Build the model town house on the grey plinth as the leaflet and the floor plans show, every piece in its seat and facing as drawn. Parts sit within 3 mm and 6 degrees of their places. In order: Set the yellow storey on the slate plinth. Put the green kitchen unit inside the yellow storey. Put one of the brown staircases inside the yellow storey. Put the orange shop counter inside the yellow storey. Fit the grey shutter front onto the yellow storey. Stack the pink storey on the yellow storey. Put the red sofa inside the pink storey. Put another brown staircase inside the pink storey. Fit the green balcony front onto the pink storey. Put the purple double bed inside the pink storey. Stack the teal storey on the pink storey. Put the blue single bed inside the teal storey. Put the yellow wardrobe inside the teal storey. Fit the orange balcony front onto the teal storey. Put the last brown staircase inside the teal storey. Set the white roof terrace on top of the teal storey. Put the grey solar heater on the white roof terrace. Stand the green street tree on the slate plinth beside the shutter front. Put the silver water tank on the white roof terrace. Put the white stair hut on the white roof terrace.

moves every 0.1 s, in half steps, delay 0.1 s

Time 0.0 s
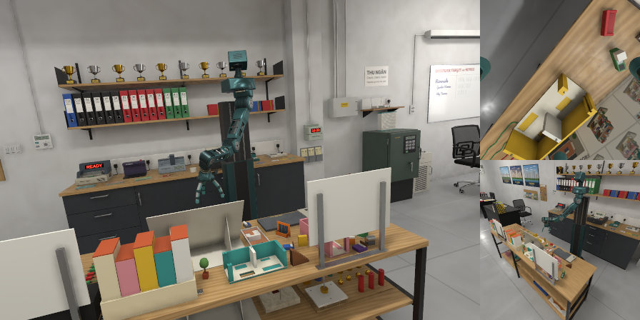C510 R446608582500600500542500409148t500416653i573542653m427542653e484544624

hold
B500500498
B500500494
B500500488
B500500481
B500500475
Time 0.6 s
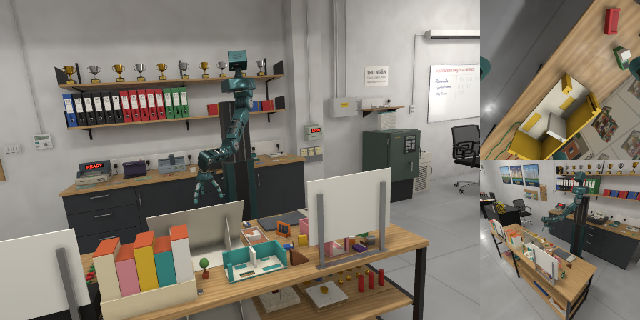C510 R444608583500600500540500408148t500416653i573542653m427542653e483544624

B500500469
R498500502 B500500463
B500500457
B500500453
B500500448
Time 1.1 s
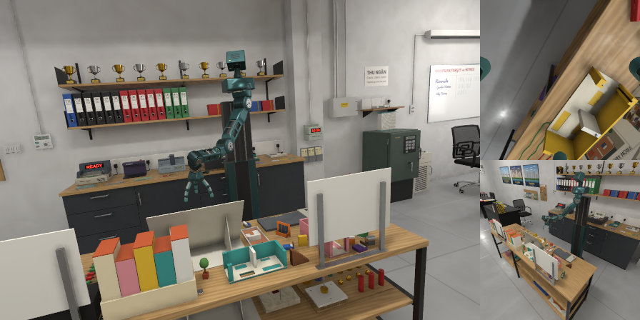C510 R429608593500600500527500404148t500416653i573542653m427542653e474544627

B500500443
B500500438
B500500435
B500500431
R498500501 B500500428
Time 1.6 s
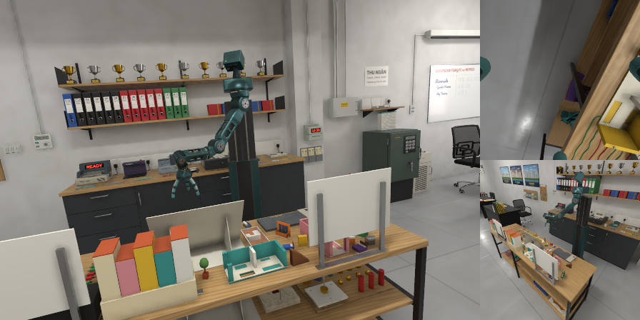C510 R408608612500600500504500400148t500416653i573542653m427542653e460544635

B500500425
B500500422
B500500419
B500500418
B500500416
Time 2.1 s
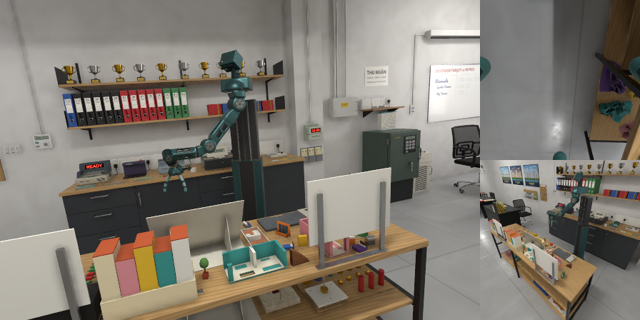C510 R388608643500600500475500403148t500416653i573542653m427542653e445544650

B500500415
B500500414
B500500415
B500500415
B500500416
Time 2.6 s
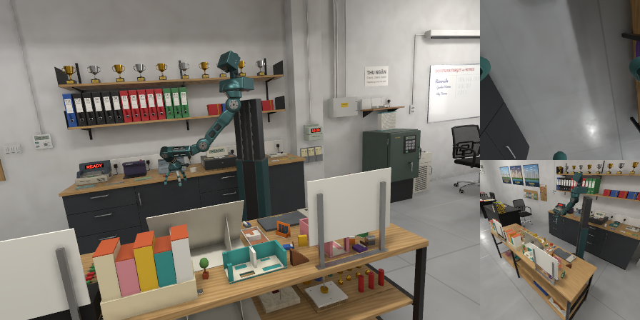C510 R378608682500600500445500416148t500416653i573542653m427542653e434544670

B500500417
B500500420
B500500422
B500500425
B500500428
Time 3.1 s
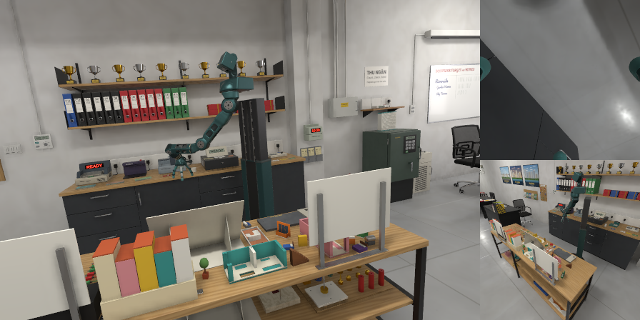C510 R380608721500600500422500437148t500416653i573542653m427542653e431544692

B500500432
B500500435
B500500440
B500500444
R500500498 B500500450
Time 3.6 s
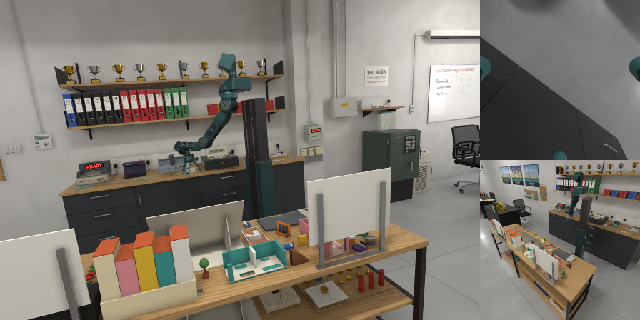C510 R391608750500600500409500458148t500416653i573542653m427542653e433544711

B500500454
B500500459
B500500465
B500500471
R500498498 B500500477
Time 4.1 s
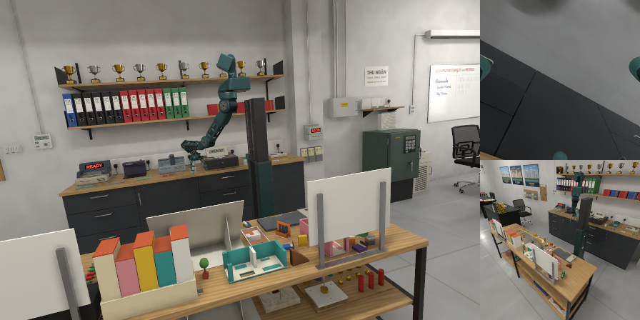C510 R401608767500600500404500473148t500416653i573542653m427542653e437544722

B500500483
R498500498 B500500489
hold
B503500499
B508500501
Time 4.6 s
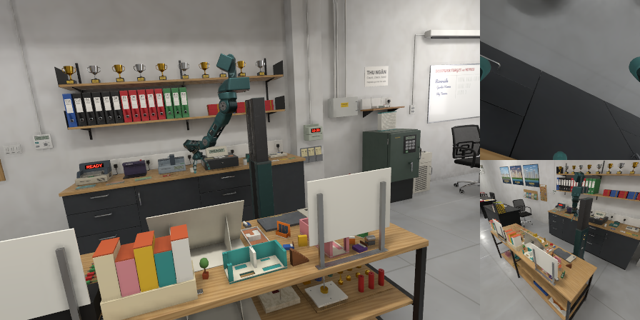C510 R405608771500600500403500478148t500416653i573542653m427542653e438544726

B516500501
B523500501
B530500501
B537500502
B543500502
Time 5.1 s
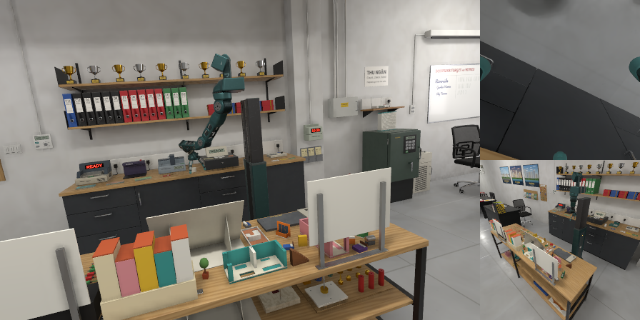C510 R393608768500600500403500477148t500416653i573542653m427542653e429544723

B548500502
B553500502
B558500503
B562500503
B565500503
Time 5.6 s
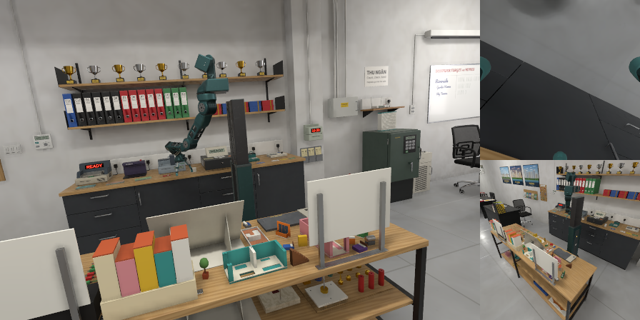C510 R365608761500600500403500476148t500416653i573542653m427542653e402544717

B568500503
B570500503
B571500503
B571500503
B571500503
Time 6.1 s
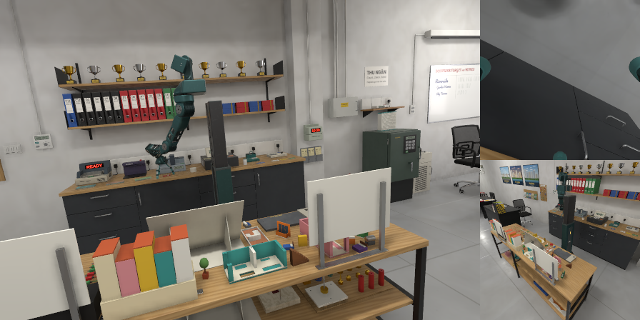C510 R327608751500600500403500476148t500416653i573542653m427542653e365544707

B571500503
B569500503
B566501503
B563501503
B559500501
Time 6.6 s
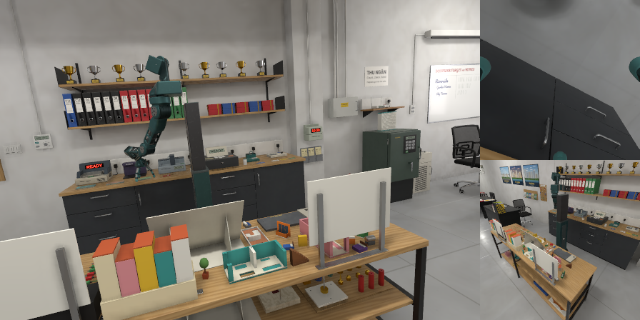C510 R289608740500600500403500474148t500416653i573542653m427542653e328544697

B554500500
B549500501
B544500502
B538500501
B532500501
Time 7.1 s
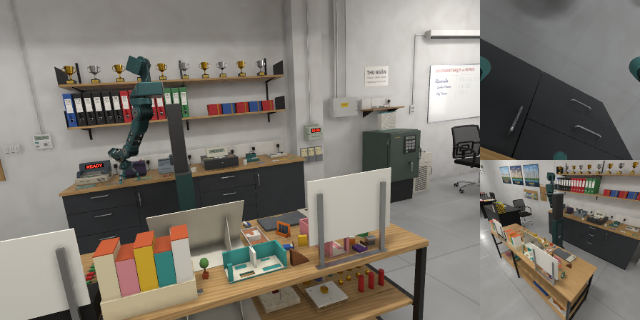C510 R262608732500600500403500474148t500416653i573542653m427542653e300544689

B525500501
B518500501
B511500501
hold
B501500504
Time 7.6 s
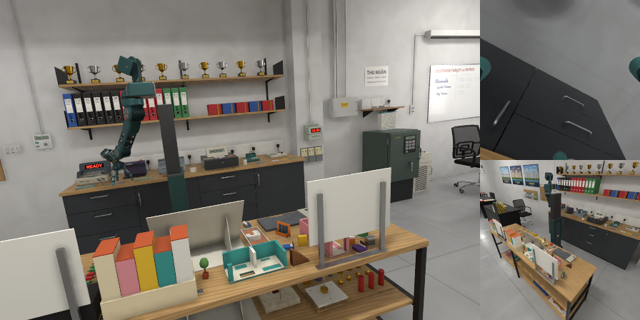C510 R251608729500600500404500473148t500416653i573542653m427542653e287544685

B501500510
B502500518
B503500524
B505500531
R498500496 B506500538
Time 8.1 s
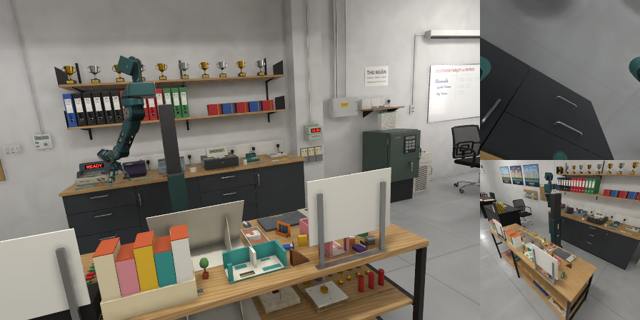C510 R247608723500600500405500468148t500416653i573542653m427542653e285544682

B506500544
B507501549
B508501554
B509501559
B509501564
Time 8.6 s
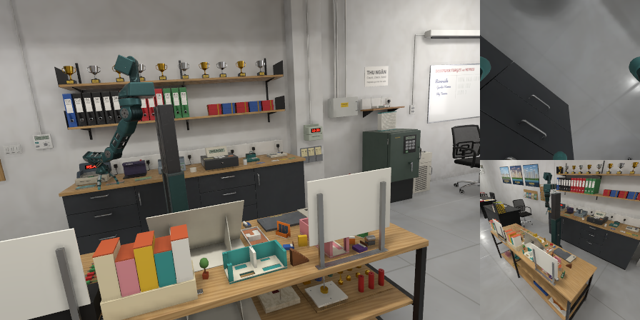C510 R232608701500600500413500451148t500416653i573542653m427542653e278544668

B510501568
R500500498 B510501572
B511501575
B511501578
B512501580
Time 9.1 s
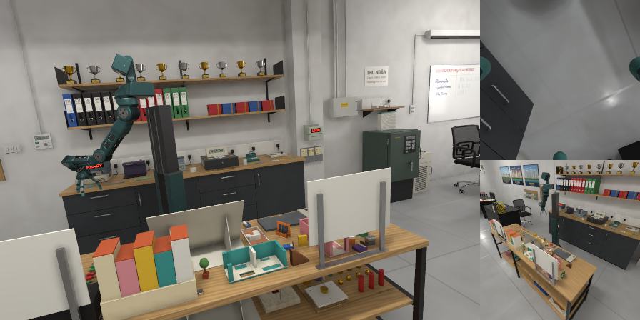C510 R219608664500600500429500429148t500416653i573542653m427542653e272544646

B512501582
B512501583
B512501583
B512501583
B512501582
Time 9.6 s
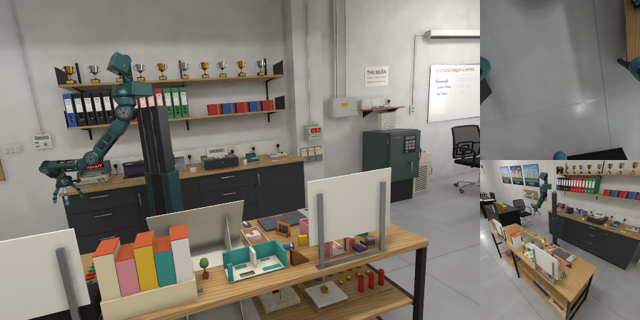C510 R217608619500600500455500411148t500416653i573542653m427542653e273544619

B512501582
B511501580
B511501577
B511501574
B510501571
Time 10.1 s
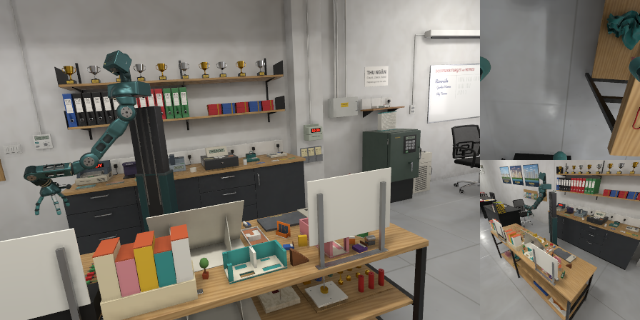C510 R229608577500600500484500401148t500416653i573542653m427542653e283544594

B509501567
B509501563
B509501558
B508501553
B507501547
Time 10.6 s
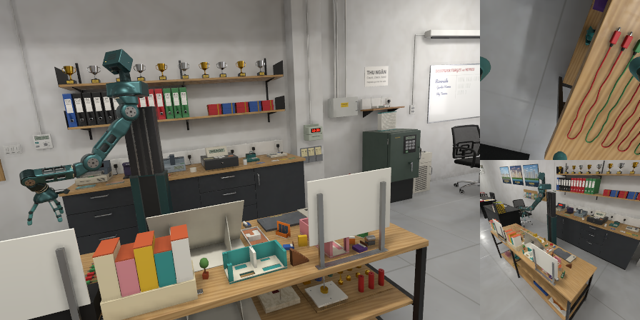C510 R247608548500600500508500400148t500416653i573542653m427542653e295544576

B506501542
B505501536
R498500502 B504501529
B503501522
B502501516
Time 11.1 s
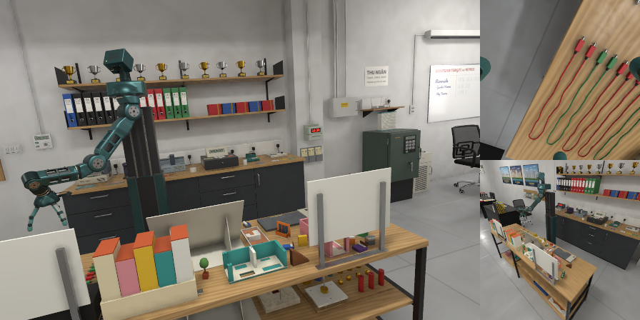C510 R260608533500600500522500402148t500416653i573542653m427542653e305544567

R498498500 B501501510
hold
hold
B500500500
B501500492
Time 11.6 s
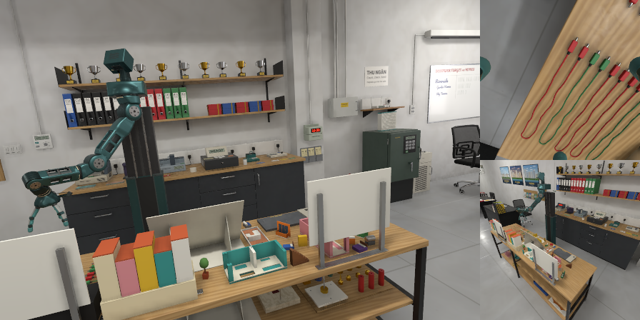C510 R262608531500600500524500403148t500416653i573542653m427542653e307544565

B504500476
R500500500 B507500457
B510500444
R496502501 B511499438
B510499440
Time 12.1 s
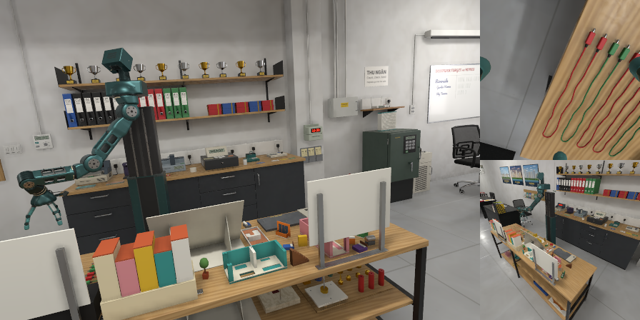C510 R251608538500600500512500401148t500416653i573542653m427542653e301544567

B508500450
R503498501 B506500468
B503500487
R504498498
R503500497
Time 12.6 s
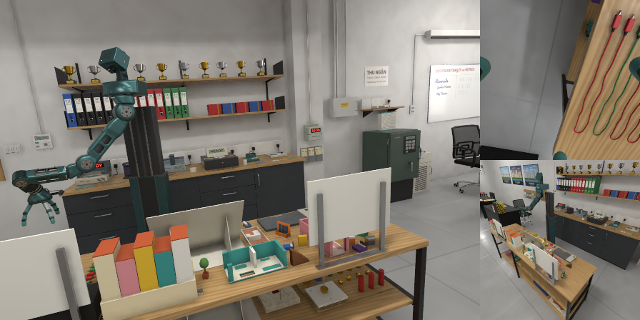C510 R240608548500600500499500400148t500416653i573542653m427542653e292544569

hold
hold
hold
hold
R503500497499500503500
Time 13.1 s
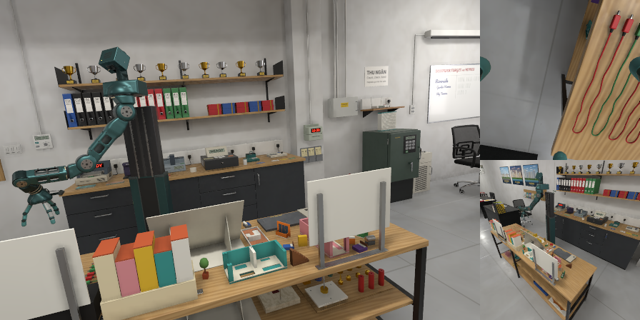C510 R240608547500600500499500400148t500416653i573542653m427542653e293544569

R514498477491496510500t500506500i495497500m505497500
R529496456483492518500t500512500i490494500m510494500
R550498443481488521500t500511500i490494500m510494500
R571500441480486519500t500509500i491495500m509495500
R584502442480486515500t500506500i491495500m509495500
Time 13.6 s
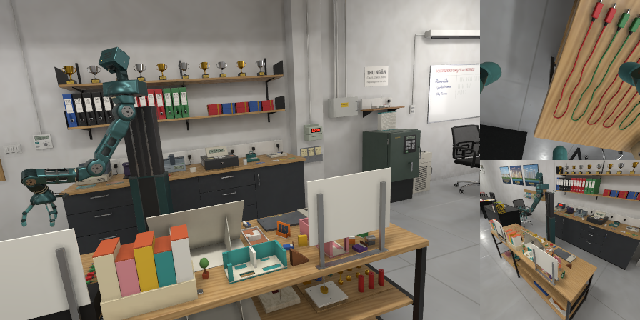C510 R248607536488598488507488401128t500427653i562536653m437536653e302551571

R590504446481486512500t500505500i491495500m509495500
R592504451481486508500t500505500i491495500m509495500
R594504455483488505500t500507500i492495500m508495500
R595506459483490501500t500508500i497498500m503498500
R597508462484492498500t500508500i497498500m503498500
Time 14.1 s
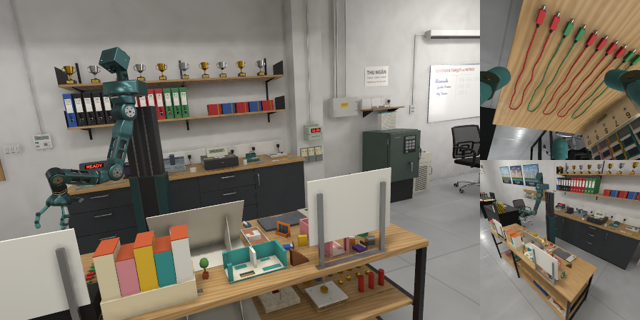C510 R273608522481593469520473406102t500437653i550529653m450529653e321560577

R598508466483492496500t500499500i496498500m504498500
R599508468484492493500t500506500i485491498m515491498
R600508474485494491500t500501500i499500500m501500500
R601508478487496488500t500505500i497498500m503498500
R603508482488496486500t500501499i507504500m493504500
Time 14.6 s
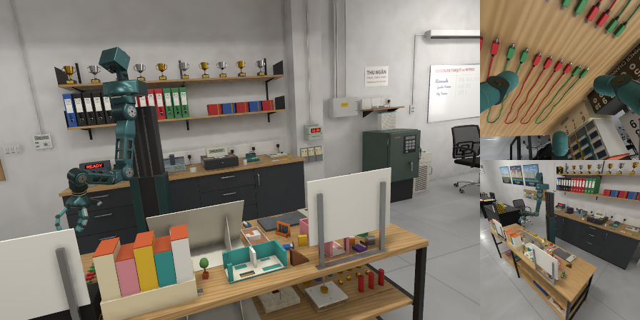C510 R301610513488589455524459412086t500444653i542524652m458524652e332564584

R602508486491496484500
R603510492494496485500
R602512497496498484500i502501500m498501500
R604512501497498482500
R604510505499498483500
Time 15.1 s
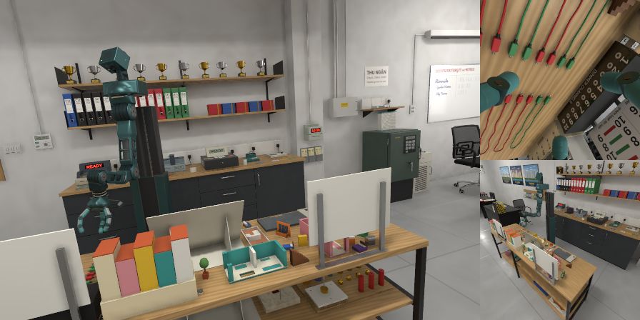C510 R330613511501586449520450416093t500445652i547527652m453527652e337565589

R603510509502496484500
R603512514504496483500
R600514517507496484500
R600514522509496485500
R599512526510496487500
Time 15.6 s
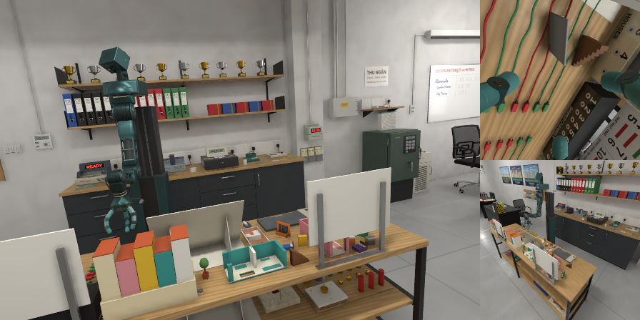C510 R358616515514587453515451414093t500445652i548527652m452527652e341565591

R598514529513496488500
R598514533514494492500
R597516536515494494500
R595516541518492497500
R592516544519492499500
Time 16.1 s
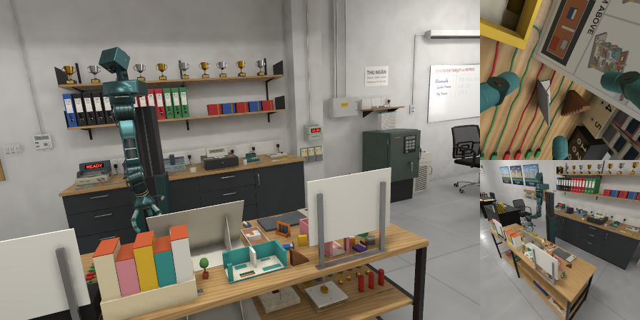C510 R386620524522591464515461409093t500445652i548527652m452527652e346564588

R591516547520490502500
R590518550522490506500
R582518553521490509500
R573518552520492511500
R561518542518496512500
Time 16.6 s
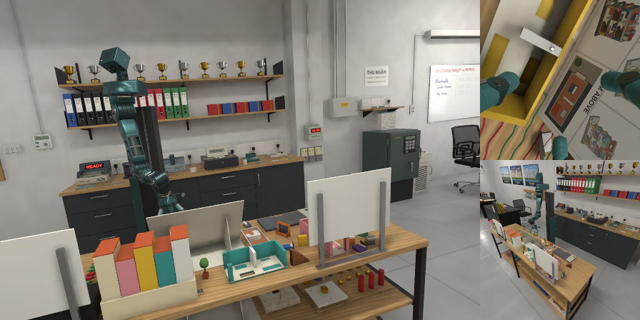C510 R409625539518597484525480405093t500445652i548527652m452527652e358561581

R547518530515500509500
R527512517508502503500
hold
hold
hold
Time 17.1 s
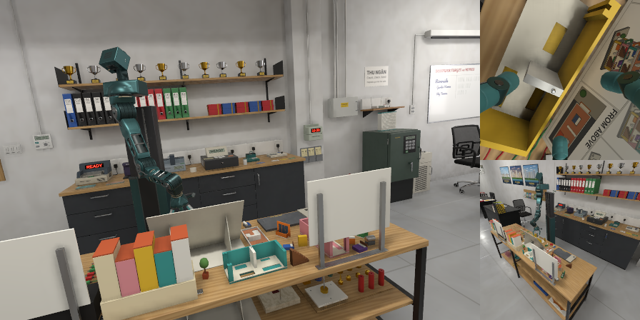C510 R418629545512599492525489404093t500445652i548527652m452527652e368556576

hold
hold
R500530500
R497556499
R497554499
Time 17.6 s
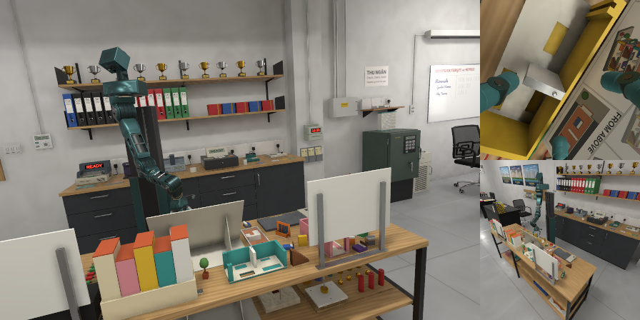C510 R417633545512599493525490404093t500445652i548527652m452527652e368556576

R500540500
R500528504
R499518507
R498508505
hold
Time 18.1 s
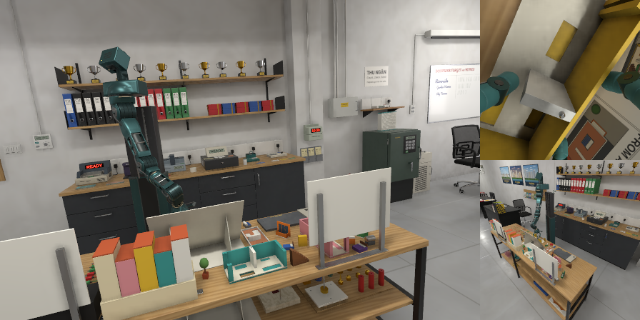C510 R417642545513599492525489404093t500445652i548527652m452527652e371554573

hold
hold
Rt500517500
hold
R500500500t500516500
Rt500516499
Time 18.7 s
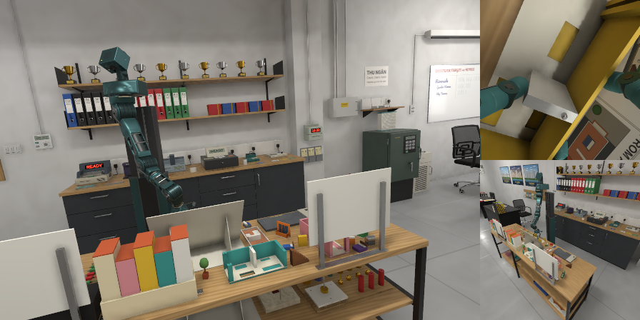C510 R417642546513599492525489404087t500456653i548528652m452528652e371554574

Rt500517499
Rt500518497
Rt500521495i498499500m502499500
Rt500524493
Ri497499500
hold
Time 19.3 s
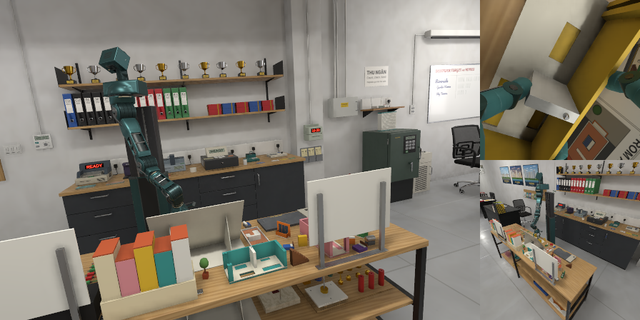C510 R417642546512599493525490404086t500459654i549528652m451528652e371554573

hold
R500494500500500500500
R500484500
R500474500
R500470500
R500474500
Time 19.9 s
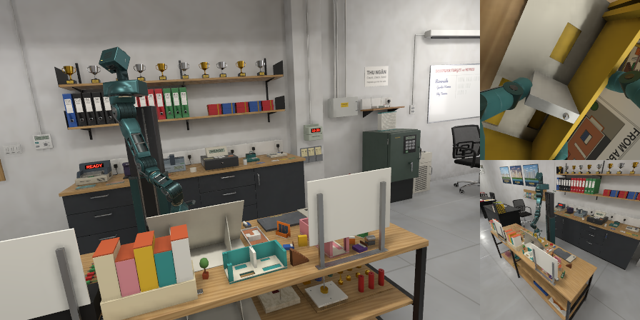C510 R417638545512599493525490404086t500459654i549528652m451528652e370555575

hold
hold
hold
hold
R515472500500504496500
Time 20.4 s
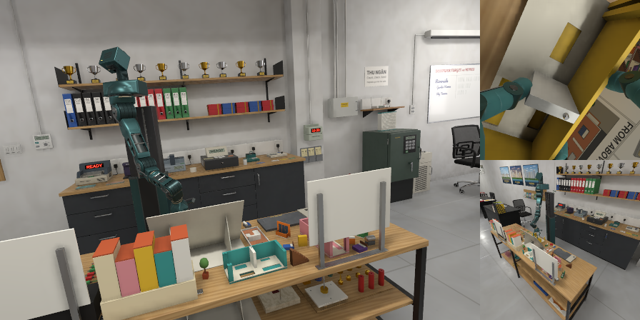C510 R417636545513599493525490404086t500459654i549528652m451528652e369555575

R530444500500506489500
R539426499500508485500
R542420498500508485500
R549416493499510483500
R556414488497512482500
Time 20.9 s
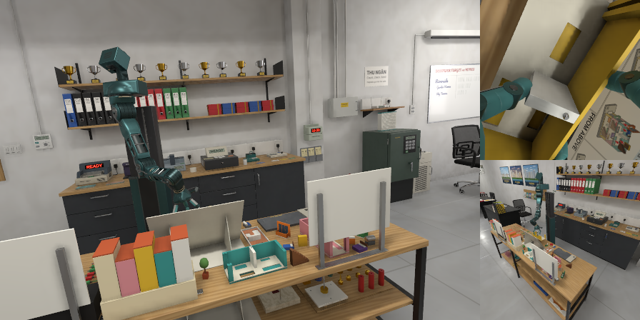C510 R427620545523597491518487402086t500459654i549528652m451528652e368557577

R555414486496512480500
R553414487496512480500
R551412488496512480500
R549412488499510481500
R547410489499510481500
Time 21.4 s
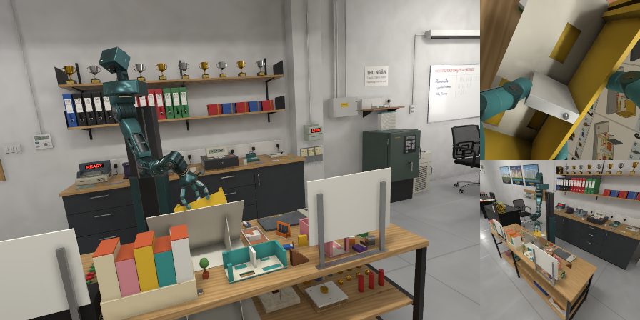C510 R442597541539591484503482402086t500459654i549528652m451528652e371555576

R546408492499508481500
R544406493499508483500
R542408491500508485500
R538412493498506486500
R534418493497506486500
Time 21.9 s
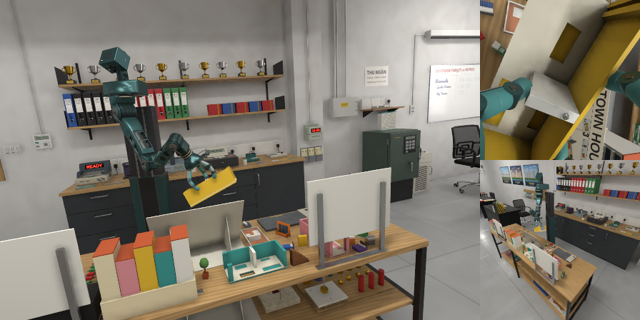C510 R455572538551584480492481402086t500459654i549528652m451528652e377550571

R529434492497504488500
R525454492498504490500
R513474495
hold
hold
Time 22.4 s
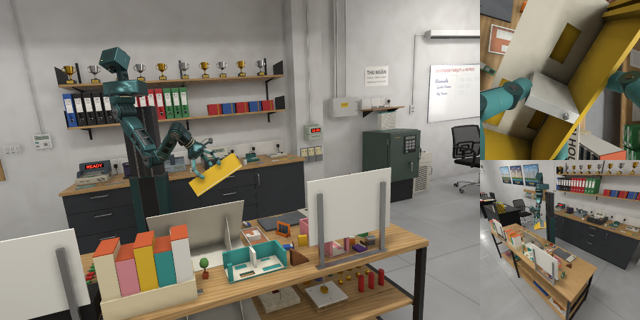C510 R462559537557579477488480403086t500459654i549528652m451528652e383545568

R498498501
R498496501499500498500
B499500496
B497500490
B495500483
B493500477
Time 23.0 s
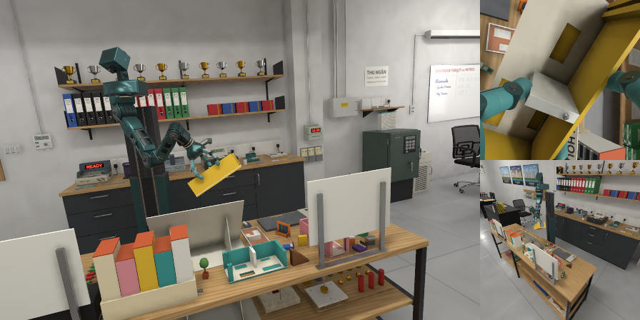C510 R460560535557579475486480403086t500459654i549528652m451528652e382545568

R496496502 B492500470
B490500463
B488500457
B486501452
R498496501 B485501447
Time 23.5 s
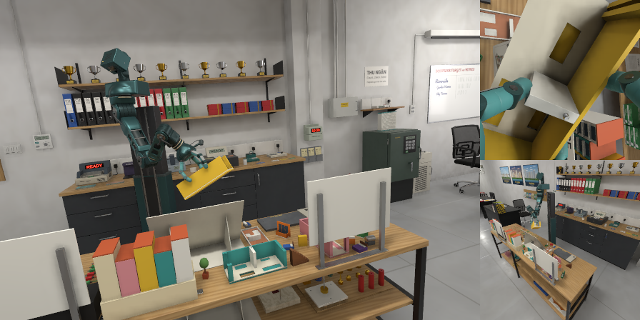C510 R447560525553579468473480406086t500459654i549528652m451528652e375545568

R497496502 B484501443
B482501438
B481501432
R498496501 B480501428
B479502425
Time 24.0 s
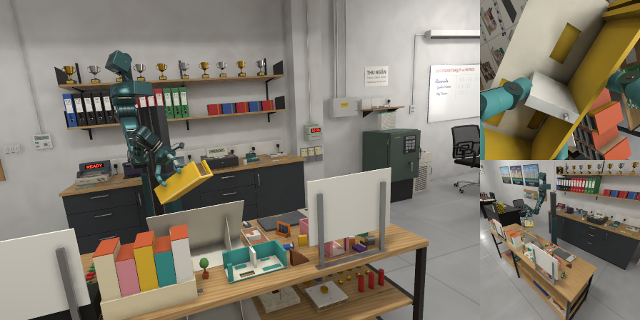C510 R422560511544579456451480415086t500459654i549528652m451528652e363545571

B478502423
B477502421
R499496502 B476502420
B476502417
B477502417
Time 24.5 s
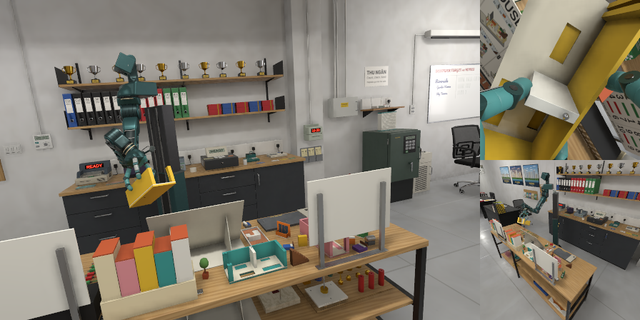C510 R386560504529579445428480433086t500459654i549528652m451528652e348545578

B477502417
B476502417
B476502418
B477502420
B478502422
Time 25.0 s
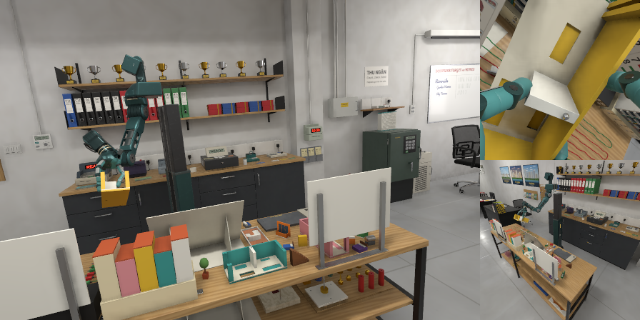C510 R348560508510579439411480460086t500459654i549528652m451528652e335545591

B479502425
B480502428
B481502432
B482502435
R502496502 B483502440
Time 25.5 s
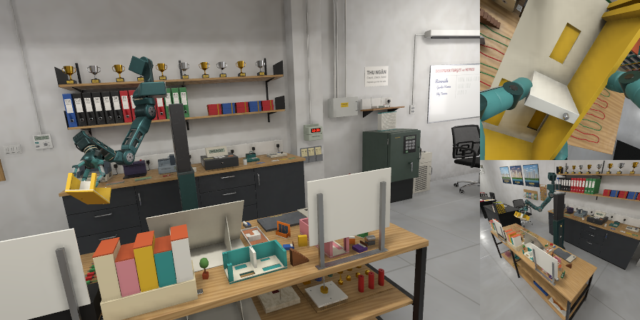C510 R317560522493579439403480486086t500459654i549528652m451528652e327545605

B484502445
B486501451
R502498501 B488501457
B489501461
R500498500 B491501466
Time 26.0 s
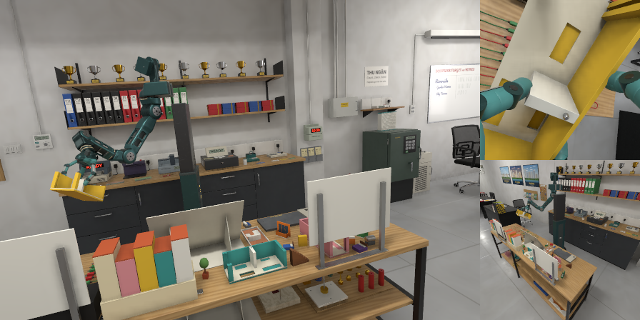C510 R299560536481579441402480505086t500459654i549528652m451528652e325545616

B493501473
B495501479
B496501486
R502496499
B497501501
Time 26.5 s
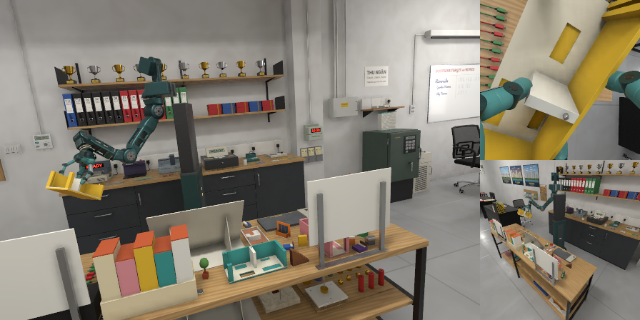C510 R292560542476579443403480513086t500459654i549528652m451528652e324545621

B491501508
B481501518
B472500530
R515494500 B463499543
B456498550
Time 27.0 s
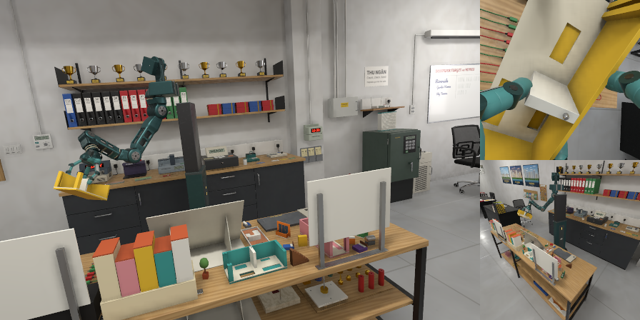C510 R306560538479579442402480508086t500459654i549528652m451528652e333545619

B449497556
B443497561
B439496564
R503494505 B435495567
B432494569
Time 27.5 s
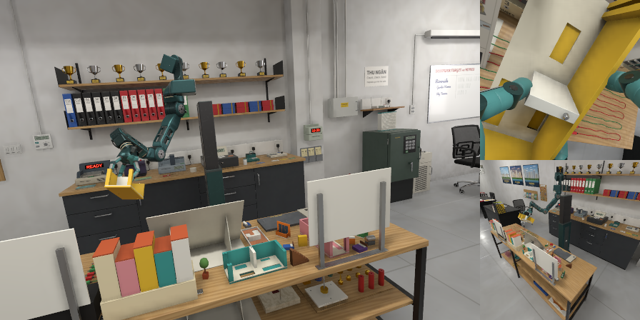C510 R364560528491579439403480488086t500459654i549528652m451528652e371545613

B431494568
B430494566
B432494563
B434494561
B438495555
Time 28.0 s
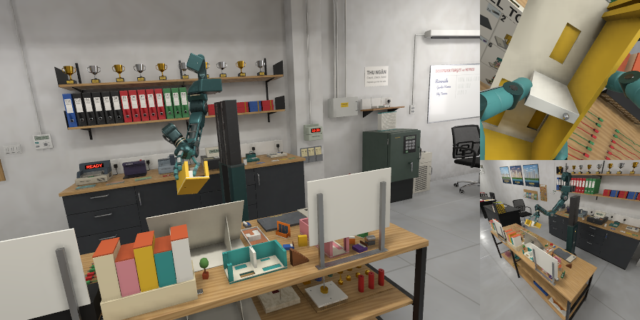C510 R438560532506579439409480464086t500459654i549528652m451528652e422545616

B442496549
R495496503 B448496545
B455497540
B462497531
R492498500 B470498524
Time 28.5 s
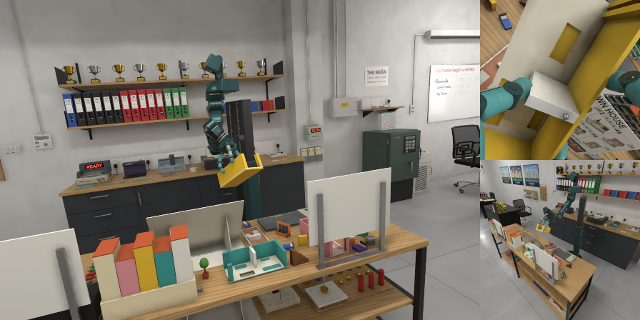C510 R490559548518579441417479448086t500459654i549528652m451528652e461545628

B479498516
R490498499 B489498507
B497498503
R492498497 B502498507
B506498518
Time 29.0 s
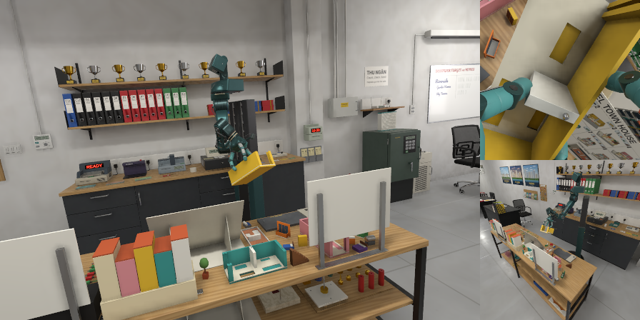C510 R501560553520579441419479445086t500459654i549528652m451528652e472545633

B508499529
B510499539
R506496502 B512499547
B515499554
R499498502 B518500562
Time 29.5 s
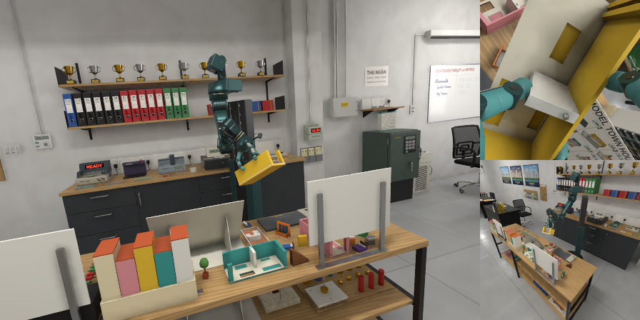C510 R515559552527579444426480436086t500459654i549528652m451528652e476545629

R497498501 B520500571
B522500578
R502496501 B523501584
B524501590
B525502593
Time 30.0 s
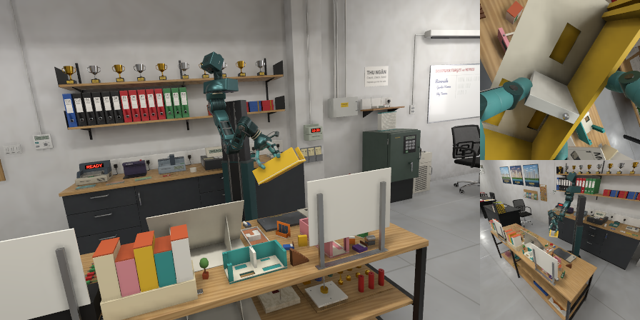C510 R542559555540579452444480420086t500459654i549528652m451528652e486545621

B526502594
B526502594
B526502594
B526503593
B526503590
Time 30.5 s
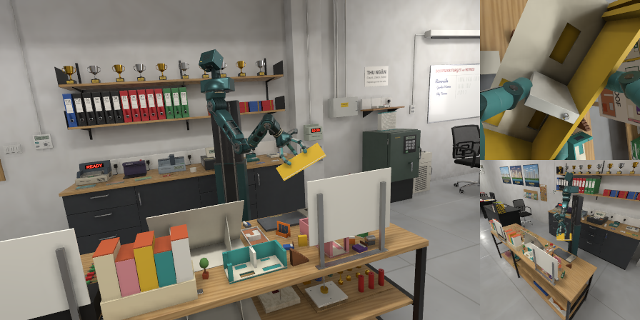C510 R575559570552579467471480407086t500459654i549528652m451528652e502545615

B524503584
B522503578
B521503572
B520502565
B517502556
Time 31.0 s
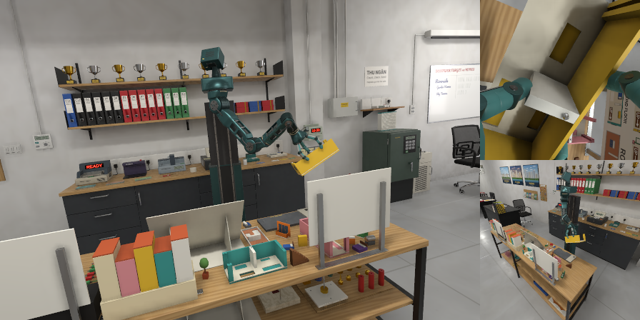C510 R601560592559579483498480402086t500459654i549528652m451528652e518545615

B515502548
B512502539
R496496501 B509502529
R496496499 B506501519
B504501509
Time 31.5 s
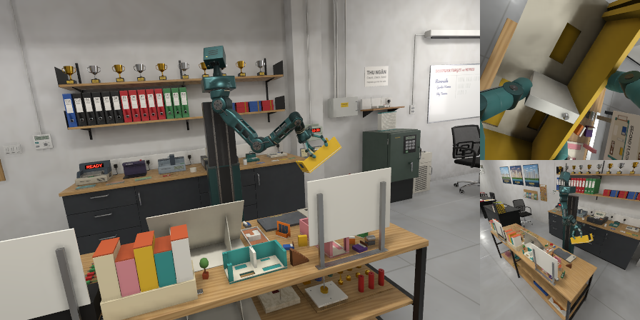C510 R612560606561579492513480403086t500459654i549528652m451528652e527545617

hold
hold
hold
R498496500
hold
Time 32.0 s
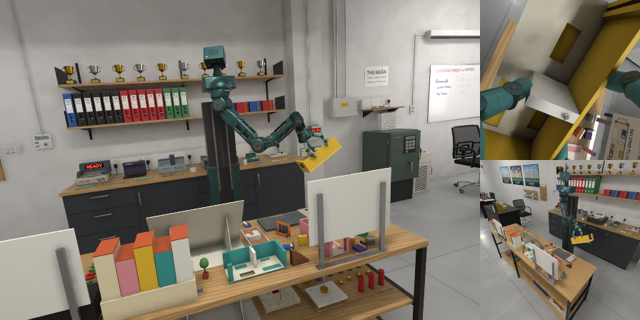C510 R612560607561579492514480403086t500459654i549528652m451528652e528545616

hold
R482514486502502504500 B500500500
R466532470503504508500
R455554461501504510500
R451566460499504510500
R447578460499504512500
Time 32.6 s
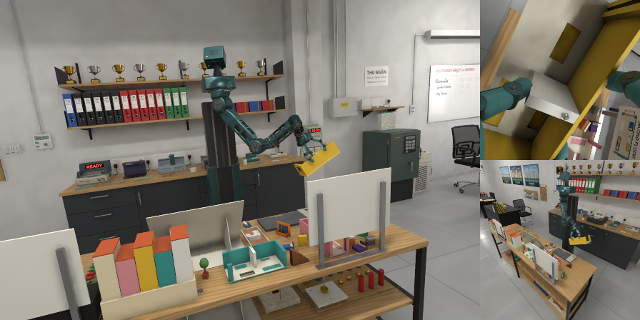C510 R607567601557581492513481403086t500459654i549528652m451528652e524547615

R445580462500504514500
R443580465498502516500
R441578465498502516500
R440578467498500516500
R436578471498500518500
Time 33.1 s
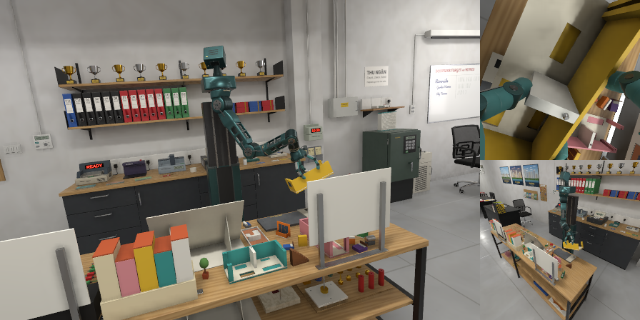C510 R592589590546588489513482403086t500459654i549528652m451528652e514553614

R435576476500498518500
R433576478500498518500
R431574480502498520500
R428574485503496522500
R428568489503494522500
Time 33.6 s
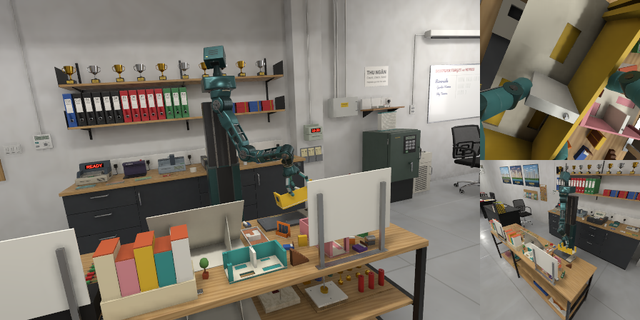C510 R573612583530595490517484403086t500459654i549528652m451528652e507556613

R433562494505494522500
R443554497504494520500
R457544497502496516500
R475524497
hold
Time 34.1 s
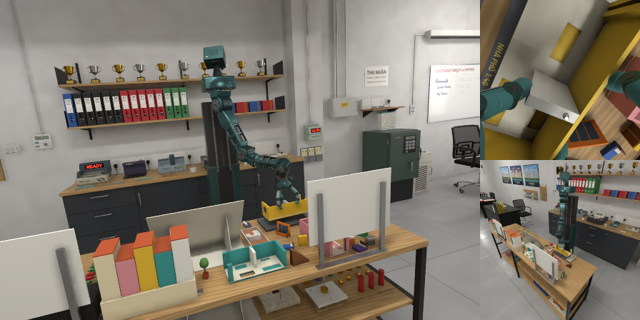C510 R556629581513599494525491404086t500459654i549528652m451528652e506556611

R498498500500500502500
hold
hold
hold
hold
R500510500
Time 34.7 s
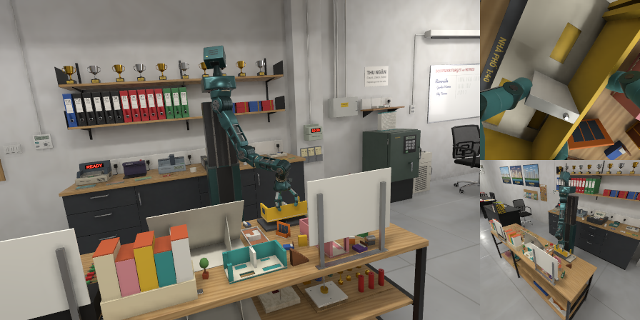C510 R555630581512599494525491404086t500459654i549528652m451528652e506556611

R500522502
R500522502
R500514500
R498506500
R498500500
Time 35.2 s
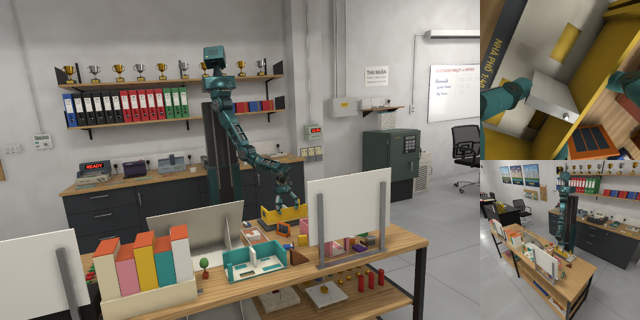C510 R556635581512599494525491404086t500459654i549528652m451528652e507555610

hold
hold
R500500500
R500504500
R500504500
R500504500
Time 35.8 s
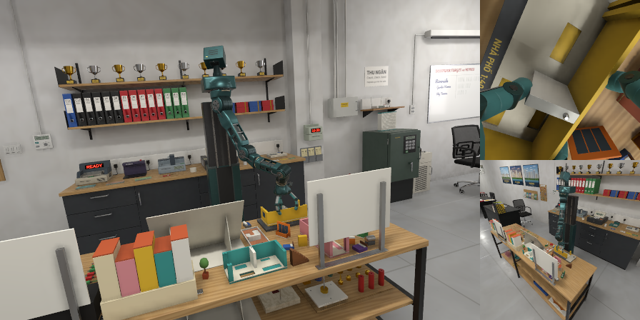C510 R555636581512599494525491404086t500459654i549528652m451528652e507555610

R500502500
R500504500
hold
hold
hold
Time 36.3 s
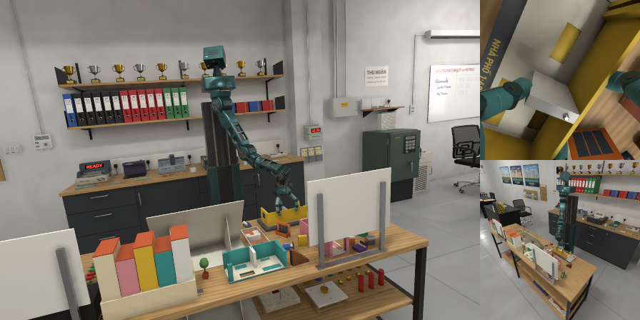C510 R555638581512599494525491404086t500459654i549528652m451528652e508554609

Rt500487499i510506499m490506499
R500498500t500483498i514508498m486508498
Rt500483499i515508498m485508498
R498502502t500494499i507504499m493504499
Rt500506500i499500501m501500501
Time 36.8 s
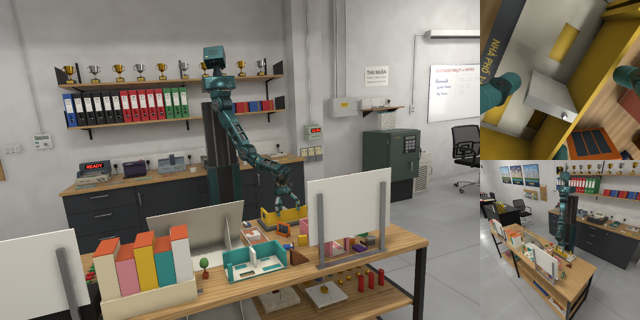C510 R556637581512599494525491404114t500444652i560535651m439535651e508554609

R498502500t500510500i496498501m504498501
Rt500508500i496498501m504498501
hold
Rt500503500m502499501
hold
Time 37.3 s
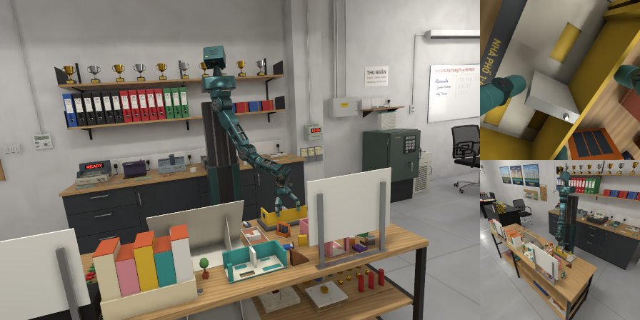C510 R555638581512599494525491404106t500453652i559534652m441534652e508554609

Rt500501500
hold
R500498500
R500490500
R500480500
R500468500
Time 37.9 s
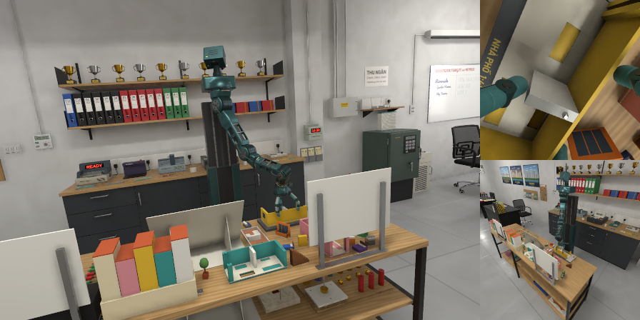C510 R555637581512599494525491404104t500454652i559534652m442533653e508554609

R500456500500500498500
R500448500493504491500
R498448500486510486500
R498468502491508489500
R498490502
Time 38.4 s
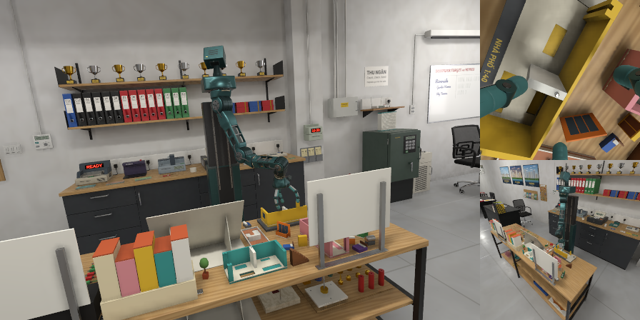C510 R556625581517598488521485403104t500454652i559534652m442533653e501559615

hold
hold
hold
hold
Rt500507500i493496500m515491501
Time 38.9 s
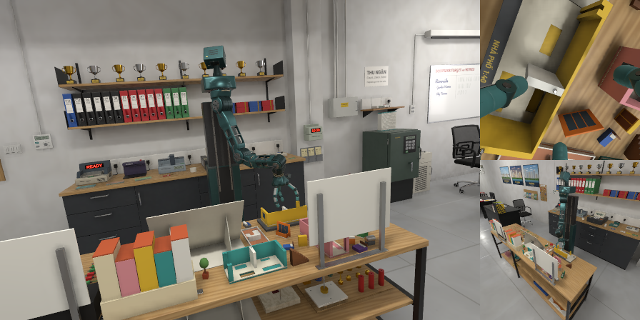C510 R555624581519597487520483403104t500454652i559534652m442533653e500560616

R500498500
Rm509495502
Rm506496503
Rm506496503
Rm508495502
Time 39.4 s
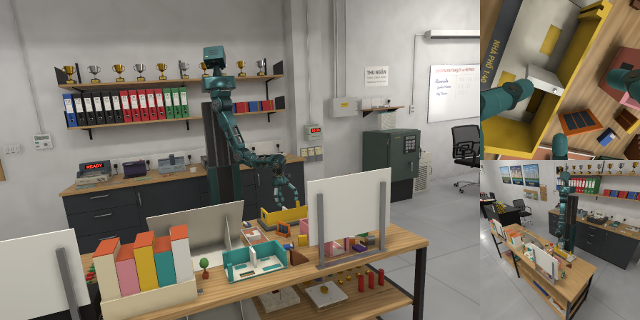C510 R555624581519597487520483403085t500461652i552530652m454526655e500560616

Rm510494500
Rm511494500
Rm511494500
Rm510494499
Rm510494499
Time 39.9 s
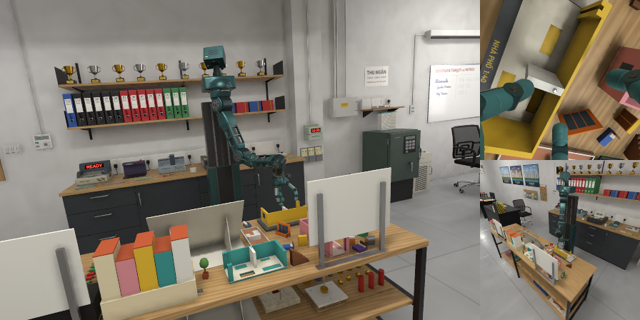C510 R555624581519597487520483403074t500461652i552530652m469518657e500560616

Rm510494498
R500498498498498498500m510494498
R506488483491486491500m510494498
R510478467482474486500m510494498
R502474453474464483500m508495498
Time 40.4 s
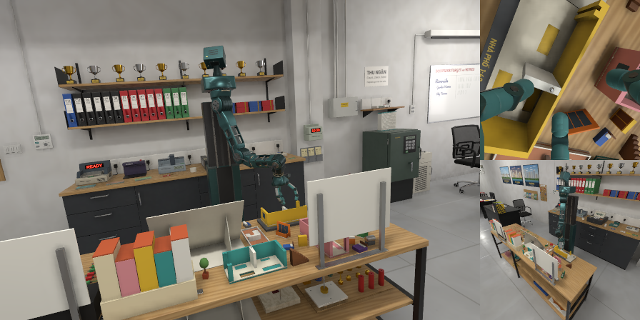C510 R556622580522596485523480405063t500461652i552530652m483510654e499560616

R490474447470456485500
R475476447469450492500
R464480448469446498500
R450484454470444504500
R439488461473444511500
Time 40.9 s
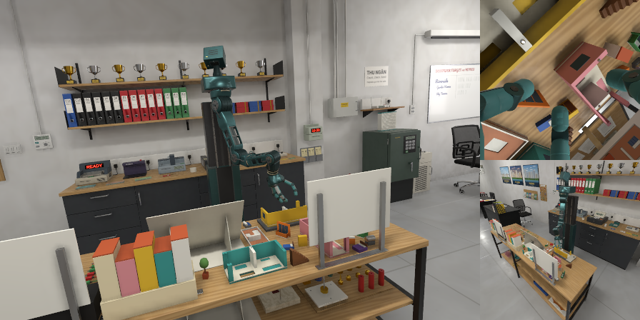C510 R553616565541588475556454431057t500461652i552530652m491505653e495561617

R428490470478444517500
R421494479483446522500
R412496488489446526500
R405496497495446529500
R400496510504450530500
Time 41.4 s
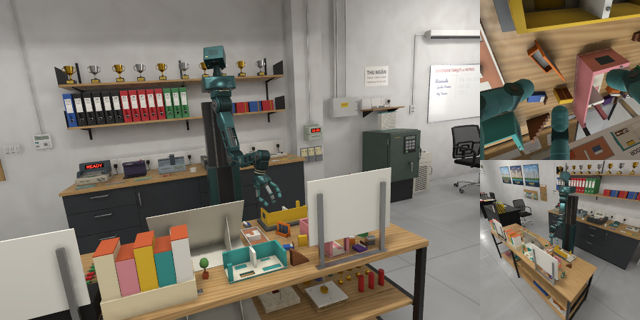C510 R532613558540590481588457478057t500461652i552530652m491505653e489563619

R400498520510452529500
R403498532517452524500
R404498540522454519500
R411500543522452515500
R418502538519448510500
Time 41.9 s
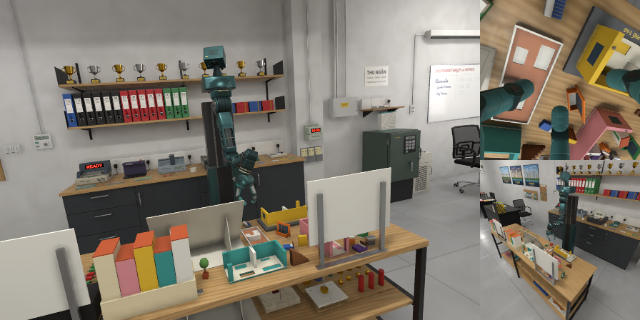C510 R504613565521598506596478519056t500461652i552530652m491505653e482565624

R428506521511442505500
R436514504504438502500
R445520499500438500500
R453526498500436498500
R458536501500436498500
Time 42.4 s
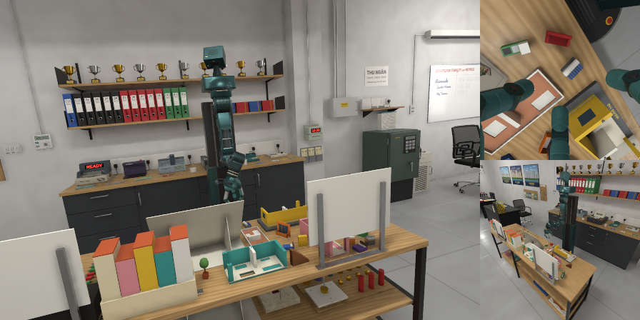C510 R485615570509597523574478564056t500461652i552530652m491505653e477566631

R464546502498438500500
R474558501498440500500
R482568502500444498500
R492568499500456498500
R498560498498468500500
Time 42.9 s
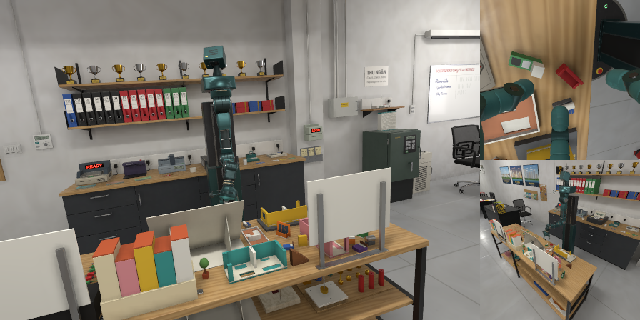C510 R476629570496597525526477594056t500461652i552530652m491505653e476566638

R500536498498482500500
hold
hold
hold
R500528500500502500500
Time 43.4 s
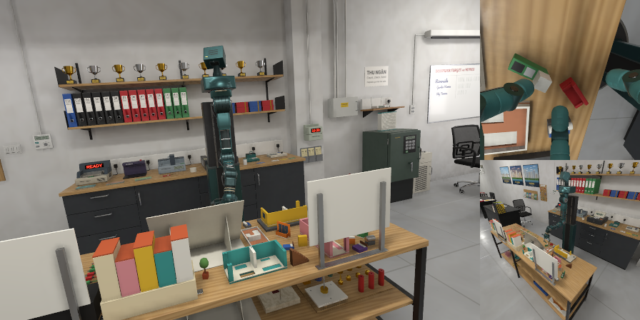C510 R475638569493597523511478597056t500461652i552530652m491505653e476566638

R500552498
R500546496
R499528492
R498512496
hold
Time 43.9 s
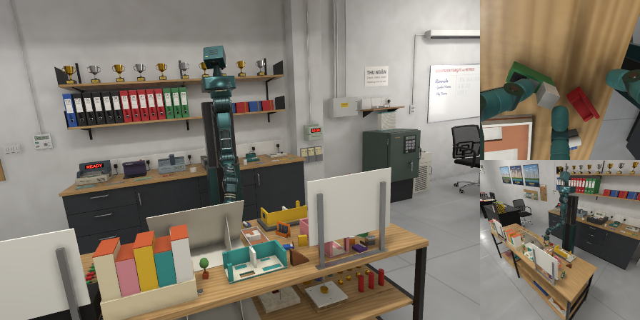C510 R475647569493597524512477597056t500461652i552530652m491505653e476566635

R500500500
hold
Rt500511500m505497497
Rt500512500
Rt500511500
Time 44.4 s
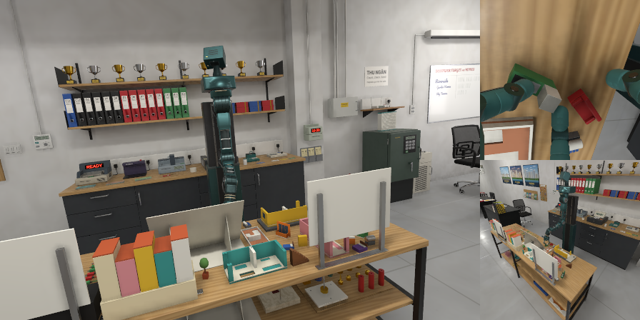C510 R475647569493597523512478597054t500463652i552530652m492505652e476566634

hold
Rt500507500m503498499
Rt500509499m504498498
Rt500511498m506497497
Rt500512496m508496495
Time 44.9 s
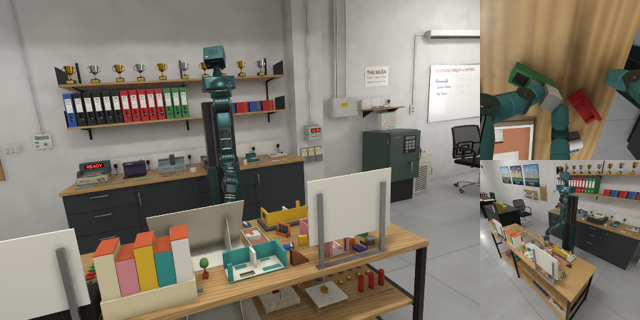C510 R475647568493597523512478597046t500473654i552530652m494503651e476566634

Rt500512495m509495494
Rt500511493m511494492
hold
hold
hold
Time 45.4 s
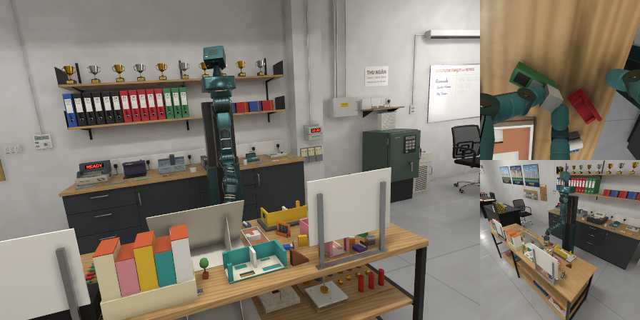C510 R475647568493597523512478597045t500474652i552530652m495503650e476566635

R500492500
R500484500
R500476500
R500472500
R500480500
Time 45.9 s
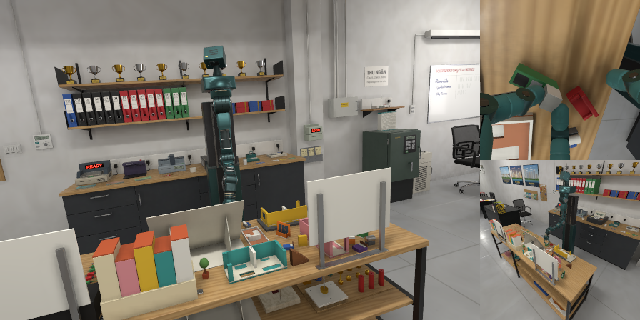C510 R475644569493597523512478597044t500474652i552530652m496502649e476566636

hold
hold
hold
R499484508500518500500
R498468520500536500500
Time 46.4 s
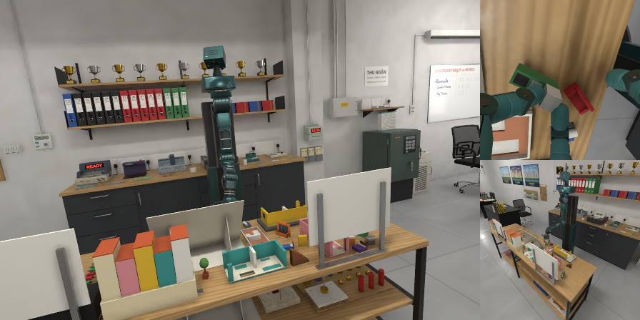C510 R475641569493597523514478596044t500473652i552530652m496502649e476566636

R498464534498546500500
R498464549498552500500
R501464558500556500500
R503466562500558502500
R503470562500560502500
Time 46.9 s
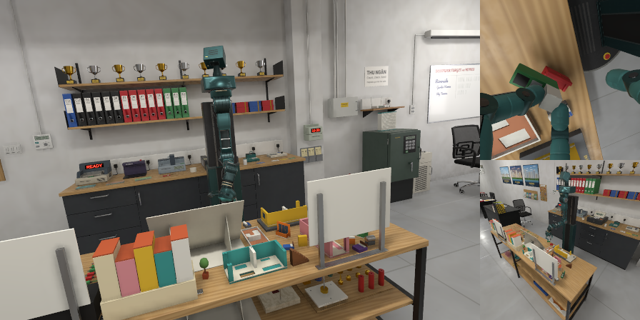C510 R475631581505597522557479580044t500473652i552530652m496502649e475566646

R506470554498560500500
R512466529494560499500
R517460506490560497500
R522460497489558495500
R526462497491558493500
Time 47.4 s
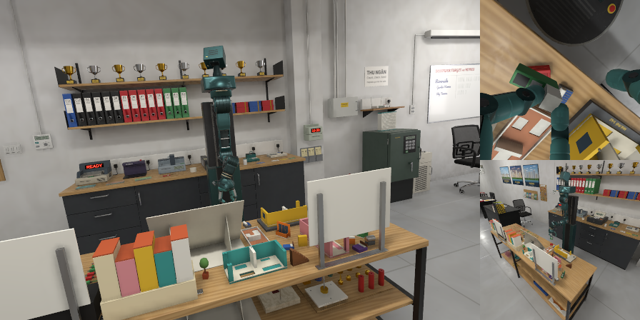C510 R478621589516598510591482538044t500473652i552530652m496502649e473565655

R526466499493560493500
R528468499491558491500
R533472486484554486500
R539474469478552483500
R544474460475550479500
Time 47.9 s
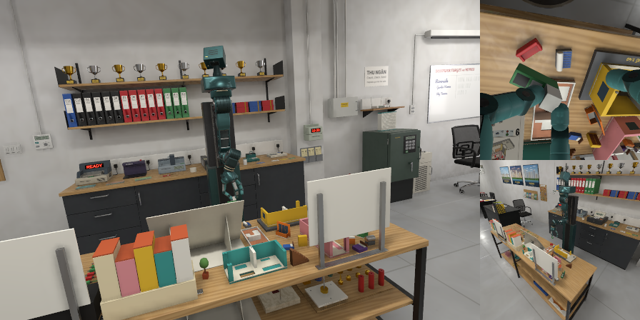C510 R487613587525596487596473488044t500473652i552530652m496502649e471565654

R549474458475548475500
R550476464480548470500
R549478472486548467500
R548482482492548467500
R545484491498550466500
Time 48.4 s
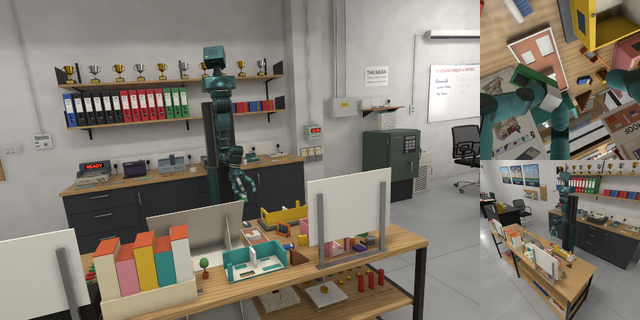C510 R501606576535583456572447455044t500473652i552530652m496502649e470565653

R542488499504550467500
R539494505510550467500
R536498512517550470500
R532502518521550471500
R527506527525548475500
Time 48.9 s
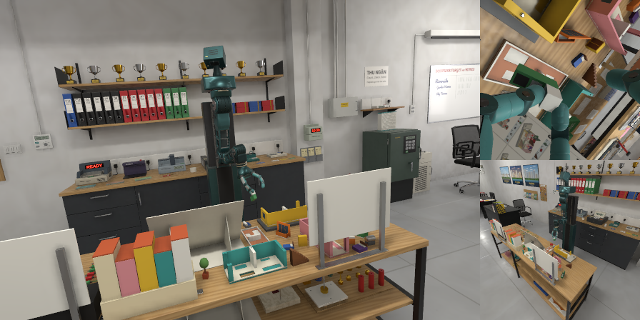C510 R512604577534577446525437426044t500473652i552530652m496502649e469565653

R522510534532546480500
R517516540535546486500
R513518543537546489500
R515518539537548493500
R516514528538548499500
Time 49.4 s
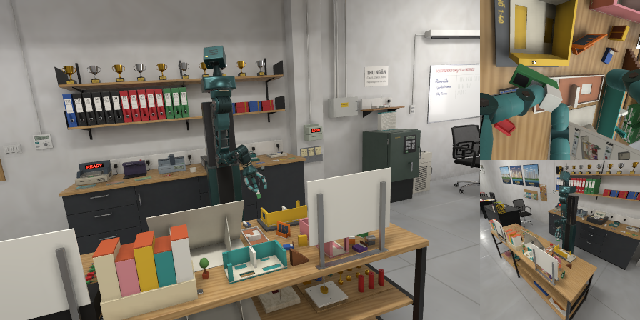C510 R517608588524588458479463410044t500473652i552530652m496502649e468565653

R518512516537548504500
R522508501533548508500
R525508489528550513500
R529510476524552513500
R539514459515556506500
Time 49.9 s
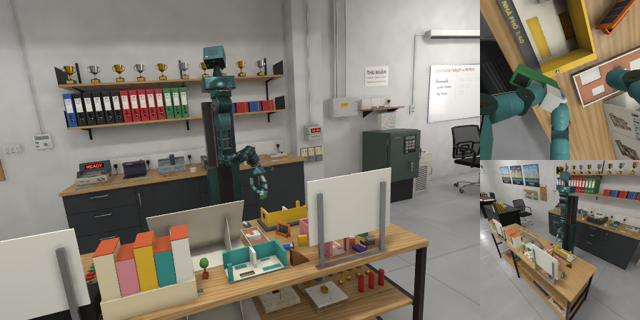C510 R522611590502598480440485421044t500473652i552530652m496502649e473566642

R548516446506558501500
R546518446500556498500
R536520451500552498500
R524524463500544498500
R513524474498534498500
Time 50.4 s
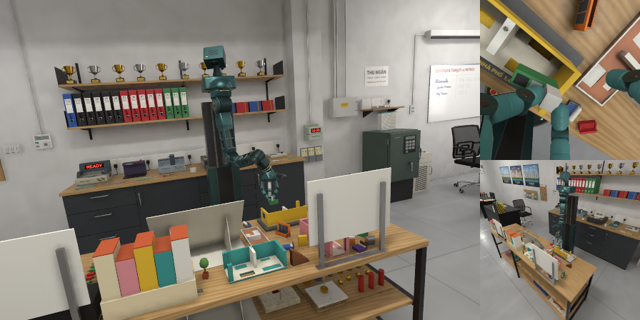C510 R533616577492599488409488460044t500473652i552530652m496502649e482566630

R505516487498520498500
hold
hold
hold
R494482485500510500500
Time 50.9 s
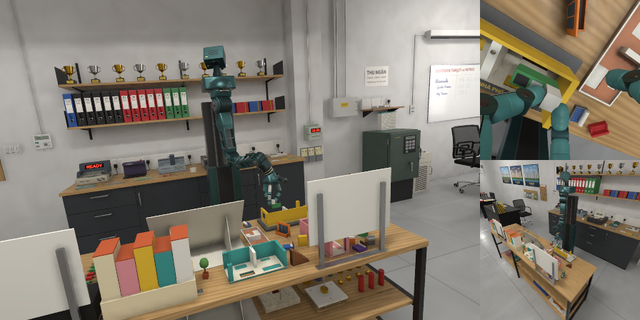C510 R534619575492599488405489472044t500473652i552530652m496502649e483565629

R490462467500522500500
R484454452500528500500
R479454446500532500500
R475456445500534500500
R473462445498532500500
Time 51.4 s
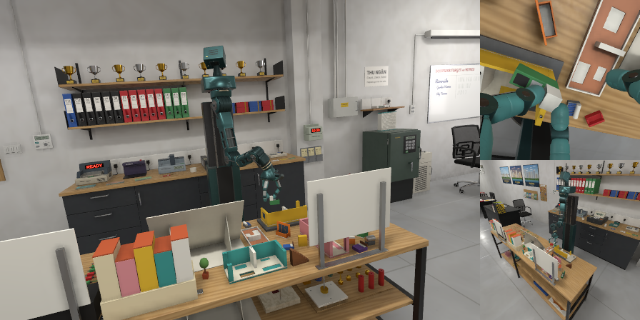C510 R530609564489599490401489495044t500473652i552530652m496502649e485564624

R476474453498530500500
R479486462500526500500
R487494479500514500500
hold
hold
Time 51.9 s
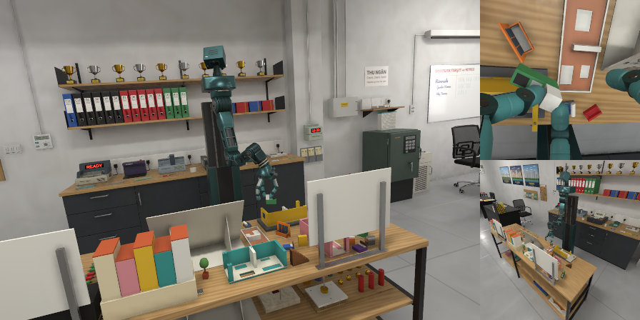C510 R525604554488599493402489516044t500473652i552530652m496502649e486563618

hold
hold
hold
B498500505
B494500514
B488500525
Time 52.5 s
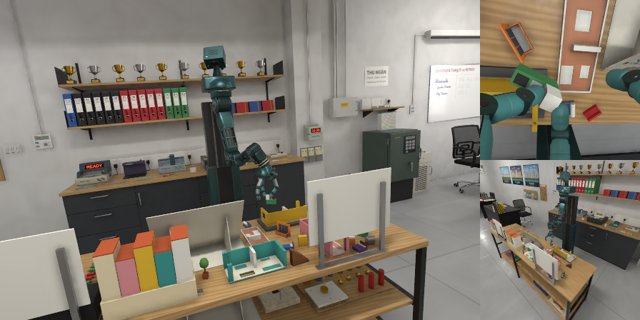C510 R526604554488599492402489515044t500473652i552530652m496502649e486563618

B484500534
B480499543
R500498504 B476499552
B473499559
R500498502 B470498564
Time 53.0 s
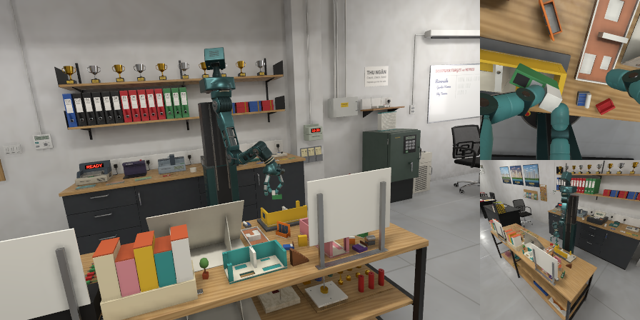C510 R537604572489599491401489502044t500473652i552530652m496502649e489563630

B467498571
B465498574
B464497577
R500500502 B463497579
B463497579
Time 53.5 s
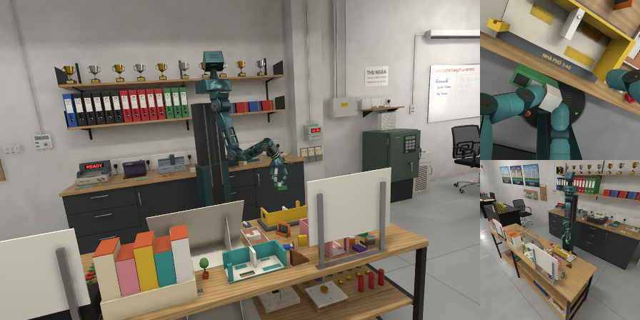C510 R550604610492599488404489475044t500473652i552530652m496502649e489563652

B463497578
B464497576
B466497572
B468497568
B470498562
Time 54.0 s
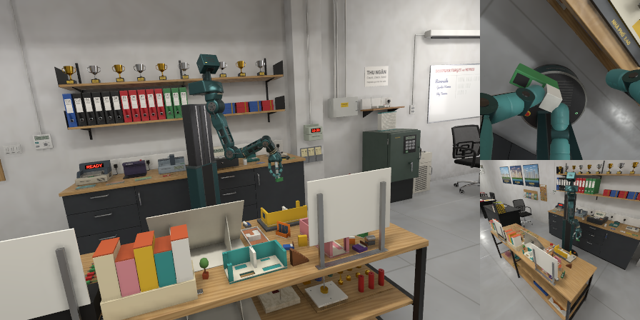C510 R553604654496599486416489448044t500473652i552530652m496502649e482563677

R500500497 B473498555
B477498549
B481499541
B485499531
B489499523
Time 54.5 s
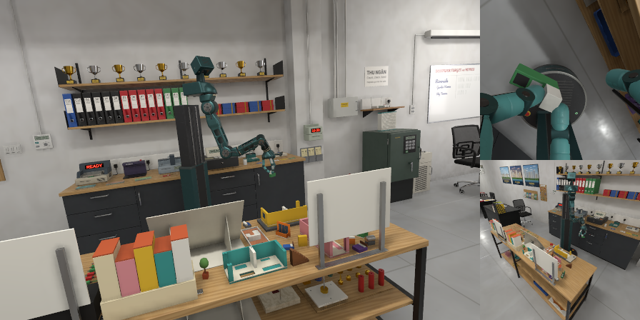C510 R547604684499599485428489431044t500473652i552530652m496502649e473563691

R503500497 B494499513
R502500496 B500499505
B508499501
B519499500
B529499501
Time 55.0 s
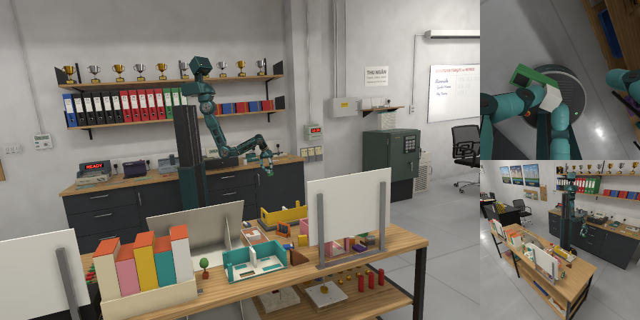C510 R545603689500599485431489429044t500473652i552530652m496502649e471563694

B538500503
B547500503
B554500501
B560500499
B563500498
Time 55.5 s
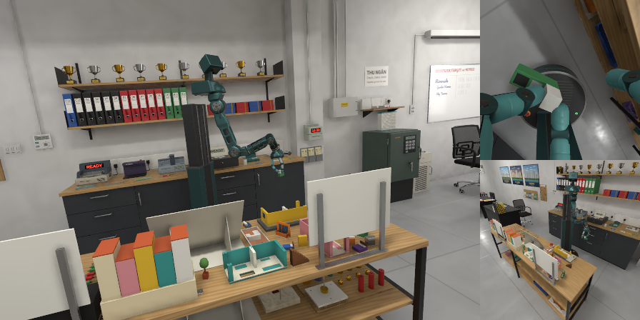C510 R566604680499599485430489429044t500473652i552530652m496502649e492563685

B566500497
B567500497
B566500497
B563500497
B558500497
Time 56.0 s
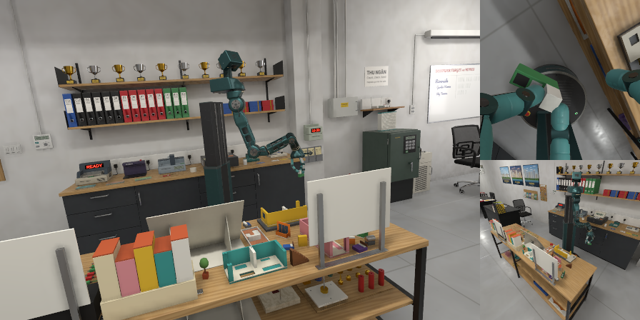C510 R600604665499599485429489431044t500473652i552530652m496502649e525563672

B552500497
B545500498
B536500498
B526500498
B515500499
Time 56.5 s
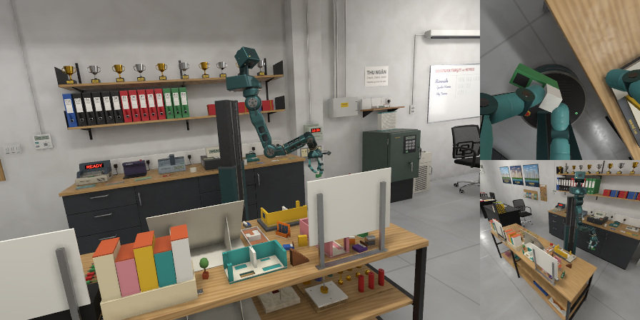C510 R625604654498599486428489431044t500473652i552530652m496502649e550563661

B506500500
hold
hold
hold
hold
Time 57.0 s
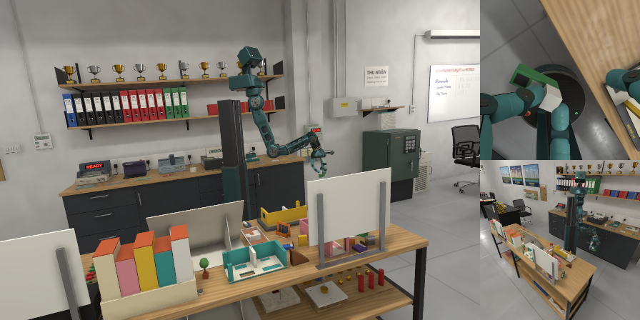C510 R628604653499599485428489431044t500473652i552530652m496502649e554563660

hold
hold
hold
hold
hold
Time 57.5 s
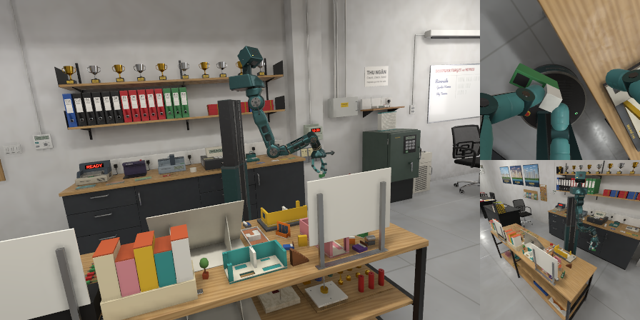C510 R629604652499599485428489431044t500473652i552530652m496502649e554563660

R506512477500512500500
R512528455500524500500
R514550442500528500500
R511568439499530499500
R508580439499530499500
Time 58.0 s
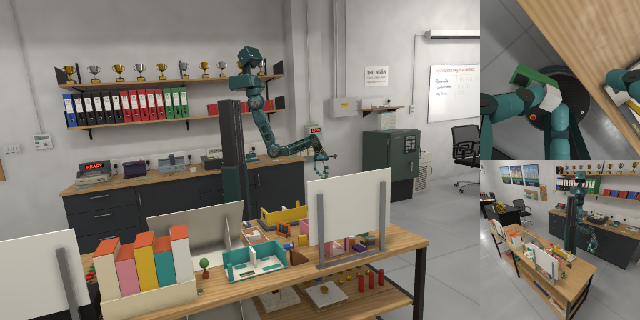C510 R630610644496599486419489442044t500473652i552530652m496502649e555563658

R508584439500528497500
R505584442500526497500
R502582448499524499500
R502574459499520499500
R500560472499514499500
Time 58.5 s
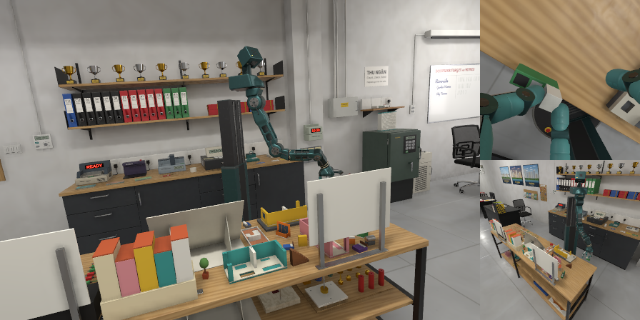C510 R632632629493599487407489465044t500473652i552530652m497502649e559561653

R499532487499508499500
R500510497
R500500500
hold
R499502501
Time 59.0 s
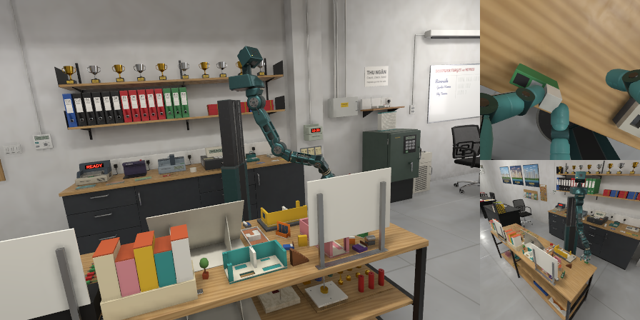C510 R632641625493599487405490472044t500473652i552530652m497502649e562559651

R500520500501500499500
R501538501
R501536501
R500524500
R500512500
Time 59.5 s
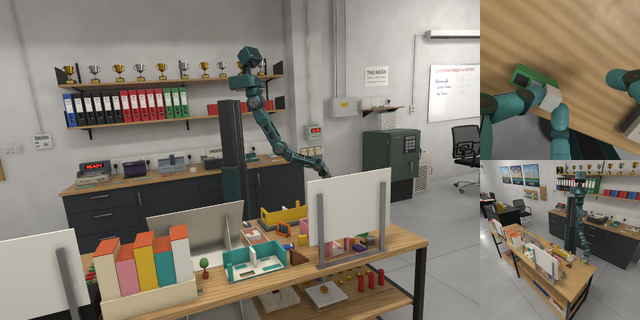C510 R632647625493599488405490472044t500473652i552530652m497502649e565558650

hold
hold
Rt500488500m499500502
Rt500489499
Rt500490498m500500502
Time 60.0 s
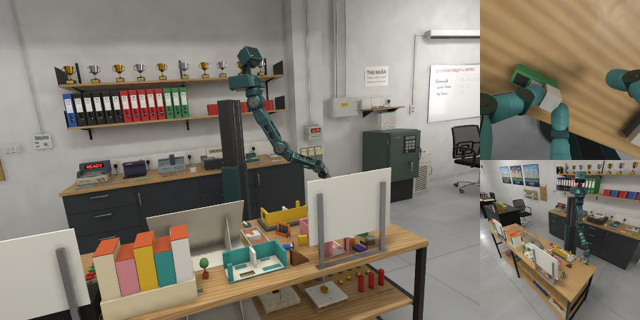C510 R632648625494599488405490472045t500472652i552530652m497502648e566558649

Rt500491499m499500501
Rt500497501
Rt500500502
hold
Rm500500499
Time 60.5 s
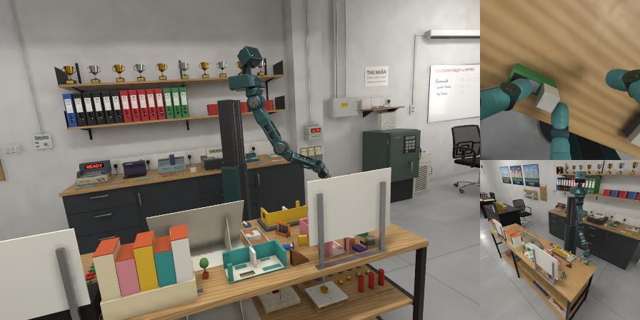C510 R632648625494599488405490472054t500460651i552530652m496502651e566558649

hold
hold
R494500500
R490500498
R492500500
R497498500
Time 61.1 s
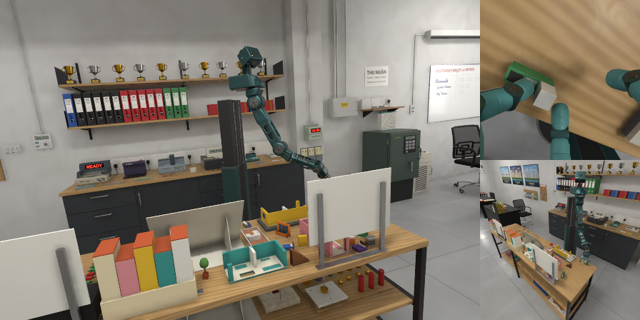C510 R631648625494599488405490472053t500461652i552530652m496502650e564558650

R500492500
R500486500
R500478500
R500468500
R500456500
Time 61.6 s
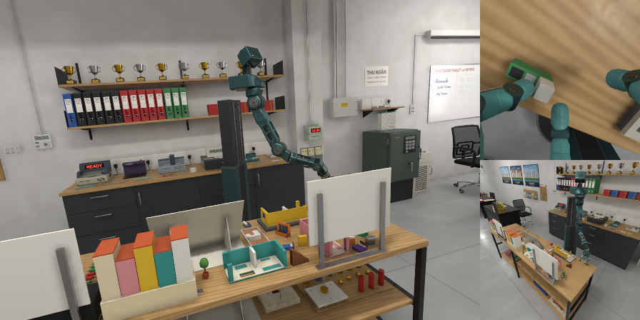C510 R631644625494599488405490472053t500461652i552530652m496502650e562559651

R499450499
R497466500
R500488500
hold
hold
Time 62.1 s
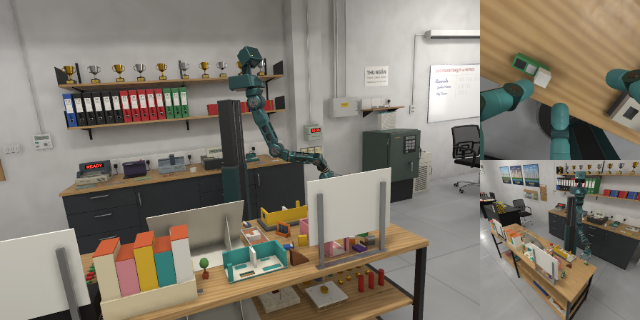C510 R630636625494599488405490472053t500461652i552530652m496502650e559561652

hold
hold
Rm495503503
hold
hold
hold
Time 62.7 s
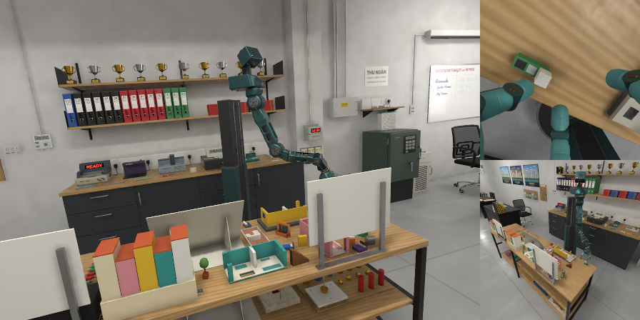C510 R631636625494599488405490472056t500461652i552530652m492505652e559561652

hold
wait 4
R504496499498498507500
R509496497497496514500
R511504497497496517500
R510514499498496516500
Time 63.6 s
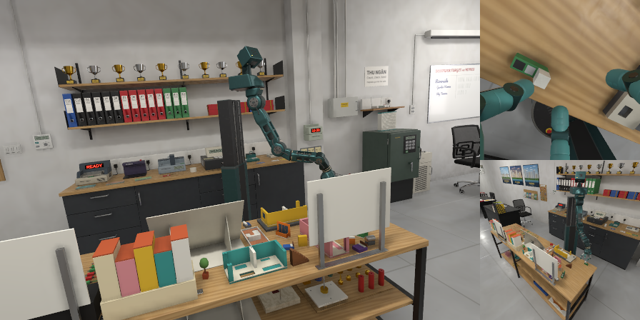C510 R631636624487598486406484470056t500461652i552530652m491505652e562559651

R504510499
hold
hold
hold
R500528500499500501500
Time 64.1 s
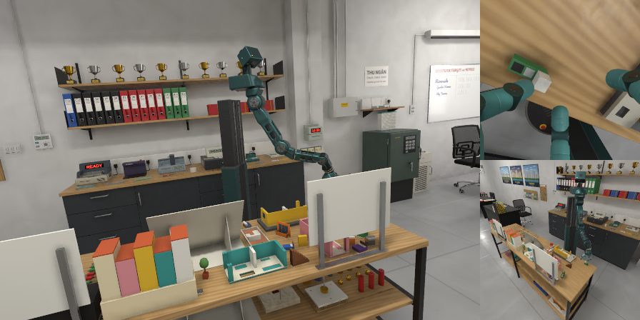C510 R632638624482597485407479469056t500461652i552530652m491505652e568557650

R503552500
R506548503
R508528503
R504512501
hold
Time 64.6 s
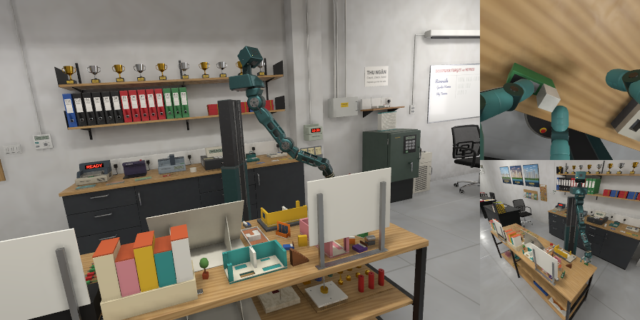C510 R633647624481597485408477469056t500461652i552530652m491505652e574553648

hold
hold
Rt500509500m505497497
Rt500511501
Rt500512501
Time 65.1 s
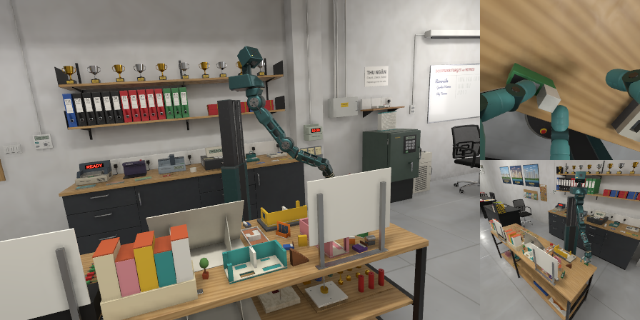C510 R633647625482597485407478469052t500466652i552530652m493504651e575552648

Rt500507500m502499499
Rt500507499m502499499
Rt500509498m503498499
Rt500511497m505497498
Rt500512496m507496497
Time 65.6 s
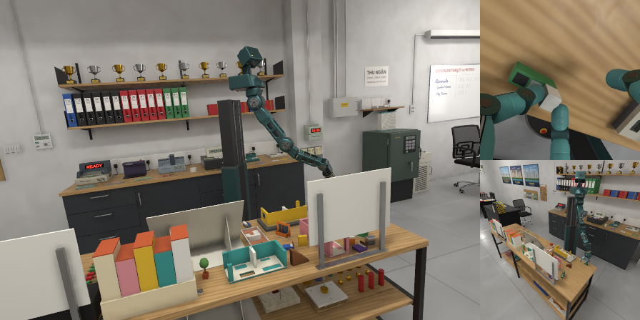C510 R633647625482597485407478469046t500474653i552530652m494504651e575553648

Rt500511495m509495495
Rt500511494m511494493
hold
hold
R500494500
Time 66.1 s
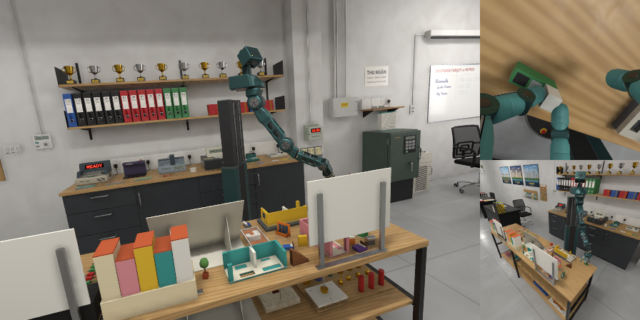C510 R633647625482597485407478469045t500474652i552530652m495503650e575553648

R500484500
R499476501
R500472500
R499480499
hold
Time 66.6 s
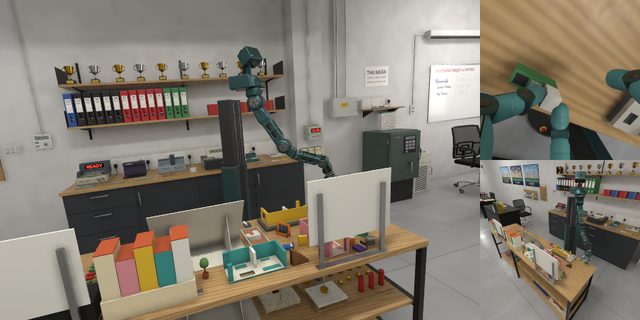C510 R633642625482597485407478469044t500474652i552530652m496502650e571555649

R500500500
hold
hold
hold
R483480491500496500500
R466462480501490499500
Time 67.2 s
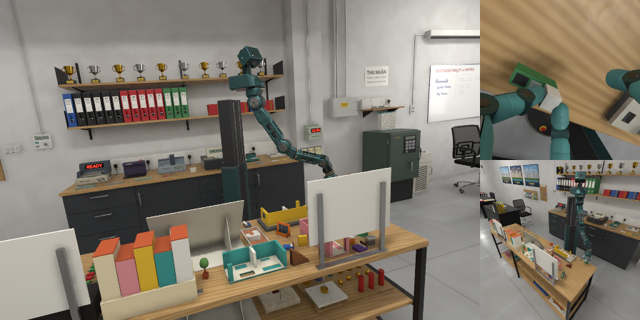C510 R633642625482597485408478469044t500474652i552530652m496502650e571555649

R445452467501492499500
R431448455500496500500
R422448451500498500500
R417450449500500500500
R413452451500502500500
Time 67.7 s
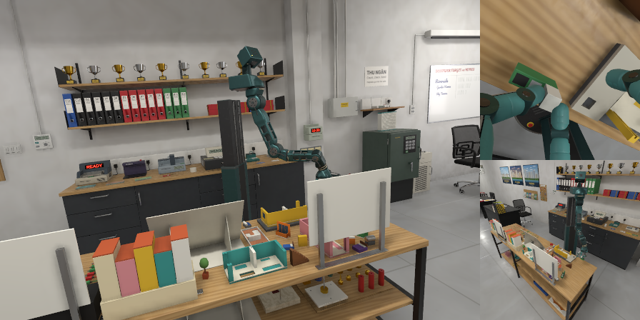C510 R618629615484597484409479464044t500474652i552530652m496502650e555562650

R412456452500504500500
R410458450500504500500
R409460452500506500500
R407466453500506500500
R405470453500506500500
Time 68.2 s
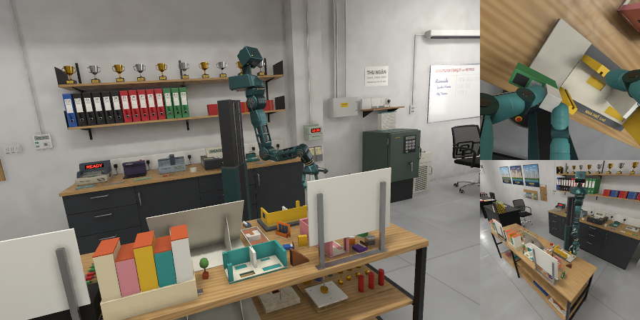C510 R594617602485598485408481467044t500474652i552530652m496502650e542565652

R402474453500506500500
R402480456500508500500
R400488455499508501500
R400494455501506501500
R399502453500506500500
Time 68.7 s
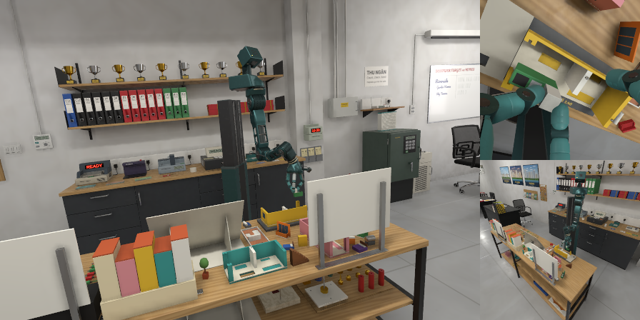C510 R567610589486598486405483473044t500474652i552530652m496502650e535565653

R402510453
R406518457
R414526463500500500500
R430532471500494500500
R449532479500490500500
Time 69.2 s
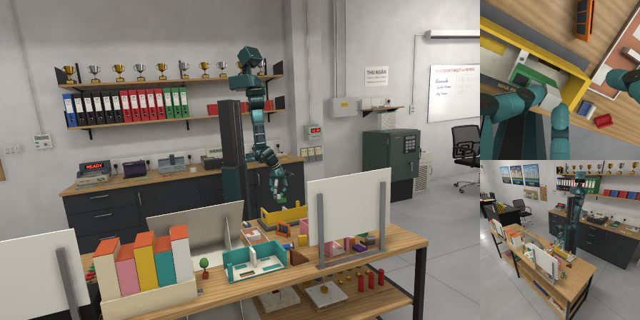C510 R541614577487598487405484475044t500474652i552530652m496502650e531564646

R475520488500492500500
R493506496
hold
R501500501
hold
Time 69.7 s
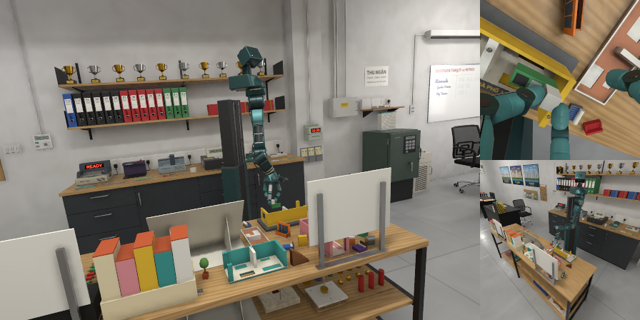C510 R534618574488598486406484470044t500474652i552530652m496502650e529564643

hold
R500526508483502500500
R501552516467502501500
R500564514476500501500
R498566507
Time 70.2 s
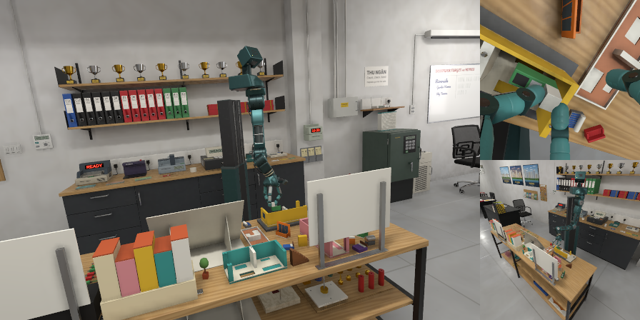C510 R534624575488596475406481473044t500473652i552530652m496502650e530565651

R500560500497500500500
R500548497
R501534499
R501522501
R500510503
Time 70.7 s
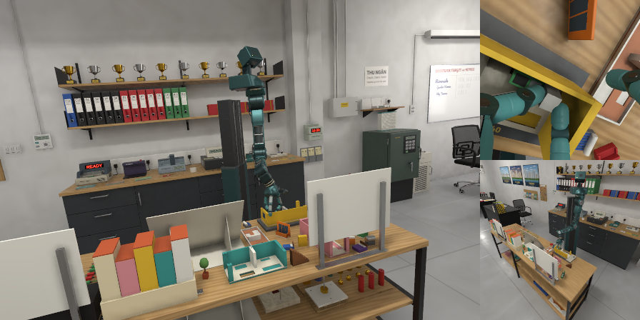C510 R534639576487595471406479473044t500473652i552530652m496502650e530565652

hold
hold
hold
R500502500
R500504500
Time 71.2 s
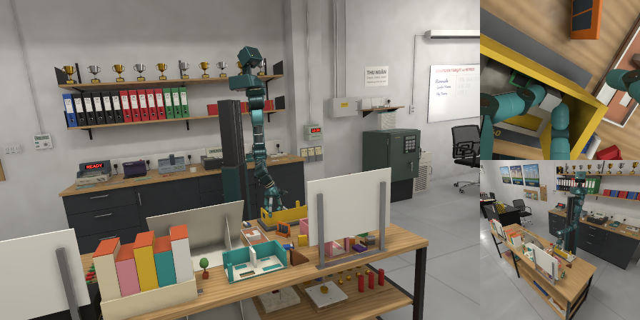C510 R534640576488595471406479473044t500473652i552530652m496502650e530565652

R500504500
R500504500
R503502503
R504502504501500499500
R503502500507500499500
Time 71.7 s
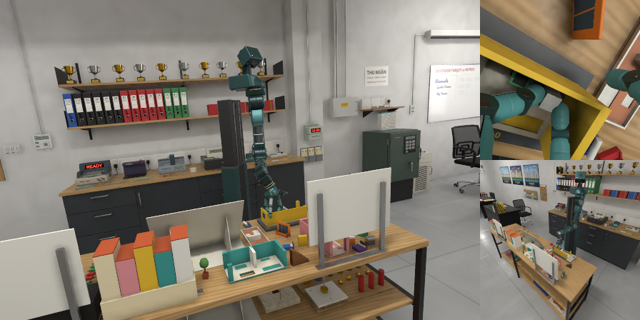C510 R534641576488595471406479473044t500473652i552530652m496502650e530565652

R499504493514500500500
R499504490517500500500
R500504492516500499500
R500504494514500497500
R500502494511500497500
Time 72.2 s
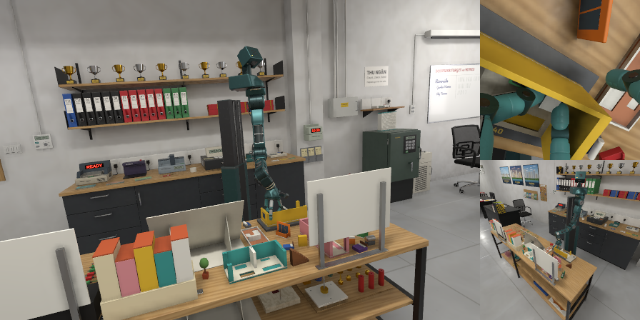C510 R534642575488598482406483471044t500474652i552530652m496502650e530564644

R500502497506500500500
R499502499
hold
hold
Rt500488500m500500501
Rt500490499m499500501
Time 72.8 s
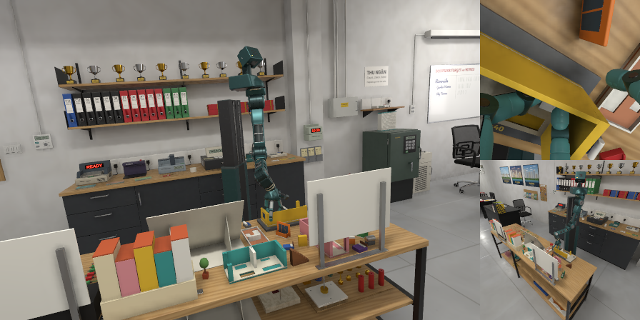C510 R534642575489598487406485471044t500473652i552530652m496502650e529563640

Rt500490499
Rt500491499
Rt500497501m499500500
Rt500500501m500500499
Rm500500498
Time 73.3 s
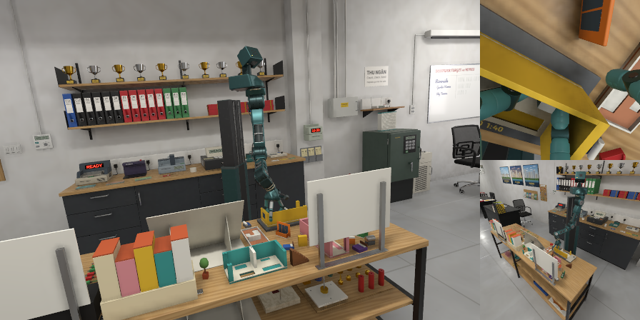C510 R534642574489598487406485471054t500459651i552530652m496503651e529563640

Rt500502500m501499498
hold
Rm501499500
Rm501500501
Rm502499501
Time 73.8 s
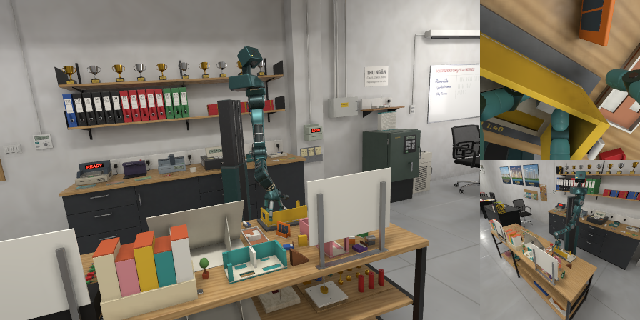C510 R534642575489598487406485471052t500462652i552530652m496502649e529563640

Rm498501503
Rm495503504
Rm492505504
hold
Rm497502500
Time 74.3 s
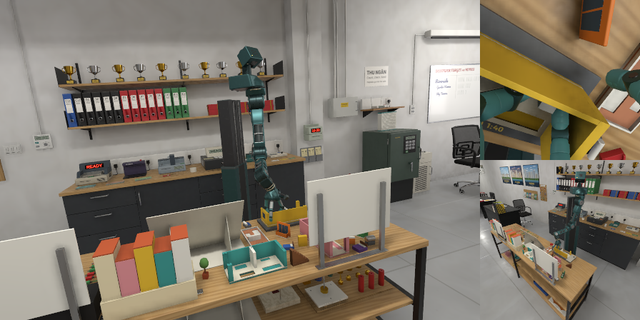C510 R534642575489598487406485471055t500462652i552530652m492505653e529563640

Rm500500498
Rm501499497
Rm503498497
Rm504498498
hold
Rm503498501
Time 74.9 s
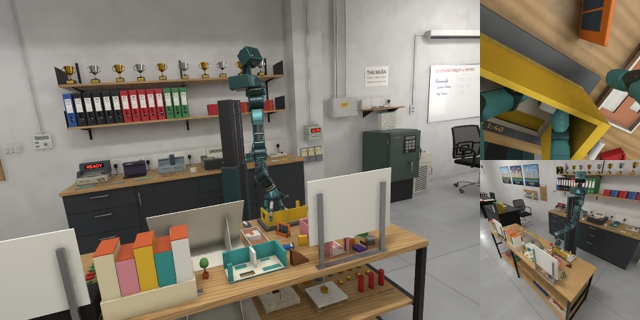C510 R534642575489598487406485471054t500462652i552530652m494504650e529563640

hold
Rm501499501
Rm498501502
R500490500m496503502
R500478500m494504502
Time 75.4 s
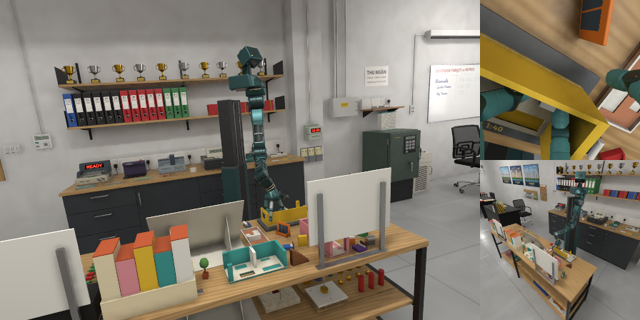C510 R534642575489598487406485471053t500462652i552530652m495503652e529563640

R500458500m497502500
R500440500m500500499
R500426500t500499500m502499499
R500422503
R500446500
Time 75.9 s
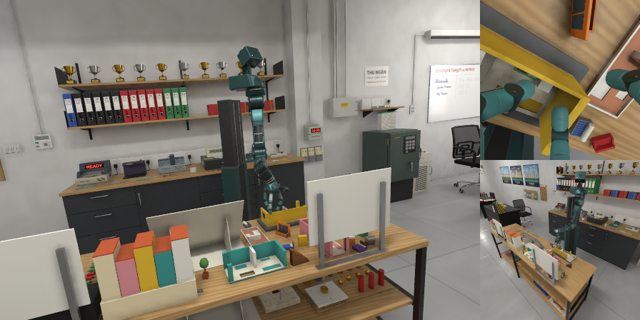C510 R534629574489598486406485471056t500462652i552530652m492505652e529564643

hold
R500498500
hold
R500500500t500506500i493496500m494504500
Rt500507503i488493500
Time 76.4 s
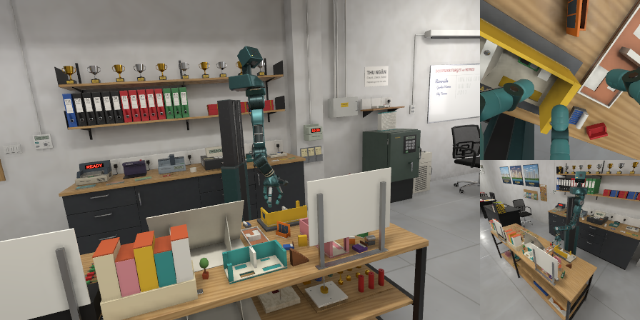C510 R534622575489598487406485471055t500461652i552530652m493504652e529564643

Rt500507503i488493500
Rt500509502i490494501
Rt500513499i491495500
Rt500514497
Rt500510498i496498500
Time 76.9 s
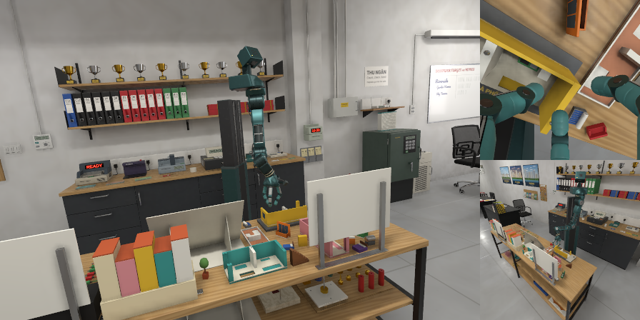C510 R534622575489598487406485471040t500474655i537522653m487508652e529564643

hold
hold
hold
R504492504501482501500
R510482507500464503500
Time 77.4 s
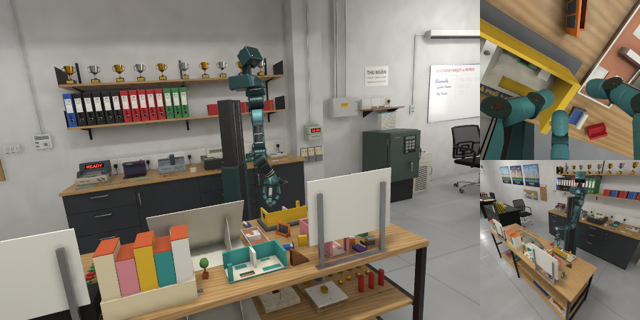C510 R534622575489598487406485469031t500484653i534519652m486508652e529564643

R520478489493454504500
R527478468484450504500
R532478452479446507500
R536476445474446508500
R538478447476446510500
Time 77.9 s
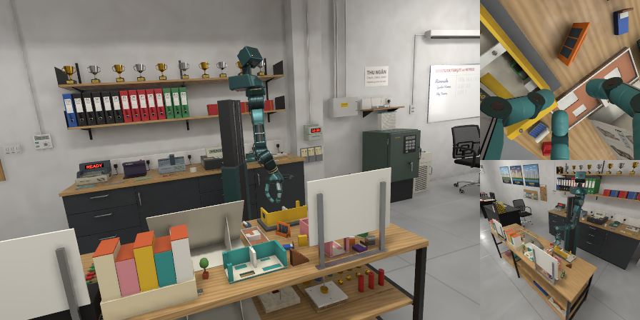C510 R541616567494595470431474433031t500484653i534519652m486508652e531563639

R540478450479444512500
R540478455480444514500
R537478461481444515500
R537482467483442517500
R539482471484442518500
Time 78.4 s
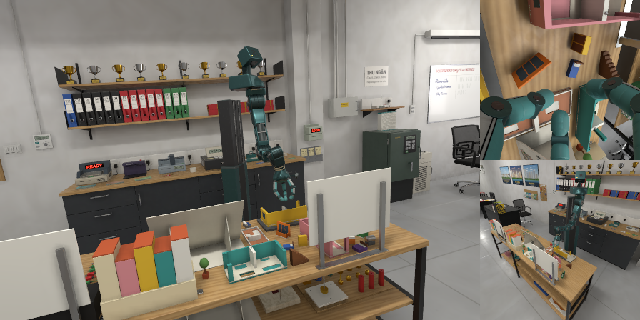C510 R552610554504587451477453415031t500484653i534519652m486508652e535560633

R539484477487444518500
R539484479490444521500
R540484484493442521500
R541484488495442521500
R540488495498442521500
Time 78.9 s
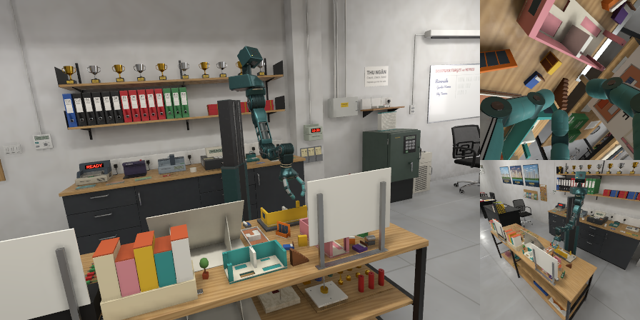C510 R563605548517584448533445423031t500484653i534519652m486508652e541558628

R542488501498442521500
R547488505501442521500
R548490509504442521500
R549490514507442518500
R552490519510442519500
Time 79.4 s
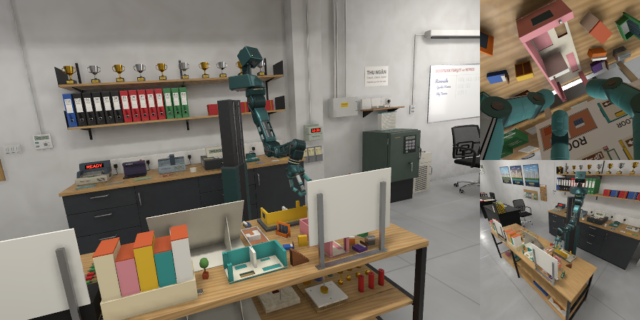C510 R576603550525588461578457454031t500484653i534519652m486508652e548555624

R556490526511442517500
R557490531512442516500
R559490538514442514500
R563490539515442513500
R567492532511442509500
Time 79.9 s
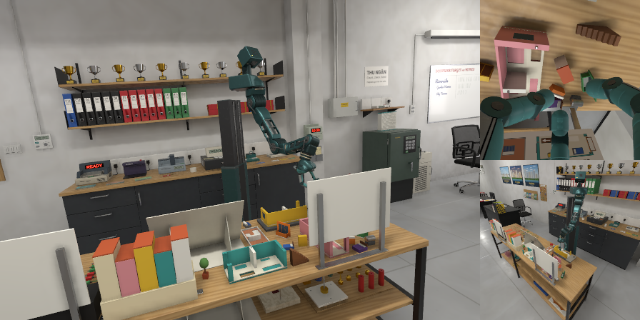C510 R591600559526596486596474500031t500484653i534519652m486508652e557550622

R572492522506440503500
R575494514501440499500
R575494511499440499500
R571496512497442497500
R561502514497446494500
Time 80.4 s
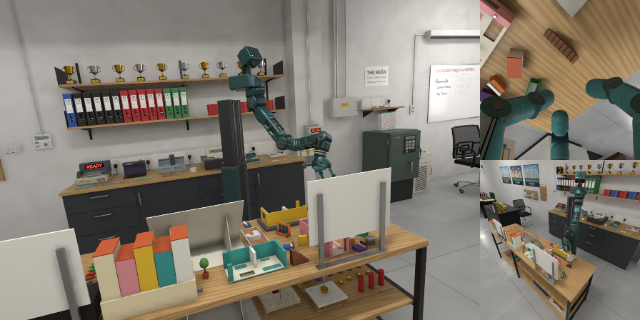C510 R611598564526597505582476552031t500484653i534519652m486508652e567545621

R545506512499452496500
R531508509499464496500
R517504506499480496500
R504502501
R499500499500500500500
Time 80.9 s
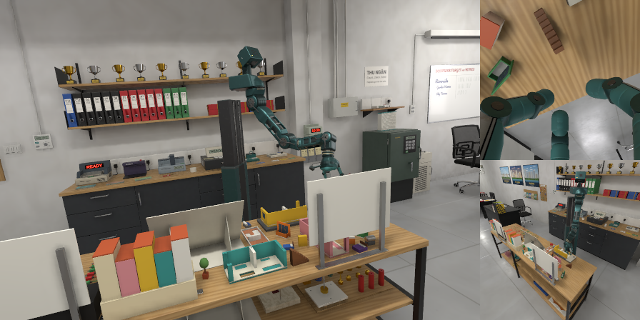C510 R620600567526596512560474576031t500484653i534519652m486508652e571543621

hold
hold
R500500500
R500508500e500508500
R500520500e500520500
R500532500e500534500
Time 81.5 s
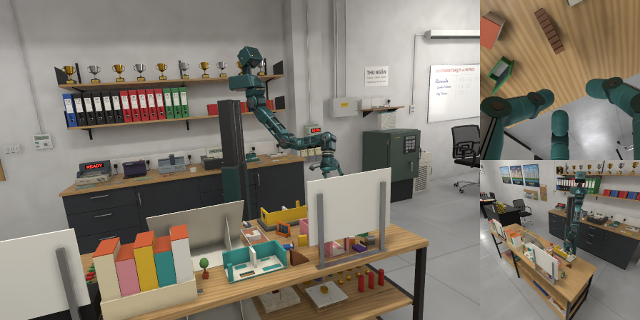C510 R620600567526596512560474576031t500484653i534519652m486508652e571544621

R500542500e500542500
R500552500e500544500
R500550500e500542500
R500544500e500540500
R500540500e500540500
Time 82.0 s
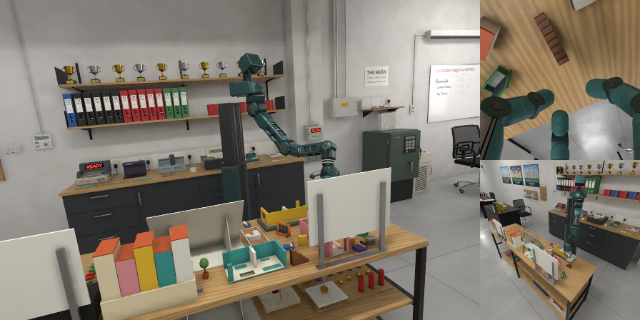C510 R620612567526596512560474576031t500484653i534519652m486508652e571555621

R500540500e500542500
R500542500e500542500
R500540500e500540500
R500540500e500540500
R500538500e500542500
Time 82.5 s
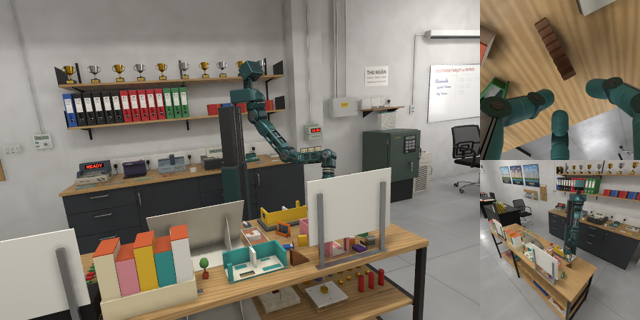C510 R620624567526596512560474576031t500484653i534519652m486508652e571566621

R500540500e500542500
R500538500e500542500
R500530500e500542500
R500516500e500528500
hold
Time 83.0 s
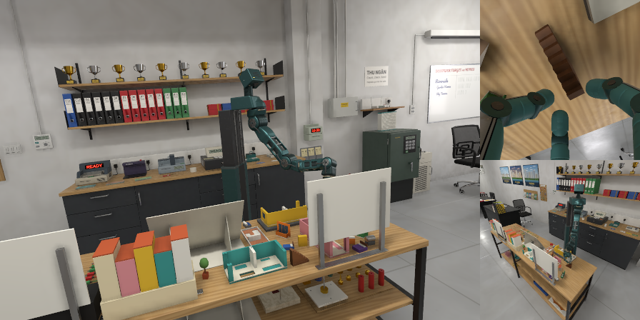C510 R620634567526596512560474576031t500484653i534519652m486508652e571577621

hold
hold
hold
R500534503
R500564503
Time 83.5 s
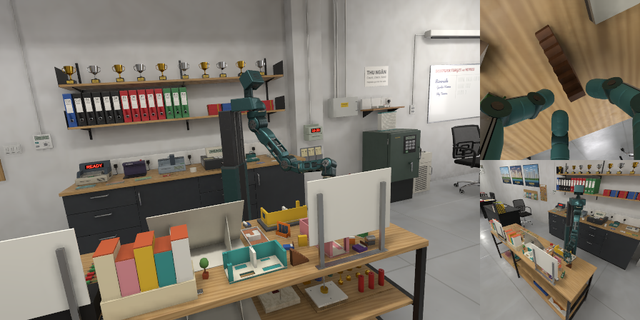C510 R620634567526596512560474576031t500484653i534519652m486508652e571578621

R499566501
R500550500
R499534501
R497522506
R499512504
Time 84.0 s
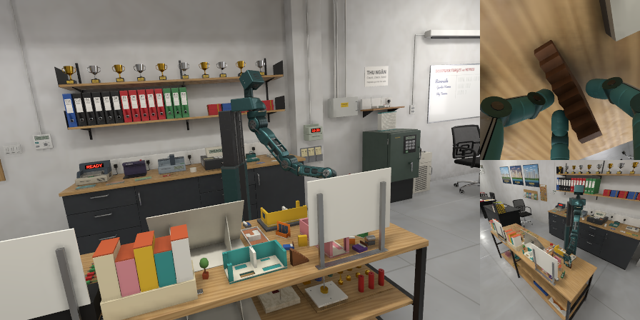C510 R620649567526596513560474576031t500484653i534519652m486508652e571578621

R500504503
hold
hold
Ri493496500
Ri492495501
Ri492495501
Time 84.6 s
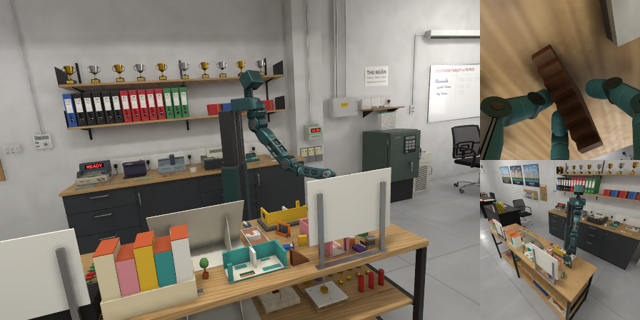C510 R620650568526596512560474576030t500484653i533519653m486508652e571579622

Ri491495500
hold
Ri493496498
Ri490494497m500500501
Ri487493495
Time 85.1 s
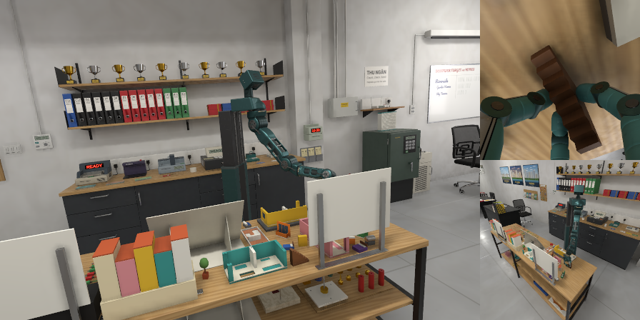C510 R620650568526596512560474576023t500484653i524514654m486508652e571579622

Ri487492495
Rt500501499i486492494m501499500
Rt500502499m502499499
Rt500503499
R500500500
R500492500
R500484500
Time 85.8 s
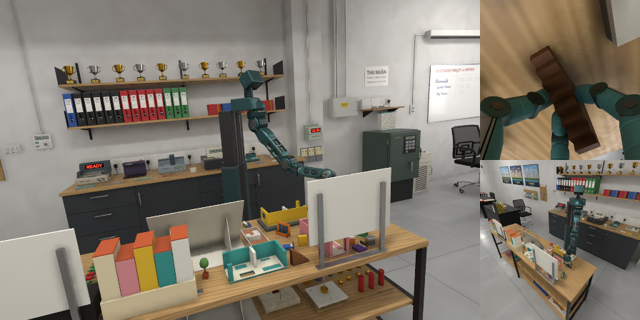C510 R620650568526596512560474576023t500484653i522513653m486508653e571579622

R500476500
R500472500
R500480500
hold
hold
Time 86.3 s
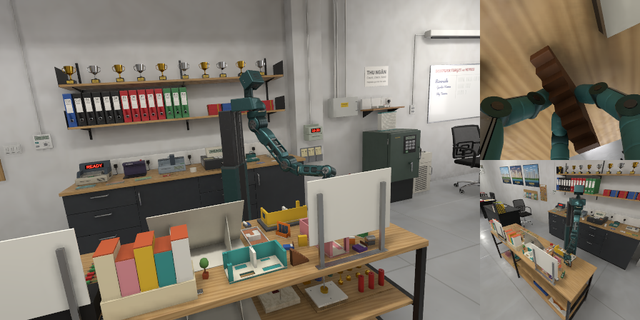C510 R620645568526596512560474576023t500484653i522513653m486508653e570579622

hold
R500496500
R500486500e500486500
R499472501e500472500
R500460500e500462500
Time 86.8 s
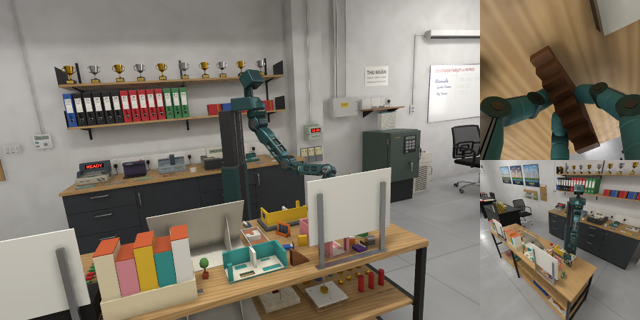C510 R620642568526596512560474576023t500484653i522513653m486508653e570578622

R499452501e500460500
R500448500e500458500
R500454500e500458500
R500458500e500458500
R500460500e500458500
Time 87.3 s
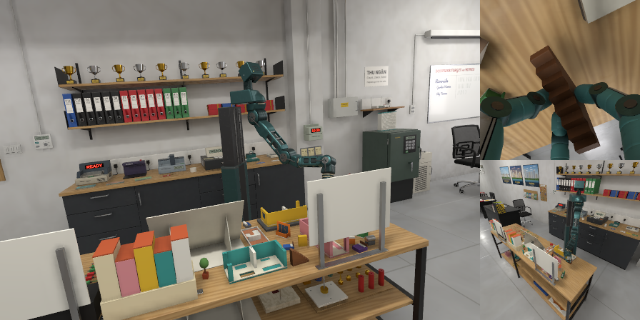C510 R620630568526596512560474576023t500484653i522513653m486508653e570567622

R500458500e500458500
R500458500e500458500
R500458500e500458500
R500460500e500458500
R500460500e500460500
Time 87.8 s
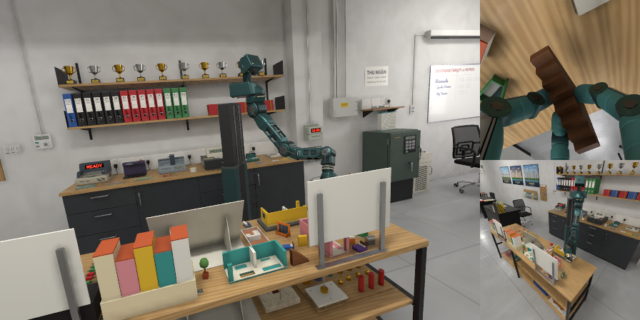C510 R620618568526596512560474576023t500484653i522513653m486508653e570556622

R500460500e500460500
R500468500e500460500
R499482501e500468500
hold
hold
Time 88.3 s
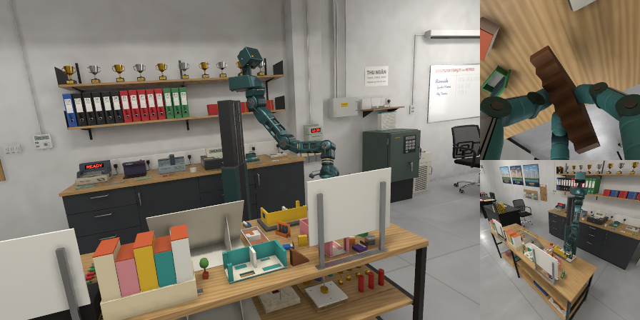C510 R620611568526596512560474576023t500484653i522513653m486508653e570545622

hold
hold
hold
B497500499
B487500497
B472500493
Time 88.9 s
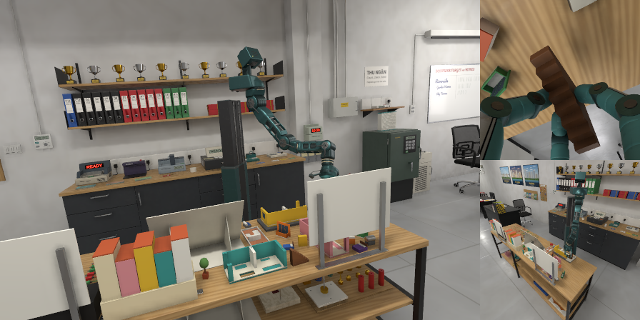C510 R620611568526596512560474576023t500484653i522513653m486508653e570545622

B458500488
B449501485
B444501484
B444501485
B449501487
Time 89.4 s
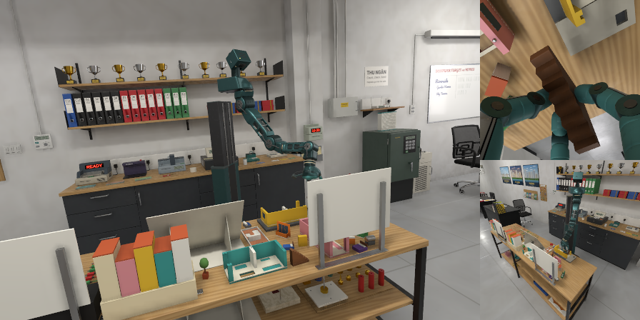C510 R593610573526596511563474573023t500484653i522513653m486508653e547545629

B458501489
B470500493
B485500497
hold
R508504497
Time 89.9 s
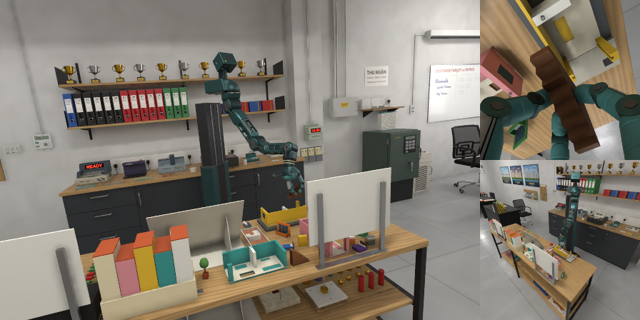C510 R571610578527596510566474571023t500484653i522513653m486508653e527545636

hold
hold
hold
R487492502500518500500
R482490500500536500500
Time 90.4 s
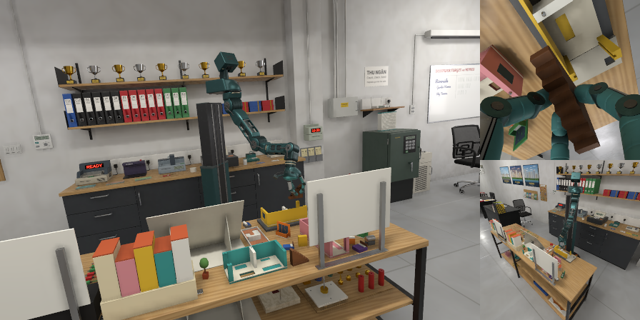C510 R572611578527596510566474571023t500484653i522513653m486508653e527545635

R479492497500546500500
R476494495500552500500
R470494495500556500500
R463496500500560500500
R460498503500560500500
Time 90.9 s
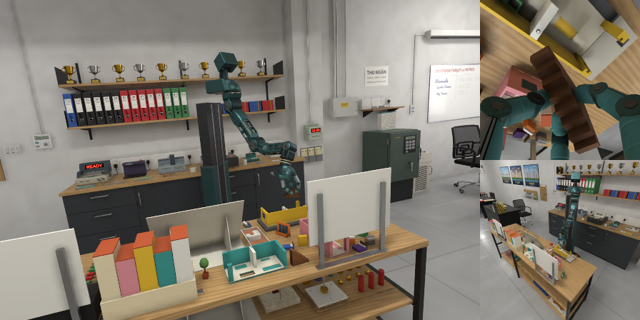C510 R566609576529596498590474536023t500484653i522513653m486508653e525547637

R463500502500560500500
R465502504500560500500
R465504504498558499500
R470504495494558495500
R478504483489558491500
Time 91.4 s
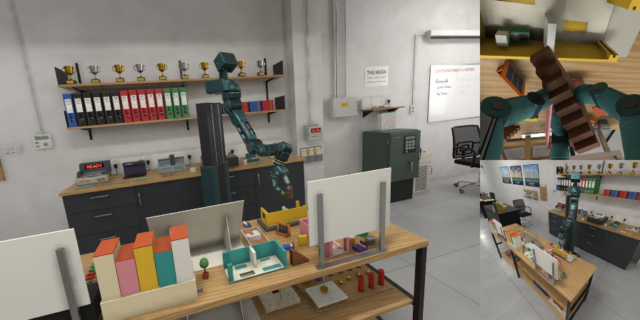C510 R556609577523596481595474482023t500484653i522513653m486508653e521550638

R482504481488556489500
R482504484489556488500
R482504487491558486500
R483506493493558486500
R482508500495558488500
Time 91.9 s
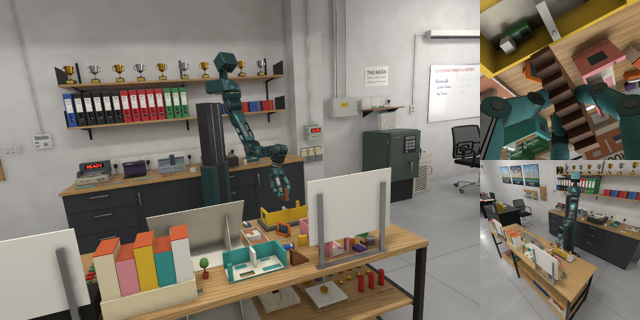C510 R550610572517591461569461439023t500484653i522513653m486508653e517552639

R480508504498558487500
R478510510502558489500
R477510514504558490500
R477510520505560491500
R478512526509560492500
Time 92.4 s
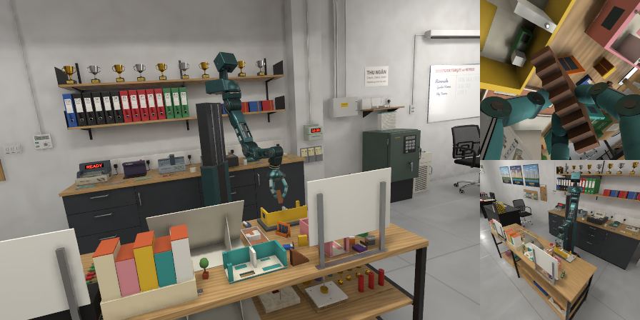C510 R544613573503589455522455413023t500484653i522513653m486508653e514555642

R477514533512558495500
R477514536513558498500
R474514541516558500500
R473514546517556502500
R475514547517554505500
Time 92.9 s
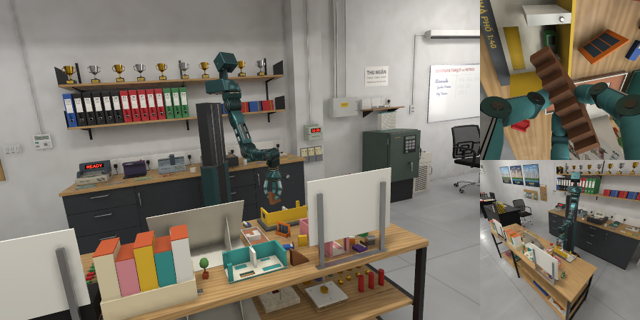C510 R537617583483594469470465411023t500484653i522513653m486508653e511556644

R479514542517550507500
R489516530513542503500
R498514517506534502500
R499508507502520501500
hold
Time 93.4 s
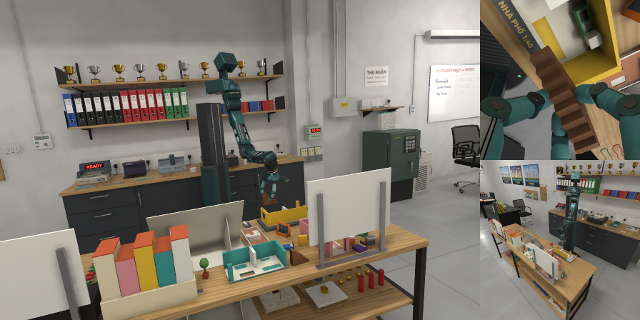C510 R532621593471595491436474428023t500484653i522513653m486508653e509557645

R500500500
hold
R500504500498500499500
R502528501488500492500
R503556503478500486500
R502568504482500490500
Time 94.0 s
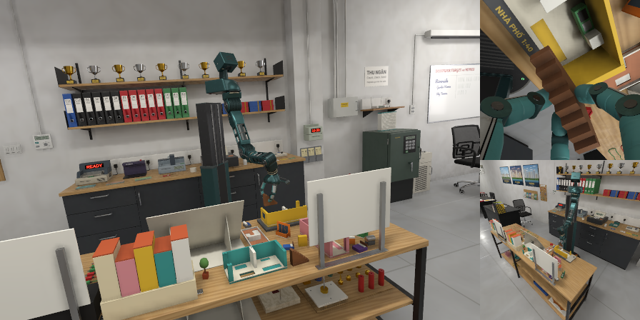C510 R533624593473596489433473431023t500484653i522513653m486508653e508559647

R500566503
R501556498
R501544498
R501530498
R500518500
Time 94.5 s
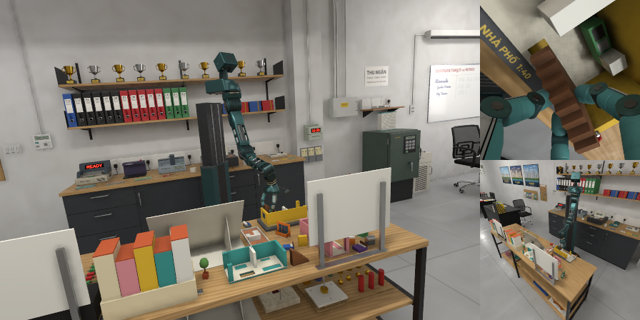C510 R533640593477596481432471433023t500484653i522513653m486508653e507560649

R499508502
hold
hold
hold
R503502500
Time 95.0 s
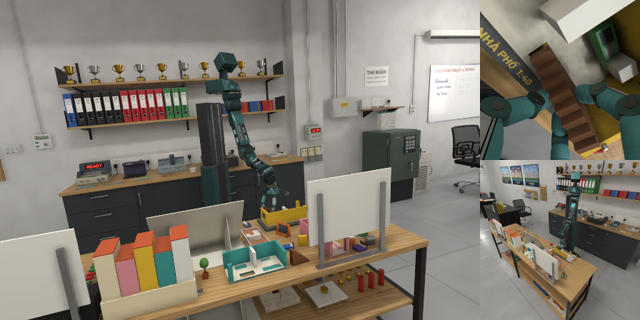C510 R533643593477596481432471433023t500484653i522513653m486508653e507559648

R502504501
R502504501
hold
R499502502
R496502502
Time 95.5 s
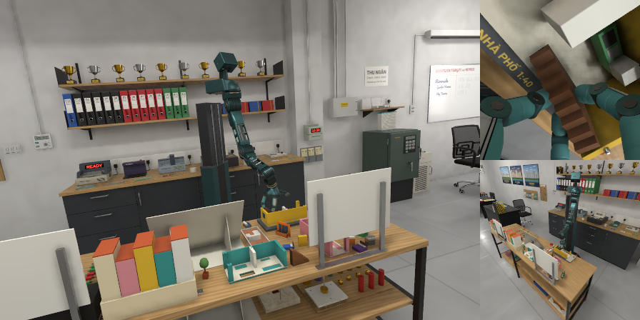C510 R533644594477596481432471433023t500484653i522513653m486508653e507559647

R497502500505500504500
R501500496510500506500
R502502494512500508500
R504502495510500506500
R503500497509500505500
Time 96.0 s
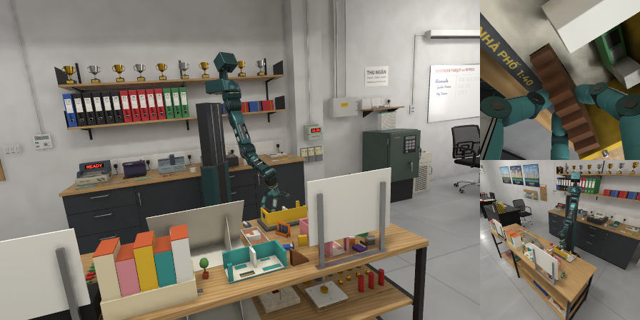C510 R533645593474596487433472431023t500484653i522513653m486508653e510556642

R503500497507500504500
R501502498
R501502498502500501500
hold
hold
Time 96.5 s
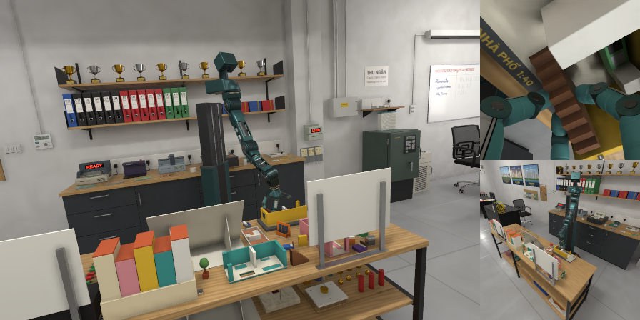C510 R533645593471595492434473430023t500484653i522513653m486508653e514551635

Rt500489500i504503500m492504500
Rt500492498i507504500m494504499
Rt500492498i508505500m494504499
Rt500494499m494503500
Rt500497501i500500499m497502501
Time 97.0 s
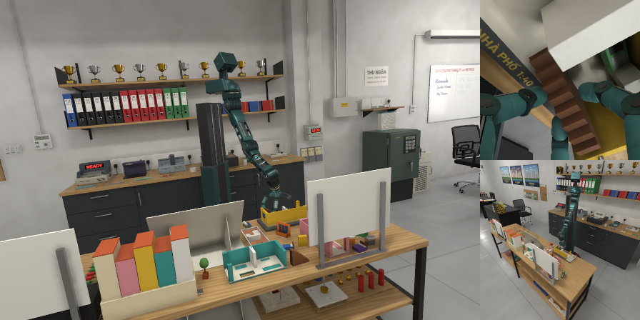C510 R533645593470595492434473430036t500476651i528516653m480511652e514551635

Rt500500502m499501501
Ri497498499
Ri498499500
hold
hold
hold
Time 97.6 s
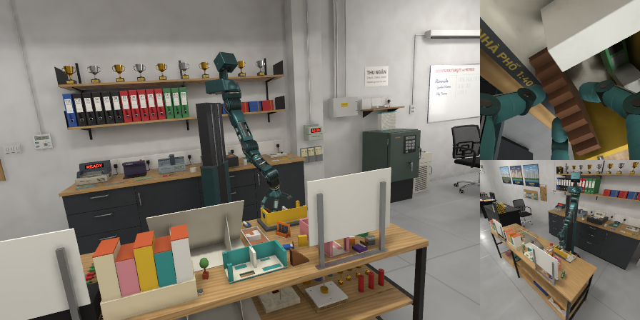C510 R533645592470595492434473430039t500474653i527516653m478513653e514551635

R500492500
R500482500
R499472502
R499462502
R499448502
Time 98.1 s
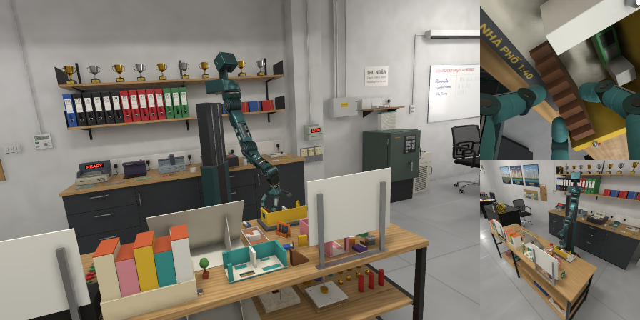C510 R533640593471595492434473430039t500474653i527516653m478513653e512553638

R499436502
R500430500
R500434500
R500460500
hold
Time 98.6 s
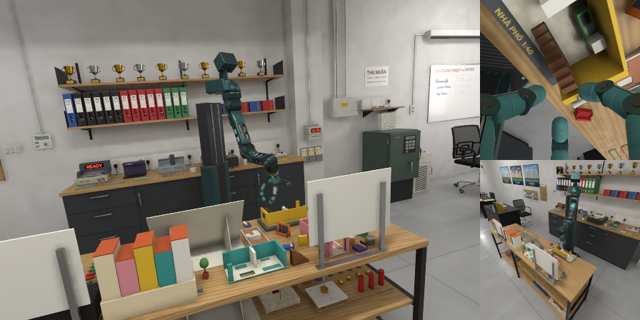C510 R533623593471595491434473430039t500474653i527516653m478513653e509557644

hold
R500500500
hold
Rt500488500i509505500m508496500
Rt500482502i515508502m506496501
Rt500479503i515508502m506496501
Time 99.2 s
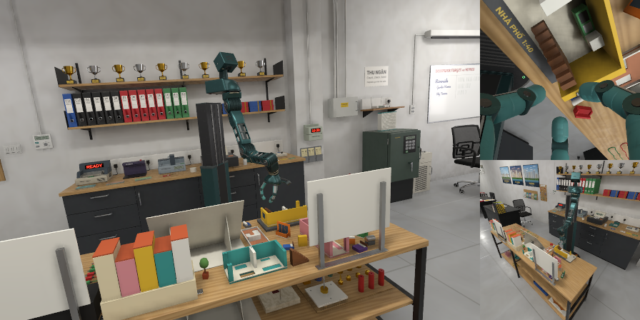C510 R533623593470595492434473430040t500472653i528516653m479512653e509557644

Rt500478501i515508501m507496500
Rt500478500i515509500m508495499
Rt500480498i515509499
Rt500486498i515509498
Ri511507498
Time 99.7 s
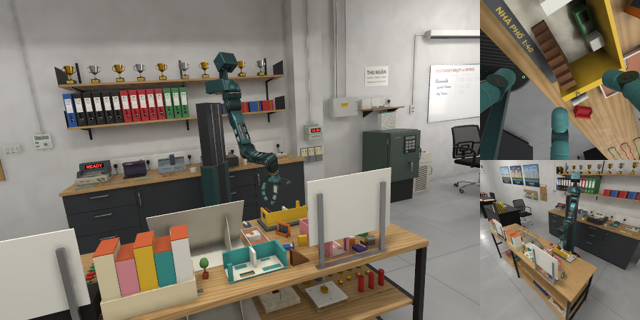C510 R533623593470595492434473430073t500437655i552530654m490506653e509557644

Rt500497499
hold
hold
R516476490498510496500
R533452478494520492500
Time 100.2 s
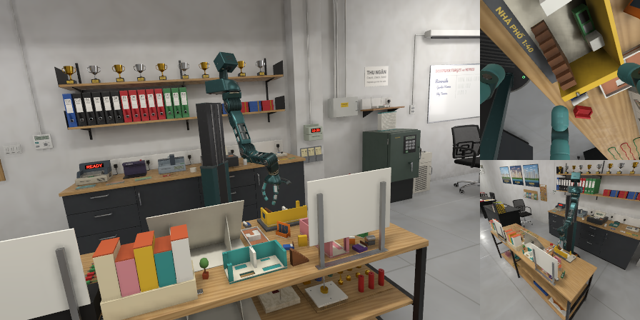C510 R533623593470595492434473430085t500430653i563536653m491505653e509557644

R542436468492524491500
R544432465494524489500
R548426457494524489500
R548424454492524491500
R545424452491522492500
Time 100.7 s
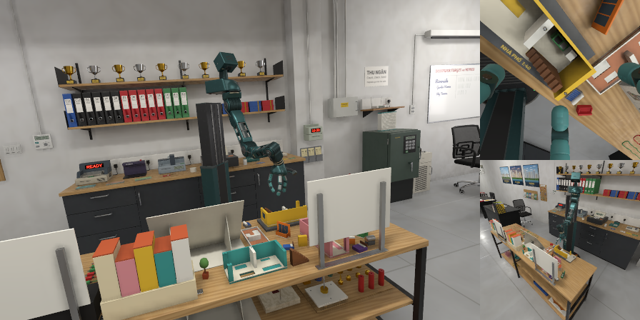C510 R545606584477597492418476447085t500430653i563536653m491505653e513553638

R545424449491522492500
R543422448491522492500
R543424448491522492500
R542424446488524492500
R538424445488522492500
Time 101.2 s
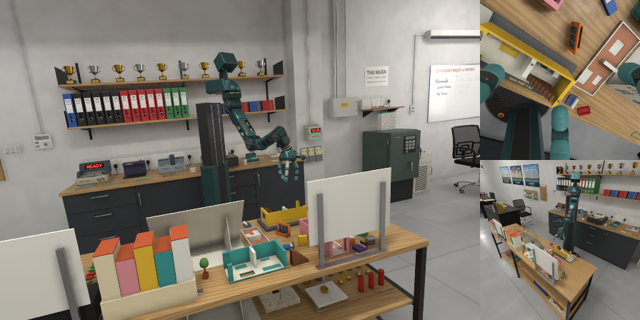C510 R557585570483598488408480468085t500430653i563536652m491505653e520542627

R536424444490522494500
R536424444488524495500
R536424441487524494500
R532426440487524494500
R529428440486524495500
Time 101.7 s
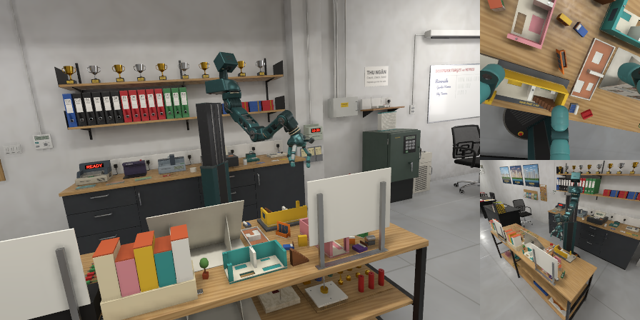C510 R567564554485597481402483491085t500430653i563536652m491505653e528527617

R523436443486526498500
R515454447486526498500
R508472454487524497500
R502486473491514498500
hold
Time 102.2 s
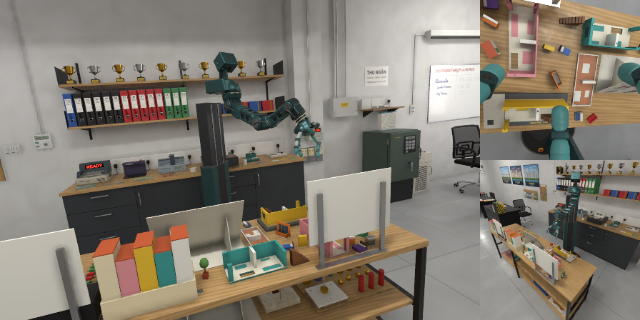C510 R573550539482595474402486517085t500430653i563536652m491505653e533511611

R500500500
hold
B501500500
B509500500
B522500500
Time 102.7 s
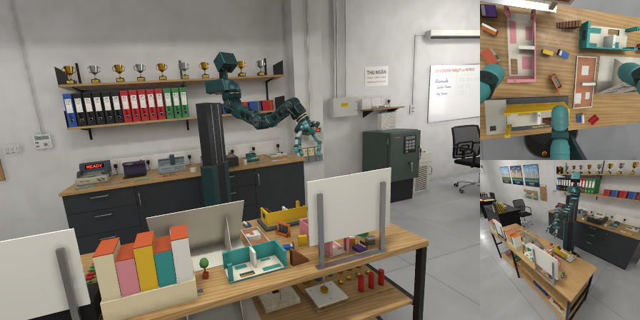C510 R573549538482594473403487519085t500430653i563536652m491505653e533510611

B537500500
B548500500
B555500500
B557500501
B554500501
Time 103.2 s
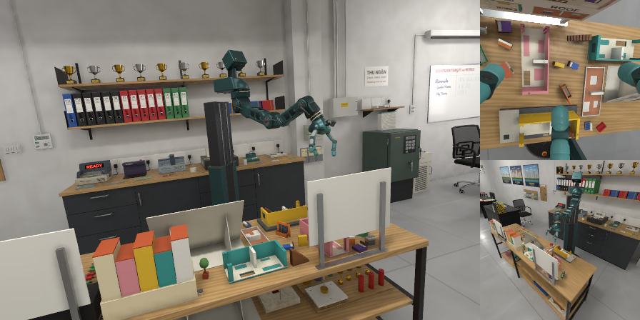C510 R591549528482594473403487519085t500430653i563536652m491505653e551511602

B546500500
B534500500
B519500500
hold
hold
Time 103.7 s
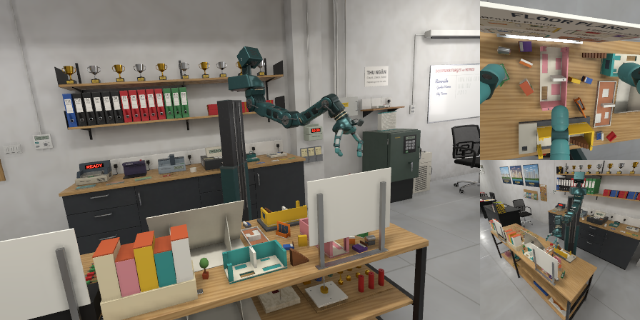C510 R612550518481594473403486519085t500430653i563536652m491505653e571510592

hold
hold
hold
hold
hold
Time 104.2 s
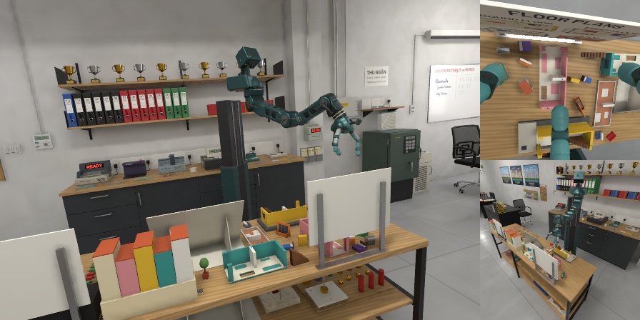C510 R610549519482594472403487519085t500430653i563536652m491505653e571510592

R499504502
R496510502e500514500
R496520502e500524500
R500528500e500530500
R504534498e500534500
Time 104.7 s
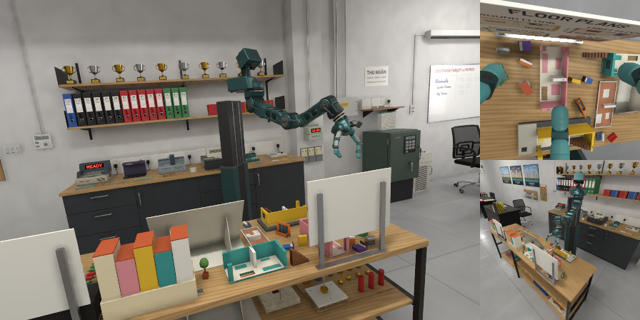C510 R610552519482594473403487519085t500430653i563536652m491505653e571513592

R503542500e500540500
R500544500e500542500
R499550502e499546502
R499548502e499544502
R500538500e500538500
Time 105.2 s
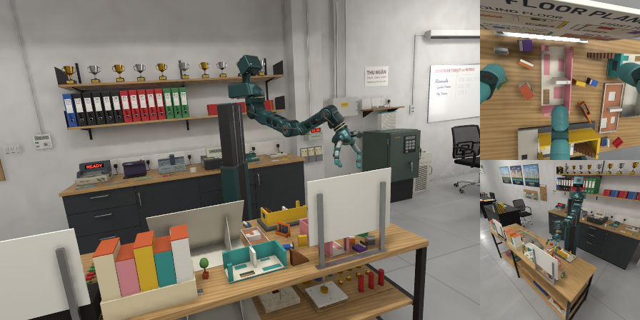C510 R611564518482594473403487519085t500430653i563536652m491505653e571524592

R501534498e500536500
R501538498e500540500
R500544500e500544500
R500544500e500544500
R500544500e500544500
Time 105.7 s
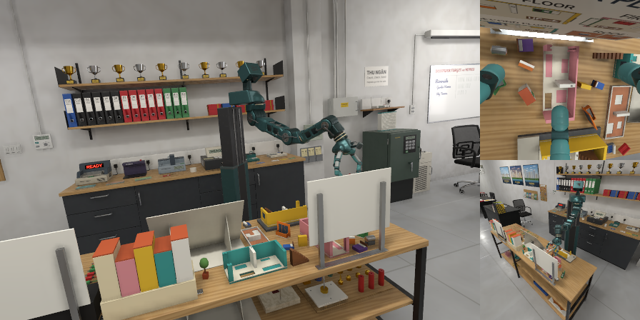C510 R611575518482594473403487519085t500430653i563536652m491505653e571535592

R500542500e500544500
R500544500e500544500
R500542500e500542500
R500540500e500542500
R500540500e500542500
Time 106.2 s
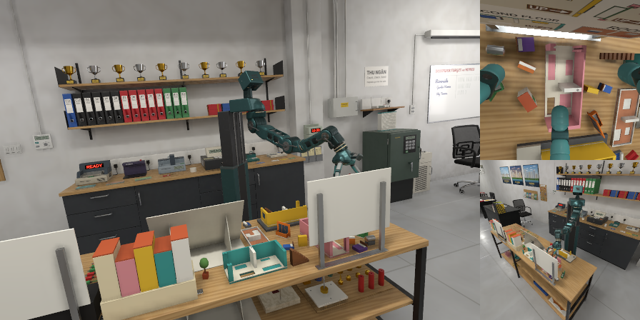C510 R611587518482594473403487519085t500430653i563536652m491505653e571547592

R500544500e500544500
R500546500e500546500
R500542500e500544500
R500542500e500544500
R500542500e500544500
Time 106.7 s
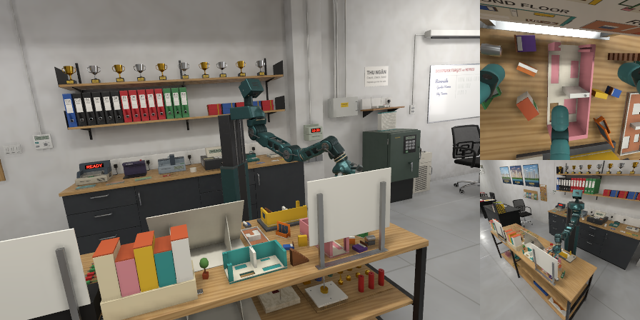C510 R611599518482594473403487519085t500430653i563536652m491505653e571560592

R499544502e500546500
R499544502e500544500
R500544500e500542500
R500542500e500542500
R500540500e500542500
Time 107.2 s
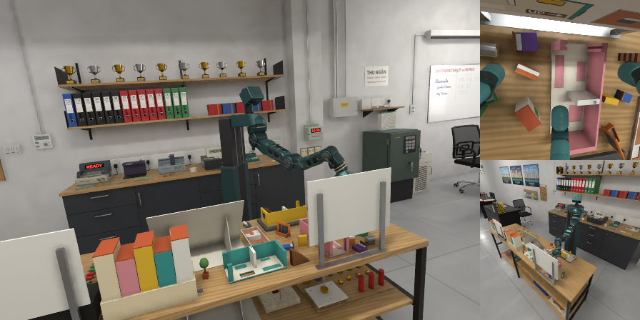C510 R611611518482594473403487519085t500430653i563536652m491505653e571572592

R502540501e500542500
R502542501e500542500
R500542500e500542500
R500542500e500542500
R500542500e500542500
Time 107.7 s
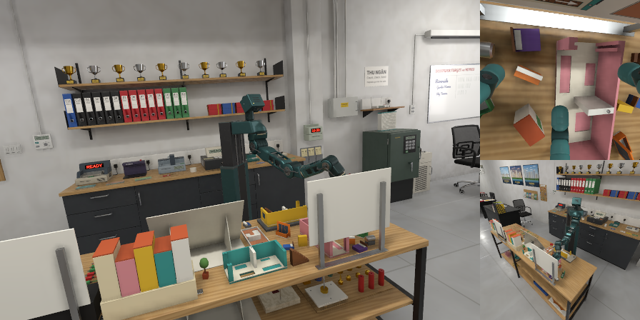C510 R611623518482594473403487519085t500430653i563536652m491505653e571583592

R500540500e500542500
R500538500e500540500
R500534500e500538500
R500528500e501534498
R500520500e501524498
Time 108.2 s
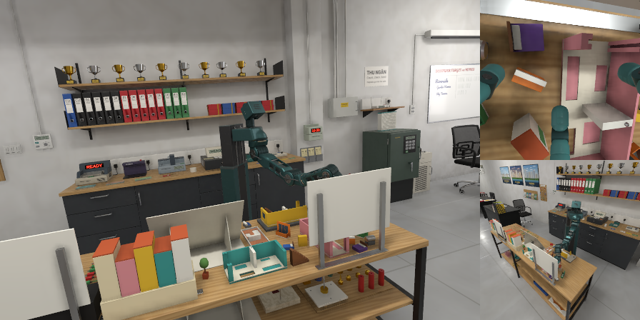C510 R611634518482594473403487519085t500430653i563536652m491505653e571594592

R500512500
hold
hold
hold
hold
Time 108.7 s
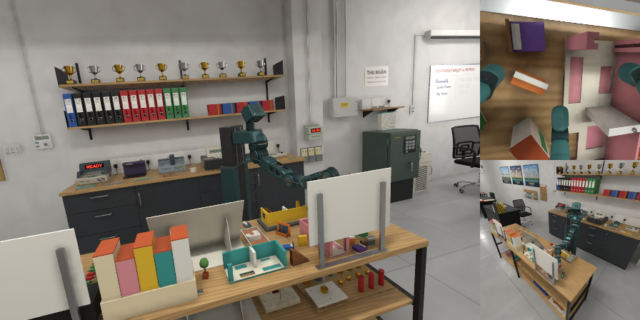C510 R611636518482594473403487519085t500430653i563536652m491505653e571597592

hold
R499534502
R497566503
R497570503
R500554500
R503536500
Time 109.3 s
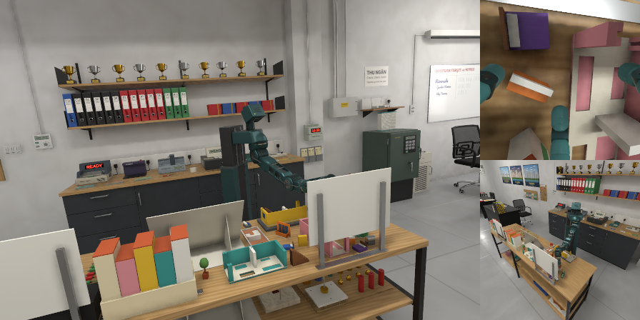C510 R610647519482594473403487519085t500430653i563536652m491505653e570602593

R506520500
R506510500
hold
hold
hold
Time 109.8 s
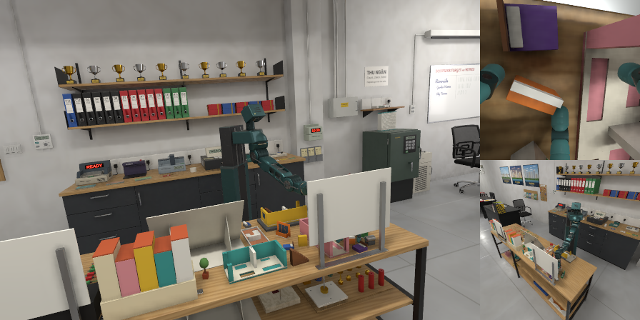C510 R611653519482594473403487519085t500430653i563536652m491505653e570603594

Rt500513500m505497497
hold
Rt500512499
Rt500506499
Rt500508499m503498498
Rt500511499m505497496
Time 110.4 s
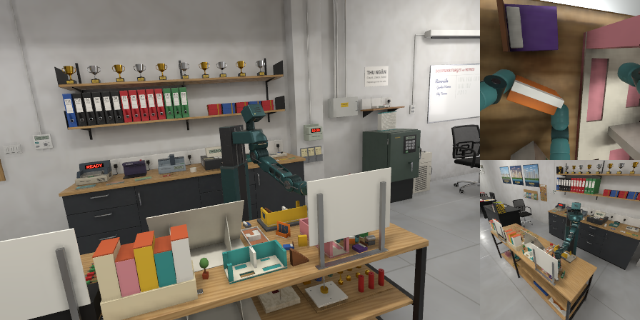C510 R611653519482594473403487519075t500441652i563536652m494503651e570603594

Rt500512500m507496495
Rt500514500m508495494
Rt500515501m510494494
Rt500516501
hold
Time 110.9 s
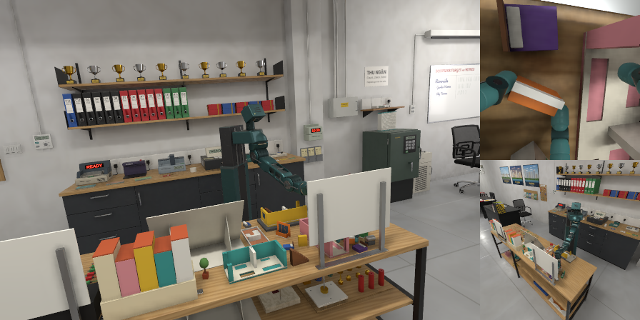C510 R611653519482594473403487519074t500443653i563536652m495503650e570603594

hold
R500490500
R500478500
R500462500
R500450500
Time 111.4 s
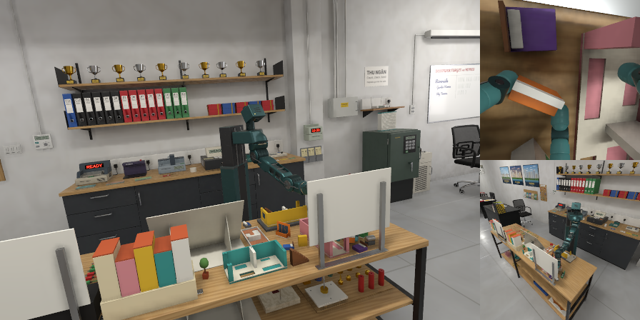C510 R611650519482594473403487519074t500444654i563536652m495503650e570602594

R500442500
R499444502
R500462500
hold
hold
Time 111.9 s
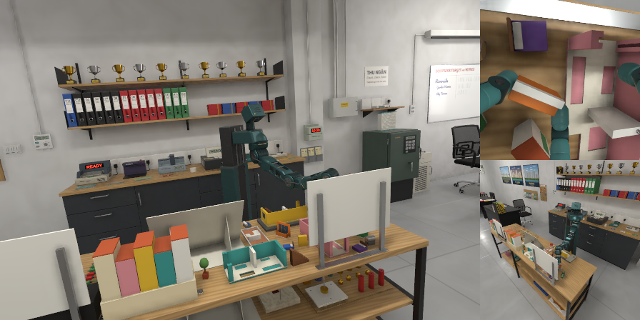C510 R611637519482594472403487519074t500444654i563536652m495503650e571598592

hold
R509474511500494500500
R521446521498490499500
R530428532498486499500
R534424537500486500500
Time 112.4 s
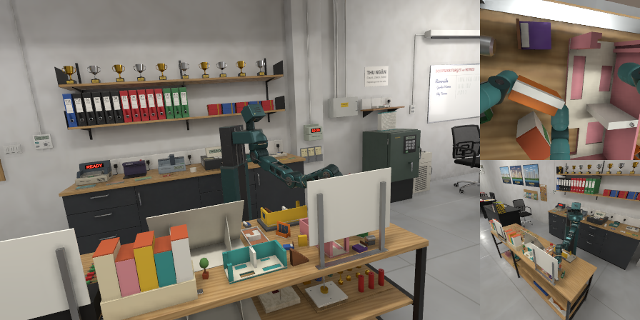C510 R613631520484594471402488515074t500444654i563536652m495503650e572597592

R534422540501486498500
R532428539501484498500
R529442536501484498500
R525456532500488500500
R515476519500492500500
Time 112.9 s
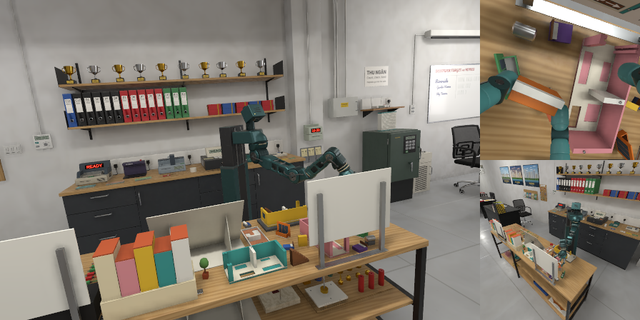C510 R622612531489595469401489501074t500444654i563536652m495503650e578590594

hold
hold
hold
R500500500
B494500500
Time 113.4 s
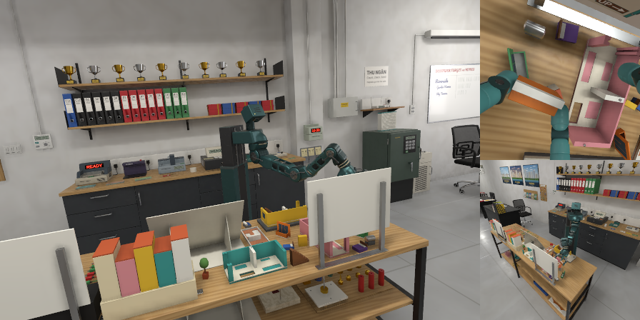C510 R624609533490595469401489497074t500444654i563536652m495503650e579589594

B484500500
B472500500
B462500500
B453500500
B446500500
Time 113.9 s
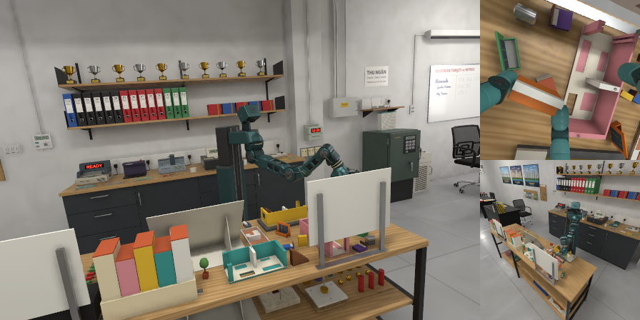C510 R615609538490595469401488497074t500444654i563536652m495503650e570589599

B440500500
B437500500
B435500500
B435500500
B436500500
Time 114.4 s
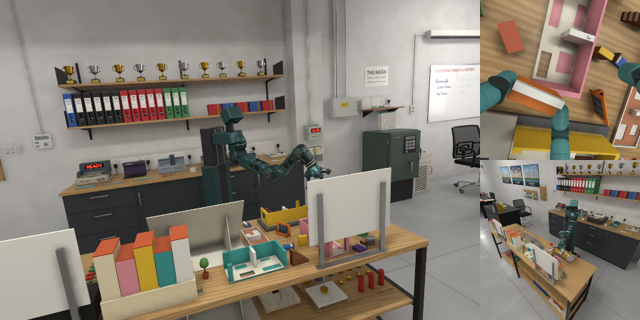C510 R585609553490595469401489497074t500444654i563536652m495503650e540589614

B441500500
B447500500
B455500500
B464500500
B474500499
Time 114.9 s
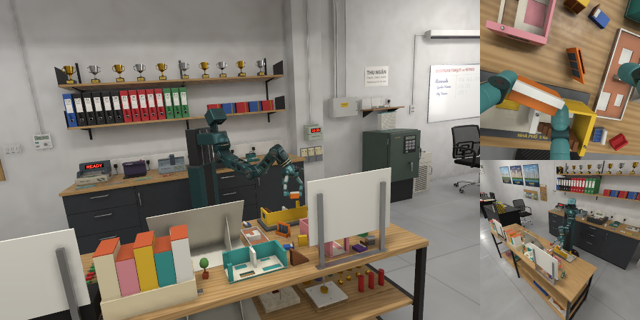C510 R557609567490595469401489497074t500444654i563536652m495503650e513589628

B485500499
hold
hold
hold
hold
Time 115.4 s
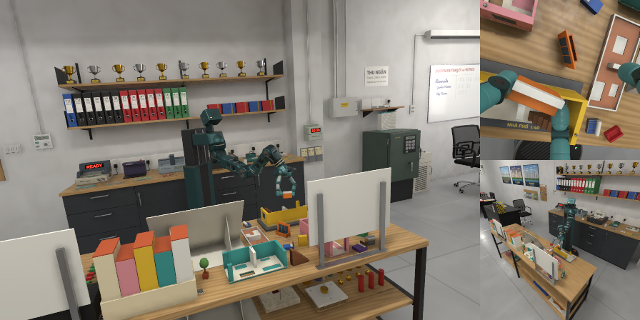C510 R551609570490595469401489498074t500444654i563536652m495503650e506589631

hold
hold
hold
R518512521500492500500
R533524545500482497500
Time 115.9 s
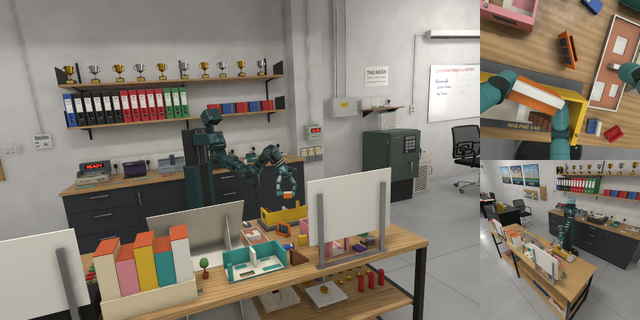C510 R551609570490595469401489498074t500444654i563536652m495503650e506589631

R538540560500478497500
R537550561501480498500
R531554553500482500500
R522548538501484498500
R513530522501492498500
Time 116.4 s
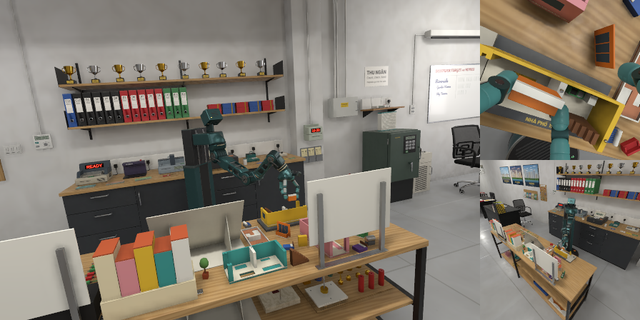C510 R560620584497595468402490480074t500444654i563536652m495503650e509602639

hold
hold
hold
hold
R502526494513500509500
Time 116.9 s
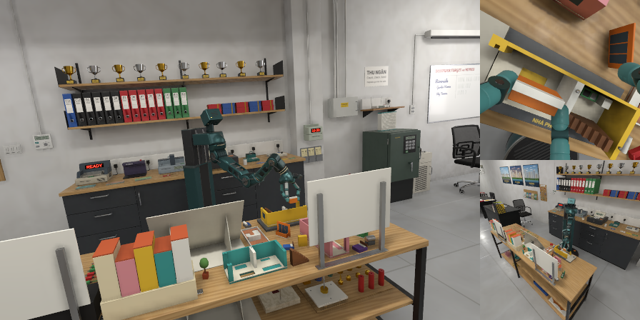C510 R562624587499595468403491477074t500444654i563536652m495503650e509605641

R502552491525500517500
R501564496519500511500
R500566500
R499558502
R500544500
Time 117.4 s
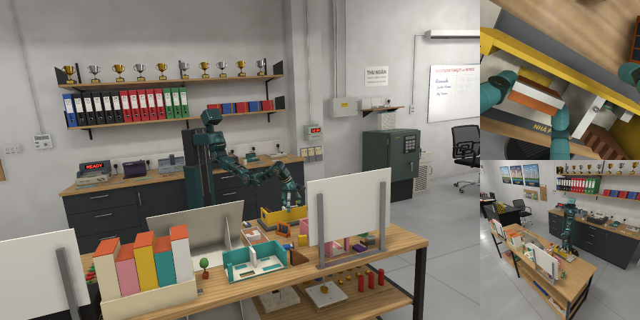C510 R562639586491598480404486475074t500444654i563536652m495503650e509602639

R500532500
R498520499
R500510500
R500502500
hold
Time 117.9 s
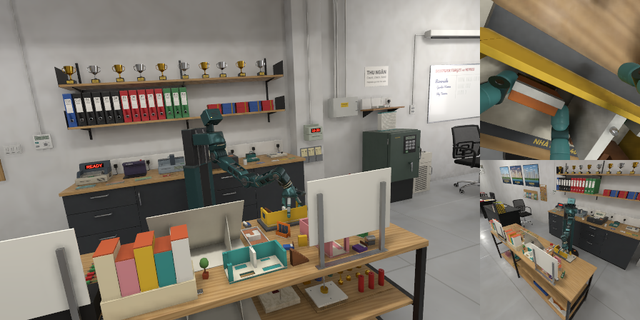C510 R562645586491598480404486475074t500444654i563536652m495503650e508605640

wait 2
R500502500
R500504500
R500506500
R500504500
R503502500
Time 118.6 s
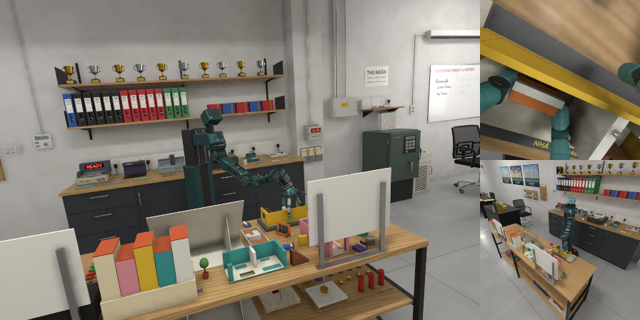C510 R562646586491598480404486475074t500444654i563536652m495503650e508606640

R504502498
R503502500494500498500
R500504503490500494500
R498506506488500489500
R496506505489500491500
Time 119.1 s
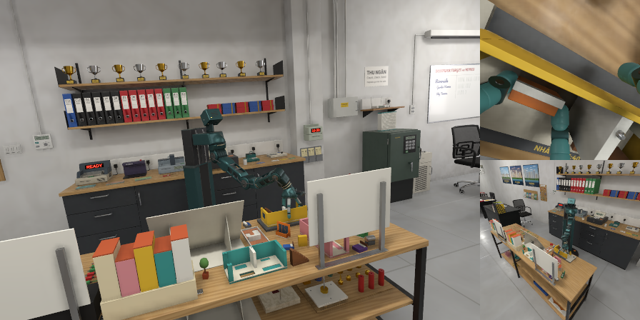C510 R562647586494597475404488476074t500444654i563536652m495503650e507609642

R497506503490500494500
R497504503491500495500
hold
R499502502
R500502500500500500500
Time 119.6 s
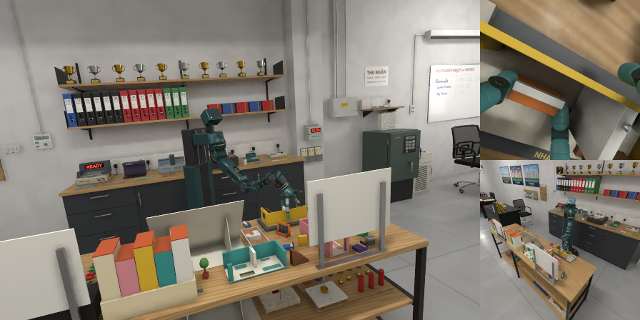C510 R562648587499595468403491476074t500444654i563536652m495503650e504617646

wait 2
Rt500485498m503498499
Rt500480497m504498499
Rt500480496m504497498
Rt500491499m504498498
Rt500503501
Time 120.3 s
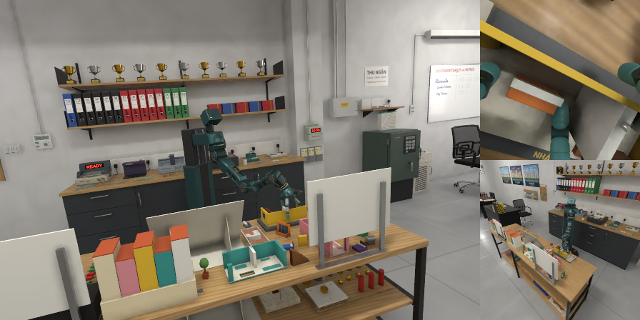C510 R561648587499595468403491477085t500424651i563536652m497502650e504617646

Rt500508502m502499498
Rt500507502
Rt500504501m500500499
Rm499501500
Rm498501501
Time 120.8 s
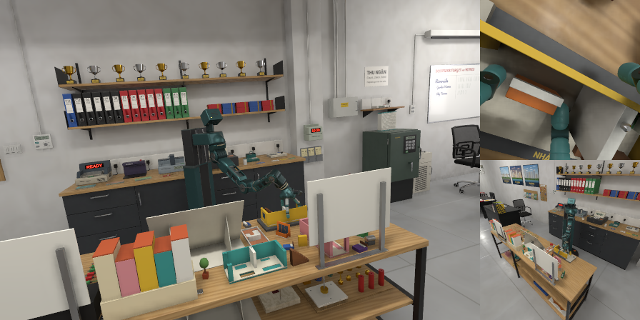C510 R561648587499595468403491476080t500431653i563536652m497502649e504617646

Rm499501501
Rm500500501
Rm495503503
Rm493504503
Rm491505503
Rm495503501
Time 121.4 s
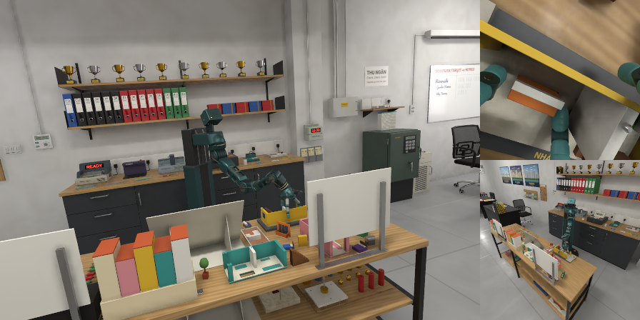C510 R562648587499595468403491476085t500432653i563536652m490506653e504617646

Rt500502500m501499499
Rt500504500m504498499
hold
hold
hold
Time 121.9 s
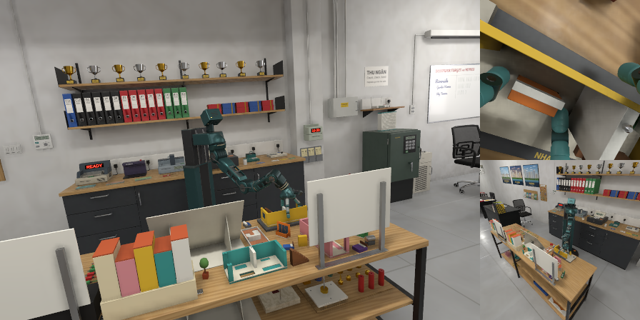C510 R562648587499595468403491476082t500435653i563536652m490506652e504617646

Rt500501499
hold
Rt500501500
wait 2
R499500502
R497498500
R497492500
R500482500
R500468500
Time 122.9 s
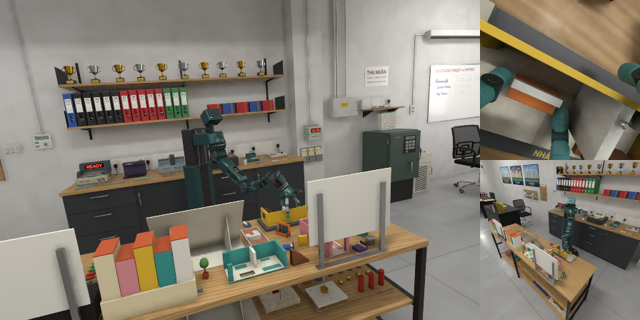C510 R561647587499595468403491476081t500437653i563536652m491505652e504617646

R500454500
R500440500
R500430500
R500426500
R500430500
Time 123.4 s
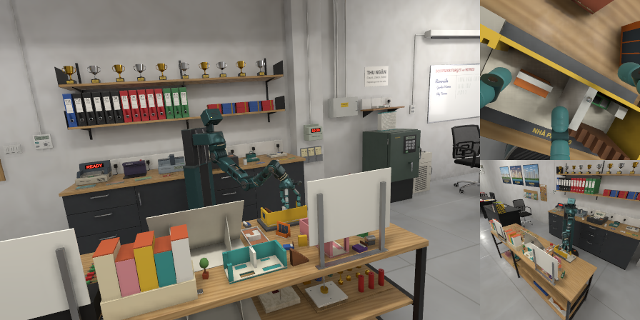C510 R561632587500595468403492476081t500437653i563536652m491505652e506611643

R500456500
R500486500
hold
R500500500
Rt500513499i493496500
Rt500520500i486492502
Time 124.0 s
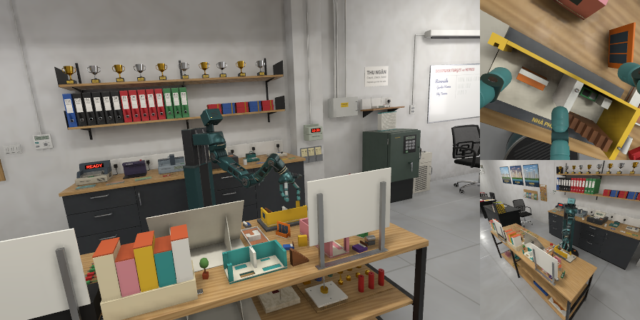C510 R561624587499595468403491476081t500437653i563536652m491505652e508606641

Rt500518501i486492502
Rt500514501i492495502
Rt500514500i492496502
Rt500514499i492496502
Rt500513499i492495502
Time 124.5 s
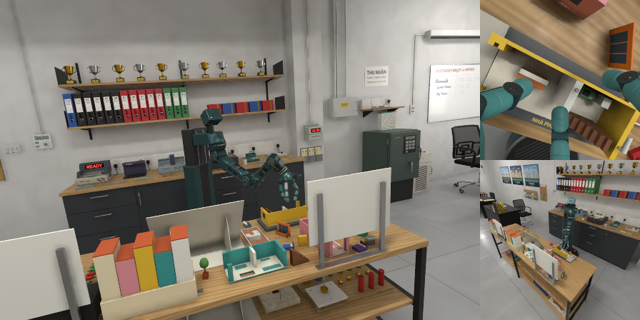C510 R561624587499595468403491476054t500462653i548528655m491505652e508606641

Ri491495501
Ri491495501
Ri490494500
Ri490494500
Ri490494499
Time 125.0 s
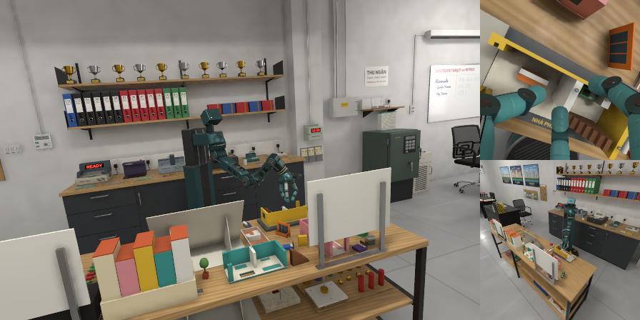C510 R561624587499595468403491476035t500475652i535520657m491505652e508606641

Ri490494499
R502496501i490494499
R503474508500500494500i491495499
R507450519499500489500i491495498
R504436532498498485500i490494497
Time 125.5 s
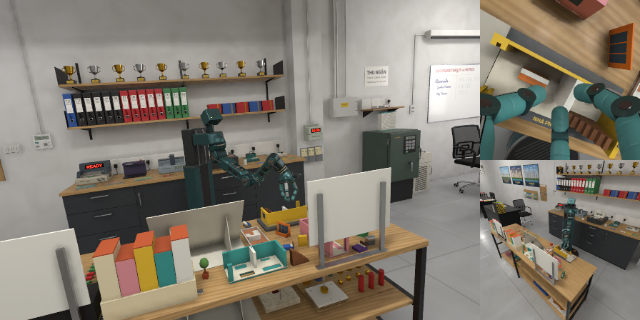C510 R562622588501595468403493476024t500475652i521512656m491505652e508605641

R500430543498498485500i490494497
R496426547498500485500i493496498
R495424551497498482500
R493430550497498482500
R493436547499500483500
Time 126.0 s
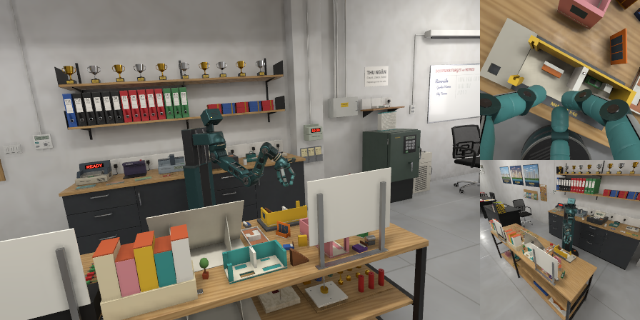C510 R562602599516592466404508475015t500475652i509505653m491505652e510604641

R497450540499500483500
R499464531498498485500
R501480517
R502494504500500497500
hold
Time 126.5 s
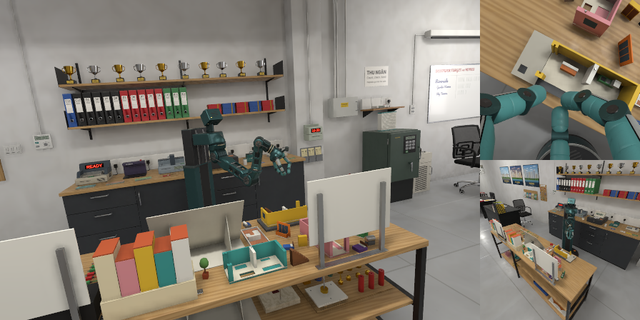C510 R561590608529589464406520474014t500475652i509505652m491505652e511604642

hold
R500500500
B501500497
B502500491
B504500484
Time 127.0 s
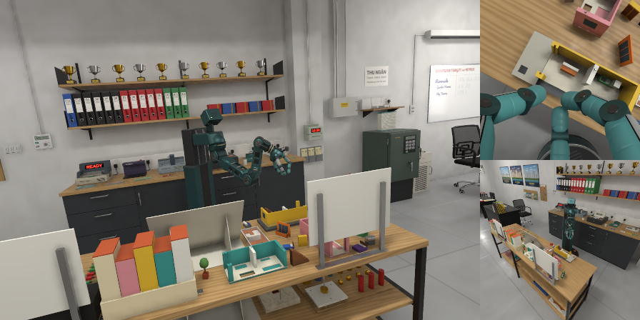C510 R561590608530588464406521474014t500475652i509505652m491505652e511604642

B506500478
B507500472
B508500466
R498500499 B510500461
B511500456
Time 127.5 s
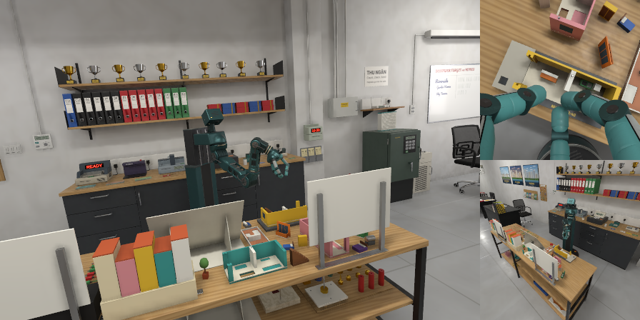C510 R554590594526588461404521484014t500475652i509505652m491505652e507604634

B512499450
B514499445
R498500499 B515499441
B516499437
R498500499 B517499433
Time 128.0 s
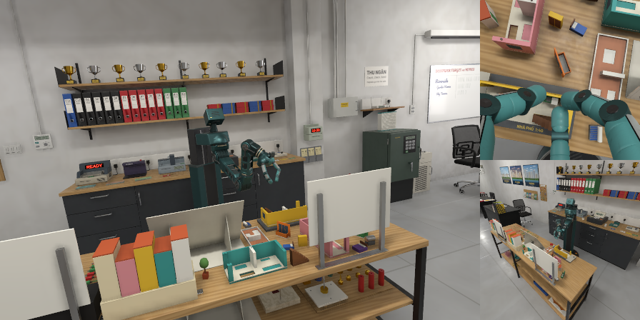C510 R534590569517588457402521504014t500475652i509505652m491505652e498604618

B518499429
B519499426
B520499423
B520498420
B520498418
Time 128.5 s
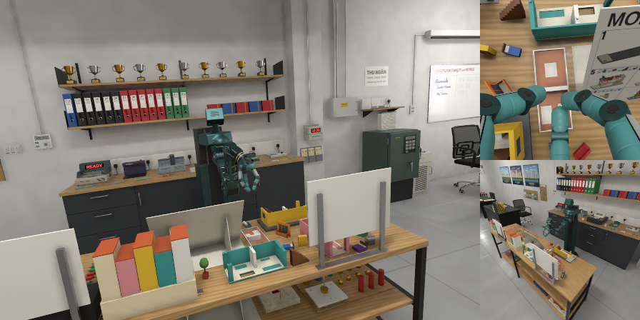C510 R500590541504588453407521531014t500475652i509505652m491505652e479604599

R498500500 B521498417
B521498417
B521498416
B521498416
B521498418
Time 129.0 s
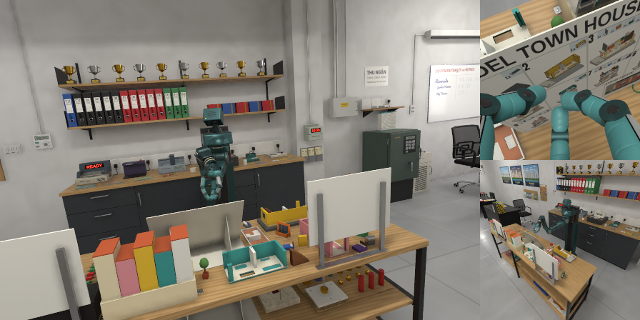C510 R454590524489588455422521559014t500475652i509505652m491505652e453604585

R498498500500502500500 B521498418
B521498419
R501500502 B520498420
B520498423
B519498426
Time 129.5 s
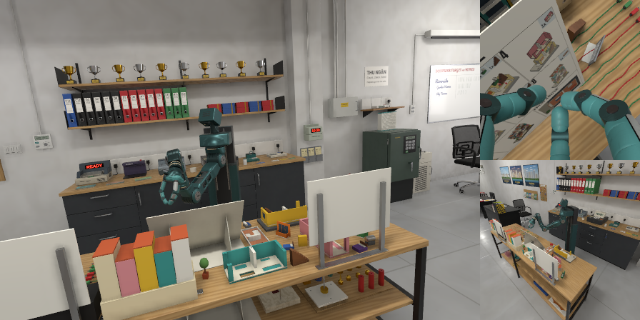C510 R406590521476589460445521581014t500475652i509505652m491505652e423604580

B518498429
B517498432
B516498437
R502498499 B515499441
B514499445
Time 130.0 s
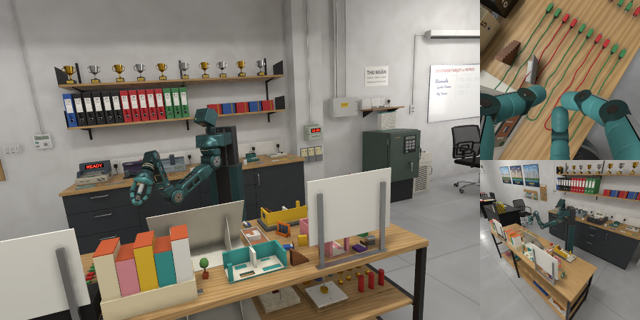C510 R366590531466588468468521592014t500475652i509505652m491505652e398604583

B512499449
B511499454
R502500501 B510499459
B509499465
R501500498500498500500 B507499471
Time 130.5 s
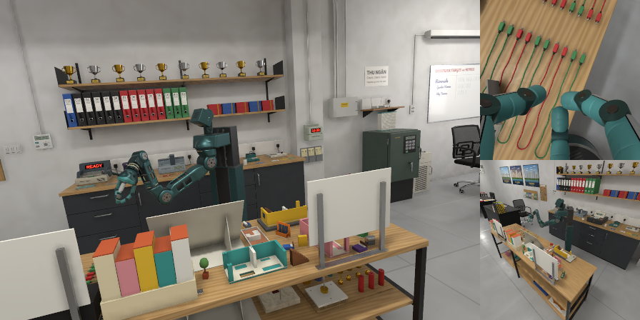C510 R341590543461588474484521597014t500475652i509505652m491505652e381604589

B505499477
B504499483
R503500499 B503499489
B501499495
R501500498
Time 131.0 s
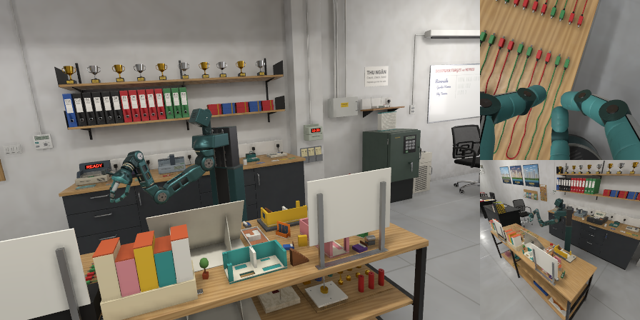C510 R333590548460588477490521597014t500475652i509505652m491505652e375604592

hold
hold
hold
hold
hold
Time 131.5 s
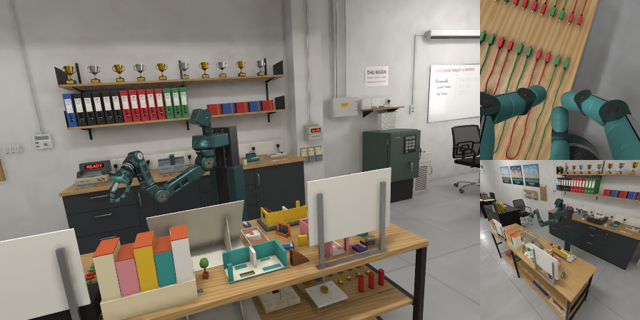C510 R333590548460588477490521597014t500475652i509505652m491505652e375604592

hold
R518508478504490493500 B500500500
R533520454509480485500
R539536437512474484500
R541550429511474486500
R544558428511474486500
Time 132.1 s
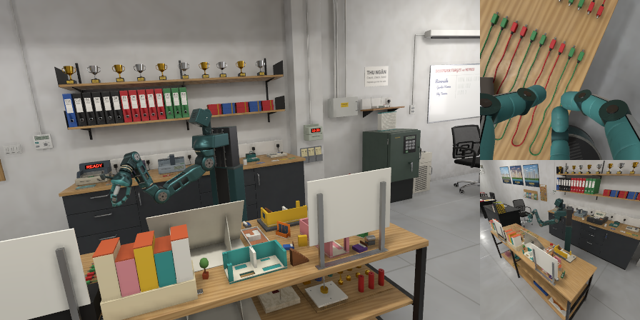C510 R339594540470593478479516596014t500475652i509505652m491505652e377602588

R544560428511472486500
R547562428513472487500
R550564430513472487500
R552566434513472489500
R552566438513472489500
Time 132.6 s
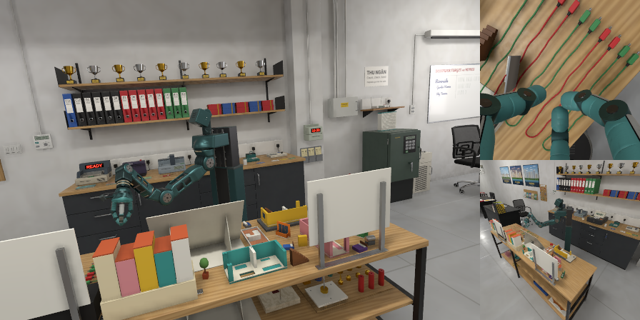C510 R352611520488598484457509590014t500475652i509505652m491505652e385602580

R551566444515474491500
R550566453515476491500
R542562469514478492500
R531552484510482495500
R518530494507492497500
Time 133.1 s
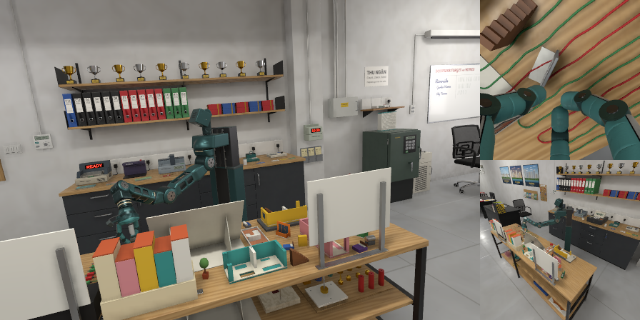C510 R366630507499600498437501578014t500475652i509505652m491505652e392597571

hold
hold
hold
R499528502
R500554500498502499500
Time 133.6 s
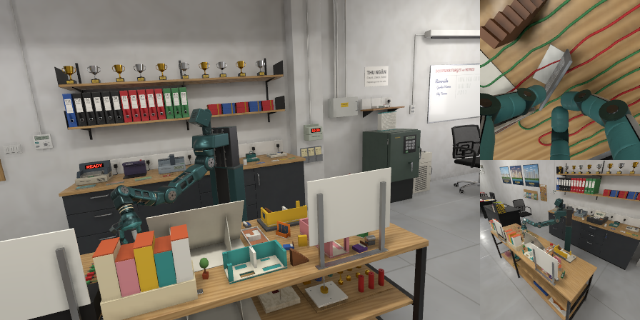C510 R368633506500600501434500575014t500475652i509505652m491505652e393596571

R501550498
R503528495
R502512497
hold
hold
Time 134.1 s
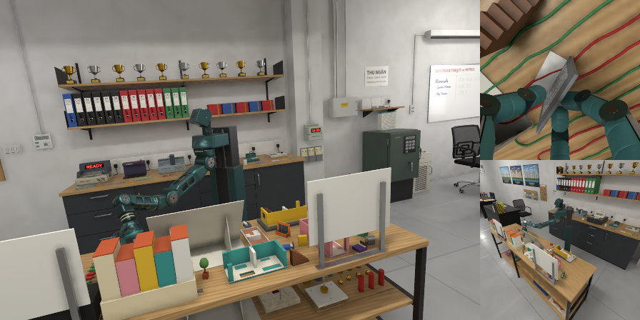C510 R369643506501600500435500576014t500475652i509505652m491505652e394601572

Rt500510500i499499500m502499500
Rt500508502
Rt500509501m502499500
Rt500508499
hold
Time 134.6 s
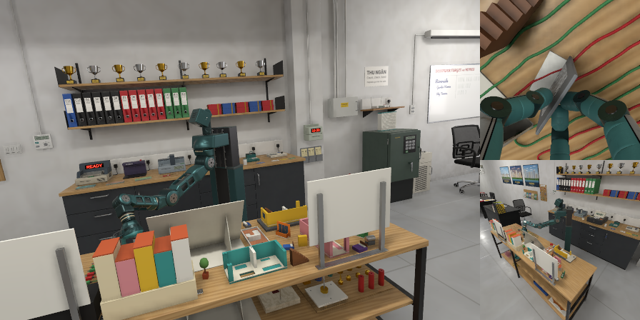C510 R369643506501600500435501576007t500483654i508505652m492505653e394601572

Rt500506499
Rt500508498i498499500m502499500
Rt500510497m502499499
Rt500512495i497498499m503498499
Rt500513494i496498498m504498498
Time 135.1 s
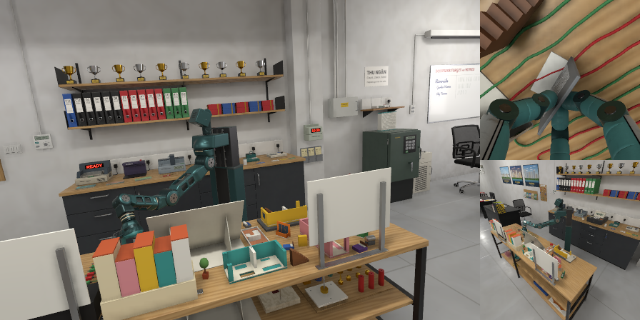C510 R369643506501600500435501576004t500488654i508505653m492505653e394601572

Rt500513492i495497497m505497497
Rt500514491
hold
R500492500
R500484500
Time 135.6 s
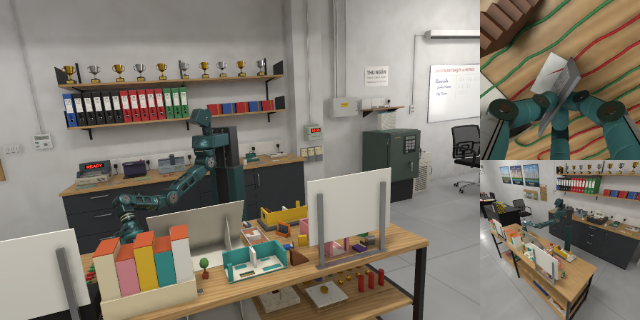C510 R369643506501600500435501576003t500489653i508504653m492505653e394601572

R500474500
R500470500
R500480500
hold
hold
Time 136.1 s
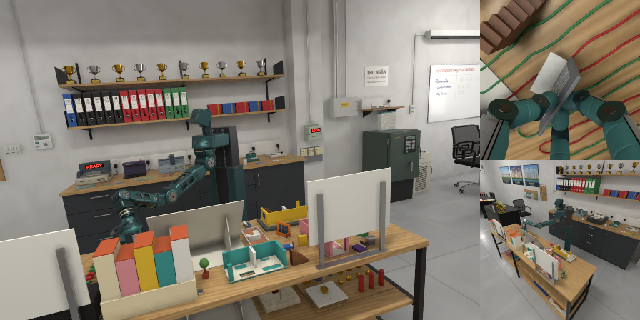C510 R369638506501600500435501576003t500489653i508504653m492505653e393599571

R500468500
R501436503500502500500
R500414504500504500500
R500408507500504500500
R501400505500504500500
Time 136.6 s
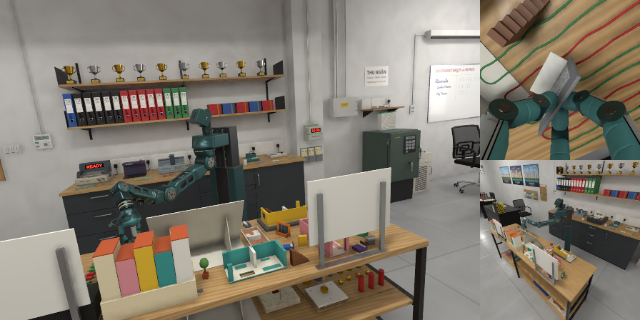C510 R369626506501600500436501577003t500489653i508504653m492505653e392594570

R501398505502504501500
R502396508502504501500
R502394508500504500500
R502396508500506500500
R503396511500506500500
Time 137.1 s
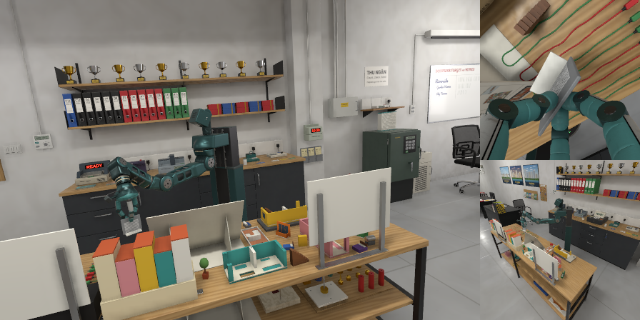C510 R369598508500600500439500579003t500489653i508504653m492505653e390576567

R503396511500506500500
R503396511502506501500
R504400512502506501500
R503408514500506500500
R501432514500510500500
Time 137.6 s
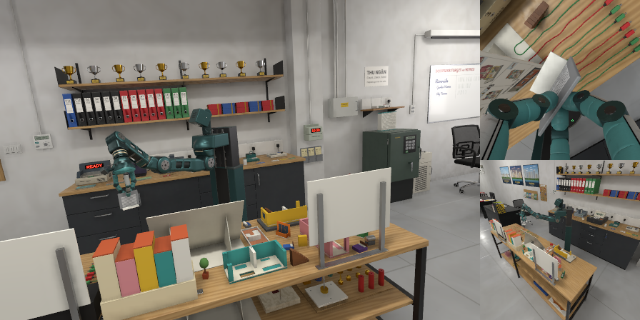C510 R370570511500600501444499583003t500489653i508504653m492505653e391551568

R500456512500510500500
R500480507500506500500
hold
hold
hold
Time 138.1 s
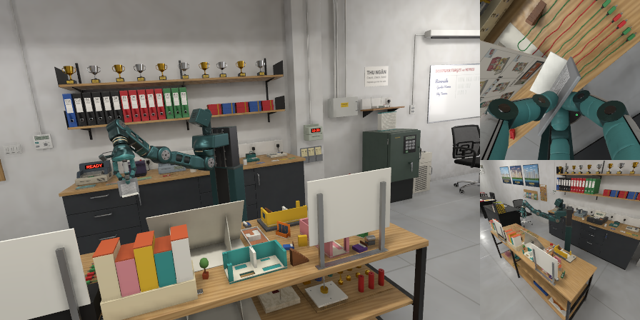C510 R370559514500600501449499586003t500489653i508504653m492505653e392541571

hold
B499500504
B498500510
B496500517
B495500524
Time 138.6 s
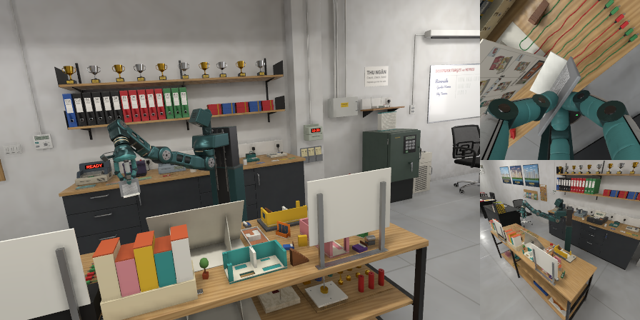C510 R373559513500600501447499585003t500489653i508504653m492505653e393541570

R503498499 B493500531
B492500538
R503498500 B491500543
B489500549
R503500500 B488499555
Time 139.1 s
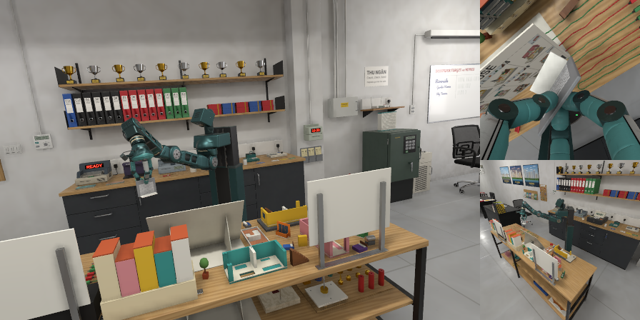C510 R396559506500600501436499577003t500489653i508504653m492505653e406541567

B487499560
B486499564
B485499568
B484499572
B484499576
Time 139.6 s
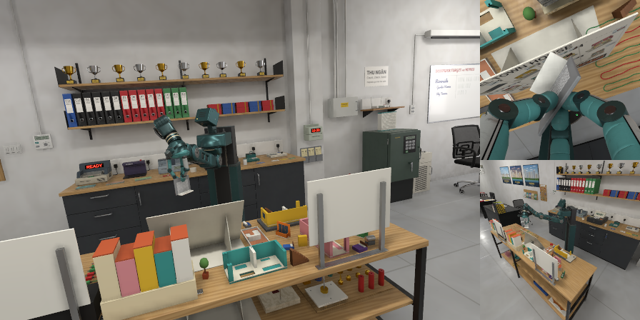C510 R437559504500600501419499559003t500489653i508504653m492505653e431541565

R501498502 B483499578
B483498580
B482498583
B482498582
B482498582
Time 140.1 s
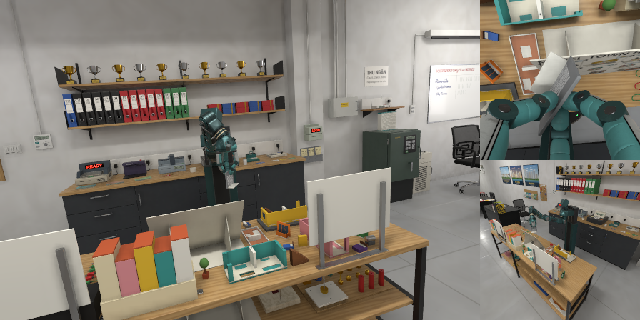C510 R488559515499600501405499532003t500489653i508504653m492505653e463541572

B482498582
R500500500 B482498581
B483498580
B483498577
B484498574
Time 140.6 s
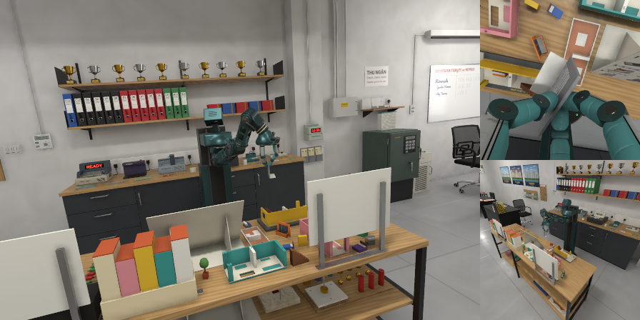C510 R533559542499600500400499501003t500489653i508504653m492505653e493541588

B484498572
B486498568
B486499563
R498500498 B487499559
B489499555
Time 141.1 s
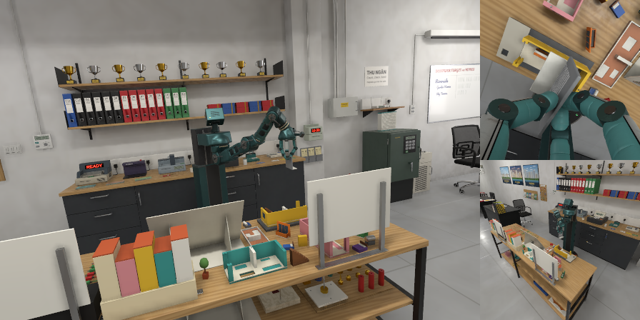C510 R563559575499600500403499475003t500489653i508504653m492505653e512541609

R498498499 B490499550
B491499544
B492499537
B494499530
R499500497 B495499524
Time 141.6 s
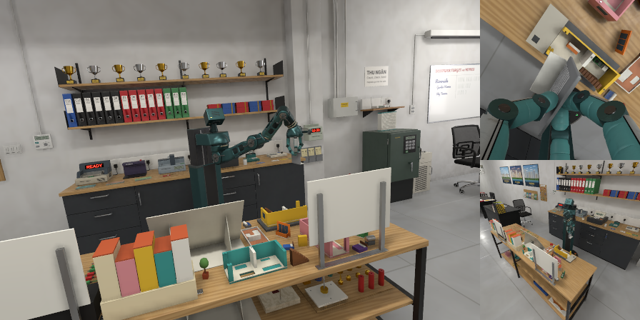C510 R577559599499600500409499459003t500489653i508504653m492505653e522541626

B497499518
R497500496 B498499511
hold
hold
hold
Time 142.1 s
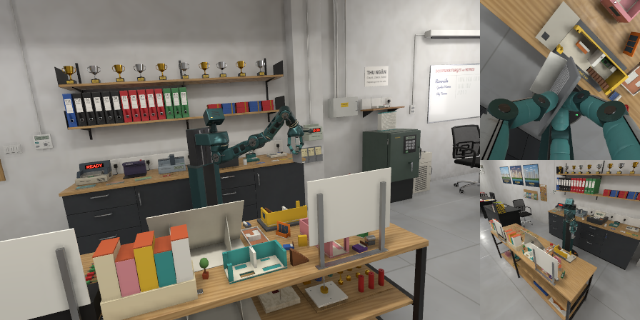C510 R580559605499600500411499455003t500489653i508504653m492505653e524541631

hold
hold
R501522494500504500500 B500500500
R502546483500510500500
R502572479499510502500
R504586479499510502500
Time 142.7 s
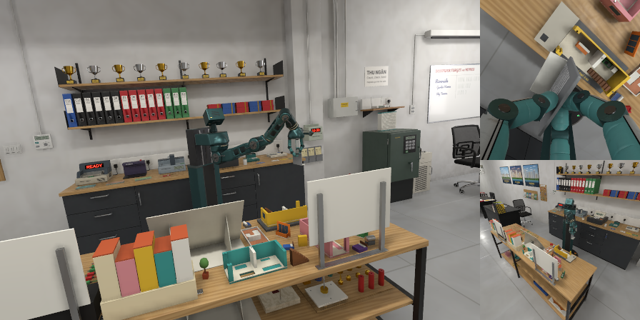C510 R580564604499600500409499458003t500489653i508504653m492505653e525548629

R503596481501510503500
R502598483499510502500
R501598485500508500500
R501598485500508500500
R501594485499508502500
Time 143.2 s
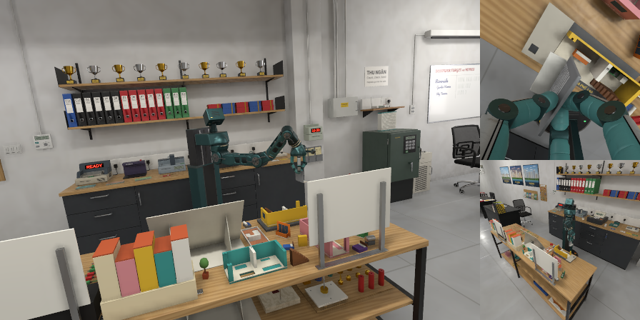C510 R581589599498600500406498466003t500489653i508504653m492505653e526572627

R501588485499508502500
R501576489500506500500
R499560493500506500500
R498532495
R501510498
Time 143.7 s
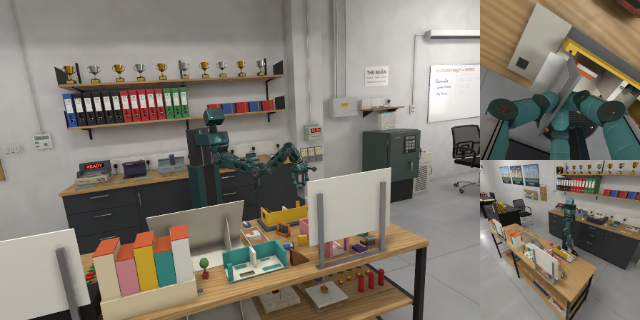C510 R581612595497600500404497473003t500489653i508504653m492505653e524589628

hold
R499498502
hold
R500502500
R500512500502500501500
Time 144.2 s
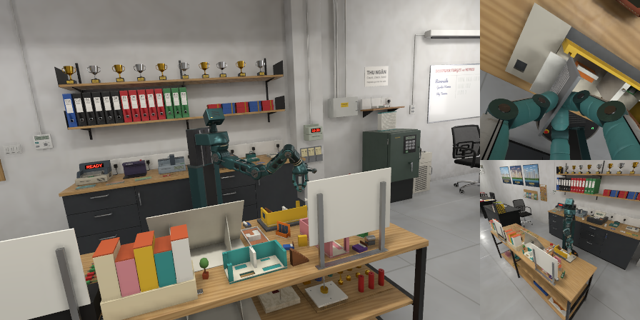C510 R581613595497600500404497473003t500489653i508504653m492505653e524590628

R498522499504502500500
R498522499
R500516500
R500508500
hold
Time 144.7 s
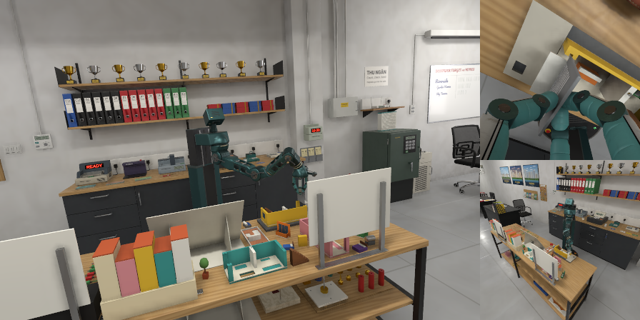C510 R581618595497600502403497474003t500489653i508504653m492505653e523592628

hold
R500504500
R502506501
R502504501
R500502500
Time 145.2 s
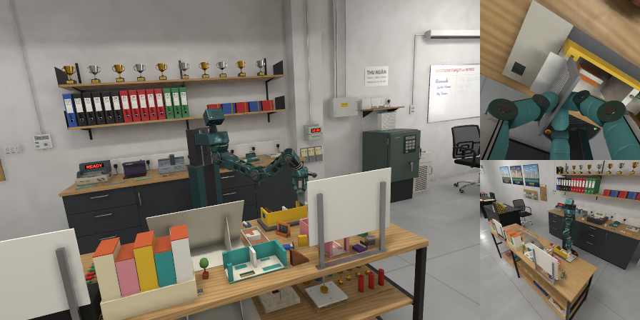C510 R581619595497600502403498474003t500489653i508504653m492505653e523593628

R498502499
R496500498
R499500497
hold
R503502499
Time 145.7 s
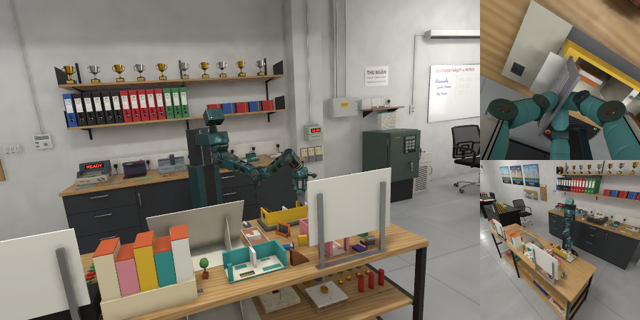C510 R581619595497600502403498474003t500489653i508504653m492505653e523593628

R502502501497500501500
R499502502
R496502503498500499500
R497502501498500499500
R499504502498500499500
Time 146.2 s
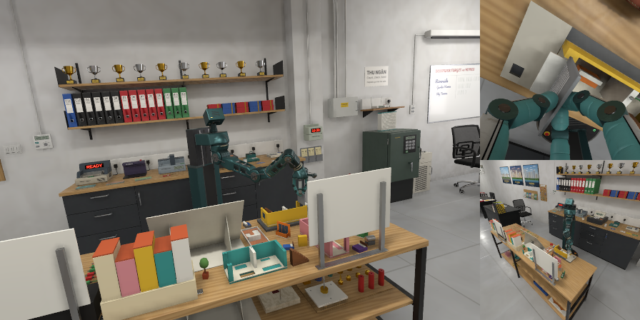C510 R581620595497600500403497474003t500489653i508504653m492505653e523594628

hold
hold
hold
R500506500
R500512500
R500524500
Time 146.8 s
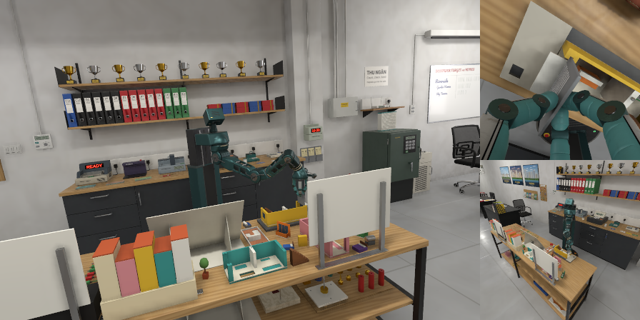C510 R581621595497600499403497474003t500489653i508504653m492505653e523596629

R500534500
R500544500
R500548500
R499546502
R500538500498500499500
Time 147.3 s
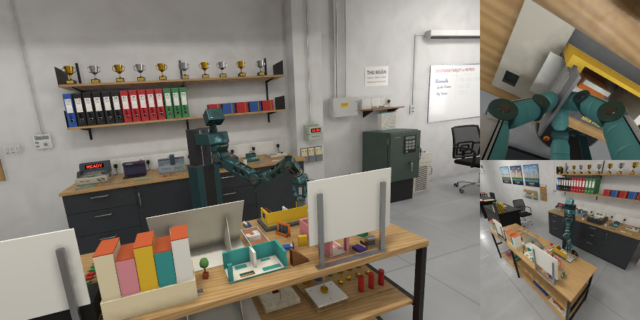C510 R581631595497600499403497474003t500489653i508504653m492505653e521601630

R500526500
R500516500
hold
hold
hold
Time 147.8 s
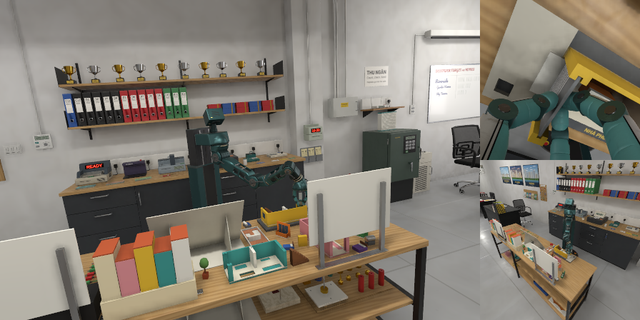C510 R581637595498600499403497474003t500489653i508504653m492505653e520605631

Rt500493500i506504500m494504500
Rt500492499
Rt500492498i506504500m494504500
R500500500t500495499i507504499m493504500
Rt500500501i505503500m497502500
Rt500503501i503502500
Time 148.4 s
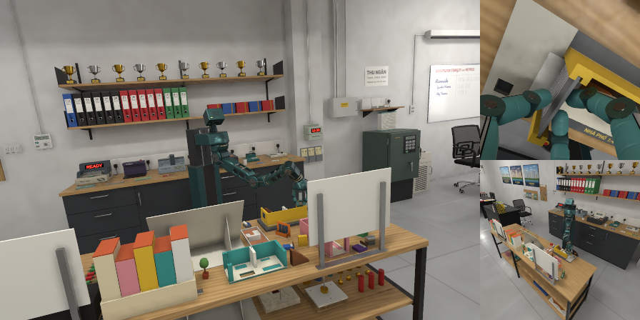C510 R581637595498600499403497474018t500481651i514508652m486508652e520605631

hold
Rm501500500
hold
hold
R500492500
R500484500
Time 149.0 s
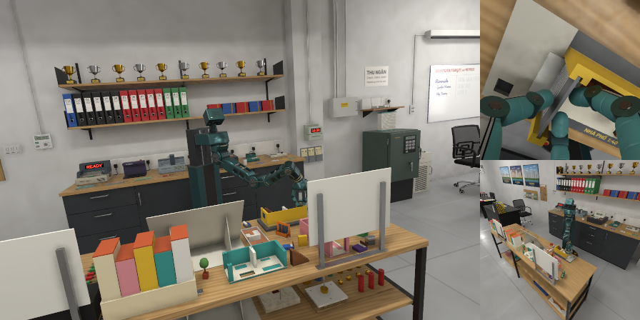C510 R581637595498600499403497474020t500483652i517510652m485509652e520605631

R500476500
R499468502
R500456500
R500448500
R500466500
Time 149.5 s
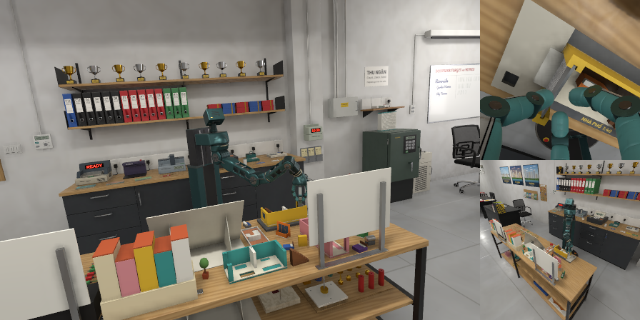C510 R581628595498600499403497474020t500483652i517510652m485509652e521601630

R500488500
hold
hold
B504500495
B516500482
R499502497 B532499465
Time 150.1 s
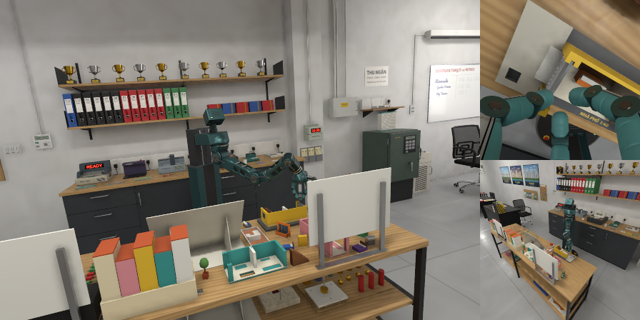C510 R581625594498600499403497475020t500483652i517510652m485509652e522599629

R503506490 B545498452
B551498445
B550498446
B544498452
B531499465
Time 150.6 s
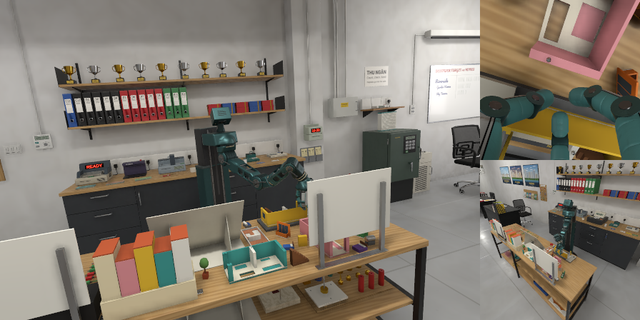C510 R577626555497600499400497492020t500483652i517510652m485509652e525599600

B515500484
R500496508
hold
hold
hold
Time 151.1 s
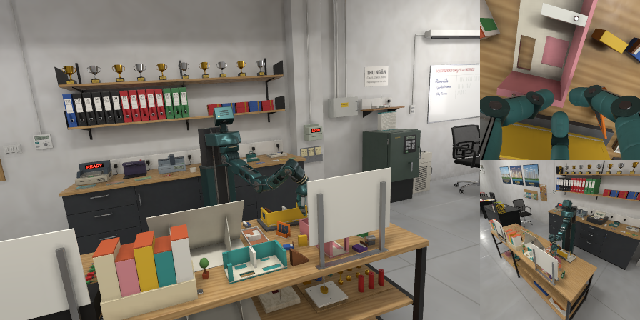C510 R574625542497600499400497498020t500483652i517510652m485509652e525599590

hold
hold
hold
R501498478487490501500t500496500m498501500
R505500452475480500500t500491500i505503500m493504500
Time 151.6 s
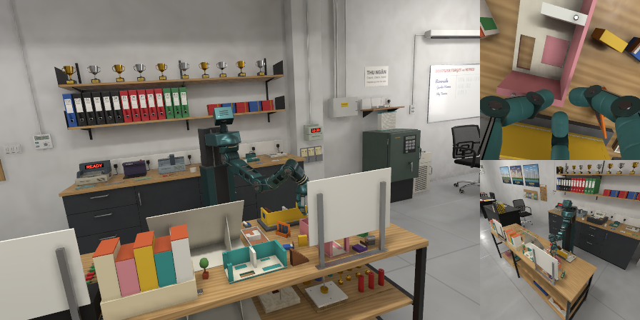C510 R574625542497600499400497498020t500483652i517510652m485509652e525599590

R513506437469476499500t500486500i510506500m488507500
R520514433466474498500t500483500i514508500m485509500
R522518442468476496500t500482500i516509500m484509500
R521518454472480495500t500482500i517510500m484509500
R512512474t500482500i517510500m484509500
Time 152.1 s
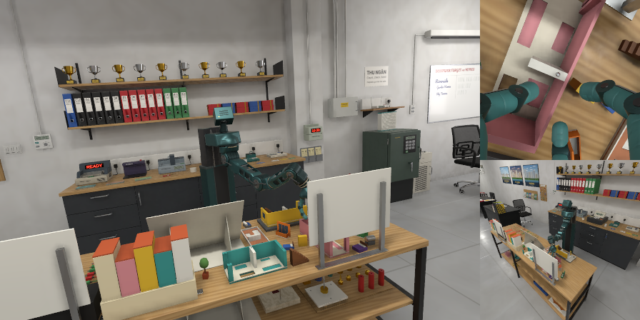C510 R578628526501596472403495478054t500464652i530517652m470518652e525596589

R502504492494496499500t500487500i513507500m487507500
hold
R500500502
hold
hold
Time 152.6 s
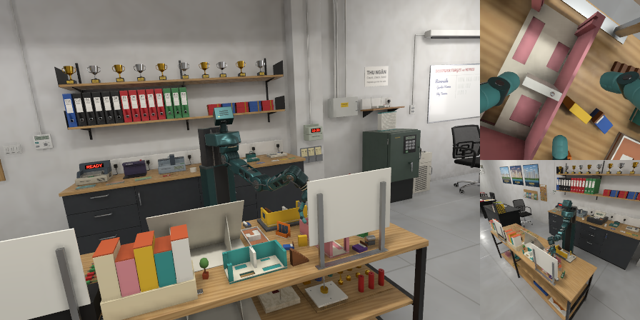C510 R579629522505594465404495473093t500445652i547527652m453527652e525597589

R502502500
hold
hold
hold
R500532500
R500564500
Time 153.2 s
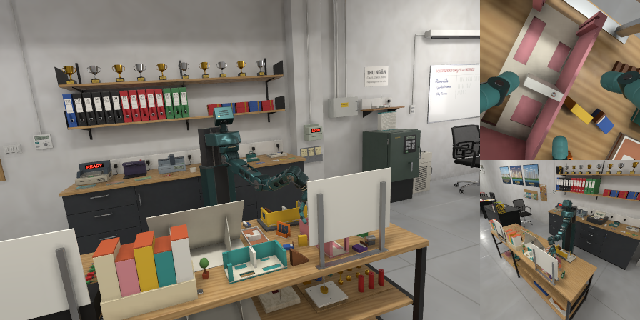C510 R580629522505594465404495473093t500445652i547527652m453527652e525597589

R500568498
R500550498
R504532501
R505520503
R503510503
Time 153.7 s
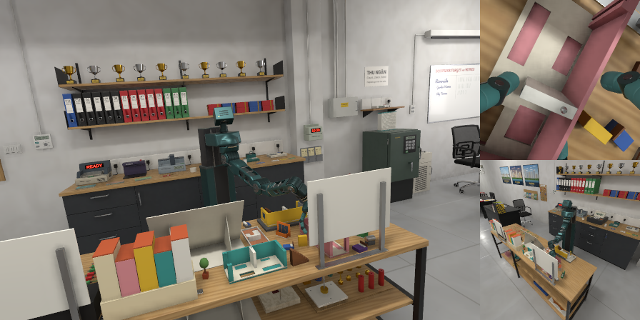C510 R580643522505594466404495473093t500445652i547527652m453527652e524602591

R502504500
hold
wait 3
R500498500
hold
R500498500
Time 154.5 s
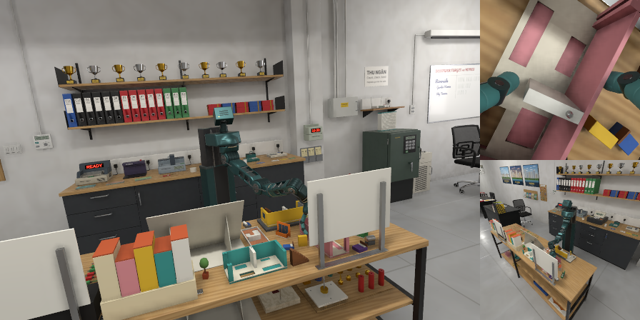C510 R581645523505594465404495473093t500445652i548527652m452528652e524603591

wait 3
Rt500517500
hold
Rt500517500
Rt500515499
Rt500517498
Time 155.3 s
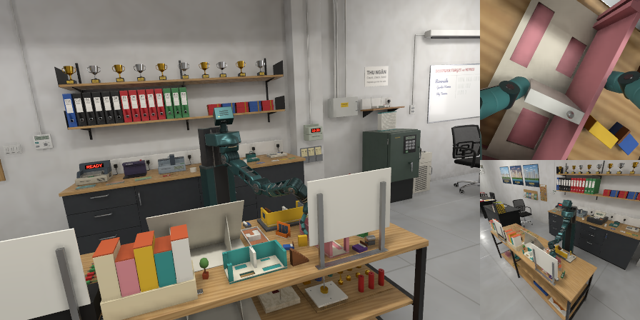C510 R581644523505594465404495473086t500457653i548528652m452528652e524603591

Rt500516498i498499500m501499500
Rm502499500
hold
Ri497499500m503499500
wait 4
R499502498
hold
hold
hold
R498494500
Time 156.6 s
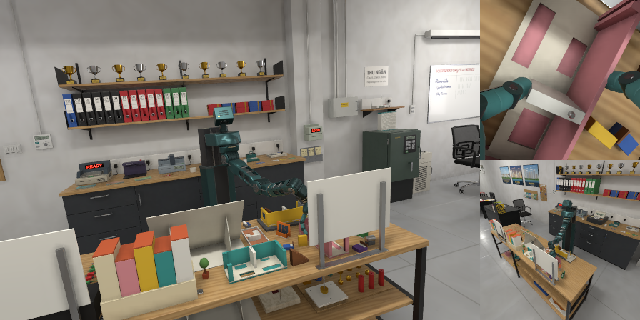C510 R580644522505594466404496473086t500458654i549528652m451528652e524603591

R498484500
R500474500500500500500
R502466500
R500472500
R500484502
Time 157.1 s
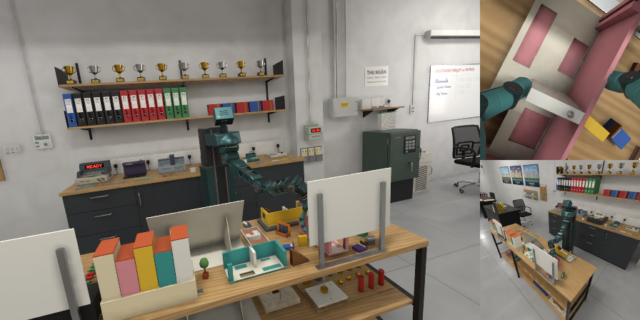C510 R580640522505594466404495473086t500458654i548528652m451528652e524601590

hold
hold
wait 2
R500494502
R500492502
hold
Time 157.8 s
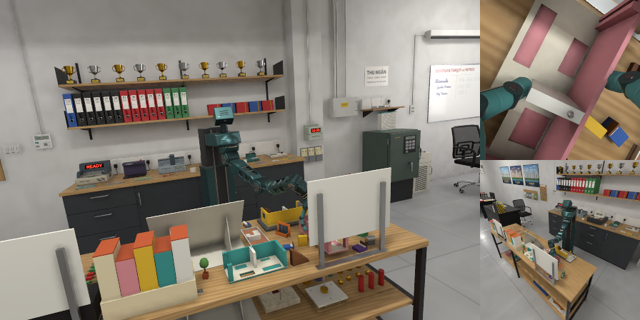C510 R580639522505594466404495473086t500458654i548528652m451528652e524601590

hold
hold
R500494500
R500490500e500492500
R500482502e500484500
R500474502e500478500
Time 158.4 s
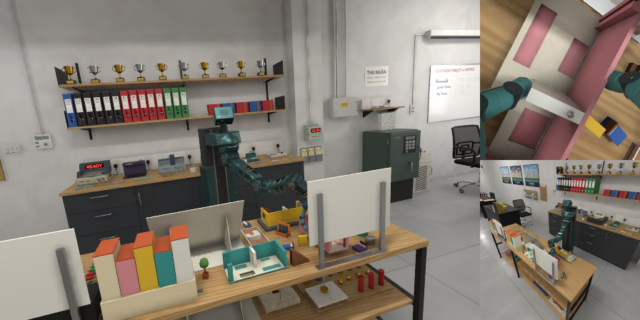C510 R580638522505594466404495473086t500458654i548528652m451528652e524600590

R500468502e500470500
R500460502e500464500
R500454502e500458500
R500450502e500454498
R500444500e500452498
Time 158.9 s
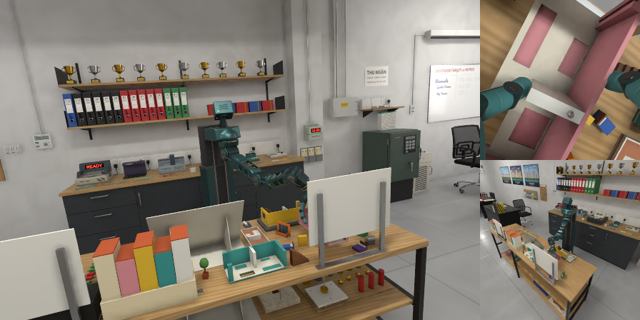C510 R581628522505594466404495473086t500458654i548528652m451528652e525592590

R498448501e500456498
R498454501e500458500
R498454501e500456500
R500454502e500456500
R500454502e500456500
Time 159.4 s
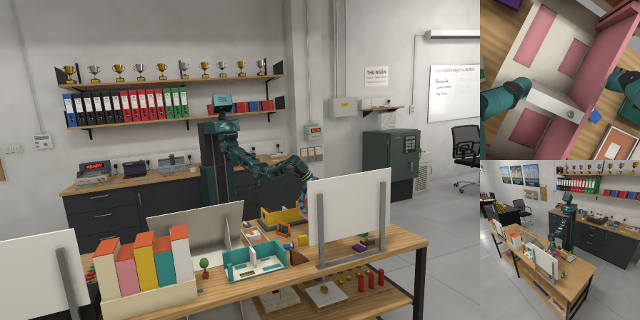C510 R580615522505594466404495473086t500458654i548528652m451528652e525579590

R500454502e500456500
R500452502e500456498
R500454500e500458500
R500458500e500460500
R500458502e500462500
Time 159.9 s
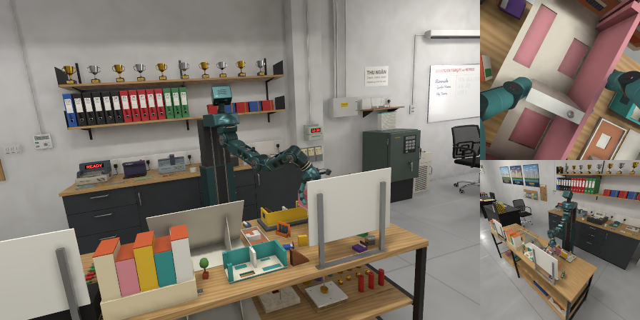C510 R581604522505594466404495473086t500458654i548528652m451528652e525568590

R500458502e500462500
R498458501e500462500
R498458501e500460500
R500458502e500458500
R500454502e500456500
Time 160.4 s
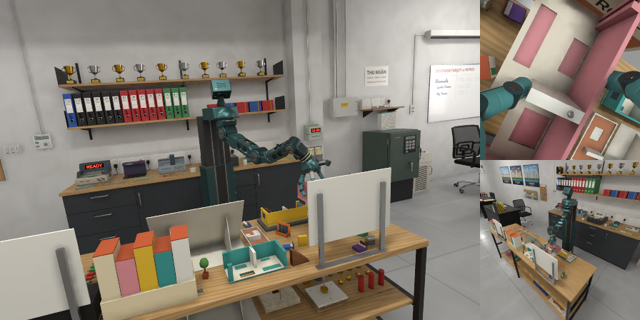C510 R580593522505594466404495473086t500458654i548528652m451528652e525557590

R500450502e500456500
R500454502e500458500
R498454501e500458500
R498456501e500458500
R500456500e500456500
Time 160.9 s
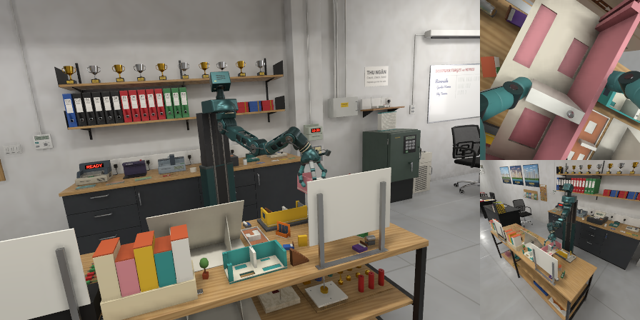C510 R580581522505594466404495473086t500458654i548528652m451528652e525545590

R500456502e500456500
R500450502e500456500
R500452502e500458500
R500456502e500460500
R498458501e500460500
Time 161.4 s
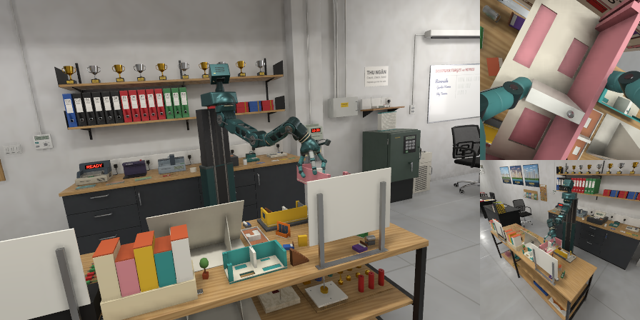C510 R581570522505594466404495473086t500458654i548528652m451528652e525534590

R498454501e500458500
R500454502e500456500
R500454502e500456500
R500456502e500456500
R500460502e500458500
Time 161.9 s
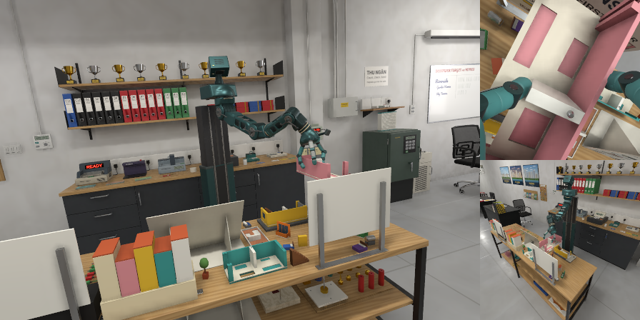C510 R581558522505594466404495473086t500458654i548528652m451528652e525522590

R500466502e500462500
R498472501e500472500
R498478501e500482500
hold
R500492500
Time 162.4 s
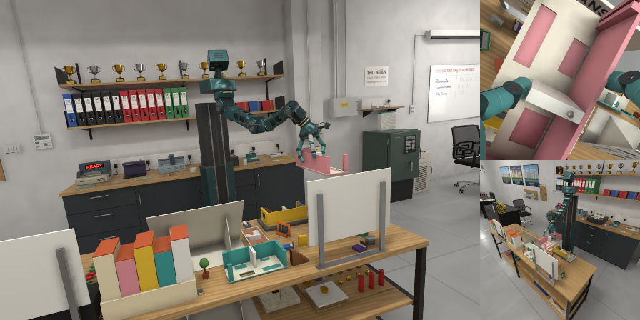C510 R580552523505594466404495473086t500458654i548528652m451528652e524514590

hold
hold
hold
hold
B495500493
B485500481
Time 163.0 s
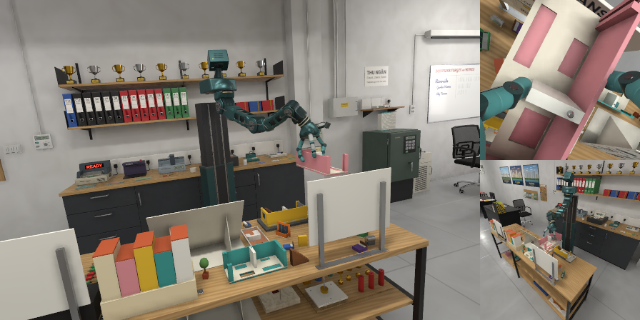C510 R580552522505594466404495473086t500458654i548528652m451528652e524514590

R493494503 B475501468
R488488508500502498500 B466501457
R486486508 B457502448
B451502439
B447503432
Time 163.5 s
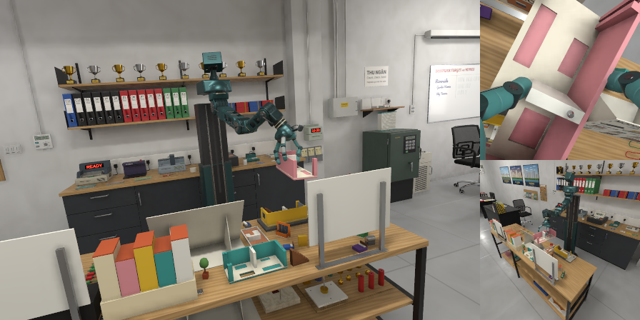C510 R545552520499594466401495490086t500458655i548528652m451528652e505513596

B445503427
R500496502 B444504426
B445504428
B449503433
B455503441
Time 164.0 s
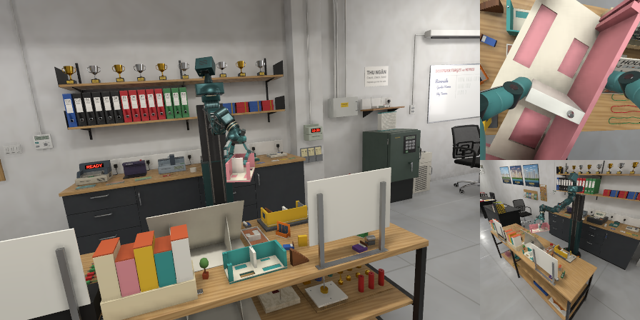C510 R486552532490594467402496518086t500458655i548528652m451528652e468513615

B462502449
R508500498 B470502461
B479501474
B490501487
R507500495 B501501496
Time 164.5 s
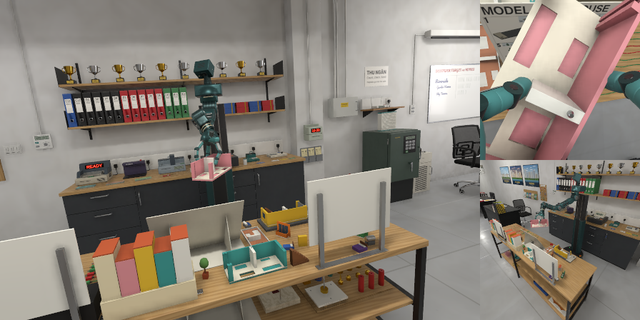C510 R456551547485594469406496533086t500458655i548528652m451528652e449514633

B512500496
B523500493
B534500489
B543500487
B551499486
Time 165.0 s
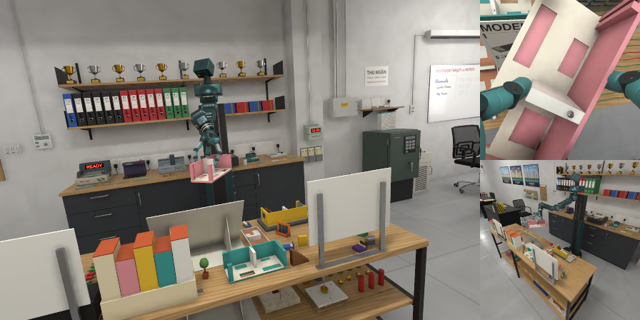C510 R457551535485594469406495533086t500458655i548528652m451528652e449514625

B558499486
B563499487
B564499488
B565499488
B564499488
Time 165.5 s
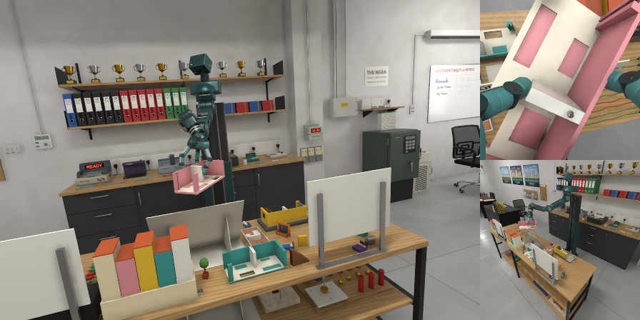C510 R448552501483594470407495537086t500458655i548528652m451528652e444514593

B561499489
B556499490
B548499492
B539499494
B530499496
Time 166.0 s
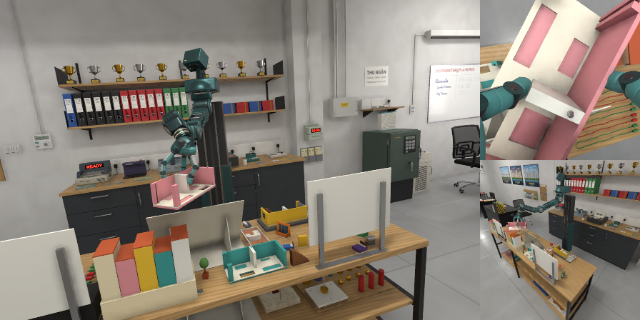C510 R439552470482594471409495541086t500458655i548528652m451528652e439514561

B520499498
hold
hold
R500490509
hold
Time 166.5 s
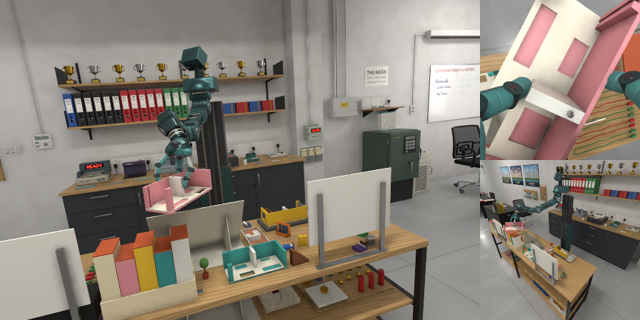C510 R437552464482594471409495541086t500458655i548528652m451528652e437514552

hold
hold
hold
hold
hold
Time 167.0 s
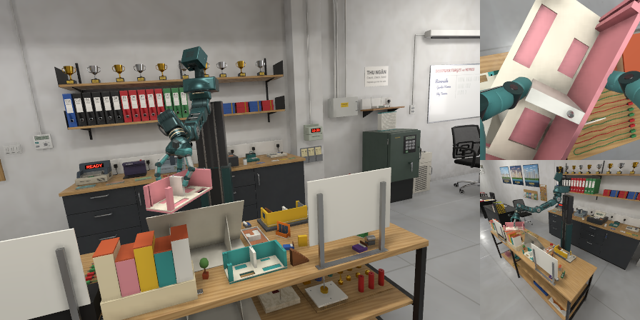C510 R438552464482594471409495541086t500458655i548528652m451528652e438514552

R522478509500490500500 B500500500
R545466511502480499500
R571472514501474497500
R587490520499470498500
R597502526500466500500
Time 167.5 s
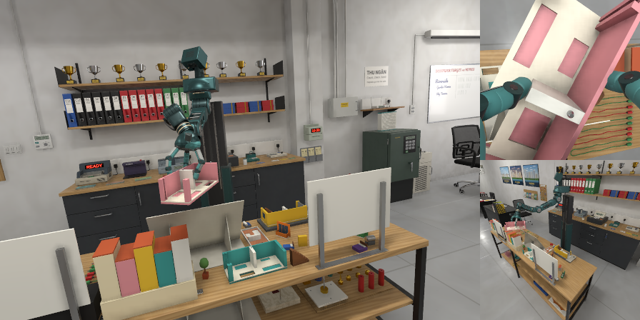C510 R449547466487594469404496527086t500458655i548528652m451528652e441513552

R601504529500464500500
R599510534502466499500
R596514538501466497500
R593518541499466498500
R593520546501468497500
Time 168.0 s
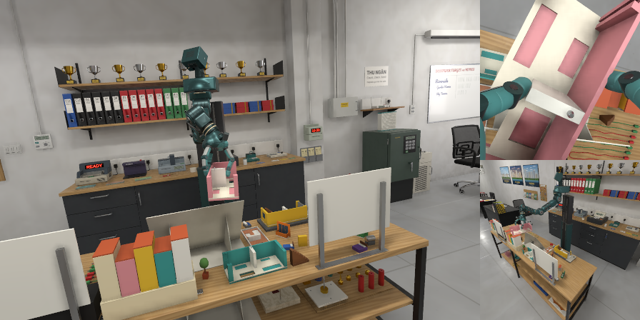C510 R476551475498594466400496494086t500458655i548528652m451528652e452519554

R591522549502468499500
R590522552500466500500
R586524554500468500500
R583524557501468497500
R579526562501466497500
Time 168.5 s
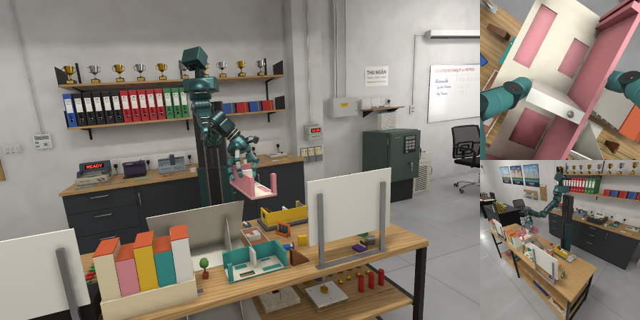C510 R501558489508594467407496464086t500458655i548528652m451528652e463526560

R577526563502466499500
R574528566502466499500
R572530570502468499500
R569530573502468499500
R565530575501466497500
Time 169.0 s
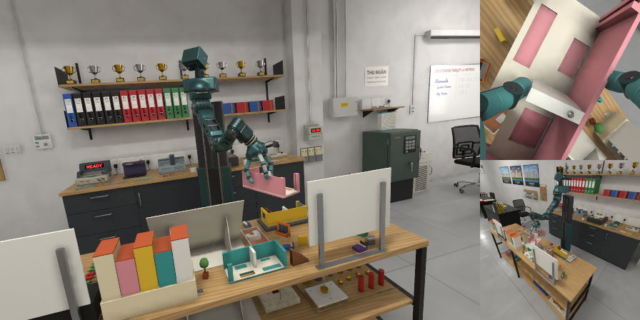C510 R522567507519594472423496437086t500458655i548528652m451528652e472533568

R562532577501466497500
R558534578500466500500
R555534580500466500500
R552536584502466499500
R546536586502466499500
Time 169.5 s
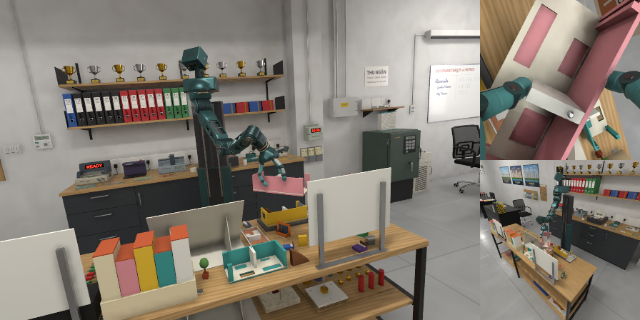C510 R539577528527594479447496415086t500458655i548528652m451528652e479539578

R542538586502464499500
R538540586502464499500
R534542588503464501500
R530544590502464499500
R525546588502464499500
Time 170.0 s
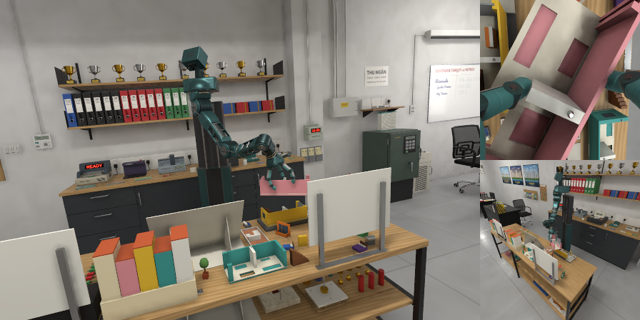C510 R551589552533594490478497402086t500458655i548528652m451528652e483544588

R518548587500464500500
R514550584500464500500
R508554576503464501500
R505554564503468501500
R499554549500474500500
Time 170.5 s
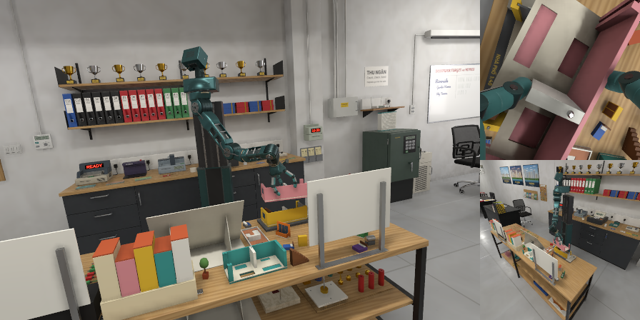C510 R555604575534594502512498401086t500458655i548528652m451528652e486549597

R494548534500480500500
R494526516502488499500
hold
hold
hold
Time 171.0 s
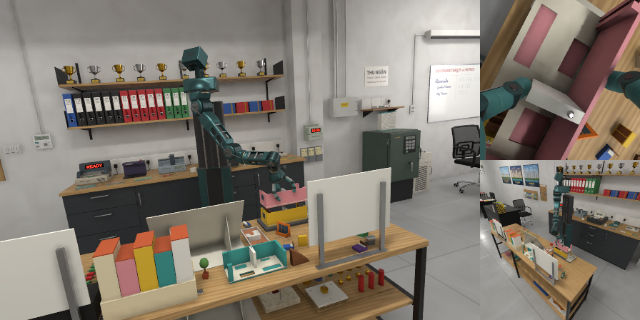C510 R554612581534594507525498403086t500458655i548528652m451528652e487549600

R498496501501500502500
hold
R500504500
R499518498
R499524498501500502500
R499520498
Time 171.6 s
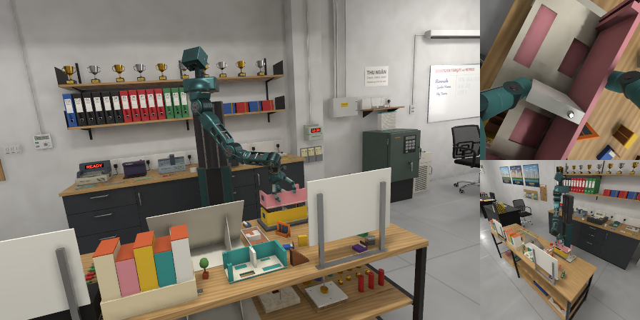C510 R555615581533594507525498403086t500458655i548528652m451528652e487548599

R499510498
hold
hold
hold
hold
hold
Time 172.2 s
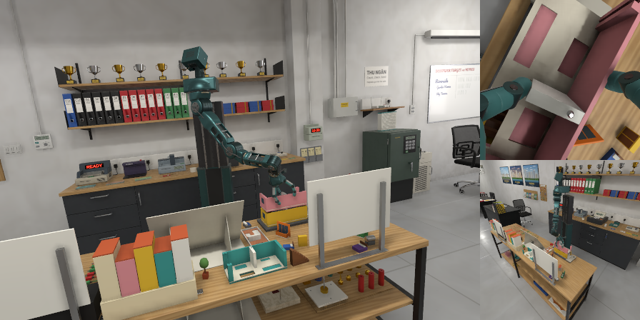C510 R554618581533594507525498403086t500458655i548528652m451528652e488547598

R498498501
hold
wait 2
R499500498
R499504498
R499506498
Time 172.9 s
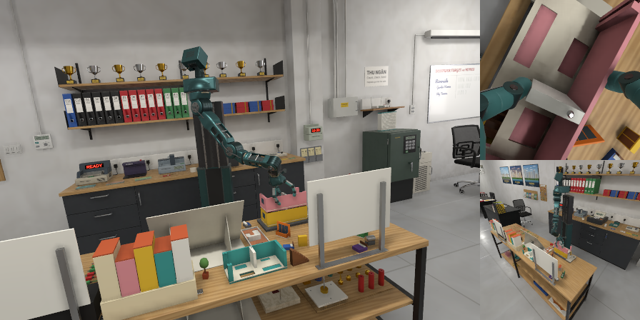C510 R554619581533594507525498403086t500458655i548528652m451528652e489547598

R500504500
R500502500
R500500500
R498498501
hold
hold
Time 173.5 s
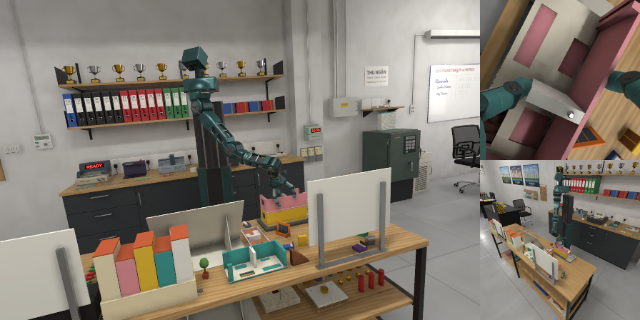C510 R554620581533594507525498403086t500458655i548528652m451528653e489547598

hold
Rt500483499i510506500m490506500
Rt500482499i513507499m486508499
Rt500481499i515508498m485509498
R500502500t500495499i505503499m493504499
Rt500506499i498499500m501499500
R500502500t500510499i495497501m504498501
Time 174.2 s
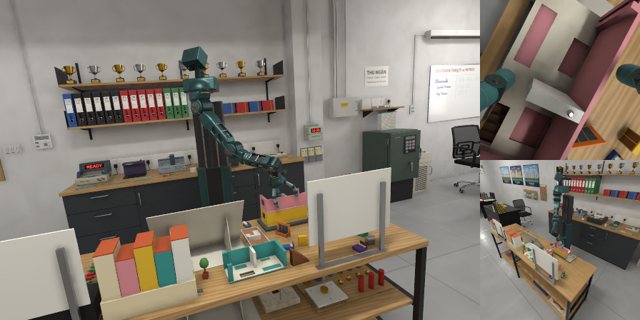C510 R554620581533594507525499403119t500440654i562536651m437536651e489546598

Rt500508499m504498501
Rt500505500
Rt500504499
Rt500502500
hold
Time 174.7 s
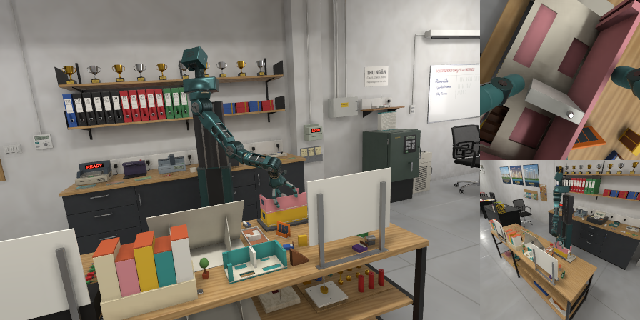C510 R554620581533594507525499403105t500451652i557533652m441534653e489546598

hold
R500492500
R500484500
R500474500
R498464501
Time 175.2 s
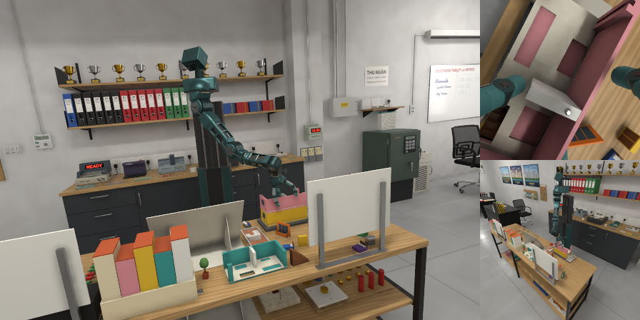C510 R554618581533594507525499403105t500452652i557533652m441534653e489547598

R498452501
R500442500499502498500
R500436500496510491500
R498442501492518484500
R496464502494514487500
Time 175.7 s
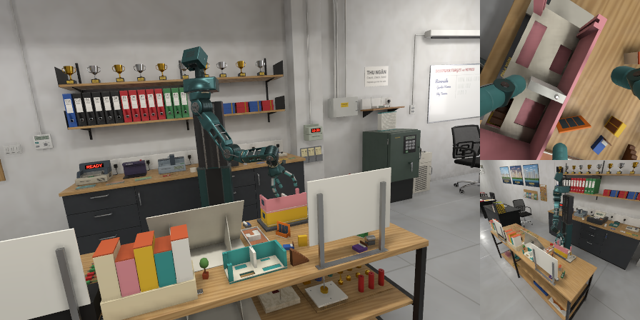C510 R555603581537593503520495402105t500452652i557533652m441534653e485551601

hold
hold
hold
hold
hold
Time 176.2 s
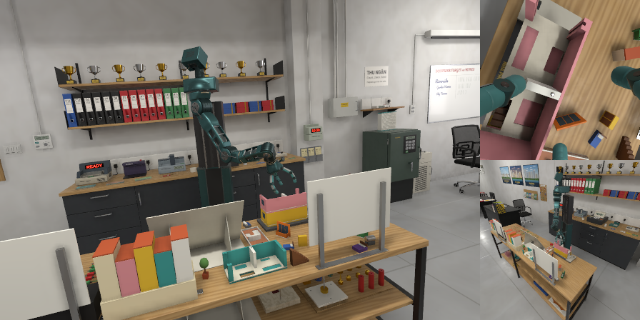C510 R554600581541591500515493401105t500452652i557533652m441534653e481554603

Rt500514501i495497500m497502500
Rt500506504
Rt500506504
Rt500509502
Rt500514500
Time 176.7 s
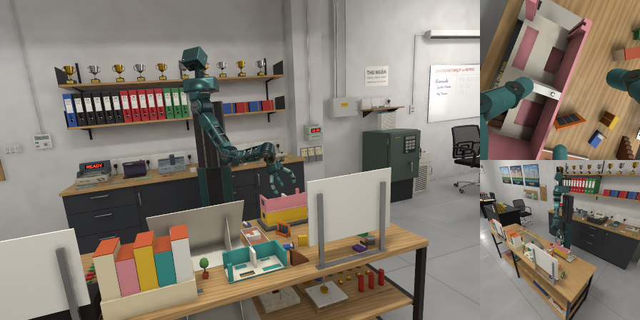C510 R554600581541591500515493401098t500460656i552530652m439535653e481554603

Rt500516499
Rt500516498
Rt500516497
Rt500512497
hold
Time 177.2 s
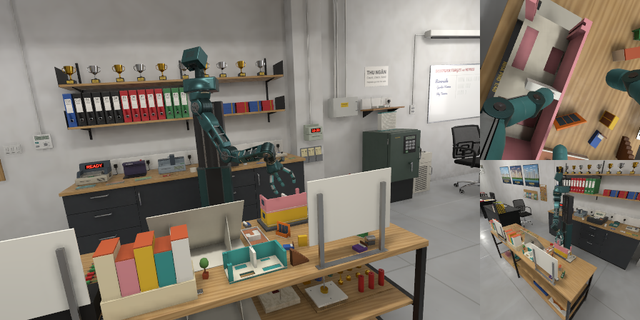C510 R554600581541591500515493401081t500485654i552530652m439535653e481554603

hold
R514480487492492488500
R525460474482484477500
R525462464473474473500
R517474458467466474500
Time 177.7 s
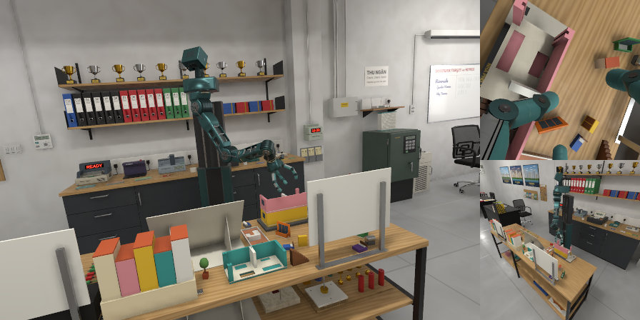C510 R558595577551586496522482404078t500489653i552530652m439535653e482553603

R506486457464462480500
R496496455460460486500
R486504458460456491500
R477510462460454495500
R469516468461452501500
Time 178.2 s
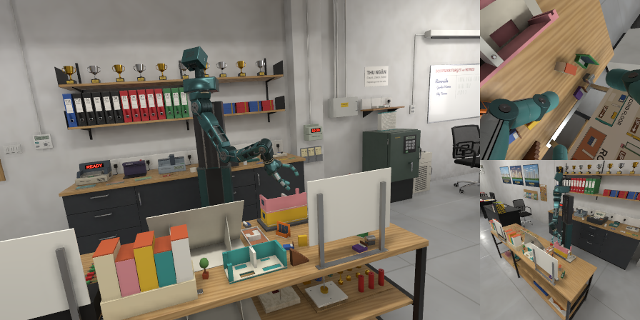C510 R558593565566574491550447431078t500489653i552530652m439536653e480553601

R463520469461452508500
R456522474467452514500
R449524478470450517500
R441526484474448519500
R434528488478448524500
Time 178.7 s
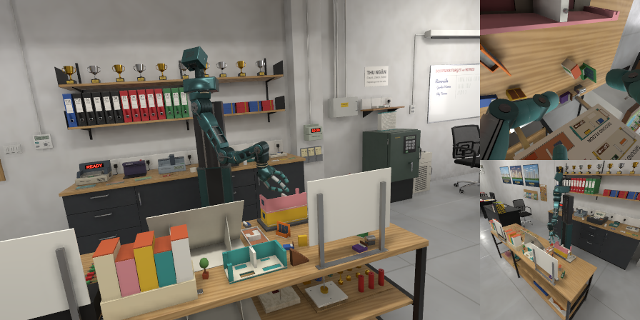C510 R546599558562578497577439481078t500489653i552530652m438536653e477555600

R428530493482448527500
R422530500487448528500
R417528507494446529500
R411528514501446530500
R407528523508448530500
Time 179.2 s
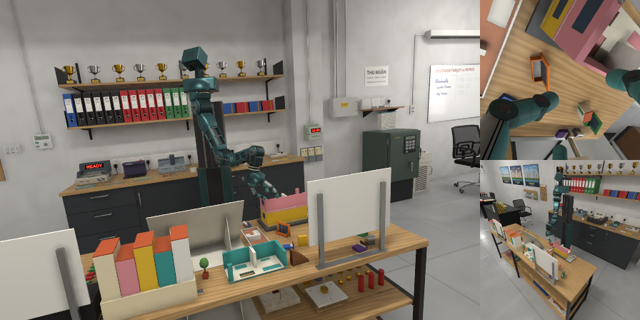C510 R524607558538592514587460530078t500489653i552530652m438536653e473557602

R408526529513450527500
R410526539519450524500
R413526545521452521500
R420532541520450515500
R429538532517446507500
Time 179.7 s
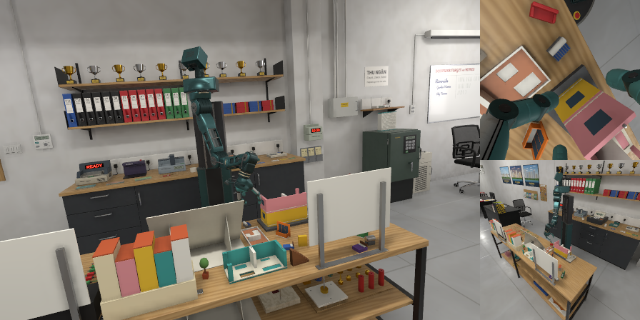C510 R498615568505593538572471563078t500489653i552530652m438536653e466561606

R437546522510442502500
R443552516505440497500
R447560519505440496500
R449566523505440496500
R452568525503442496500
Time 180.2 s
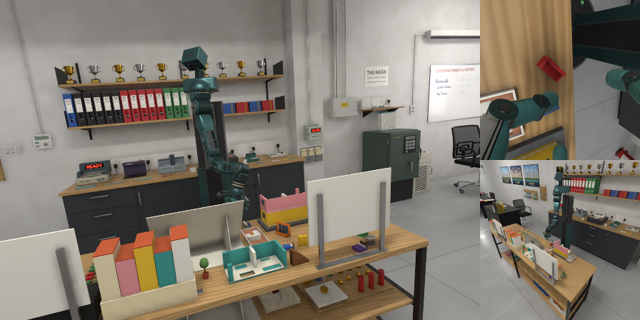C510 R481629574482589542529464589078t500489653i552530652m438536653e457565616

R460566524503446496500
R474558515504452498500
R484546503504462498500
R493524499502480499500
hold
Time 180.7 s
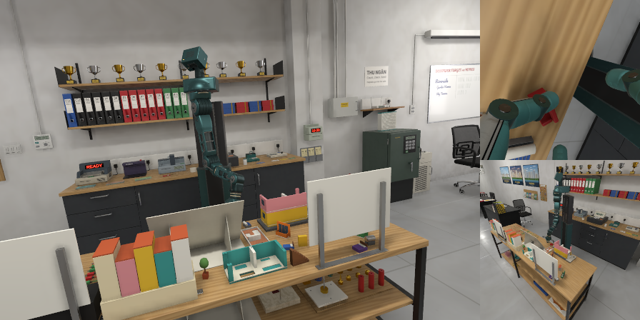C510 R473644577467588534488460591078t500489653i552530652m438536653e451567623

R500500500
hold
R500504500
R502526499500498500500
R503548501
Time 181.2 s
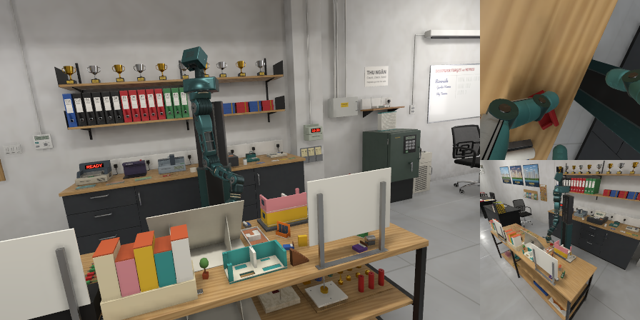C510 R473645577467588533487461591078t500489653i552530652m438536653e451567624

R504546503
R504530505499500498500
R502514504
hold
hold
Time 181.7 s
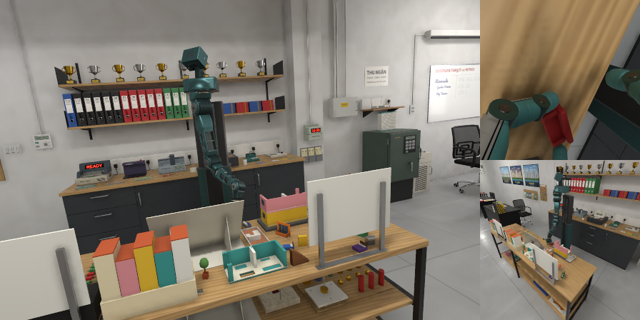C510 R473654578467588533486461591078t500489653i552530652m438536653e453566621

hold
hold
hold
R502500499
hold
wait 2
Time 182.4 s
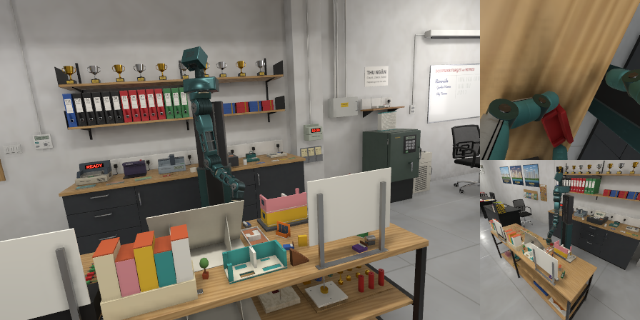C510 R473654578467588533486461591078t500489653i552530652m438536653e453566621

Rt500502500m509495501
hold
hold
Rm505497499
Rm504498499
hold
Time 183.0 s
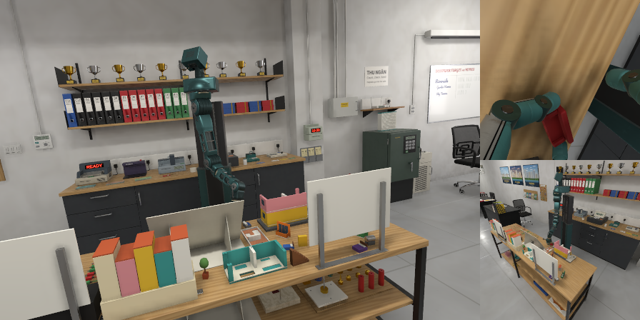C510 R473654578467588533486461591070t500491653i552530652m447531653e453566621

Rt500501499m505497499
Rt500502499m506497499
Rm507496499
Rt500503499m507496500
Rt500504499m508496501
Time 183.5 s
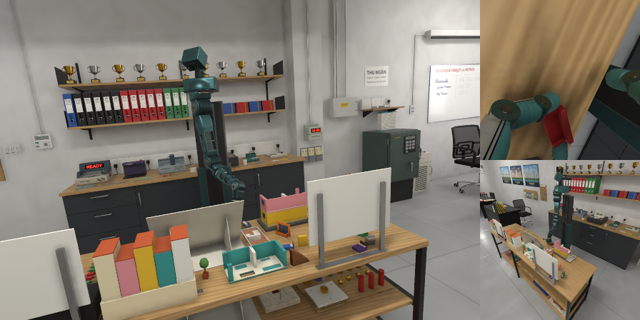C510 R473654578467588533486461591069t500491653i552530652m450529652e453566621

Rt500505498
hold
R502494499
R502484499
R500476500
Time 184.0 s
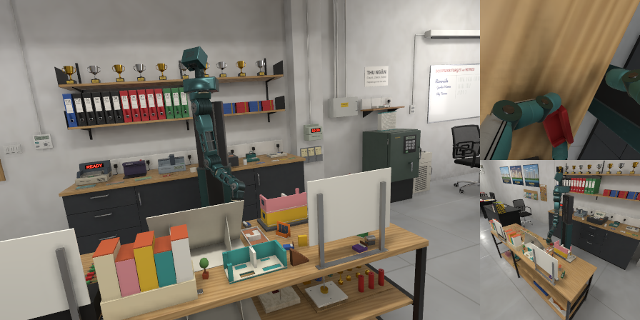C510 R473653578467588533486461591068t500492652i552530652m449529652e453566621

R500472500
R500480500
hold
hold
hold
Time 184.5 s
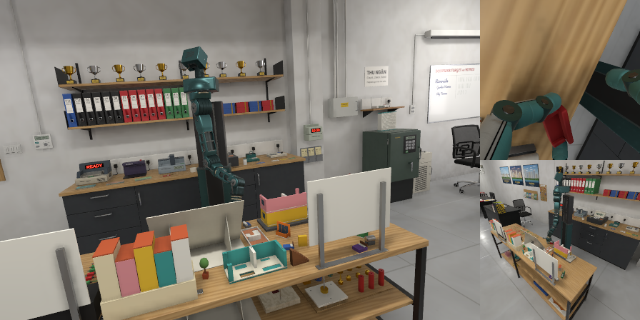C510 R474648578467588533486461591068t500492652i552530652m449529653e451567623

R504470507502510499500
R506438517504520498500
R512420525508528498500
R522412532510538497500
R534408533511546495500
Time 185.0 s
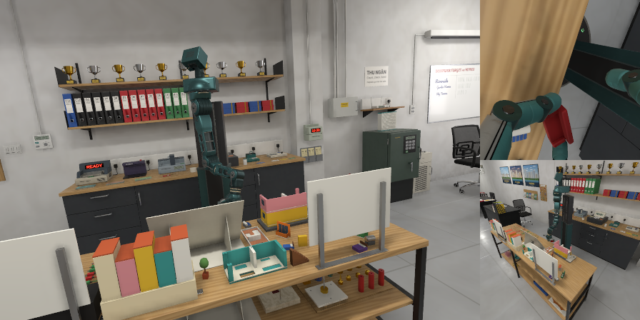C510 R476635582474588541501458591068t500492652i552530652m449529653e450567625

R544410532514552493500
R557416526514556491500
R568422516513558489500
R580436495505552482500
R585450474495546476500
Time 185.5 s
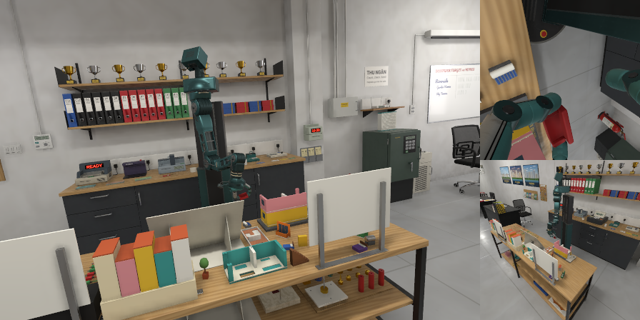C510 R492612589507584554539448576068t500492652i552530652m449529653e452566622

R587454464493544472500
R588452462495544471500
R584450463498546472500
R583446464501548470500
R580442463504548471500
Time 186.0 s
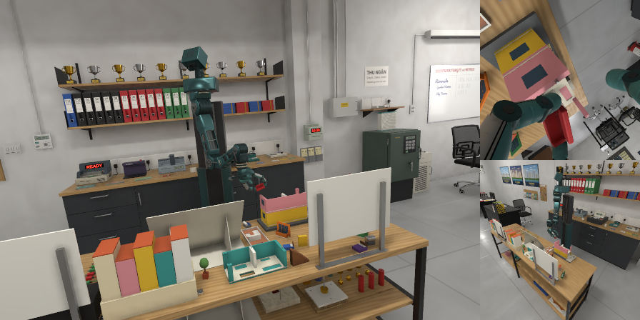C510 R517599579548579538554439558068t500492652i552530652m449529653e458565616

R576440461507550474500
R572440456512554474500
R563442451513556476500
R552448446515558480500
R541458442514558484500
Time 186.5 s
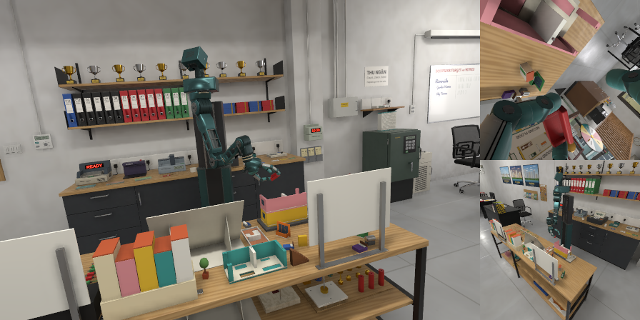C510 R537582567578562512558422523068t500492652i552530652m449529653e463562609

R525474441514558491500
R511490446513554496500
R498510454512548501500
R488522466508538503500
R489516483504520503500
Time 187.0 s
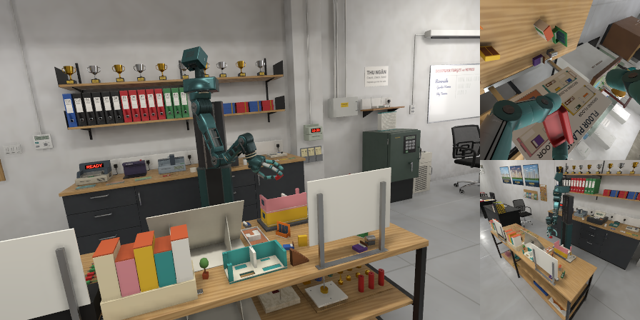C510 R541579552578558479556419485068t500492652i552530652m449529653e467560605

R496506495
hold
R500500500500500500500
B500500501
B500500508
B500500521
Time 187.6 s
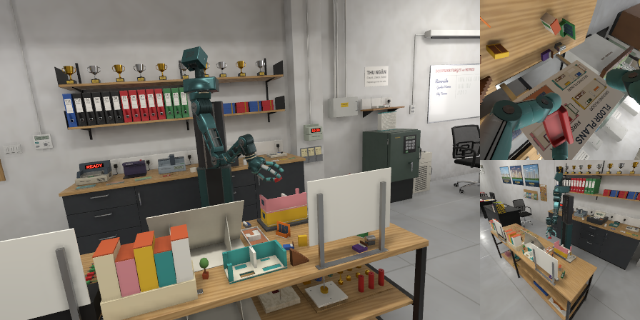C510 R541580550577559476556419481068t500492652i552530652m449529653e467560606

R501500502 B500500536
R503500503 B500500550
R503500503 B500500560
B500500567
B500500571
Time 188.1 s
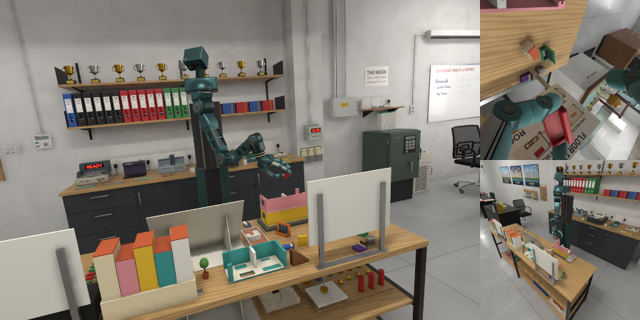C510 R557580568580559489559419491068t500492652i552530652m449529653e473560609

B500500572
B500500569
B500500563
B500500554
B500500543
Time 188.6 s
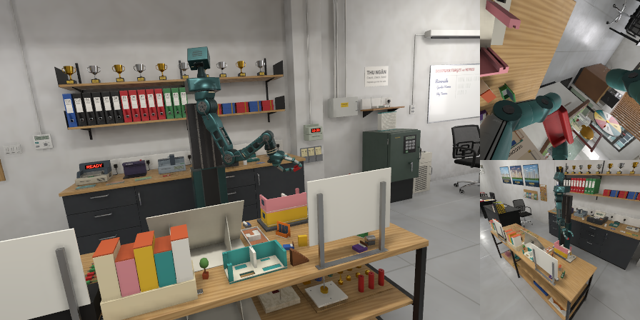C510 R574580599580559510559419506068t500492652i552530652m449529653e483560618

B500500529
B500500514
R498500496
hold
hold
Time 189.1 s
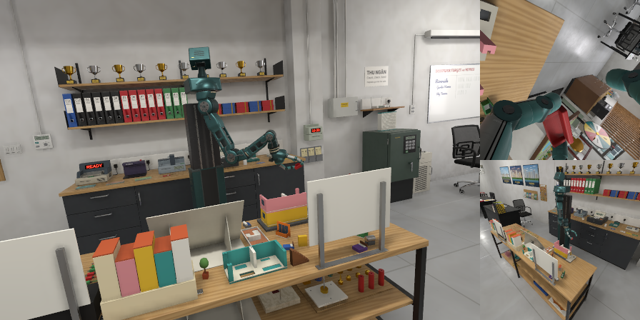C510 R578581609579559516558419511068t500492652i552530652m449529653e486560622

hold
hold
R503496480502518502500
R504492458502538504500
R505496448504550504500
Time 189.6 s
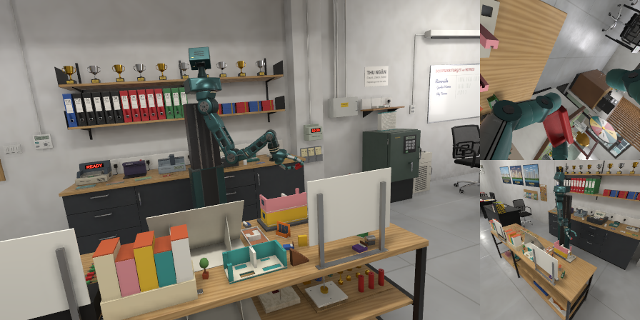C510 R578580605580560509560420504068t500492652i552530652m449529653e487560621

R507502448508554504500
R503510450512558507500
R498516456514560509500
R492524466516560509500
R489526473518560509500
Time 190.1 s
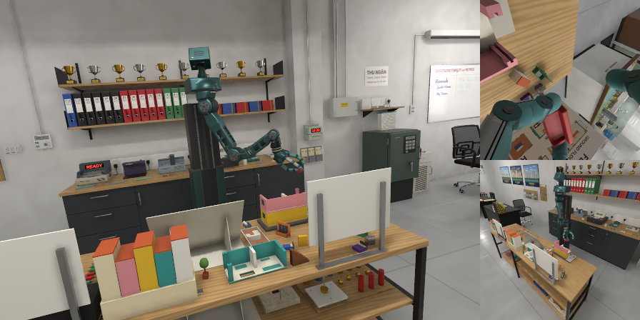C510 R578583591570566474557426465068t500492652i552530652m449529653e491558620

R483530481521558511500
R481532487521558511500
R482532491521558511500
R486530495520558509500
R494528496520558503500
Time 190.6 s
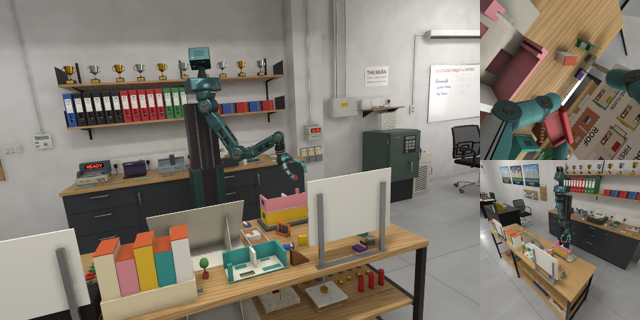C510 R573592586542579456533441426068t500492652i552530652m449529653e495556619

R504528498518560499500
R508528498516560495500
R512526499516560493500
R514526497515558491500
R514526497513554489500
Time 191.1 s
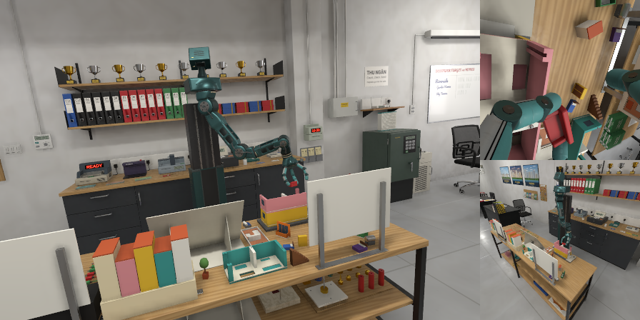C510 R574599586518586452484455412068t500492652i552530652m449529653e499553618

R510524497511546491500
R506520496508536492500
R502512498504520494500
R500504498
hold
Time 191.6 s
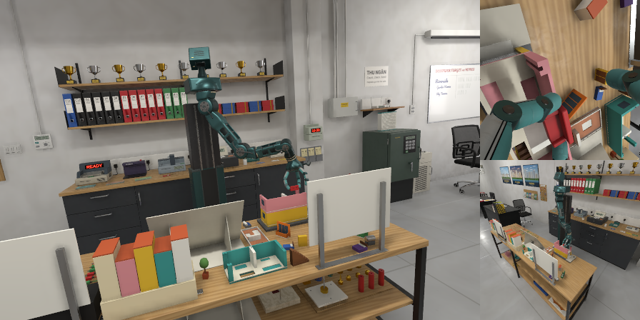C510 R576605585508589454453463420068t500492652i552530652m449529653e501552618

R500500500
R500504500502500502500
R500528498511500513500
R500554494521500519500
R500566494515500515500
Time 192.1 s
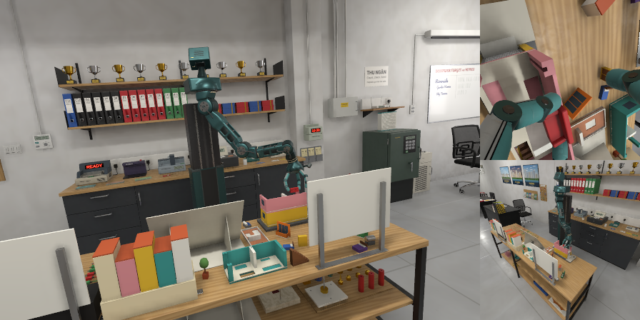C510 R576609585503591459455465418068t500492652i552530652m449529653e503550616

R500568498
R500560502
R500548502
R500532500
R500520500
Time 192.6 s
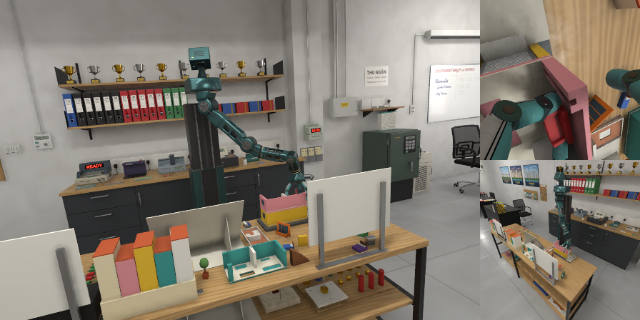C510 R576625584498593463457466416068t500492652i552530652m449529653e511543612

R500510500
R500504500
hold
hold
hold
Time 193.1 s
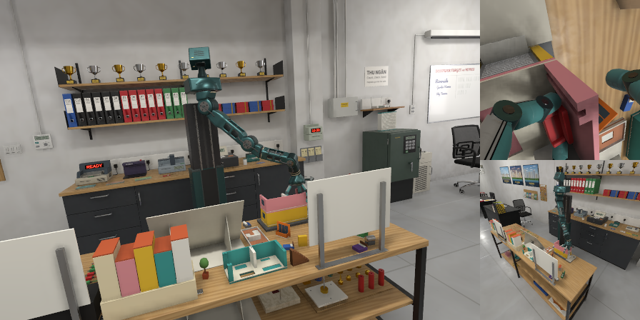C510 R576627584499593463457467416068t500492652i552530652m449529653e512541612

hold
R500502500
R500504500
R500504500
R500504500
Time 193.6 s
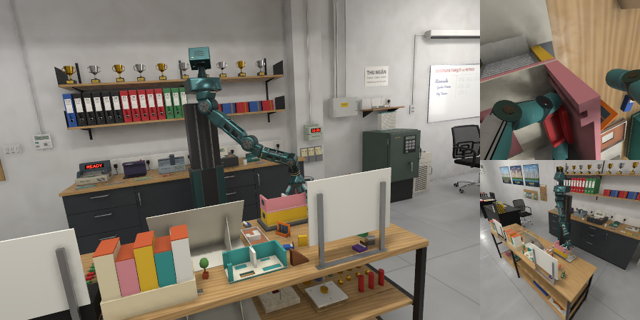C510 R576628584499593464457467416068t500492652i552530652m449529653e513541612

R502502498
R504502498
R502502498496500498500
R500502502492500494500
R498502504490500491500
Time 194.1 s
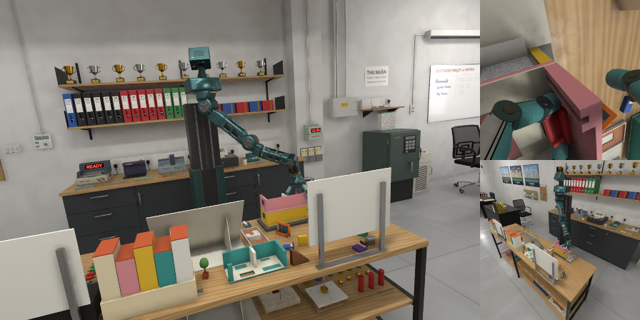C510 R577628584500592462456466417068t500493652i552530652m449529653e514540611

R496500502490500491500
R496500502492500492500
R498502504492500494500
R498502502
hold
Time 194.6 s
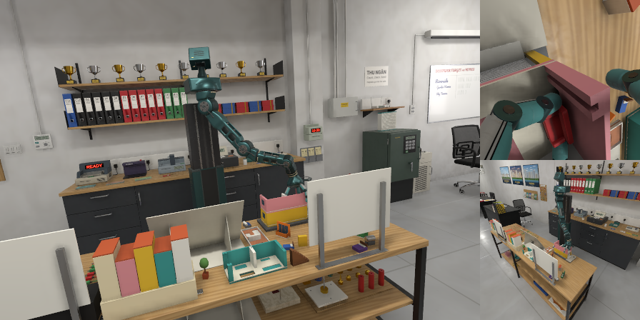C510 R576629585506589455454463420068t500493652i552530652m449529653e505548616

R498502500t500498501m502499500
Rt500497501
Rt500497501m503498499
Rm505497499
Rm502499500
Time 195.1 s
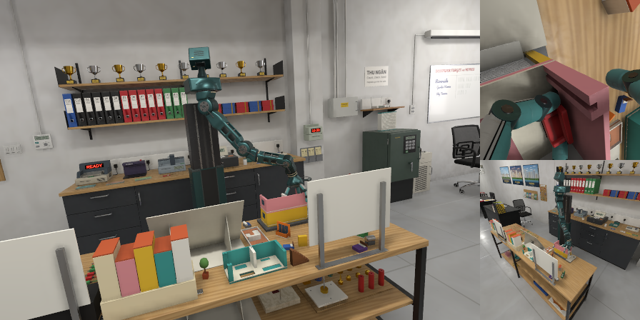C510 R576629585506589455454462420069t500491653i552530652m449529652e505549616

Rt500499500m499500501
Rm497502501
Rt500501500m496502501
Rm496503501
Rt500502500
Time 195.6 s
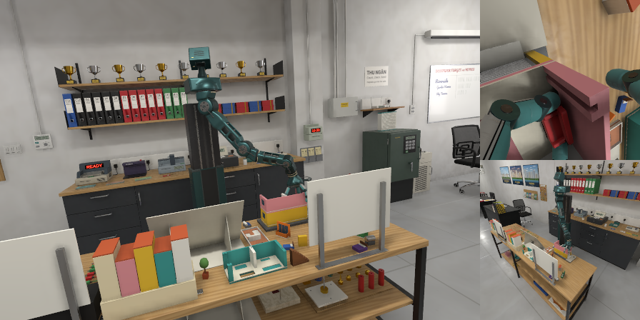C510 R576629585506589455454462420070t500491652i552530652m447531653e505549616

Rm497502499
Rm498501498
Rm498501497
Rt500499500
Rt500498501m499501498
Rt500497501
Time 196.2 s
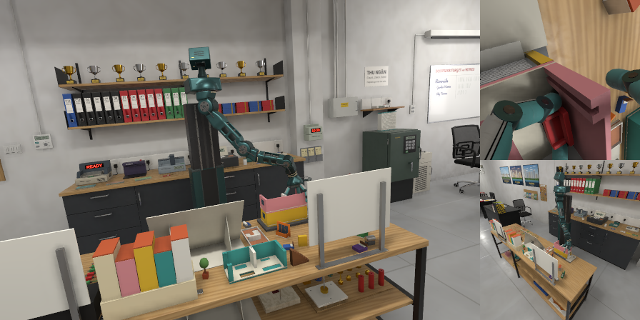C510 R576629585506589455454462420069t500493652i552530652m447531651e505549616

Rt500496501m499501500
Rt500491500m500500502
Rt500494498m502499503
Rt500494497m504498503
Rt500493498m502499502
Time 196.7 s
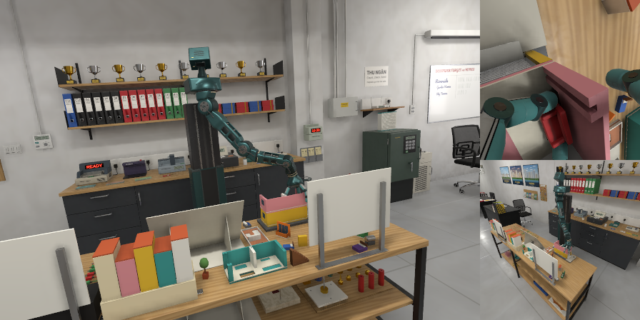C510 R576629585506589455454462420072t500487651i552530652m448530653e505549616

Rt500492501m500500501
Rt500493504m499501499
Rt500503502m497502497
Rt500507501
Rt500507501m499501499
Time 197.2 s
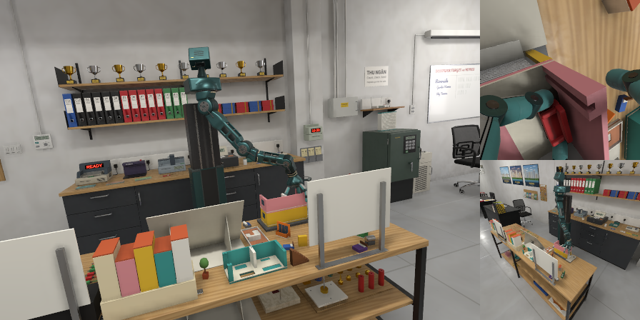C510 R576628585506589455454463420074t500484651i552530652m448530652e505549616

Rt500507501m498501500
Rt500503502m497502501
R500500500t500497503
Rt500490503m498501501
R500500500500502500500t500489501m499501501
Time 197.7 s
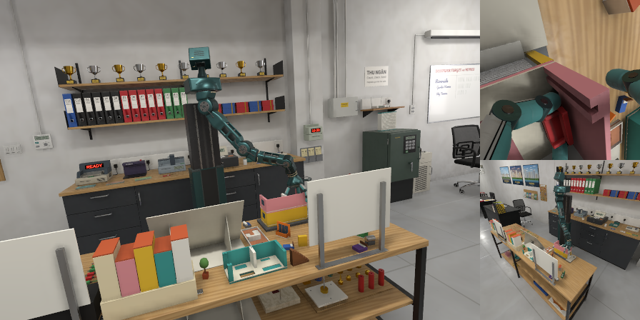C510 R576629585506589455454462420071t500492652i552530652m446531653e505549616

R500500498500506498500t500493499
R502502498500510498500
R502502498498512498500t500497501m501499498
R504502498498512498500t500497503m500500498
R504502498498508498500t500496504
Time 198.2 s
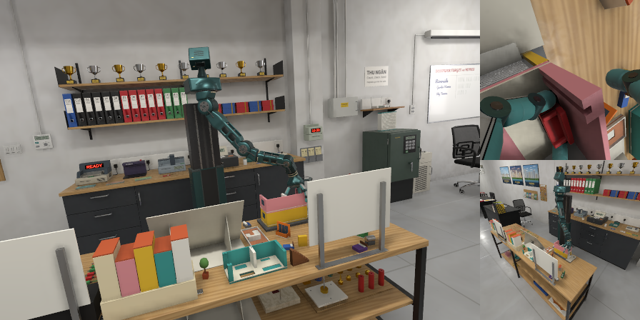C510 R576629584504589454447462424074t500486651i552530652m446531653e505548617

Rt500495504m501500499
Rt500493504m502499500
Rt500491504m504498501
Rm501500500
Rt500491503m499501500
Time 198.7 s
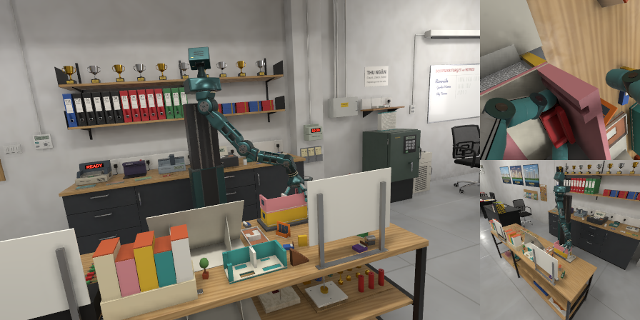C510 R576628584503588453446462425074t500486653i552530652m447531652e506548617

Rt500492502m496502500
Rt500492501m495503499
Rm498501500
Rt500493501
Rt500494502m502499500
Rt500496503
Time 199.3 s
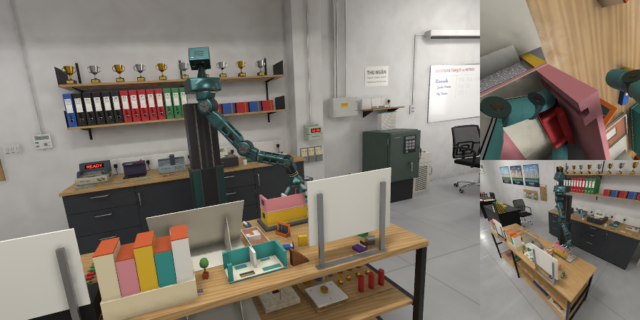C510 R576628584503588453445462425077t500485651i552530652m444532652e506548617

R500502500t500498504
Rt500501503
Rt500501503
Rt500499502
Rt500497501
Rt500493500
Rt500492499
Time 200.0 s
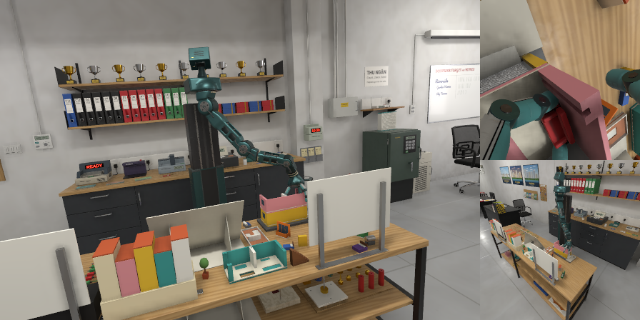C510 R576628585504588453446462425074t500489653i552530652m444532651e506548617

R496500498t500493498
R496494500t500491500
R498484500t500494502
R500470500t500501502m499501500
R500456498t500505501m498501500
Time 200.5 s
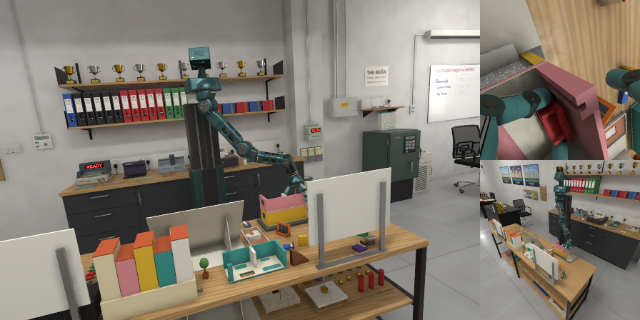C510 R576627584503588453445462425079t500479652i552530652m445532652e504550617

R500440498t500506500
R500430500
R500426500
R500428500t500501500
R500454500m500500501
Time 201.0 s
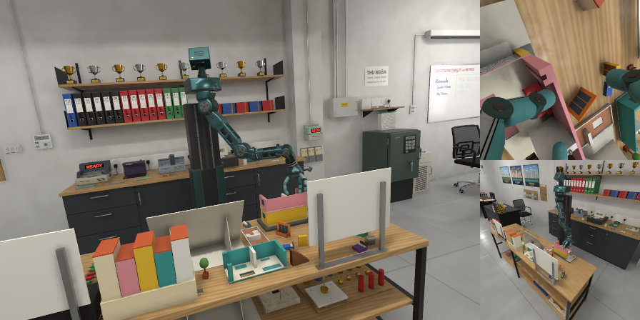C510 R576611584504588453445463425077t500485653i552530652m444532652e501552618

R500484500
R500498500500500500500
hold
Rt500498500i493496500m506496500
Ri487493500m514492501
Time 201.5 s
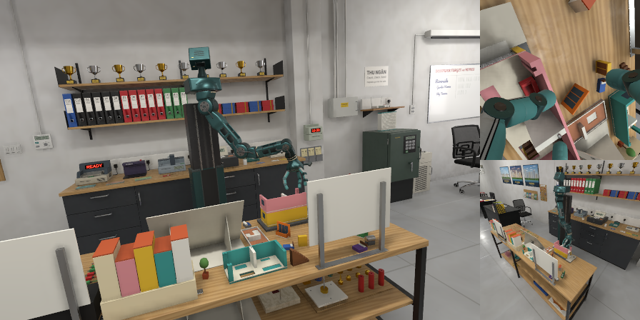C510 R576605584504588453445463425076t500486653i552530652m444532653e501552618

Ri488493500m510494502
Ri489494500m508495502
Ri491495500m508496502
Rm509495501
Rm509495501
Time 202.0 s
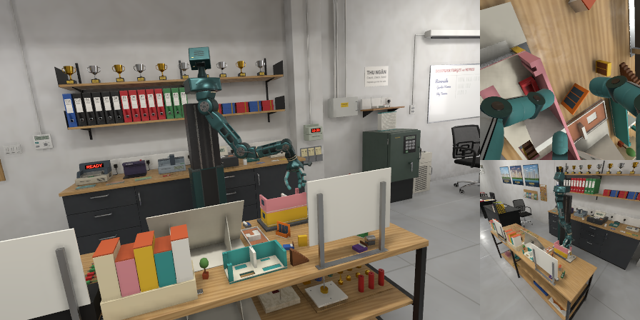C510 R576605584504588453445463425054t500484653i536521652m458524655e501552618

Rm510494500
Rm510494500
Rm510494499
Rm510494499
Rm510494499
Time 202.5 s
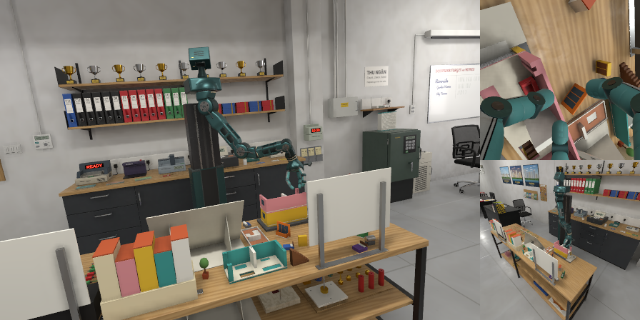C510 R576605584504588453445463425041t500484653i534519652m473516655e501552618

Rm509495498
R500500500500498500500m509495498
R504494506502484502500
R507488512502468502500
R509484515502456502500
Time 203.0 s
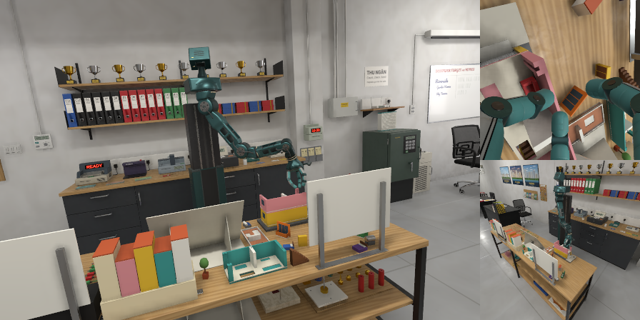C510 R577604585507589454452463420032t500484653i534519652m485509653e502552618

R509484515504448504500
R507480512504444506500
R504478508502440506500
R500480504502440506500
R496480502502440506500
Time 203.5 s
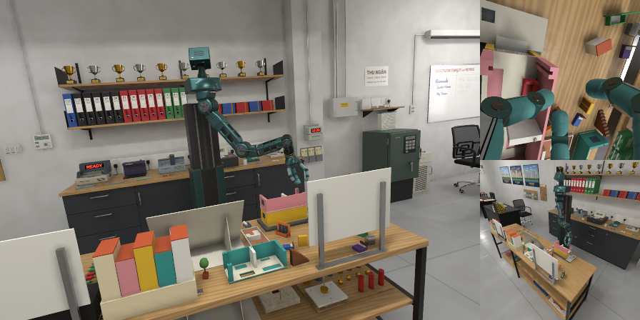C510 R579599589525590464499463407031t500484653i534519652m486508653e503550616

R504476494498440502500
R515472483492442496500
R526468471487444489500
R532468464483446485500
R530470458479446485500
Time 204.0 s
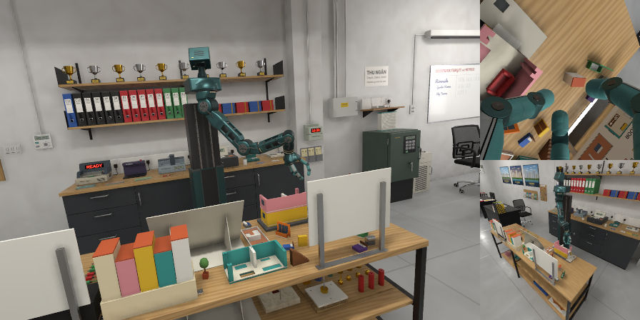C510 R583591585544587477546456423031t500484653i534519652m486508653e506546611

R522472455475446489500
R514474457472446493500
R506476458472446499500
R498480458474446505500
R490484459474446509500
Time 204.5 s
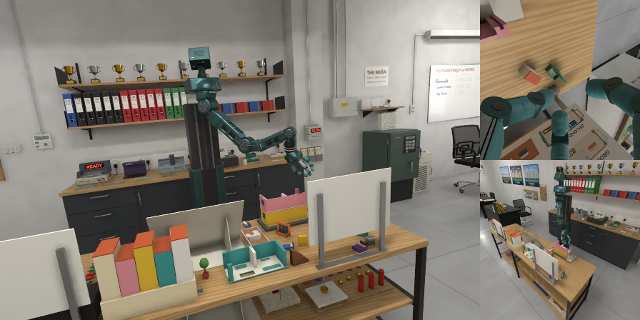C510 R588584573560579485572439467031t500484653i534519652m486508653e508542606

R482488461475446511500
R476490463477446515500
R468490464479446519500
R464490468483446523500
R459490472489446525500
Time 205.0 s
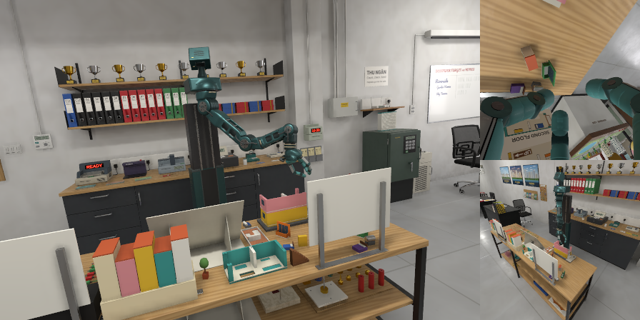C510 R581581563553585498583448520031t500484653i534519652m486508653e510539601

R455490476493446526500
R451488479499446526500
R451486481503446526500
R459484482503444520500
R471484478503442512500
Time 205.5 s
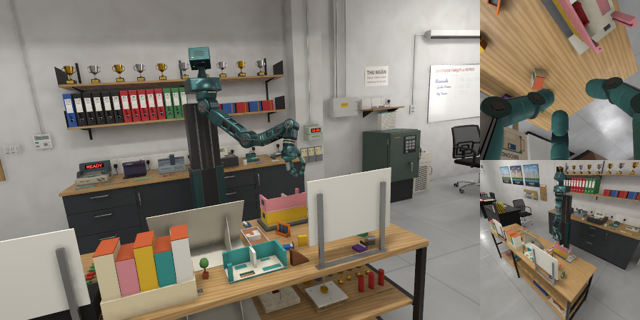C510 R568578557528594517571468563031t500484653i534519652m486508653e511533595

R485484471500440506500
R498484466496440500500
R504486466496440496500
R506488468496440494500
R507490472496440494500
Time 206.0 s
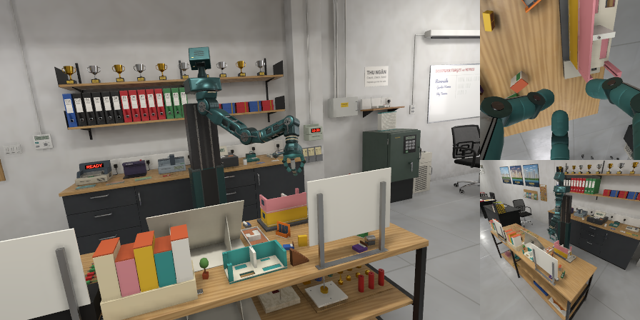C510 R565574549513595527527470592031t500484653i534519652m486508653e512528589

R507492478498440494500
R507496486498442494500
R505498490498448494500
R504504496498456494500
R504506502500464496500
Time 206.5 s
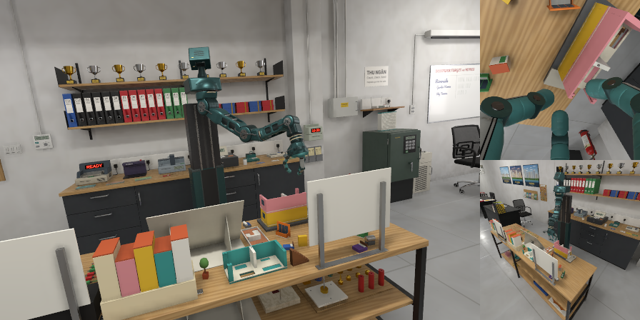C510 R567572544503595530475471592031t500484653i534519652m486508653e511524585

R502506504500478498500
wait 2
R500500500
hold
B500500499
B498500494
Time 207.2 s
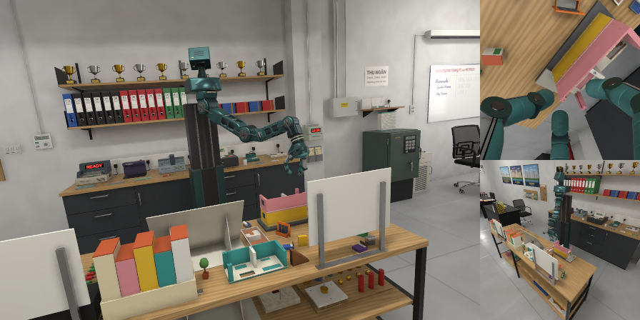C510 R567573545500595530462472588031t500484653i534519652m486508653e511524585

B495500486
B493500478
B491500471
R496498500 B488500463
B485501456
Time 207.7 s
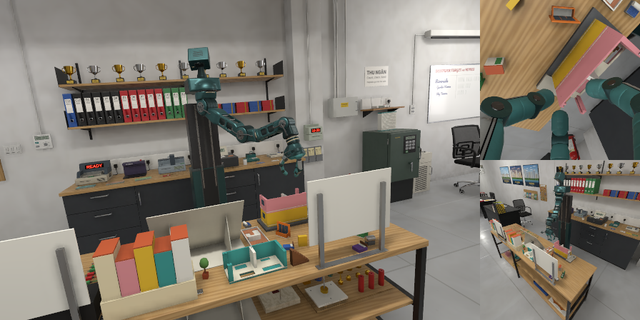C510 R560573540502595530467472590031t500484653i534519652m486508653e506524584

B484501450
B482501445
R498500500 B480501440
B478501434
B477502430
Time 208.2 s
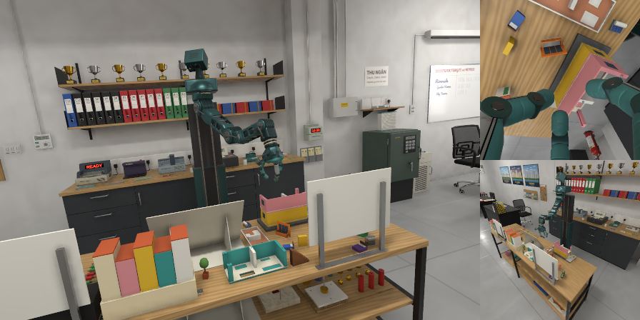C510 R532574529508595529486472595031t500484653i534519652m486508653e488524582

B476502426
B475502424
R500500500 B474502421
B474502419
B473502418
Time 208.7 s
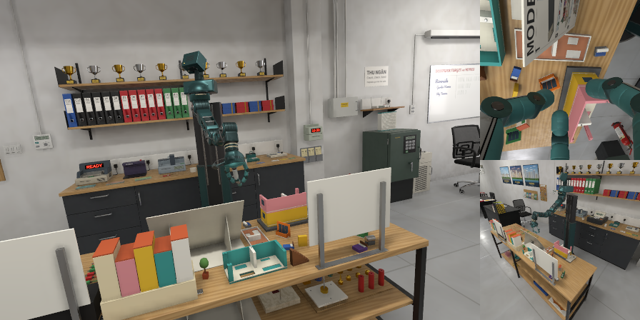C510 R490574522516595526513472595031t500484653i534519652m486508653e463524586

B473502417
B473502418
B473503419
B474502421
B475502424
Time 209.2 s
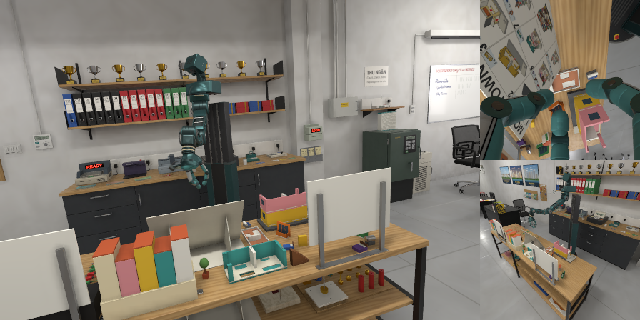C510 R443573529523595520542472586031t500484653i534519652m486508653e437524598

B476502427
R501500498 B477502430
B479502435
B480502440
B482502445
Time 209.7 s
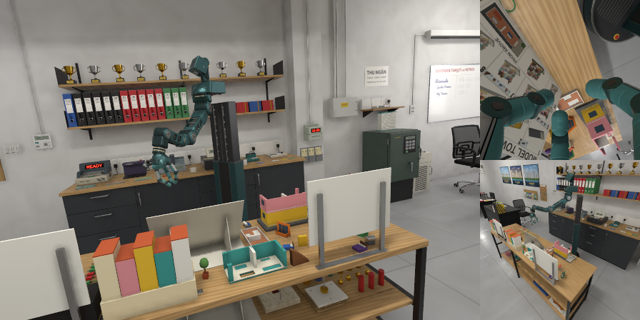C510 R406573547528595513564472571031t500484653i534519652m486508653e419524615

B484502452
R503500499 B486501458
B488501464
B491501471
B493501477
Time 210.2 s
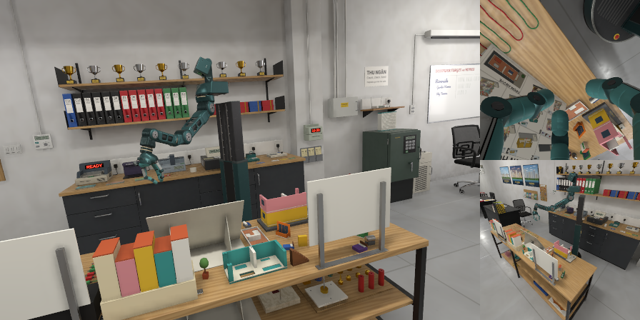C510 R386573564529595507576472559031t500484653i534519652m486508653e411525628

R501502498 B495501485
B498501492
B503501499
R501500498 B512501505
B522501510
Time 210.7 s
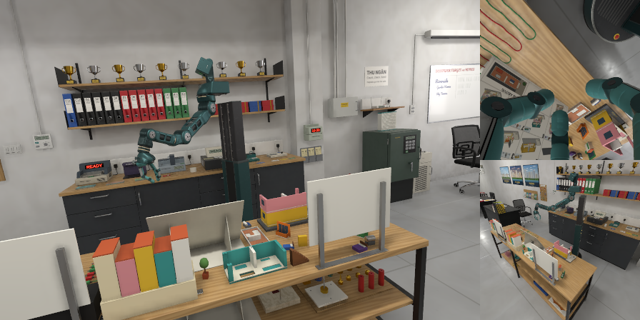C510 R381573569530595506579472555031t500484653i534519652m486508653e409525632

B532501513
B540501515
B548501521
R499502497 B555502526
B561502530
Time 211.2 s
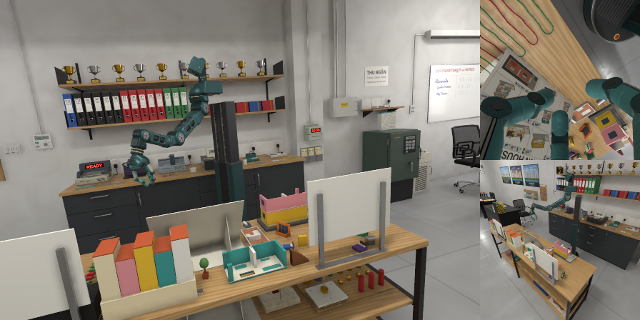C510 R378573551529595508574472561031t500484653i534519652m486508653e400525616

R501502496 B565502531
B566502533
B567502535
B566502534
B564501533
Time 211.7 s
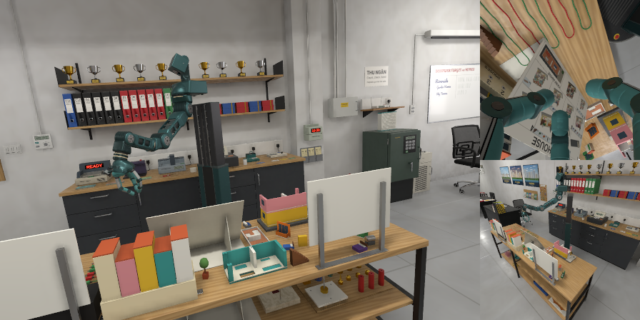C510 R373573518528595512565472571031t500484653i534519652m486508653e387524586

B560501531
B555501530
B548501527
B540500521
B530500516
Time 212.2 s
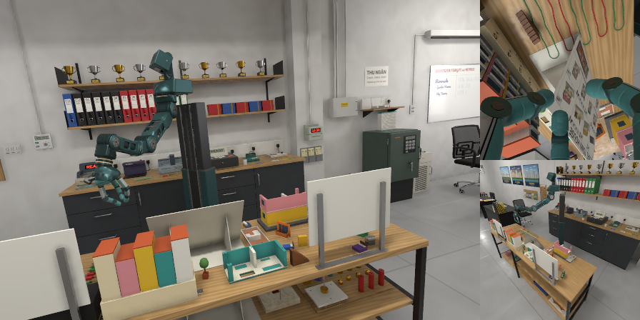C510 R373574487526595516556472578031t500484653i534519652m486508653e378524557

R501496506 B521500512
B511500508
hold
hold
hold
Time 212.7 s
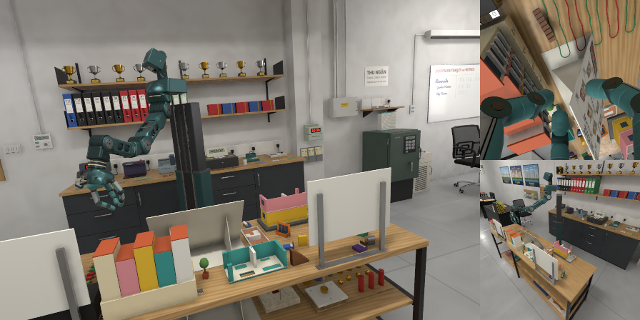C510 R373574478525595517553472580031t500484653i534519652m486508653e376524548

hold
hold
hold
hold
hold
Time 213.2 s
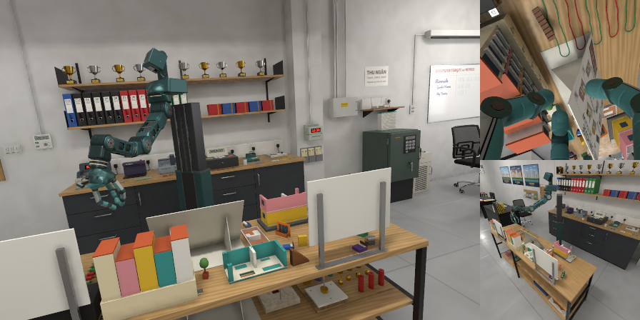C510 R373574478525595517553472580031t500484653i534519652m486508653e376524548

hold
R500502500
R500508500e500508500
R500518500e500520500
R500528500e500530500
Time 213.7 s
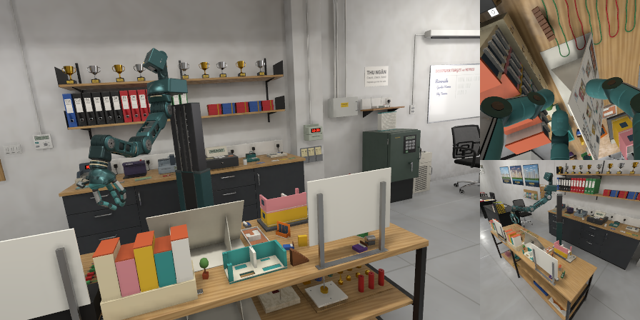C510 R374574479525595517553472580031t500484653i534519652m486508653e376525548

R500536500e500536500
R500542500e500540500
R500550500e500542500
R500548500e500542500
R500542500e500542500
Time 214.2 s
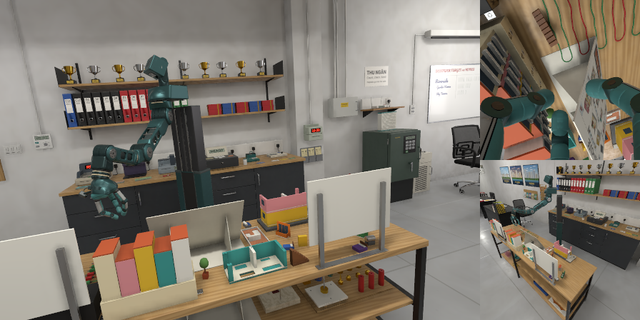C510 R374585479525595517553472580031t500484653i534519652m486508653e376535548

R500542500e500542500
R500540500e500540500
R500540500e500540500
R500540500e500542500
R500542500e500544500
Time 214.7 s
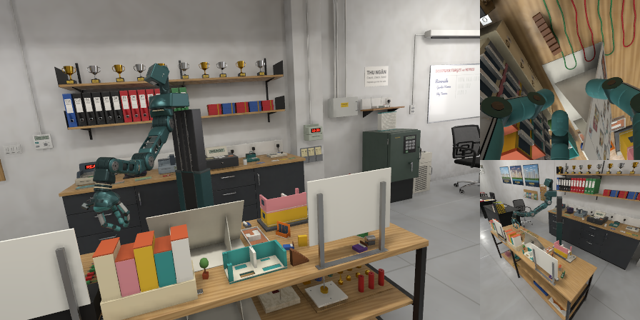C510 R374597479525595517553472580031t500484653i534519652m486508653e376546548

R500544500e500544500
R500540500e500542500
R499540502e500542500
R500538500e500540500
R500542500e500540500
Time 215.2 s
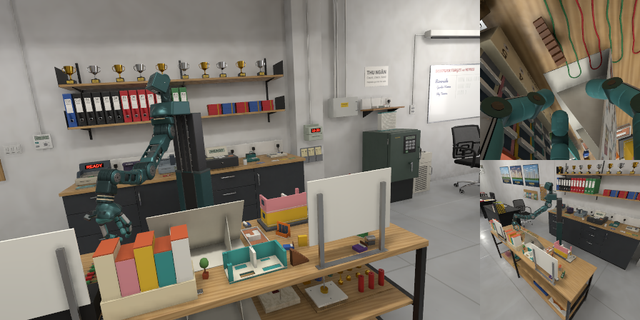C510 R374608479525595517553472580031t500484653i534519652m486508653e376558548

R500542500e500540500
R500538500e500540500
R500540500e500542500
R500542500e500542500
R500540500e500542500
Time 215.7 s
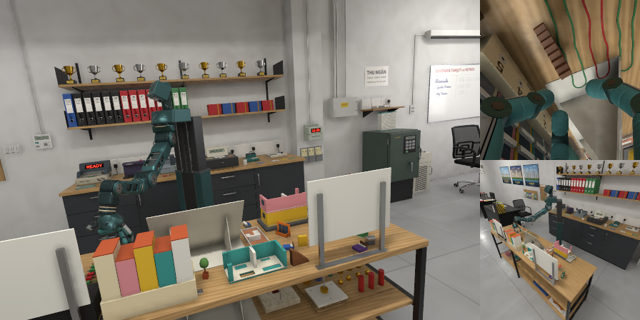C510 R374620479525595517553472580031t500484653i534519652m486508653e376569548

R500542500e500542500
R500542500e500542500
R499540502e500542500
R500536500e500540500
R500530500e500538500
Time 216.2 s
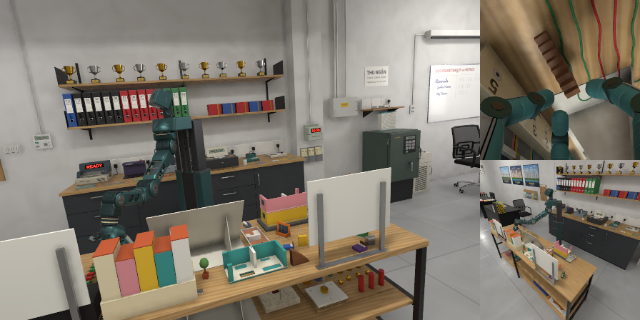C510 R374631479525595517553472580031t500484653i534519652m486508653e376581548

R500518500e500528500
R500508500
hold
hold
hold
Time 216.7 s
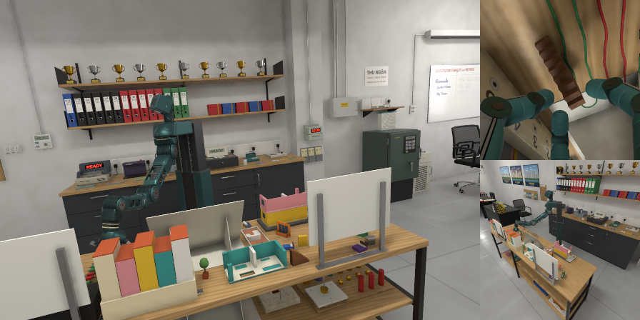C510 R374635479525595517553472580031t500484653i534519652m486508653e376586548

hold
R500494500
R498488499
R498490499
hold
hold
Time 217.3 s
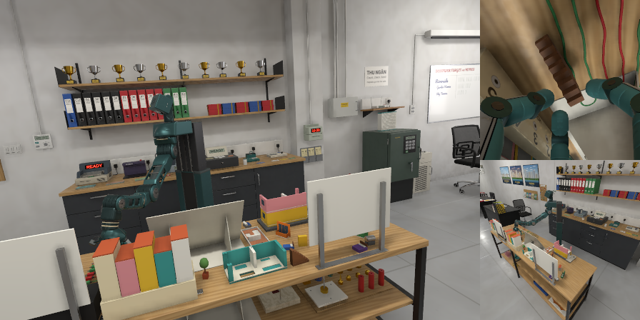C510 R373634478525595517553472580031t500484653i534519652m486508653e376586547

R516506502
R529512504500498500500
R522510504500496500500
R509504502
hold
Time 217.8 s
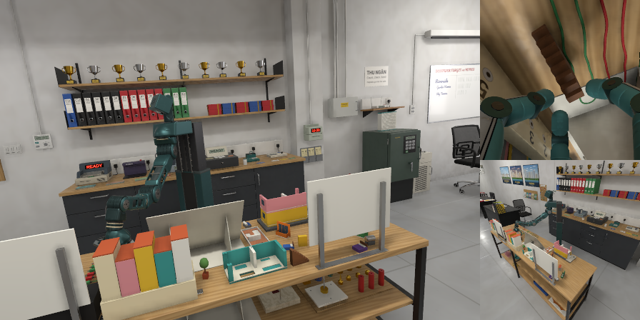C510 R377635479525595517552472581031t500484653i534519652m486508653e378587548

hold
hold
hold
R500530500
R498558499
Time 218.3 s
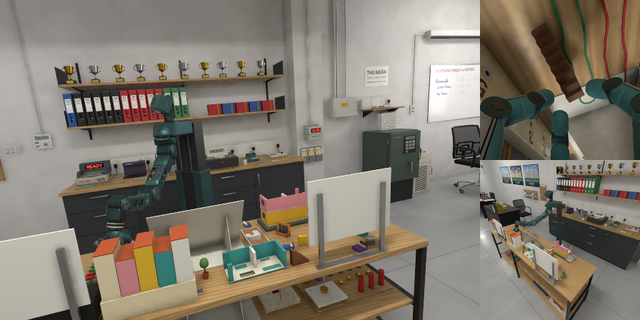C510 R378636479525595517551472581031t500484653i534519652m486508653e378587548

R498558499
R500542500
R499528504
R498518506
R498508503
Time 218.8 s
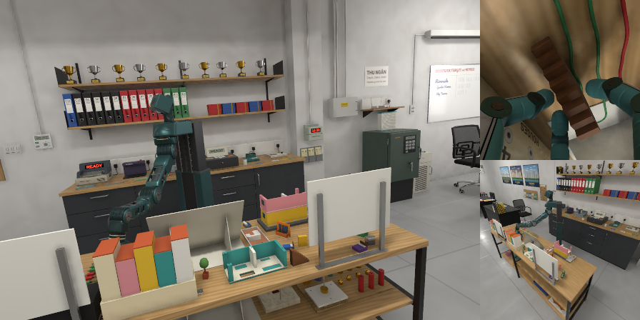C510 R378648479525595517551472581031t500484653i534519652m486508653e378589549

hold
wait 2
Ri492495501
hold
Ri492495501
Ri492495499
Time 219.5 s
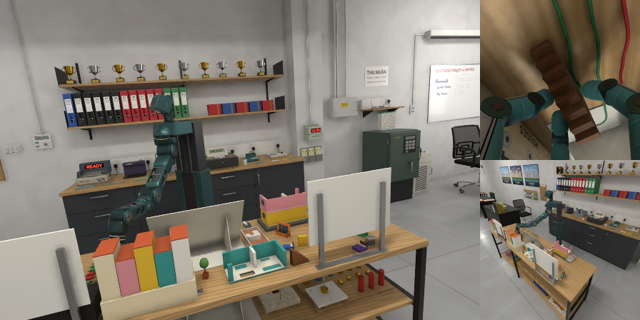C510 R377649480525595517552472581027t500484653i529516653m486508653e378590550

hold
Ri492495498
Ri489494497
Ri488493496m501499499
Rt500501499i487493495m502499499
Rt500502499i486492494
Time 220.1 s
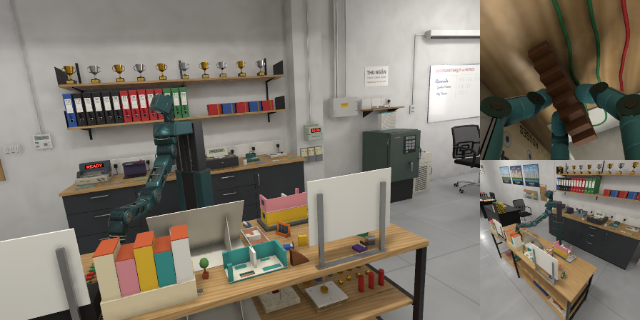C510 R377649480525595517552472581023t500483653i523513653m485508653e378590550

Rt500503498m503498499
Rm504498499
hold
R500494500
R500484500
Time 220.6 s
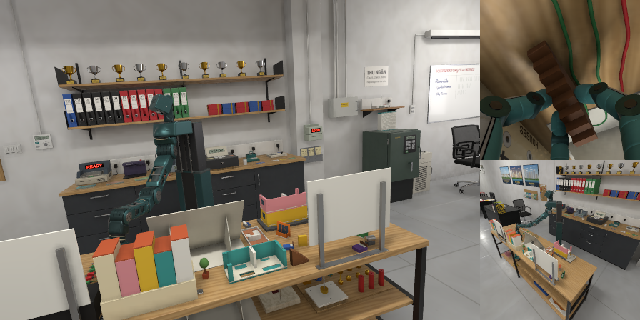C510 R377649480525595517551472581023t500484652i522513653m486508653e378590550

R500474500
R500472500
R500480500
hold
hold
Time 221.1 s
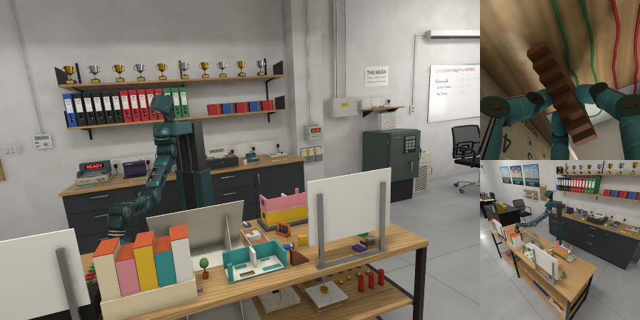C510 R377644480525595517552472581023t500484652i522513653m486508653e378590550

hold
R500468500500502500500
R498436499500504500500
R500416497500506500500
R501410498500508500500
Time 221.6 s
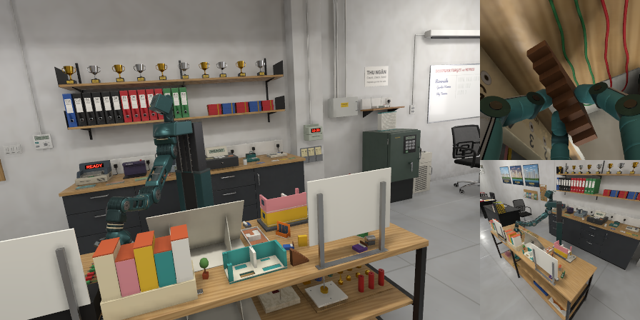C510 R377635479525595516553472580023t500484652i522513653m486508653e378589549

R502404497500508500500
R502404497500510500500
R502398494498512499500
R502394494498512499500
R504392495500514500500
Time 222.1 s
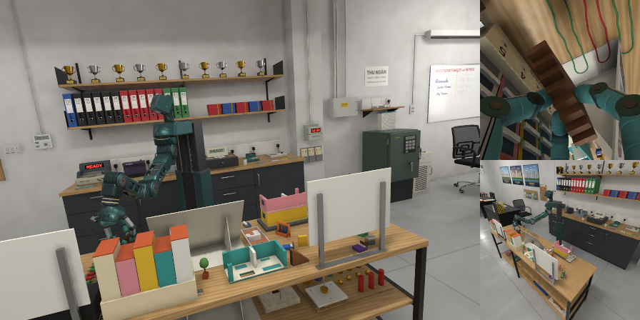C510 R378608478527595512561473575023t500484652i522513653m486508653e378579544

R505390494500514500500
R506390492500516500500
R503392492498518499500
R503398492497518500500
R502404491499520502500
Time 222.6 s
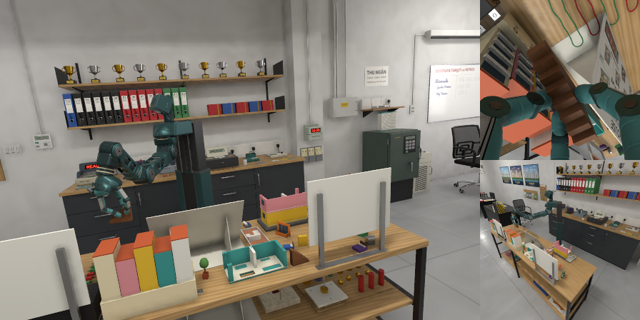C510 R379578476529596506572474565023t500484652i522513653m486508653e379559537

R502430491499522502500
R500458493497520500500
R500482497498512499500
hold
R498500499
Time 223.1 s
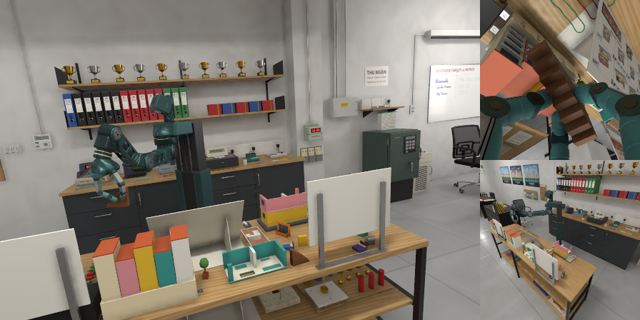C510 R379565474529596501581475553023t500484652i522513653m486508653e380544536

hold
hold
B499500500
B491500500
B477500500
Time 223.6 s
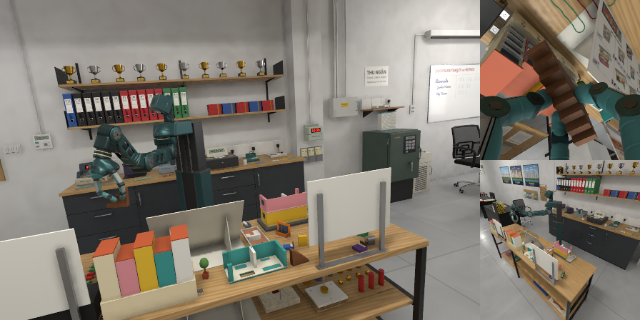C510 R379565474529596501581475553023t500484652i522513653m486508653e380544536

B462500500
B452500500
B446500500
R502496504499502502500 B446500500
B452500500
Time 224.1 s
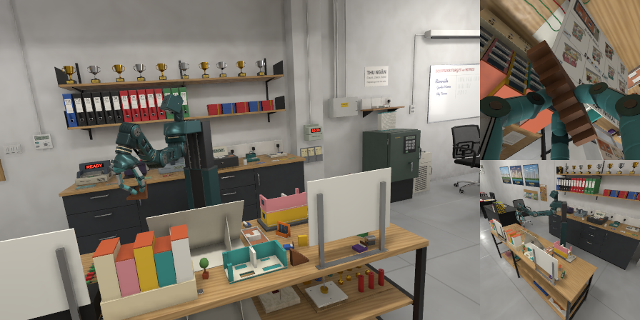C510 R392564495529596501581475554023t500484652i522513653m486508653e391544554

B463500500
B478500500
B493500501
B502500507
B504500516
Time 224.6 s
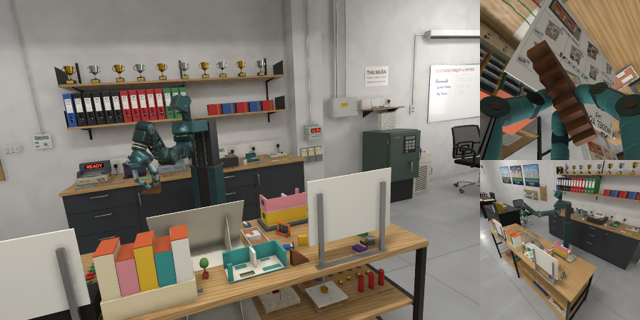C510 R400564506528596500581476553023t500484652i522513653m486508653e400544568

B505500526
R506496505 B506500535
B507500544
R503500500 B509501551
B510501557
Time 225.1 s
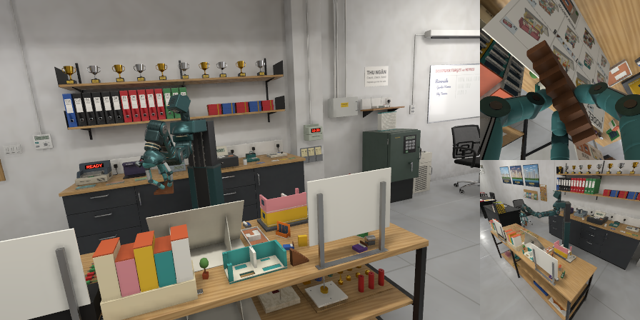C510 R419564503528596504574476563023t500484652i522513653m486508653e410544564

R500502497500498500500 B511501562
B512501568
R503498503 B514501573
B514501576
R502500499 B514501579
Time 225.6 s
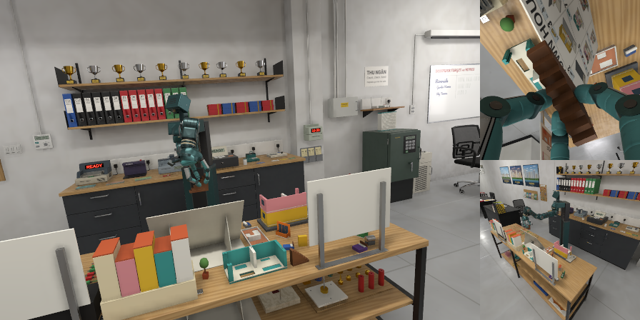C510 R459565502527596511555476580023t500484652i522513653m486508653e433545560

B514501581
B515501581
B515501580
B514501579
B513501577
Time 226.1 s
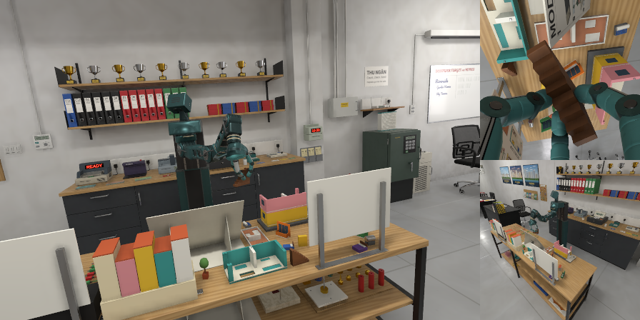C510 R505565516522596519528476593023t500484652i522513653m486508653e463544563

B513501573
B513501568
B511501561
B510501555
R496498500 B509501548
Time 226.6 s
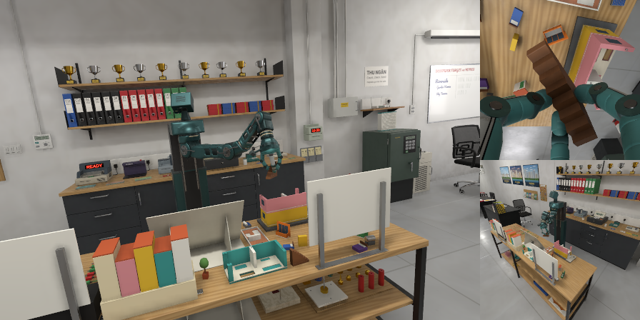C510 R539565538516596524503476597023t500484652i522513653m486508653e487544574

R496498500 B508501541
B506501532
B504501523
R498498498 B502501514
R496498497
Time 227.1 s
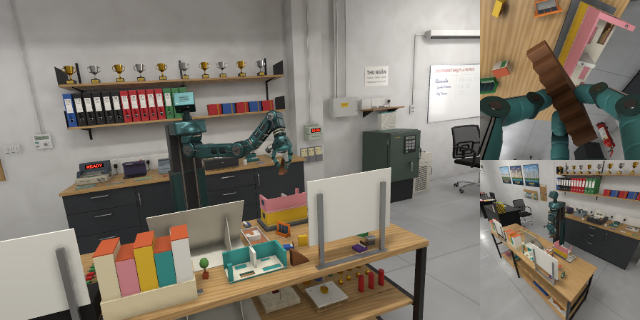C510 R553565552513596526491476597023t500484652i522513653m486508653e498545581

hold
hold
hold
hold
R501482494498516498500 B500500500
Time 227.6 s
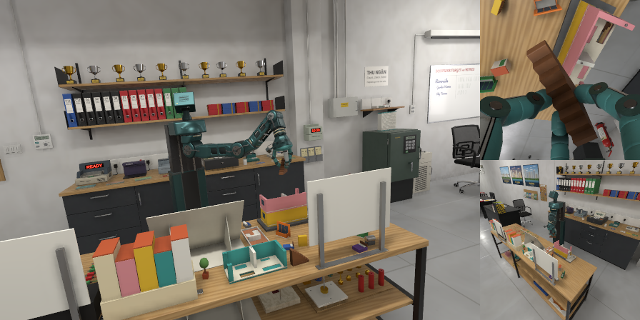C510 R553565552513596526490476596023t500484652i522513653m486508653e499545582

R504464488496534497500
R508454485495546493500
R515454482493552491500
R521458481492556489500
R525462483492556485500
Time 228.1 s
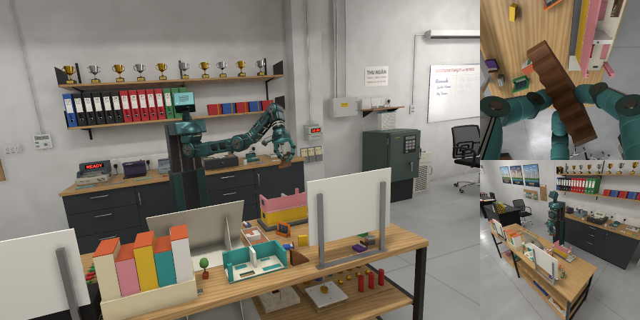C510 R556555548526595514525479595023t500484652i522513653m486508653e499536583

R526466486493556481500
R530470488493556479500
R534472489494554475500
R538474490494554471500
R539478494497552467500
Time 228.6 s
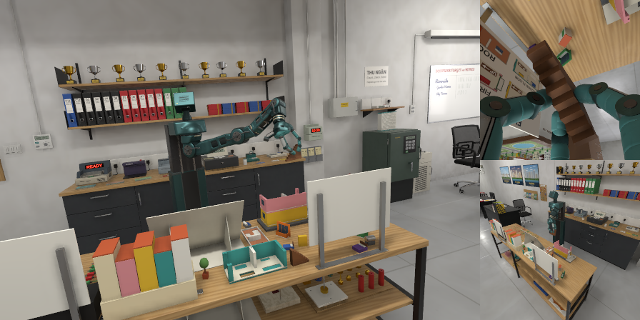C510 R565546543546588489565475571023t500484652i522513653m486508653e500526587

R543480498499548464500
R544486503504546462500
R543490509508546461500
R542494514514544460500
R539498520520542461500
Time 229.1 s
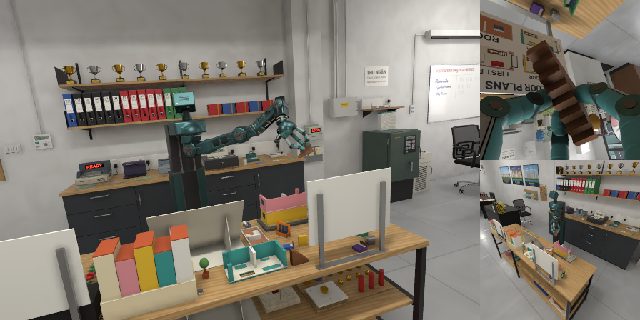C510 R577542543563569466577447536023t500484652i522513653m486508653e502525592

R535502523526542463500
R530506527529542466500
R526510530531542468500
R523516534534540473500
R519522537538540477500
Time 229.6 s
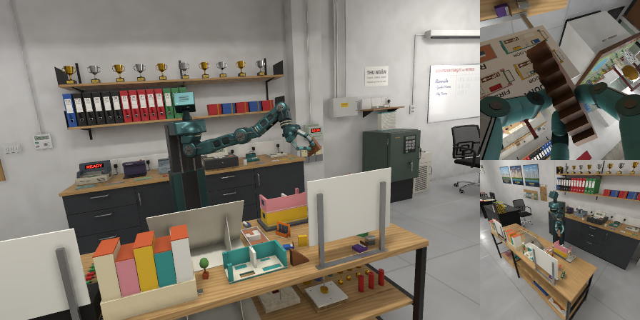C510 R586543551568558456561421490023t500484652i522513653m486508653e504527595

R512524538539542480500
R506528541541542484500
R503532545542542488500
R499536548542542492500
R495540550543544496500
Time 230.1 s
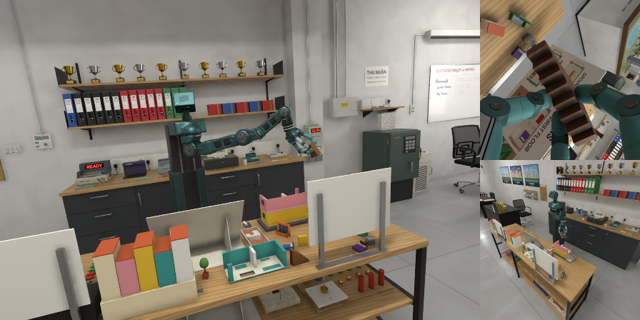C510 R589552562559566453535427441023t500484652i522513653m486508653e505530598

R490542553542544500500
R485544556542544504500
R479548558539544508500
R475552557536546514500
R469558556534548519500
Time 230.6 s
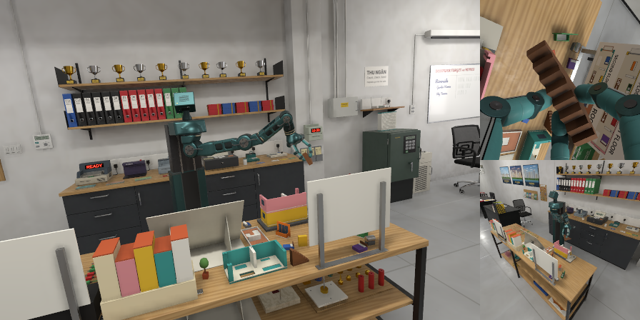C510 R584565578538584462505457410023t500484652i522513653m486508653e507537601

R463560555531548521500
R460562551527548524500
R457564546522548530500
R451566543516550531500
R450566539511550532500
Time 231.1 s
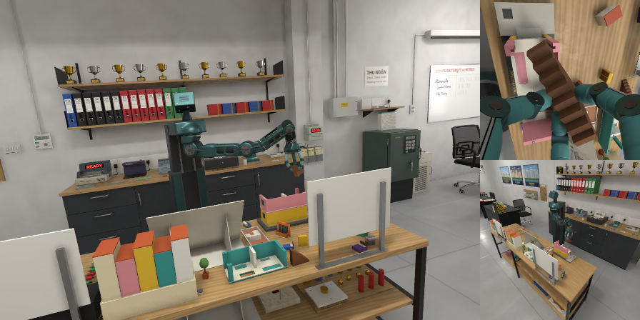C510 R573582592501597475469477408023t500484652i522513653m486508653e508548605

R451564531507548531500
R456558524504544529500
R473550518501540518500
R490540513501534508500
R499522506500520502500
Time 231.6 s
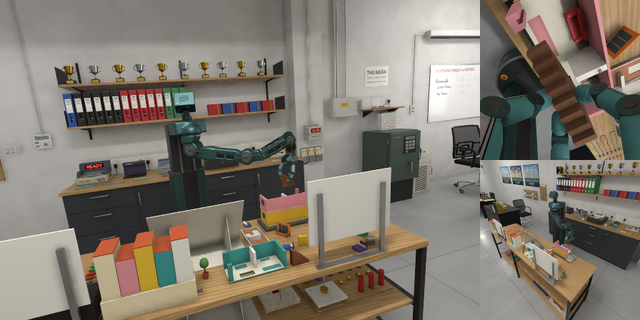C510 R562598600470594486440470426023t500484652i522513653m486508653e508560608

hold
hold
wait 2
R498500500
hold
R498498500
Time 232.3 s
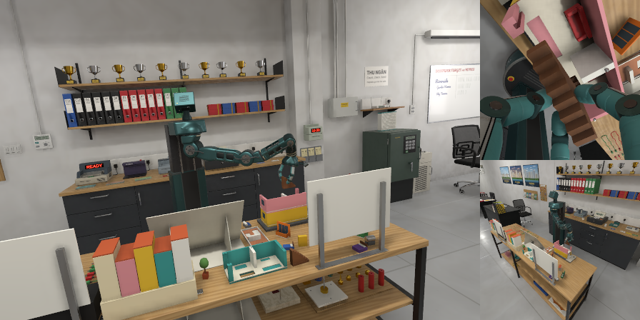C510 R561600600469594488436470430023t500484652i522513653m486508653e507562608

hold
hold
hold
R499530504487500494500
R497560510477500489500
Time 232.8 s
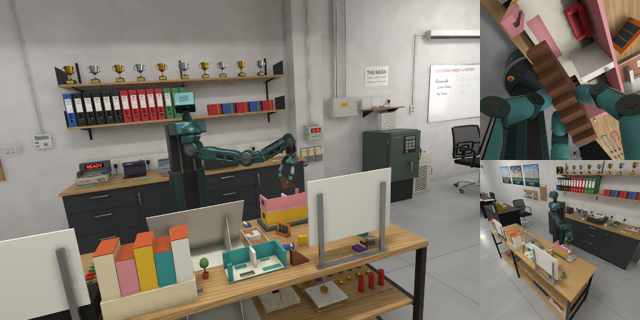C510 R561600600470594487435469430023t500484652i522513653m486508653e507562608

R495572509483500491500
R497566504
R500556500
R500544498
R500532500
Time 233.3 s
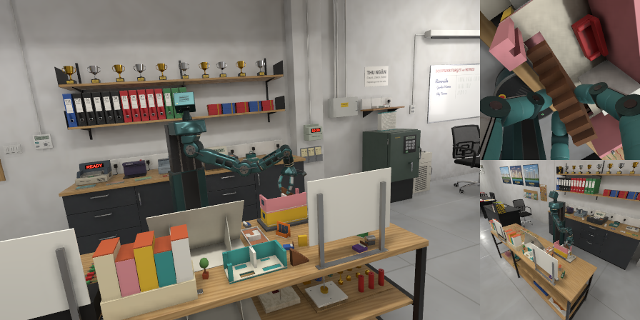C510 R561618601474594477434466433023t500484652i522513653m486508653e503578613

R500520500
R500510500
hold
hold
hold
R500500502
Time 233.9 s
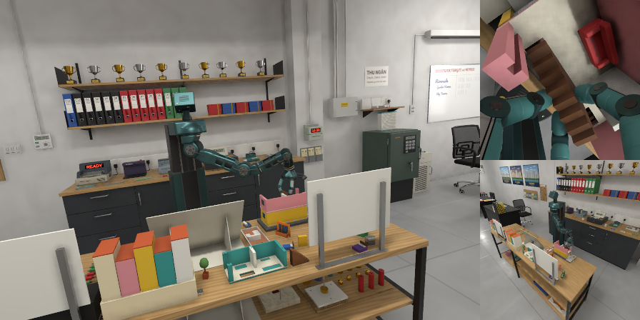C510 R561622601474594477434466433023t500484652i522513653m486508653e502580613

R500502502500502498500
R500504502
R498504500
R496502501
hold
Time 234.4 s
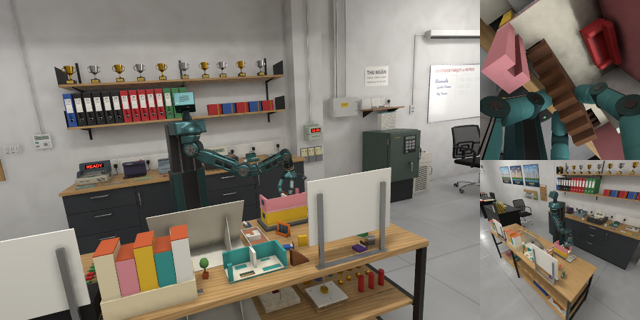C510 R561623601475594478433466434023t500484652i522513653m486508653e501581613

R498502500504498503500
R501502496509498505500
R503500494511500508500
R503500494511502508500
R503502496509500505500
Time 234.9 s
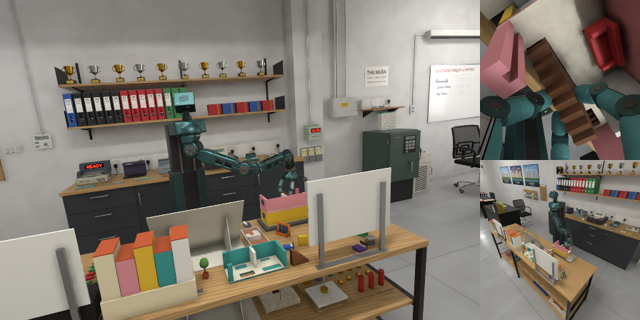C510 R561623601471594483435468431023t500484652i522513653m486508653e502578611

R503502496508500503500
hold
R500500498502500500500
hold
hold
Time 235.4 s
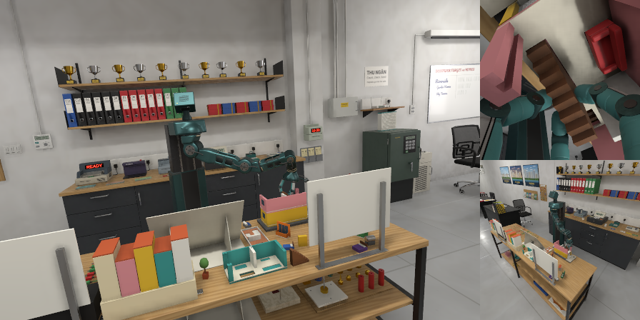C510 R561623600469594488436469430023t500484652i522513653m486508653e504573609

Rt500490500i504503500m492504500
Rt500491499i507504500m494504499
Rt500492498i508505500m494504499
Rt500495500i505503500m494504500
R500500500t500499501i500500499m497502500
Rt500500502
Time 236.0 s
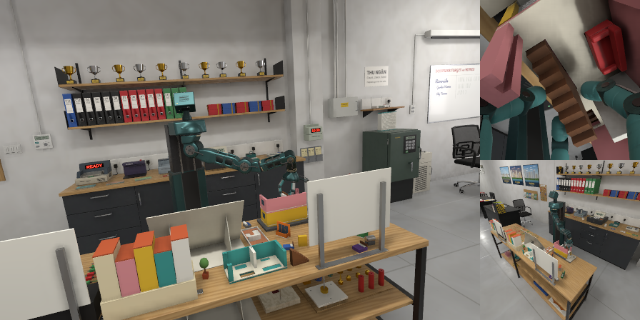C510 R561624600469594488435469430040t500474650i530517653m479512652e504573609

Ri498499499m501500500
Ri498499500
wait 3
R500490500
R498476500
R498454500
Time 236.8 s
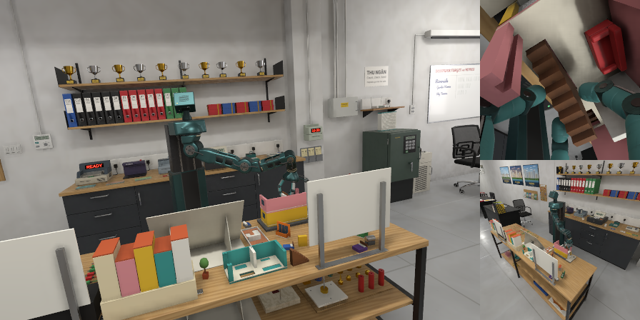C510 R561623600469594488435469430038t500474652i527515653m478513652e504573609

R498436500
R500422500
R500422500
R498452500
R498484500
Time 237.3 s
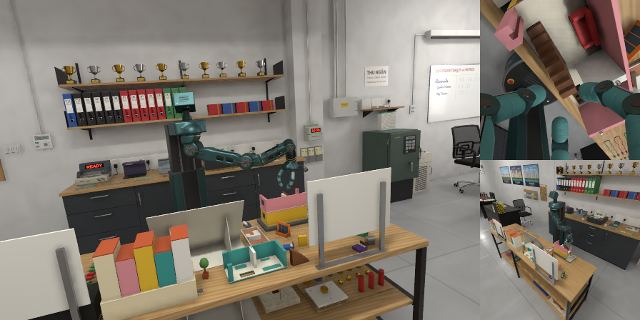C510 R561606600469594488435470430038t500474652i527515653m478513652e506566608

R500498500
hold
hold
hold
Ri494496501m506496501
hold
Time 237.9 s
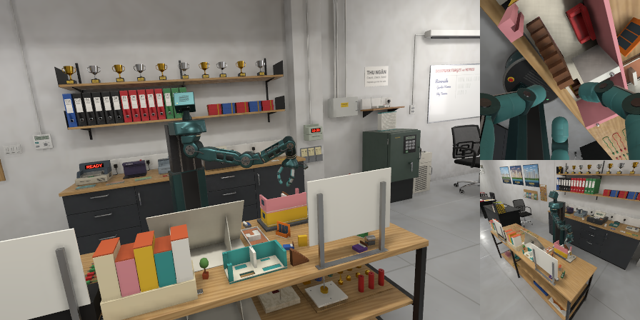C510 R561603600469594488435470430038t500474652i527515653m478513652e507565608

Ri494496501m506496501
Ri494496501m507496500
Ri493496501m508495499
Ri492496500
Ri491495498
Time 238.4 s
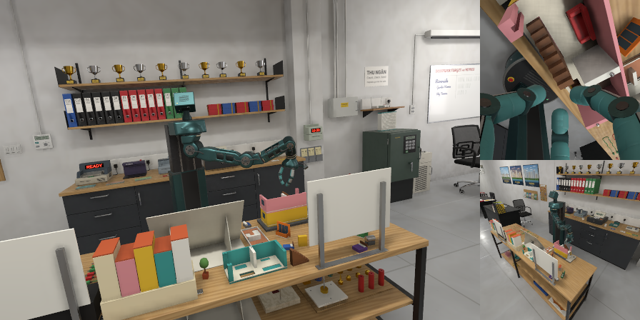C510 R561603600469594488435470430023t500474652i517510655m489507653e507565608

hold
hold
hold
B498500504
B495500512
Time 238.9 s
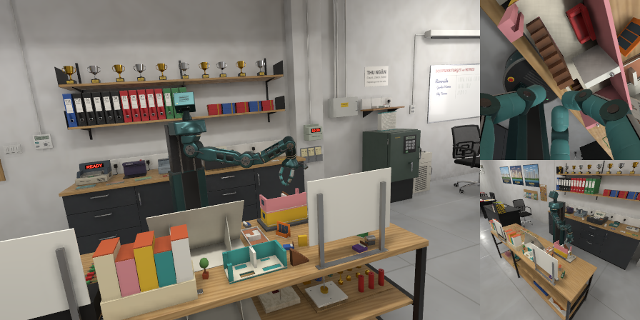C510 R561604600469594488436470430015t500474652i510506653m491505652e507565608

B492500522
R499500504 B489500530
B486499538
R499500504 B483499546
B480499552
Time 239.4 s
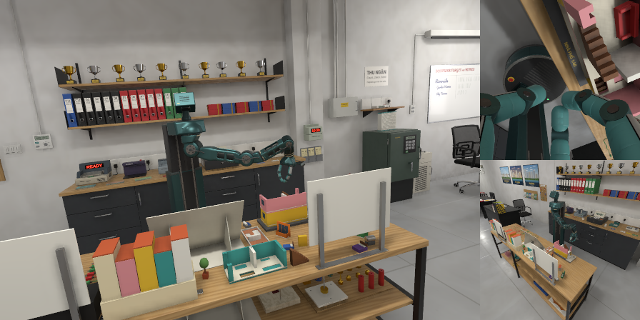C510 R562604621470594485443470423015t500474652i510505653m491505652e507565621

R499498502 B477499558
B475499565
B474498570
R499500502 B472498574
R499500502 B470498576
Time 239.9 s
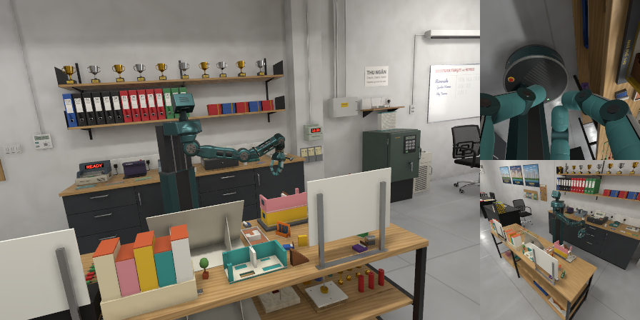C510 R555604668475594478463469412015t500474652i510505653m491505652e502564653

B469498578
B469497581
B469497582
B469497581
B469497579
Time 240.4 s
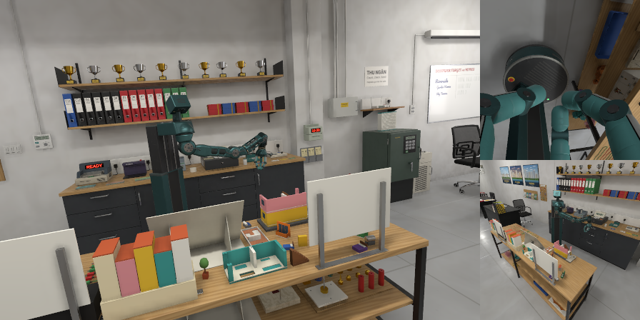C510 R530604723483594471492469405015t500474652i510505653m491505652e485564692

B470497577
B471498573
B473498569
B475498566
B477498561
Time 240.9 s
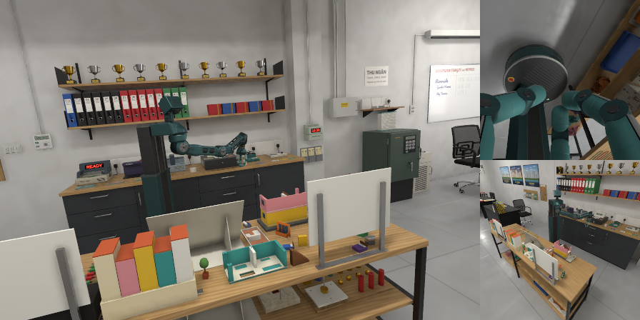C510 R493604764492594467519469407015t500474652i509505653m491505652e458564722

B479498554
R501500497 B481498547
B484499540
R503500497 B487499532
B491499525
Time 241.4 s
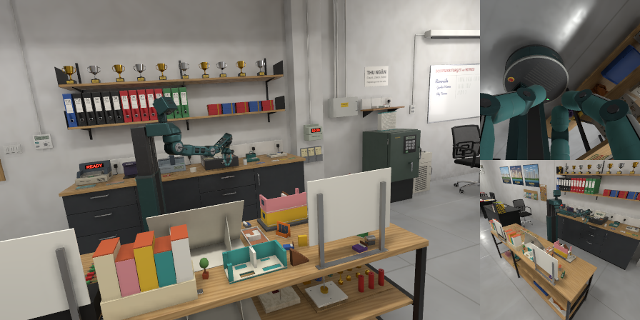C510 R463604785498594466536469412015t500474652i509505653m491505652e434565738

R504500499 B494499517
R504500499 B498499509
B502499504
B507499504
B514499506
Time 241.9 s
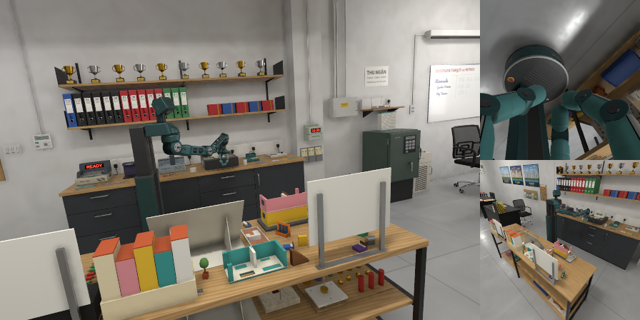C510 R457603788499594466539469413015t500474652i509505653m491505652e428565741

B520499509
B527500513
B533500517
B538500517
B543501518
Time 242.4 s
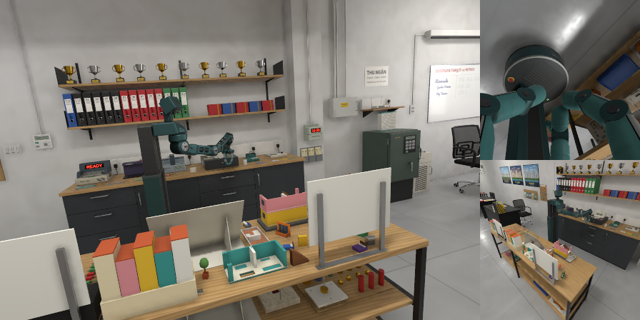C510 R469603792500594466541470414015t500474652i509505653m491505652e439565744

B549501520
B554501521
B558502521
B562502522
B565502521
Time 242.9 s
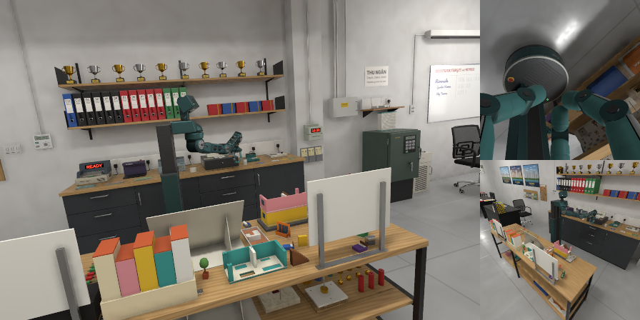C510 R489604803502594467547470417015t500474652i509505653m491505652e462565752

B567502521
B570503522
B571503521
B572502519
B572502518
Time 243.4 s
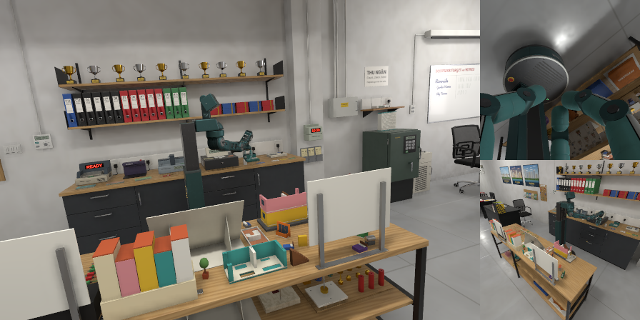C510 R516604819505594467553470421015t500474652i509505653m491505652e492565766

B572502520
B572502519
R500500500 B571502518
B568502518
B566502517
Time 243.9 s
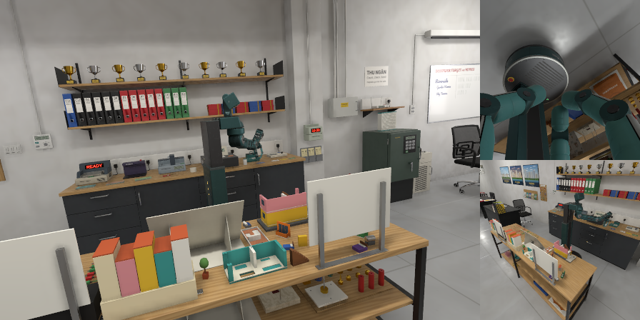C510 R543604837507594467559470425015t500474652i509505653m491505652e523565783

B562502515
B559501514
B555501513
B550501513
B545501512
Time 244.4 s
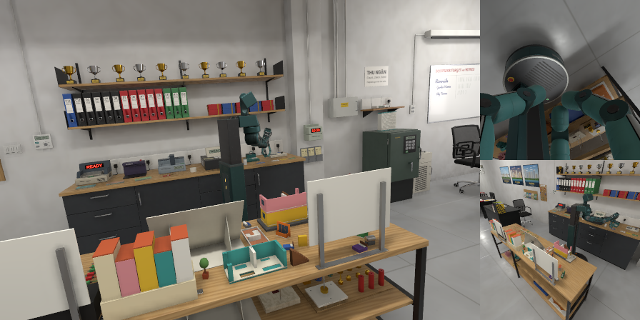C510 R565604854509594468563470429015t500474652i509505653m491505652e549564799

B540501510
B535501509
B529501507
B523501504
B516501503
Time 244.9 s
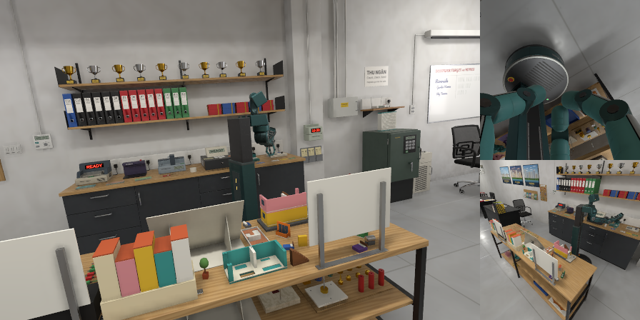C510 R577604865510594468566470432015t500474652i509505653m491505652e564564810

B509501502
hold
hold
hold
hold
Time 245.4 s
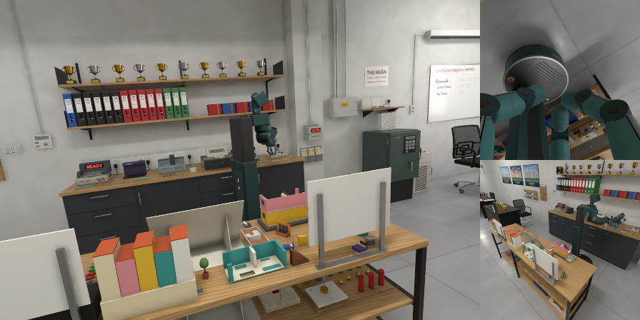C510 R579604866510594468566470431015t500474652i509505653m491505652e568564812

hold
hold
hold
B500500500
B500500498
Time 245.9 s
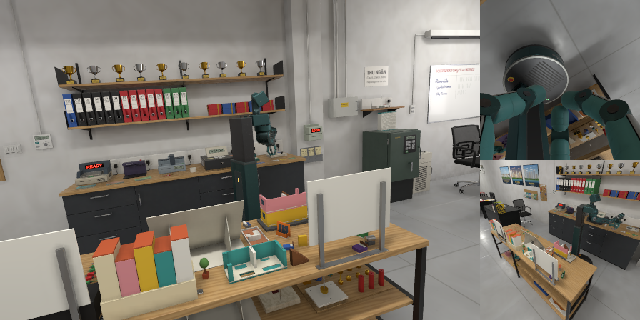C510 R579604866510594468566470432015t500474652i509505653m491505652e568565812

B501500494
B503500489
B505500482
B506500476
B507500470
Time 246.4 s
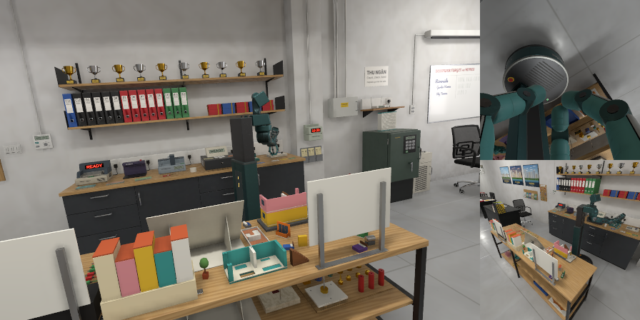C510 R585604865509594468564469429015t500474652i509505653m491505652e571565812

R502500498 B509500466
B510500461
B511500455
R502500500 B512499450
B514499445
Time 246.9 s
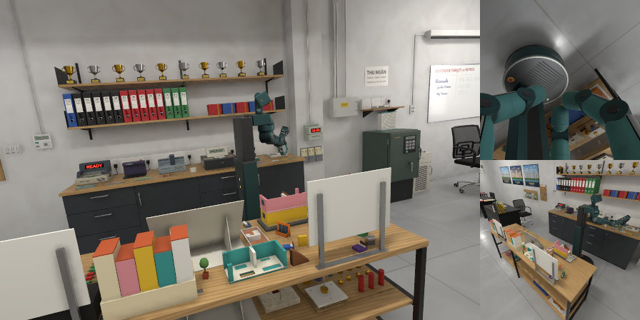C510 R609604857505594467553469421015t500474652i509505653m491505652e587565807

B515499442
R502500498 B516499437
B517499433
B518499429
B519498425
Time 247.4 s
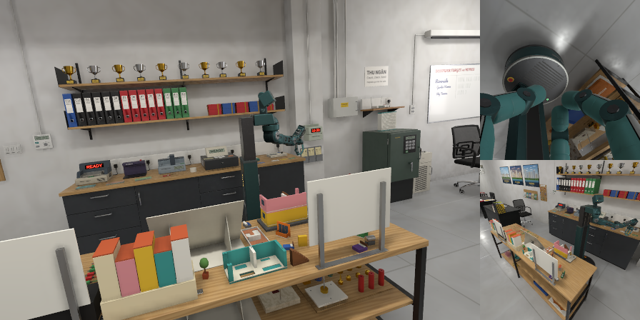C510 R645604839497594466535469411015t500474652i509505653m491505652e611565795

B520498422
B520498420
B521498418
R501498497 B522498416
B522498415
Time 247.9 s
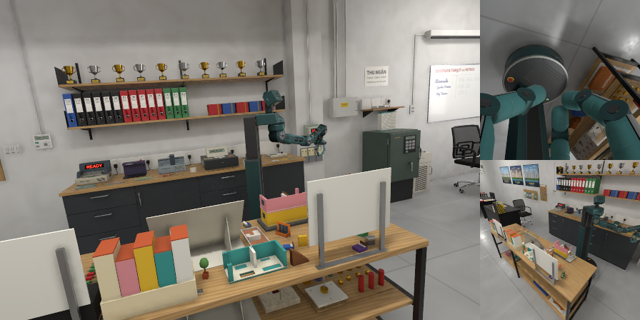C510 R684604803488594469507469405015t500474652i509505653m491505652e639565772

B522498414
B522497412
B522497412
B523497414
B523497416
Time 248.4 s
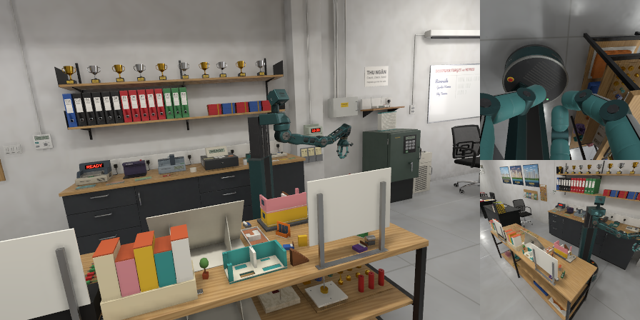C510 R713604752478594474476469408015t500474652i509505653m491505652e660565737

R500500500 B522497415
B522497417
B522498419
B521498421
B520498422
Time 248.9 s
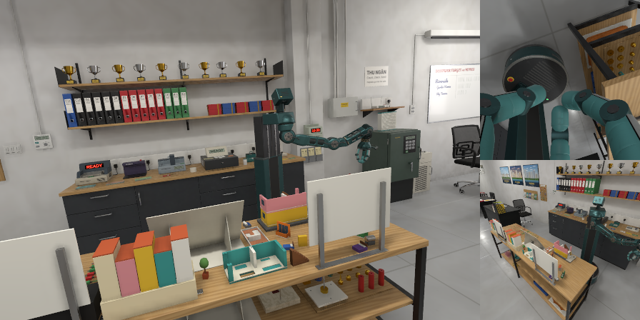C510 R725604695471594483448470420015t500474652i509505653m491505652e669565698

B520498424
B519498427
B518498429
B518498433
B517498437
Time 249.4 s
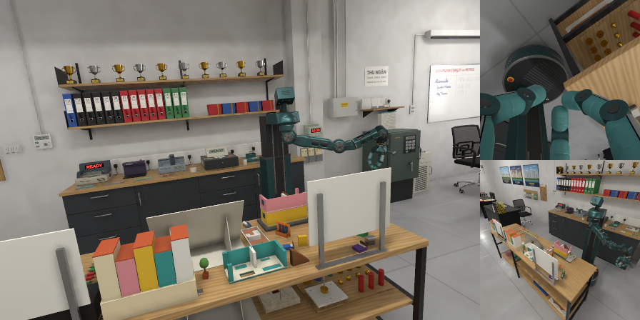C510 R719604644467594492428470438015t500474652i509505653m491505652e666565662

R500500502 B516498440
B514498444
B513498449
B512498453
B511498457
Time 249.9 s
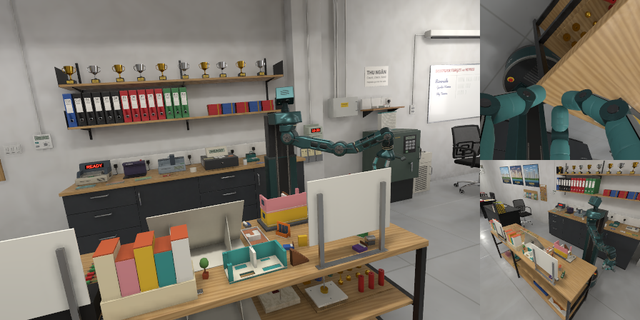C510 R705604608466594499416470455015t500474652i509505653m491505652e657565635

B510498462
R500500502 B508498467
B507498472
B506498477
R501498502 B504498482
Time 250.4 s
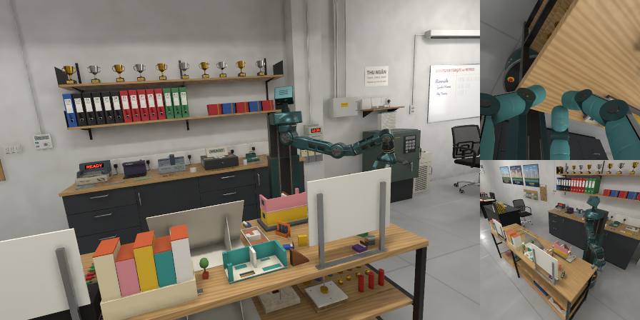C510 R693604587467594503411470466015t500474652i509505653m491505652e649565620

B502499488
B501499492
hold
hold
R500500500
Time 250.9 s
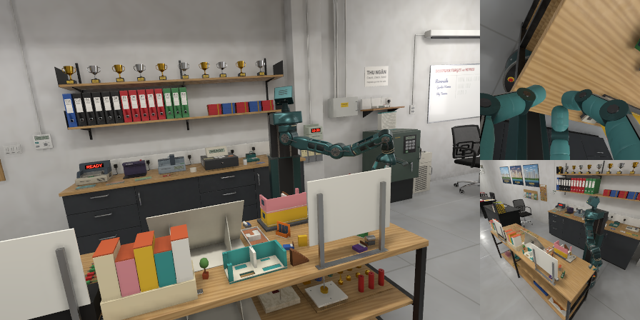C510 R690604583467594504410470469015t500474652i509505653m491505652e646565616

hold
hold
R496496495499482498500 B500500500
R494492489499464496500
R501496478496454489500
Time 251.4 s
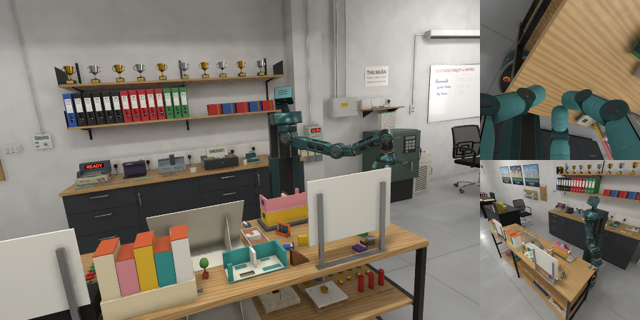C510 R689603582467594501413470461015t500474652i509505653m491505652e646565616

R510502469491448482500
R515508458488444479500
R515510452484444478500
R512512447482444479500
R512512445479444482500
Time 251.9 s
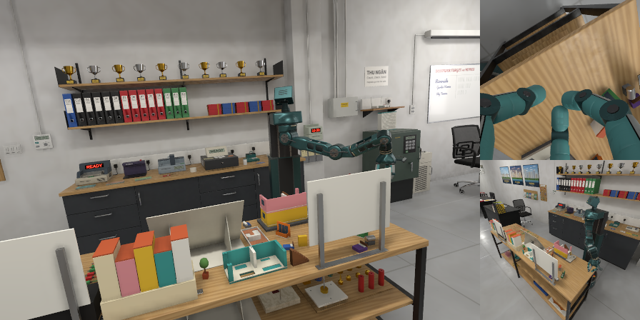C510 R693605571489597479437477426015t500474652i509505653m491505652e643565614

R507512442473444484500
R502512440470446488500
R497512439470446494500
R491510441468446499500
R487510445468446505500
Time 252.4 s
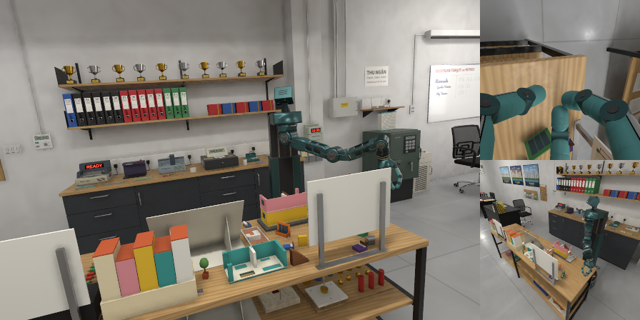C510 R695608555517588456478460411015t500474652i509505653m491505652e639569611

R481510447468446512500
R476508451469446515500
R472510457473446518500
R467512461475448524500
R462514467478448527500
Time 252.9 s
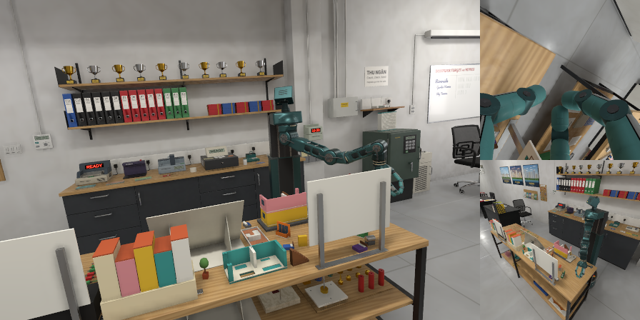C510 R689610541532578446528438427015t500474652i509505653m491505652e635571609

R457516475483448530500
R452518479486450533500
R450520484492450537500
R445522490497450537500
R439524497501450538500
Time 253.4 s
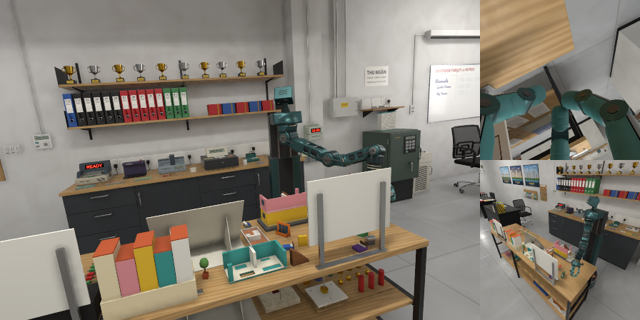C510 R676615535533581452574446460015t500474652i509505653m491505652e632574607

R435526502506452540500
R433526509512454540500
R429528515518454538500
R427530522524454536500
R429530526529454532500
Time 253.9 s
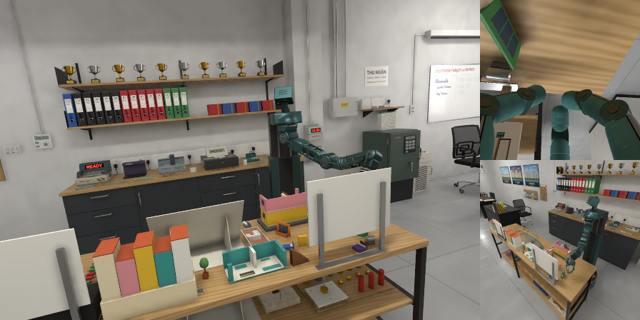C510 R657623537519595474598480497015t500474652i509505653m491505652e628577606

R435530526532454529500
R443528519528452524500
R464526496516450515500
R480524475505448509500
R492518471500454506500
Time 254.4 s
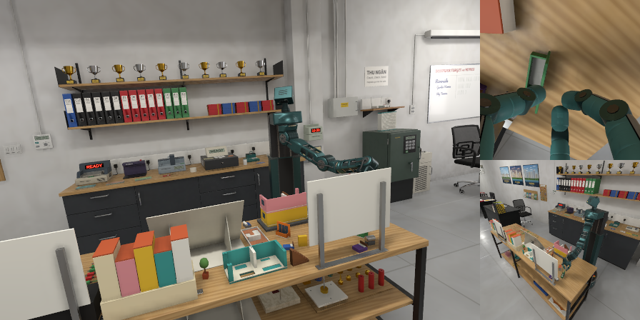C510 R642631541503600500592498539015t500474652i509505653m491505652e623579604

R498514477499462503500
R502508489498478501500
hold
R502500499
hold
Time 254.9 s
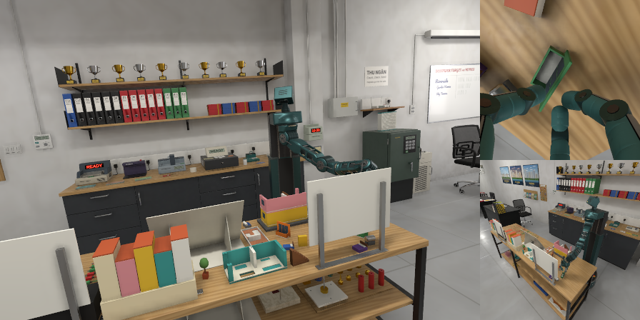C510 R641634537500600500580500559015t500474652i509505653m491505652e622580604

hold
hold
hold
R501500502
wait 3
R500528500
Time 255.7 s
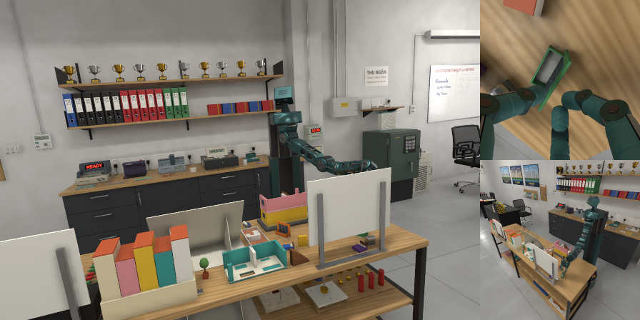C510 R641634537500600500581500559015t500474652i509505653m491505652e622580604

R500552500
R497548499
R494528496
hold
R497502499
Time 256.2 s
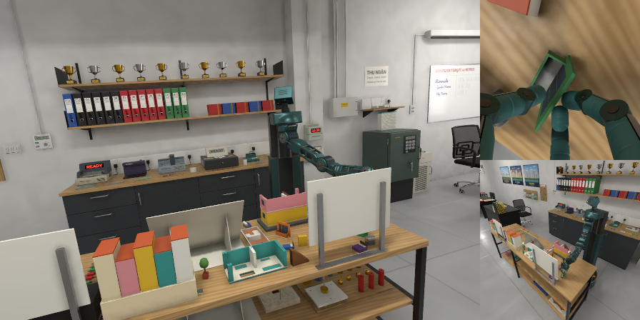C510 R641643536500600500581500559015t500474652i509505653m491505652e622580604

hold
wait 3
Rt500508502i496498499m503498499
hold
Rt500510501i497498499
Rt500510498i498499499
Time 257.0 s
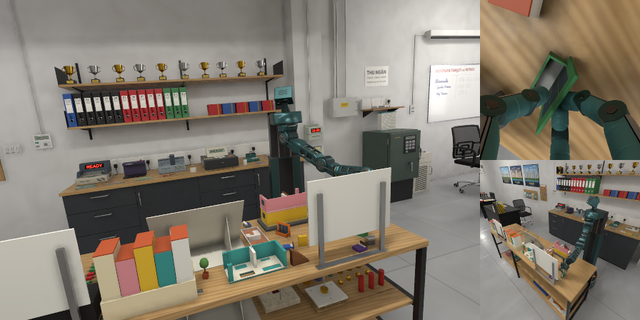C510 R641643536500600500581500559008t500480654i508504652m493504652e622580604

hold
Rt500507498
Rt500509497m502499499
Rt500511495i496498497m504498497
Rt500513494i494497496m505497496
Rt500514493i493496495m507496496
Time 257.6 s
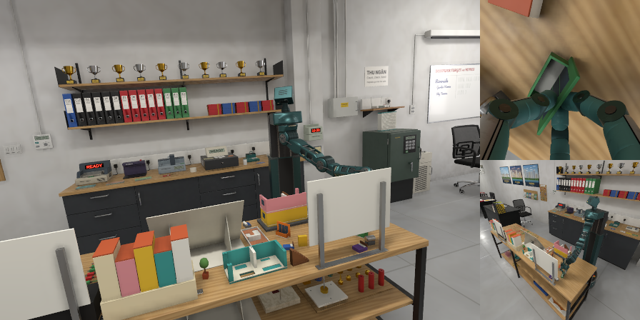C510 R641643536500600500581500559003t500488654i508504652m493504652e622580604

Rt500515492i491495494m508495495
Rt500516491i490494494m509495495
hold
R500494500
R500484500
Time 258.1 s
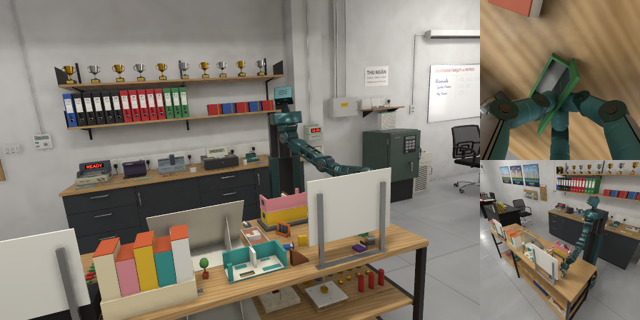C510 R641643536500600500581500559002t500489653i507504651m493504651e622580604

R500476500
R500472500
R500480500
hold
hold
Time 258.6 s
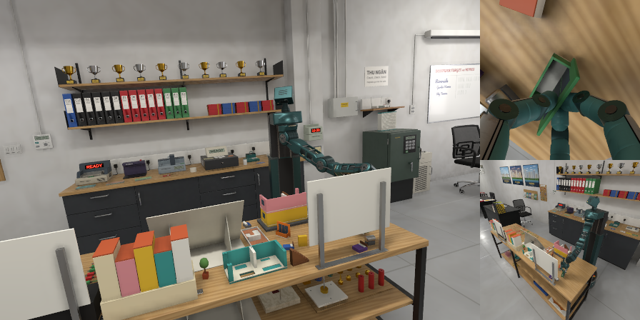C510 R641638536500600500581500559002t500489653i507504651m493504651e622581604

hold
R499466496497504499500
R497432491494508500500
R494412489492508501500
R491402488494510500500
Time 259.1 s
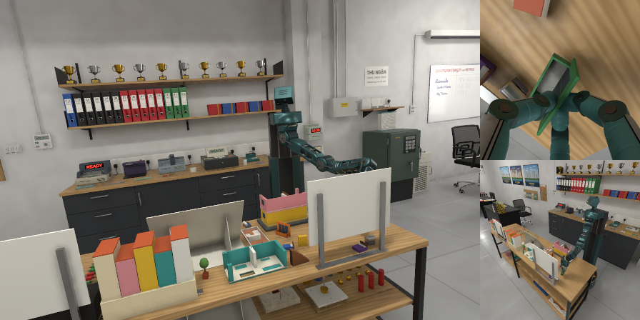C510 R640628535500600497583502556002t500489653i507504651m493504651e622580603

R490396489493510498500
R489392487491510499500
R489392487494510500500
R489392487494510500500
R489396487492510501500
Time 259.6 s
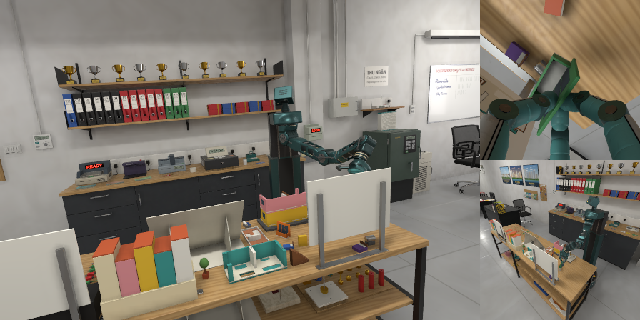C510 R638599531501599489588504548002t500489653i507504651m493504651e623569600

R490404489492510501500
R490420489492512501500
R490438489492510501500
R494466494496506499500
R497488497
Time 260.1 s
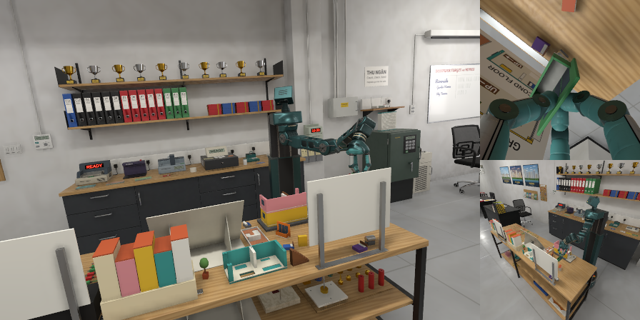C510 R635577528499598482592508539002t500489653i507504651m493504651e624554596

hold
hold
B500500501
B500500505
B500500514
B500500525
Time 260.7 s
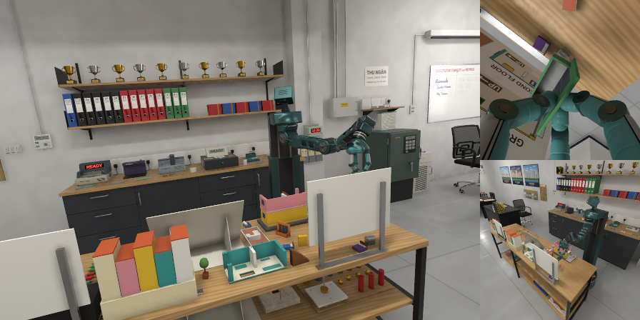C510 R635577528499598482592508539002t500489653i507504651m493504651e624553596

R504500501 B500500535
B500500544
B500500552
R502498501 B500500559
B500500565
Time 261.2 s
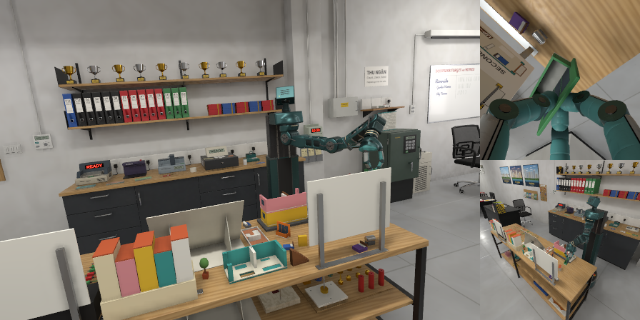C510 R658577537502598482585508551002t500489653i507504651m493504651e637553603

B500500571
R500500502 B500500575
B500500578
R500500502 B500500580
B500500579
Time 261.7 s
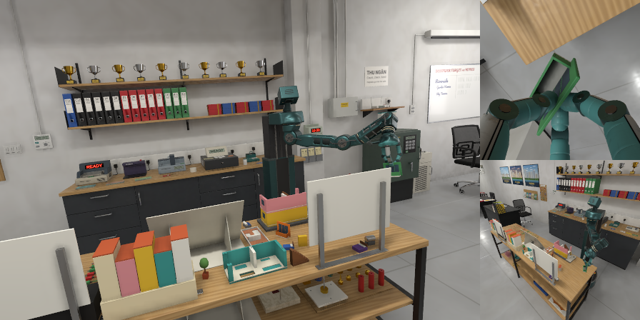C510 R697577563507598483568508572002t500489653i507504651m493504651e659553621

B500500578
B500500577
B501500574
B501500569
B500500562
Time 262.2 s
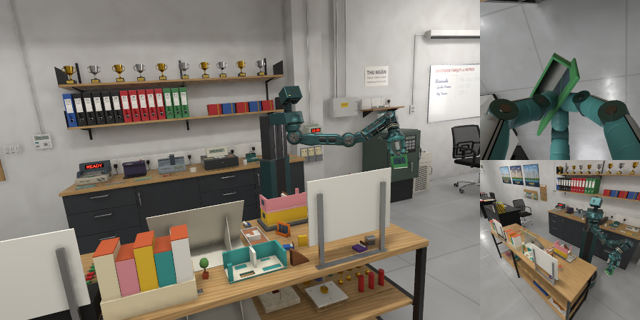C510 R730577603511598486544508589002t500489653i507504651m493504651e676553647

B500500555
R498498499 B500500547
B500500539
R499498497 B500500530
R498498496 B500500520
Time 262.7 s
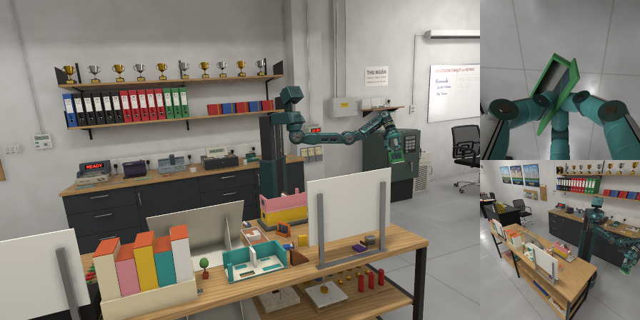C510 R744577634514598488526508596002t500489653i507504651m493504651e683553666

B500500510
R498500496 B497500504
B491500504
B481500507
B471500511
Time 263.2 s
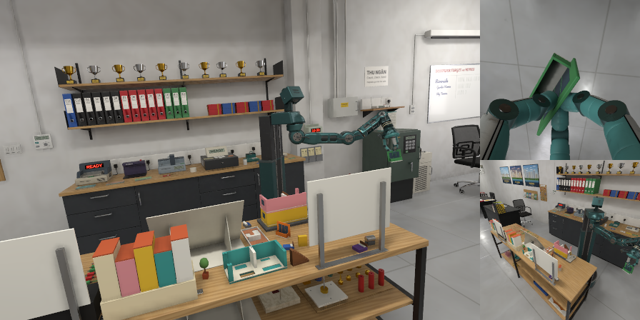C510 R746578641514598489521508597002t500489653i507504651m493504651e683553671

B462499514
B454499518
B448499519
B442499521
R499500502 B437499524
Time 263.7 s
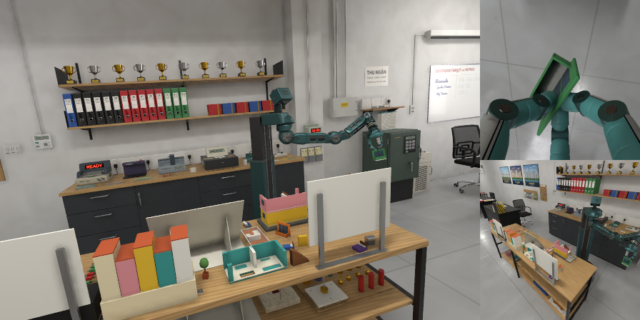C510 R729577662515598490515508598002t500489653i507504651m493504651e665553689

R497498503 B434498526
B432498528
B431498527
B433498525
B435498525
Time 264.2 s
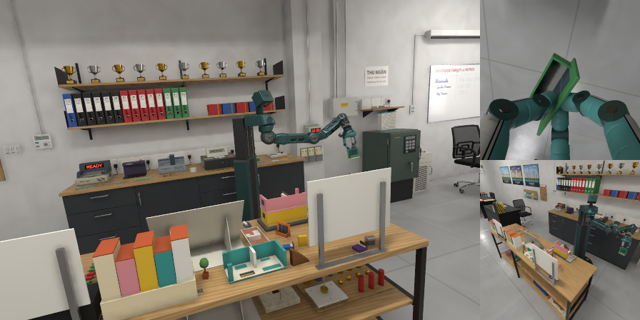C510 R700577696516598491505508600002t500489653i507504651m493504651e634553716

B438499523
B443499521
B450499520
B457499518
R505502496 B465499514
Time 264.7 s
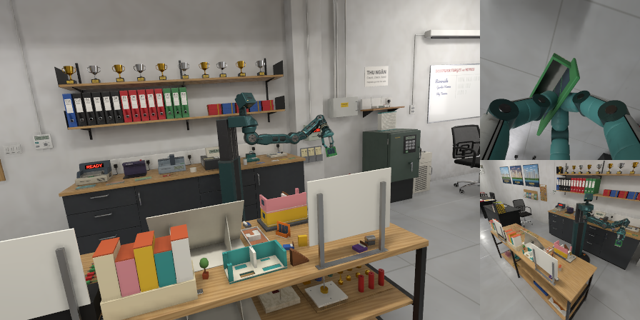C510 R671577723517598493497508600002t500489653i507504651m493504651e603553737

B473499510
B482500506
B492500502
B499500497
B501500490
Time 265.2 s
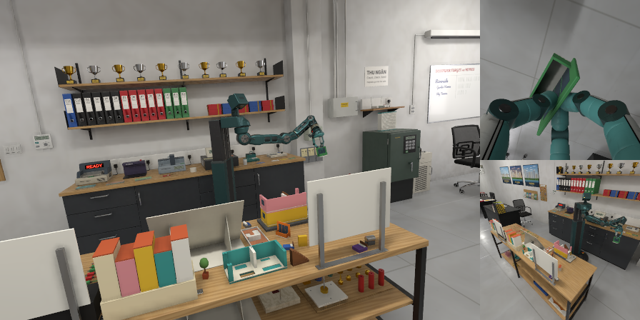C510 R658577733517598493493508599002t500489653i507504651m493504651e591553744

B501500480
B500500470
R495496497 B500500460
B500500452
B500500444
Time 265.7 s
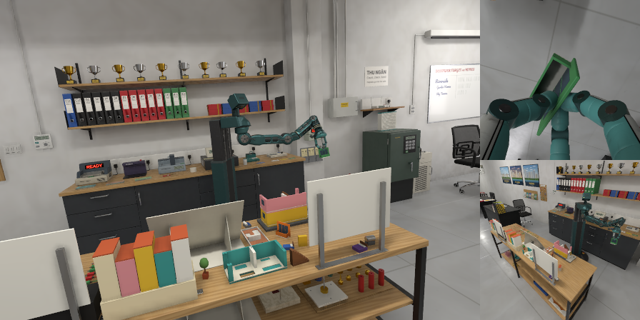C510 R658577717516598492502508600002t500489653i507504651m493504651e591553734

R503502497 B500500438
B500500432
B500500427
B499499423
R498498499 B499499421
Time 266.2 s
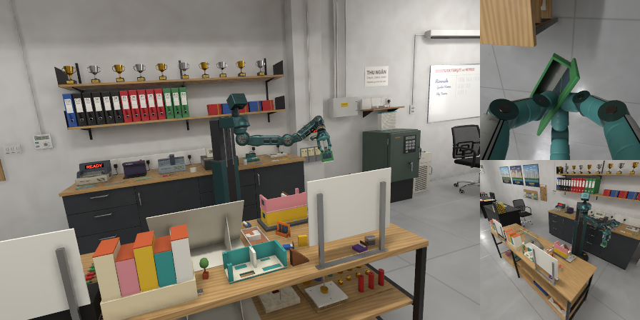C510 R649577676514598488526508596002t500489653i507504651m493504651e588553709

B500499419
R498500499 B500499419
B500499421
B500499423
B500499427
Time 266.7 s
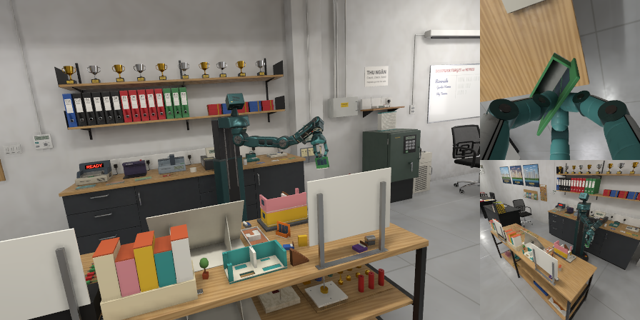C510 R623577630510598485554508584002t500489653i507504651m493504651e575553680

R500498502 B500499431
B499499436
B499499444
R502500502 B500499451
B500499460
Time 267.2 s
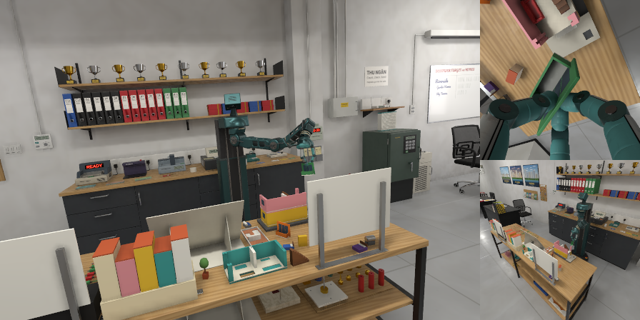C510 R592577599506598483573508568002t500489653i507504651m493504651e559553660

B499499469
R502498502 B499499478
R502498504 B500499487
hold
hold
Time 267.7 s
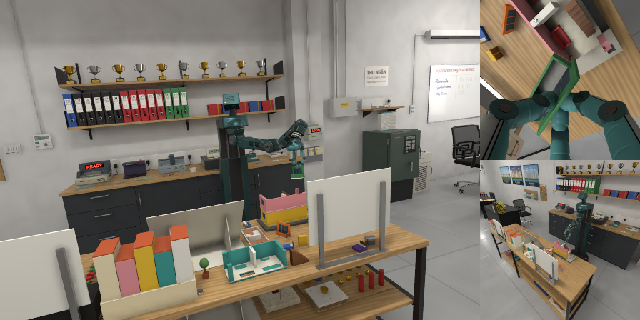C510 R577577589504598482580508559002t500489653i507504651m493504651e550553653

R526492495498510486500 B500500500
R549482493495522470500
R560476494496530464500
R560476493498536462500
R557472490495538458500
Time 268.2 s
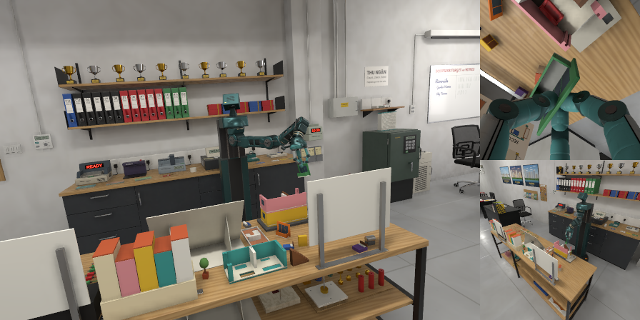C510 R586574587518596479588494547002t500489653i507504651m493504651e551545652

R555472486491538455500
R550470482491540453500
R546470481493542454500
R538470482495544456500
R530472483499544458500
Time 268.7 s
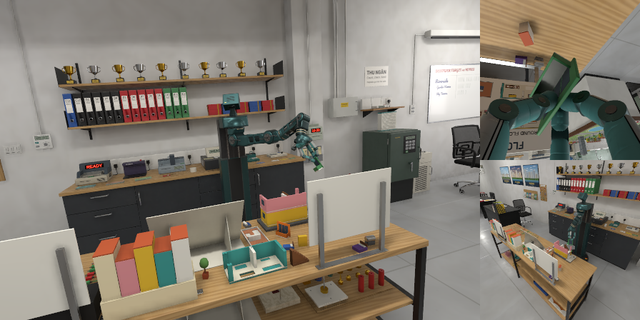C510 R602566583544581461590458514002t500489653i507504651m493504651e551538653

R524472483503546457500
R518472482506546459500
R510478483508546461500
R504482483510548463500
R498486486512550464500
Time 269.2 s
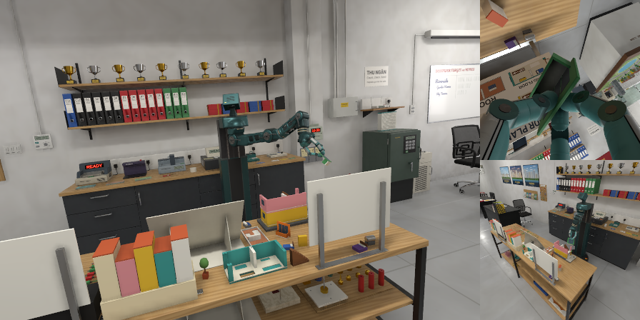C510 R608559578551564442565428478002t500489653i507504651m493504651e550536652

R494488487514550466500
R489494489517548468500
R485498492519548470500
R481504494523550471500
R480508498525550473500
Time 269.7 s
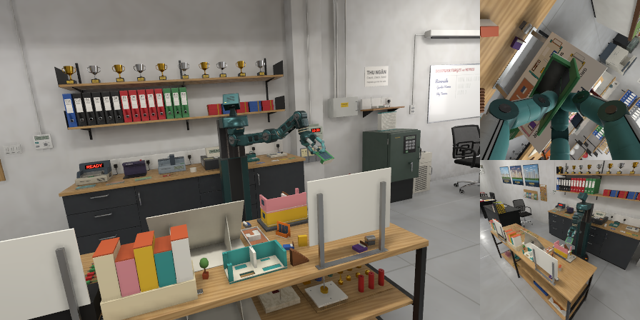C510 R606556574539559430522420445002t500489653i507504651m493504651e549536651

R476512501525548475500
R474518503528548477500
R473522507532550478500
R471524511532550480500
R469526513534548484500
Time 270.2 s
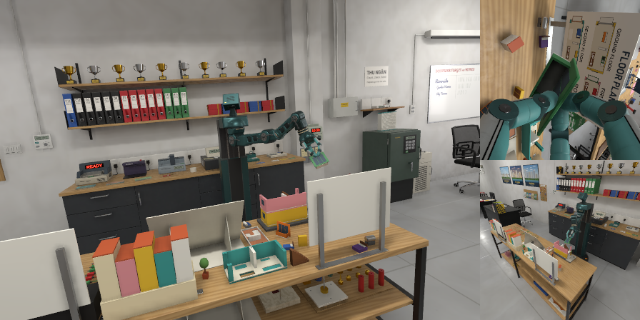C510 R599561575521571432474437426002t500489653i507504651m493504651e546536648

R470528517537546486500
R470530521537546486500
R468534524537546488500
R469536528539546492500
R471538529542546493500
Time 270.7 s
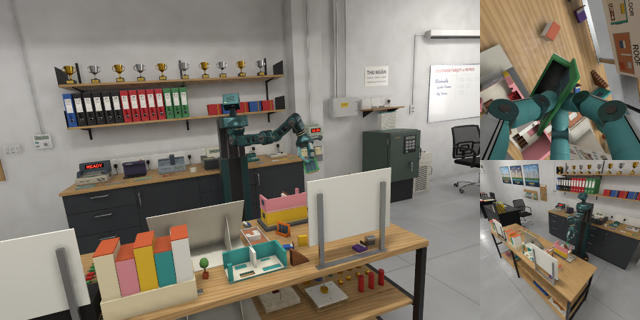C510 R591570581505589454435468431002t500489653i507504651m493504651e542538645

R471540529541546491500
R473546529539544490500
R475558527535542488500
R479566526529538487500
R483564528525530489500
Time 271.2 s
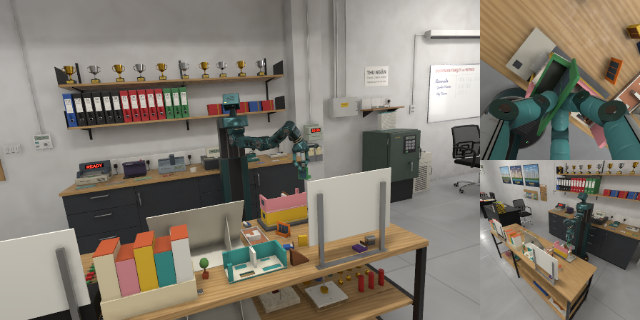C510 R583582590501599488409496458002t500489653i507504651m493504651e536549642

R489552527520518496500
R494530519512508499500
hold
hold
hold
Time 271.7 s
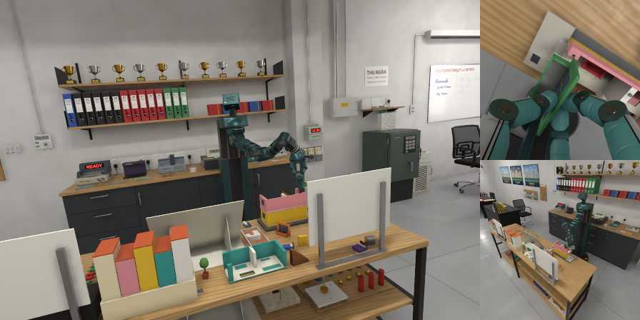C510 R581593595506600503404506473002t500489653i507504651m493504651e532564642

hold
R500512500502500502500
R500524500
R500522500502500502500
R500516500
hold
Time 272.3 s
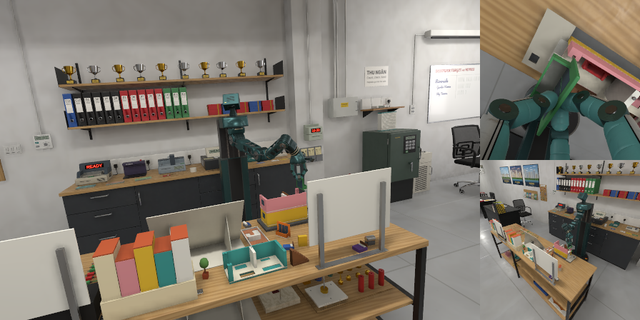C510 R580597595504600504404505473002t500489653i507504651m493504651e532565642

R500502500
hold
hold
R502502500
R502504500
R500504502
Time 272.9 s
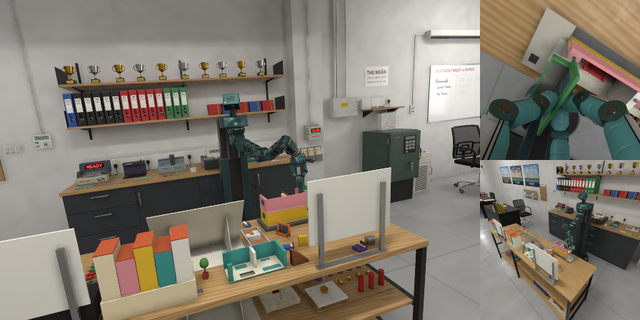C510 R581598595504600504404505473002t500489653i507504651m493504651e532565642

hold
R498502500
R498500498
R500500496
R502500496
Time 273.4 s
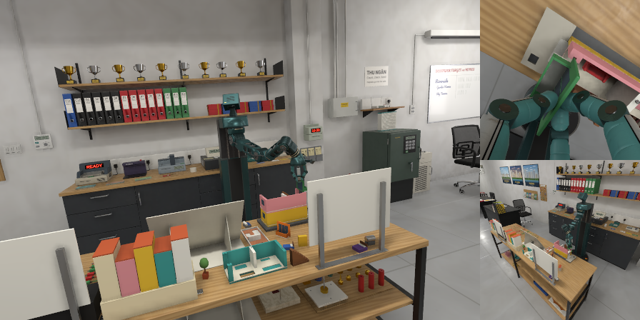C510 R581599595504600504404505473002t500489653i507504651m493504651e532566643

R502502500500500498500
hold
R498502500498500500500
R496502500
R498504502498500498500
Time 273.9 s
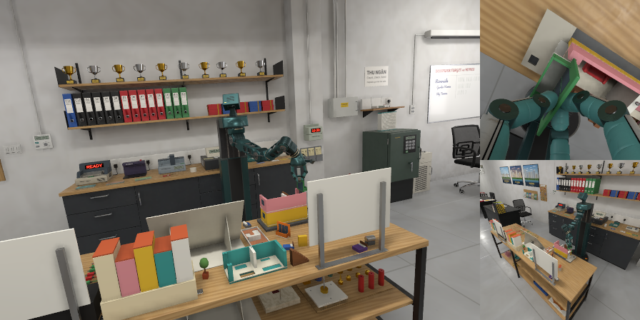C510 R581600595505600504404506473002t500489653i507504651m493504651e532566643

R500506502498500498500
hold
hold
hold
R500504500
R500512500
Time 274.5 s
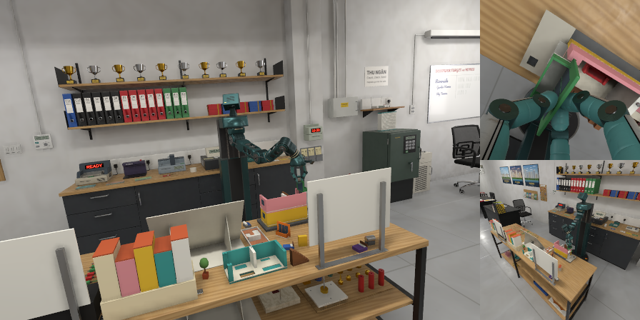C510 R581600595506600502404506473002t500489653i507504651m493504651e532568643

R500524500
R500534500
R500544500
R500548500
R500544500
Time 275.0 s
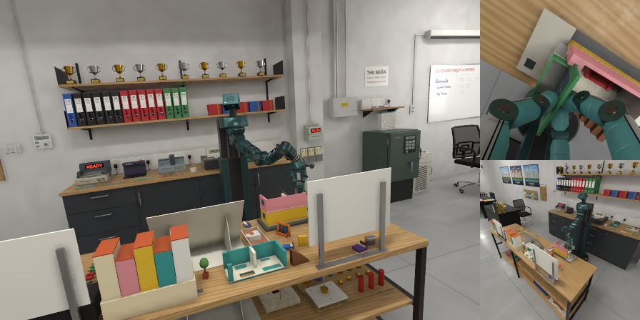C510 R581608595506600502404506473002t500489653i507504651m493504651e531572644

R500536500
R500526500
R500518502
hold
hold
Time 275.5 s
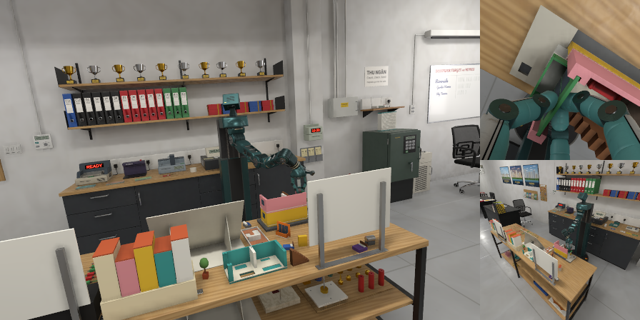C510 R581617595506600502404506473002t500489653i507504651m493504651e530576646

R500500500
hold
Rt500492500i506504500m494504500
Rt500492499
Rt500492498
Rt500495499i506504499m494504499
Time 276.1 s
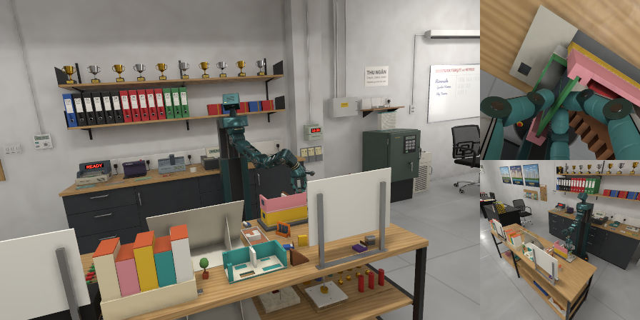C510 R581617595506600502404506473012t500483652i511506651m489506651e530576646

Rt500500501i507504501m495503501
Rt500503501i505503501m497502501
Rt500504501i502501502
hold
hold
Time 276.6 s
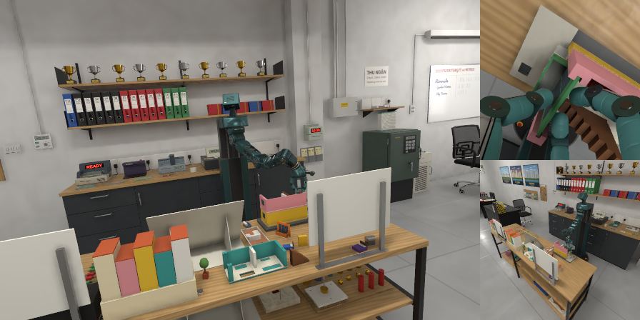C510 R581617595506600502404506473021t500483653i518510652m484509652e530576646

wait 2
R500494500
R500486500
R500474500
R500466500
R500454500
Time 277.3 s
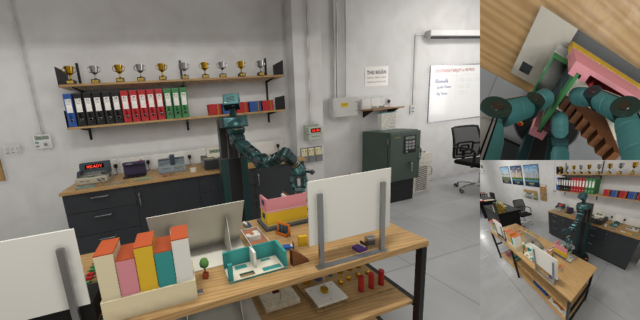C510 R581614595506600502404506473020t500484653i517510653m484509652e531575645

R500450500
R500466500
hold
hold
hold
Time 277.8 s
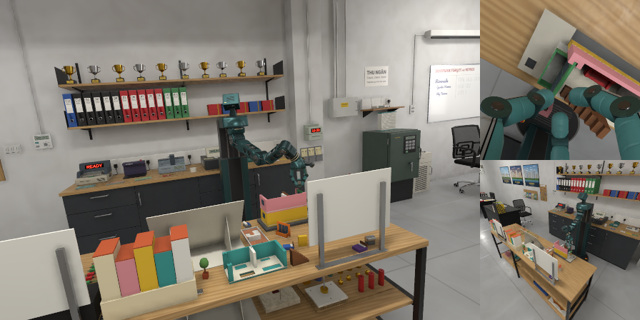C510 R581605595506600502404506473020t500484653i517510653m484509652e531571644

hold
Rt500489500i497498500m502499501
hold
Rt500481504
Rt500479504
Rt500479502
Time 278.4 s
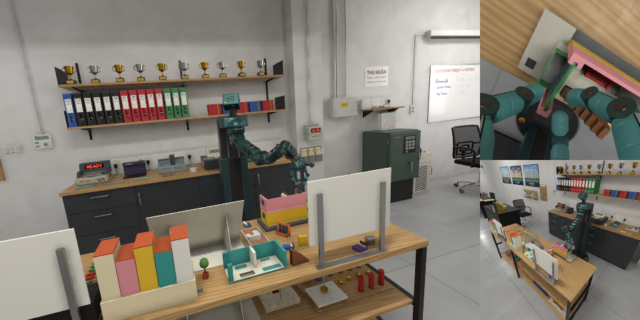C510 R581605595506600502404506473027t500468655i514508653m485508653e531571644

Rt500484500
Rt500485498
Rt500485498
Rt500485497
hold
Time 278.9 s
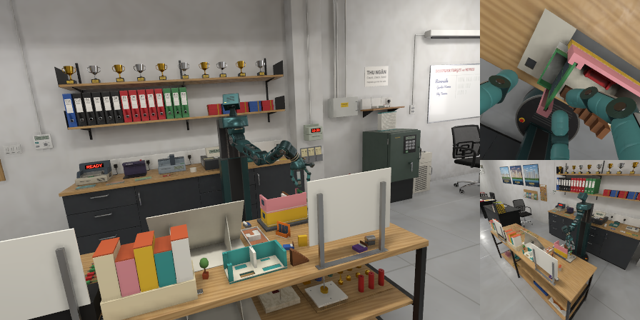C510 R581605595506600502404506473045t500440655i514508653m486508653e531571644

hold
R496478498498492498500t500498499
R492454499498486496500
R488442497495484494500
R486444498497484494500
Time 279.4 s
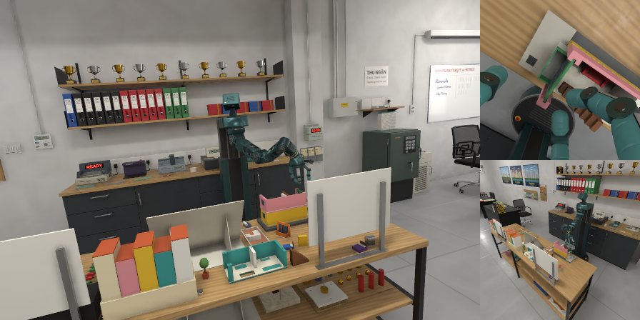C510 R580599595507600501406507466050t500433652i514508653m486508653e531568643

R488450497497484494500
R490462499497484494500
R494480501
hold
R500500500500500500500
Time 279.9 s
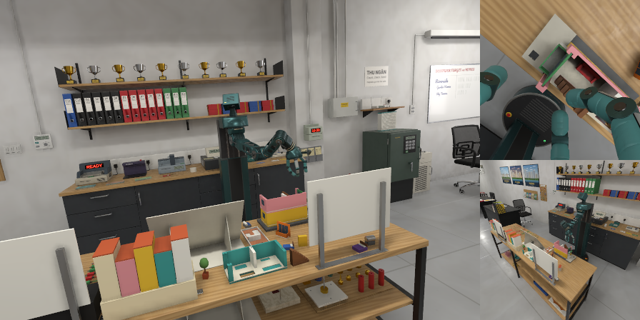C510 R577589595512599500411510455050t500433652i514508653m486508653e529562640

hold
hold
B501500504
B502500511
B503500519
B504500527
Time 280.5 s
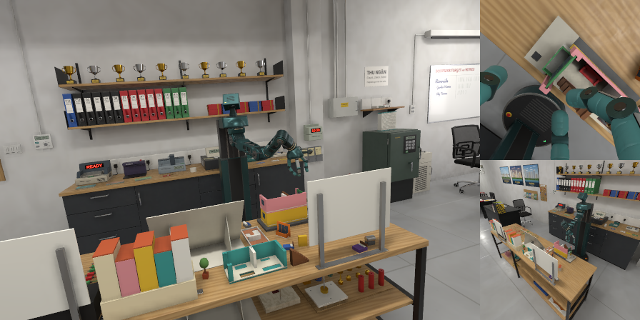C510 R580589596512599500412511453050t500433652i514508653m486508653e530562640

R502500502 B505500535
R502500502 B506500542
R502500502 B507500548
B509500554
R502500500500498500500 B510501560
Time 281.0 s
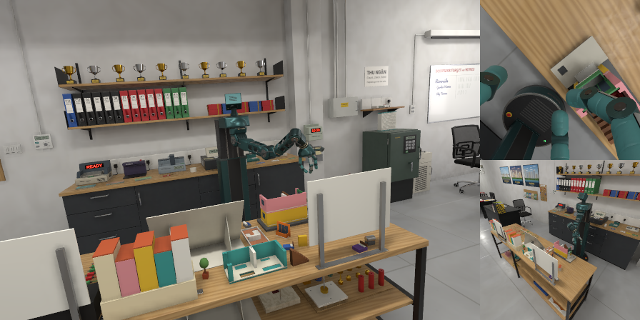C510 R601589609512599502420511441050t500433652i514508653m486508653e544563645

B510501566
B510501570
R502500502 B511501573
B512501577
B513501580
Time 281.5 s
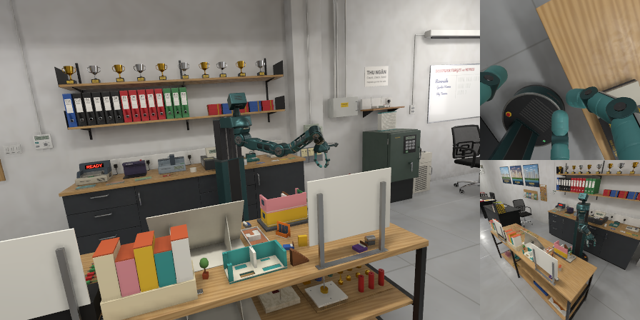C510 R633589637511599505439511421050t500433652i514508653m486508653e567562657

R500500500 B513501581
B513501582
R499500502 B513501583
B513501583
B512501582
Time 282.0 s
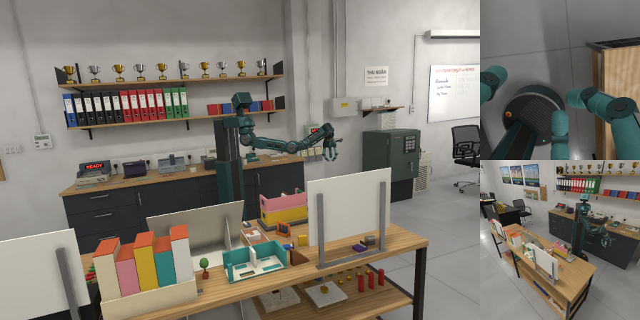C510 R659589680509599508466511406050t500433652i514508653m486508653e591562678

B512501579
B512501577
B512501573
B511501570
B510501565
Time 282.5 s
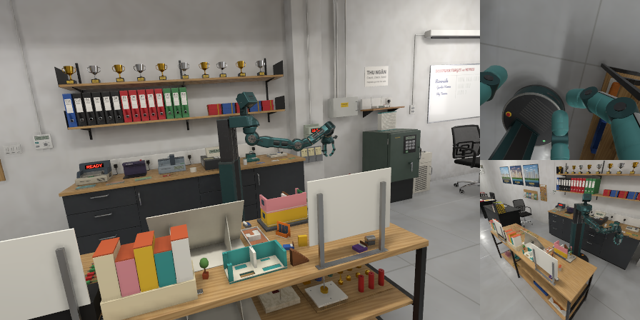C510 R670589727506599510495510401050t500433652i514508653m486508653e606562705

B509501560
R499498498 B508501554
B507501548
B506501541
R499500498 B505501534
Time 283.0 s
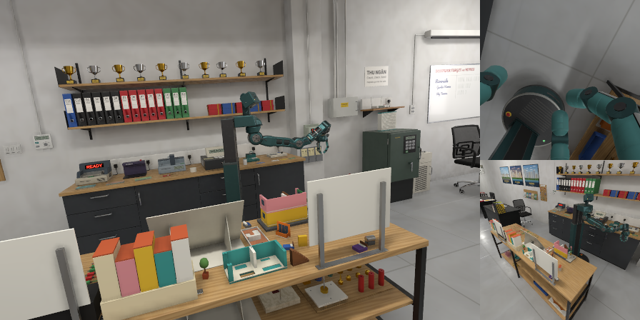C510 R669589761504599511516510402050t500433652i514508653m486508653e611562727

B505501527
R499500498 B503501519
R501500497 B502501511
hold
B503501495
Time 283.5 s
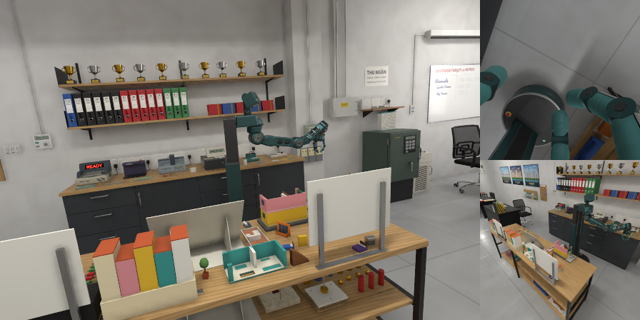C510 R668589773503599511524510403050t500433652i514508653m486508653e612562737

R499500498500502500500 B506500486
B511500475
R505502496 B516500466
B520500457
B523499448
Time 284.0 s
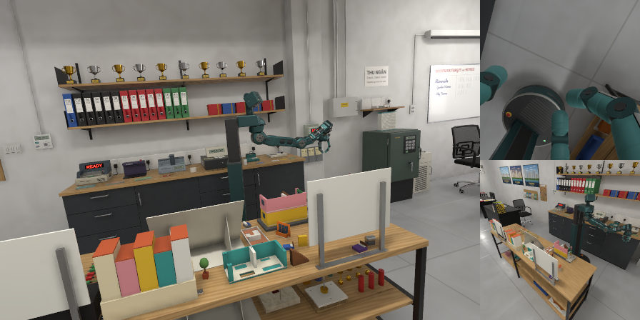C510 R677589761504599511516510402050t500433652i514508653m486508653e617563731

R501500497 B527499439
B531498433
B533498427
B535497422
R500500497 B537497418
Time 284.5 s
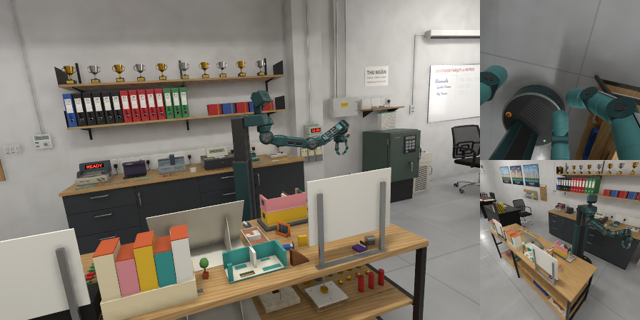C510 R698589720506599510493510401050t500433652i514508653m486508653e632562706

B539497417
B539497417
B539496415
B539496416
B539496420
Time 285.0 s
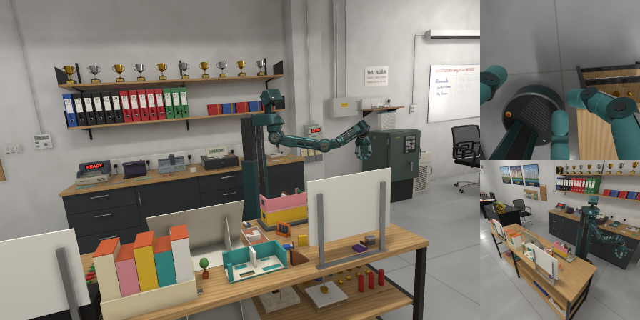C510 R710589660509599508462510408050t500433652i514508653m486508653e644562667

B537497425
B535497429
B533497433
B530497439
B526497447
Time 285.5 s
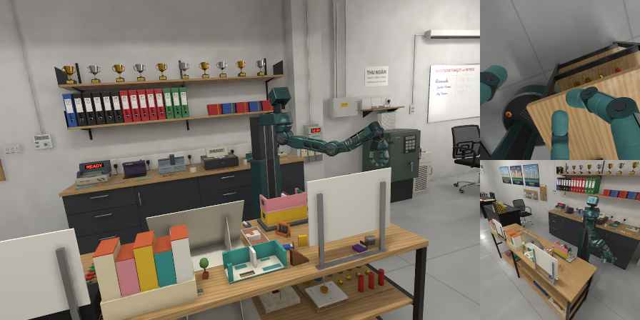C510 R705589605511599505438511422050t500433652i514508653m486508653e643562629

R499498502 B523498455
R501498504 B519498464
B515498471
B510498479
B506499487
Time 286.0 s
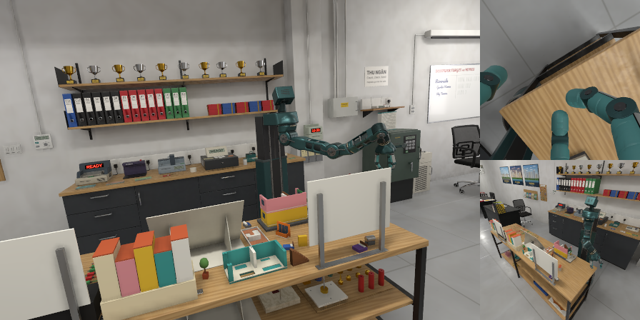C510 R697589576511599503427511432050t500433652i514508653m486508653e638562607

R501498504
hold
hold
hold
hold
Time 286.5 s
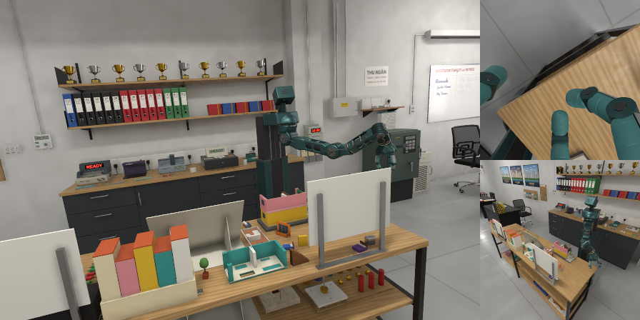C510 R696589574511599503426510433050t500433652i514508653m486508653e637562605

R505494497498486489500 B500500500
R507492493491474480500
R501508470480470474500
R490530446470470475500
R480542426460472481500
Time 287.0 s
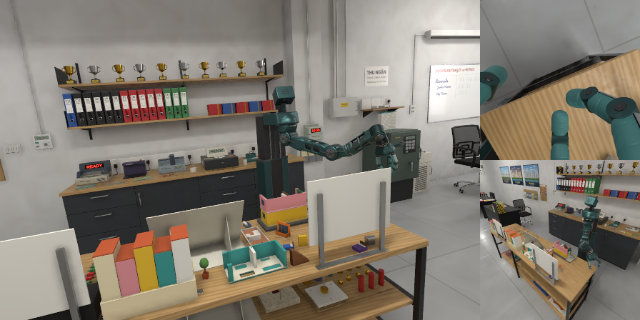C510 R697590569526596496442512420050t500433652i514508653m486508653e635564604

R471544414455476493500
R464542411449478504500
R459536412445476511500
R453528417447474518500
R450522421450474522500
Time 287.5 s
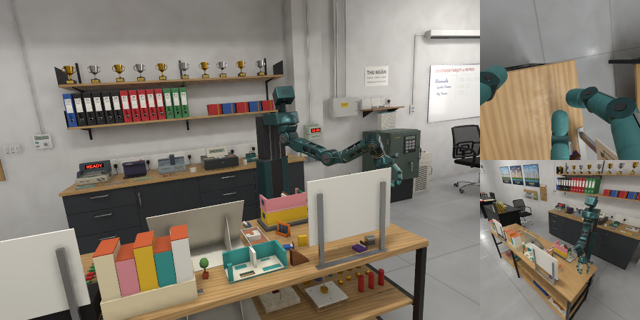C510 R688601545532587461463473411050t500433652i514508653m486508653e629571602

R447518427453472527500
R446514435456470531500
R444510442462468536500
R442508448465468539500
R439506454469468542500
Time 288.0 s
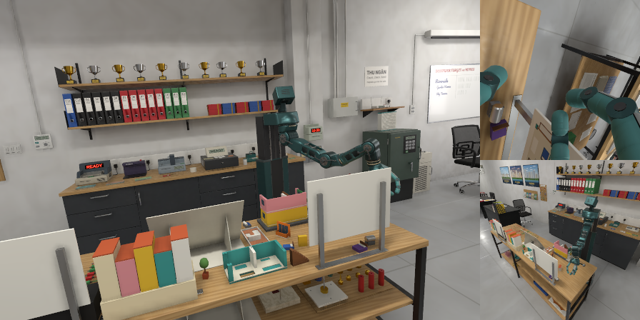C510 R673604526524573436502434425050t500433652i514508653m486508653e626574601

R437508462474466546500
R434508467482466550500
R431510473488468551500
R428512480492468551500
R425518488498468552500
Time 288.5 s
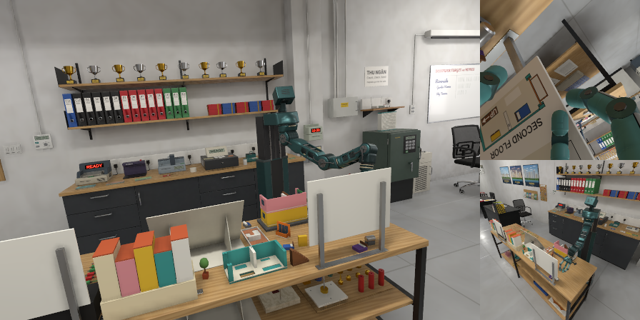C510 R654607516515569429553434447050t500433652i514508653m486508653e623577601

R419524497508470552500
R416532503514472551500
R417546513523472546500
R420556521530474539500
R424564530534478530500
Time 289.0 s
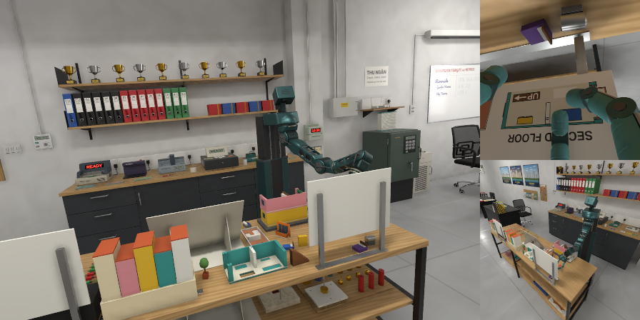C510 R631616517500581441589473462050t500433652i514508653m486508653e618582600

R434570530533480522500
R454568507524472514500
R475560478511460508500
R497552457498448502500
R513546445490442498500
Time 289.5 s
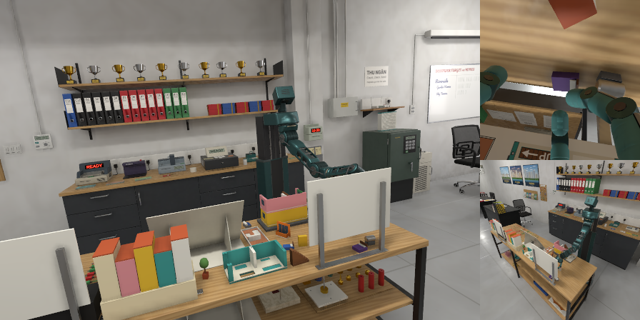C510 R619634518501591459599493488050t500433652i514508653m486508653e611587600

R527538446487444494500
R535534457487448494500
R537526470489454494500
R537518482493462495500
R524508490495478495500
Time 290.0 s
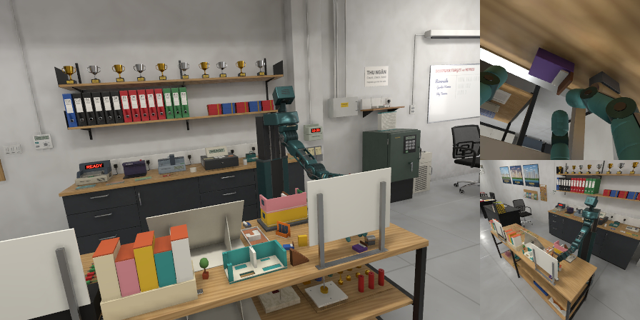C510 R627644507525587457593490536050t500433652i514508653m486508653e607590600

R509502495
hold
hold
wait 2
R500526500
R500552502
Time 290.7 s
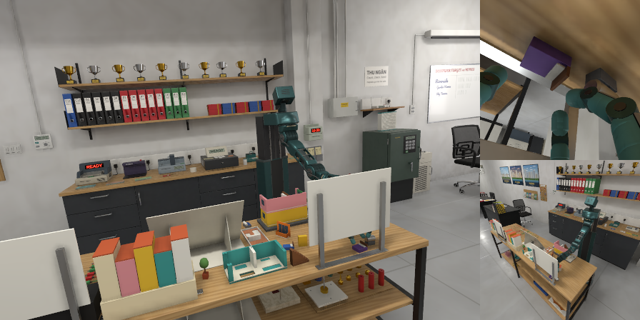C510 R629644506529586457590490542050t500433652i514508653m486508653e606590600

R498548500
R494528497
R494512497
hold
hold
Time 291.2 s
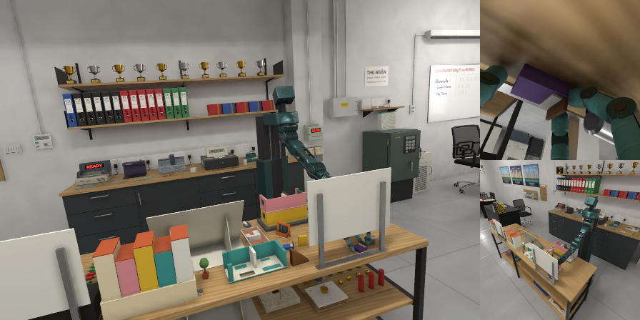C510 R628654506529586457590490542050t500433652i514508653m486508653e606587598

hold
Rt500515500i498499500m502499500
hold
hold
Rt500508500
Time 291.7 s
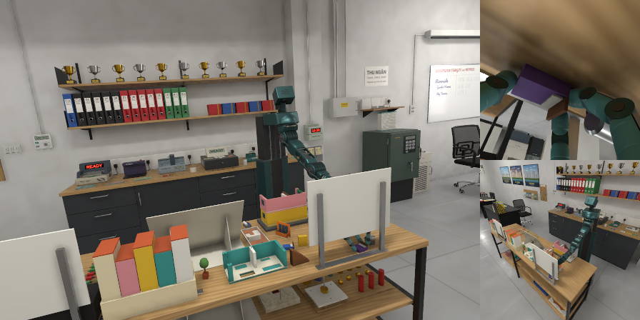C510 R628654506529586457590490541042t500443652i513508653m487508653e606587598

Rt500511500i497499499m503498499
Rt500514499i496498498m504498497
Rt500517499i495497498m505497497
Rt500519497i494497497m506497496
Rt500521497i493496497m506496496
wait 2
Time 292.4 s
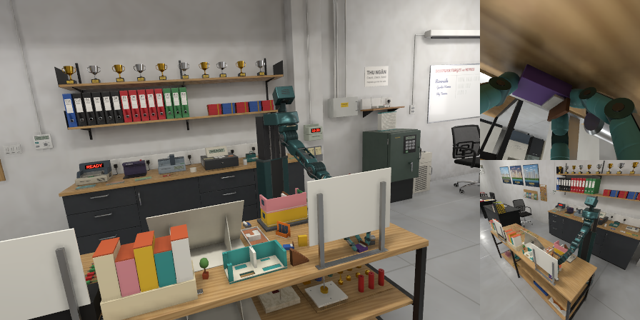C510 R628654506529586457590490541040t500446653i513508653m487508652e607587598

R500492500
R500480500
R500466500
R500460502
R500474502
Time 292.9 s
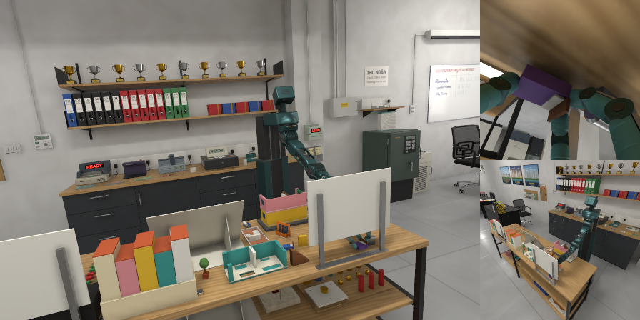C510 R628650506529586457590490541040t500446653i513508653m487508652e606589599

hold
hold
hold
R500498500
R500496500
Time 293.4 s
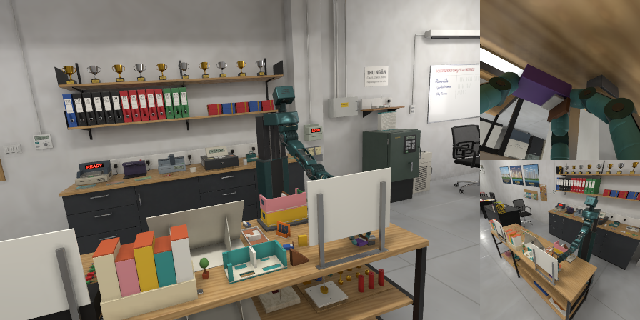C510 R628647506529586457590490541040t500446653i513508653m487508652e606590600

R500490500e500490498
R500482500e500478498
R500472500e500470500
R500464500e500464500
R500456500e500460500
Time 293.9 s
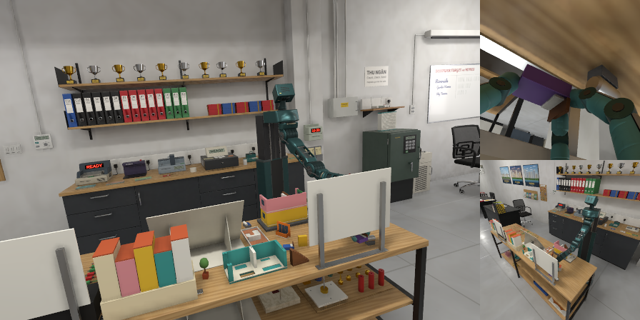C510 R628642506529586457590490541040t500446653i513508653m487508652e606586600

R500448500e500460500
R500450502e500460500
R500456502e500458500
R500456500e500456500
R500456500e500456500
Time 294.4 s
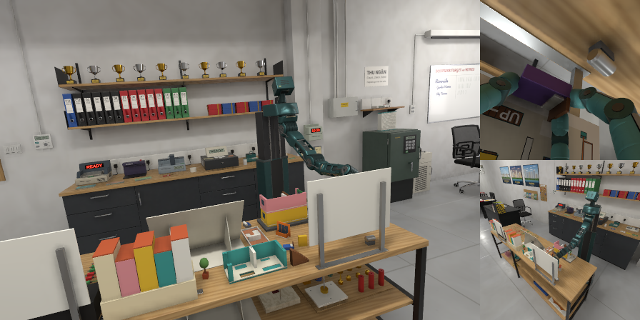C510 R628629506529586457590490541040t500446653i513508653m487508652e606575600

R500456500e500456500
R500456500e500456500
R500456500e500456500
R500456500e500456500
R500458500e500458500
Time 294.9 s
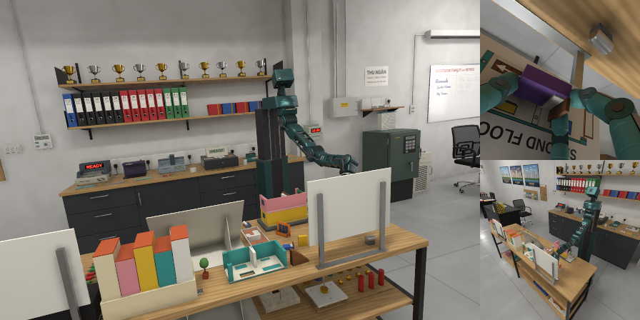C510 R628616506529586457590490541040t500446653i513508653m487508652e606563600

R500458500e500460500
R500460500e500460500
R500460500e500460500
R500462500e500460500
R500462500e500460500
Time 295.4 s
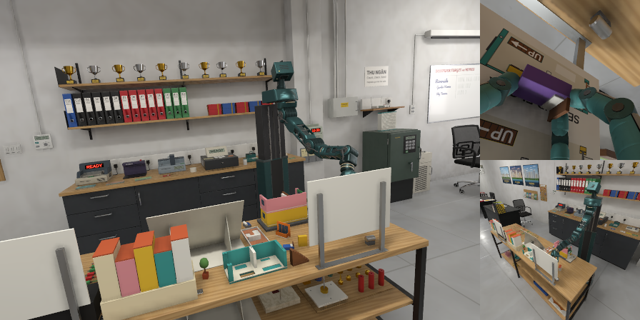C510 R628605506529586457590490541040t500446653i513508653m487508652e606552600

R500460500e500460500
R500458500e500460500
R500458502e500460500
R500458502e500458500
R500456500e500456500
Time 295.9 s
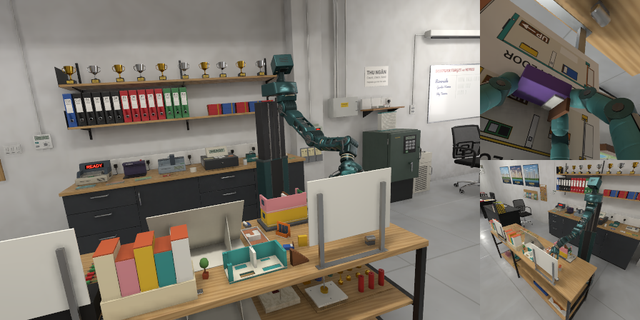C510 R628594506529586457590490541040t500446653i513508653m487508652e606541600

R500458500e500456498
R500464500e500456498
R500476500e500462498
R500484500e500476500
hold
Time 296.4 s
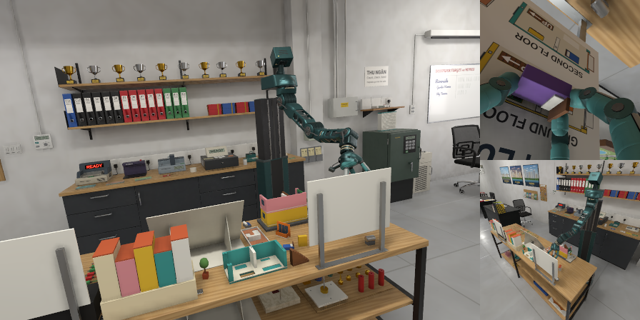C510 R628585506529586457590490542040t500446653i513508653m487508652e606529600

hold
hold
hold
R506504525500512500500
R514512551500524500500
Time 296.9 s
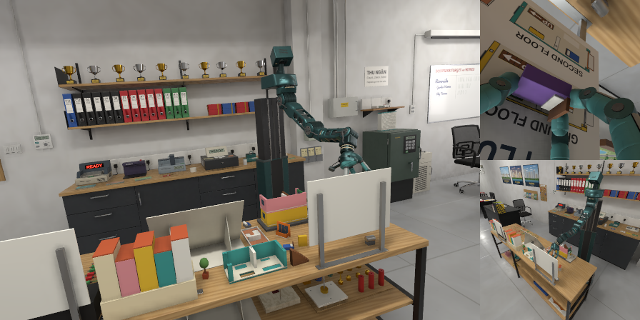C510 R628584506529586457591490540040t500446653i513508653m487508652e606528600

R527528571500526500500
R538538579500522500500
R539548585502518502500
R537550587502516502500
R532554588502514500500
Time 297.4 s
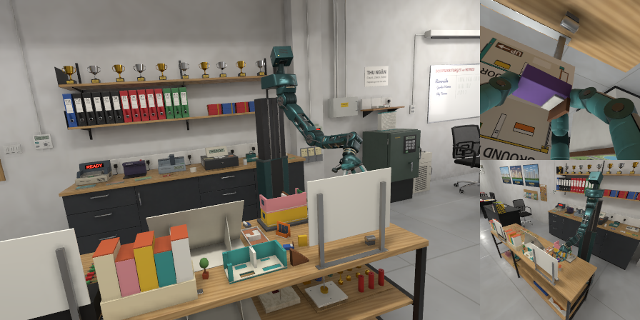C510 R636594527518586452597490520040t500446653i513508653m487508652e611542614

R528554588500512500500
R524554589500512500500
R520554590502514500500
R516558592502514500500
R512558589502512500500
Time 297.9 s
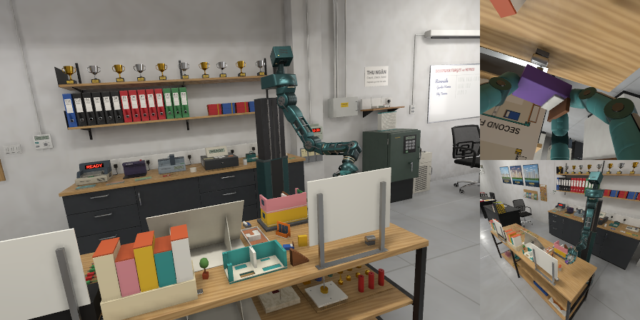C510 R643609552512586450599491507040t500446653i513508653m487508652e612553631

R506558588502512500500
R504558590500512500500
R498560591500514500500
R494560590502514498500
R490560588502514498500
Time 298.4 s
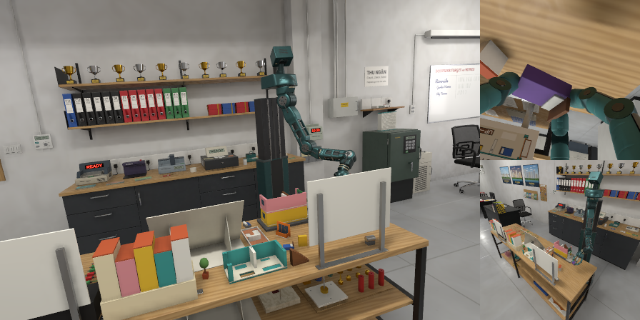C510 R643626576505586449599491495040t500446653i513508653m487508652e609560645

R484562587502516500500
R481562580502516500500
R478558571502518500500
R478550559502520500500
R481542545502518500500
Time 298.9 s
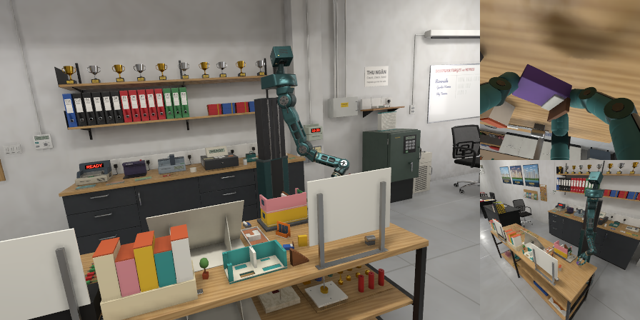C510 R638642598497586450597491479040t500446653i513508653m487508652e606563654

R488526524502512500500
hold
hold
hold
hold
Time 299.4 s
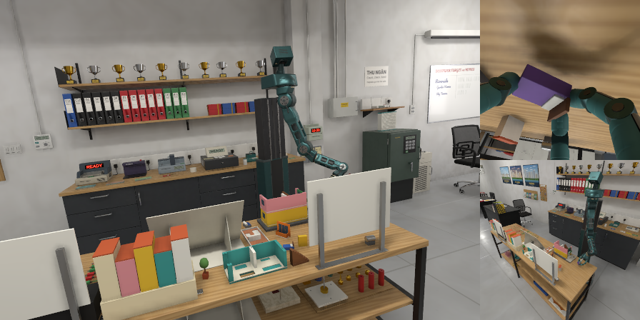C510 R636647602493587451595491472040t500446653i513508653m487508652e607563655

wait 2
R502498498
hold
R500500500
hold
R500504500
R498520500
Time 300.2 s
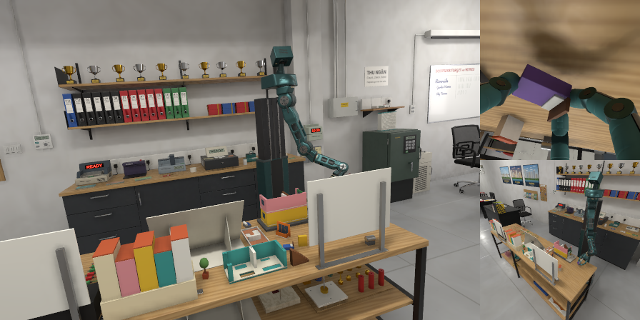C510 R636646602493587451595491472040t500446653i513508653m487508652e607563654

R498538500
R500536500
R500524500
R500512500
hold
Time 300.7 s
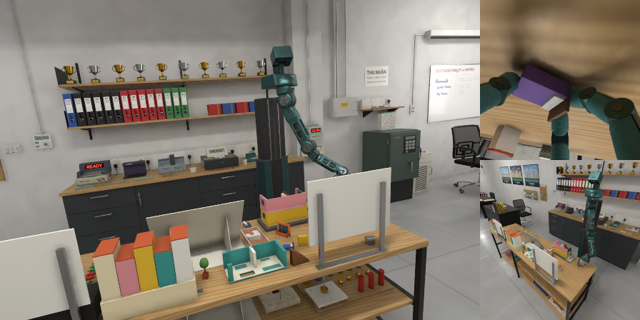C510 R636654602493587451595491472040t500446653i513508653m487508652e612560651

hold
Rt500493500i504502499m494504500
Rt500488499i506504499m494504499
Rt500484499
Rt500491499m495503500
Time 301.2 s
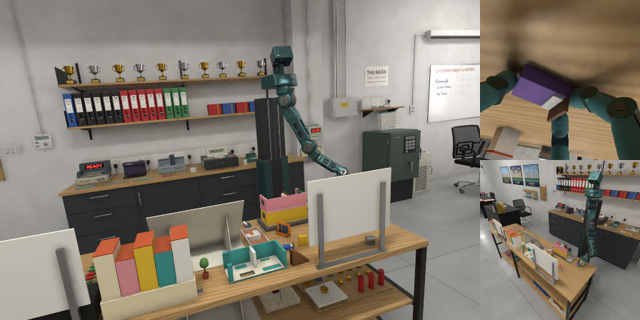C510 R636654602493587451595491472047t500441652i515509652m484509651e613560651

Rt500502500i499500500m499501501
Rt500508501i497498501
Rm501499501
hold
Rt500502500
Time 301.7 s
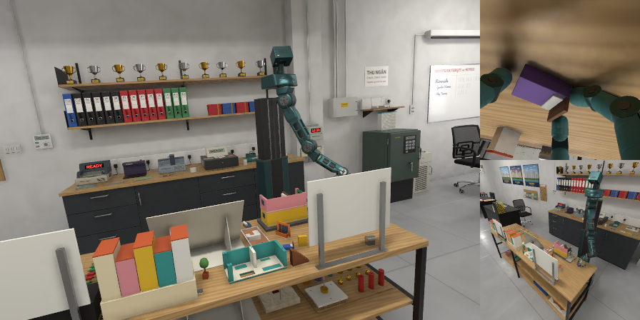C510 R636654602493587451595491472052t500438653i516509653m480511652e613560651

hold
hold
R502500500
R504500499
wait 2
R500494498
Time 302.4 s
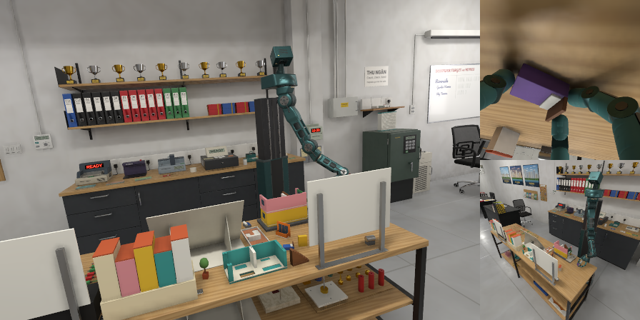C510 R636654602493587451595491472050t500440653i515509653m481511652e614559651

R500486498
R500476500
R500468502
R500456502
R498450500
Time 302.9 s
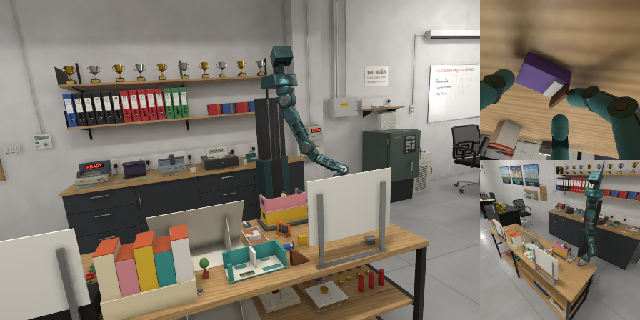C510 R636649602493587451595491472050t500440653i515509653m481511652e609562653

R498466500
hold
hold
hold
hold
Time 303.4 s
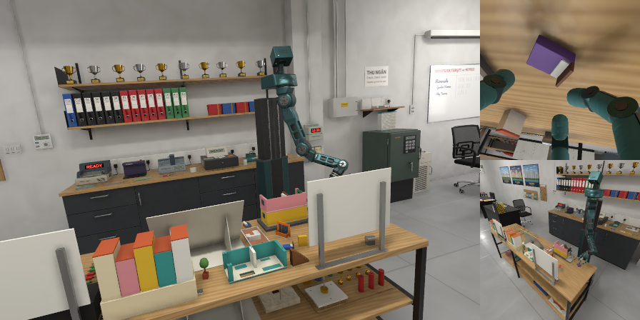C510 R636642602493587451595491472050t500440653i515509653m481511652e605563656

Rt500490500i494496500m492505500
Rm489506502
Rt500491500m488507502
Rt500494500m488507502
Rm489506501
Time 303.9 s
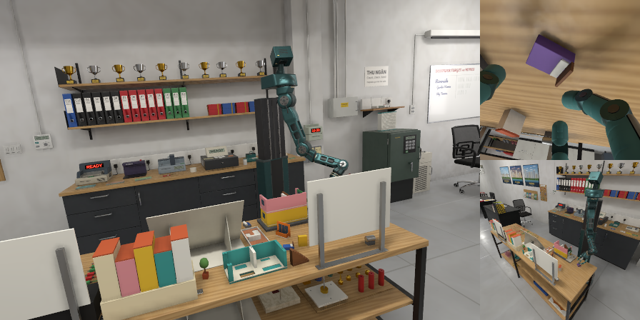C510 R636642602493587451595491472060t500430653i510506653m470517654e605563656

Rm489506500
Rm490506499
Rm490506499
Rm490506498
hold
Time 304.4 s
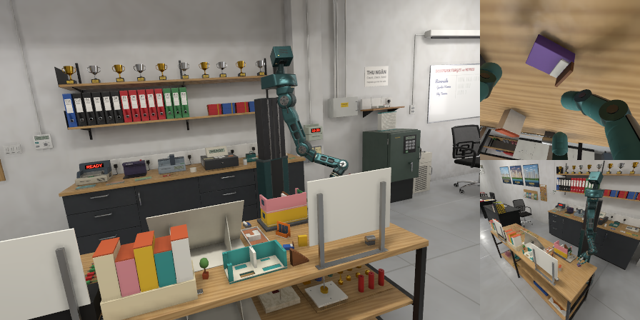C510 R636642602493587451595491472074t500427653i509505653m455526654e605563656

Rm495503499
hold
R498498502500502500500
R484492512502516500500
R470488522504534499500
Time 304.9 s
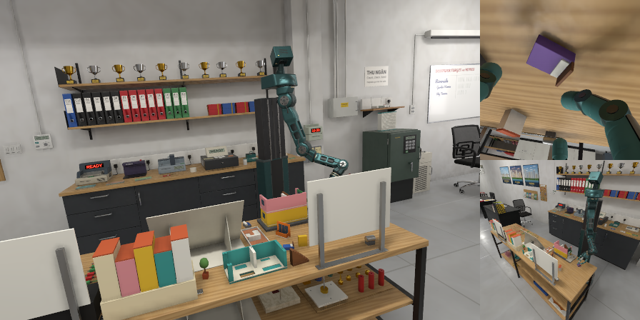C510 R636642602492587451595491470079t500427653i509505653m449530653e605563656

R466492521503544492500
R469498515500550488500
R474502512499554484500
R478504509499554482500
R480506513501556484500
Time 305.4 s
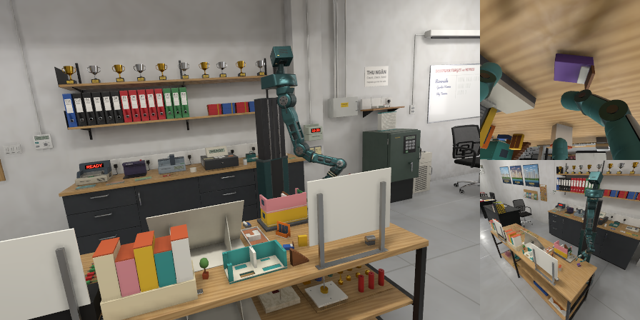C510 R627641607481589458571483431079t500427653i509505653m449530653e601564656

R479506517502558486500
R481506519504558488500
R482504521506556489500
R484502526508556491500
R483500528509558493500
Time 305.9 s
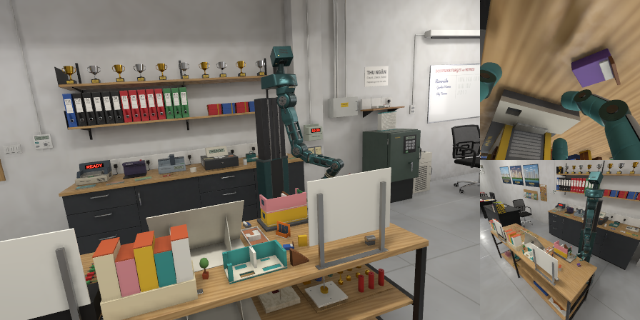C510 R622642613473593474523480405079t500427653i509505653m449530653e597565655

R485498530511558496500
R487496530512558498500
R487492530514556498500
R487490530514556498500
R489490529516556501500
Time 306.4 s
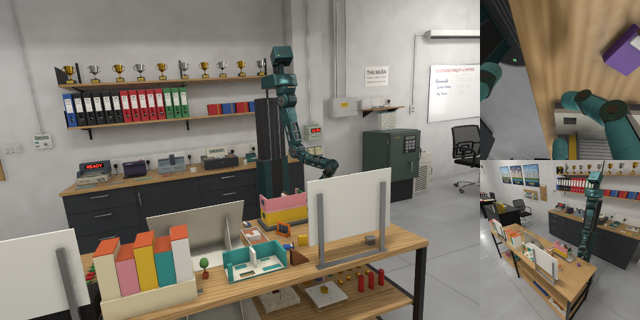C510 R618641622469595501468491406079t500427653i509505653m449530653e593566655

R492490523516556503500
R501494508510558500500
R511500494503558496500
R513504484499558496500
R514504476497560495500
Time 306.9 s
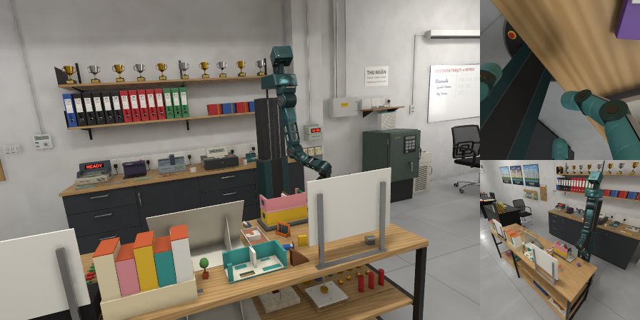C510 R618640625478594525423499436079t500427653i509505653m449530653e589566656

R511504469495560495500
R510506465495558495500
R506508461495558495500
R505510458494558497500
R501512456496554497500
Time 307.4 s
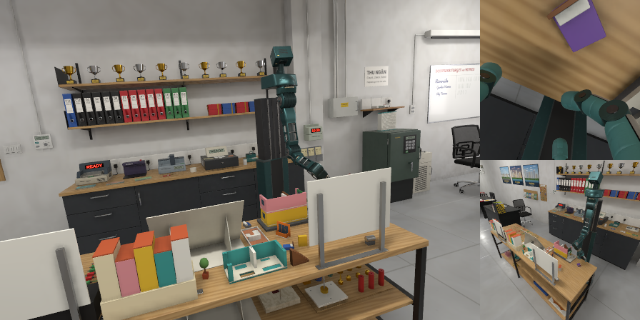C510 R622641616498596529401502487079t500427653i509505653m449530653e586566657

R499512455494550497500
R500514460494544499500
R501514468496536499500
R501510480496520499500
hold
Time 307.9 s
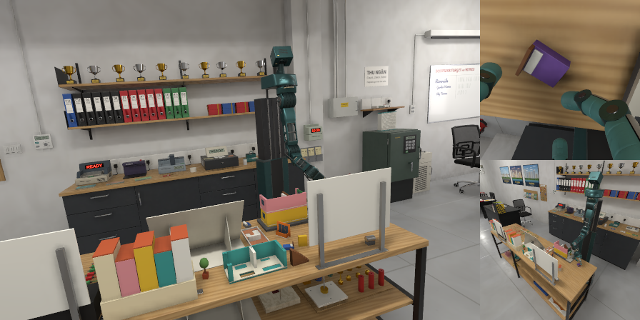C510 R622645605510596524404503528079t500427653i509505653m449530653e585566657

hold
hold
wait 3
R500500502
hold
hold
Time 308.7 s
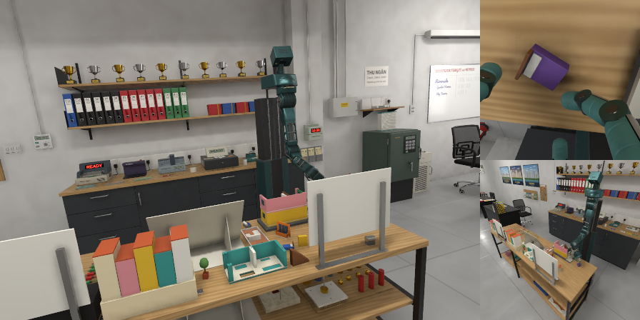C510 R622645605510597523404504528079t500427653i509505653m449530653e585566657

hold
R500528500
R500552500
R502546498
R505528497500502500500
R505512497
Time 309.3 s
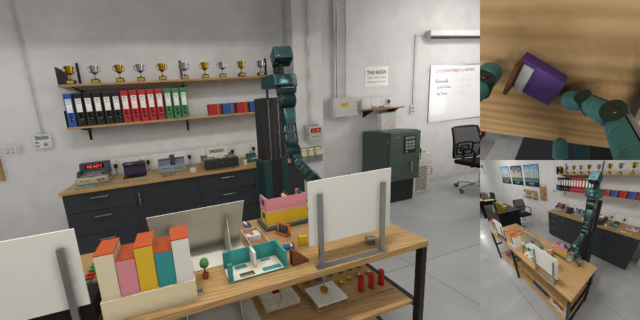C510 R623653606510597523404503528079t500427653i509505653m449530653e586566653

R502502500500500500500
hold
hold
Rt500513501i497498499
hold
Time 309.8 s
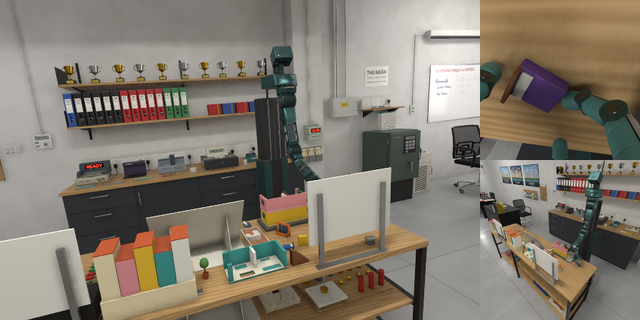C510 R623655605510597523404503529079t500427653i509505653m449530653e587566652

Rt500512500i497498499
Rt500506499
R500500500t500506498i498499499
Rt500507498i497498498
Rt500509498i496498497
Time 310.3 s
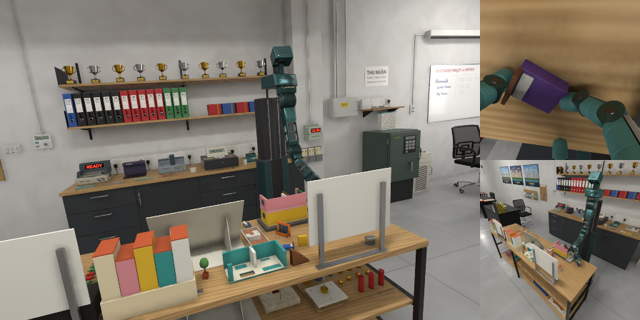C510 R623655605510597523404503529068t500440652i507504652m449530653e587566652

Rt500509499i495497496
Rt500510500i494496495
Rt500509502i492495495
hold
hold
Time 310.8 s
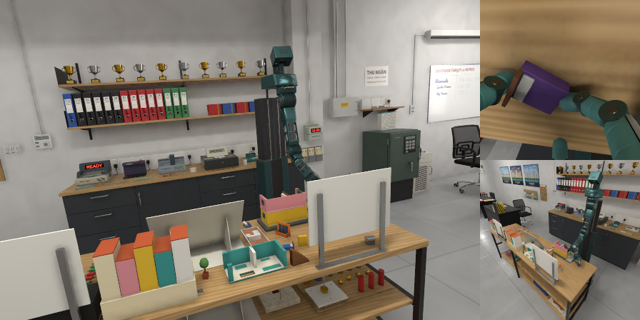C510 R623655605510597523404503529067t500442652i507504651m449530653e587566652

R500492500
R500484500
R500478502
R500474500
R500480500
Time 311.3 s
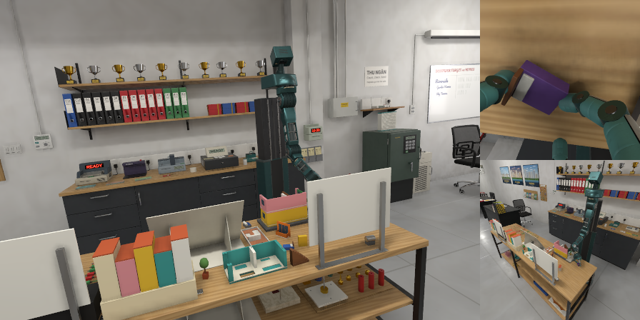C510 R623652605510597523404503529067t500442653i506504651m449530653e586566654

hold
hold
hold
R497470508500490500500
R495440517500478500500
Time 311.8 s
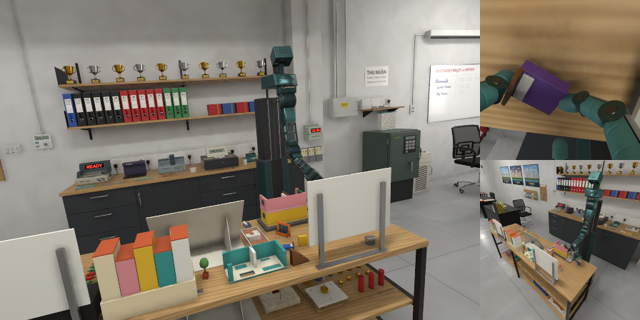C510 R623649606510597524404503528067t500442653i506504651m449530653e586566655

R492422527500466500500
R488416535500454500500
R482418536500444500500
R480424535500440500500
R483432518494442499500
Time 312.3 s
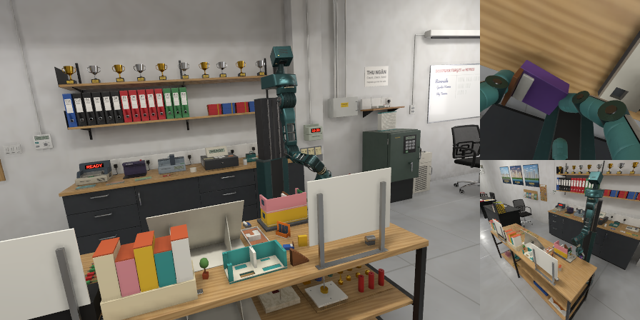C510 R619627614501597524401504488067t500442653i506504651m449530653e585567661

R491440494483446495500
R506448461469454491500
R518454436458460487500
R518460426453462490500
R508466424452464496500
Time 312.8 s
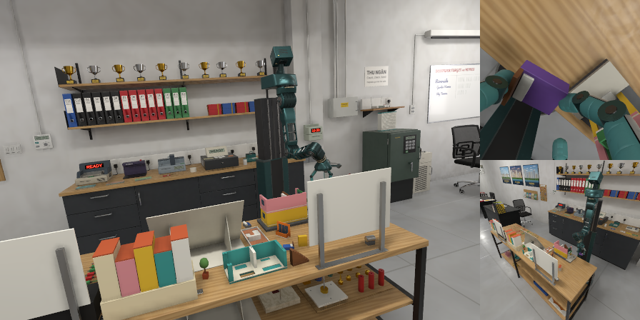C510 R620612605501600496417499445067t500442653i506504651m449530653e585567659

R498470425453464503500
R487474427452462508500
R479476430455462517500
R470476434458462524500
R465476440461460528500
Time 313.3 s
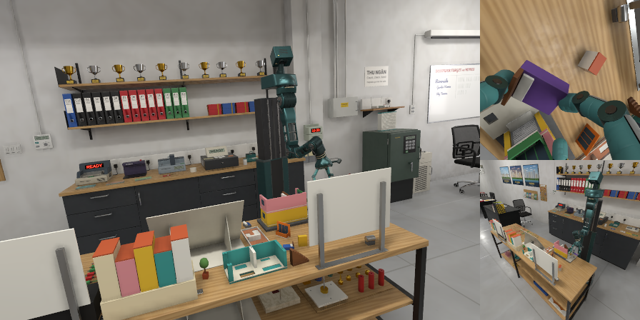C510 R617604583503589455442465426067t500442653i506504651m449530653e586566657

R460476445464460533500
R457474453470462538500
R454474458475462543500
R453474464481462545500
R452476468484462546500
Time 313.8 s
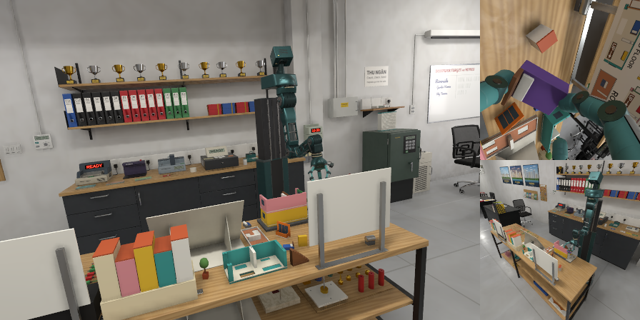C510 R605597569497572431489431428067t500442653i506504651m449530653e587566655

R451476476488462547500
R450476484494462550500
R449476490500464553500
R450476494506466552500
R449478500510468552500
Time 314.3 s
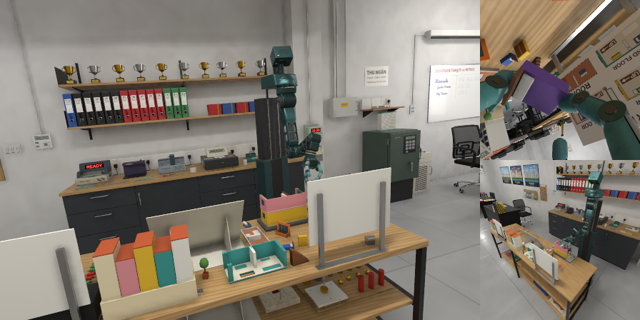C510 R591590564492566425545435439067t500442653i506504651m449530653e587566655

R448478506516470551500
R447480514522470550500
R448482520527472547500
R451486527534472542500
R454490531539470537500
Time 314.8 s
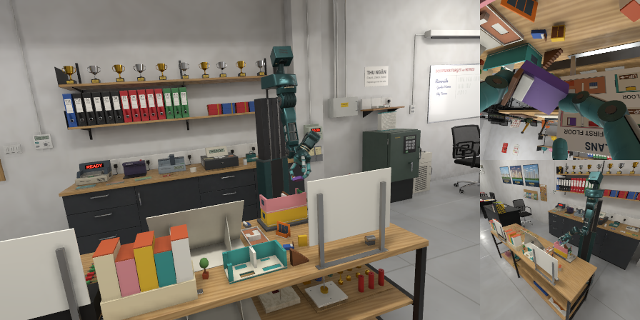C510 R577585567481574435583477450067t500442653i506504651m449530653e587566654

R459502538545468525500
R464516545551468512500
R469530552551468498500
R467540551548468490500
R447540526532460493500
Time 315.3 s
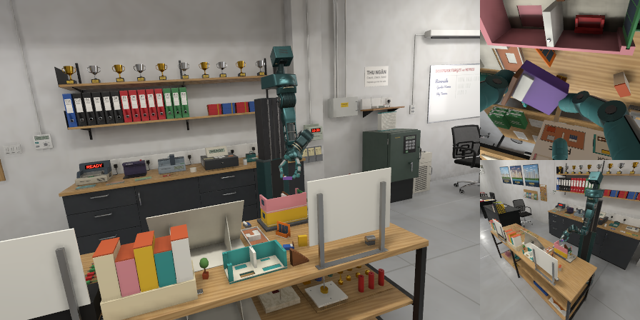C510 R567589580487593466597505475067t500442653i506504651m449530653e585566653

R427538498512450498500
R417542497504452499500
R422548504500460500500
R451548502498464502500
R481540495498466502500
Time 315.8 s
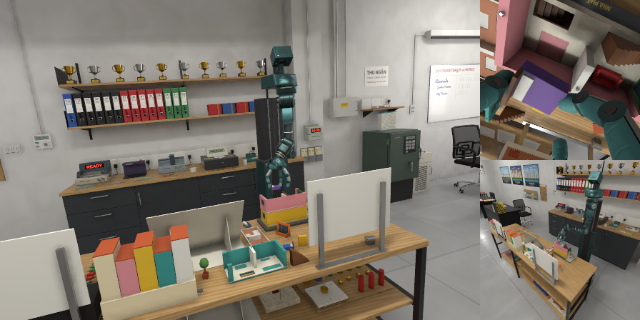C510 R548602582501597475599503516067t500442653i506504651m449530653e580567659

R497524495498480502500
hold
R502500498
hold
hold
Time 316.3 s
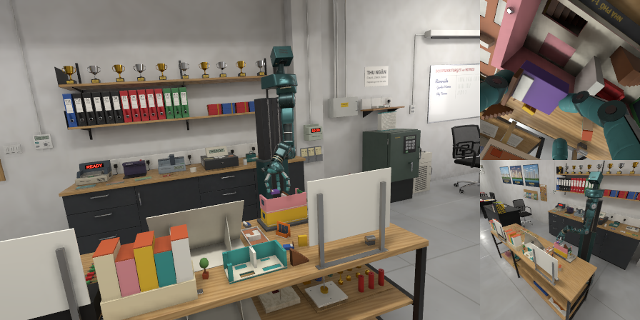C510 R547606581504596474596504528067t500442653i506504651m449530653e581567662

hold
R500530502491498505500
R502560502487498508500
R503572505489500504500
R502568502
R500556500
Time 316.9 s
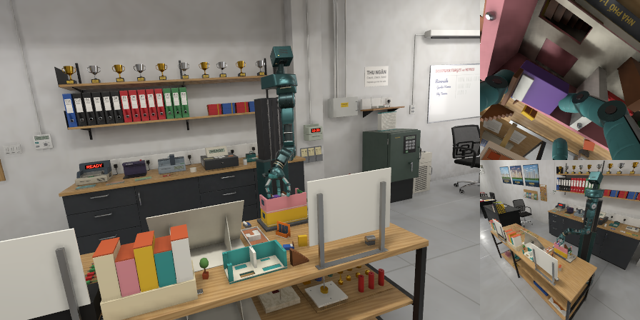C510 R547616581501595468595509528067t500442653i506504651m449530653e582567668

R498544500500500502500
R500532500
R500520500
R500508500
hold
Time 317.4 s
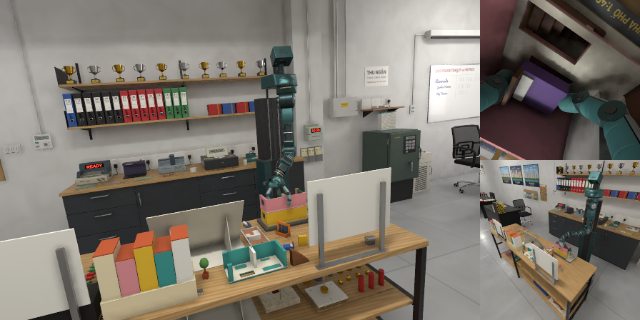C510 R547627581500594467595510528067t500442653i506504651m449530653e582567668

hold
R500502500
R502506500
R502506500
R500504502
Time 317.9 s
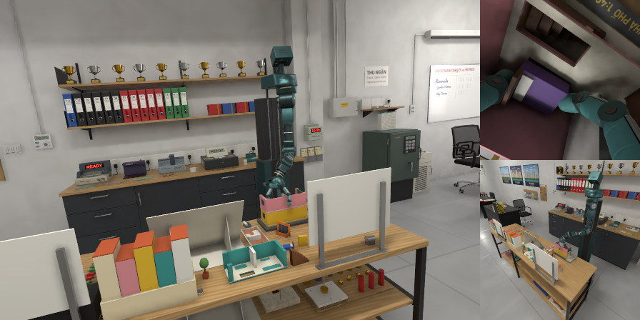C510 R547628581500594467595510528067t500442653i506504651m449530653e582567668

R502502502
R503500505
R502500502504500499500
R500502500509500497500
R498502498509500495500
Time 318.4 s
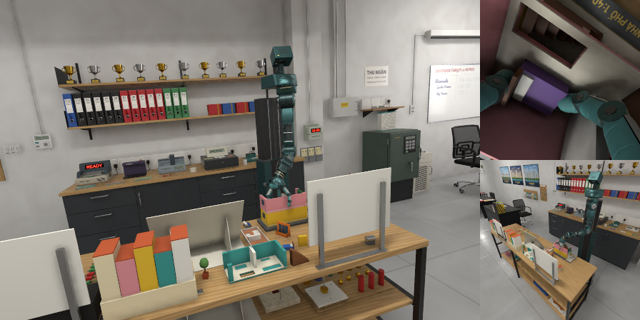C510 R547629582501595469596508528067t500442653i506503651m449530653e582567668

R498502498507500495500
R498502498507500497500
R500502498506500499500
hold
hold
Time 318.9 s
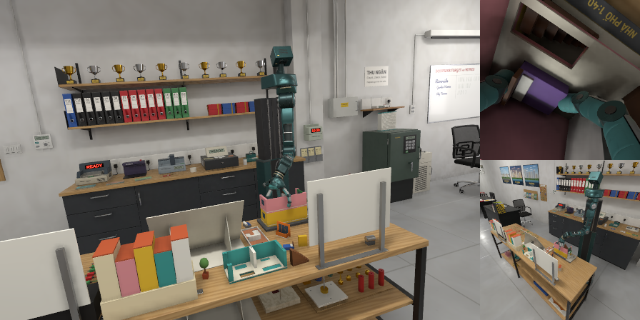C510 R547629581503597475596504529067t500442653i506503651m449530653e581567664

R498502500
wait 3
Rt500487499i500500501
Rt500483497
Rt500480496i499500502
R500500498t500493499
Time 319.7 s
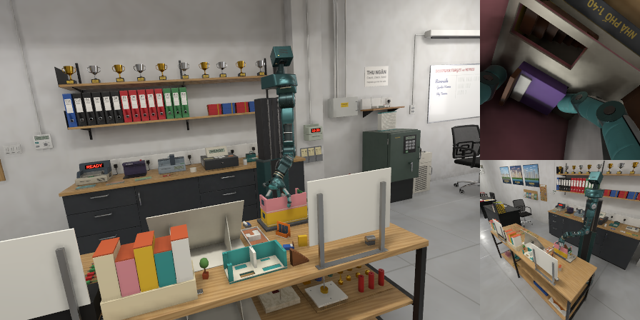C510 R547630581503597475596504529075t500429651i505503651m449530653e581567663

Rt500501502i501501502
Rt500506504i503502502
Rt500508503i505503501
Rt500505501i506503500
Rt500502499i506503500
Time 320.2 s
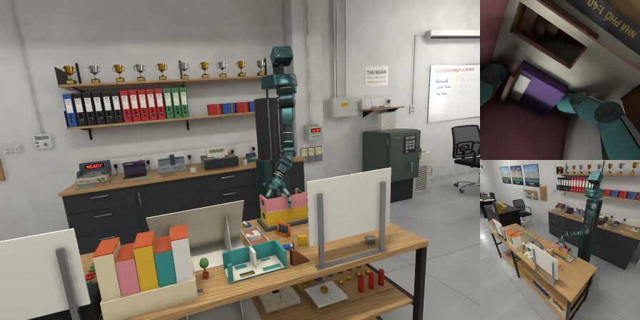C510 R547629581503597475596504529073t500432654i505503652m449530653e581567663

Ri505503500
Rt500499499i503502501
Ri501501502
Ri496498501
R504500503i494497500
R506502503i494497500
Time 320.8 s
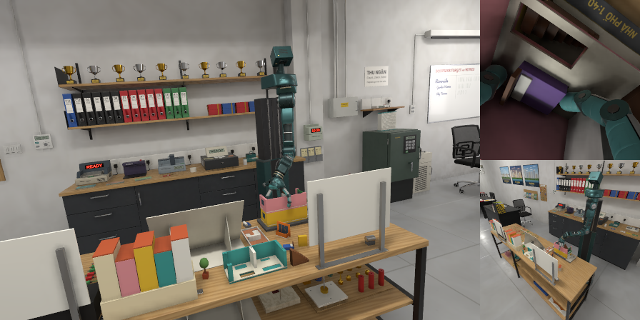C510 R547629581503597475596504529074t500432653i507504651m449530653e581567663

R504500503
R502498500i501500500
R502490500t500501500i503502500
R500480500t500502500
R500466500
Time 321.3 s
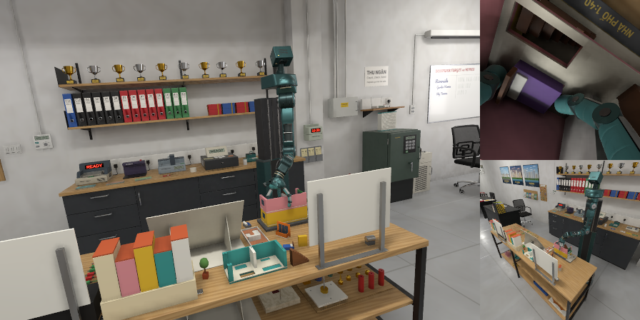C510 R548629582503597475596504529071t500432653i503502651m449530653e581567664

R500450500i503502501
R500434500
R502426500i501501500
R500420500i499499499
R500426500
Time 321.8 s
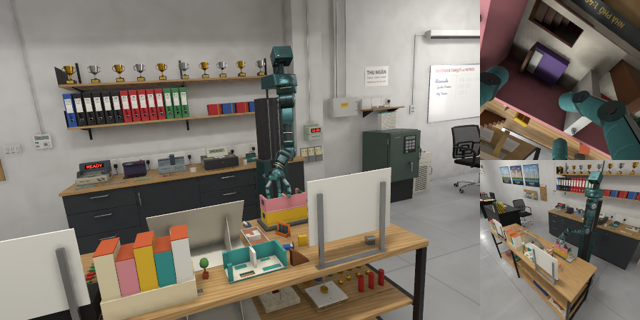C510 R548614582503597475596504529073t500434653i507504652m449530653e581567664

R500454500
Rt500501500
hold
hold
hold
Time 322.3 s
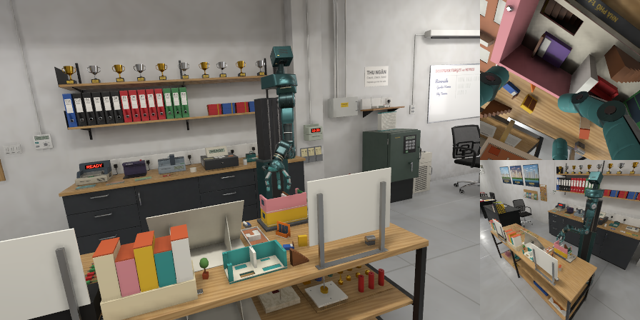C510 R548604582503597475596504529071t500434653i506503651m449530653e581567662

hold
R500500498
R498500498
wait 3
R504484476487508494500t500512500i531518503m505497500
R510466451474518488500t500510500i538522502m504498500
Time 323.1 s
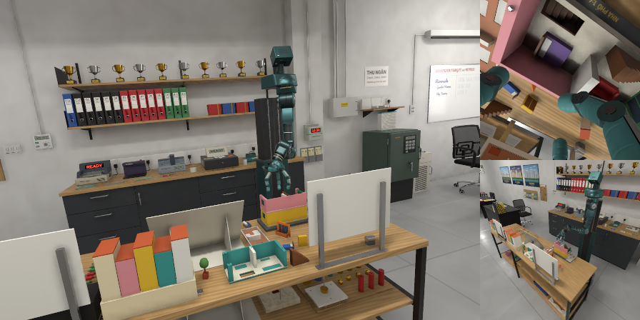C510 R548604582503597475596504529071t500434653i506503651m449530653e581567662

R513456433466522484500
R516452426462524482500i521512499
R517448422461526478500i510506499
R515444421460526473500
R515438421460526471500
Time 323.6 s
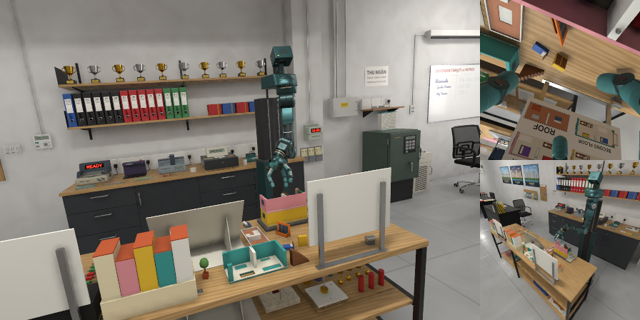C510 R552592563509583446599494509092t500444653i545526653m452528653e579566656

R517436422460528471500
R514434423460528469500
R512432427461526467500
R511428429461526465500
R511428433462526461500
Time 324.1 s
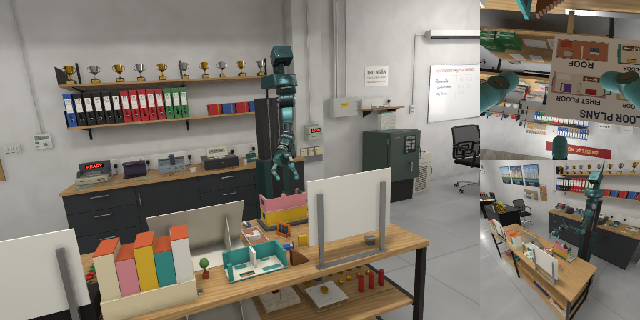C510 R556573541511554417594466491094t500444653i547527653m452528653e578564646

R508428436462526459500
R508428440464526460500
R505430444466526458500
R502434448467526456500
R502440452467526454500
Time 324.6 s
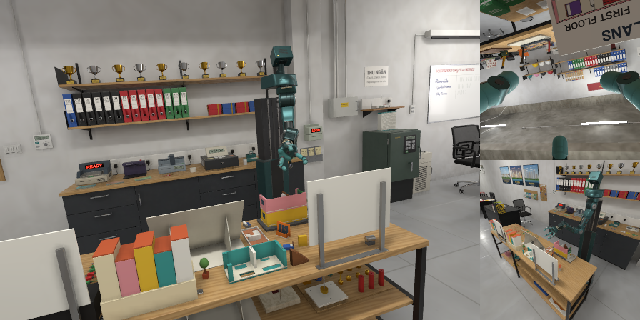C510 R558552523502519402570430488094t500444653i547527653m452528653e578560635

R499442457469526454500
R498446461473526453500
R498452463473524451500
R499460465476524449500
R499464467476526449500
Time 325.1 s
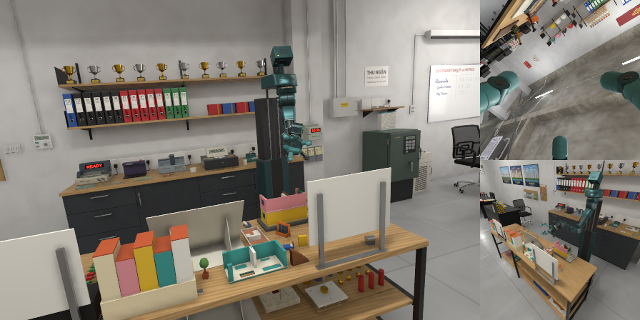C510 R557537511481495402531405499094t500444653i547527653m452528653e579555625

R499470471478526450500
R500476474480524448500
R502484474482524448500
R504490476484524447500
R507496479486524447500
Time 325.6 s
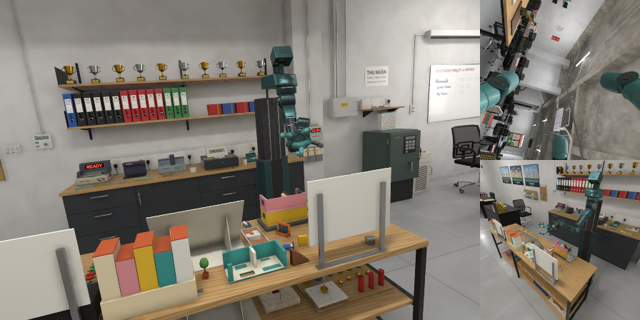C510 R556529504454492411485403516094t500444653i547527653m452528653e581549615

R511500482488526447500
R517506482491526446500
R521512483492526446500
R525518486494526446500
R528520488494526446500
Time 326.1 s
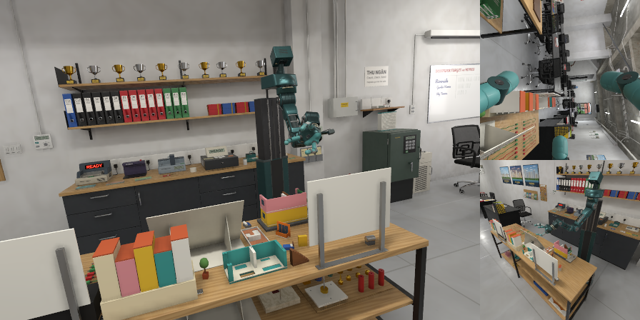C510 R559531499434513425446423535094t500444653i547527653m452528653e585540606

R534522491497528445500
R542526493499528445500
R547528495503528446500
R551530498504528448500
R557530501506530448500
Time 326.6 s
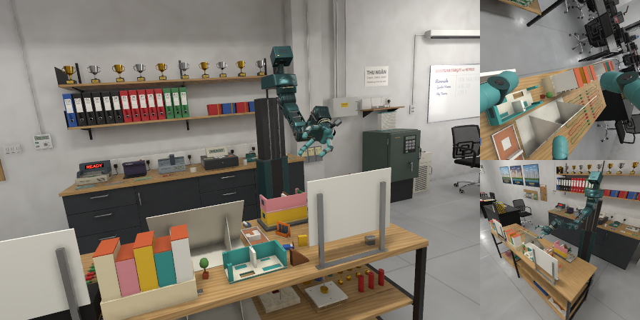C510 R570538497432546443427458553094t500444653i547527653m452528653e590531599

R562532506508532449500
R565530509510532449500
R567530513512532451500
R566528517513532456500
R562526518513532459500
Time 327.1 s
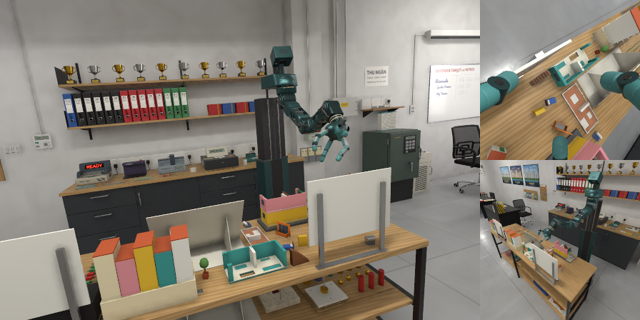C510 R587548499449579468433486573094t500444653i547527653m452528653e595520593

R552524518512528465500
R540524519510522473500
R520516511506512485500
R506504503503504494500
hold
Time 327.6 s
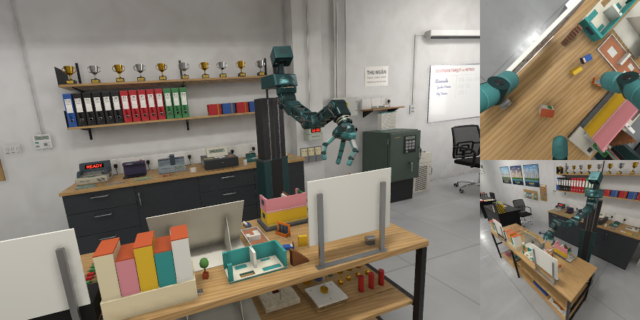C510 R600554504467594486448495586094t500444653i547527653m452528653e597514590

hold
hold
B498500495
B493500486
B488500475
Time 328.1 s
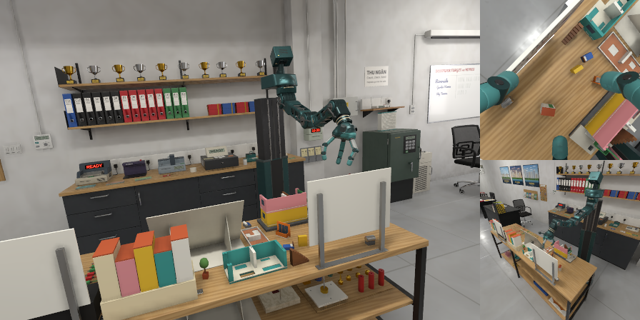C510 R599554504468594487449495586094t500444653i547527653m452528653e597514590

R493498505 B483501465
B479501455
B475501448
R498498502 B471501442
R500498500 B468502434
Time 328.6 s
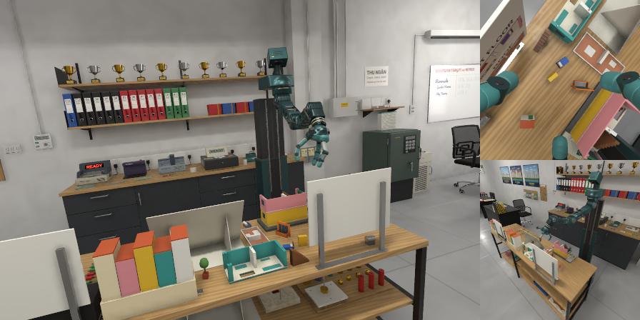C510 R568554511466594491462495592094t500444653i547527653m452528653e579514597

B465502427
R496498504 B464503425
B462503423
R498498502500502500500 B462503421
B461503422
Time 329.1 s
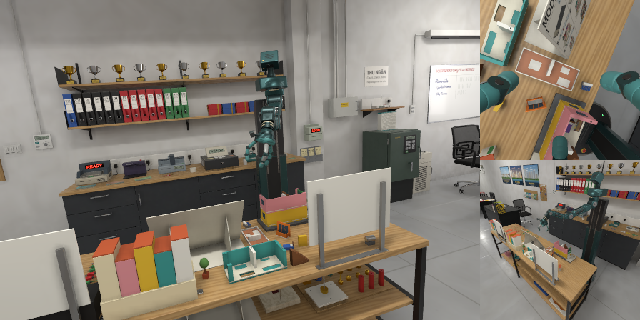C510 R512555536465594501488495599094t500444653i547527653m452528653e546514616

B462503423
B464503426
B466503429
B468502435
B471502442
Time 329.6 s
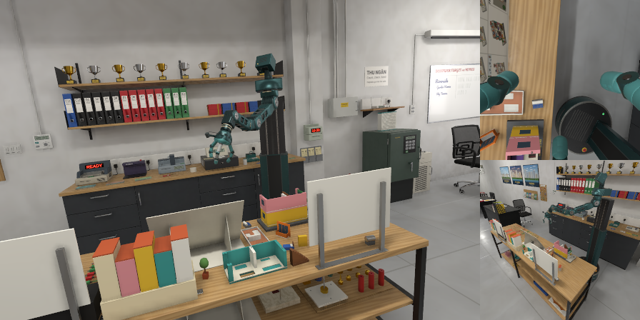C510 R464554579467594511519495598094t500444653i547527653m452528653e519513645

R505500497 B474502448
B478502455
B482501465
B487501475
R502502496 B493501484
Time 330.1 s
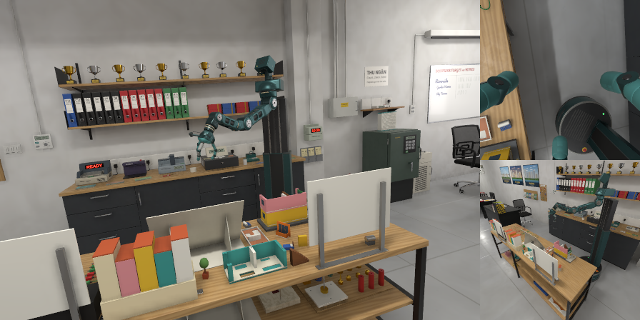C510 R441554614470594517537495593094t500444653i547527653m452528653e507514668

R503502492500498500500 B498501492
B505501495
B515501492
B527500485
B537500478
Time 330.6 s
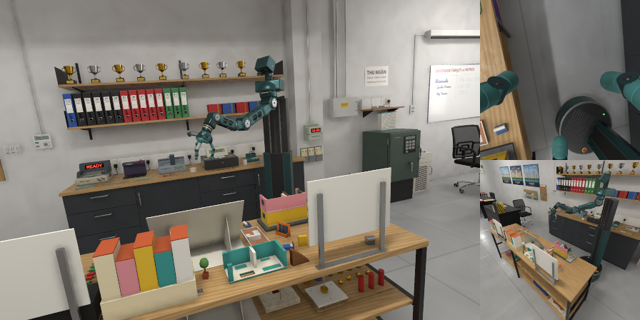C510 R438554616470594517538495592094t500444653i547527653m452528653e505514669

R492506494 B546499475
R493506496 B553499473
B559498470
B563498469
B566498468
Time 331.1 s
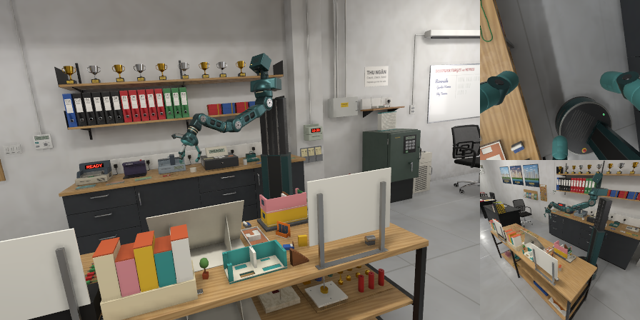C510 R416554603472594520546495589094t500444653i547527653m452528653e488514651

B566498469
B565497469
B562497471
B557498476
B550498480
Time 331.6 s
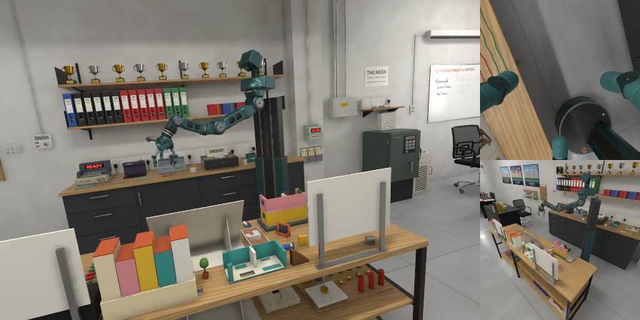C510 R385555589474594523556495583094t500444653i547527653m452528653e462514628

B541498483
R505496503 B532499487
B522499493
B511499496
B502499502
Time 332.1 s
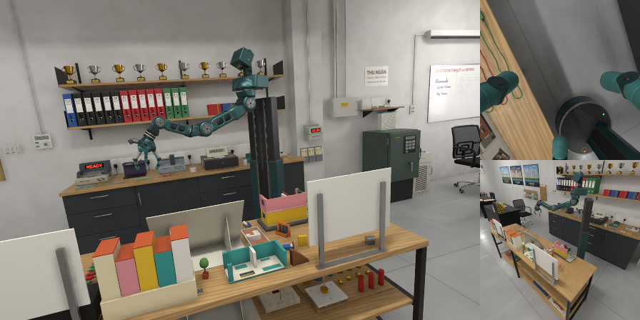C510 R367555581476594525560495579094t500444653i547527653m452528653e446514616

B499499511
B499499522
R504500498 B500499532
B501499541
R500502493 B501499549
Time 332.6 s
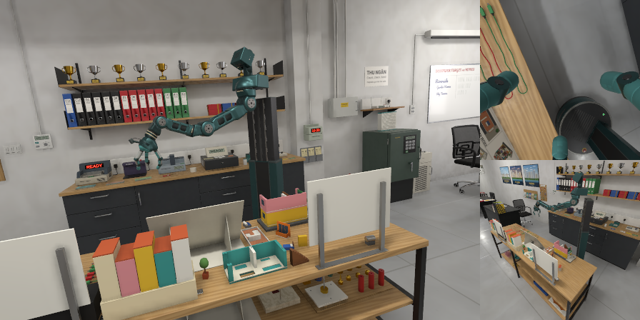C510 R373554573474594523556495583094t500444653i547527653m452528653e450514611

R501500496 B500499557
B500499564
B500499569
B500499574
R501500499 B500499577
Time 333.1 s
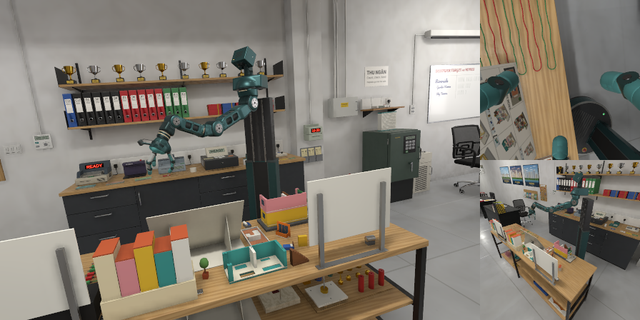C510 R399554541470594517536495593094t500444653i547527653m452528653e465514596

B500499579
B500499579
B501499579
R501498502 B501499577
B501499574
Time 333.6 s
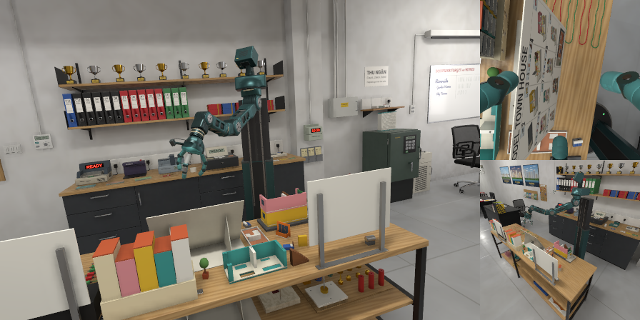C510 R444554509466594507507495600094t500444653i547527653m452528653e491514582

B500499568
B500499562
B501499554
B501499546
R496500501 B501499538
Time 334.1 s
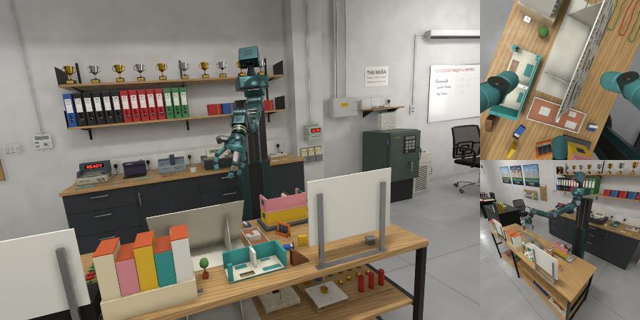C510 R488554495465594499482495598094t500444653i547527653m452528653e516514576

B500499529
B500499519
R498500500 B501499508
R496500500
hold
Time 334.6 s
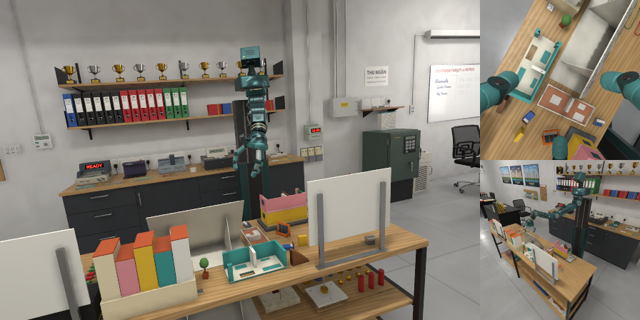C510 R505554492466594495473495596094t500444653i547527653m452528653e525514576

hold
hold
hold
B500500500
R500502500
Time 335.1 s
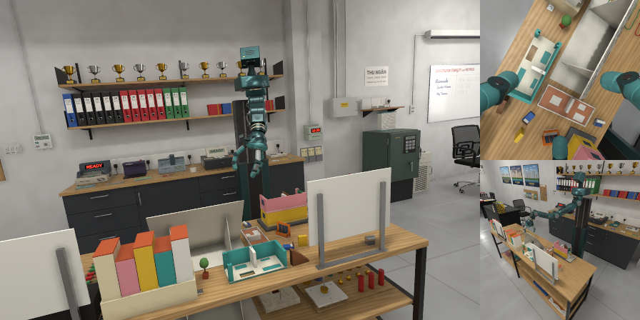C510 R505554492466594495473495596094t500444653i547527653m452528653e525514575

R500510500e500510500
R500520500e500520500
R500528500e500528500
R500532500e500534500
R500540500e500540500
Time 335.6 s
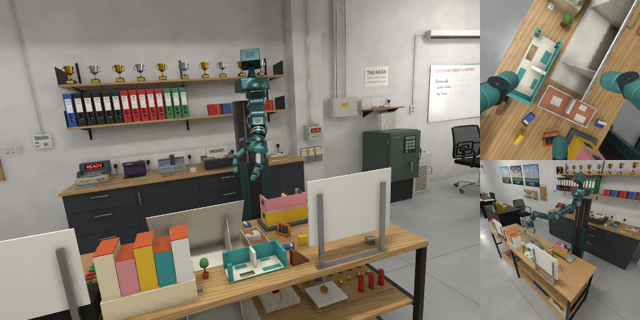C510 R505558492466594495473495596094t500444653i547527653m452528653e525518576

R500548500e500544500
R500550500e500544502
R500546500e500542500
R500542500e500542500
R500542500e500542500
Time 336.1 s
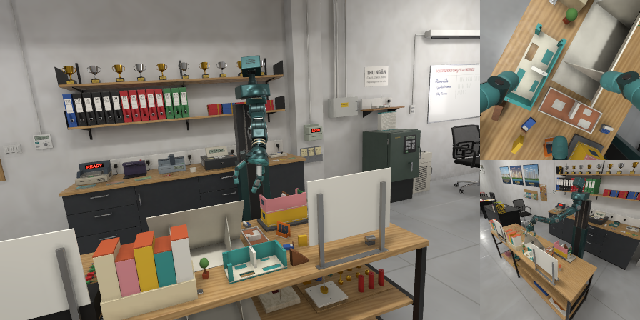C510 R505571492466594495473495596094t500444653i547527653m452528653e525529576

R500540500e500542500
R500540500e500542500
R500542500e500542500
R500540500e500542500
R500542502e500544500
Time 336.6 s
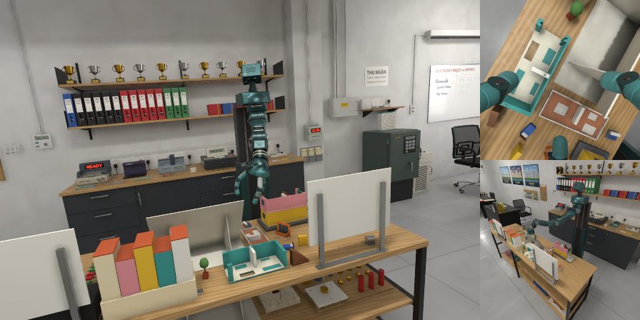C510 R505582492466594495473495596094t500444653i547527653m452528653e525541576

R500540500e500542500
R500542500e500542500
R500544500e500542500
R500542500e500542500
R500542500e500542500
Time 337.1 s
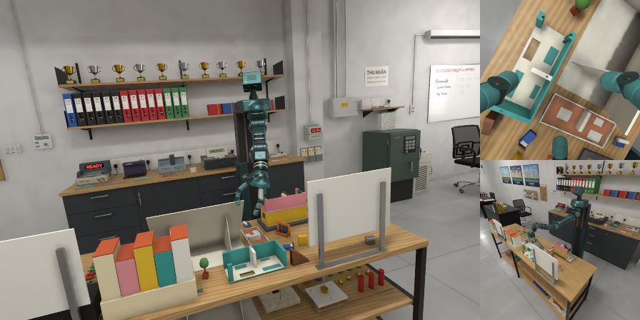C510 R505594492466594495473495596094t500444653i547527653m452528653e525552576

R500542500e500542500
R500540500e500542500
R500542500e500544500
R500542500e500544500
R500542500e500542500
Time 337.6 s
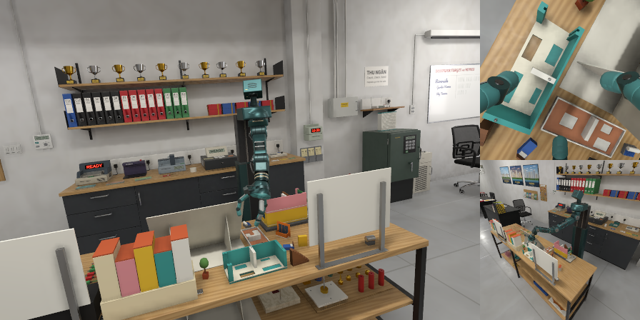C510 R504606492466594495473495596094t500444653i547527653m452528653e525564576

R500542500e500542500
R500542500e500542500
R502544500e500544500
R502542500e500544500
R500542500e500544500
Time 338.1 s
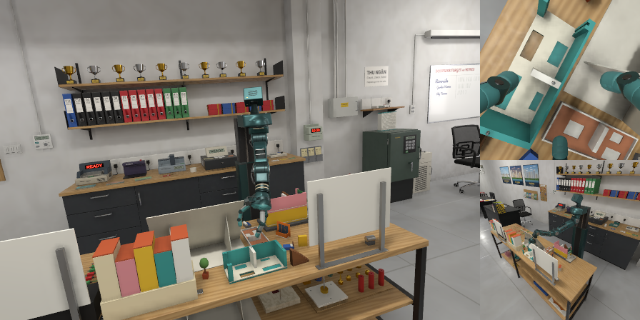C510 R505618492466594495473495596094t500444653i547527653m452528653e525576576

R500540500e500542500
R500536500e500540500
R500526500e500534498
R500518500e500524500
R500510500
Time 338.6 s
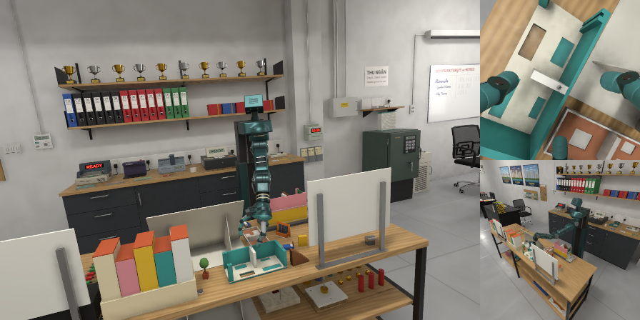C510 R505628492466594495473495596094t500444653i547527653m452528653e525587575

hold
hold
hold
hold
R488532501500502500500
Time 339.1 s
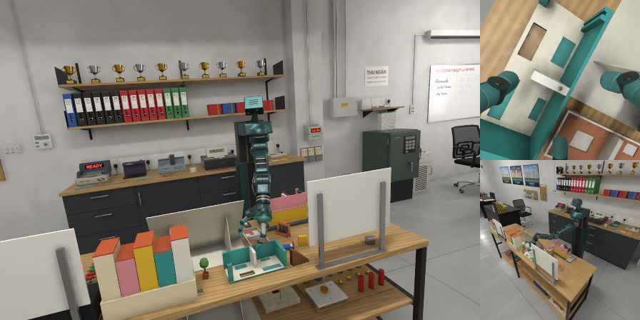C510 R505629492466594495473495596094t500444653i547527653m452528653e525588575

R476560501
R482566500500502500500
R494554499
R502540498
R504524496
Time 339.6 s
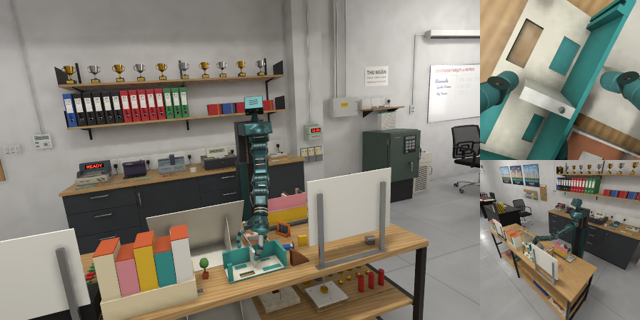C510 R501643491466594496474495596094t500444653i547527653m452528653e523590576

hold
R500502498
hold
R500500500
Rt500511500
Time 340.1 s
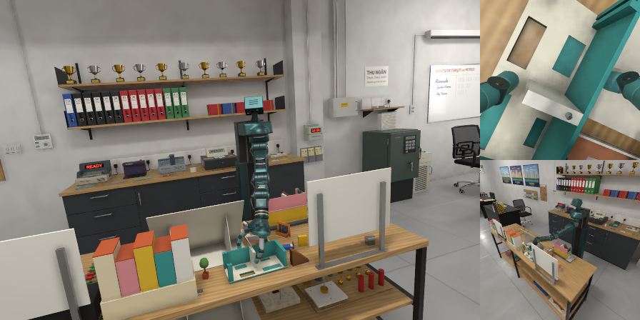C510 R502645491466594496474495596094t500444653i547527653m452528653e523589576

Rt500519500
Rt500519500
hold
Rt500518498
Rt500522495
Rt500524494
Rt500524493i498499500m502499500
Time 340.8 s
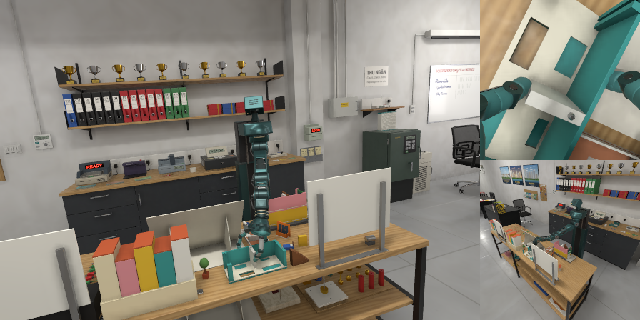C510 R502645491466594495474495596086t500459654i549528653m451528653e523590576

Rt500524493i497499500m503499500
Rt500525493i497499500m503499500
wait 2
R500494500
R500486500
R500474498
R500464498
R500472500
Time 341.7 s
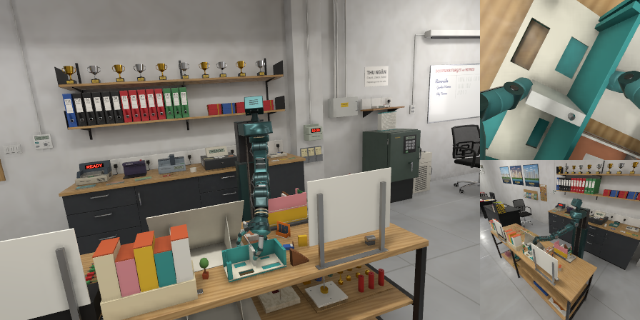C510 R502642491466594496474495596086t500459654i549528653m451528653e523589576

R502484502
hold
hold
hold
R500490500
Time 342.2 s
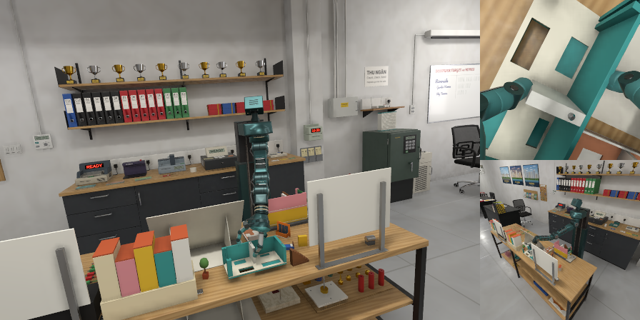C510 R502640491465594496474495596086t500459654i549528653m451528653e523589576

R500484500e498490500
R500476500e500480500
R500468500e500470502
R500460502e500466502
R500454502e500462502
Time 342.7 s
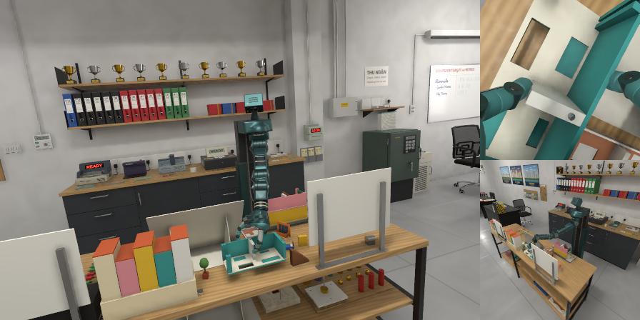C510 R502634490465594496474495596086t500459654i549528653m451528653e523585576

R500448502e500460500
R500448500e500460500
R502458500e500464500
R502464502e500466500
R502462502e500464502
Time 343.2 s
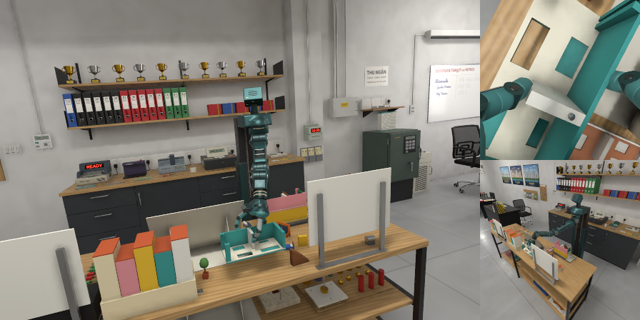C510 R502622491465594496474495596086t500459654i549528653m451528653e523574576

R500456500e500460500
R500458500e498462500
R500460502e498466500
R500464502e500466502
R500460500e500462500
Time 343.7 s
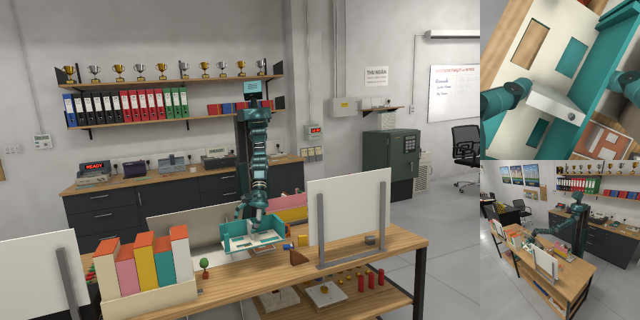C510 R502612491465594496474495596086t500459654i549528653m451528653e523564576

R500460500e500464500
R500462500498500498500e500468500
R502462502e500466502
R500456502e500458500
R502452502e500454500
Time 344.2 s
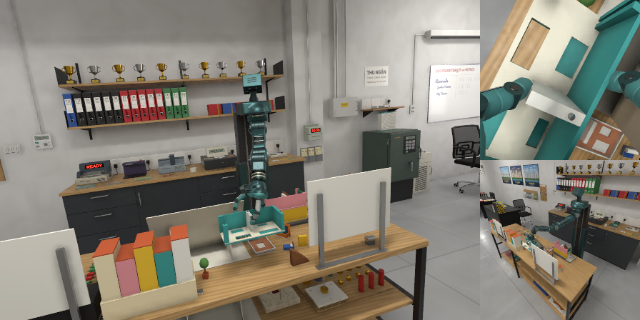C510 R502602490466594495474495596086t500459654i549528653m451528653e523555576

R500452502e500454500
R502452502e500454500
R500452500e500454500
R500450500e500454498
R500450502e500456500
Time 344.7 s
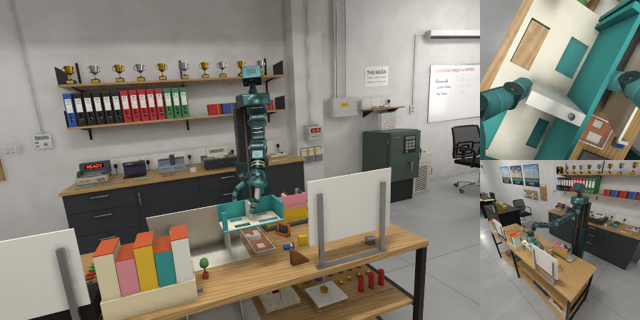C510 R502590490466594495474495596086t500459654i549528653m451528653e523542576

R502452502e500456500
R502454502e502454500
R500450502e500454500
R500450502e500454500
R500450500e500454498
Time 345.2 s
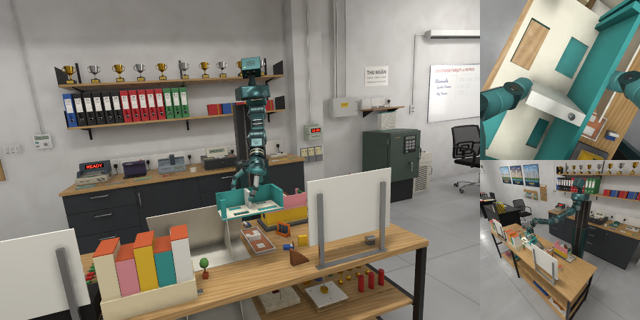C510 R502578490466594495474495596086t500459654i549528653m451528653e523530576

R500454502e500456498
R500456502e500458500
R500462502e500456500
R502468502e502462500
R502476502e500476500
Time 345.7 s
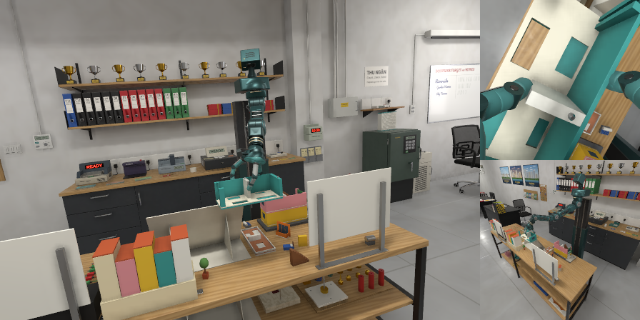C510 R502567490466594495474495596086t500459654i549528653m451528653e523518576

R502484502
hold
R500494500
hold
hold
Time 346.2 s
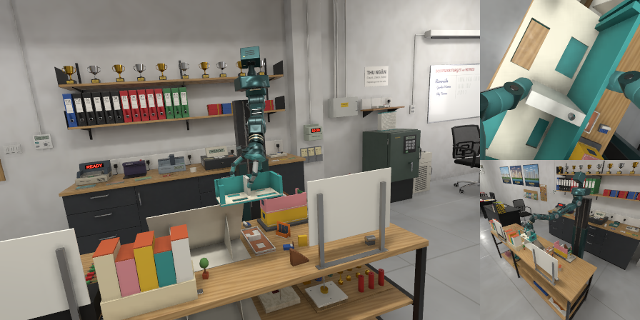C510 R502565490466594495474495596086t500459654i549528653m451528653e523515576

hold
B499500500
B491500500
B479500500
B467500500
B456500499
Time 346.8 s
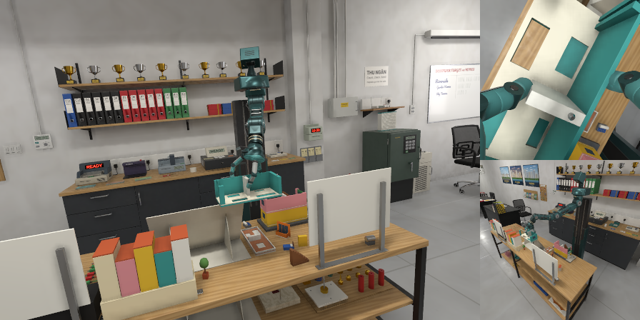C510 R501566495466594496474495596086t500459654i549528653m451528653e522515580

B447500499
B440500499
B438500499
B438500499
B441500500
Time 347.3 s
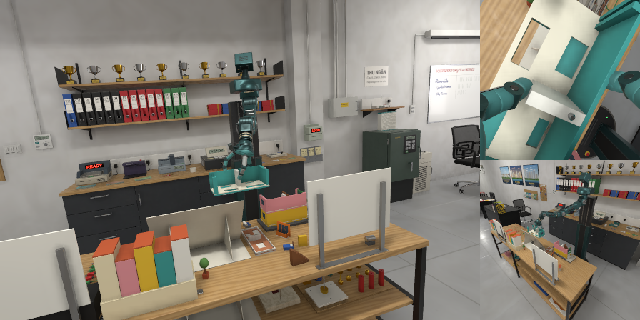C510 R491565526466594495474495596086t500459654i549528653m451528653e514515608

B445500500
B452500500
B462500500
B474500500
B487500500
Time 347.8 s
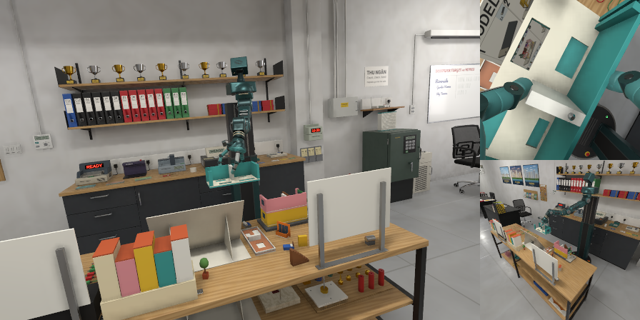C510 R484564552466594495474496596086t500459654i549528653m451528653e506515635

B497500498
B501500492
B501500483
R498494502500500500500 B500500474
R495490509 B500500466
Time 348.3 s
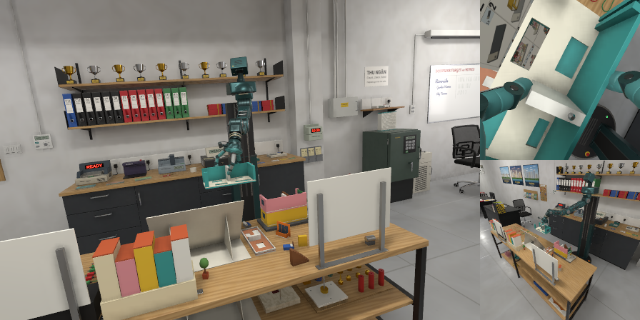C510 R478565552466594497478495597086t500459654i549528653m451528653e503515638

R493492509 B500500458
R496496503 B500500451
B499500444
R501498498 B500500438
B500500433
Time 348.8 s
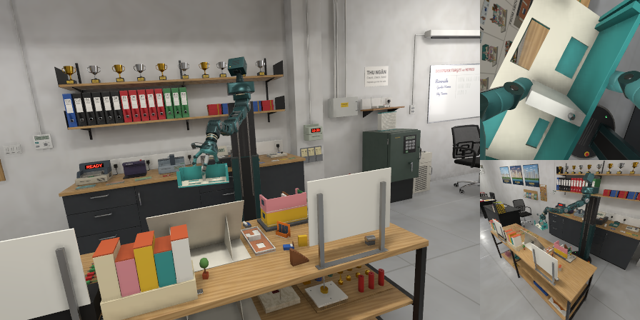C510 R445565562466594503495495600086t500459654i549528653m451528653e486515640

B500500428
R498494505 B500500424
B500500421
B500500419
B500500418
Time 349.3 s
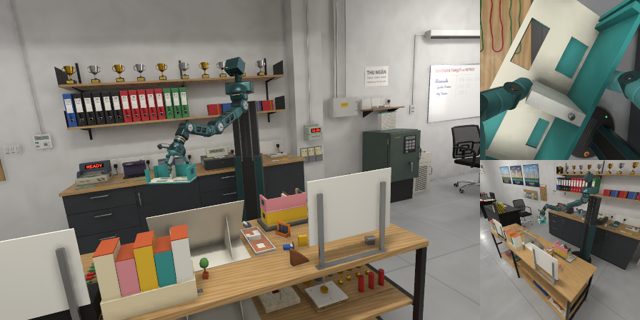C510 R398565587468594513524495597086t500459654i549528653m451528653e461515650

B500500418
B500500418
B500500420
B500500423
B500500426
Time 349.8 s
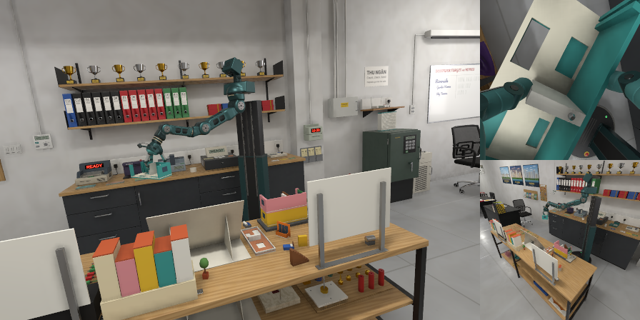C510 R358565628473594522552495585086t500459654i549528653m451528653e437515668

B500500430
B500500436
B500500442
B500500449
R503496497 B499500456
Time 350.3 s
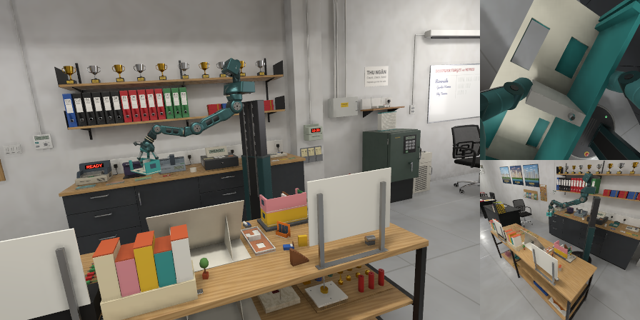C510 R336565668479594528572495570086t500459654i549528653m451528653e422515689

B499500463
B500500471
R503494497 B501500480
B500500488
R502496494
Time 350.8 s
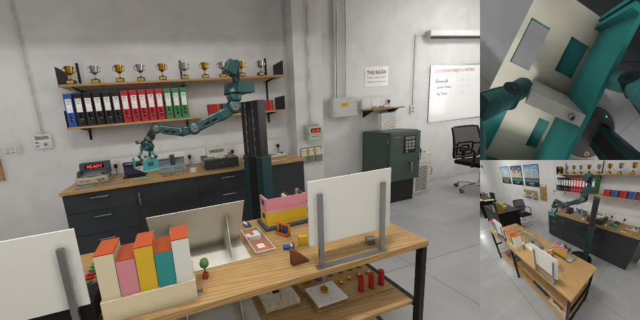C510 R329565688483594530579495561086t500459654i549528653m451528653e416515700

hold
hold
hold
hold
hold
B503500501
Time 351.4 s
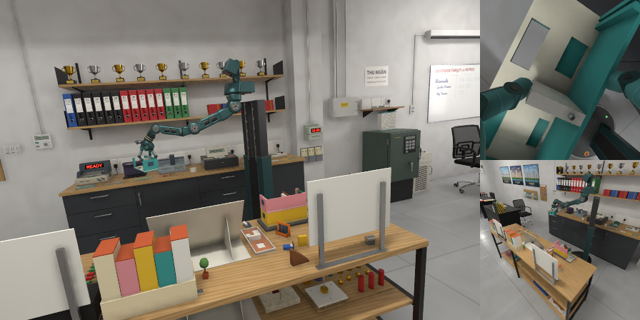C510 R329565688483594530579495561086t500459654i549528653m451528653e416515701

B509500503
B518500506
B526500509
B535500512
B542501514
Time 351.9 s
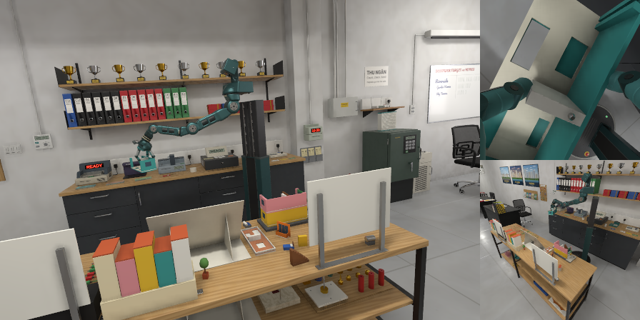C510 R325564682482594529578496562086t500459654i549528653m451528653e411515695

B548501516
B554501517
B559501518
B563501520
R500498496 B566501521
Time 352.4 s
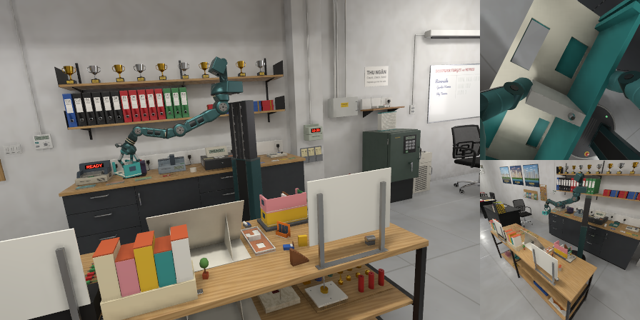C510 R308564652480594528574495567086t500459654i549528653m451528653e393515671

B569502522
B570502523
R503496497 B570502522
B569501521
B566501520
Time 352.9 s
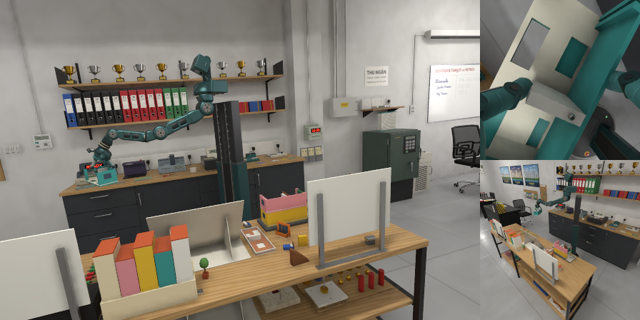C510 R287565610478594527568495573086t500459654i549528653m451528653e371515637

B563501520
B559501520
B555501518
R503494504 B549501516
B543501513
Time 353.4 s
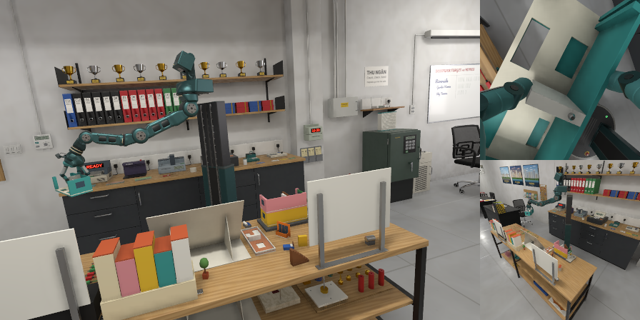C510 R271565572476594525563495578086t500459654i549528653m451528653e353515605

B535501511
B527501508
B519500505
B511500502
B504500503
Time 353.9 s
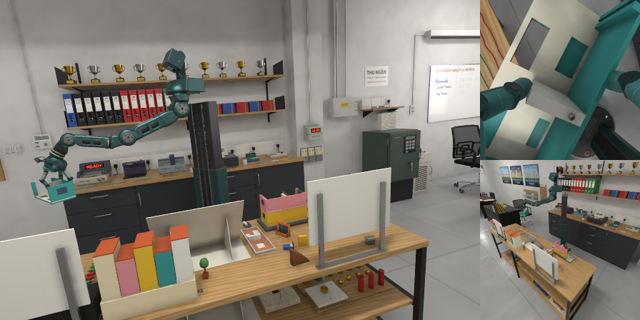C510 R263565551475594524559495580086t500459654i549528653m451528653e344515588

B500500509
B499500519
B500500530
R504496493 B500500539
B500500548
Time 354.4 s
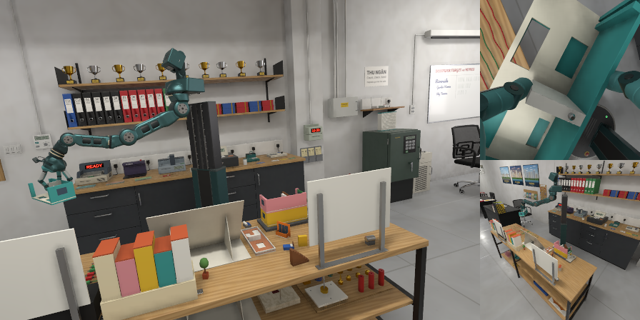C510 R268565544474594523555495583086t500459654i549528653m451528653e347515583

B500500556
R504494501 B501500563
R504494501 B500500568
B500500573
B500500577
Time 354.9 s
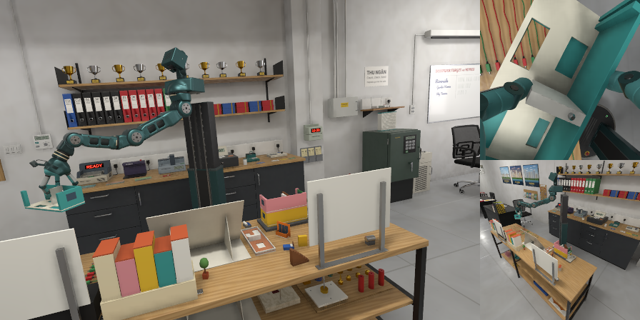C510 R295565511470594517536495593086t500459654i549528653m451528653e362515568

B500500578
R503496500 B500500579
B500500578
B500500576
B500500572
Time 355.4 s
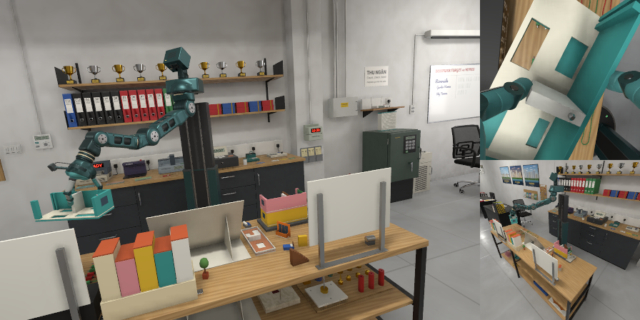C510 R340565480466594507507495600086t500459654i549528653m451528653e388515554

B500500568
B500500561
B500500554
R499496502 B500500544
R496496503 B500500536
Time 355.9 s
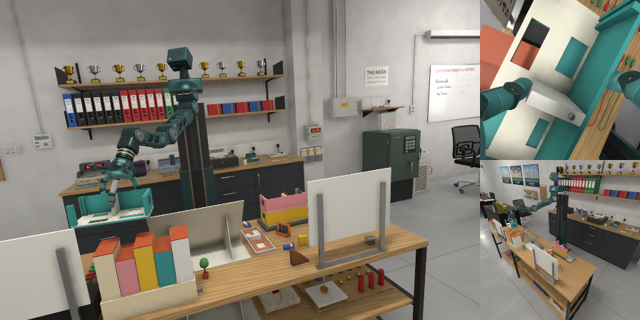C510 R384565465465594499482495598086t500459654i549528653m451528653e412515548

B500500526
B500500516
R496496500
hold
hold
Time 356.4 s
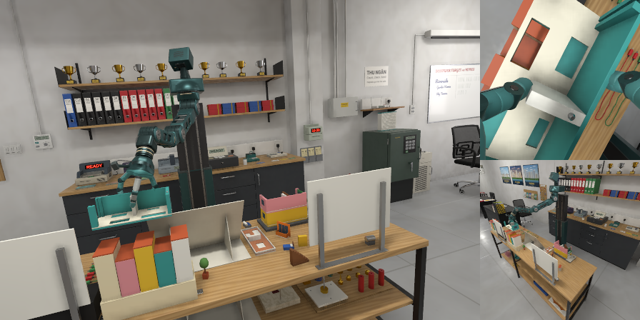C510 R399565462466594495474495596086t500459654i549528653m451528653e420515548

hold
R502494502
hold
hold
hold
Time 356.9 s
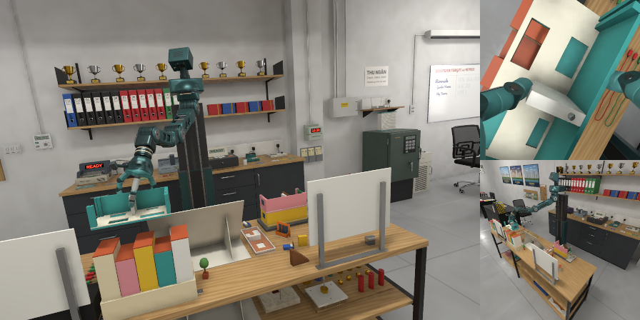C510 R398565462466594495474495596086t500459654i549528653m451528653e420515548

R502494502500498500500
R519488506500490500500
R537480512498478498500
R559476522498472498500
R572476533500468500500
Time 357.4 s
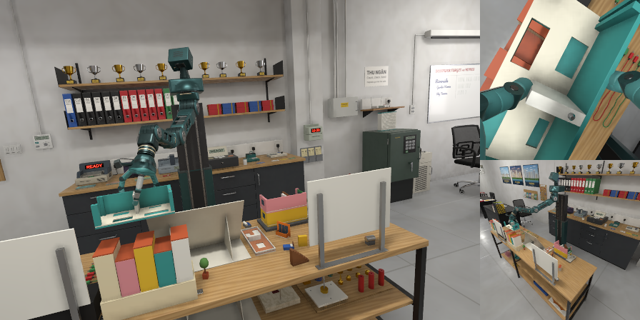C510 R402563463466594492466495594086t500459654i549528653m451528653e421519550

R585480539500464500500
R587482543500464500500
R589484547500464498500
R590486549500462498500
R588490551502462500500
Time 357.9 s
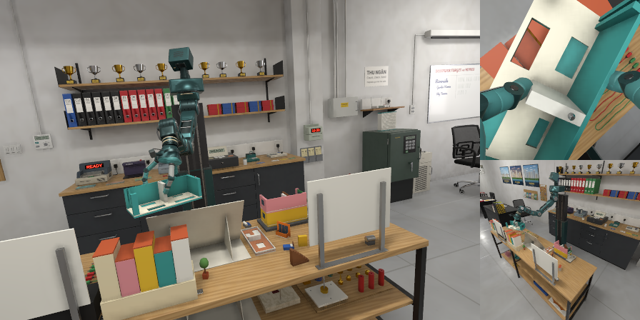C510 R424558474471594481437496578086t500459654i549528653m451528653e429533558

R588492551502464500500
R588492551500464498500
R586494551500462498500
R582496554502462498500
R580498554502464500500
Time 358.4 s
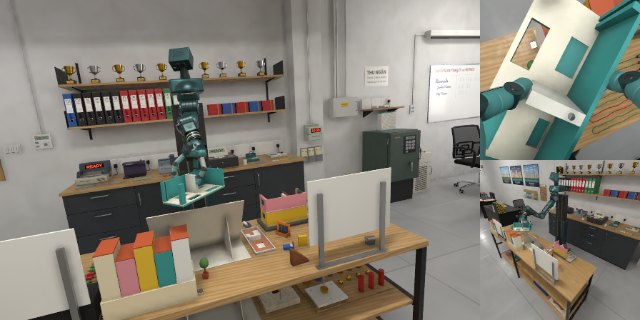C510 R448557487479594472414496551086t500459654i549528653m451528653e437541565

R578498554500464500500
R578500556502464498500
R576502556502464498500
R572502555500464498500
R570504557502462500500
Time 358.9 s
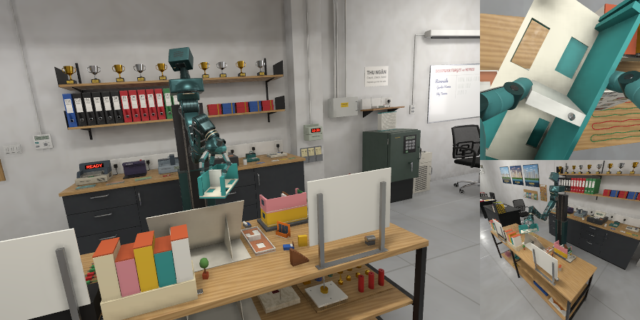C510 R470558502490594467402496518086t500459654i549528653m451528653e444546572

R568504557502462500500
R566506557502462498500
R564508558502464498500
R564508556500464498500
R562510556500464500500
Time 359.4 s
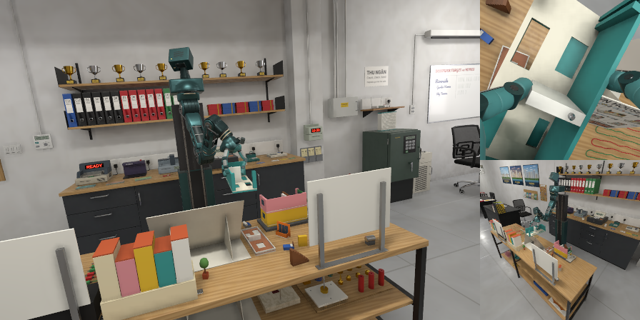C510 R489560517502594465402496483086t500459654i549528653m451528653e450549579

R560510556502464500500
R558512556502462500500
R558514556502462498500
R556514556502464498500
R554516555500464500500
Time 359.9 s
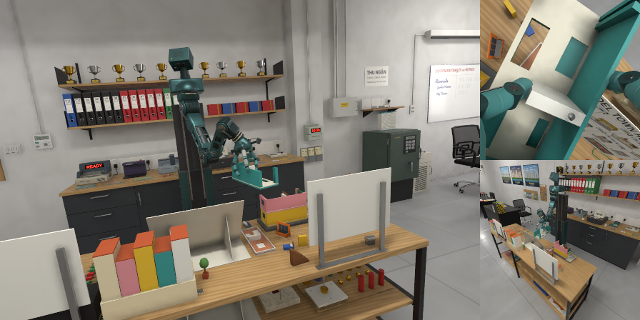C510 R507564533514594468414496449086t500459654i549528653m451528653e455551585

R554516553500462500500
R554518555502462500500
R552518555502464500500
R550520553502464498500
R550520551502462498500
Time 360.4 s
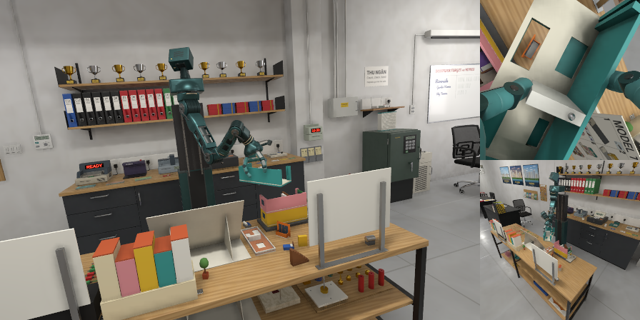C510 R522570548524594475437496423086t500459654i549528653m451528653e460552589

R550522551500462500500
R552524551500464500500
R550526551502464500500
R549526549502462500500
R547526547500462500500
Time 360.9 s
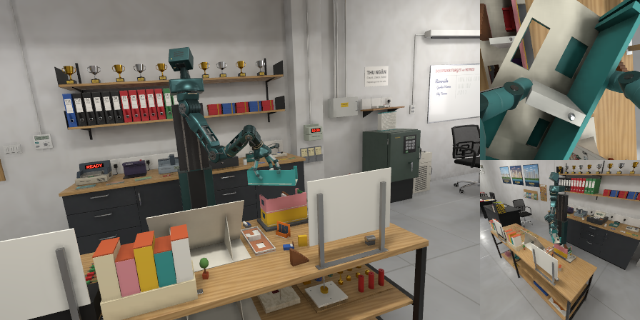C510 R536577562531594485467496406086t500459654i549528653m451528653e467550593

R545528546500464500500
R545530546502464500500
R545530544502464500500
R540528538500466500500
R532526533500468500500
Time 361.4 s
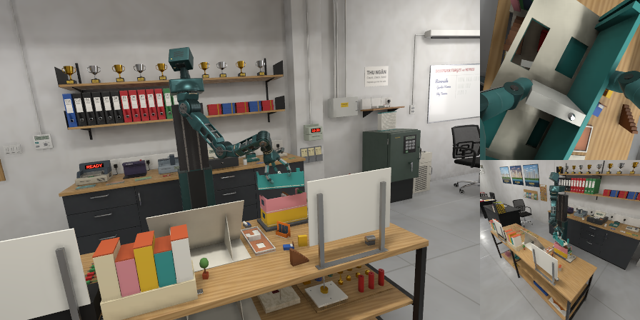C510 R550586575534594497502496400086t500459654i549528653m451528653e476544595

R519524524502472500500
R508518517502478500500
R501506510500488500500
hold
R498496500
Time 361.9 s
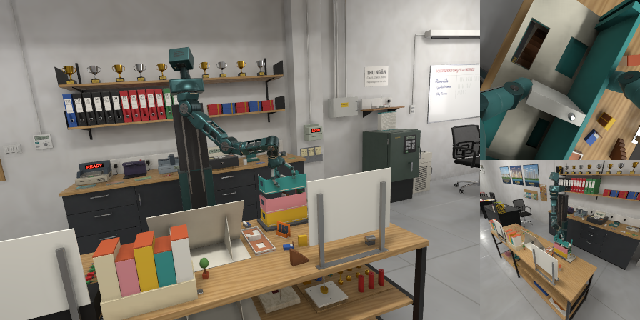C510 R555593581534594505525496403086t500459654i549528653m451528653e482539595

hold
R498500498
R498510498
R498524498502500502500
R498524498
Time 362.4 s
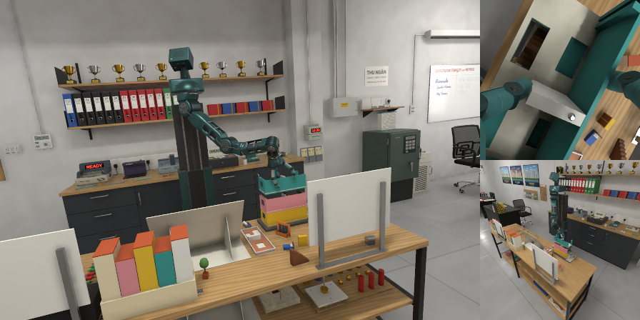C510 R555594581534594505525496403086t500459654i549528653m451528653e482539595

R500514498
R500506500
R498500500
hold
hold
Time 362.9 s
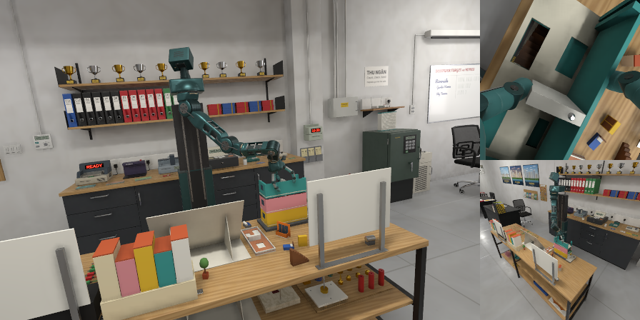C510 R555599581533594506525497403086t500459654i549528653m451528653e483538594

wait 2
R498500500
R498504500
R498504500
R500502500
R500502500
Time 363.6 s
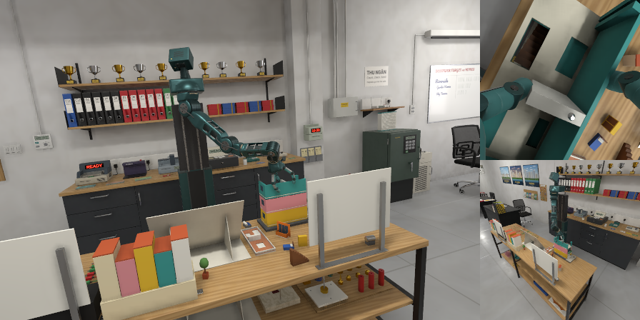C510 R554600581533594506525497403086t500459654i549528653m451528653e483538594

hold
R498498502
hold
R498498500
hold
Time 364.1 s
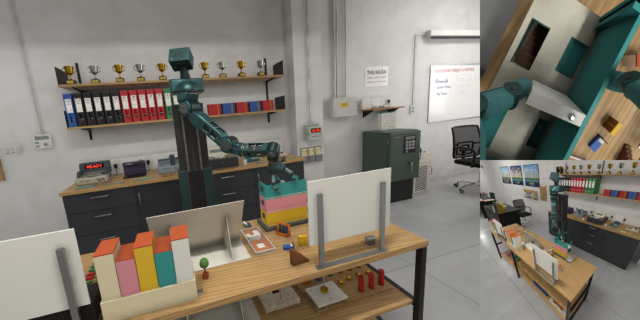C510 R555601581533594506525497403086t500459654i549528653m451528653e483538594

Rt500489499i508504500m491505500
Rt500483499i511507499m487507499
Rt500483499i514508498m485509498
R498502500500500500500t500490499i508504499
Rt500504499i500500501m498501500
Rt500509500i496498501m503499501
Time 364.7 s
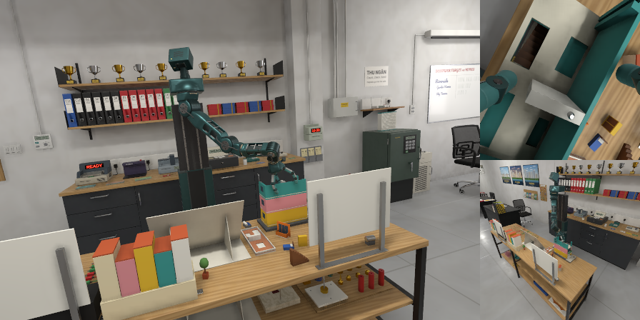C510 R554601581534594506525497403118t500442653i561535652m436537651e483538594

Rt500509500
Rt500506500i497498500
hold
hold
hold
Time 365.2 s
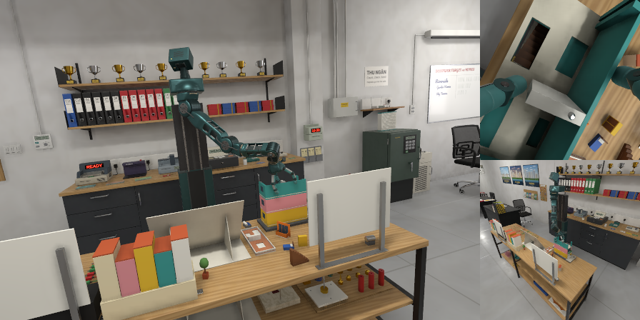C510 R554601581534594506525497403105t500453653i557533653m439535652e483538594

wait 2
R500488500
R500474500
R500454500
R500440500
R500442500499506494500
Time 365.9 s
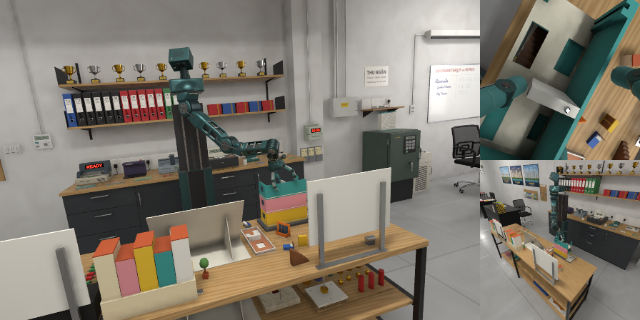C510 R555595581534594506525497403105t500454653i557533653m439535652e483538594

R498452500499512488500
R498458500499514486500
R498460500499512486500
R498476502
R500492502500502496500
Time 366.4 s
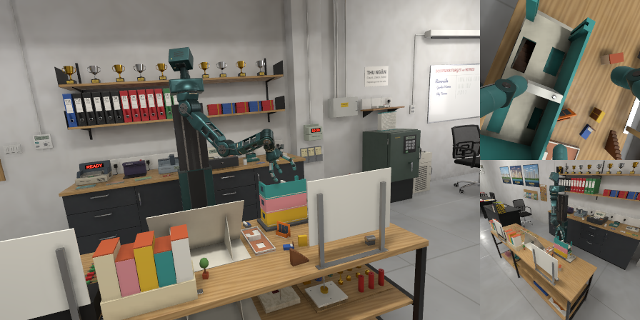C510 R555581581543590501515494401105t500454653i557533653m439535652e478544596

R502500500
hold
Rt500487500i492495500m507496500
Rt500482500i485491501
Rt500483499i493496503
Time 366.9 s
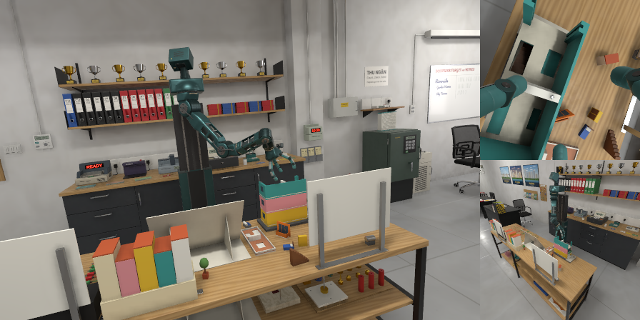C510 R555581581544590500514493401104t500451653i555532653m441534652e477545596

Rt500488499i494497503
Rt500492500i494497503
Rt500494501i491495502
Rt500496500i490494501
Ri489494500
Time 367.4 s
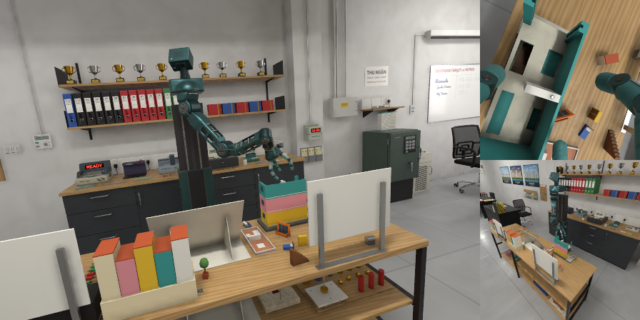C510 R555580581544590500514493401104t500430653i542524656m446531652e477545596

Rt500499500i489494500
Ri490494499
Ri490494499
Ri490494499
Ri490494499
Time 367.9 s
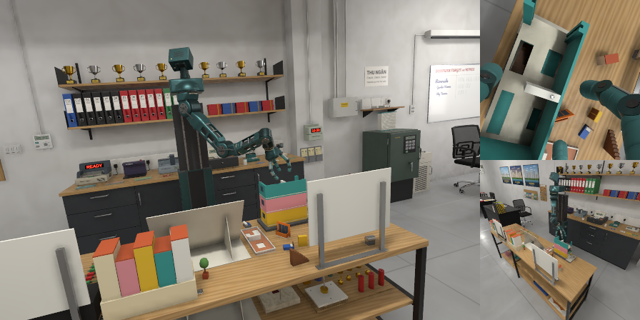C510 R555580581544590500514493401094t500428653i527516656m446531652e477545596

R498498498500502502500t500499500i490494498
R489492489501516506500i490494497
R478486478501534508500i491495497
R463488470503546512500
R454490463505550514500
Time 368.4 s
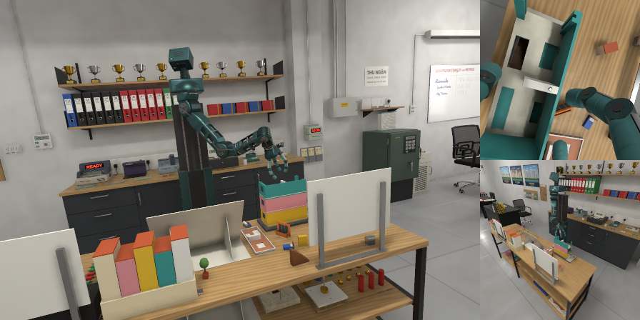C510 R552579578541591495502494400083t500427653i512507653m446531652e476546596

R451492457507554511500
R453496455509558511500
R457498452509558511500
R463500452511558511500
R469500449511558511500
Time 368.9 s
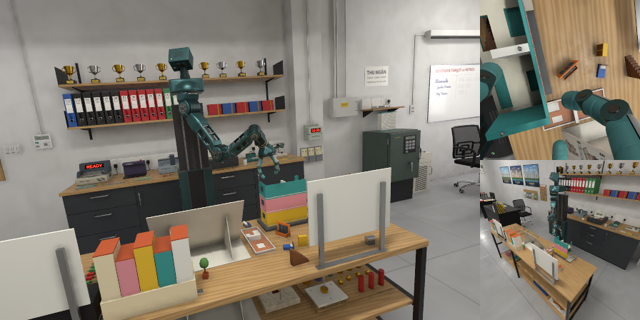C510 R539577566525596485452499412081t500427653i509505652m446531652e469550595

R474500444513558509500
R482500440513556505500
R487500435513558505500
R493500430515558505500
R500502428514556501500
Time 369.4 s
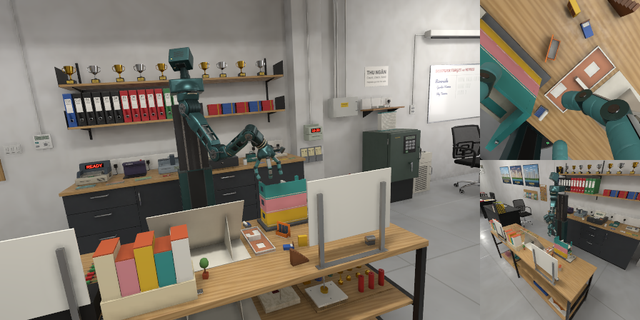C510 R533577551509599488413502450081t500427653i509505652m446531652e467548589

R506502423514556499500
R511504416514558499500
R515506416512556497500
R518508422510550495500
R518512438509542493500
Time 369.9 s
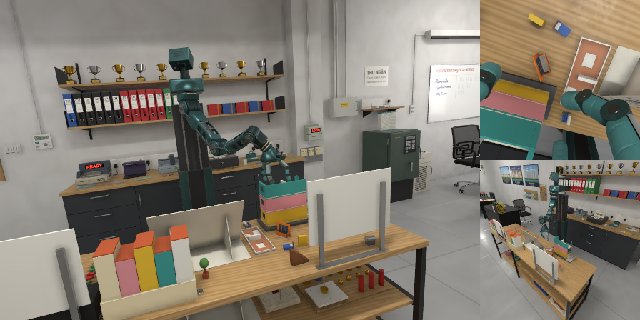C510 R535579529506600499400506503081t500427653i509505652m446531652e471537578

R513514454508534495500
R508510477504520498500
hold
R500500500498500498500
R500500502
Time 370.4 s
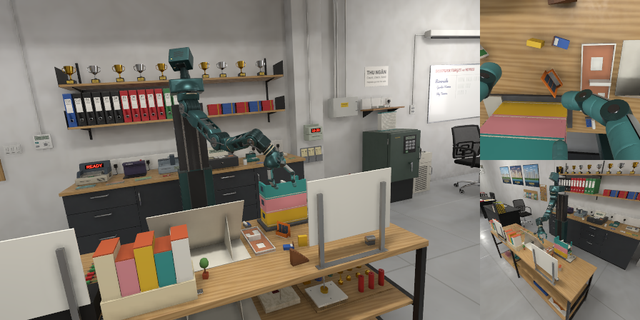C510 R538581519509600504405508529081t500427653i509505652m446531652e473530572

hold
hold
hold
R500502500
R500508500e500508500
R500518500e500520500
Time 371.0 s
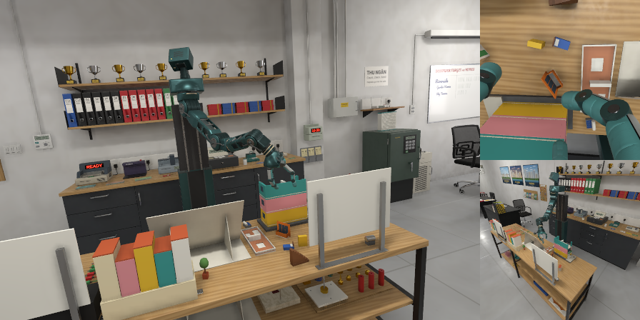C510 R538581519510599503405509529081t500427653i509505652m446531652e473531573

R500528500e500530500
R500534500e500536500
R500542500e500540500
R500550500e500542500
R500552500e500542500
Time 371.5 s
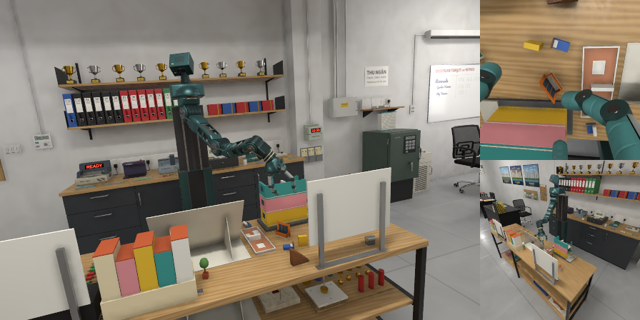C510 R538590519510599503405509529081t500427653i509505652m446531652e473539573

R500546500e500542500
R500540500e500542500
R500540500e500542500
R500542500e500542500
R500540500e500542500
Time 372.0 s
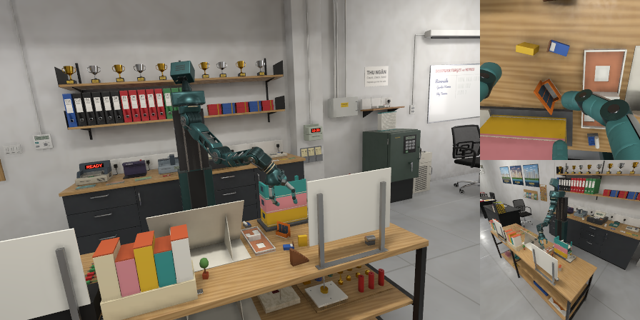C510 R538602519510599503405509529081t500427653i509505652m446531652e473550573

R500540500e500542500
R500542498e500542500
R500544500e500544500
R500544500e500544500
R500542500e500544500
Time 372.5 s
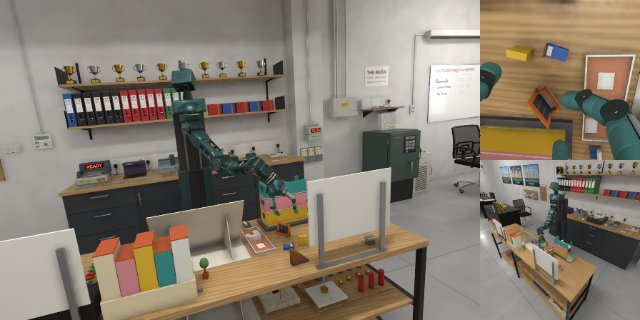C510 R538614519510599503405509529081t500427653i509505652m446531652e473562573

R500542500e500544500
R500542500e500544500
R498544500e500544500
R498542500e500542500
R500540500e500540500
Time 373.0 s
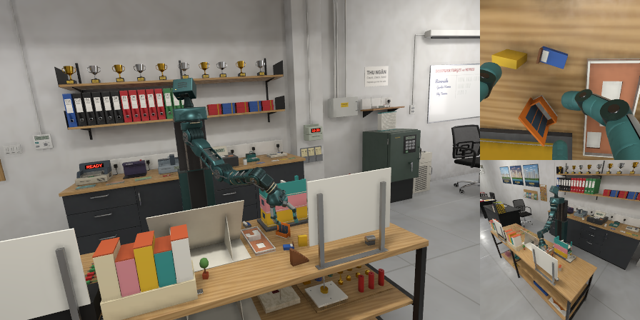C510 R538626519510599503405509529081t500427653i509505652m446531652e473574573

R500540500e500540500
R500538500e500540500
R500538500e500540500
R500538500e500540500
R500534500e500540500
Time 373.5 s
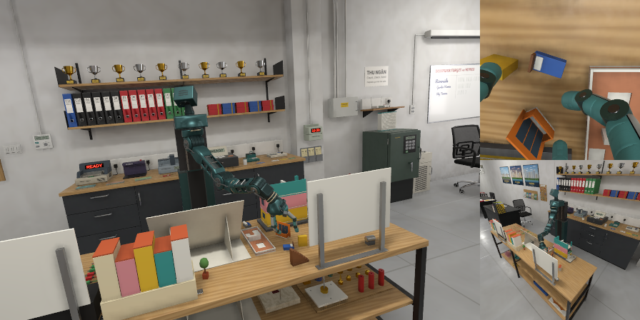C510 R538637519510599503405509529081t500427653i509505652m446531652e472585573

R500524500e500536500
R500514500e500522500
R500506500e500508500
hold
hold
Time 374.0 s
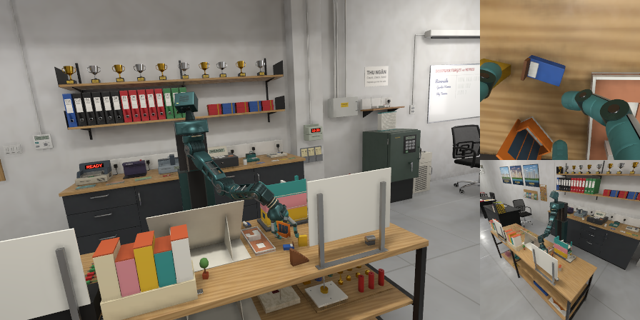C510 R538643519510599503405509529081t500427653i509505652m446531652e473593573

R500526500
R498550500
R498550500
R500536500
R504524500
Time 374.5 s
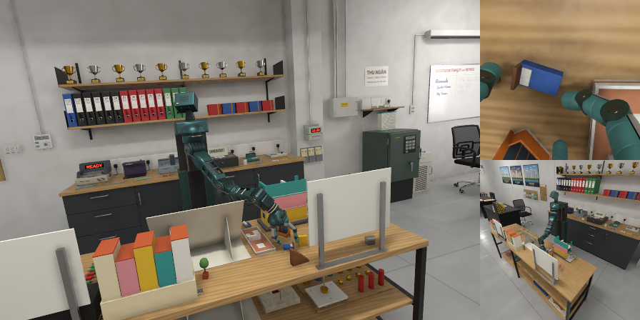C510 R537651519510599503405508529081t500427653i509505652m446531652e472593573

R506516499
R504508500
hold
hold
Rt500513500i494497497
hold
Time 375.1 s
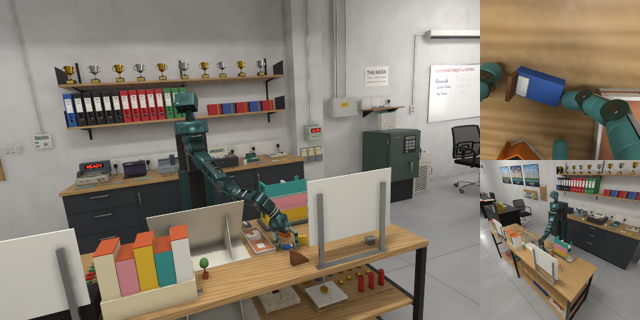C510 R538655519510599503405509529081t500427653i509505652m446531652e473592572

Rt500513500
hold
Rt500508499i497499499
Rt500511499i496498499
Rt500513499i495497498
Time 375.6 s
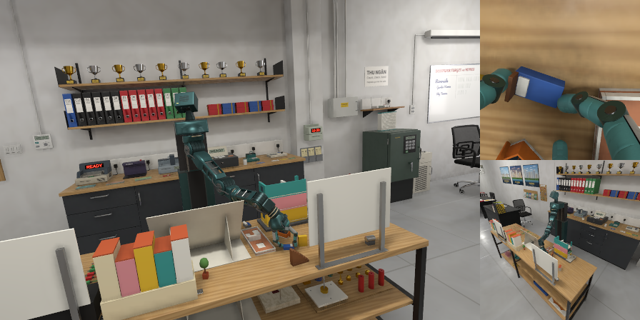C510 R538655519510599503405509529070t500440652i505503650m446531652e473592573

Rt500513499i493496497
Rt500514500i492495495
Rt500513501i490494494
hold
hold
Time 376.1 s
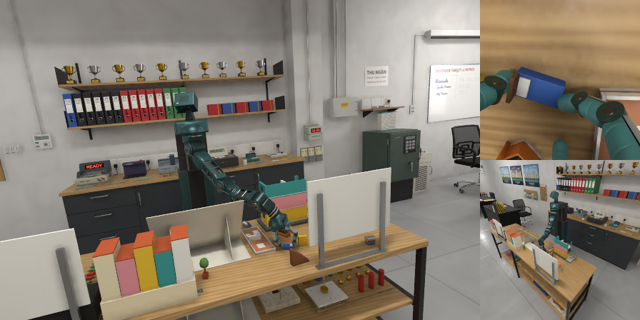C510 R538654519510599503405509529068t500442652i505503651m446531652e473592573

R500494500
R500484500
R500474500
R500470500
R500480500
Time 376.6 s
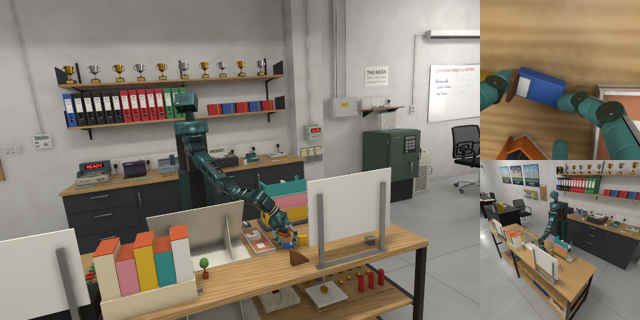C510 R538651519510599503405509529068t500442653i505503651m446531652e473592573

R500492500
hold
hold
R498470502500496500500
R496436504500492500500
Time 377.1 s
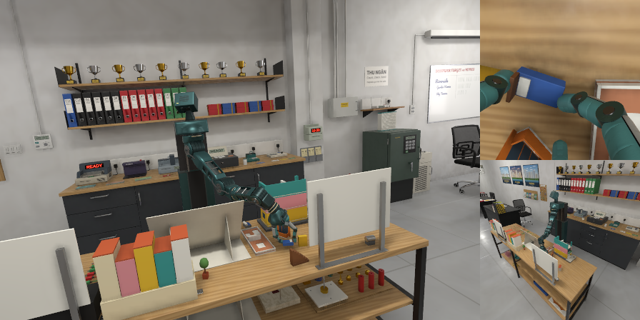C510 R538648519510599503404508528068t500442653i505503651m446531652e473592573

R494416503500490500500
R492408501500488500500
R490400501500488500500
R490398501500490502500
R490398499502490502500
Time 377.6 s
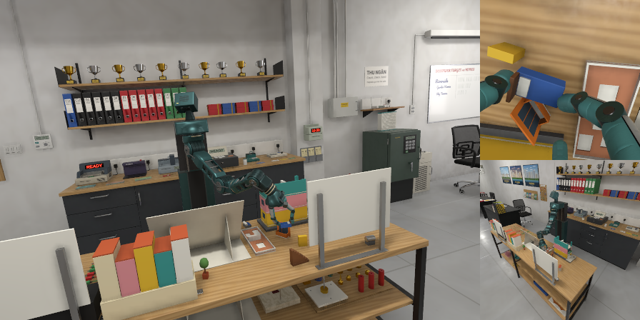C510 R536624520510599503402509518068t500442653i505503651m446531652e473589570

R492396499502490500500
R490396499500490500500
R490396499500488500500
R488398499500488500500
R488400501500490502500
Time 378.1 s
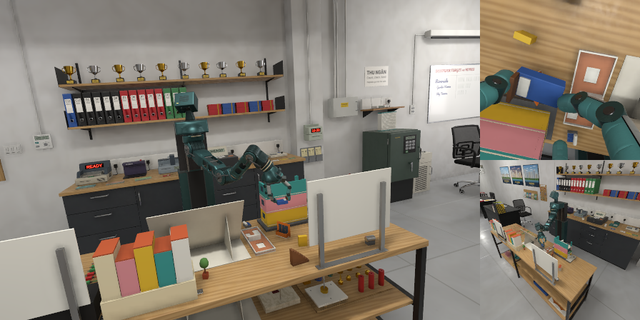C510 R534595520509599504401509508068t500442653i505503651m446531652e476575564

R488402501502490502500
R490408501502488500500
R488426503500486500500
R488446503500486500500
R494472503
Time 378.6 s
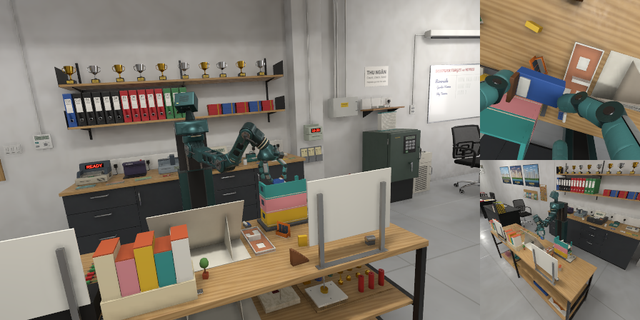C510 R530572520508600506400508497068t500442653i505503651m446531652e477557558

R498492500500498500500
hold
hold
B500500498
B499500493
B497500485
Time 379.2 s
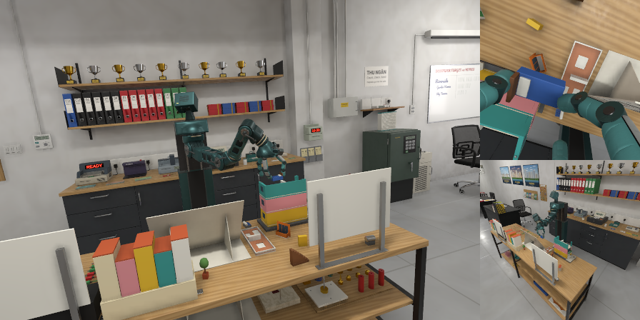C510 R529569520508600506400508495068t500442653i505503651m446531652e477554558

B495500477
R498498500 B494500470
B493500463
B492500455
R498500498 B490500449
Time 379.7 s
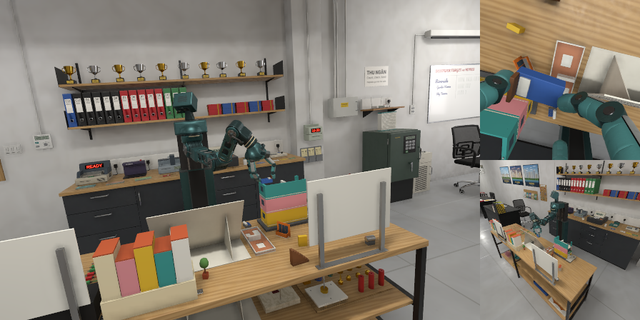C510 R515569512509600505400508505068t500442653i505503651m446531652e468554556

B489501443
B488501438
B488501434
B487501430
R500500500 B486501425
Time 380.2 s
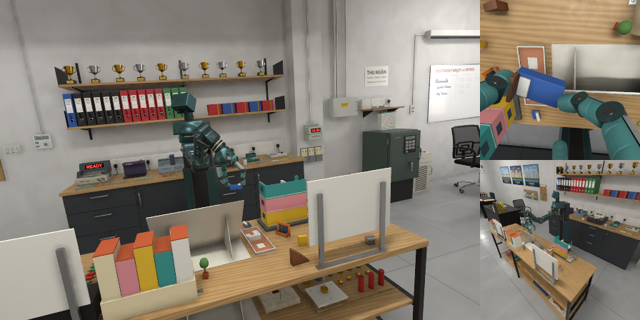C510 R480569500509600503404508528068t500442653i505503651m446531652e446554553

B485501422
B484501420
R498498501 B484501419
B484501418
B484501417
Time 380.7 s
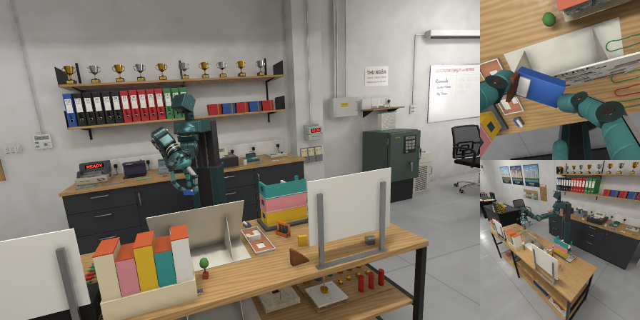C510 R432569498510600500417508556068t500442653i505503651m446531652e416554559

B484501417
B485501418
B485501421
B485501423
B486501427
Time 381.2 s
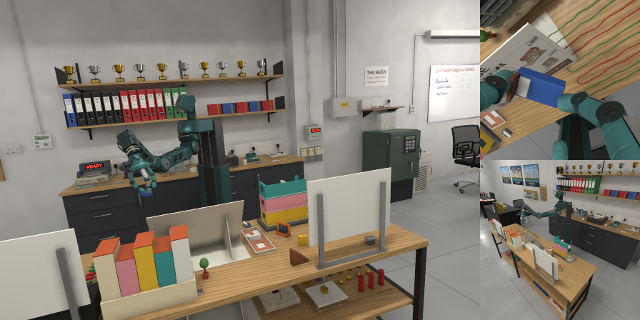C510 R385569510509599497438508578068t500442653i505503651m446531652e388554573

B487501431
B488501437
B489501442
R503500499 B490501447
B491501453
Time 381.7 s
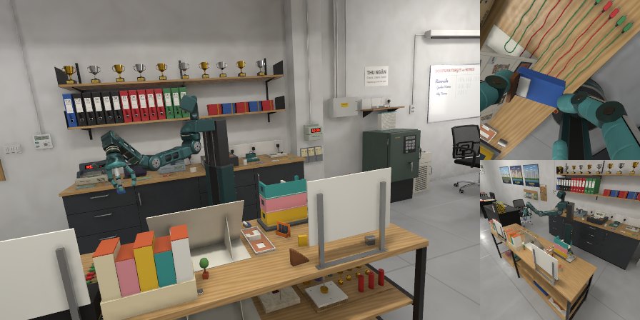C510 R352569530508599494459508591068t500442653i505503651m446531652e370554591

B492501460
B494501468
R502500498 B495501475
B496501482
B498501489
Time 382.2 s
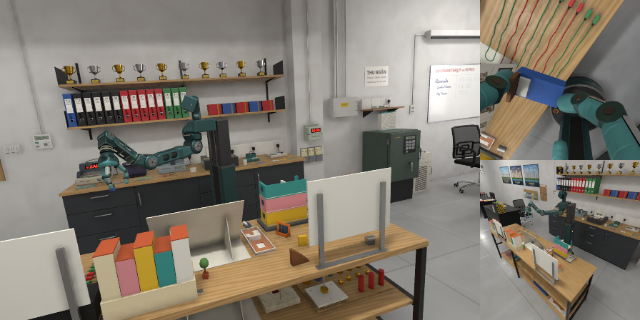C510 R337569543508599493472508596068t500442653i505503651m446531652e362554603

R502500498 B499501496
B496501499
B490501499
R502498502 B483501498
B477501498
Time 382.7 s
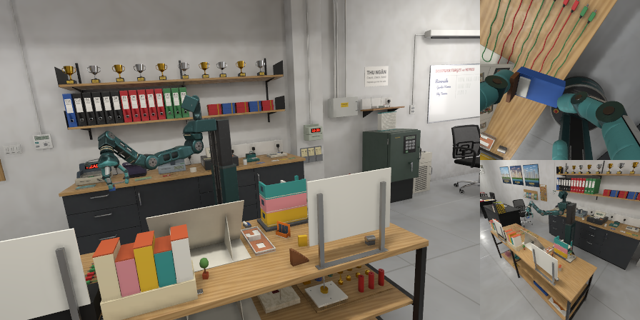C510 R337570546508600494474508596068t500442653i505503651m446531652e362554606

B470501499
B465500500
B459500499
B454500496
B449500494
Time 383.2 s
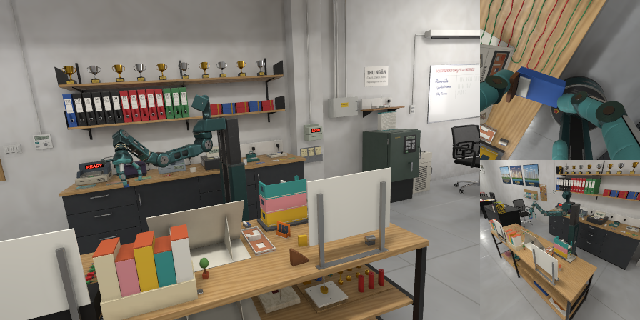C510 R351570557507600493475508597068t500442653i505503651m446531652e376554615

B445500494
B441500493
B437500492
B434500491
B432501490
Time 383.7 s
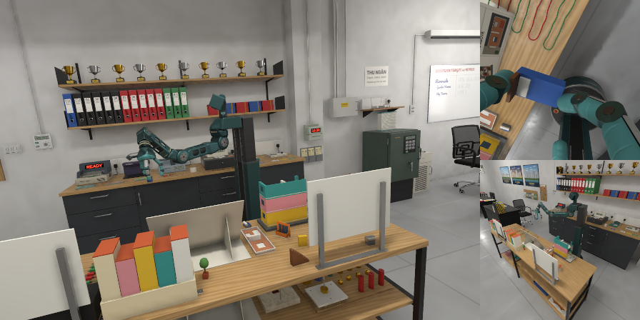C510 R376570574507600493478508597068t500442653i505503651m446531652e402554631

B430501489
B429501490
B427500490
B427500490
B428501489
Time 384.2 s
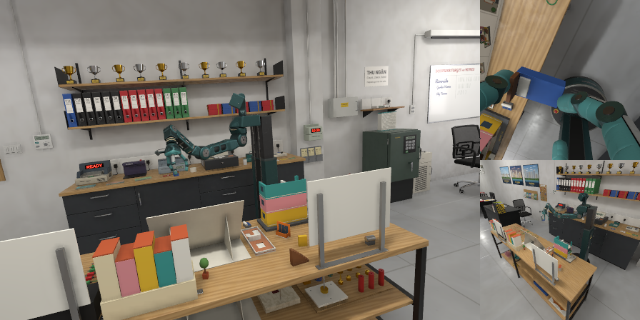C510 R407569595507600493482508598068t500442653i505503651m446531652e434554650

B429501488
B430501490
B433500491
B436500490
B439501490
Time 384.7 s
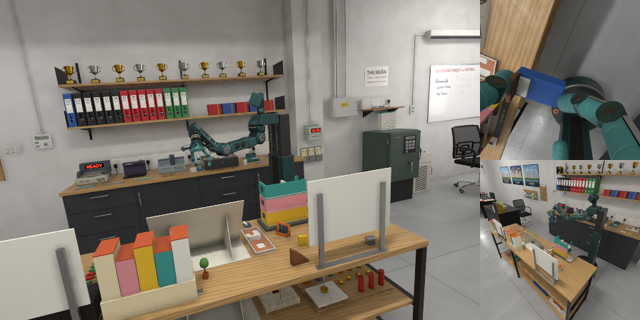C510 R438569614506600492486508599068t500442653i505503651m446531652e468554668

B442501490
B446500493
B451500494
B455500492
B461500493
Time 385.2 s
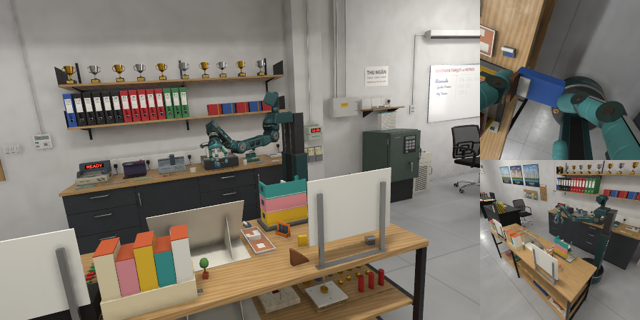C510 R463569627506600492489508599068t500442653i505503651m446531652e495554681

B467500495
B473500495
B479500496
B485500497
B492500498
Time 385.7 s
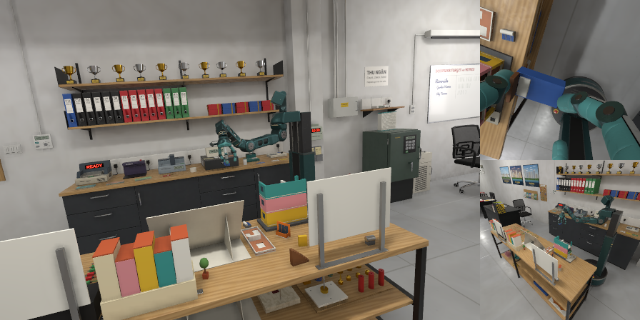C510 R475569634506600492491508599068t500442653i505503651m446531652e510554688

B497500500
B500500504
B501500511
B500500519
B500500526
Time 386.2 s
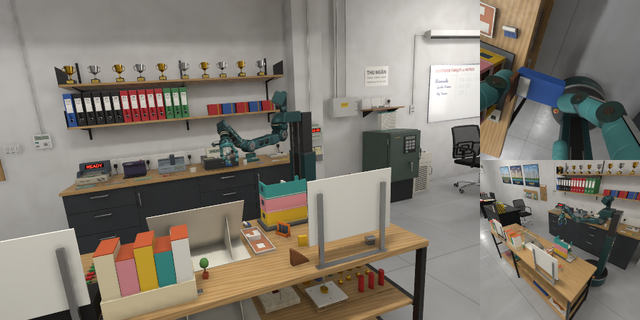C510 R478570632506600492489508599068t500442653i505503651m446531652e513554687

R504498498 B500500533
B500500539
R500502498500498500500 B500500545
B500500551
R502500500 B500500557
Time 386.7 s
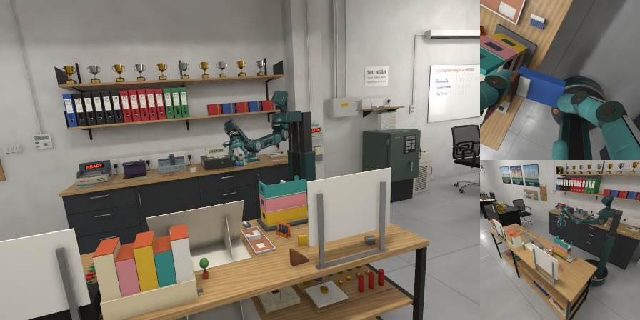C510 R497570616507600493474508596068t500442653i505503651m446531652e522554677

B500500562
B500500566
B500500570
B500500574
R502498501 B500500577
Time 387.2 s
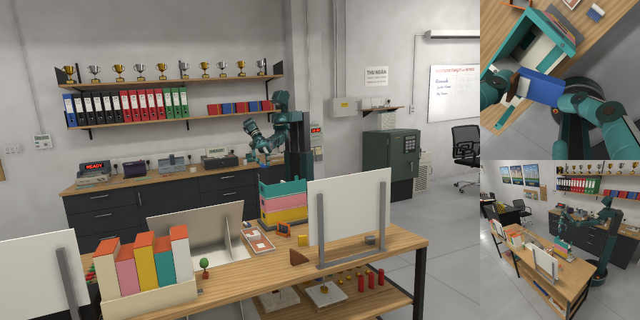C510 R532570595509600495451508587068t500442653i505503651m446531652e541554660

B500500579
B500500581
B499500583
R500500500 B499500584
B500500584
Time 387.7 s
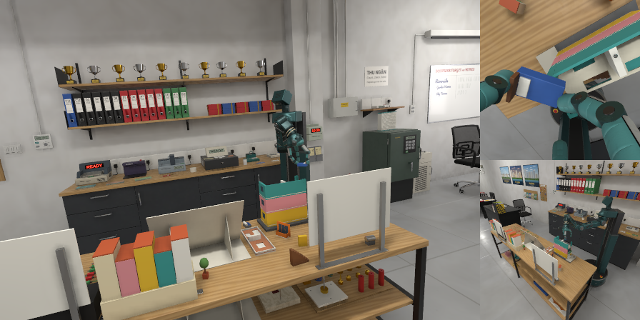C510 R582569582510600498427508568068t500442653i505503651m446531652e570554647

B500500584
B500500582
B500500580
B500500578
B500500576
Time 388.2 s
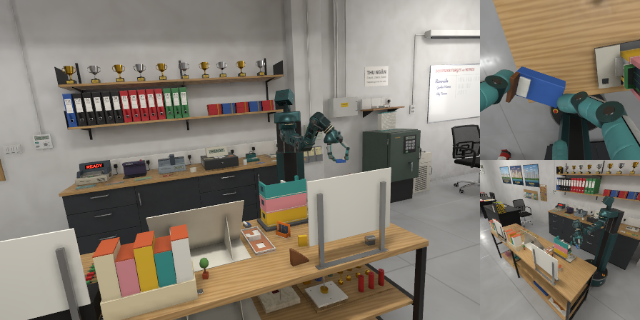C510 R634570585510600501410508542068t500442653i505503651m446531652e602554643

B500500573
B500500568
B500500563
B500500559
B500500554
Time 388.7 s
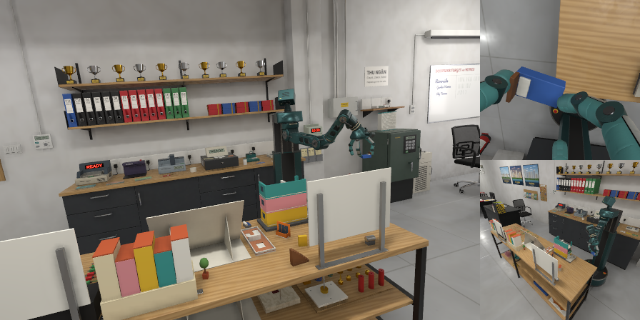C510 R675570600509600504402508517068t500442653i505503651m446531652e630554648

R497500499 B500500548
B500500542
B500500536
R498498500 B500500529
B500500522
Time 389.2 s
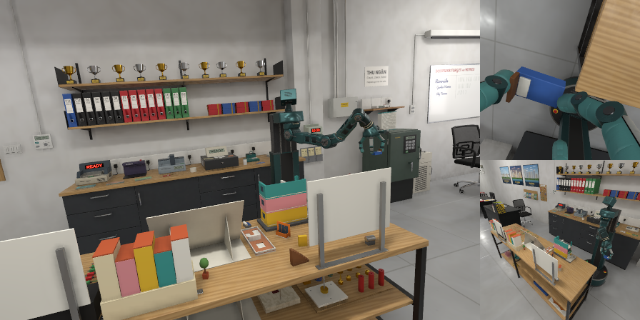C510 R698570614508600505400508500068t500442653i505503651m446531652e647554655

B500500515
R498500498 B500500508
hold
R498500498
hold
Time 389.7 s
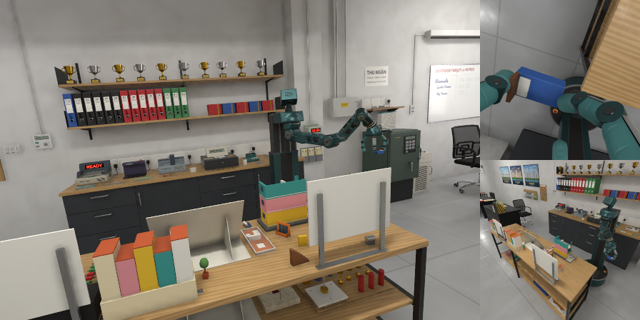C510 R703569618508600506400508496068t500442653i505503651m446531652e651554657

hold
hold
R500496500
R500484500e500484500
R500466500e500466500
R500454500e500456500
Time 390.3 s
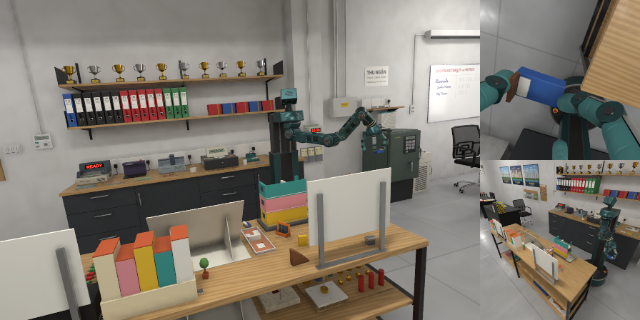C510 R703567618508600506400508497068t500442653i505503651m446531652e651553657

R498454502e500456500
R498460500e500462500
R500472500e500472500
Re500488502
hold
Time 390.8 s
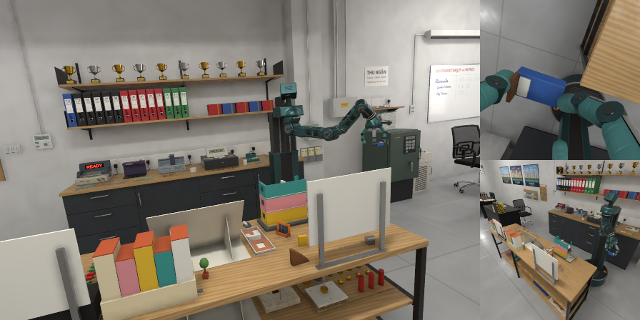C510 R702557618508600506400508497068t500442653i505503651m446531652e651542657

hold
hold
hold
R488498473484492502500
R475498447471484506500
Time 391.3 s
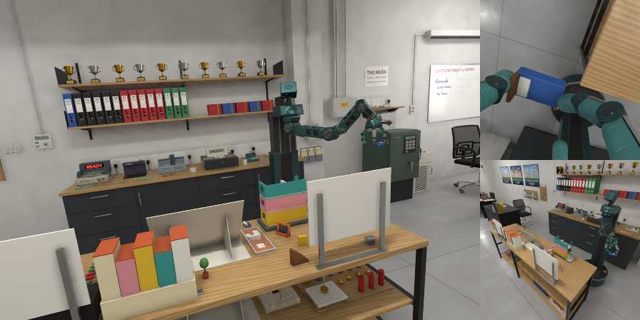C510 R702557618508600504400508496068t500442653i505503651m446531652e651542657

R464498430463480509500
R457500421459478512500
R450498416457478514500
R444496415456476518500
R442494417456474520500
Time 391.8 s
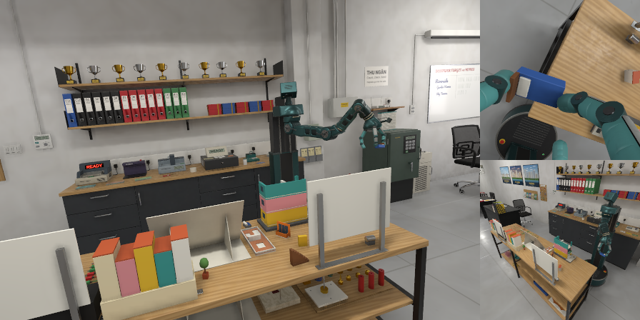C510 R691557596500595469403492476068t500442653i505503651m446531652e647541655

R441492419459474524500
R437490420459472528500
R435486422460468530500
R436486428462466531500
R434484432464466535500
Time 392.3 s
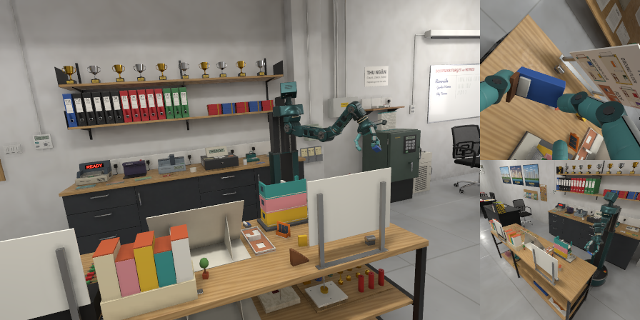C510 R674553573493575434419457460068t500442653i505503651m446531652e641542651

R435486438467466537500
R438488444469464541500
R439490452473464542500
R440492458478464543500
R443496463482464545500
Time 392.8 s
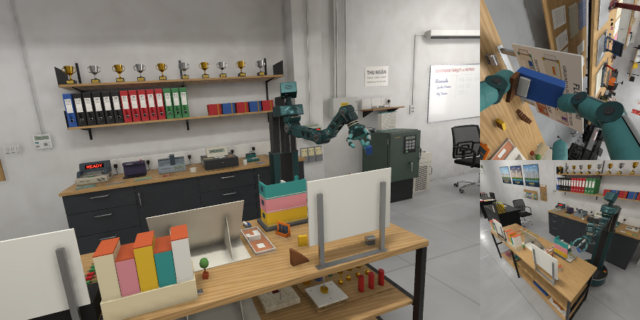C510 R656550556496551414456422456068t500442653i505503651m446531652e633545648

R443500469486464544500
R442506476490462546500
R443512482492462547500
R442516488496462547500
R443520494502462548500
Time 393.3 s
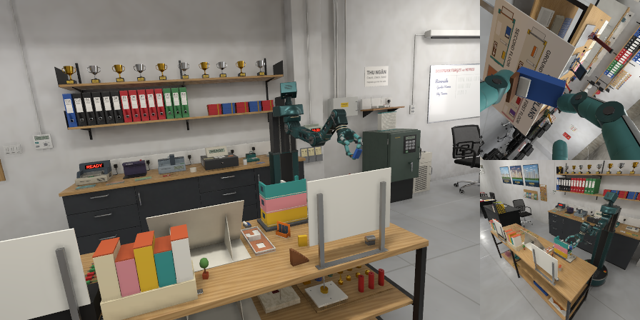C510 R641551549509542410510409459068t500442653i505503651m446531652e625548646

R441528500506464548500
R440534504510464547500
R437536511514462546500
R434538517516464544500
R431542524520464544500
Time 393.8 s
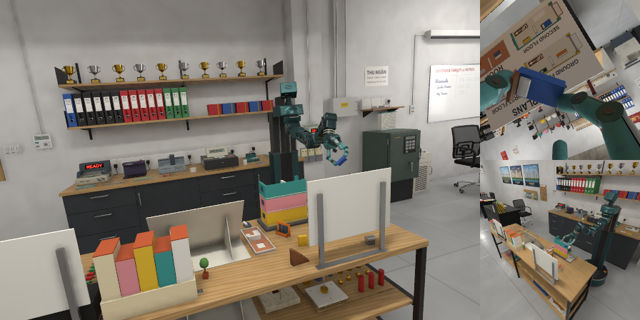C510 R624560550518556419560428465068t500442653i505503651m446531652e616551645

R429544530526464543500
R426542536530466540500
R425542542532466540500
R424542549533468538500
R422540553537470535500
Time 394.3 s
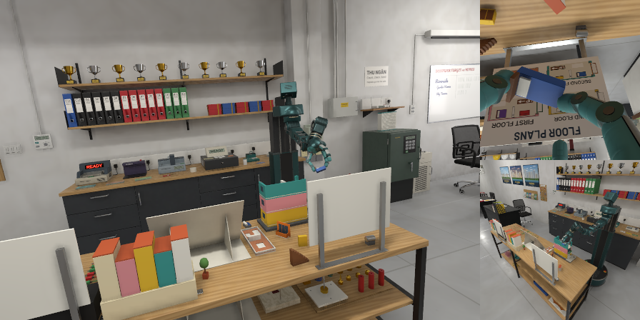C510 R603572560515581443591466477068t500442653i505503651m446531652e608554645

R425536557539470531500
R427532558540470529500
R431530560540474525500
R439526559539476521500
R451520553535480517500
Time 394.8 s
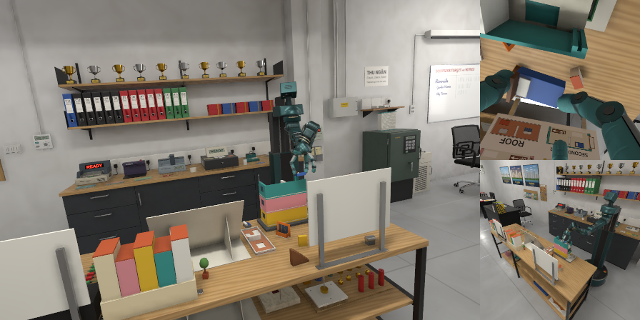C510 R583582577502598478600497497068t500442653i505503651m446531652e601558646

R463516543528484514500
R481510525517490508500
R495504509506496503500
hold
hold
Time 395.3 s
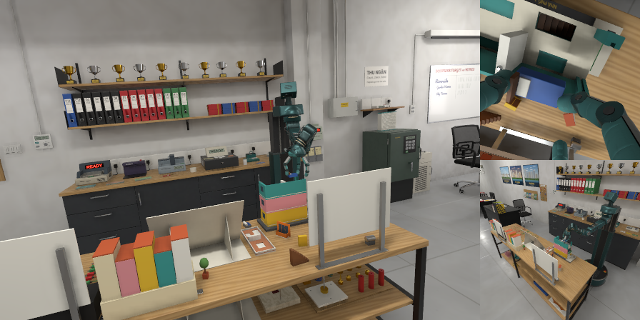C510 R576585585495600496600506507068t500442653i505503651m446531652e599560647

hold
hold
R502498498
hold
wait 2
R501540504488500504500
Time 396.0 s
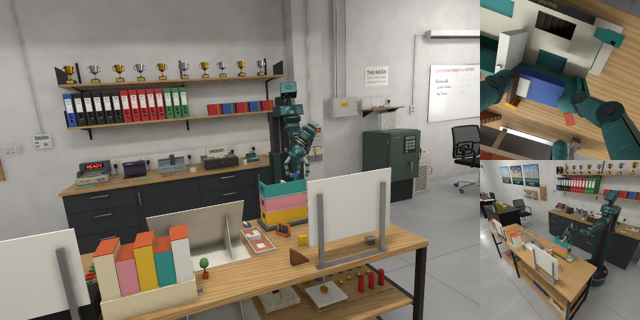C510 R576585585495600495600506507068t500442653i505503651m446531652e599560647

R501580506476500505500
R503590504482500504500
R502576502
R500556500
R500534500
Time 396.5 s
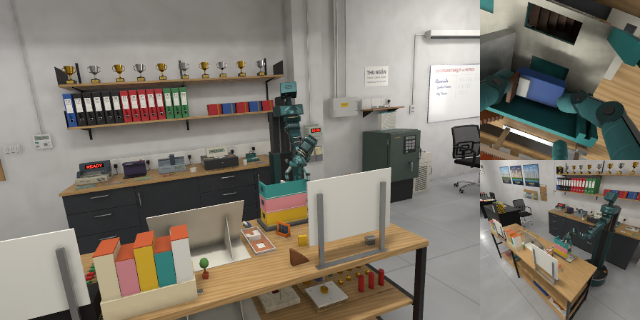C510 R576602585492598484599509507068t500442653i505503651m446531652e600576655

R500516500
hold
hold
hold
R500502500498500498500
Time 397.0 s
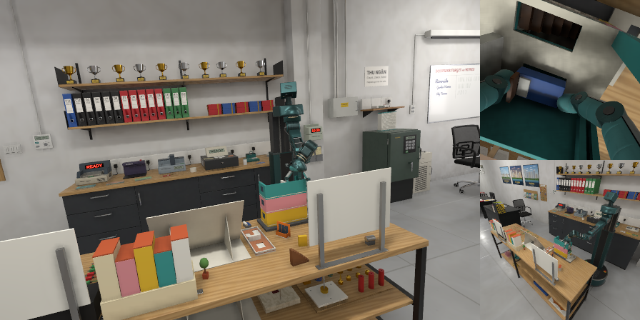C510 R576607585492598484599509507068t500442653i505503651m446531652e601578656

R498504500
R498504500
R500504502
R503502504
R503502504
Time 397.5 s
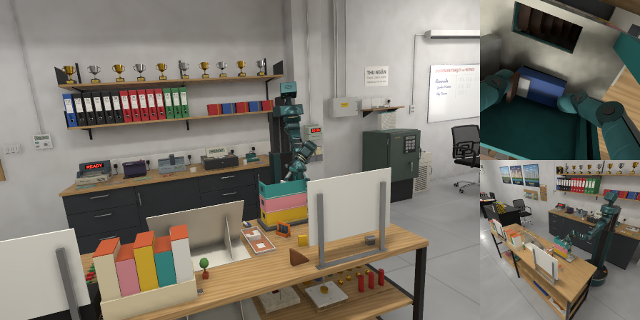C510 R576608586493598483599508506068t500442653i505503651m446531652e600579657

R502502502504500499500
R500502498510500499500
R499502496512500498500
R500502498512500496500
R500502498510500497500
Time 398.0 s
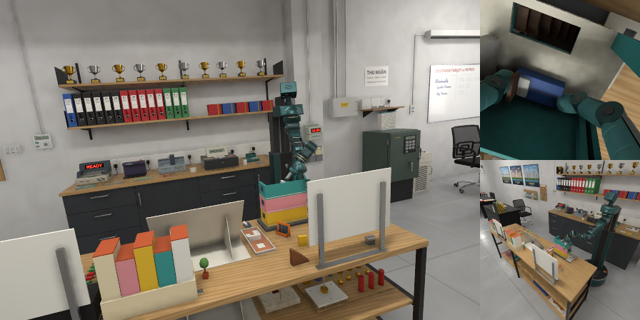C510 R576608585494599490599507507068t500441653i505503651m446531652e600576655

R500502498508500499500
R500502498
hold
hold
Rt500493500i498499498
Rt500490499i499499497
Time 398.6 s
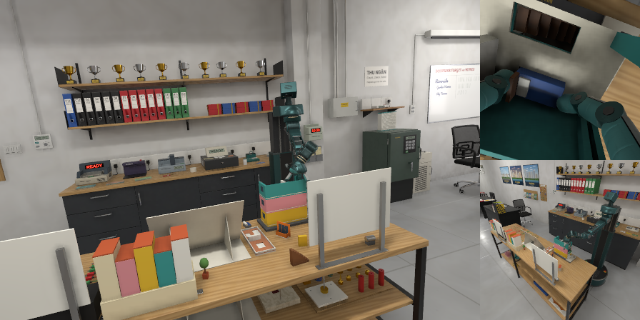C510 R576609585495600495600506507068t500441653i505503651m446531652e600572652

Rt500488499
Rt500494499
Rt500503500
Rt500507501i499500501
Ri499499502
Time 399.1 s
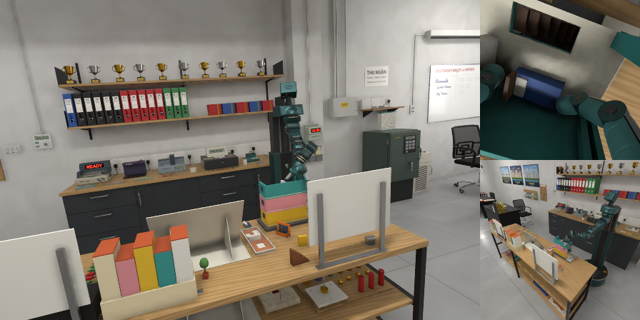C510 R576609585495600495600506507074t500431652i504502648m446531652e600572652

Ri497498501
Rt500502500i497498501
Ri497498499
Ri498499498
Rt500502500i500500498
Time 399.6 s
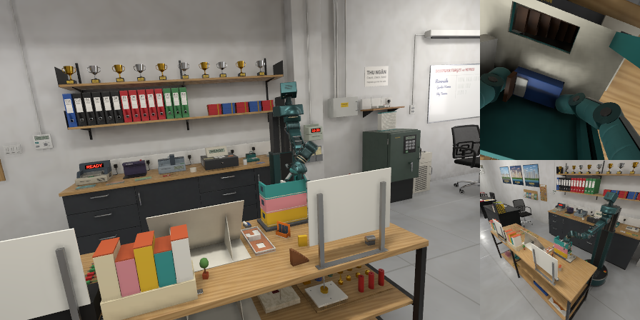C510 R576609585495600494600506507070t500437653i503502651m446531652e600572652

Ri504503500
Ri508504502
Ri510506504
R500500500
Rt500499500i501500501
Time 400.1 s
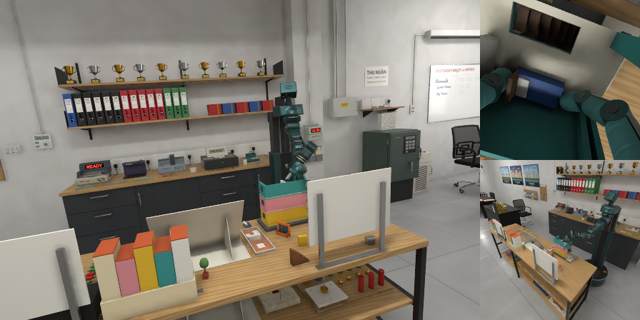C510 R576609585495600494600506507074t500438653i510506652m446531652e600572652

Ri496498499
Ri495497499
Ri498499499
Rt500501500
Ri501501500
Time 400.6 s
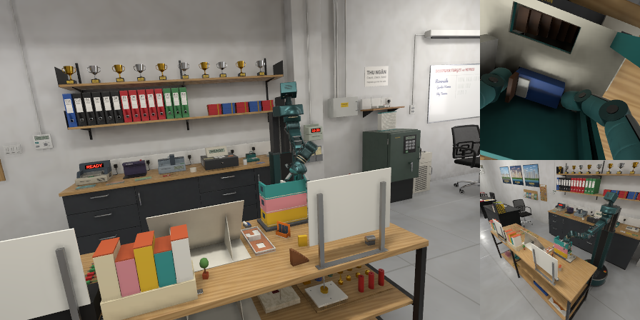C510 R576609585495600494600506507074t500438653i509505652m446531652e600572652

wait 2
R502500502498502502500
R503500506497502505500
R503502506497502505500
R505502503497502505500t500501499
Rt500500499
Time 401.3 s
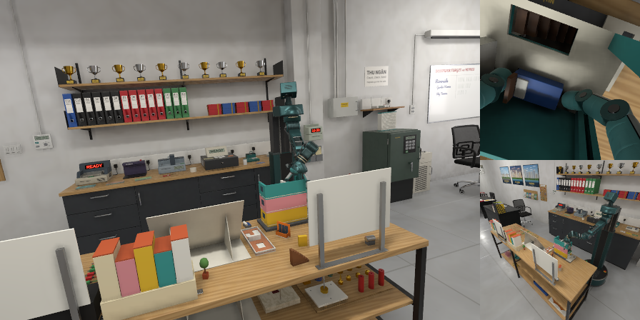C510 R576609586492599492599509506074t500438653i510506653m446531652e601574654

R502500502500500502500t500500499
R500500502t500499500i501501500
Rt500499501
Rt500492500
Rt500491499
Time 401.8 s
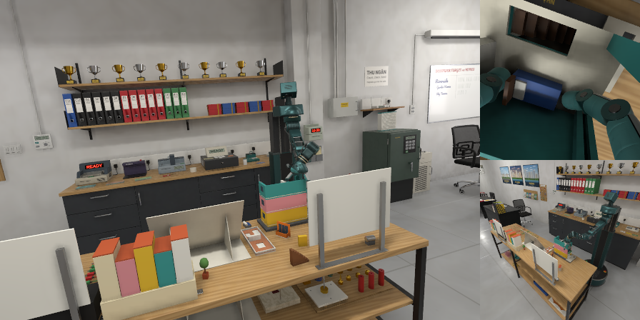C510 R577609586490599492599510506076t500436652i510506652m446531652e601575654

Rt500494499
Rt500499499
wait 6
R502500502
R504500501
R504500501t500502501
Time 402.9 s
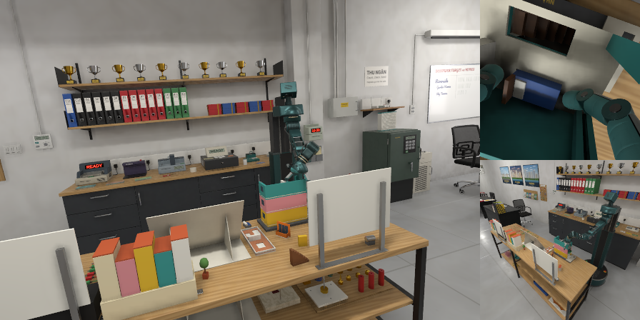C510 R577609586490599492599510506080t500429651i511506652m446531652e601575654

hold
R500492500t500503501
R500482500
R500468500t500502500
R500454500t500502500
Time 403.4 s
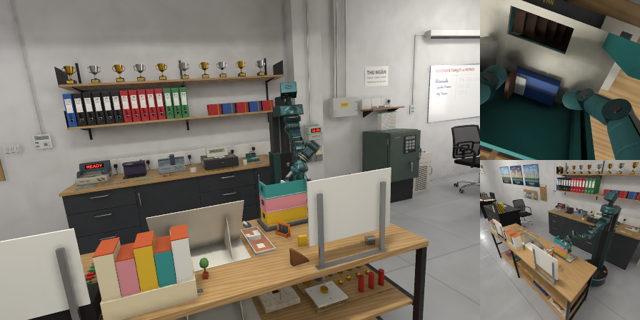C510 R577607586490599492599510506078t500432652i511506652m446531652e602575654

R500440500
R500430500
R500426500
R500428500
R500456500
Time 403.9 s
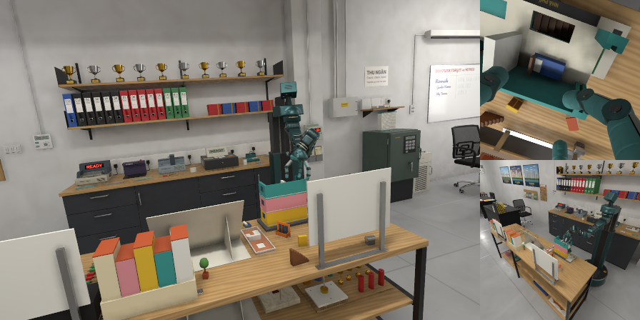C510 R577589586490599492599510506077t500434652i511506652m446531652e602567650

R500486500
hold
hold
Rt500505500i506503499m509495500
Rm513492500
Ri508505501m505497503
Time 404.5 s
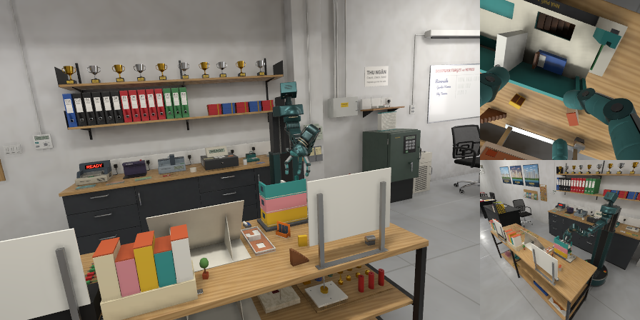C510 R577585586490599492599510506074t500436652i513507652m450529652e602564648

Ri510506503m505497503
Ri511506503m505497503
Ri510506502m507496502
Ri509505501m508496502
Ri509505501m508495501
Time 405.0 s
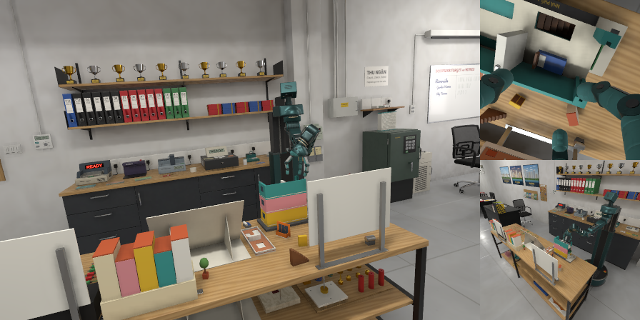C510 R577585586490599492599510506076t500439652i527515655m460523656e602564648

Ri509505500m510494500
Ri509505500m510494500
Ri509505499m510494499
Ri509505499m510494499
R500496500i509505499m510494498
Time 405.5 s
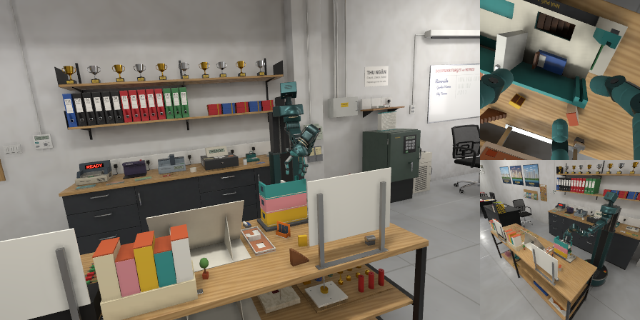C510 R577585586490599492599510506075t500439652i539523655m473515657e602564648

R501474496494504503500i510506499m510494498
R501450490489510508500i510506499m510494498
R504436487487512510500i507504499m509495498
R506432487487512512500i504502499m507496498
R504440487487512512500
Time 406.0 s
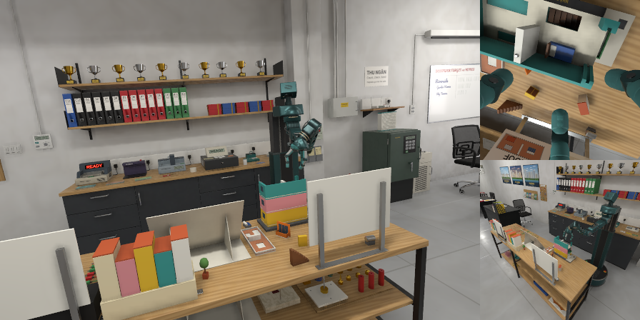C510 R578574584484598485599516498074t500439652i552530653m488507654e603559647

R501454490487510510500
R499474494493506505500
hold
hold
hold
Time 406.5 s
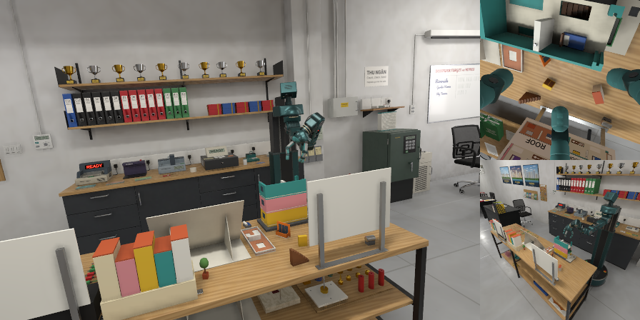C510 R578566582477595480597521490073t500439652i553531653m490506653e606554645

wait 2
B500500499
B499500493
B497500485
B495500476
R496498503 B494500469
B493500462
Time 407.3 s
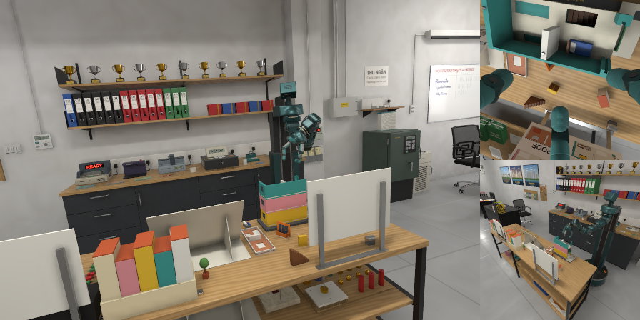C510 R571566584477595481597521487073t500439652i553531653m490506653e602554646

R496500501 B491500455
B490500449
R499500502500502500500 B489501442
B488501437
B487501433
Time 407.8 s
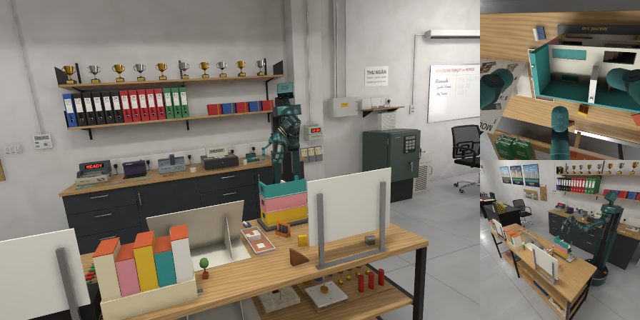C510 R541566596473595485593521469073t500439652i553531653m490506653e582554652

B486501429
B486501425
B485501422
B484501419
R498500501 B484501418
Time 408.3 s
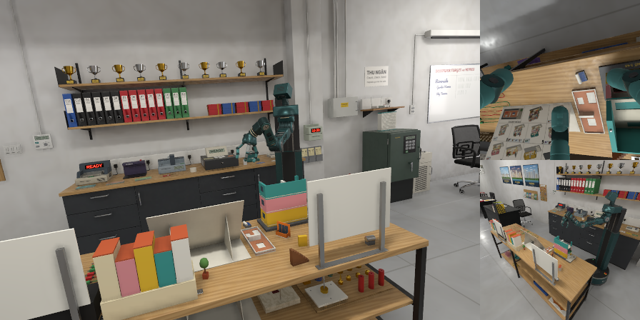C510 R501566625470595493581521445073t500439652i553531653m490506653e556554667

B484501417
B484501417
B484502417
B485502419
B485502423
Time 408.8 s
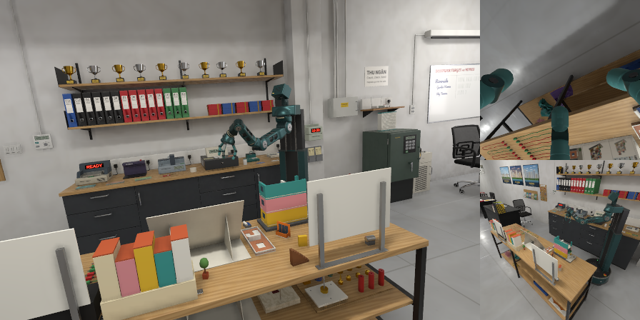C510 R467566671470595503559521422073t500439652i553531653m490506653e532554693

B486501426
B486501430
B487501433
R501498498 B488501438
B489501443
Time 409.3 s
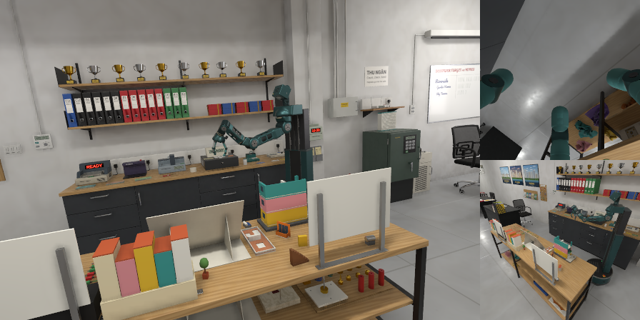C510 R450566718472595511535521409073t500439652i553531653m490506653e519554721

R501500498 B490501449
B492501456
R501500496 B493501463
R501500496 B494501470
B496501478
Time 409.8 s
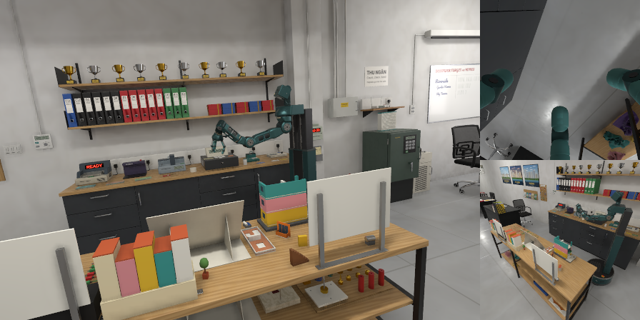C510 R447566751474595516518521404073t500439652i553531653m490506653e515553741

R500500498 B498501485
B499501492
B502501498
R500500498 B506501502
B513501504
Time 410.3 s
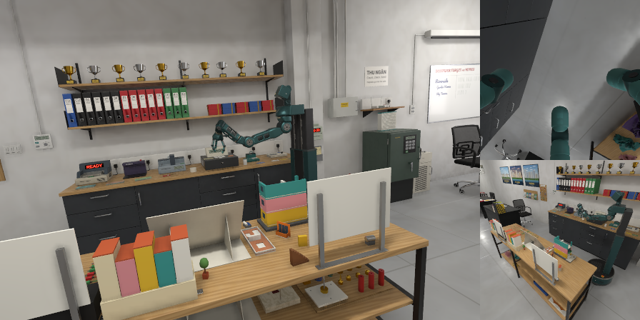C510 R446566759475595517513521403073t500439652i553531653m490506653e514553746

B519501505
B525501504
B530501504
B536501506
B541501508
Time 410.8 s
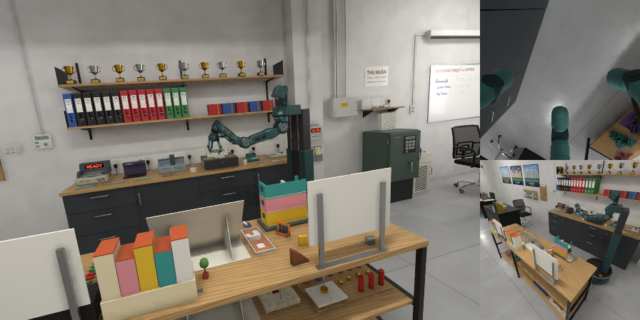C510 R438566748474595516516521404073t500439652i553531653m490506653e506554737

B547501509
B551500511
B555500513
B558500515
B561501517
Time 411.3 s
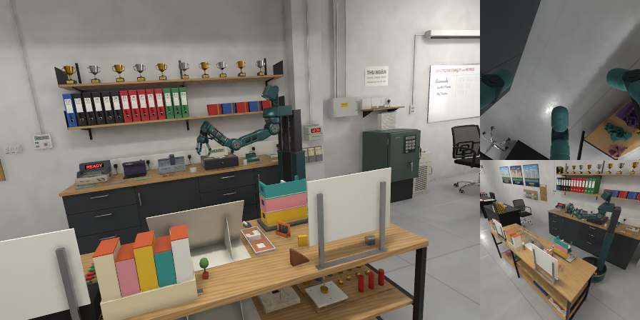C510 R417566725474595515522521405073t500439652i553531653m490506653e485553719

B565501519
B568501519
B569501519
R499502498500498500500 B571501521
B572501522
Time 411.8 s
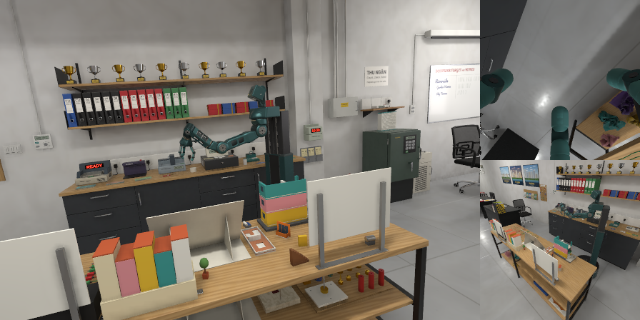C510 R390566692473595513529521407073t500439652i553531653m490506653e459553691

B572501522
R501500498 B572501523
B572501523
B572501523
B570501522
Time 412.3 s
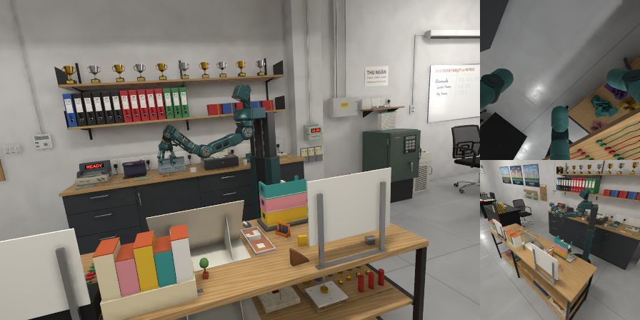C510 R364566653471595510538521410073t500439652i553531653m490506653e433554658

B568501522
B565501522
B562501521
B558501519
R501498503 B555501517
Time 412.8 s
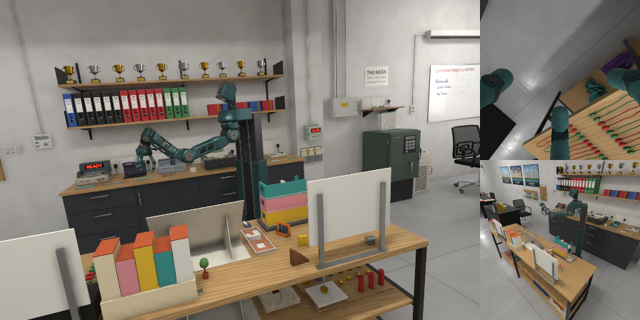C510 R343566614471595508545521413073t500439652i553531653m490506653e412554625

R501498503 B551501516
B546501514
B541500513
B536500511
B531500511
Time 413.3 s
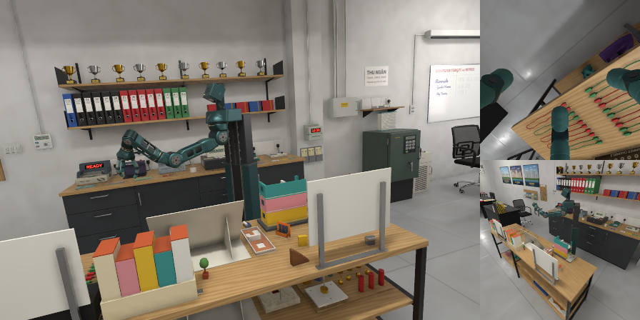C510 R330566585470595506550521416073t500439652i553531653m490506653e398554600

B525500509
B519500506
B513500505
B507500504
B502500504
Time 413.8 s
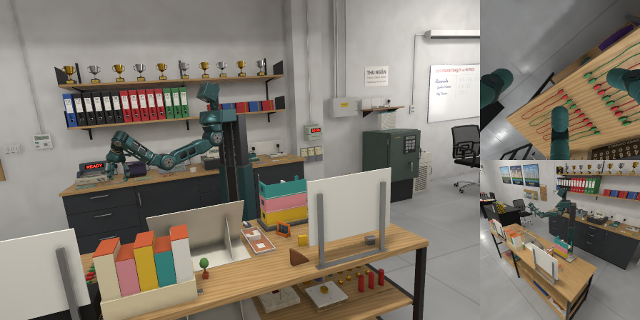C510 R324566571470595505552521417073t500439652i553531653m490506653e392554588

B500500509
B500500519
R501500498 B500500530
B500500540
R503500495 B500500548
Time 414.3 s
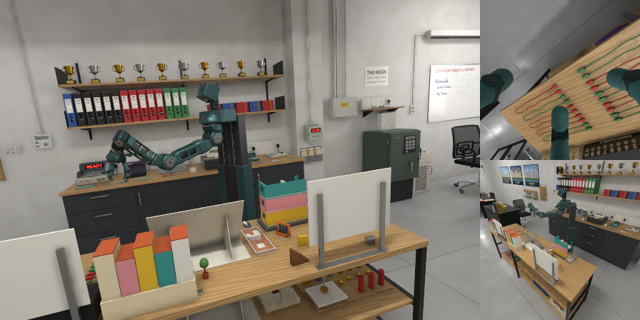C510 R329566564470595503556521420073t500439652i553531653m490506653e395554584

B500500556
B500500563
B500500569
R501500499 B500500573
B500500576
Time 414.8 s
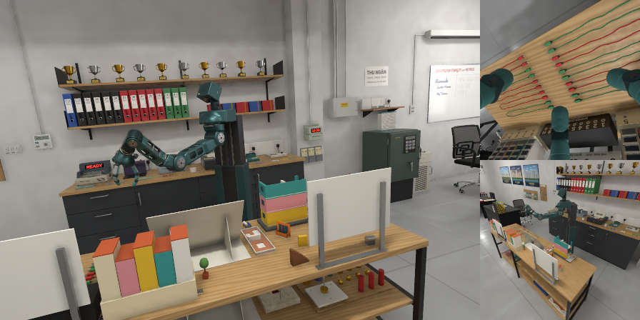C510 R352566536470595497573521434073t500439652i553531653m490506653e413554569

B500500578
B500500580
B500500579
B500500578
B500500574
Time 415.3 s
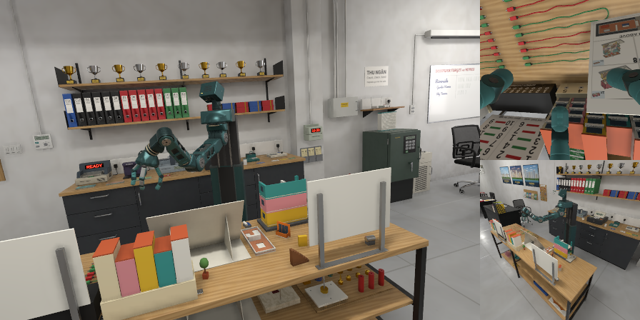C510 R393566507472595488589521459073t500439652i553531653m490506653e441554557

B500500568
B500500563
R498500501 B500500556
B500500548
R498500500 B500500540
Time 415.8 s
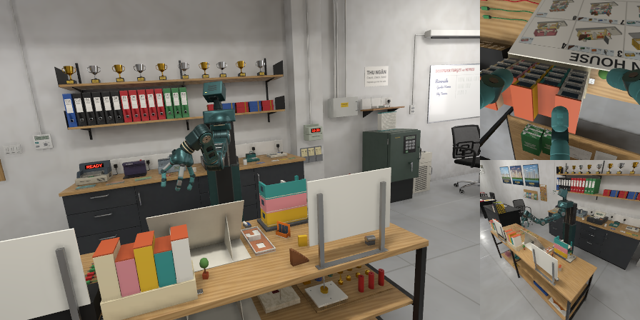C510 R433566493476595482596521482073t500439652i553531653m490506653e467554554

R498500500 B499500531
B499500520
R496500501 B500500510
R494500501
hold
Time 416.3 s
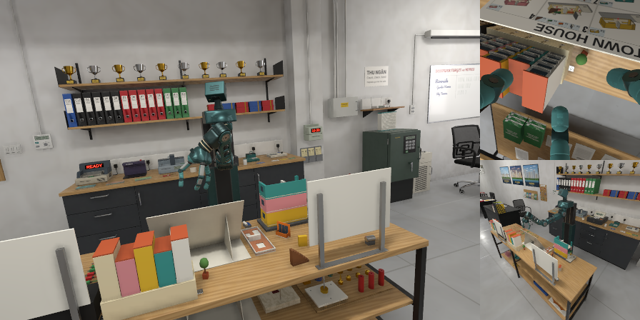C510 R450566491478595479597521492073t500439652i553531653m490506653e477554554

R500500500
hold
hold
hold
hold
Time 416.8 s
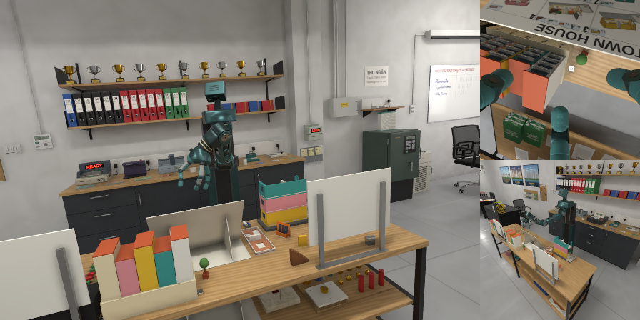C510 R450566491478595479597521492073t500439652i553531653m490506653e477554554

B499500500
B495500500
B490500500
B491500500
hold
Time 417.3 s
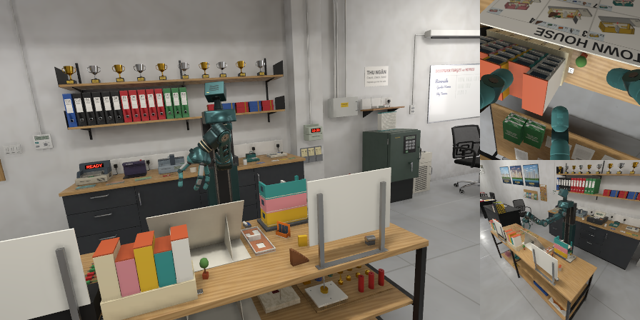C510 R449566493478595479597521492073t500439652i553531653m490506653e476554556

hold
hold
hold
hold
hold
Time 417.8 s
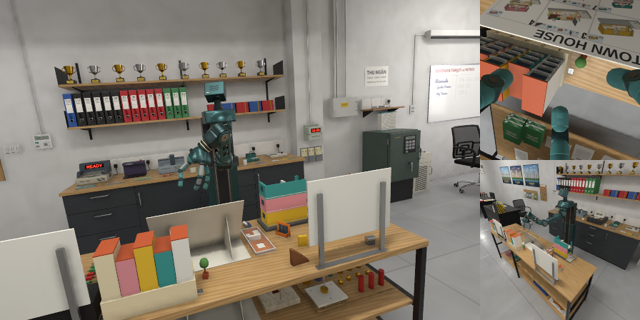C510 R449566493478595479597521492073t500439652i553531653m490506653e476554557

hold
hold
hold
R504500496498500498500
R518496478483502494500
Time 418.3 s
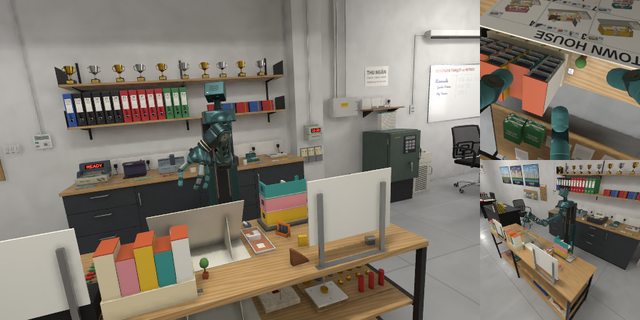C510 R449566493478595479598521492073t500439652i553531653m490506653e476554557

R535494456468506486500
R554502441459508479500
R567510436455510475500
R579514434454510469500
R586514440456512465500
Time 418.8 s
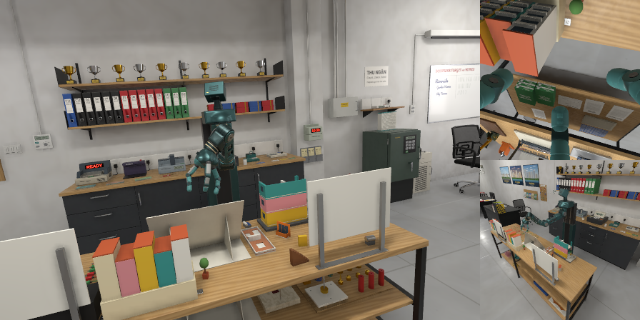C510 R462566479492586450598499482073t500439652i553531653m490506653e479555558

R588514445457516459500
R589516453458518454500
R590514461462520452500
R587514468468522451500
R584516474474524449500
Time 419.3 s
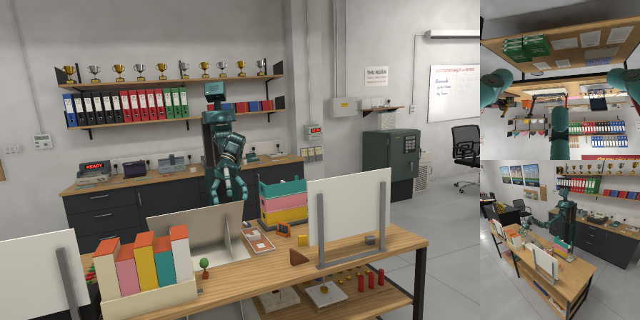C510 R488570465511560421585453475073t500439652i553531653m490506653e485561561

R579522483478526446500
R573524490482528446500
R568528496488530445500
R565532503494530446500
R561538509498530446500
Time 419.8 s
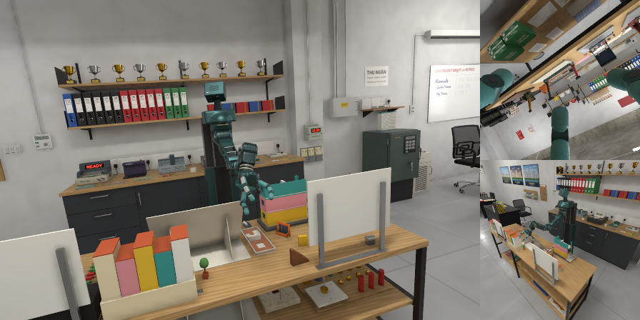C510 R508576462513540409543415469073t500439652i553531653m490506653e492567565

R558542513502532447500
R554546518508534449500
R551552524512536448500
R550558528514536450500
R549564537521536453500
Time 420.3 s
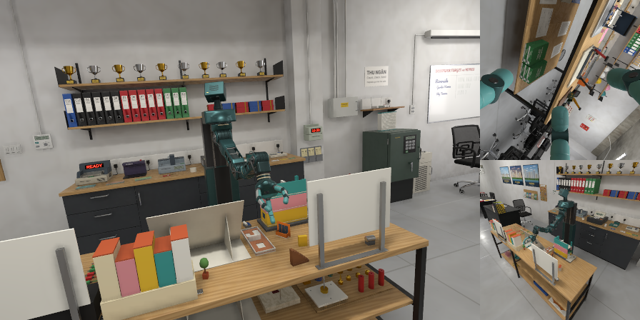C510 R524589467502541409486410459073t500439652i553531653m490506653e497572569

R547564541523536455500
R548566547527538459500
R546568551532538460500
R547568557534538462500
R546570563536538466500
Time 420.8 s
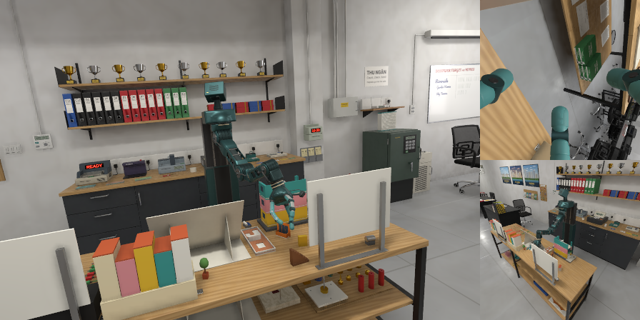C510 R536608479492564424438437453073t500439652i553531653m490506653e502575573

R546566567537536470500
R545564571539536471500
R543560576541536475500
R543556578544536479500
R539548576542534481500
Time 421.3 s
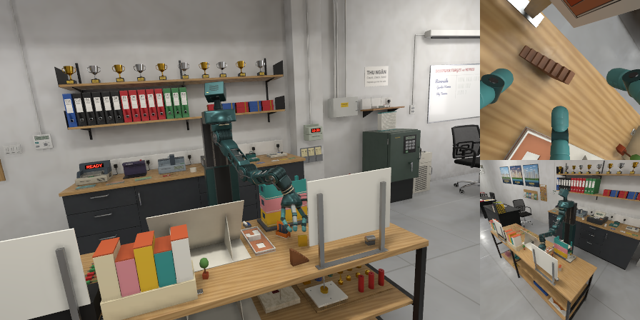C510 R549626500491589456411473464073t500439652i553531653m490506653e506577576

R535542573538530483500
R527536563535526488500
R518528550529522493500
R509514529518512496500
hold
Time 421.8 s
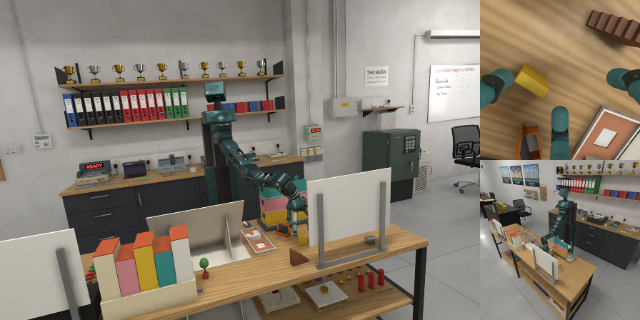C510 R556636518494599488402492482073t500439652i553531653m490506653e508577578

hold
R500500498500500500500
hold
hold
R498526500
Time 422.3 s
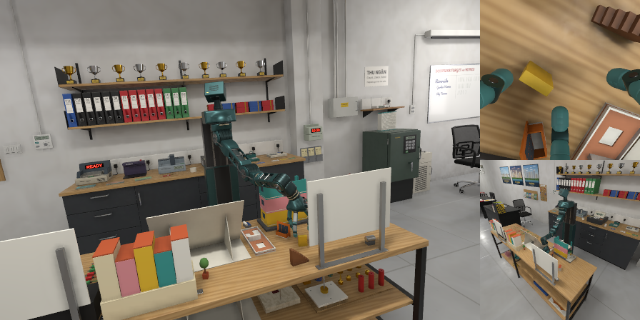C510 R557637518494599490402493483073t500439652i553531653m490506653e509577578

R500550500
R502548500
R506528499
R504512502
R502502500
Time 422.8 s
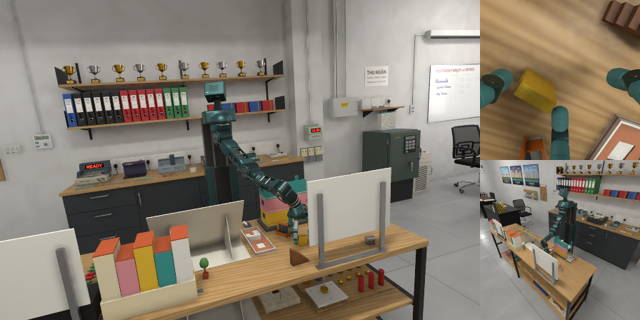C510 R557646518494599490402493483073t500439652i553531653m490506653e509575577

hold
R500500500
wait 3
R498500502
hold
hold
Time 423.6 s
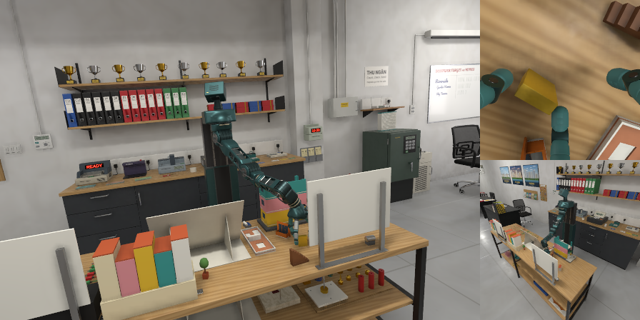C510 R557646519495599490402493483073t500439652i553531653m490506653e509575577

hold
Rt500513501m506497497
hold
hold
Rt500506499m503498498
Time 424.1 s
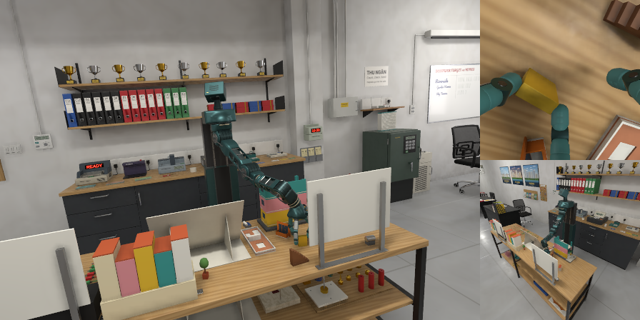C510 R557646519494599490402493483064t500448653i553531653m494504651e509575577

Rt500509499m505497497
Rt500511498m507496496
Rt500513498m509495495
Rt500515497m510494493
Rt500516497m511493492
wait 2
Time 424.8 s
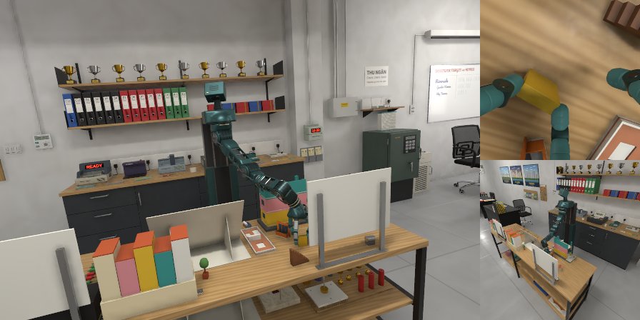C510 R557646519494599490402493483062t500450652i553531653m495503650e509575577

R500494500
R500484500
R498476500
R498472500
R500480500
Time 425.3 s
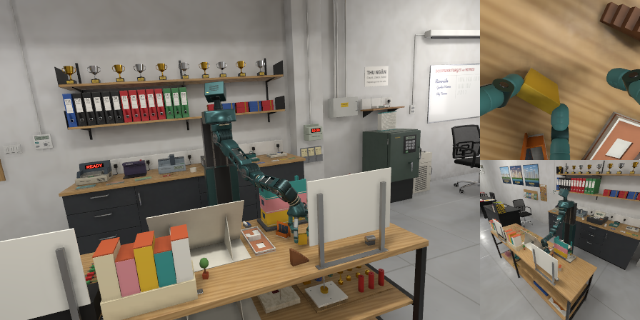C510 R557643519495599489402493483061t500450652i553531653m495503650e509577578

hold
hold
hold
R500470500500498500500
R498438498
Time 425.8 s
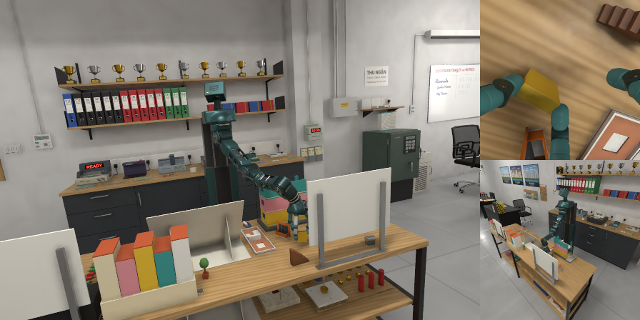C510 R557640519494599490402493483061t500450652i553531653m495503650e509577578

R498418496500498500500
R498410496500496500500
R498404496
R497402494502498500500
R497400494502498500500
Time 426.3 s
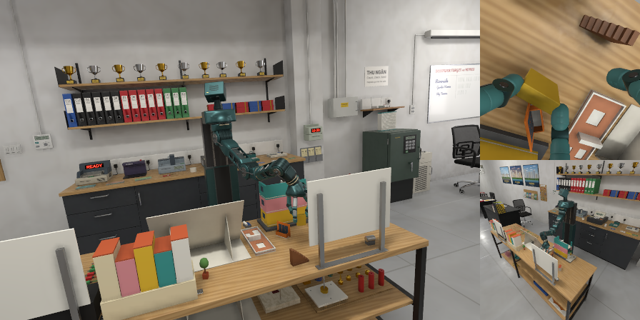C510 R557616518495599489402493480061t500450652i553531653m495503650e509574576

R497400494502496500500
R497398494
R497398494500498500500
R497400494500498500500
R497400494500496500500
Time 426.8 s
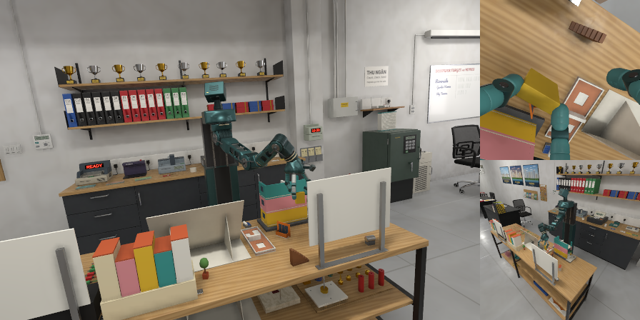C510 R556588516496599489403494477061t500450652i553531653m495503650e512560570

R497406494
R498412496502498500500
R498426496502496500500
R498444496500496498500
R500470498
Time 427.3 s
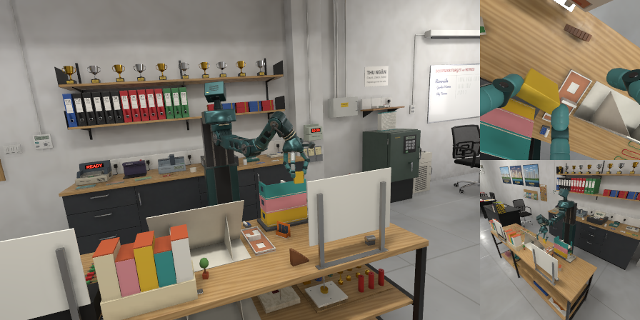C510 R555565515497599490404494474061t500450652i553531653m495503650e513542566

R500490500
hold
hold
hold
B493500500
B482500500
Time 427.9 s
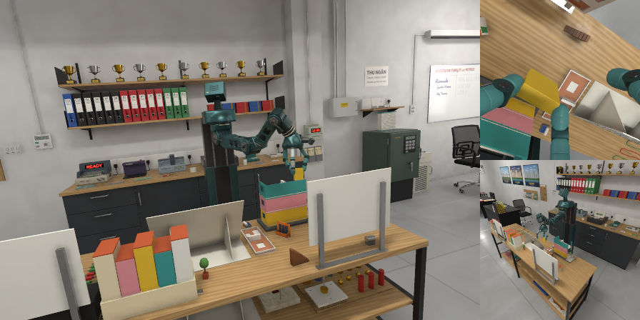C510 R555563515497599490404495474061t500450652i553531653m495503650e513539565

B469500500
B458500500
B449500500
B442500500
B438500501
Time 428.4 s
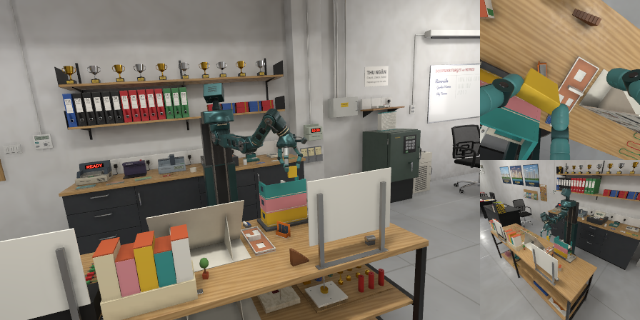C510 R551563532497599490404495474061t500450652i553531653m495503650e508539582

B437500501
B439500500
B444500500
B451500500
B460500500
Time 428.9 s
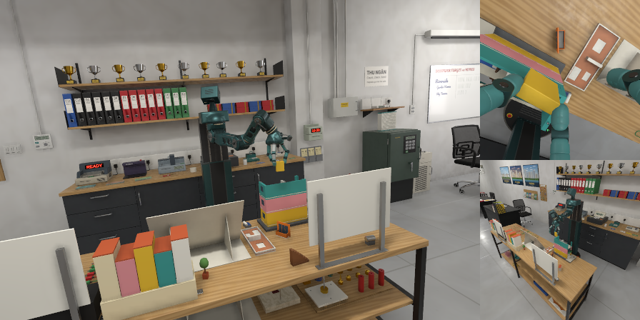C510 R542562565497599490404495474061t500450652i553531653m495503650e499539615

B470500500
B483500500
R501504494
hold
hold
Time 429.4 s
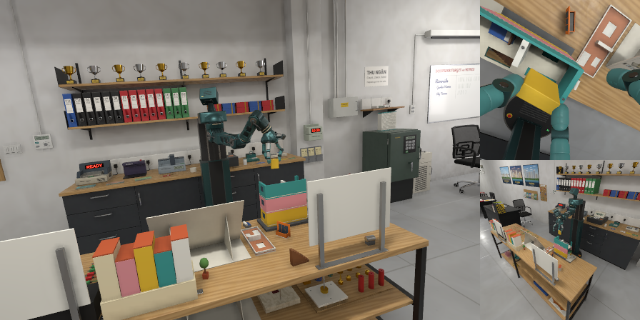C510 R538562578497599489404495474061t500450652i553531653m495503650e496539628

hold
hold
R492526499500494498500
R486560487502488498500
R488572481504488498500
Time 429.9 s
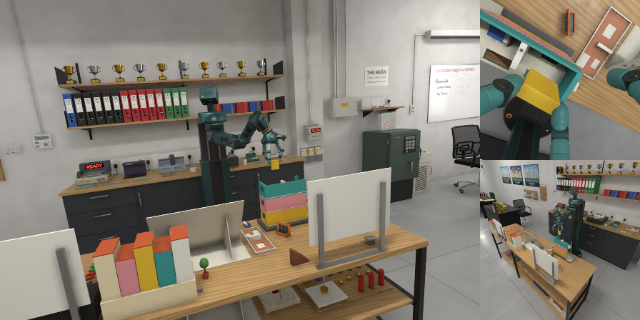C510 R538565577498599490404495472061t500450652i553531653m495503650e495540628

R490562485502488498500
R493538495
hold
hold
hold
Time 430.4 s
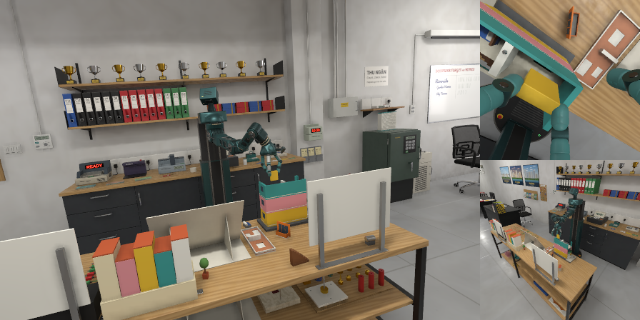C510 R536578574500600491407497464061t500450652i553531653m495503650e492547627

hold
hold
R500500500
R500498500
hold
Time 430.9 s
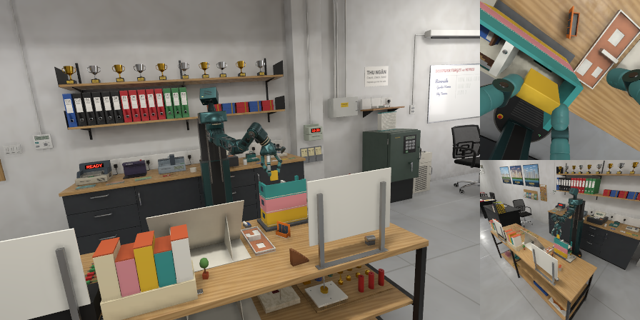C510 R536578574500600491407497464061t500450652i553531653m495503650e492547627

hold
hold
R498542502488500499500
R499580506478500499500
R499590508484500500500
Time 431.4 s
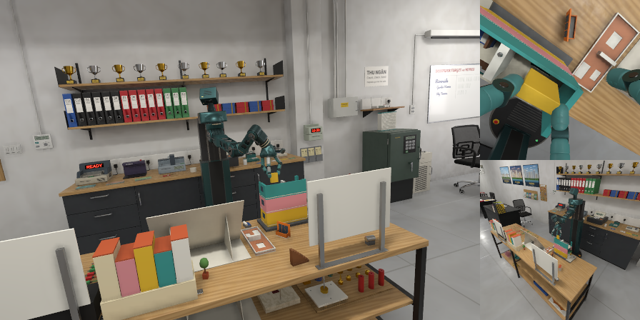C510 R535584574500599485407495465061t500450652i553531653m495503650e492551628

R500574502
R500556500
R500534500
R500516500
hold
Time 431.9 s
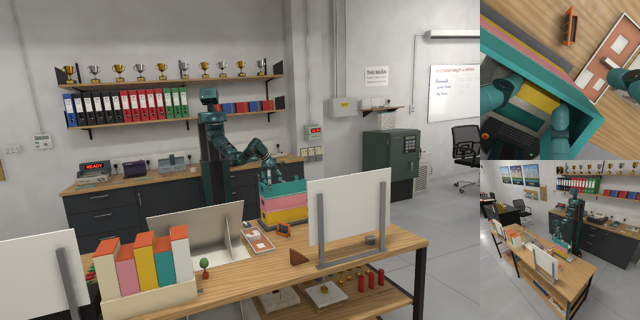C510 R535599575500598480407493465061t500450652i553531653m495503650e491567634

hold
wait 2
R500500502
R500502502
R500504502
R500504500
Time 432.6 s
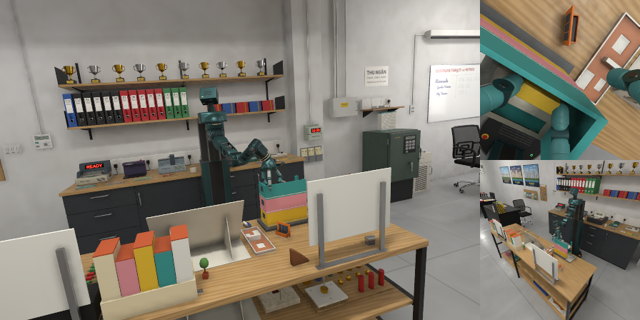C510 R536600575500598480407493465061t500450652i553531653m495503650e490568634

R502502502
R502500504
R502502500504500500500
R500504496508500499500
R499502494512500501500
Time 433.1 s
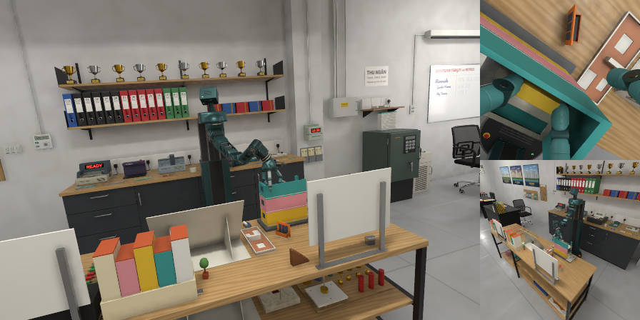C510 R536601575500598482407494465061t500450652i553531653m495503650e491567634

R499502494512500501500
R499502494508500501500
R499502494506500499500
R500502496504500500500
hold
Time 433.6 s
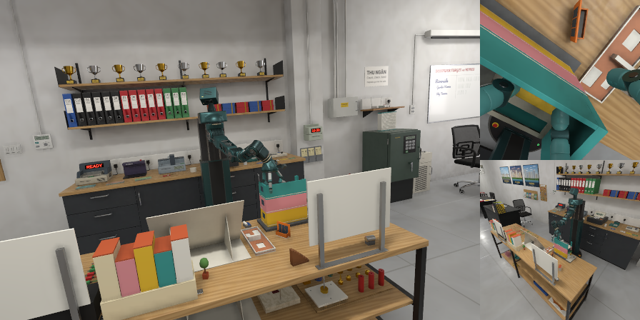C510 R536601574500600491407497464061t500450652i553531653m496503650e491560630

hold
Rt500493500m501500501
Rt500488500
R500502500t500484499m501499501
Rt500490499
Rt500502500m501499499
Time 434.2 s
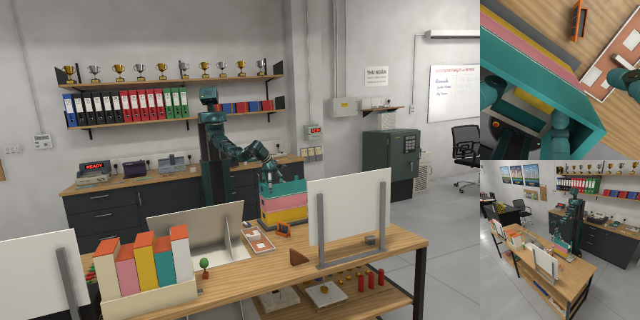C510 R536601574500600491407497464068t500439652i553531653m496502651e491559630

R500500500t500508501m501499498
Rt500508501m500500498
hold
Rt500502500m499501501
hold
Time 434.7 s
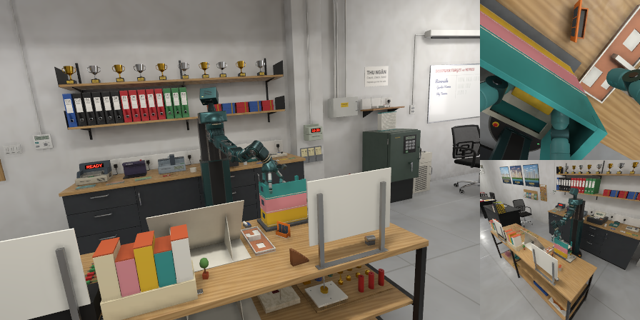C510 R536601574500600491407497464065t500443652i553531653m497502649e491559630

hold
Rm497502503
Rm495503504
Rm494504504
Rm495503503
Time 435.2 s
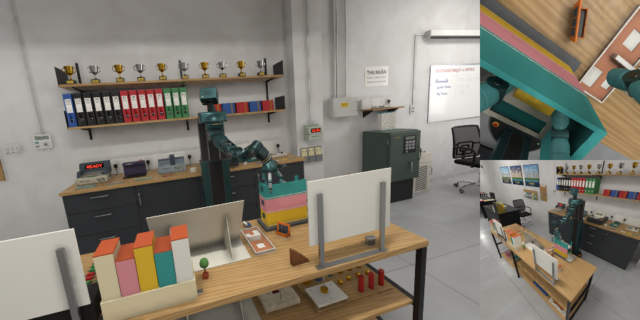C510 R536601574500600491407497464067t500444652i553531653m494504652e490559630

Rm499500500
Rm502499498
Rm505497496
Rm503498498
Rm501500500
hold
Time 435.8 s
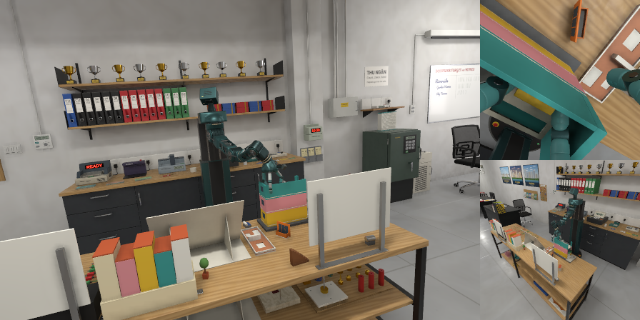C510 R536601574500600491407497464067t500444652i553531653m494504651e491559630

hold
R500490500
R498478500
R498460500
R500444500
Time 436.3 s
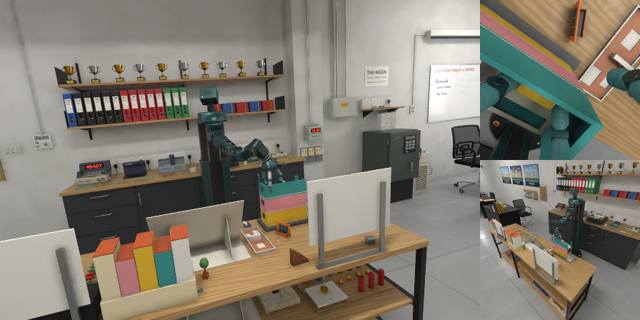C510 R536598574500600491407497464067t500444652i553531653m493504652e491558630

R500430500
R500428502
R500454502
hold
R500500500
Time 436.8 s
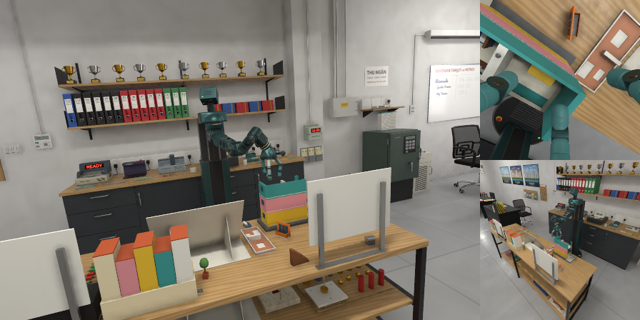C510 R536583574500600491407497464067t500444652i553531653m493504652e492550628

hold
Rt500512500i490494500m498501500
Rt500515501i487492500
Rt500514501i495497503
Rt500513501i495497503
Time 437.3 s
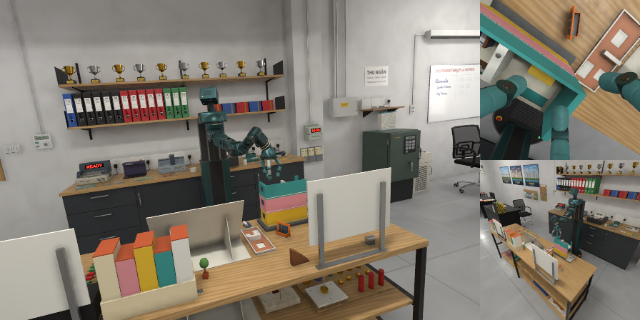C510 R536583574500600491407497464053t500456653i544525653m492505652e492550628

Rt500514500i495497503
Rt500514499i493496502
Ri492495501
Ri491495500
Ri490494500
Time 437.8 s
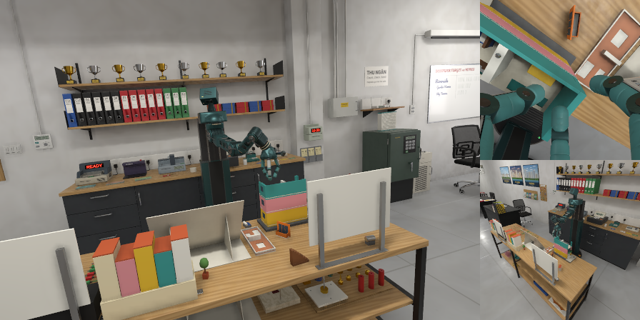C510 R536583574500600491407497464036t500474653i537521657m491505652e492550628

Ri490494500
Ri491495499
Ri490494499
Ri490494498
Ri490494498
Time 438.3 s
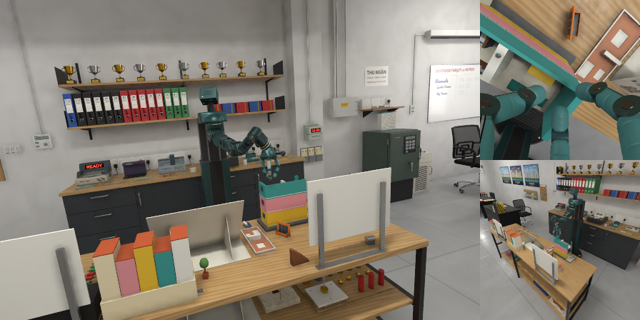C510 R536583574500600491407497464025t500474652i522513656m491505652e492550628

R500494500i490494497
R500484500i491495497e500484500
R500472500e500472500
R500462500e500464500
R500456500e500460500
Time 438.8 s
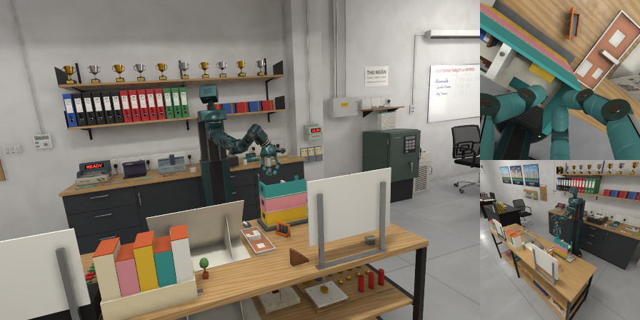C510 R536579574500600491407497464015t500474652i510506652m491505652e492546628

R500458500e500460500
R500462500e500462502
R500460500e498460500
R500458500e500460500
R500464500e498466502
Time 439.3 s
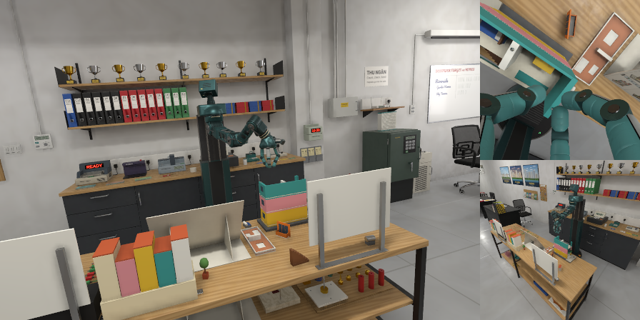C510 R536567574500600491407497464015t500474652i509505652m491505652e492535627

R500464500e500464502
R500464500e500464500
R500466500e500466502
R500464500e500464500
R500466500e500466500
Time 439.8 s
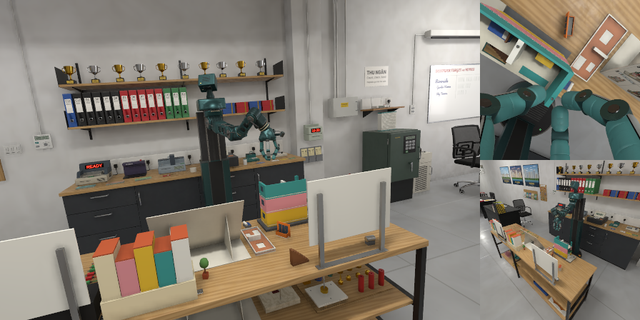C510 R536557574500600491407497464015t500474652i509505652m491505652e492525627

R500466500e500466502
R500464500e500464500
R500464500e500464500
R498464500e500464500
R500462500e500462502
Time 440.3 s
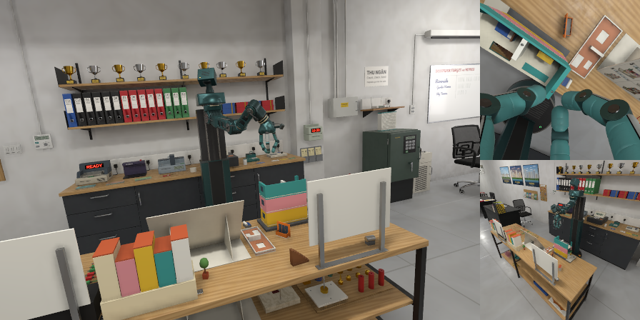C510 R536548574500600491407497464015t500474652i509505652m491505652e492516627

R500460500e498460500
R500458500e500460500
R500466500e500466502
R500470500e500468502
R500474500e498470502
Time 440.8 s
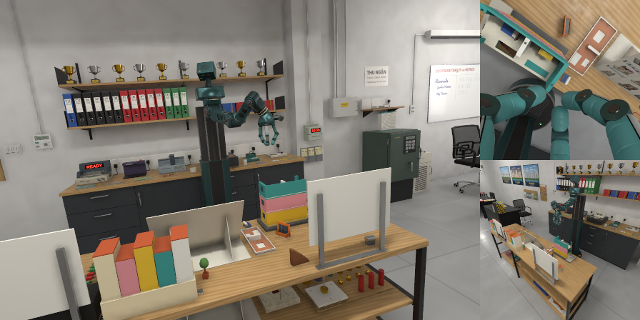C510 R536537574500600491407497464015t500474652i509505652m491505652e492505627

R500482500e498480502
hold
hold
hold
hold
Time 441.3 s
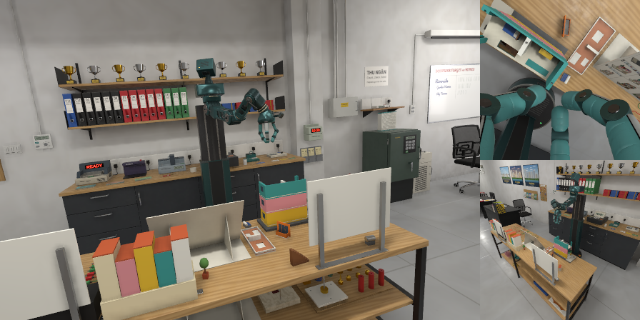C510 R536534574500600491407497464015t500474652i509505652m491505652e492501628

hold
B500500502
B500500511
B500500528
R502500502 B500500546
R506500504 B500500558
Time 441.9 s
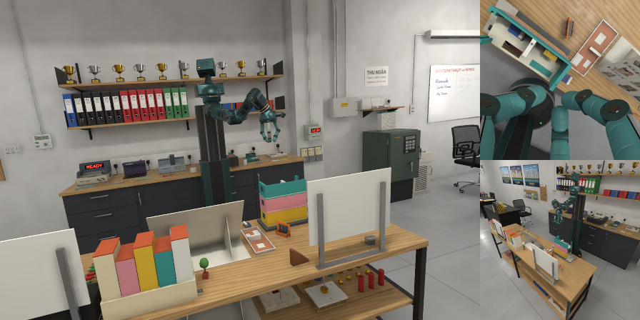C510 R541534577501600491408497461015t500474652i509505652m491505652e495501629

B500500563
B500500561
B500500553
B500500539
B500500521
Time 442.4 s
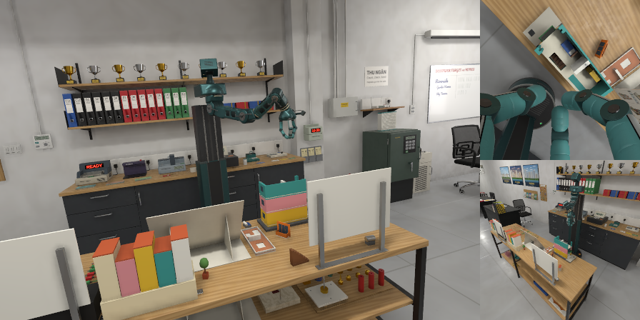C510 R571534601502600491419497442015t500474652i509505652m491505652e515501642

B503500507
R495500495 B511500503
B523500508
B535500514
R510506492 B545501520
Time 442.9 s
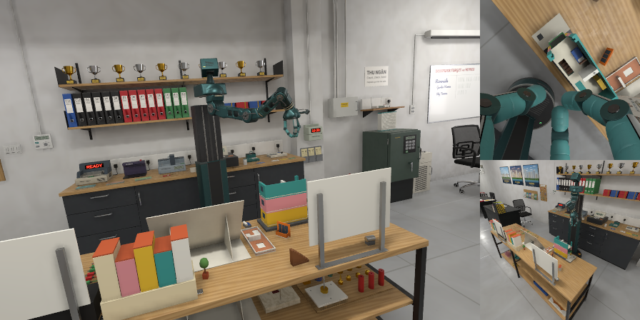C510 R578533604503600491422497438015t500474652i509505652m491505652e521501641

B553501523
B560501525
B564501526
R502500501 B564502528
B563502527
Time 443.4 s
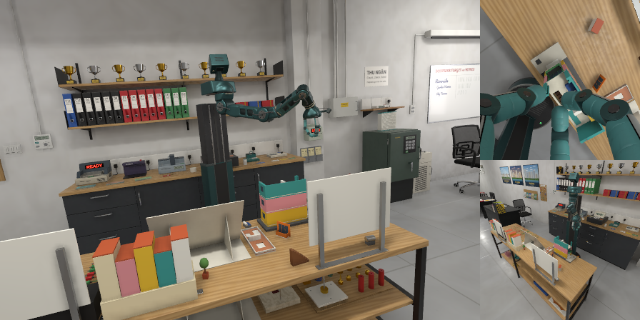C510 R606534590504600492427497431015t500474652i509505652m491505652e544501623

B559501524
R499500502 B553501520
B545501519
R493496502 B535501515
B525501510
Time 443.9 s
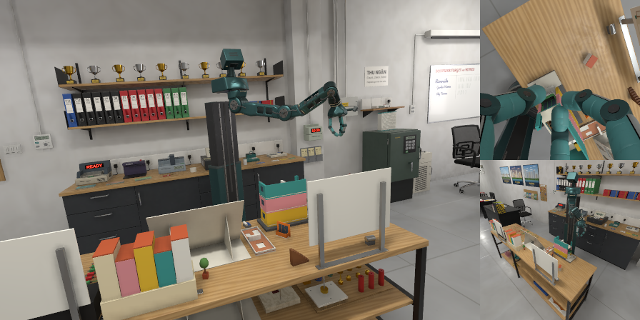C510 R635535579504600492434497425015t500474652i509505652m491505652e570501607

R493494506 B513500505
hold
hold
hold
hold
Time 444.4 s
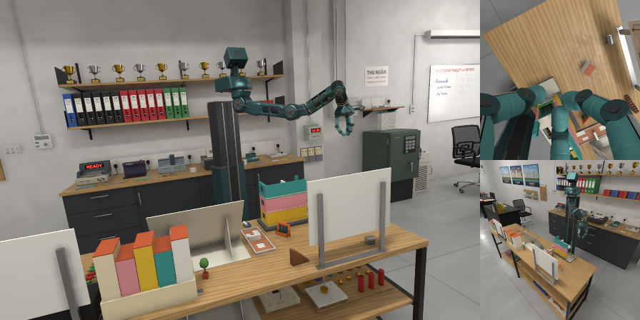C510 R641534578504600492435497424015t500474652i509505652m491505652e576501603

hold
R505502493498498499500
R506500474486492492500
R507498451472486484500
R506500433460482481500
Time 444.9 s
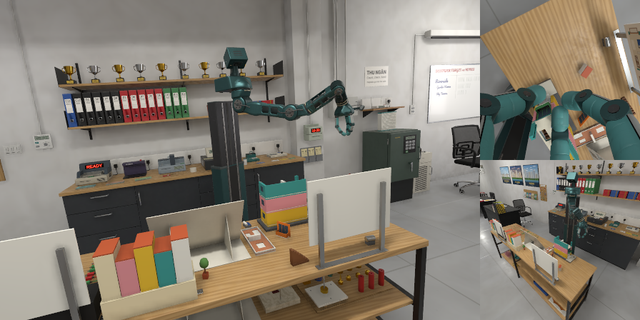C510 R642534575507599488437495422015t500474652i509505652m491505652e576501603

R503506424454478481500
R501508418450476484500
R496508416447474487500
R490506420446472491500
R483504426444472494500
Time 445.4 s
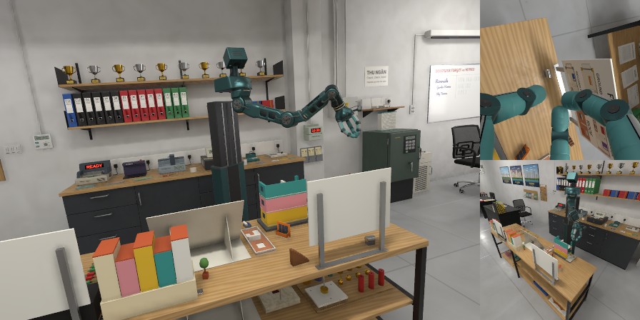C510 R643535554529583452452469418015t500474652i509505652m491505652e571512602

R476502432446472499500
R471504438446472504500
R469508444447470508500
R468512452448470515500
R465516460450470521500
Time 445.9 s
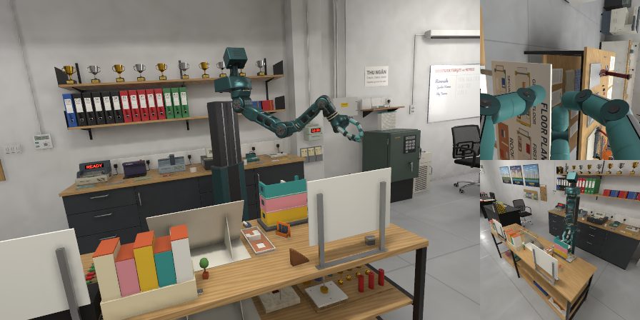C510 R637536535546552428474430433015t500474652i509505652m491505652e563526602

R462520465451470523500
R459526472454470527500
R457532478458470533500
R457540482461470536500
R456548486464470539500
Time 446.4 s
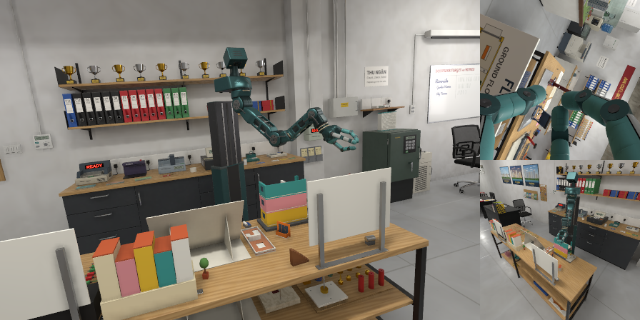C510 R627541525558531425509406467015t500474652i509505652m491505652e553537604

R454556492468470541500
R450562496473468545500
R446568499476468547500
R445574501480470548500
R444578505484470550500
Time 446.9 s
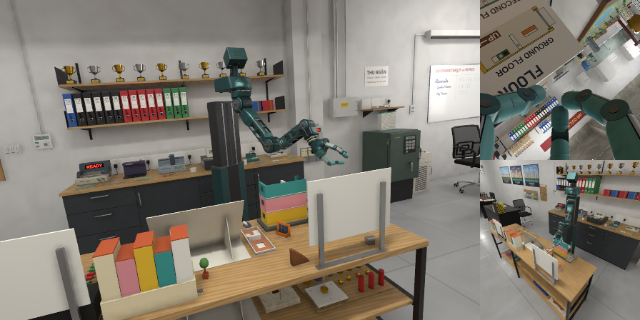C510 R613557523567536435550414503015t500474652i509505652m491505652e544546608

R440582510488470551500
R437582511493472549500
R436582513497472549500
R437580515500474548500
R437580517503474545500
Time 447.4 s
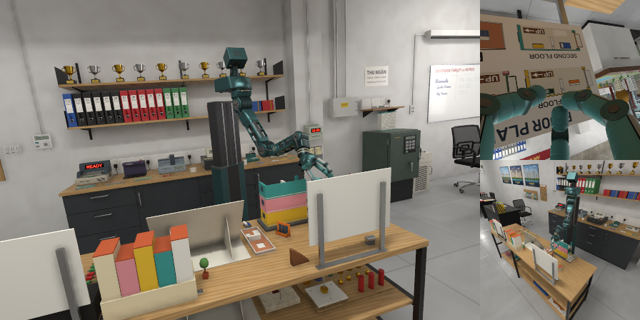C510 R596580526561560449579446530015t500474652i509505652m491505652e537552612

R436578519506476544500
R435576521508476544500
R434574525510476543500
R433572526514476540500
R433572531516478539500
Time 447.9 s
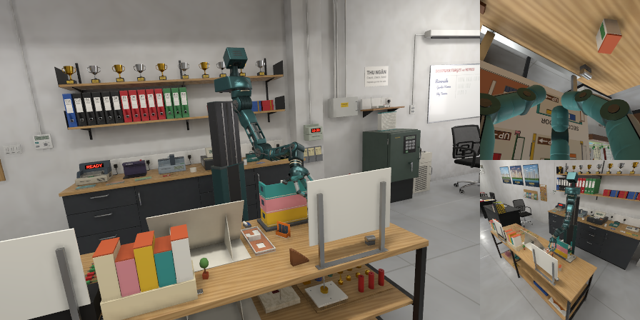C510 R578602532541585466585478548015t500474652i509505652m491505652e532555614

R432572533519478538500
R434570535522478537500
R436566539522480535500
R442562541523482533500
R449556540525484530500
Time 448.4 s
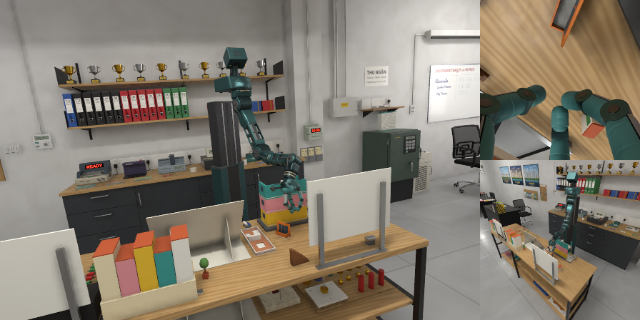C510 R559622542513599489577497563015t500474652i509505652m491505652e530556615

R459546537522488524500
R470536531519492517500
R483520519511496509500
R493506506
hold
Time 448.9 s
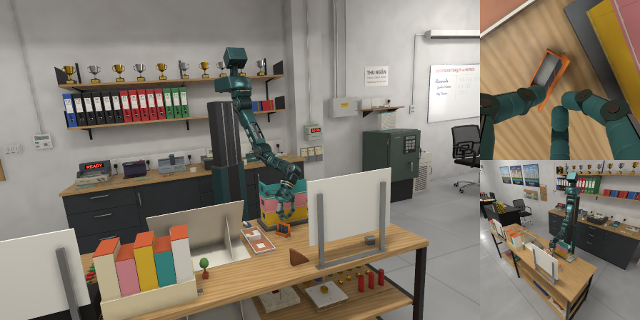C510 R548633551494599508571499571015t500474652i509505652m491505652e531555613

hold
R499526502
R497552503
R496548498
R495530496
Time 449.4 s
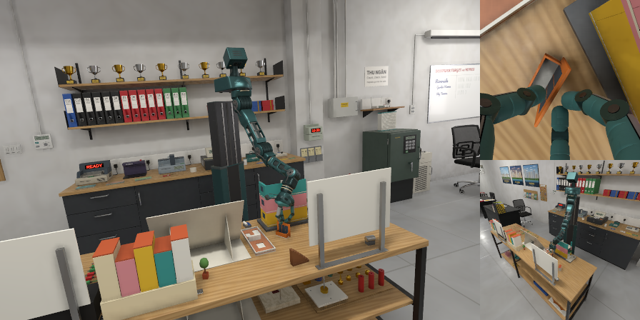C510 R547640552493599508571499571015t500474652i509505652m491505652e532553610

R497514497
hold
hold
hold
hold
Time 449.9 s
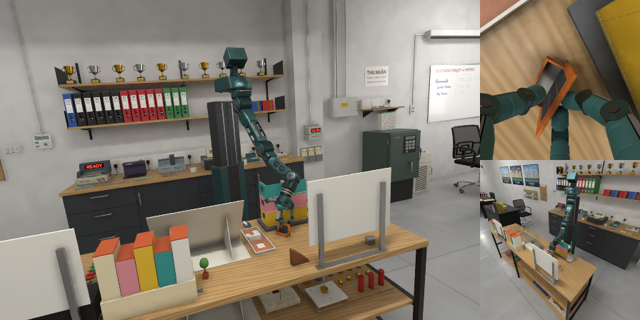C510 R547643551494600508571499571015t500474652i509505652m491505652e534551607

R499500502
hold
hold
hold
Rt500508502i496498499m502499500
hold
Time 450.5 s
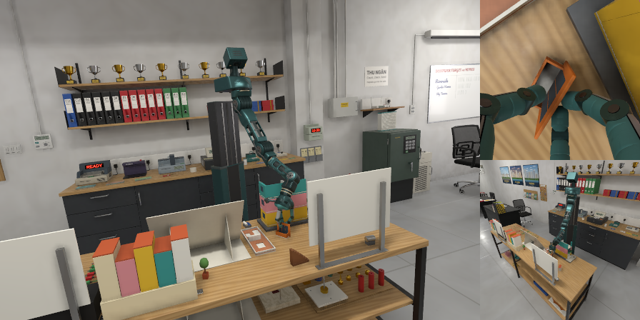C510 R547643551493599508571499571015t500474652i509505652m491505652e534551608

Rt500510500
Rt500510498
hold
Rt500506499
Rt500509498i497498499
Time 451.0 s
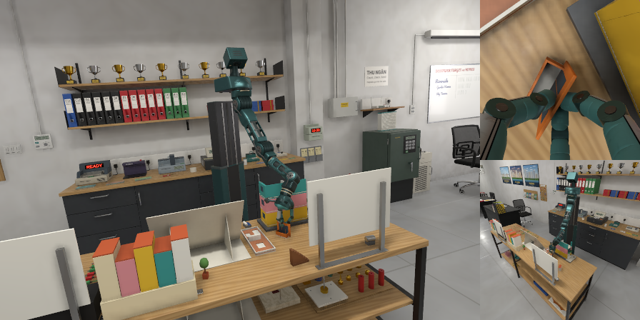C510 R547643551493599508571499571004t500486653i507504652m492505653e534551608

Rt500511496i496498497m502499499
Rt500513495i495497497m503498499
Rt500513492i493496495m504498498
Rt500514491i492495495
Ri491495494m505497497
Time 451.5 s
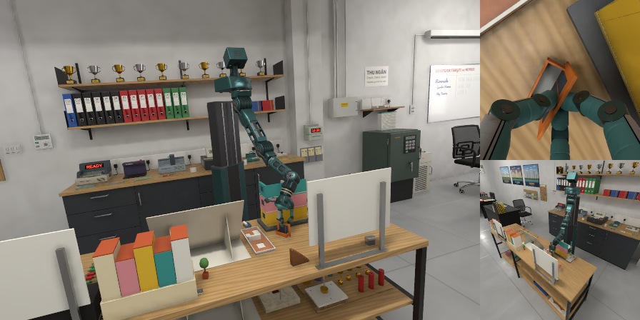C510 R547643551493599508571499571003t500489654i507504652m492505653e534551608

R500498500
R500492500
R500484500
R500474500
R500470500
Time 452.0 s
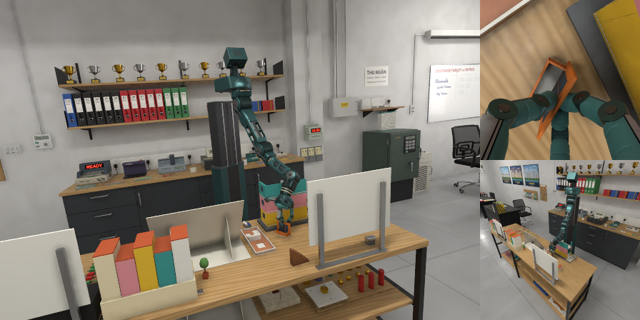C510 R547641551494599508571499571002t500489653i506504651m492505653e533552609

R499480502
hold
hold
hold
hold
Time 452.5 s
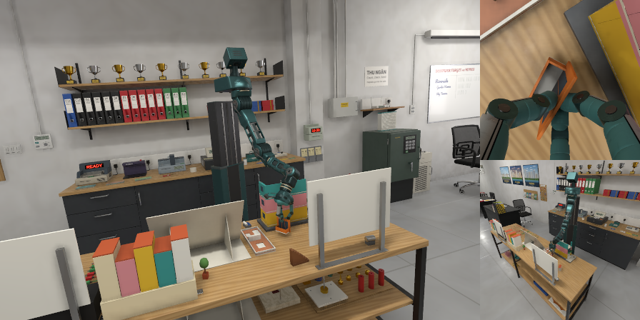C510 R547637552493599508571499571002t500489653i506504651m492505653e531554612

hold
R518482483489508489500
R538464466477516477500
R549450460471522471500
R554442459470528464500
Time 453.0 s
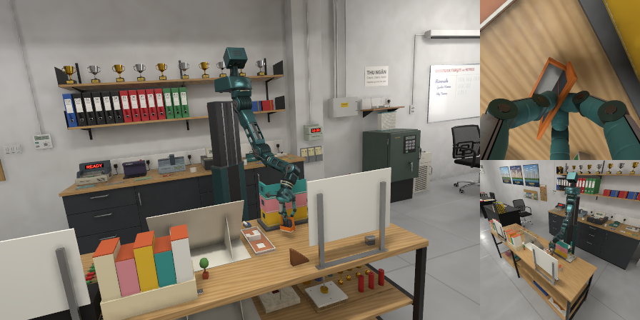C510 R552632546505600497576499565002t500489653i506504651m492505653e530556613

R557434461469532459500
R558430463473532456500
R556424465475534455500
R552420468476536453500
R548418472480534453500
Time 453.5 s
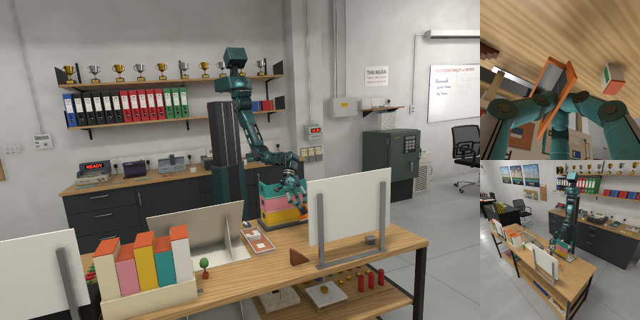C510 R569613535536586465589480541002t500489653i506504651m492505653e528558618

R545416475483534452500
R541416478486536451500
R536414480486536449500
R530414484491534449500
R527416487494534448500
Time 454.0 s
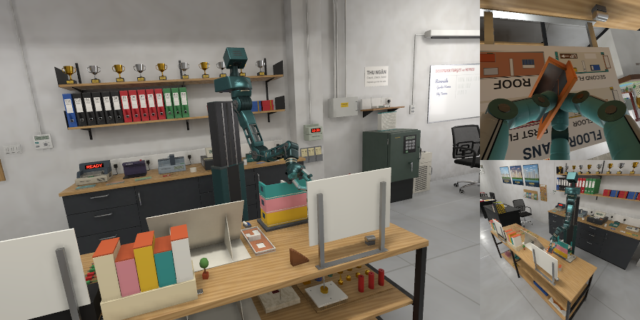C510 R581588528554557438581443517002t500489653i506504651m492505653e528559620

R522418489496534446500
R516420492498534447500
R512424496502534449500
R511428500504532448500
R507432503507532447500
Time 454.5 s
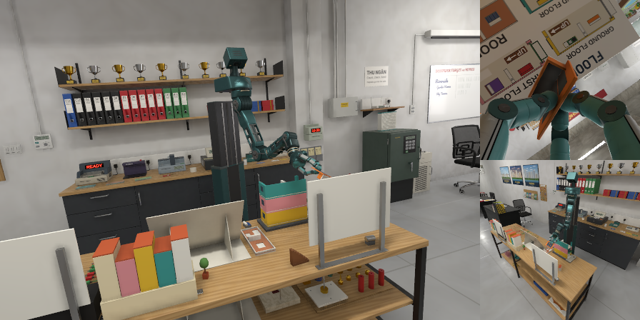C510 R586566526552530420546411496002t500489653i506504651m492505653e529559621

R504438506511532446500
R501446507513532447500
R500452511516532450500
R500458515521530450500
R499466519522528451500
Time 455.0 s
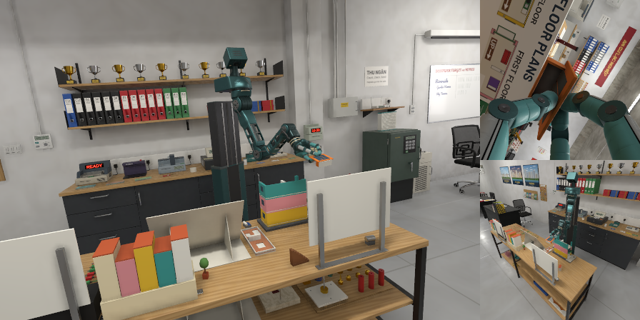C510 R586550528536519409495403477002t500489653i506504651m492505653e531559620

R499474523526528452500
R499482528530528454500
R499490534534528455500
R502496538535528456500
R503504545538528460500
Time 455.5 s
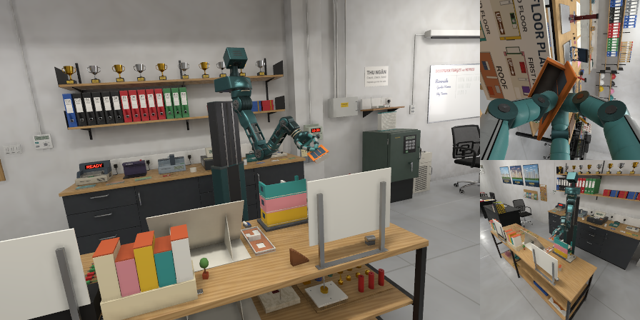C510 R585545536522533408447425461002t500489653i506504651m492505653e533558620

R505510550542526461500
R507516557545524464500
R506520563548524468500
R505528571552524474500
R503532577555524477500
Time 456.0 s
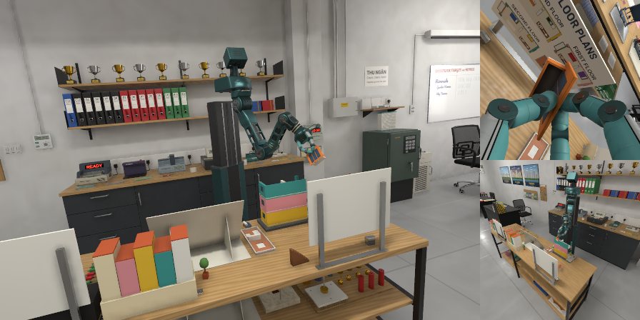C510 R587550552517562424418466454002t500489653i506504651m492505653e534558620

R501536582555524482500
R498540588555522486500
R495544591555520492500
R489546591555520499500
R484546586550518504500
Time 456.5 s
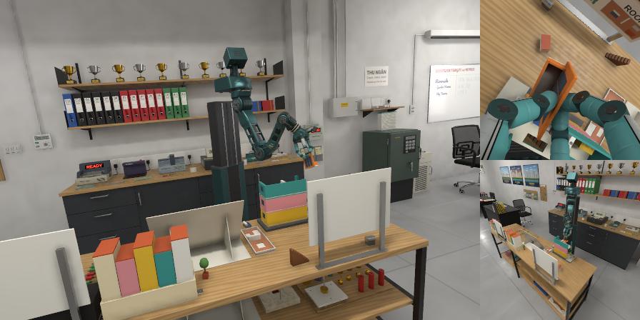C510 R586562576514591461406499465002t500489653i506504651m492505653e533559623

R479546576545516506500
R479542561536512508500
R482538544527508509500
R490522524515504506500
R495506507506502502500
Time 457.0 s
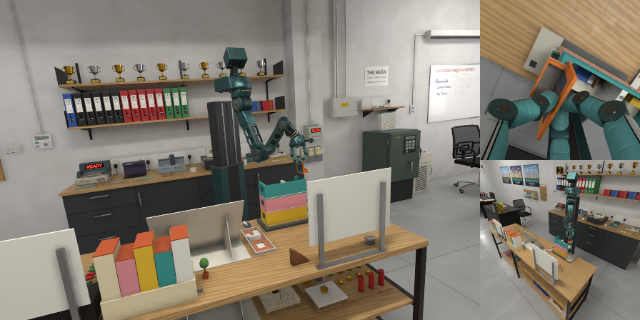C510 R581573594505600493403503476002t500489653i506504651m492505653e529562628

hold
hold
hold
R500500500
R500506500502500501500
R500518500504500502500
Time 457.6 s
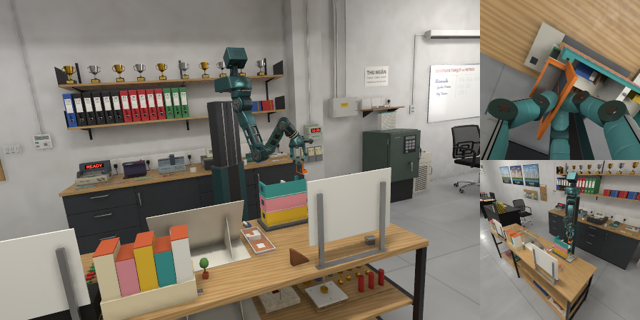C510 R581574595504600494403503477002t500489653i506504651m492505653e528562629

R501522498504500502500
R500520500
R500512500
hold
R500500500
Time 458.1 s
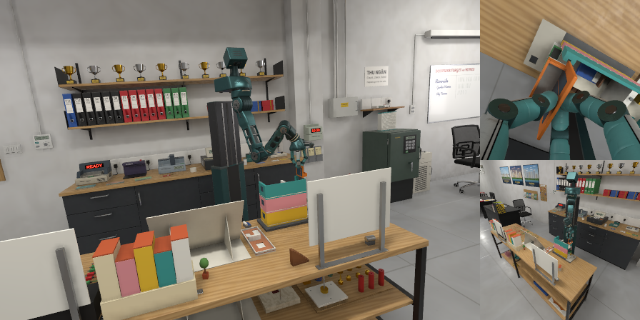C510 R581578594503600496403502477002t500489653i506504651m492505653e527563630

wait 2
R500502500502498501500
R500506500
hold
R500502500
hold
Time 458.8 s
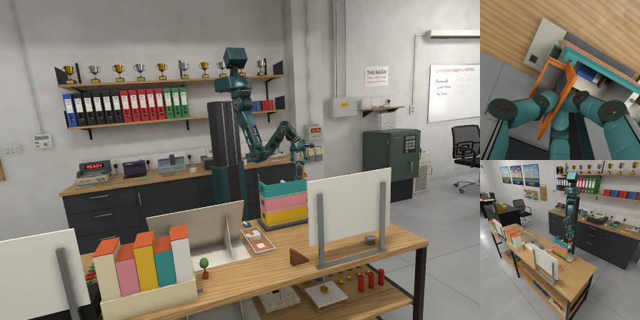C510 R581579594503600497403502476002t500489653i506504651m492505653e527563630

R498502499
hold
R501502498
hold
R502500501498500499500
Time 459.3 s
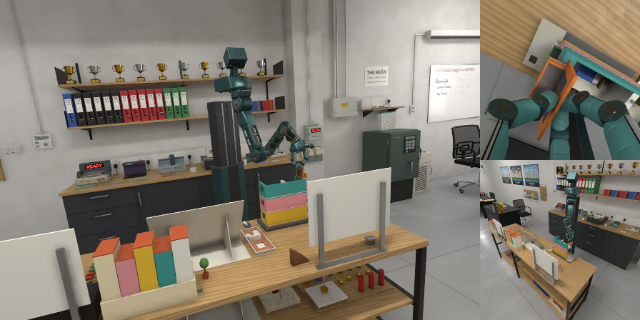C510 R581580594503600497403502476002t500489653i506504651m492505653e527563630

R499502502
R497502501498500499500
R497502501496500498500
R499504502
hold
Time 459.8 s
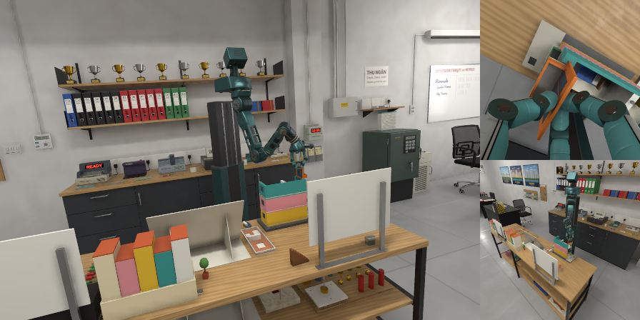C510 R581580594504600494403502476002t500489653i506504651m492505653e526563631

hold
hold
R500504500
R500512500
R499524502
R500532500
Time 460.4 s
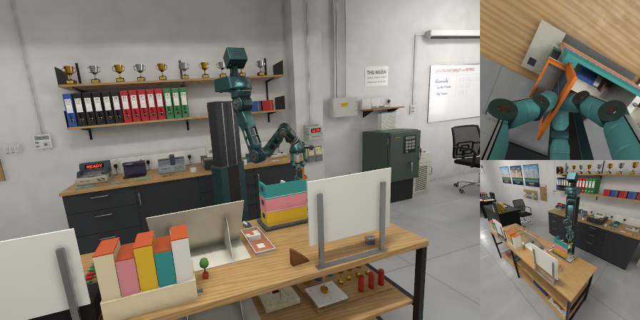C510 R581582595504600494403502476002t500489653i506504651m492505653e525564632

R500542500
R500548500
R500544500
R500538500
R500526500
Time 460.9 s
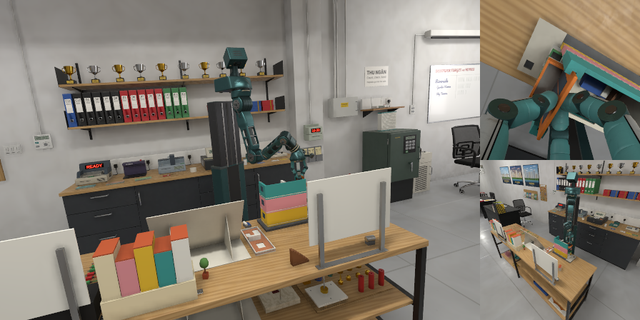C510 R581594595504600494403502476002t500489653i506504651m492505653e521565636

R499516502
hold
R500502500
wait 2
Rt500490500i506504500m494504500
Rt500492498
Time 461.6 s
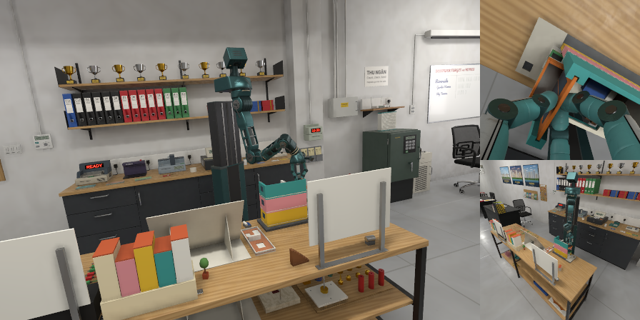C510 R581597595504600494403502476002t500489653i506504651m492505653e520566638

Rt500492498i506504500m494504500
Rt500497500i507504501m493504500
Rt500501501i503502501
Rt500503501i501501501m497502500
Rt500504501
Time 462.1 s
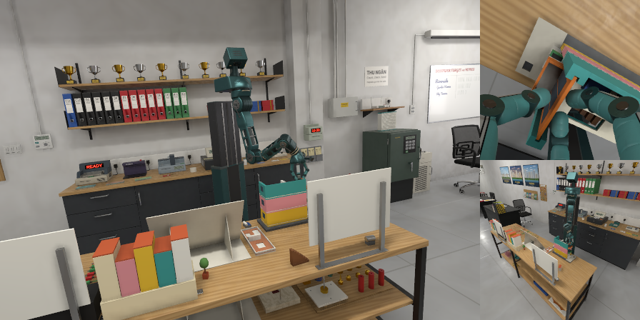C510 R581597595504600494403502476020t500480652i515508651m484509652e520566638

hold
hold
Ri500500501
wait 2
R500494500
R500486500
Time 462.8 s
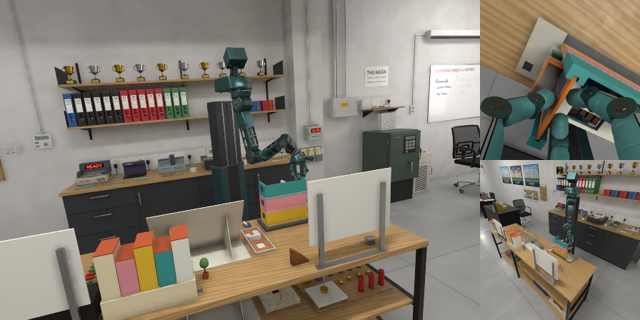C510 R581597595504600494403502476019t500484653i514508653m483510652e520566638

R500476500
R500466500
R500456500
R500450500
R500466500
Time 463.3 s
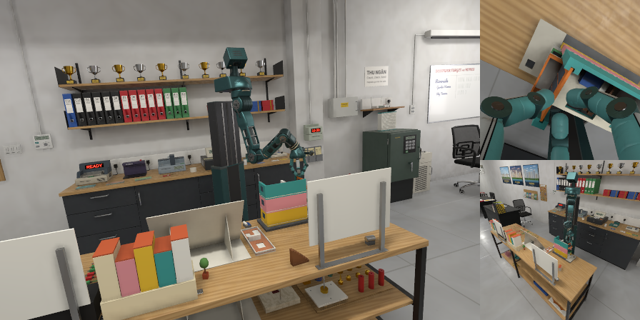C510 R581588595504600494403503476019t500484653i514508653m483510652e522565636

hold
hold
R500500500
Rt500489500i498499500m503498501
Rt500491499
Rt500490499m503498500
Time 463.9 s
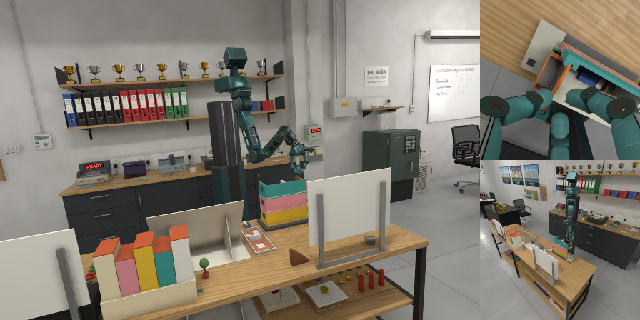C510 R581585595504600494403502476021t500479653i514508653m484509653e524564634

Rt500487500
Rt500486501
hold
hold
Rt500499500
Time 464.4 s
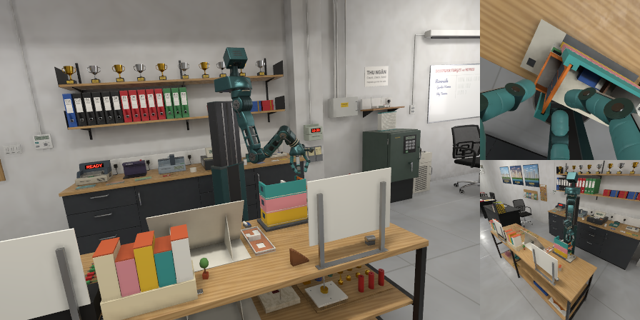C510 R581585595504600494403502476030t500462653i513507653m486508653e524564634

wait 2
R515486480484488496500
R530472458469476491500
R544462447461468490500
R553458444454464490500
R561450445450462490500
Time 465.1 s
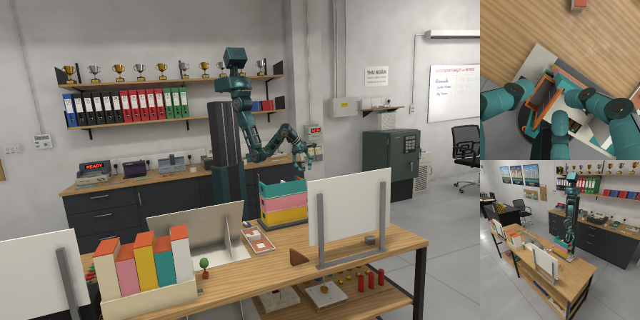C510 R587580587511597477408501461030t500461653i513507653m486508653e527563631

R566446449449460492500
R570442457449458492500
R572438463448458494500
R573436470448458496500
R575434477448458496500
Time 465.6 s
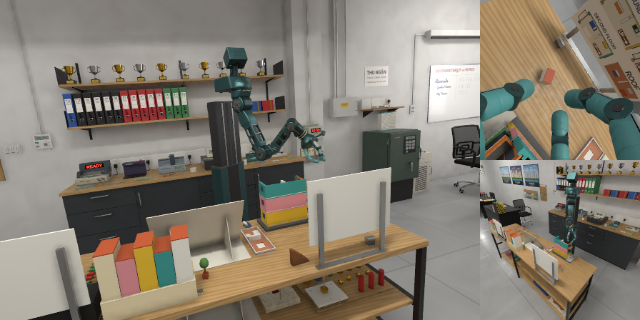C510 R606564573534575443428482433030t500461653i513507653m486508653e535560627

R576432484448460496500
R577432493448460496500
R577430502447458498500
R576430510447458498500
R574432515449460498500
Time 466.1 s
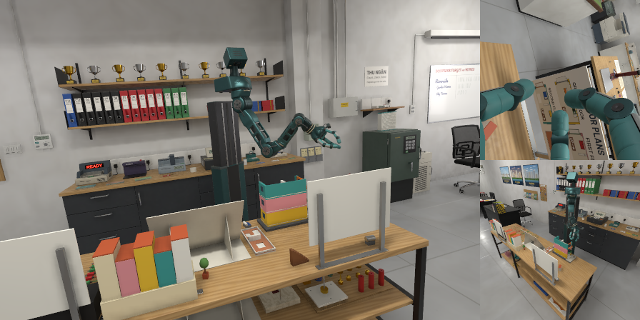C510 R627545569561542432455448427030t500461653i513507653m486508653e544555624

R573436523448460500500
R571438532445460501500
R572440541445460501500
R568446545447462502500
R566448551447460502500
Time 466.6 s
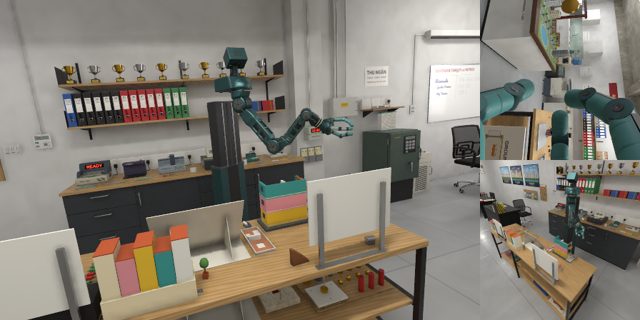C510 R648526577584511447479416450030t500461653i513507653m486508653e553549624

R561454556446460504500
R558460559446462504500
R556466564446462504500
R552470567446462504500
R547476569446462504500
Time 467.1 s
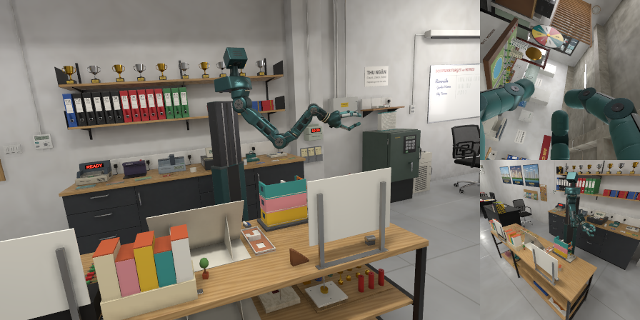C510 R666514593598495481493400493030t500461653i513507653m486508653e562542625

R545482570446462506500
R541490569445462508500
R536494569445462508500
R532498569448462506500
R528504568448462506500
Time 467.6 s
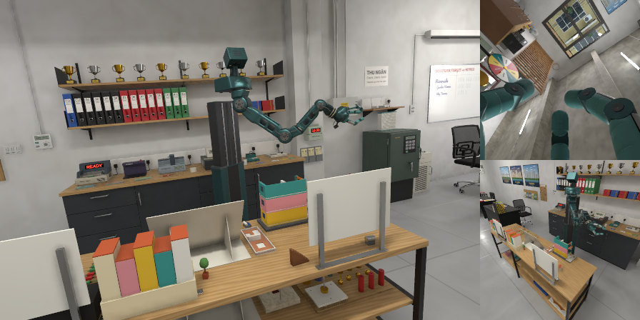C510 R678510613598500519492409541030t500461653i513507653m486508653e571535628

R525510566447462508500
R522514563446462510500
R517516559446462510500
R513520553447462508500
R510522550447460508500
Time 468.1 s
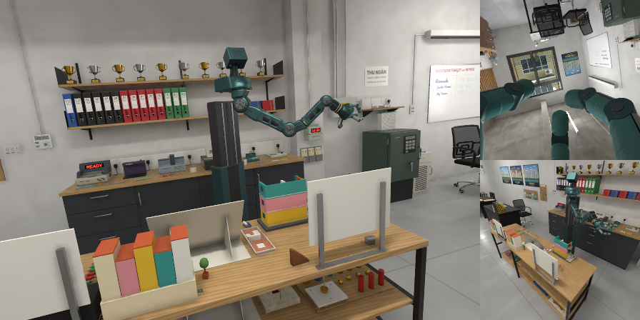C510 R684513632585524547476438575030t500461653i513507653m486508653e578526632

R508524542446462510500
R506526539448462511500
R501526535448462511500
R499526530448460511500
R497526523447460513500
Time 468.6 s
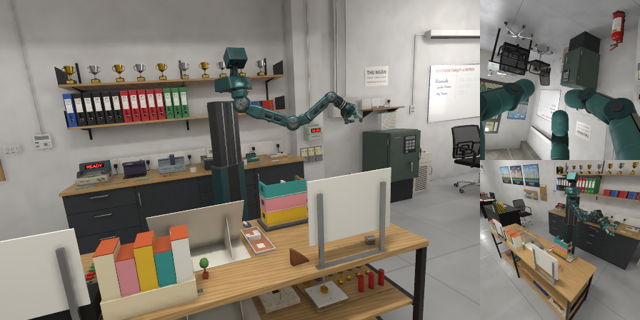C510 R685521644561558554450475583030t500461653i513507653m486508653e584517637

R496524516449462514500
R495524513449460514500
R492522508451460514500
R490520504451460514500
R488518497453460515500
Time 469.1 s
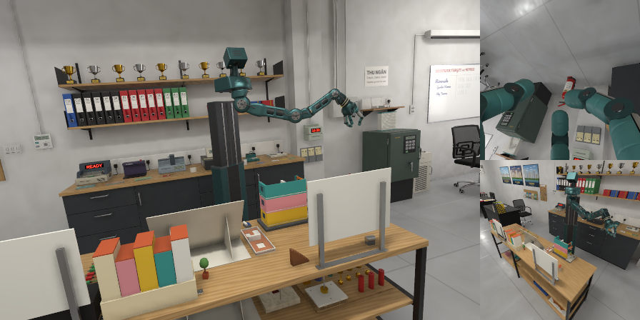C510 R683529648534587537422503563030t500461653i513507653m486508653e589506643

R490518494456462517500
R490516487464468513500
R490516487470476509500
R493510491482486506500
hold
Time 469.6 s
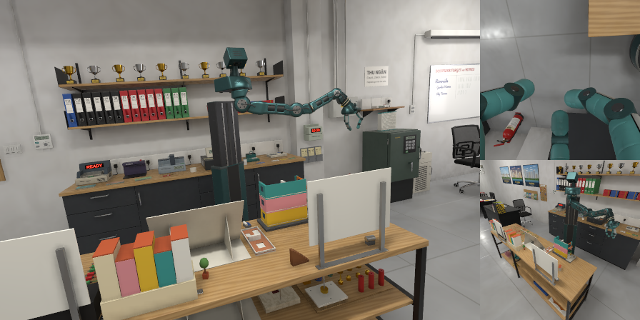C510 R680534645514599509406511532030t500461653i513507653m486508653e592498648

hold
hold
B497500500
B488500500
B475500499
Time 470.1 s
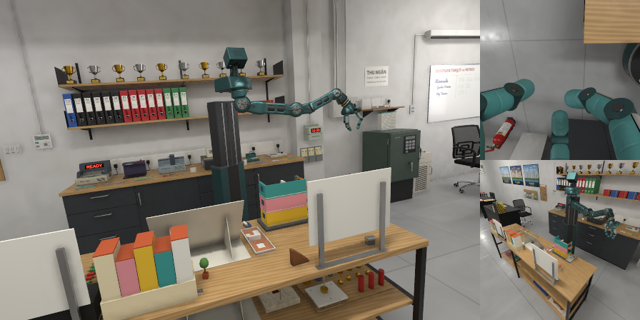C510 R679535645513599507405510529030t500461653i513507653m486508653e591498648

B463500499
B453500499
B445500499
B440500499
B436500499
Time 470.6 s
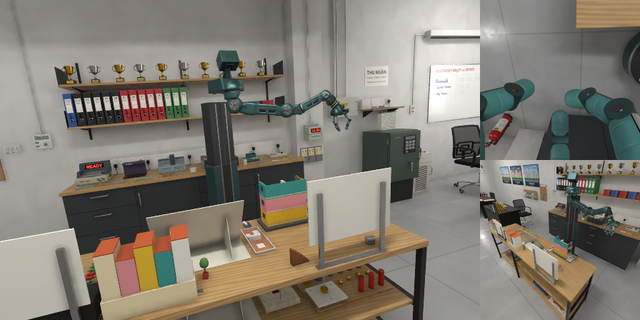C510 R664535660513599507405510529030t500461653i513507653m486508653e577498663

B438500499
B441500499
B447500500
B455500500
B466500500
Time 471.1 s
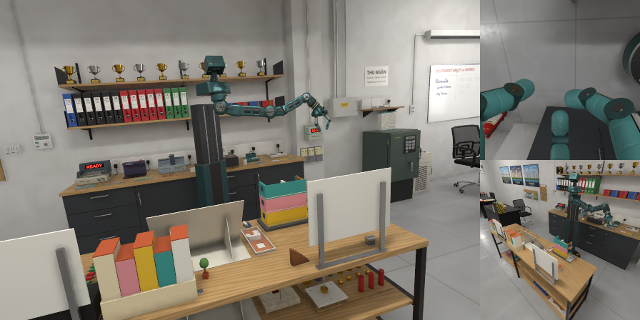C510 R641534684513599507405510530030t500461653i513507653m486508653e554498687

B478500500
B491500500
B501500496
B506500488
B510500479
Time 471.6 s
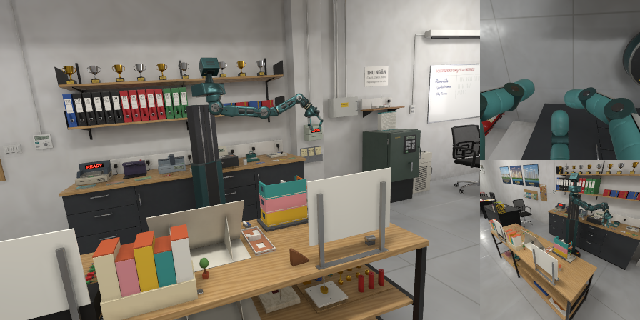C510 R633534690513599507405511530030t500461653i513507653m486508653e546498694

R500500496 B513500469
B517500460
B520499451
R500500494 B523499444
B526499437
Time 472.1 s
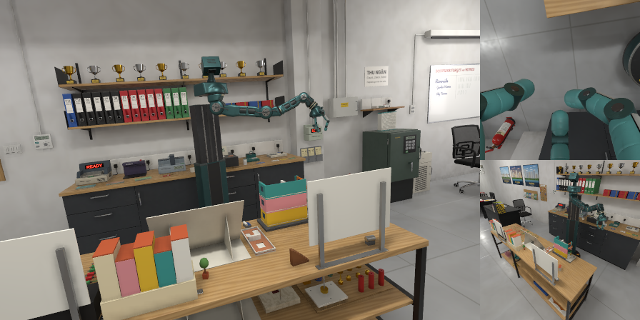C510 R634534660514599505410510542030t500461653i513507653m486508653e548498675

B529498432
B531498426
B532498424
R496498498 B533498422
B533498420
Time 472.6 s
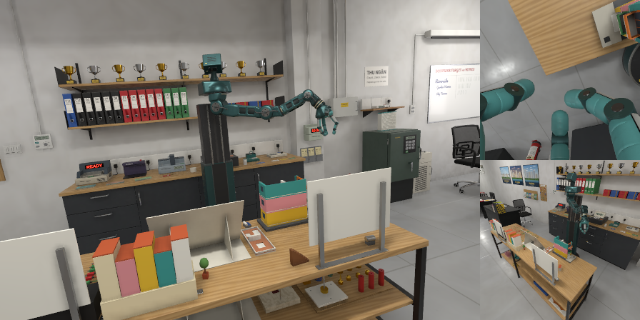C510 R624535599514599502424510564030t500461653i513507653m486508653e545498637

B533497420
B533497421
B532498425
B530498429
B528498432
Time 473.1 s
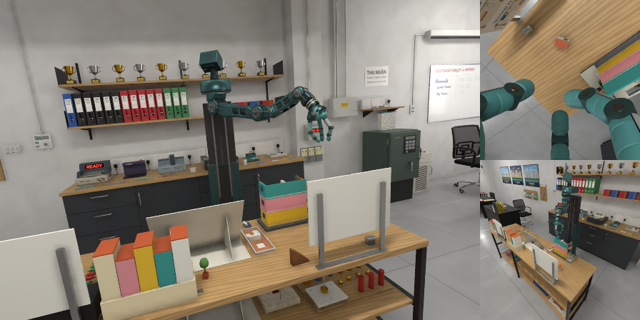C510 R593535537514599497447510584030t500461653i513507653m486508653e528498597

B526498437
R502498504 B523498446
B520499454
R502498503 B516499462
B513499469
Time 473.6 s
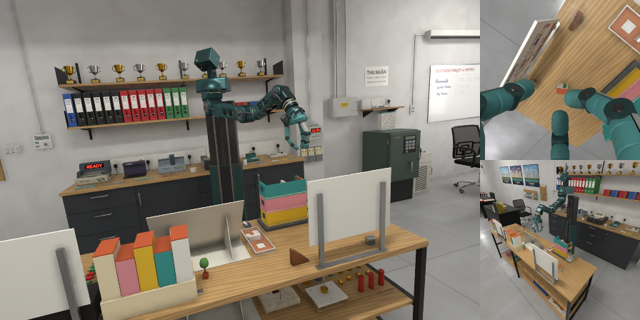C510 R558535498514599494467510594030t500461653i513507653m486508653e509498571

B509499478
R502498503 B505499489
R503498505
hold
hold
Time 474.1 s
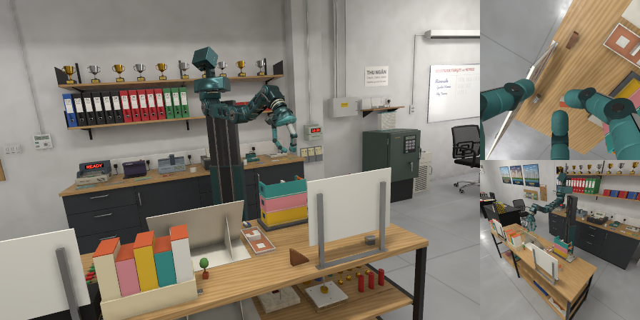C510 R546535488513599493474510596030t500461653i513507653m486508653e502498564

hold
hold
hold
hold
hold
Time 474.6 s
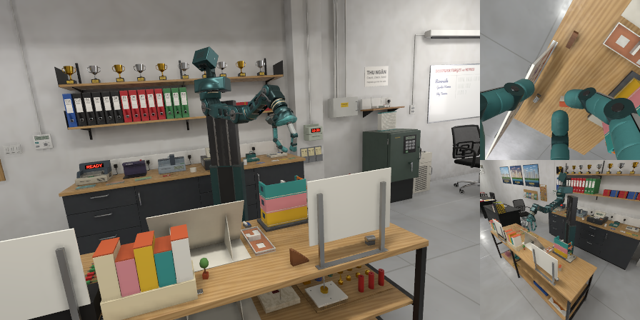C510 R546535488513599493474510596030t500461653i513507653m486508653e502498564

R501500502
hold
B500500500
R499504498
R499512498e500512500
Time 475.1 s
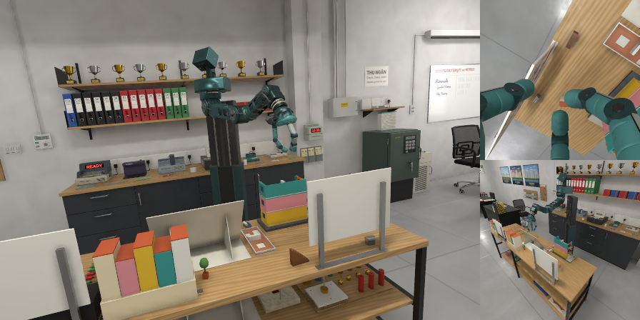C510 R546535488513599493474510596030t500461653i513507653m486508653e502498564

R498520501e500522500
R500524503e500528500
R500528500e500530500
R500538500e500536500
R500542500e500540500
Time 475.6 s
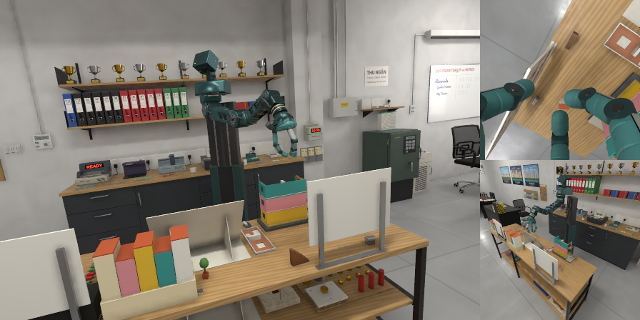C510 R546541489513599493474510596030t500461653i513507653m486508653e502504564

R500546500e500542500
R500544500e500542500
R500538500e500540500
R500542500e500542500
R500542500e500542500
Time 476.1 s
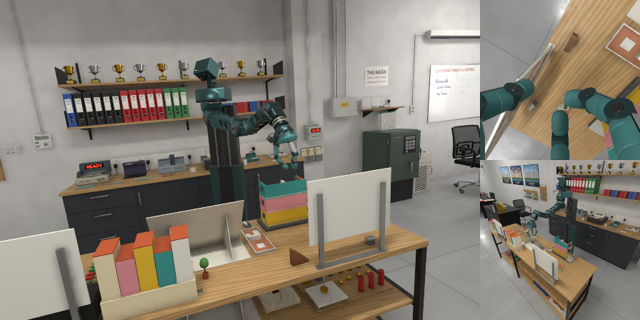C510 R546553488513599493474510596030t500461653i513507653m486508653e502515564

R500540500e500542500
R500542500e500544500
R498544501e500544500
R500536500e500538500
R500540500e500540500
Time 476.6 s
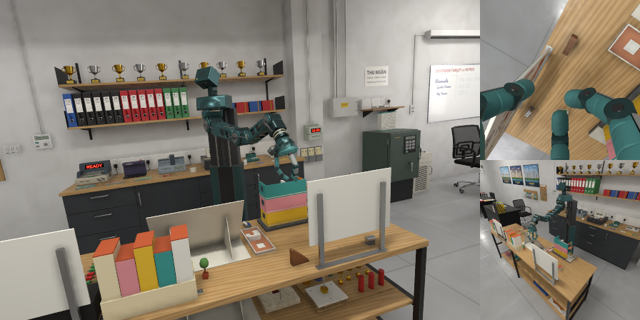C510 R546565488513599493474510596030t500461653i513507653m486508653e502527564

R500542500e500542500
R500544500e500544500
R500544500e500544500
R498542501e500542500
R500534500e500536500
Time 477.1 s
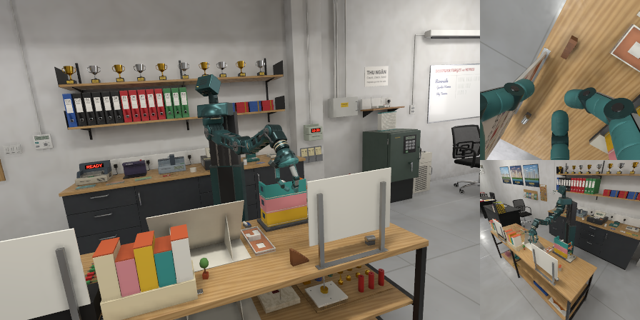C510 R546576488513599493474510596030t500461653i513507653m486508653e502538564

R500538500e500538500
R500538500e500540500
R500540500e500542500
R500544500e500544500
R498544501e500542500
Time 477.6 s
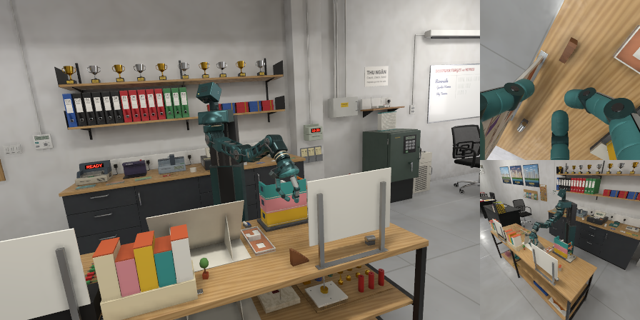C510 R546587488513599493474510596030t500461653i513507653m486508653e502549564

R498536501e500536500
R500530500e500532500
R500534500e500534500
R500536500e500536500
R500538500e500538500
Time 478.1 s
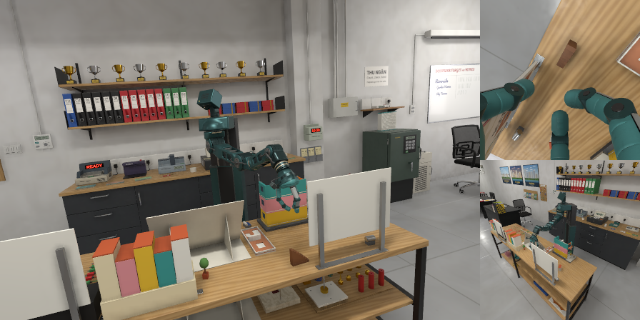C510 R546597488513599493474510596030t500461653i513507653m486508653e502560564

R500536500e500538500
R500538500e500540500
R500542500e500542500
R500544500e500544500
R500544500e500544500
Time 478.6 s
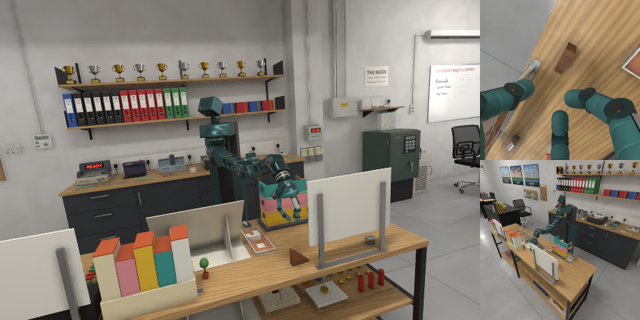C510 R546608488513599493474510596030t500461653i513507653m486508653e502570564

R500544500e500544500
R498542501e500544500
R498540501e500540500
R499536498e500534500
R500536500e500536500
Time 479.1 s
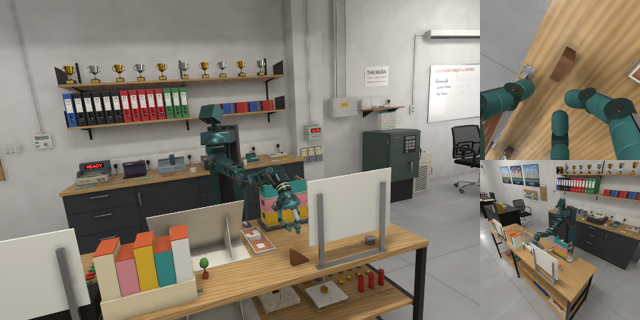C510 R546620489513599493474510596030t500461653i513507653m486508653e502582564

R500536500e500536500
R500534500e500536500
R500534500e500536500
R500530500e500534500
R500524500e502528499
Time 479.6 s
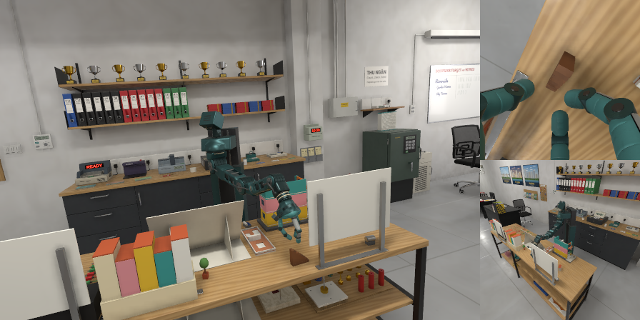C510 R546630488513599493474510596030t500461653i513507653m486508653e502592564

R500518500e500522500
R500512500
hold
hold
hold
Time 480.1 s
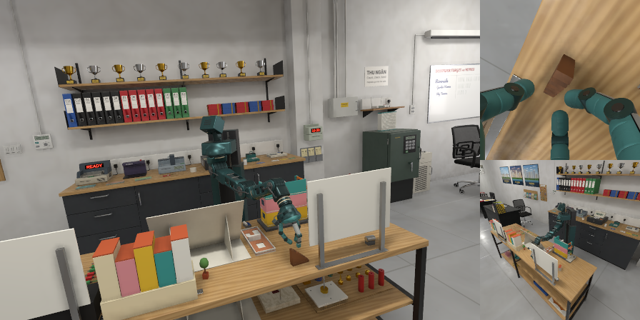C510 R546633488513599493474510596030t500461653i513507653m486508653e502597564

hold
R510502510500498500500
R520504518
R516502513500498500500
R506500505
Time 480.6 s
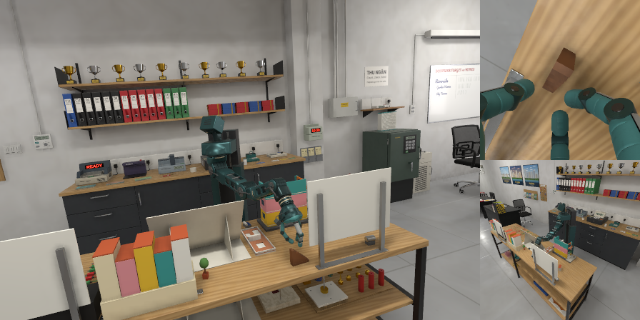C510 R549634491513599493473510596030t500461653i513507653m486508653e503598565

hold
hold
R500536500
R500570500
R499576498
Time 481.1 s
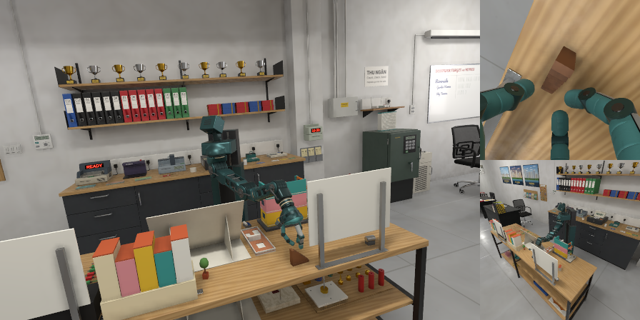C510 R549639491513599493473510596030t500461653i513507653m486508653e503600566

R500558497
R500538497
R500524497
R501510494
R500504497
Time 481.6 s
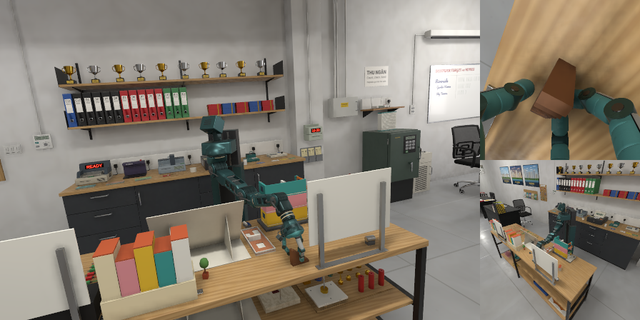C510 R549651490513599493473510596030t500461653i513507653m486508653e502605567

R500500500
hold
Rt500510500i498499500m502499500
Rt500513500
hold
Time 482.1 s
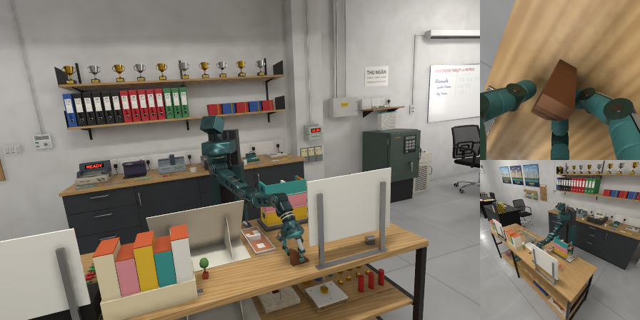C510 R549651490513599493473510596025t500466653i512507653m487508653e502605567

Rt500506500
Rt500508498i498499499
Rt500511497i497498499m502499500
Rt500513495i496498498m503498499
Rt500515494i495497497m504498498
Rt500516493m505497498
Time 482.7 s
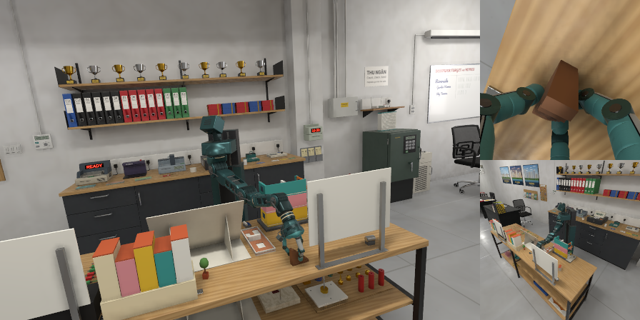C510 R549651490513599493473510596020t500473653i511507653m487508653e502605567

Rt500517492i494496496m505497497
hold
hold
hold
R500492500
R500484500
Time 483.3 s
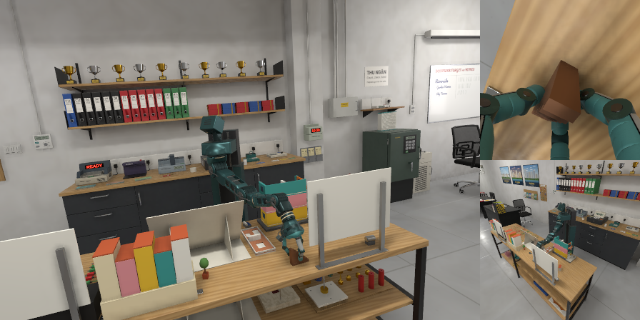C510 R549651490513599493473510596020t500474652i511507652m487507653e502605567

R500474500
R500470500
R500478500
hold
hold
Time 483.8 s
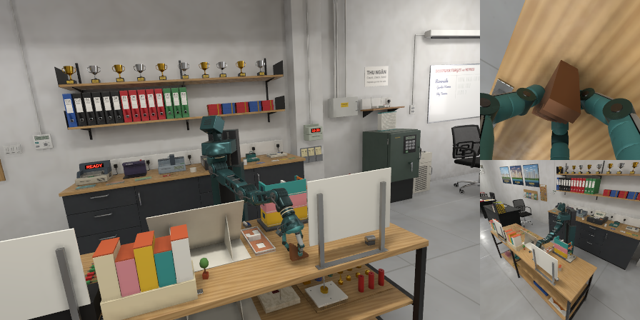C510 R549646490513599493473510596020t500474652i511507652m487507653e503603566

hold
R489468498500502500500
R478436496500504500500
R467414494500508500500
R458410495502510499500
R454404493502510499500
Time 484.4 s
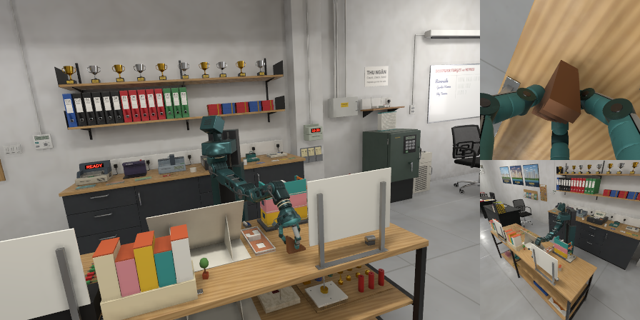C510 R545635489513599493476510596020t500474652i511507652m487507653e501600565

R452404494501508502500
R451402496501510502500
R451402496501510502500
R449400497500510500500
R447402498500510500500
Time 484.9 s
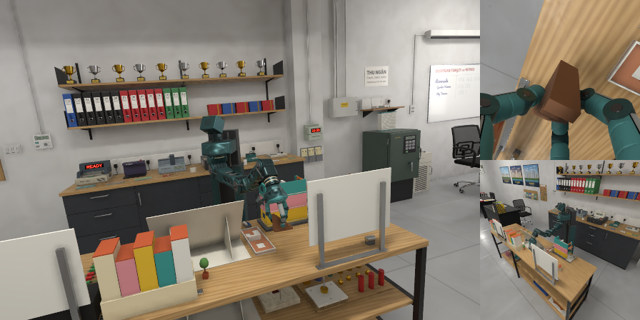C510 R532608488512599492485509598020t500474652i511507652m487507653e497587560

R447404498501510502500
R448404500503510500500
R450406501502510499500
R452414502500510500500
R455432502500510500500
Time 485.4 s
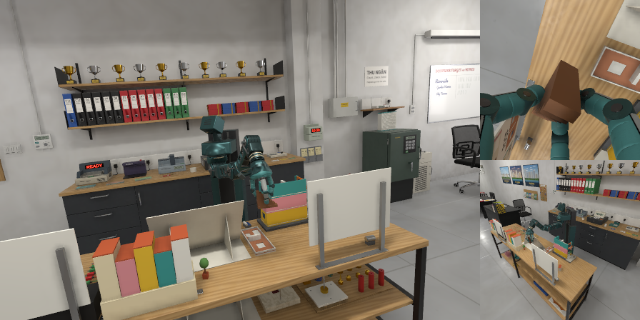C510 R518582487512599492494508599020t500474652i511507652m487507653e490566558

R462450502500510500500
R478474501
R493492500
hold
hold
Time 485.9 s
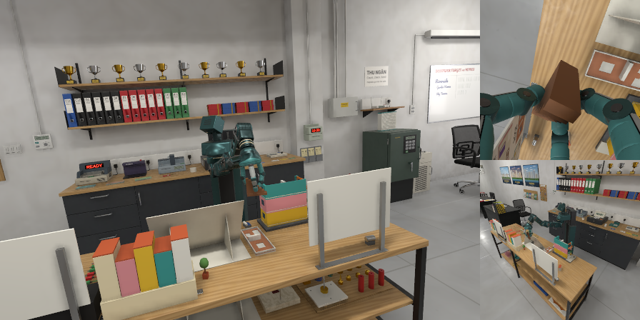C510 R510571488511599492501508600020t500474652i511507652m487507653e486555560

B500500501
B500500507
B500500519
B500500533
B500500546
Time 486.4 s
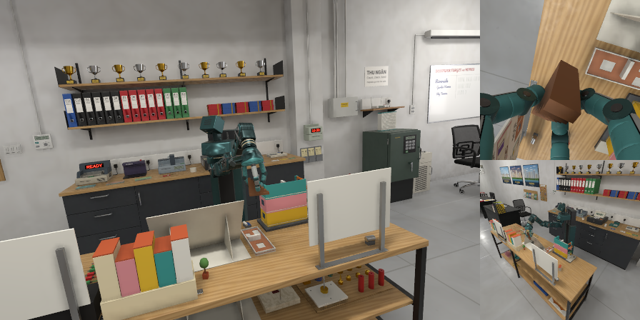C510 R514571489511599492498508600020t500474652i511507652m487507653e488555560

R506500501 B500500556
B500500563
B500500570
R501498502 B500500574
B500500575
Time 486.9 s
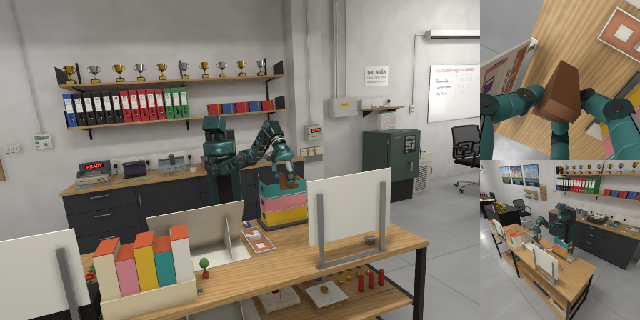C510 R549571503513599495477508597020t500474652i511507652m487507653e509555568

B500500573
R498498501 B500500569
B500500563
B500500554
R498498498 B500500543
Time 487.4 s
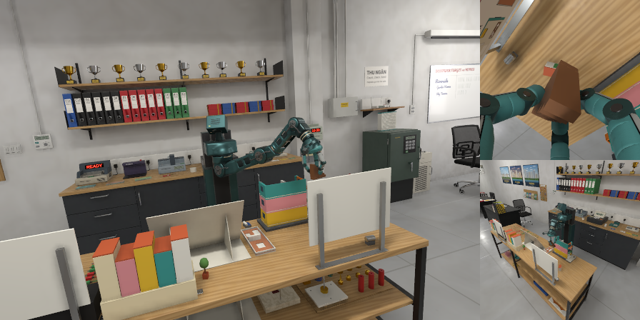C510 R587571532514599498452508587020t500474652i511507652m487507653e531555583

B500500530
B500500517
R496500496 B499500506
B493500499
B482500497
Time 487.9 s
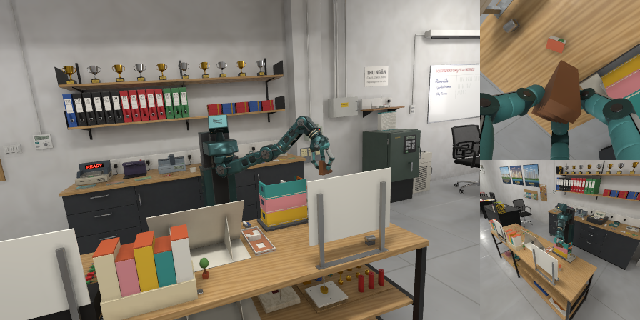C510 R599571545514599499443508582020t500474652i511507652m487507653e538555590

B471500496
B461500495
B453500493
B446500493
B440501492
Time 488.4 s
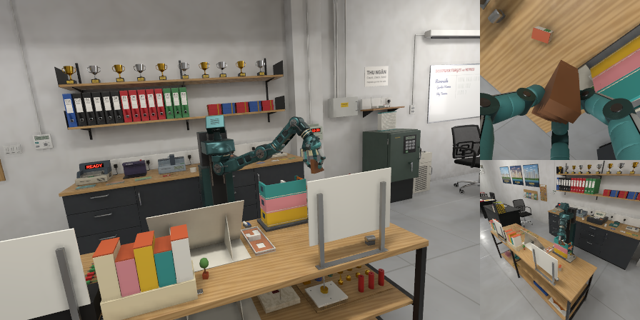C510 R591571559514599500444508583020t500474652i511507652m487507653e530555605

B437501492
B434501493
B433500495
B434500494
B438500493
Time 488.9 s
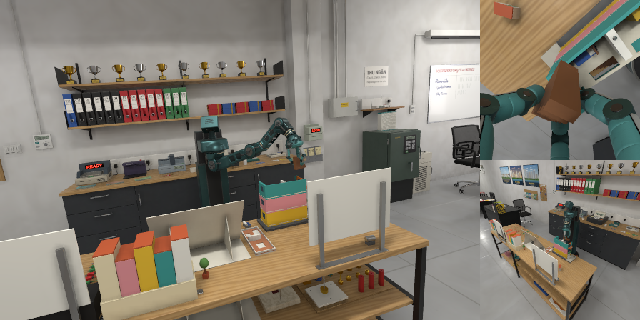C510 R575571588514599499446508584020t500474652i511507652m487507653e516555636

B442501492
B448501493
B455500496
B464500498
B474500497
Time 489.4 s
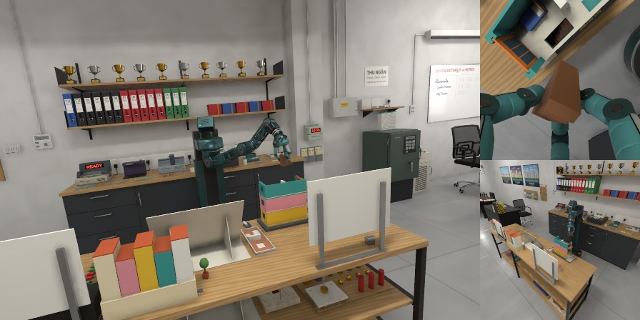C510 R562571614514599499449509585020t500474652i511507652m487507653e505555663

B484500497
hold
hold
hold
hold
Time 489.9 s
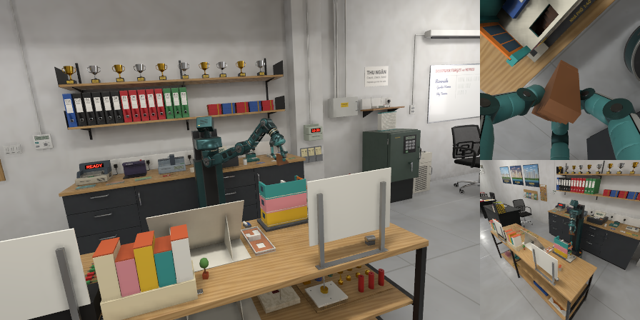C510 R559571620514599498449508586020t500474652i511507652m487507653e502555670

hold
R498496502
hold
hold
hold
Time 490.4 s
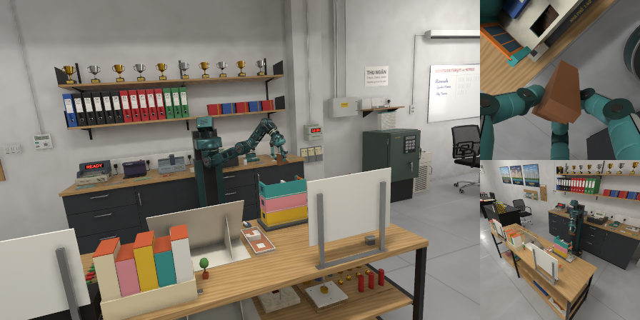C510 R559571620514599499449508586020t500474652i511507652m487507653e502555670

hold
R483500483500506500500
R467504462500512500500
R454512447502516500500
R450518439502518500500
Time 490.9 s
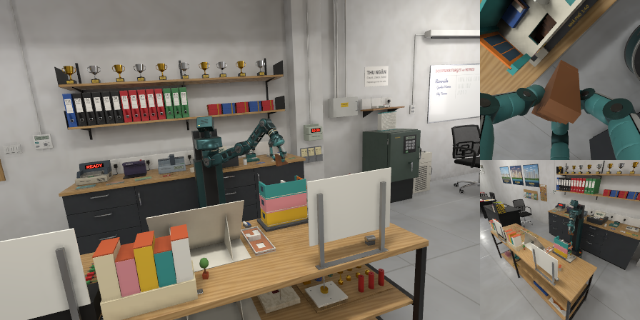C510 R556571616514599498453508588020t500474652i511507652m487507653e501555668

R447522438502518500500
R445524438500518502500
R444526444500518502500
R446526452500518500500
R457526461500514500500
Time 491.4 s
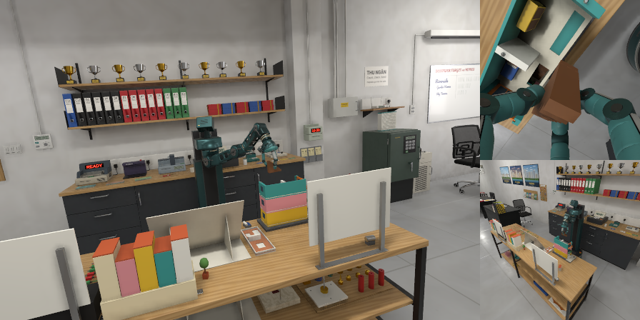C510 R542577600513599497468507595020t500474652i511507652m487507653e493559659

R466526470500510502500
R481516485500506502500
hold
hold
hold
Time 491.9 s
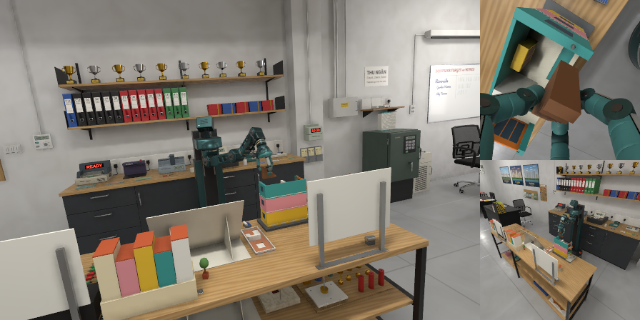C510 R534583593512599497477506597020t500474652i511507652m487507653e490564655

hold
R500518500494500494500
R498538504485500491500
R498550506483500489500
R500554504489500493500
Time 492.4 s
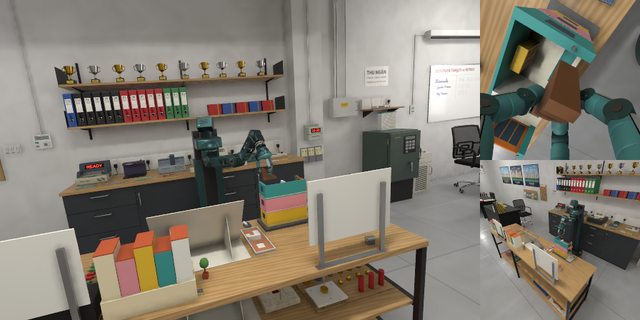C510 R534587593515598491477512597020t500474652i511507652m487507653e491576654

R498560502496500498500
R498556502
R500546500
R500532500
R500520500
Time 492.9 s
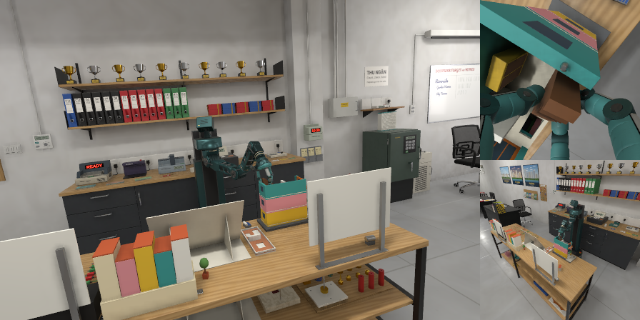C510 R534601594518597486477518596020t500474652i511507652m487507653e491595655

R498510500
hold
hold
hold
R500502502
R500504500
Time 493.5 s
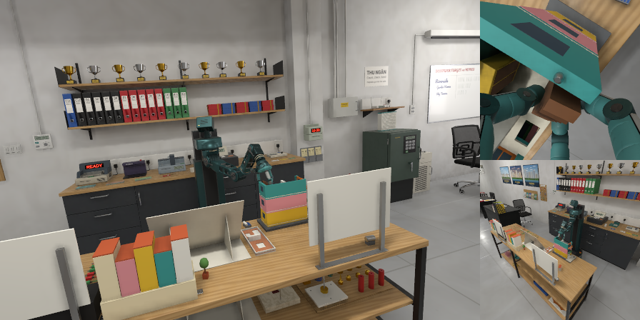C510 R534604594518597486477518596020t500474652i511507652m487507653e491598655

R502504500
R500504500
R496504502
R494500502
R498500500504500504500
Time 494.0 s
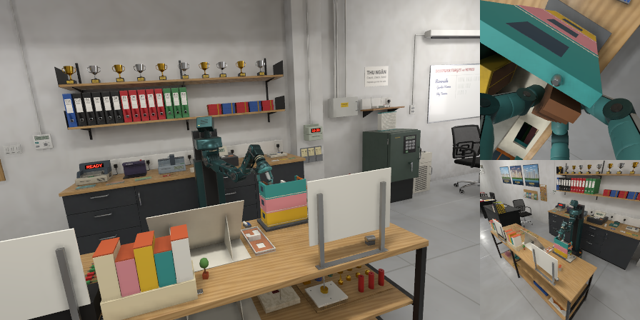C510 R534606594518597486477518596020t500474652i511507652m487507653e491599656

R502502498510500505500
R504502496513500507500
R502502496511500507500
R502500496508500505500
R502500498508500503500
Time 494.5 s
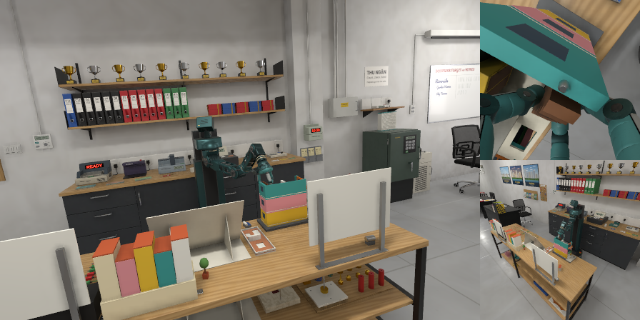C510 R534606593514599494477509597020t500474652i511507652m487507653e491592654

R502502498
hold
hold
Rt500495500i506504499m493504500
Rt500491500m494504499
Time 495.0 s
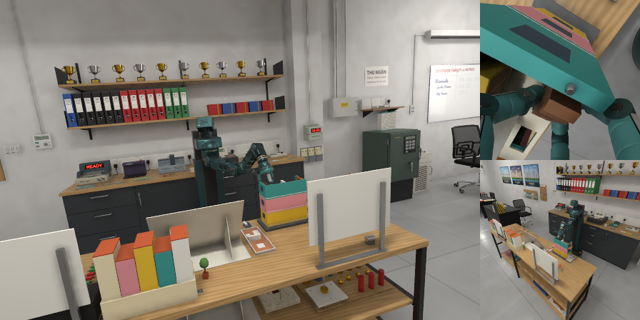C510 R534606593512599498477505597020t500474652i512507652m487507653e491589654

Rt500489500
Rt500493500i508504500m493504500
R500500500t500501500i505503501m497502501
Rt500505500i503502501m499501501
Rt500505500i500500501
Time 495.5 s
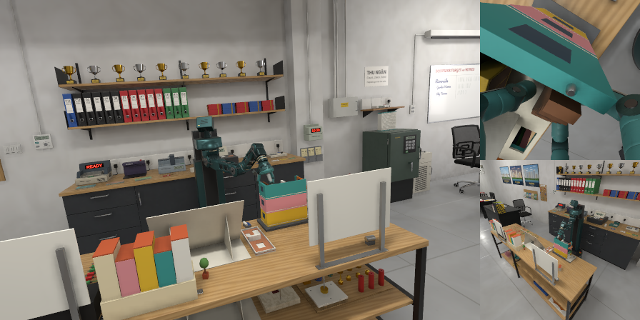C510 R534606593512599498477505597039t500465652i521512652m479512652e491589654

hold
hold
hold
R500492500
R500482500
R498472500
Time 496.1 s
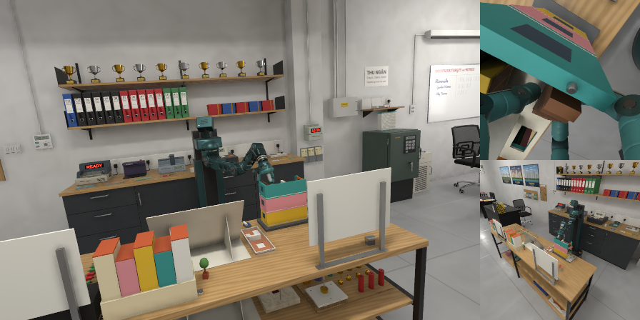C510 R534605593512599498477505597036t500469652i520512652m479512653e491588654

R498460500
R500446500
R500434500
R500428502
R500432502
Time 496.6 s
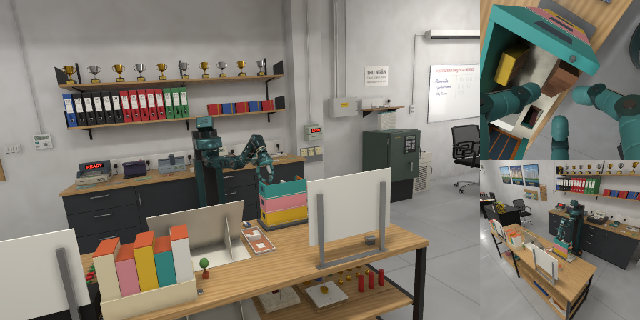C510 R534592593512599498477505597036t500469652i520512652m479512653e491576654

R500458500
hold
hold
hold
hold
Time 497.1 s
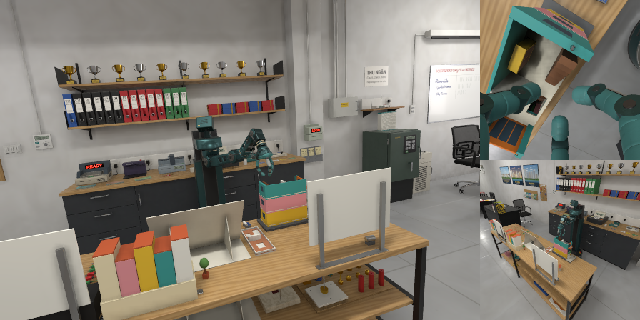C510 R534584593512599498477505597036t500469652i520512652m479512653e490566655

hold
B504500500
B514500500
B528500500
B541500500
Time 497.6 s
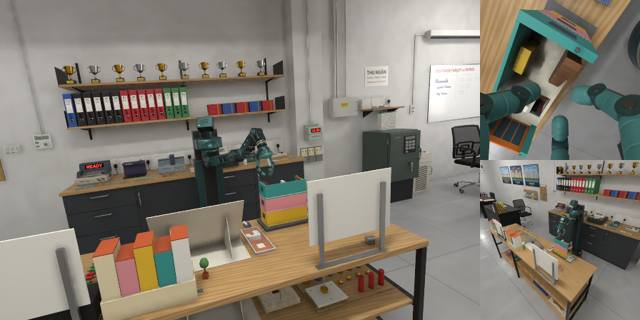C510 R535584590512599497477506597036t500469652i520512652m479512653e491566652

B551500501
B557500501
B558500501
B556500501
B550500500
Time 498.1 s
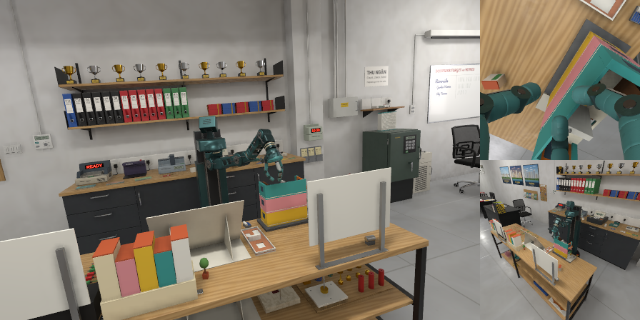C510 R544585561512599498477505597036t500469652i520512652m479512653e499566626

B540500500
B527500500
B512500500
hold
hold
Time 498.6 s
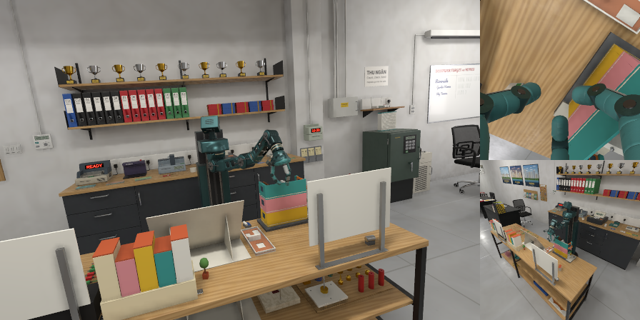C510 R550585546512599498476505597036t500469652i520512652m479512653e505566608

hold
hold
hold
hold
hold
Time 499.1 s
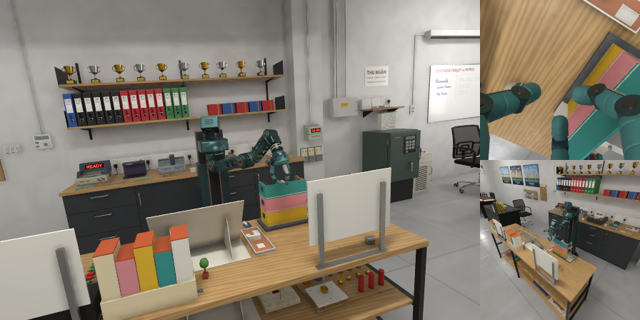C510 R549585547512599498476505597036t500469652i520512652m479512653e505566609

R477502492502516502500t500504500i501500500m499500500
R453510481504534504500
R436526474506544504500t500504500
R426542473506546502500
R422554475506548502500t500503499i495497498m506497498
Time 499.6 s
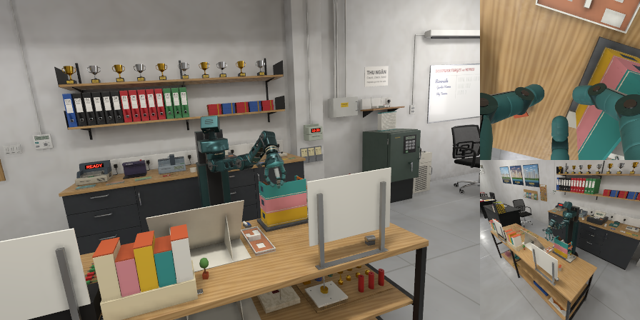C510 R538588543510600498502502600034t500473652i521512652m479512653e503568607

R422558479508550503500t500501500i501500500m500500499
R423562483508550503500t500502500i497498499m503498499
R425564487508550501500t500506498i493496497m507496497
R431566491508548499500t500510496i488493494m512493494
R440564496508544499500t500499501i504502502m496502502
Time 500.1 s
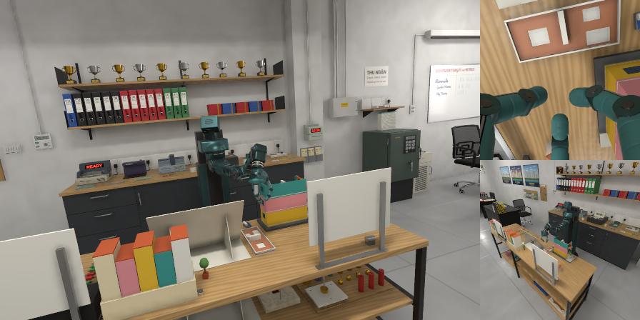C510 R517605538509600501547495588022t500478651i515509650m485509650e496583601

R452560501506538502500m492505503
R466550504504532502500i509505504
R484530505504518500500t500498501
R494510502502506500500
hold
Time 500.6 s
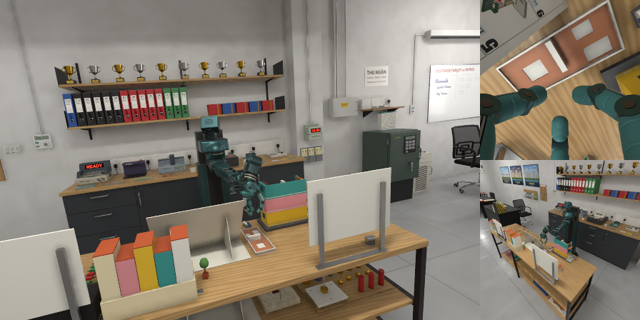C510 R508617538510599503570491571032t500475653i520512652m479512652e491594599

hold
R502534498
R502572498
R502588498
R502586498
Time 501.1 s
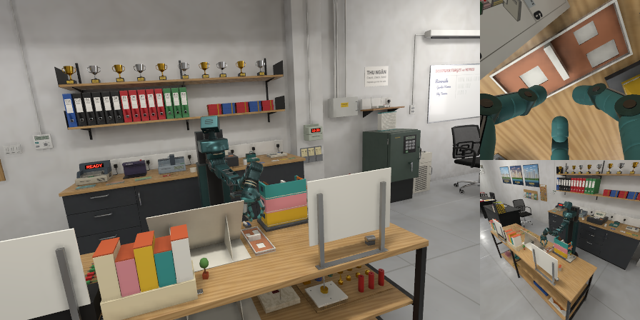C510 R508628538509600503570491571032t500475653i521512652m479512652e490599600

R500584500
R500580502
R500568500
R500554500
R498536504
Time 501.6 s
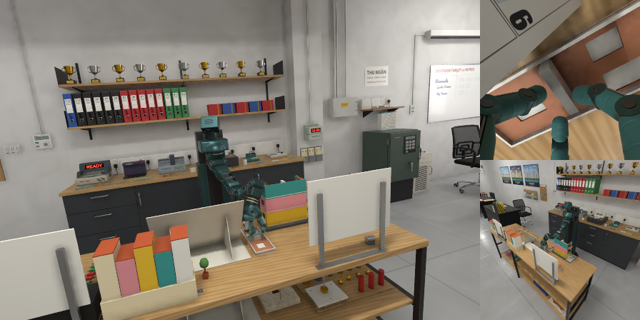C510 R508649538509600503569491571032t500475653i521512652m479512652e488613604

R498520506
R498508504
hold
hold
Ri494496501
hold
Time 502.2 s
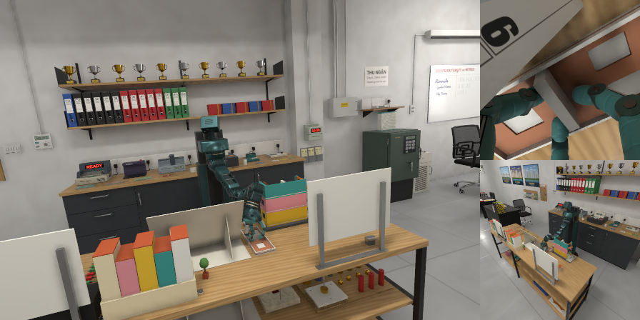C510 R508653539509600503569491571032t500475653i521512653m479512652e488617606

Ri493496500
Ri491495498
Ri490494497
Ri490494497
Ri490494496
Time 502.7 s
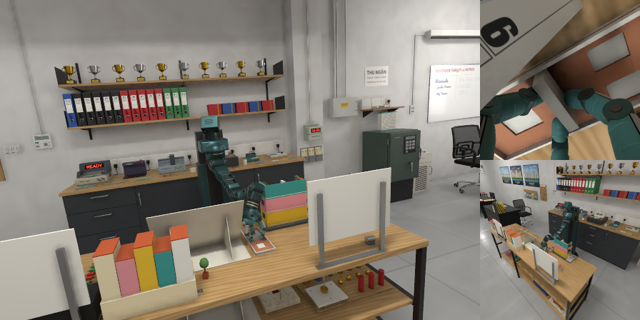C510 R508653539509600503570491571025t500475653i511507653m479512652e488617606

hold
Rm501499500
Rt500501500
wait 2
R500490500
R500478500
R500456500
R500440500
R500428500
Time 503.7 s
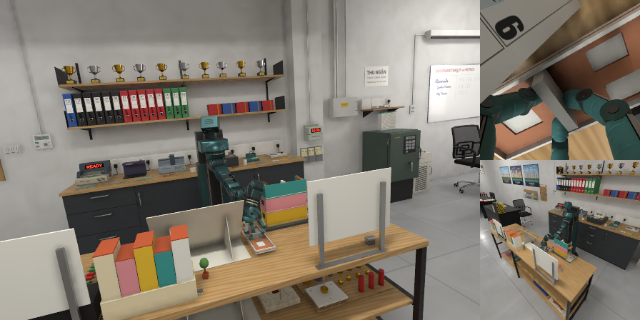C510 R508648539509600503569491571025t500475653i511506654m478513653e488615605

R500424500
R500424500
R498424502
R498424502
R500430500
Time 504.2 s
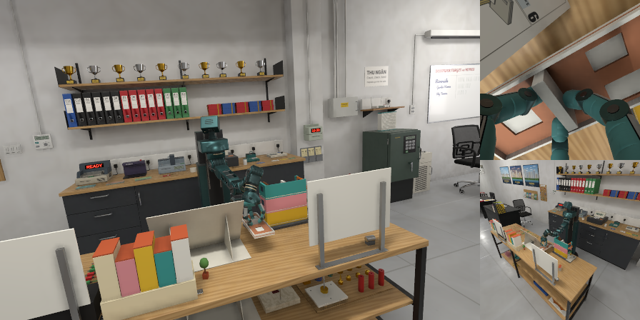C510 R508628539509600503570491571025t500475653i511506654m478513653e490603601

R500456500
hold
hold
hold
hold
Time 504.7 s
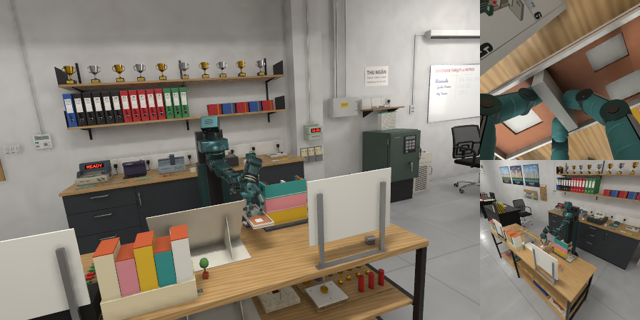C510 R508619539509600503570491571025t500475653i511506654m478513653e491596600

R500494500
R500486500e500488500
R500478500e500480500
R500472502e500472500
R500466502e500466500
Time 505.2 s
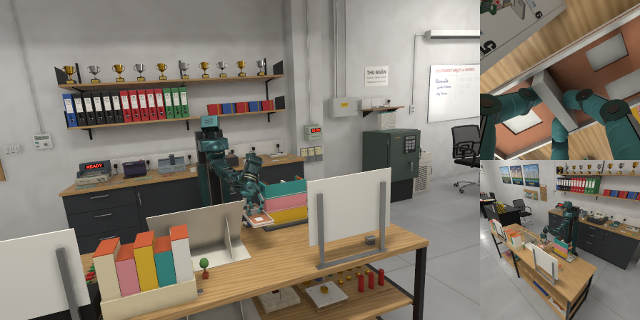C510 R508617539509600503570491571025t500475653i511506654m478513653e491593600

R500458502e500460500
R498452500e500454500
R498446500e500448498
R500444500e500446498
R500450500e500452500
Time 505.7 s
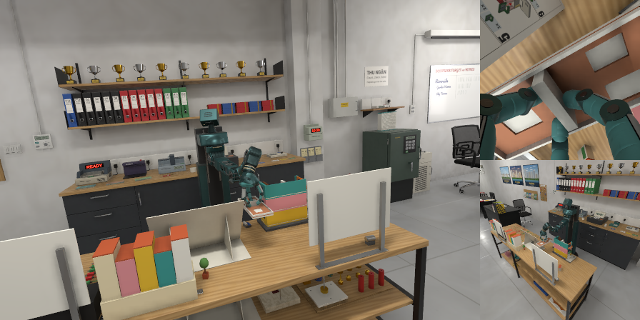C510 R508605539509600503570491571025t500475653i511506654m478513653e491582600

R500452502e500456500
R500458502e500460500
R500458500e500460500
R500464500e500464500
R498464500e500464500
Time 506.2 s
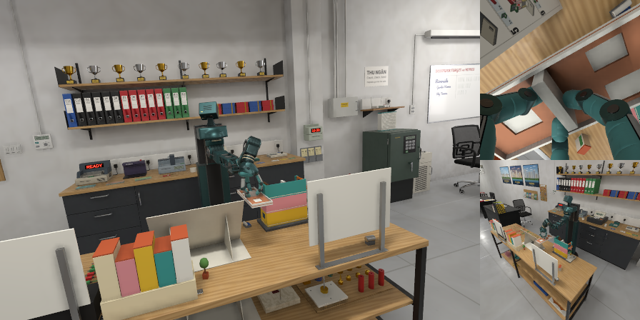C510 R508593539509600503570491571025t500475653i511506654m478513653e491570600

R498458500e500460500
R500460500e500462500
R500466502e500466500
R500462502e500462500
R500454500e500456500
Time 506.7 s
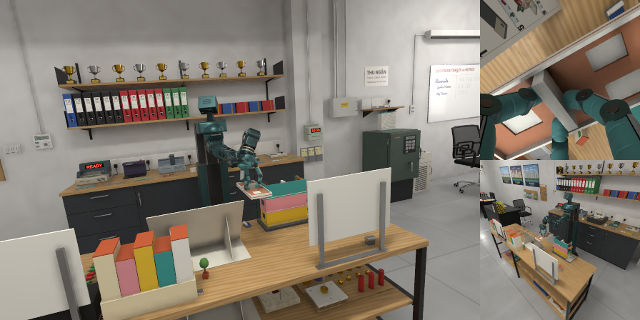C510 R508583539509600503570491571025t500475653i511506654m478513653e491560600

R500458500e500460500
R498460502e500462500
R498462502e500462500
R500456500e500456500
R500454500e500454500
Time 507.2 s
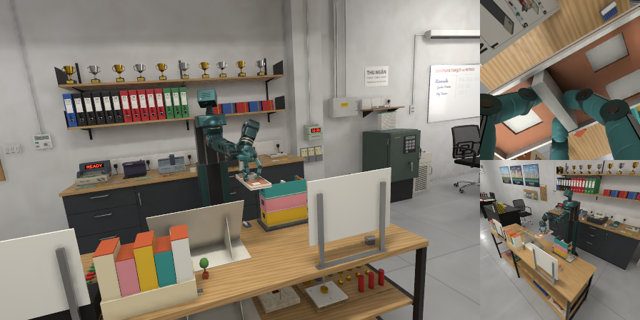C510 R508572539509600503570491571025t500475653i511506654m478513653e491549600

R500452502e500454500
R500454502e500456500
R500456500e500456500
R500454500e500456500
R498456500e500458500
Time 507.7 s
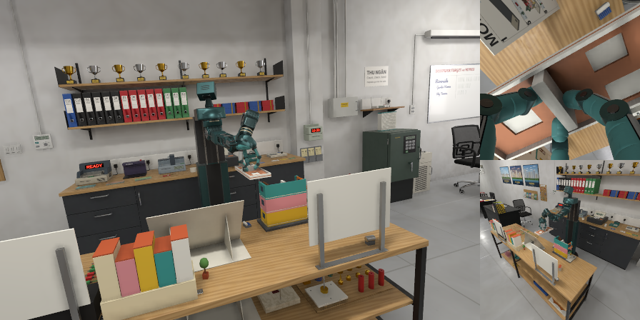C510 R508560539509600503569491571025t500475653i511506654m478513653e491537600

R498458502e500460500
R500458502e500458500
R500452500e500454500
R500458500e500458500
R498458500e500458500
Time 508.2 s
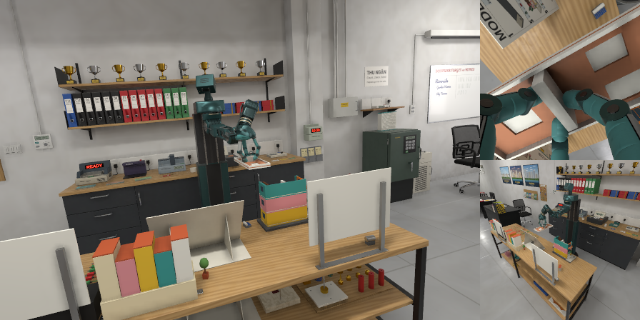C510 R508549539509600503570491571025t500475653i511506654m478513653e491526600

R498458502e500460500
R500460502e500462500
R500470502e500468500
R500476500e500474500
R500484500
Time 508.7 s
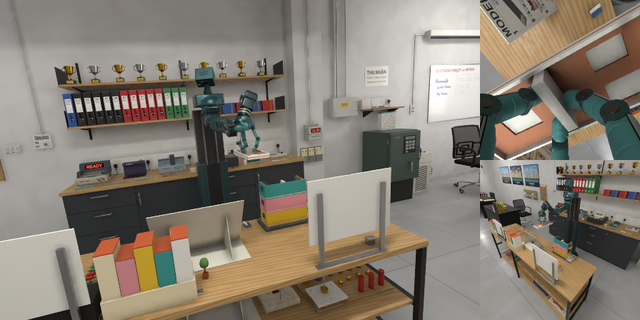C510 R508539539509600503570491571025t500475653i511506654m478513653e491516600

hold
hold
hold
hold
B505500493
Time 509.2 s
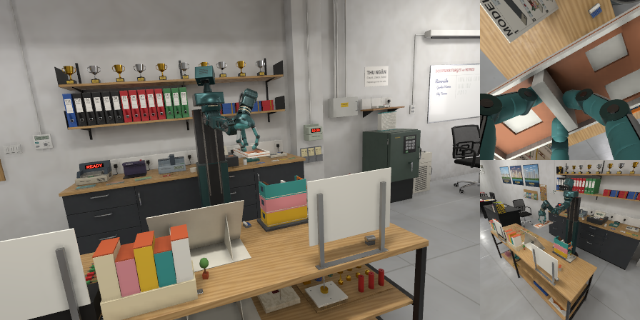C510 R508537539509600503570491571025t500475653i511506654m478513653e491514600

B514500479
R498498496 B524499462
B533498448
R494504487 B540498439
B544497435
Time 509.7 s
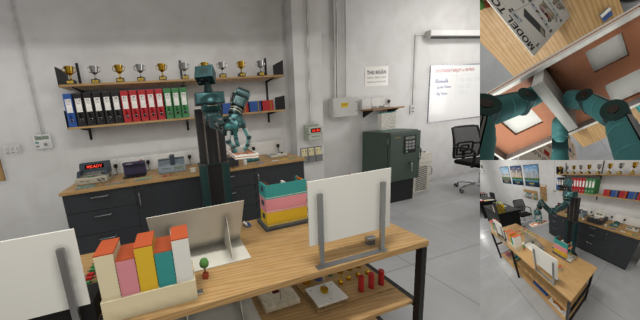C510 R494536525509600501577492564025t500475653i511506654m478513653e483514587

B545497431
B544497433
R498494507 B540498439
B534498449
B526499461
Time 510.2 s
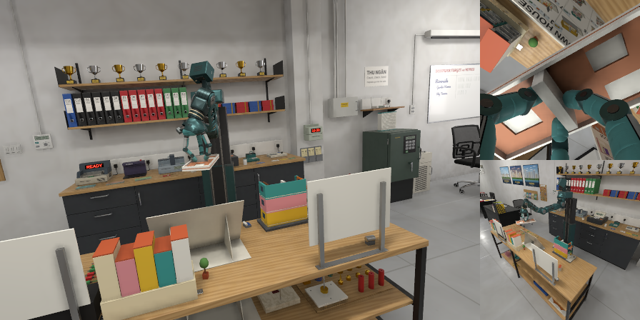C510 R454537495510600500590491543025t500475653i511506654m478513653e459514558

R503494505 B516499476
B506499491
R508492510
hold
hold
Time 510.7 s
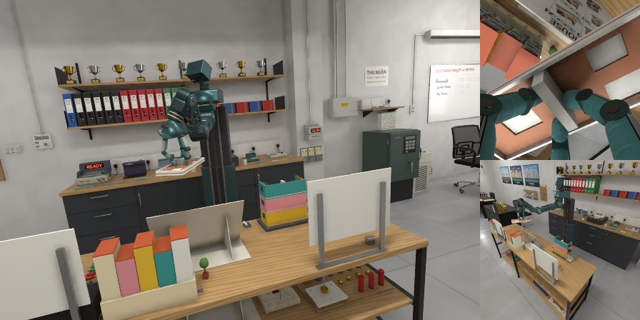C510 R440537487510599499593491535025t500475653i511506654m478513653e450514550

hold
hold
hold
hold
R503494505
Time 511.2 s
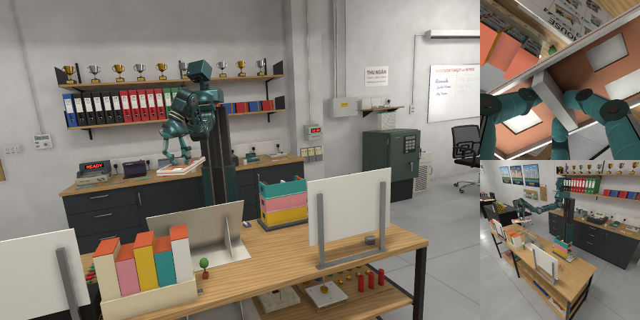C510 R440537487510600499593491535025t500475653i511506654m478513653e450514550

hold
R504498500500498500500 B500500500
R522494499500488500500
R547492502500478500500
R572498510500472500500
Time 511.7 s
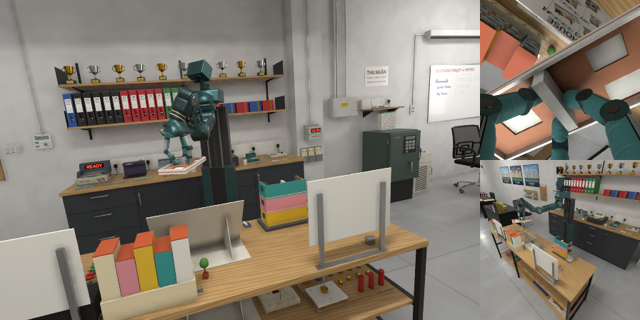C510 R442537488510600499592491539025t500475653i511506654m478513653e451514550

R589506517500468500500
R599512522500466500500
R601516526500466500500
R599520530500466500500
R596520533499466498500
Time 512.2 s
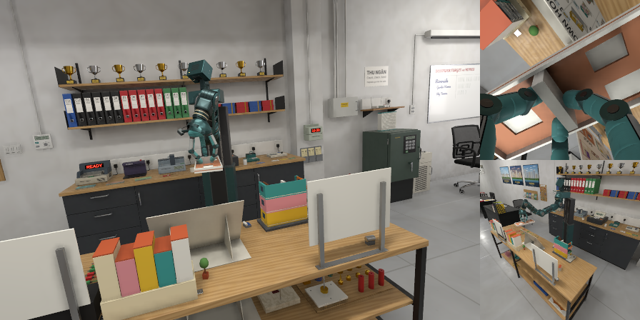C510 R466539492509600502576492564025t500475653i511506654m478513653e464521553

R594520537499466498500
R594520542500466500500
R592522545500466500500
R591522548499466498500
R586522553499468498500
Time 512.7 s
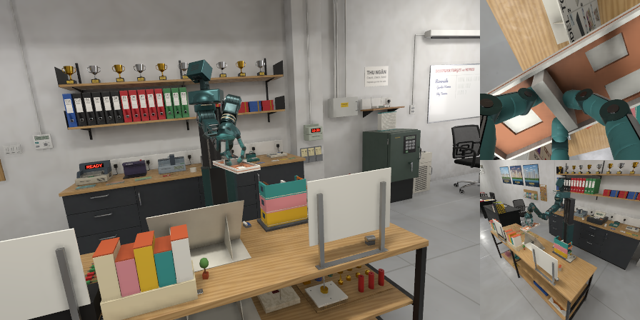C510 R492545503508600504552492585025t500475653i511506654m478513653e479531561

R584522556500468500500
R581524560502466499500
R579524564502466499500
R575526568502468499500
R571526570502468499500
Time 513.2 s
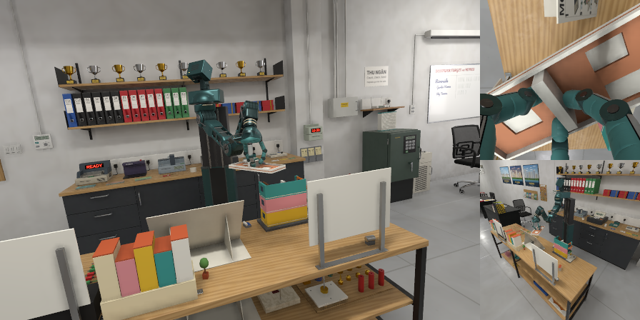C510 R515552519507600506522492597025t500475653i511506654m478513653e490540571

R568526572502466499500
R563526577502466499500
R559528582502466499500
R558528584502466499500
R554528584500466500500
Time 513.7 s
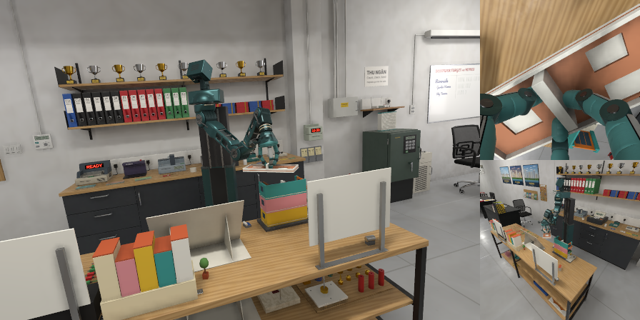C510 R533560540504599509490491599025t500475653i511506654m478513653e498549584

R550530586500466500500
R547532588502464499500
R541530587502464499500
R536530590502464499500
R531532588500464500500
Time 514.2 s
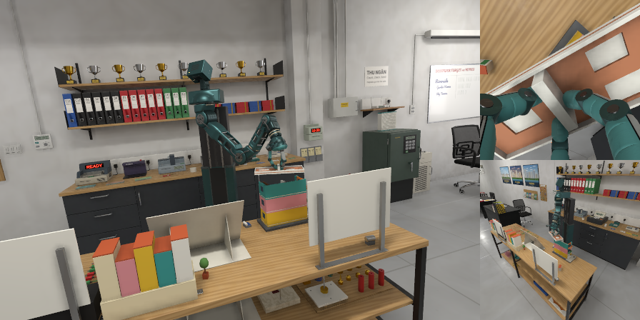C510 R547569563501599510458491590025t500475653i511506654m478513653e501558599

R525532582500466500500
R522532572502468499500
R515530556502474499500
R508526539502480499500
R503512519502490499500
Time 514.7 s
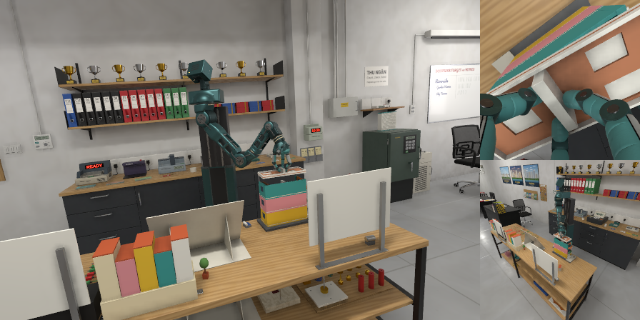C510 R554578584497599510433491573025t500475653i511506654m478513653e500565611

R500502504
hold
R500498500500500500500
R500502500
R499514498
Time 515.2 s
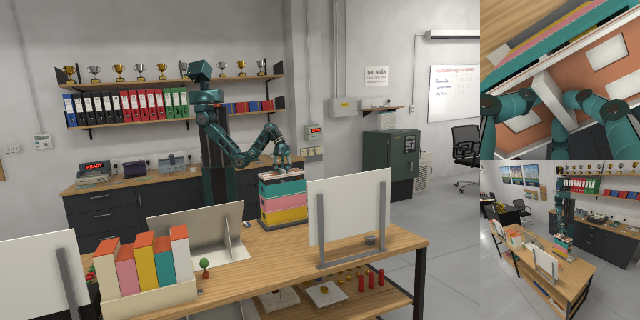C510 R554580587497599511429491570025t500475653i511506654m478513653e499566613

R499524498
R497524499
R498518501
R500508500
hold
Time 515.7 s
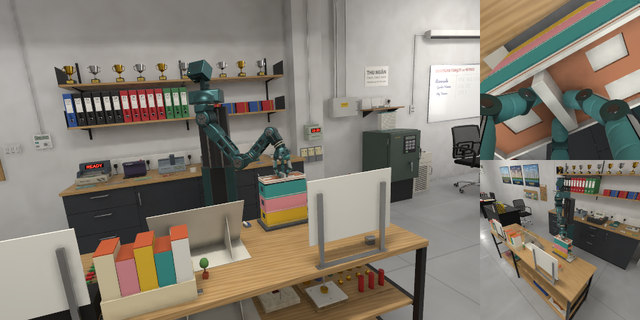C510 R554586587497599511429490570025t500475653i511506654m478513653e496568614

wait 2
R498500501
R499504503
R499506503
R500506500
R500504500
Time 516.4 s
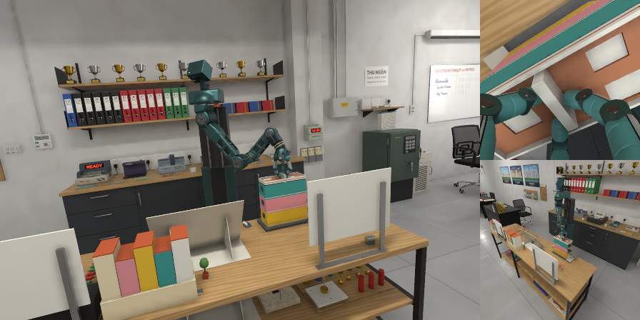C510 R554587587497599510429491570025t500475653i511506654m478513653e496569614

R500502500
hold
hold
Rt500488500i504503500m491505500
Rt500489499i507504500m492505500
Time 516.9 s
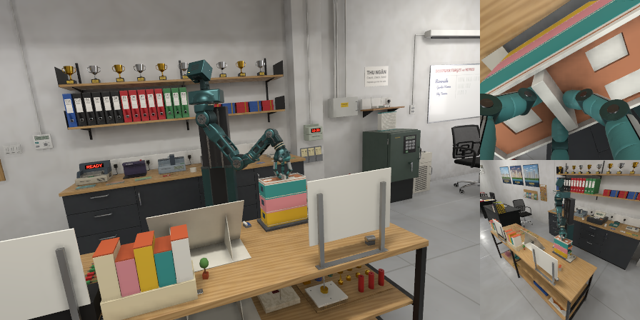C510 R554588587497599511429491570026t500474653i511506654m478513653e495569614

Rt500490498m493504499
R498502501t500494499m494504500
Rt500499500i500500499m497502500
Rt500502501
Rt500504501
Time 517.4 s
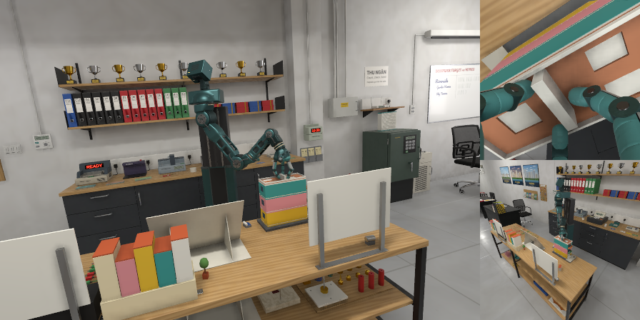C510 R554588587497599511429491570046t500462652i516509653m468518653e495569614

Rt500502500
hold
hold
R500492500
R500484500
R500476500
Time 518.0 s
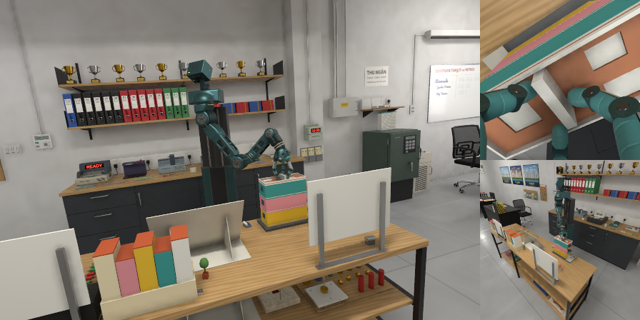C510 R554587587497599510429491570044t500465652i516509653m468518653e495569614

R500468500
R500454500
R500448500
R500466500
hold
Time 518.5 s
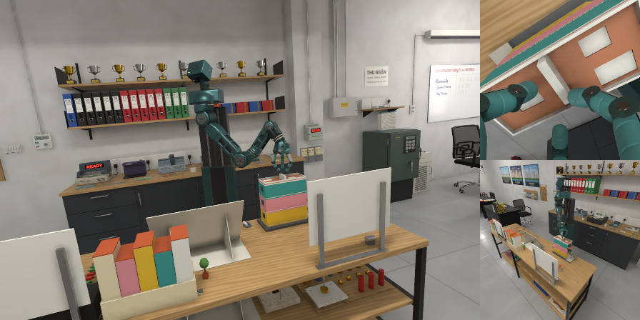C510 R554576587498599510429491570044t500465652i516509653m468518653e500565612

hold
hold
Rt500480501m486508501
hold
Rt500481500m485508501
Rm485509500
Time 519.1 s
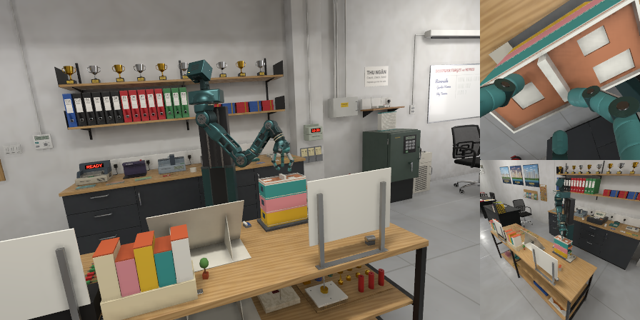C510 R554576587497599511429491570064t500448653i516509653m457525654e501564612

Rm486508499
hold
hold
hold
hold
R475492484500508500500
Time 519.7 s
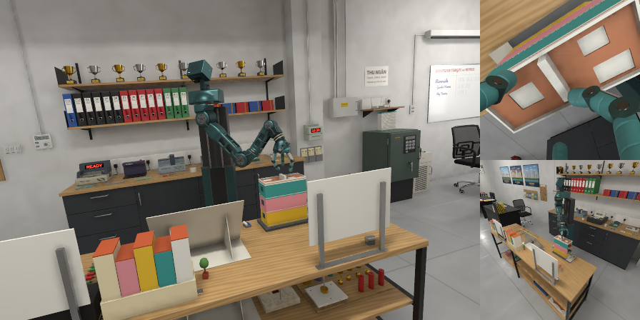C510 R554576587497599511429491570079t500442653i516509653m442533653e501564612

R448486465497518499500
R432486448493524495500
R425490439489526492500
R418494438488528491500
R412496444486528492500
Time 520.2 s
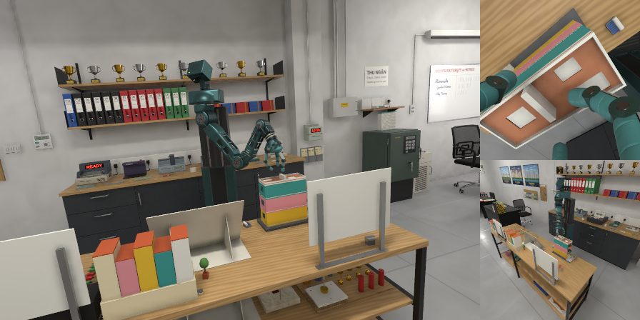C510 R541573576502600506442497581079t500442653i516509653m442534653e494567608

R405500452487528493500
R401504461489528497500
R399510474488530500500
R397516488491530500500
R400526505496526505500
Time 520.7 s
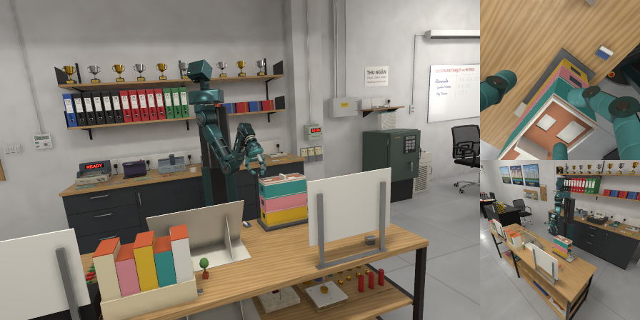C510 R515574564508599493466510594079t500442653i516509653m442534653e479575607

R409538521501524506500
R427556538509522509500
R444568552517518511500
R459572562520512512500
R469570568518508513500
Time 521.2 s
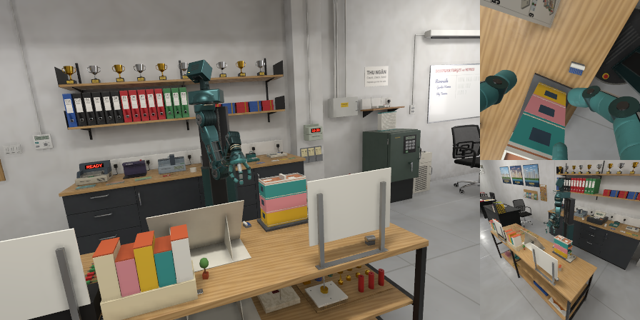C510 R492586571501600496487504599079t500442653i516509653m442534653e463583619

R487576562515504510500
R505586550509498509500
R522594536506494506500
R531598524502492503500
R534600516499490503500
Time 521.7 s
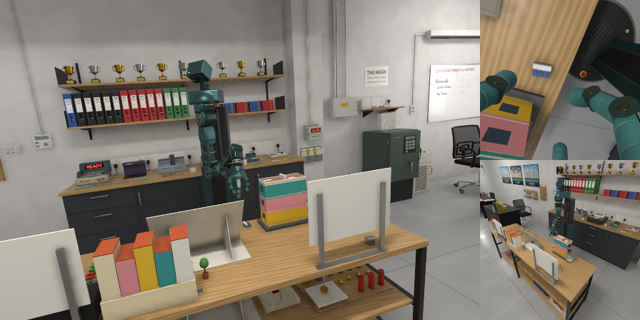C510 R490609586492599508489491599079t500442653i516509653m442534653e450585634

R530600513498492501500
R522596511500496500500
R515588506500498500500
R508574502
R503558501
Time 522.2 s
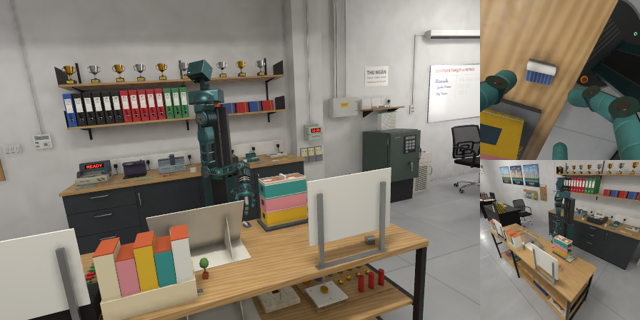C510 R497635590489599507483491598079t500442653i516509653m442534653e445585637

R501532502
R500510500
hold
hold
hold
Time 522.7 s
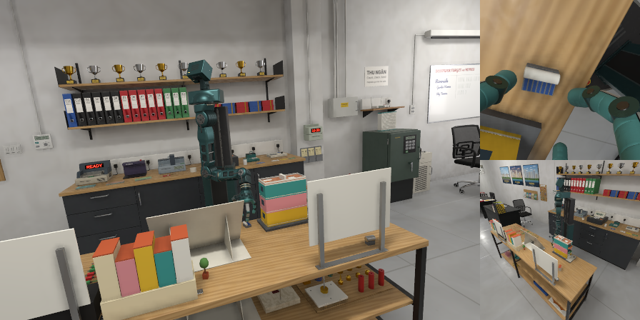C510 R497643590489599507483491598079t500442653i516509653m442534653e444585638

hold
hold
R502498499
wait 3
R499528498
R499552498
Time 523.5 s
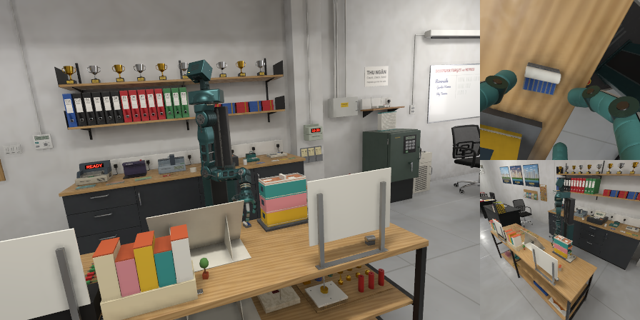C510 R497644590490599507483491598079t500442653i516509653m442534653e444585638

R500546496
R502528495
R503514496
hold
hold
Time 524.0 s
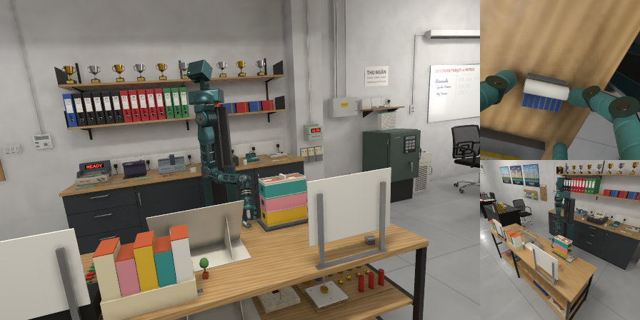C510 R497653589489599507483491598079t500442653i516509653m442534653e445585637

hold
Rt500513500i496498500
hold
hold
Rt500506500
Rt500509499i496498499
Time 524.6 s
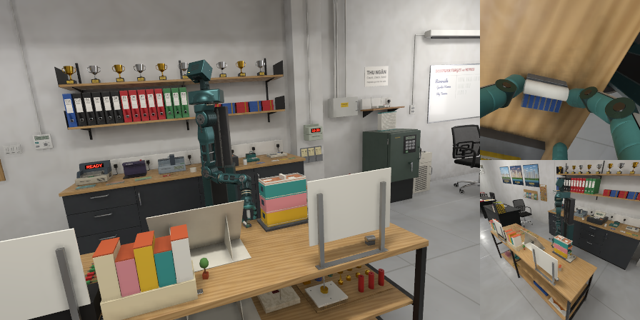C510 R497653589490599507483491598071t500452653i514508653m442534653e445585637

Rt500511498i494497498
Rt500513497i492495497
Rt500514496i490494495
Rt500514496i488493494
hold
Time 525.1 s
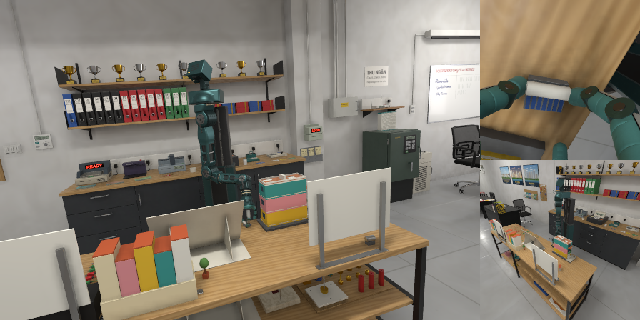C510 R497653589490599507483491598070t500455652i515509654m442534653e445585637

hold
R500492500
R500484500
R500476500
R500472500
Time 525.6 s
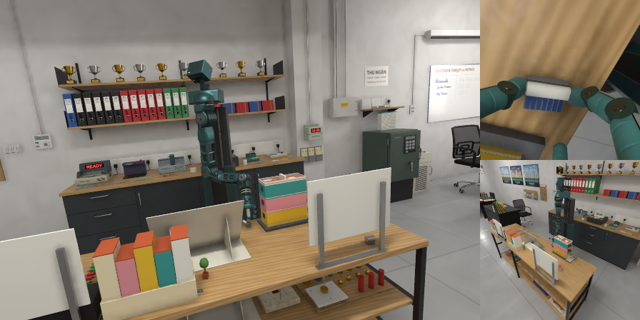C510 R497650589490599507483491598070t500455652i515509654m442534653e445585637

R500480500
hold
hold
hold
R492470498494506497500
R484440495490512494500
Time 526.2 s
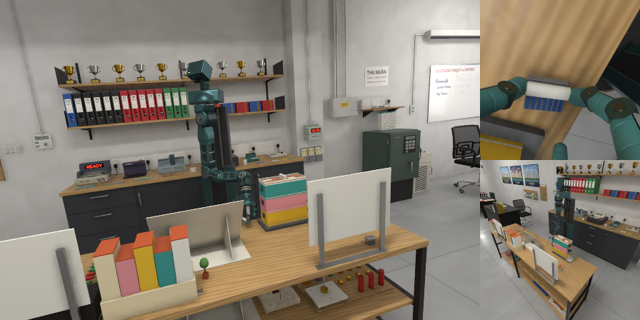C510 R497647589490599507483491598070t500455652i515509654m442534653e445585637

R476422495487514493500
R470414496487516493500
R472408495487516493500
R474404494486516496500
R478402489486514496500
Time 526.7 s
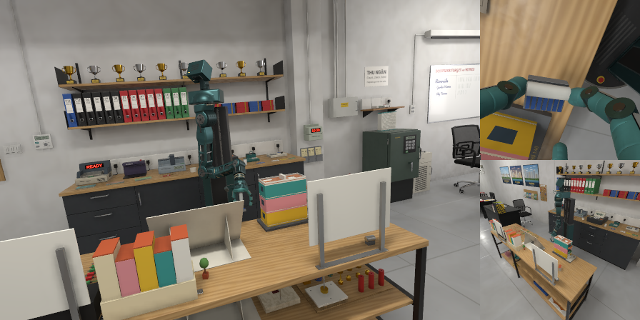C510 R491626587497600496496504600070t500455652i515509654m442534653e439584641

R483404486486514496500
R492406477486516496500
R505410468485516497500
R521414459486516499500
R533418452486516499500
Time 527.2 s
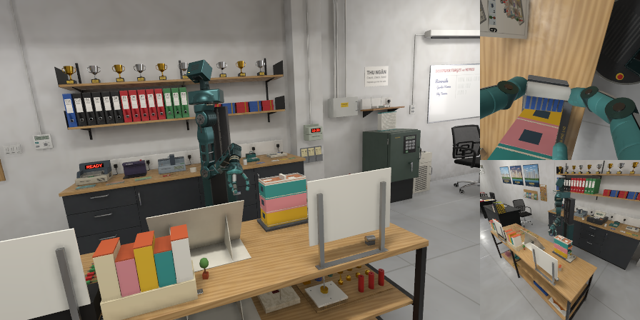C510 R488600582500598483511517598070t500455652i515509654m442534653e445585637

R533418452486514499500
R529414457486514499500
R523410460487512498500
R518408463486510499500
R510408465484510500500
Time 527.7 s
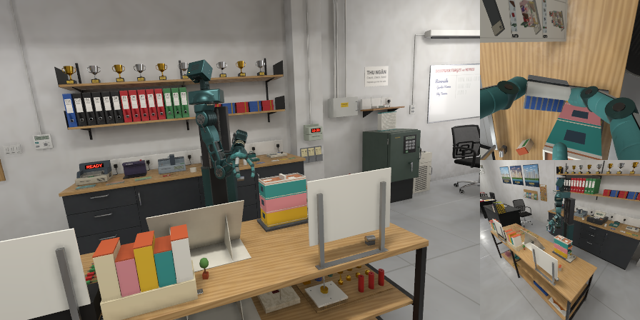C510 R496576569498595470525529592070t500455652i515509654m442534653e471581621

R505408468485512502500
R498410471485514502500
R491416480485514502500
R485430485487516501500
R483450489490518499500
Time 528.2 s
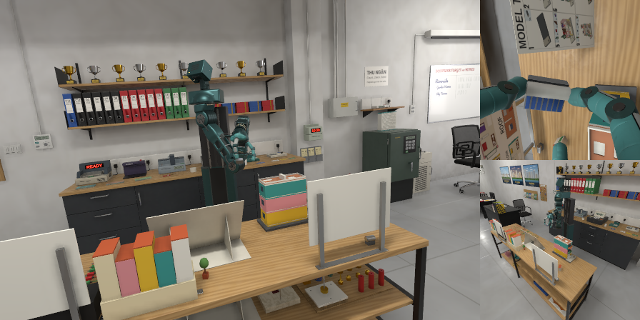C510 R496551561494590457535542584070t500455652i515509654m442534653e491570609

R488474495493512499500
hold
hold
R500500500
R503498498499500498500
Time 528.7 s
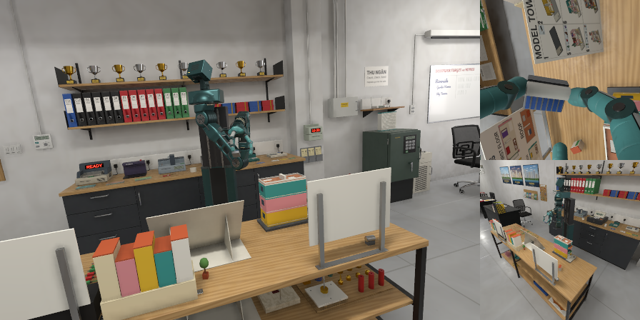C510 R494544559490588453542546578070t500455652i515509654m442534653e495566607

R522490490494502485500
R545482482487504468500
R564480478485504456500
R574480477485504449500
R580476479485506444500
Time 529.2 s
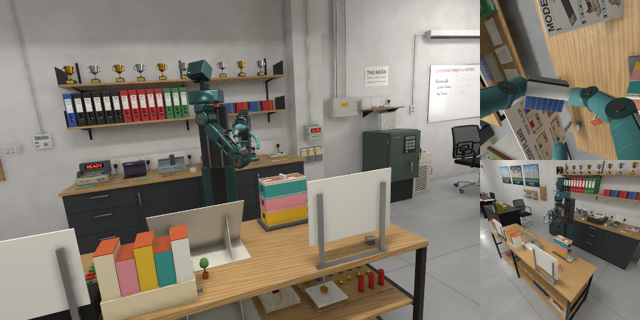C510 R505541555511583445555540573070t500455652i515509654m442534653e497565606

R581472480486506442500
R580472483489506440500
R576470485493508438500
R573470487496508438500
R569468489497508437500
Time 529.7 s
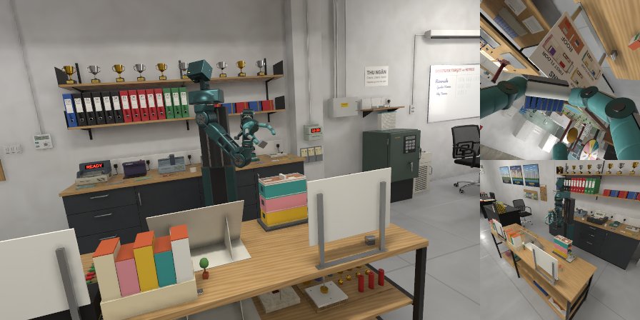C510 R528532550548560436575510565070t500455652i515509654m442534653e499563606

R564468492500508438500
R561466494503510439500
R554468495505510440500
R547470494507510439500
R540472494510512440500
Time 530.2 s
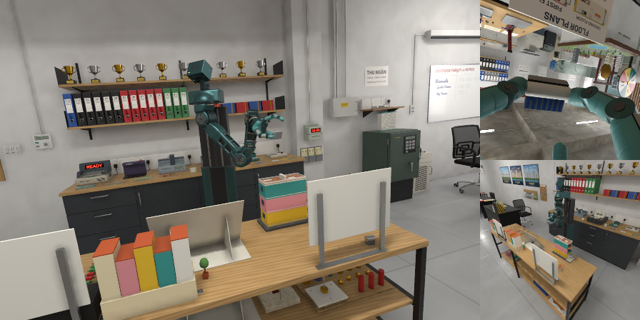C510 R546523548568528432573465558070t500455652i515509654m442534653e500563607

R538474495513512440500
R534478495515514441500
R527482494519514444500
R522486495520514445500
R519492494522516444500
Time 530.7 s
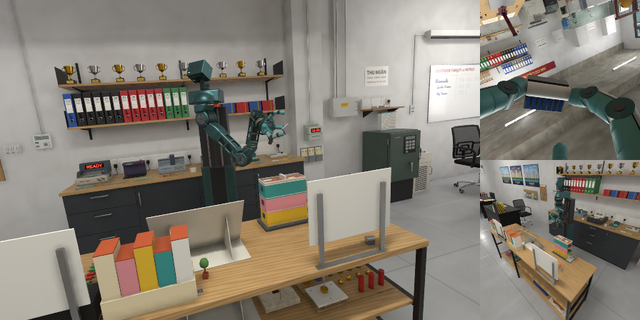C510 R555516546566501425548423541070t500455652i515509654m442534653e501562609

R515498494524518445500
R512502493526518449500
R510508492527518450500
R508514493530520451500
R505522497533522452500
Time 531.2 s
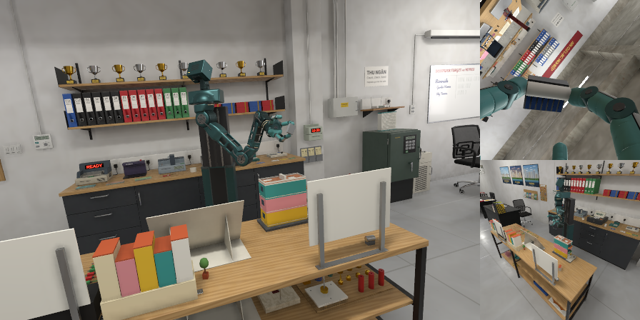C510 R559517544550492414509401514070t500455652i515509654m442534653e502562610

R503526498534522454500
R504534500535522456500
R504538503536524457500
R504544507539526460500
R504546511540526462500
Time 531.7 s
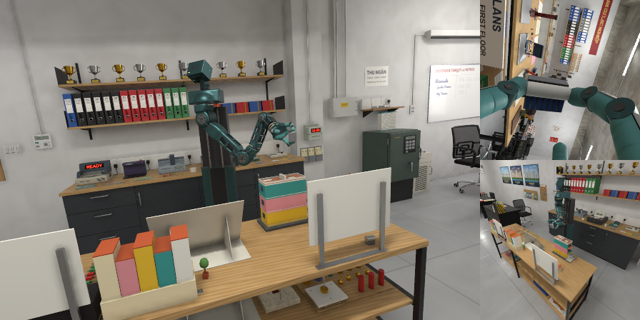C510 R559526544528506404467407485070t500455652i515509654m442534653e504561611

R503550517541526463500
R503554521541528466500
R505556525543530469500
R506558531545530470500
R507558537545530470500
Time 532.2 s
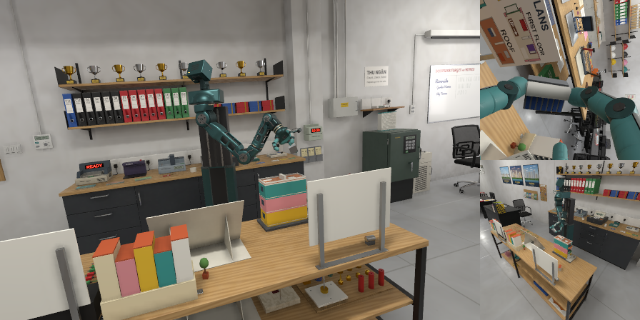C510 R560542550509538408434433466070t500455652i515509654m442534653e505560612

R507560542544532473500
R506558547546534476500
R507556553547534478500
R507554558547534481500
R509552561548536483500
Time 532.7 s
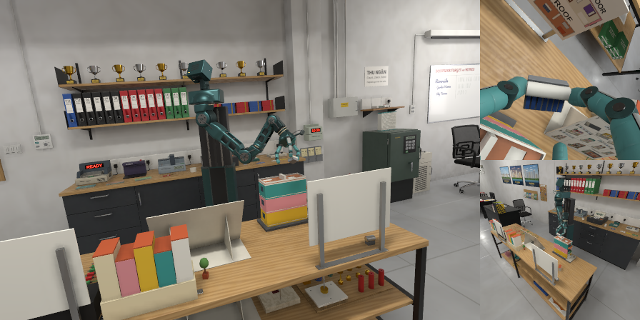C510 R562559563496573432411466469070t500455652i515509654m442534653e507559613

R510548568548536487500
R509544570549536489500
R508538569545534491500
R506532565542532493500
R505528559537530496500
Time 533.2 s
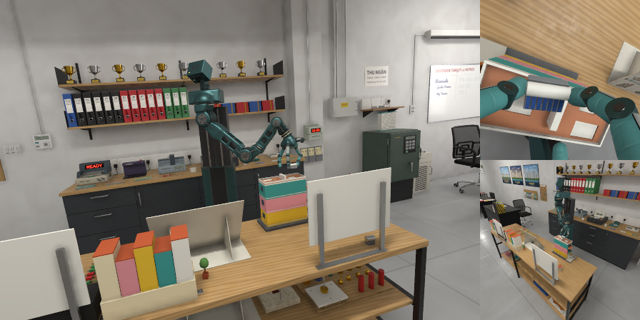C510 R564572583489595472402485490070t500455652i515509654m442534653e508559614

R501522547529524498500
R498512526515514498500
R499504507504504500500
R500500500
hold
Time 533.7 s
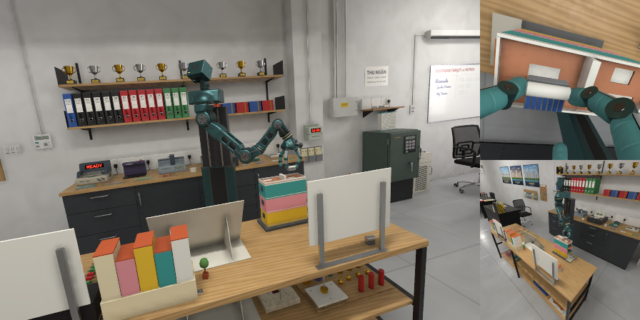C510 R565576592487599490401487503070t500455652i515509654m442534653e507559614

R499504498499500498500
R498524501495500491500
R497546502490502485500
R497544504491502489500
R498530501
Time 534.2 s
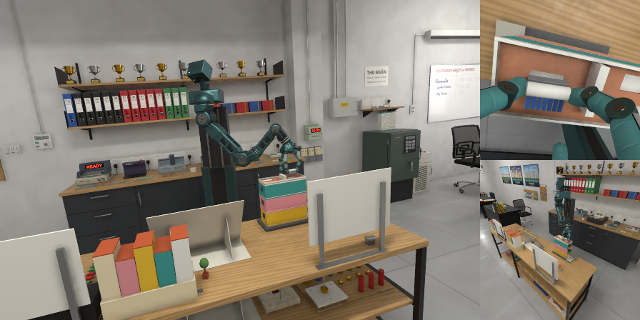C510 R564582592494599486400494504070t500455652i515509654m442534653e502564617

R500516500
R500506500
hold
hold
hold
hold
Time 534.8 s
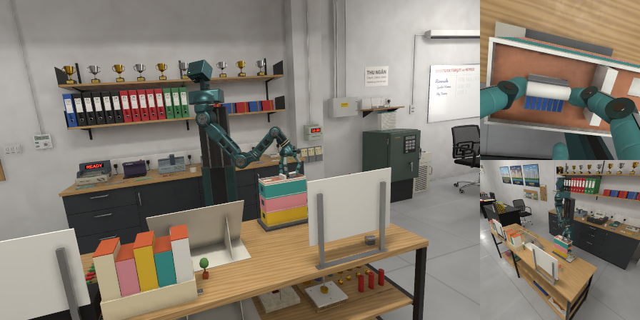C510 R564585592495599485400495504070t500455652i515509654m442534653e500567618

R500502500
R500506500499498498500
R500506500
R500504500500500500500
R497502502
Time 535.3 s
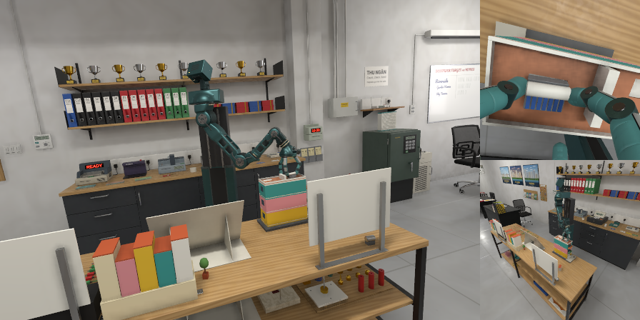C510 R564586592495599485400496503070t500455652i515509654m442534653e499567618

R495500503
R498502501502500503500
R502502499504500507500
R503502498507500508500
R503502496507500508500
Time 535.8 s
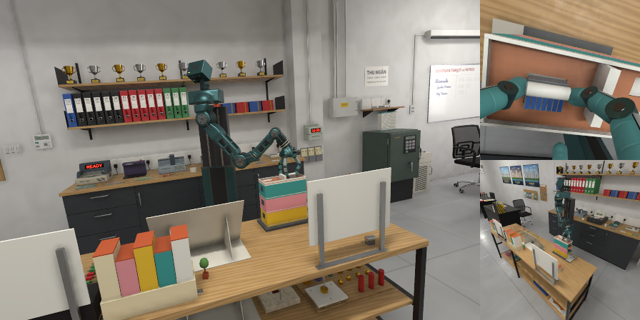C510 R564587592493599486400493503070t500455652i515509654m442534653e500567618

R503502496504500507500
R502502499503500505500
R502500499
hold
hold
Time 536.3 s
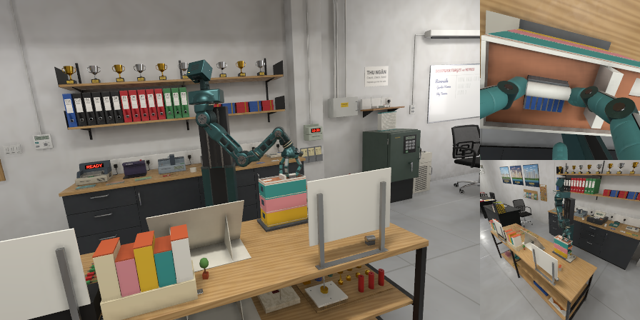C510 R565587592487599490401487503070t500455652i515509654m442534653e502564616

Rt500491500i496498498
Rt500484500i493496496
Rt500480499i492495495
Rt500491500i491495495
Rt500504500i491495496
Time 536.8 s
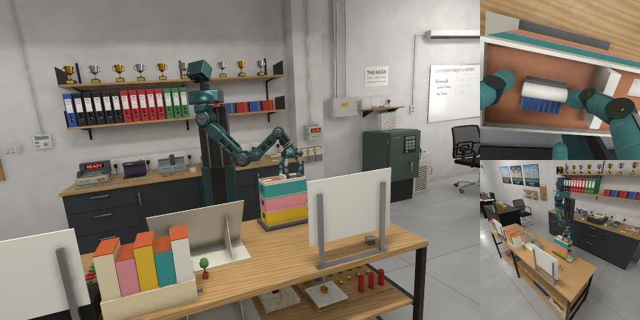C510 R564587591487599490401487503079t500438651i512507652m442534653e502564616

Rt500510501
Ri494497499
Rt500504500i496498500
Ri498499501
Ri499499500
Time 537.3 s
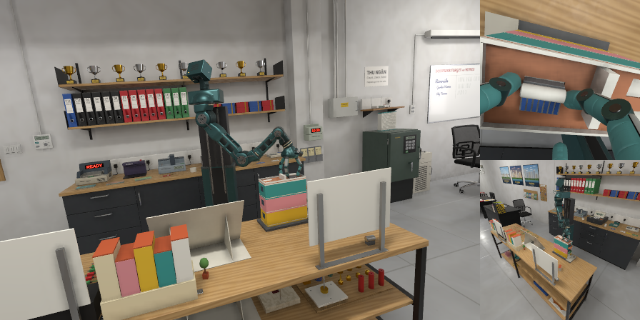C510 R564587591487599490401487503072t500447652i511506653m442534653e502564616

R504502503i499500499
Ri500500498
Ri502501499
Ri503501499
Ri503501501
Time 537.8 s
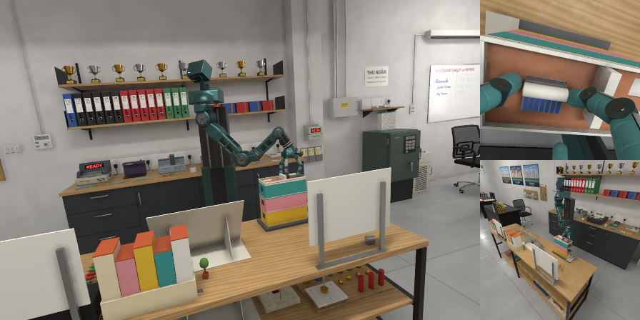C510 R564587592487599490401487503074t500448652i514508653m442534653e502564616

hold
Ri498499502
R500500500i494497501
hold
Ri493496498
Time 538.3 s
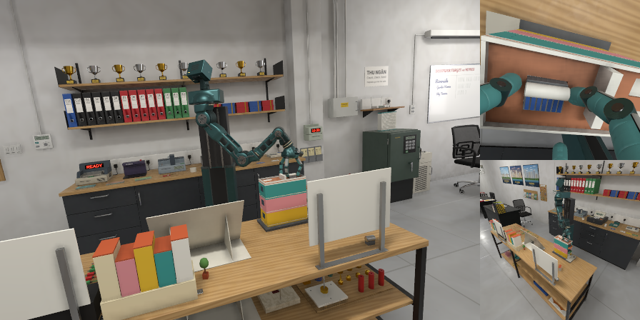C510 R565587592487599490401487503075t500448652i515509655m442534653e502564616

Ri493496497
Ri496498497
Ri499500498
Ri503502499
Ri504502499
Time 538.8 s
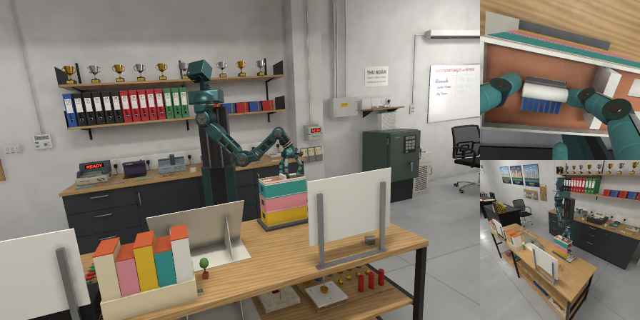C510 R564587591487599490401487503074t500448652i513508654m442534653e502564616

hold
R497500499i501500499
R494498497499500498500i498499500
R492498498
R493500499501500497500
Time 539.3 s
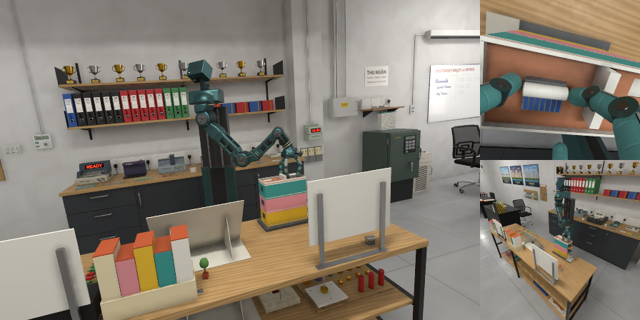C510 R564587591488599490401488503075t500448652i516509653m442534653e502565616

Rt500499501
R498500501
Rt500499500i500500499
Ri501500499
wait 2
R498502501
hold
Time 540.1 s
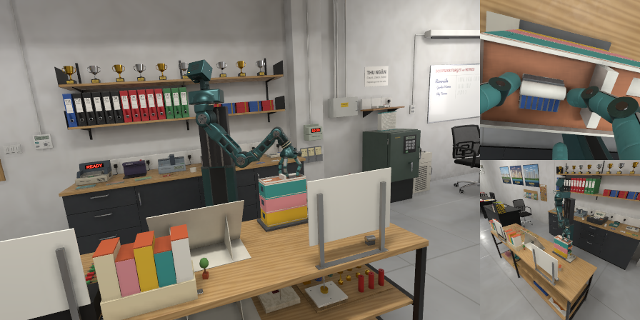C510 R563587592489599490401489503076t500446652i515509652m442534653e501565616

hold
hold
Rt500498500
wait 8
R500492500
R500484500
R500476500
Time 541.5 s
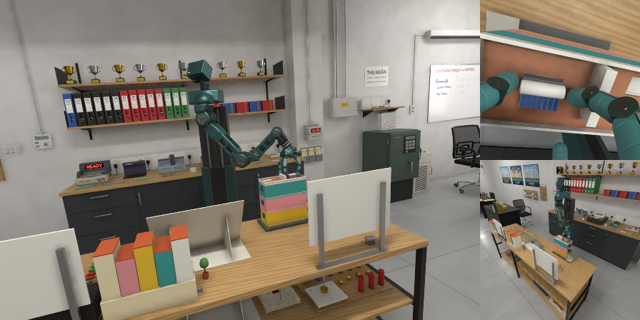C510 R563586592489599490401489503077t500445652i515509652m442534653e501565616

R498468501
R500456500
R500450500
R500466500
hold
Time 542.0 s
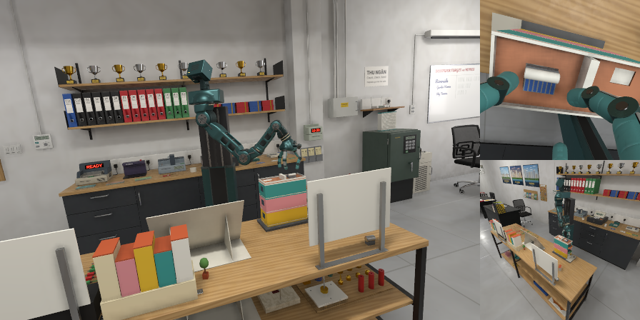C510 R563576592489599490401490503077t500445652i515509652m442534653e505561615

hold
hold
R500474484499502494500t500504501i512507500m502499500
R498446464499506489500t500509501m506496500
R490434446499512487500t500512500m510494500
R479434434498514485500t500512500m510494500
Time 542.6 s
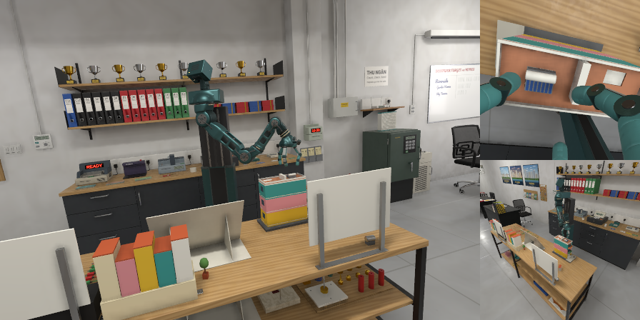C510 R563570588493599490400493505079t500448653i523513652m444533653e507559612

R471432427497516486500t500512500m510494500
R466432423497518486500t500512500m510494500
R463434425497518486500t500506500m510494500
R459434427495518487500t500505500m510494500
R459434427494518485500t500502500m511494500
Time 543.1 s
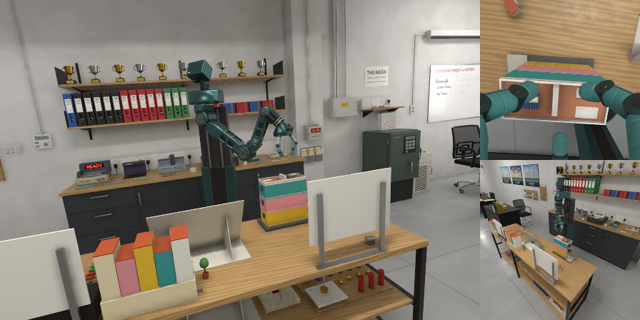C510 R556552568505599488402508520058t500467653i527516653m459524653e506552598

R459436427494518485500m511494500
R457438430494518485500t500505498i494497498m505497498
R455444436492518486500t500500499i501500500m504497500
R458462445493514488500t500499500i501501500
R465478458494510490500
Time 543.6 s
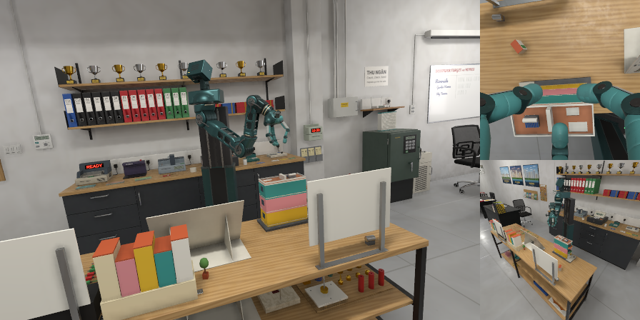C510 R545534549517597480409523536044t500471652i525514652m471517652e502544583

R480490477496506493500
hold
hold
R501500502
hold
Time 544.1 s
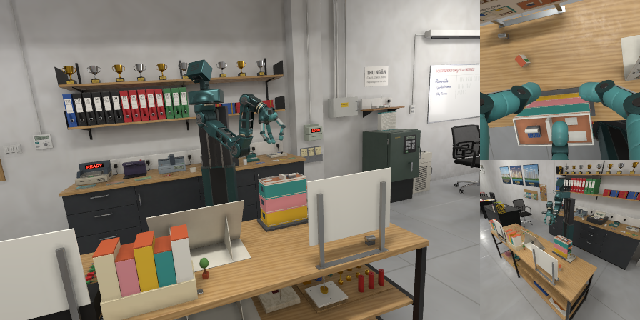C510 R540531543521595477413529539047t500468652i527516652m472516653e498544580

B498500498
B493500494
B488500489
B484500485
B479500480
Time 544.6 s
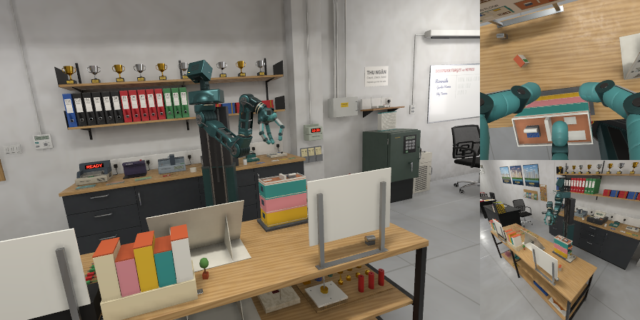C510 R539532543520595477413528541047t500468652i527516652m472516653e497544582

B474501476
R498500501 B470501472
B465501470
B461501466
B457502461
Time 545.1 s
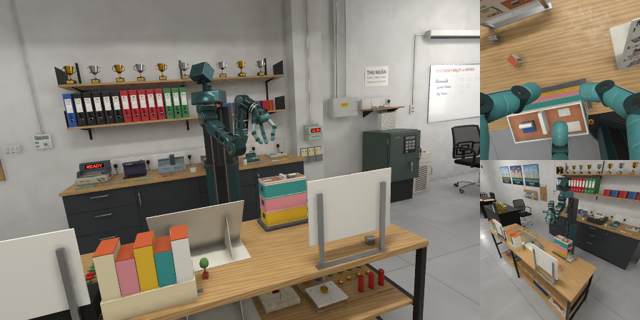C510 R530532550518595475417529549047t500468652i527516652m473516653e492544592

B454502458
B450502456
R500500500 B446502453
B443503449
B440503446
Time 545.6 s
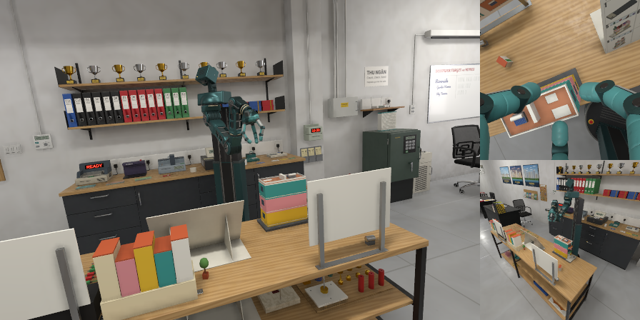C510 R517532565514595472427529562047t500468652i527516652m473516653e487544612

B437503444
B435504442
B433504439
B430504439
B429504438
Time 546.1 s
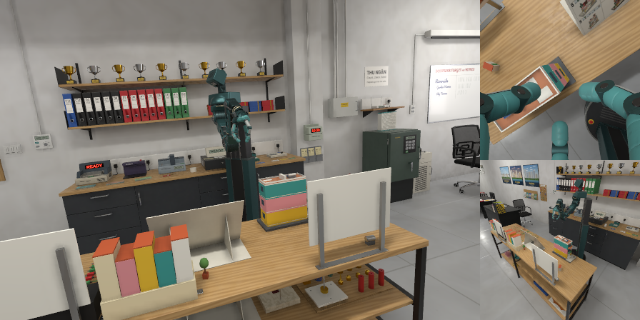C510 R504531587507595470442529576047t500468652i527516652m473516653e485544639

B428505435
B428505435
B426505436
B425505435
B426505434
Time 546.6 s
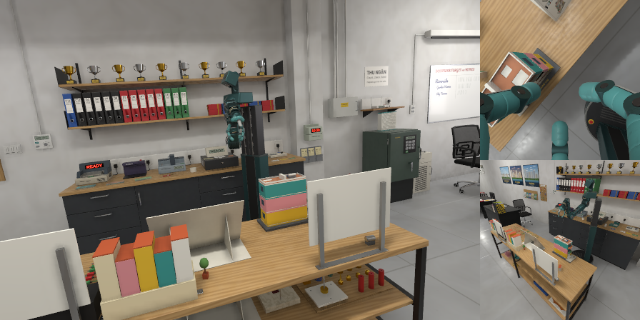C510 R495531614500595469463529588047t500468652i527516652m473516653e490544670

R502500501 B426505435
B427505436
B427505436
B428505437
B430505439
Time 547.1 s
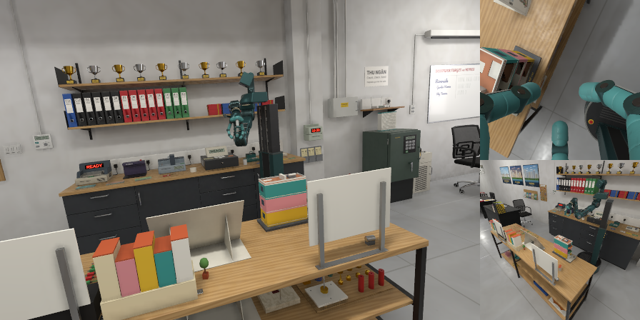C510 R494531644492595470486529595047t500468652i527516652m473516653e502544700

B432504441
B434504443
B436504444
B439504446
R500500498 B442504450
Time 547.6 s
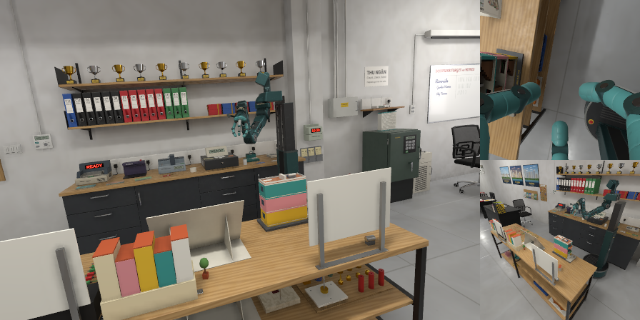C510 R499531671485595473509529595047t500468652i527516652m473516653e520544723

B445503453
B448503458
B452503460
B455502463
B459502469
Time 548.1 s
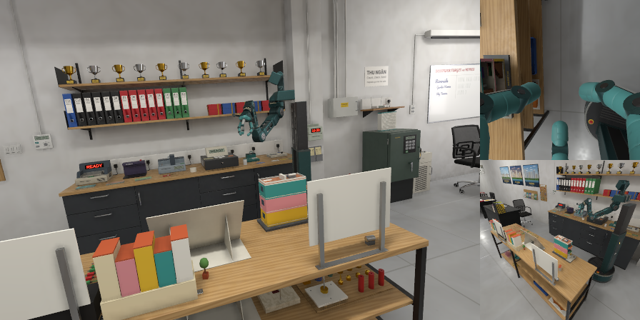C510 R508531691480595476527529592047t500468652i527516652m473516653e538544738

R499500498 B463501472
B468501476
B472501480
B477501484
R497502499 B482500488
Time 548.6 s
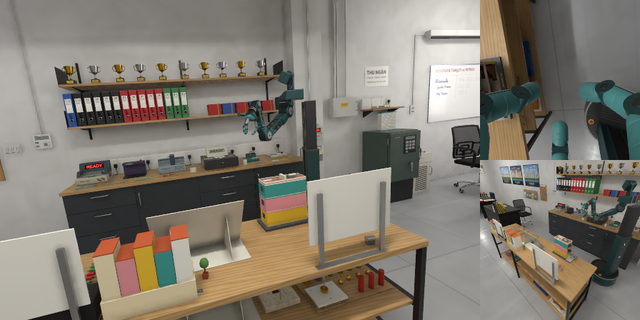C510 R516531703477595479538529588047t500468652i527516652m473516653e552544746

B486500491
B491500493
B496500496
B498500497
B495500494
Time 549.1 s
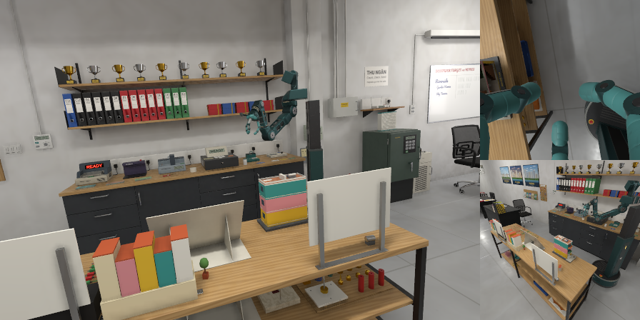C510 R520531705476595480540529587047t500468652i527516652m473516653e557544747

B490500491
B485500490
B481500489
B476500487
B471501484
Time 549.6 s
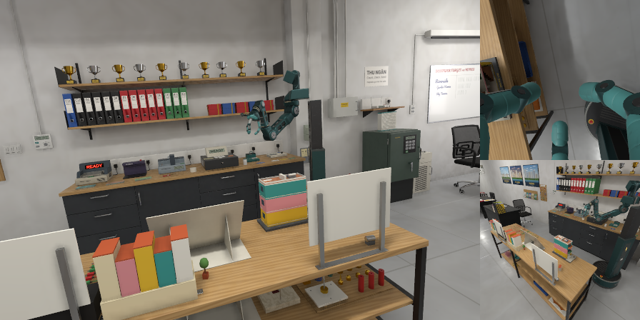C510 R522532709476595481544529585047t500468652i527516652m473516653e562544749

B466501481
B463501479
R503498501 B459501477
B455501473
B451501470
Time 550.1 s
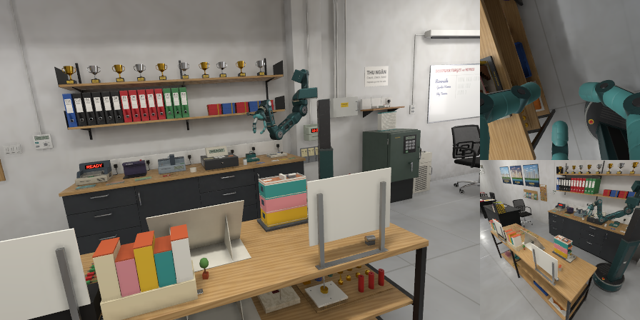C510 R534532715474595483551529581047t500468652i527516652m473516653e577544752

B447501467
B444501465
B441502462
B438502459
B436502459
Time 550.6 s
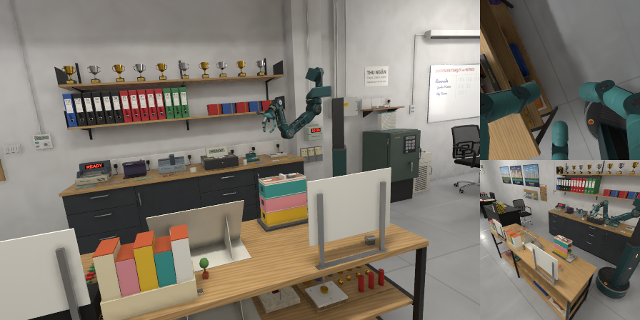C510 R554531723472595486561529574047t500468652i527516652m473516653e601544753

B434502457
B432503454
B430503453
R500500500 B428503453
B427503453
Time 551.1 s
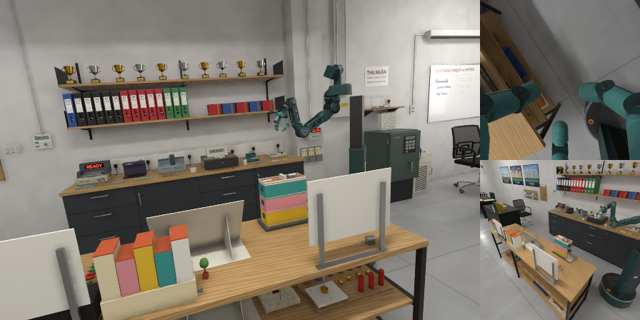C510 R579531729470595491573529562047t500468652i527516652m473516653e631544751

B426503452
B425504451
B426504450
B426504452
B427503454
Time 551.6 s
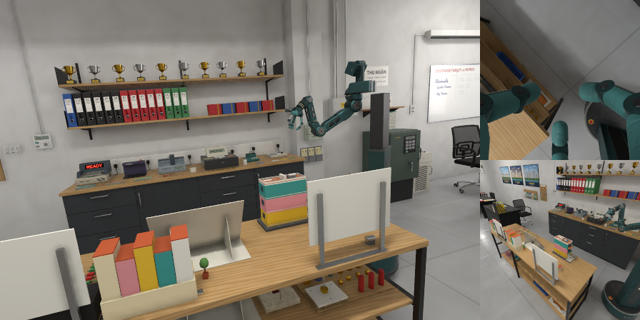C510 R608531731469595497583529547047t500468652i527516652m473516653e663544743

B427503454
B429503454
B429504454
B432503455
B434503458
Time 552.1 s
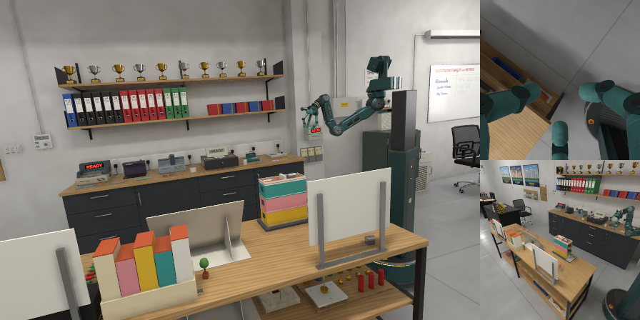C510 R636531727469595503590529532047t500468652i527516652m473516653e692544729

B437503460
B439503462
B442502464
B444502466
B448502468
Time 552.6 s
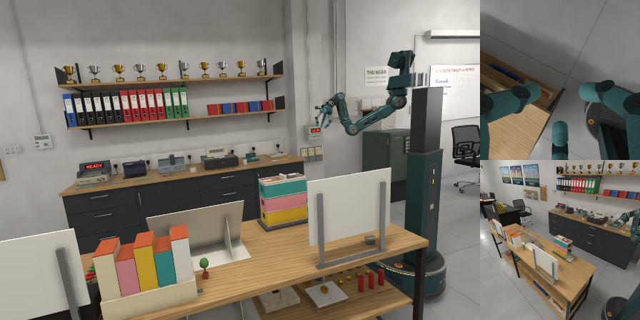C510 R659531719470595508594529517047t500468652i527516652m473516653e715544712

B452502471
B456501474
B460501477
B464501478
B468501481
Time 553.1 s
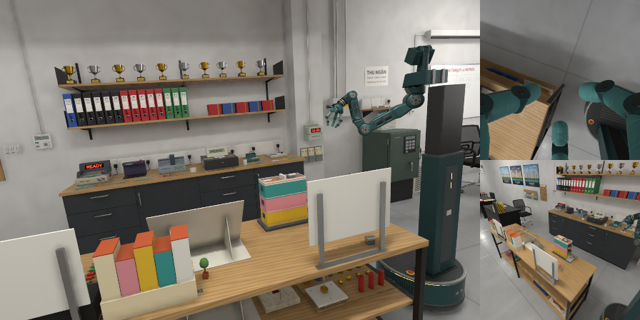C510 R676531711471595511596529505047t500468652i527516652m473516653e730544698

R498500500 B473501485
B477500488
B482500491
B487500493
B491500494
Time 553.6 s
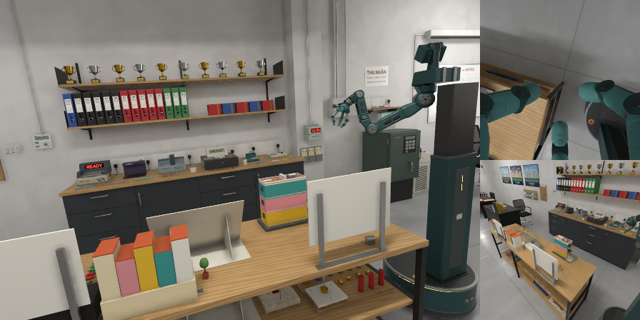C510 R684531705472595513596529500047t500468652i527516652m473516653e738544689

hold
B498500496
B495500494
B489500490
B484500488
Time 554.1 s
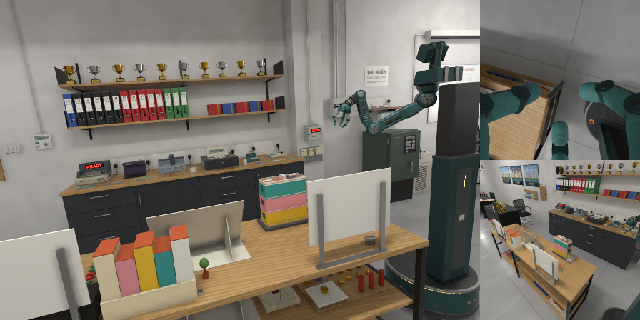C510 R686532704472595513596529498047t500468652i527516652m473516653e739544686

B480500486
B476500484
B471501481
B466501478
R502500500 B462501475
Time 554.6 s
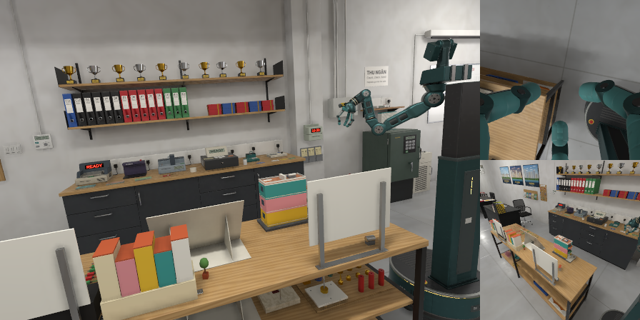C510 R693531701473595515595529492047t500468652i527516652m473516653e746544680

B458501472
B455501468
B451501465
R500500500 B448502461
B444502458
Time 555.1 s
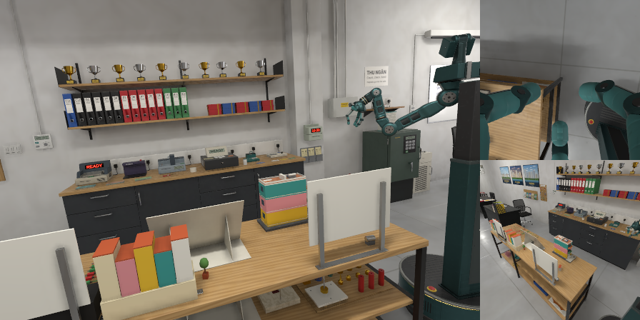C510 R707531691475595518594529481047t500468652i527516652m473516653e756544664

B441502458
B438503456
B436503453
B434503452
B431503451
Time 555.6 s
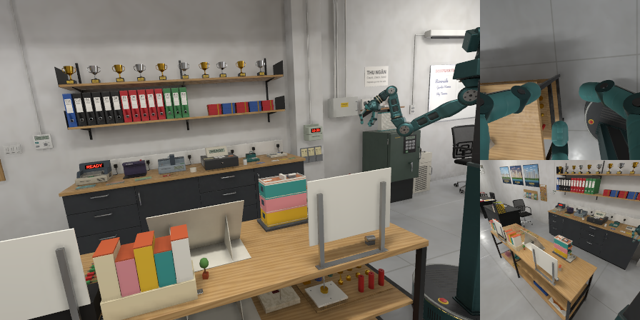C510 R724531675478595522589529465047t500468652i527516652m473516653e768544641

B430504449
B429504449
B428504449
B426504449
B426504447
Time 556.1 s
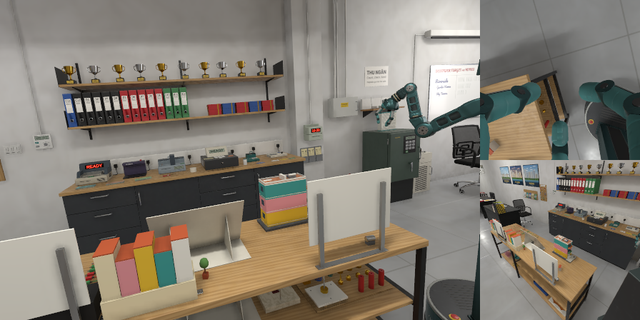C510 R741531653483595526581529448047t500468652i527516652m473516653e777544611

B426504447
B426504447
B426504448
B427504449
B429504450
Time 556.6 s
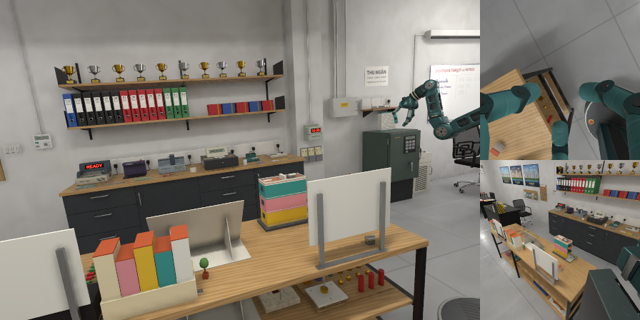C510 R753531627489595529568529433047t500468652i527516652m473516653e779544578

B429503451
B431503453
B433503453
B436503454
B438503457
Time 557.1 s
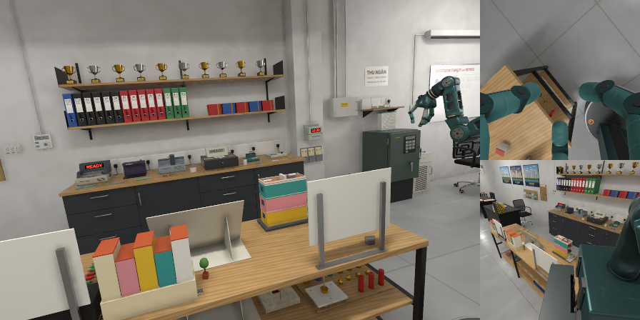C510 R759531601495595531554529421047t500468652i527516652m473516653e776544547

B440503459
B444502462
B447502465
B450502466
B454501469
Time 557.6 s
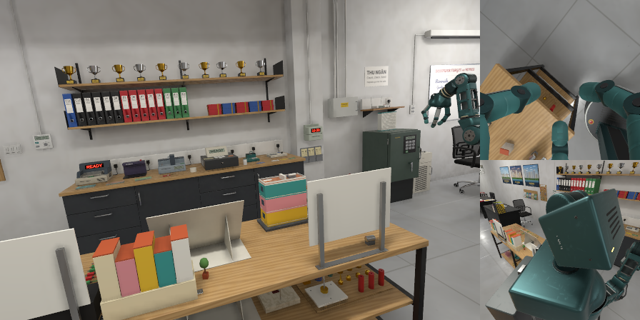C510 R760531578500595531540529413047t500468652i527516652m473516653e768544523

B458501472
B461501474
B466501477
B470501481
B474500484
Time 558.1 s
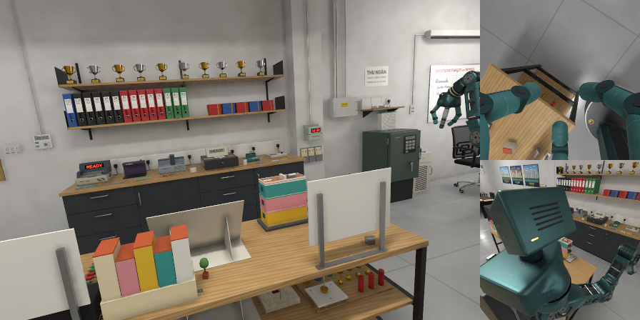C510 R759531562503595531530529409047t500468652i527516652m473516653e760544506

R500500502 B479500487
B484500489
R502502502 B488500491
B493500495
hold
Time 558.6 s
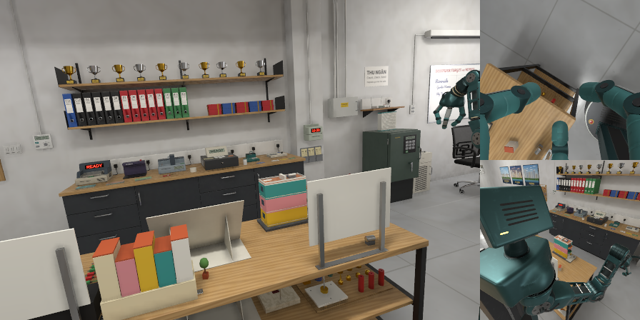C510 R756531555505595531525529408047t500468652i527516652m473516653e755544499

B500500500
B500500503
B500500508
B500500513
B500500518
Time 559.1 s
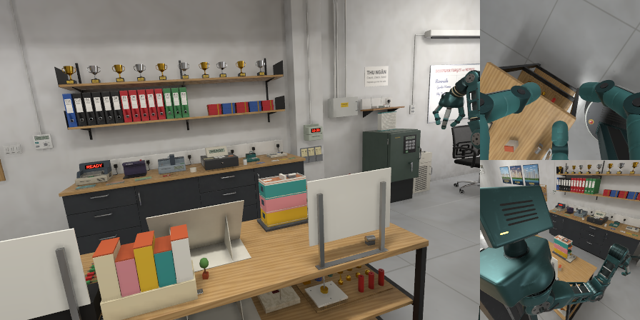C510 R755532555504595531526529408047t500468652i527516652m473516653e753544499

B500500522
B500500526
R500500502 B500500530
B500500534
B500500537
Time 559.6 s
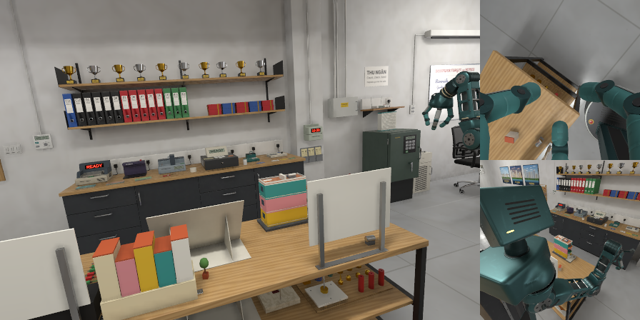C510 R742532557502595531534529411047t500468652i527516652m473516653e746544501

B500500540
B500500544
B500500548
B500500551
R498500499 B500500554
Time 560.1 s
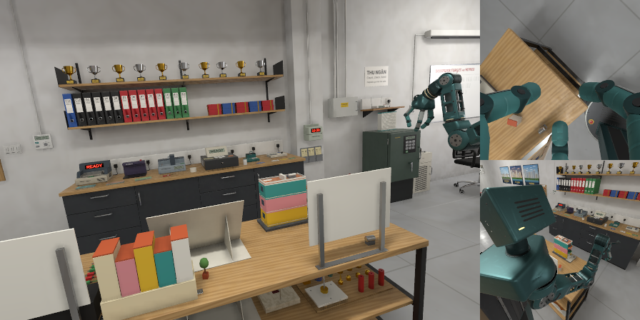C510 R719532558497595531548529417047t500468652i527516652m473516653e732544503

B500500557
B499500561
B499500563
B500500566
B500500568
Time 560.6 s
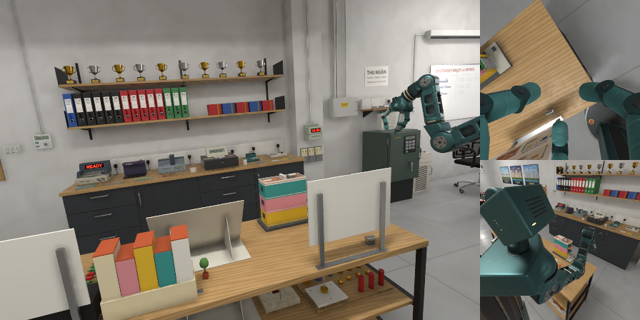C510 R687532552490595529566529430047t500468652i527516652m473516653e712544502

B500500571
B500500573
B500500575
R499498498 B500500577
B500500579
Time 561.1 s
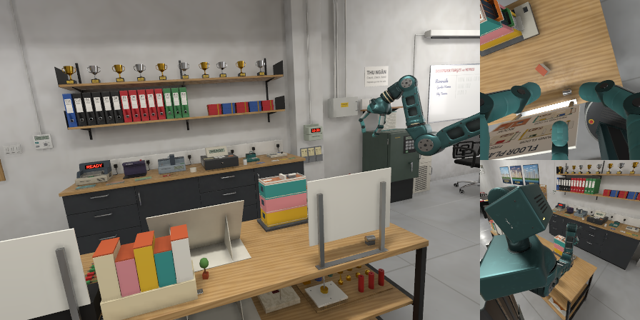C510 R651532537482595526582528450047t500468652i527516652m473516653e689544495

B499500581
B499500583
B500500584
B500500585
B500500585
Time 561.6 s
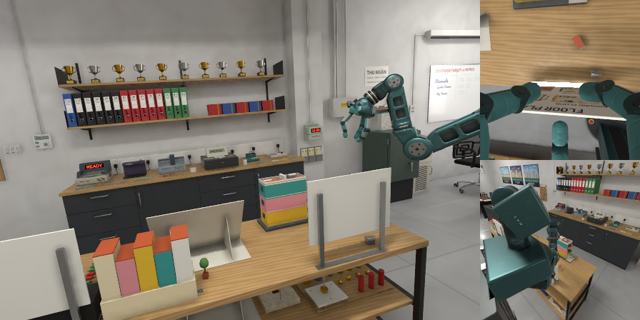C510 R618531508475595519593528478047t500468652i527516652m473516653e666544480

B500500587
B500500587
B499500588
B499500587
B500500588
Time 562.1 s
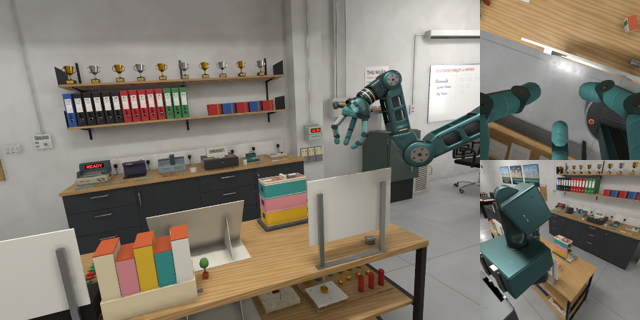C510 R593531468471595510595528509047t500468652i527516652m473516653e648544457

B500500588
B500500587
B500500586
B500500586
B500500584
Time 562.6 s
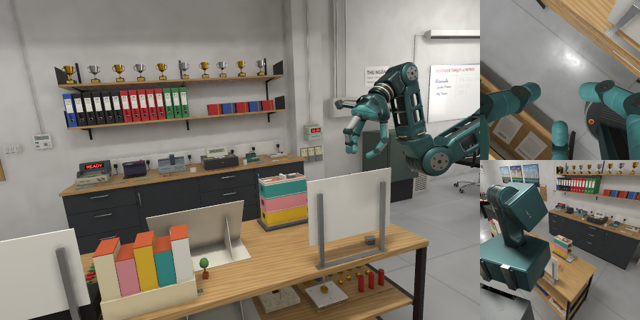C510 R583531422469595500587528540047t500468652i527516652m473516653e639544429

B500500584
B500500582
B500501581
B500501579
B499501577
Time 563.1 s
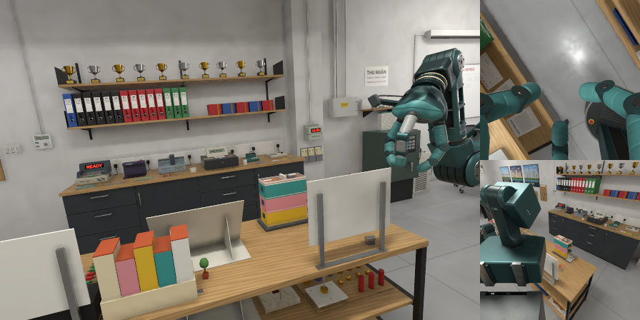C510 R588531377471595490570528565047t500468652i527516652m473516653e639544402

B499501575
B500501573
B500501571
B500501567
B500501565
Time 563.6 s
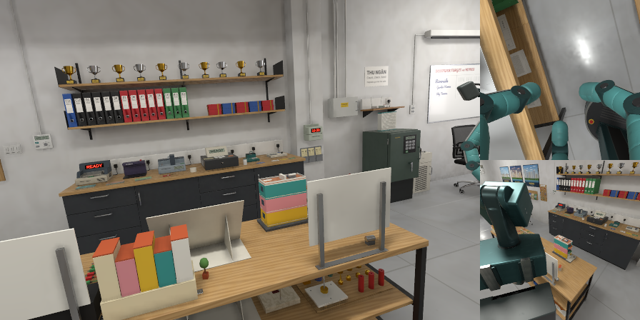C510 R605531340475595482549528582047t500468652i527516652m473516653e646544378

B500501562
R501500502 B499501559
B499501557
B500501554
B500501550
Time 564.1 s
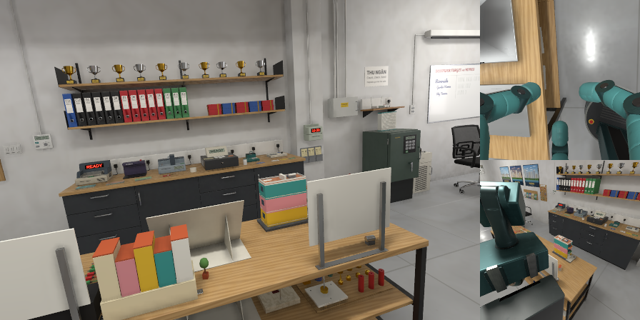C510 R626531314479595477529528592047t500468652i527516652m473516653e657544360

R498500501 B499501546
B499501544
B500501540
B500501536
R498500500 B499501532
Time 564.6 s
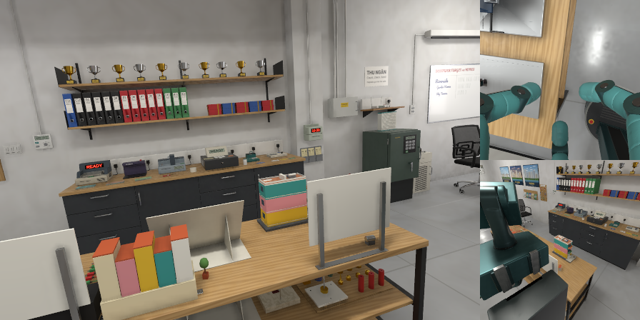C510 R645531298484595474512529595047t500468652i527516652m473516653e668544349

B499501529
B500501525
B500501521
R498500502 B500501517
B499501513
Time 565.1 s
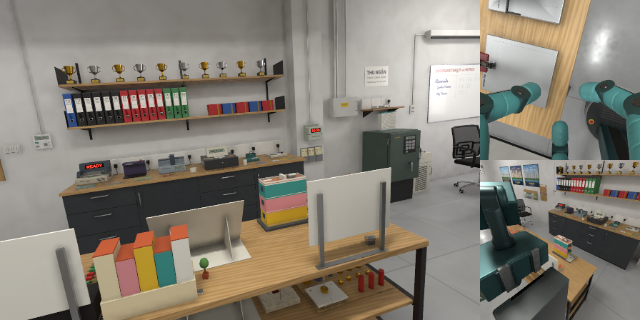C510 R658531290487595472502529596047t500468652i527516652m473516653e675544343

B499501509
B500501506
hold
B504501499
B510501499
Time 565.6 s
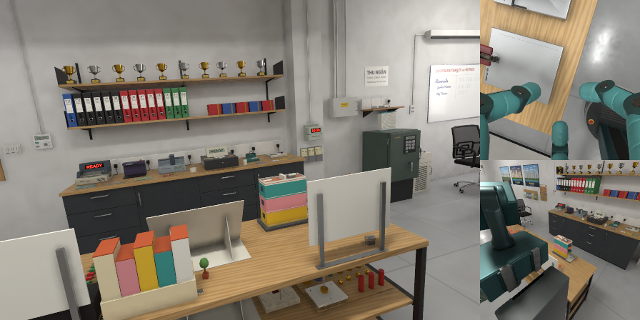C510 R662531288488595471499529596047t500468652i527516652m473516653e677544342

B517501497
B523501493
B529500491
B535500489
B540500489
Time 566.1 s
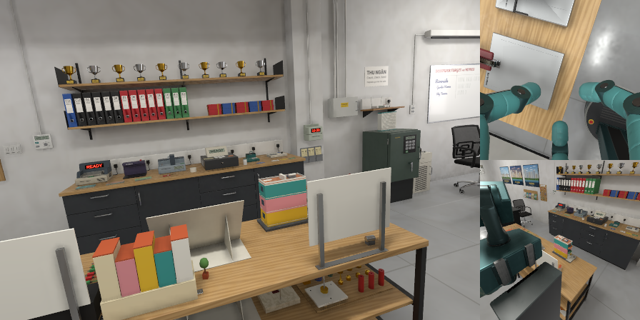C510 R655531284488595471497529596047t500468652i527516652m473516653e669544338

B545499490
B549499490
B554499492
B558498493
B562498493
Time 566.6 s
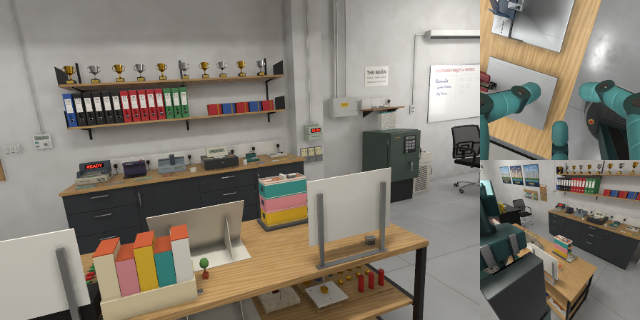C510 R630531277488595471498529596047t500468652i527516652m473516653e645544330

B564498495
B567498497
B570498498
B571498500
B572498501
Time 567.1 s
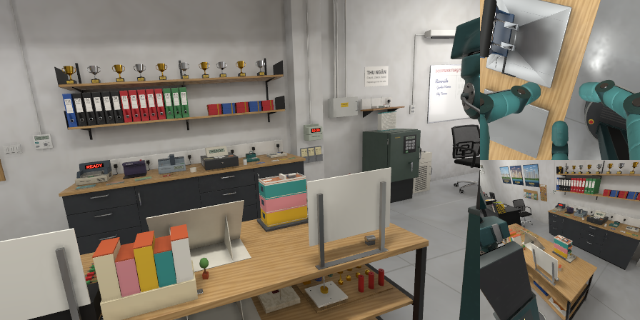C510 R593531267487595472499529596047t500468652i527516652m473516653e609544320

B573498502
B573499502
B573499503
B571499502
B570499502
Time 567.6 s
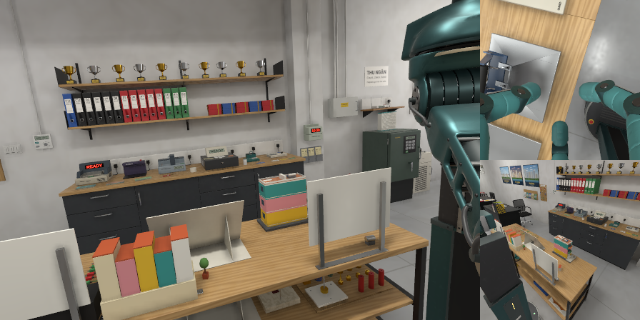C510 R554531255487595472500529596047t500468652i527516652m473516653e571544309

B568499502
B565499502
B562500502
B559500502
B555500501
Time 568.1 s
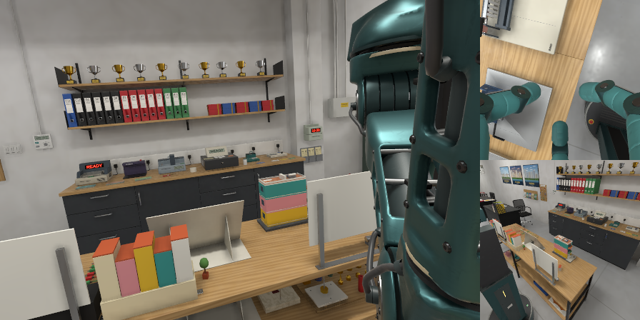C510 R519532244487595472500529596047t500468652i527516652m473516653e536544298

B551500500
B546500501
B541500501
B536500500
B530500500
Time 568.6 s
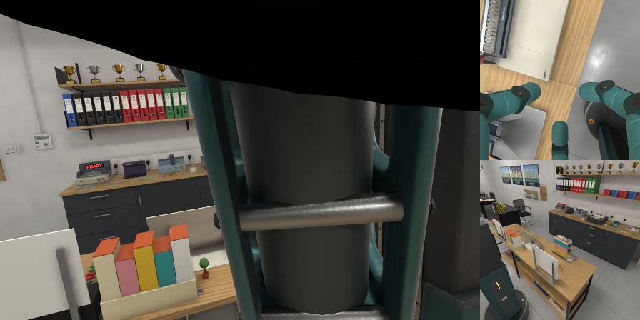C510 R493532236488595472500529596047t500468652i527516652m473516653e510544290

B524500500
B518500500
B512500500
B506500499
hold
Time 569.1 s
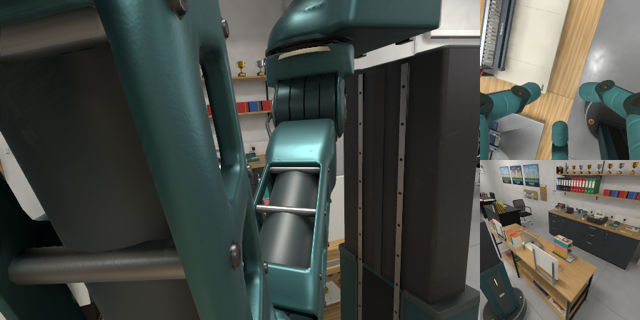C510 R482532232488595472499529596047t500468652i527516652m473516653e498544286

hold
hold
hold
hold
hold
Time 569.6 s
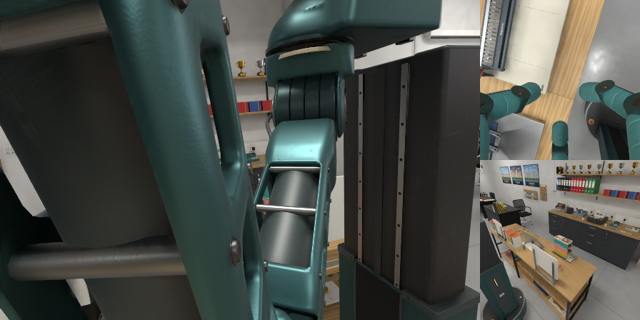C510 R482531232487595472500529596047t500468652i527516652m473516653e498544286

hold
hold
hold
B500500499
B500500495
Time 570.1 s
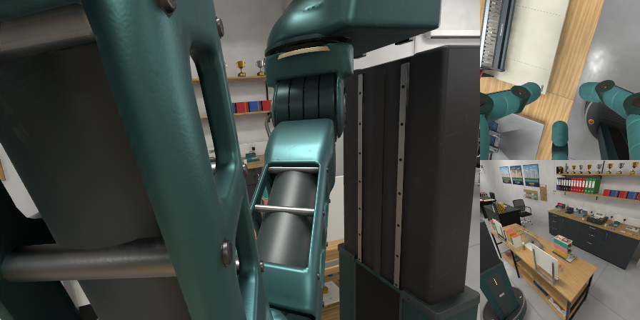C510 R482531232487595472500529596047t500468652i527516652m473516653e498544286

B501500490
B501500485
B501500481
B502500476
R498500502 B502500471
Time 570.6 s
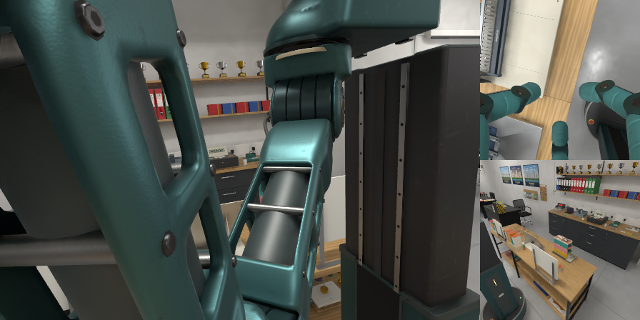C510 R476532235486595472504529596047t500468652i527516652m473516653e494544288

B502500466
B503500462
B503500458
B503500454
B504500450
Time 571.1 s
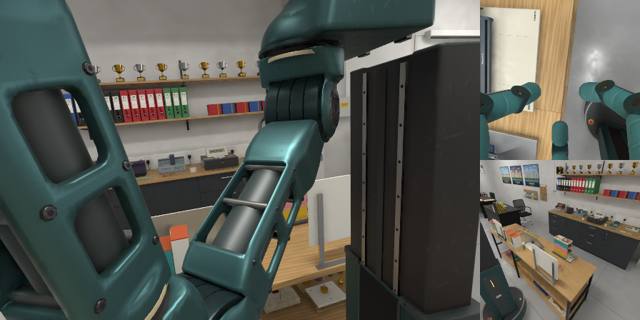C510 R458532245483595474516529594047t500468652i527516652m473516653e484544295

B504500446
B504500442
B504500438
B505500435
R499498503 B505500433
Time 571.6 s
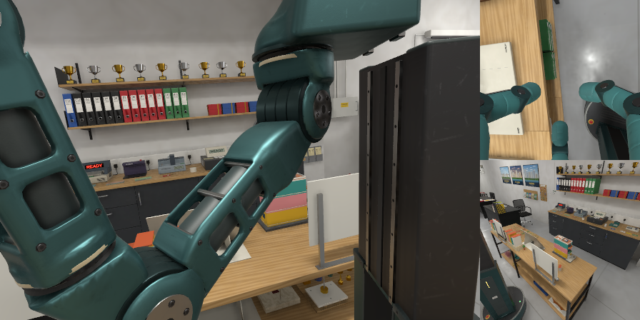C510 R434532266478595479536529589047t500468652i527516652m473516653e470544310

B505500430
B505500427
B505500424
B506500422
B506500420
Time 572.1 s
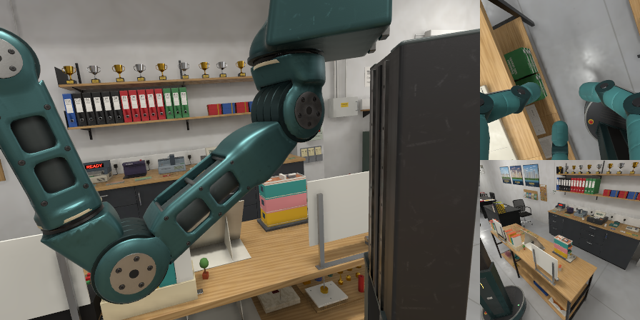C510 R410531300473595485559528576047t500468652i527516652m473516653e456544332

B506499418
B506499417
B506499416
B506499415
R502500501 B506499414
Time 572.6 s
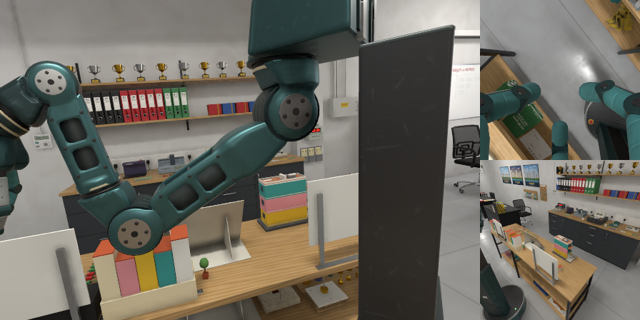C510 R395531344470595494579529554047t500468652i527516652m473516653e449544361

B506499413
B506499414
B506499414
B506499415
B506499416
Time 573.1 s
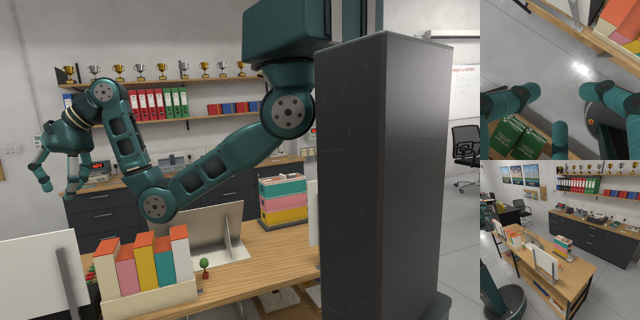C510 R396532394469595505592529525047t500468652i527516652m473516653e452544392

B506499417
B506499418
B506499419
B505499422
B505499424
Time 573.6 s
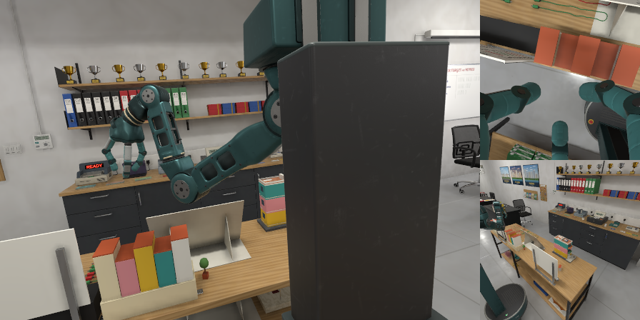C510 R411532439472595514596529495047t500468652i527516652m473516653e464544420

B505499426
B505499428
B505499430
B505499433
R500500500 B504499437
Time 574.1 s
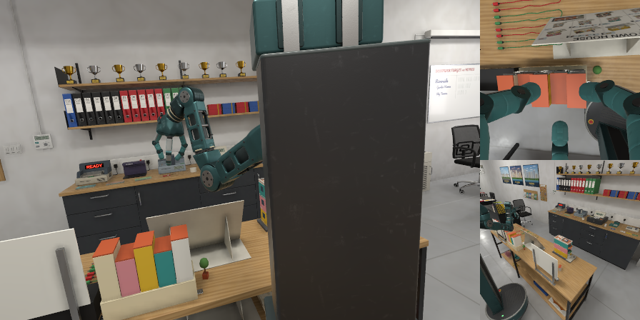C510 R436531473477595521590529468047t500468652i527516652m473516653e481544440

B504499441
B503499444
B503499448
R499500498 B503499451
B503499456
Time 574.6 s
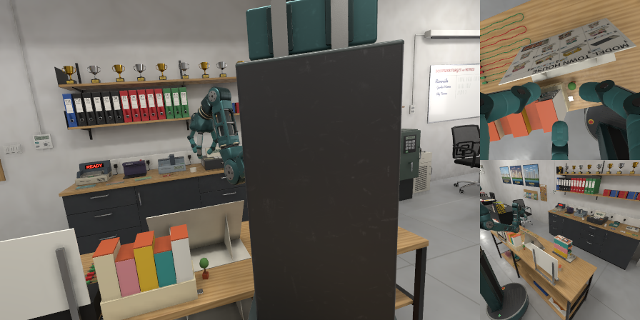C510 R462532495483595526581529449047t500468652i527516652m473516653e498544452

B503499460
B502499465
B502499469
R499498499 B502499473
B501499478
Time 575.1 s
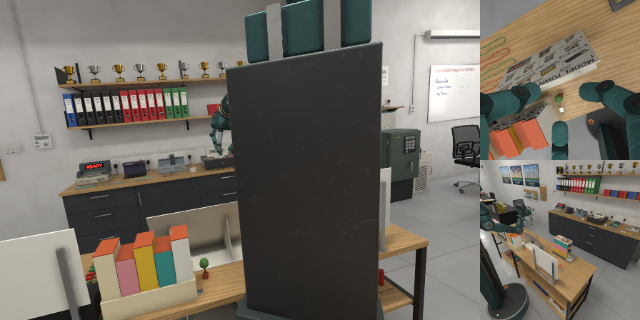C510 R481532506487595528573529438047t500468652i527516652m473516653e511544458

R499500499 B500499483
R496500499 B501499487
B501499491
hold
B499499505
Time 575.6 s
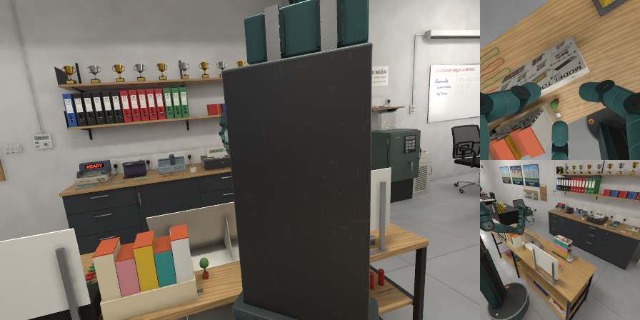C510 R489531509488595529569529433047t500468652i527516652m473516653e516544460

B500499517
B500499529
R499500499 B500499540
B500499550
B500499558
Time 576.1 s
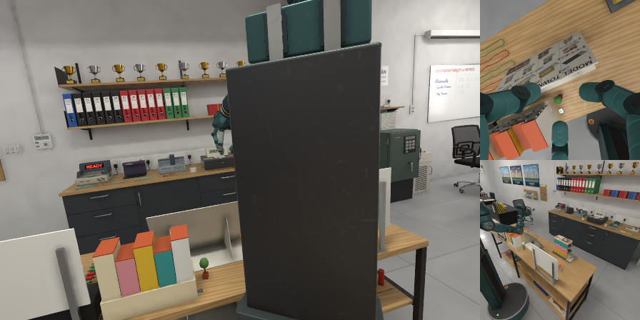C510 R479531505486595528574529439047t500468652i527516652m473516653e509544458

R499500499 B500499566
B500499571
R499500498 B501499575
R499500498 B501499577
B501499578
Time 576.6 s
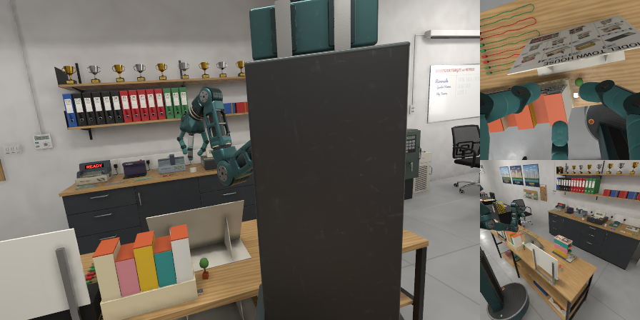C510 R447531486480595524587529459047t500468652i527516652m473516653e489544449

B501499576
B501499572
B501499567
B502499560
B502499551
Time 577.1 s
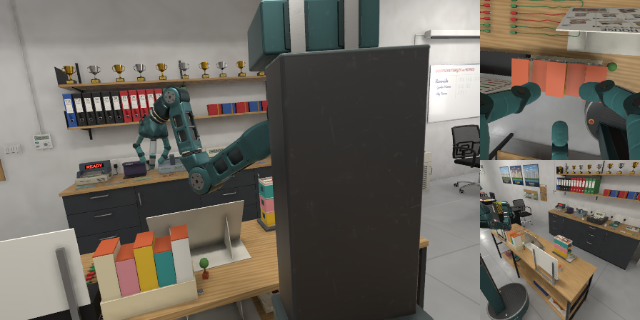C510 R419532457474595517595528485047t500468652i527516652m473516653e469544433

B501499543
R503500504 B501499532
B501499520
hold
R502500504
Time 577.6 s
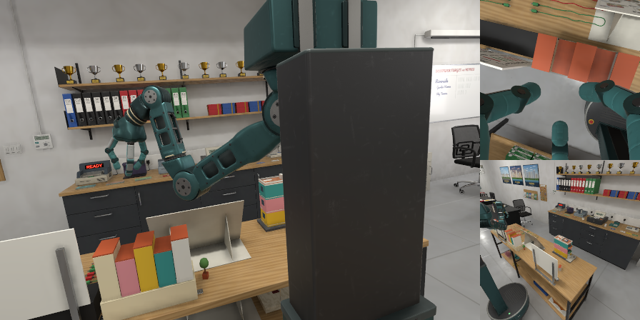C510 R408532440472595513596528499047t500468652i527516652m473516653e462544423

hold
hold
hold
hold
B500500500
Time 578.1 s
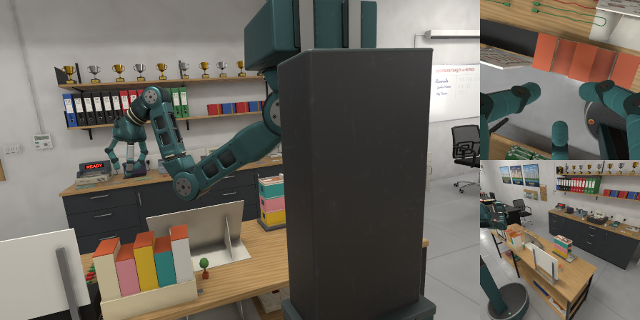C510 R408532440472595513596529499047t500468652i527516652m473516653e462544423

B496500500
B491500500
B490500498
hold
hold
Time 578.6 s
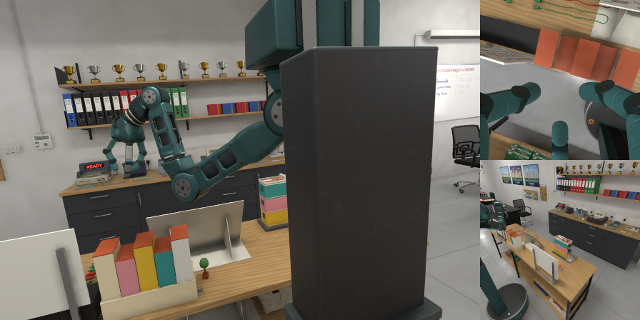C510 R408532437472595513596529500047t500468652i527516652m473516653e462544420

hold
hold
hold
hold
hold
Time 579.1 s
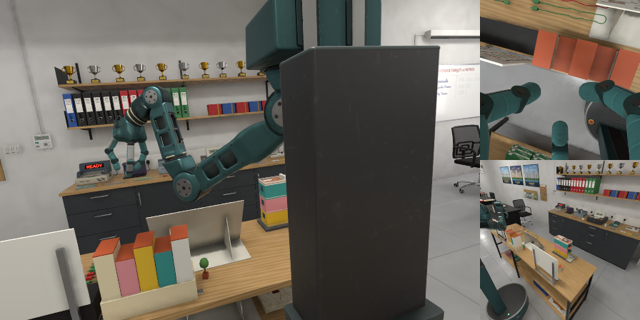C510 R409532438472595513596529499047t500468652i527516652m473516653e463544421

hold
hold
hold
B498500500
B493500500
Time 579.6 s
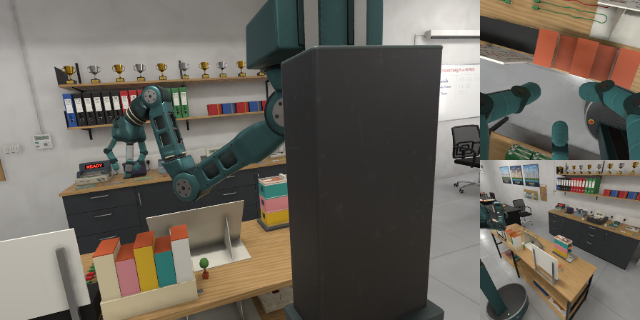C510 R409532437472595513596529499047t500468652i527516652m473516653e462544420

B490500499
B493500497
hold
hold
hold
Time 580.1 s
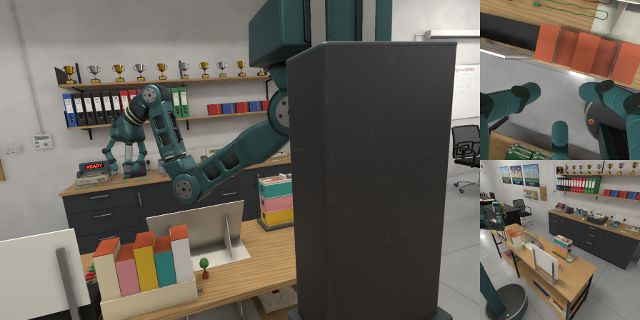C510 R410531433472595513596529499047t500468652i527516652m473516653e463544417

hold
hold
hold
hold
hold
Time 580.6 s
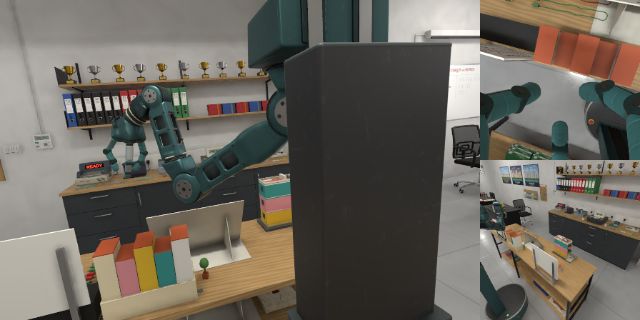C510 R410532434472595513596529499047t500468652i527516652m473516653e463544418

hold
B500500499
B500500490
B500500474
B500500459
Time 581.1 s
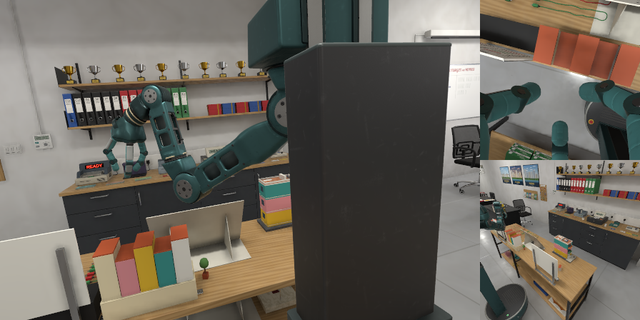C510 R410532436472595513596529498047t500468652i527516652m473516653e464544418

R503500506 B500500456
R503500506 B500500466
B500500484
R497500495
hold
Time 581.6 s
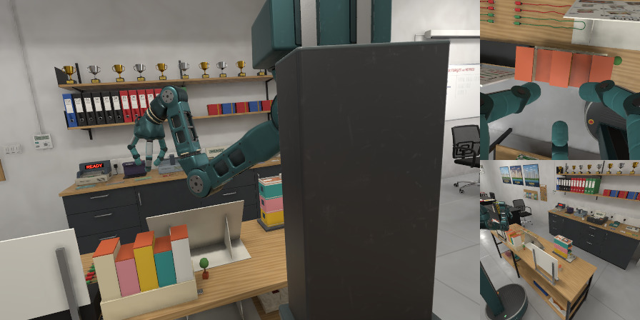C510 R420532452474595516595529486047t500468652i527516652m473516653e471544427

hold
hold
hold
R501472504501500504500
R498442502502500510500
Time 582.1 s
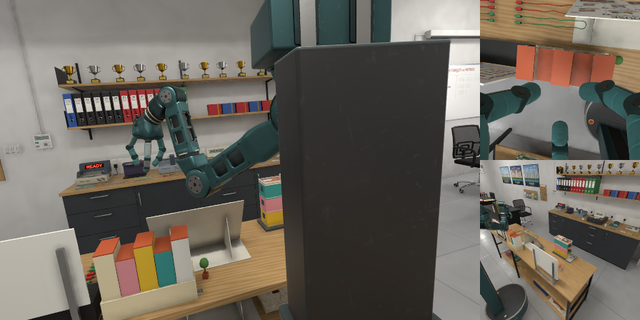C510 R420532450474595516595529487047t500468652i527516652m473516653e470544427

R501420506508500517500
R509410510513502522500
R526408515518502527500
R542410515524500532500
R561418509528498535500
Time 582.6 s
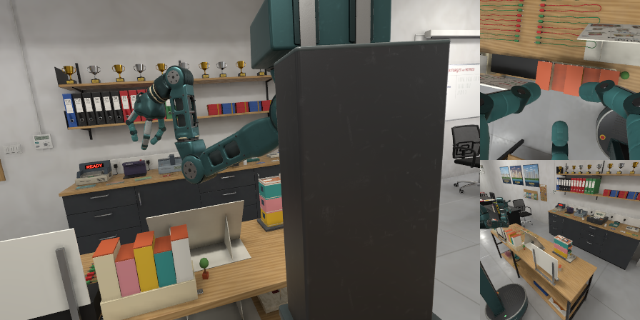C510 R421510453458587526589545490047t500468652i527516652m473516653e468534432

R577436503530498534500
R578480509526502523500
R572524519515506511500
R557560532500512498500
R540580540487518489500
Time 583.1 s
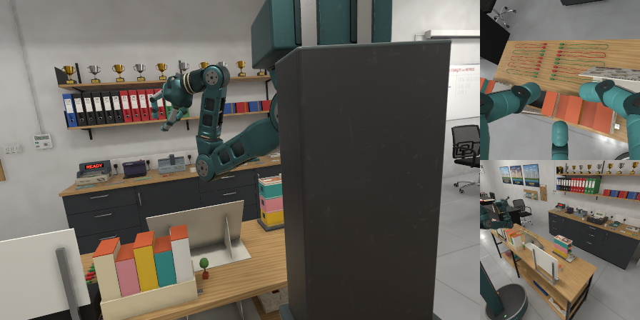C510 R440499456439566544574567502047t500468652i527516652m473516653e477537441

R533592536480518484500
R530596526478516484500
R532598515480516484500
R535598509480514482500
R535596502480512482500
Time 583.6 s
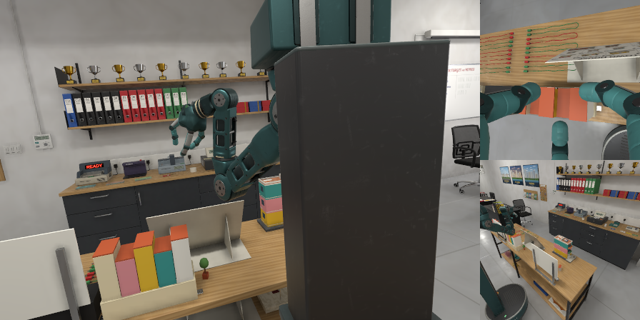C510 R450524464455580541581556480047t500468652i527516652m473516653e490554438

R536596496480512484500
R539596489480510484500
R539594483480508482500
R540592479480508484500
R539592475480508486500
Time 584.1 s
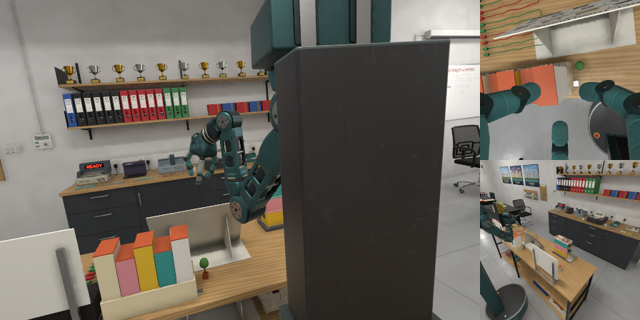C510 R461551462473592528585536463047t500468652i527516652m473516653e501568428

R533596474484510493500
R526598478488512501500
R518598481489512507500
R510598490488512509500
R492596510488512509500
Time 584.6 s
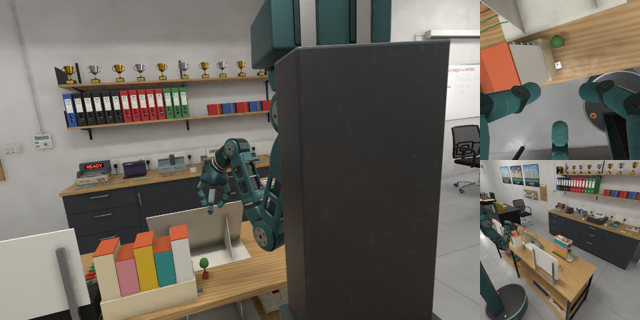C510 R469578456478596516582527450047t500468652i527516652m473516653e518581408

R474594529489510507500
R464592539489510507500
R459590544490510509500
R459586546493506506500
R461582546497504505500
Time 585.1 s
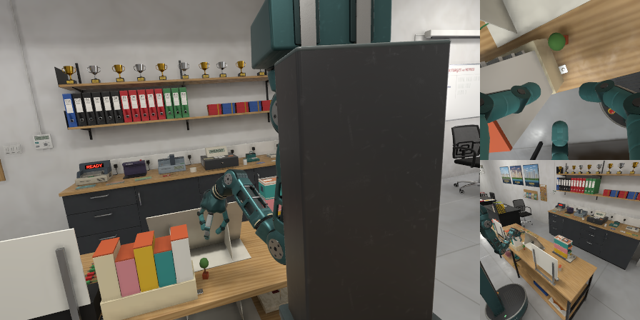C510 R462604463473596507575526439047t500468652i527516652m473516653e524584400

R463576543
R466570540500500502500
R469560534500500502500
R475550524500500502500
R487528513
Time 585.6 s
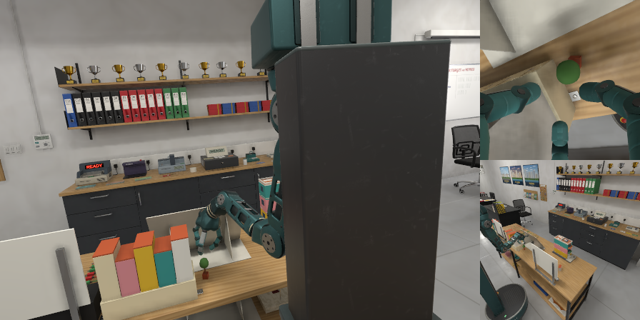C510 R453625473471596505573525437047t500468652i527516652m473516653e520582406

hold
hold
R500498500
R500504500
R500528502498498500500
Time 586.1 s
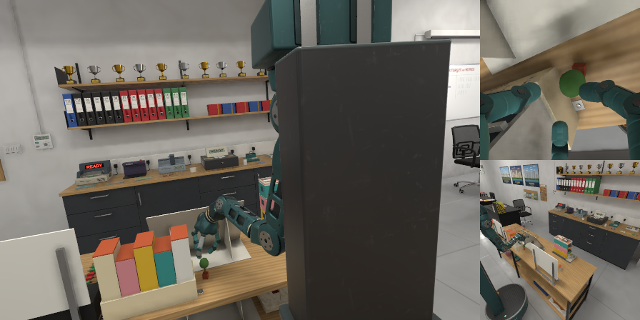C510 R452628475470595505573526437047t500468652i527516652m473516653e519582407

R503552503498496500500
R503552503
R502542502
R502528500
R500518500
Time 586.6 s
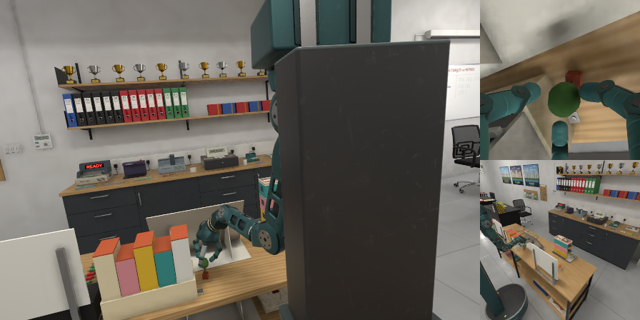C510 R452639475470595503574525438047t500468652i527516652m473516653e519582408

R500510500
hold
hold
Rt500508500i493496500m507496499
hold
Rm506497500
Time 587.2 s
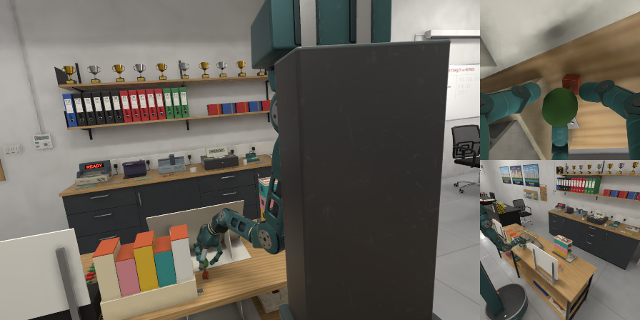C510 R452642475470595504574526438044t500470652i526515652m474515653e519582408

Rm503498500
Rt500504500i496498500m505497500
Rt500505499i495497499m507496499
Rt500506499i493496499m508495499
Rt500507498i492495498m509495497
Rt500508497i491495497m510494495
Rt500509496i490494496m509495496
hold
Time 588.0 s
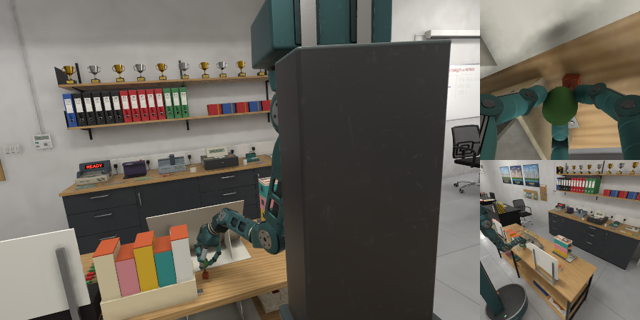C510 R452641475470595504574526438033t500476653i521512654m479512654e519582408

hold
R500494500
R500484500
R498474502
R500470500
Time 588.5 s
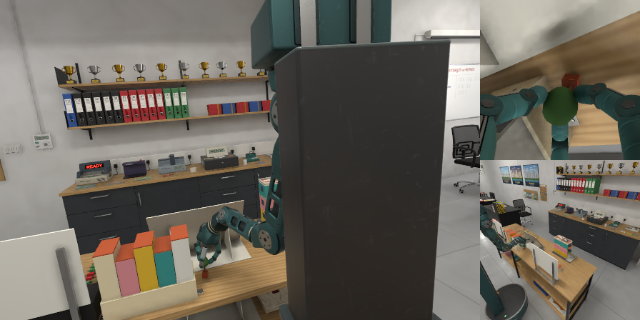C510 R452639475470595504574526438032t500476653i521512654m479512654e519582408

R500480500
hold
hold
hold
R523482491500502500500
R547464479502506500500
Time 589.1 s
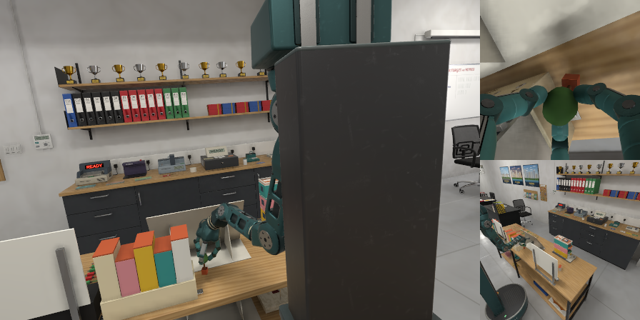C510 R452636475470595504574526438032t500476653i521512654m479512654e519582408

R565458469502510500500
R574460467502512498500
R583460467502516498500
R585460468500518498500
R586458472500520498500
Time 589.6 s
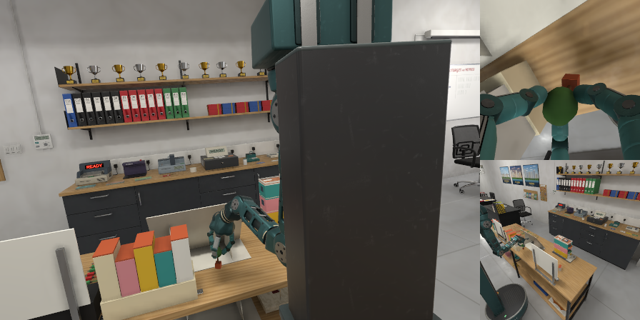C510 R470625468471595508568526431032t500476653i521512654m479512654e529585394

R587454478502522498500
R588450492502524498500
R586450507501526496500
R578458527501528496500
R567468544501526496500
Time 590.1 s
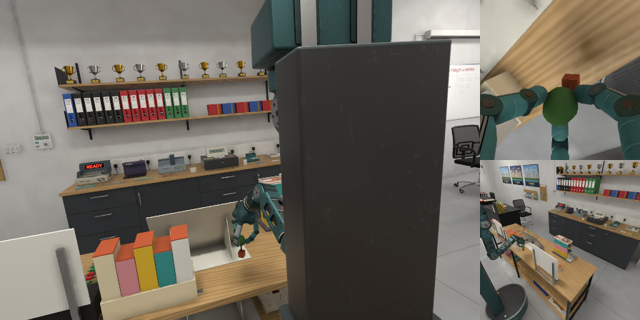C510 R494612464475596515552527419032t500476653i521512654m479512654e534585382

R552484550501520496500
R537500545501514496500
R521504528
hold
hold
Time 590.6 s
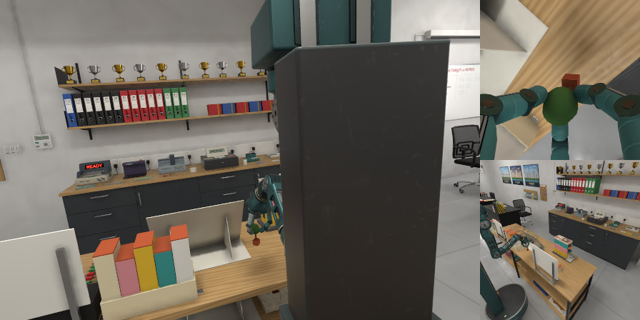C510 R506609475481596520539526412032t500476653i521512654m479512654e532585389

hold
hold
hold
B504500505
B513500519
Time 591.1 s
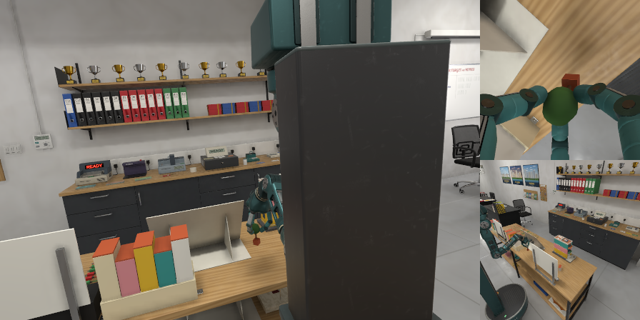C510 R506609475481596520539526412032t500476653i521512654m479512654e532585389

B526501537
R497504507 B535502551
R493506509 B537502553
R495504505 B532501545
B521501530
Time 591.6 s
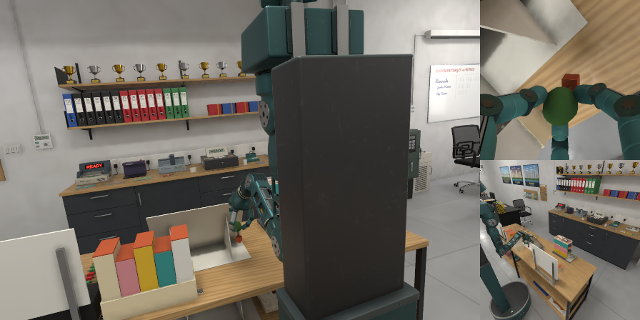C510 R486609485478596516552526419032t500476653i521512654m479512654e527585401

hold
R508492490
hold
hold
hold
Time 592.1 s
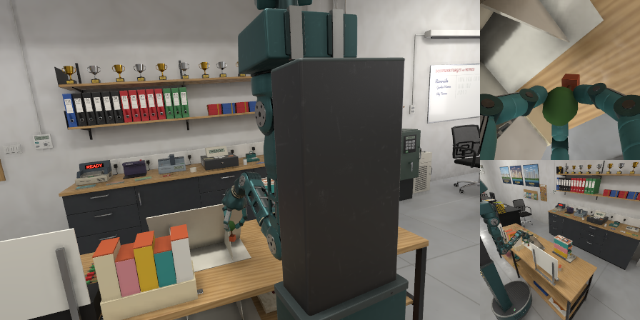C510 R482608485477596516555526421032t500476653i521512654m479512654e524585406

hold
hold
hold
hold
R500500500
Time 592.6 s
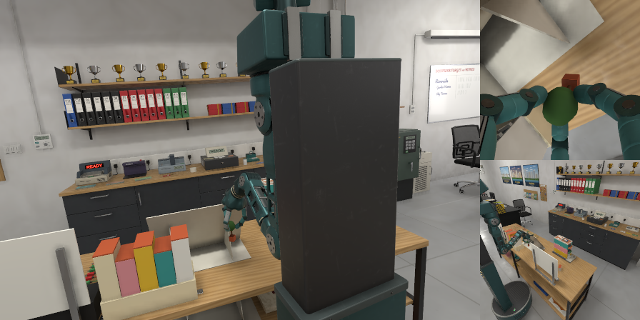C510 R482609486477596516555526421032t500476653i521512654m479512654e524585406

R508500500500502500500
R532498495498512500500
R558502494498522502500
R574518510500528502500
R577536532500532500500
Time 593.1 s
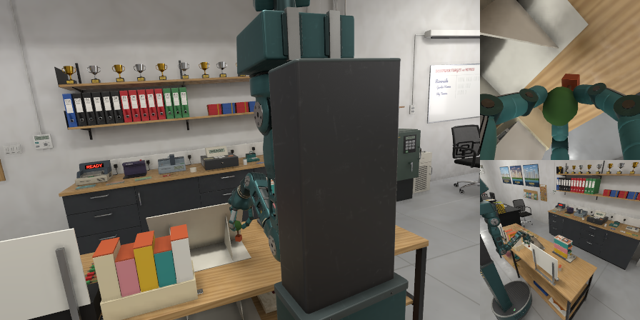C510 R491610486478596518545526415032t500476653i521512654m479512654e525585403

R572544556498532500500
R566546572498528502500
R561542580500526500500
R559538580500524500500
R557536580500520500500
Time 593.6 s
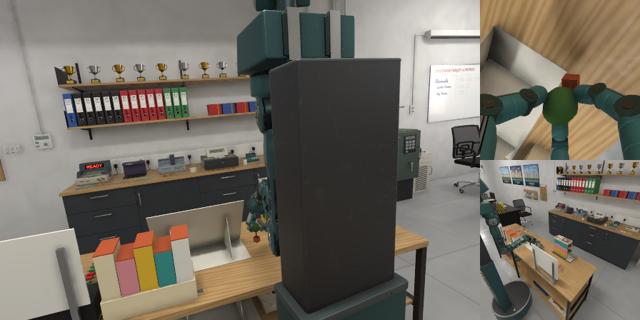C510 R509621503482596521520525405032t500476653i521512654m479512654e524585408

R557534582502518500500
R553534580502516500500
R546534575500514500500
R536532561500510500500
R525526543502508500500
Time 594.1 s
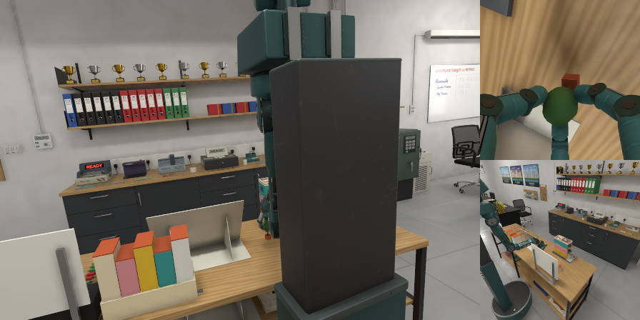C510 R524631524485596523505524403032t500476653i521512654m479512654e526583426

R515514522
hold
hold
hold
R498500500
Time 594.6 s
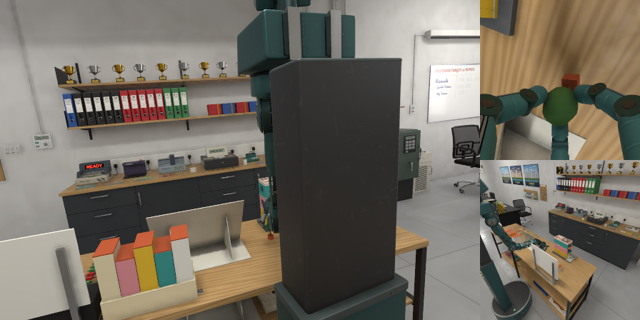C510 R526634528485596525503525403032t500476653i521512654m479512654e527581431

hold
R498500500
R498500500
hold
hold
R500520500
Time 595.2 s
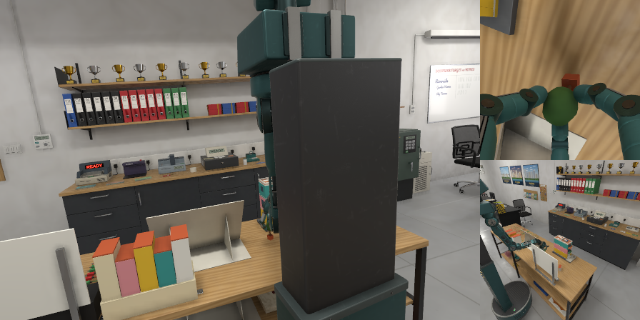C510 R526634528485596525503525403032t500476653i521512654m479512654e527581431

R502540500500498500500
R502538500
R500524500
R500512500
hold
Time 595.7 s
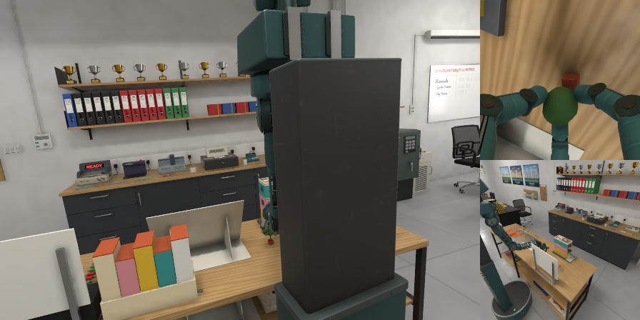C510 R526641528485596524504525403032t500476653i521512654m479512654e527581432

hold
Rt500490500i504503500m496503500
Rt500490499i507504500m493504500
Rt500491498
Rt500495500
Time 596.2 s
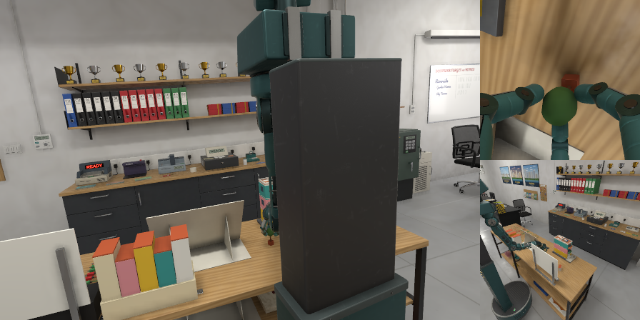C510 R526642528485596524504525403041t500470652i524514653m476514653e528581432

Rt500500501i500500499m500500499
Rt500502501i498499499m502499499
Rt500503500
Rt500502500m502499500
hold
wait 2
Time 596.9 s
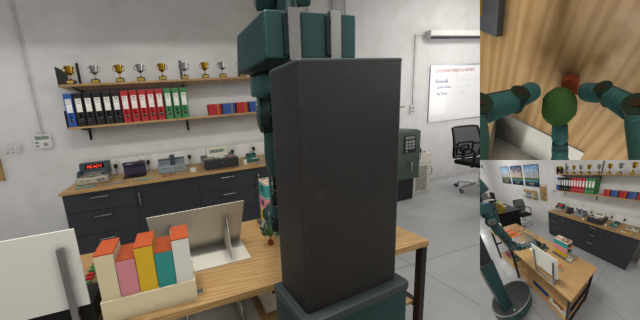C510 R526642528485596524504525403044t500469652i526515653m475515653e528581432

R500492500
R500482498
R500468498
R500454500
R498438500
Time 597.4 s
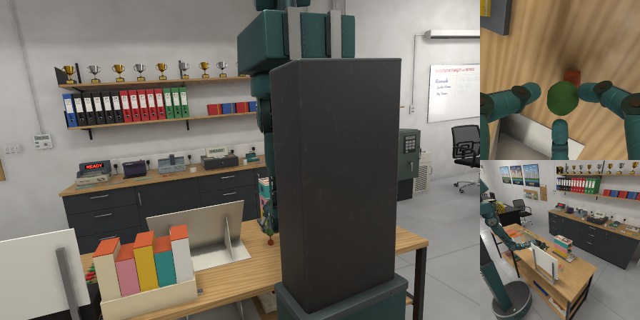C510 R526636528485596525504525403044t500469653i526515653m475515653e527581432

R498434500
R500458500
R500486500
hold
hold
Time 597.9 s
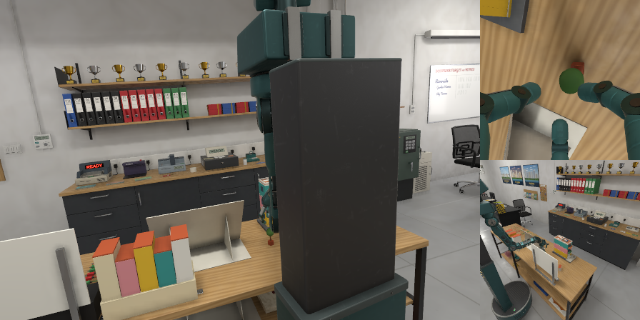C510 R526626528485596524504525403044t500469653i526515653m475515653e527581432

R498498496492490492500i501501500m498501500
R494496494483478485500
R490500500479472481500
R490506506477468477500
R492510510479468475500
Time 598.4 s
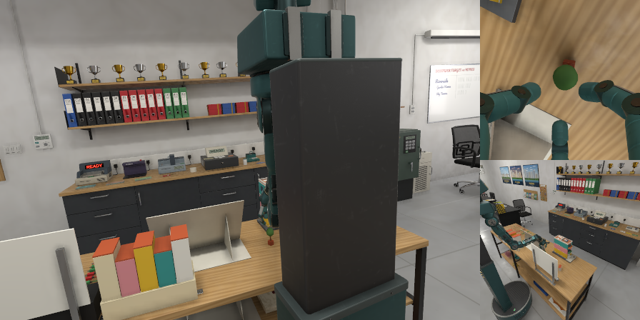C510 R525626527494599511522512403046t500469653i527516653m473515653e527579437

R496512512483470475500
R502516508485474476500
R508518504489478482500
R506514502494488490500
hold
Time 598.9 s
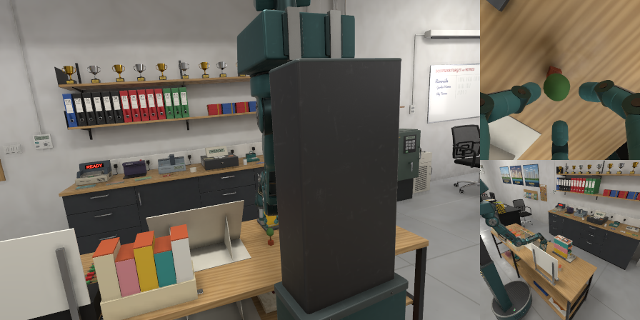C510 R526630529514599498545492411046t500469653i527516653m473516653e525573448

hold
hold
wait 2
R502500500
hold
hold
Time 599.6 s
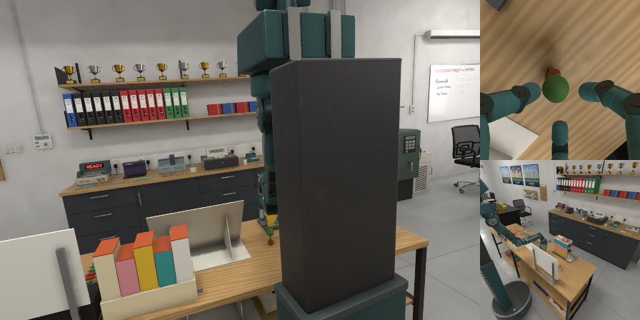C510 R526630529514599497546491411046t500469653i527516653m473516653e525573449

hold
R500532498500498500500
R500562498
R500558498500498500500
R500534502
R500516500
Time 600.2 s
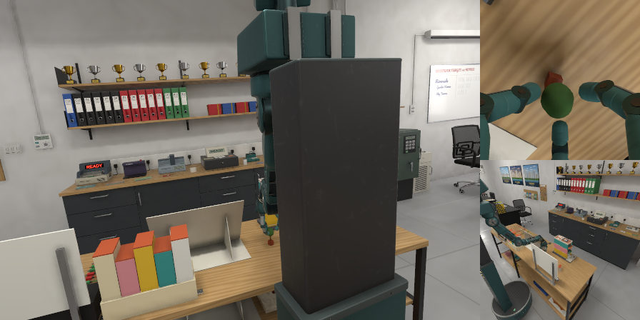C510 R526640529514599497547491412046t500469653i527516653m473516653e525573449

hold
hold
R500500500
Rt500508500i493496500m507496500
hold
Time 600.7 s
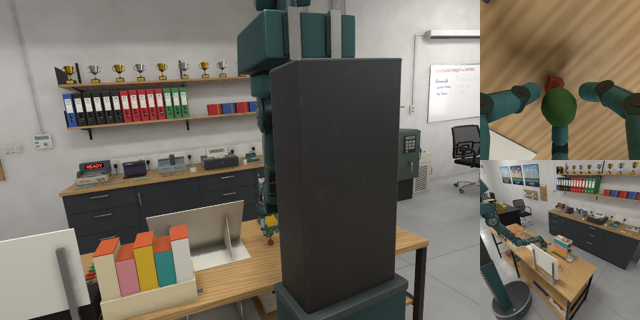C510 R526642529514599497547491412046t500469653i527516653m473516653e525573449

hold
hold
Rt500504499i497498499m504497498
Rt500505499i495497498m506496497
Rt500507498i494496497m508496496
Rt500507497i492496496m509495496
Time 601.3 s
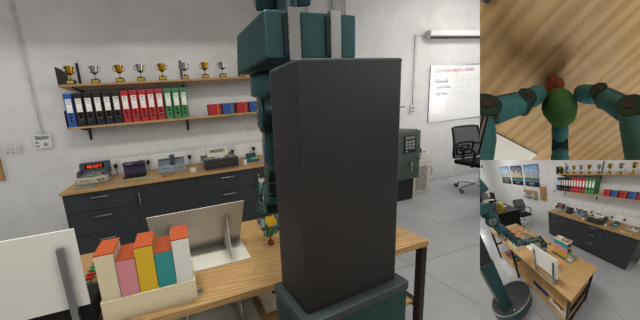C510 R526642529514599498547491412034t500475653i522513653m478513653e525573449

Rt500508497i491495496m509495496
Rt500509496i491495496m510494496
hold
hold
R500492500
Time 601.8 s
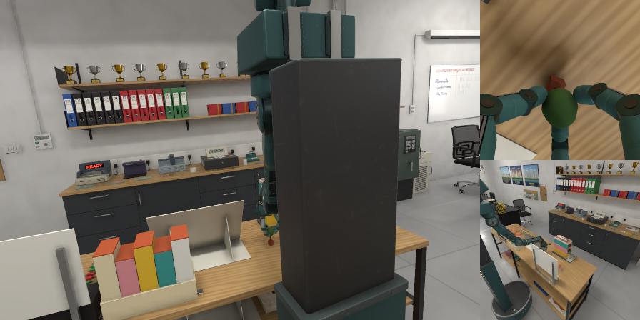C510 R526642529514599497547491412032t500476653i521512652m479512652e525573449

R500484500
R500476498
R500472498
R500480500
hold
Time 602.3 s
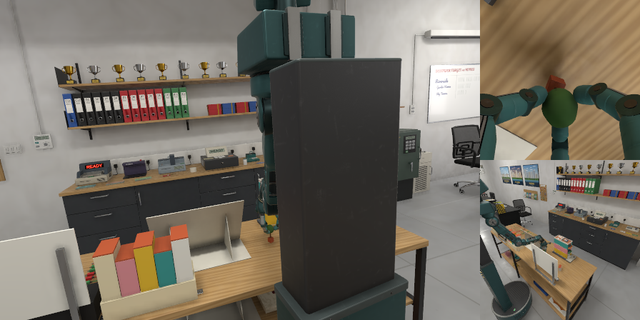C510 R526637529514599498547491412032t500476652i521512652m479512652e525573449

hold
hold
R528488509500512500500
R559478520500526500500
R581480525500532502500
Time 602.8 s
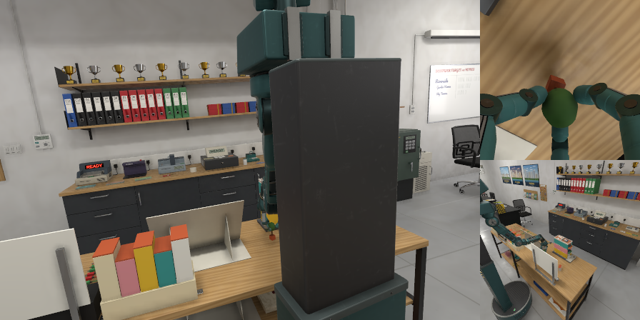C510 R530635530514599497541491409032t500476652i521512652m479512652e526573449

R589490527500534502500
R581502521500532500500
R564510514500526500500
R536508507500516500500
hold
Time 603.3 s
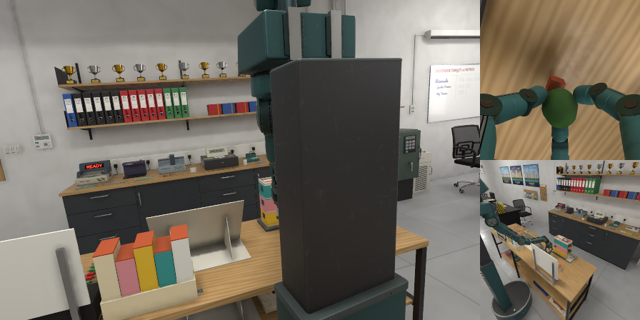C510 R550634535511599493515491401032t500476652i521512652m479512652e534567458

hold
hold
hold
hold
R500520498
R500538498
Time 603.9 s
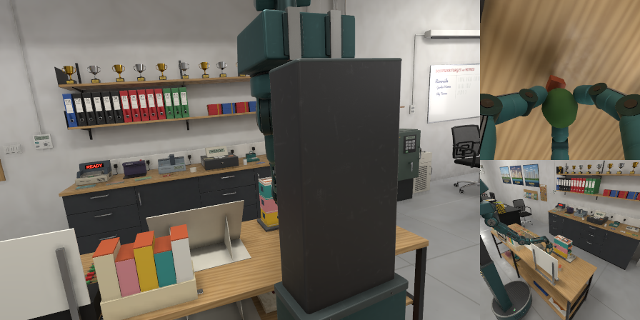C510 R550634536511599493514491401032t500476652i521512652m479512652e534566458

R500536500
R500524500
R500514498
hold
hold
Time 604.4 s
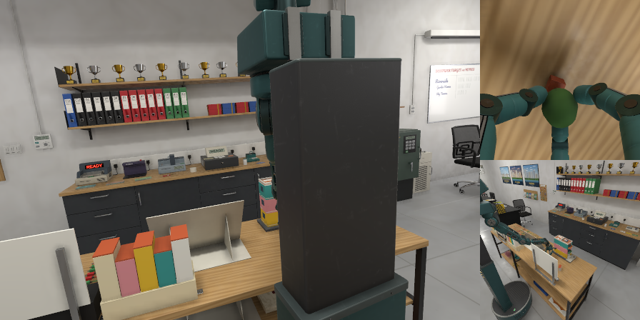C510 R550642535511599492514491401032t500476652i521512652m479512652e535565460

Rt500490500i506504500m496503500
Rt500490499m493504500
Rt500491498i506504499
Rt500495500i505503500
Rt500500501i501501500m501500500
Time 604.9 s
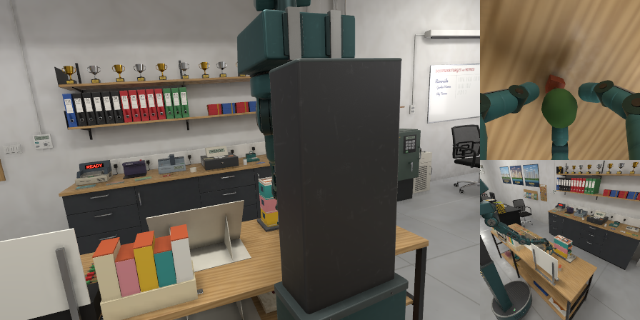C510 R550642535511599493514491401048t500467651i527516652m473516652e535565460

Rt500502502
Rt500503501
Rt500502500i499499500
hold
hold
R500492500
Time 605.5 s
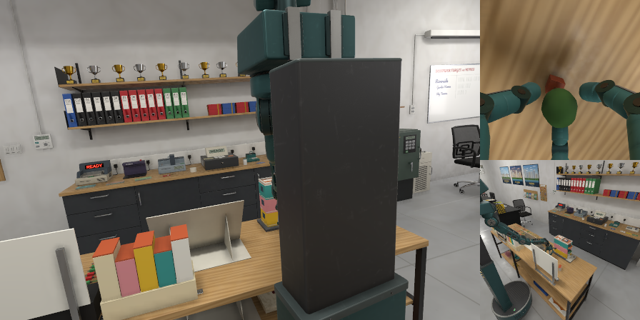C510 R550642535511599493514491401045t500469652i527516652m474515652e535565460

R500482500
R500472500
R500462500
R500448500
R500442500
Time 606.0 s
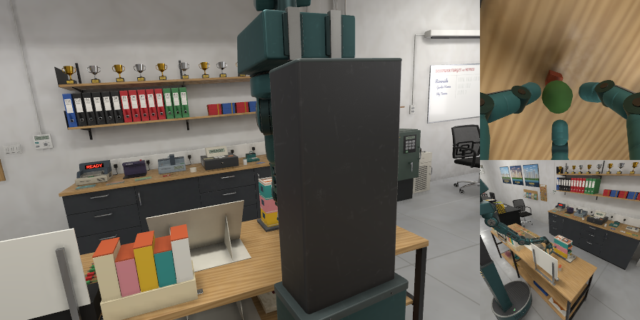C510 R550635535511599493514491401045t500469652i527516652m474515652e534566458

R500460500
hold
hold
hold
R500500500
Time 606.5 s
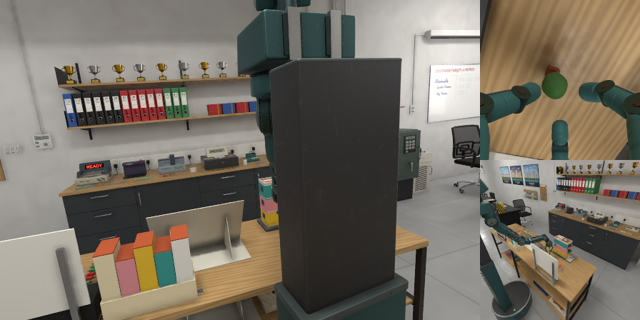C510 R550628535511599493514491401045t500469652i527516652m474515652e534567457

R500498500500498498500m499501500
R502496496500492490500
R504494494499484480500
R498496494499478472500
R490500496499474468500
R488504496499472470500
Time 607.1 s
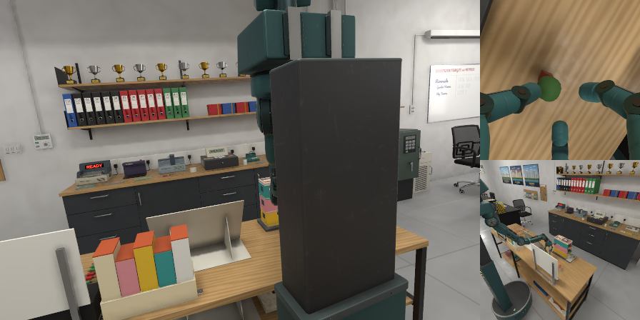C510 R551627535525597494523488403046t500469652i527516652m473516652e531569455

R488506500501474472500
R494506504503478474500
R500506506503482478500
R502504504502490488500
hold
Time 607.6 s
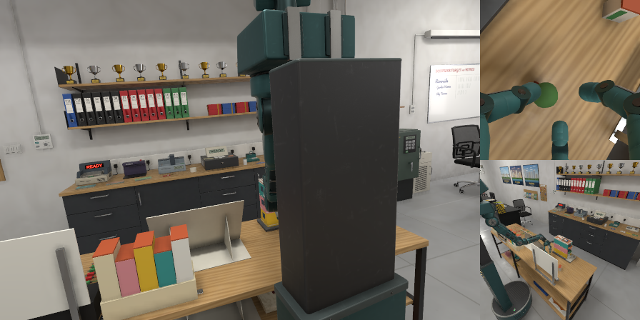C510 R550628535549587504540481410046t500469652i527516652m473516652e526572451

hold
R500528500500502500500
R500554500502504500500
R498556500500504500500
R498544500500502500500
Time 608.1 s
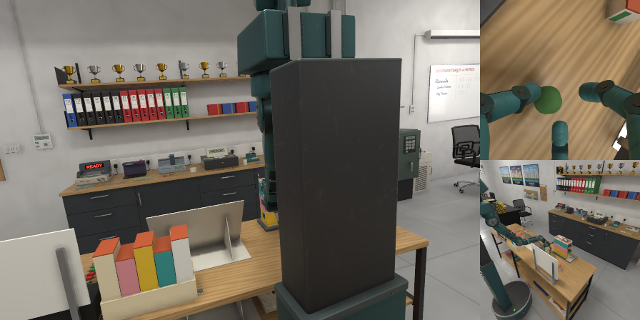C510 R550634535551586504540481410046t500469652i527516652m473516652e526571452

R498530500
R500520500
R500510500
hold
hold
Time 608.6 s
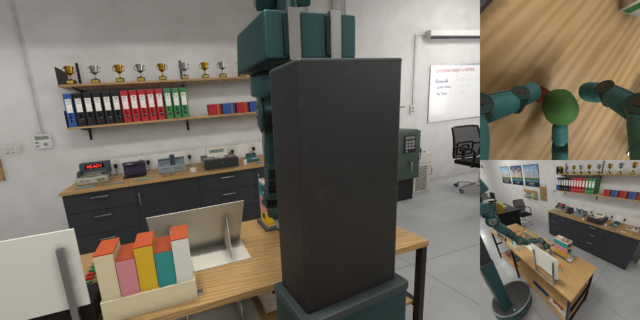C510 R550642535551586504539481410046t500469652i527516652m473516652e526570454

Rt500508500i493496500m507496500
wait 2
Ri497498500
Rt500504499i496498500m505497499
Rt500505499i494497499m506496498
Rt500506499i492496499m508495498
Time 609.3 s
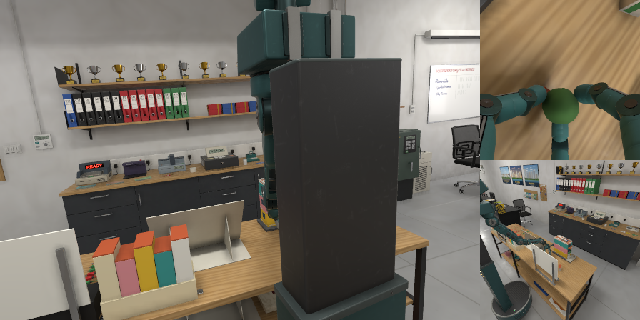C510 R550642535551586504539481410034t500475653i522513653m478513653e526570454

Rt500507498i491495498m509495497
Rt500508497i490494496m510494495
Rt500508496
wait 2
R500492500
R500484500
R500476500
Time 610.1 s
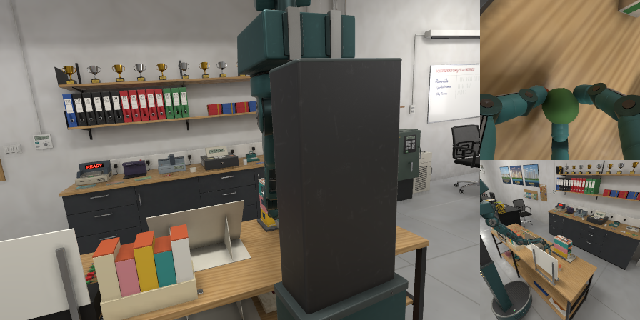C510 R550641535551586504539481410033t500476652i521512653m479512653e526570454

R500472500
R500480500
R500492500
hold
hold
R494468504502494500500
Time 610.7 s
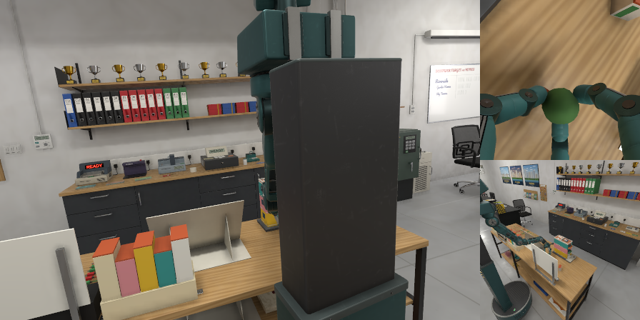C510 R550636535551586504539481410033t500476652i521512653m479512653e526571452

R488434508504488498500
R482414509504484498500
R478404507502484498500
R476398507502484498500
R474396507504482500500
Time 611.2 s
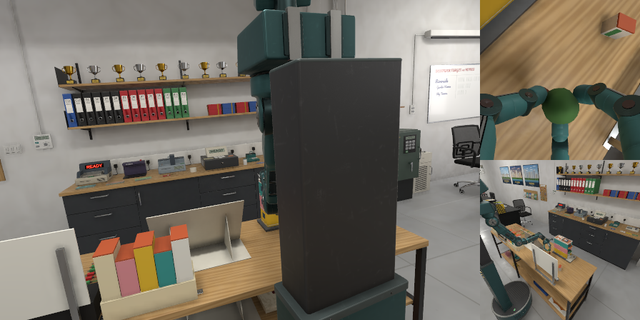C510 R546619537551585512548483414033t500476652i521512653m479512653e525573450

R472396505504482500500
R472394503504484498500
R472394503502484498500
R470394503502484500500
R468396503504484500500
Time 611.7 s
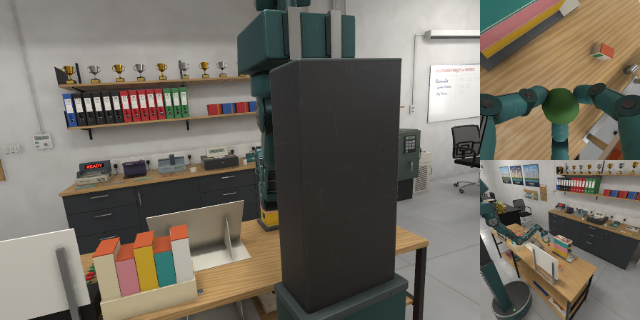C510 R539590539549584523562486423033t500476652i521512653m479512653e523570453

R468398503504482500500
R468396501504482500500
R468396501504482500500
R466400501504482500500
R466410501502482500500
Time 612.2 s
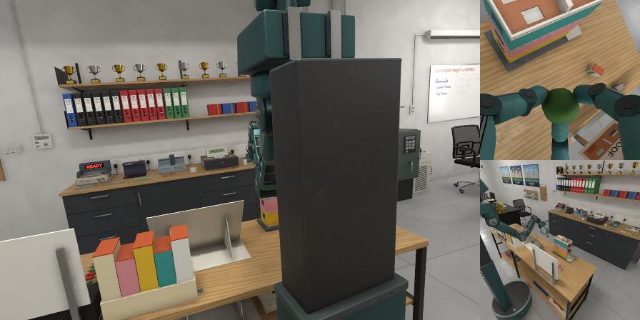C510 R530561539544583535574489434033t500476652i521512653m479512653e520561464

R466428501504482500500
R470448501504482500500
R482472501502488500500
R494490500
hold
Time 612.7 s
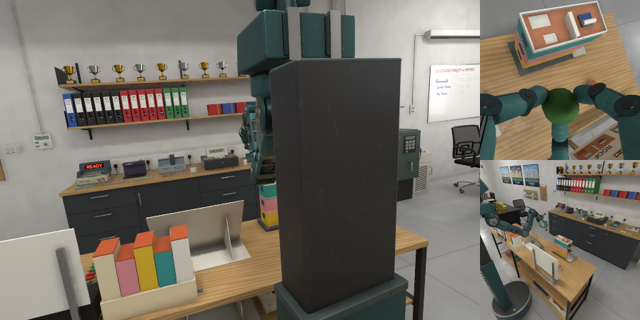C510 R521544540538581544584490446033t500476652i521512653m479512653e518553472

hold
hold
B499500503
B498500510
B497500519
B496500526
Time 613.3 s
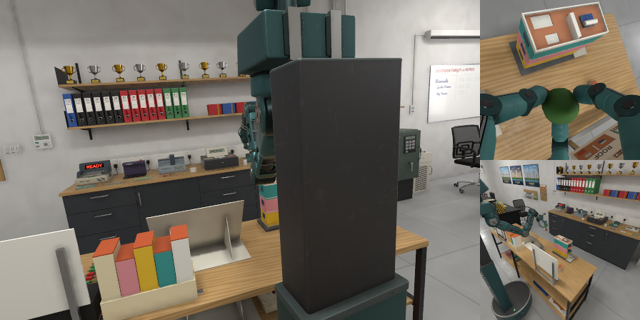C510 R520544540537581544584491447033t500476652i521512653m479512653e517552472

R496500498 B494500533
B493500540
B492500547
B491500552
B489499558
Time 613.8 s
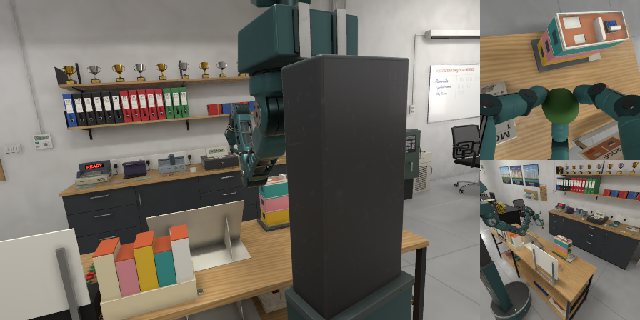C510 R502544534531581549590491458033t500476652i521512653m479512653e507552466

R498498500 B488499564
B488499570
B487499574
B486499578
B485499582
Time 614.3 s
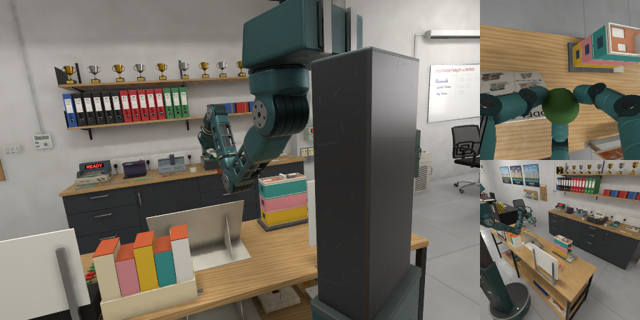C510 R471544518519581555598491480033t500476652i521512653m479512653e492552453

R501500498 B485499585
B485499587
B485498588
B484498589
B484498588
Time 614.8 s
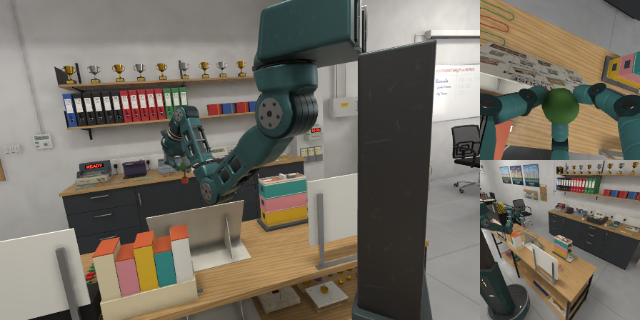C510 R437544486502581558599490510033t500476652i521512653m479512653e477552431

B484498587
R503498500499498501500 B484498585
B485498584
B485498581
B486499577
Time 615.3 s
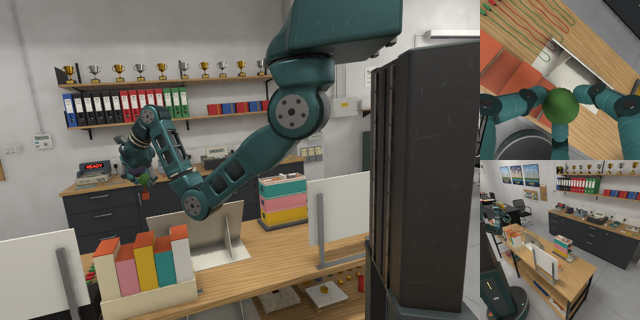C510 R415544444483582555590491542033t500476652i521512653m479512653e470552405

B487499572
B488499569
B488499564
B489499559
R501500502 B490499553
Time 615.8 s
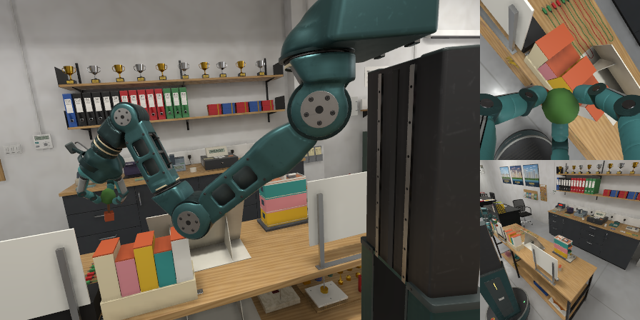C510 R407544405469582548576491564033t500476652i521512653m479512653e470552382

B491499547
B492499540
R500500502 B494499533
B495499526
R498500502 B496499520
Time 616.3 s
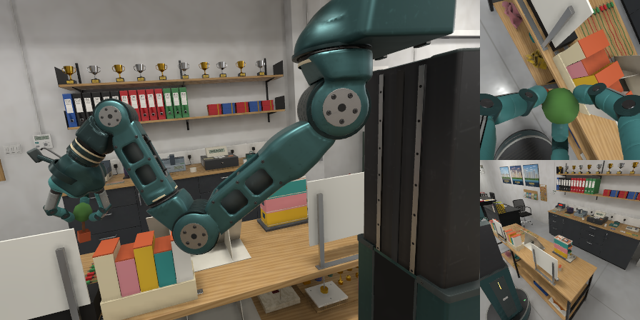C510 R408544380461582542564491576033t500476652i521512653m479512653e474552368

R498500502500502500500 B498499513
hold
B497499501
B492499499
B486499499
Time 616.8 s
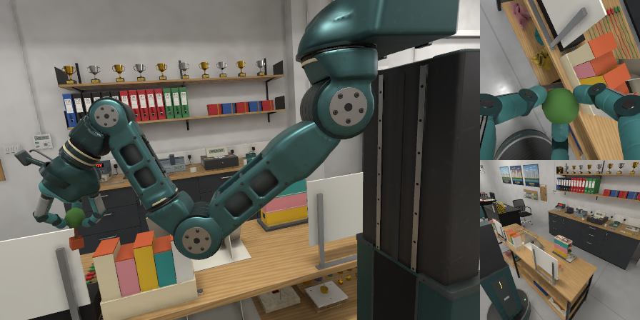C510 R408544374459582541561491579033t500476652i521512653m479512653e476552364

B479499498
B472500498
B467500496
B461500497
B456500498
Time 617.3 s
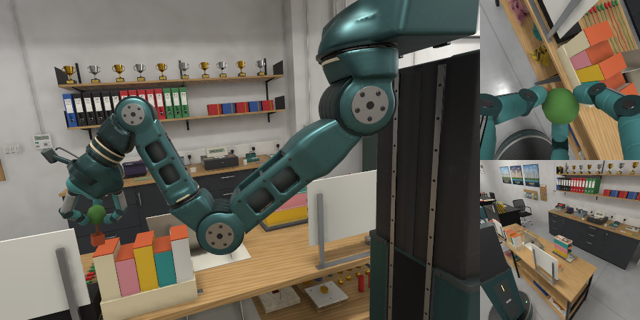C510 R420544377459582541561491579033t500476652i521512653m479512653e488552368

B451500498
R504498501 B446500498
B442500498
B438500498
B435500499
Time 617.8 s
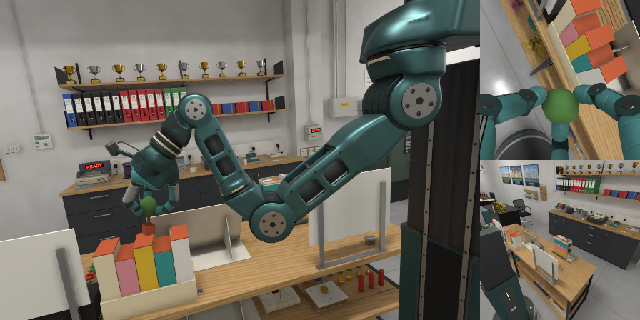C510 R447544385460582541561491578033t500476652i521512653m479512653e515552375

B432500499
B431500499
B429500498
B428500498
B428500499
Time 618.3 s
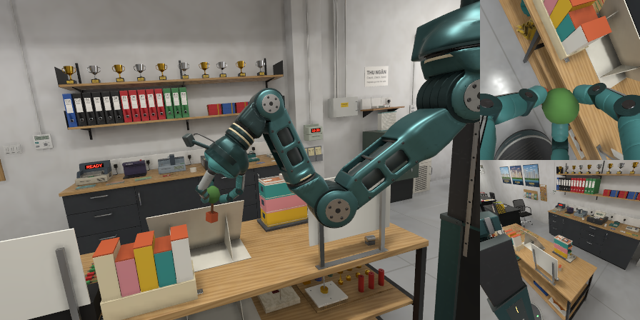C510 R483544395460582541562491578033t500476652i521512653m479512653e551552385

B428500499
B428500499
B430500499
B433500499
B436500499
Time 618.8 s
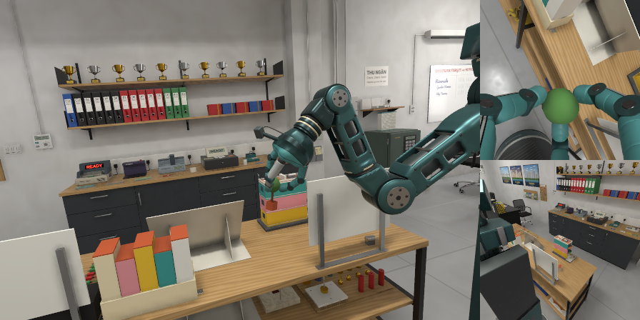C510 R522544405460582541562491578033t500476652i521512653m479512653e589552395

B439500499
B442500499
B446500499
B450501499
B456501499
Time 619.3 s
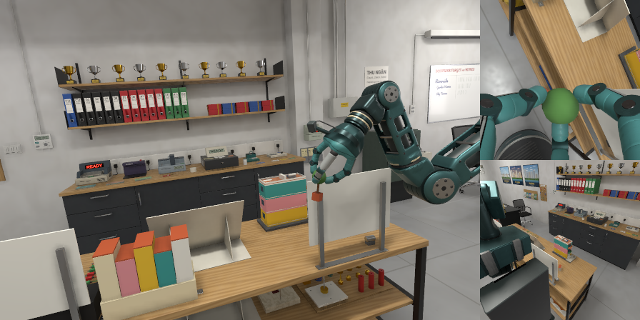C510 R554544414460582541562491578033t500476652i521512653m479512653e621552403

B462500501
B467500502
B473500501
B479500500
B486500500
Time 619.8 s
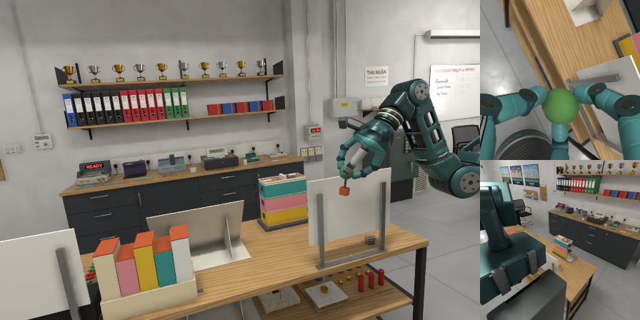C510 R574544419460582541562491578033t500476652i521512653m479512653e641552408

B492500500
B497500502
B496500507
B491500513
B484500520
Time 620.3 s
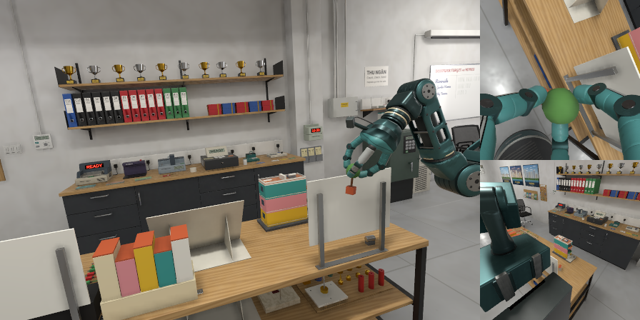C510 R578544419460582541562491578033t500476652i521512653m479512653e645552409

R508494499 B479500527
R510494499 B474500534
B469499540
B464499546
B460498550
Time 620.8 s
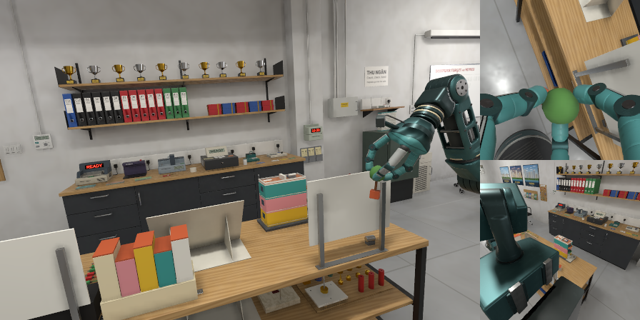C510 R590544406455582537553491584033t500476652i521512653m479512653e658552403

B456498555
R504498500 B452498561
B448497566
B445496571
R502498500500498500500 B442496573
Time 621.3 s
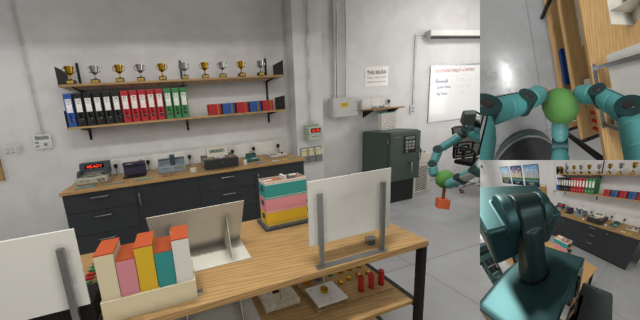C510 R619544383449582526533491594033t500476652i521512653m479512653e685552396

B440496574
B438496578
B436495581
B434495583
B434495583
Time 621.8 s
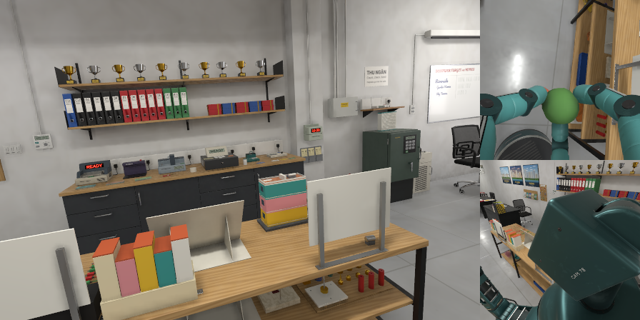C510 R664544364443582510503491600033t500476652i521512653m479512653e723552396

B434495583
B434494583
B434494582
B436495579
B438495576
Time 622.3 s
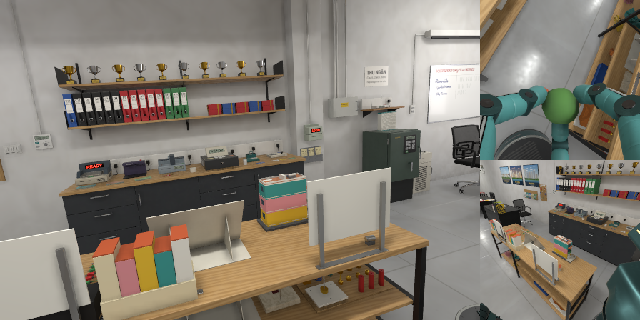C510 R717544359443582491471491595033t500476652i521512653m479512653e763552409

B440495575
B442495572
B445496568
B447496564
B451496560
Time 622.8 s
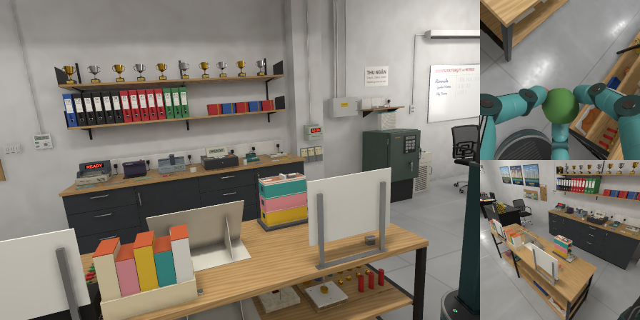C510 R763544370448582475445491583033t500476652i521512653m479512653e794552431

B455497555
R497500499 B460497548
R495502497 B465497543
B469498537
B473498529
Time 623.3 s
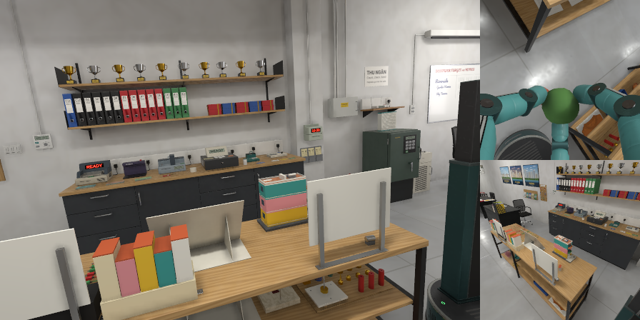C510 R794544387455582464429491570033t500476652i521512653m479512653e811552452

B479499523
B484499516
R497502496500502500500 B489499511
B495499505
hold
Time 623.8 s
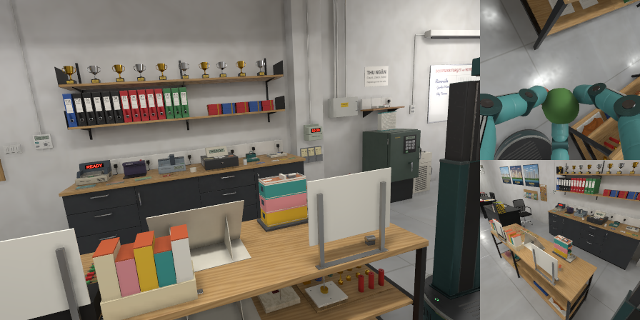C510 R805544396458582460423491564033t500476652i521512653m479512653e817552463

hold
hold
hold
hold
hold
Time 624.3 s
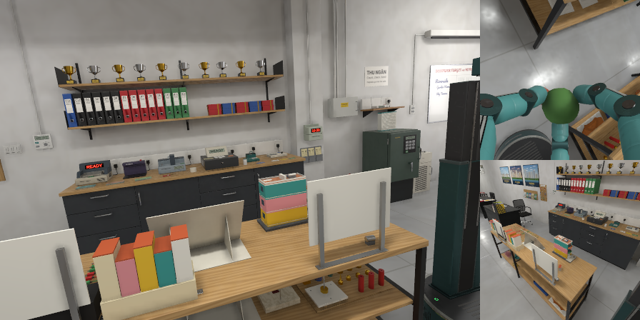C510 R805544396458582461424491564033t500476652i521512653m479512653e817553463

hold
hold
B499500500
B496500501
B491500503
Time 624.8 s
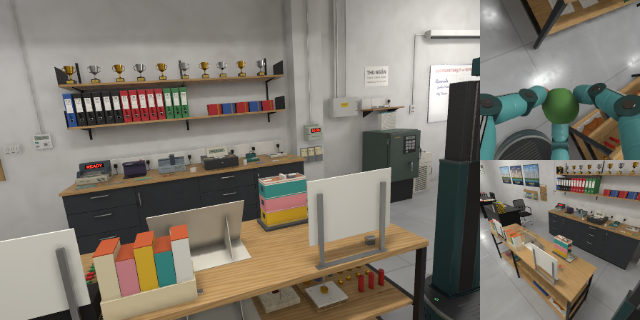C510 R806544396458582461423491563033t500476652i521512653m479512653e817552463

B484500505
B477500506
B470500506
B464500507
B458500510
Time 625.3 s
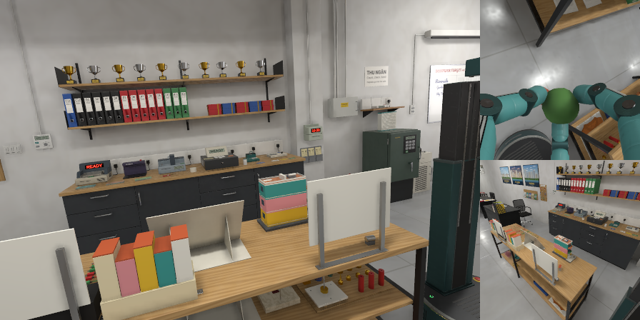C510 R810544405459582459421491560033t500476652i521512653m479512653e818552473

B454500513
B449500516
B445500518
B440500521
R500498504 B437500524
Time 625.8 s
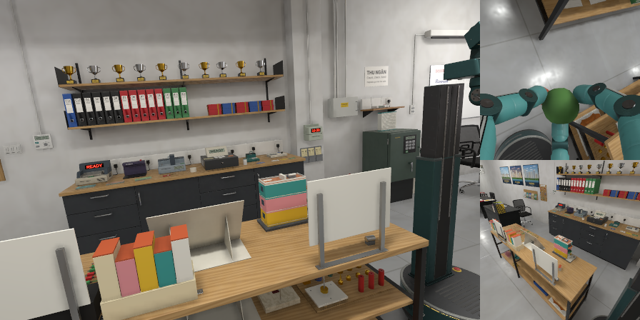C510 R812544430462582456417491555033t500476652i521512653m479512653e816552499

B434500527
B431500529
B429499531
B429499532
B429499531
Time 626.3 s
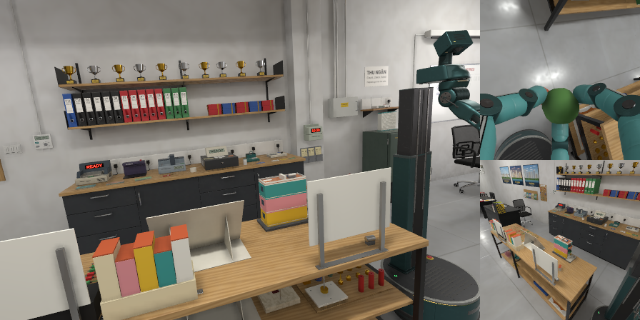C510 R814544467467582453412491546033t500476652i521512653m479512653e811553535

B428499531
B429499532
B430499531
B432499530
B434499529
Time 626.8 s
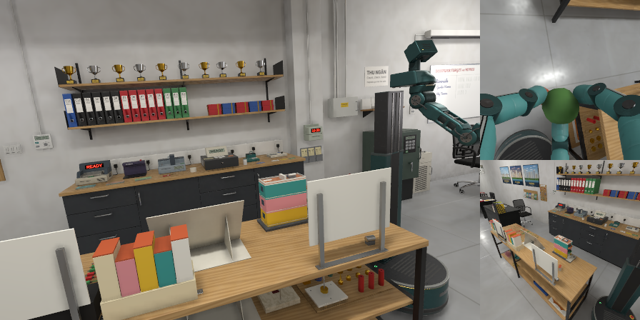C510 R812544505473582449407491536033t500476652i521512653m479512653e802553572

B437499528
B441499526
B445499524
B450499522
B455499520
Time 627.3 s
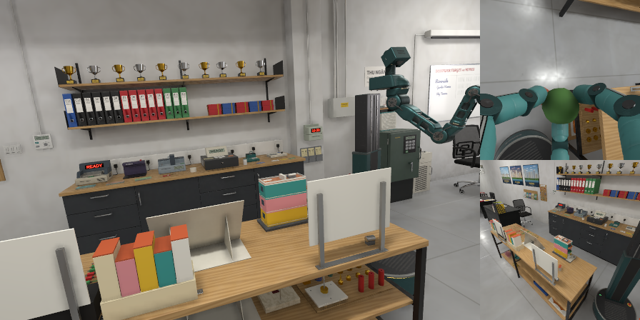C510 R808544538478582446404491526033t500476652i521512653m479512653e791553603

B460499517
R501502496 B466499514
B472500511
B478500508
R501502496 B485500506
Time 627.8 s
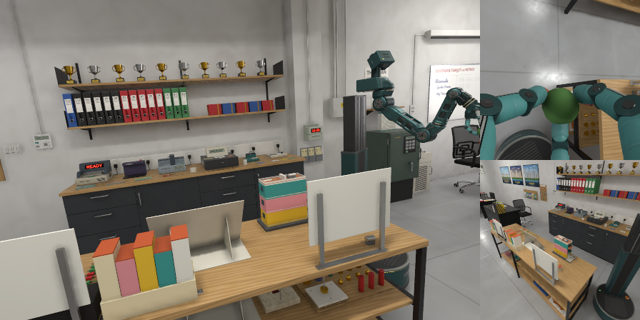C510 R803544558481581445402491520033t500476652i521512653m479512653e782553622

B492500504
hold
B500500495
B500500488
B500500480
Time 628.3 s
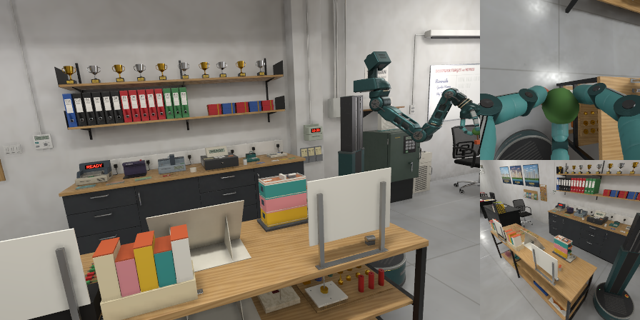C510 R802544561482582445402491519033t500476652i521512653m479512653e780553625

B500500474
R496498501 B500500467
B500500462
B500500456
B500500450
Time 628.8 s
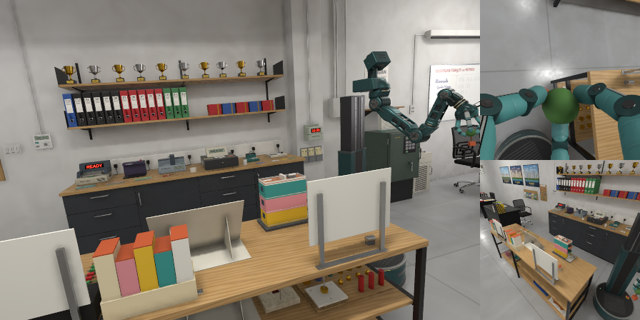C510 R786544555476582447405491529033t500476652i521512653m479512653e772553621

R498500500 B500500444
B500500440
B500500436
B500500432
B500500428
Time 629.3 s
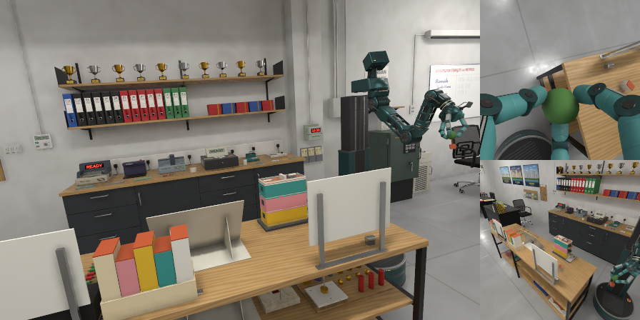C510 R754544547465582454413491549033t500476652i521512653m479512653e754553615

B500500424
R498498500 B500500421
B500500419
B500500418
B500500417
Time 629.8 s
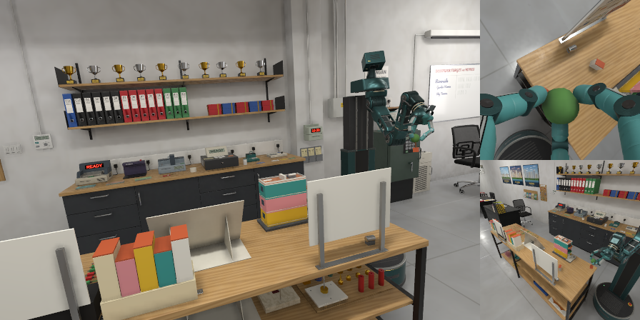C510 R709544548453582466431491572033t500476652i521512653m479512653e728552614

B500500416
B500500416
B500500416
B500500417
B500500418
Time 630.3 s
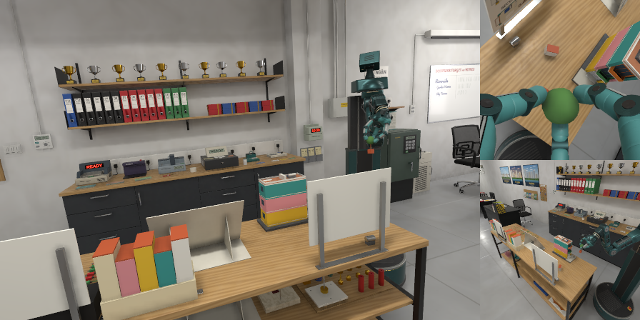C510 R663544564445582482457491590033t500476652i521512653m479512653e701552620

R501500502 B500500420
B500500424
B500500427
B500500430
B500500435
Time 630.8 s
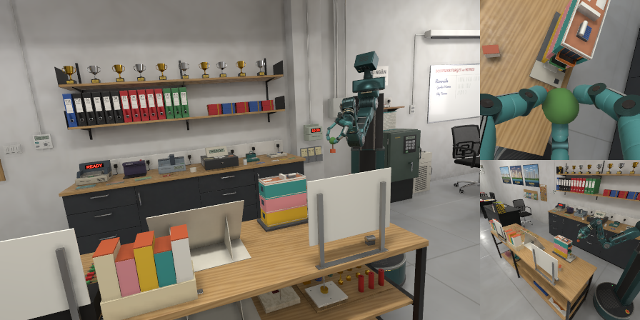C510 R626544592442582499486491599033t500476652i521512653m479512653e679553634

B500500440
R501498498 B500500445
B500500449
B500500455
R503500499 B500500461
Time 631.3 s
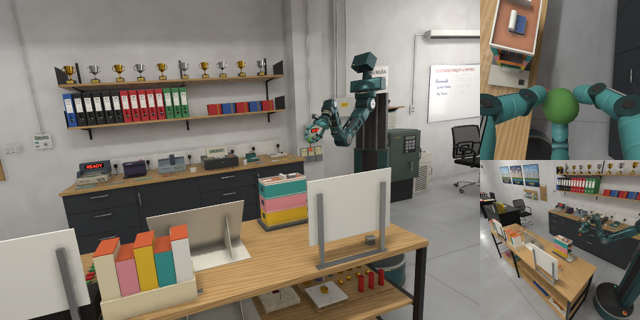C510 R604544619444582512508491599033t500476652i521512653m479512653e666552648

B500500468
B500500474
B500500481
R501500498 B500500487
R501500496
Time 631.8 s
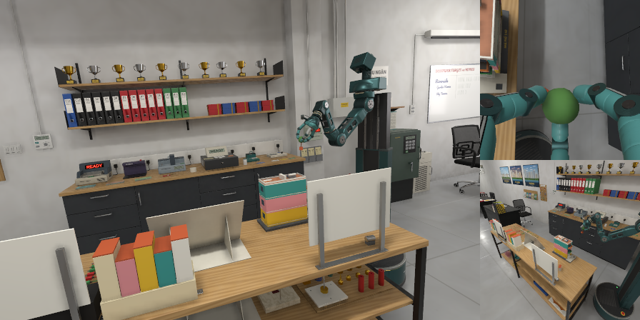C510 R596544635445582518520491598033t500476652i521512653m479512653e661553657

hold
hold
hold
hold
hold
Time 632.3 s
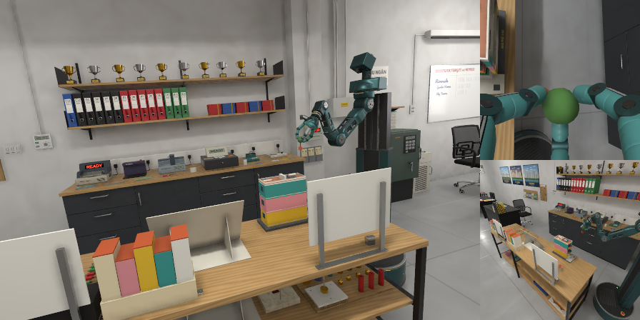C510 R596544636445582519521491597033t500476652i521512653m479512653e660553657

R522520497500490500500
R544544494501482498500
R551568494503480497500
R546584495506482496500
R537598492506482496500
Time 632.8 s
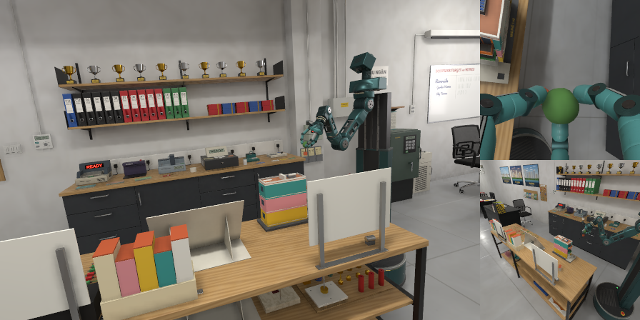C510 R604555635444582514508489599033t500476652i521512653m479512653e667560660

R527604488504480495500
R515606482504480495500
R506606477503482497500
R496608473503482497500
R490606469503482497500
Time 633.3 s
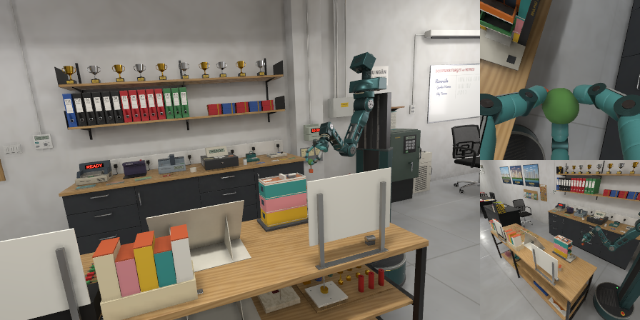C510 R609584630446584508490485598033t500476652i521512653m479512653e683574667

R482600466503482499500
R474598464504484499500
R467596461504484499500
R461592459503484499500
R461586459503484499500
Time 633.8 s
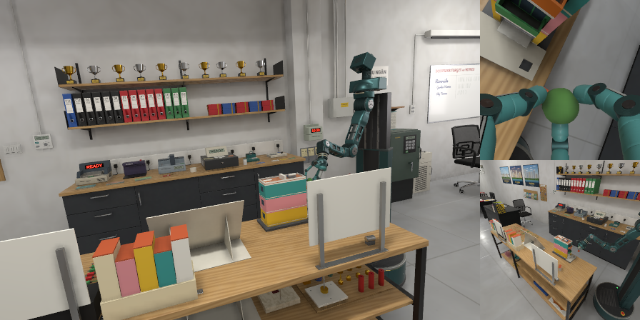C510 R603612620447584503475481595033t500476652i521512653m479512653e686575667

R461578461502484501500
R467566467502486501500
R476550477500488500500
R487526487500492500500
R497506497500498500500
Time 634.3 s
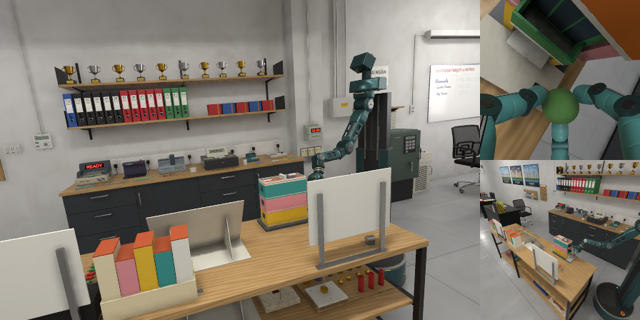C510 R595631612447585498463479591033t500476652i521512653m479512653e676568662

hold
hold
hold
hold
R502506505492500506500
R505514510483498511500
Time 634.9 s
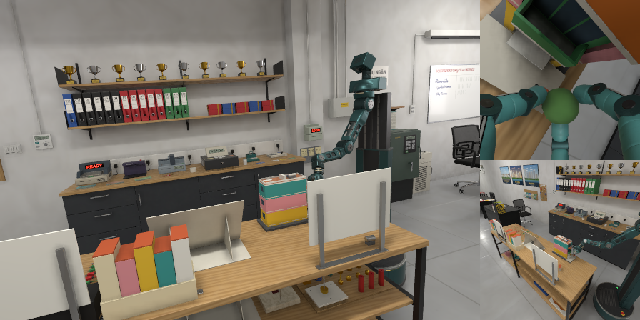C510 R595631612447585498463479591033t500476652i521512653m479512653e675567661

R506514513482498511500
R505510510484498509500
R504512508489500507500
R502512505492500506500
hold
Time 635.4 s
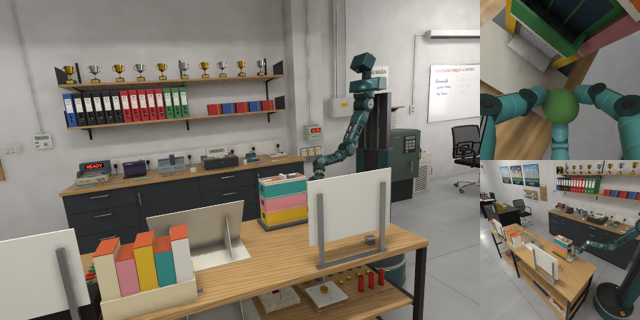C510 R596634614440579486463489592033t500476652i521512653m479512653e681573667

R500502500
hold
hold
R500502500
R500506500
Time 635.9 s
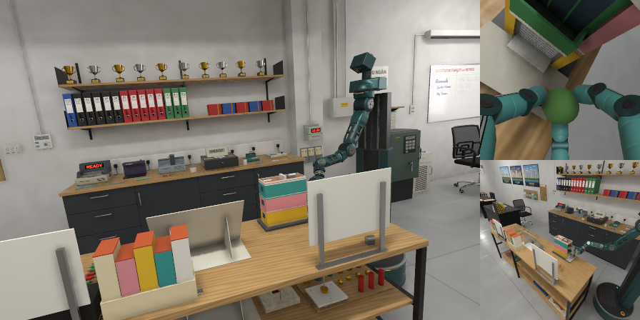C510 R596635614439578484463490593033t500476652i521512653m479512653e682574668

R502506501
R502504501
R501502503
R501500503
R500500500506500496500
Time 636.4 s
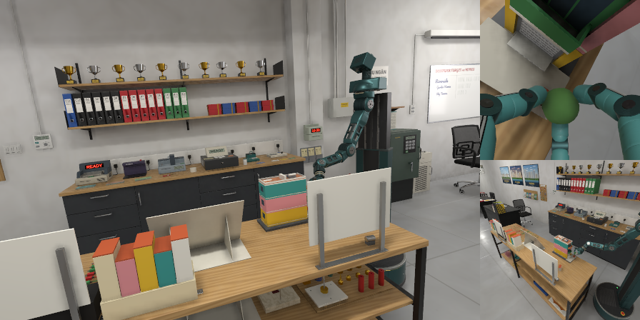C510 R596636614439578484463490593032t500476652i521512653m479512653e682574668

R496502492513500492500
R493502489516500491500
R493502489516500491500
R494502492513500492500
R496502492510500495500
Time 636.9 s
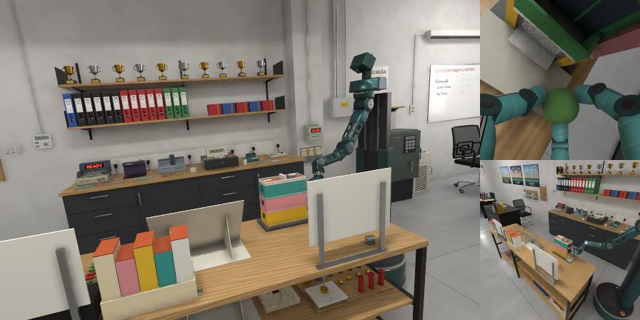C510 R595637612445583494462482591033t500476652i521512653m479512653e677569663

R498506495505500498500
R499508497503500499500
R500506500
hold
hold
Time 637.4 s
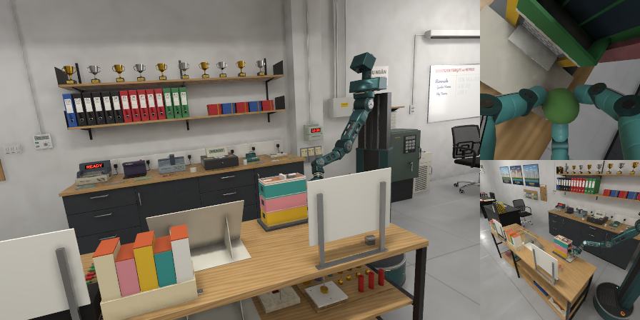C510 R594638611446584497462479590032t500476652i521512653m479512652e673566660

Rt500493500i506503500m494503500
Rt500490500i507504500m493504500
Rt500489500
Rt500496500
Rt500503500i499500499m501500500
Ri498499499m502499500
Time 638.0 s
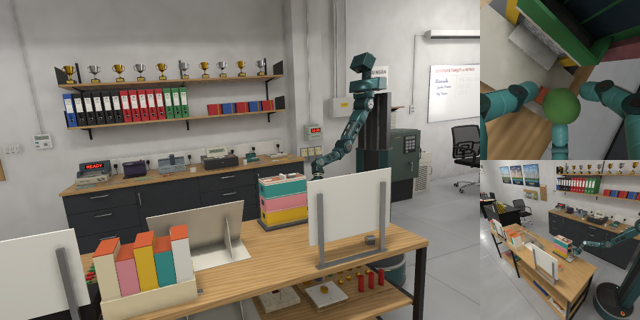C510 R594638612446584497462479590049t500466652i528516654m472516653e673566660

Rt500504500i498499499
hold
hold
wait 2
R501498498
R501490498
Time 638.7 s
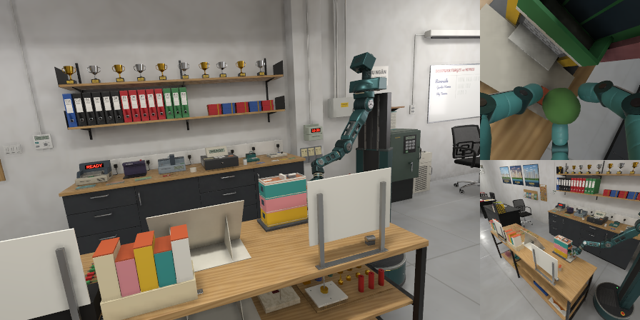C510 R595638612446584497462479590043t500471652i526515652m474515652e673566660

R500480500
R500462500
R502446501
R502432501
R500428500
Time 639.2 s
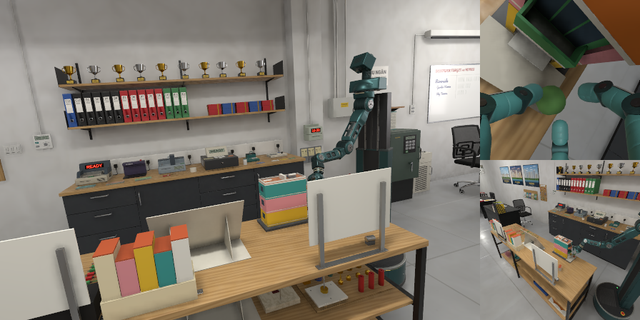C510 R595629611447584497462479590043t500471652i526515652m474515652e676568661

R500454500
R500486500
hold
hold
hold
Rt500487500i493496500m491505500
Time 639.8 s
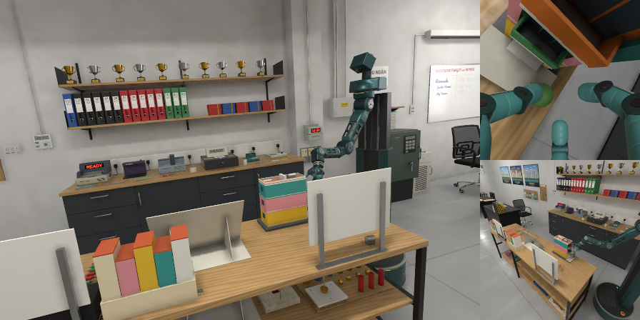C510 R595620611447584497462479590043t500471652i526515652m474515652e676568662

Rt500480503i494497501
Rt500479502i494497501
Rt500480500i494497501
Rt500484498i494497501
Ri494496500
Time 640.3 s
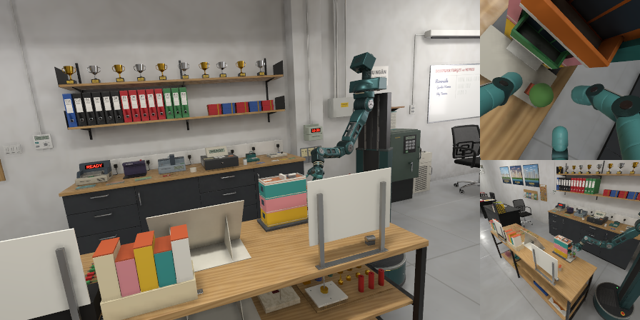C510 R595620611446584497462479590061t500445654i519511654m466520653e676568662

Ri492496499
Ri493496498
Rt500499500
hold
hold
R530494504506488496500
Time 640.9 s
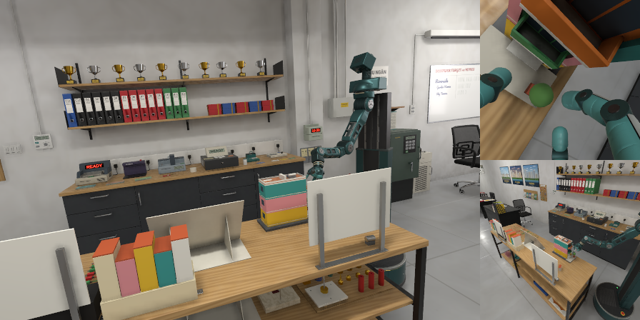C510 R595620611446584497462479590060t500437653i509505652m465520653e676568662

R562488511511474493500
R585486517513468492500
R597486521513464492500
R601486526515462493500
R601484531519460494500
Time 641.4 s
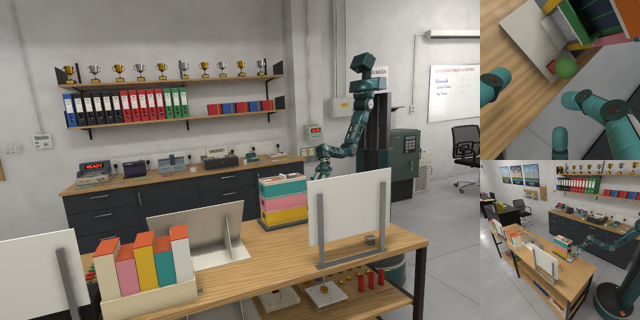C510 R612618614452587493442474577060t500437653i509505652m465520653e685574666

R596478527519456500500
R584470521516452508500
R549456498507454522500
R515442475500456536500
R487438464500456542500
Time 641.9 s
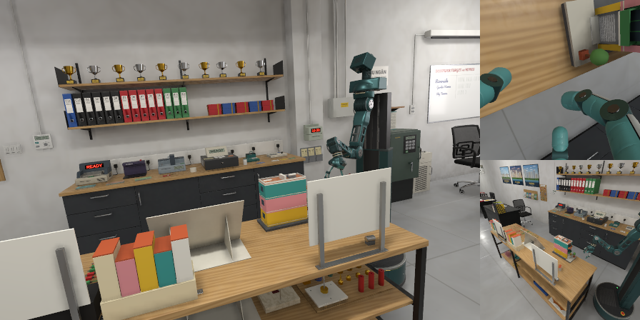C510 R634610619450585485419461543060t500437653i509505652m465520653e697580671

R473442463506456544500
R464446464512458544500
R459450467519460543500
R457456466524460540500
R457460464529458538500
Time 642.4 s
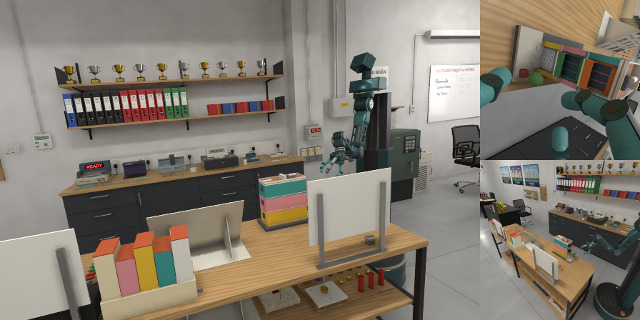C510 R626594609430563466431428507060t500437653i509505652m465520653e697579667

R459468460535458533500
R460474457537458528500
R463484449540458520500
R467492442542458512500
R475504436542458502500
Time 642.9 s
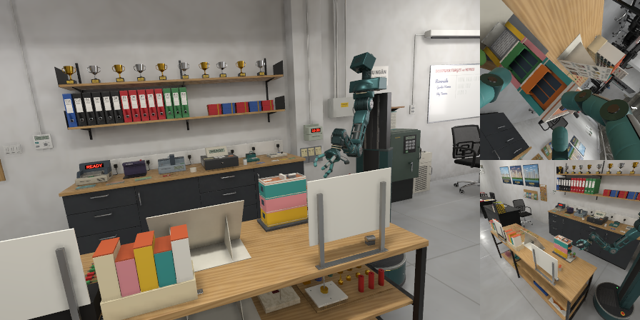C510 R615586598430555455461417459060t500437653i509505652m465520653e689573656

R483516439540462495500
R494524451533468490500
R498526468524474491500
R501516484513484494500
hold
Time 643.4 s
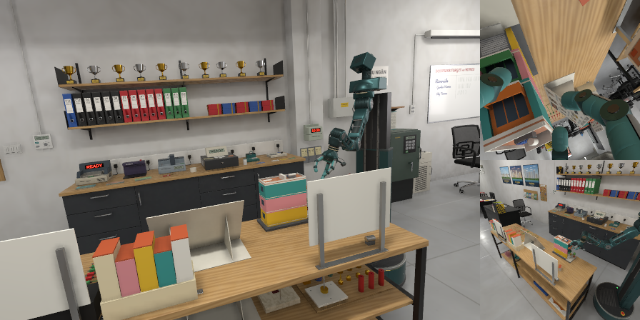C510 R611591583447572456479438424060t500437653i509505652m465520653e680560642

hold
hold
B501500500
B510500500
B525500500
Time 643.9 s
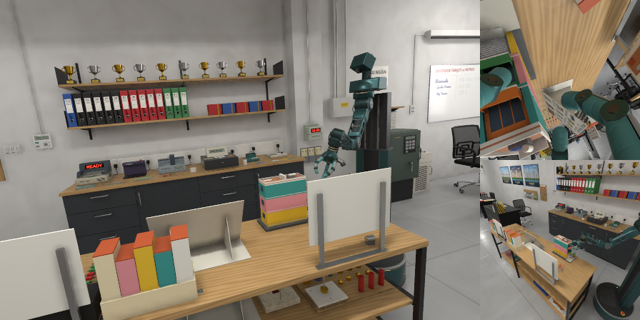C510 R611591583449574456480440423060t500437653i509505652m465520653e679559641

B537500500
R490510492 B540500500
B534500500
B519500500
hold
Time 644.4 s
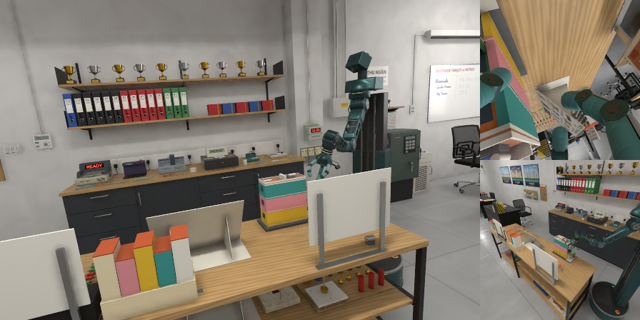C510 R597592570449574456480440423060t500437653i509505652m465520653e666559630

hold
hold
hold
hold
hold
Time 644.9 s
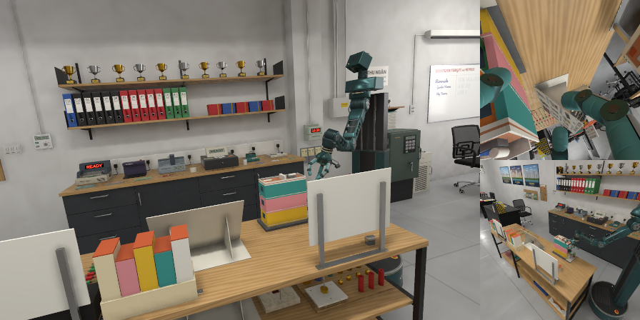C510 R599590572449573455480439423060t500437653i509505652m465520653e665559629

hold
hold
hold
R507492492506484502500
R512490477511466504500
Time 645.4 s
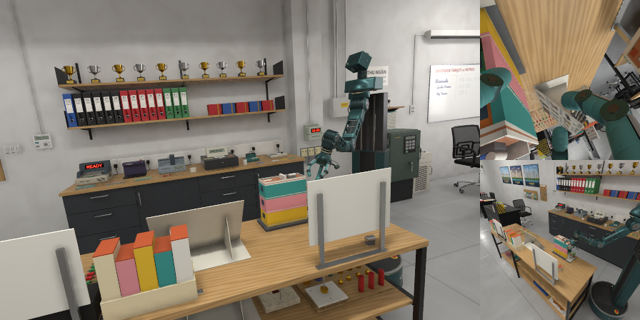C510 R598591571449574455480439423060t500437653i509505652m465520653e665559629

R519492462514454507500
R528498455516448510500
R537500447514444513500
R539504442512444515500
R541508436511444517500
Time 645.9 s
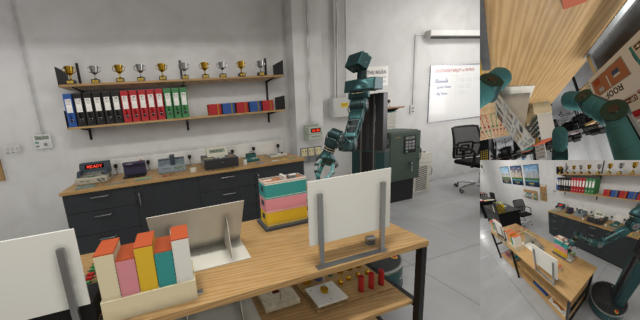C510 R605590560464577446520450416060t500437653i509505652m465520653e667557625

R540508433509444518500
R545508431506442519500
R550508428504442518500
R555506426502442520500
R560506425498442518500
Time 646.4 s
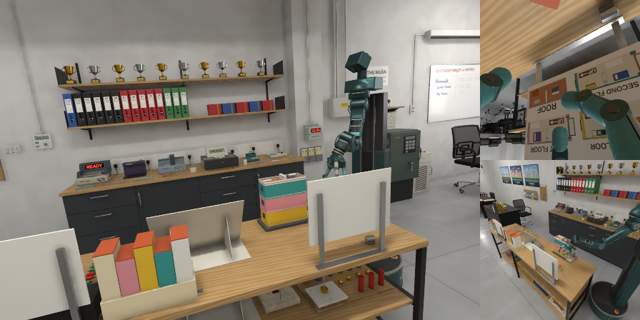C510 R617592542484577438569464437060t500437653i509505652m465520653e673556621

R566508425496444518500
R570510427493444519500
R570510433492446518500
R569510441490450516500
R561510451490456511500
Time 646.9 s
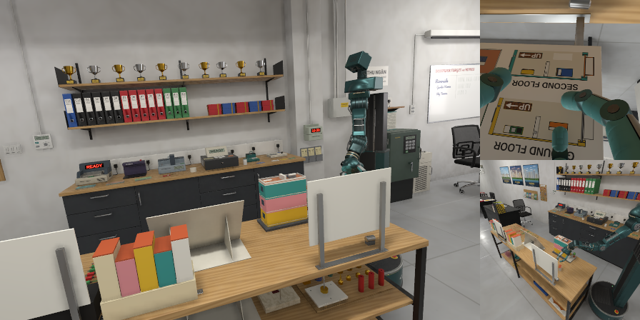C510 R636594521505574433596478484060t500437653i509505652m465520653e678555616

R546512465490466509500
R525508483494482506500
R508504496497494501500
hold
hold
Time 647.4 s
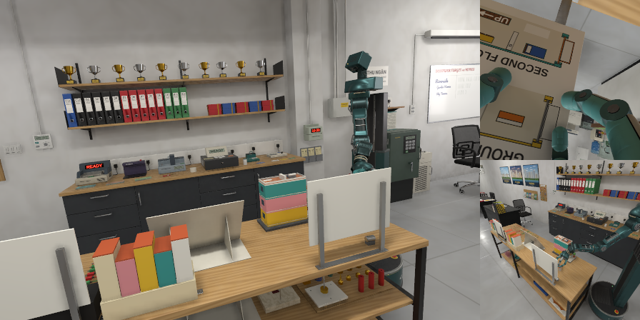C510 R647596513518570431598485510060t500437653i509505652m465520653e681555615

hold
hold
R500502500
R500510500e500510500
R500522500e500524500
R500534500e500536500
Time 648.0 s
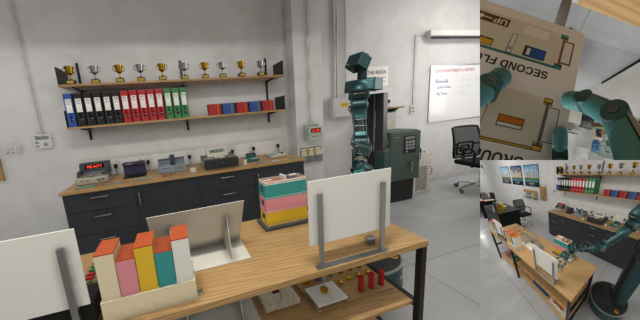C510 R647598513518570431598485510060t500437653i509505652m465520653e680556615

R500542500e500540500
R500552500e500540500
R500548500e500540500
R500540500e500540500
R500538500e500540500
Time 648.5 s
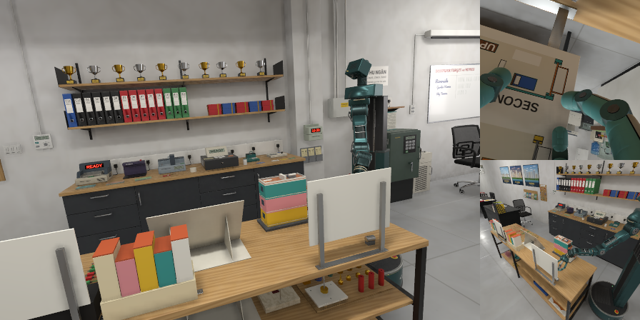C510 R647610513518570431598485510060t500437653i509505652m465520653e680566615

R500540500e500540500
R500538500e500540500
R500538500e500540500
R500540500e500540500
R500540500e500540500
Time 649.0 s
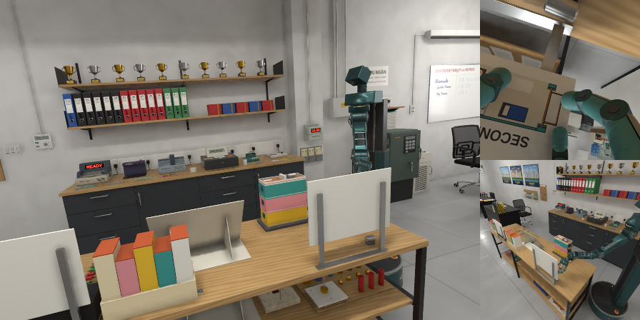C510 R647621513518570431598485510060t500437653i509505652m465520653e680577615

R500538500e500540500
R500540500e500540500
R500540500e500540500
R500540500e500540500
R500538500e500540500
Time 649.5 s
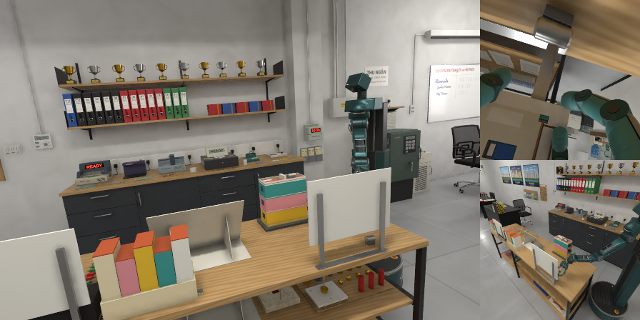C510 R647632513518570431598485510060t500437653i509505652m465520653e680588615

R500538500e500540500
R500532500e500540500
R500522500e500534500
R500510500e500518500
hold
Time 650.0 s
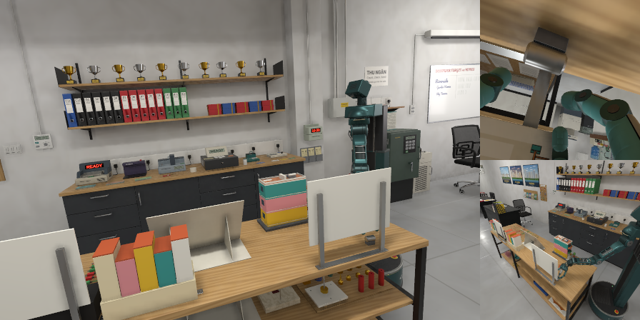C510 R647641513518570431598485510060t500437653i509505652m465520653e680599615

hold
hold
hold
R498530499500498500500
R498554499500494500500
R496548499
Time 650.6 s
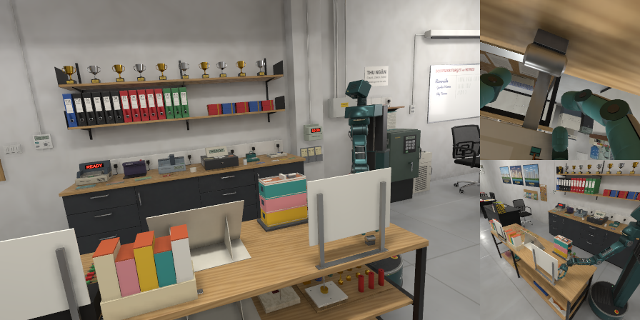C510 R647643513518570431598485511060t500437653i509505652m465520653e680599615

R492528497
R494514498
hold
hold
hold
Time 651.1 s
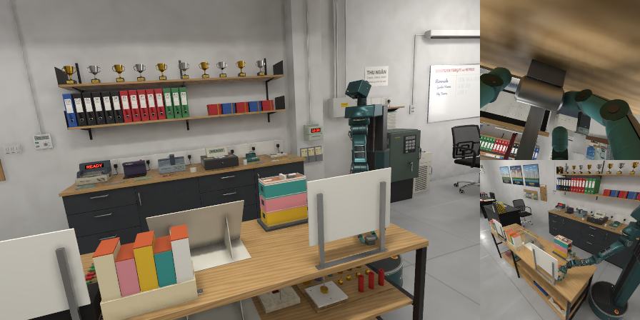C510 R646650513520570432598485513060t500437653i509505652m465520653e679597614

Rt500513500i496498499
hold
hold
Rt500506500
Rt500508499i496498498
Rt500510499i495497497
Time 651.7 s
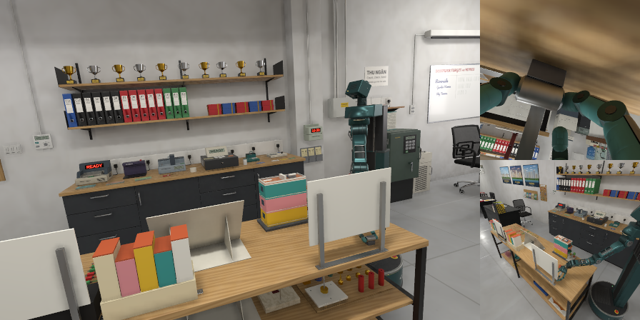C510 R646650513520570432598485513051t500447653i507504652m465520653e679597614

Rt500512498i493496496
Rt500513498i492495495
Rt500514498i490494494
Ri489494493
hold
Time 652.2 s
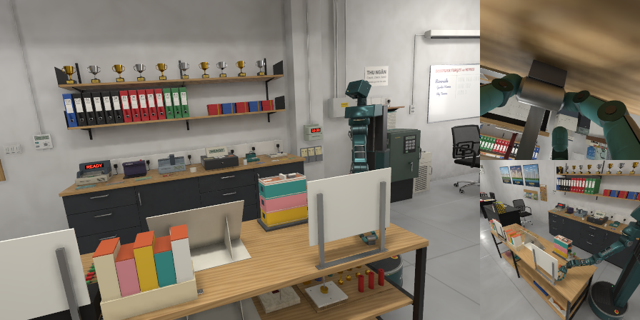C510 R646650513520570432598485513050t500449652i507504652m465520653e679597614

hold
R499492502
R499484502
R502476501
R502472501
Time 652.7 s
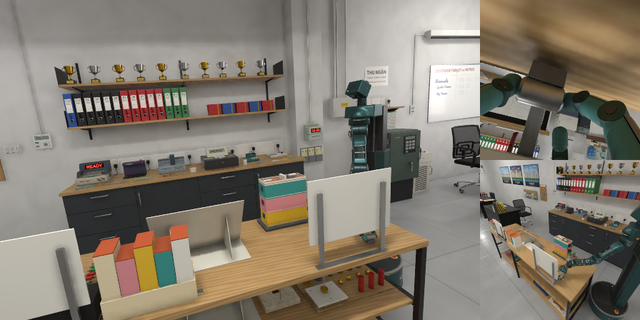C510 R646648513520570431598485513049t500449652i507504652m465520653e679598614

R500482500
hold
hold
hold
R500492513497500501500
R498484525495498502500
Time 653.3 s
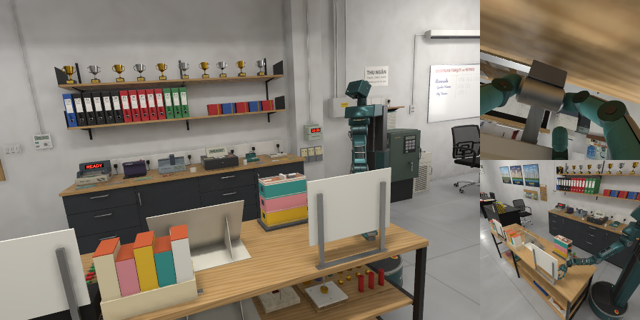C510 R646645513520570432598485513049t500449652i507504652m465520653e679598615

R497482528495496502500
R496482524497498503500
R499488515497498503500
hold
R500500500500500500500
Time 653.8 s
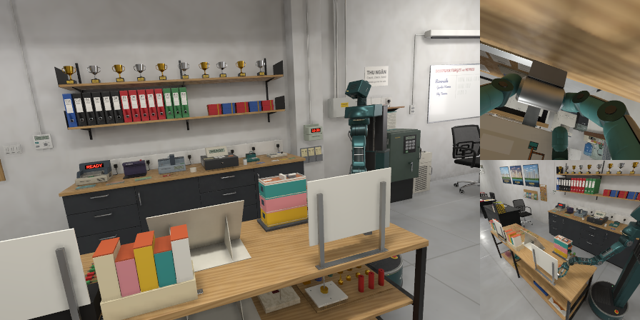C510 R645641519519568429598488515049t500449652i507504652m465520653e680605621

hold
Rt500501500i498499499m490506500
Rt500502500i497498499m488507500
Rt500504501m488507501
Rt500507501i495497498m492505500
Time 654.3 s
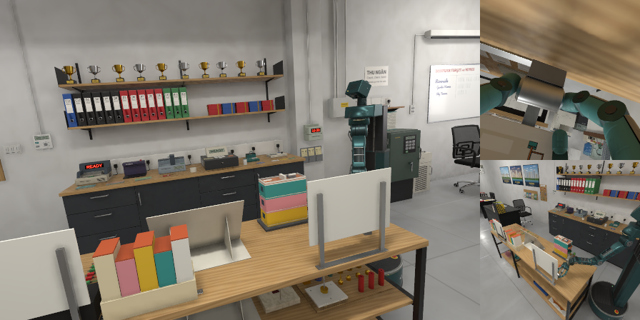C510 R645641519519568429598488515056t500447652i507504652m458524653e680605621

Rt500509501i494496497
Rt500511499i492496495
Rt500512497i491495494
hold
hold
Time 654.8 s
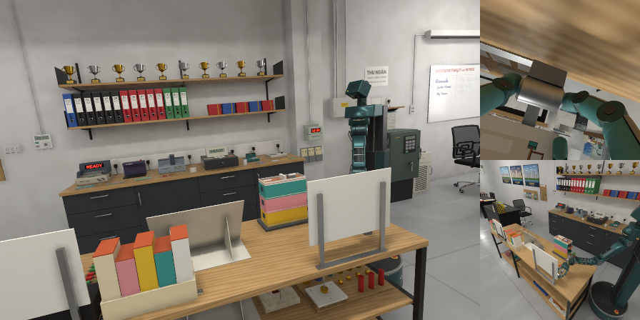C510 R645641519519568429598488515061t500448653i506504652m451529653e680605621

Rt500503500i499500500
Rt500504500
Rt500506500i498499499
Rt500509501i496498498
R501494503t500510500i494497496
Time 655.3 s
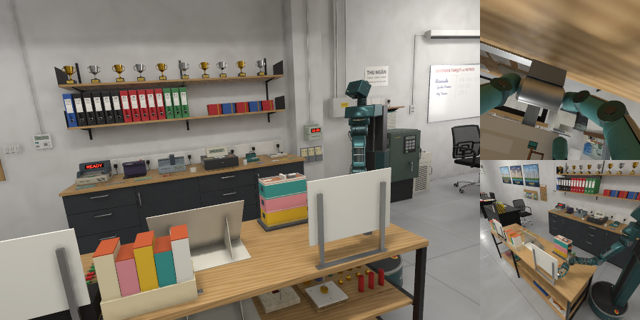C510 R645641519519568429598488515062t500448652i508504652m450529653e680605621

R508472513t500511500i492496495
R517448525
R522428535500498500500
R525416538t500501499i498499499
R523412538t500502498i496498499
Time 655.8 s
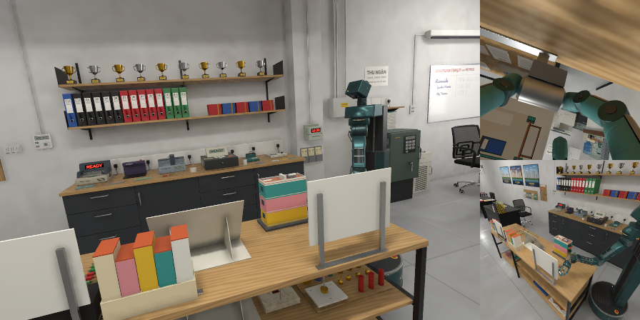C510 R648631524519568429598488515061t500449653i507504652m450529653e682608624

R522404533500496500500t500503497i494497498
R519400525t500506497i493496497
R516398520t500508498i492495495
R513396511501498498500t500511500i492496495
R508394503
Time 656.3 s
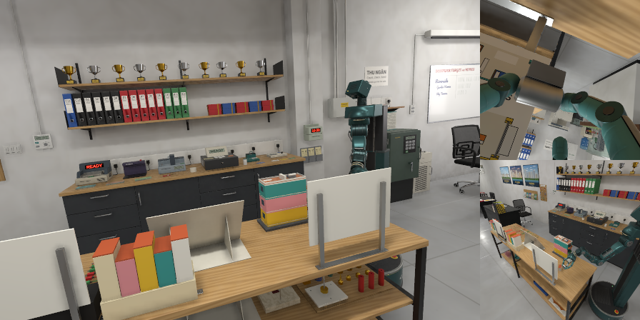C510 R654605532520568429598489517061t500447651i506503652m450529653e681606621

R503394492501496498500
R497396484
R492400474t500503501i501500500
R489404464500498500500t500505502
R487410457t500508501
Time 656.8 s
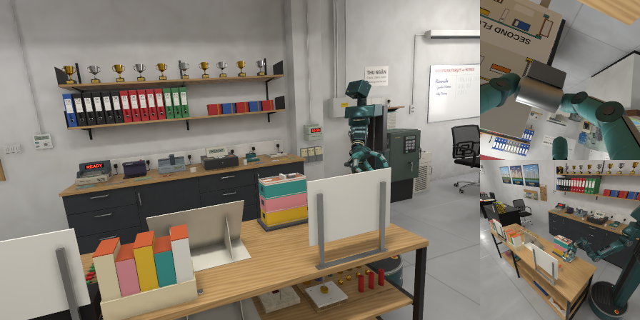C510 R654577529522568430597487519061t500447652i506503652m450529653e675588608

R484422454500498500500t500510501i499499498
R482442454t500511499i496498497
R483462458t500511498i493496495
R490482475
hold
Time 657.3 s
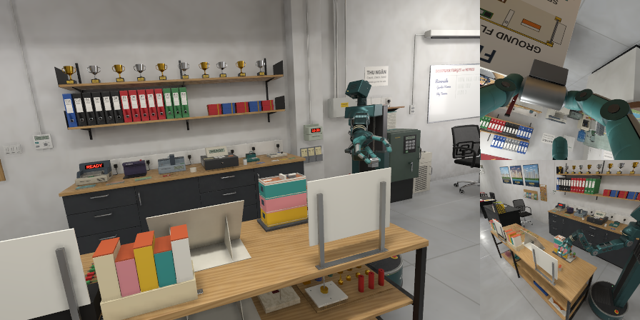C510 R650558517523568431597487520062t500451654i510506652m450529653e672566600

R500500500
hold
hold
B498500495
B493500486
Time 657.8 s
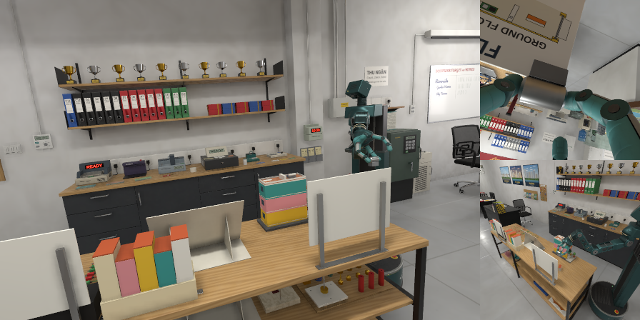C510 R649558516523568430597487520062t500450653i509505652m450529653e672565600

B488500475
R501496504 B483501465
R498496506 B479501455
B475501448
B471502441
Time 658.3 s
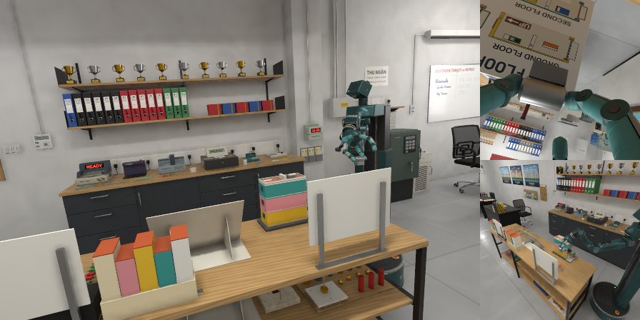C510 R637558529516568428599487510062t500450653i509505652m450529653e668565610

B468502434
R502498502 B466502430
R502498502 B463502427
B462503422
B462503420
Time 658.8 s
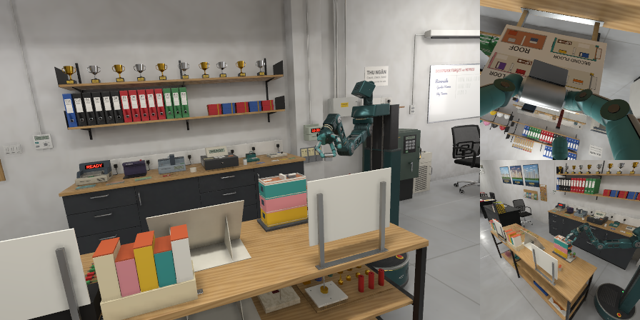C510 R614558565497568427598487485062t500450653i509505652m450529653e665565636

B461503421
R500500500 B461503423
B463503425
B466503429
B468502435
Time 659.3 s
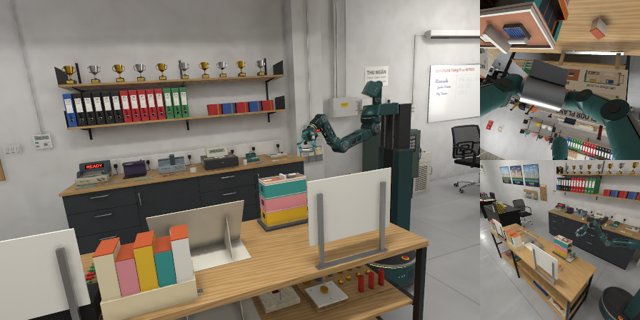C510 R601557615475568431589487456062t500450653i509505652m450529653e670565667

B470502441
R498502496 B474502447
R501500497 B478501455
B482501465
R498502497 B487501473
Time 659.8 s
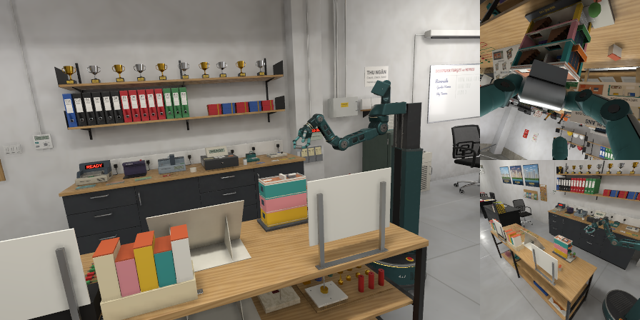C510 R601557652461568438577487438062t500450653i509505652m450529653e679565687

B492501482
R498502497 B497501492
B503501497
B511501498
B519501497
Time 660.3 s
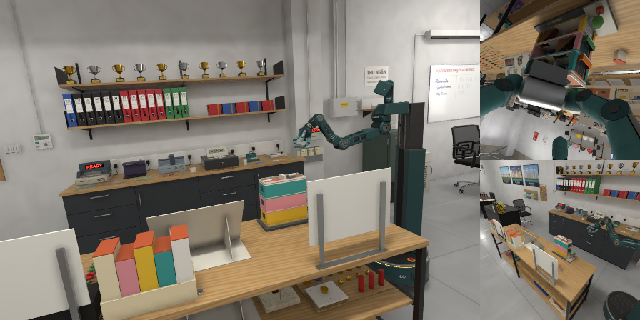C510 R602558660457568440574487433062t500450653i509505652m450529653e682565692

B527500495
B534500492
B542500492
R498500501500498500500 B548500493
B554500492
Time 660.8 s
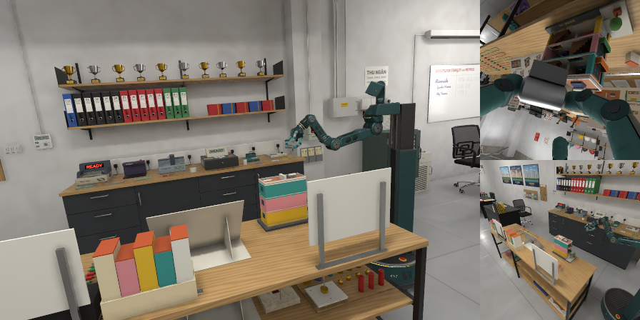C510 R586558664457568440573488433062t500450653i509505652m450529653e666565696

B559499492
B563499492
B566499493
B568499494
B570499493
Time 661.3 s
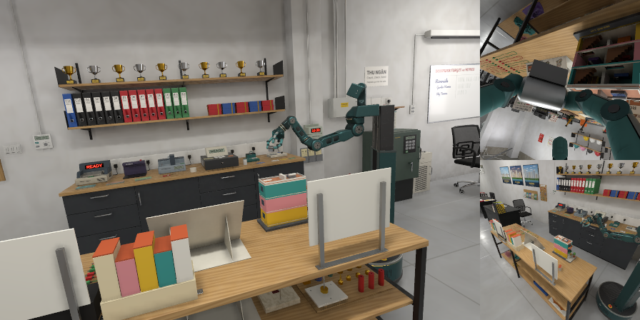C510 R553558676456568441572488432062t500450653i509505652m450529653e634565706

B571499494
B570499495
B568499495
B565499496
B562499497
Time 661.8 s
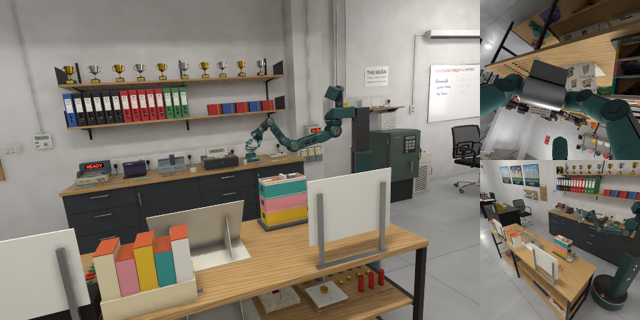C510 R514558690455568442571487430062t500450653i509505652m450529653e597565718

B558499497
B553500497
B547500498
B540500498
B533500497
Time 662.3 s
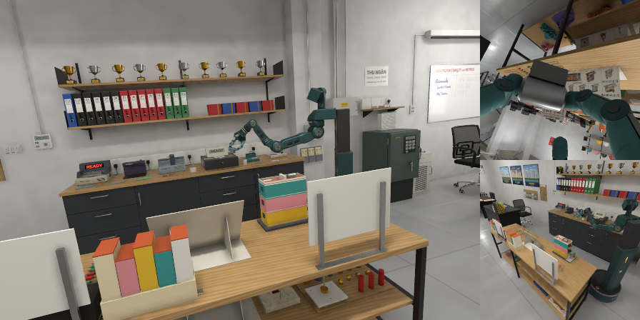C510 R484558701454568443570487430062t500450653i509505652m450529653e567565728

B526500498
B518500498
B509500499
B503500503
B500500513
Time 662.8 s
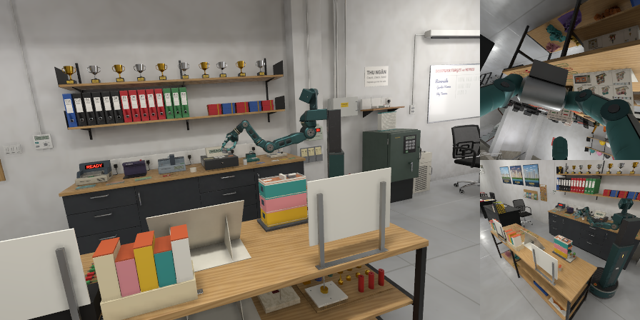C510 R472558707454568443569487429062t500450653i509505652m450529653e555565732

B499500527
R499500496 B500500541
B500500552
B500500561
R503500498 B500500568
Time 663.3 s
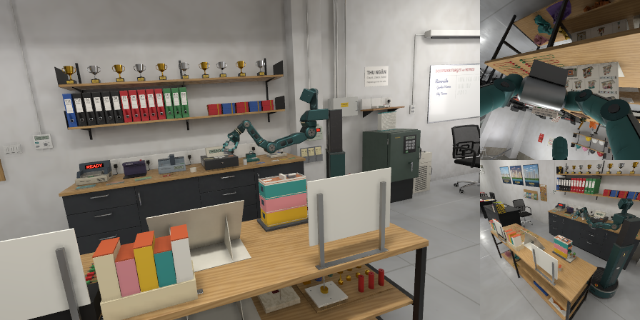C510 R477558686461568438577487437062t500450653i509505652m450529653e556565721

R503498498 B500500573
B500500574
B500500572
B500500567
B500500560
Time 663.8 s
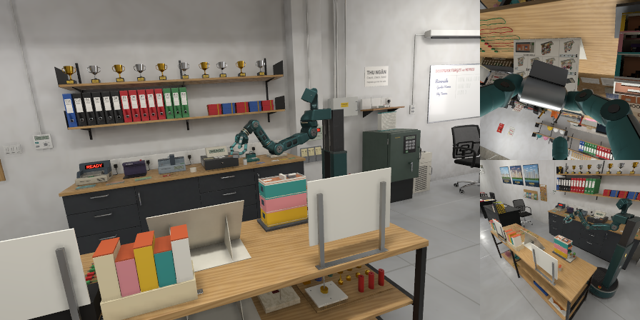C510 R498558639479568430591488460062t500450653i509505652m450529653e565565694

B500500550
B500500539
R499498504 B500500526
B500500512
R496500504
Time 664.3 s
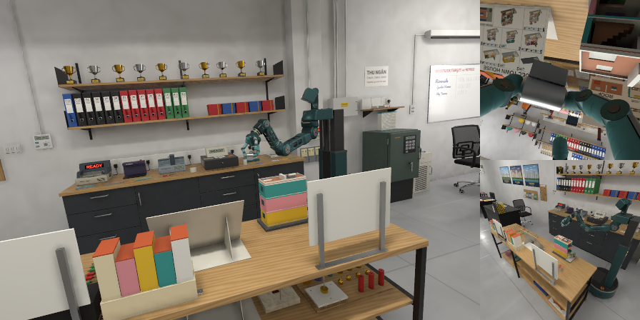C510 R517558612491568427596488477062t500450653i509505652m450529653e573565679

hold
hold
hold
hold
R515500476500490500500
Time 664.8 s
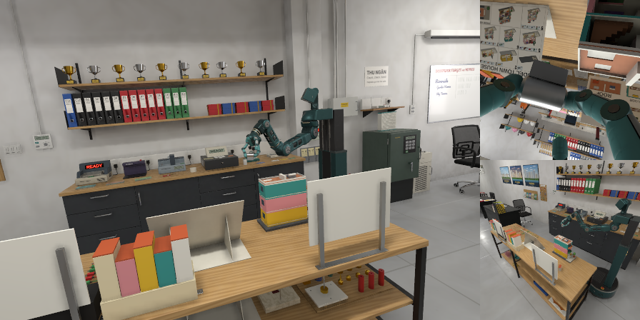C510 R517558612491568427597488477062t500450653i509505652m450529653e573565679

R533500450500478498500
R543510433500474498500
R550522426500472498500
R554532424500470500500
R556536423500470500500
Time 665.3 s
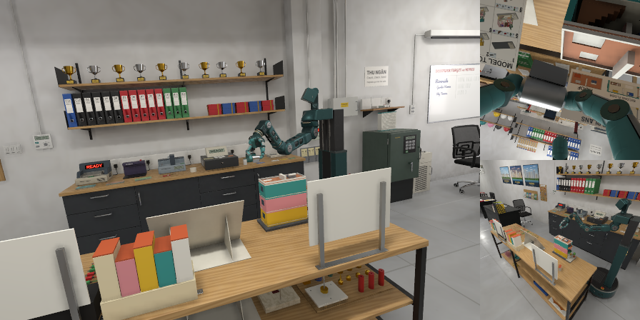C510 R527560599506568427599486495062t500450653i509505652m450529653e576562674

R556538429500472498500
R555538437500474498500
R547538452500478498500
R539534468500482500500
R520520484500490500500
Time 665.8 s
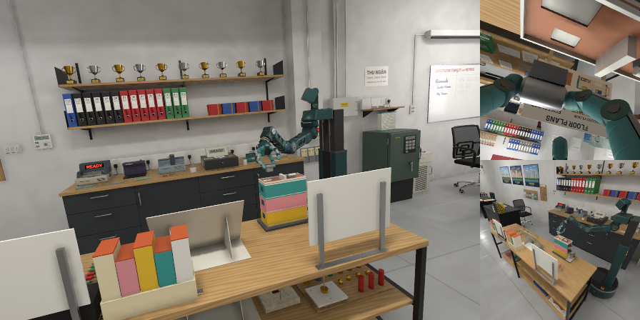C510 R542571581526568432597484521062t500450653i509505652m450529653e582561668

hold
hold
hold
R496512502493504489500
R492526505485506477500
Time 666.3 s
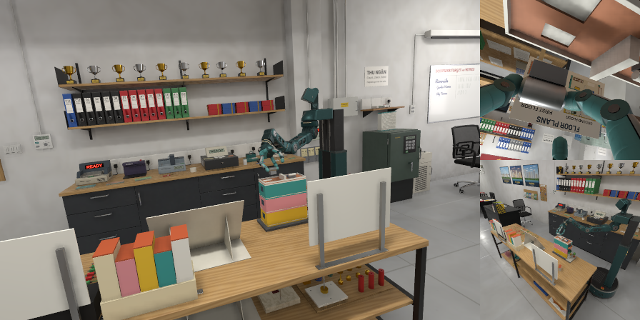C510 R545573579529568433596484525062t500450653i509505652m450529653e583561667

R492534505488504481500
R496530502495502491500
R502526500
R502520500
hold
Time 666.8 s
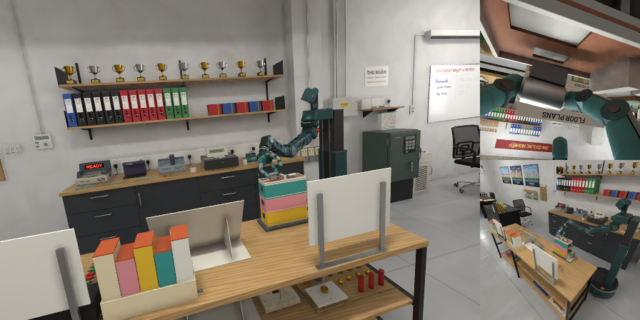C510 R544581580535559427594474523062t500450653i509505652m450529653e582567671

hold
hold
hold
hold
hold
hold
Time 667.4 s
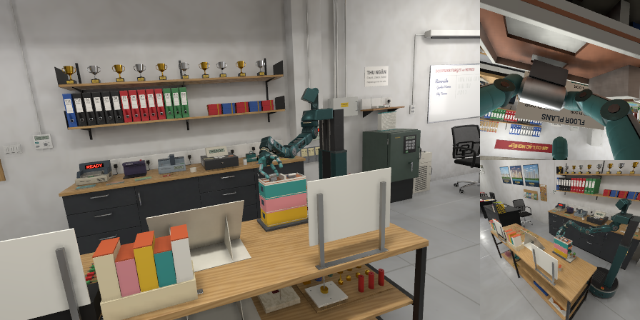C510 R544582580534559427594474524062t500450653i509505652m450529653e582568671

R500502500500502500500
R500504500
R500504500
R500504500
R498504502
R496502504
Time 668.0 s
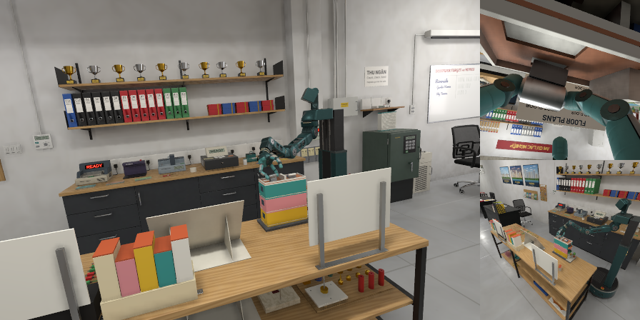C510 R544583579534559427594474523062t500450653i509505652m450529653e582569671

R498500502505500506500
R502502498509500509500
R506502495509500511500
R504504496509500511500
R504504498507500509500
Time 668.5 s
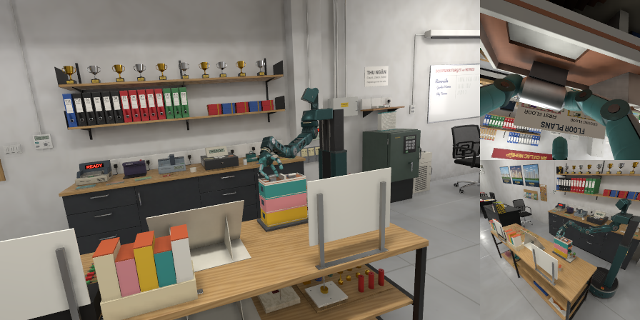C510 R544584579531565430595478522062t500450653i509505652m450529653e583568670

R504502498505500508500
hold
R502500500
hold
hold
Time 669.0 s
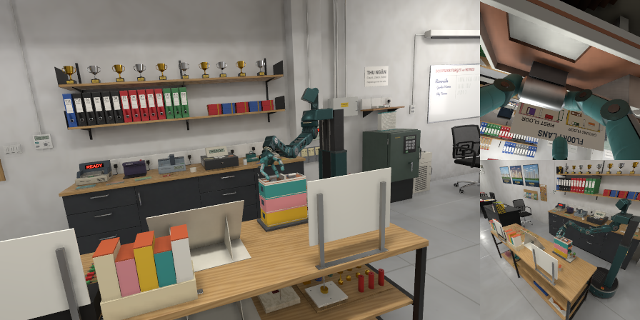C510 R545585579527569433596483521062t500450653i509505652m450529653e585568668

Rt500499499i494497499
R500500500t500487499
Rt500479499i494497500
Rt500480498i493496498
Rt500494500i495497498
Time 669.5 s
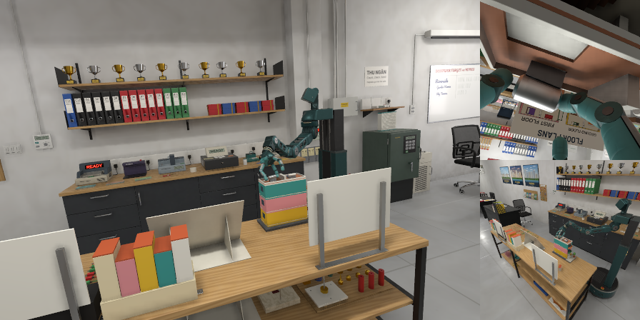C510 R545585579527569433596483521069t500434652i504503652m450529653e585568668

Rt500506501i497498498
Rt500509501i503502499
Rt500507501i506503501
Ri506503500
Ri507504501
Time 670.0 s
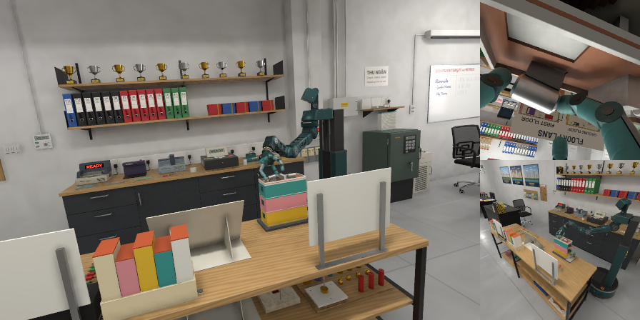C510 R545585579527569433596483521067t500438653i505503650m450529653e585568668

Ri506504502
Ri504502503
Ri498499501
Ri496497500
Rt500501500i495497499
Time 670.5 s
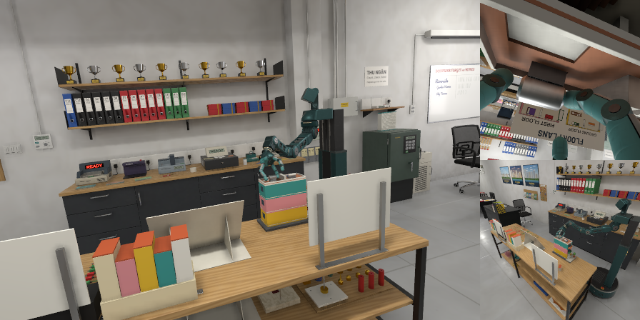C510 R545585579527569433596483521070t500439653i510506653m450529653e585568668

R504500502i497498499
R504498502i496498498
Ri498499499
R502498500
R502492500i501500500
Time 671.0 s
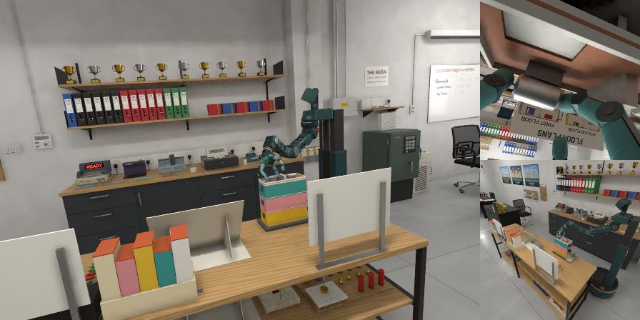C510 R545584579527569433596483521066t500439653i505503651m450529653e585568668

R500486500
R500476500
R500468500
R500454500
R500448502
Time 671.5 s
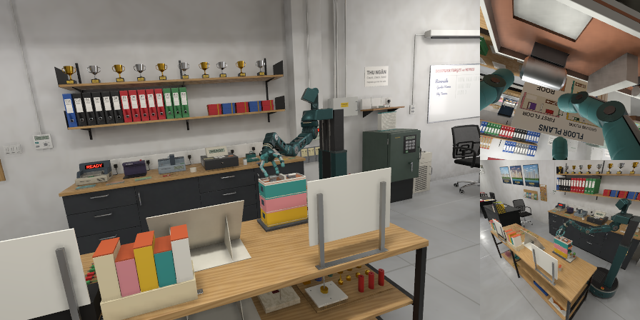C510 R545578579527569433596483521067t500439653i506503651m450529653e585565667

R500466502
hold
hold
hold
hold
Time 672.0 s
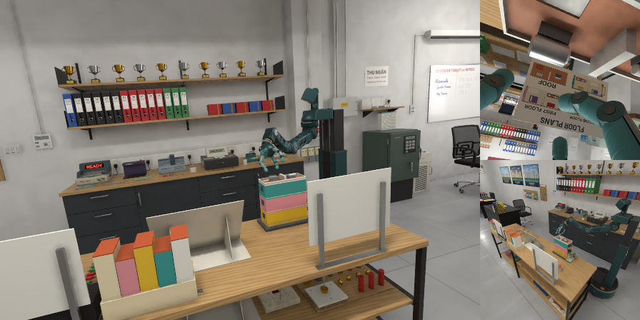C510 R545573579527569433596483521067t500439653i506503651m450529653e584561667

Rt500490500i505503502m513493500
Rm506497503
Rt500491499i504502501m505497503
Rt500492499m505497502
Rm508495501
Rm509495501
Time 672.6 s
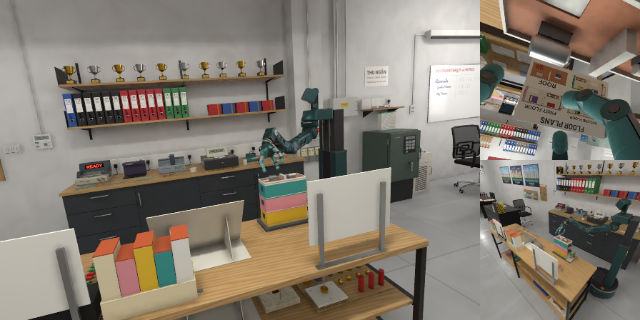C510 R545573579527569433596483521072t500428653i510506653m458524656e584561667

Rm509495500
Rm509495500
Rm510494499
Rm509495499
Rm509495499
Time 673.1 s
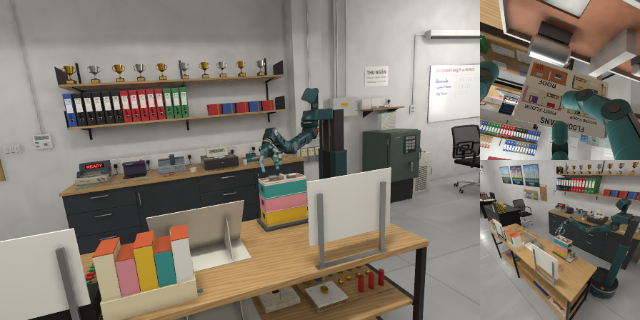C510 R545573579527569433596483521064t500424652i510506653m471517656e584561667

Rm509495499
Rm509495498
Rm509495498 B500500505
Rm508496498 B501500512
B502500521
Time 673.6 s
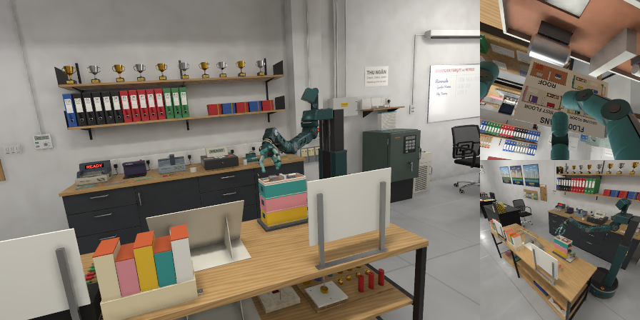C510 R546572579527569433596483521054t500424652i510506653m484509654e584561666

R502500498 B503500530
B504500538
R502500498 B505500545
R502500498 B506500552
B506500559
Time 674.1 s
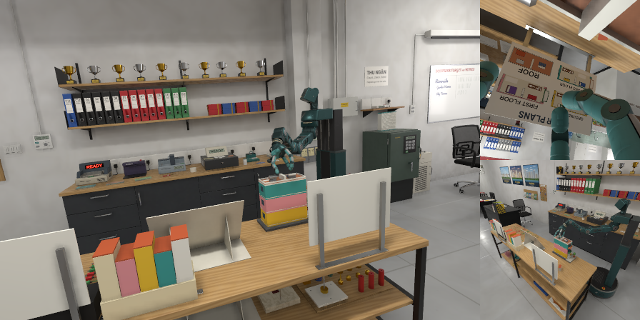C510 R564572566535569436593483533050t500424652i510506653m489506653e592561657

B506500564
R502500498 B507500569
B508501574
B508501577
R500500500 B508501579
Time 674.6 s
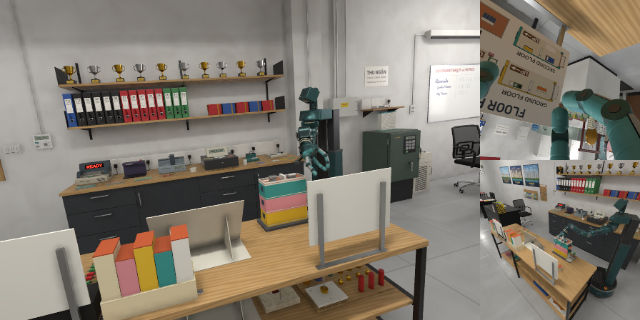C510 R607572546550569447582483555050t500424652i510506653m489506653e610560642

B508501581
B508501582
B508501581
B508501580
B508501578
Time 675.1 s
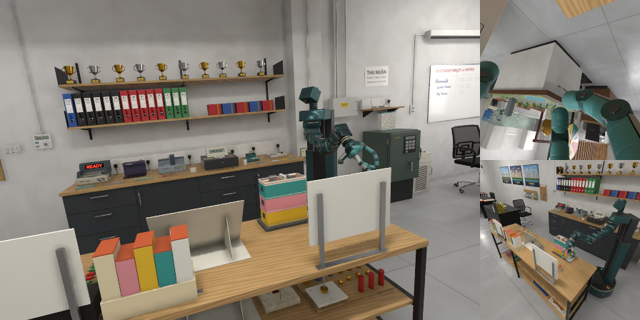C510 R663572538564569465561483577050t500424652i510506653m489506653e637560631

B508501575
B507501571
B507501567
B506501562
B506501555
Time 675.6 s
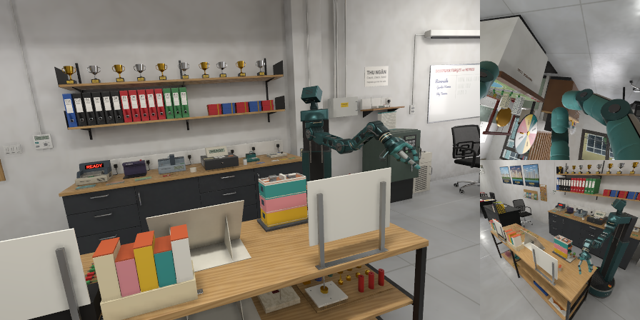C510 R715573546571569484537483591050t500424652i510506653m489506653e664560628

B505501548
R497498500 B504500541
B503500534
B502500526
R497500499 B501500518
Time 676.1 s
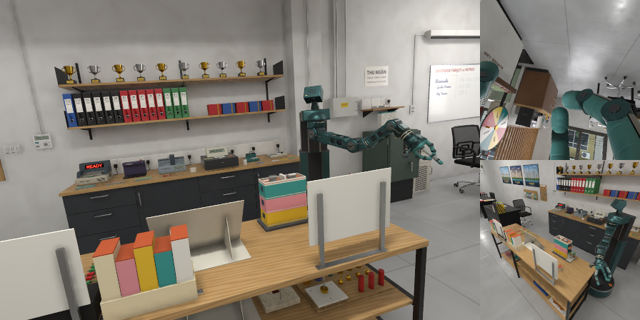C510 R745572559572569497521483596050t500424652i510506653m489506653e680560630

R495500499 B501500509
hold
hold
R500500500
hold
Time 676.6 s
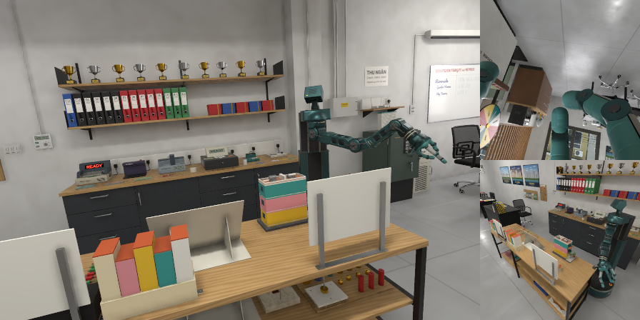C510 R750572561573569499517483597050t500424652i510506653m489506653e683560630

hold
hold
hold
R500480491504510486500
R498460483505522472500
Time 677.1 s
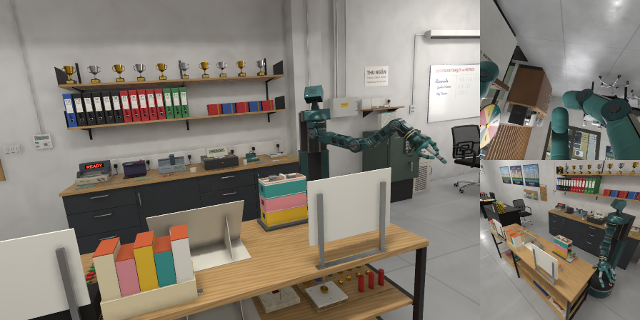C510 R750572561573568499518482597050t500424652i510506653m489506653e683560630

R487456477508528464500
R478458473511532458500
R469458469512534455500
R460460469513534454500
R453464469517534452500
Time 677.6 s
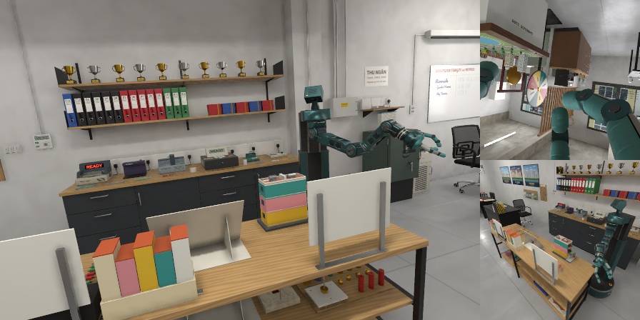C510 R745559553590538480535464586050t500424652i510506653m489506653e678568630

R446466468519534451500
R441470466520532453500
R436474467520532453500
R432480467520532453500
R427484467520530453500
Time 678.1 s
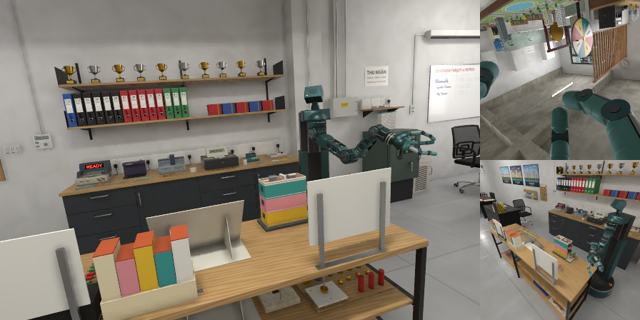C510 R729550544589502454536433565050t500424652i510506653m489506653e669578630

R423488467522530453500
R418494467522530454500
R414500467522530453500
R412504468524530453500
R410510469524530453500
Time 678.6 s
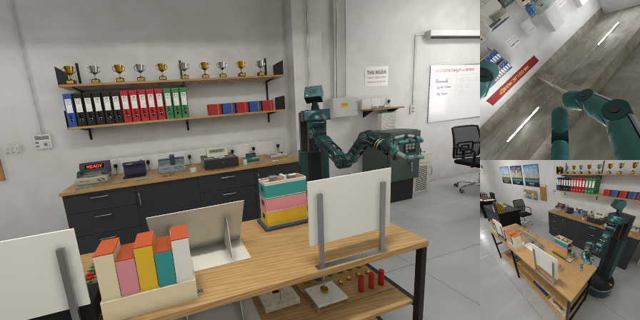C510 R706547534567480429516410540050t500424652i510506653m489506653e660585631

R409516472522530453500
R406524474522530453500
R404528475524530453500
R408534478525530454500
R410538481523530455500
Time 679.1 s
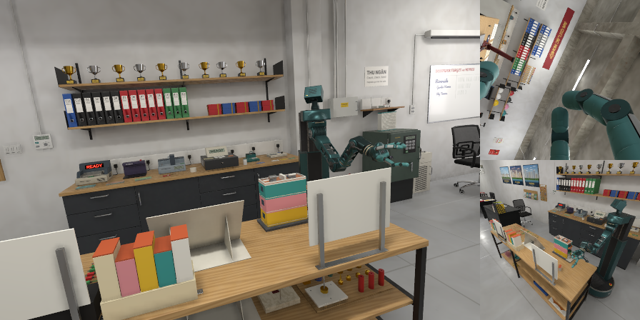C510 R680553526534476409481404519050t500424652i510506653m489506653e652590633

R409542484524528457500
R411546487524528457500
R415550490523530458500
R416554492523530458500
R418558497524530457500
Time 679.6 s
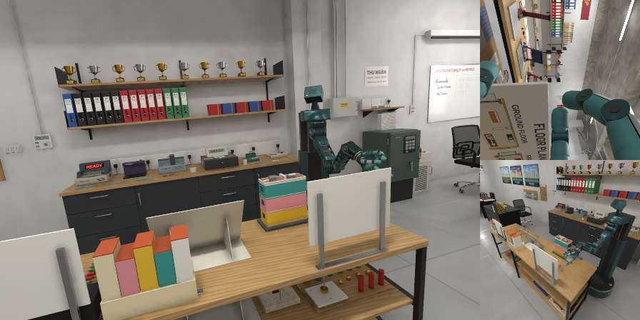C510 R654566522500491400447415508050t500424652i510506653m489506653e645594635

R420562500524530457500
R422564504523530458500
R425566505523530458500
R428570510525532459500
R430572513527532458500
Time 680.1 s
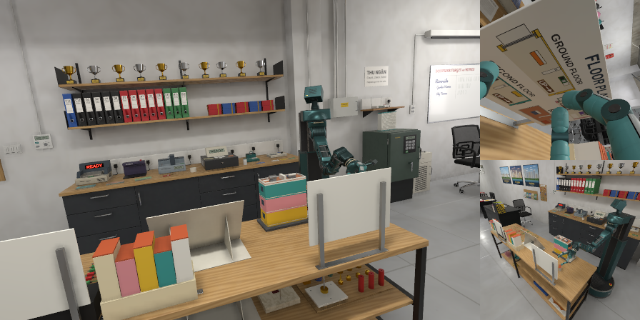C510 R632585522473519406420441511050t500424652i510506653m489506653e639595636

R434574518524534457500
R439574522524534457500
R445576525527534458500
R448574526528534460500
R456574529528536460500
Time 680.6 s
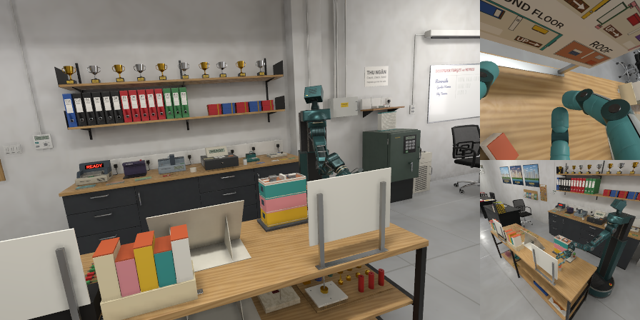C510 R615606529460554426408471528050t500424652i510506653m489506653e633595637

R461572533528536460500
R467570536528536460500
R473566538527536462500
R482562537526534465500
R488556536526530468500
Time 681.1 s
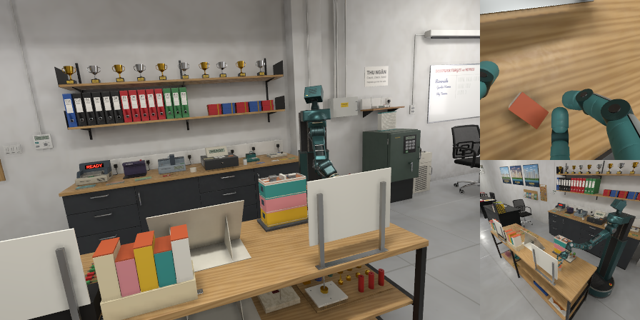C510 R606627539466584457416494554050t500424652i510506653m489506653e627592635

R495546532523526471500
R501536527520520478500
R502520517511512487500
hold
R501500502
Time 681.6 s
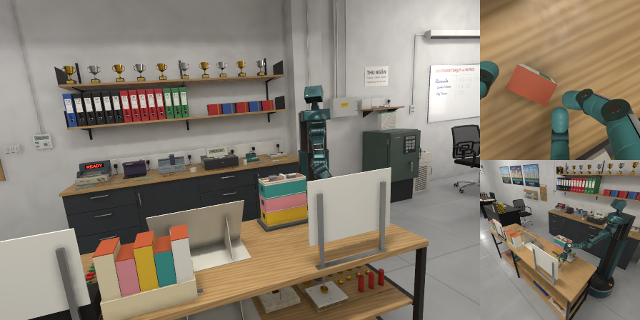C510 R605637546478595478427499568050t500424652i510506653m489506653e623588634

hold
R502504499
R501528497
R501550497
R502546499
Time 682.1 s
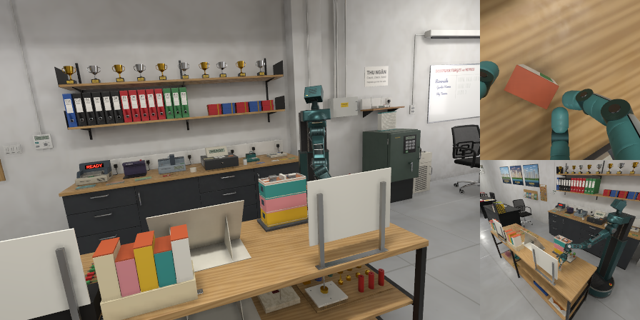C510 R605641546478595478427499568050t500424652i510506653m489506653e623589634

R505528497
R504512498
hold
R500500500
hold
Rt500513501i497498500m503498500
R500500500t500515501
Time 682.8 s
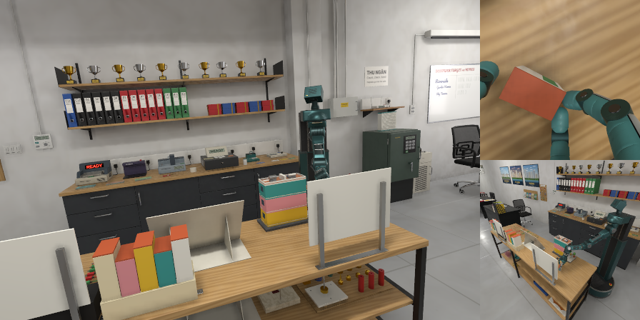C510 R606646546478595477427499568050t500424652i510506653m489506653e624589634

Rt500514500
Rt500508500
Rt500511498i498499499m502499499
Rt500514498i497498499m503498499
Rt500516497i496498498m505497498
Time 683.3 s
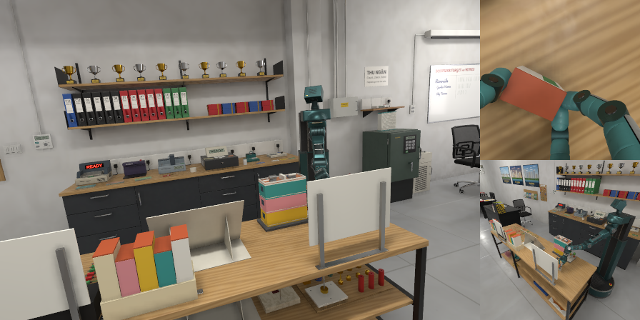C510 R606646546478595477427499568038t500438653i508505653m491505653e624588634

Rt500520498i495497497m506497497
Rt500522498i494496496m507496496
Rt500520500i493496495m508495495
hold
hold
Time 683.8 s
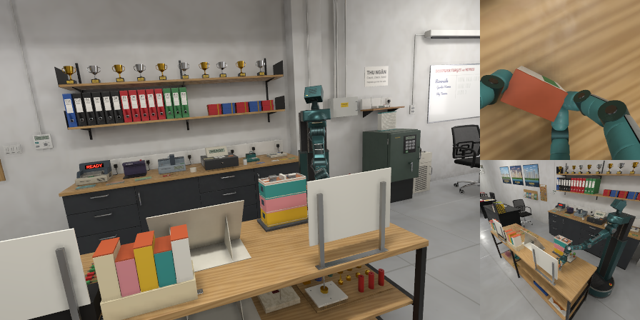C510 R606646546478595477427499568037t500440651i508505653m492505653e624588634

hold
hold
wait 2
R499500498
hold
hold
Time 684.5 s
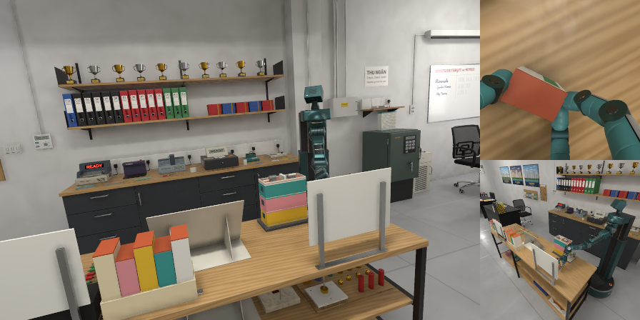C510 R606646545478595478427499568036t500440652i508505652m492505653e624588634

R500492500
R499486498
R499476498
R500470500
R501480502
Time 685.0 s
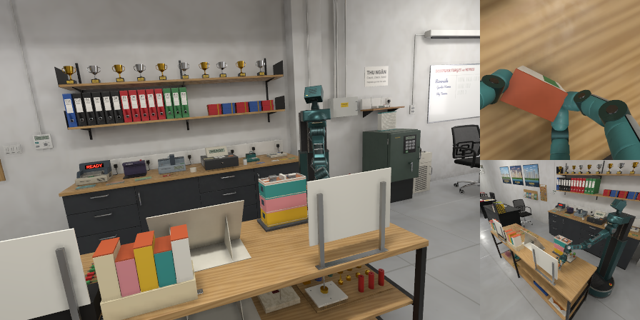C510 R606643545478595477427499568036t500440652i508505652m492505653e623588634

hold
hold
hold
R500498500
R500492500500498500500
R503470501500494500500
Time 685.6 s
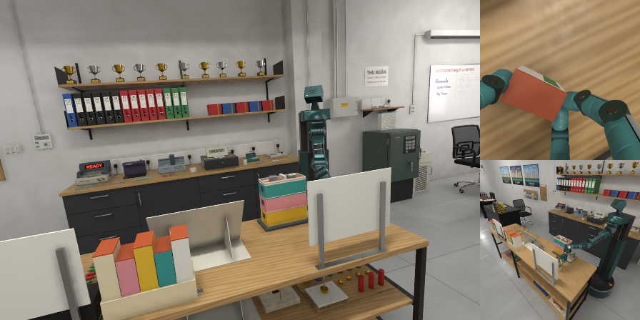C510 R606641545478595478427499568036t500440652i508505652m492505653e624588634

R504442500500492500500
R507422501500490500500
R506410503500490500500
R506404503500490500500
R505400502500488500500
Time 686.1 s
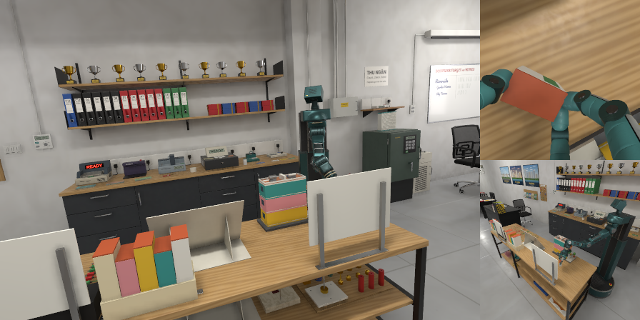C510 R607622546480595475421499561036t500440652i508505652m492505653e623585632

R504400503502488499500
R504400503502490499500
R505400504500490500500
R505398504500488500500
R505398504500488500500
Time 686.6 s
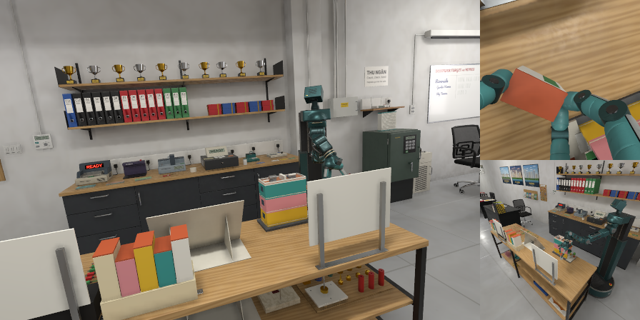C510 R609595546483595473415499552036t500440652i508505652m492505653e621573627

R505398504502488499500
R503402505502490499500
R503400505499488498500
R505404504500488500500
R505412504500488500500
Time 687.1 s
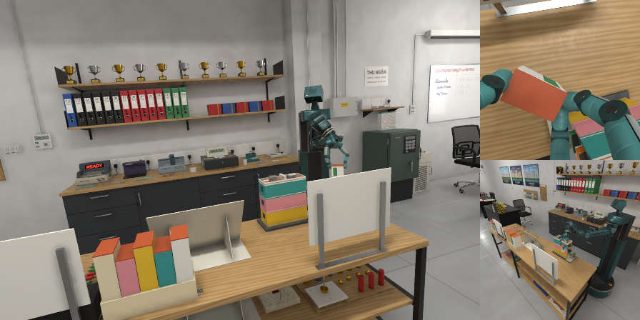C510 R610568547486595472409499542036t500440652i508505652m492505653e618552623

R507430505500486500500
R507450508500486500500
R505472504500490500500
hold
hold
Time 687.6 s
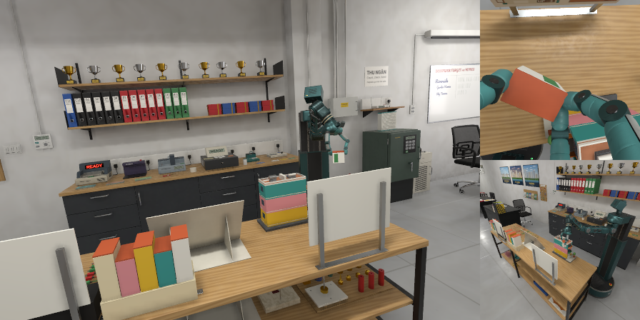C510 R611554549489595471405499532036t500440652i508505652m492505653e618535623

hold
hold
B501500500
B509500500
B521500500
B528500500
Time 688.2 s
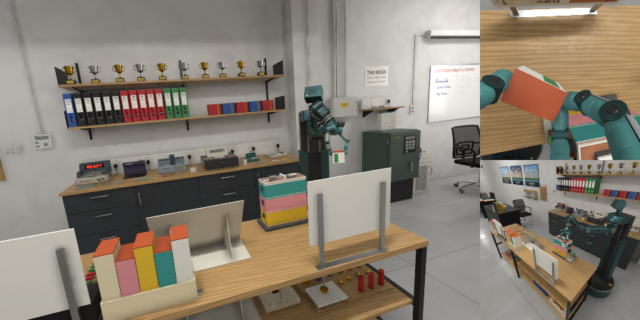C510 R611553548489595471405499532036t500440652i508505652m492505653e618535622

B523500500
hold
hold
hold
hold
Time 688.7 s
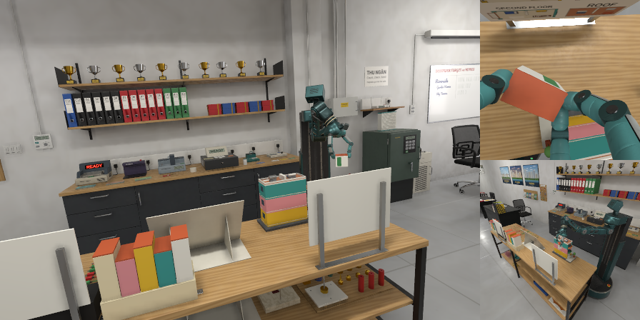C510 R610555537489595472405499532036t500440652i508505652m492505653e617535613

hold
hold
hold
hold
hold
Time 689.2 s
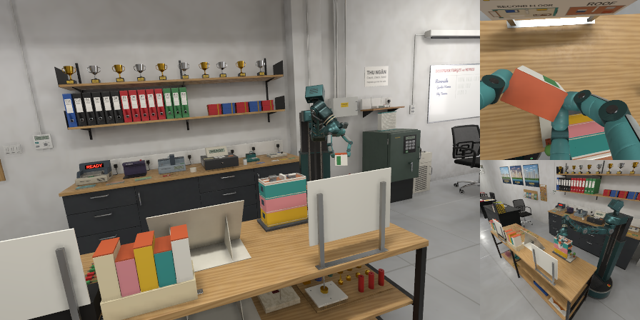C510 R610555538489595471405499532036t500440652i508505652m492505653e617535613

hold
R482486487493490513500
R462472477487478526500
R451462477482472533500
R446464480479468537500
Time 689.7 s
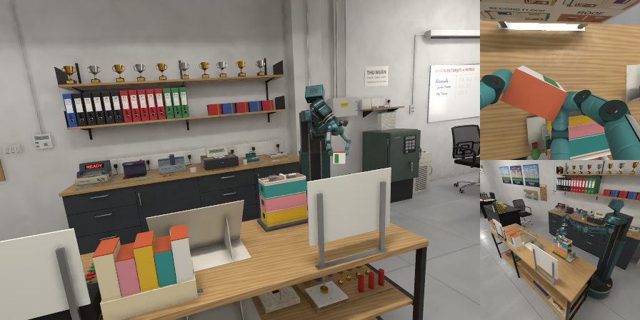C510 R606551536483592465404491525036t500440652i508505652m492505653e616531614

R445466478479466541500
R444466473480464543500
R449466473481462545500
R453464478481462545500
R458466482485462543500
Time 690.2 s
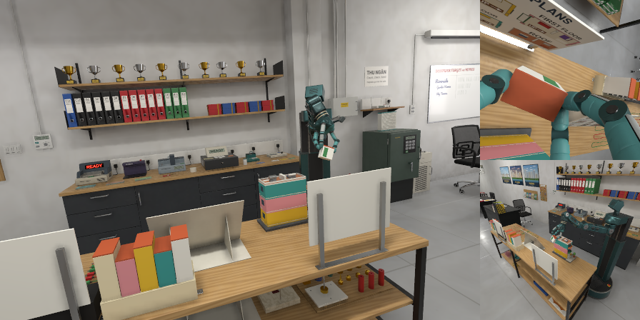C510 R591541529466573441410457499036t500440652i508505652m492505653e614525616

R461468483487460543500
R465470487490460544500
R471472489491460546500
R476476493495460544500
R477480496497460545500
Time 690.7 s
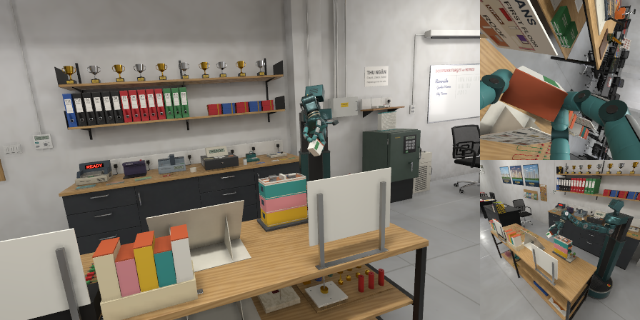C510 R580532524467550420440423477036t500440652i508505652m492505653e611524618

R479484500500458546500
R483490502503458544500
R486496508507458542500
R486500512510458543500
R488506516511458542500
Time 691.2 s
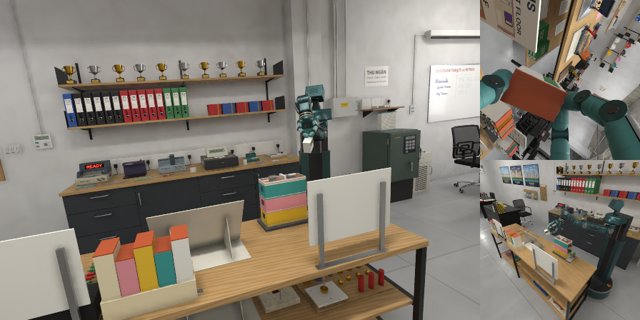C510 R575528524483541410488409461036t500440652i508505652m492505653e607524619

R487508518513458541500
R486514524517458539500
R486520528519458540500
R484524534523458538500
R482528537524458535500
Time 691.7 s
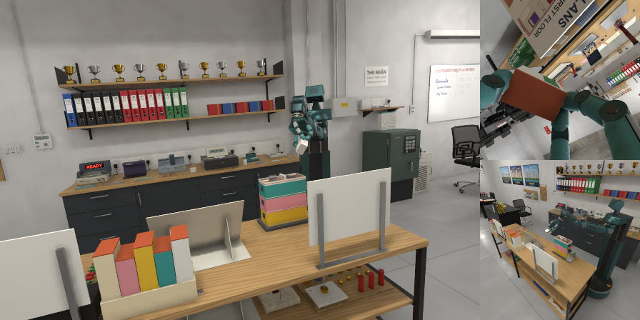C510 R572532529502550413540420455036t500440652i508505652m492505653e604525621

R479528541527460533500
R478532547530460534500
R476532552532458533500
R473536556534458529500
R469534560535460526500
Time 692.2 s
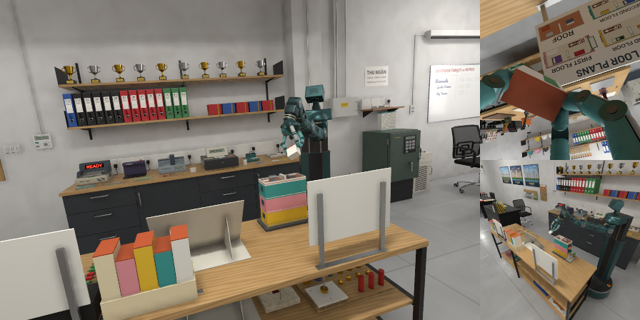C510 R566541542513573433578451461036t500440652i508505652m492505653e601525622

R469532565537460525500
R467532568540462524500
R464532572543462520500
R463530575544462517500
R462528576545462516500
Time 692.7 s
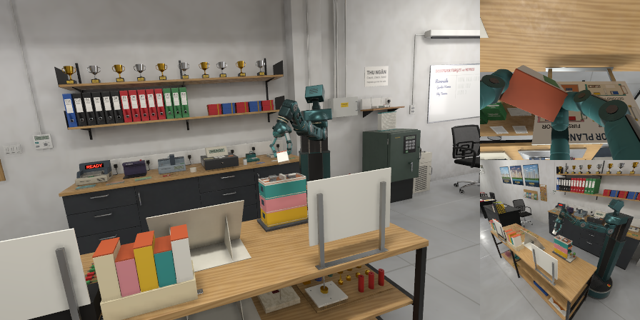C510 R557551561513594469597481482036t500440652i508505652m492505653e597526624

R459530575547462515500
R457532576546464513500
R458538569542466514500
R459544559536470512500
R470550546530476509500
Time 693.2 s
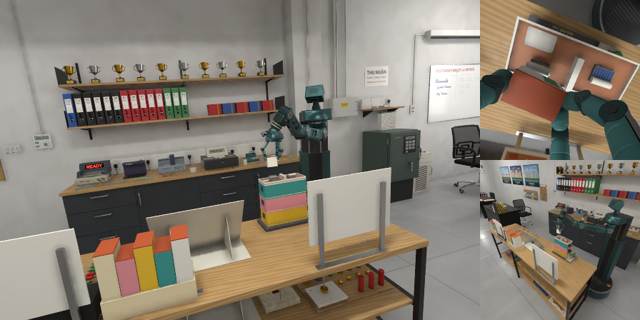C510 R545560582502599513599496512036t500440652i508505652m492505653e594534625

R483546532522484506500
R493528516511492503500
R498508505
hold
hold
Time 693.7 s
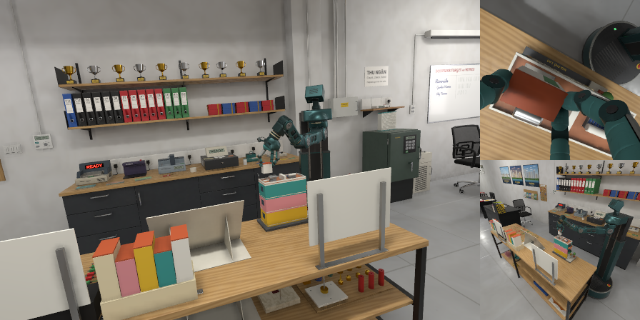C510 R540569590495596529597498525036t500440652i508505652m492505653e593547625

R496522502492500490500
R494542506486500483500
R492542507491500487500
R497530504
R502516499
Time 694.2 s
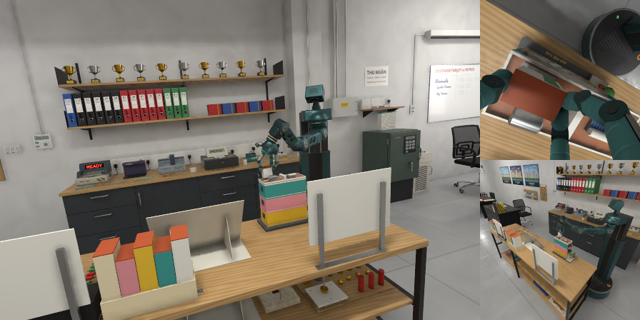C510 R539576591503597523596491525036t500440652i508505652m492505653e590551627

R504504498
hold
hold
hold
hold
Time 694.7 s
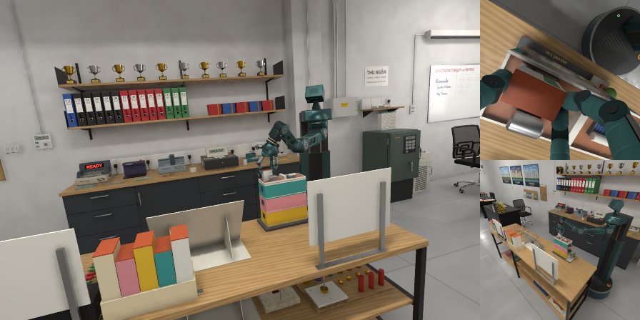C510 R539578591503597523596491525036t500440652i508505652m492505653e590553628

R500502500
R500504500498500501500
R500504500
R501504502
R499502503
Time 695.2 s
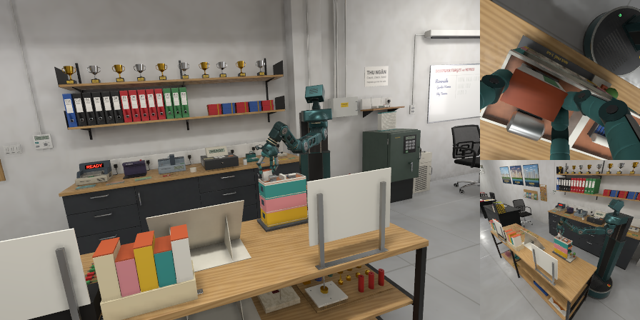C510 R539579591503597522596492525036t500440652i508505652m492505653e590554628

R496500502
R497500499505500504500
R501502497507500508500
R504504495507500508500
R505504497507500508500
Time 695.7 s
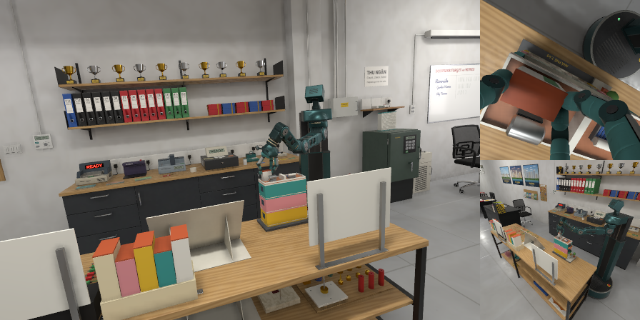C510 R539580591500597525597494525036t500440652i508505652m492505653e591555627

R505504497506500506500
R505504497505500504500
hold
R502502499
hold
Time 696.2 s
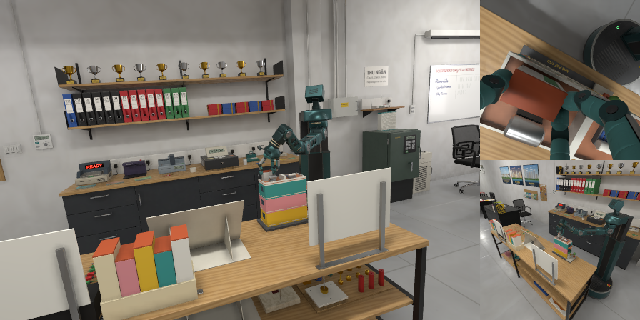C510 R540581590495596529597497525036t500440652i508505652m492505653e593556626

hold
Rt500486499i506504500m494504500
Rt500482497
Rt500479495
Rt500491498i507504500m493504500
Rt500506502
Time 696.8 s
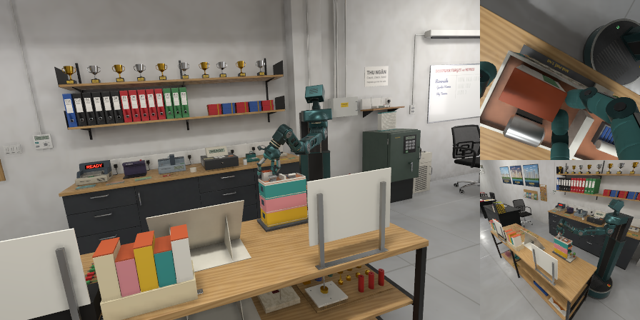C510 R540581590496596529597497525057t500421648i514508652m486508653e593556625

Rt500513504i503502500m497502500
Rt500512503
hold
hold
Rt500501500
hold
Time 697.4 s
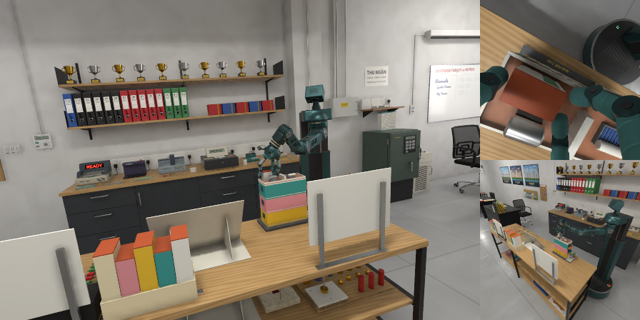C510 R540581590496596529597497525054t500434652i518510652m483510652e593556626

hold
R500492500
R500484500
R500476500
R501468502
R501456502
R500448500
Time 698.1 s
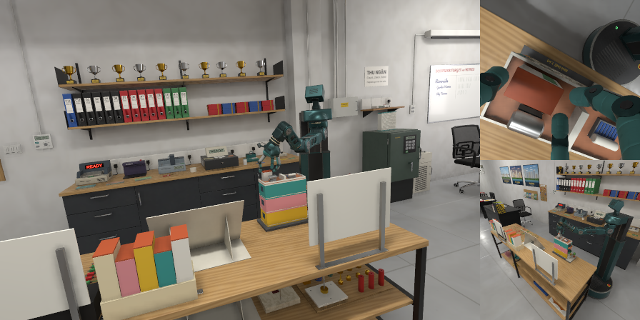C510 R540576590496596529597497525054t500434652i518510652m483510652e593552625

R500464500
hold
hold
hold
hold
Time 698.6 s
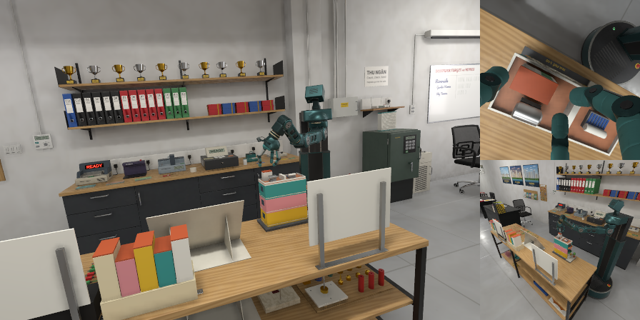C510 R540569590496596529597497525054t500434652i518510652m483510652e593546625

R518488483500494500500t500523500i515509501m485509500
R540478464500490500500t500517500i525514500m475514500
R555478451500486500500t500507500i527516500m473516500
R566486446500484500500t500490500i523513500m477514500
R573492442500482500500t500484500i519511500m481511500
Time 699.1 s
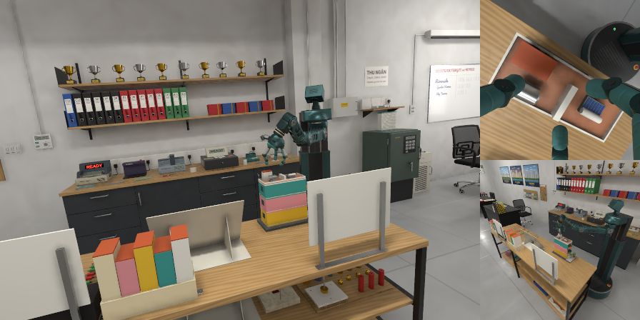C510 R547566584494596529595497531075t500450652i538522653m462522653e598542622

R577494442500482500500t500482500i517510500m483510500
R580498447500482500500t500484500i516509499m483510499
R582500450500480500500t500485500i516509499m484509499
R583500452499480498500t500489500i513507499m487507499
R586500453499480498500
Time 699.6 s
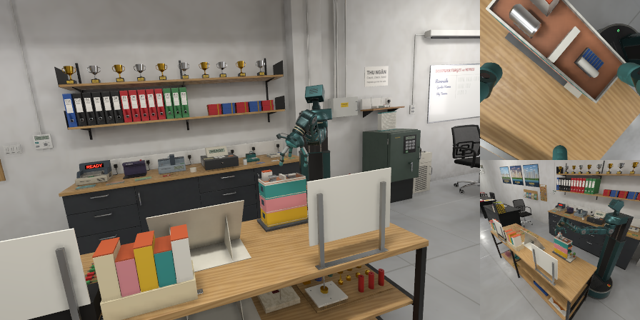C510 R568565569488595528588497547134t500425653i565538653m435538653e611541615

R588502456500482500500t500494500i503502500
R588506461500482500500
R584508465500482500500
R578510471500484500500
R565516478499486498500
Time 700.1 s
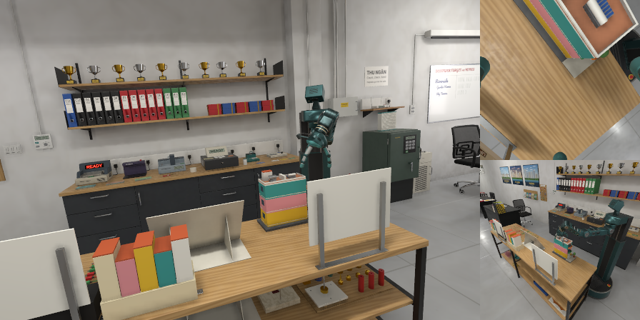C510 R592566558484595525578497562148t500415653i573542652m427542652e626542611

R549520485499490498500
R526514493
hold
hold
hold
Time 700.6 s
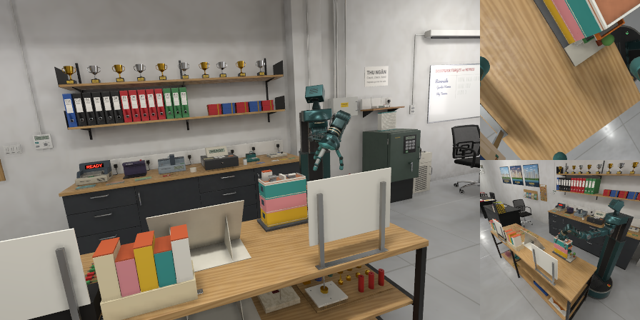C510 R603569554482596524573497568148t500415653i573542652m427542652e632545610

hold
hold
hold
hold
hold
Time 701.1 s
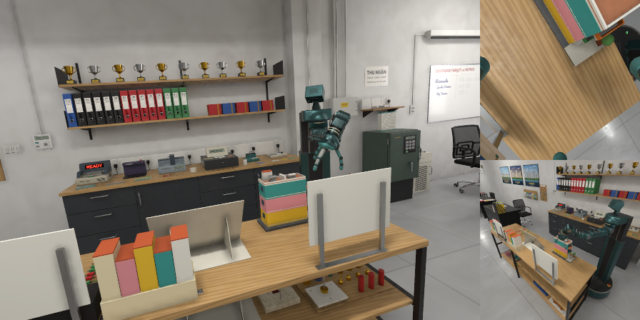C510 R603569554483596524573497568148t500415653i573542652m427542652e632545610

hold
hold
hold
hold
hold
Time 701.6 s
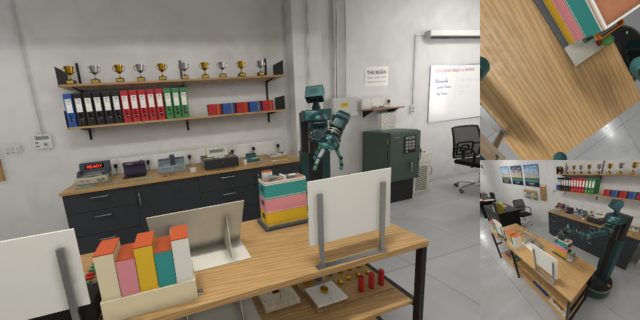C510 R603569554483596524573497568148t500415653i573542652m427542652e632545610

done
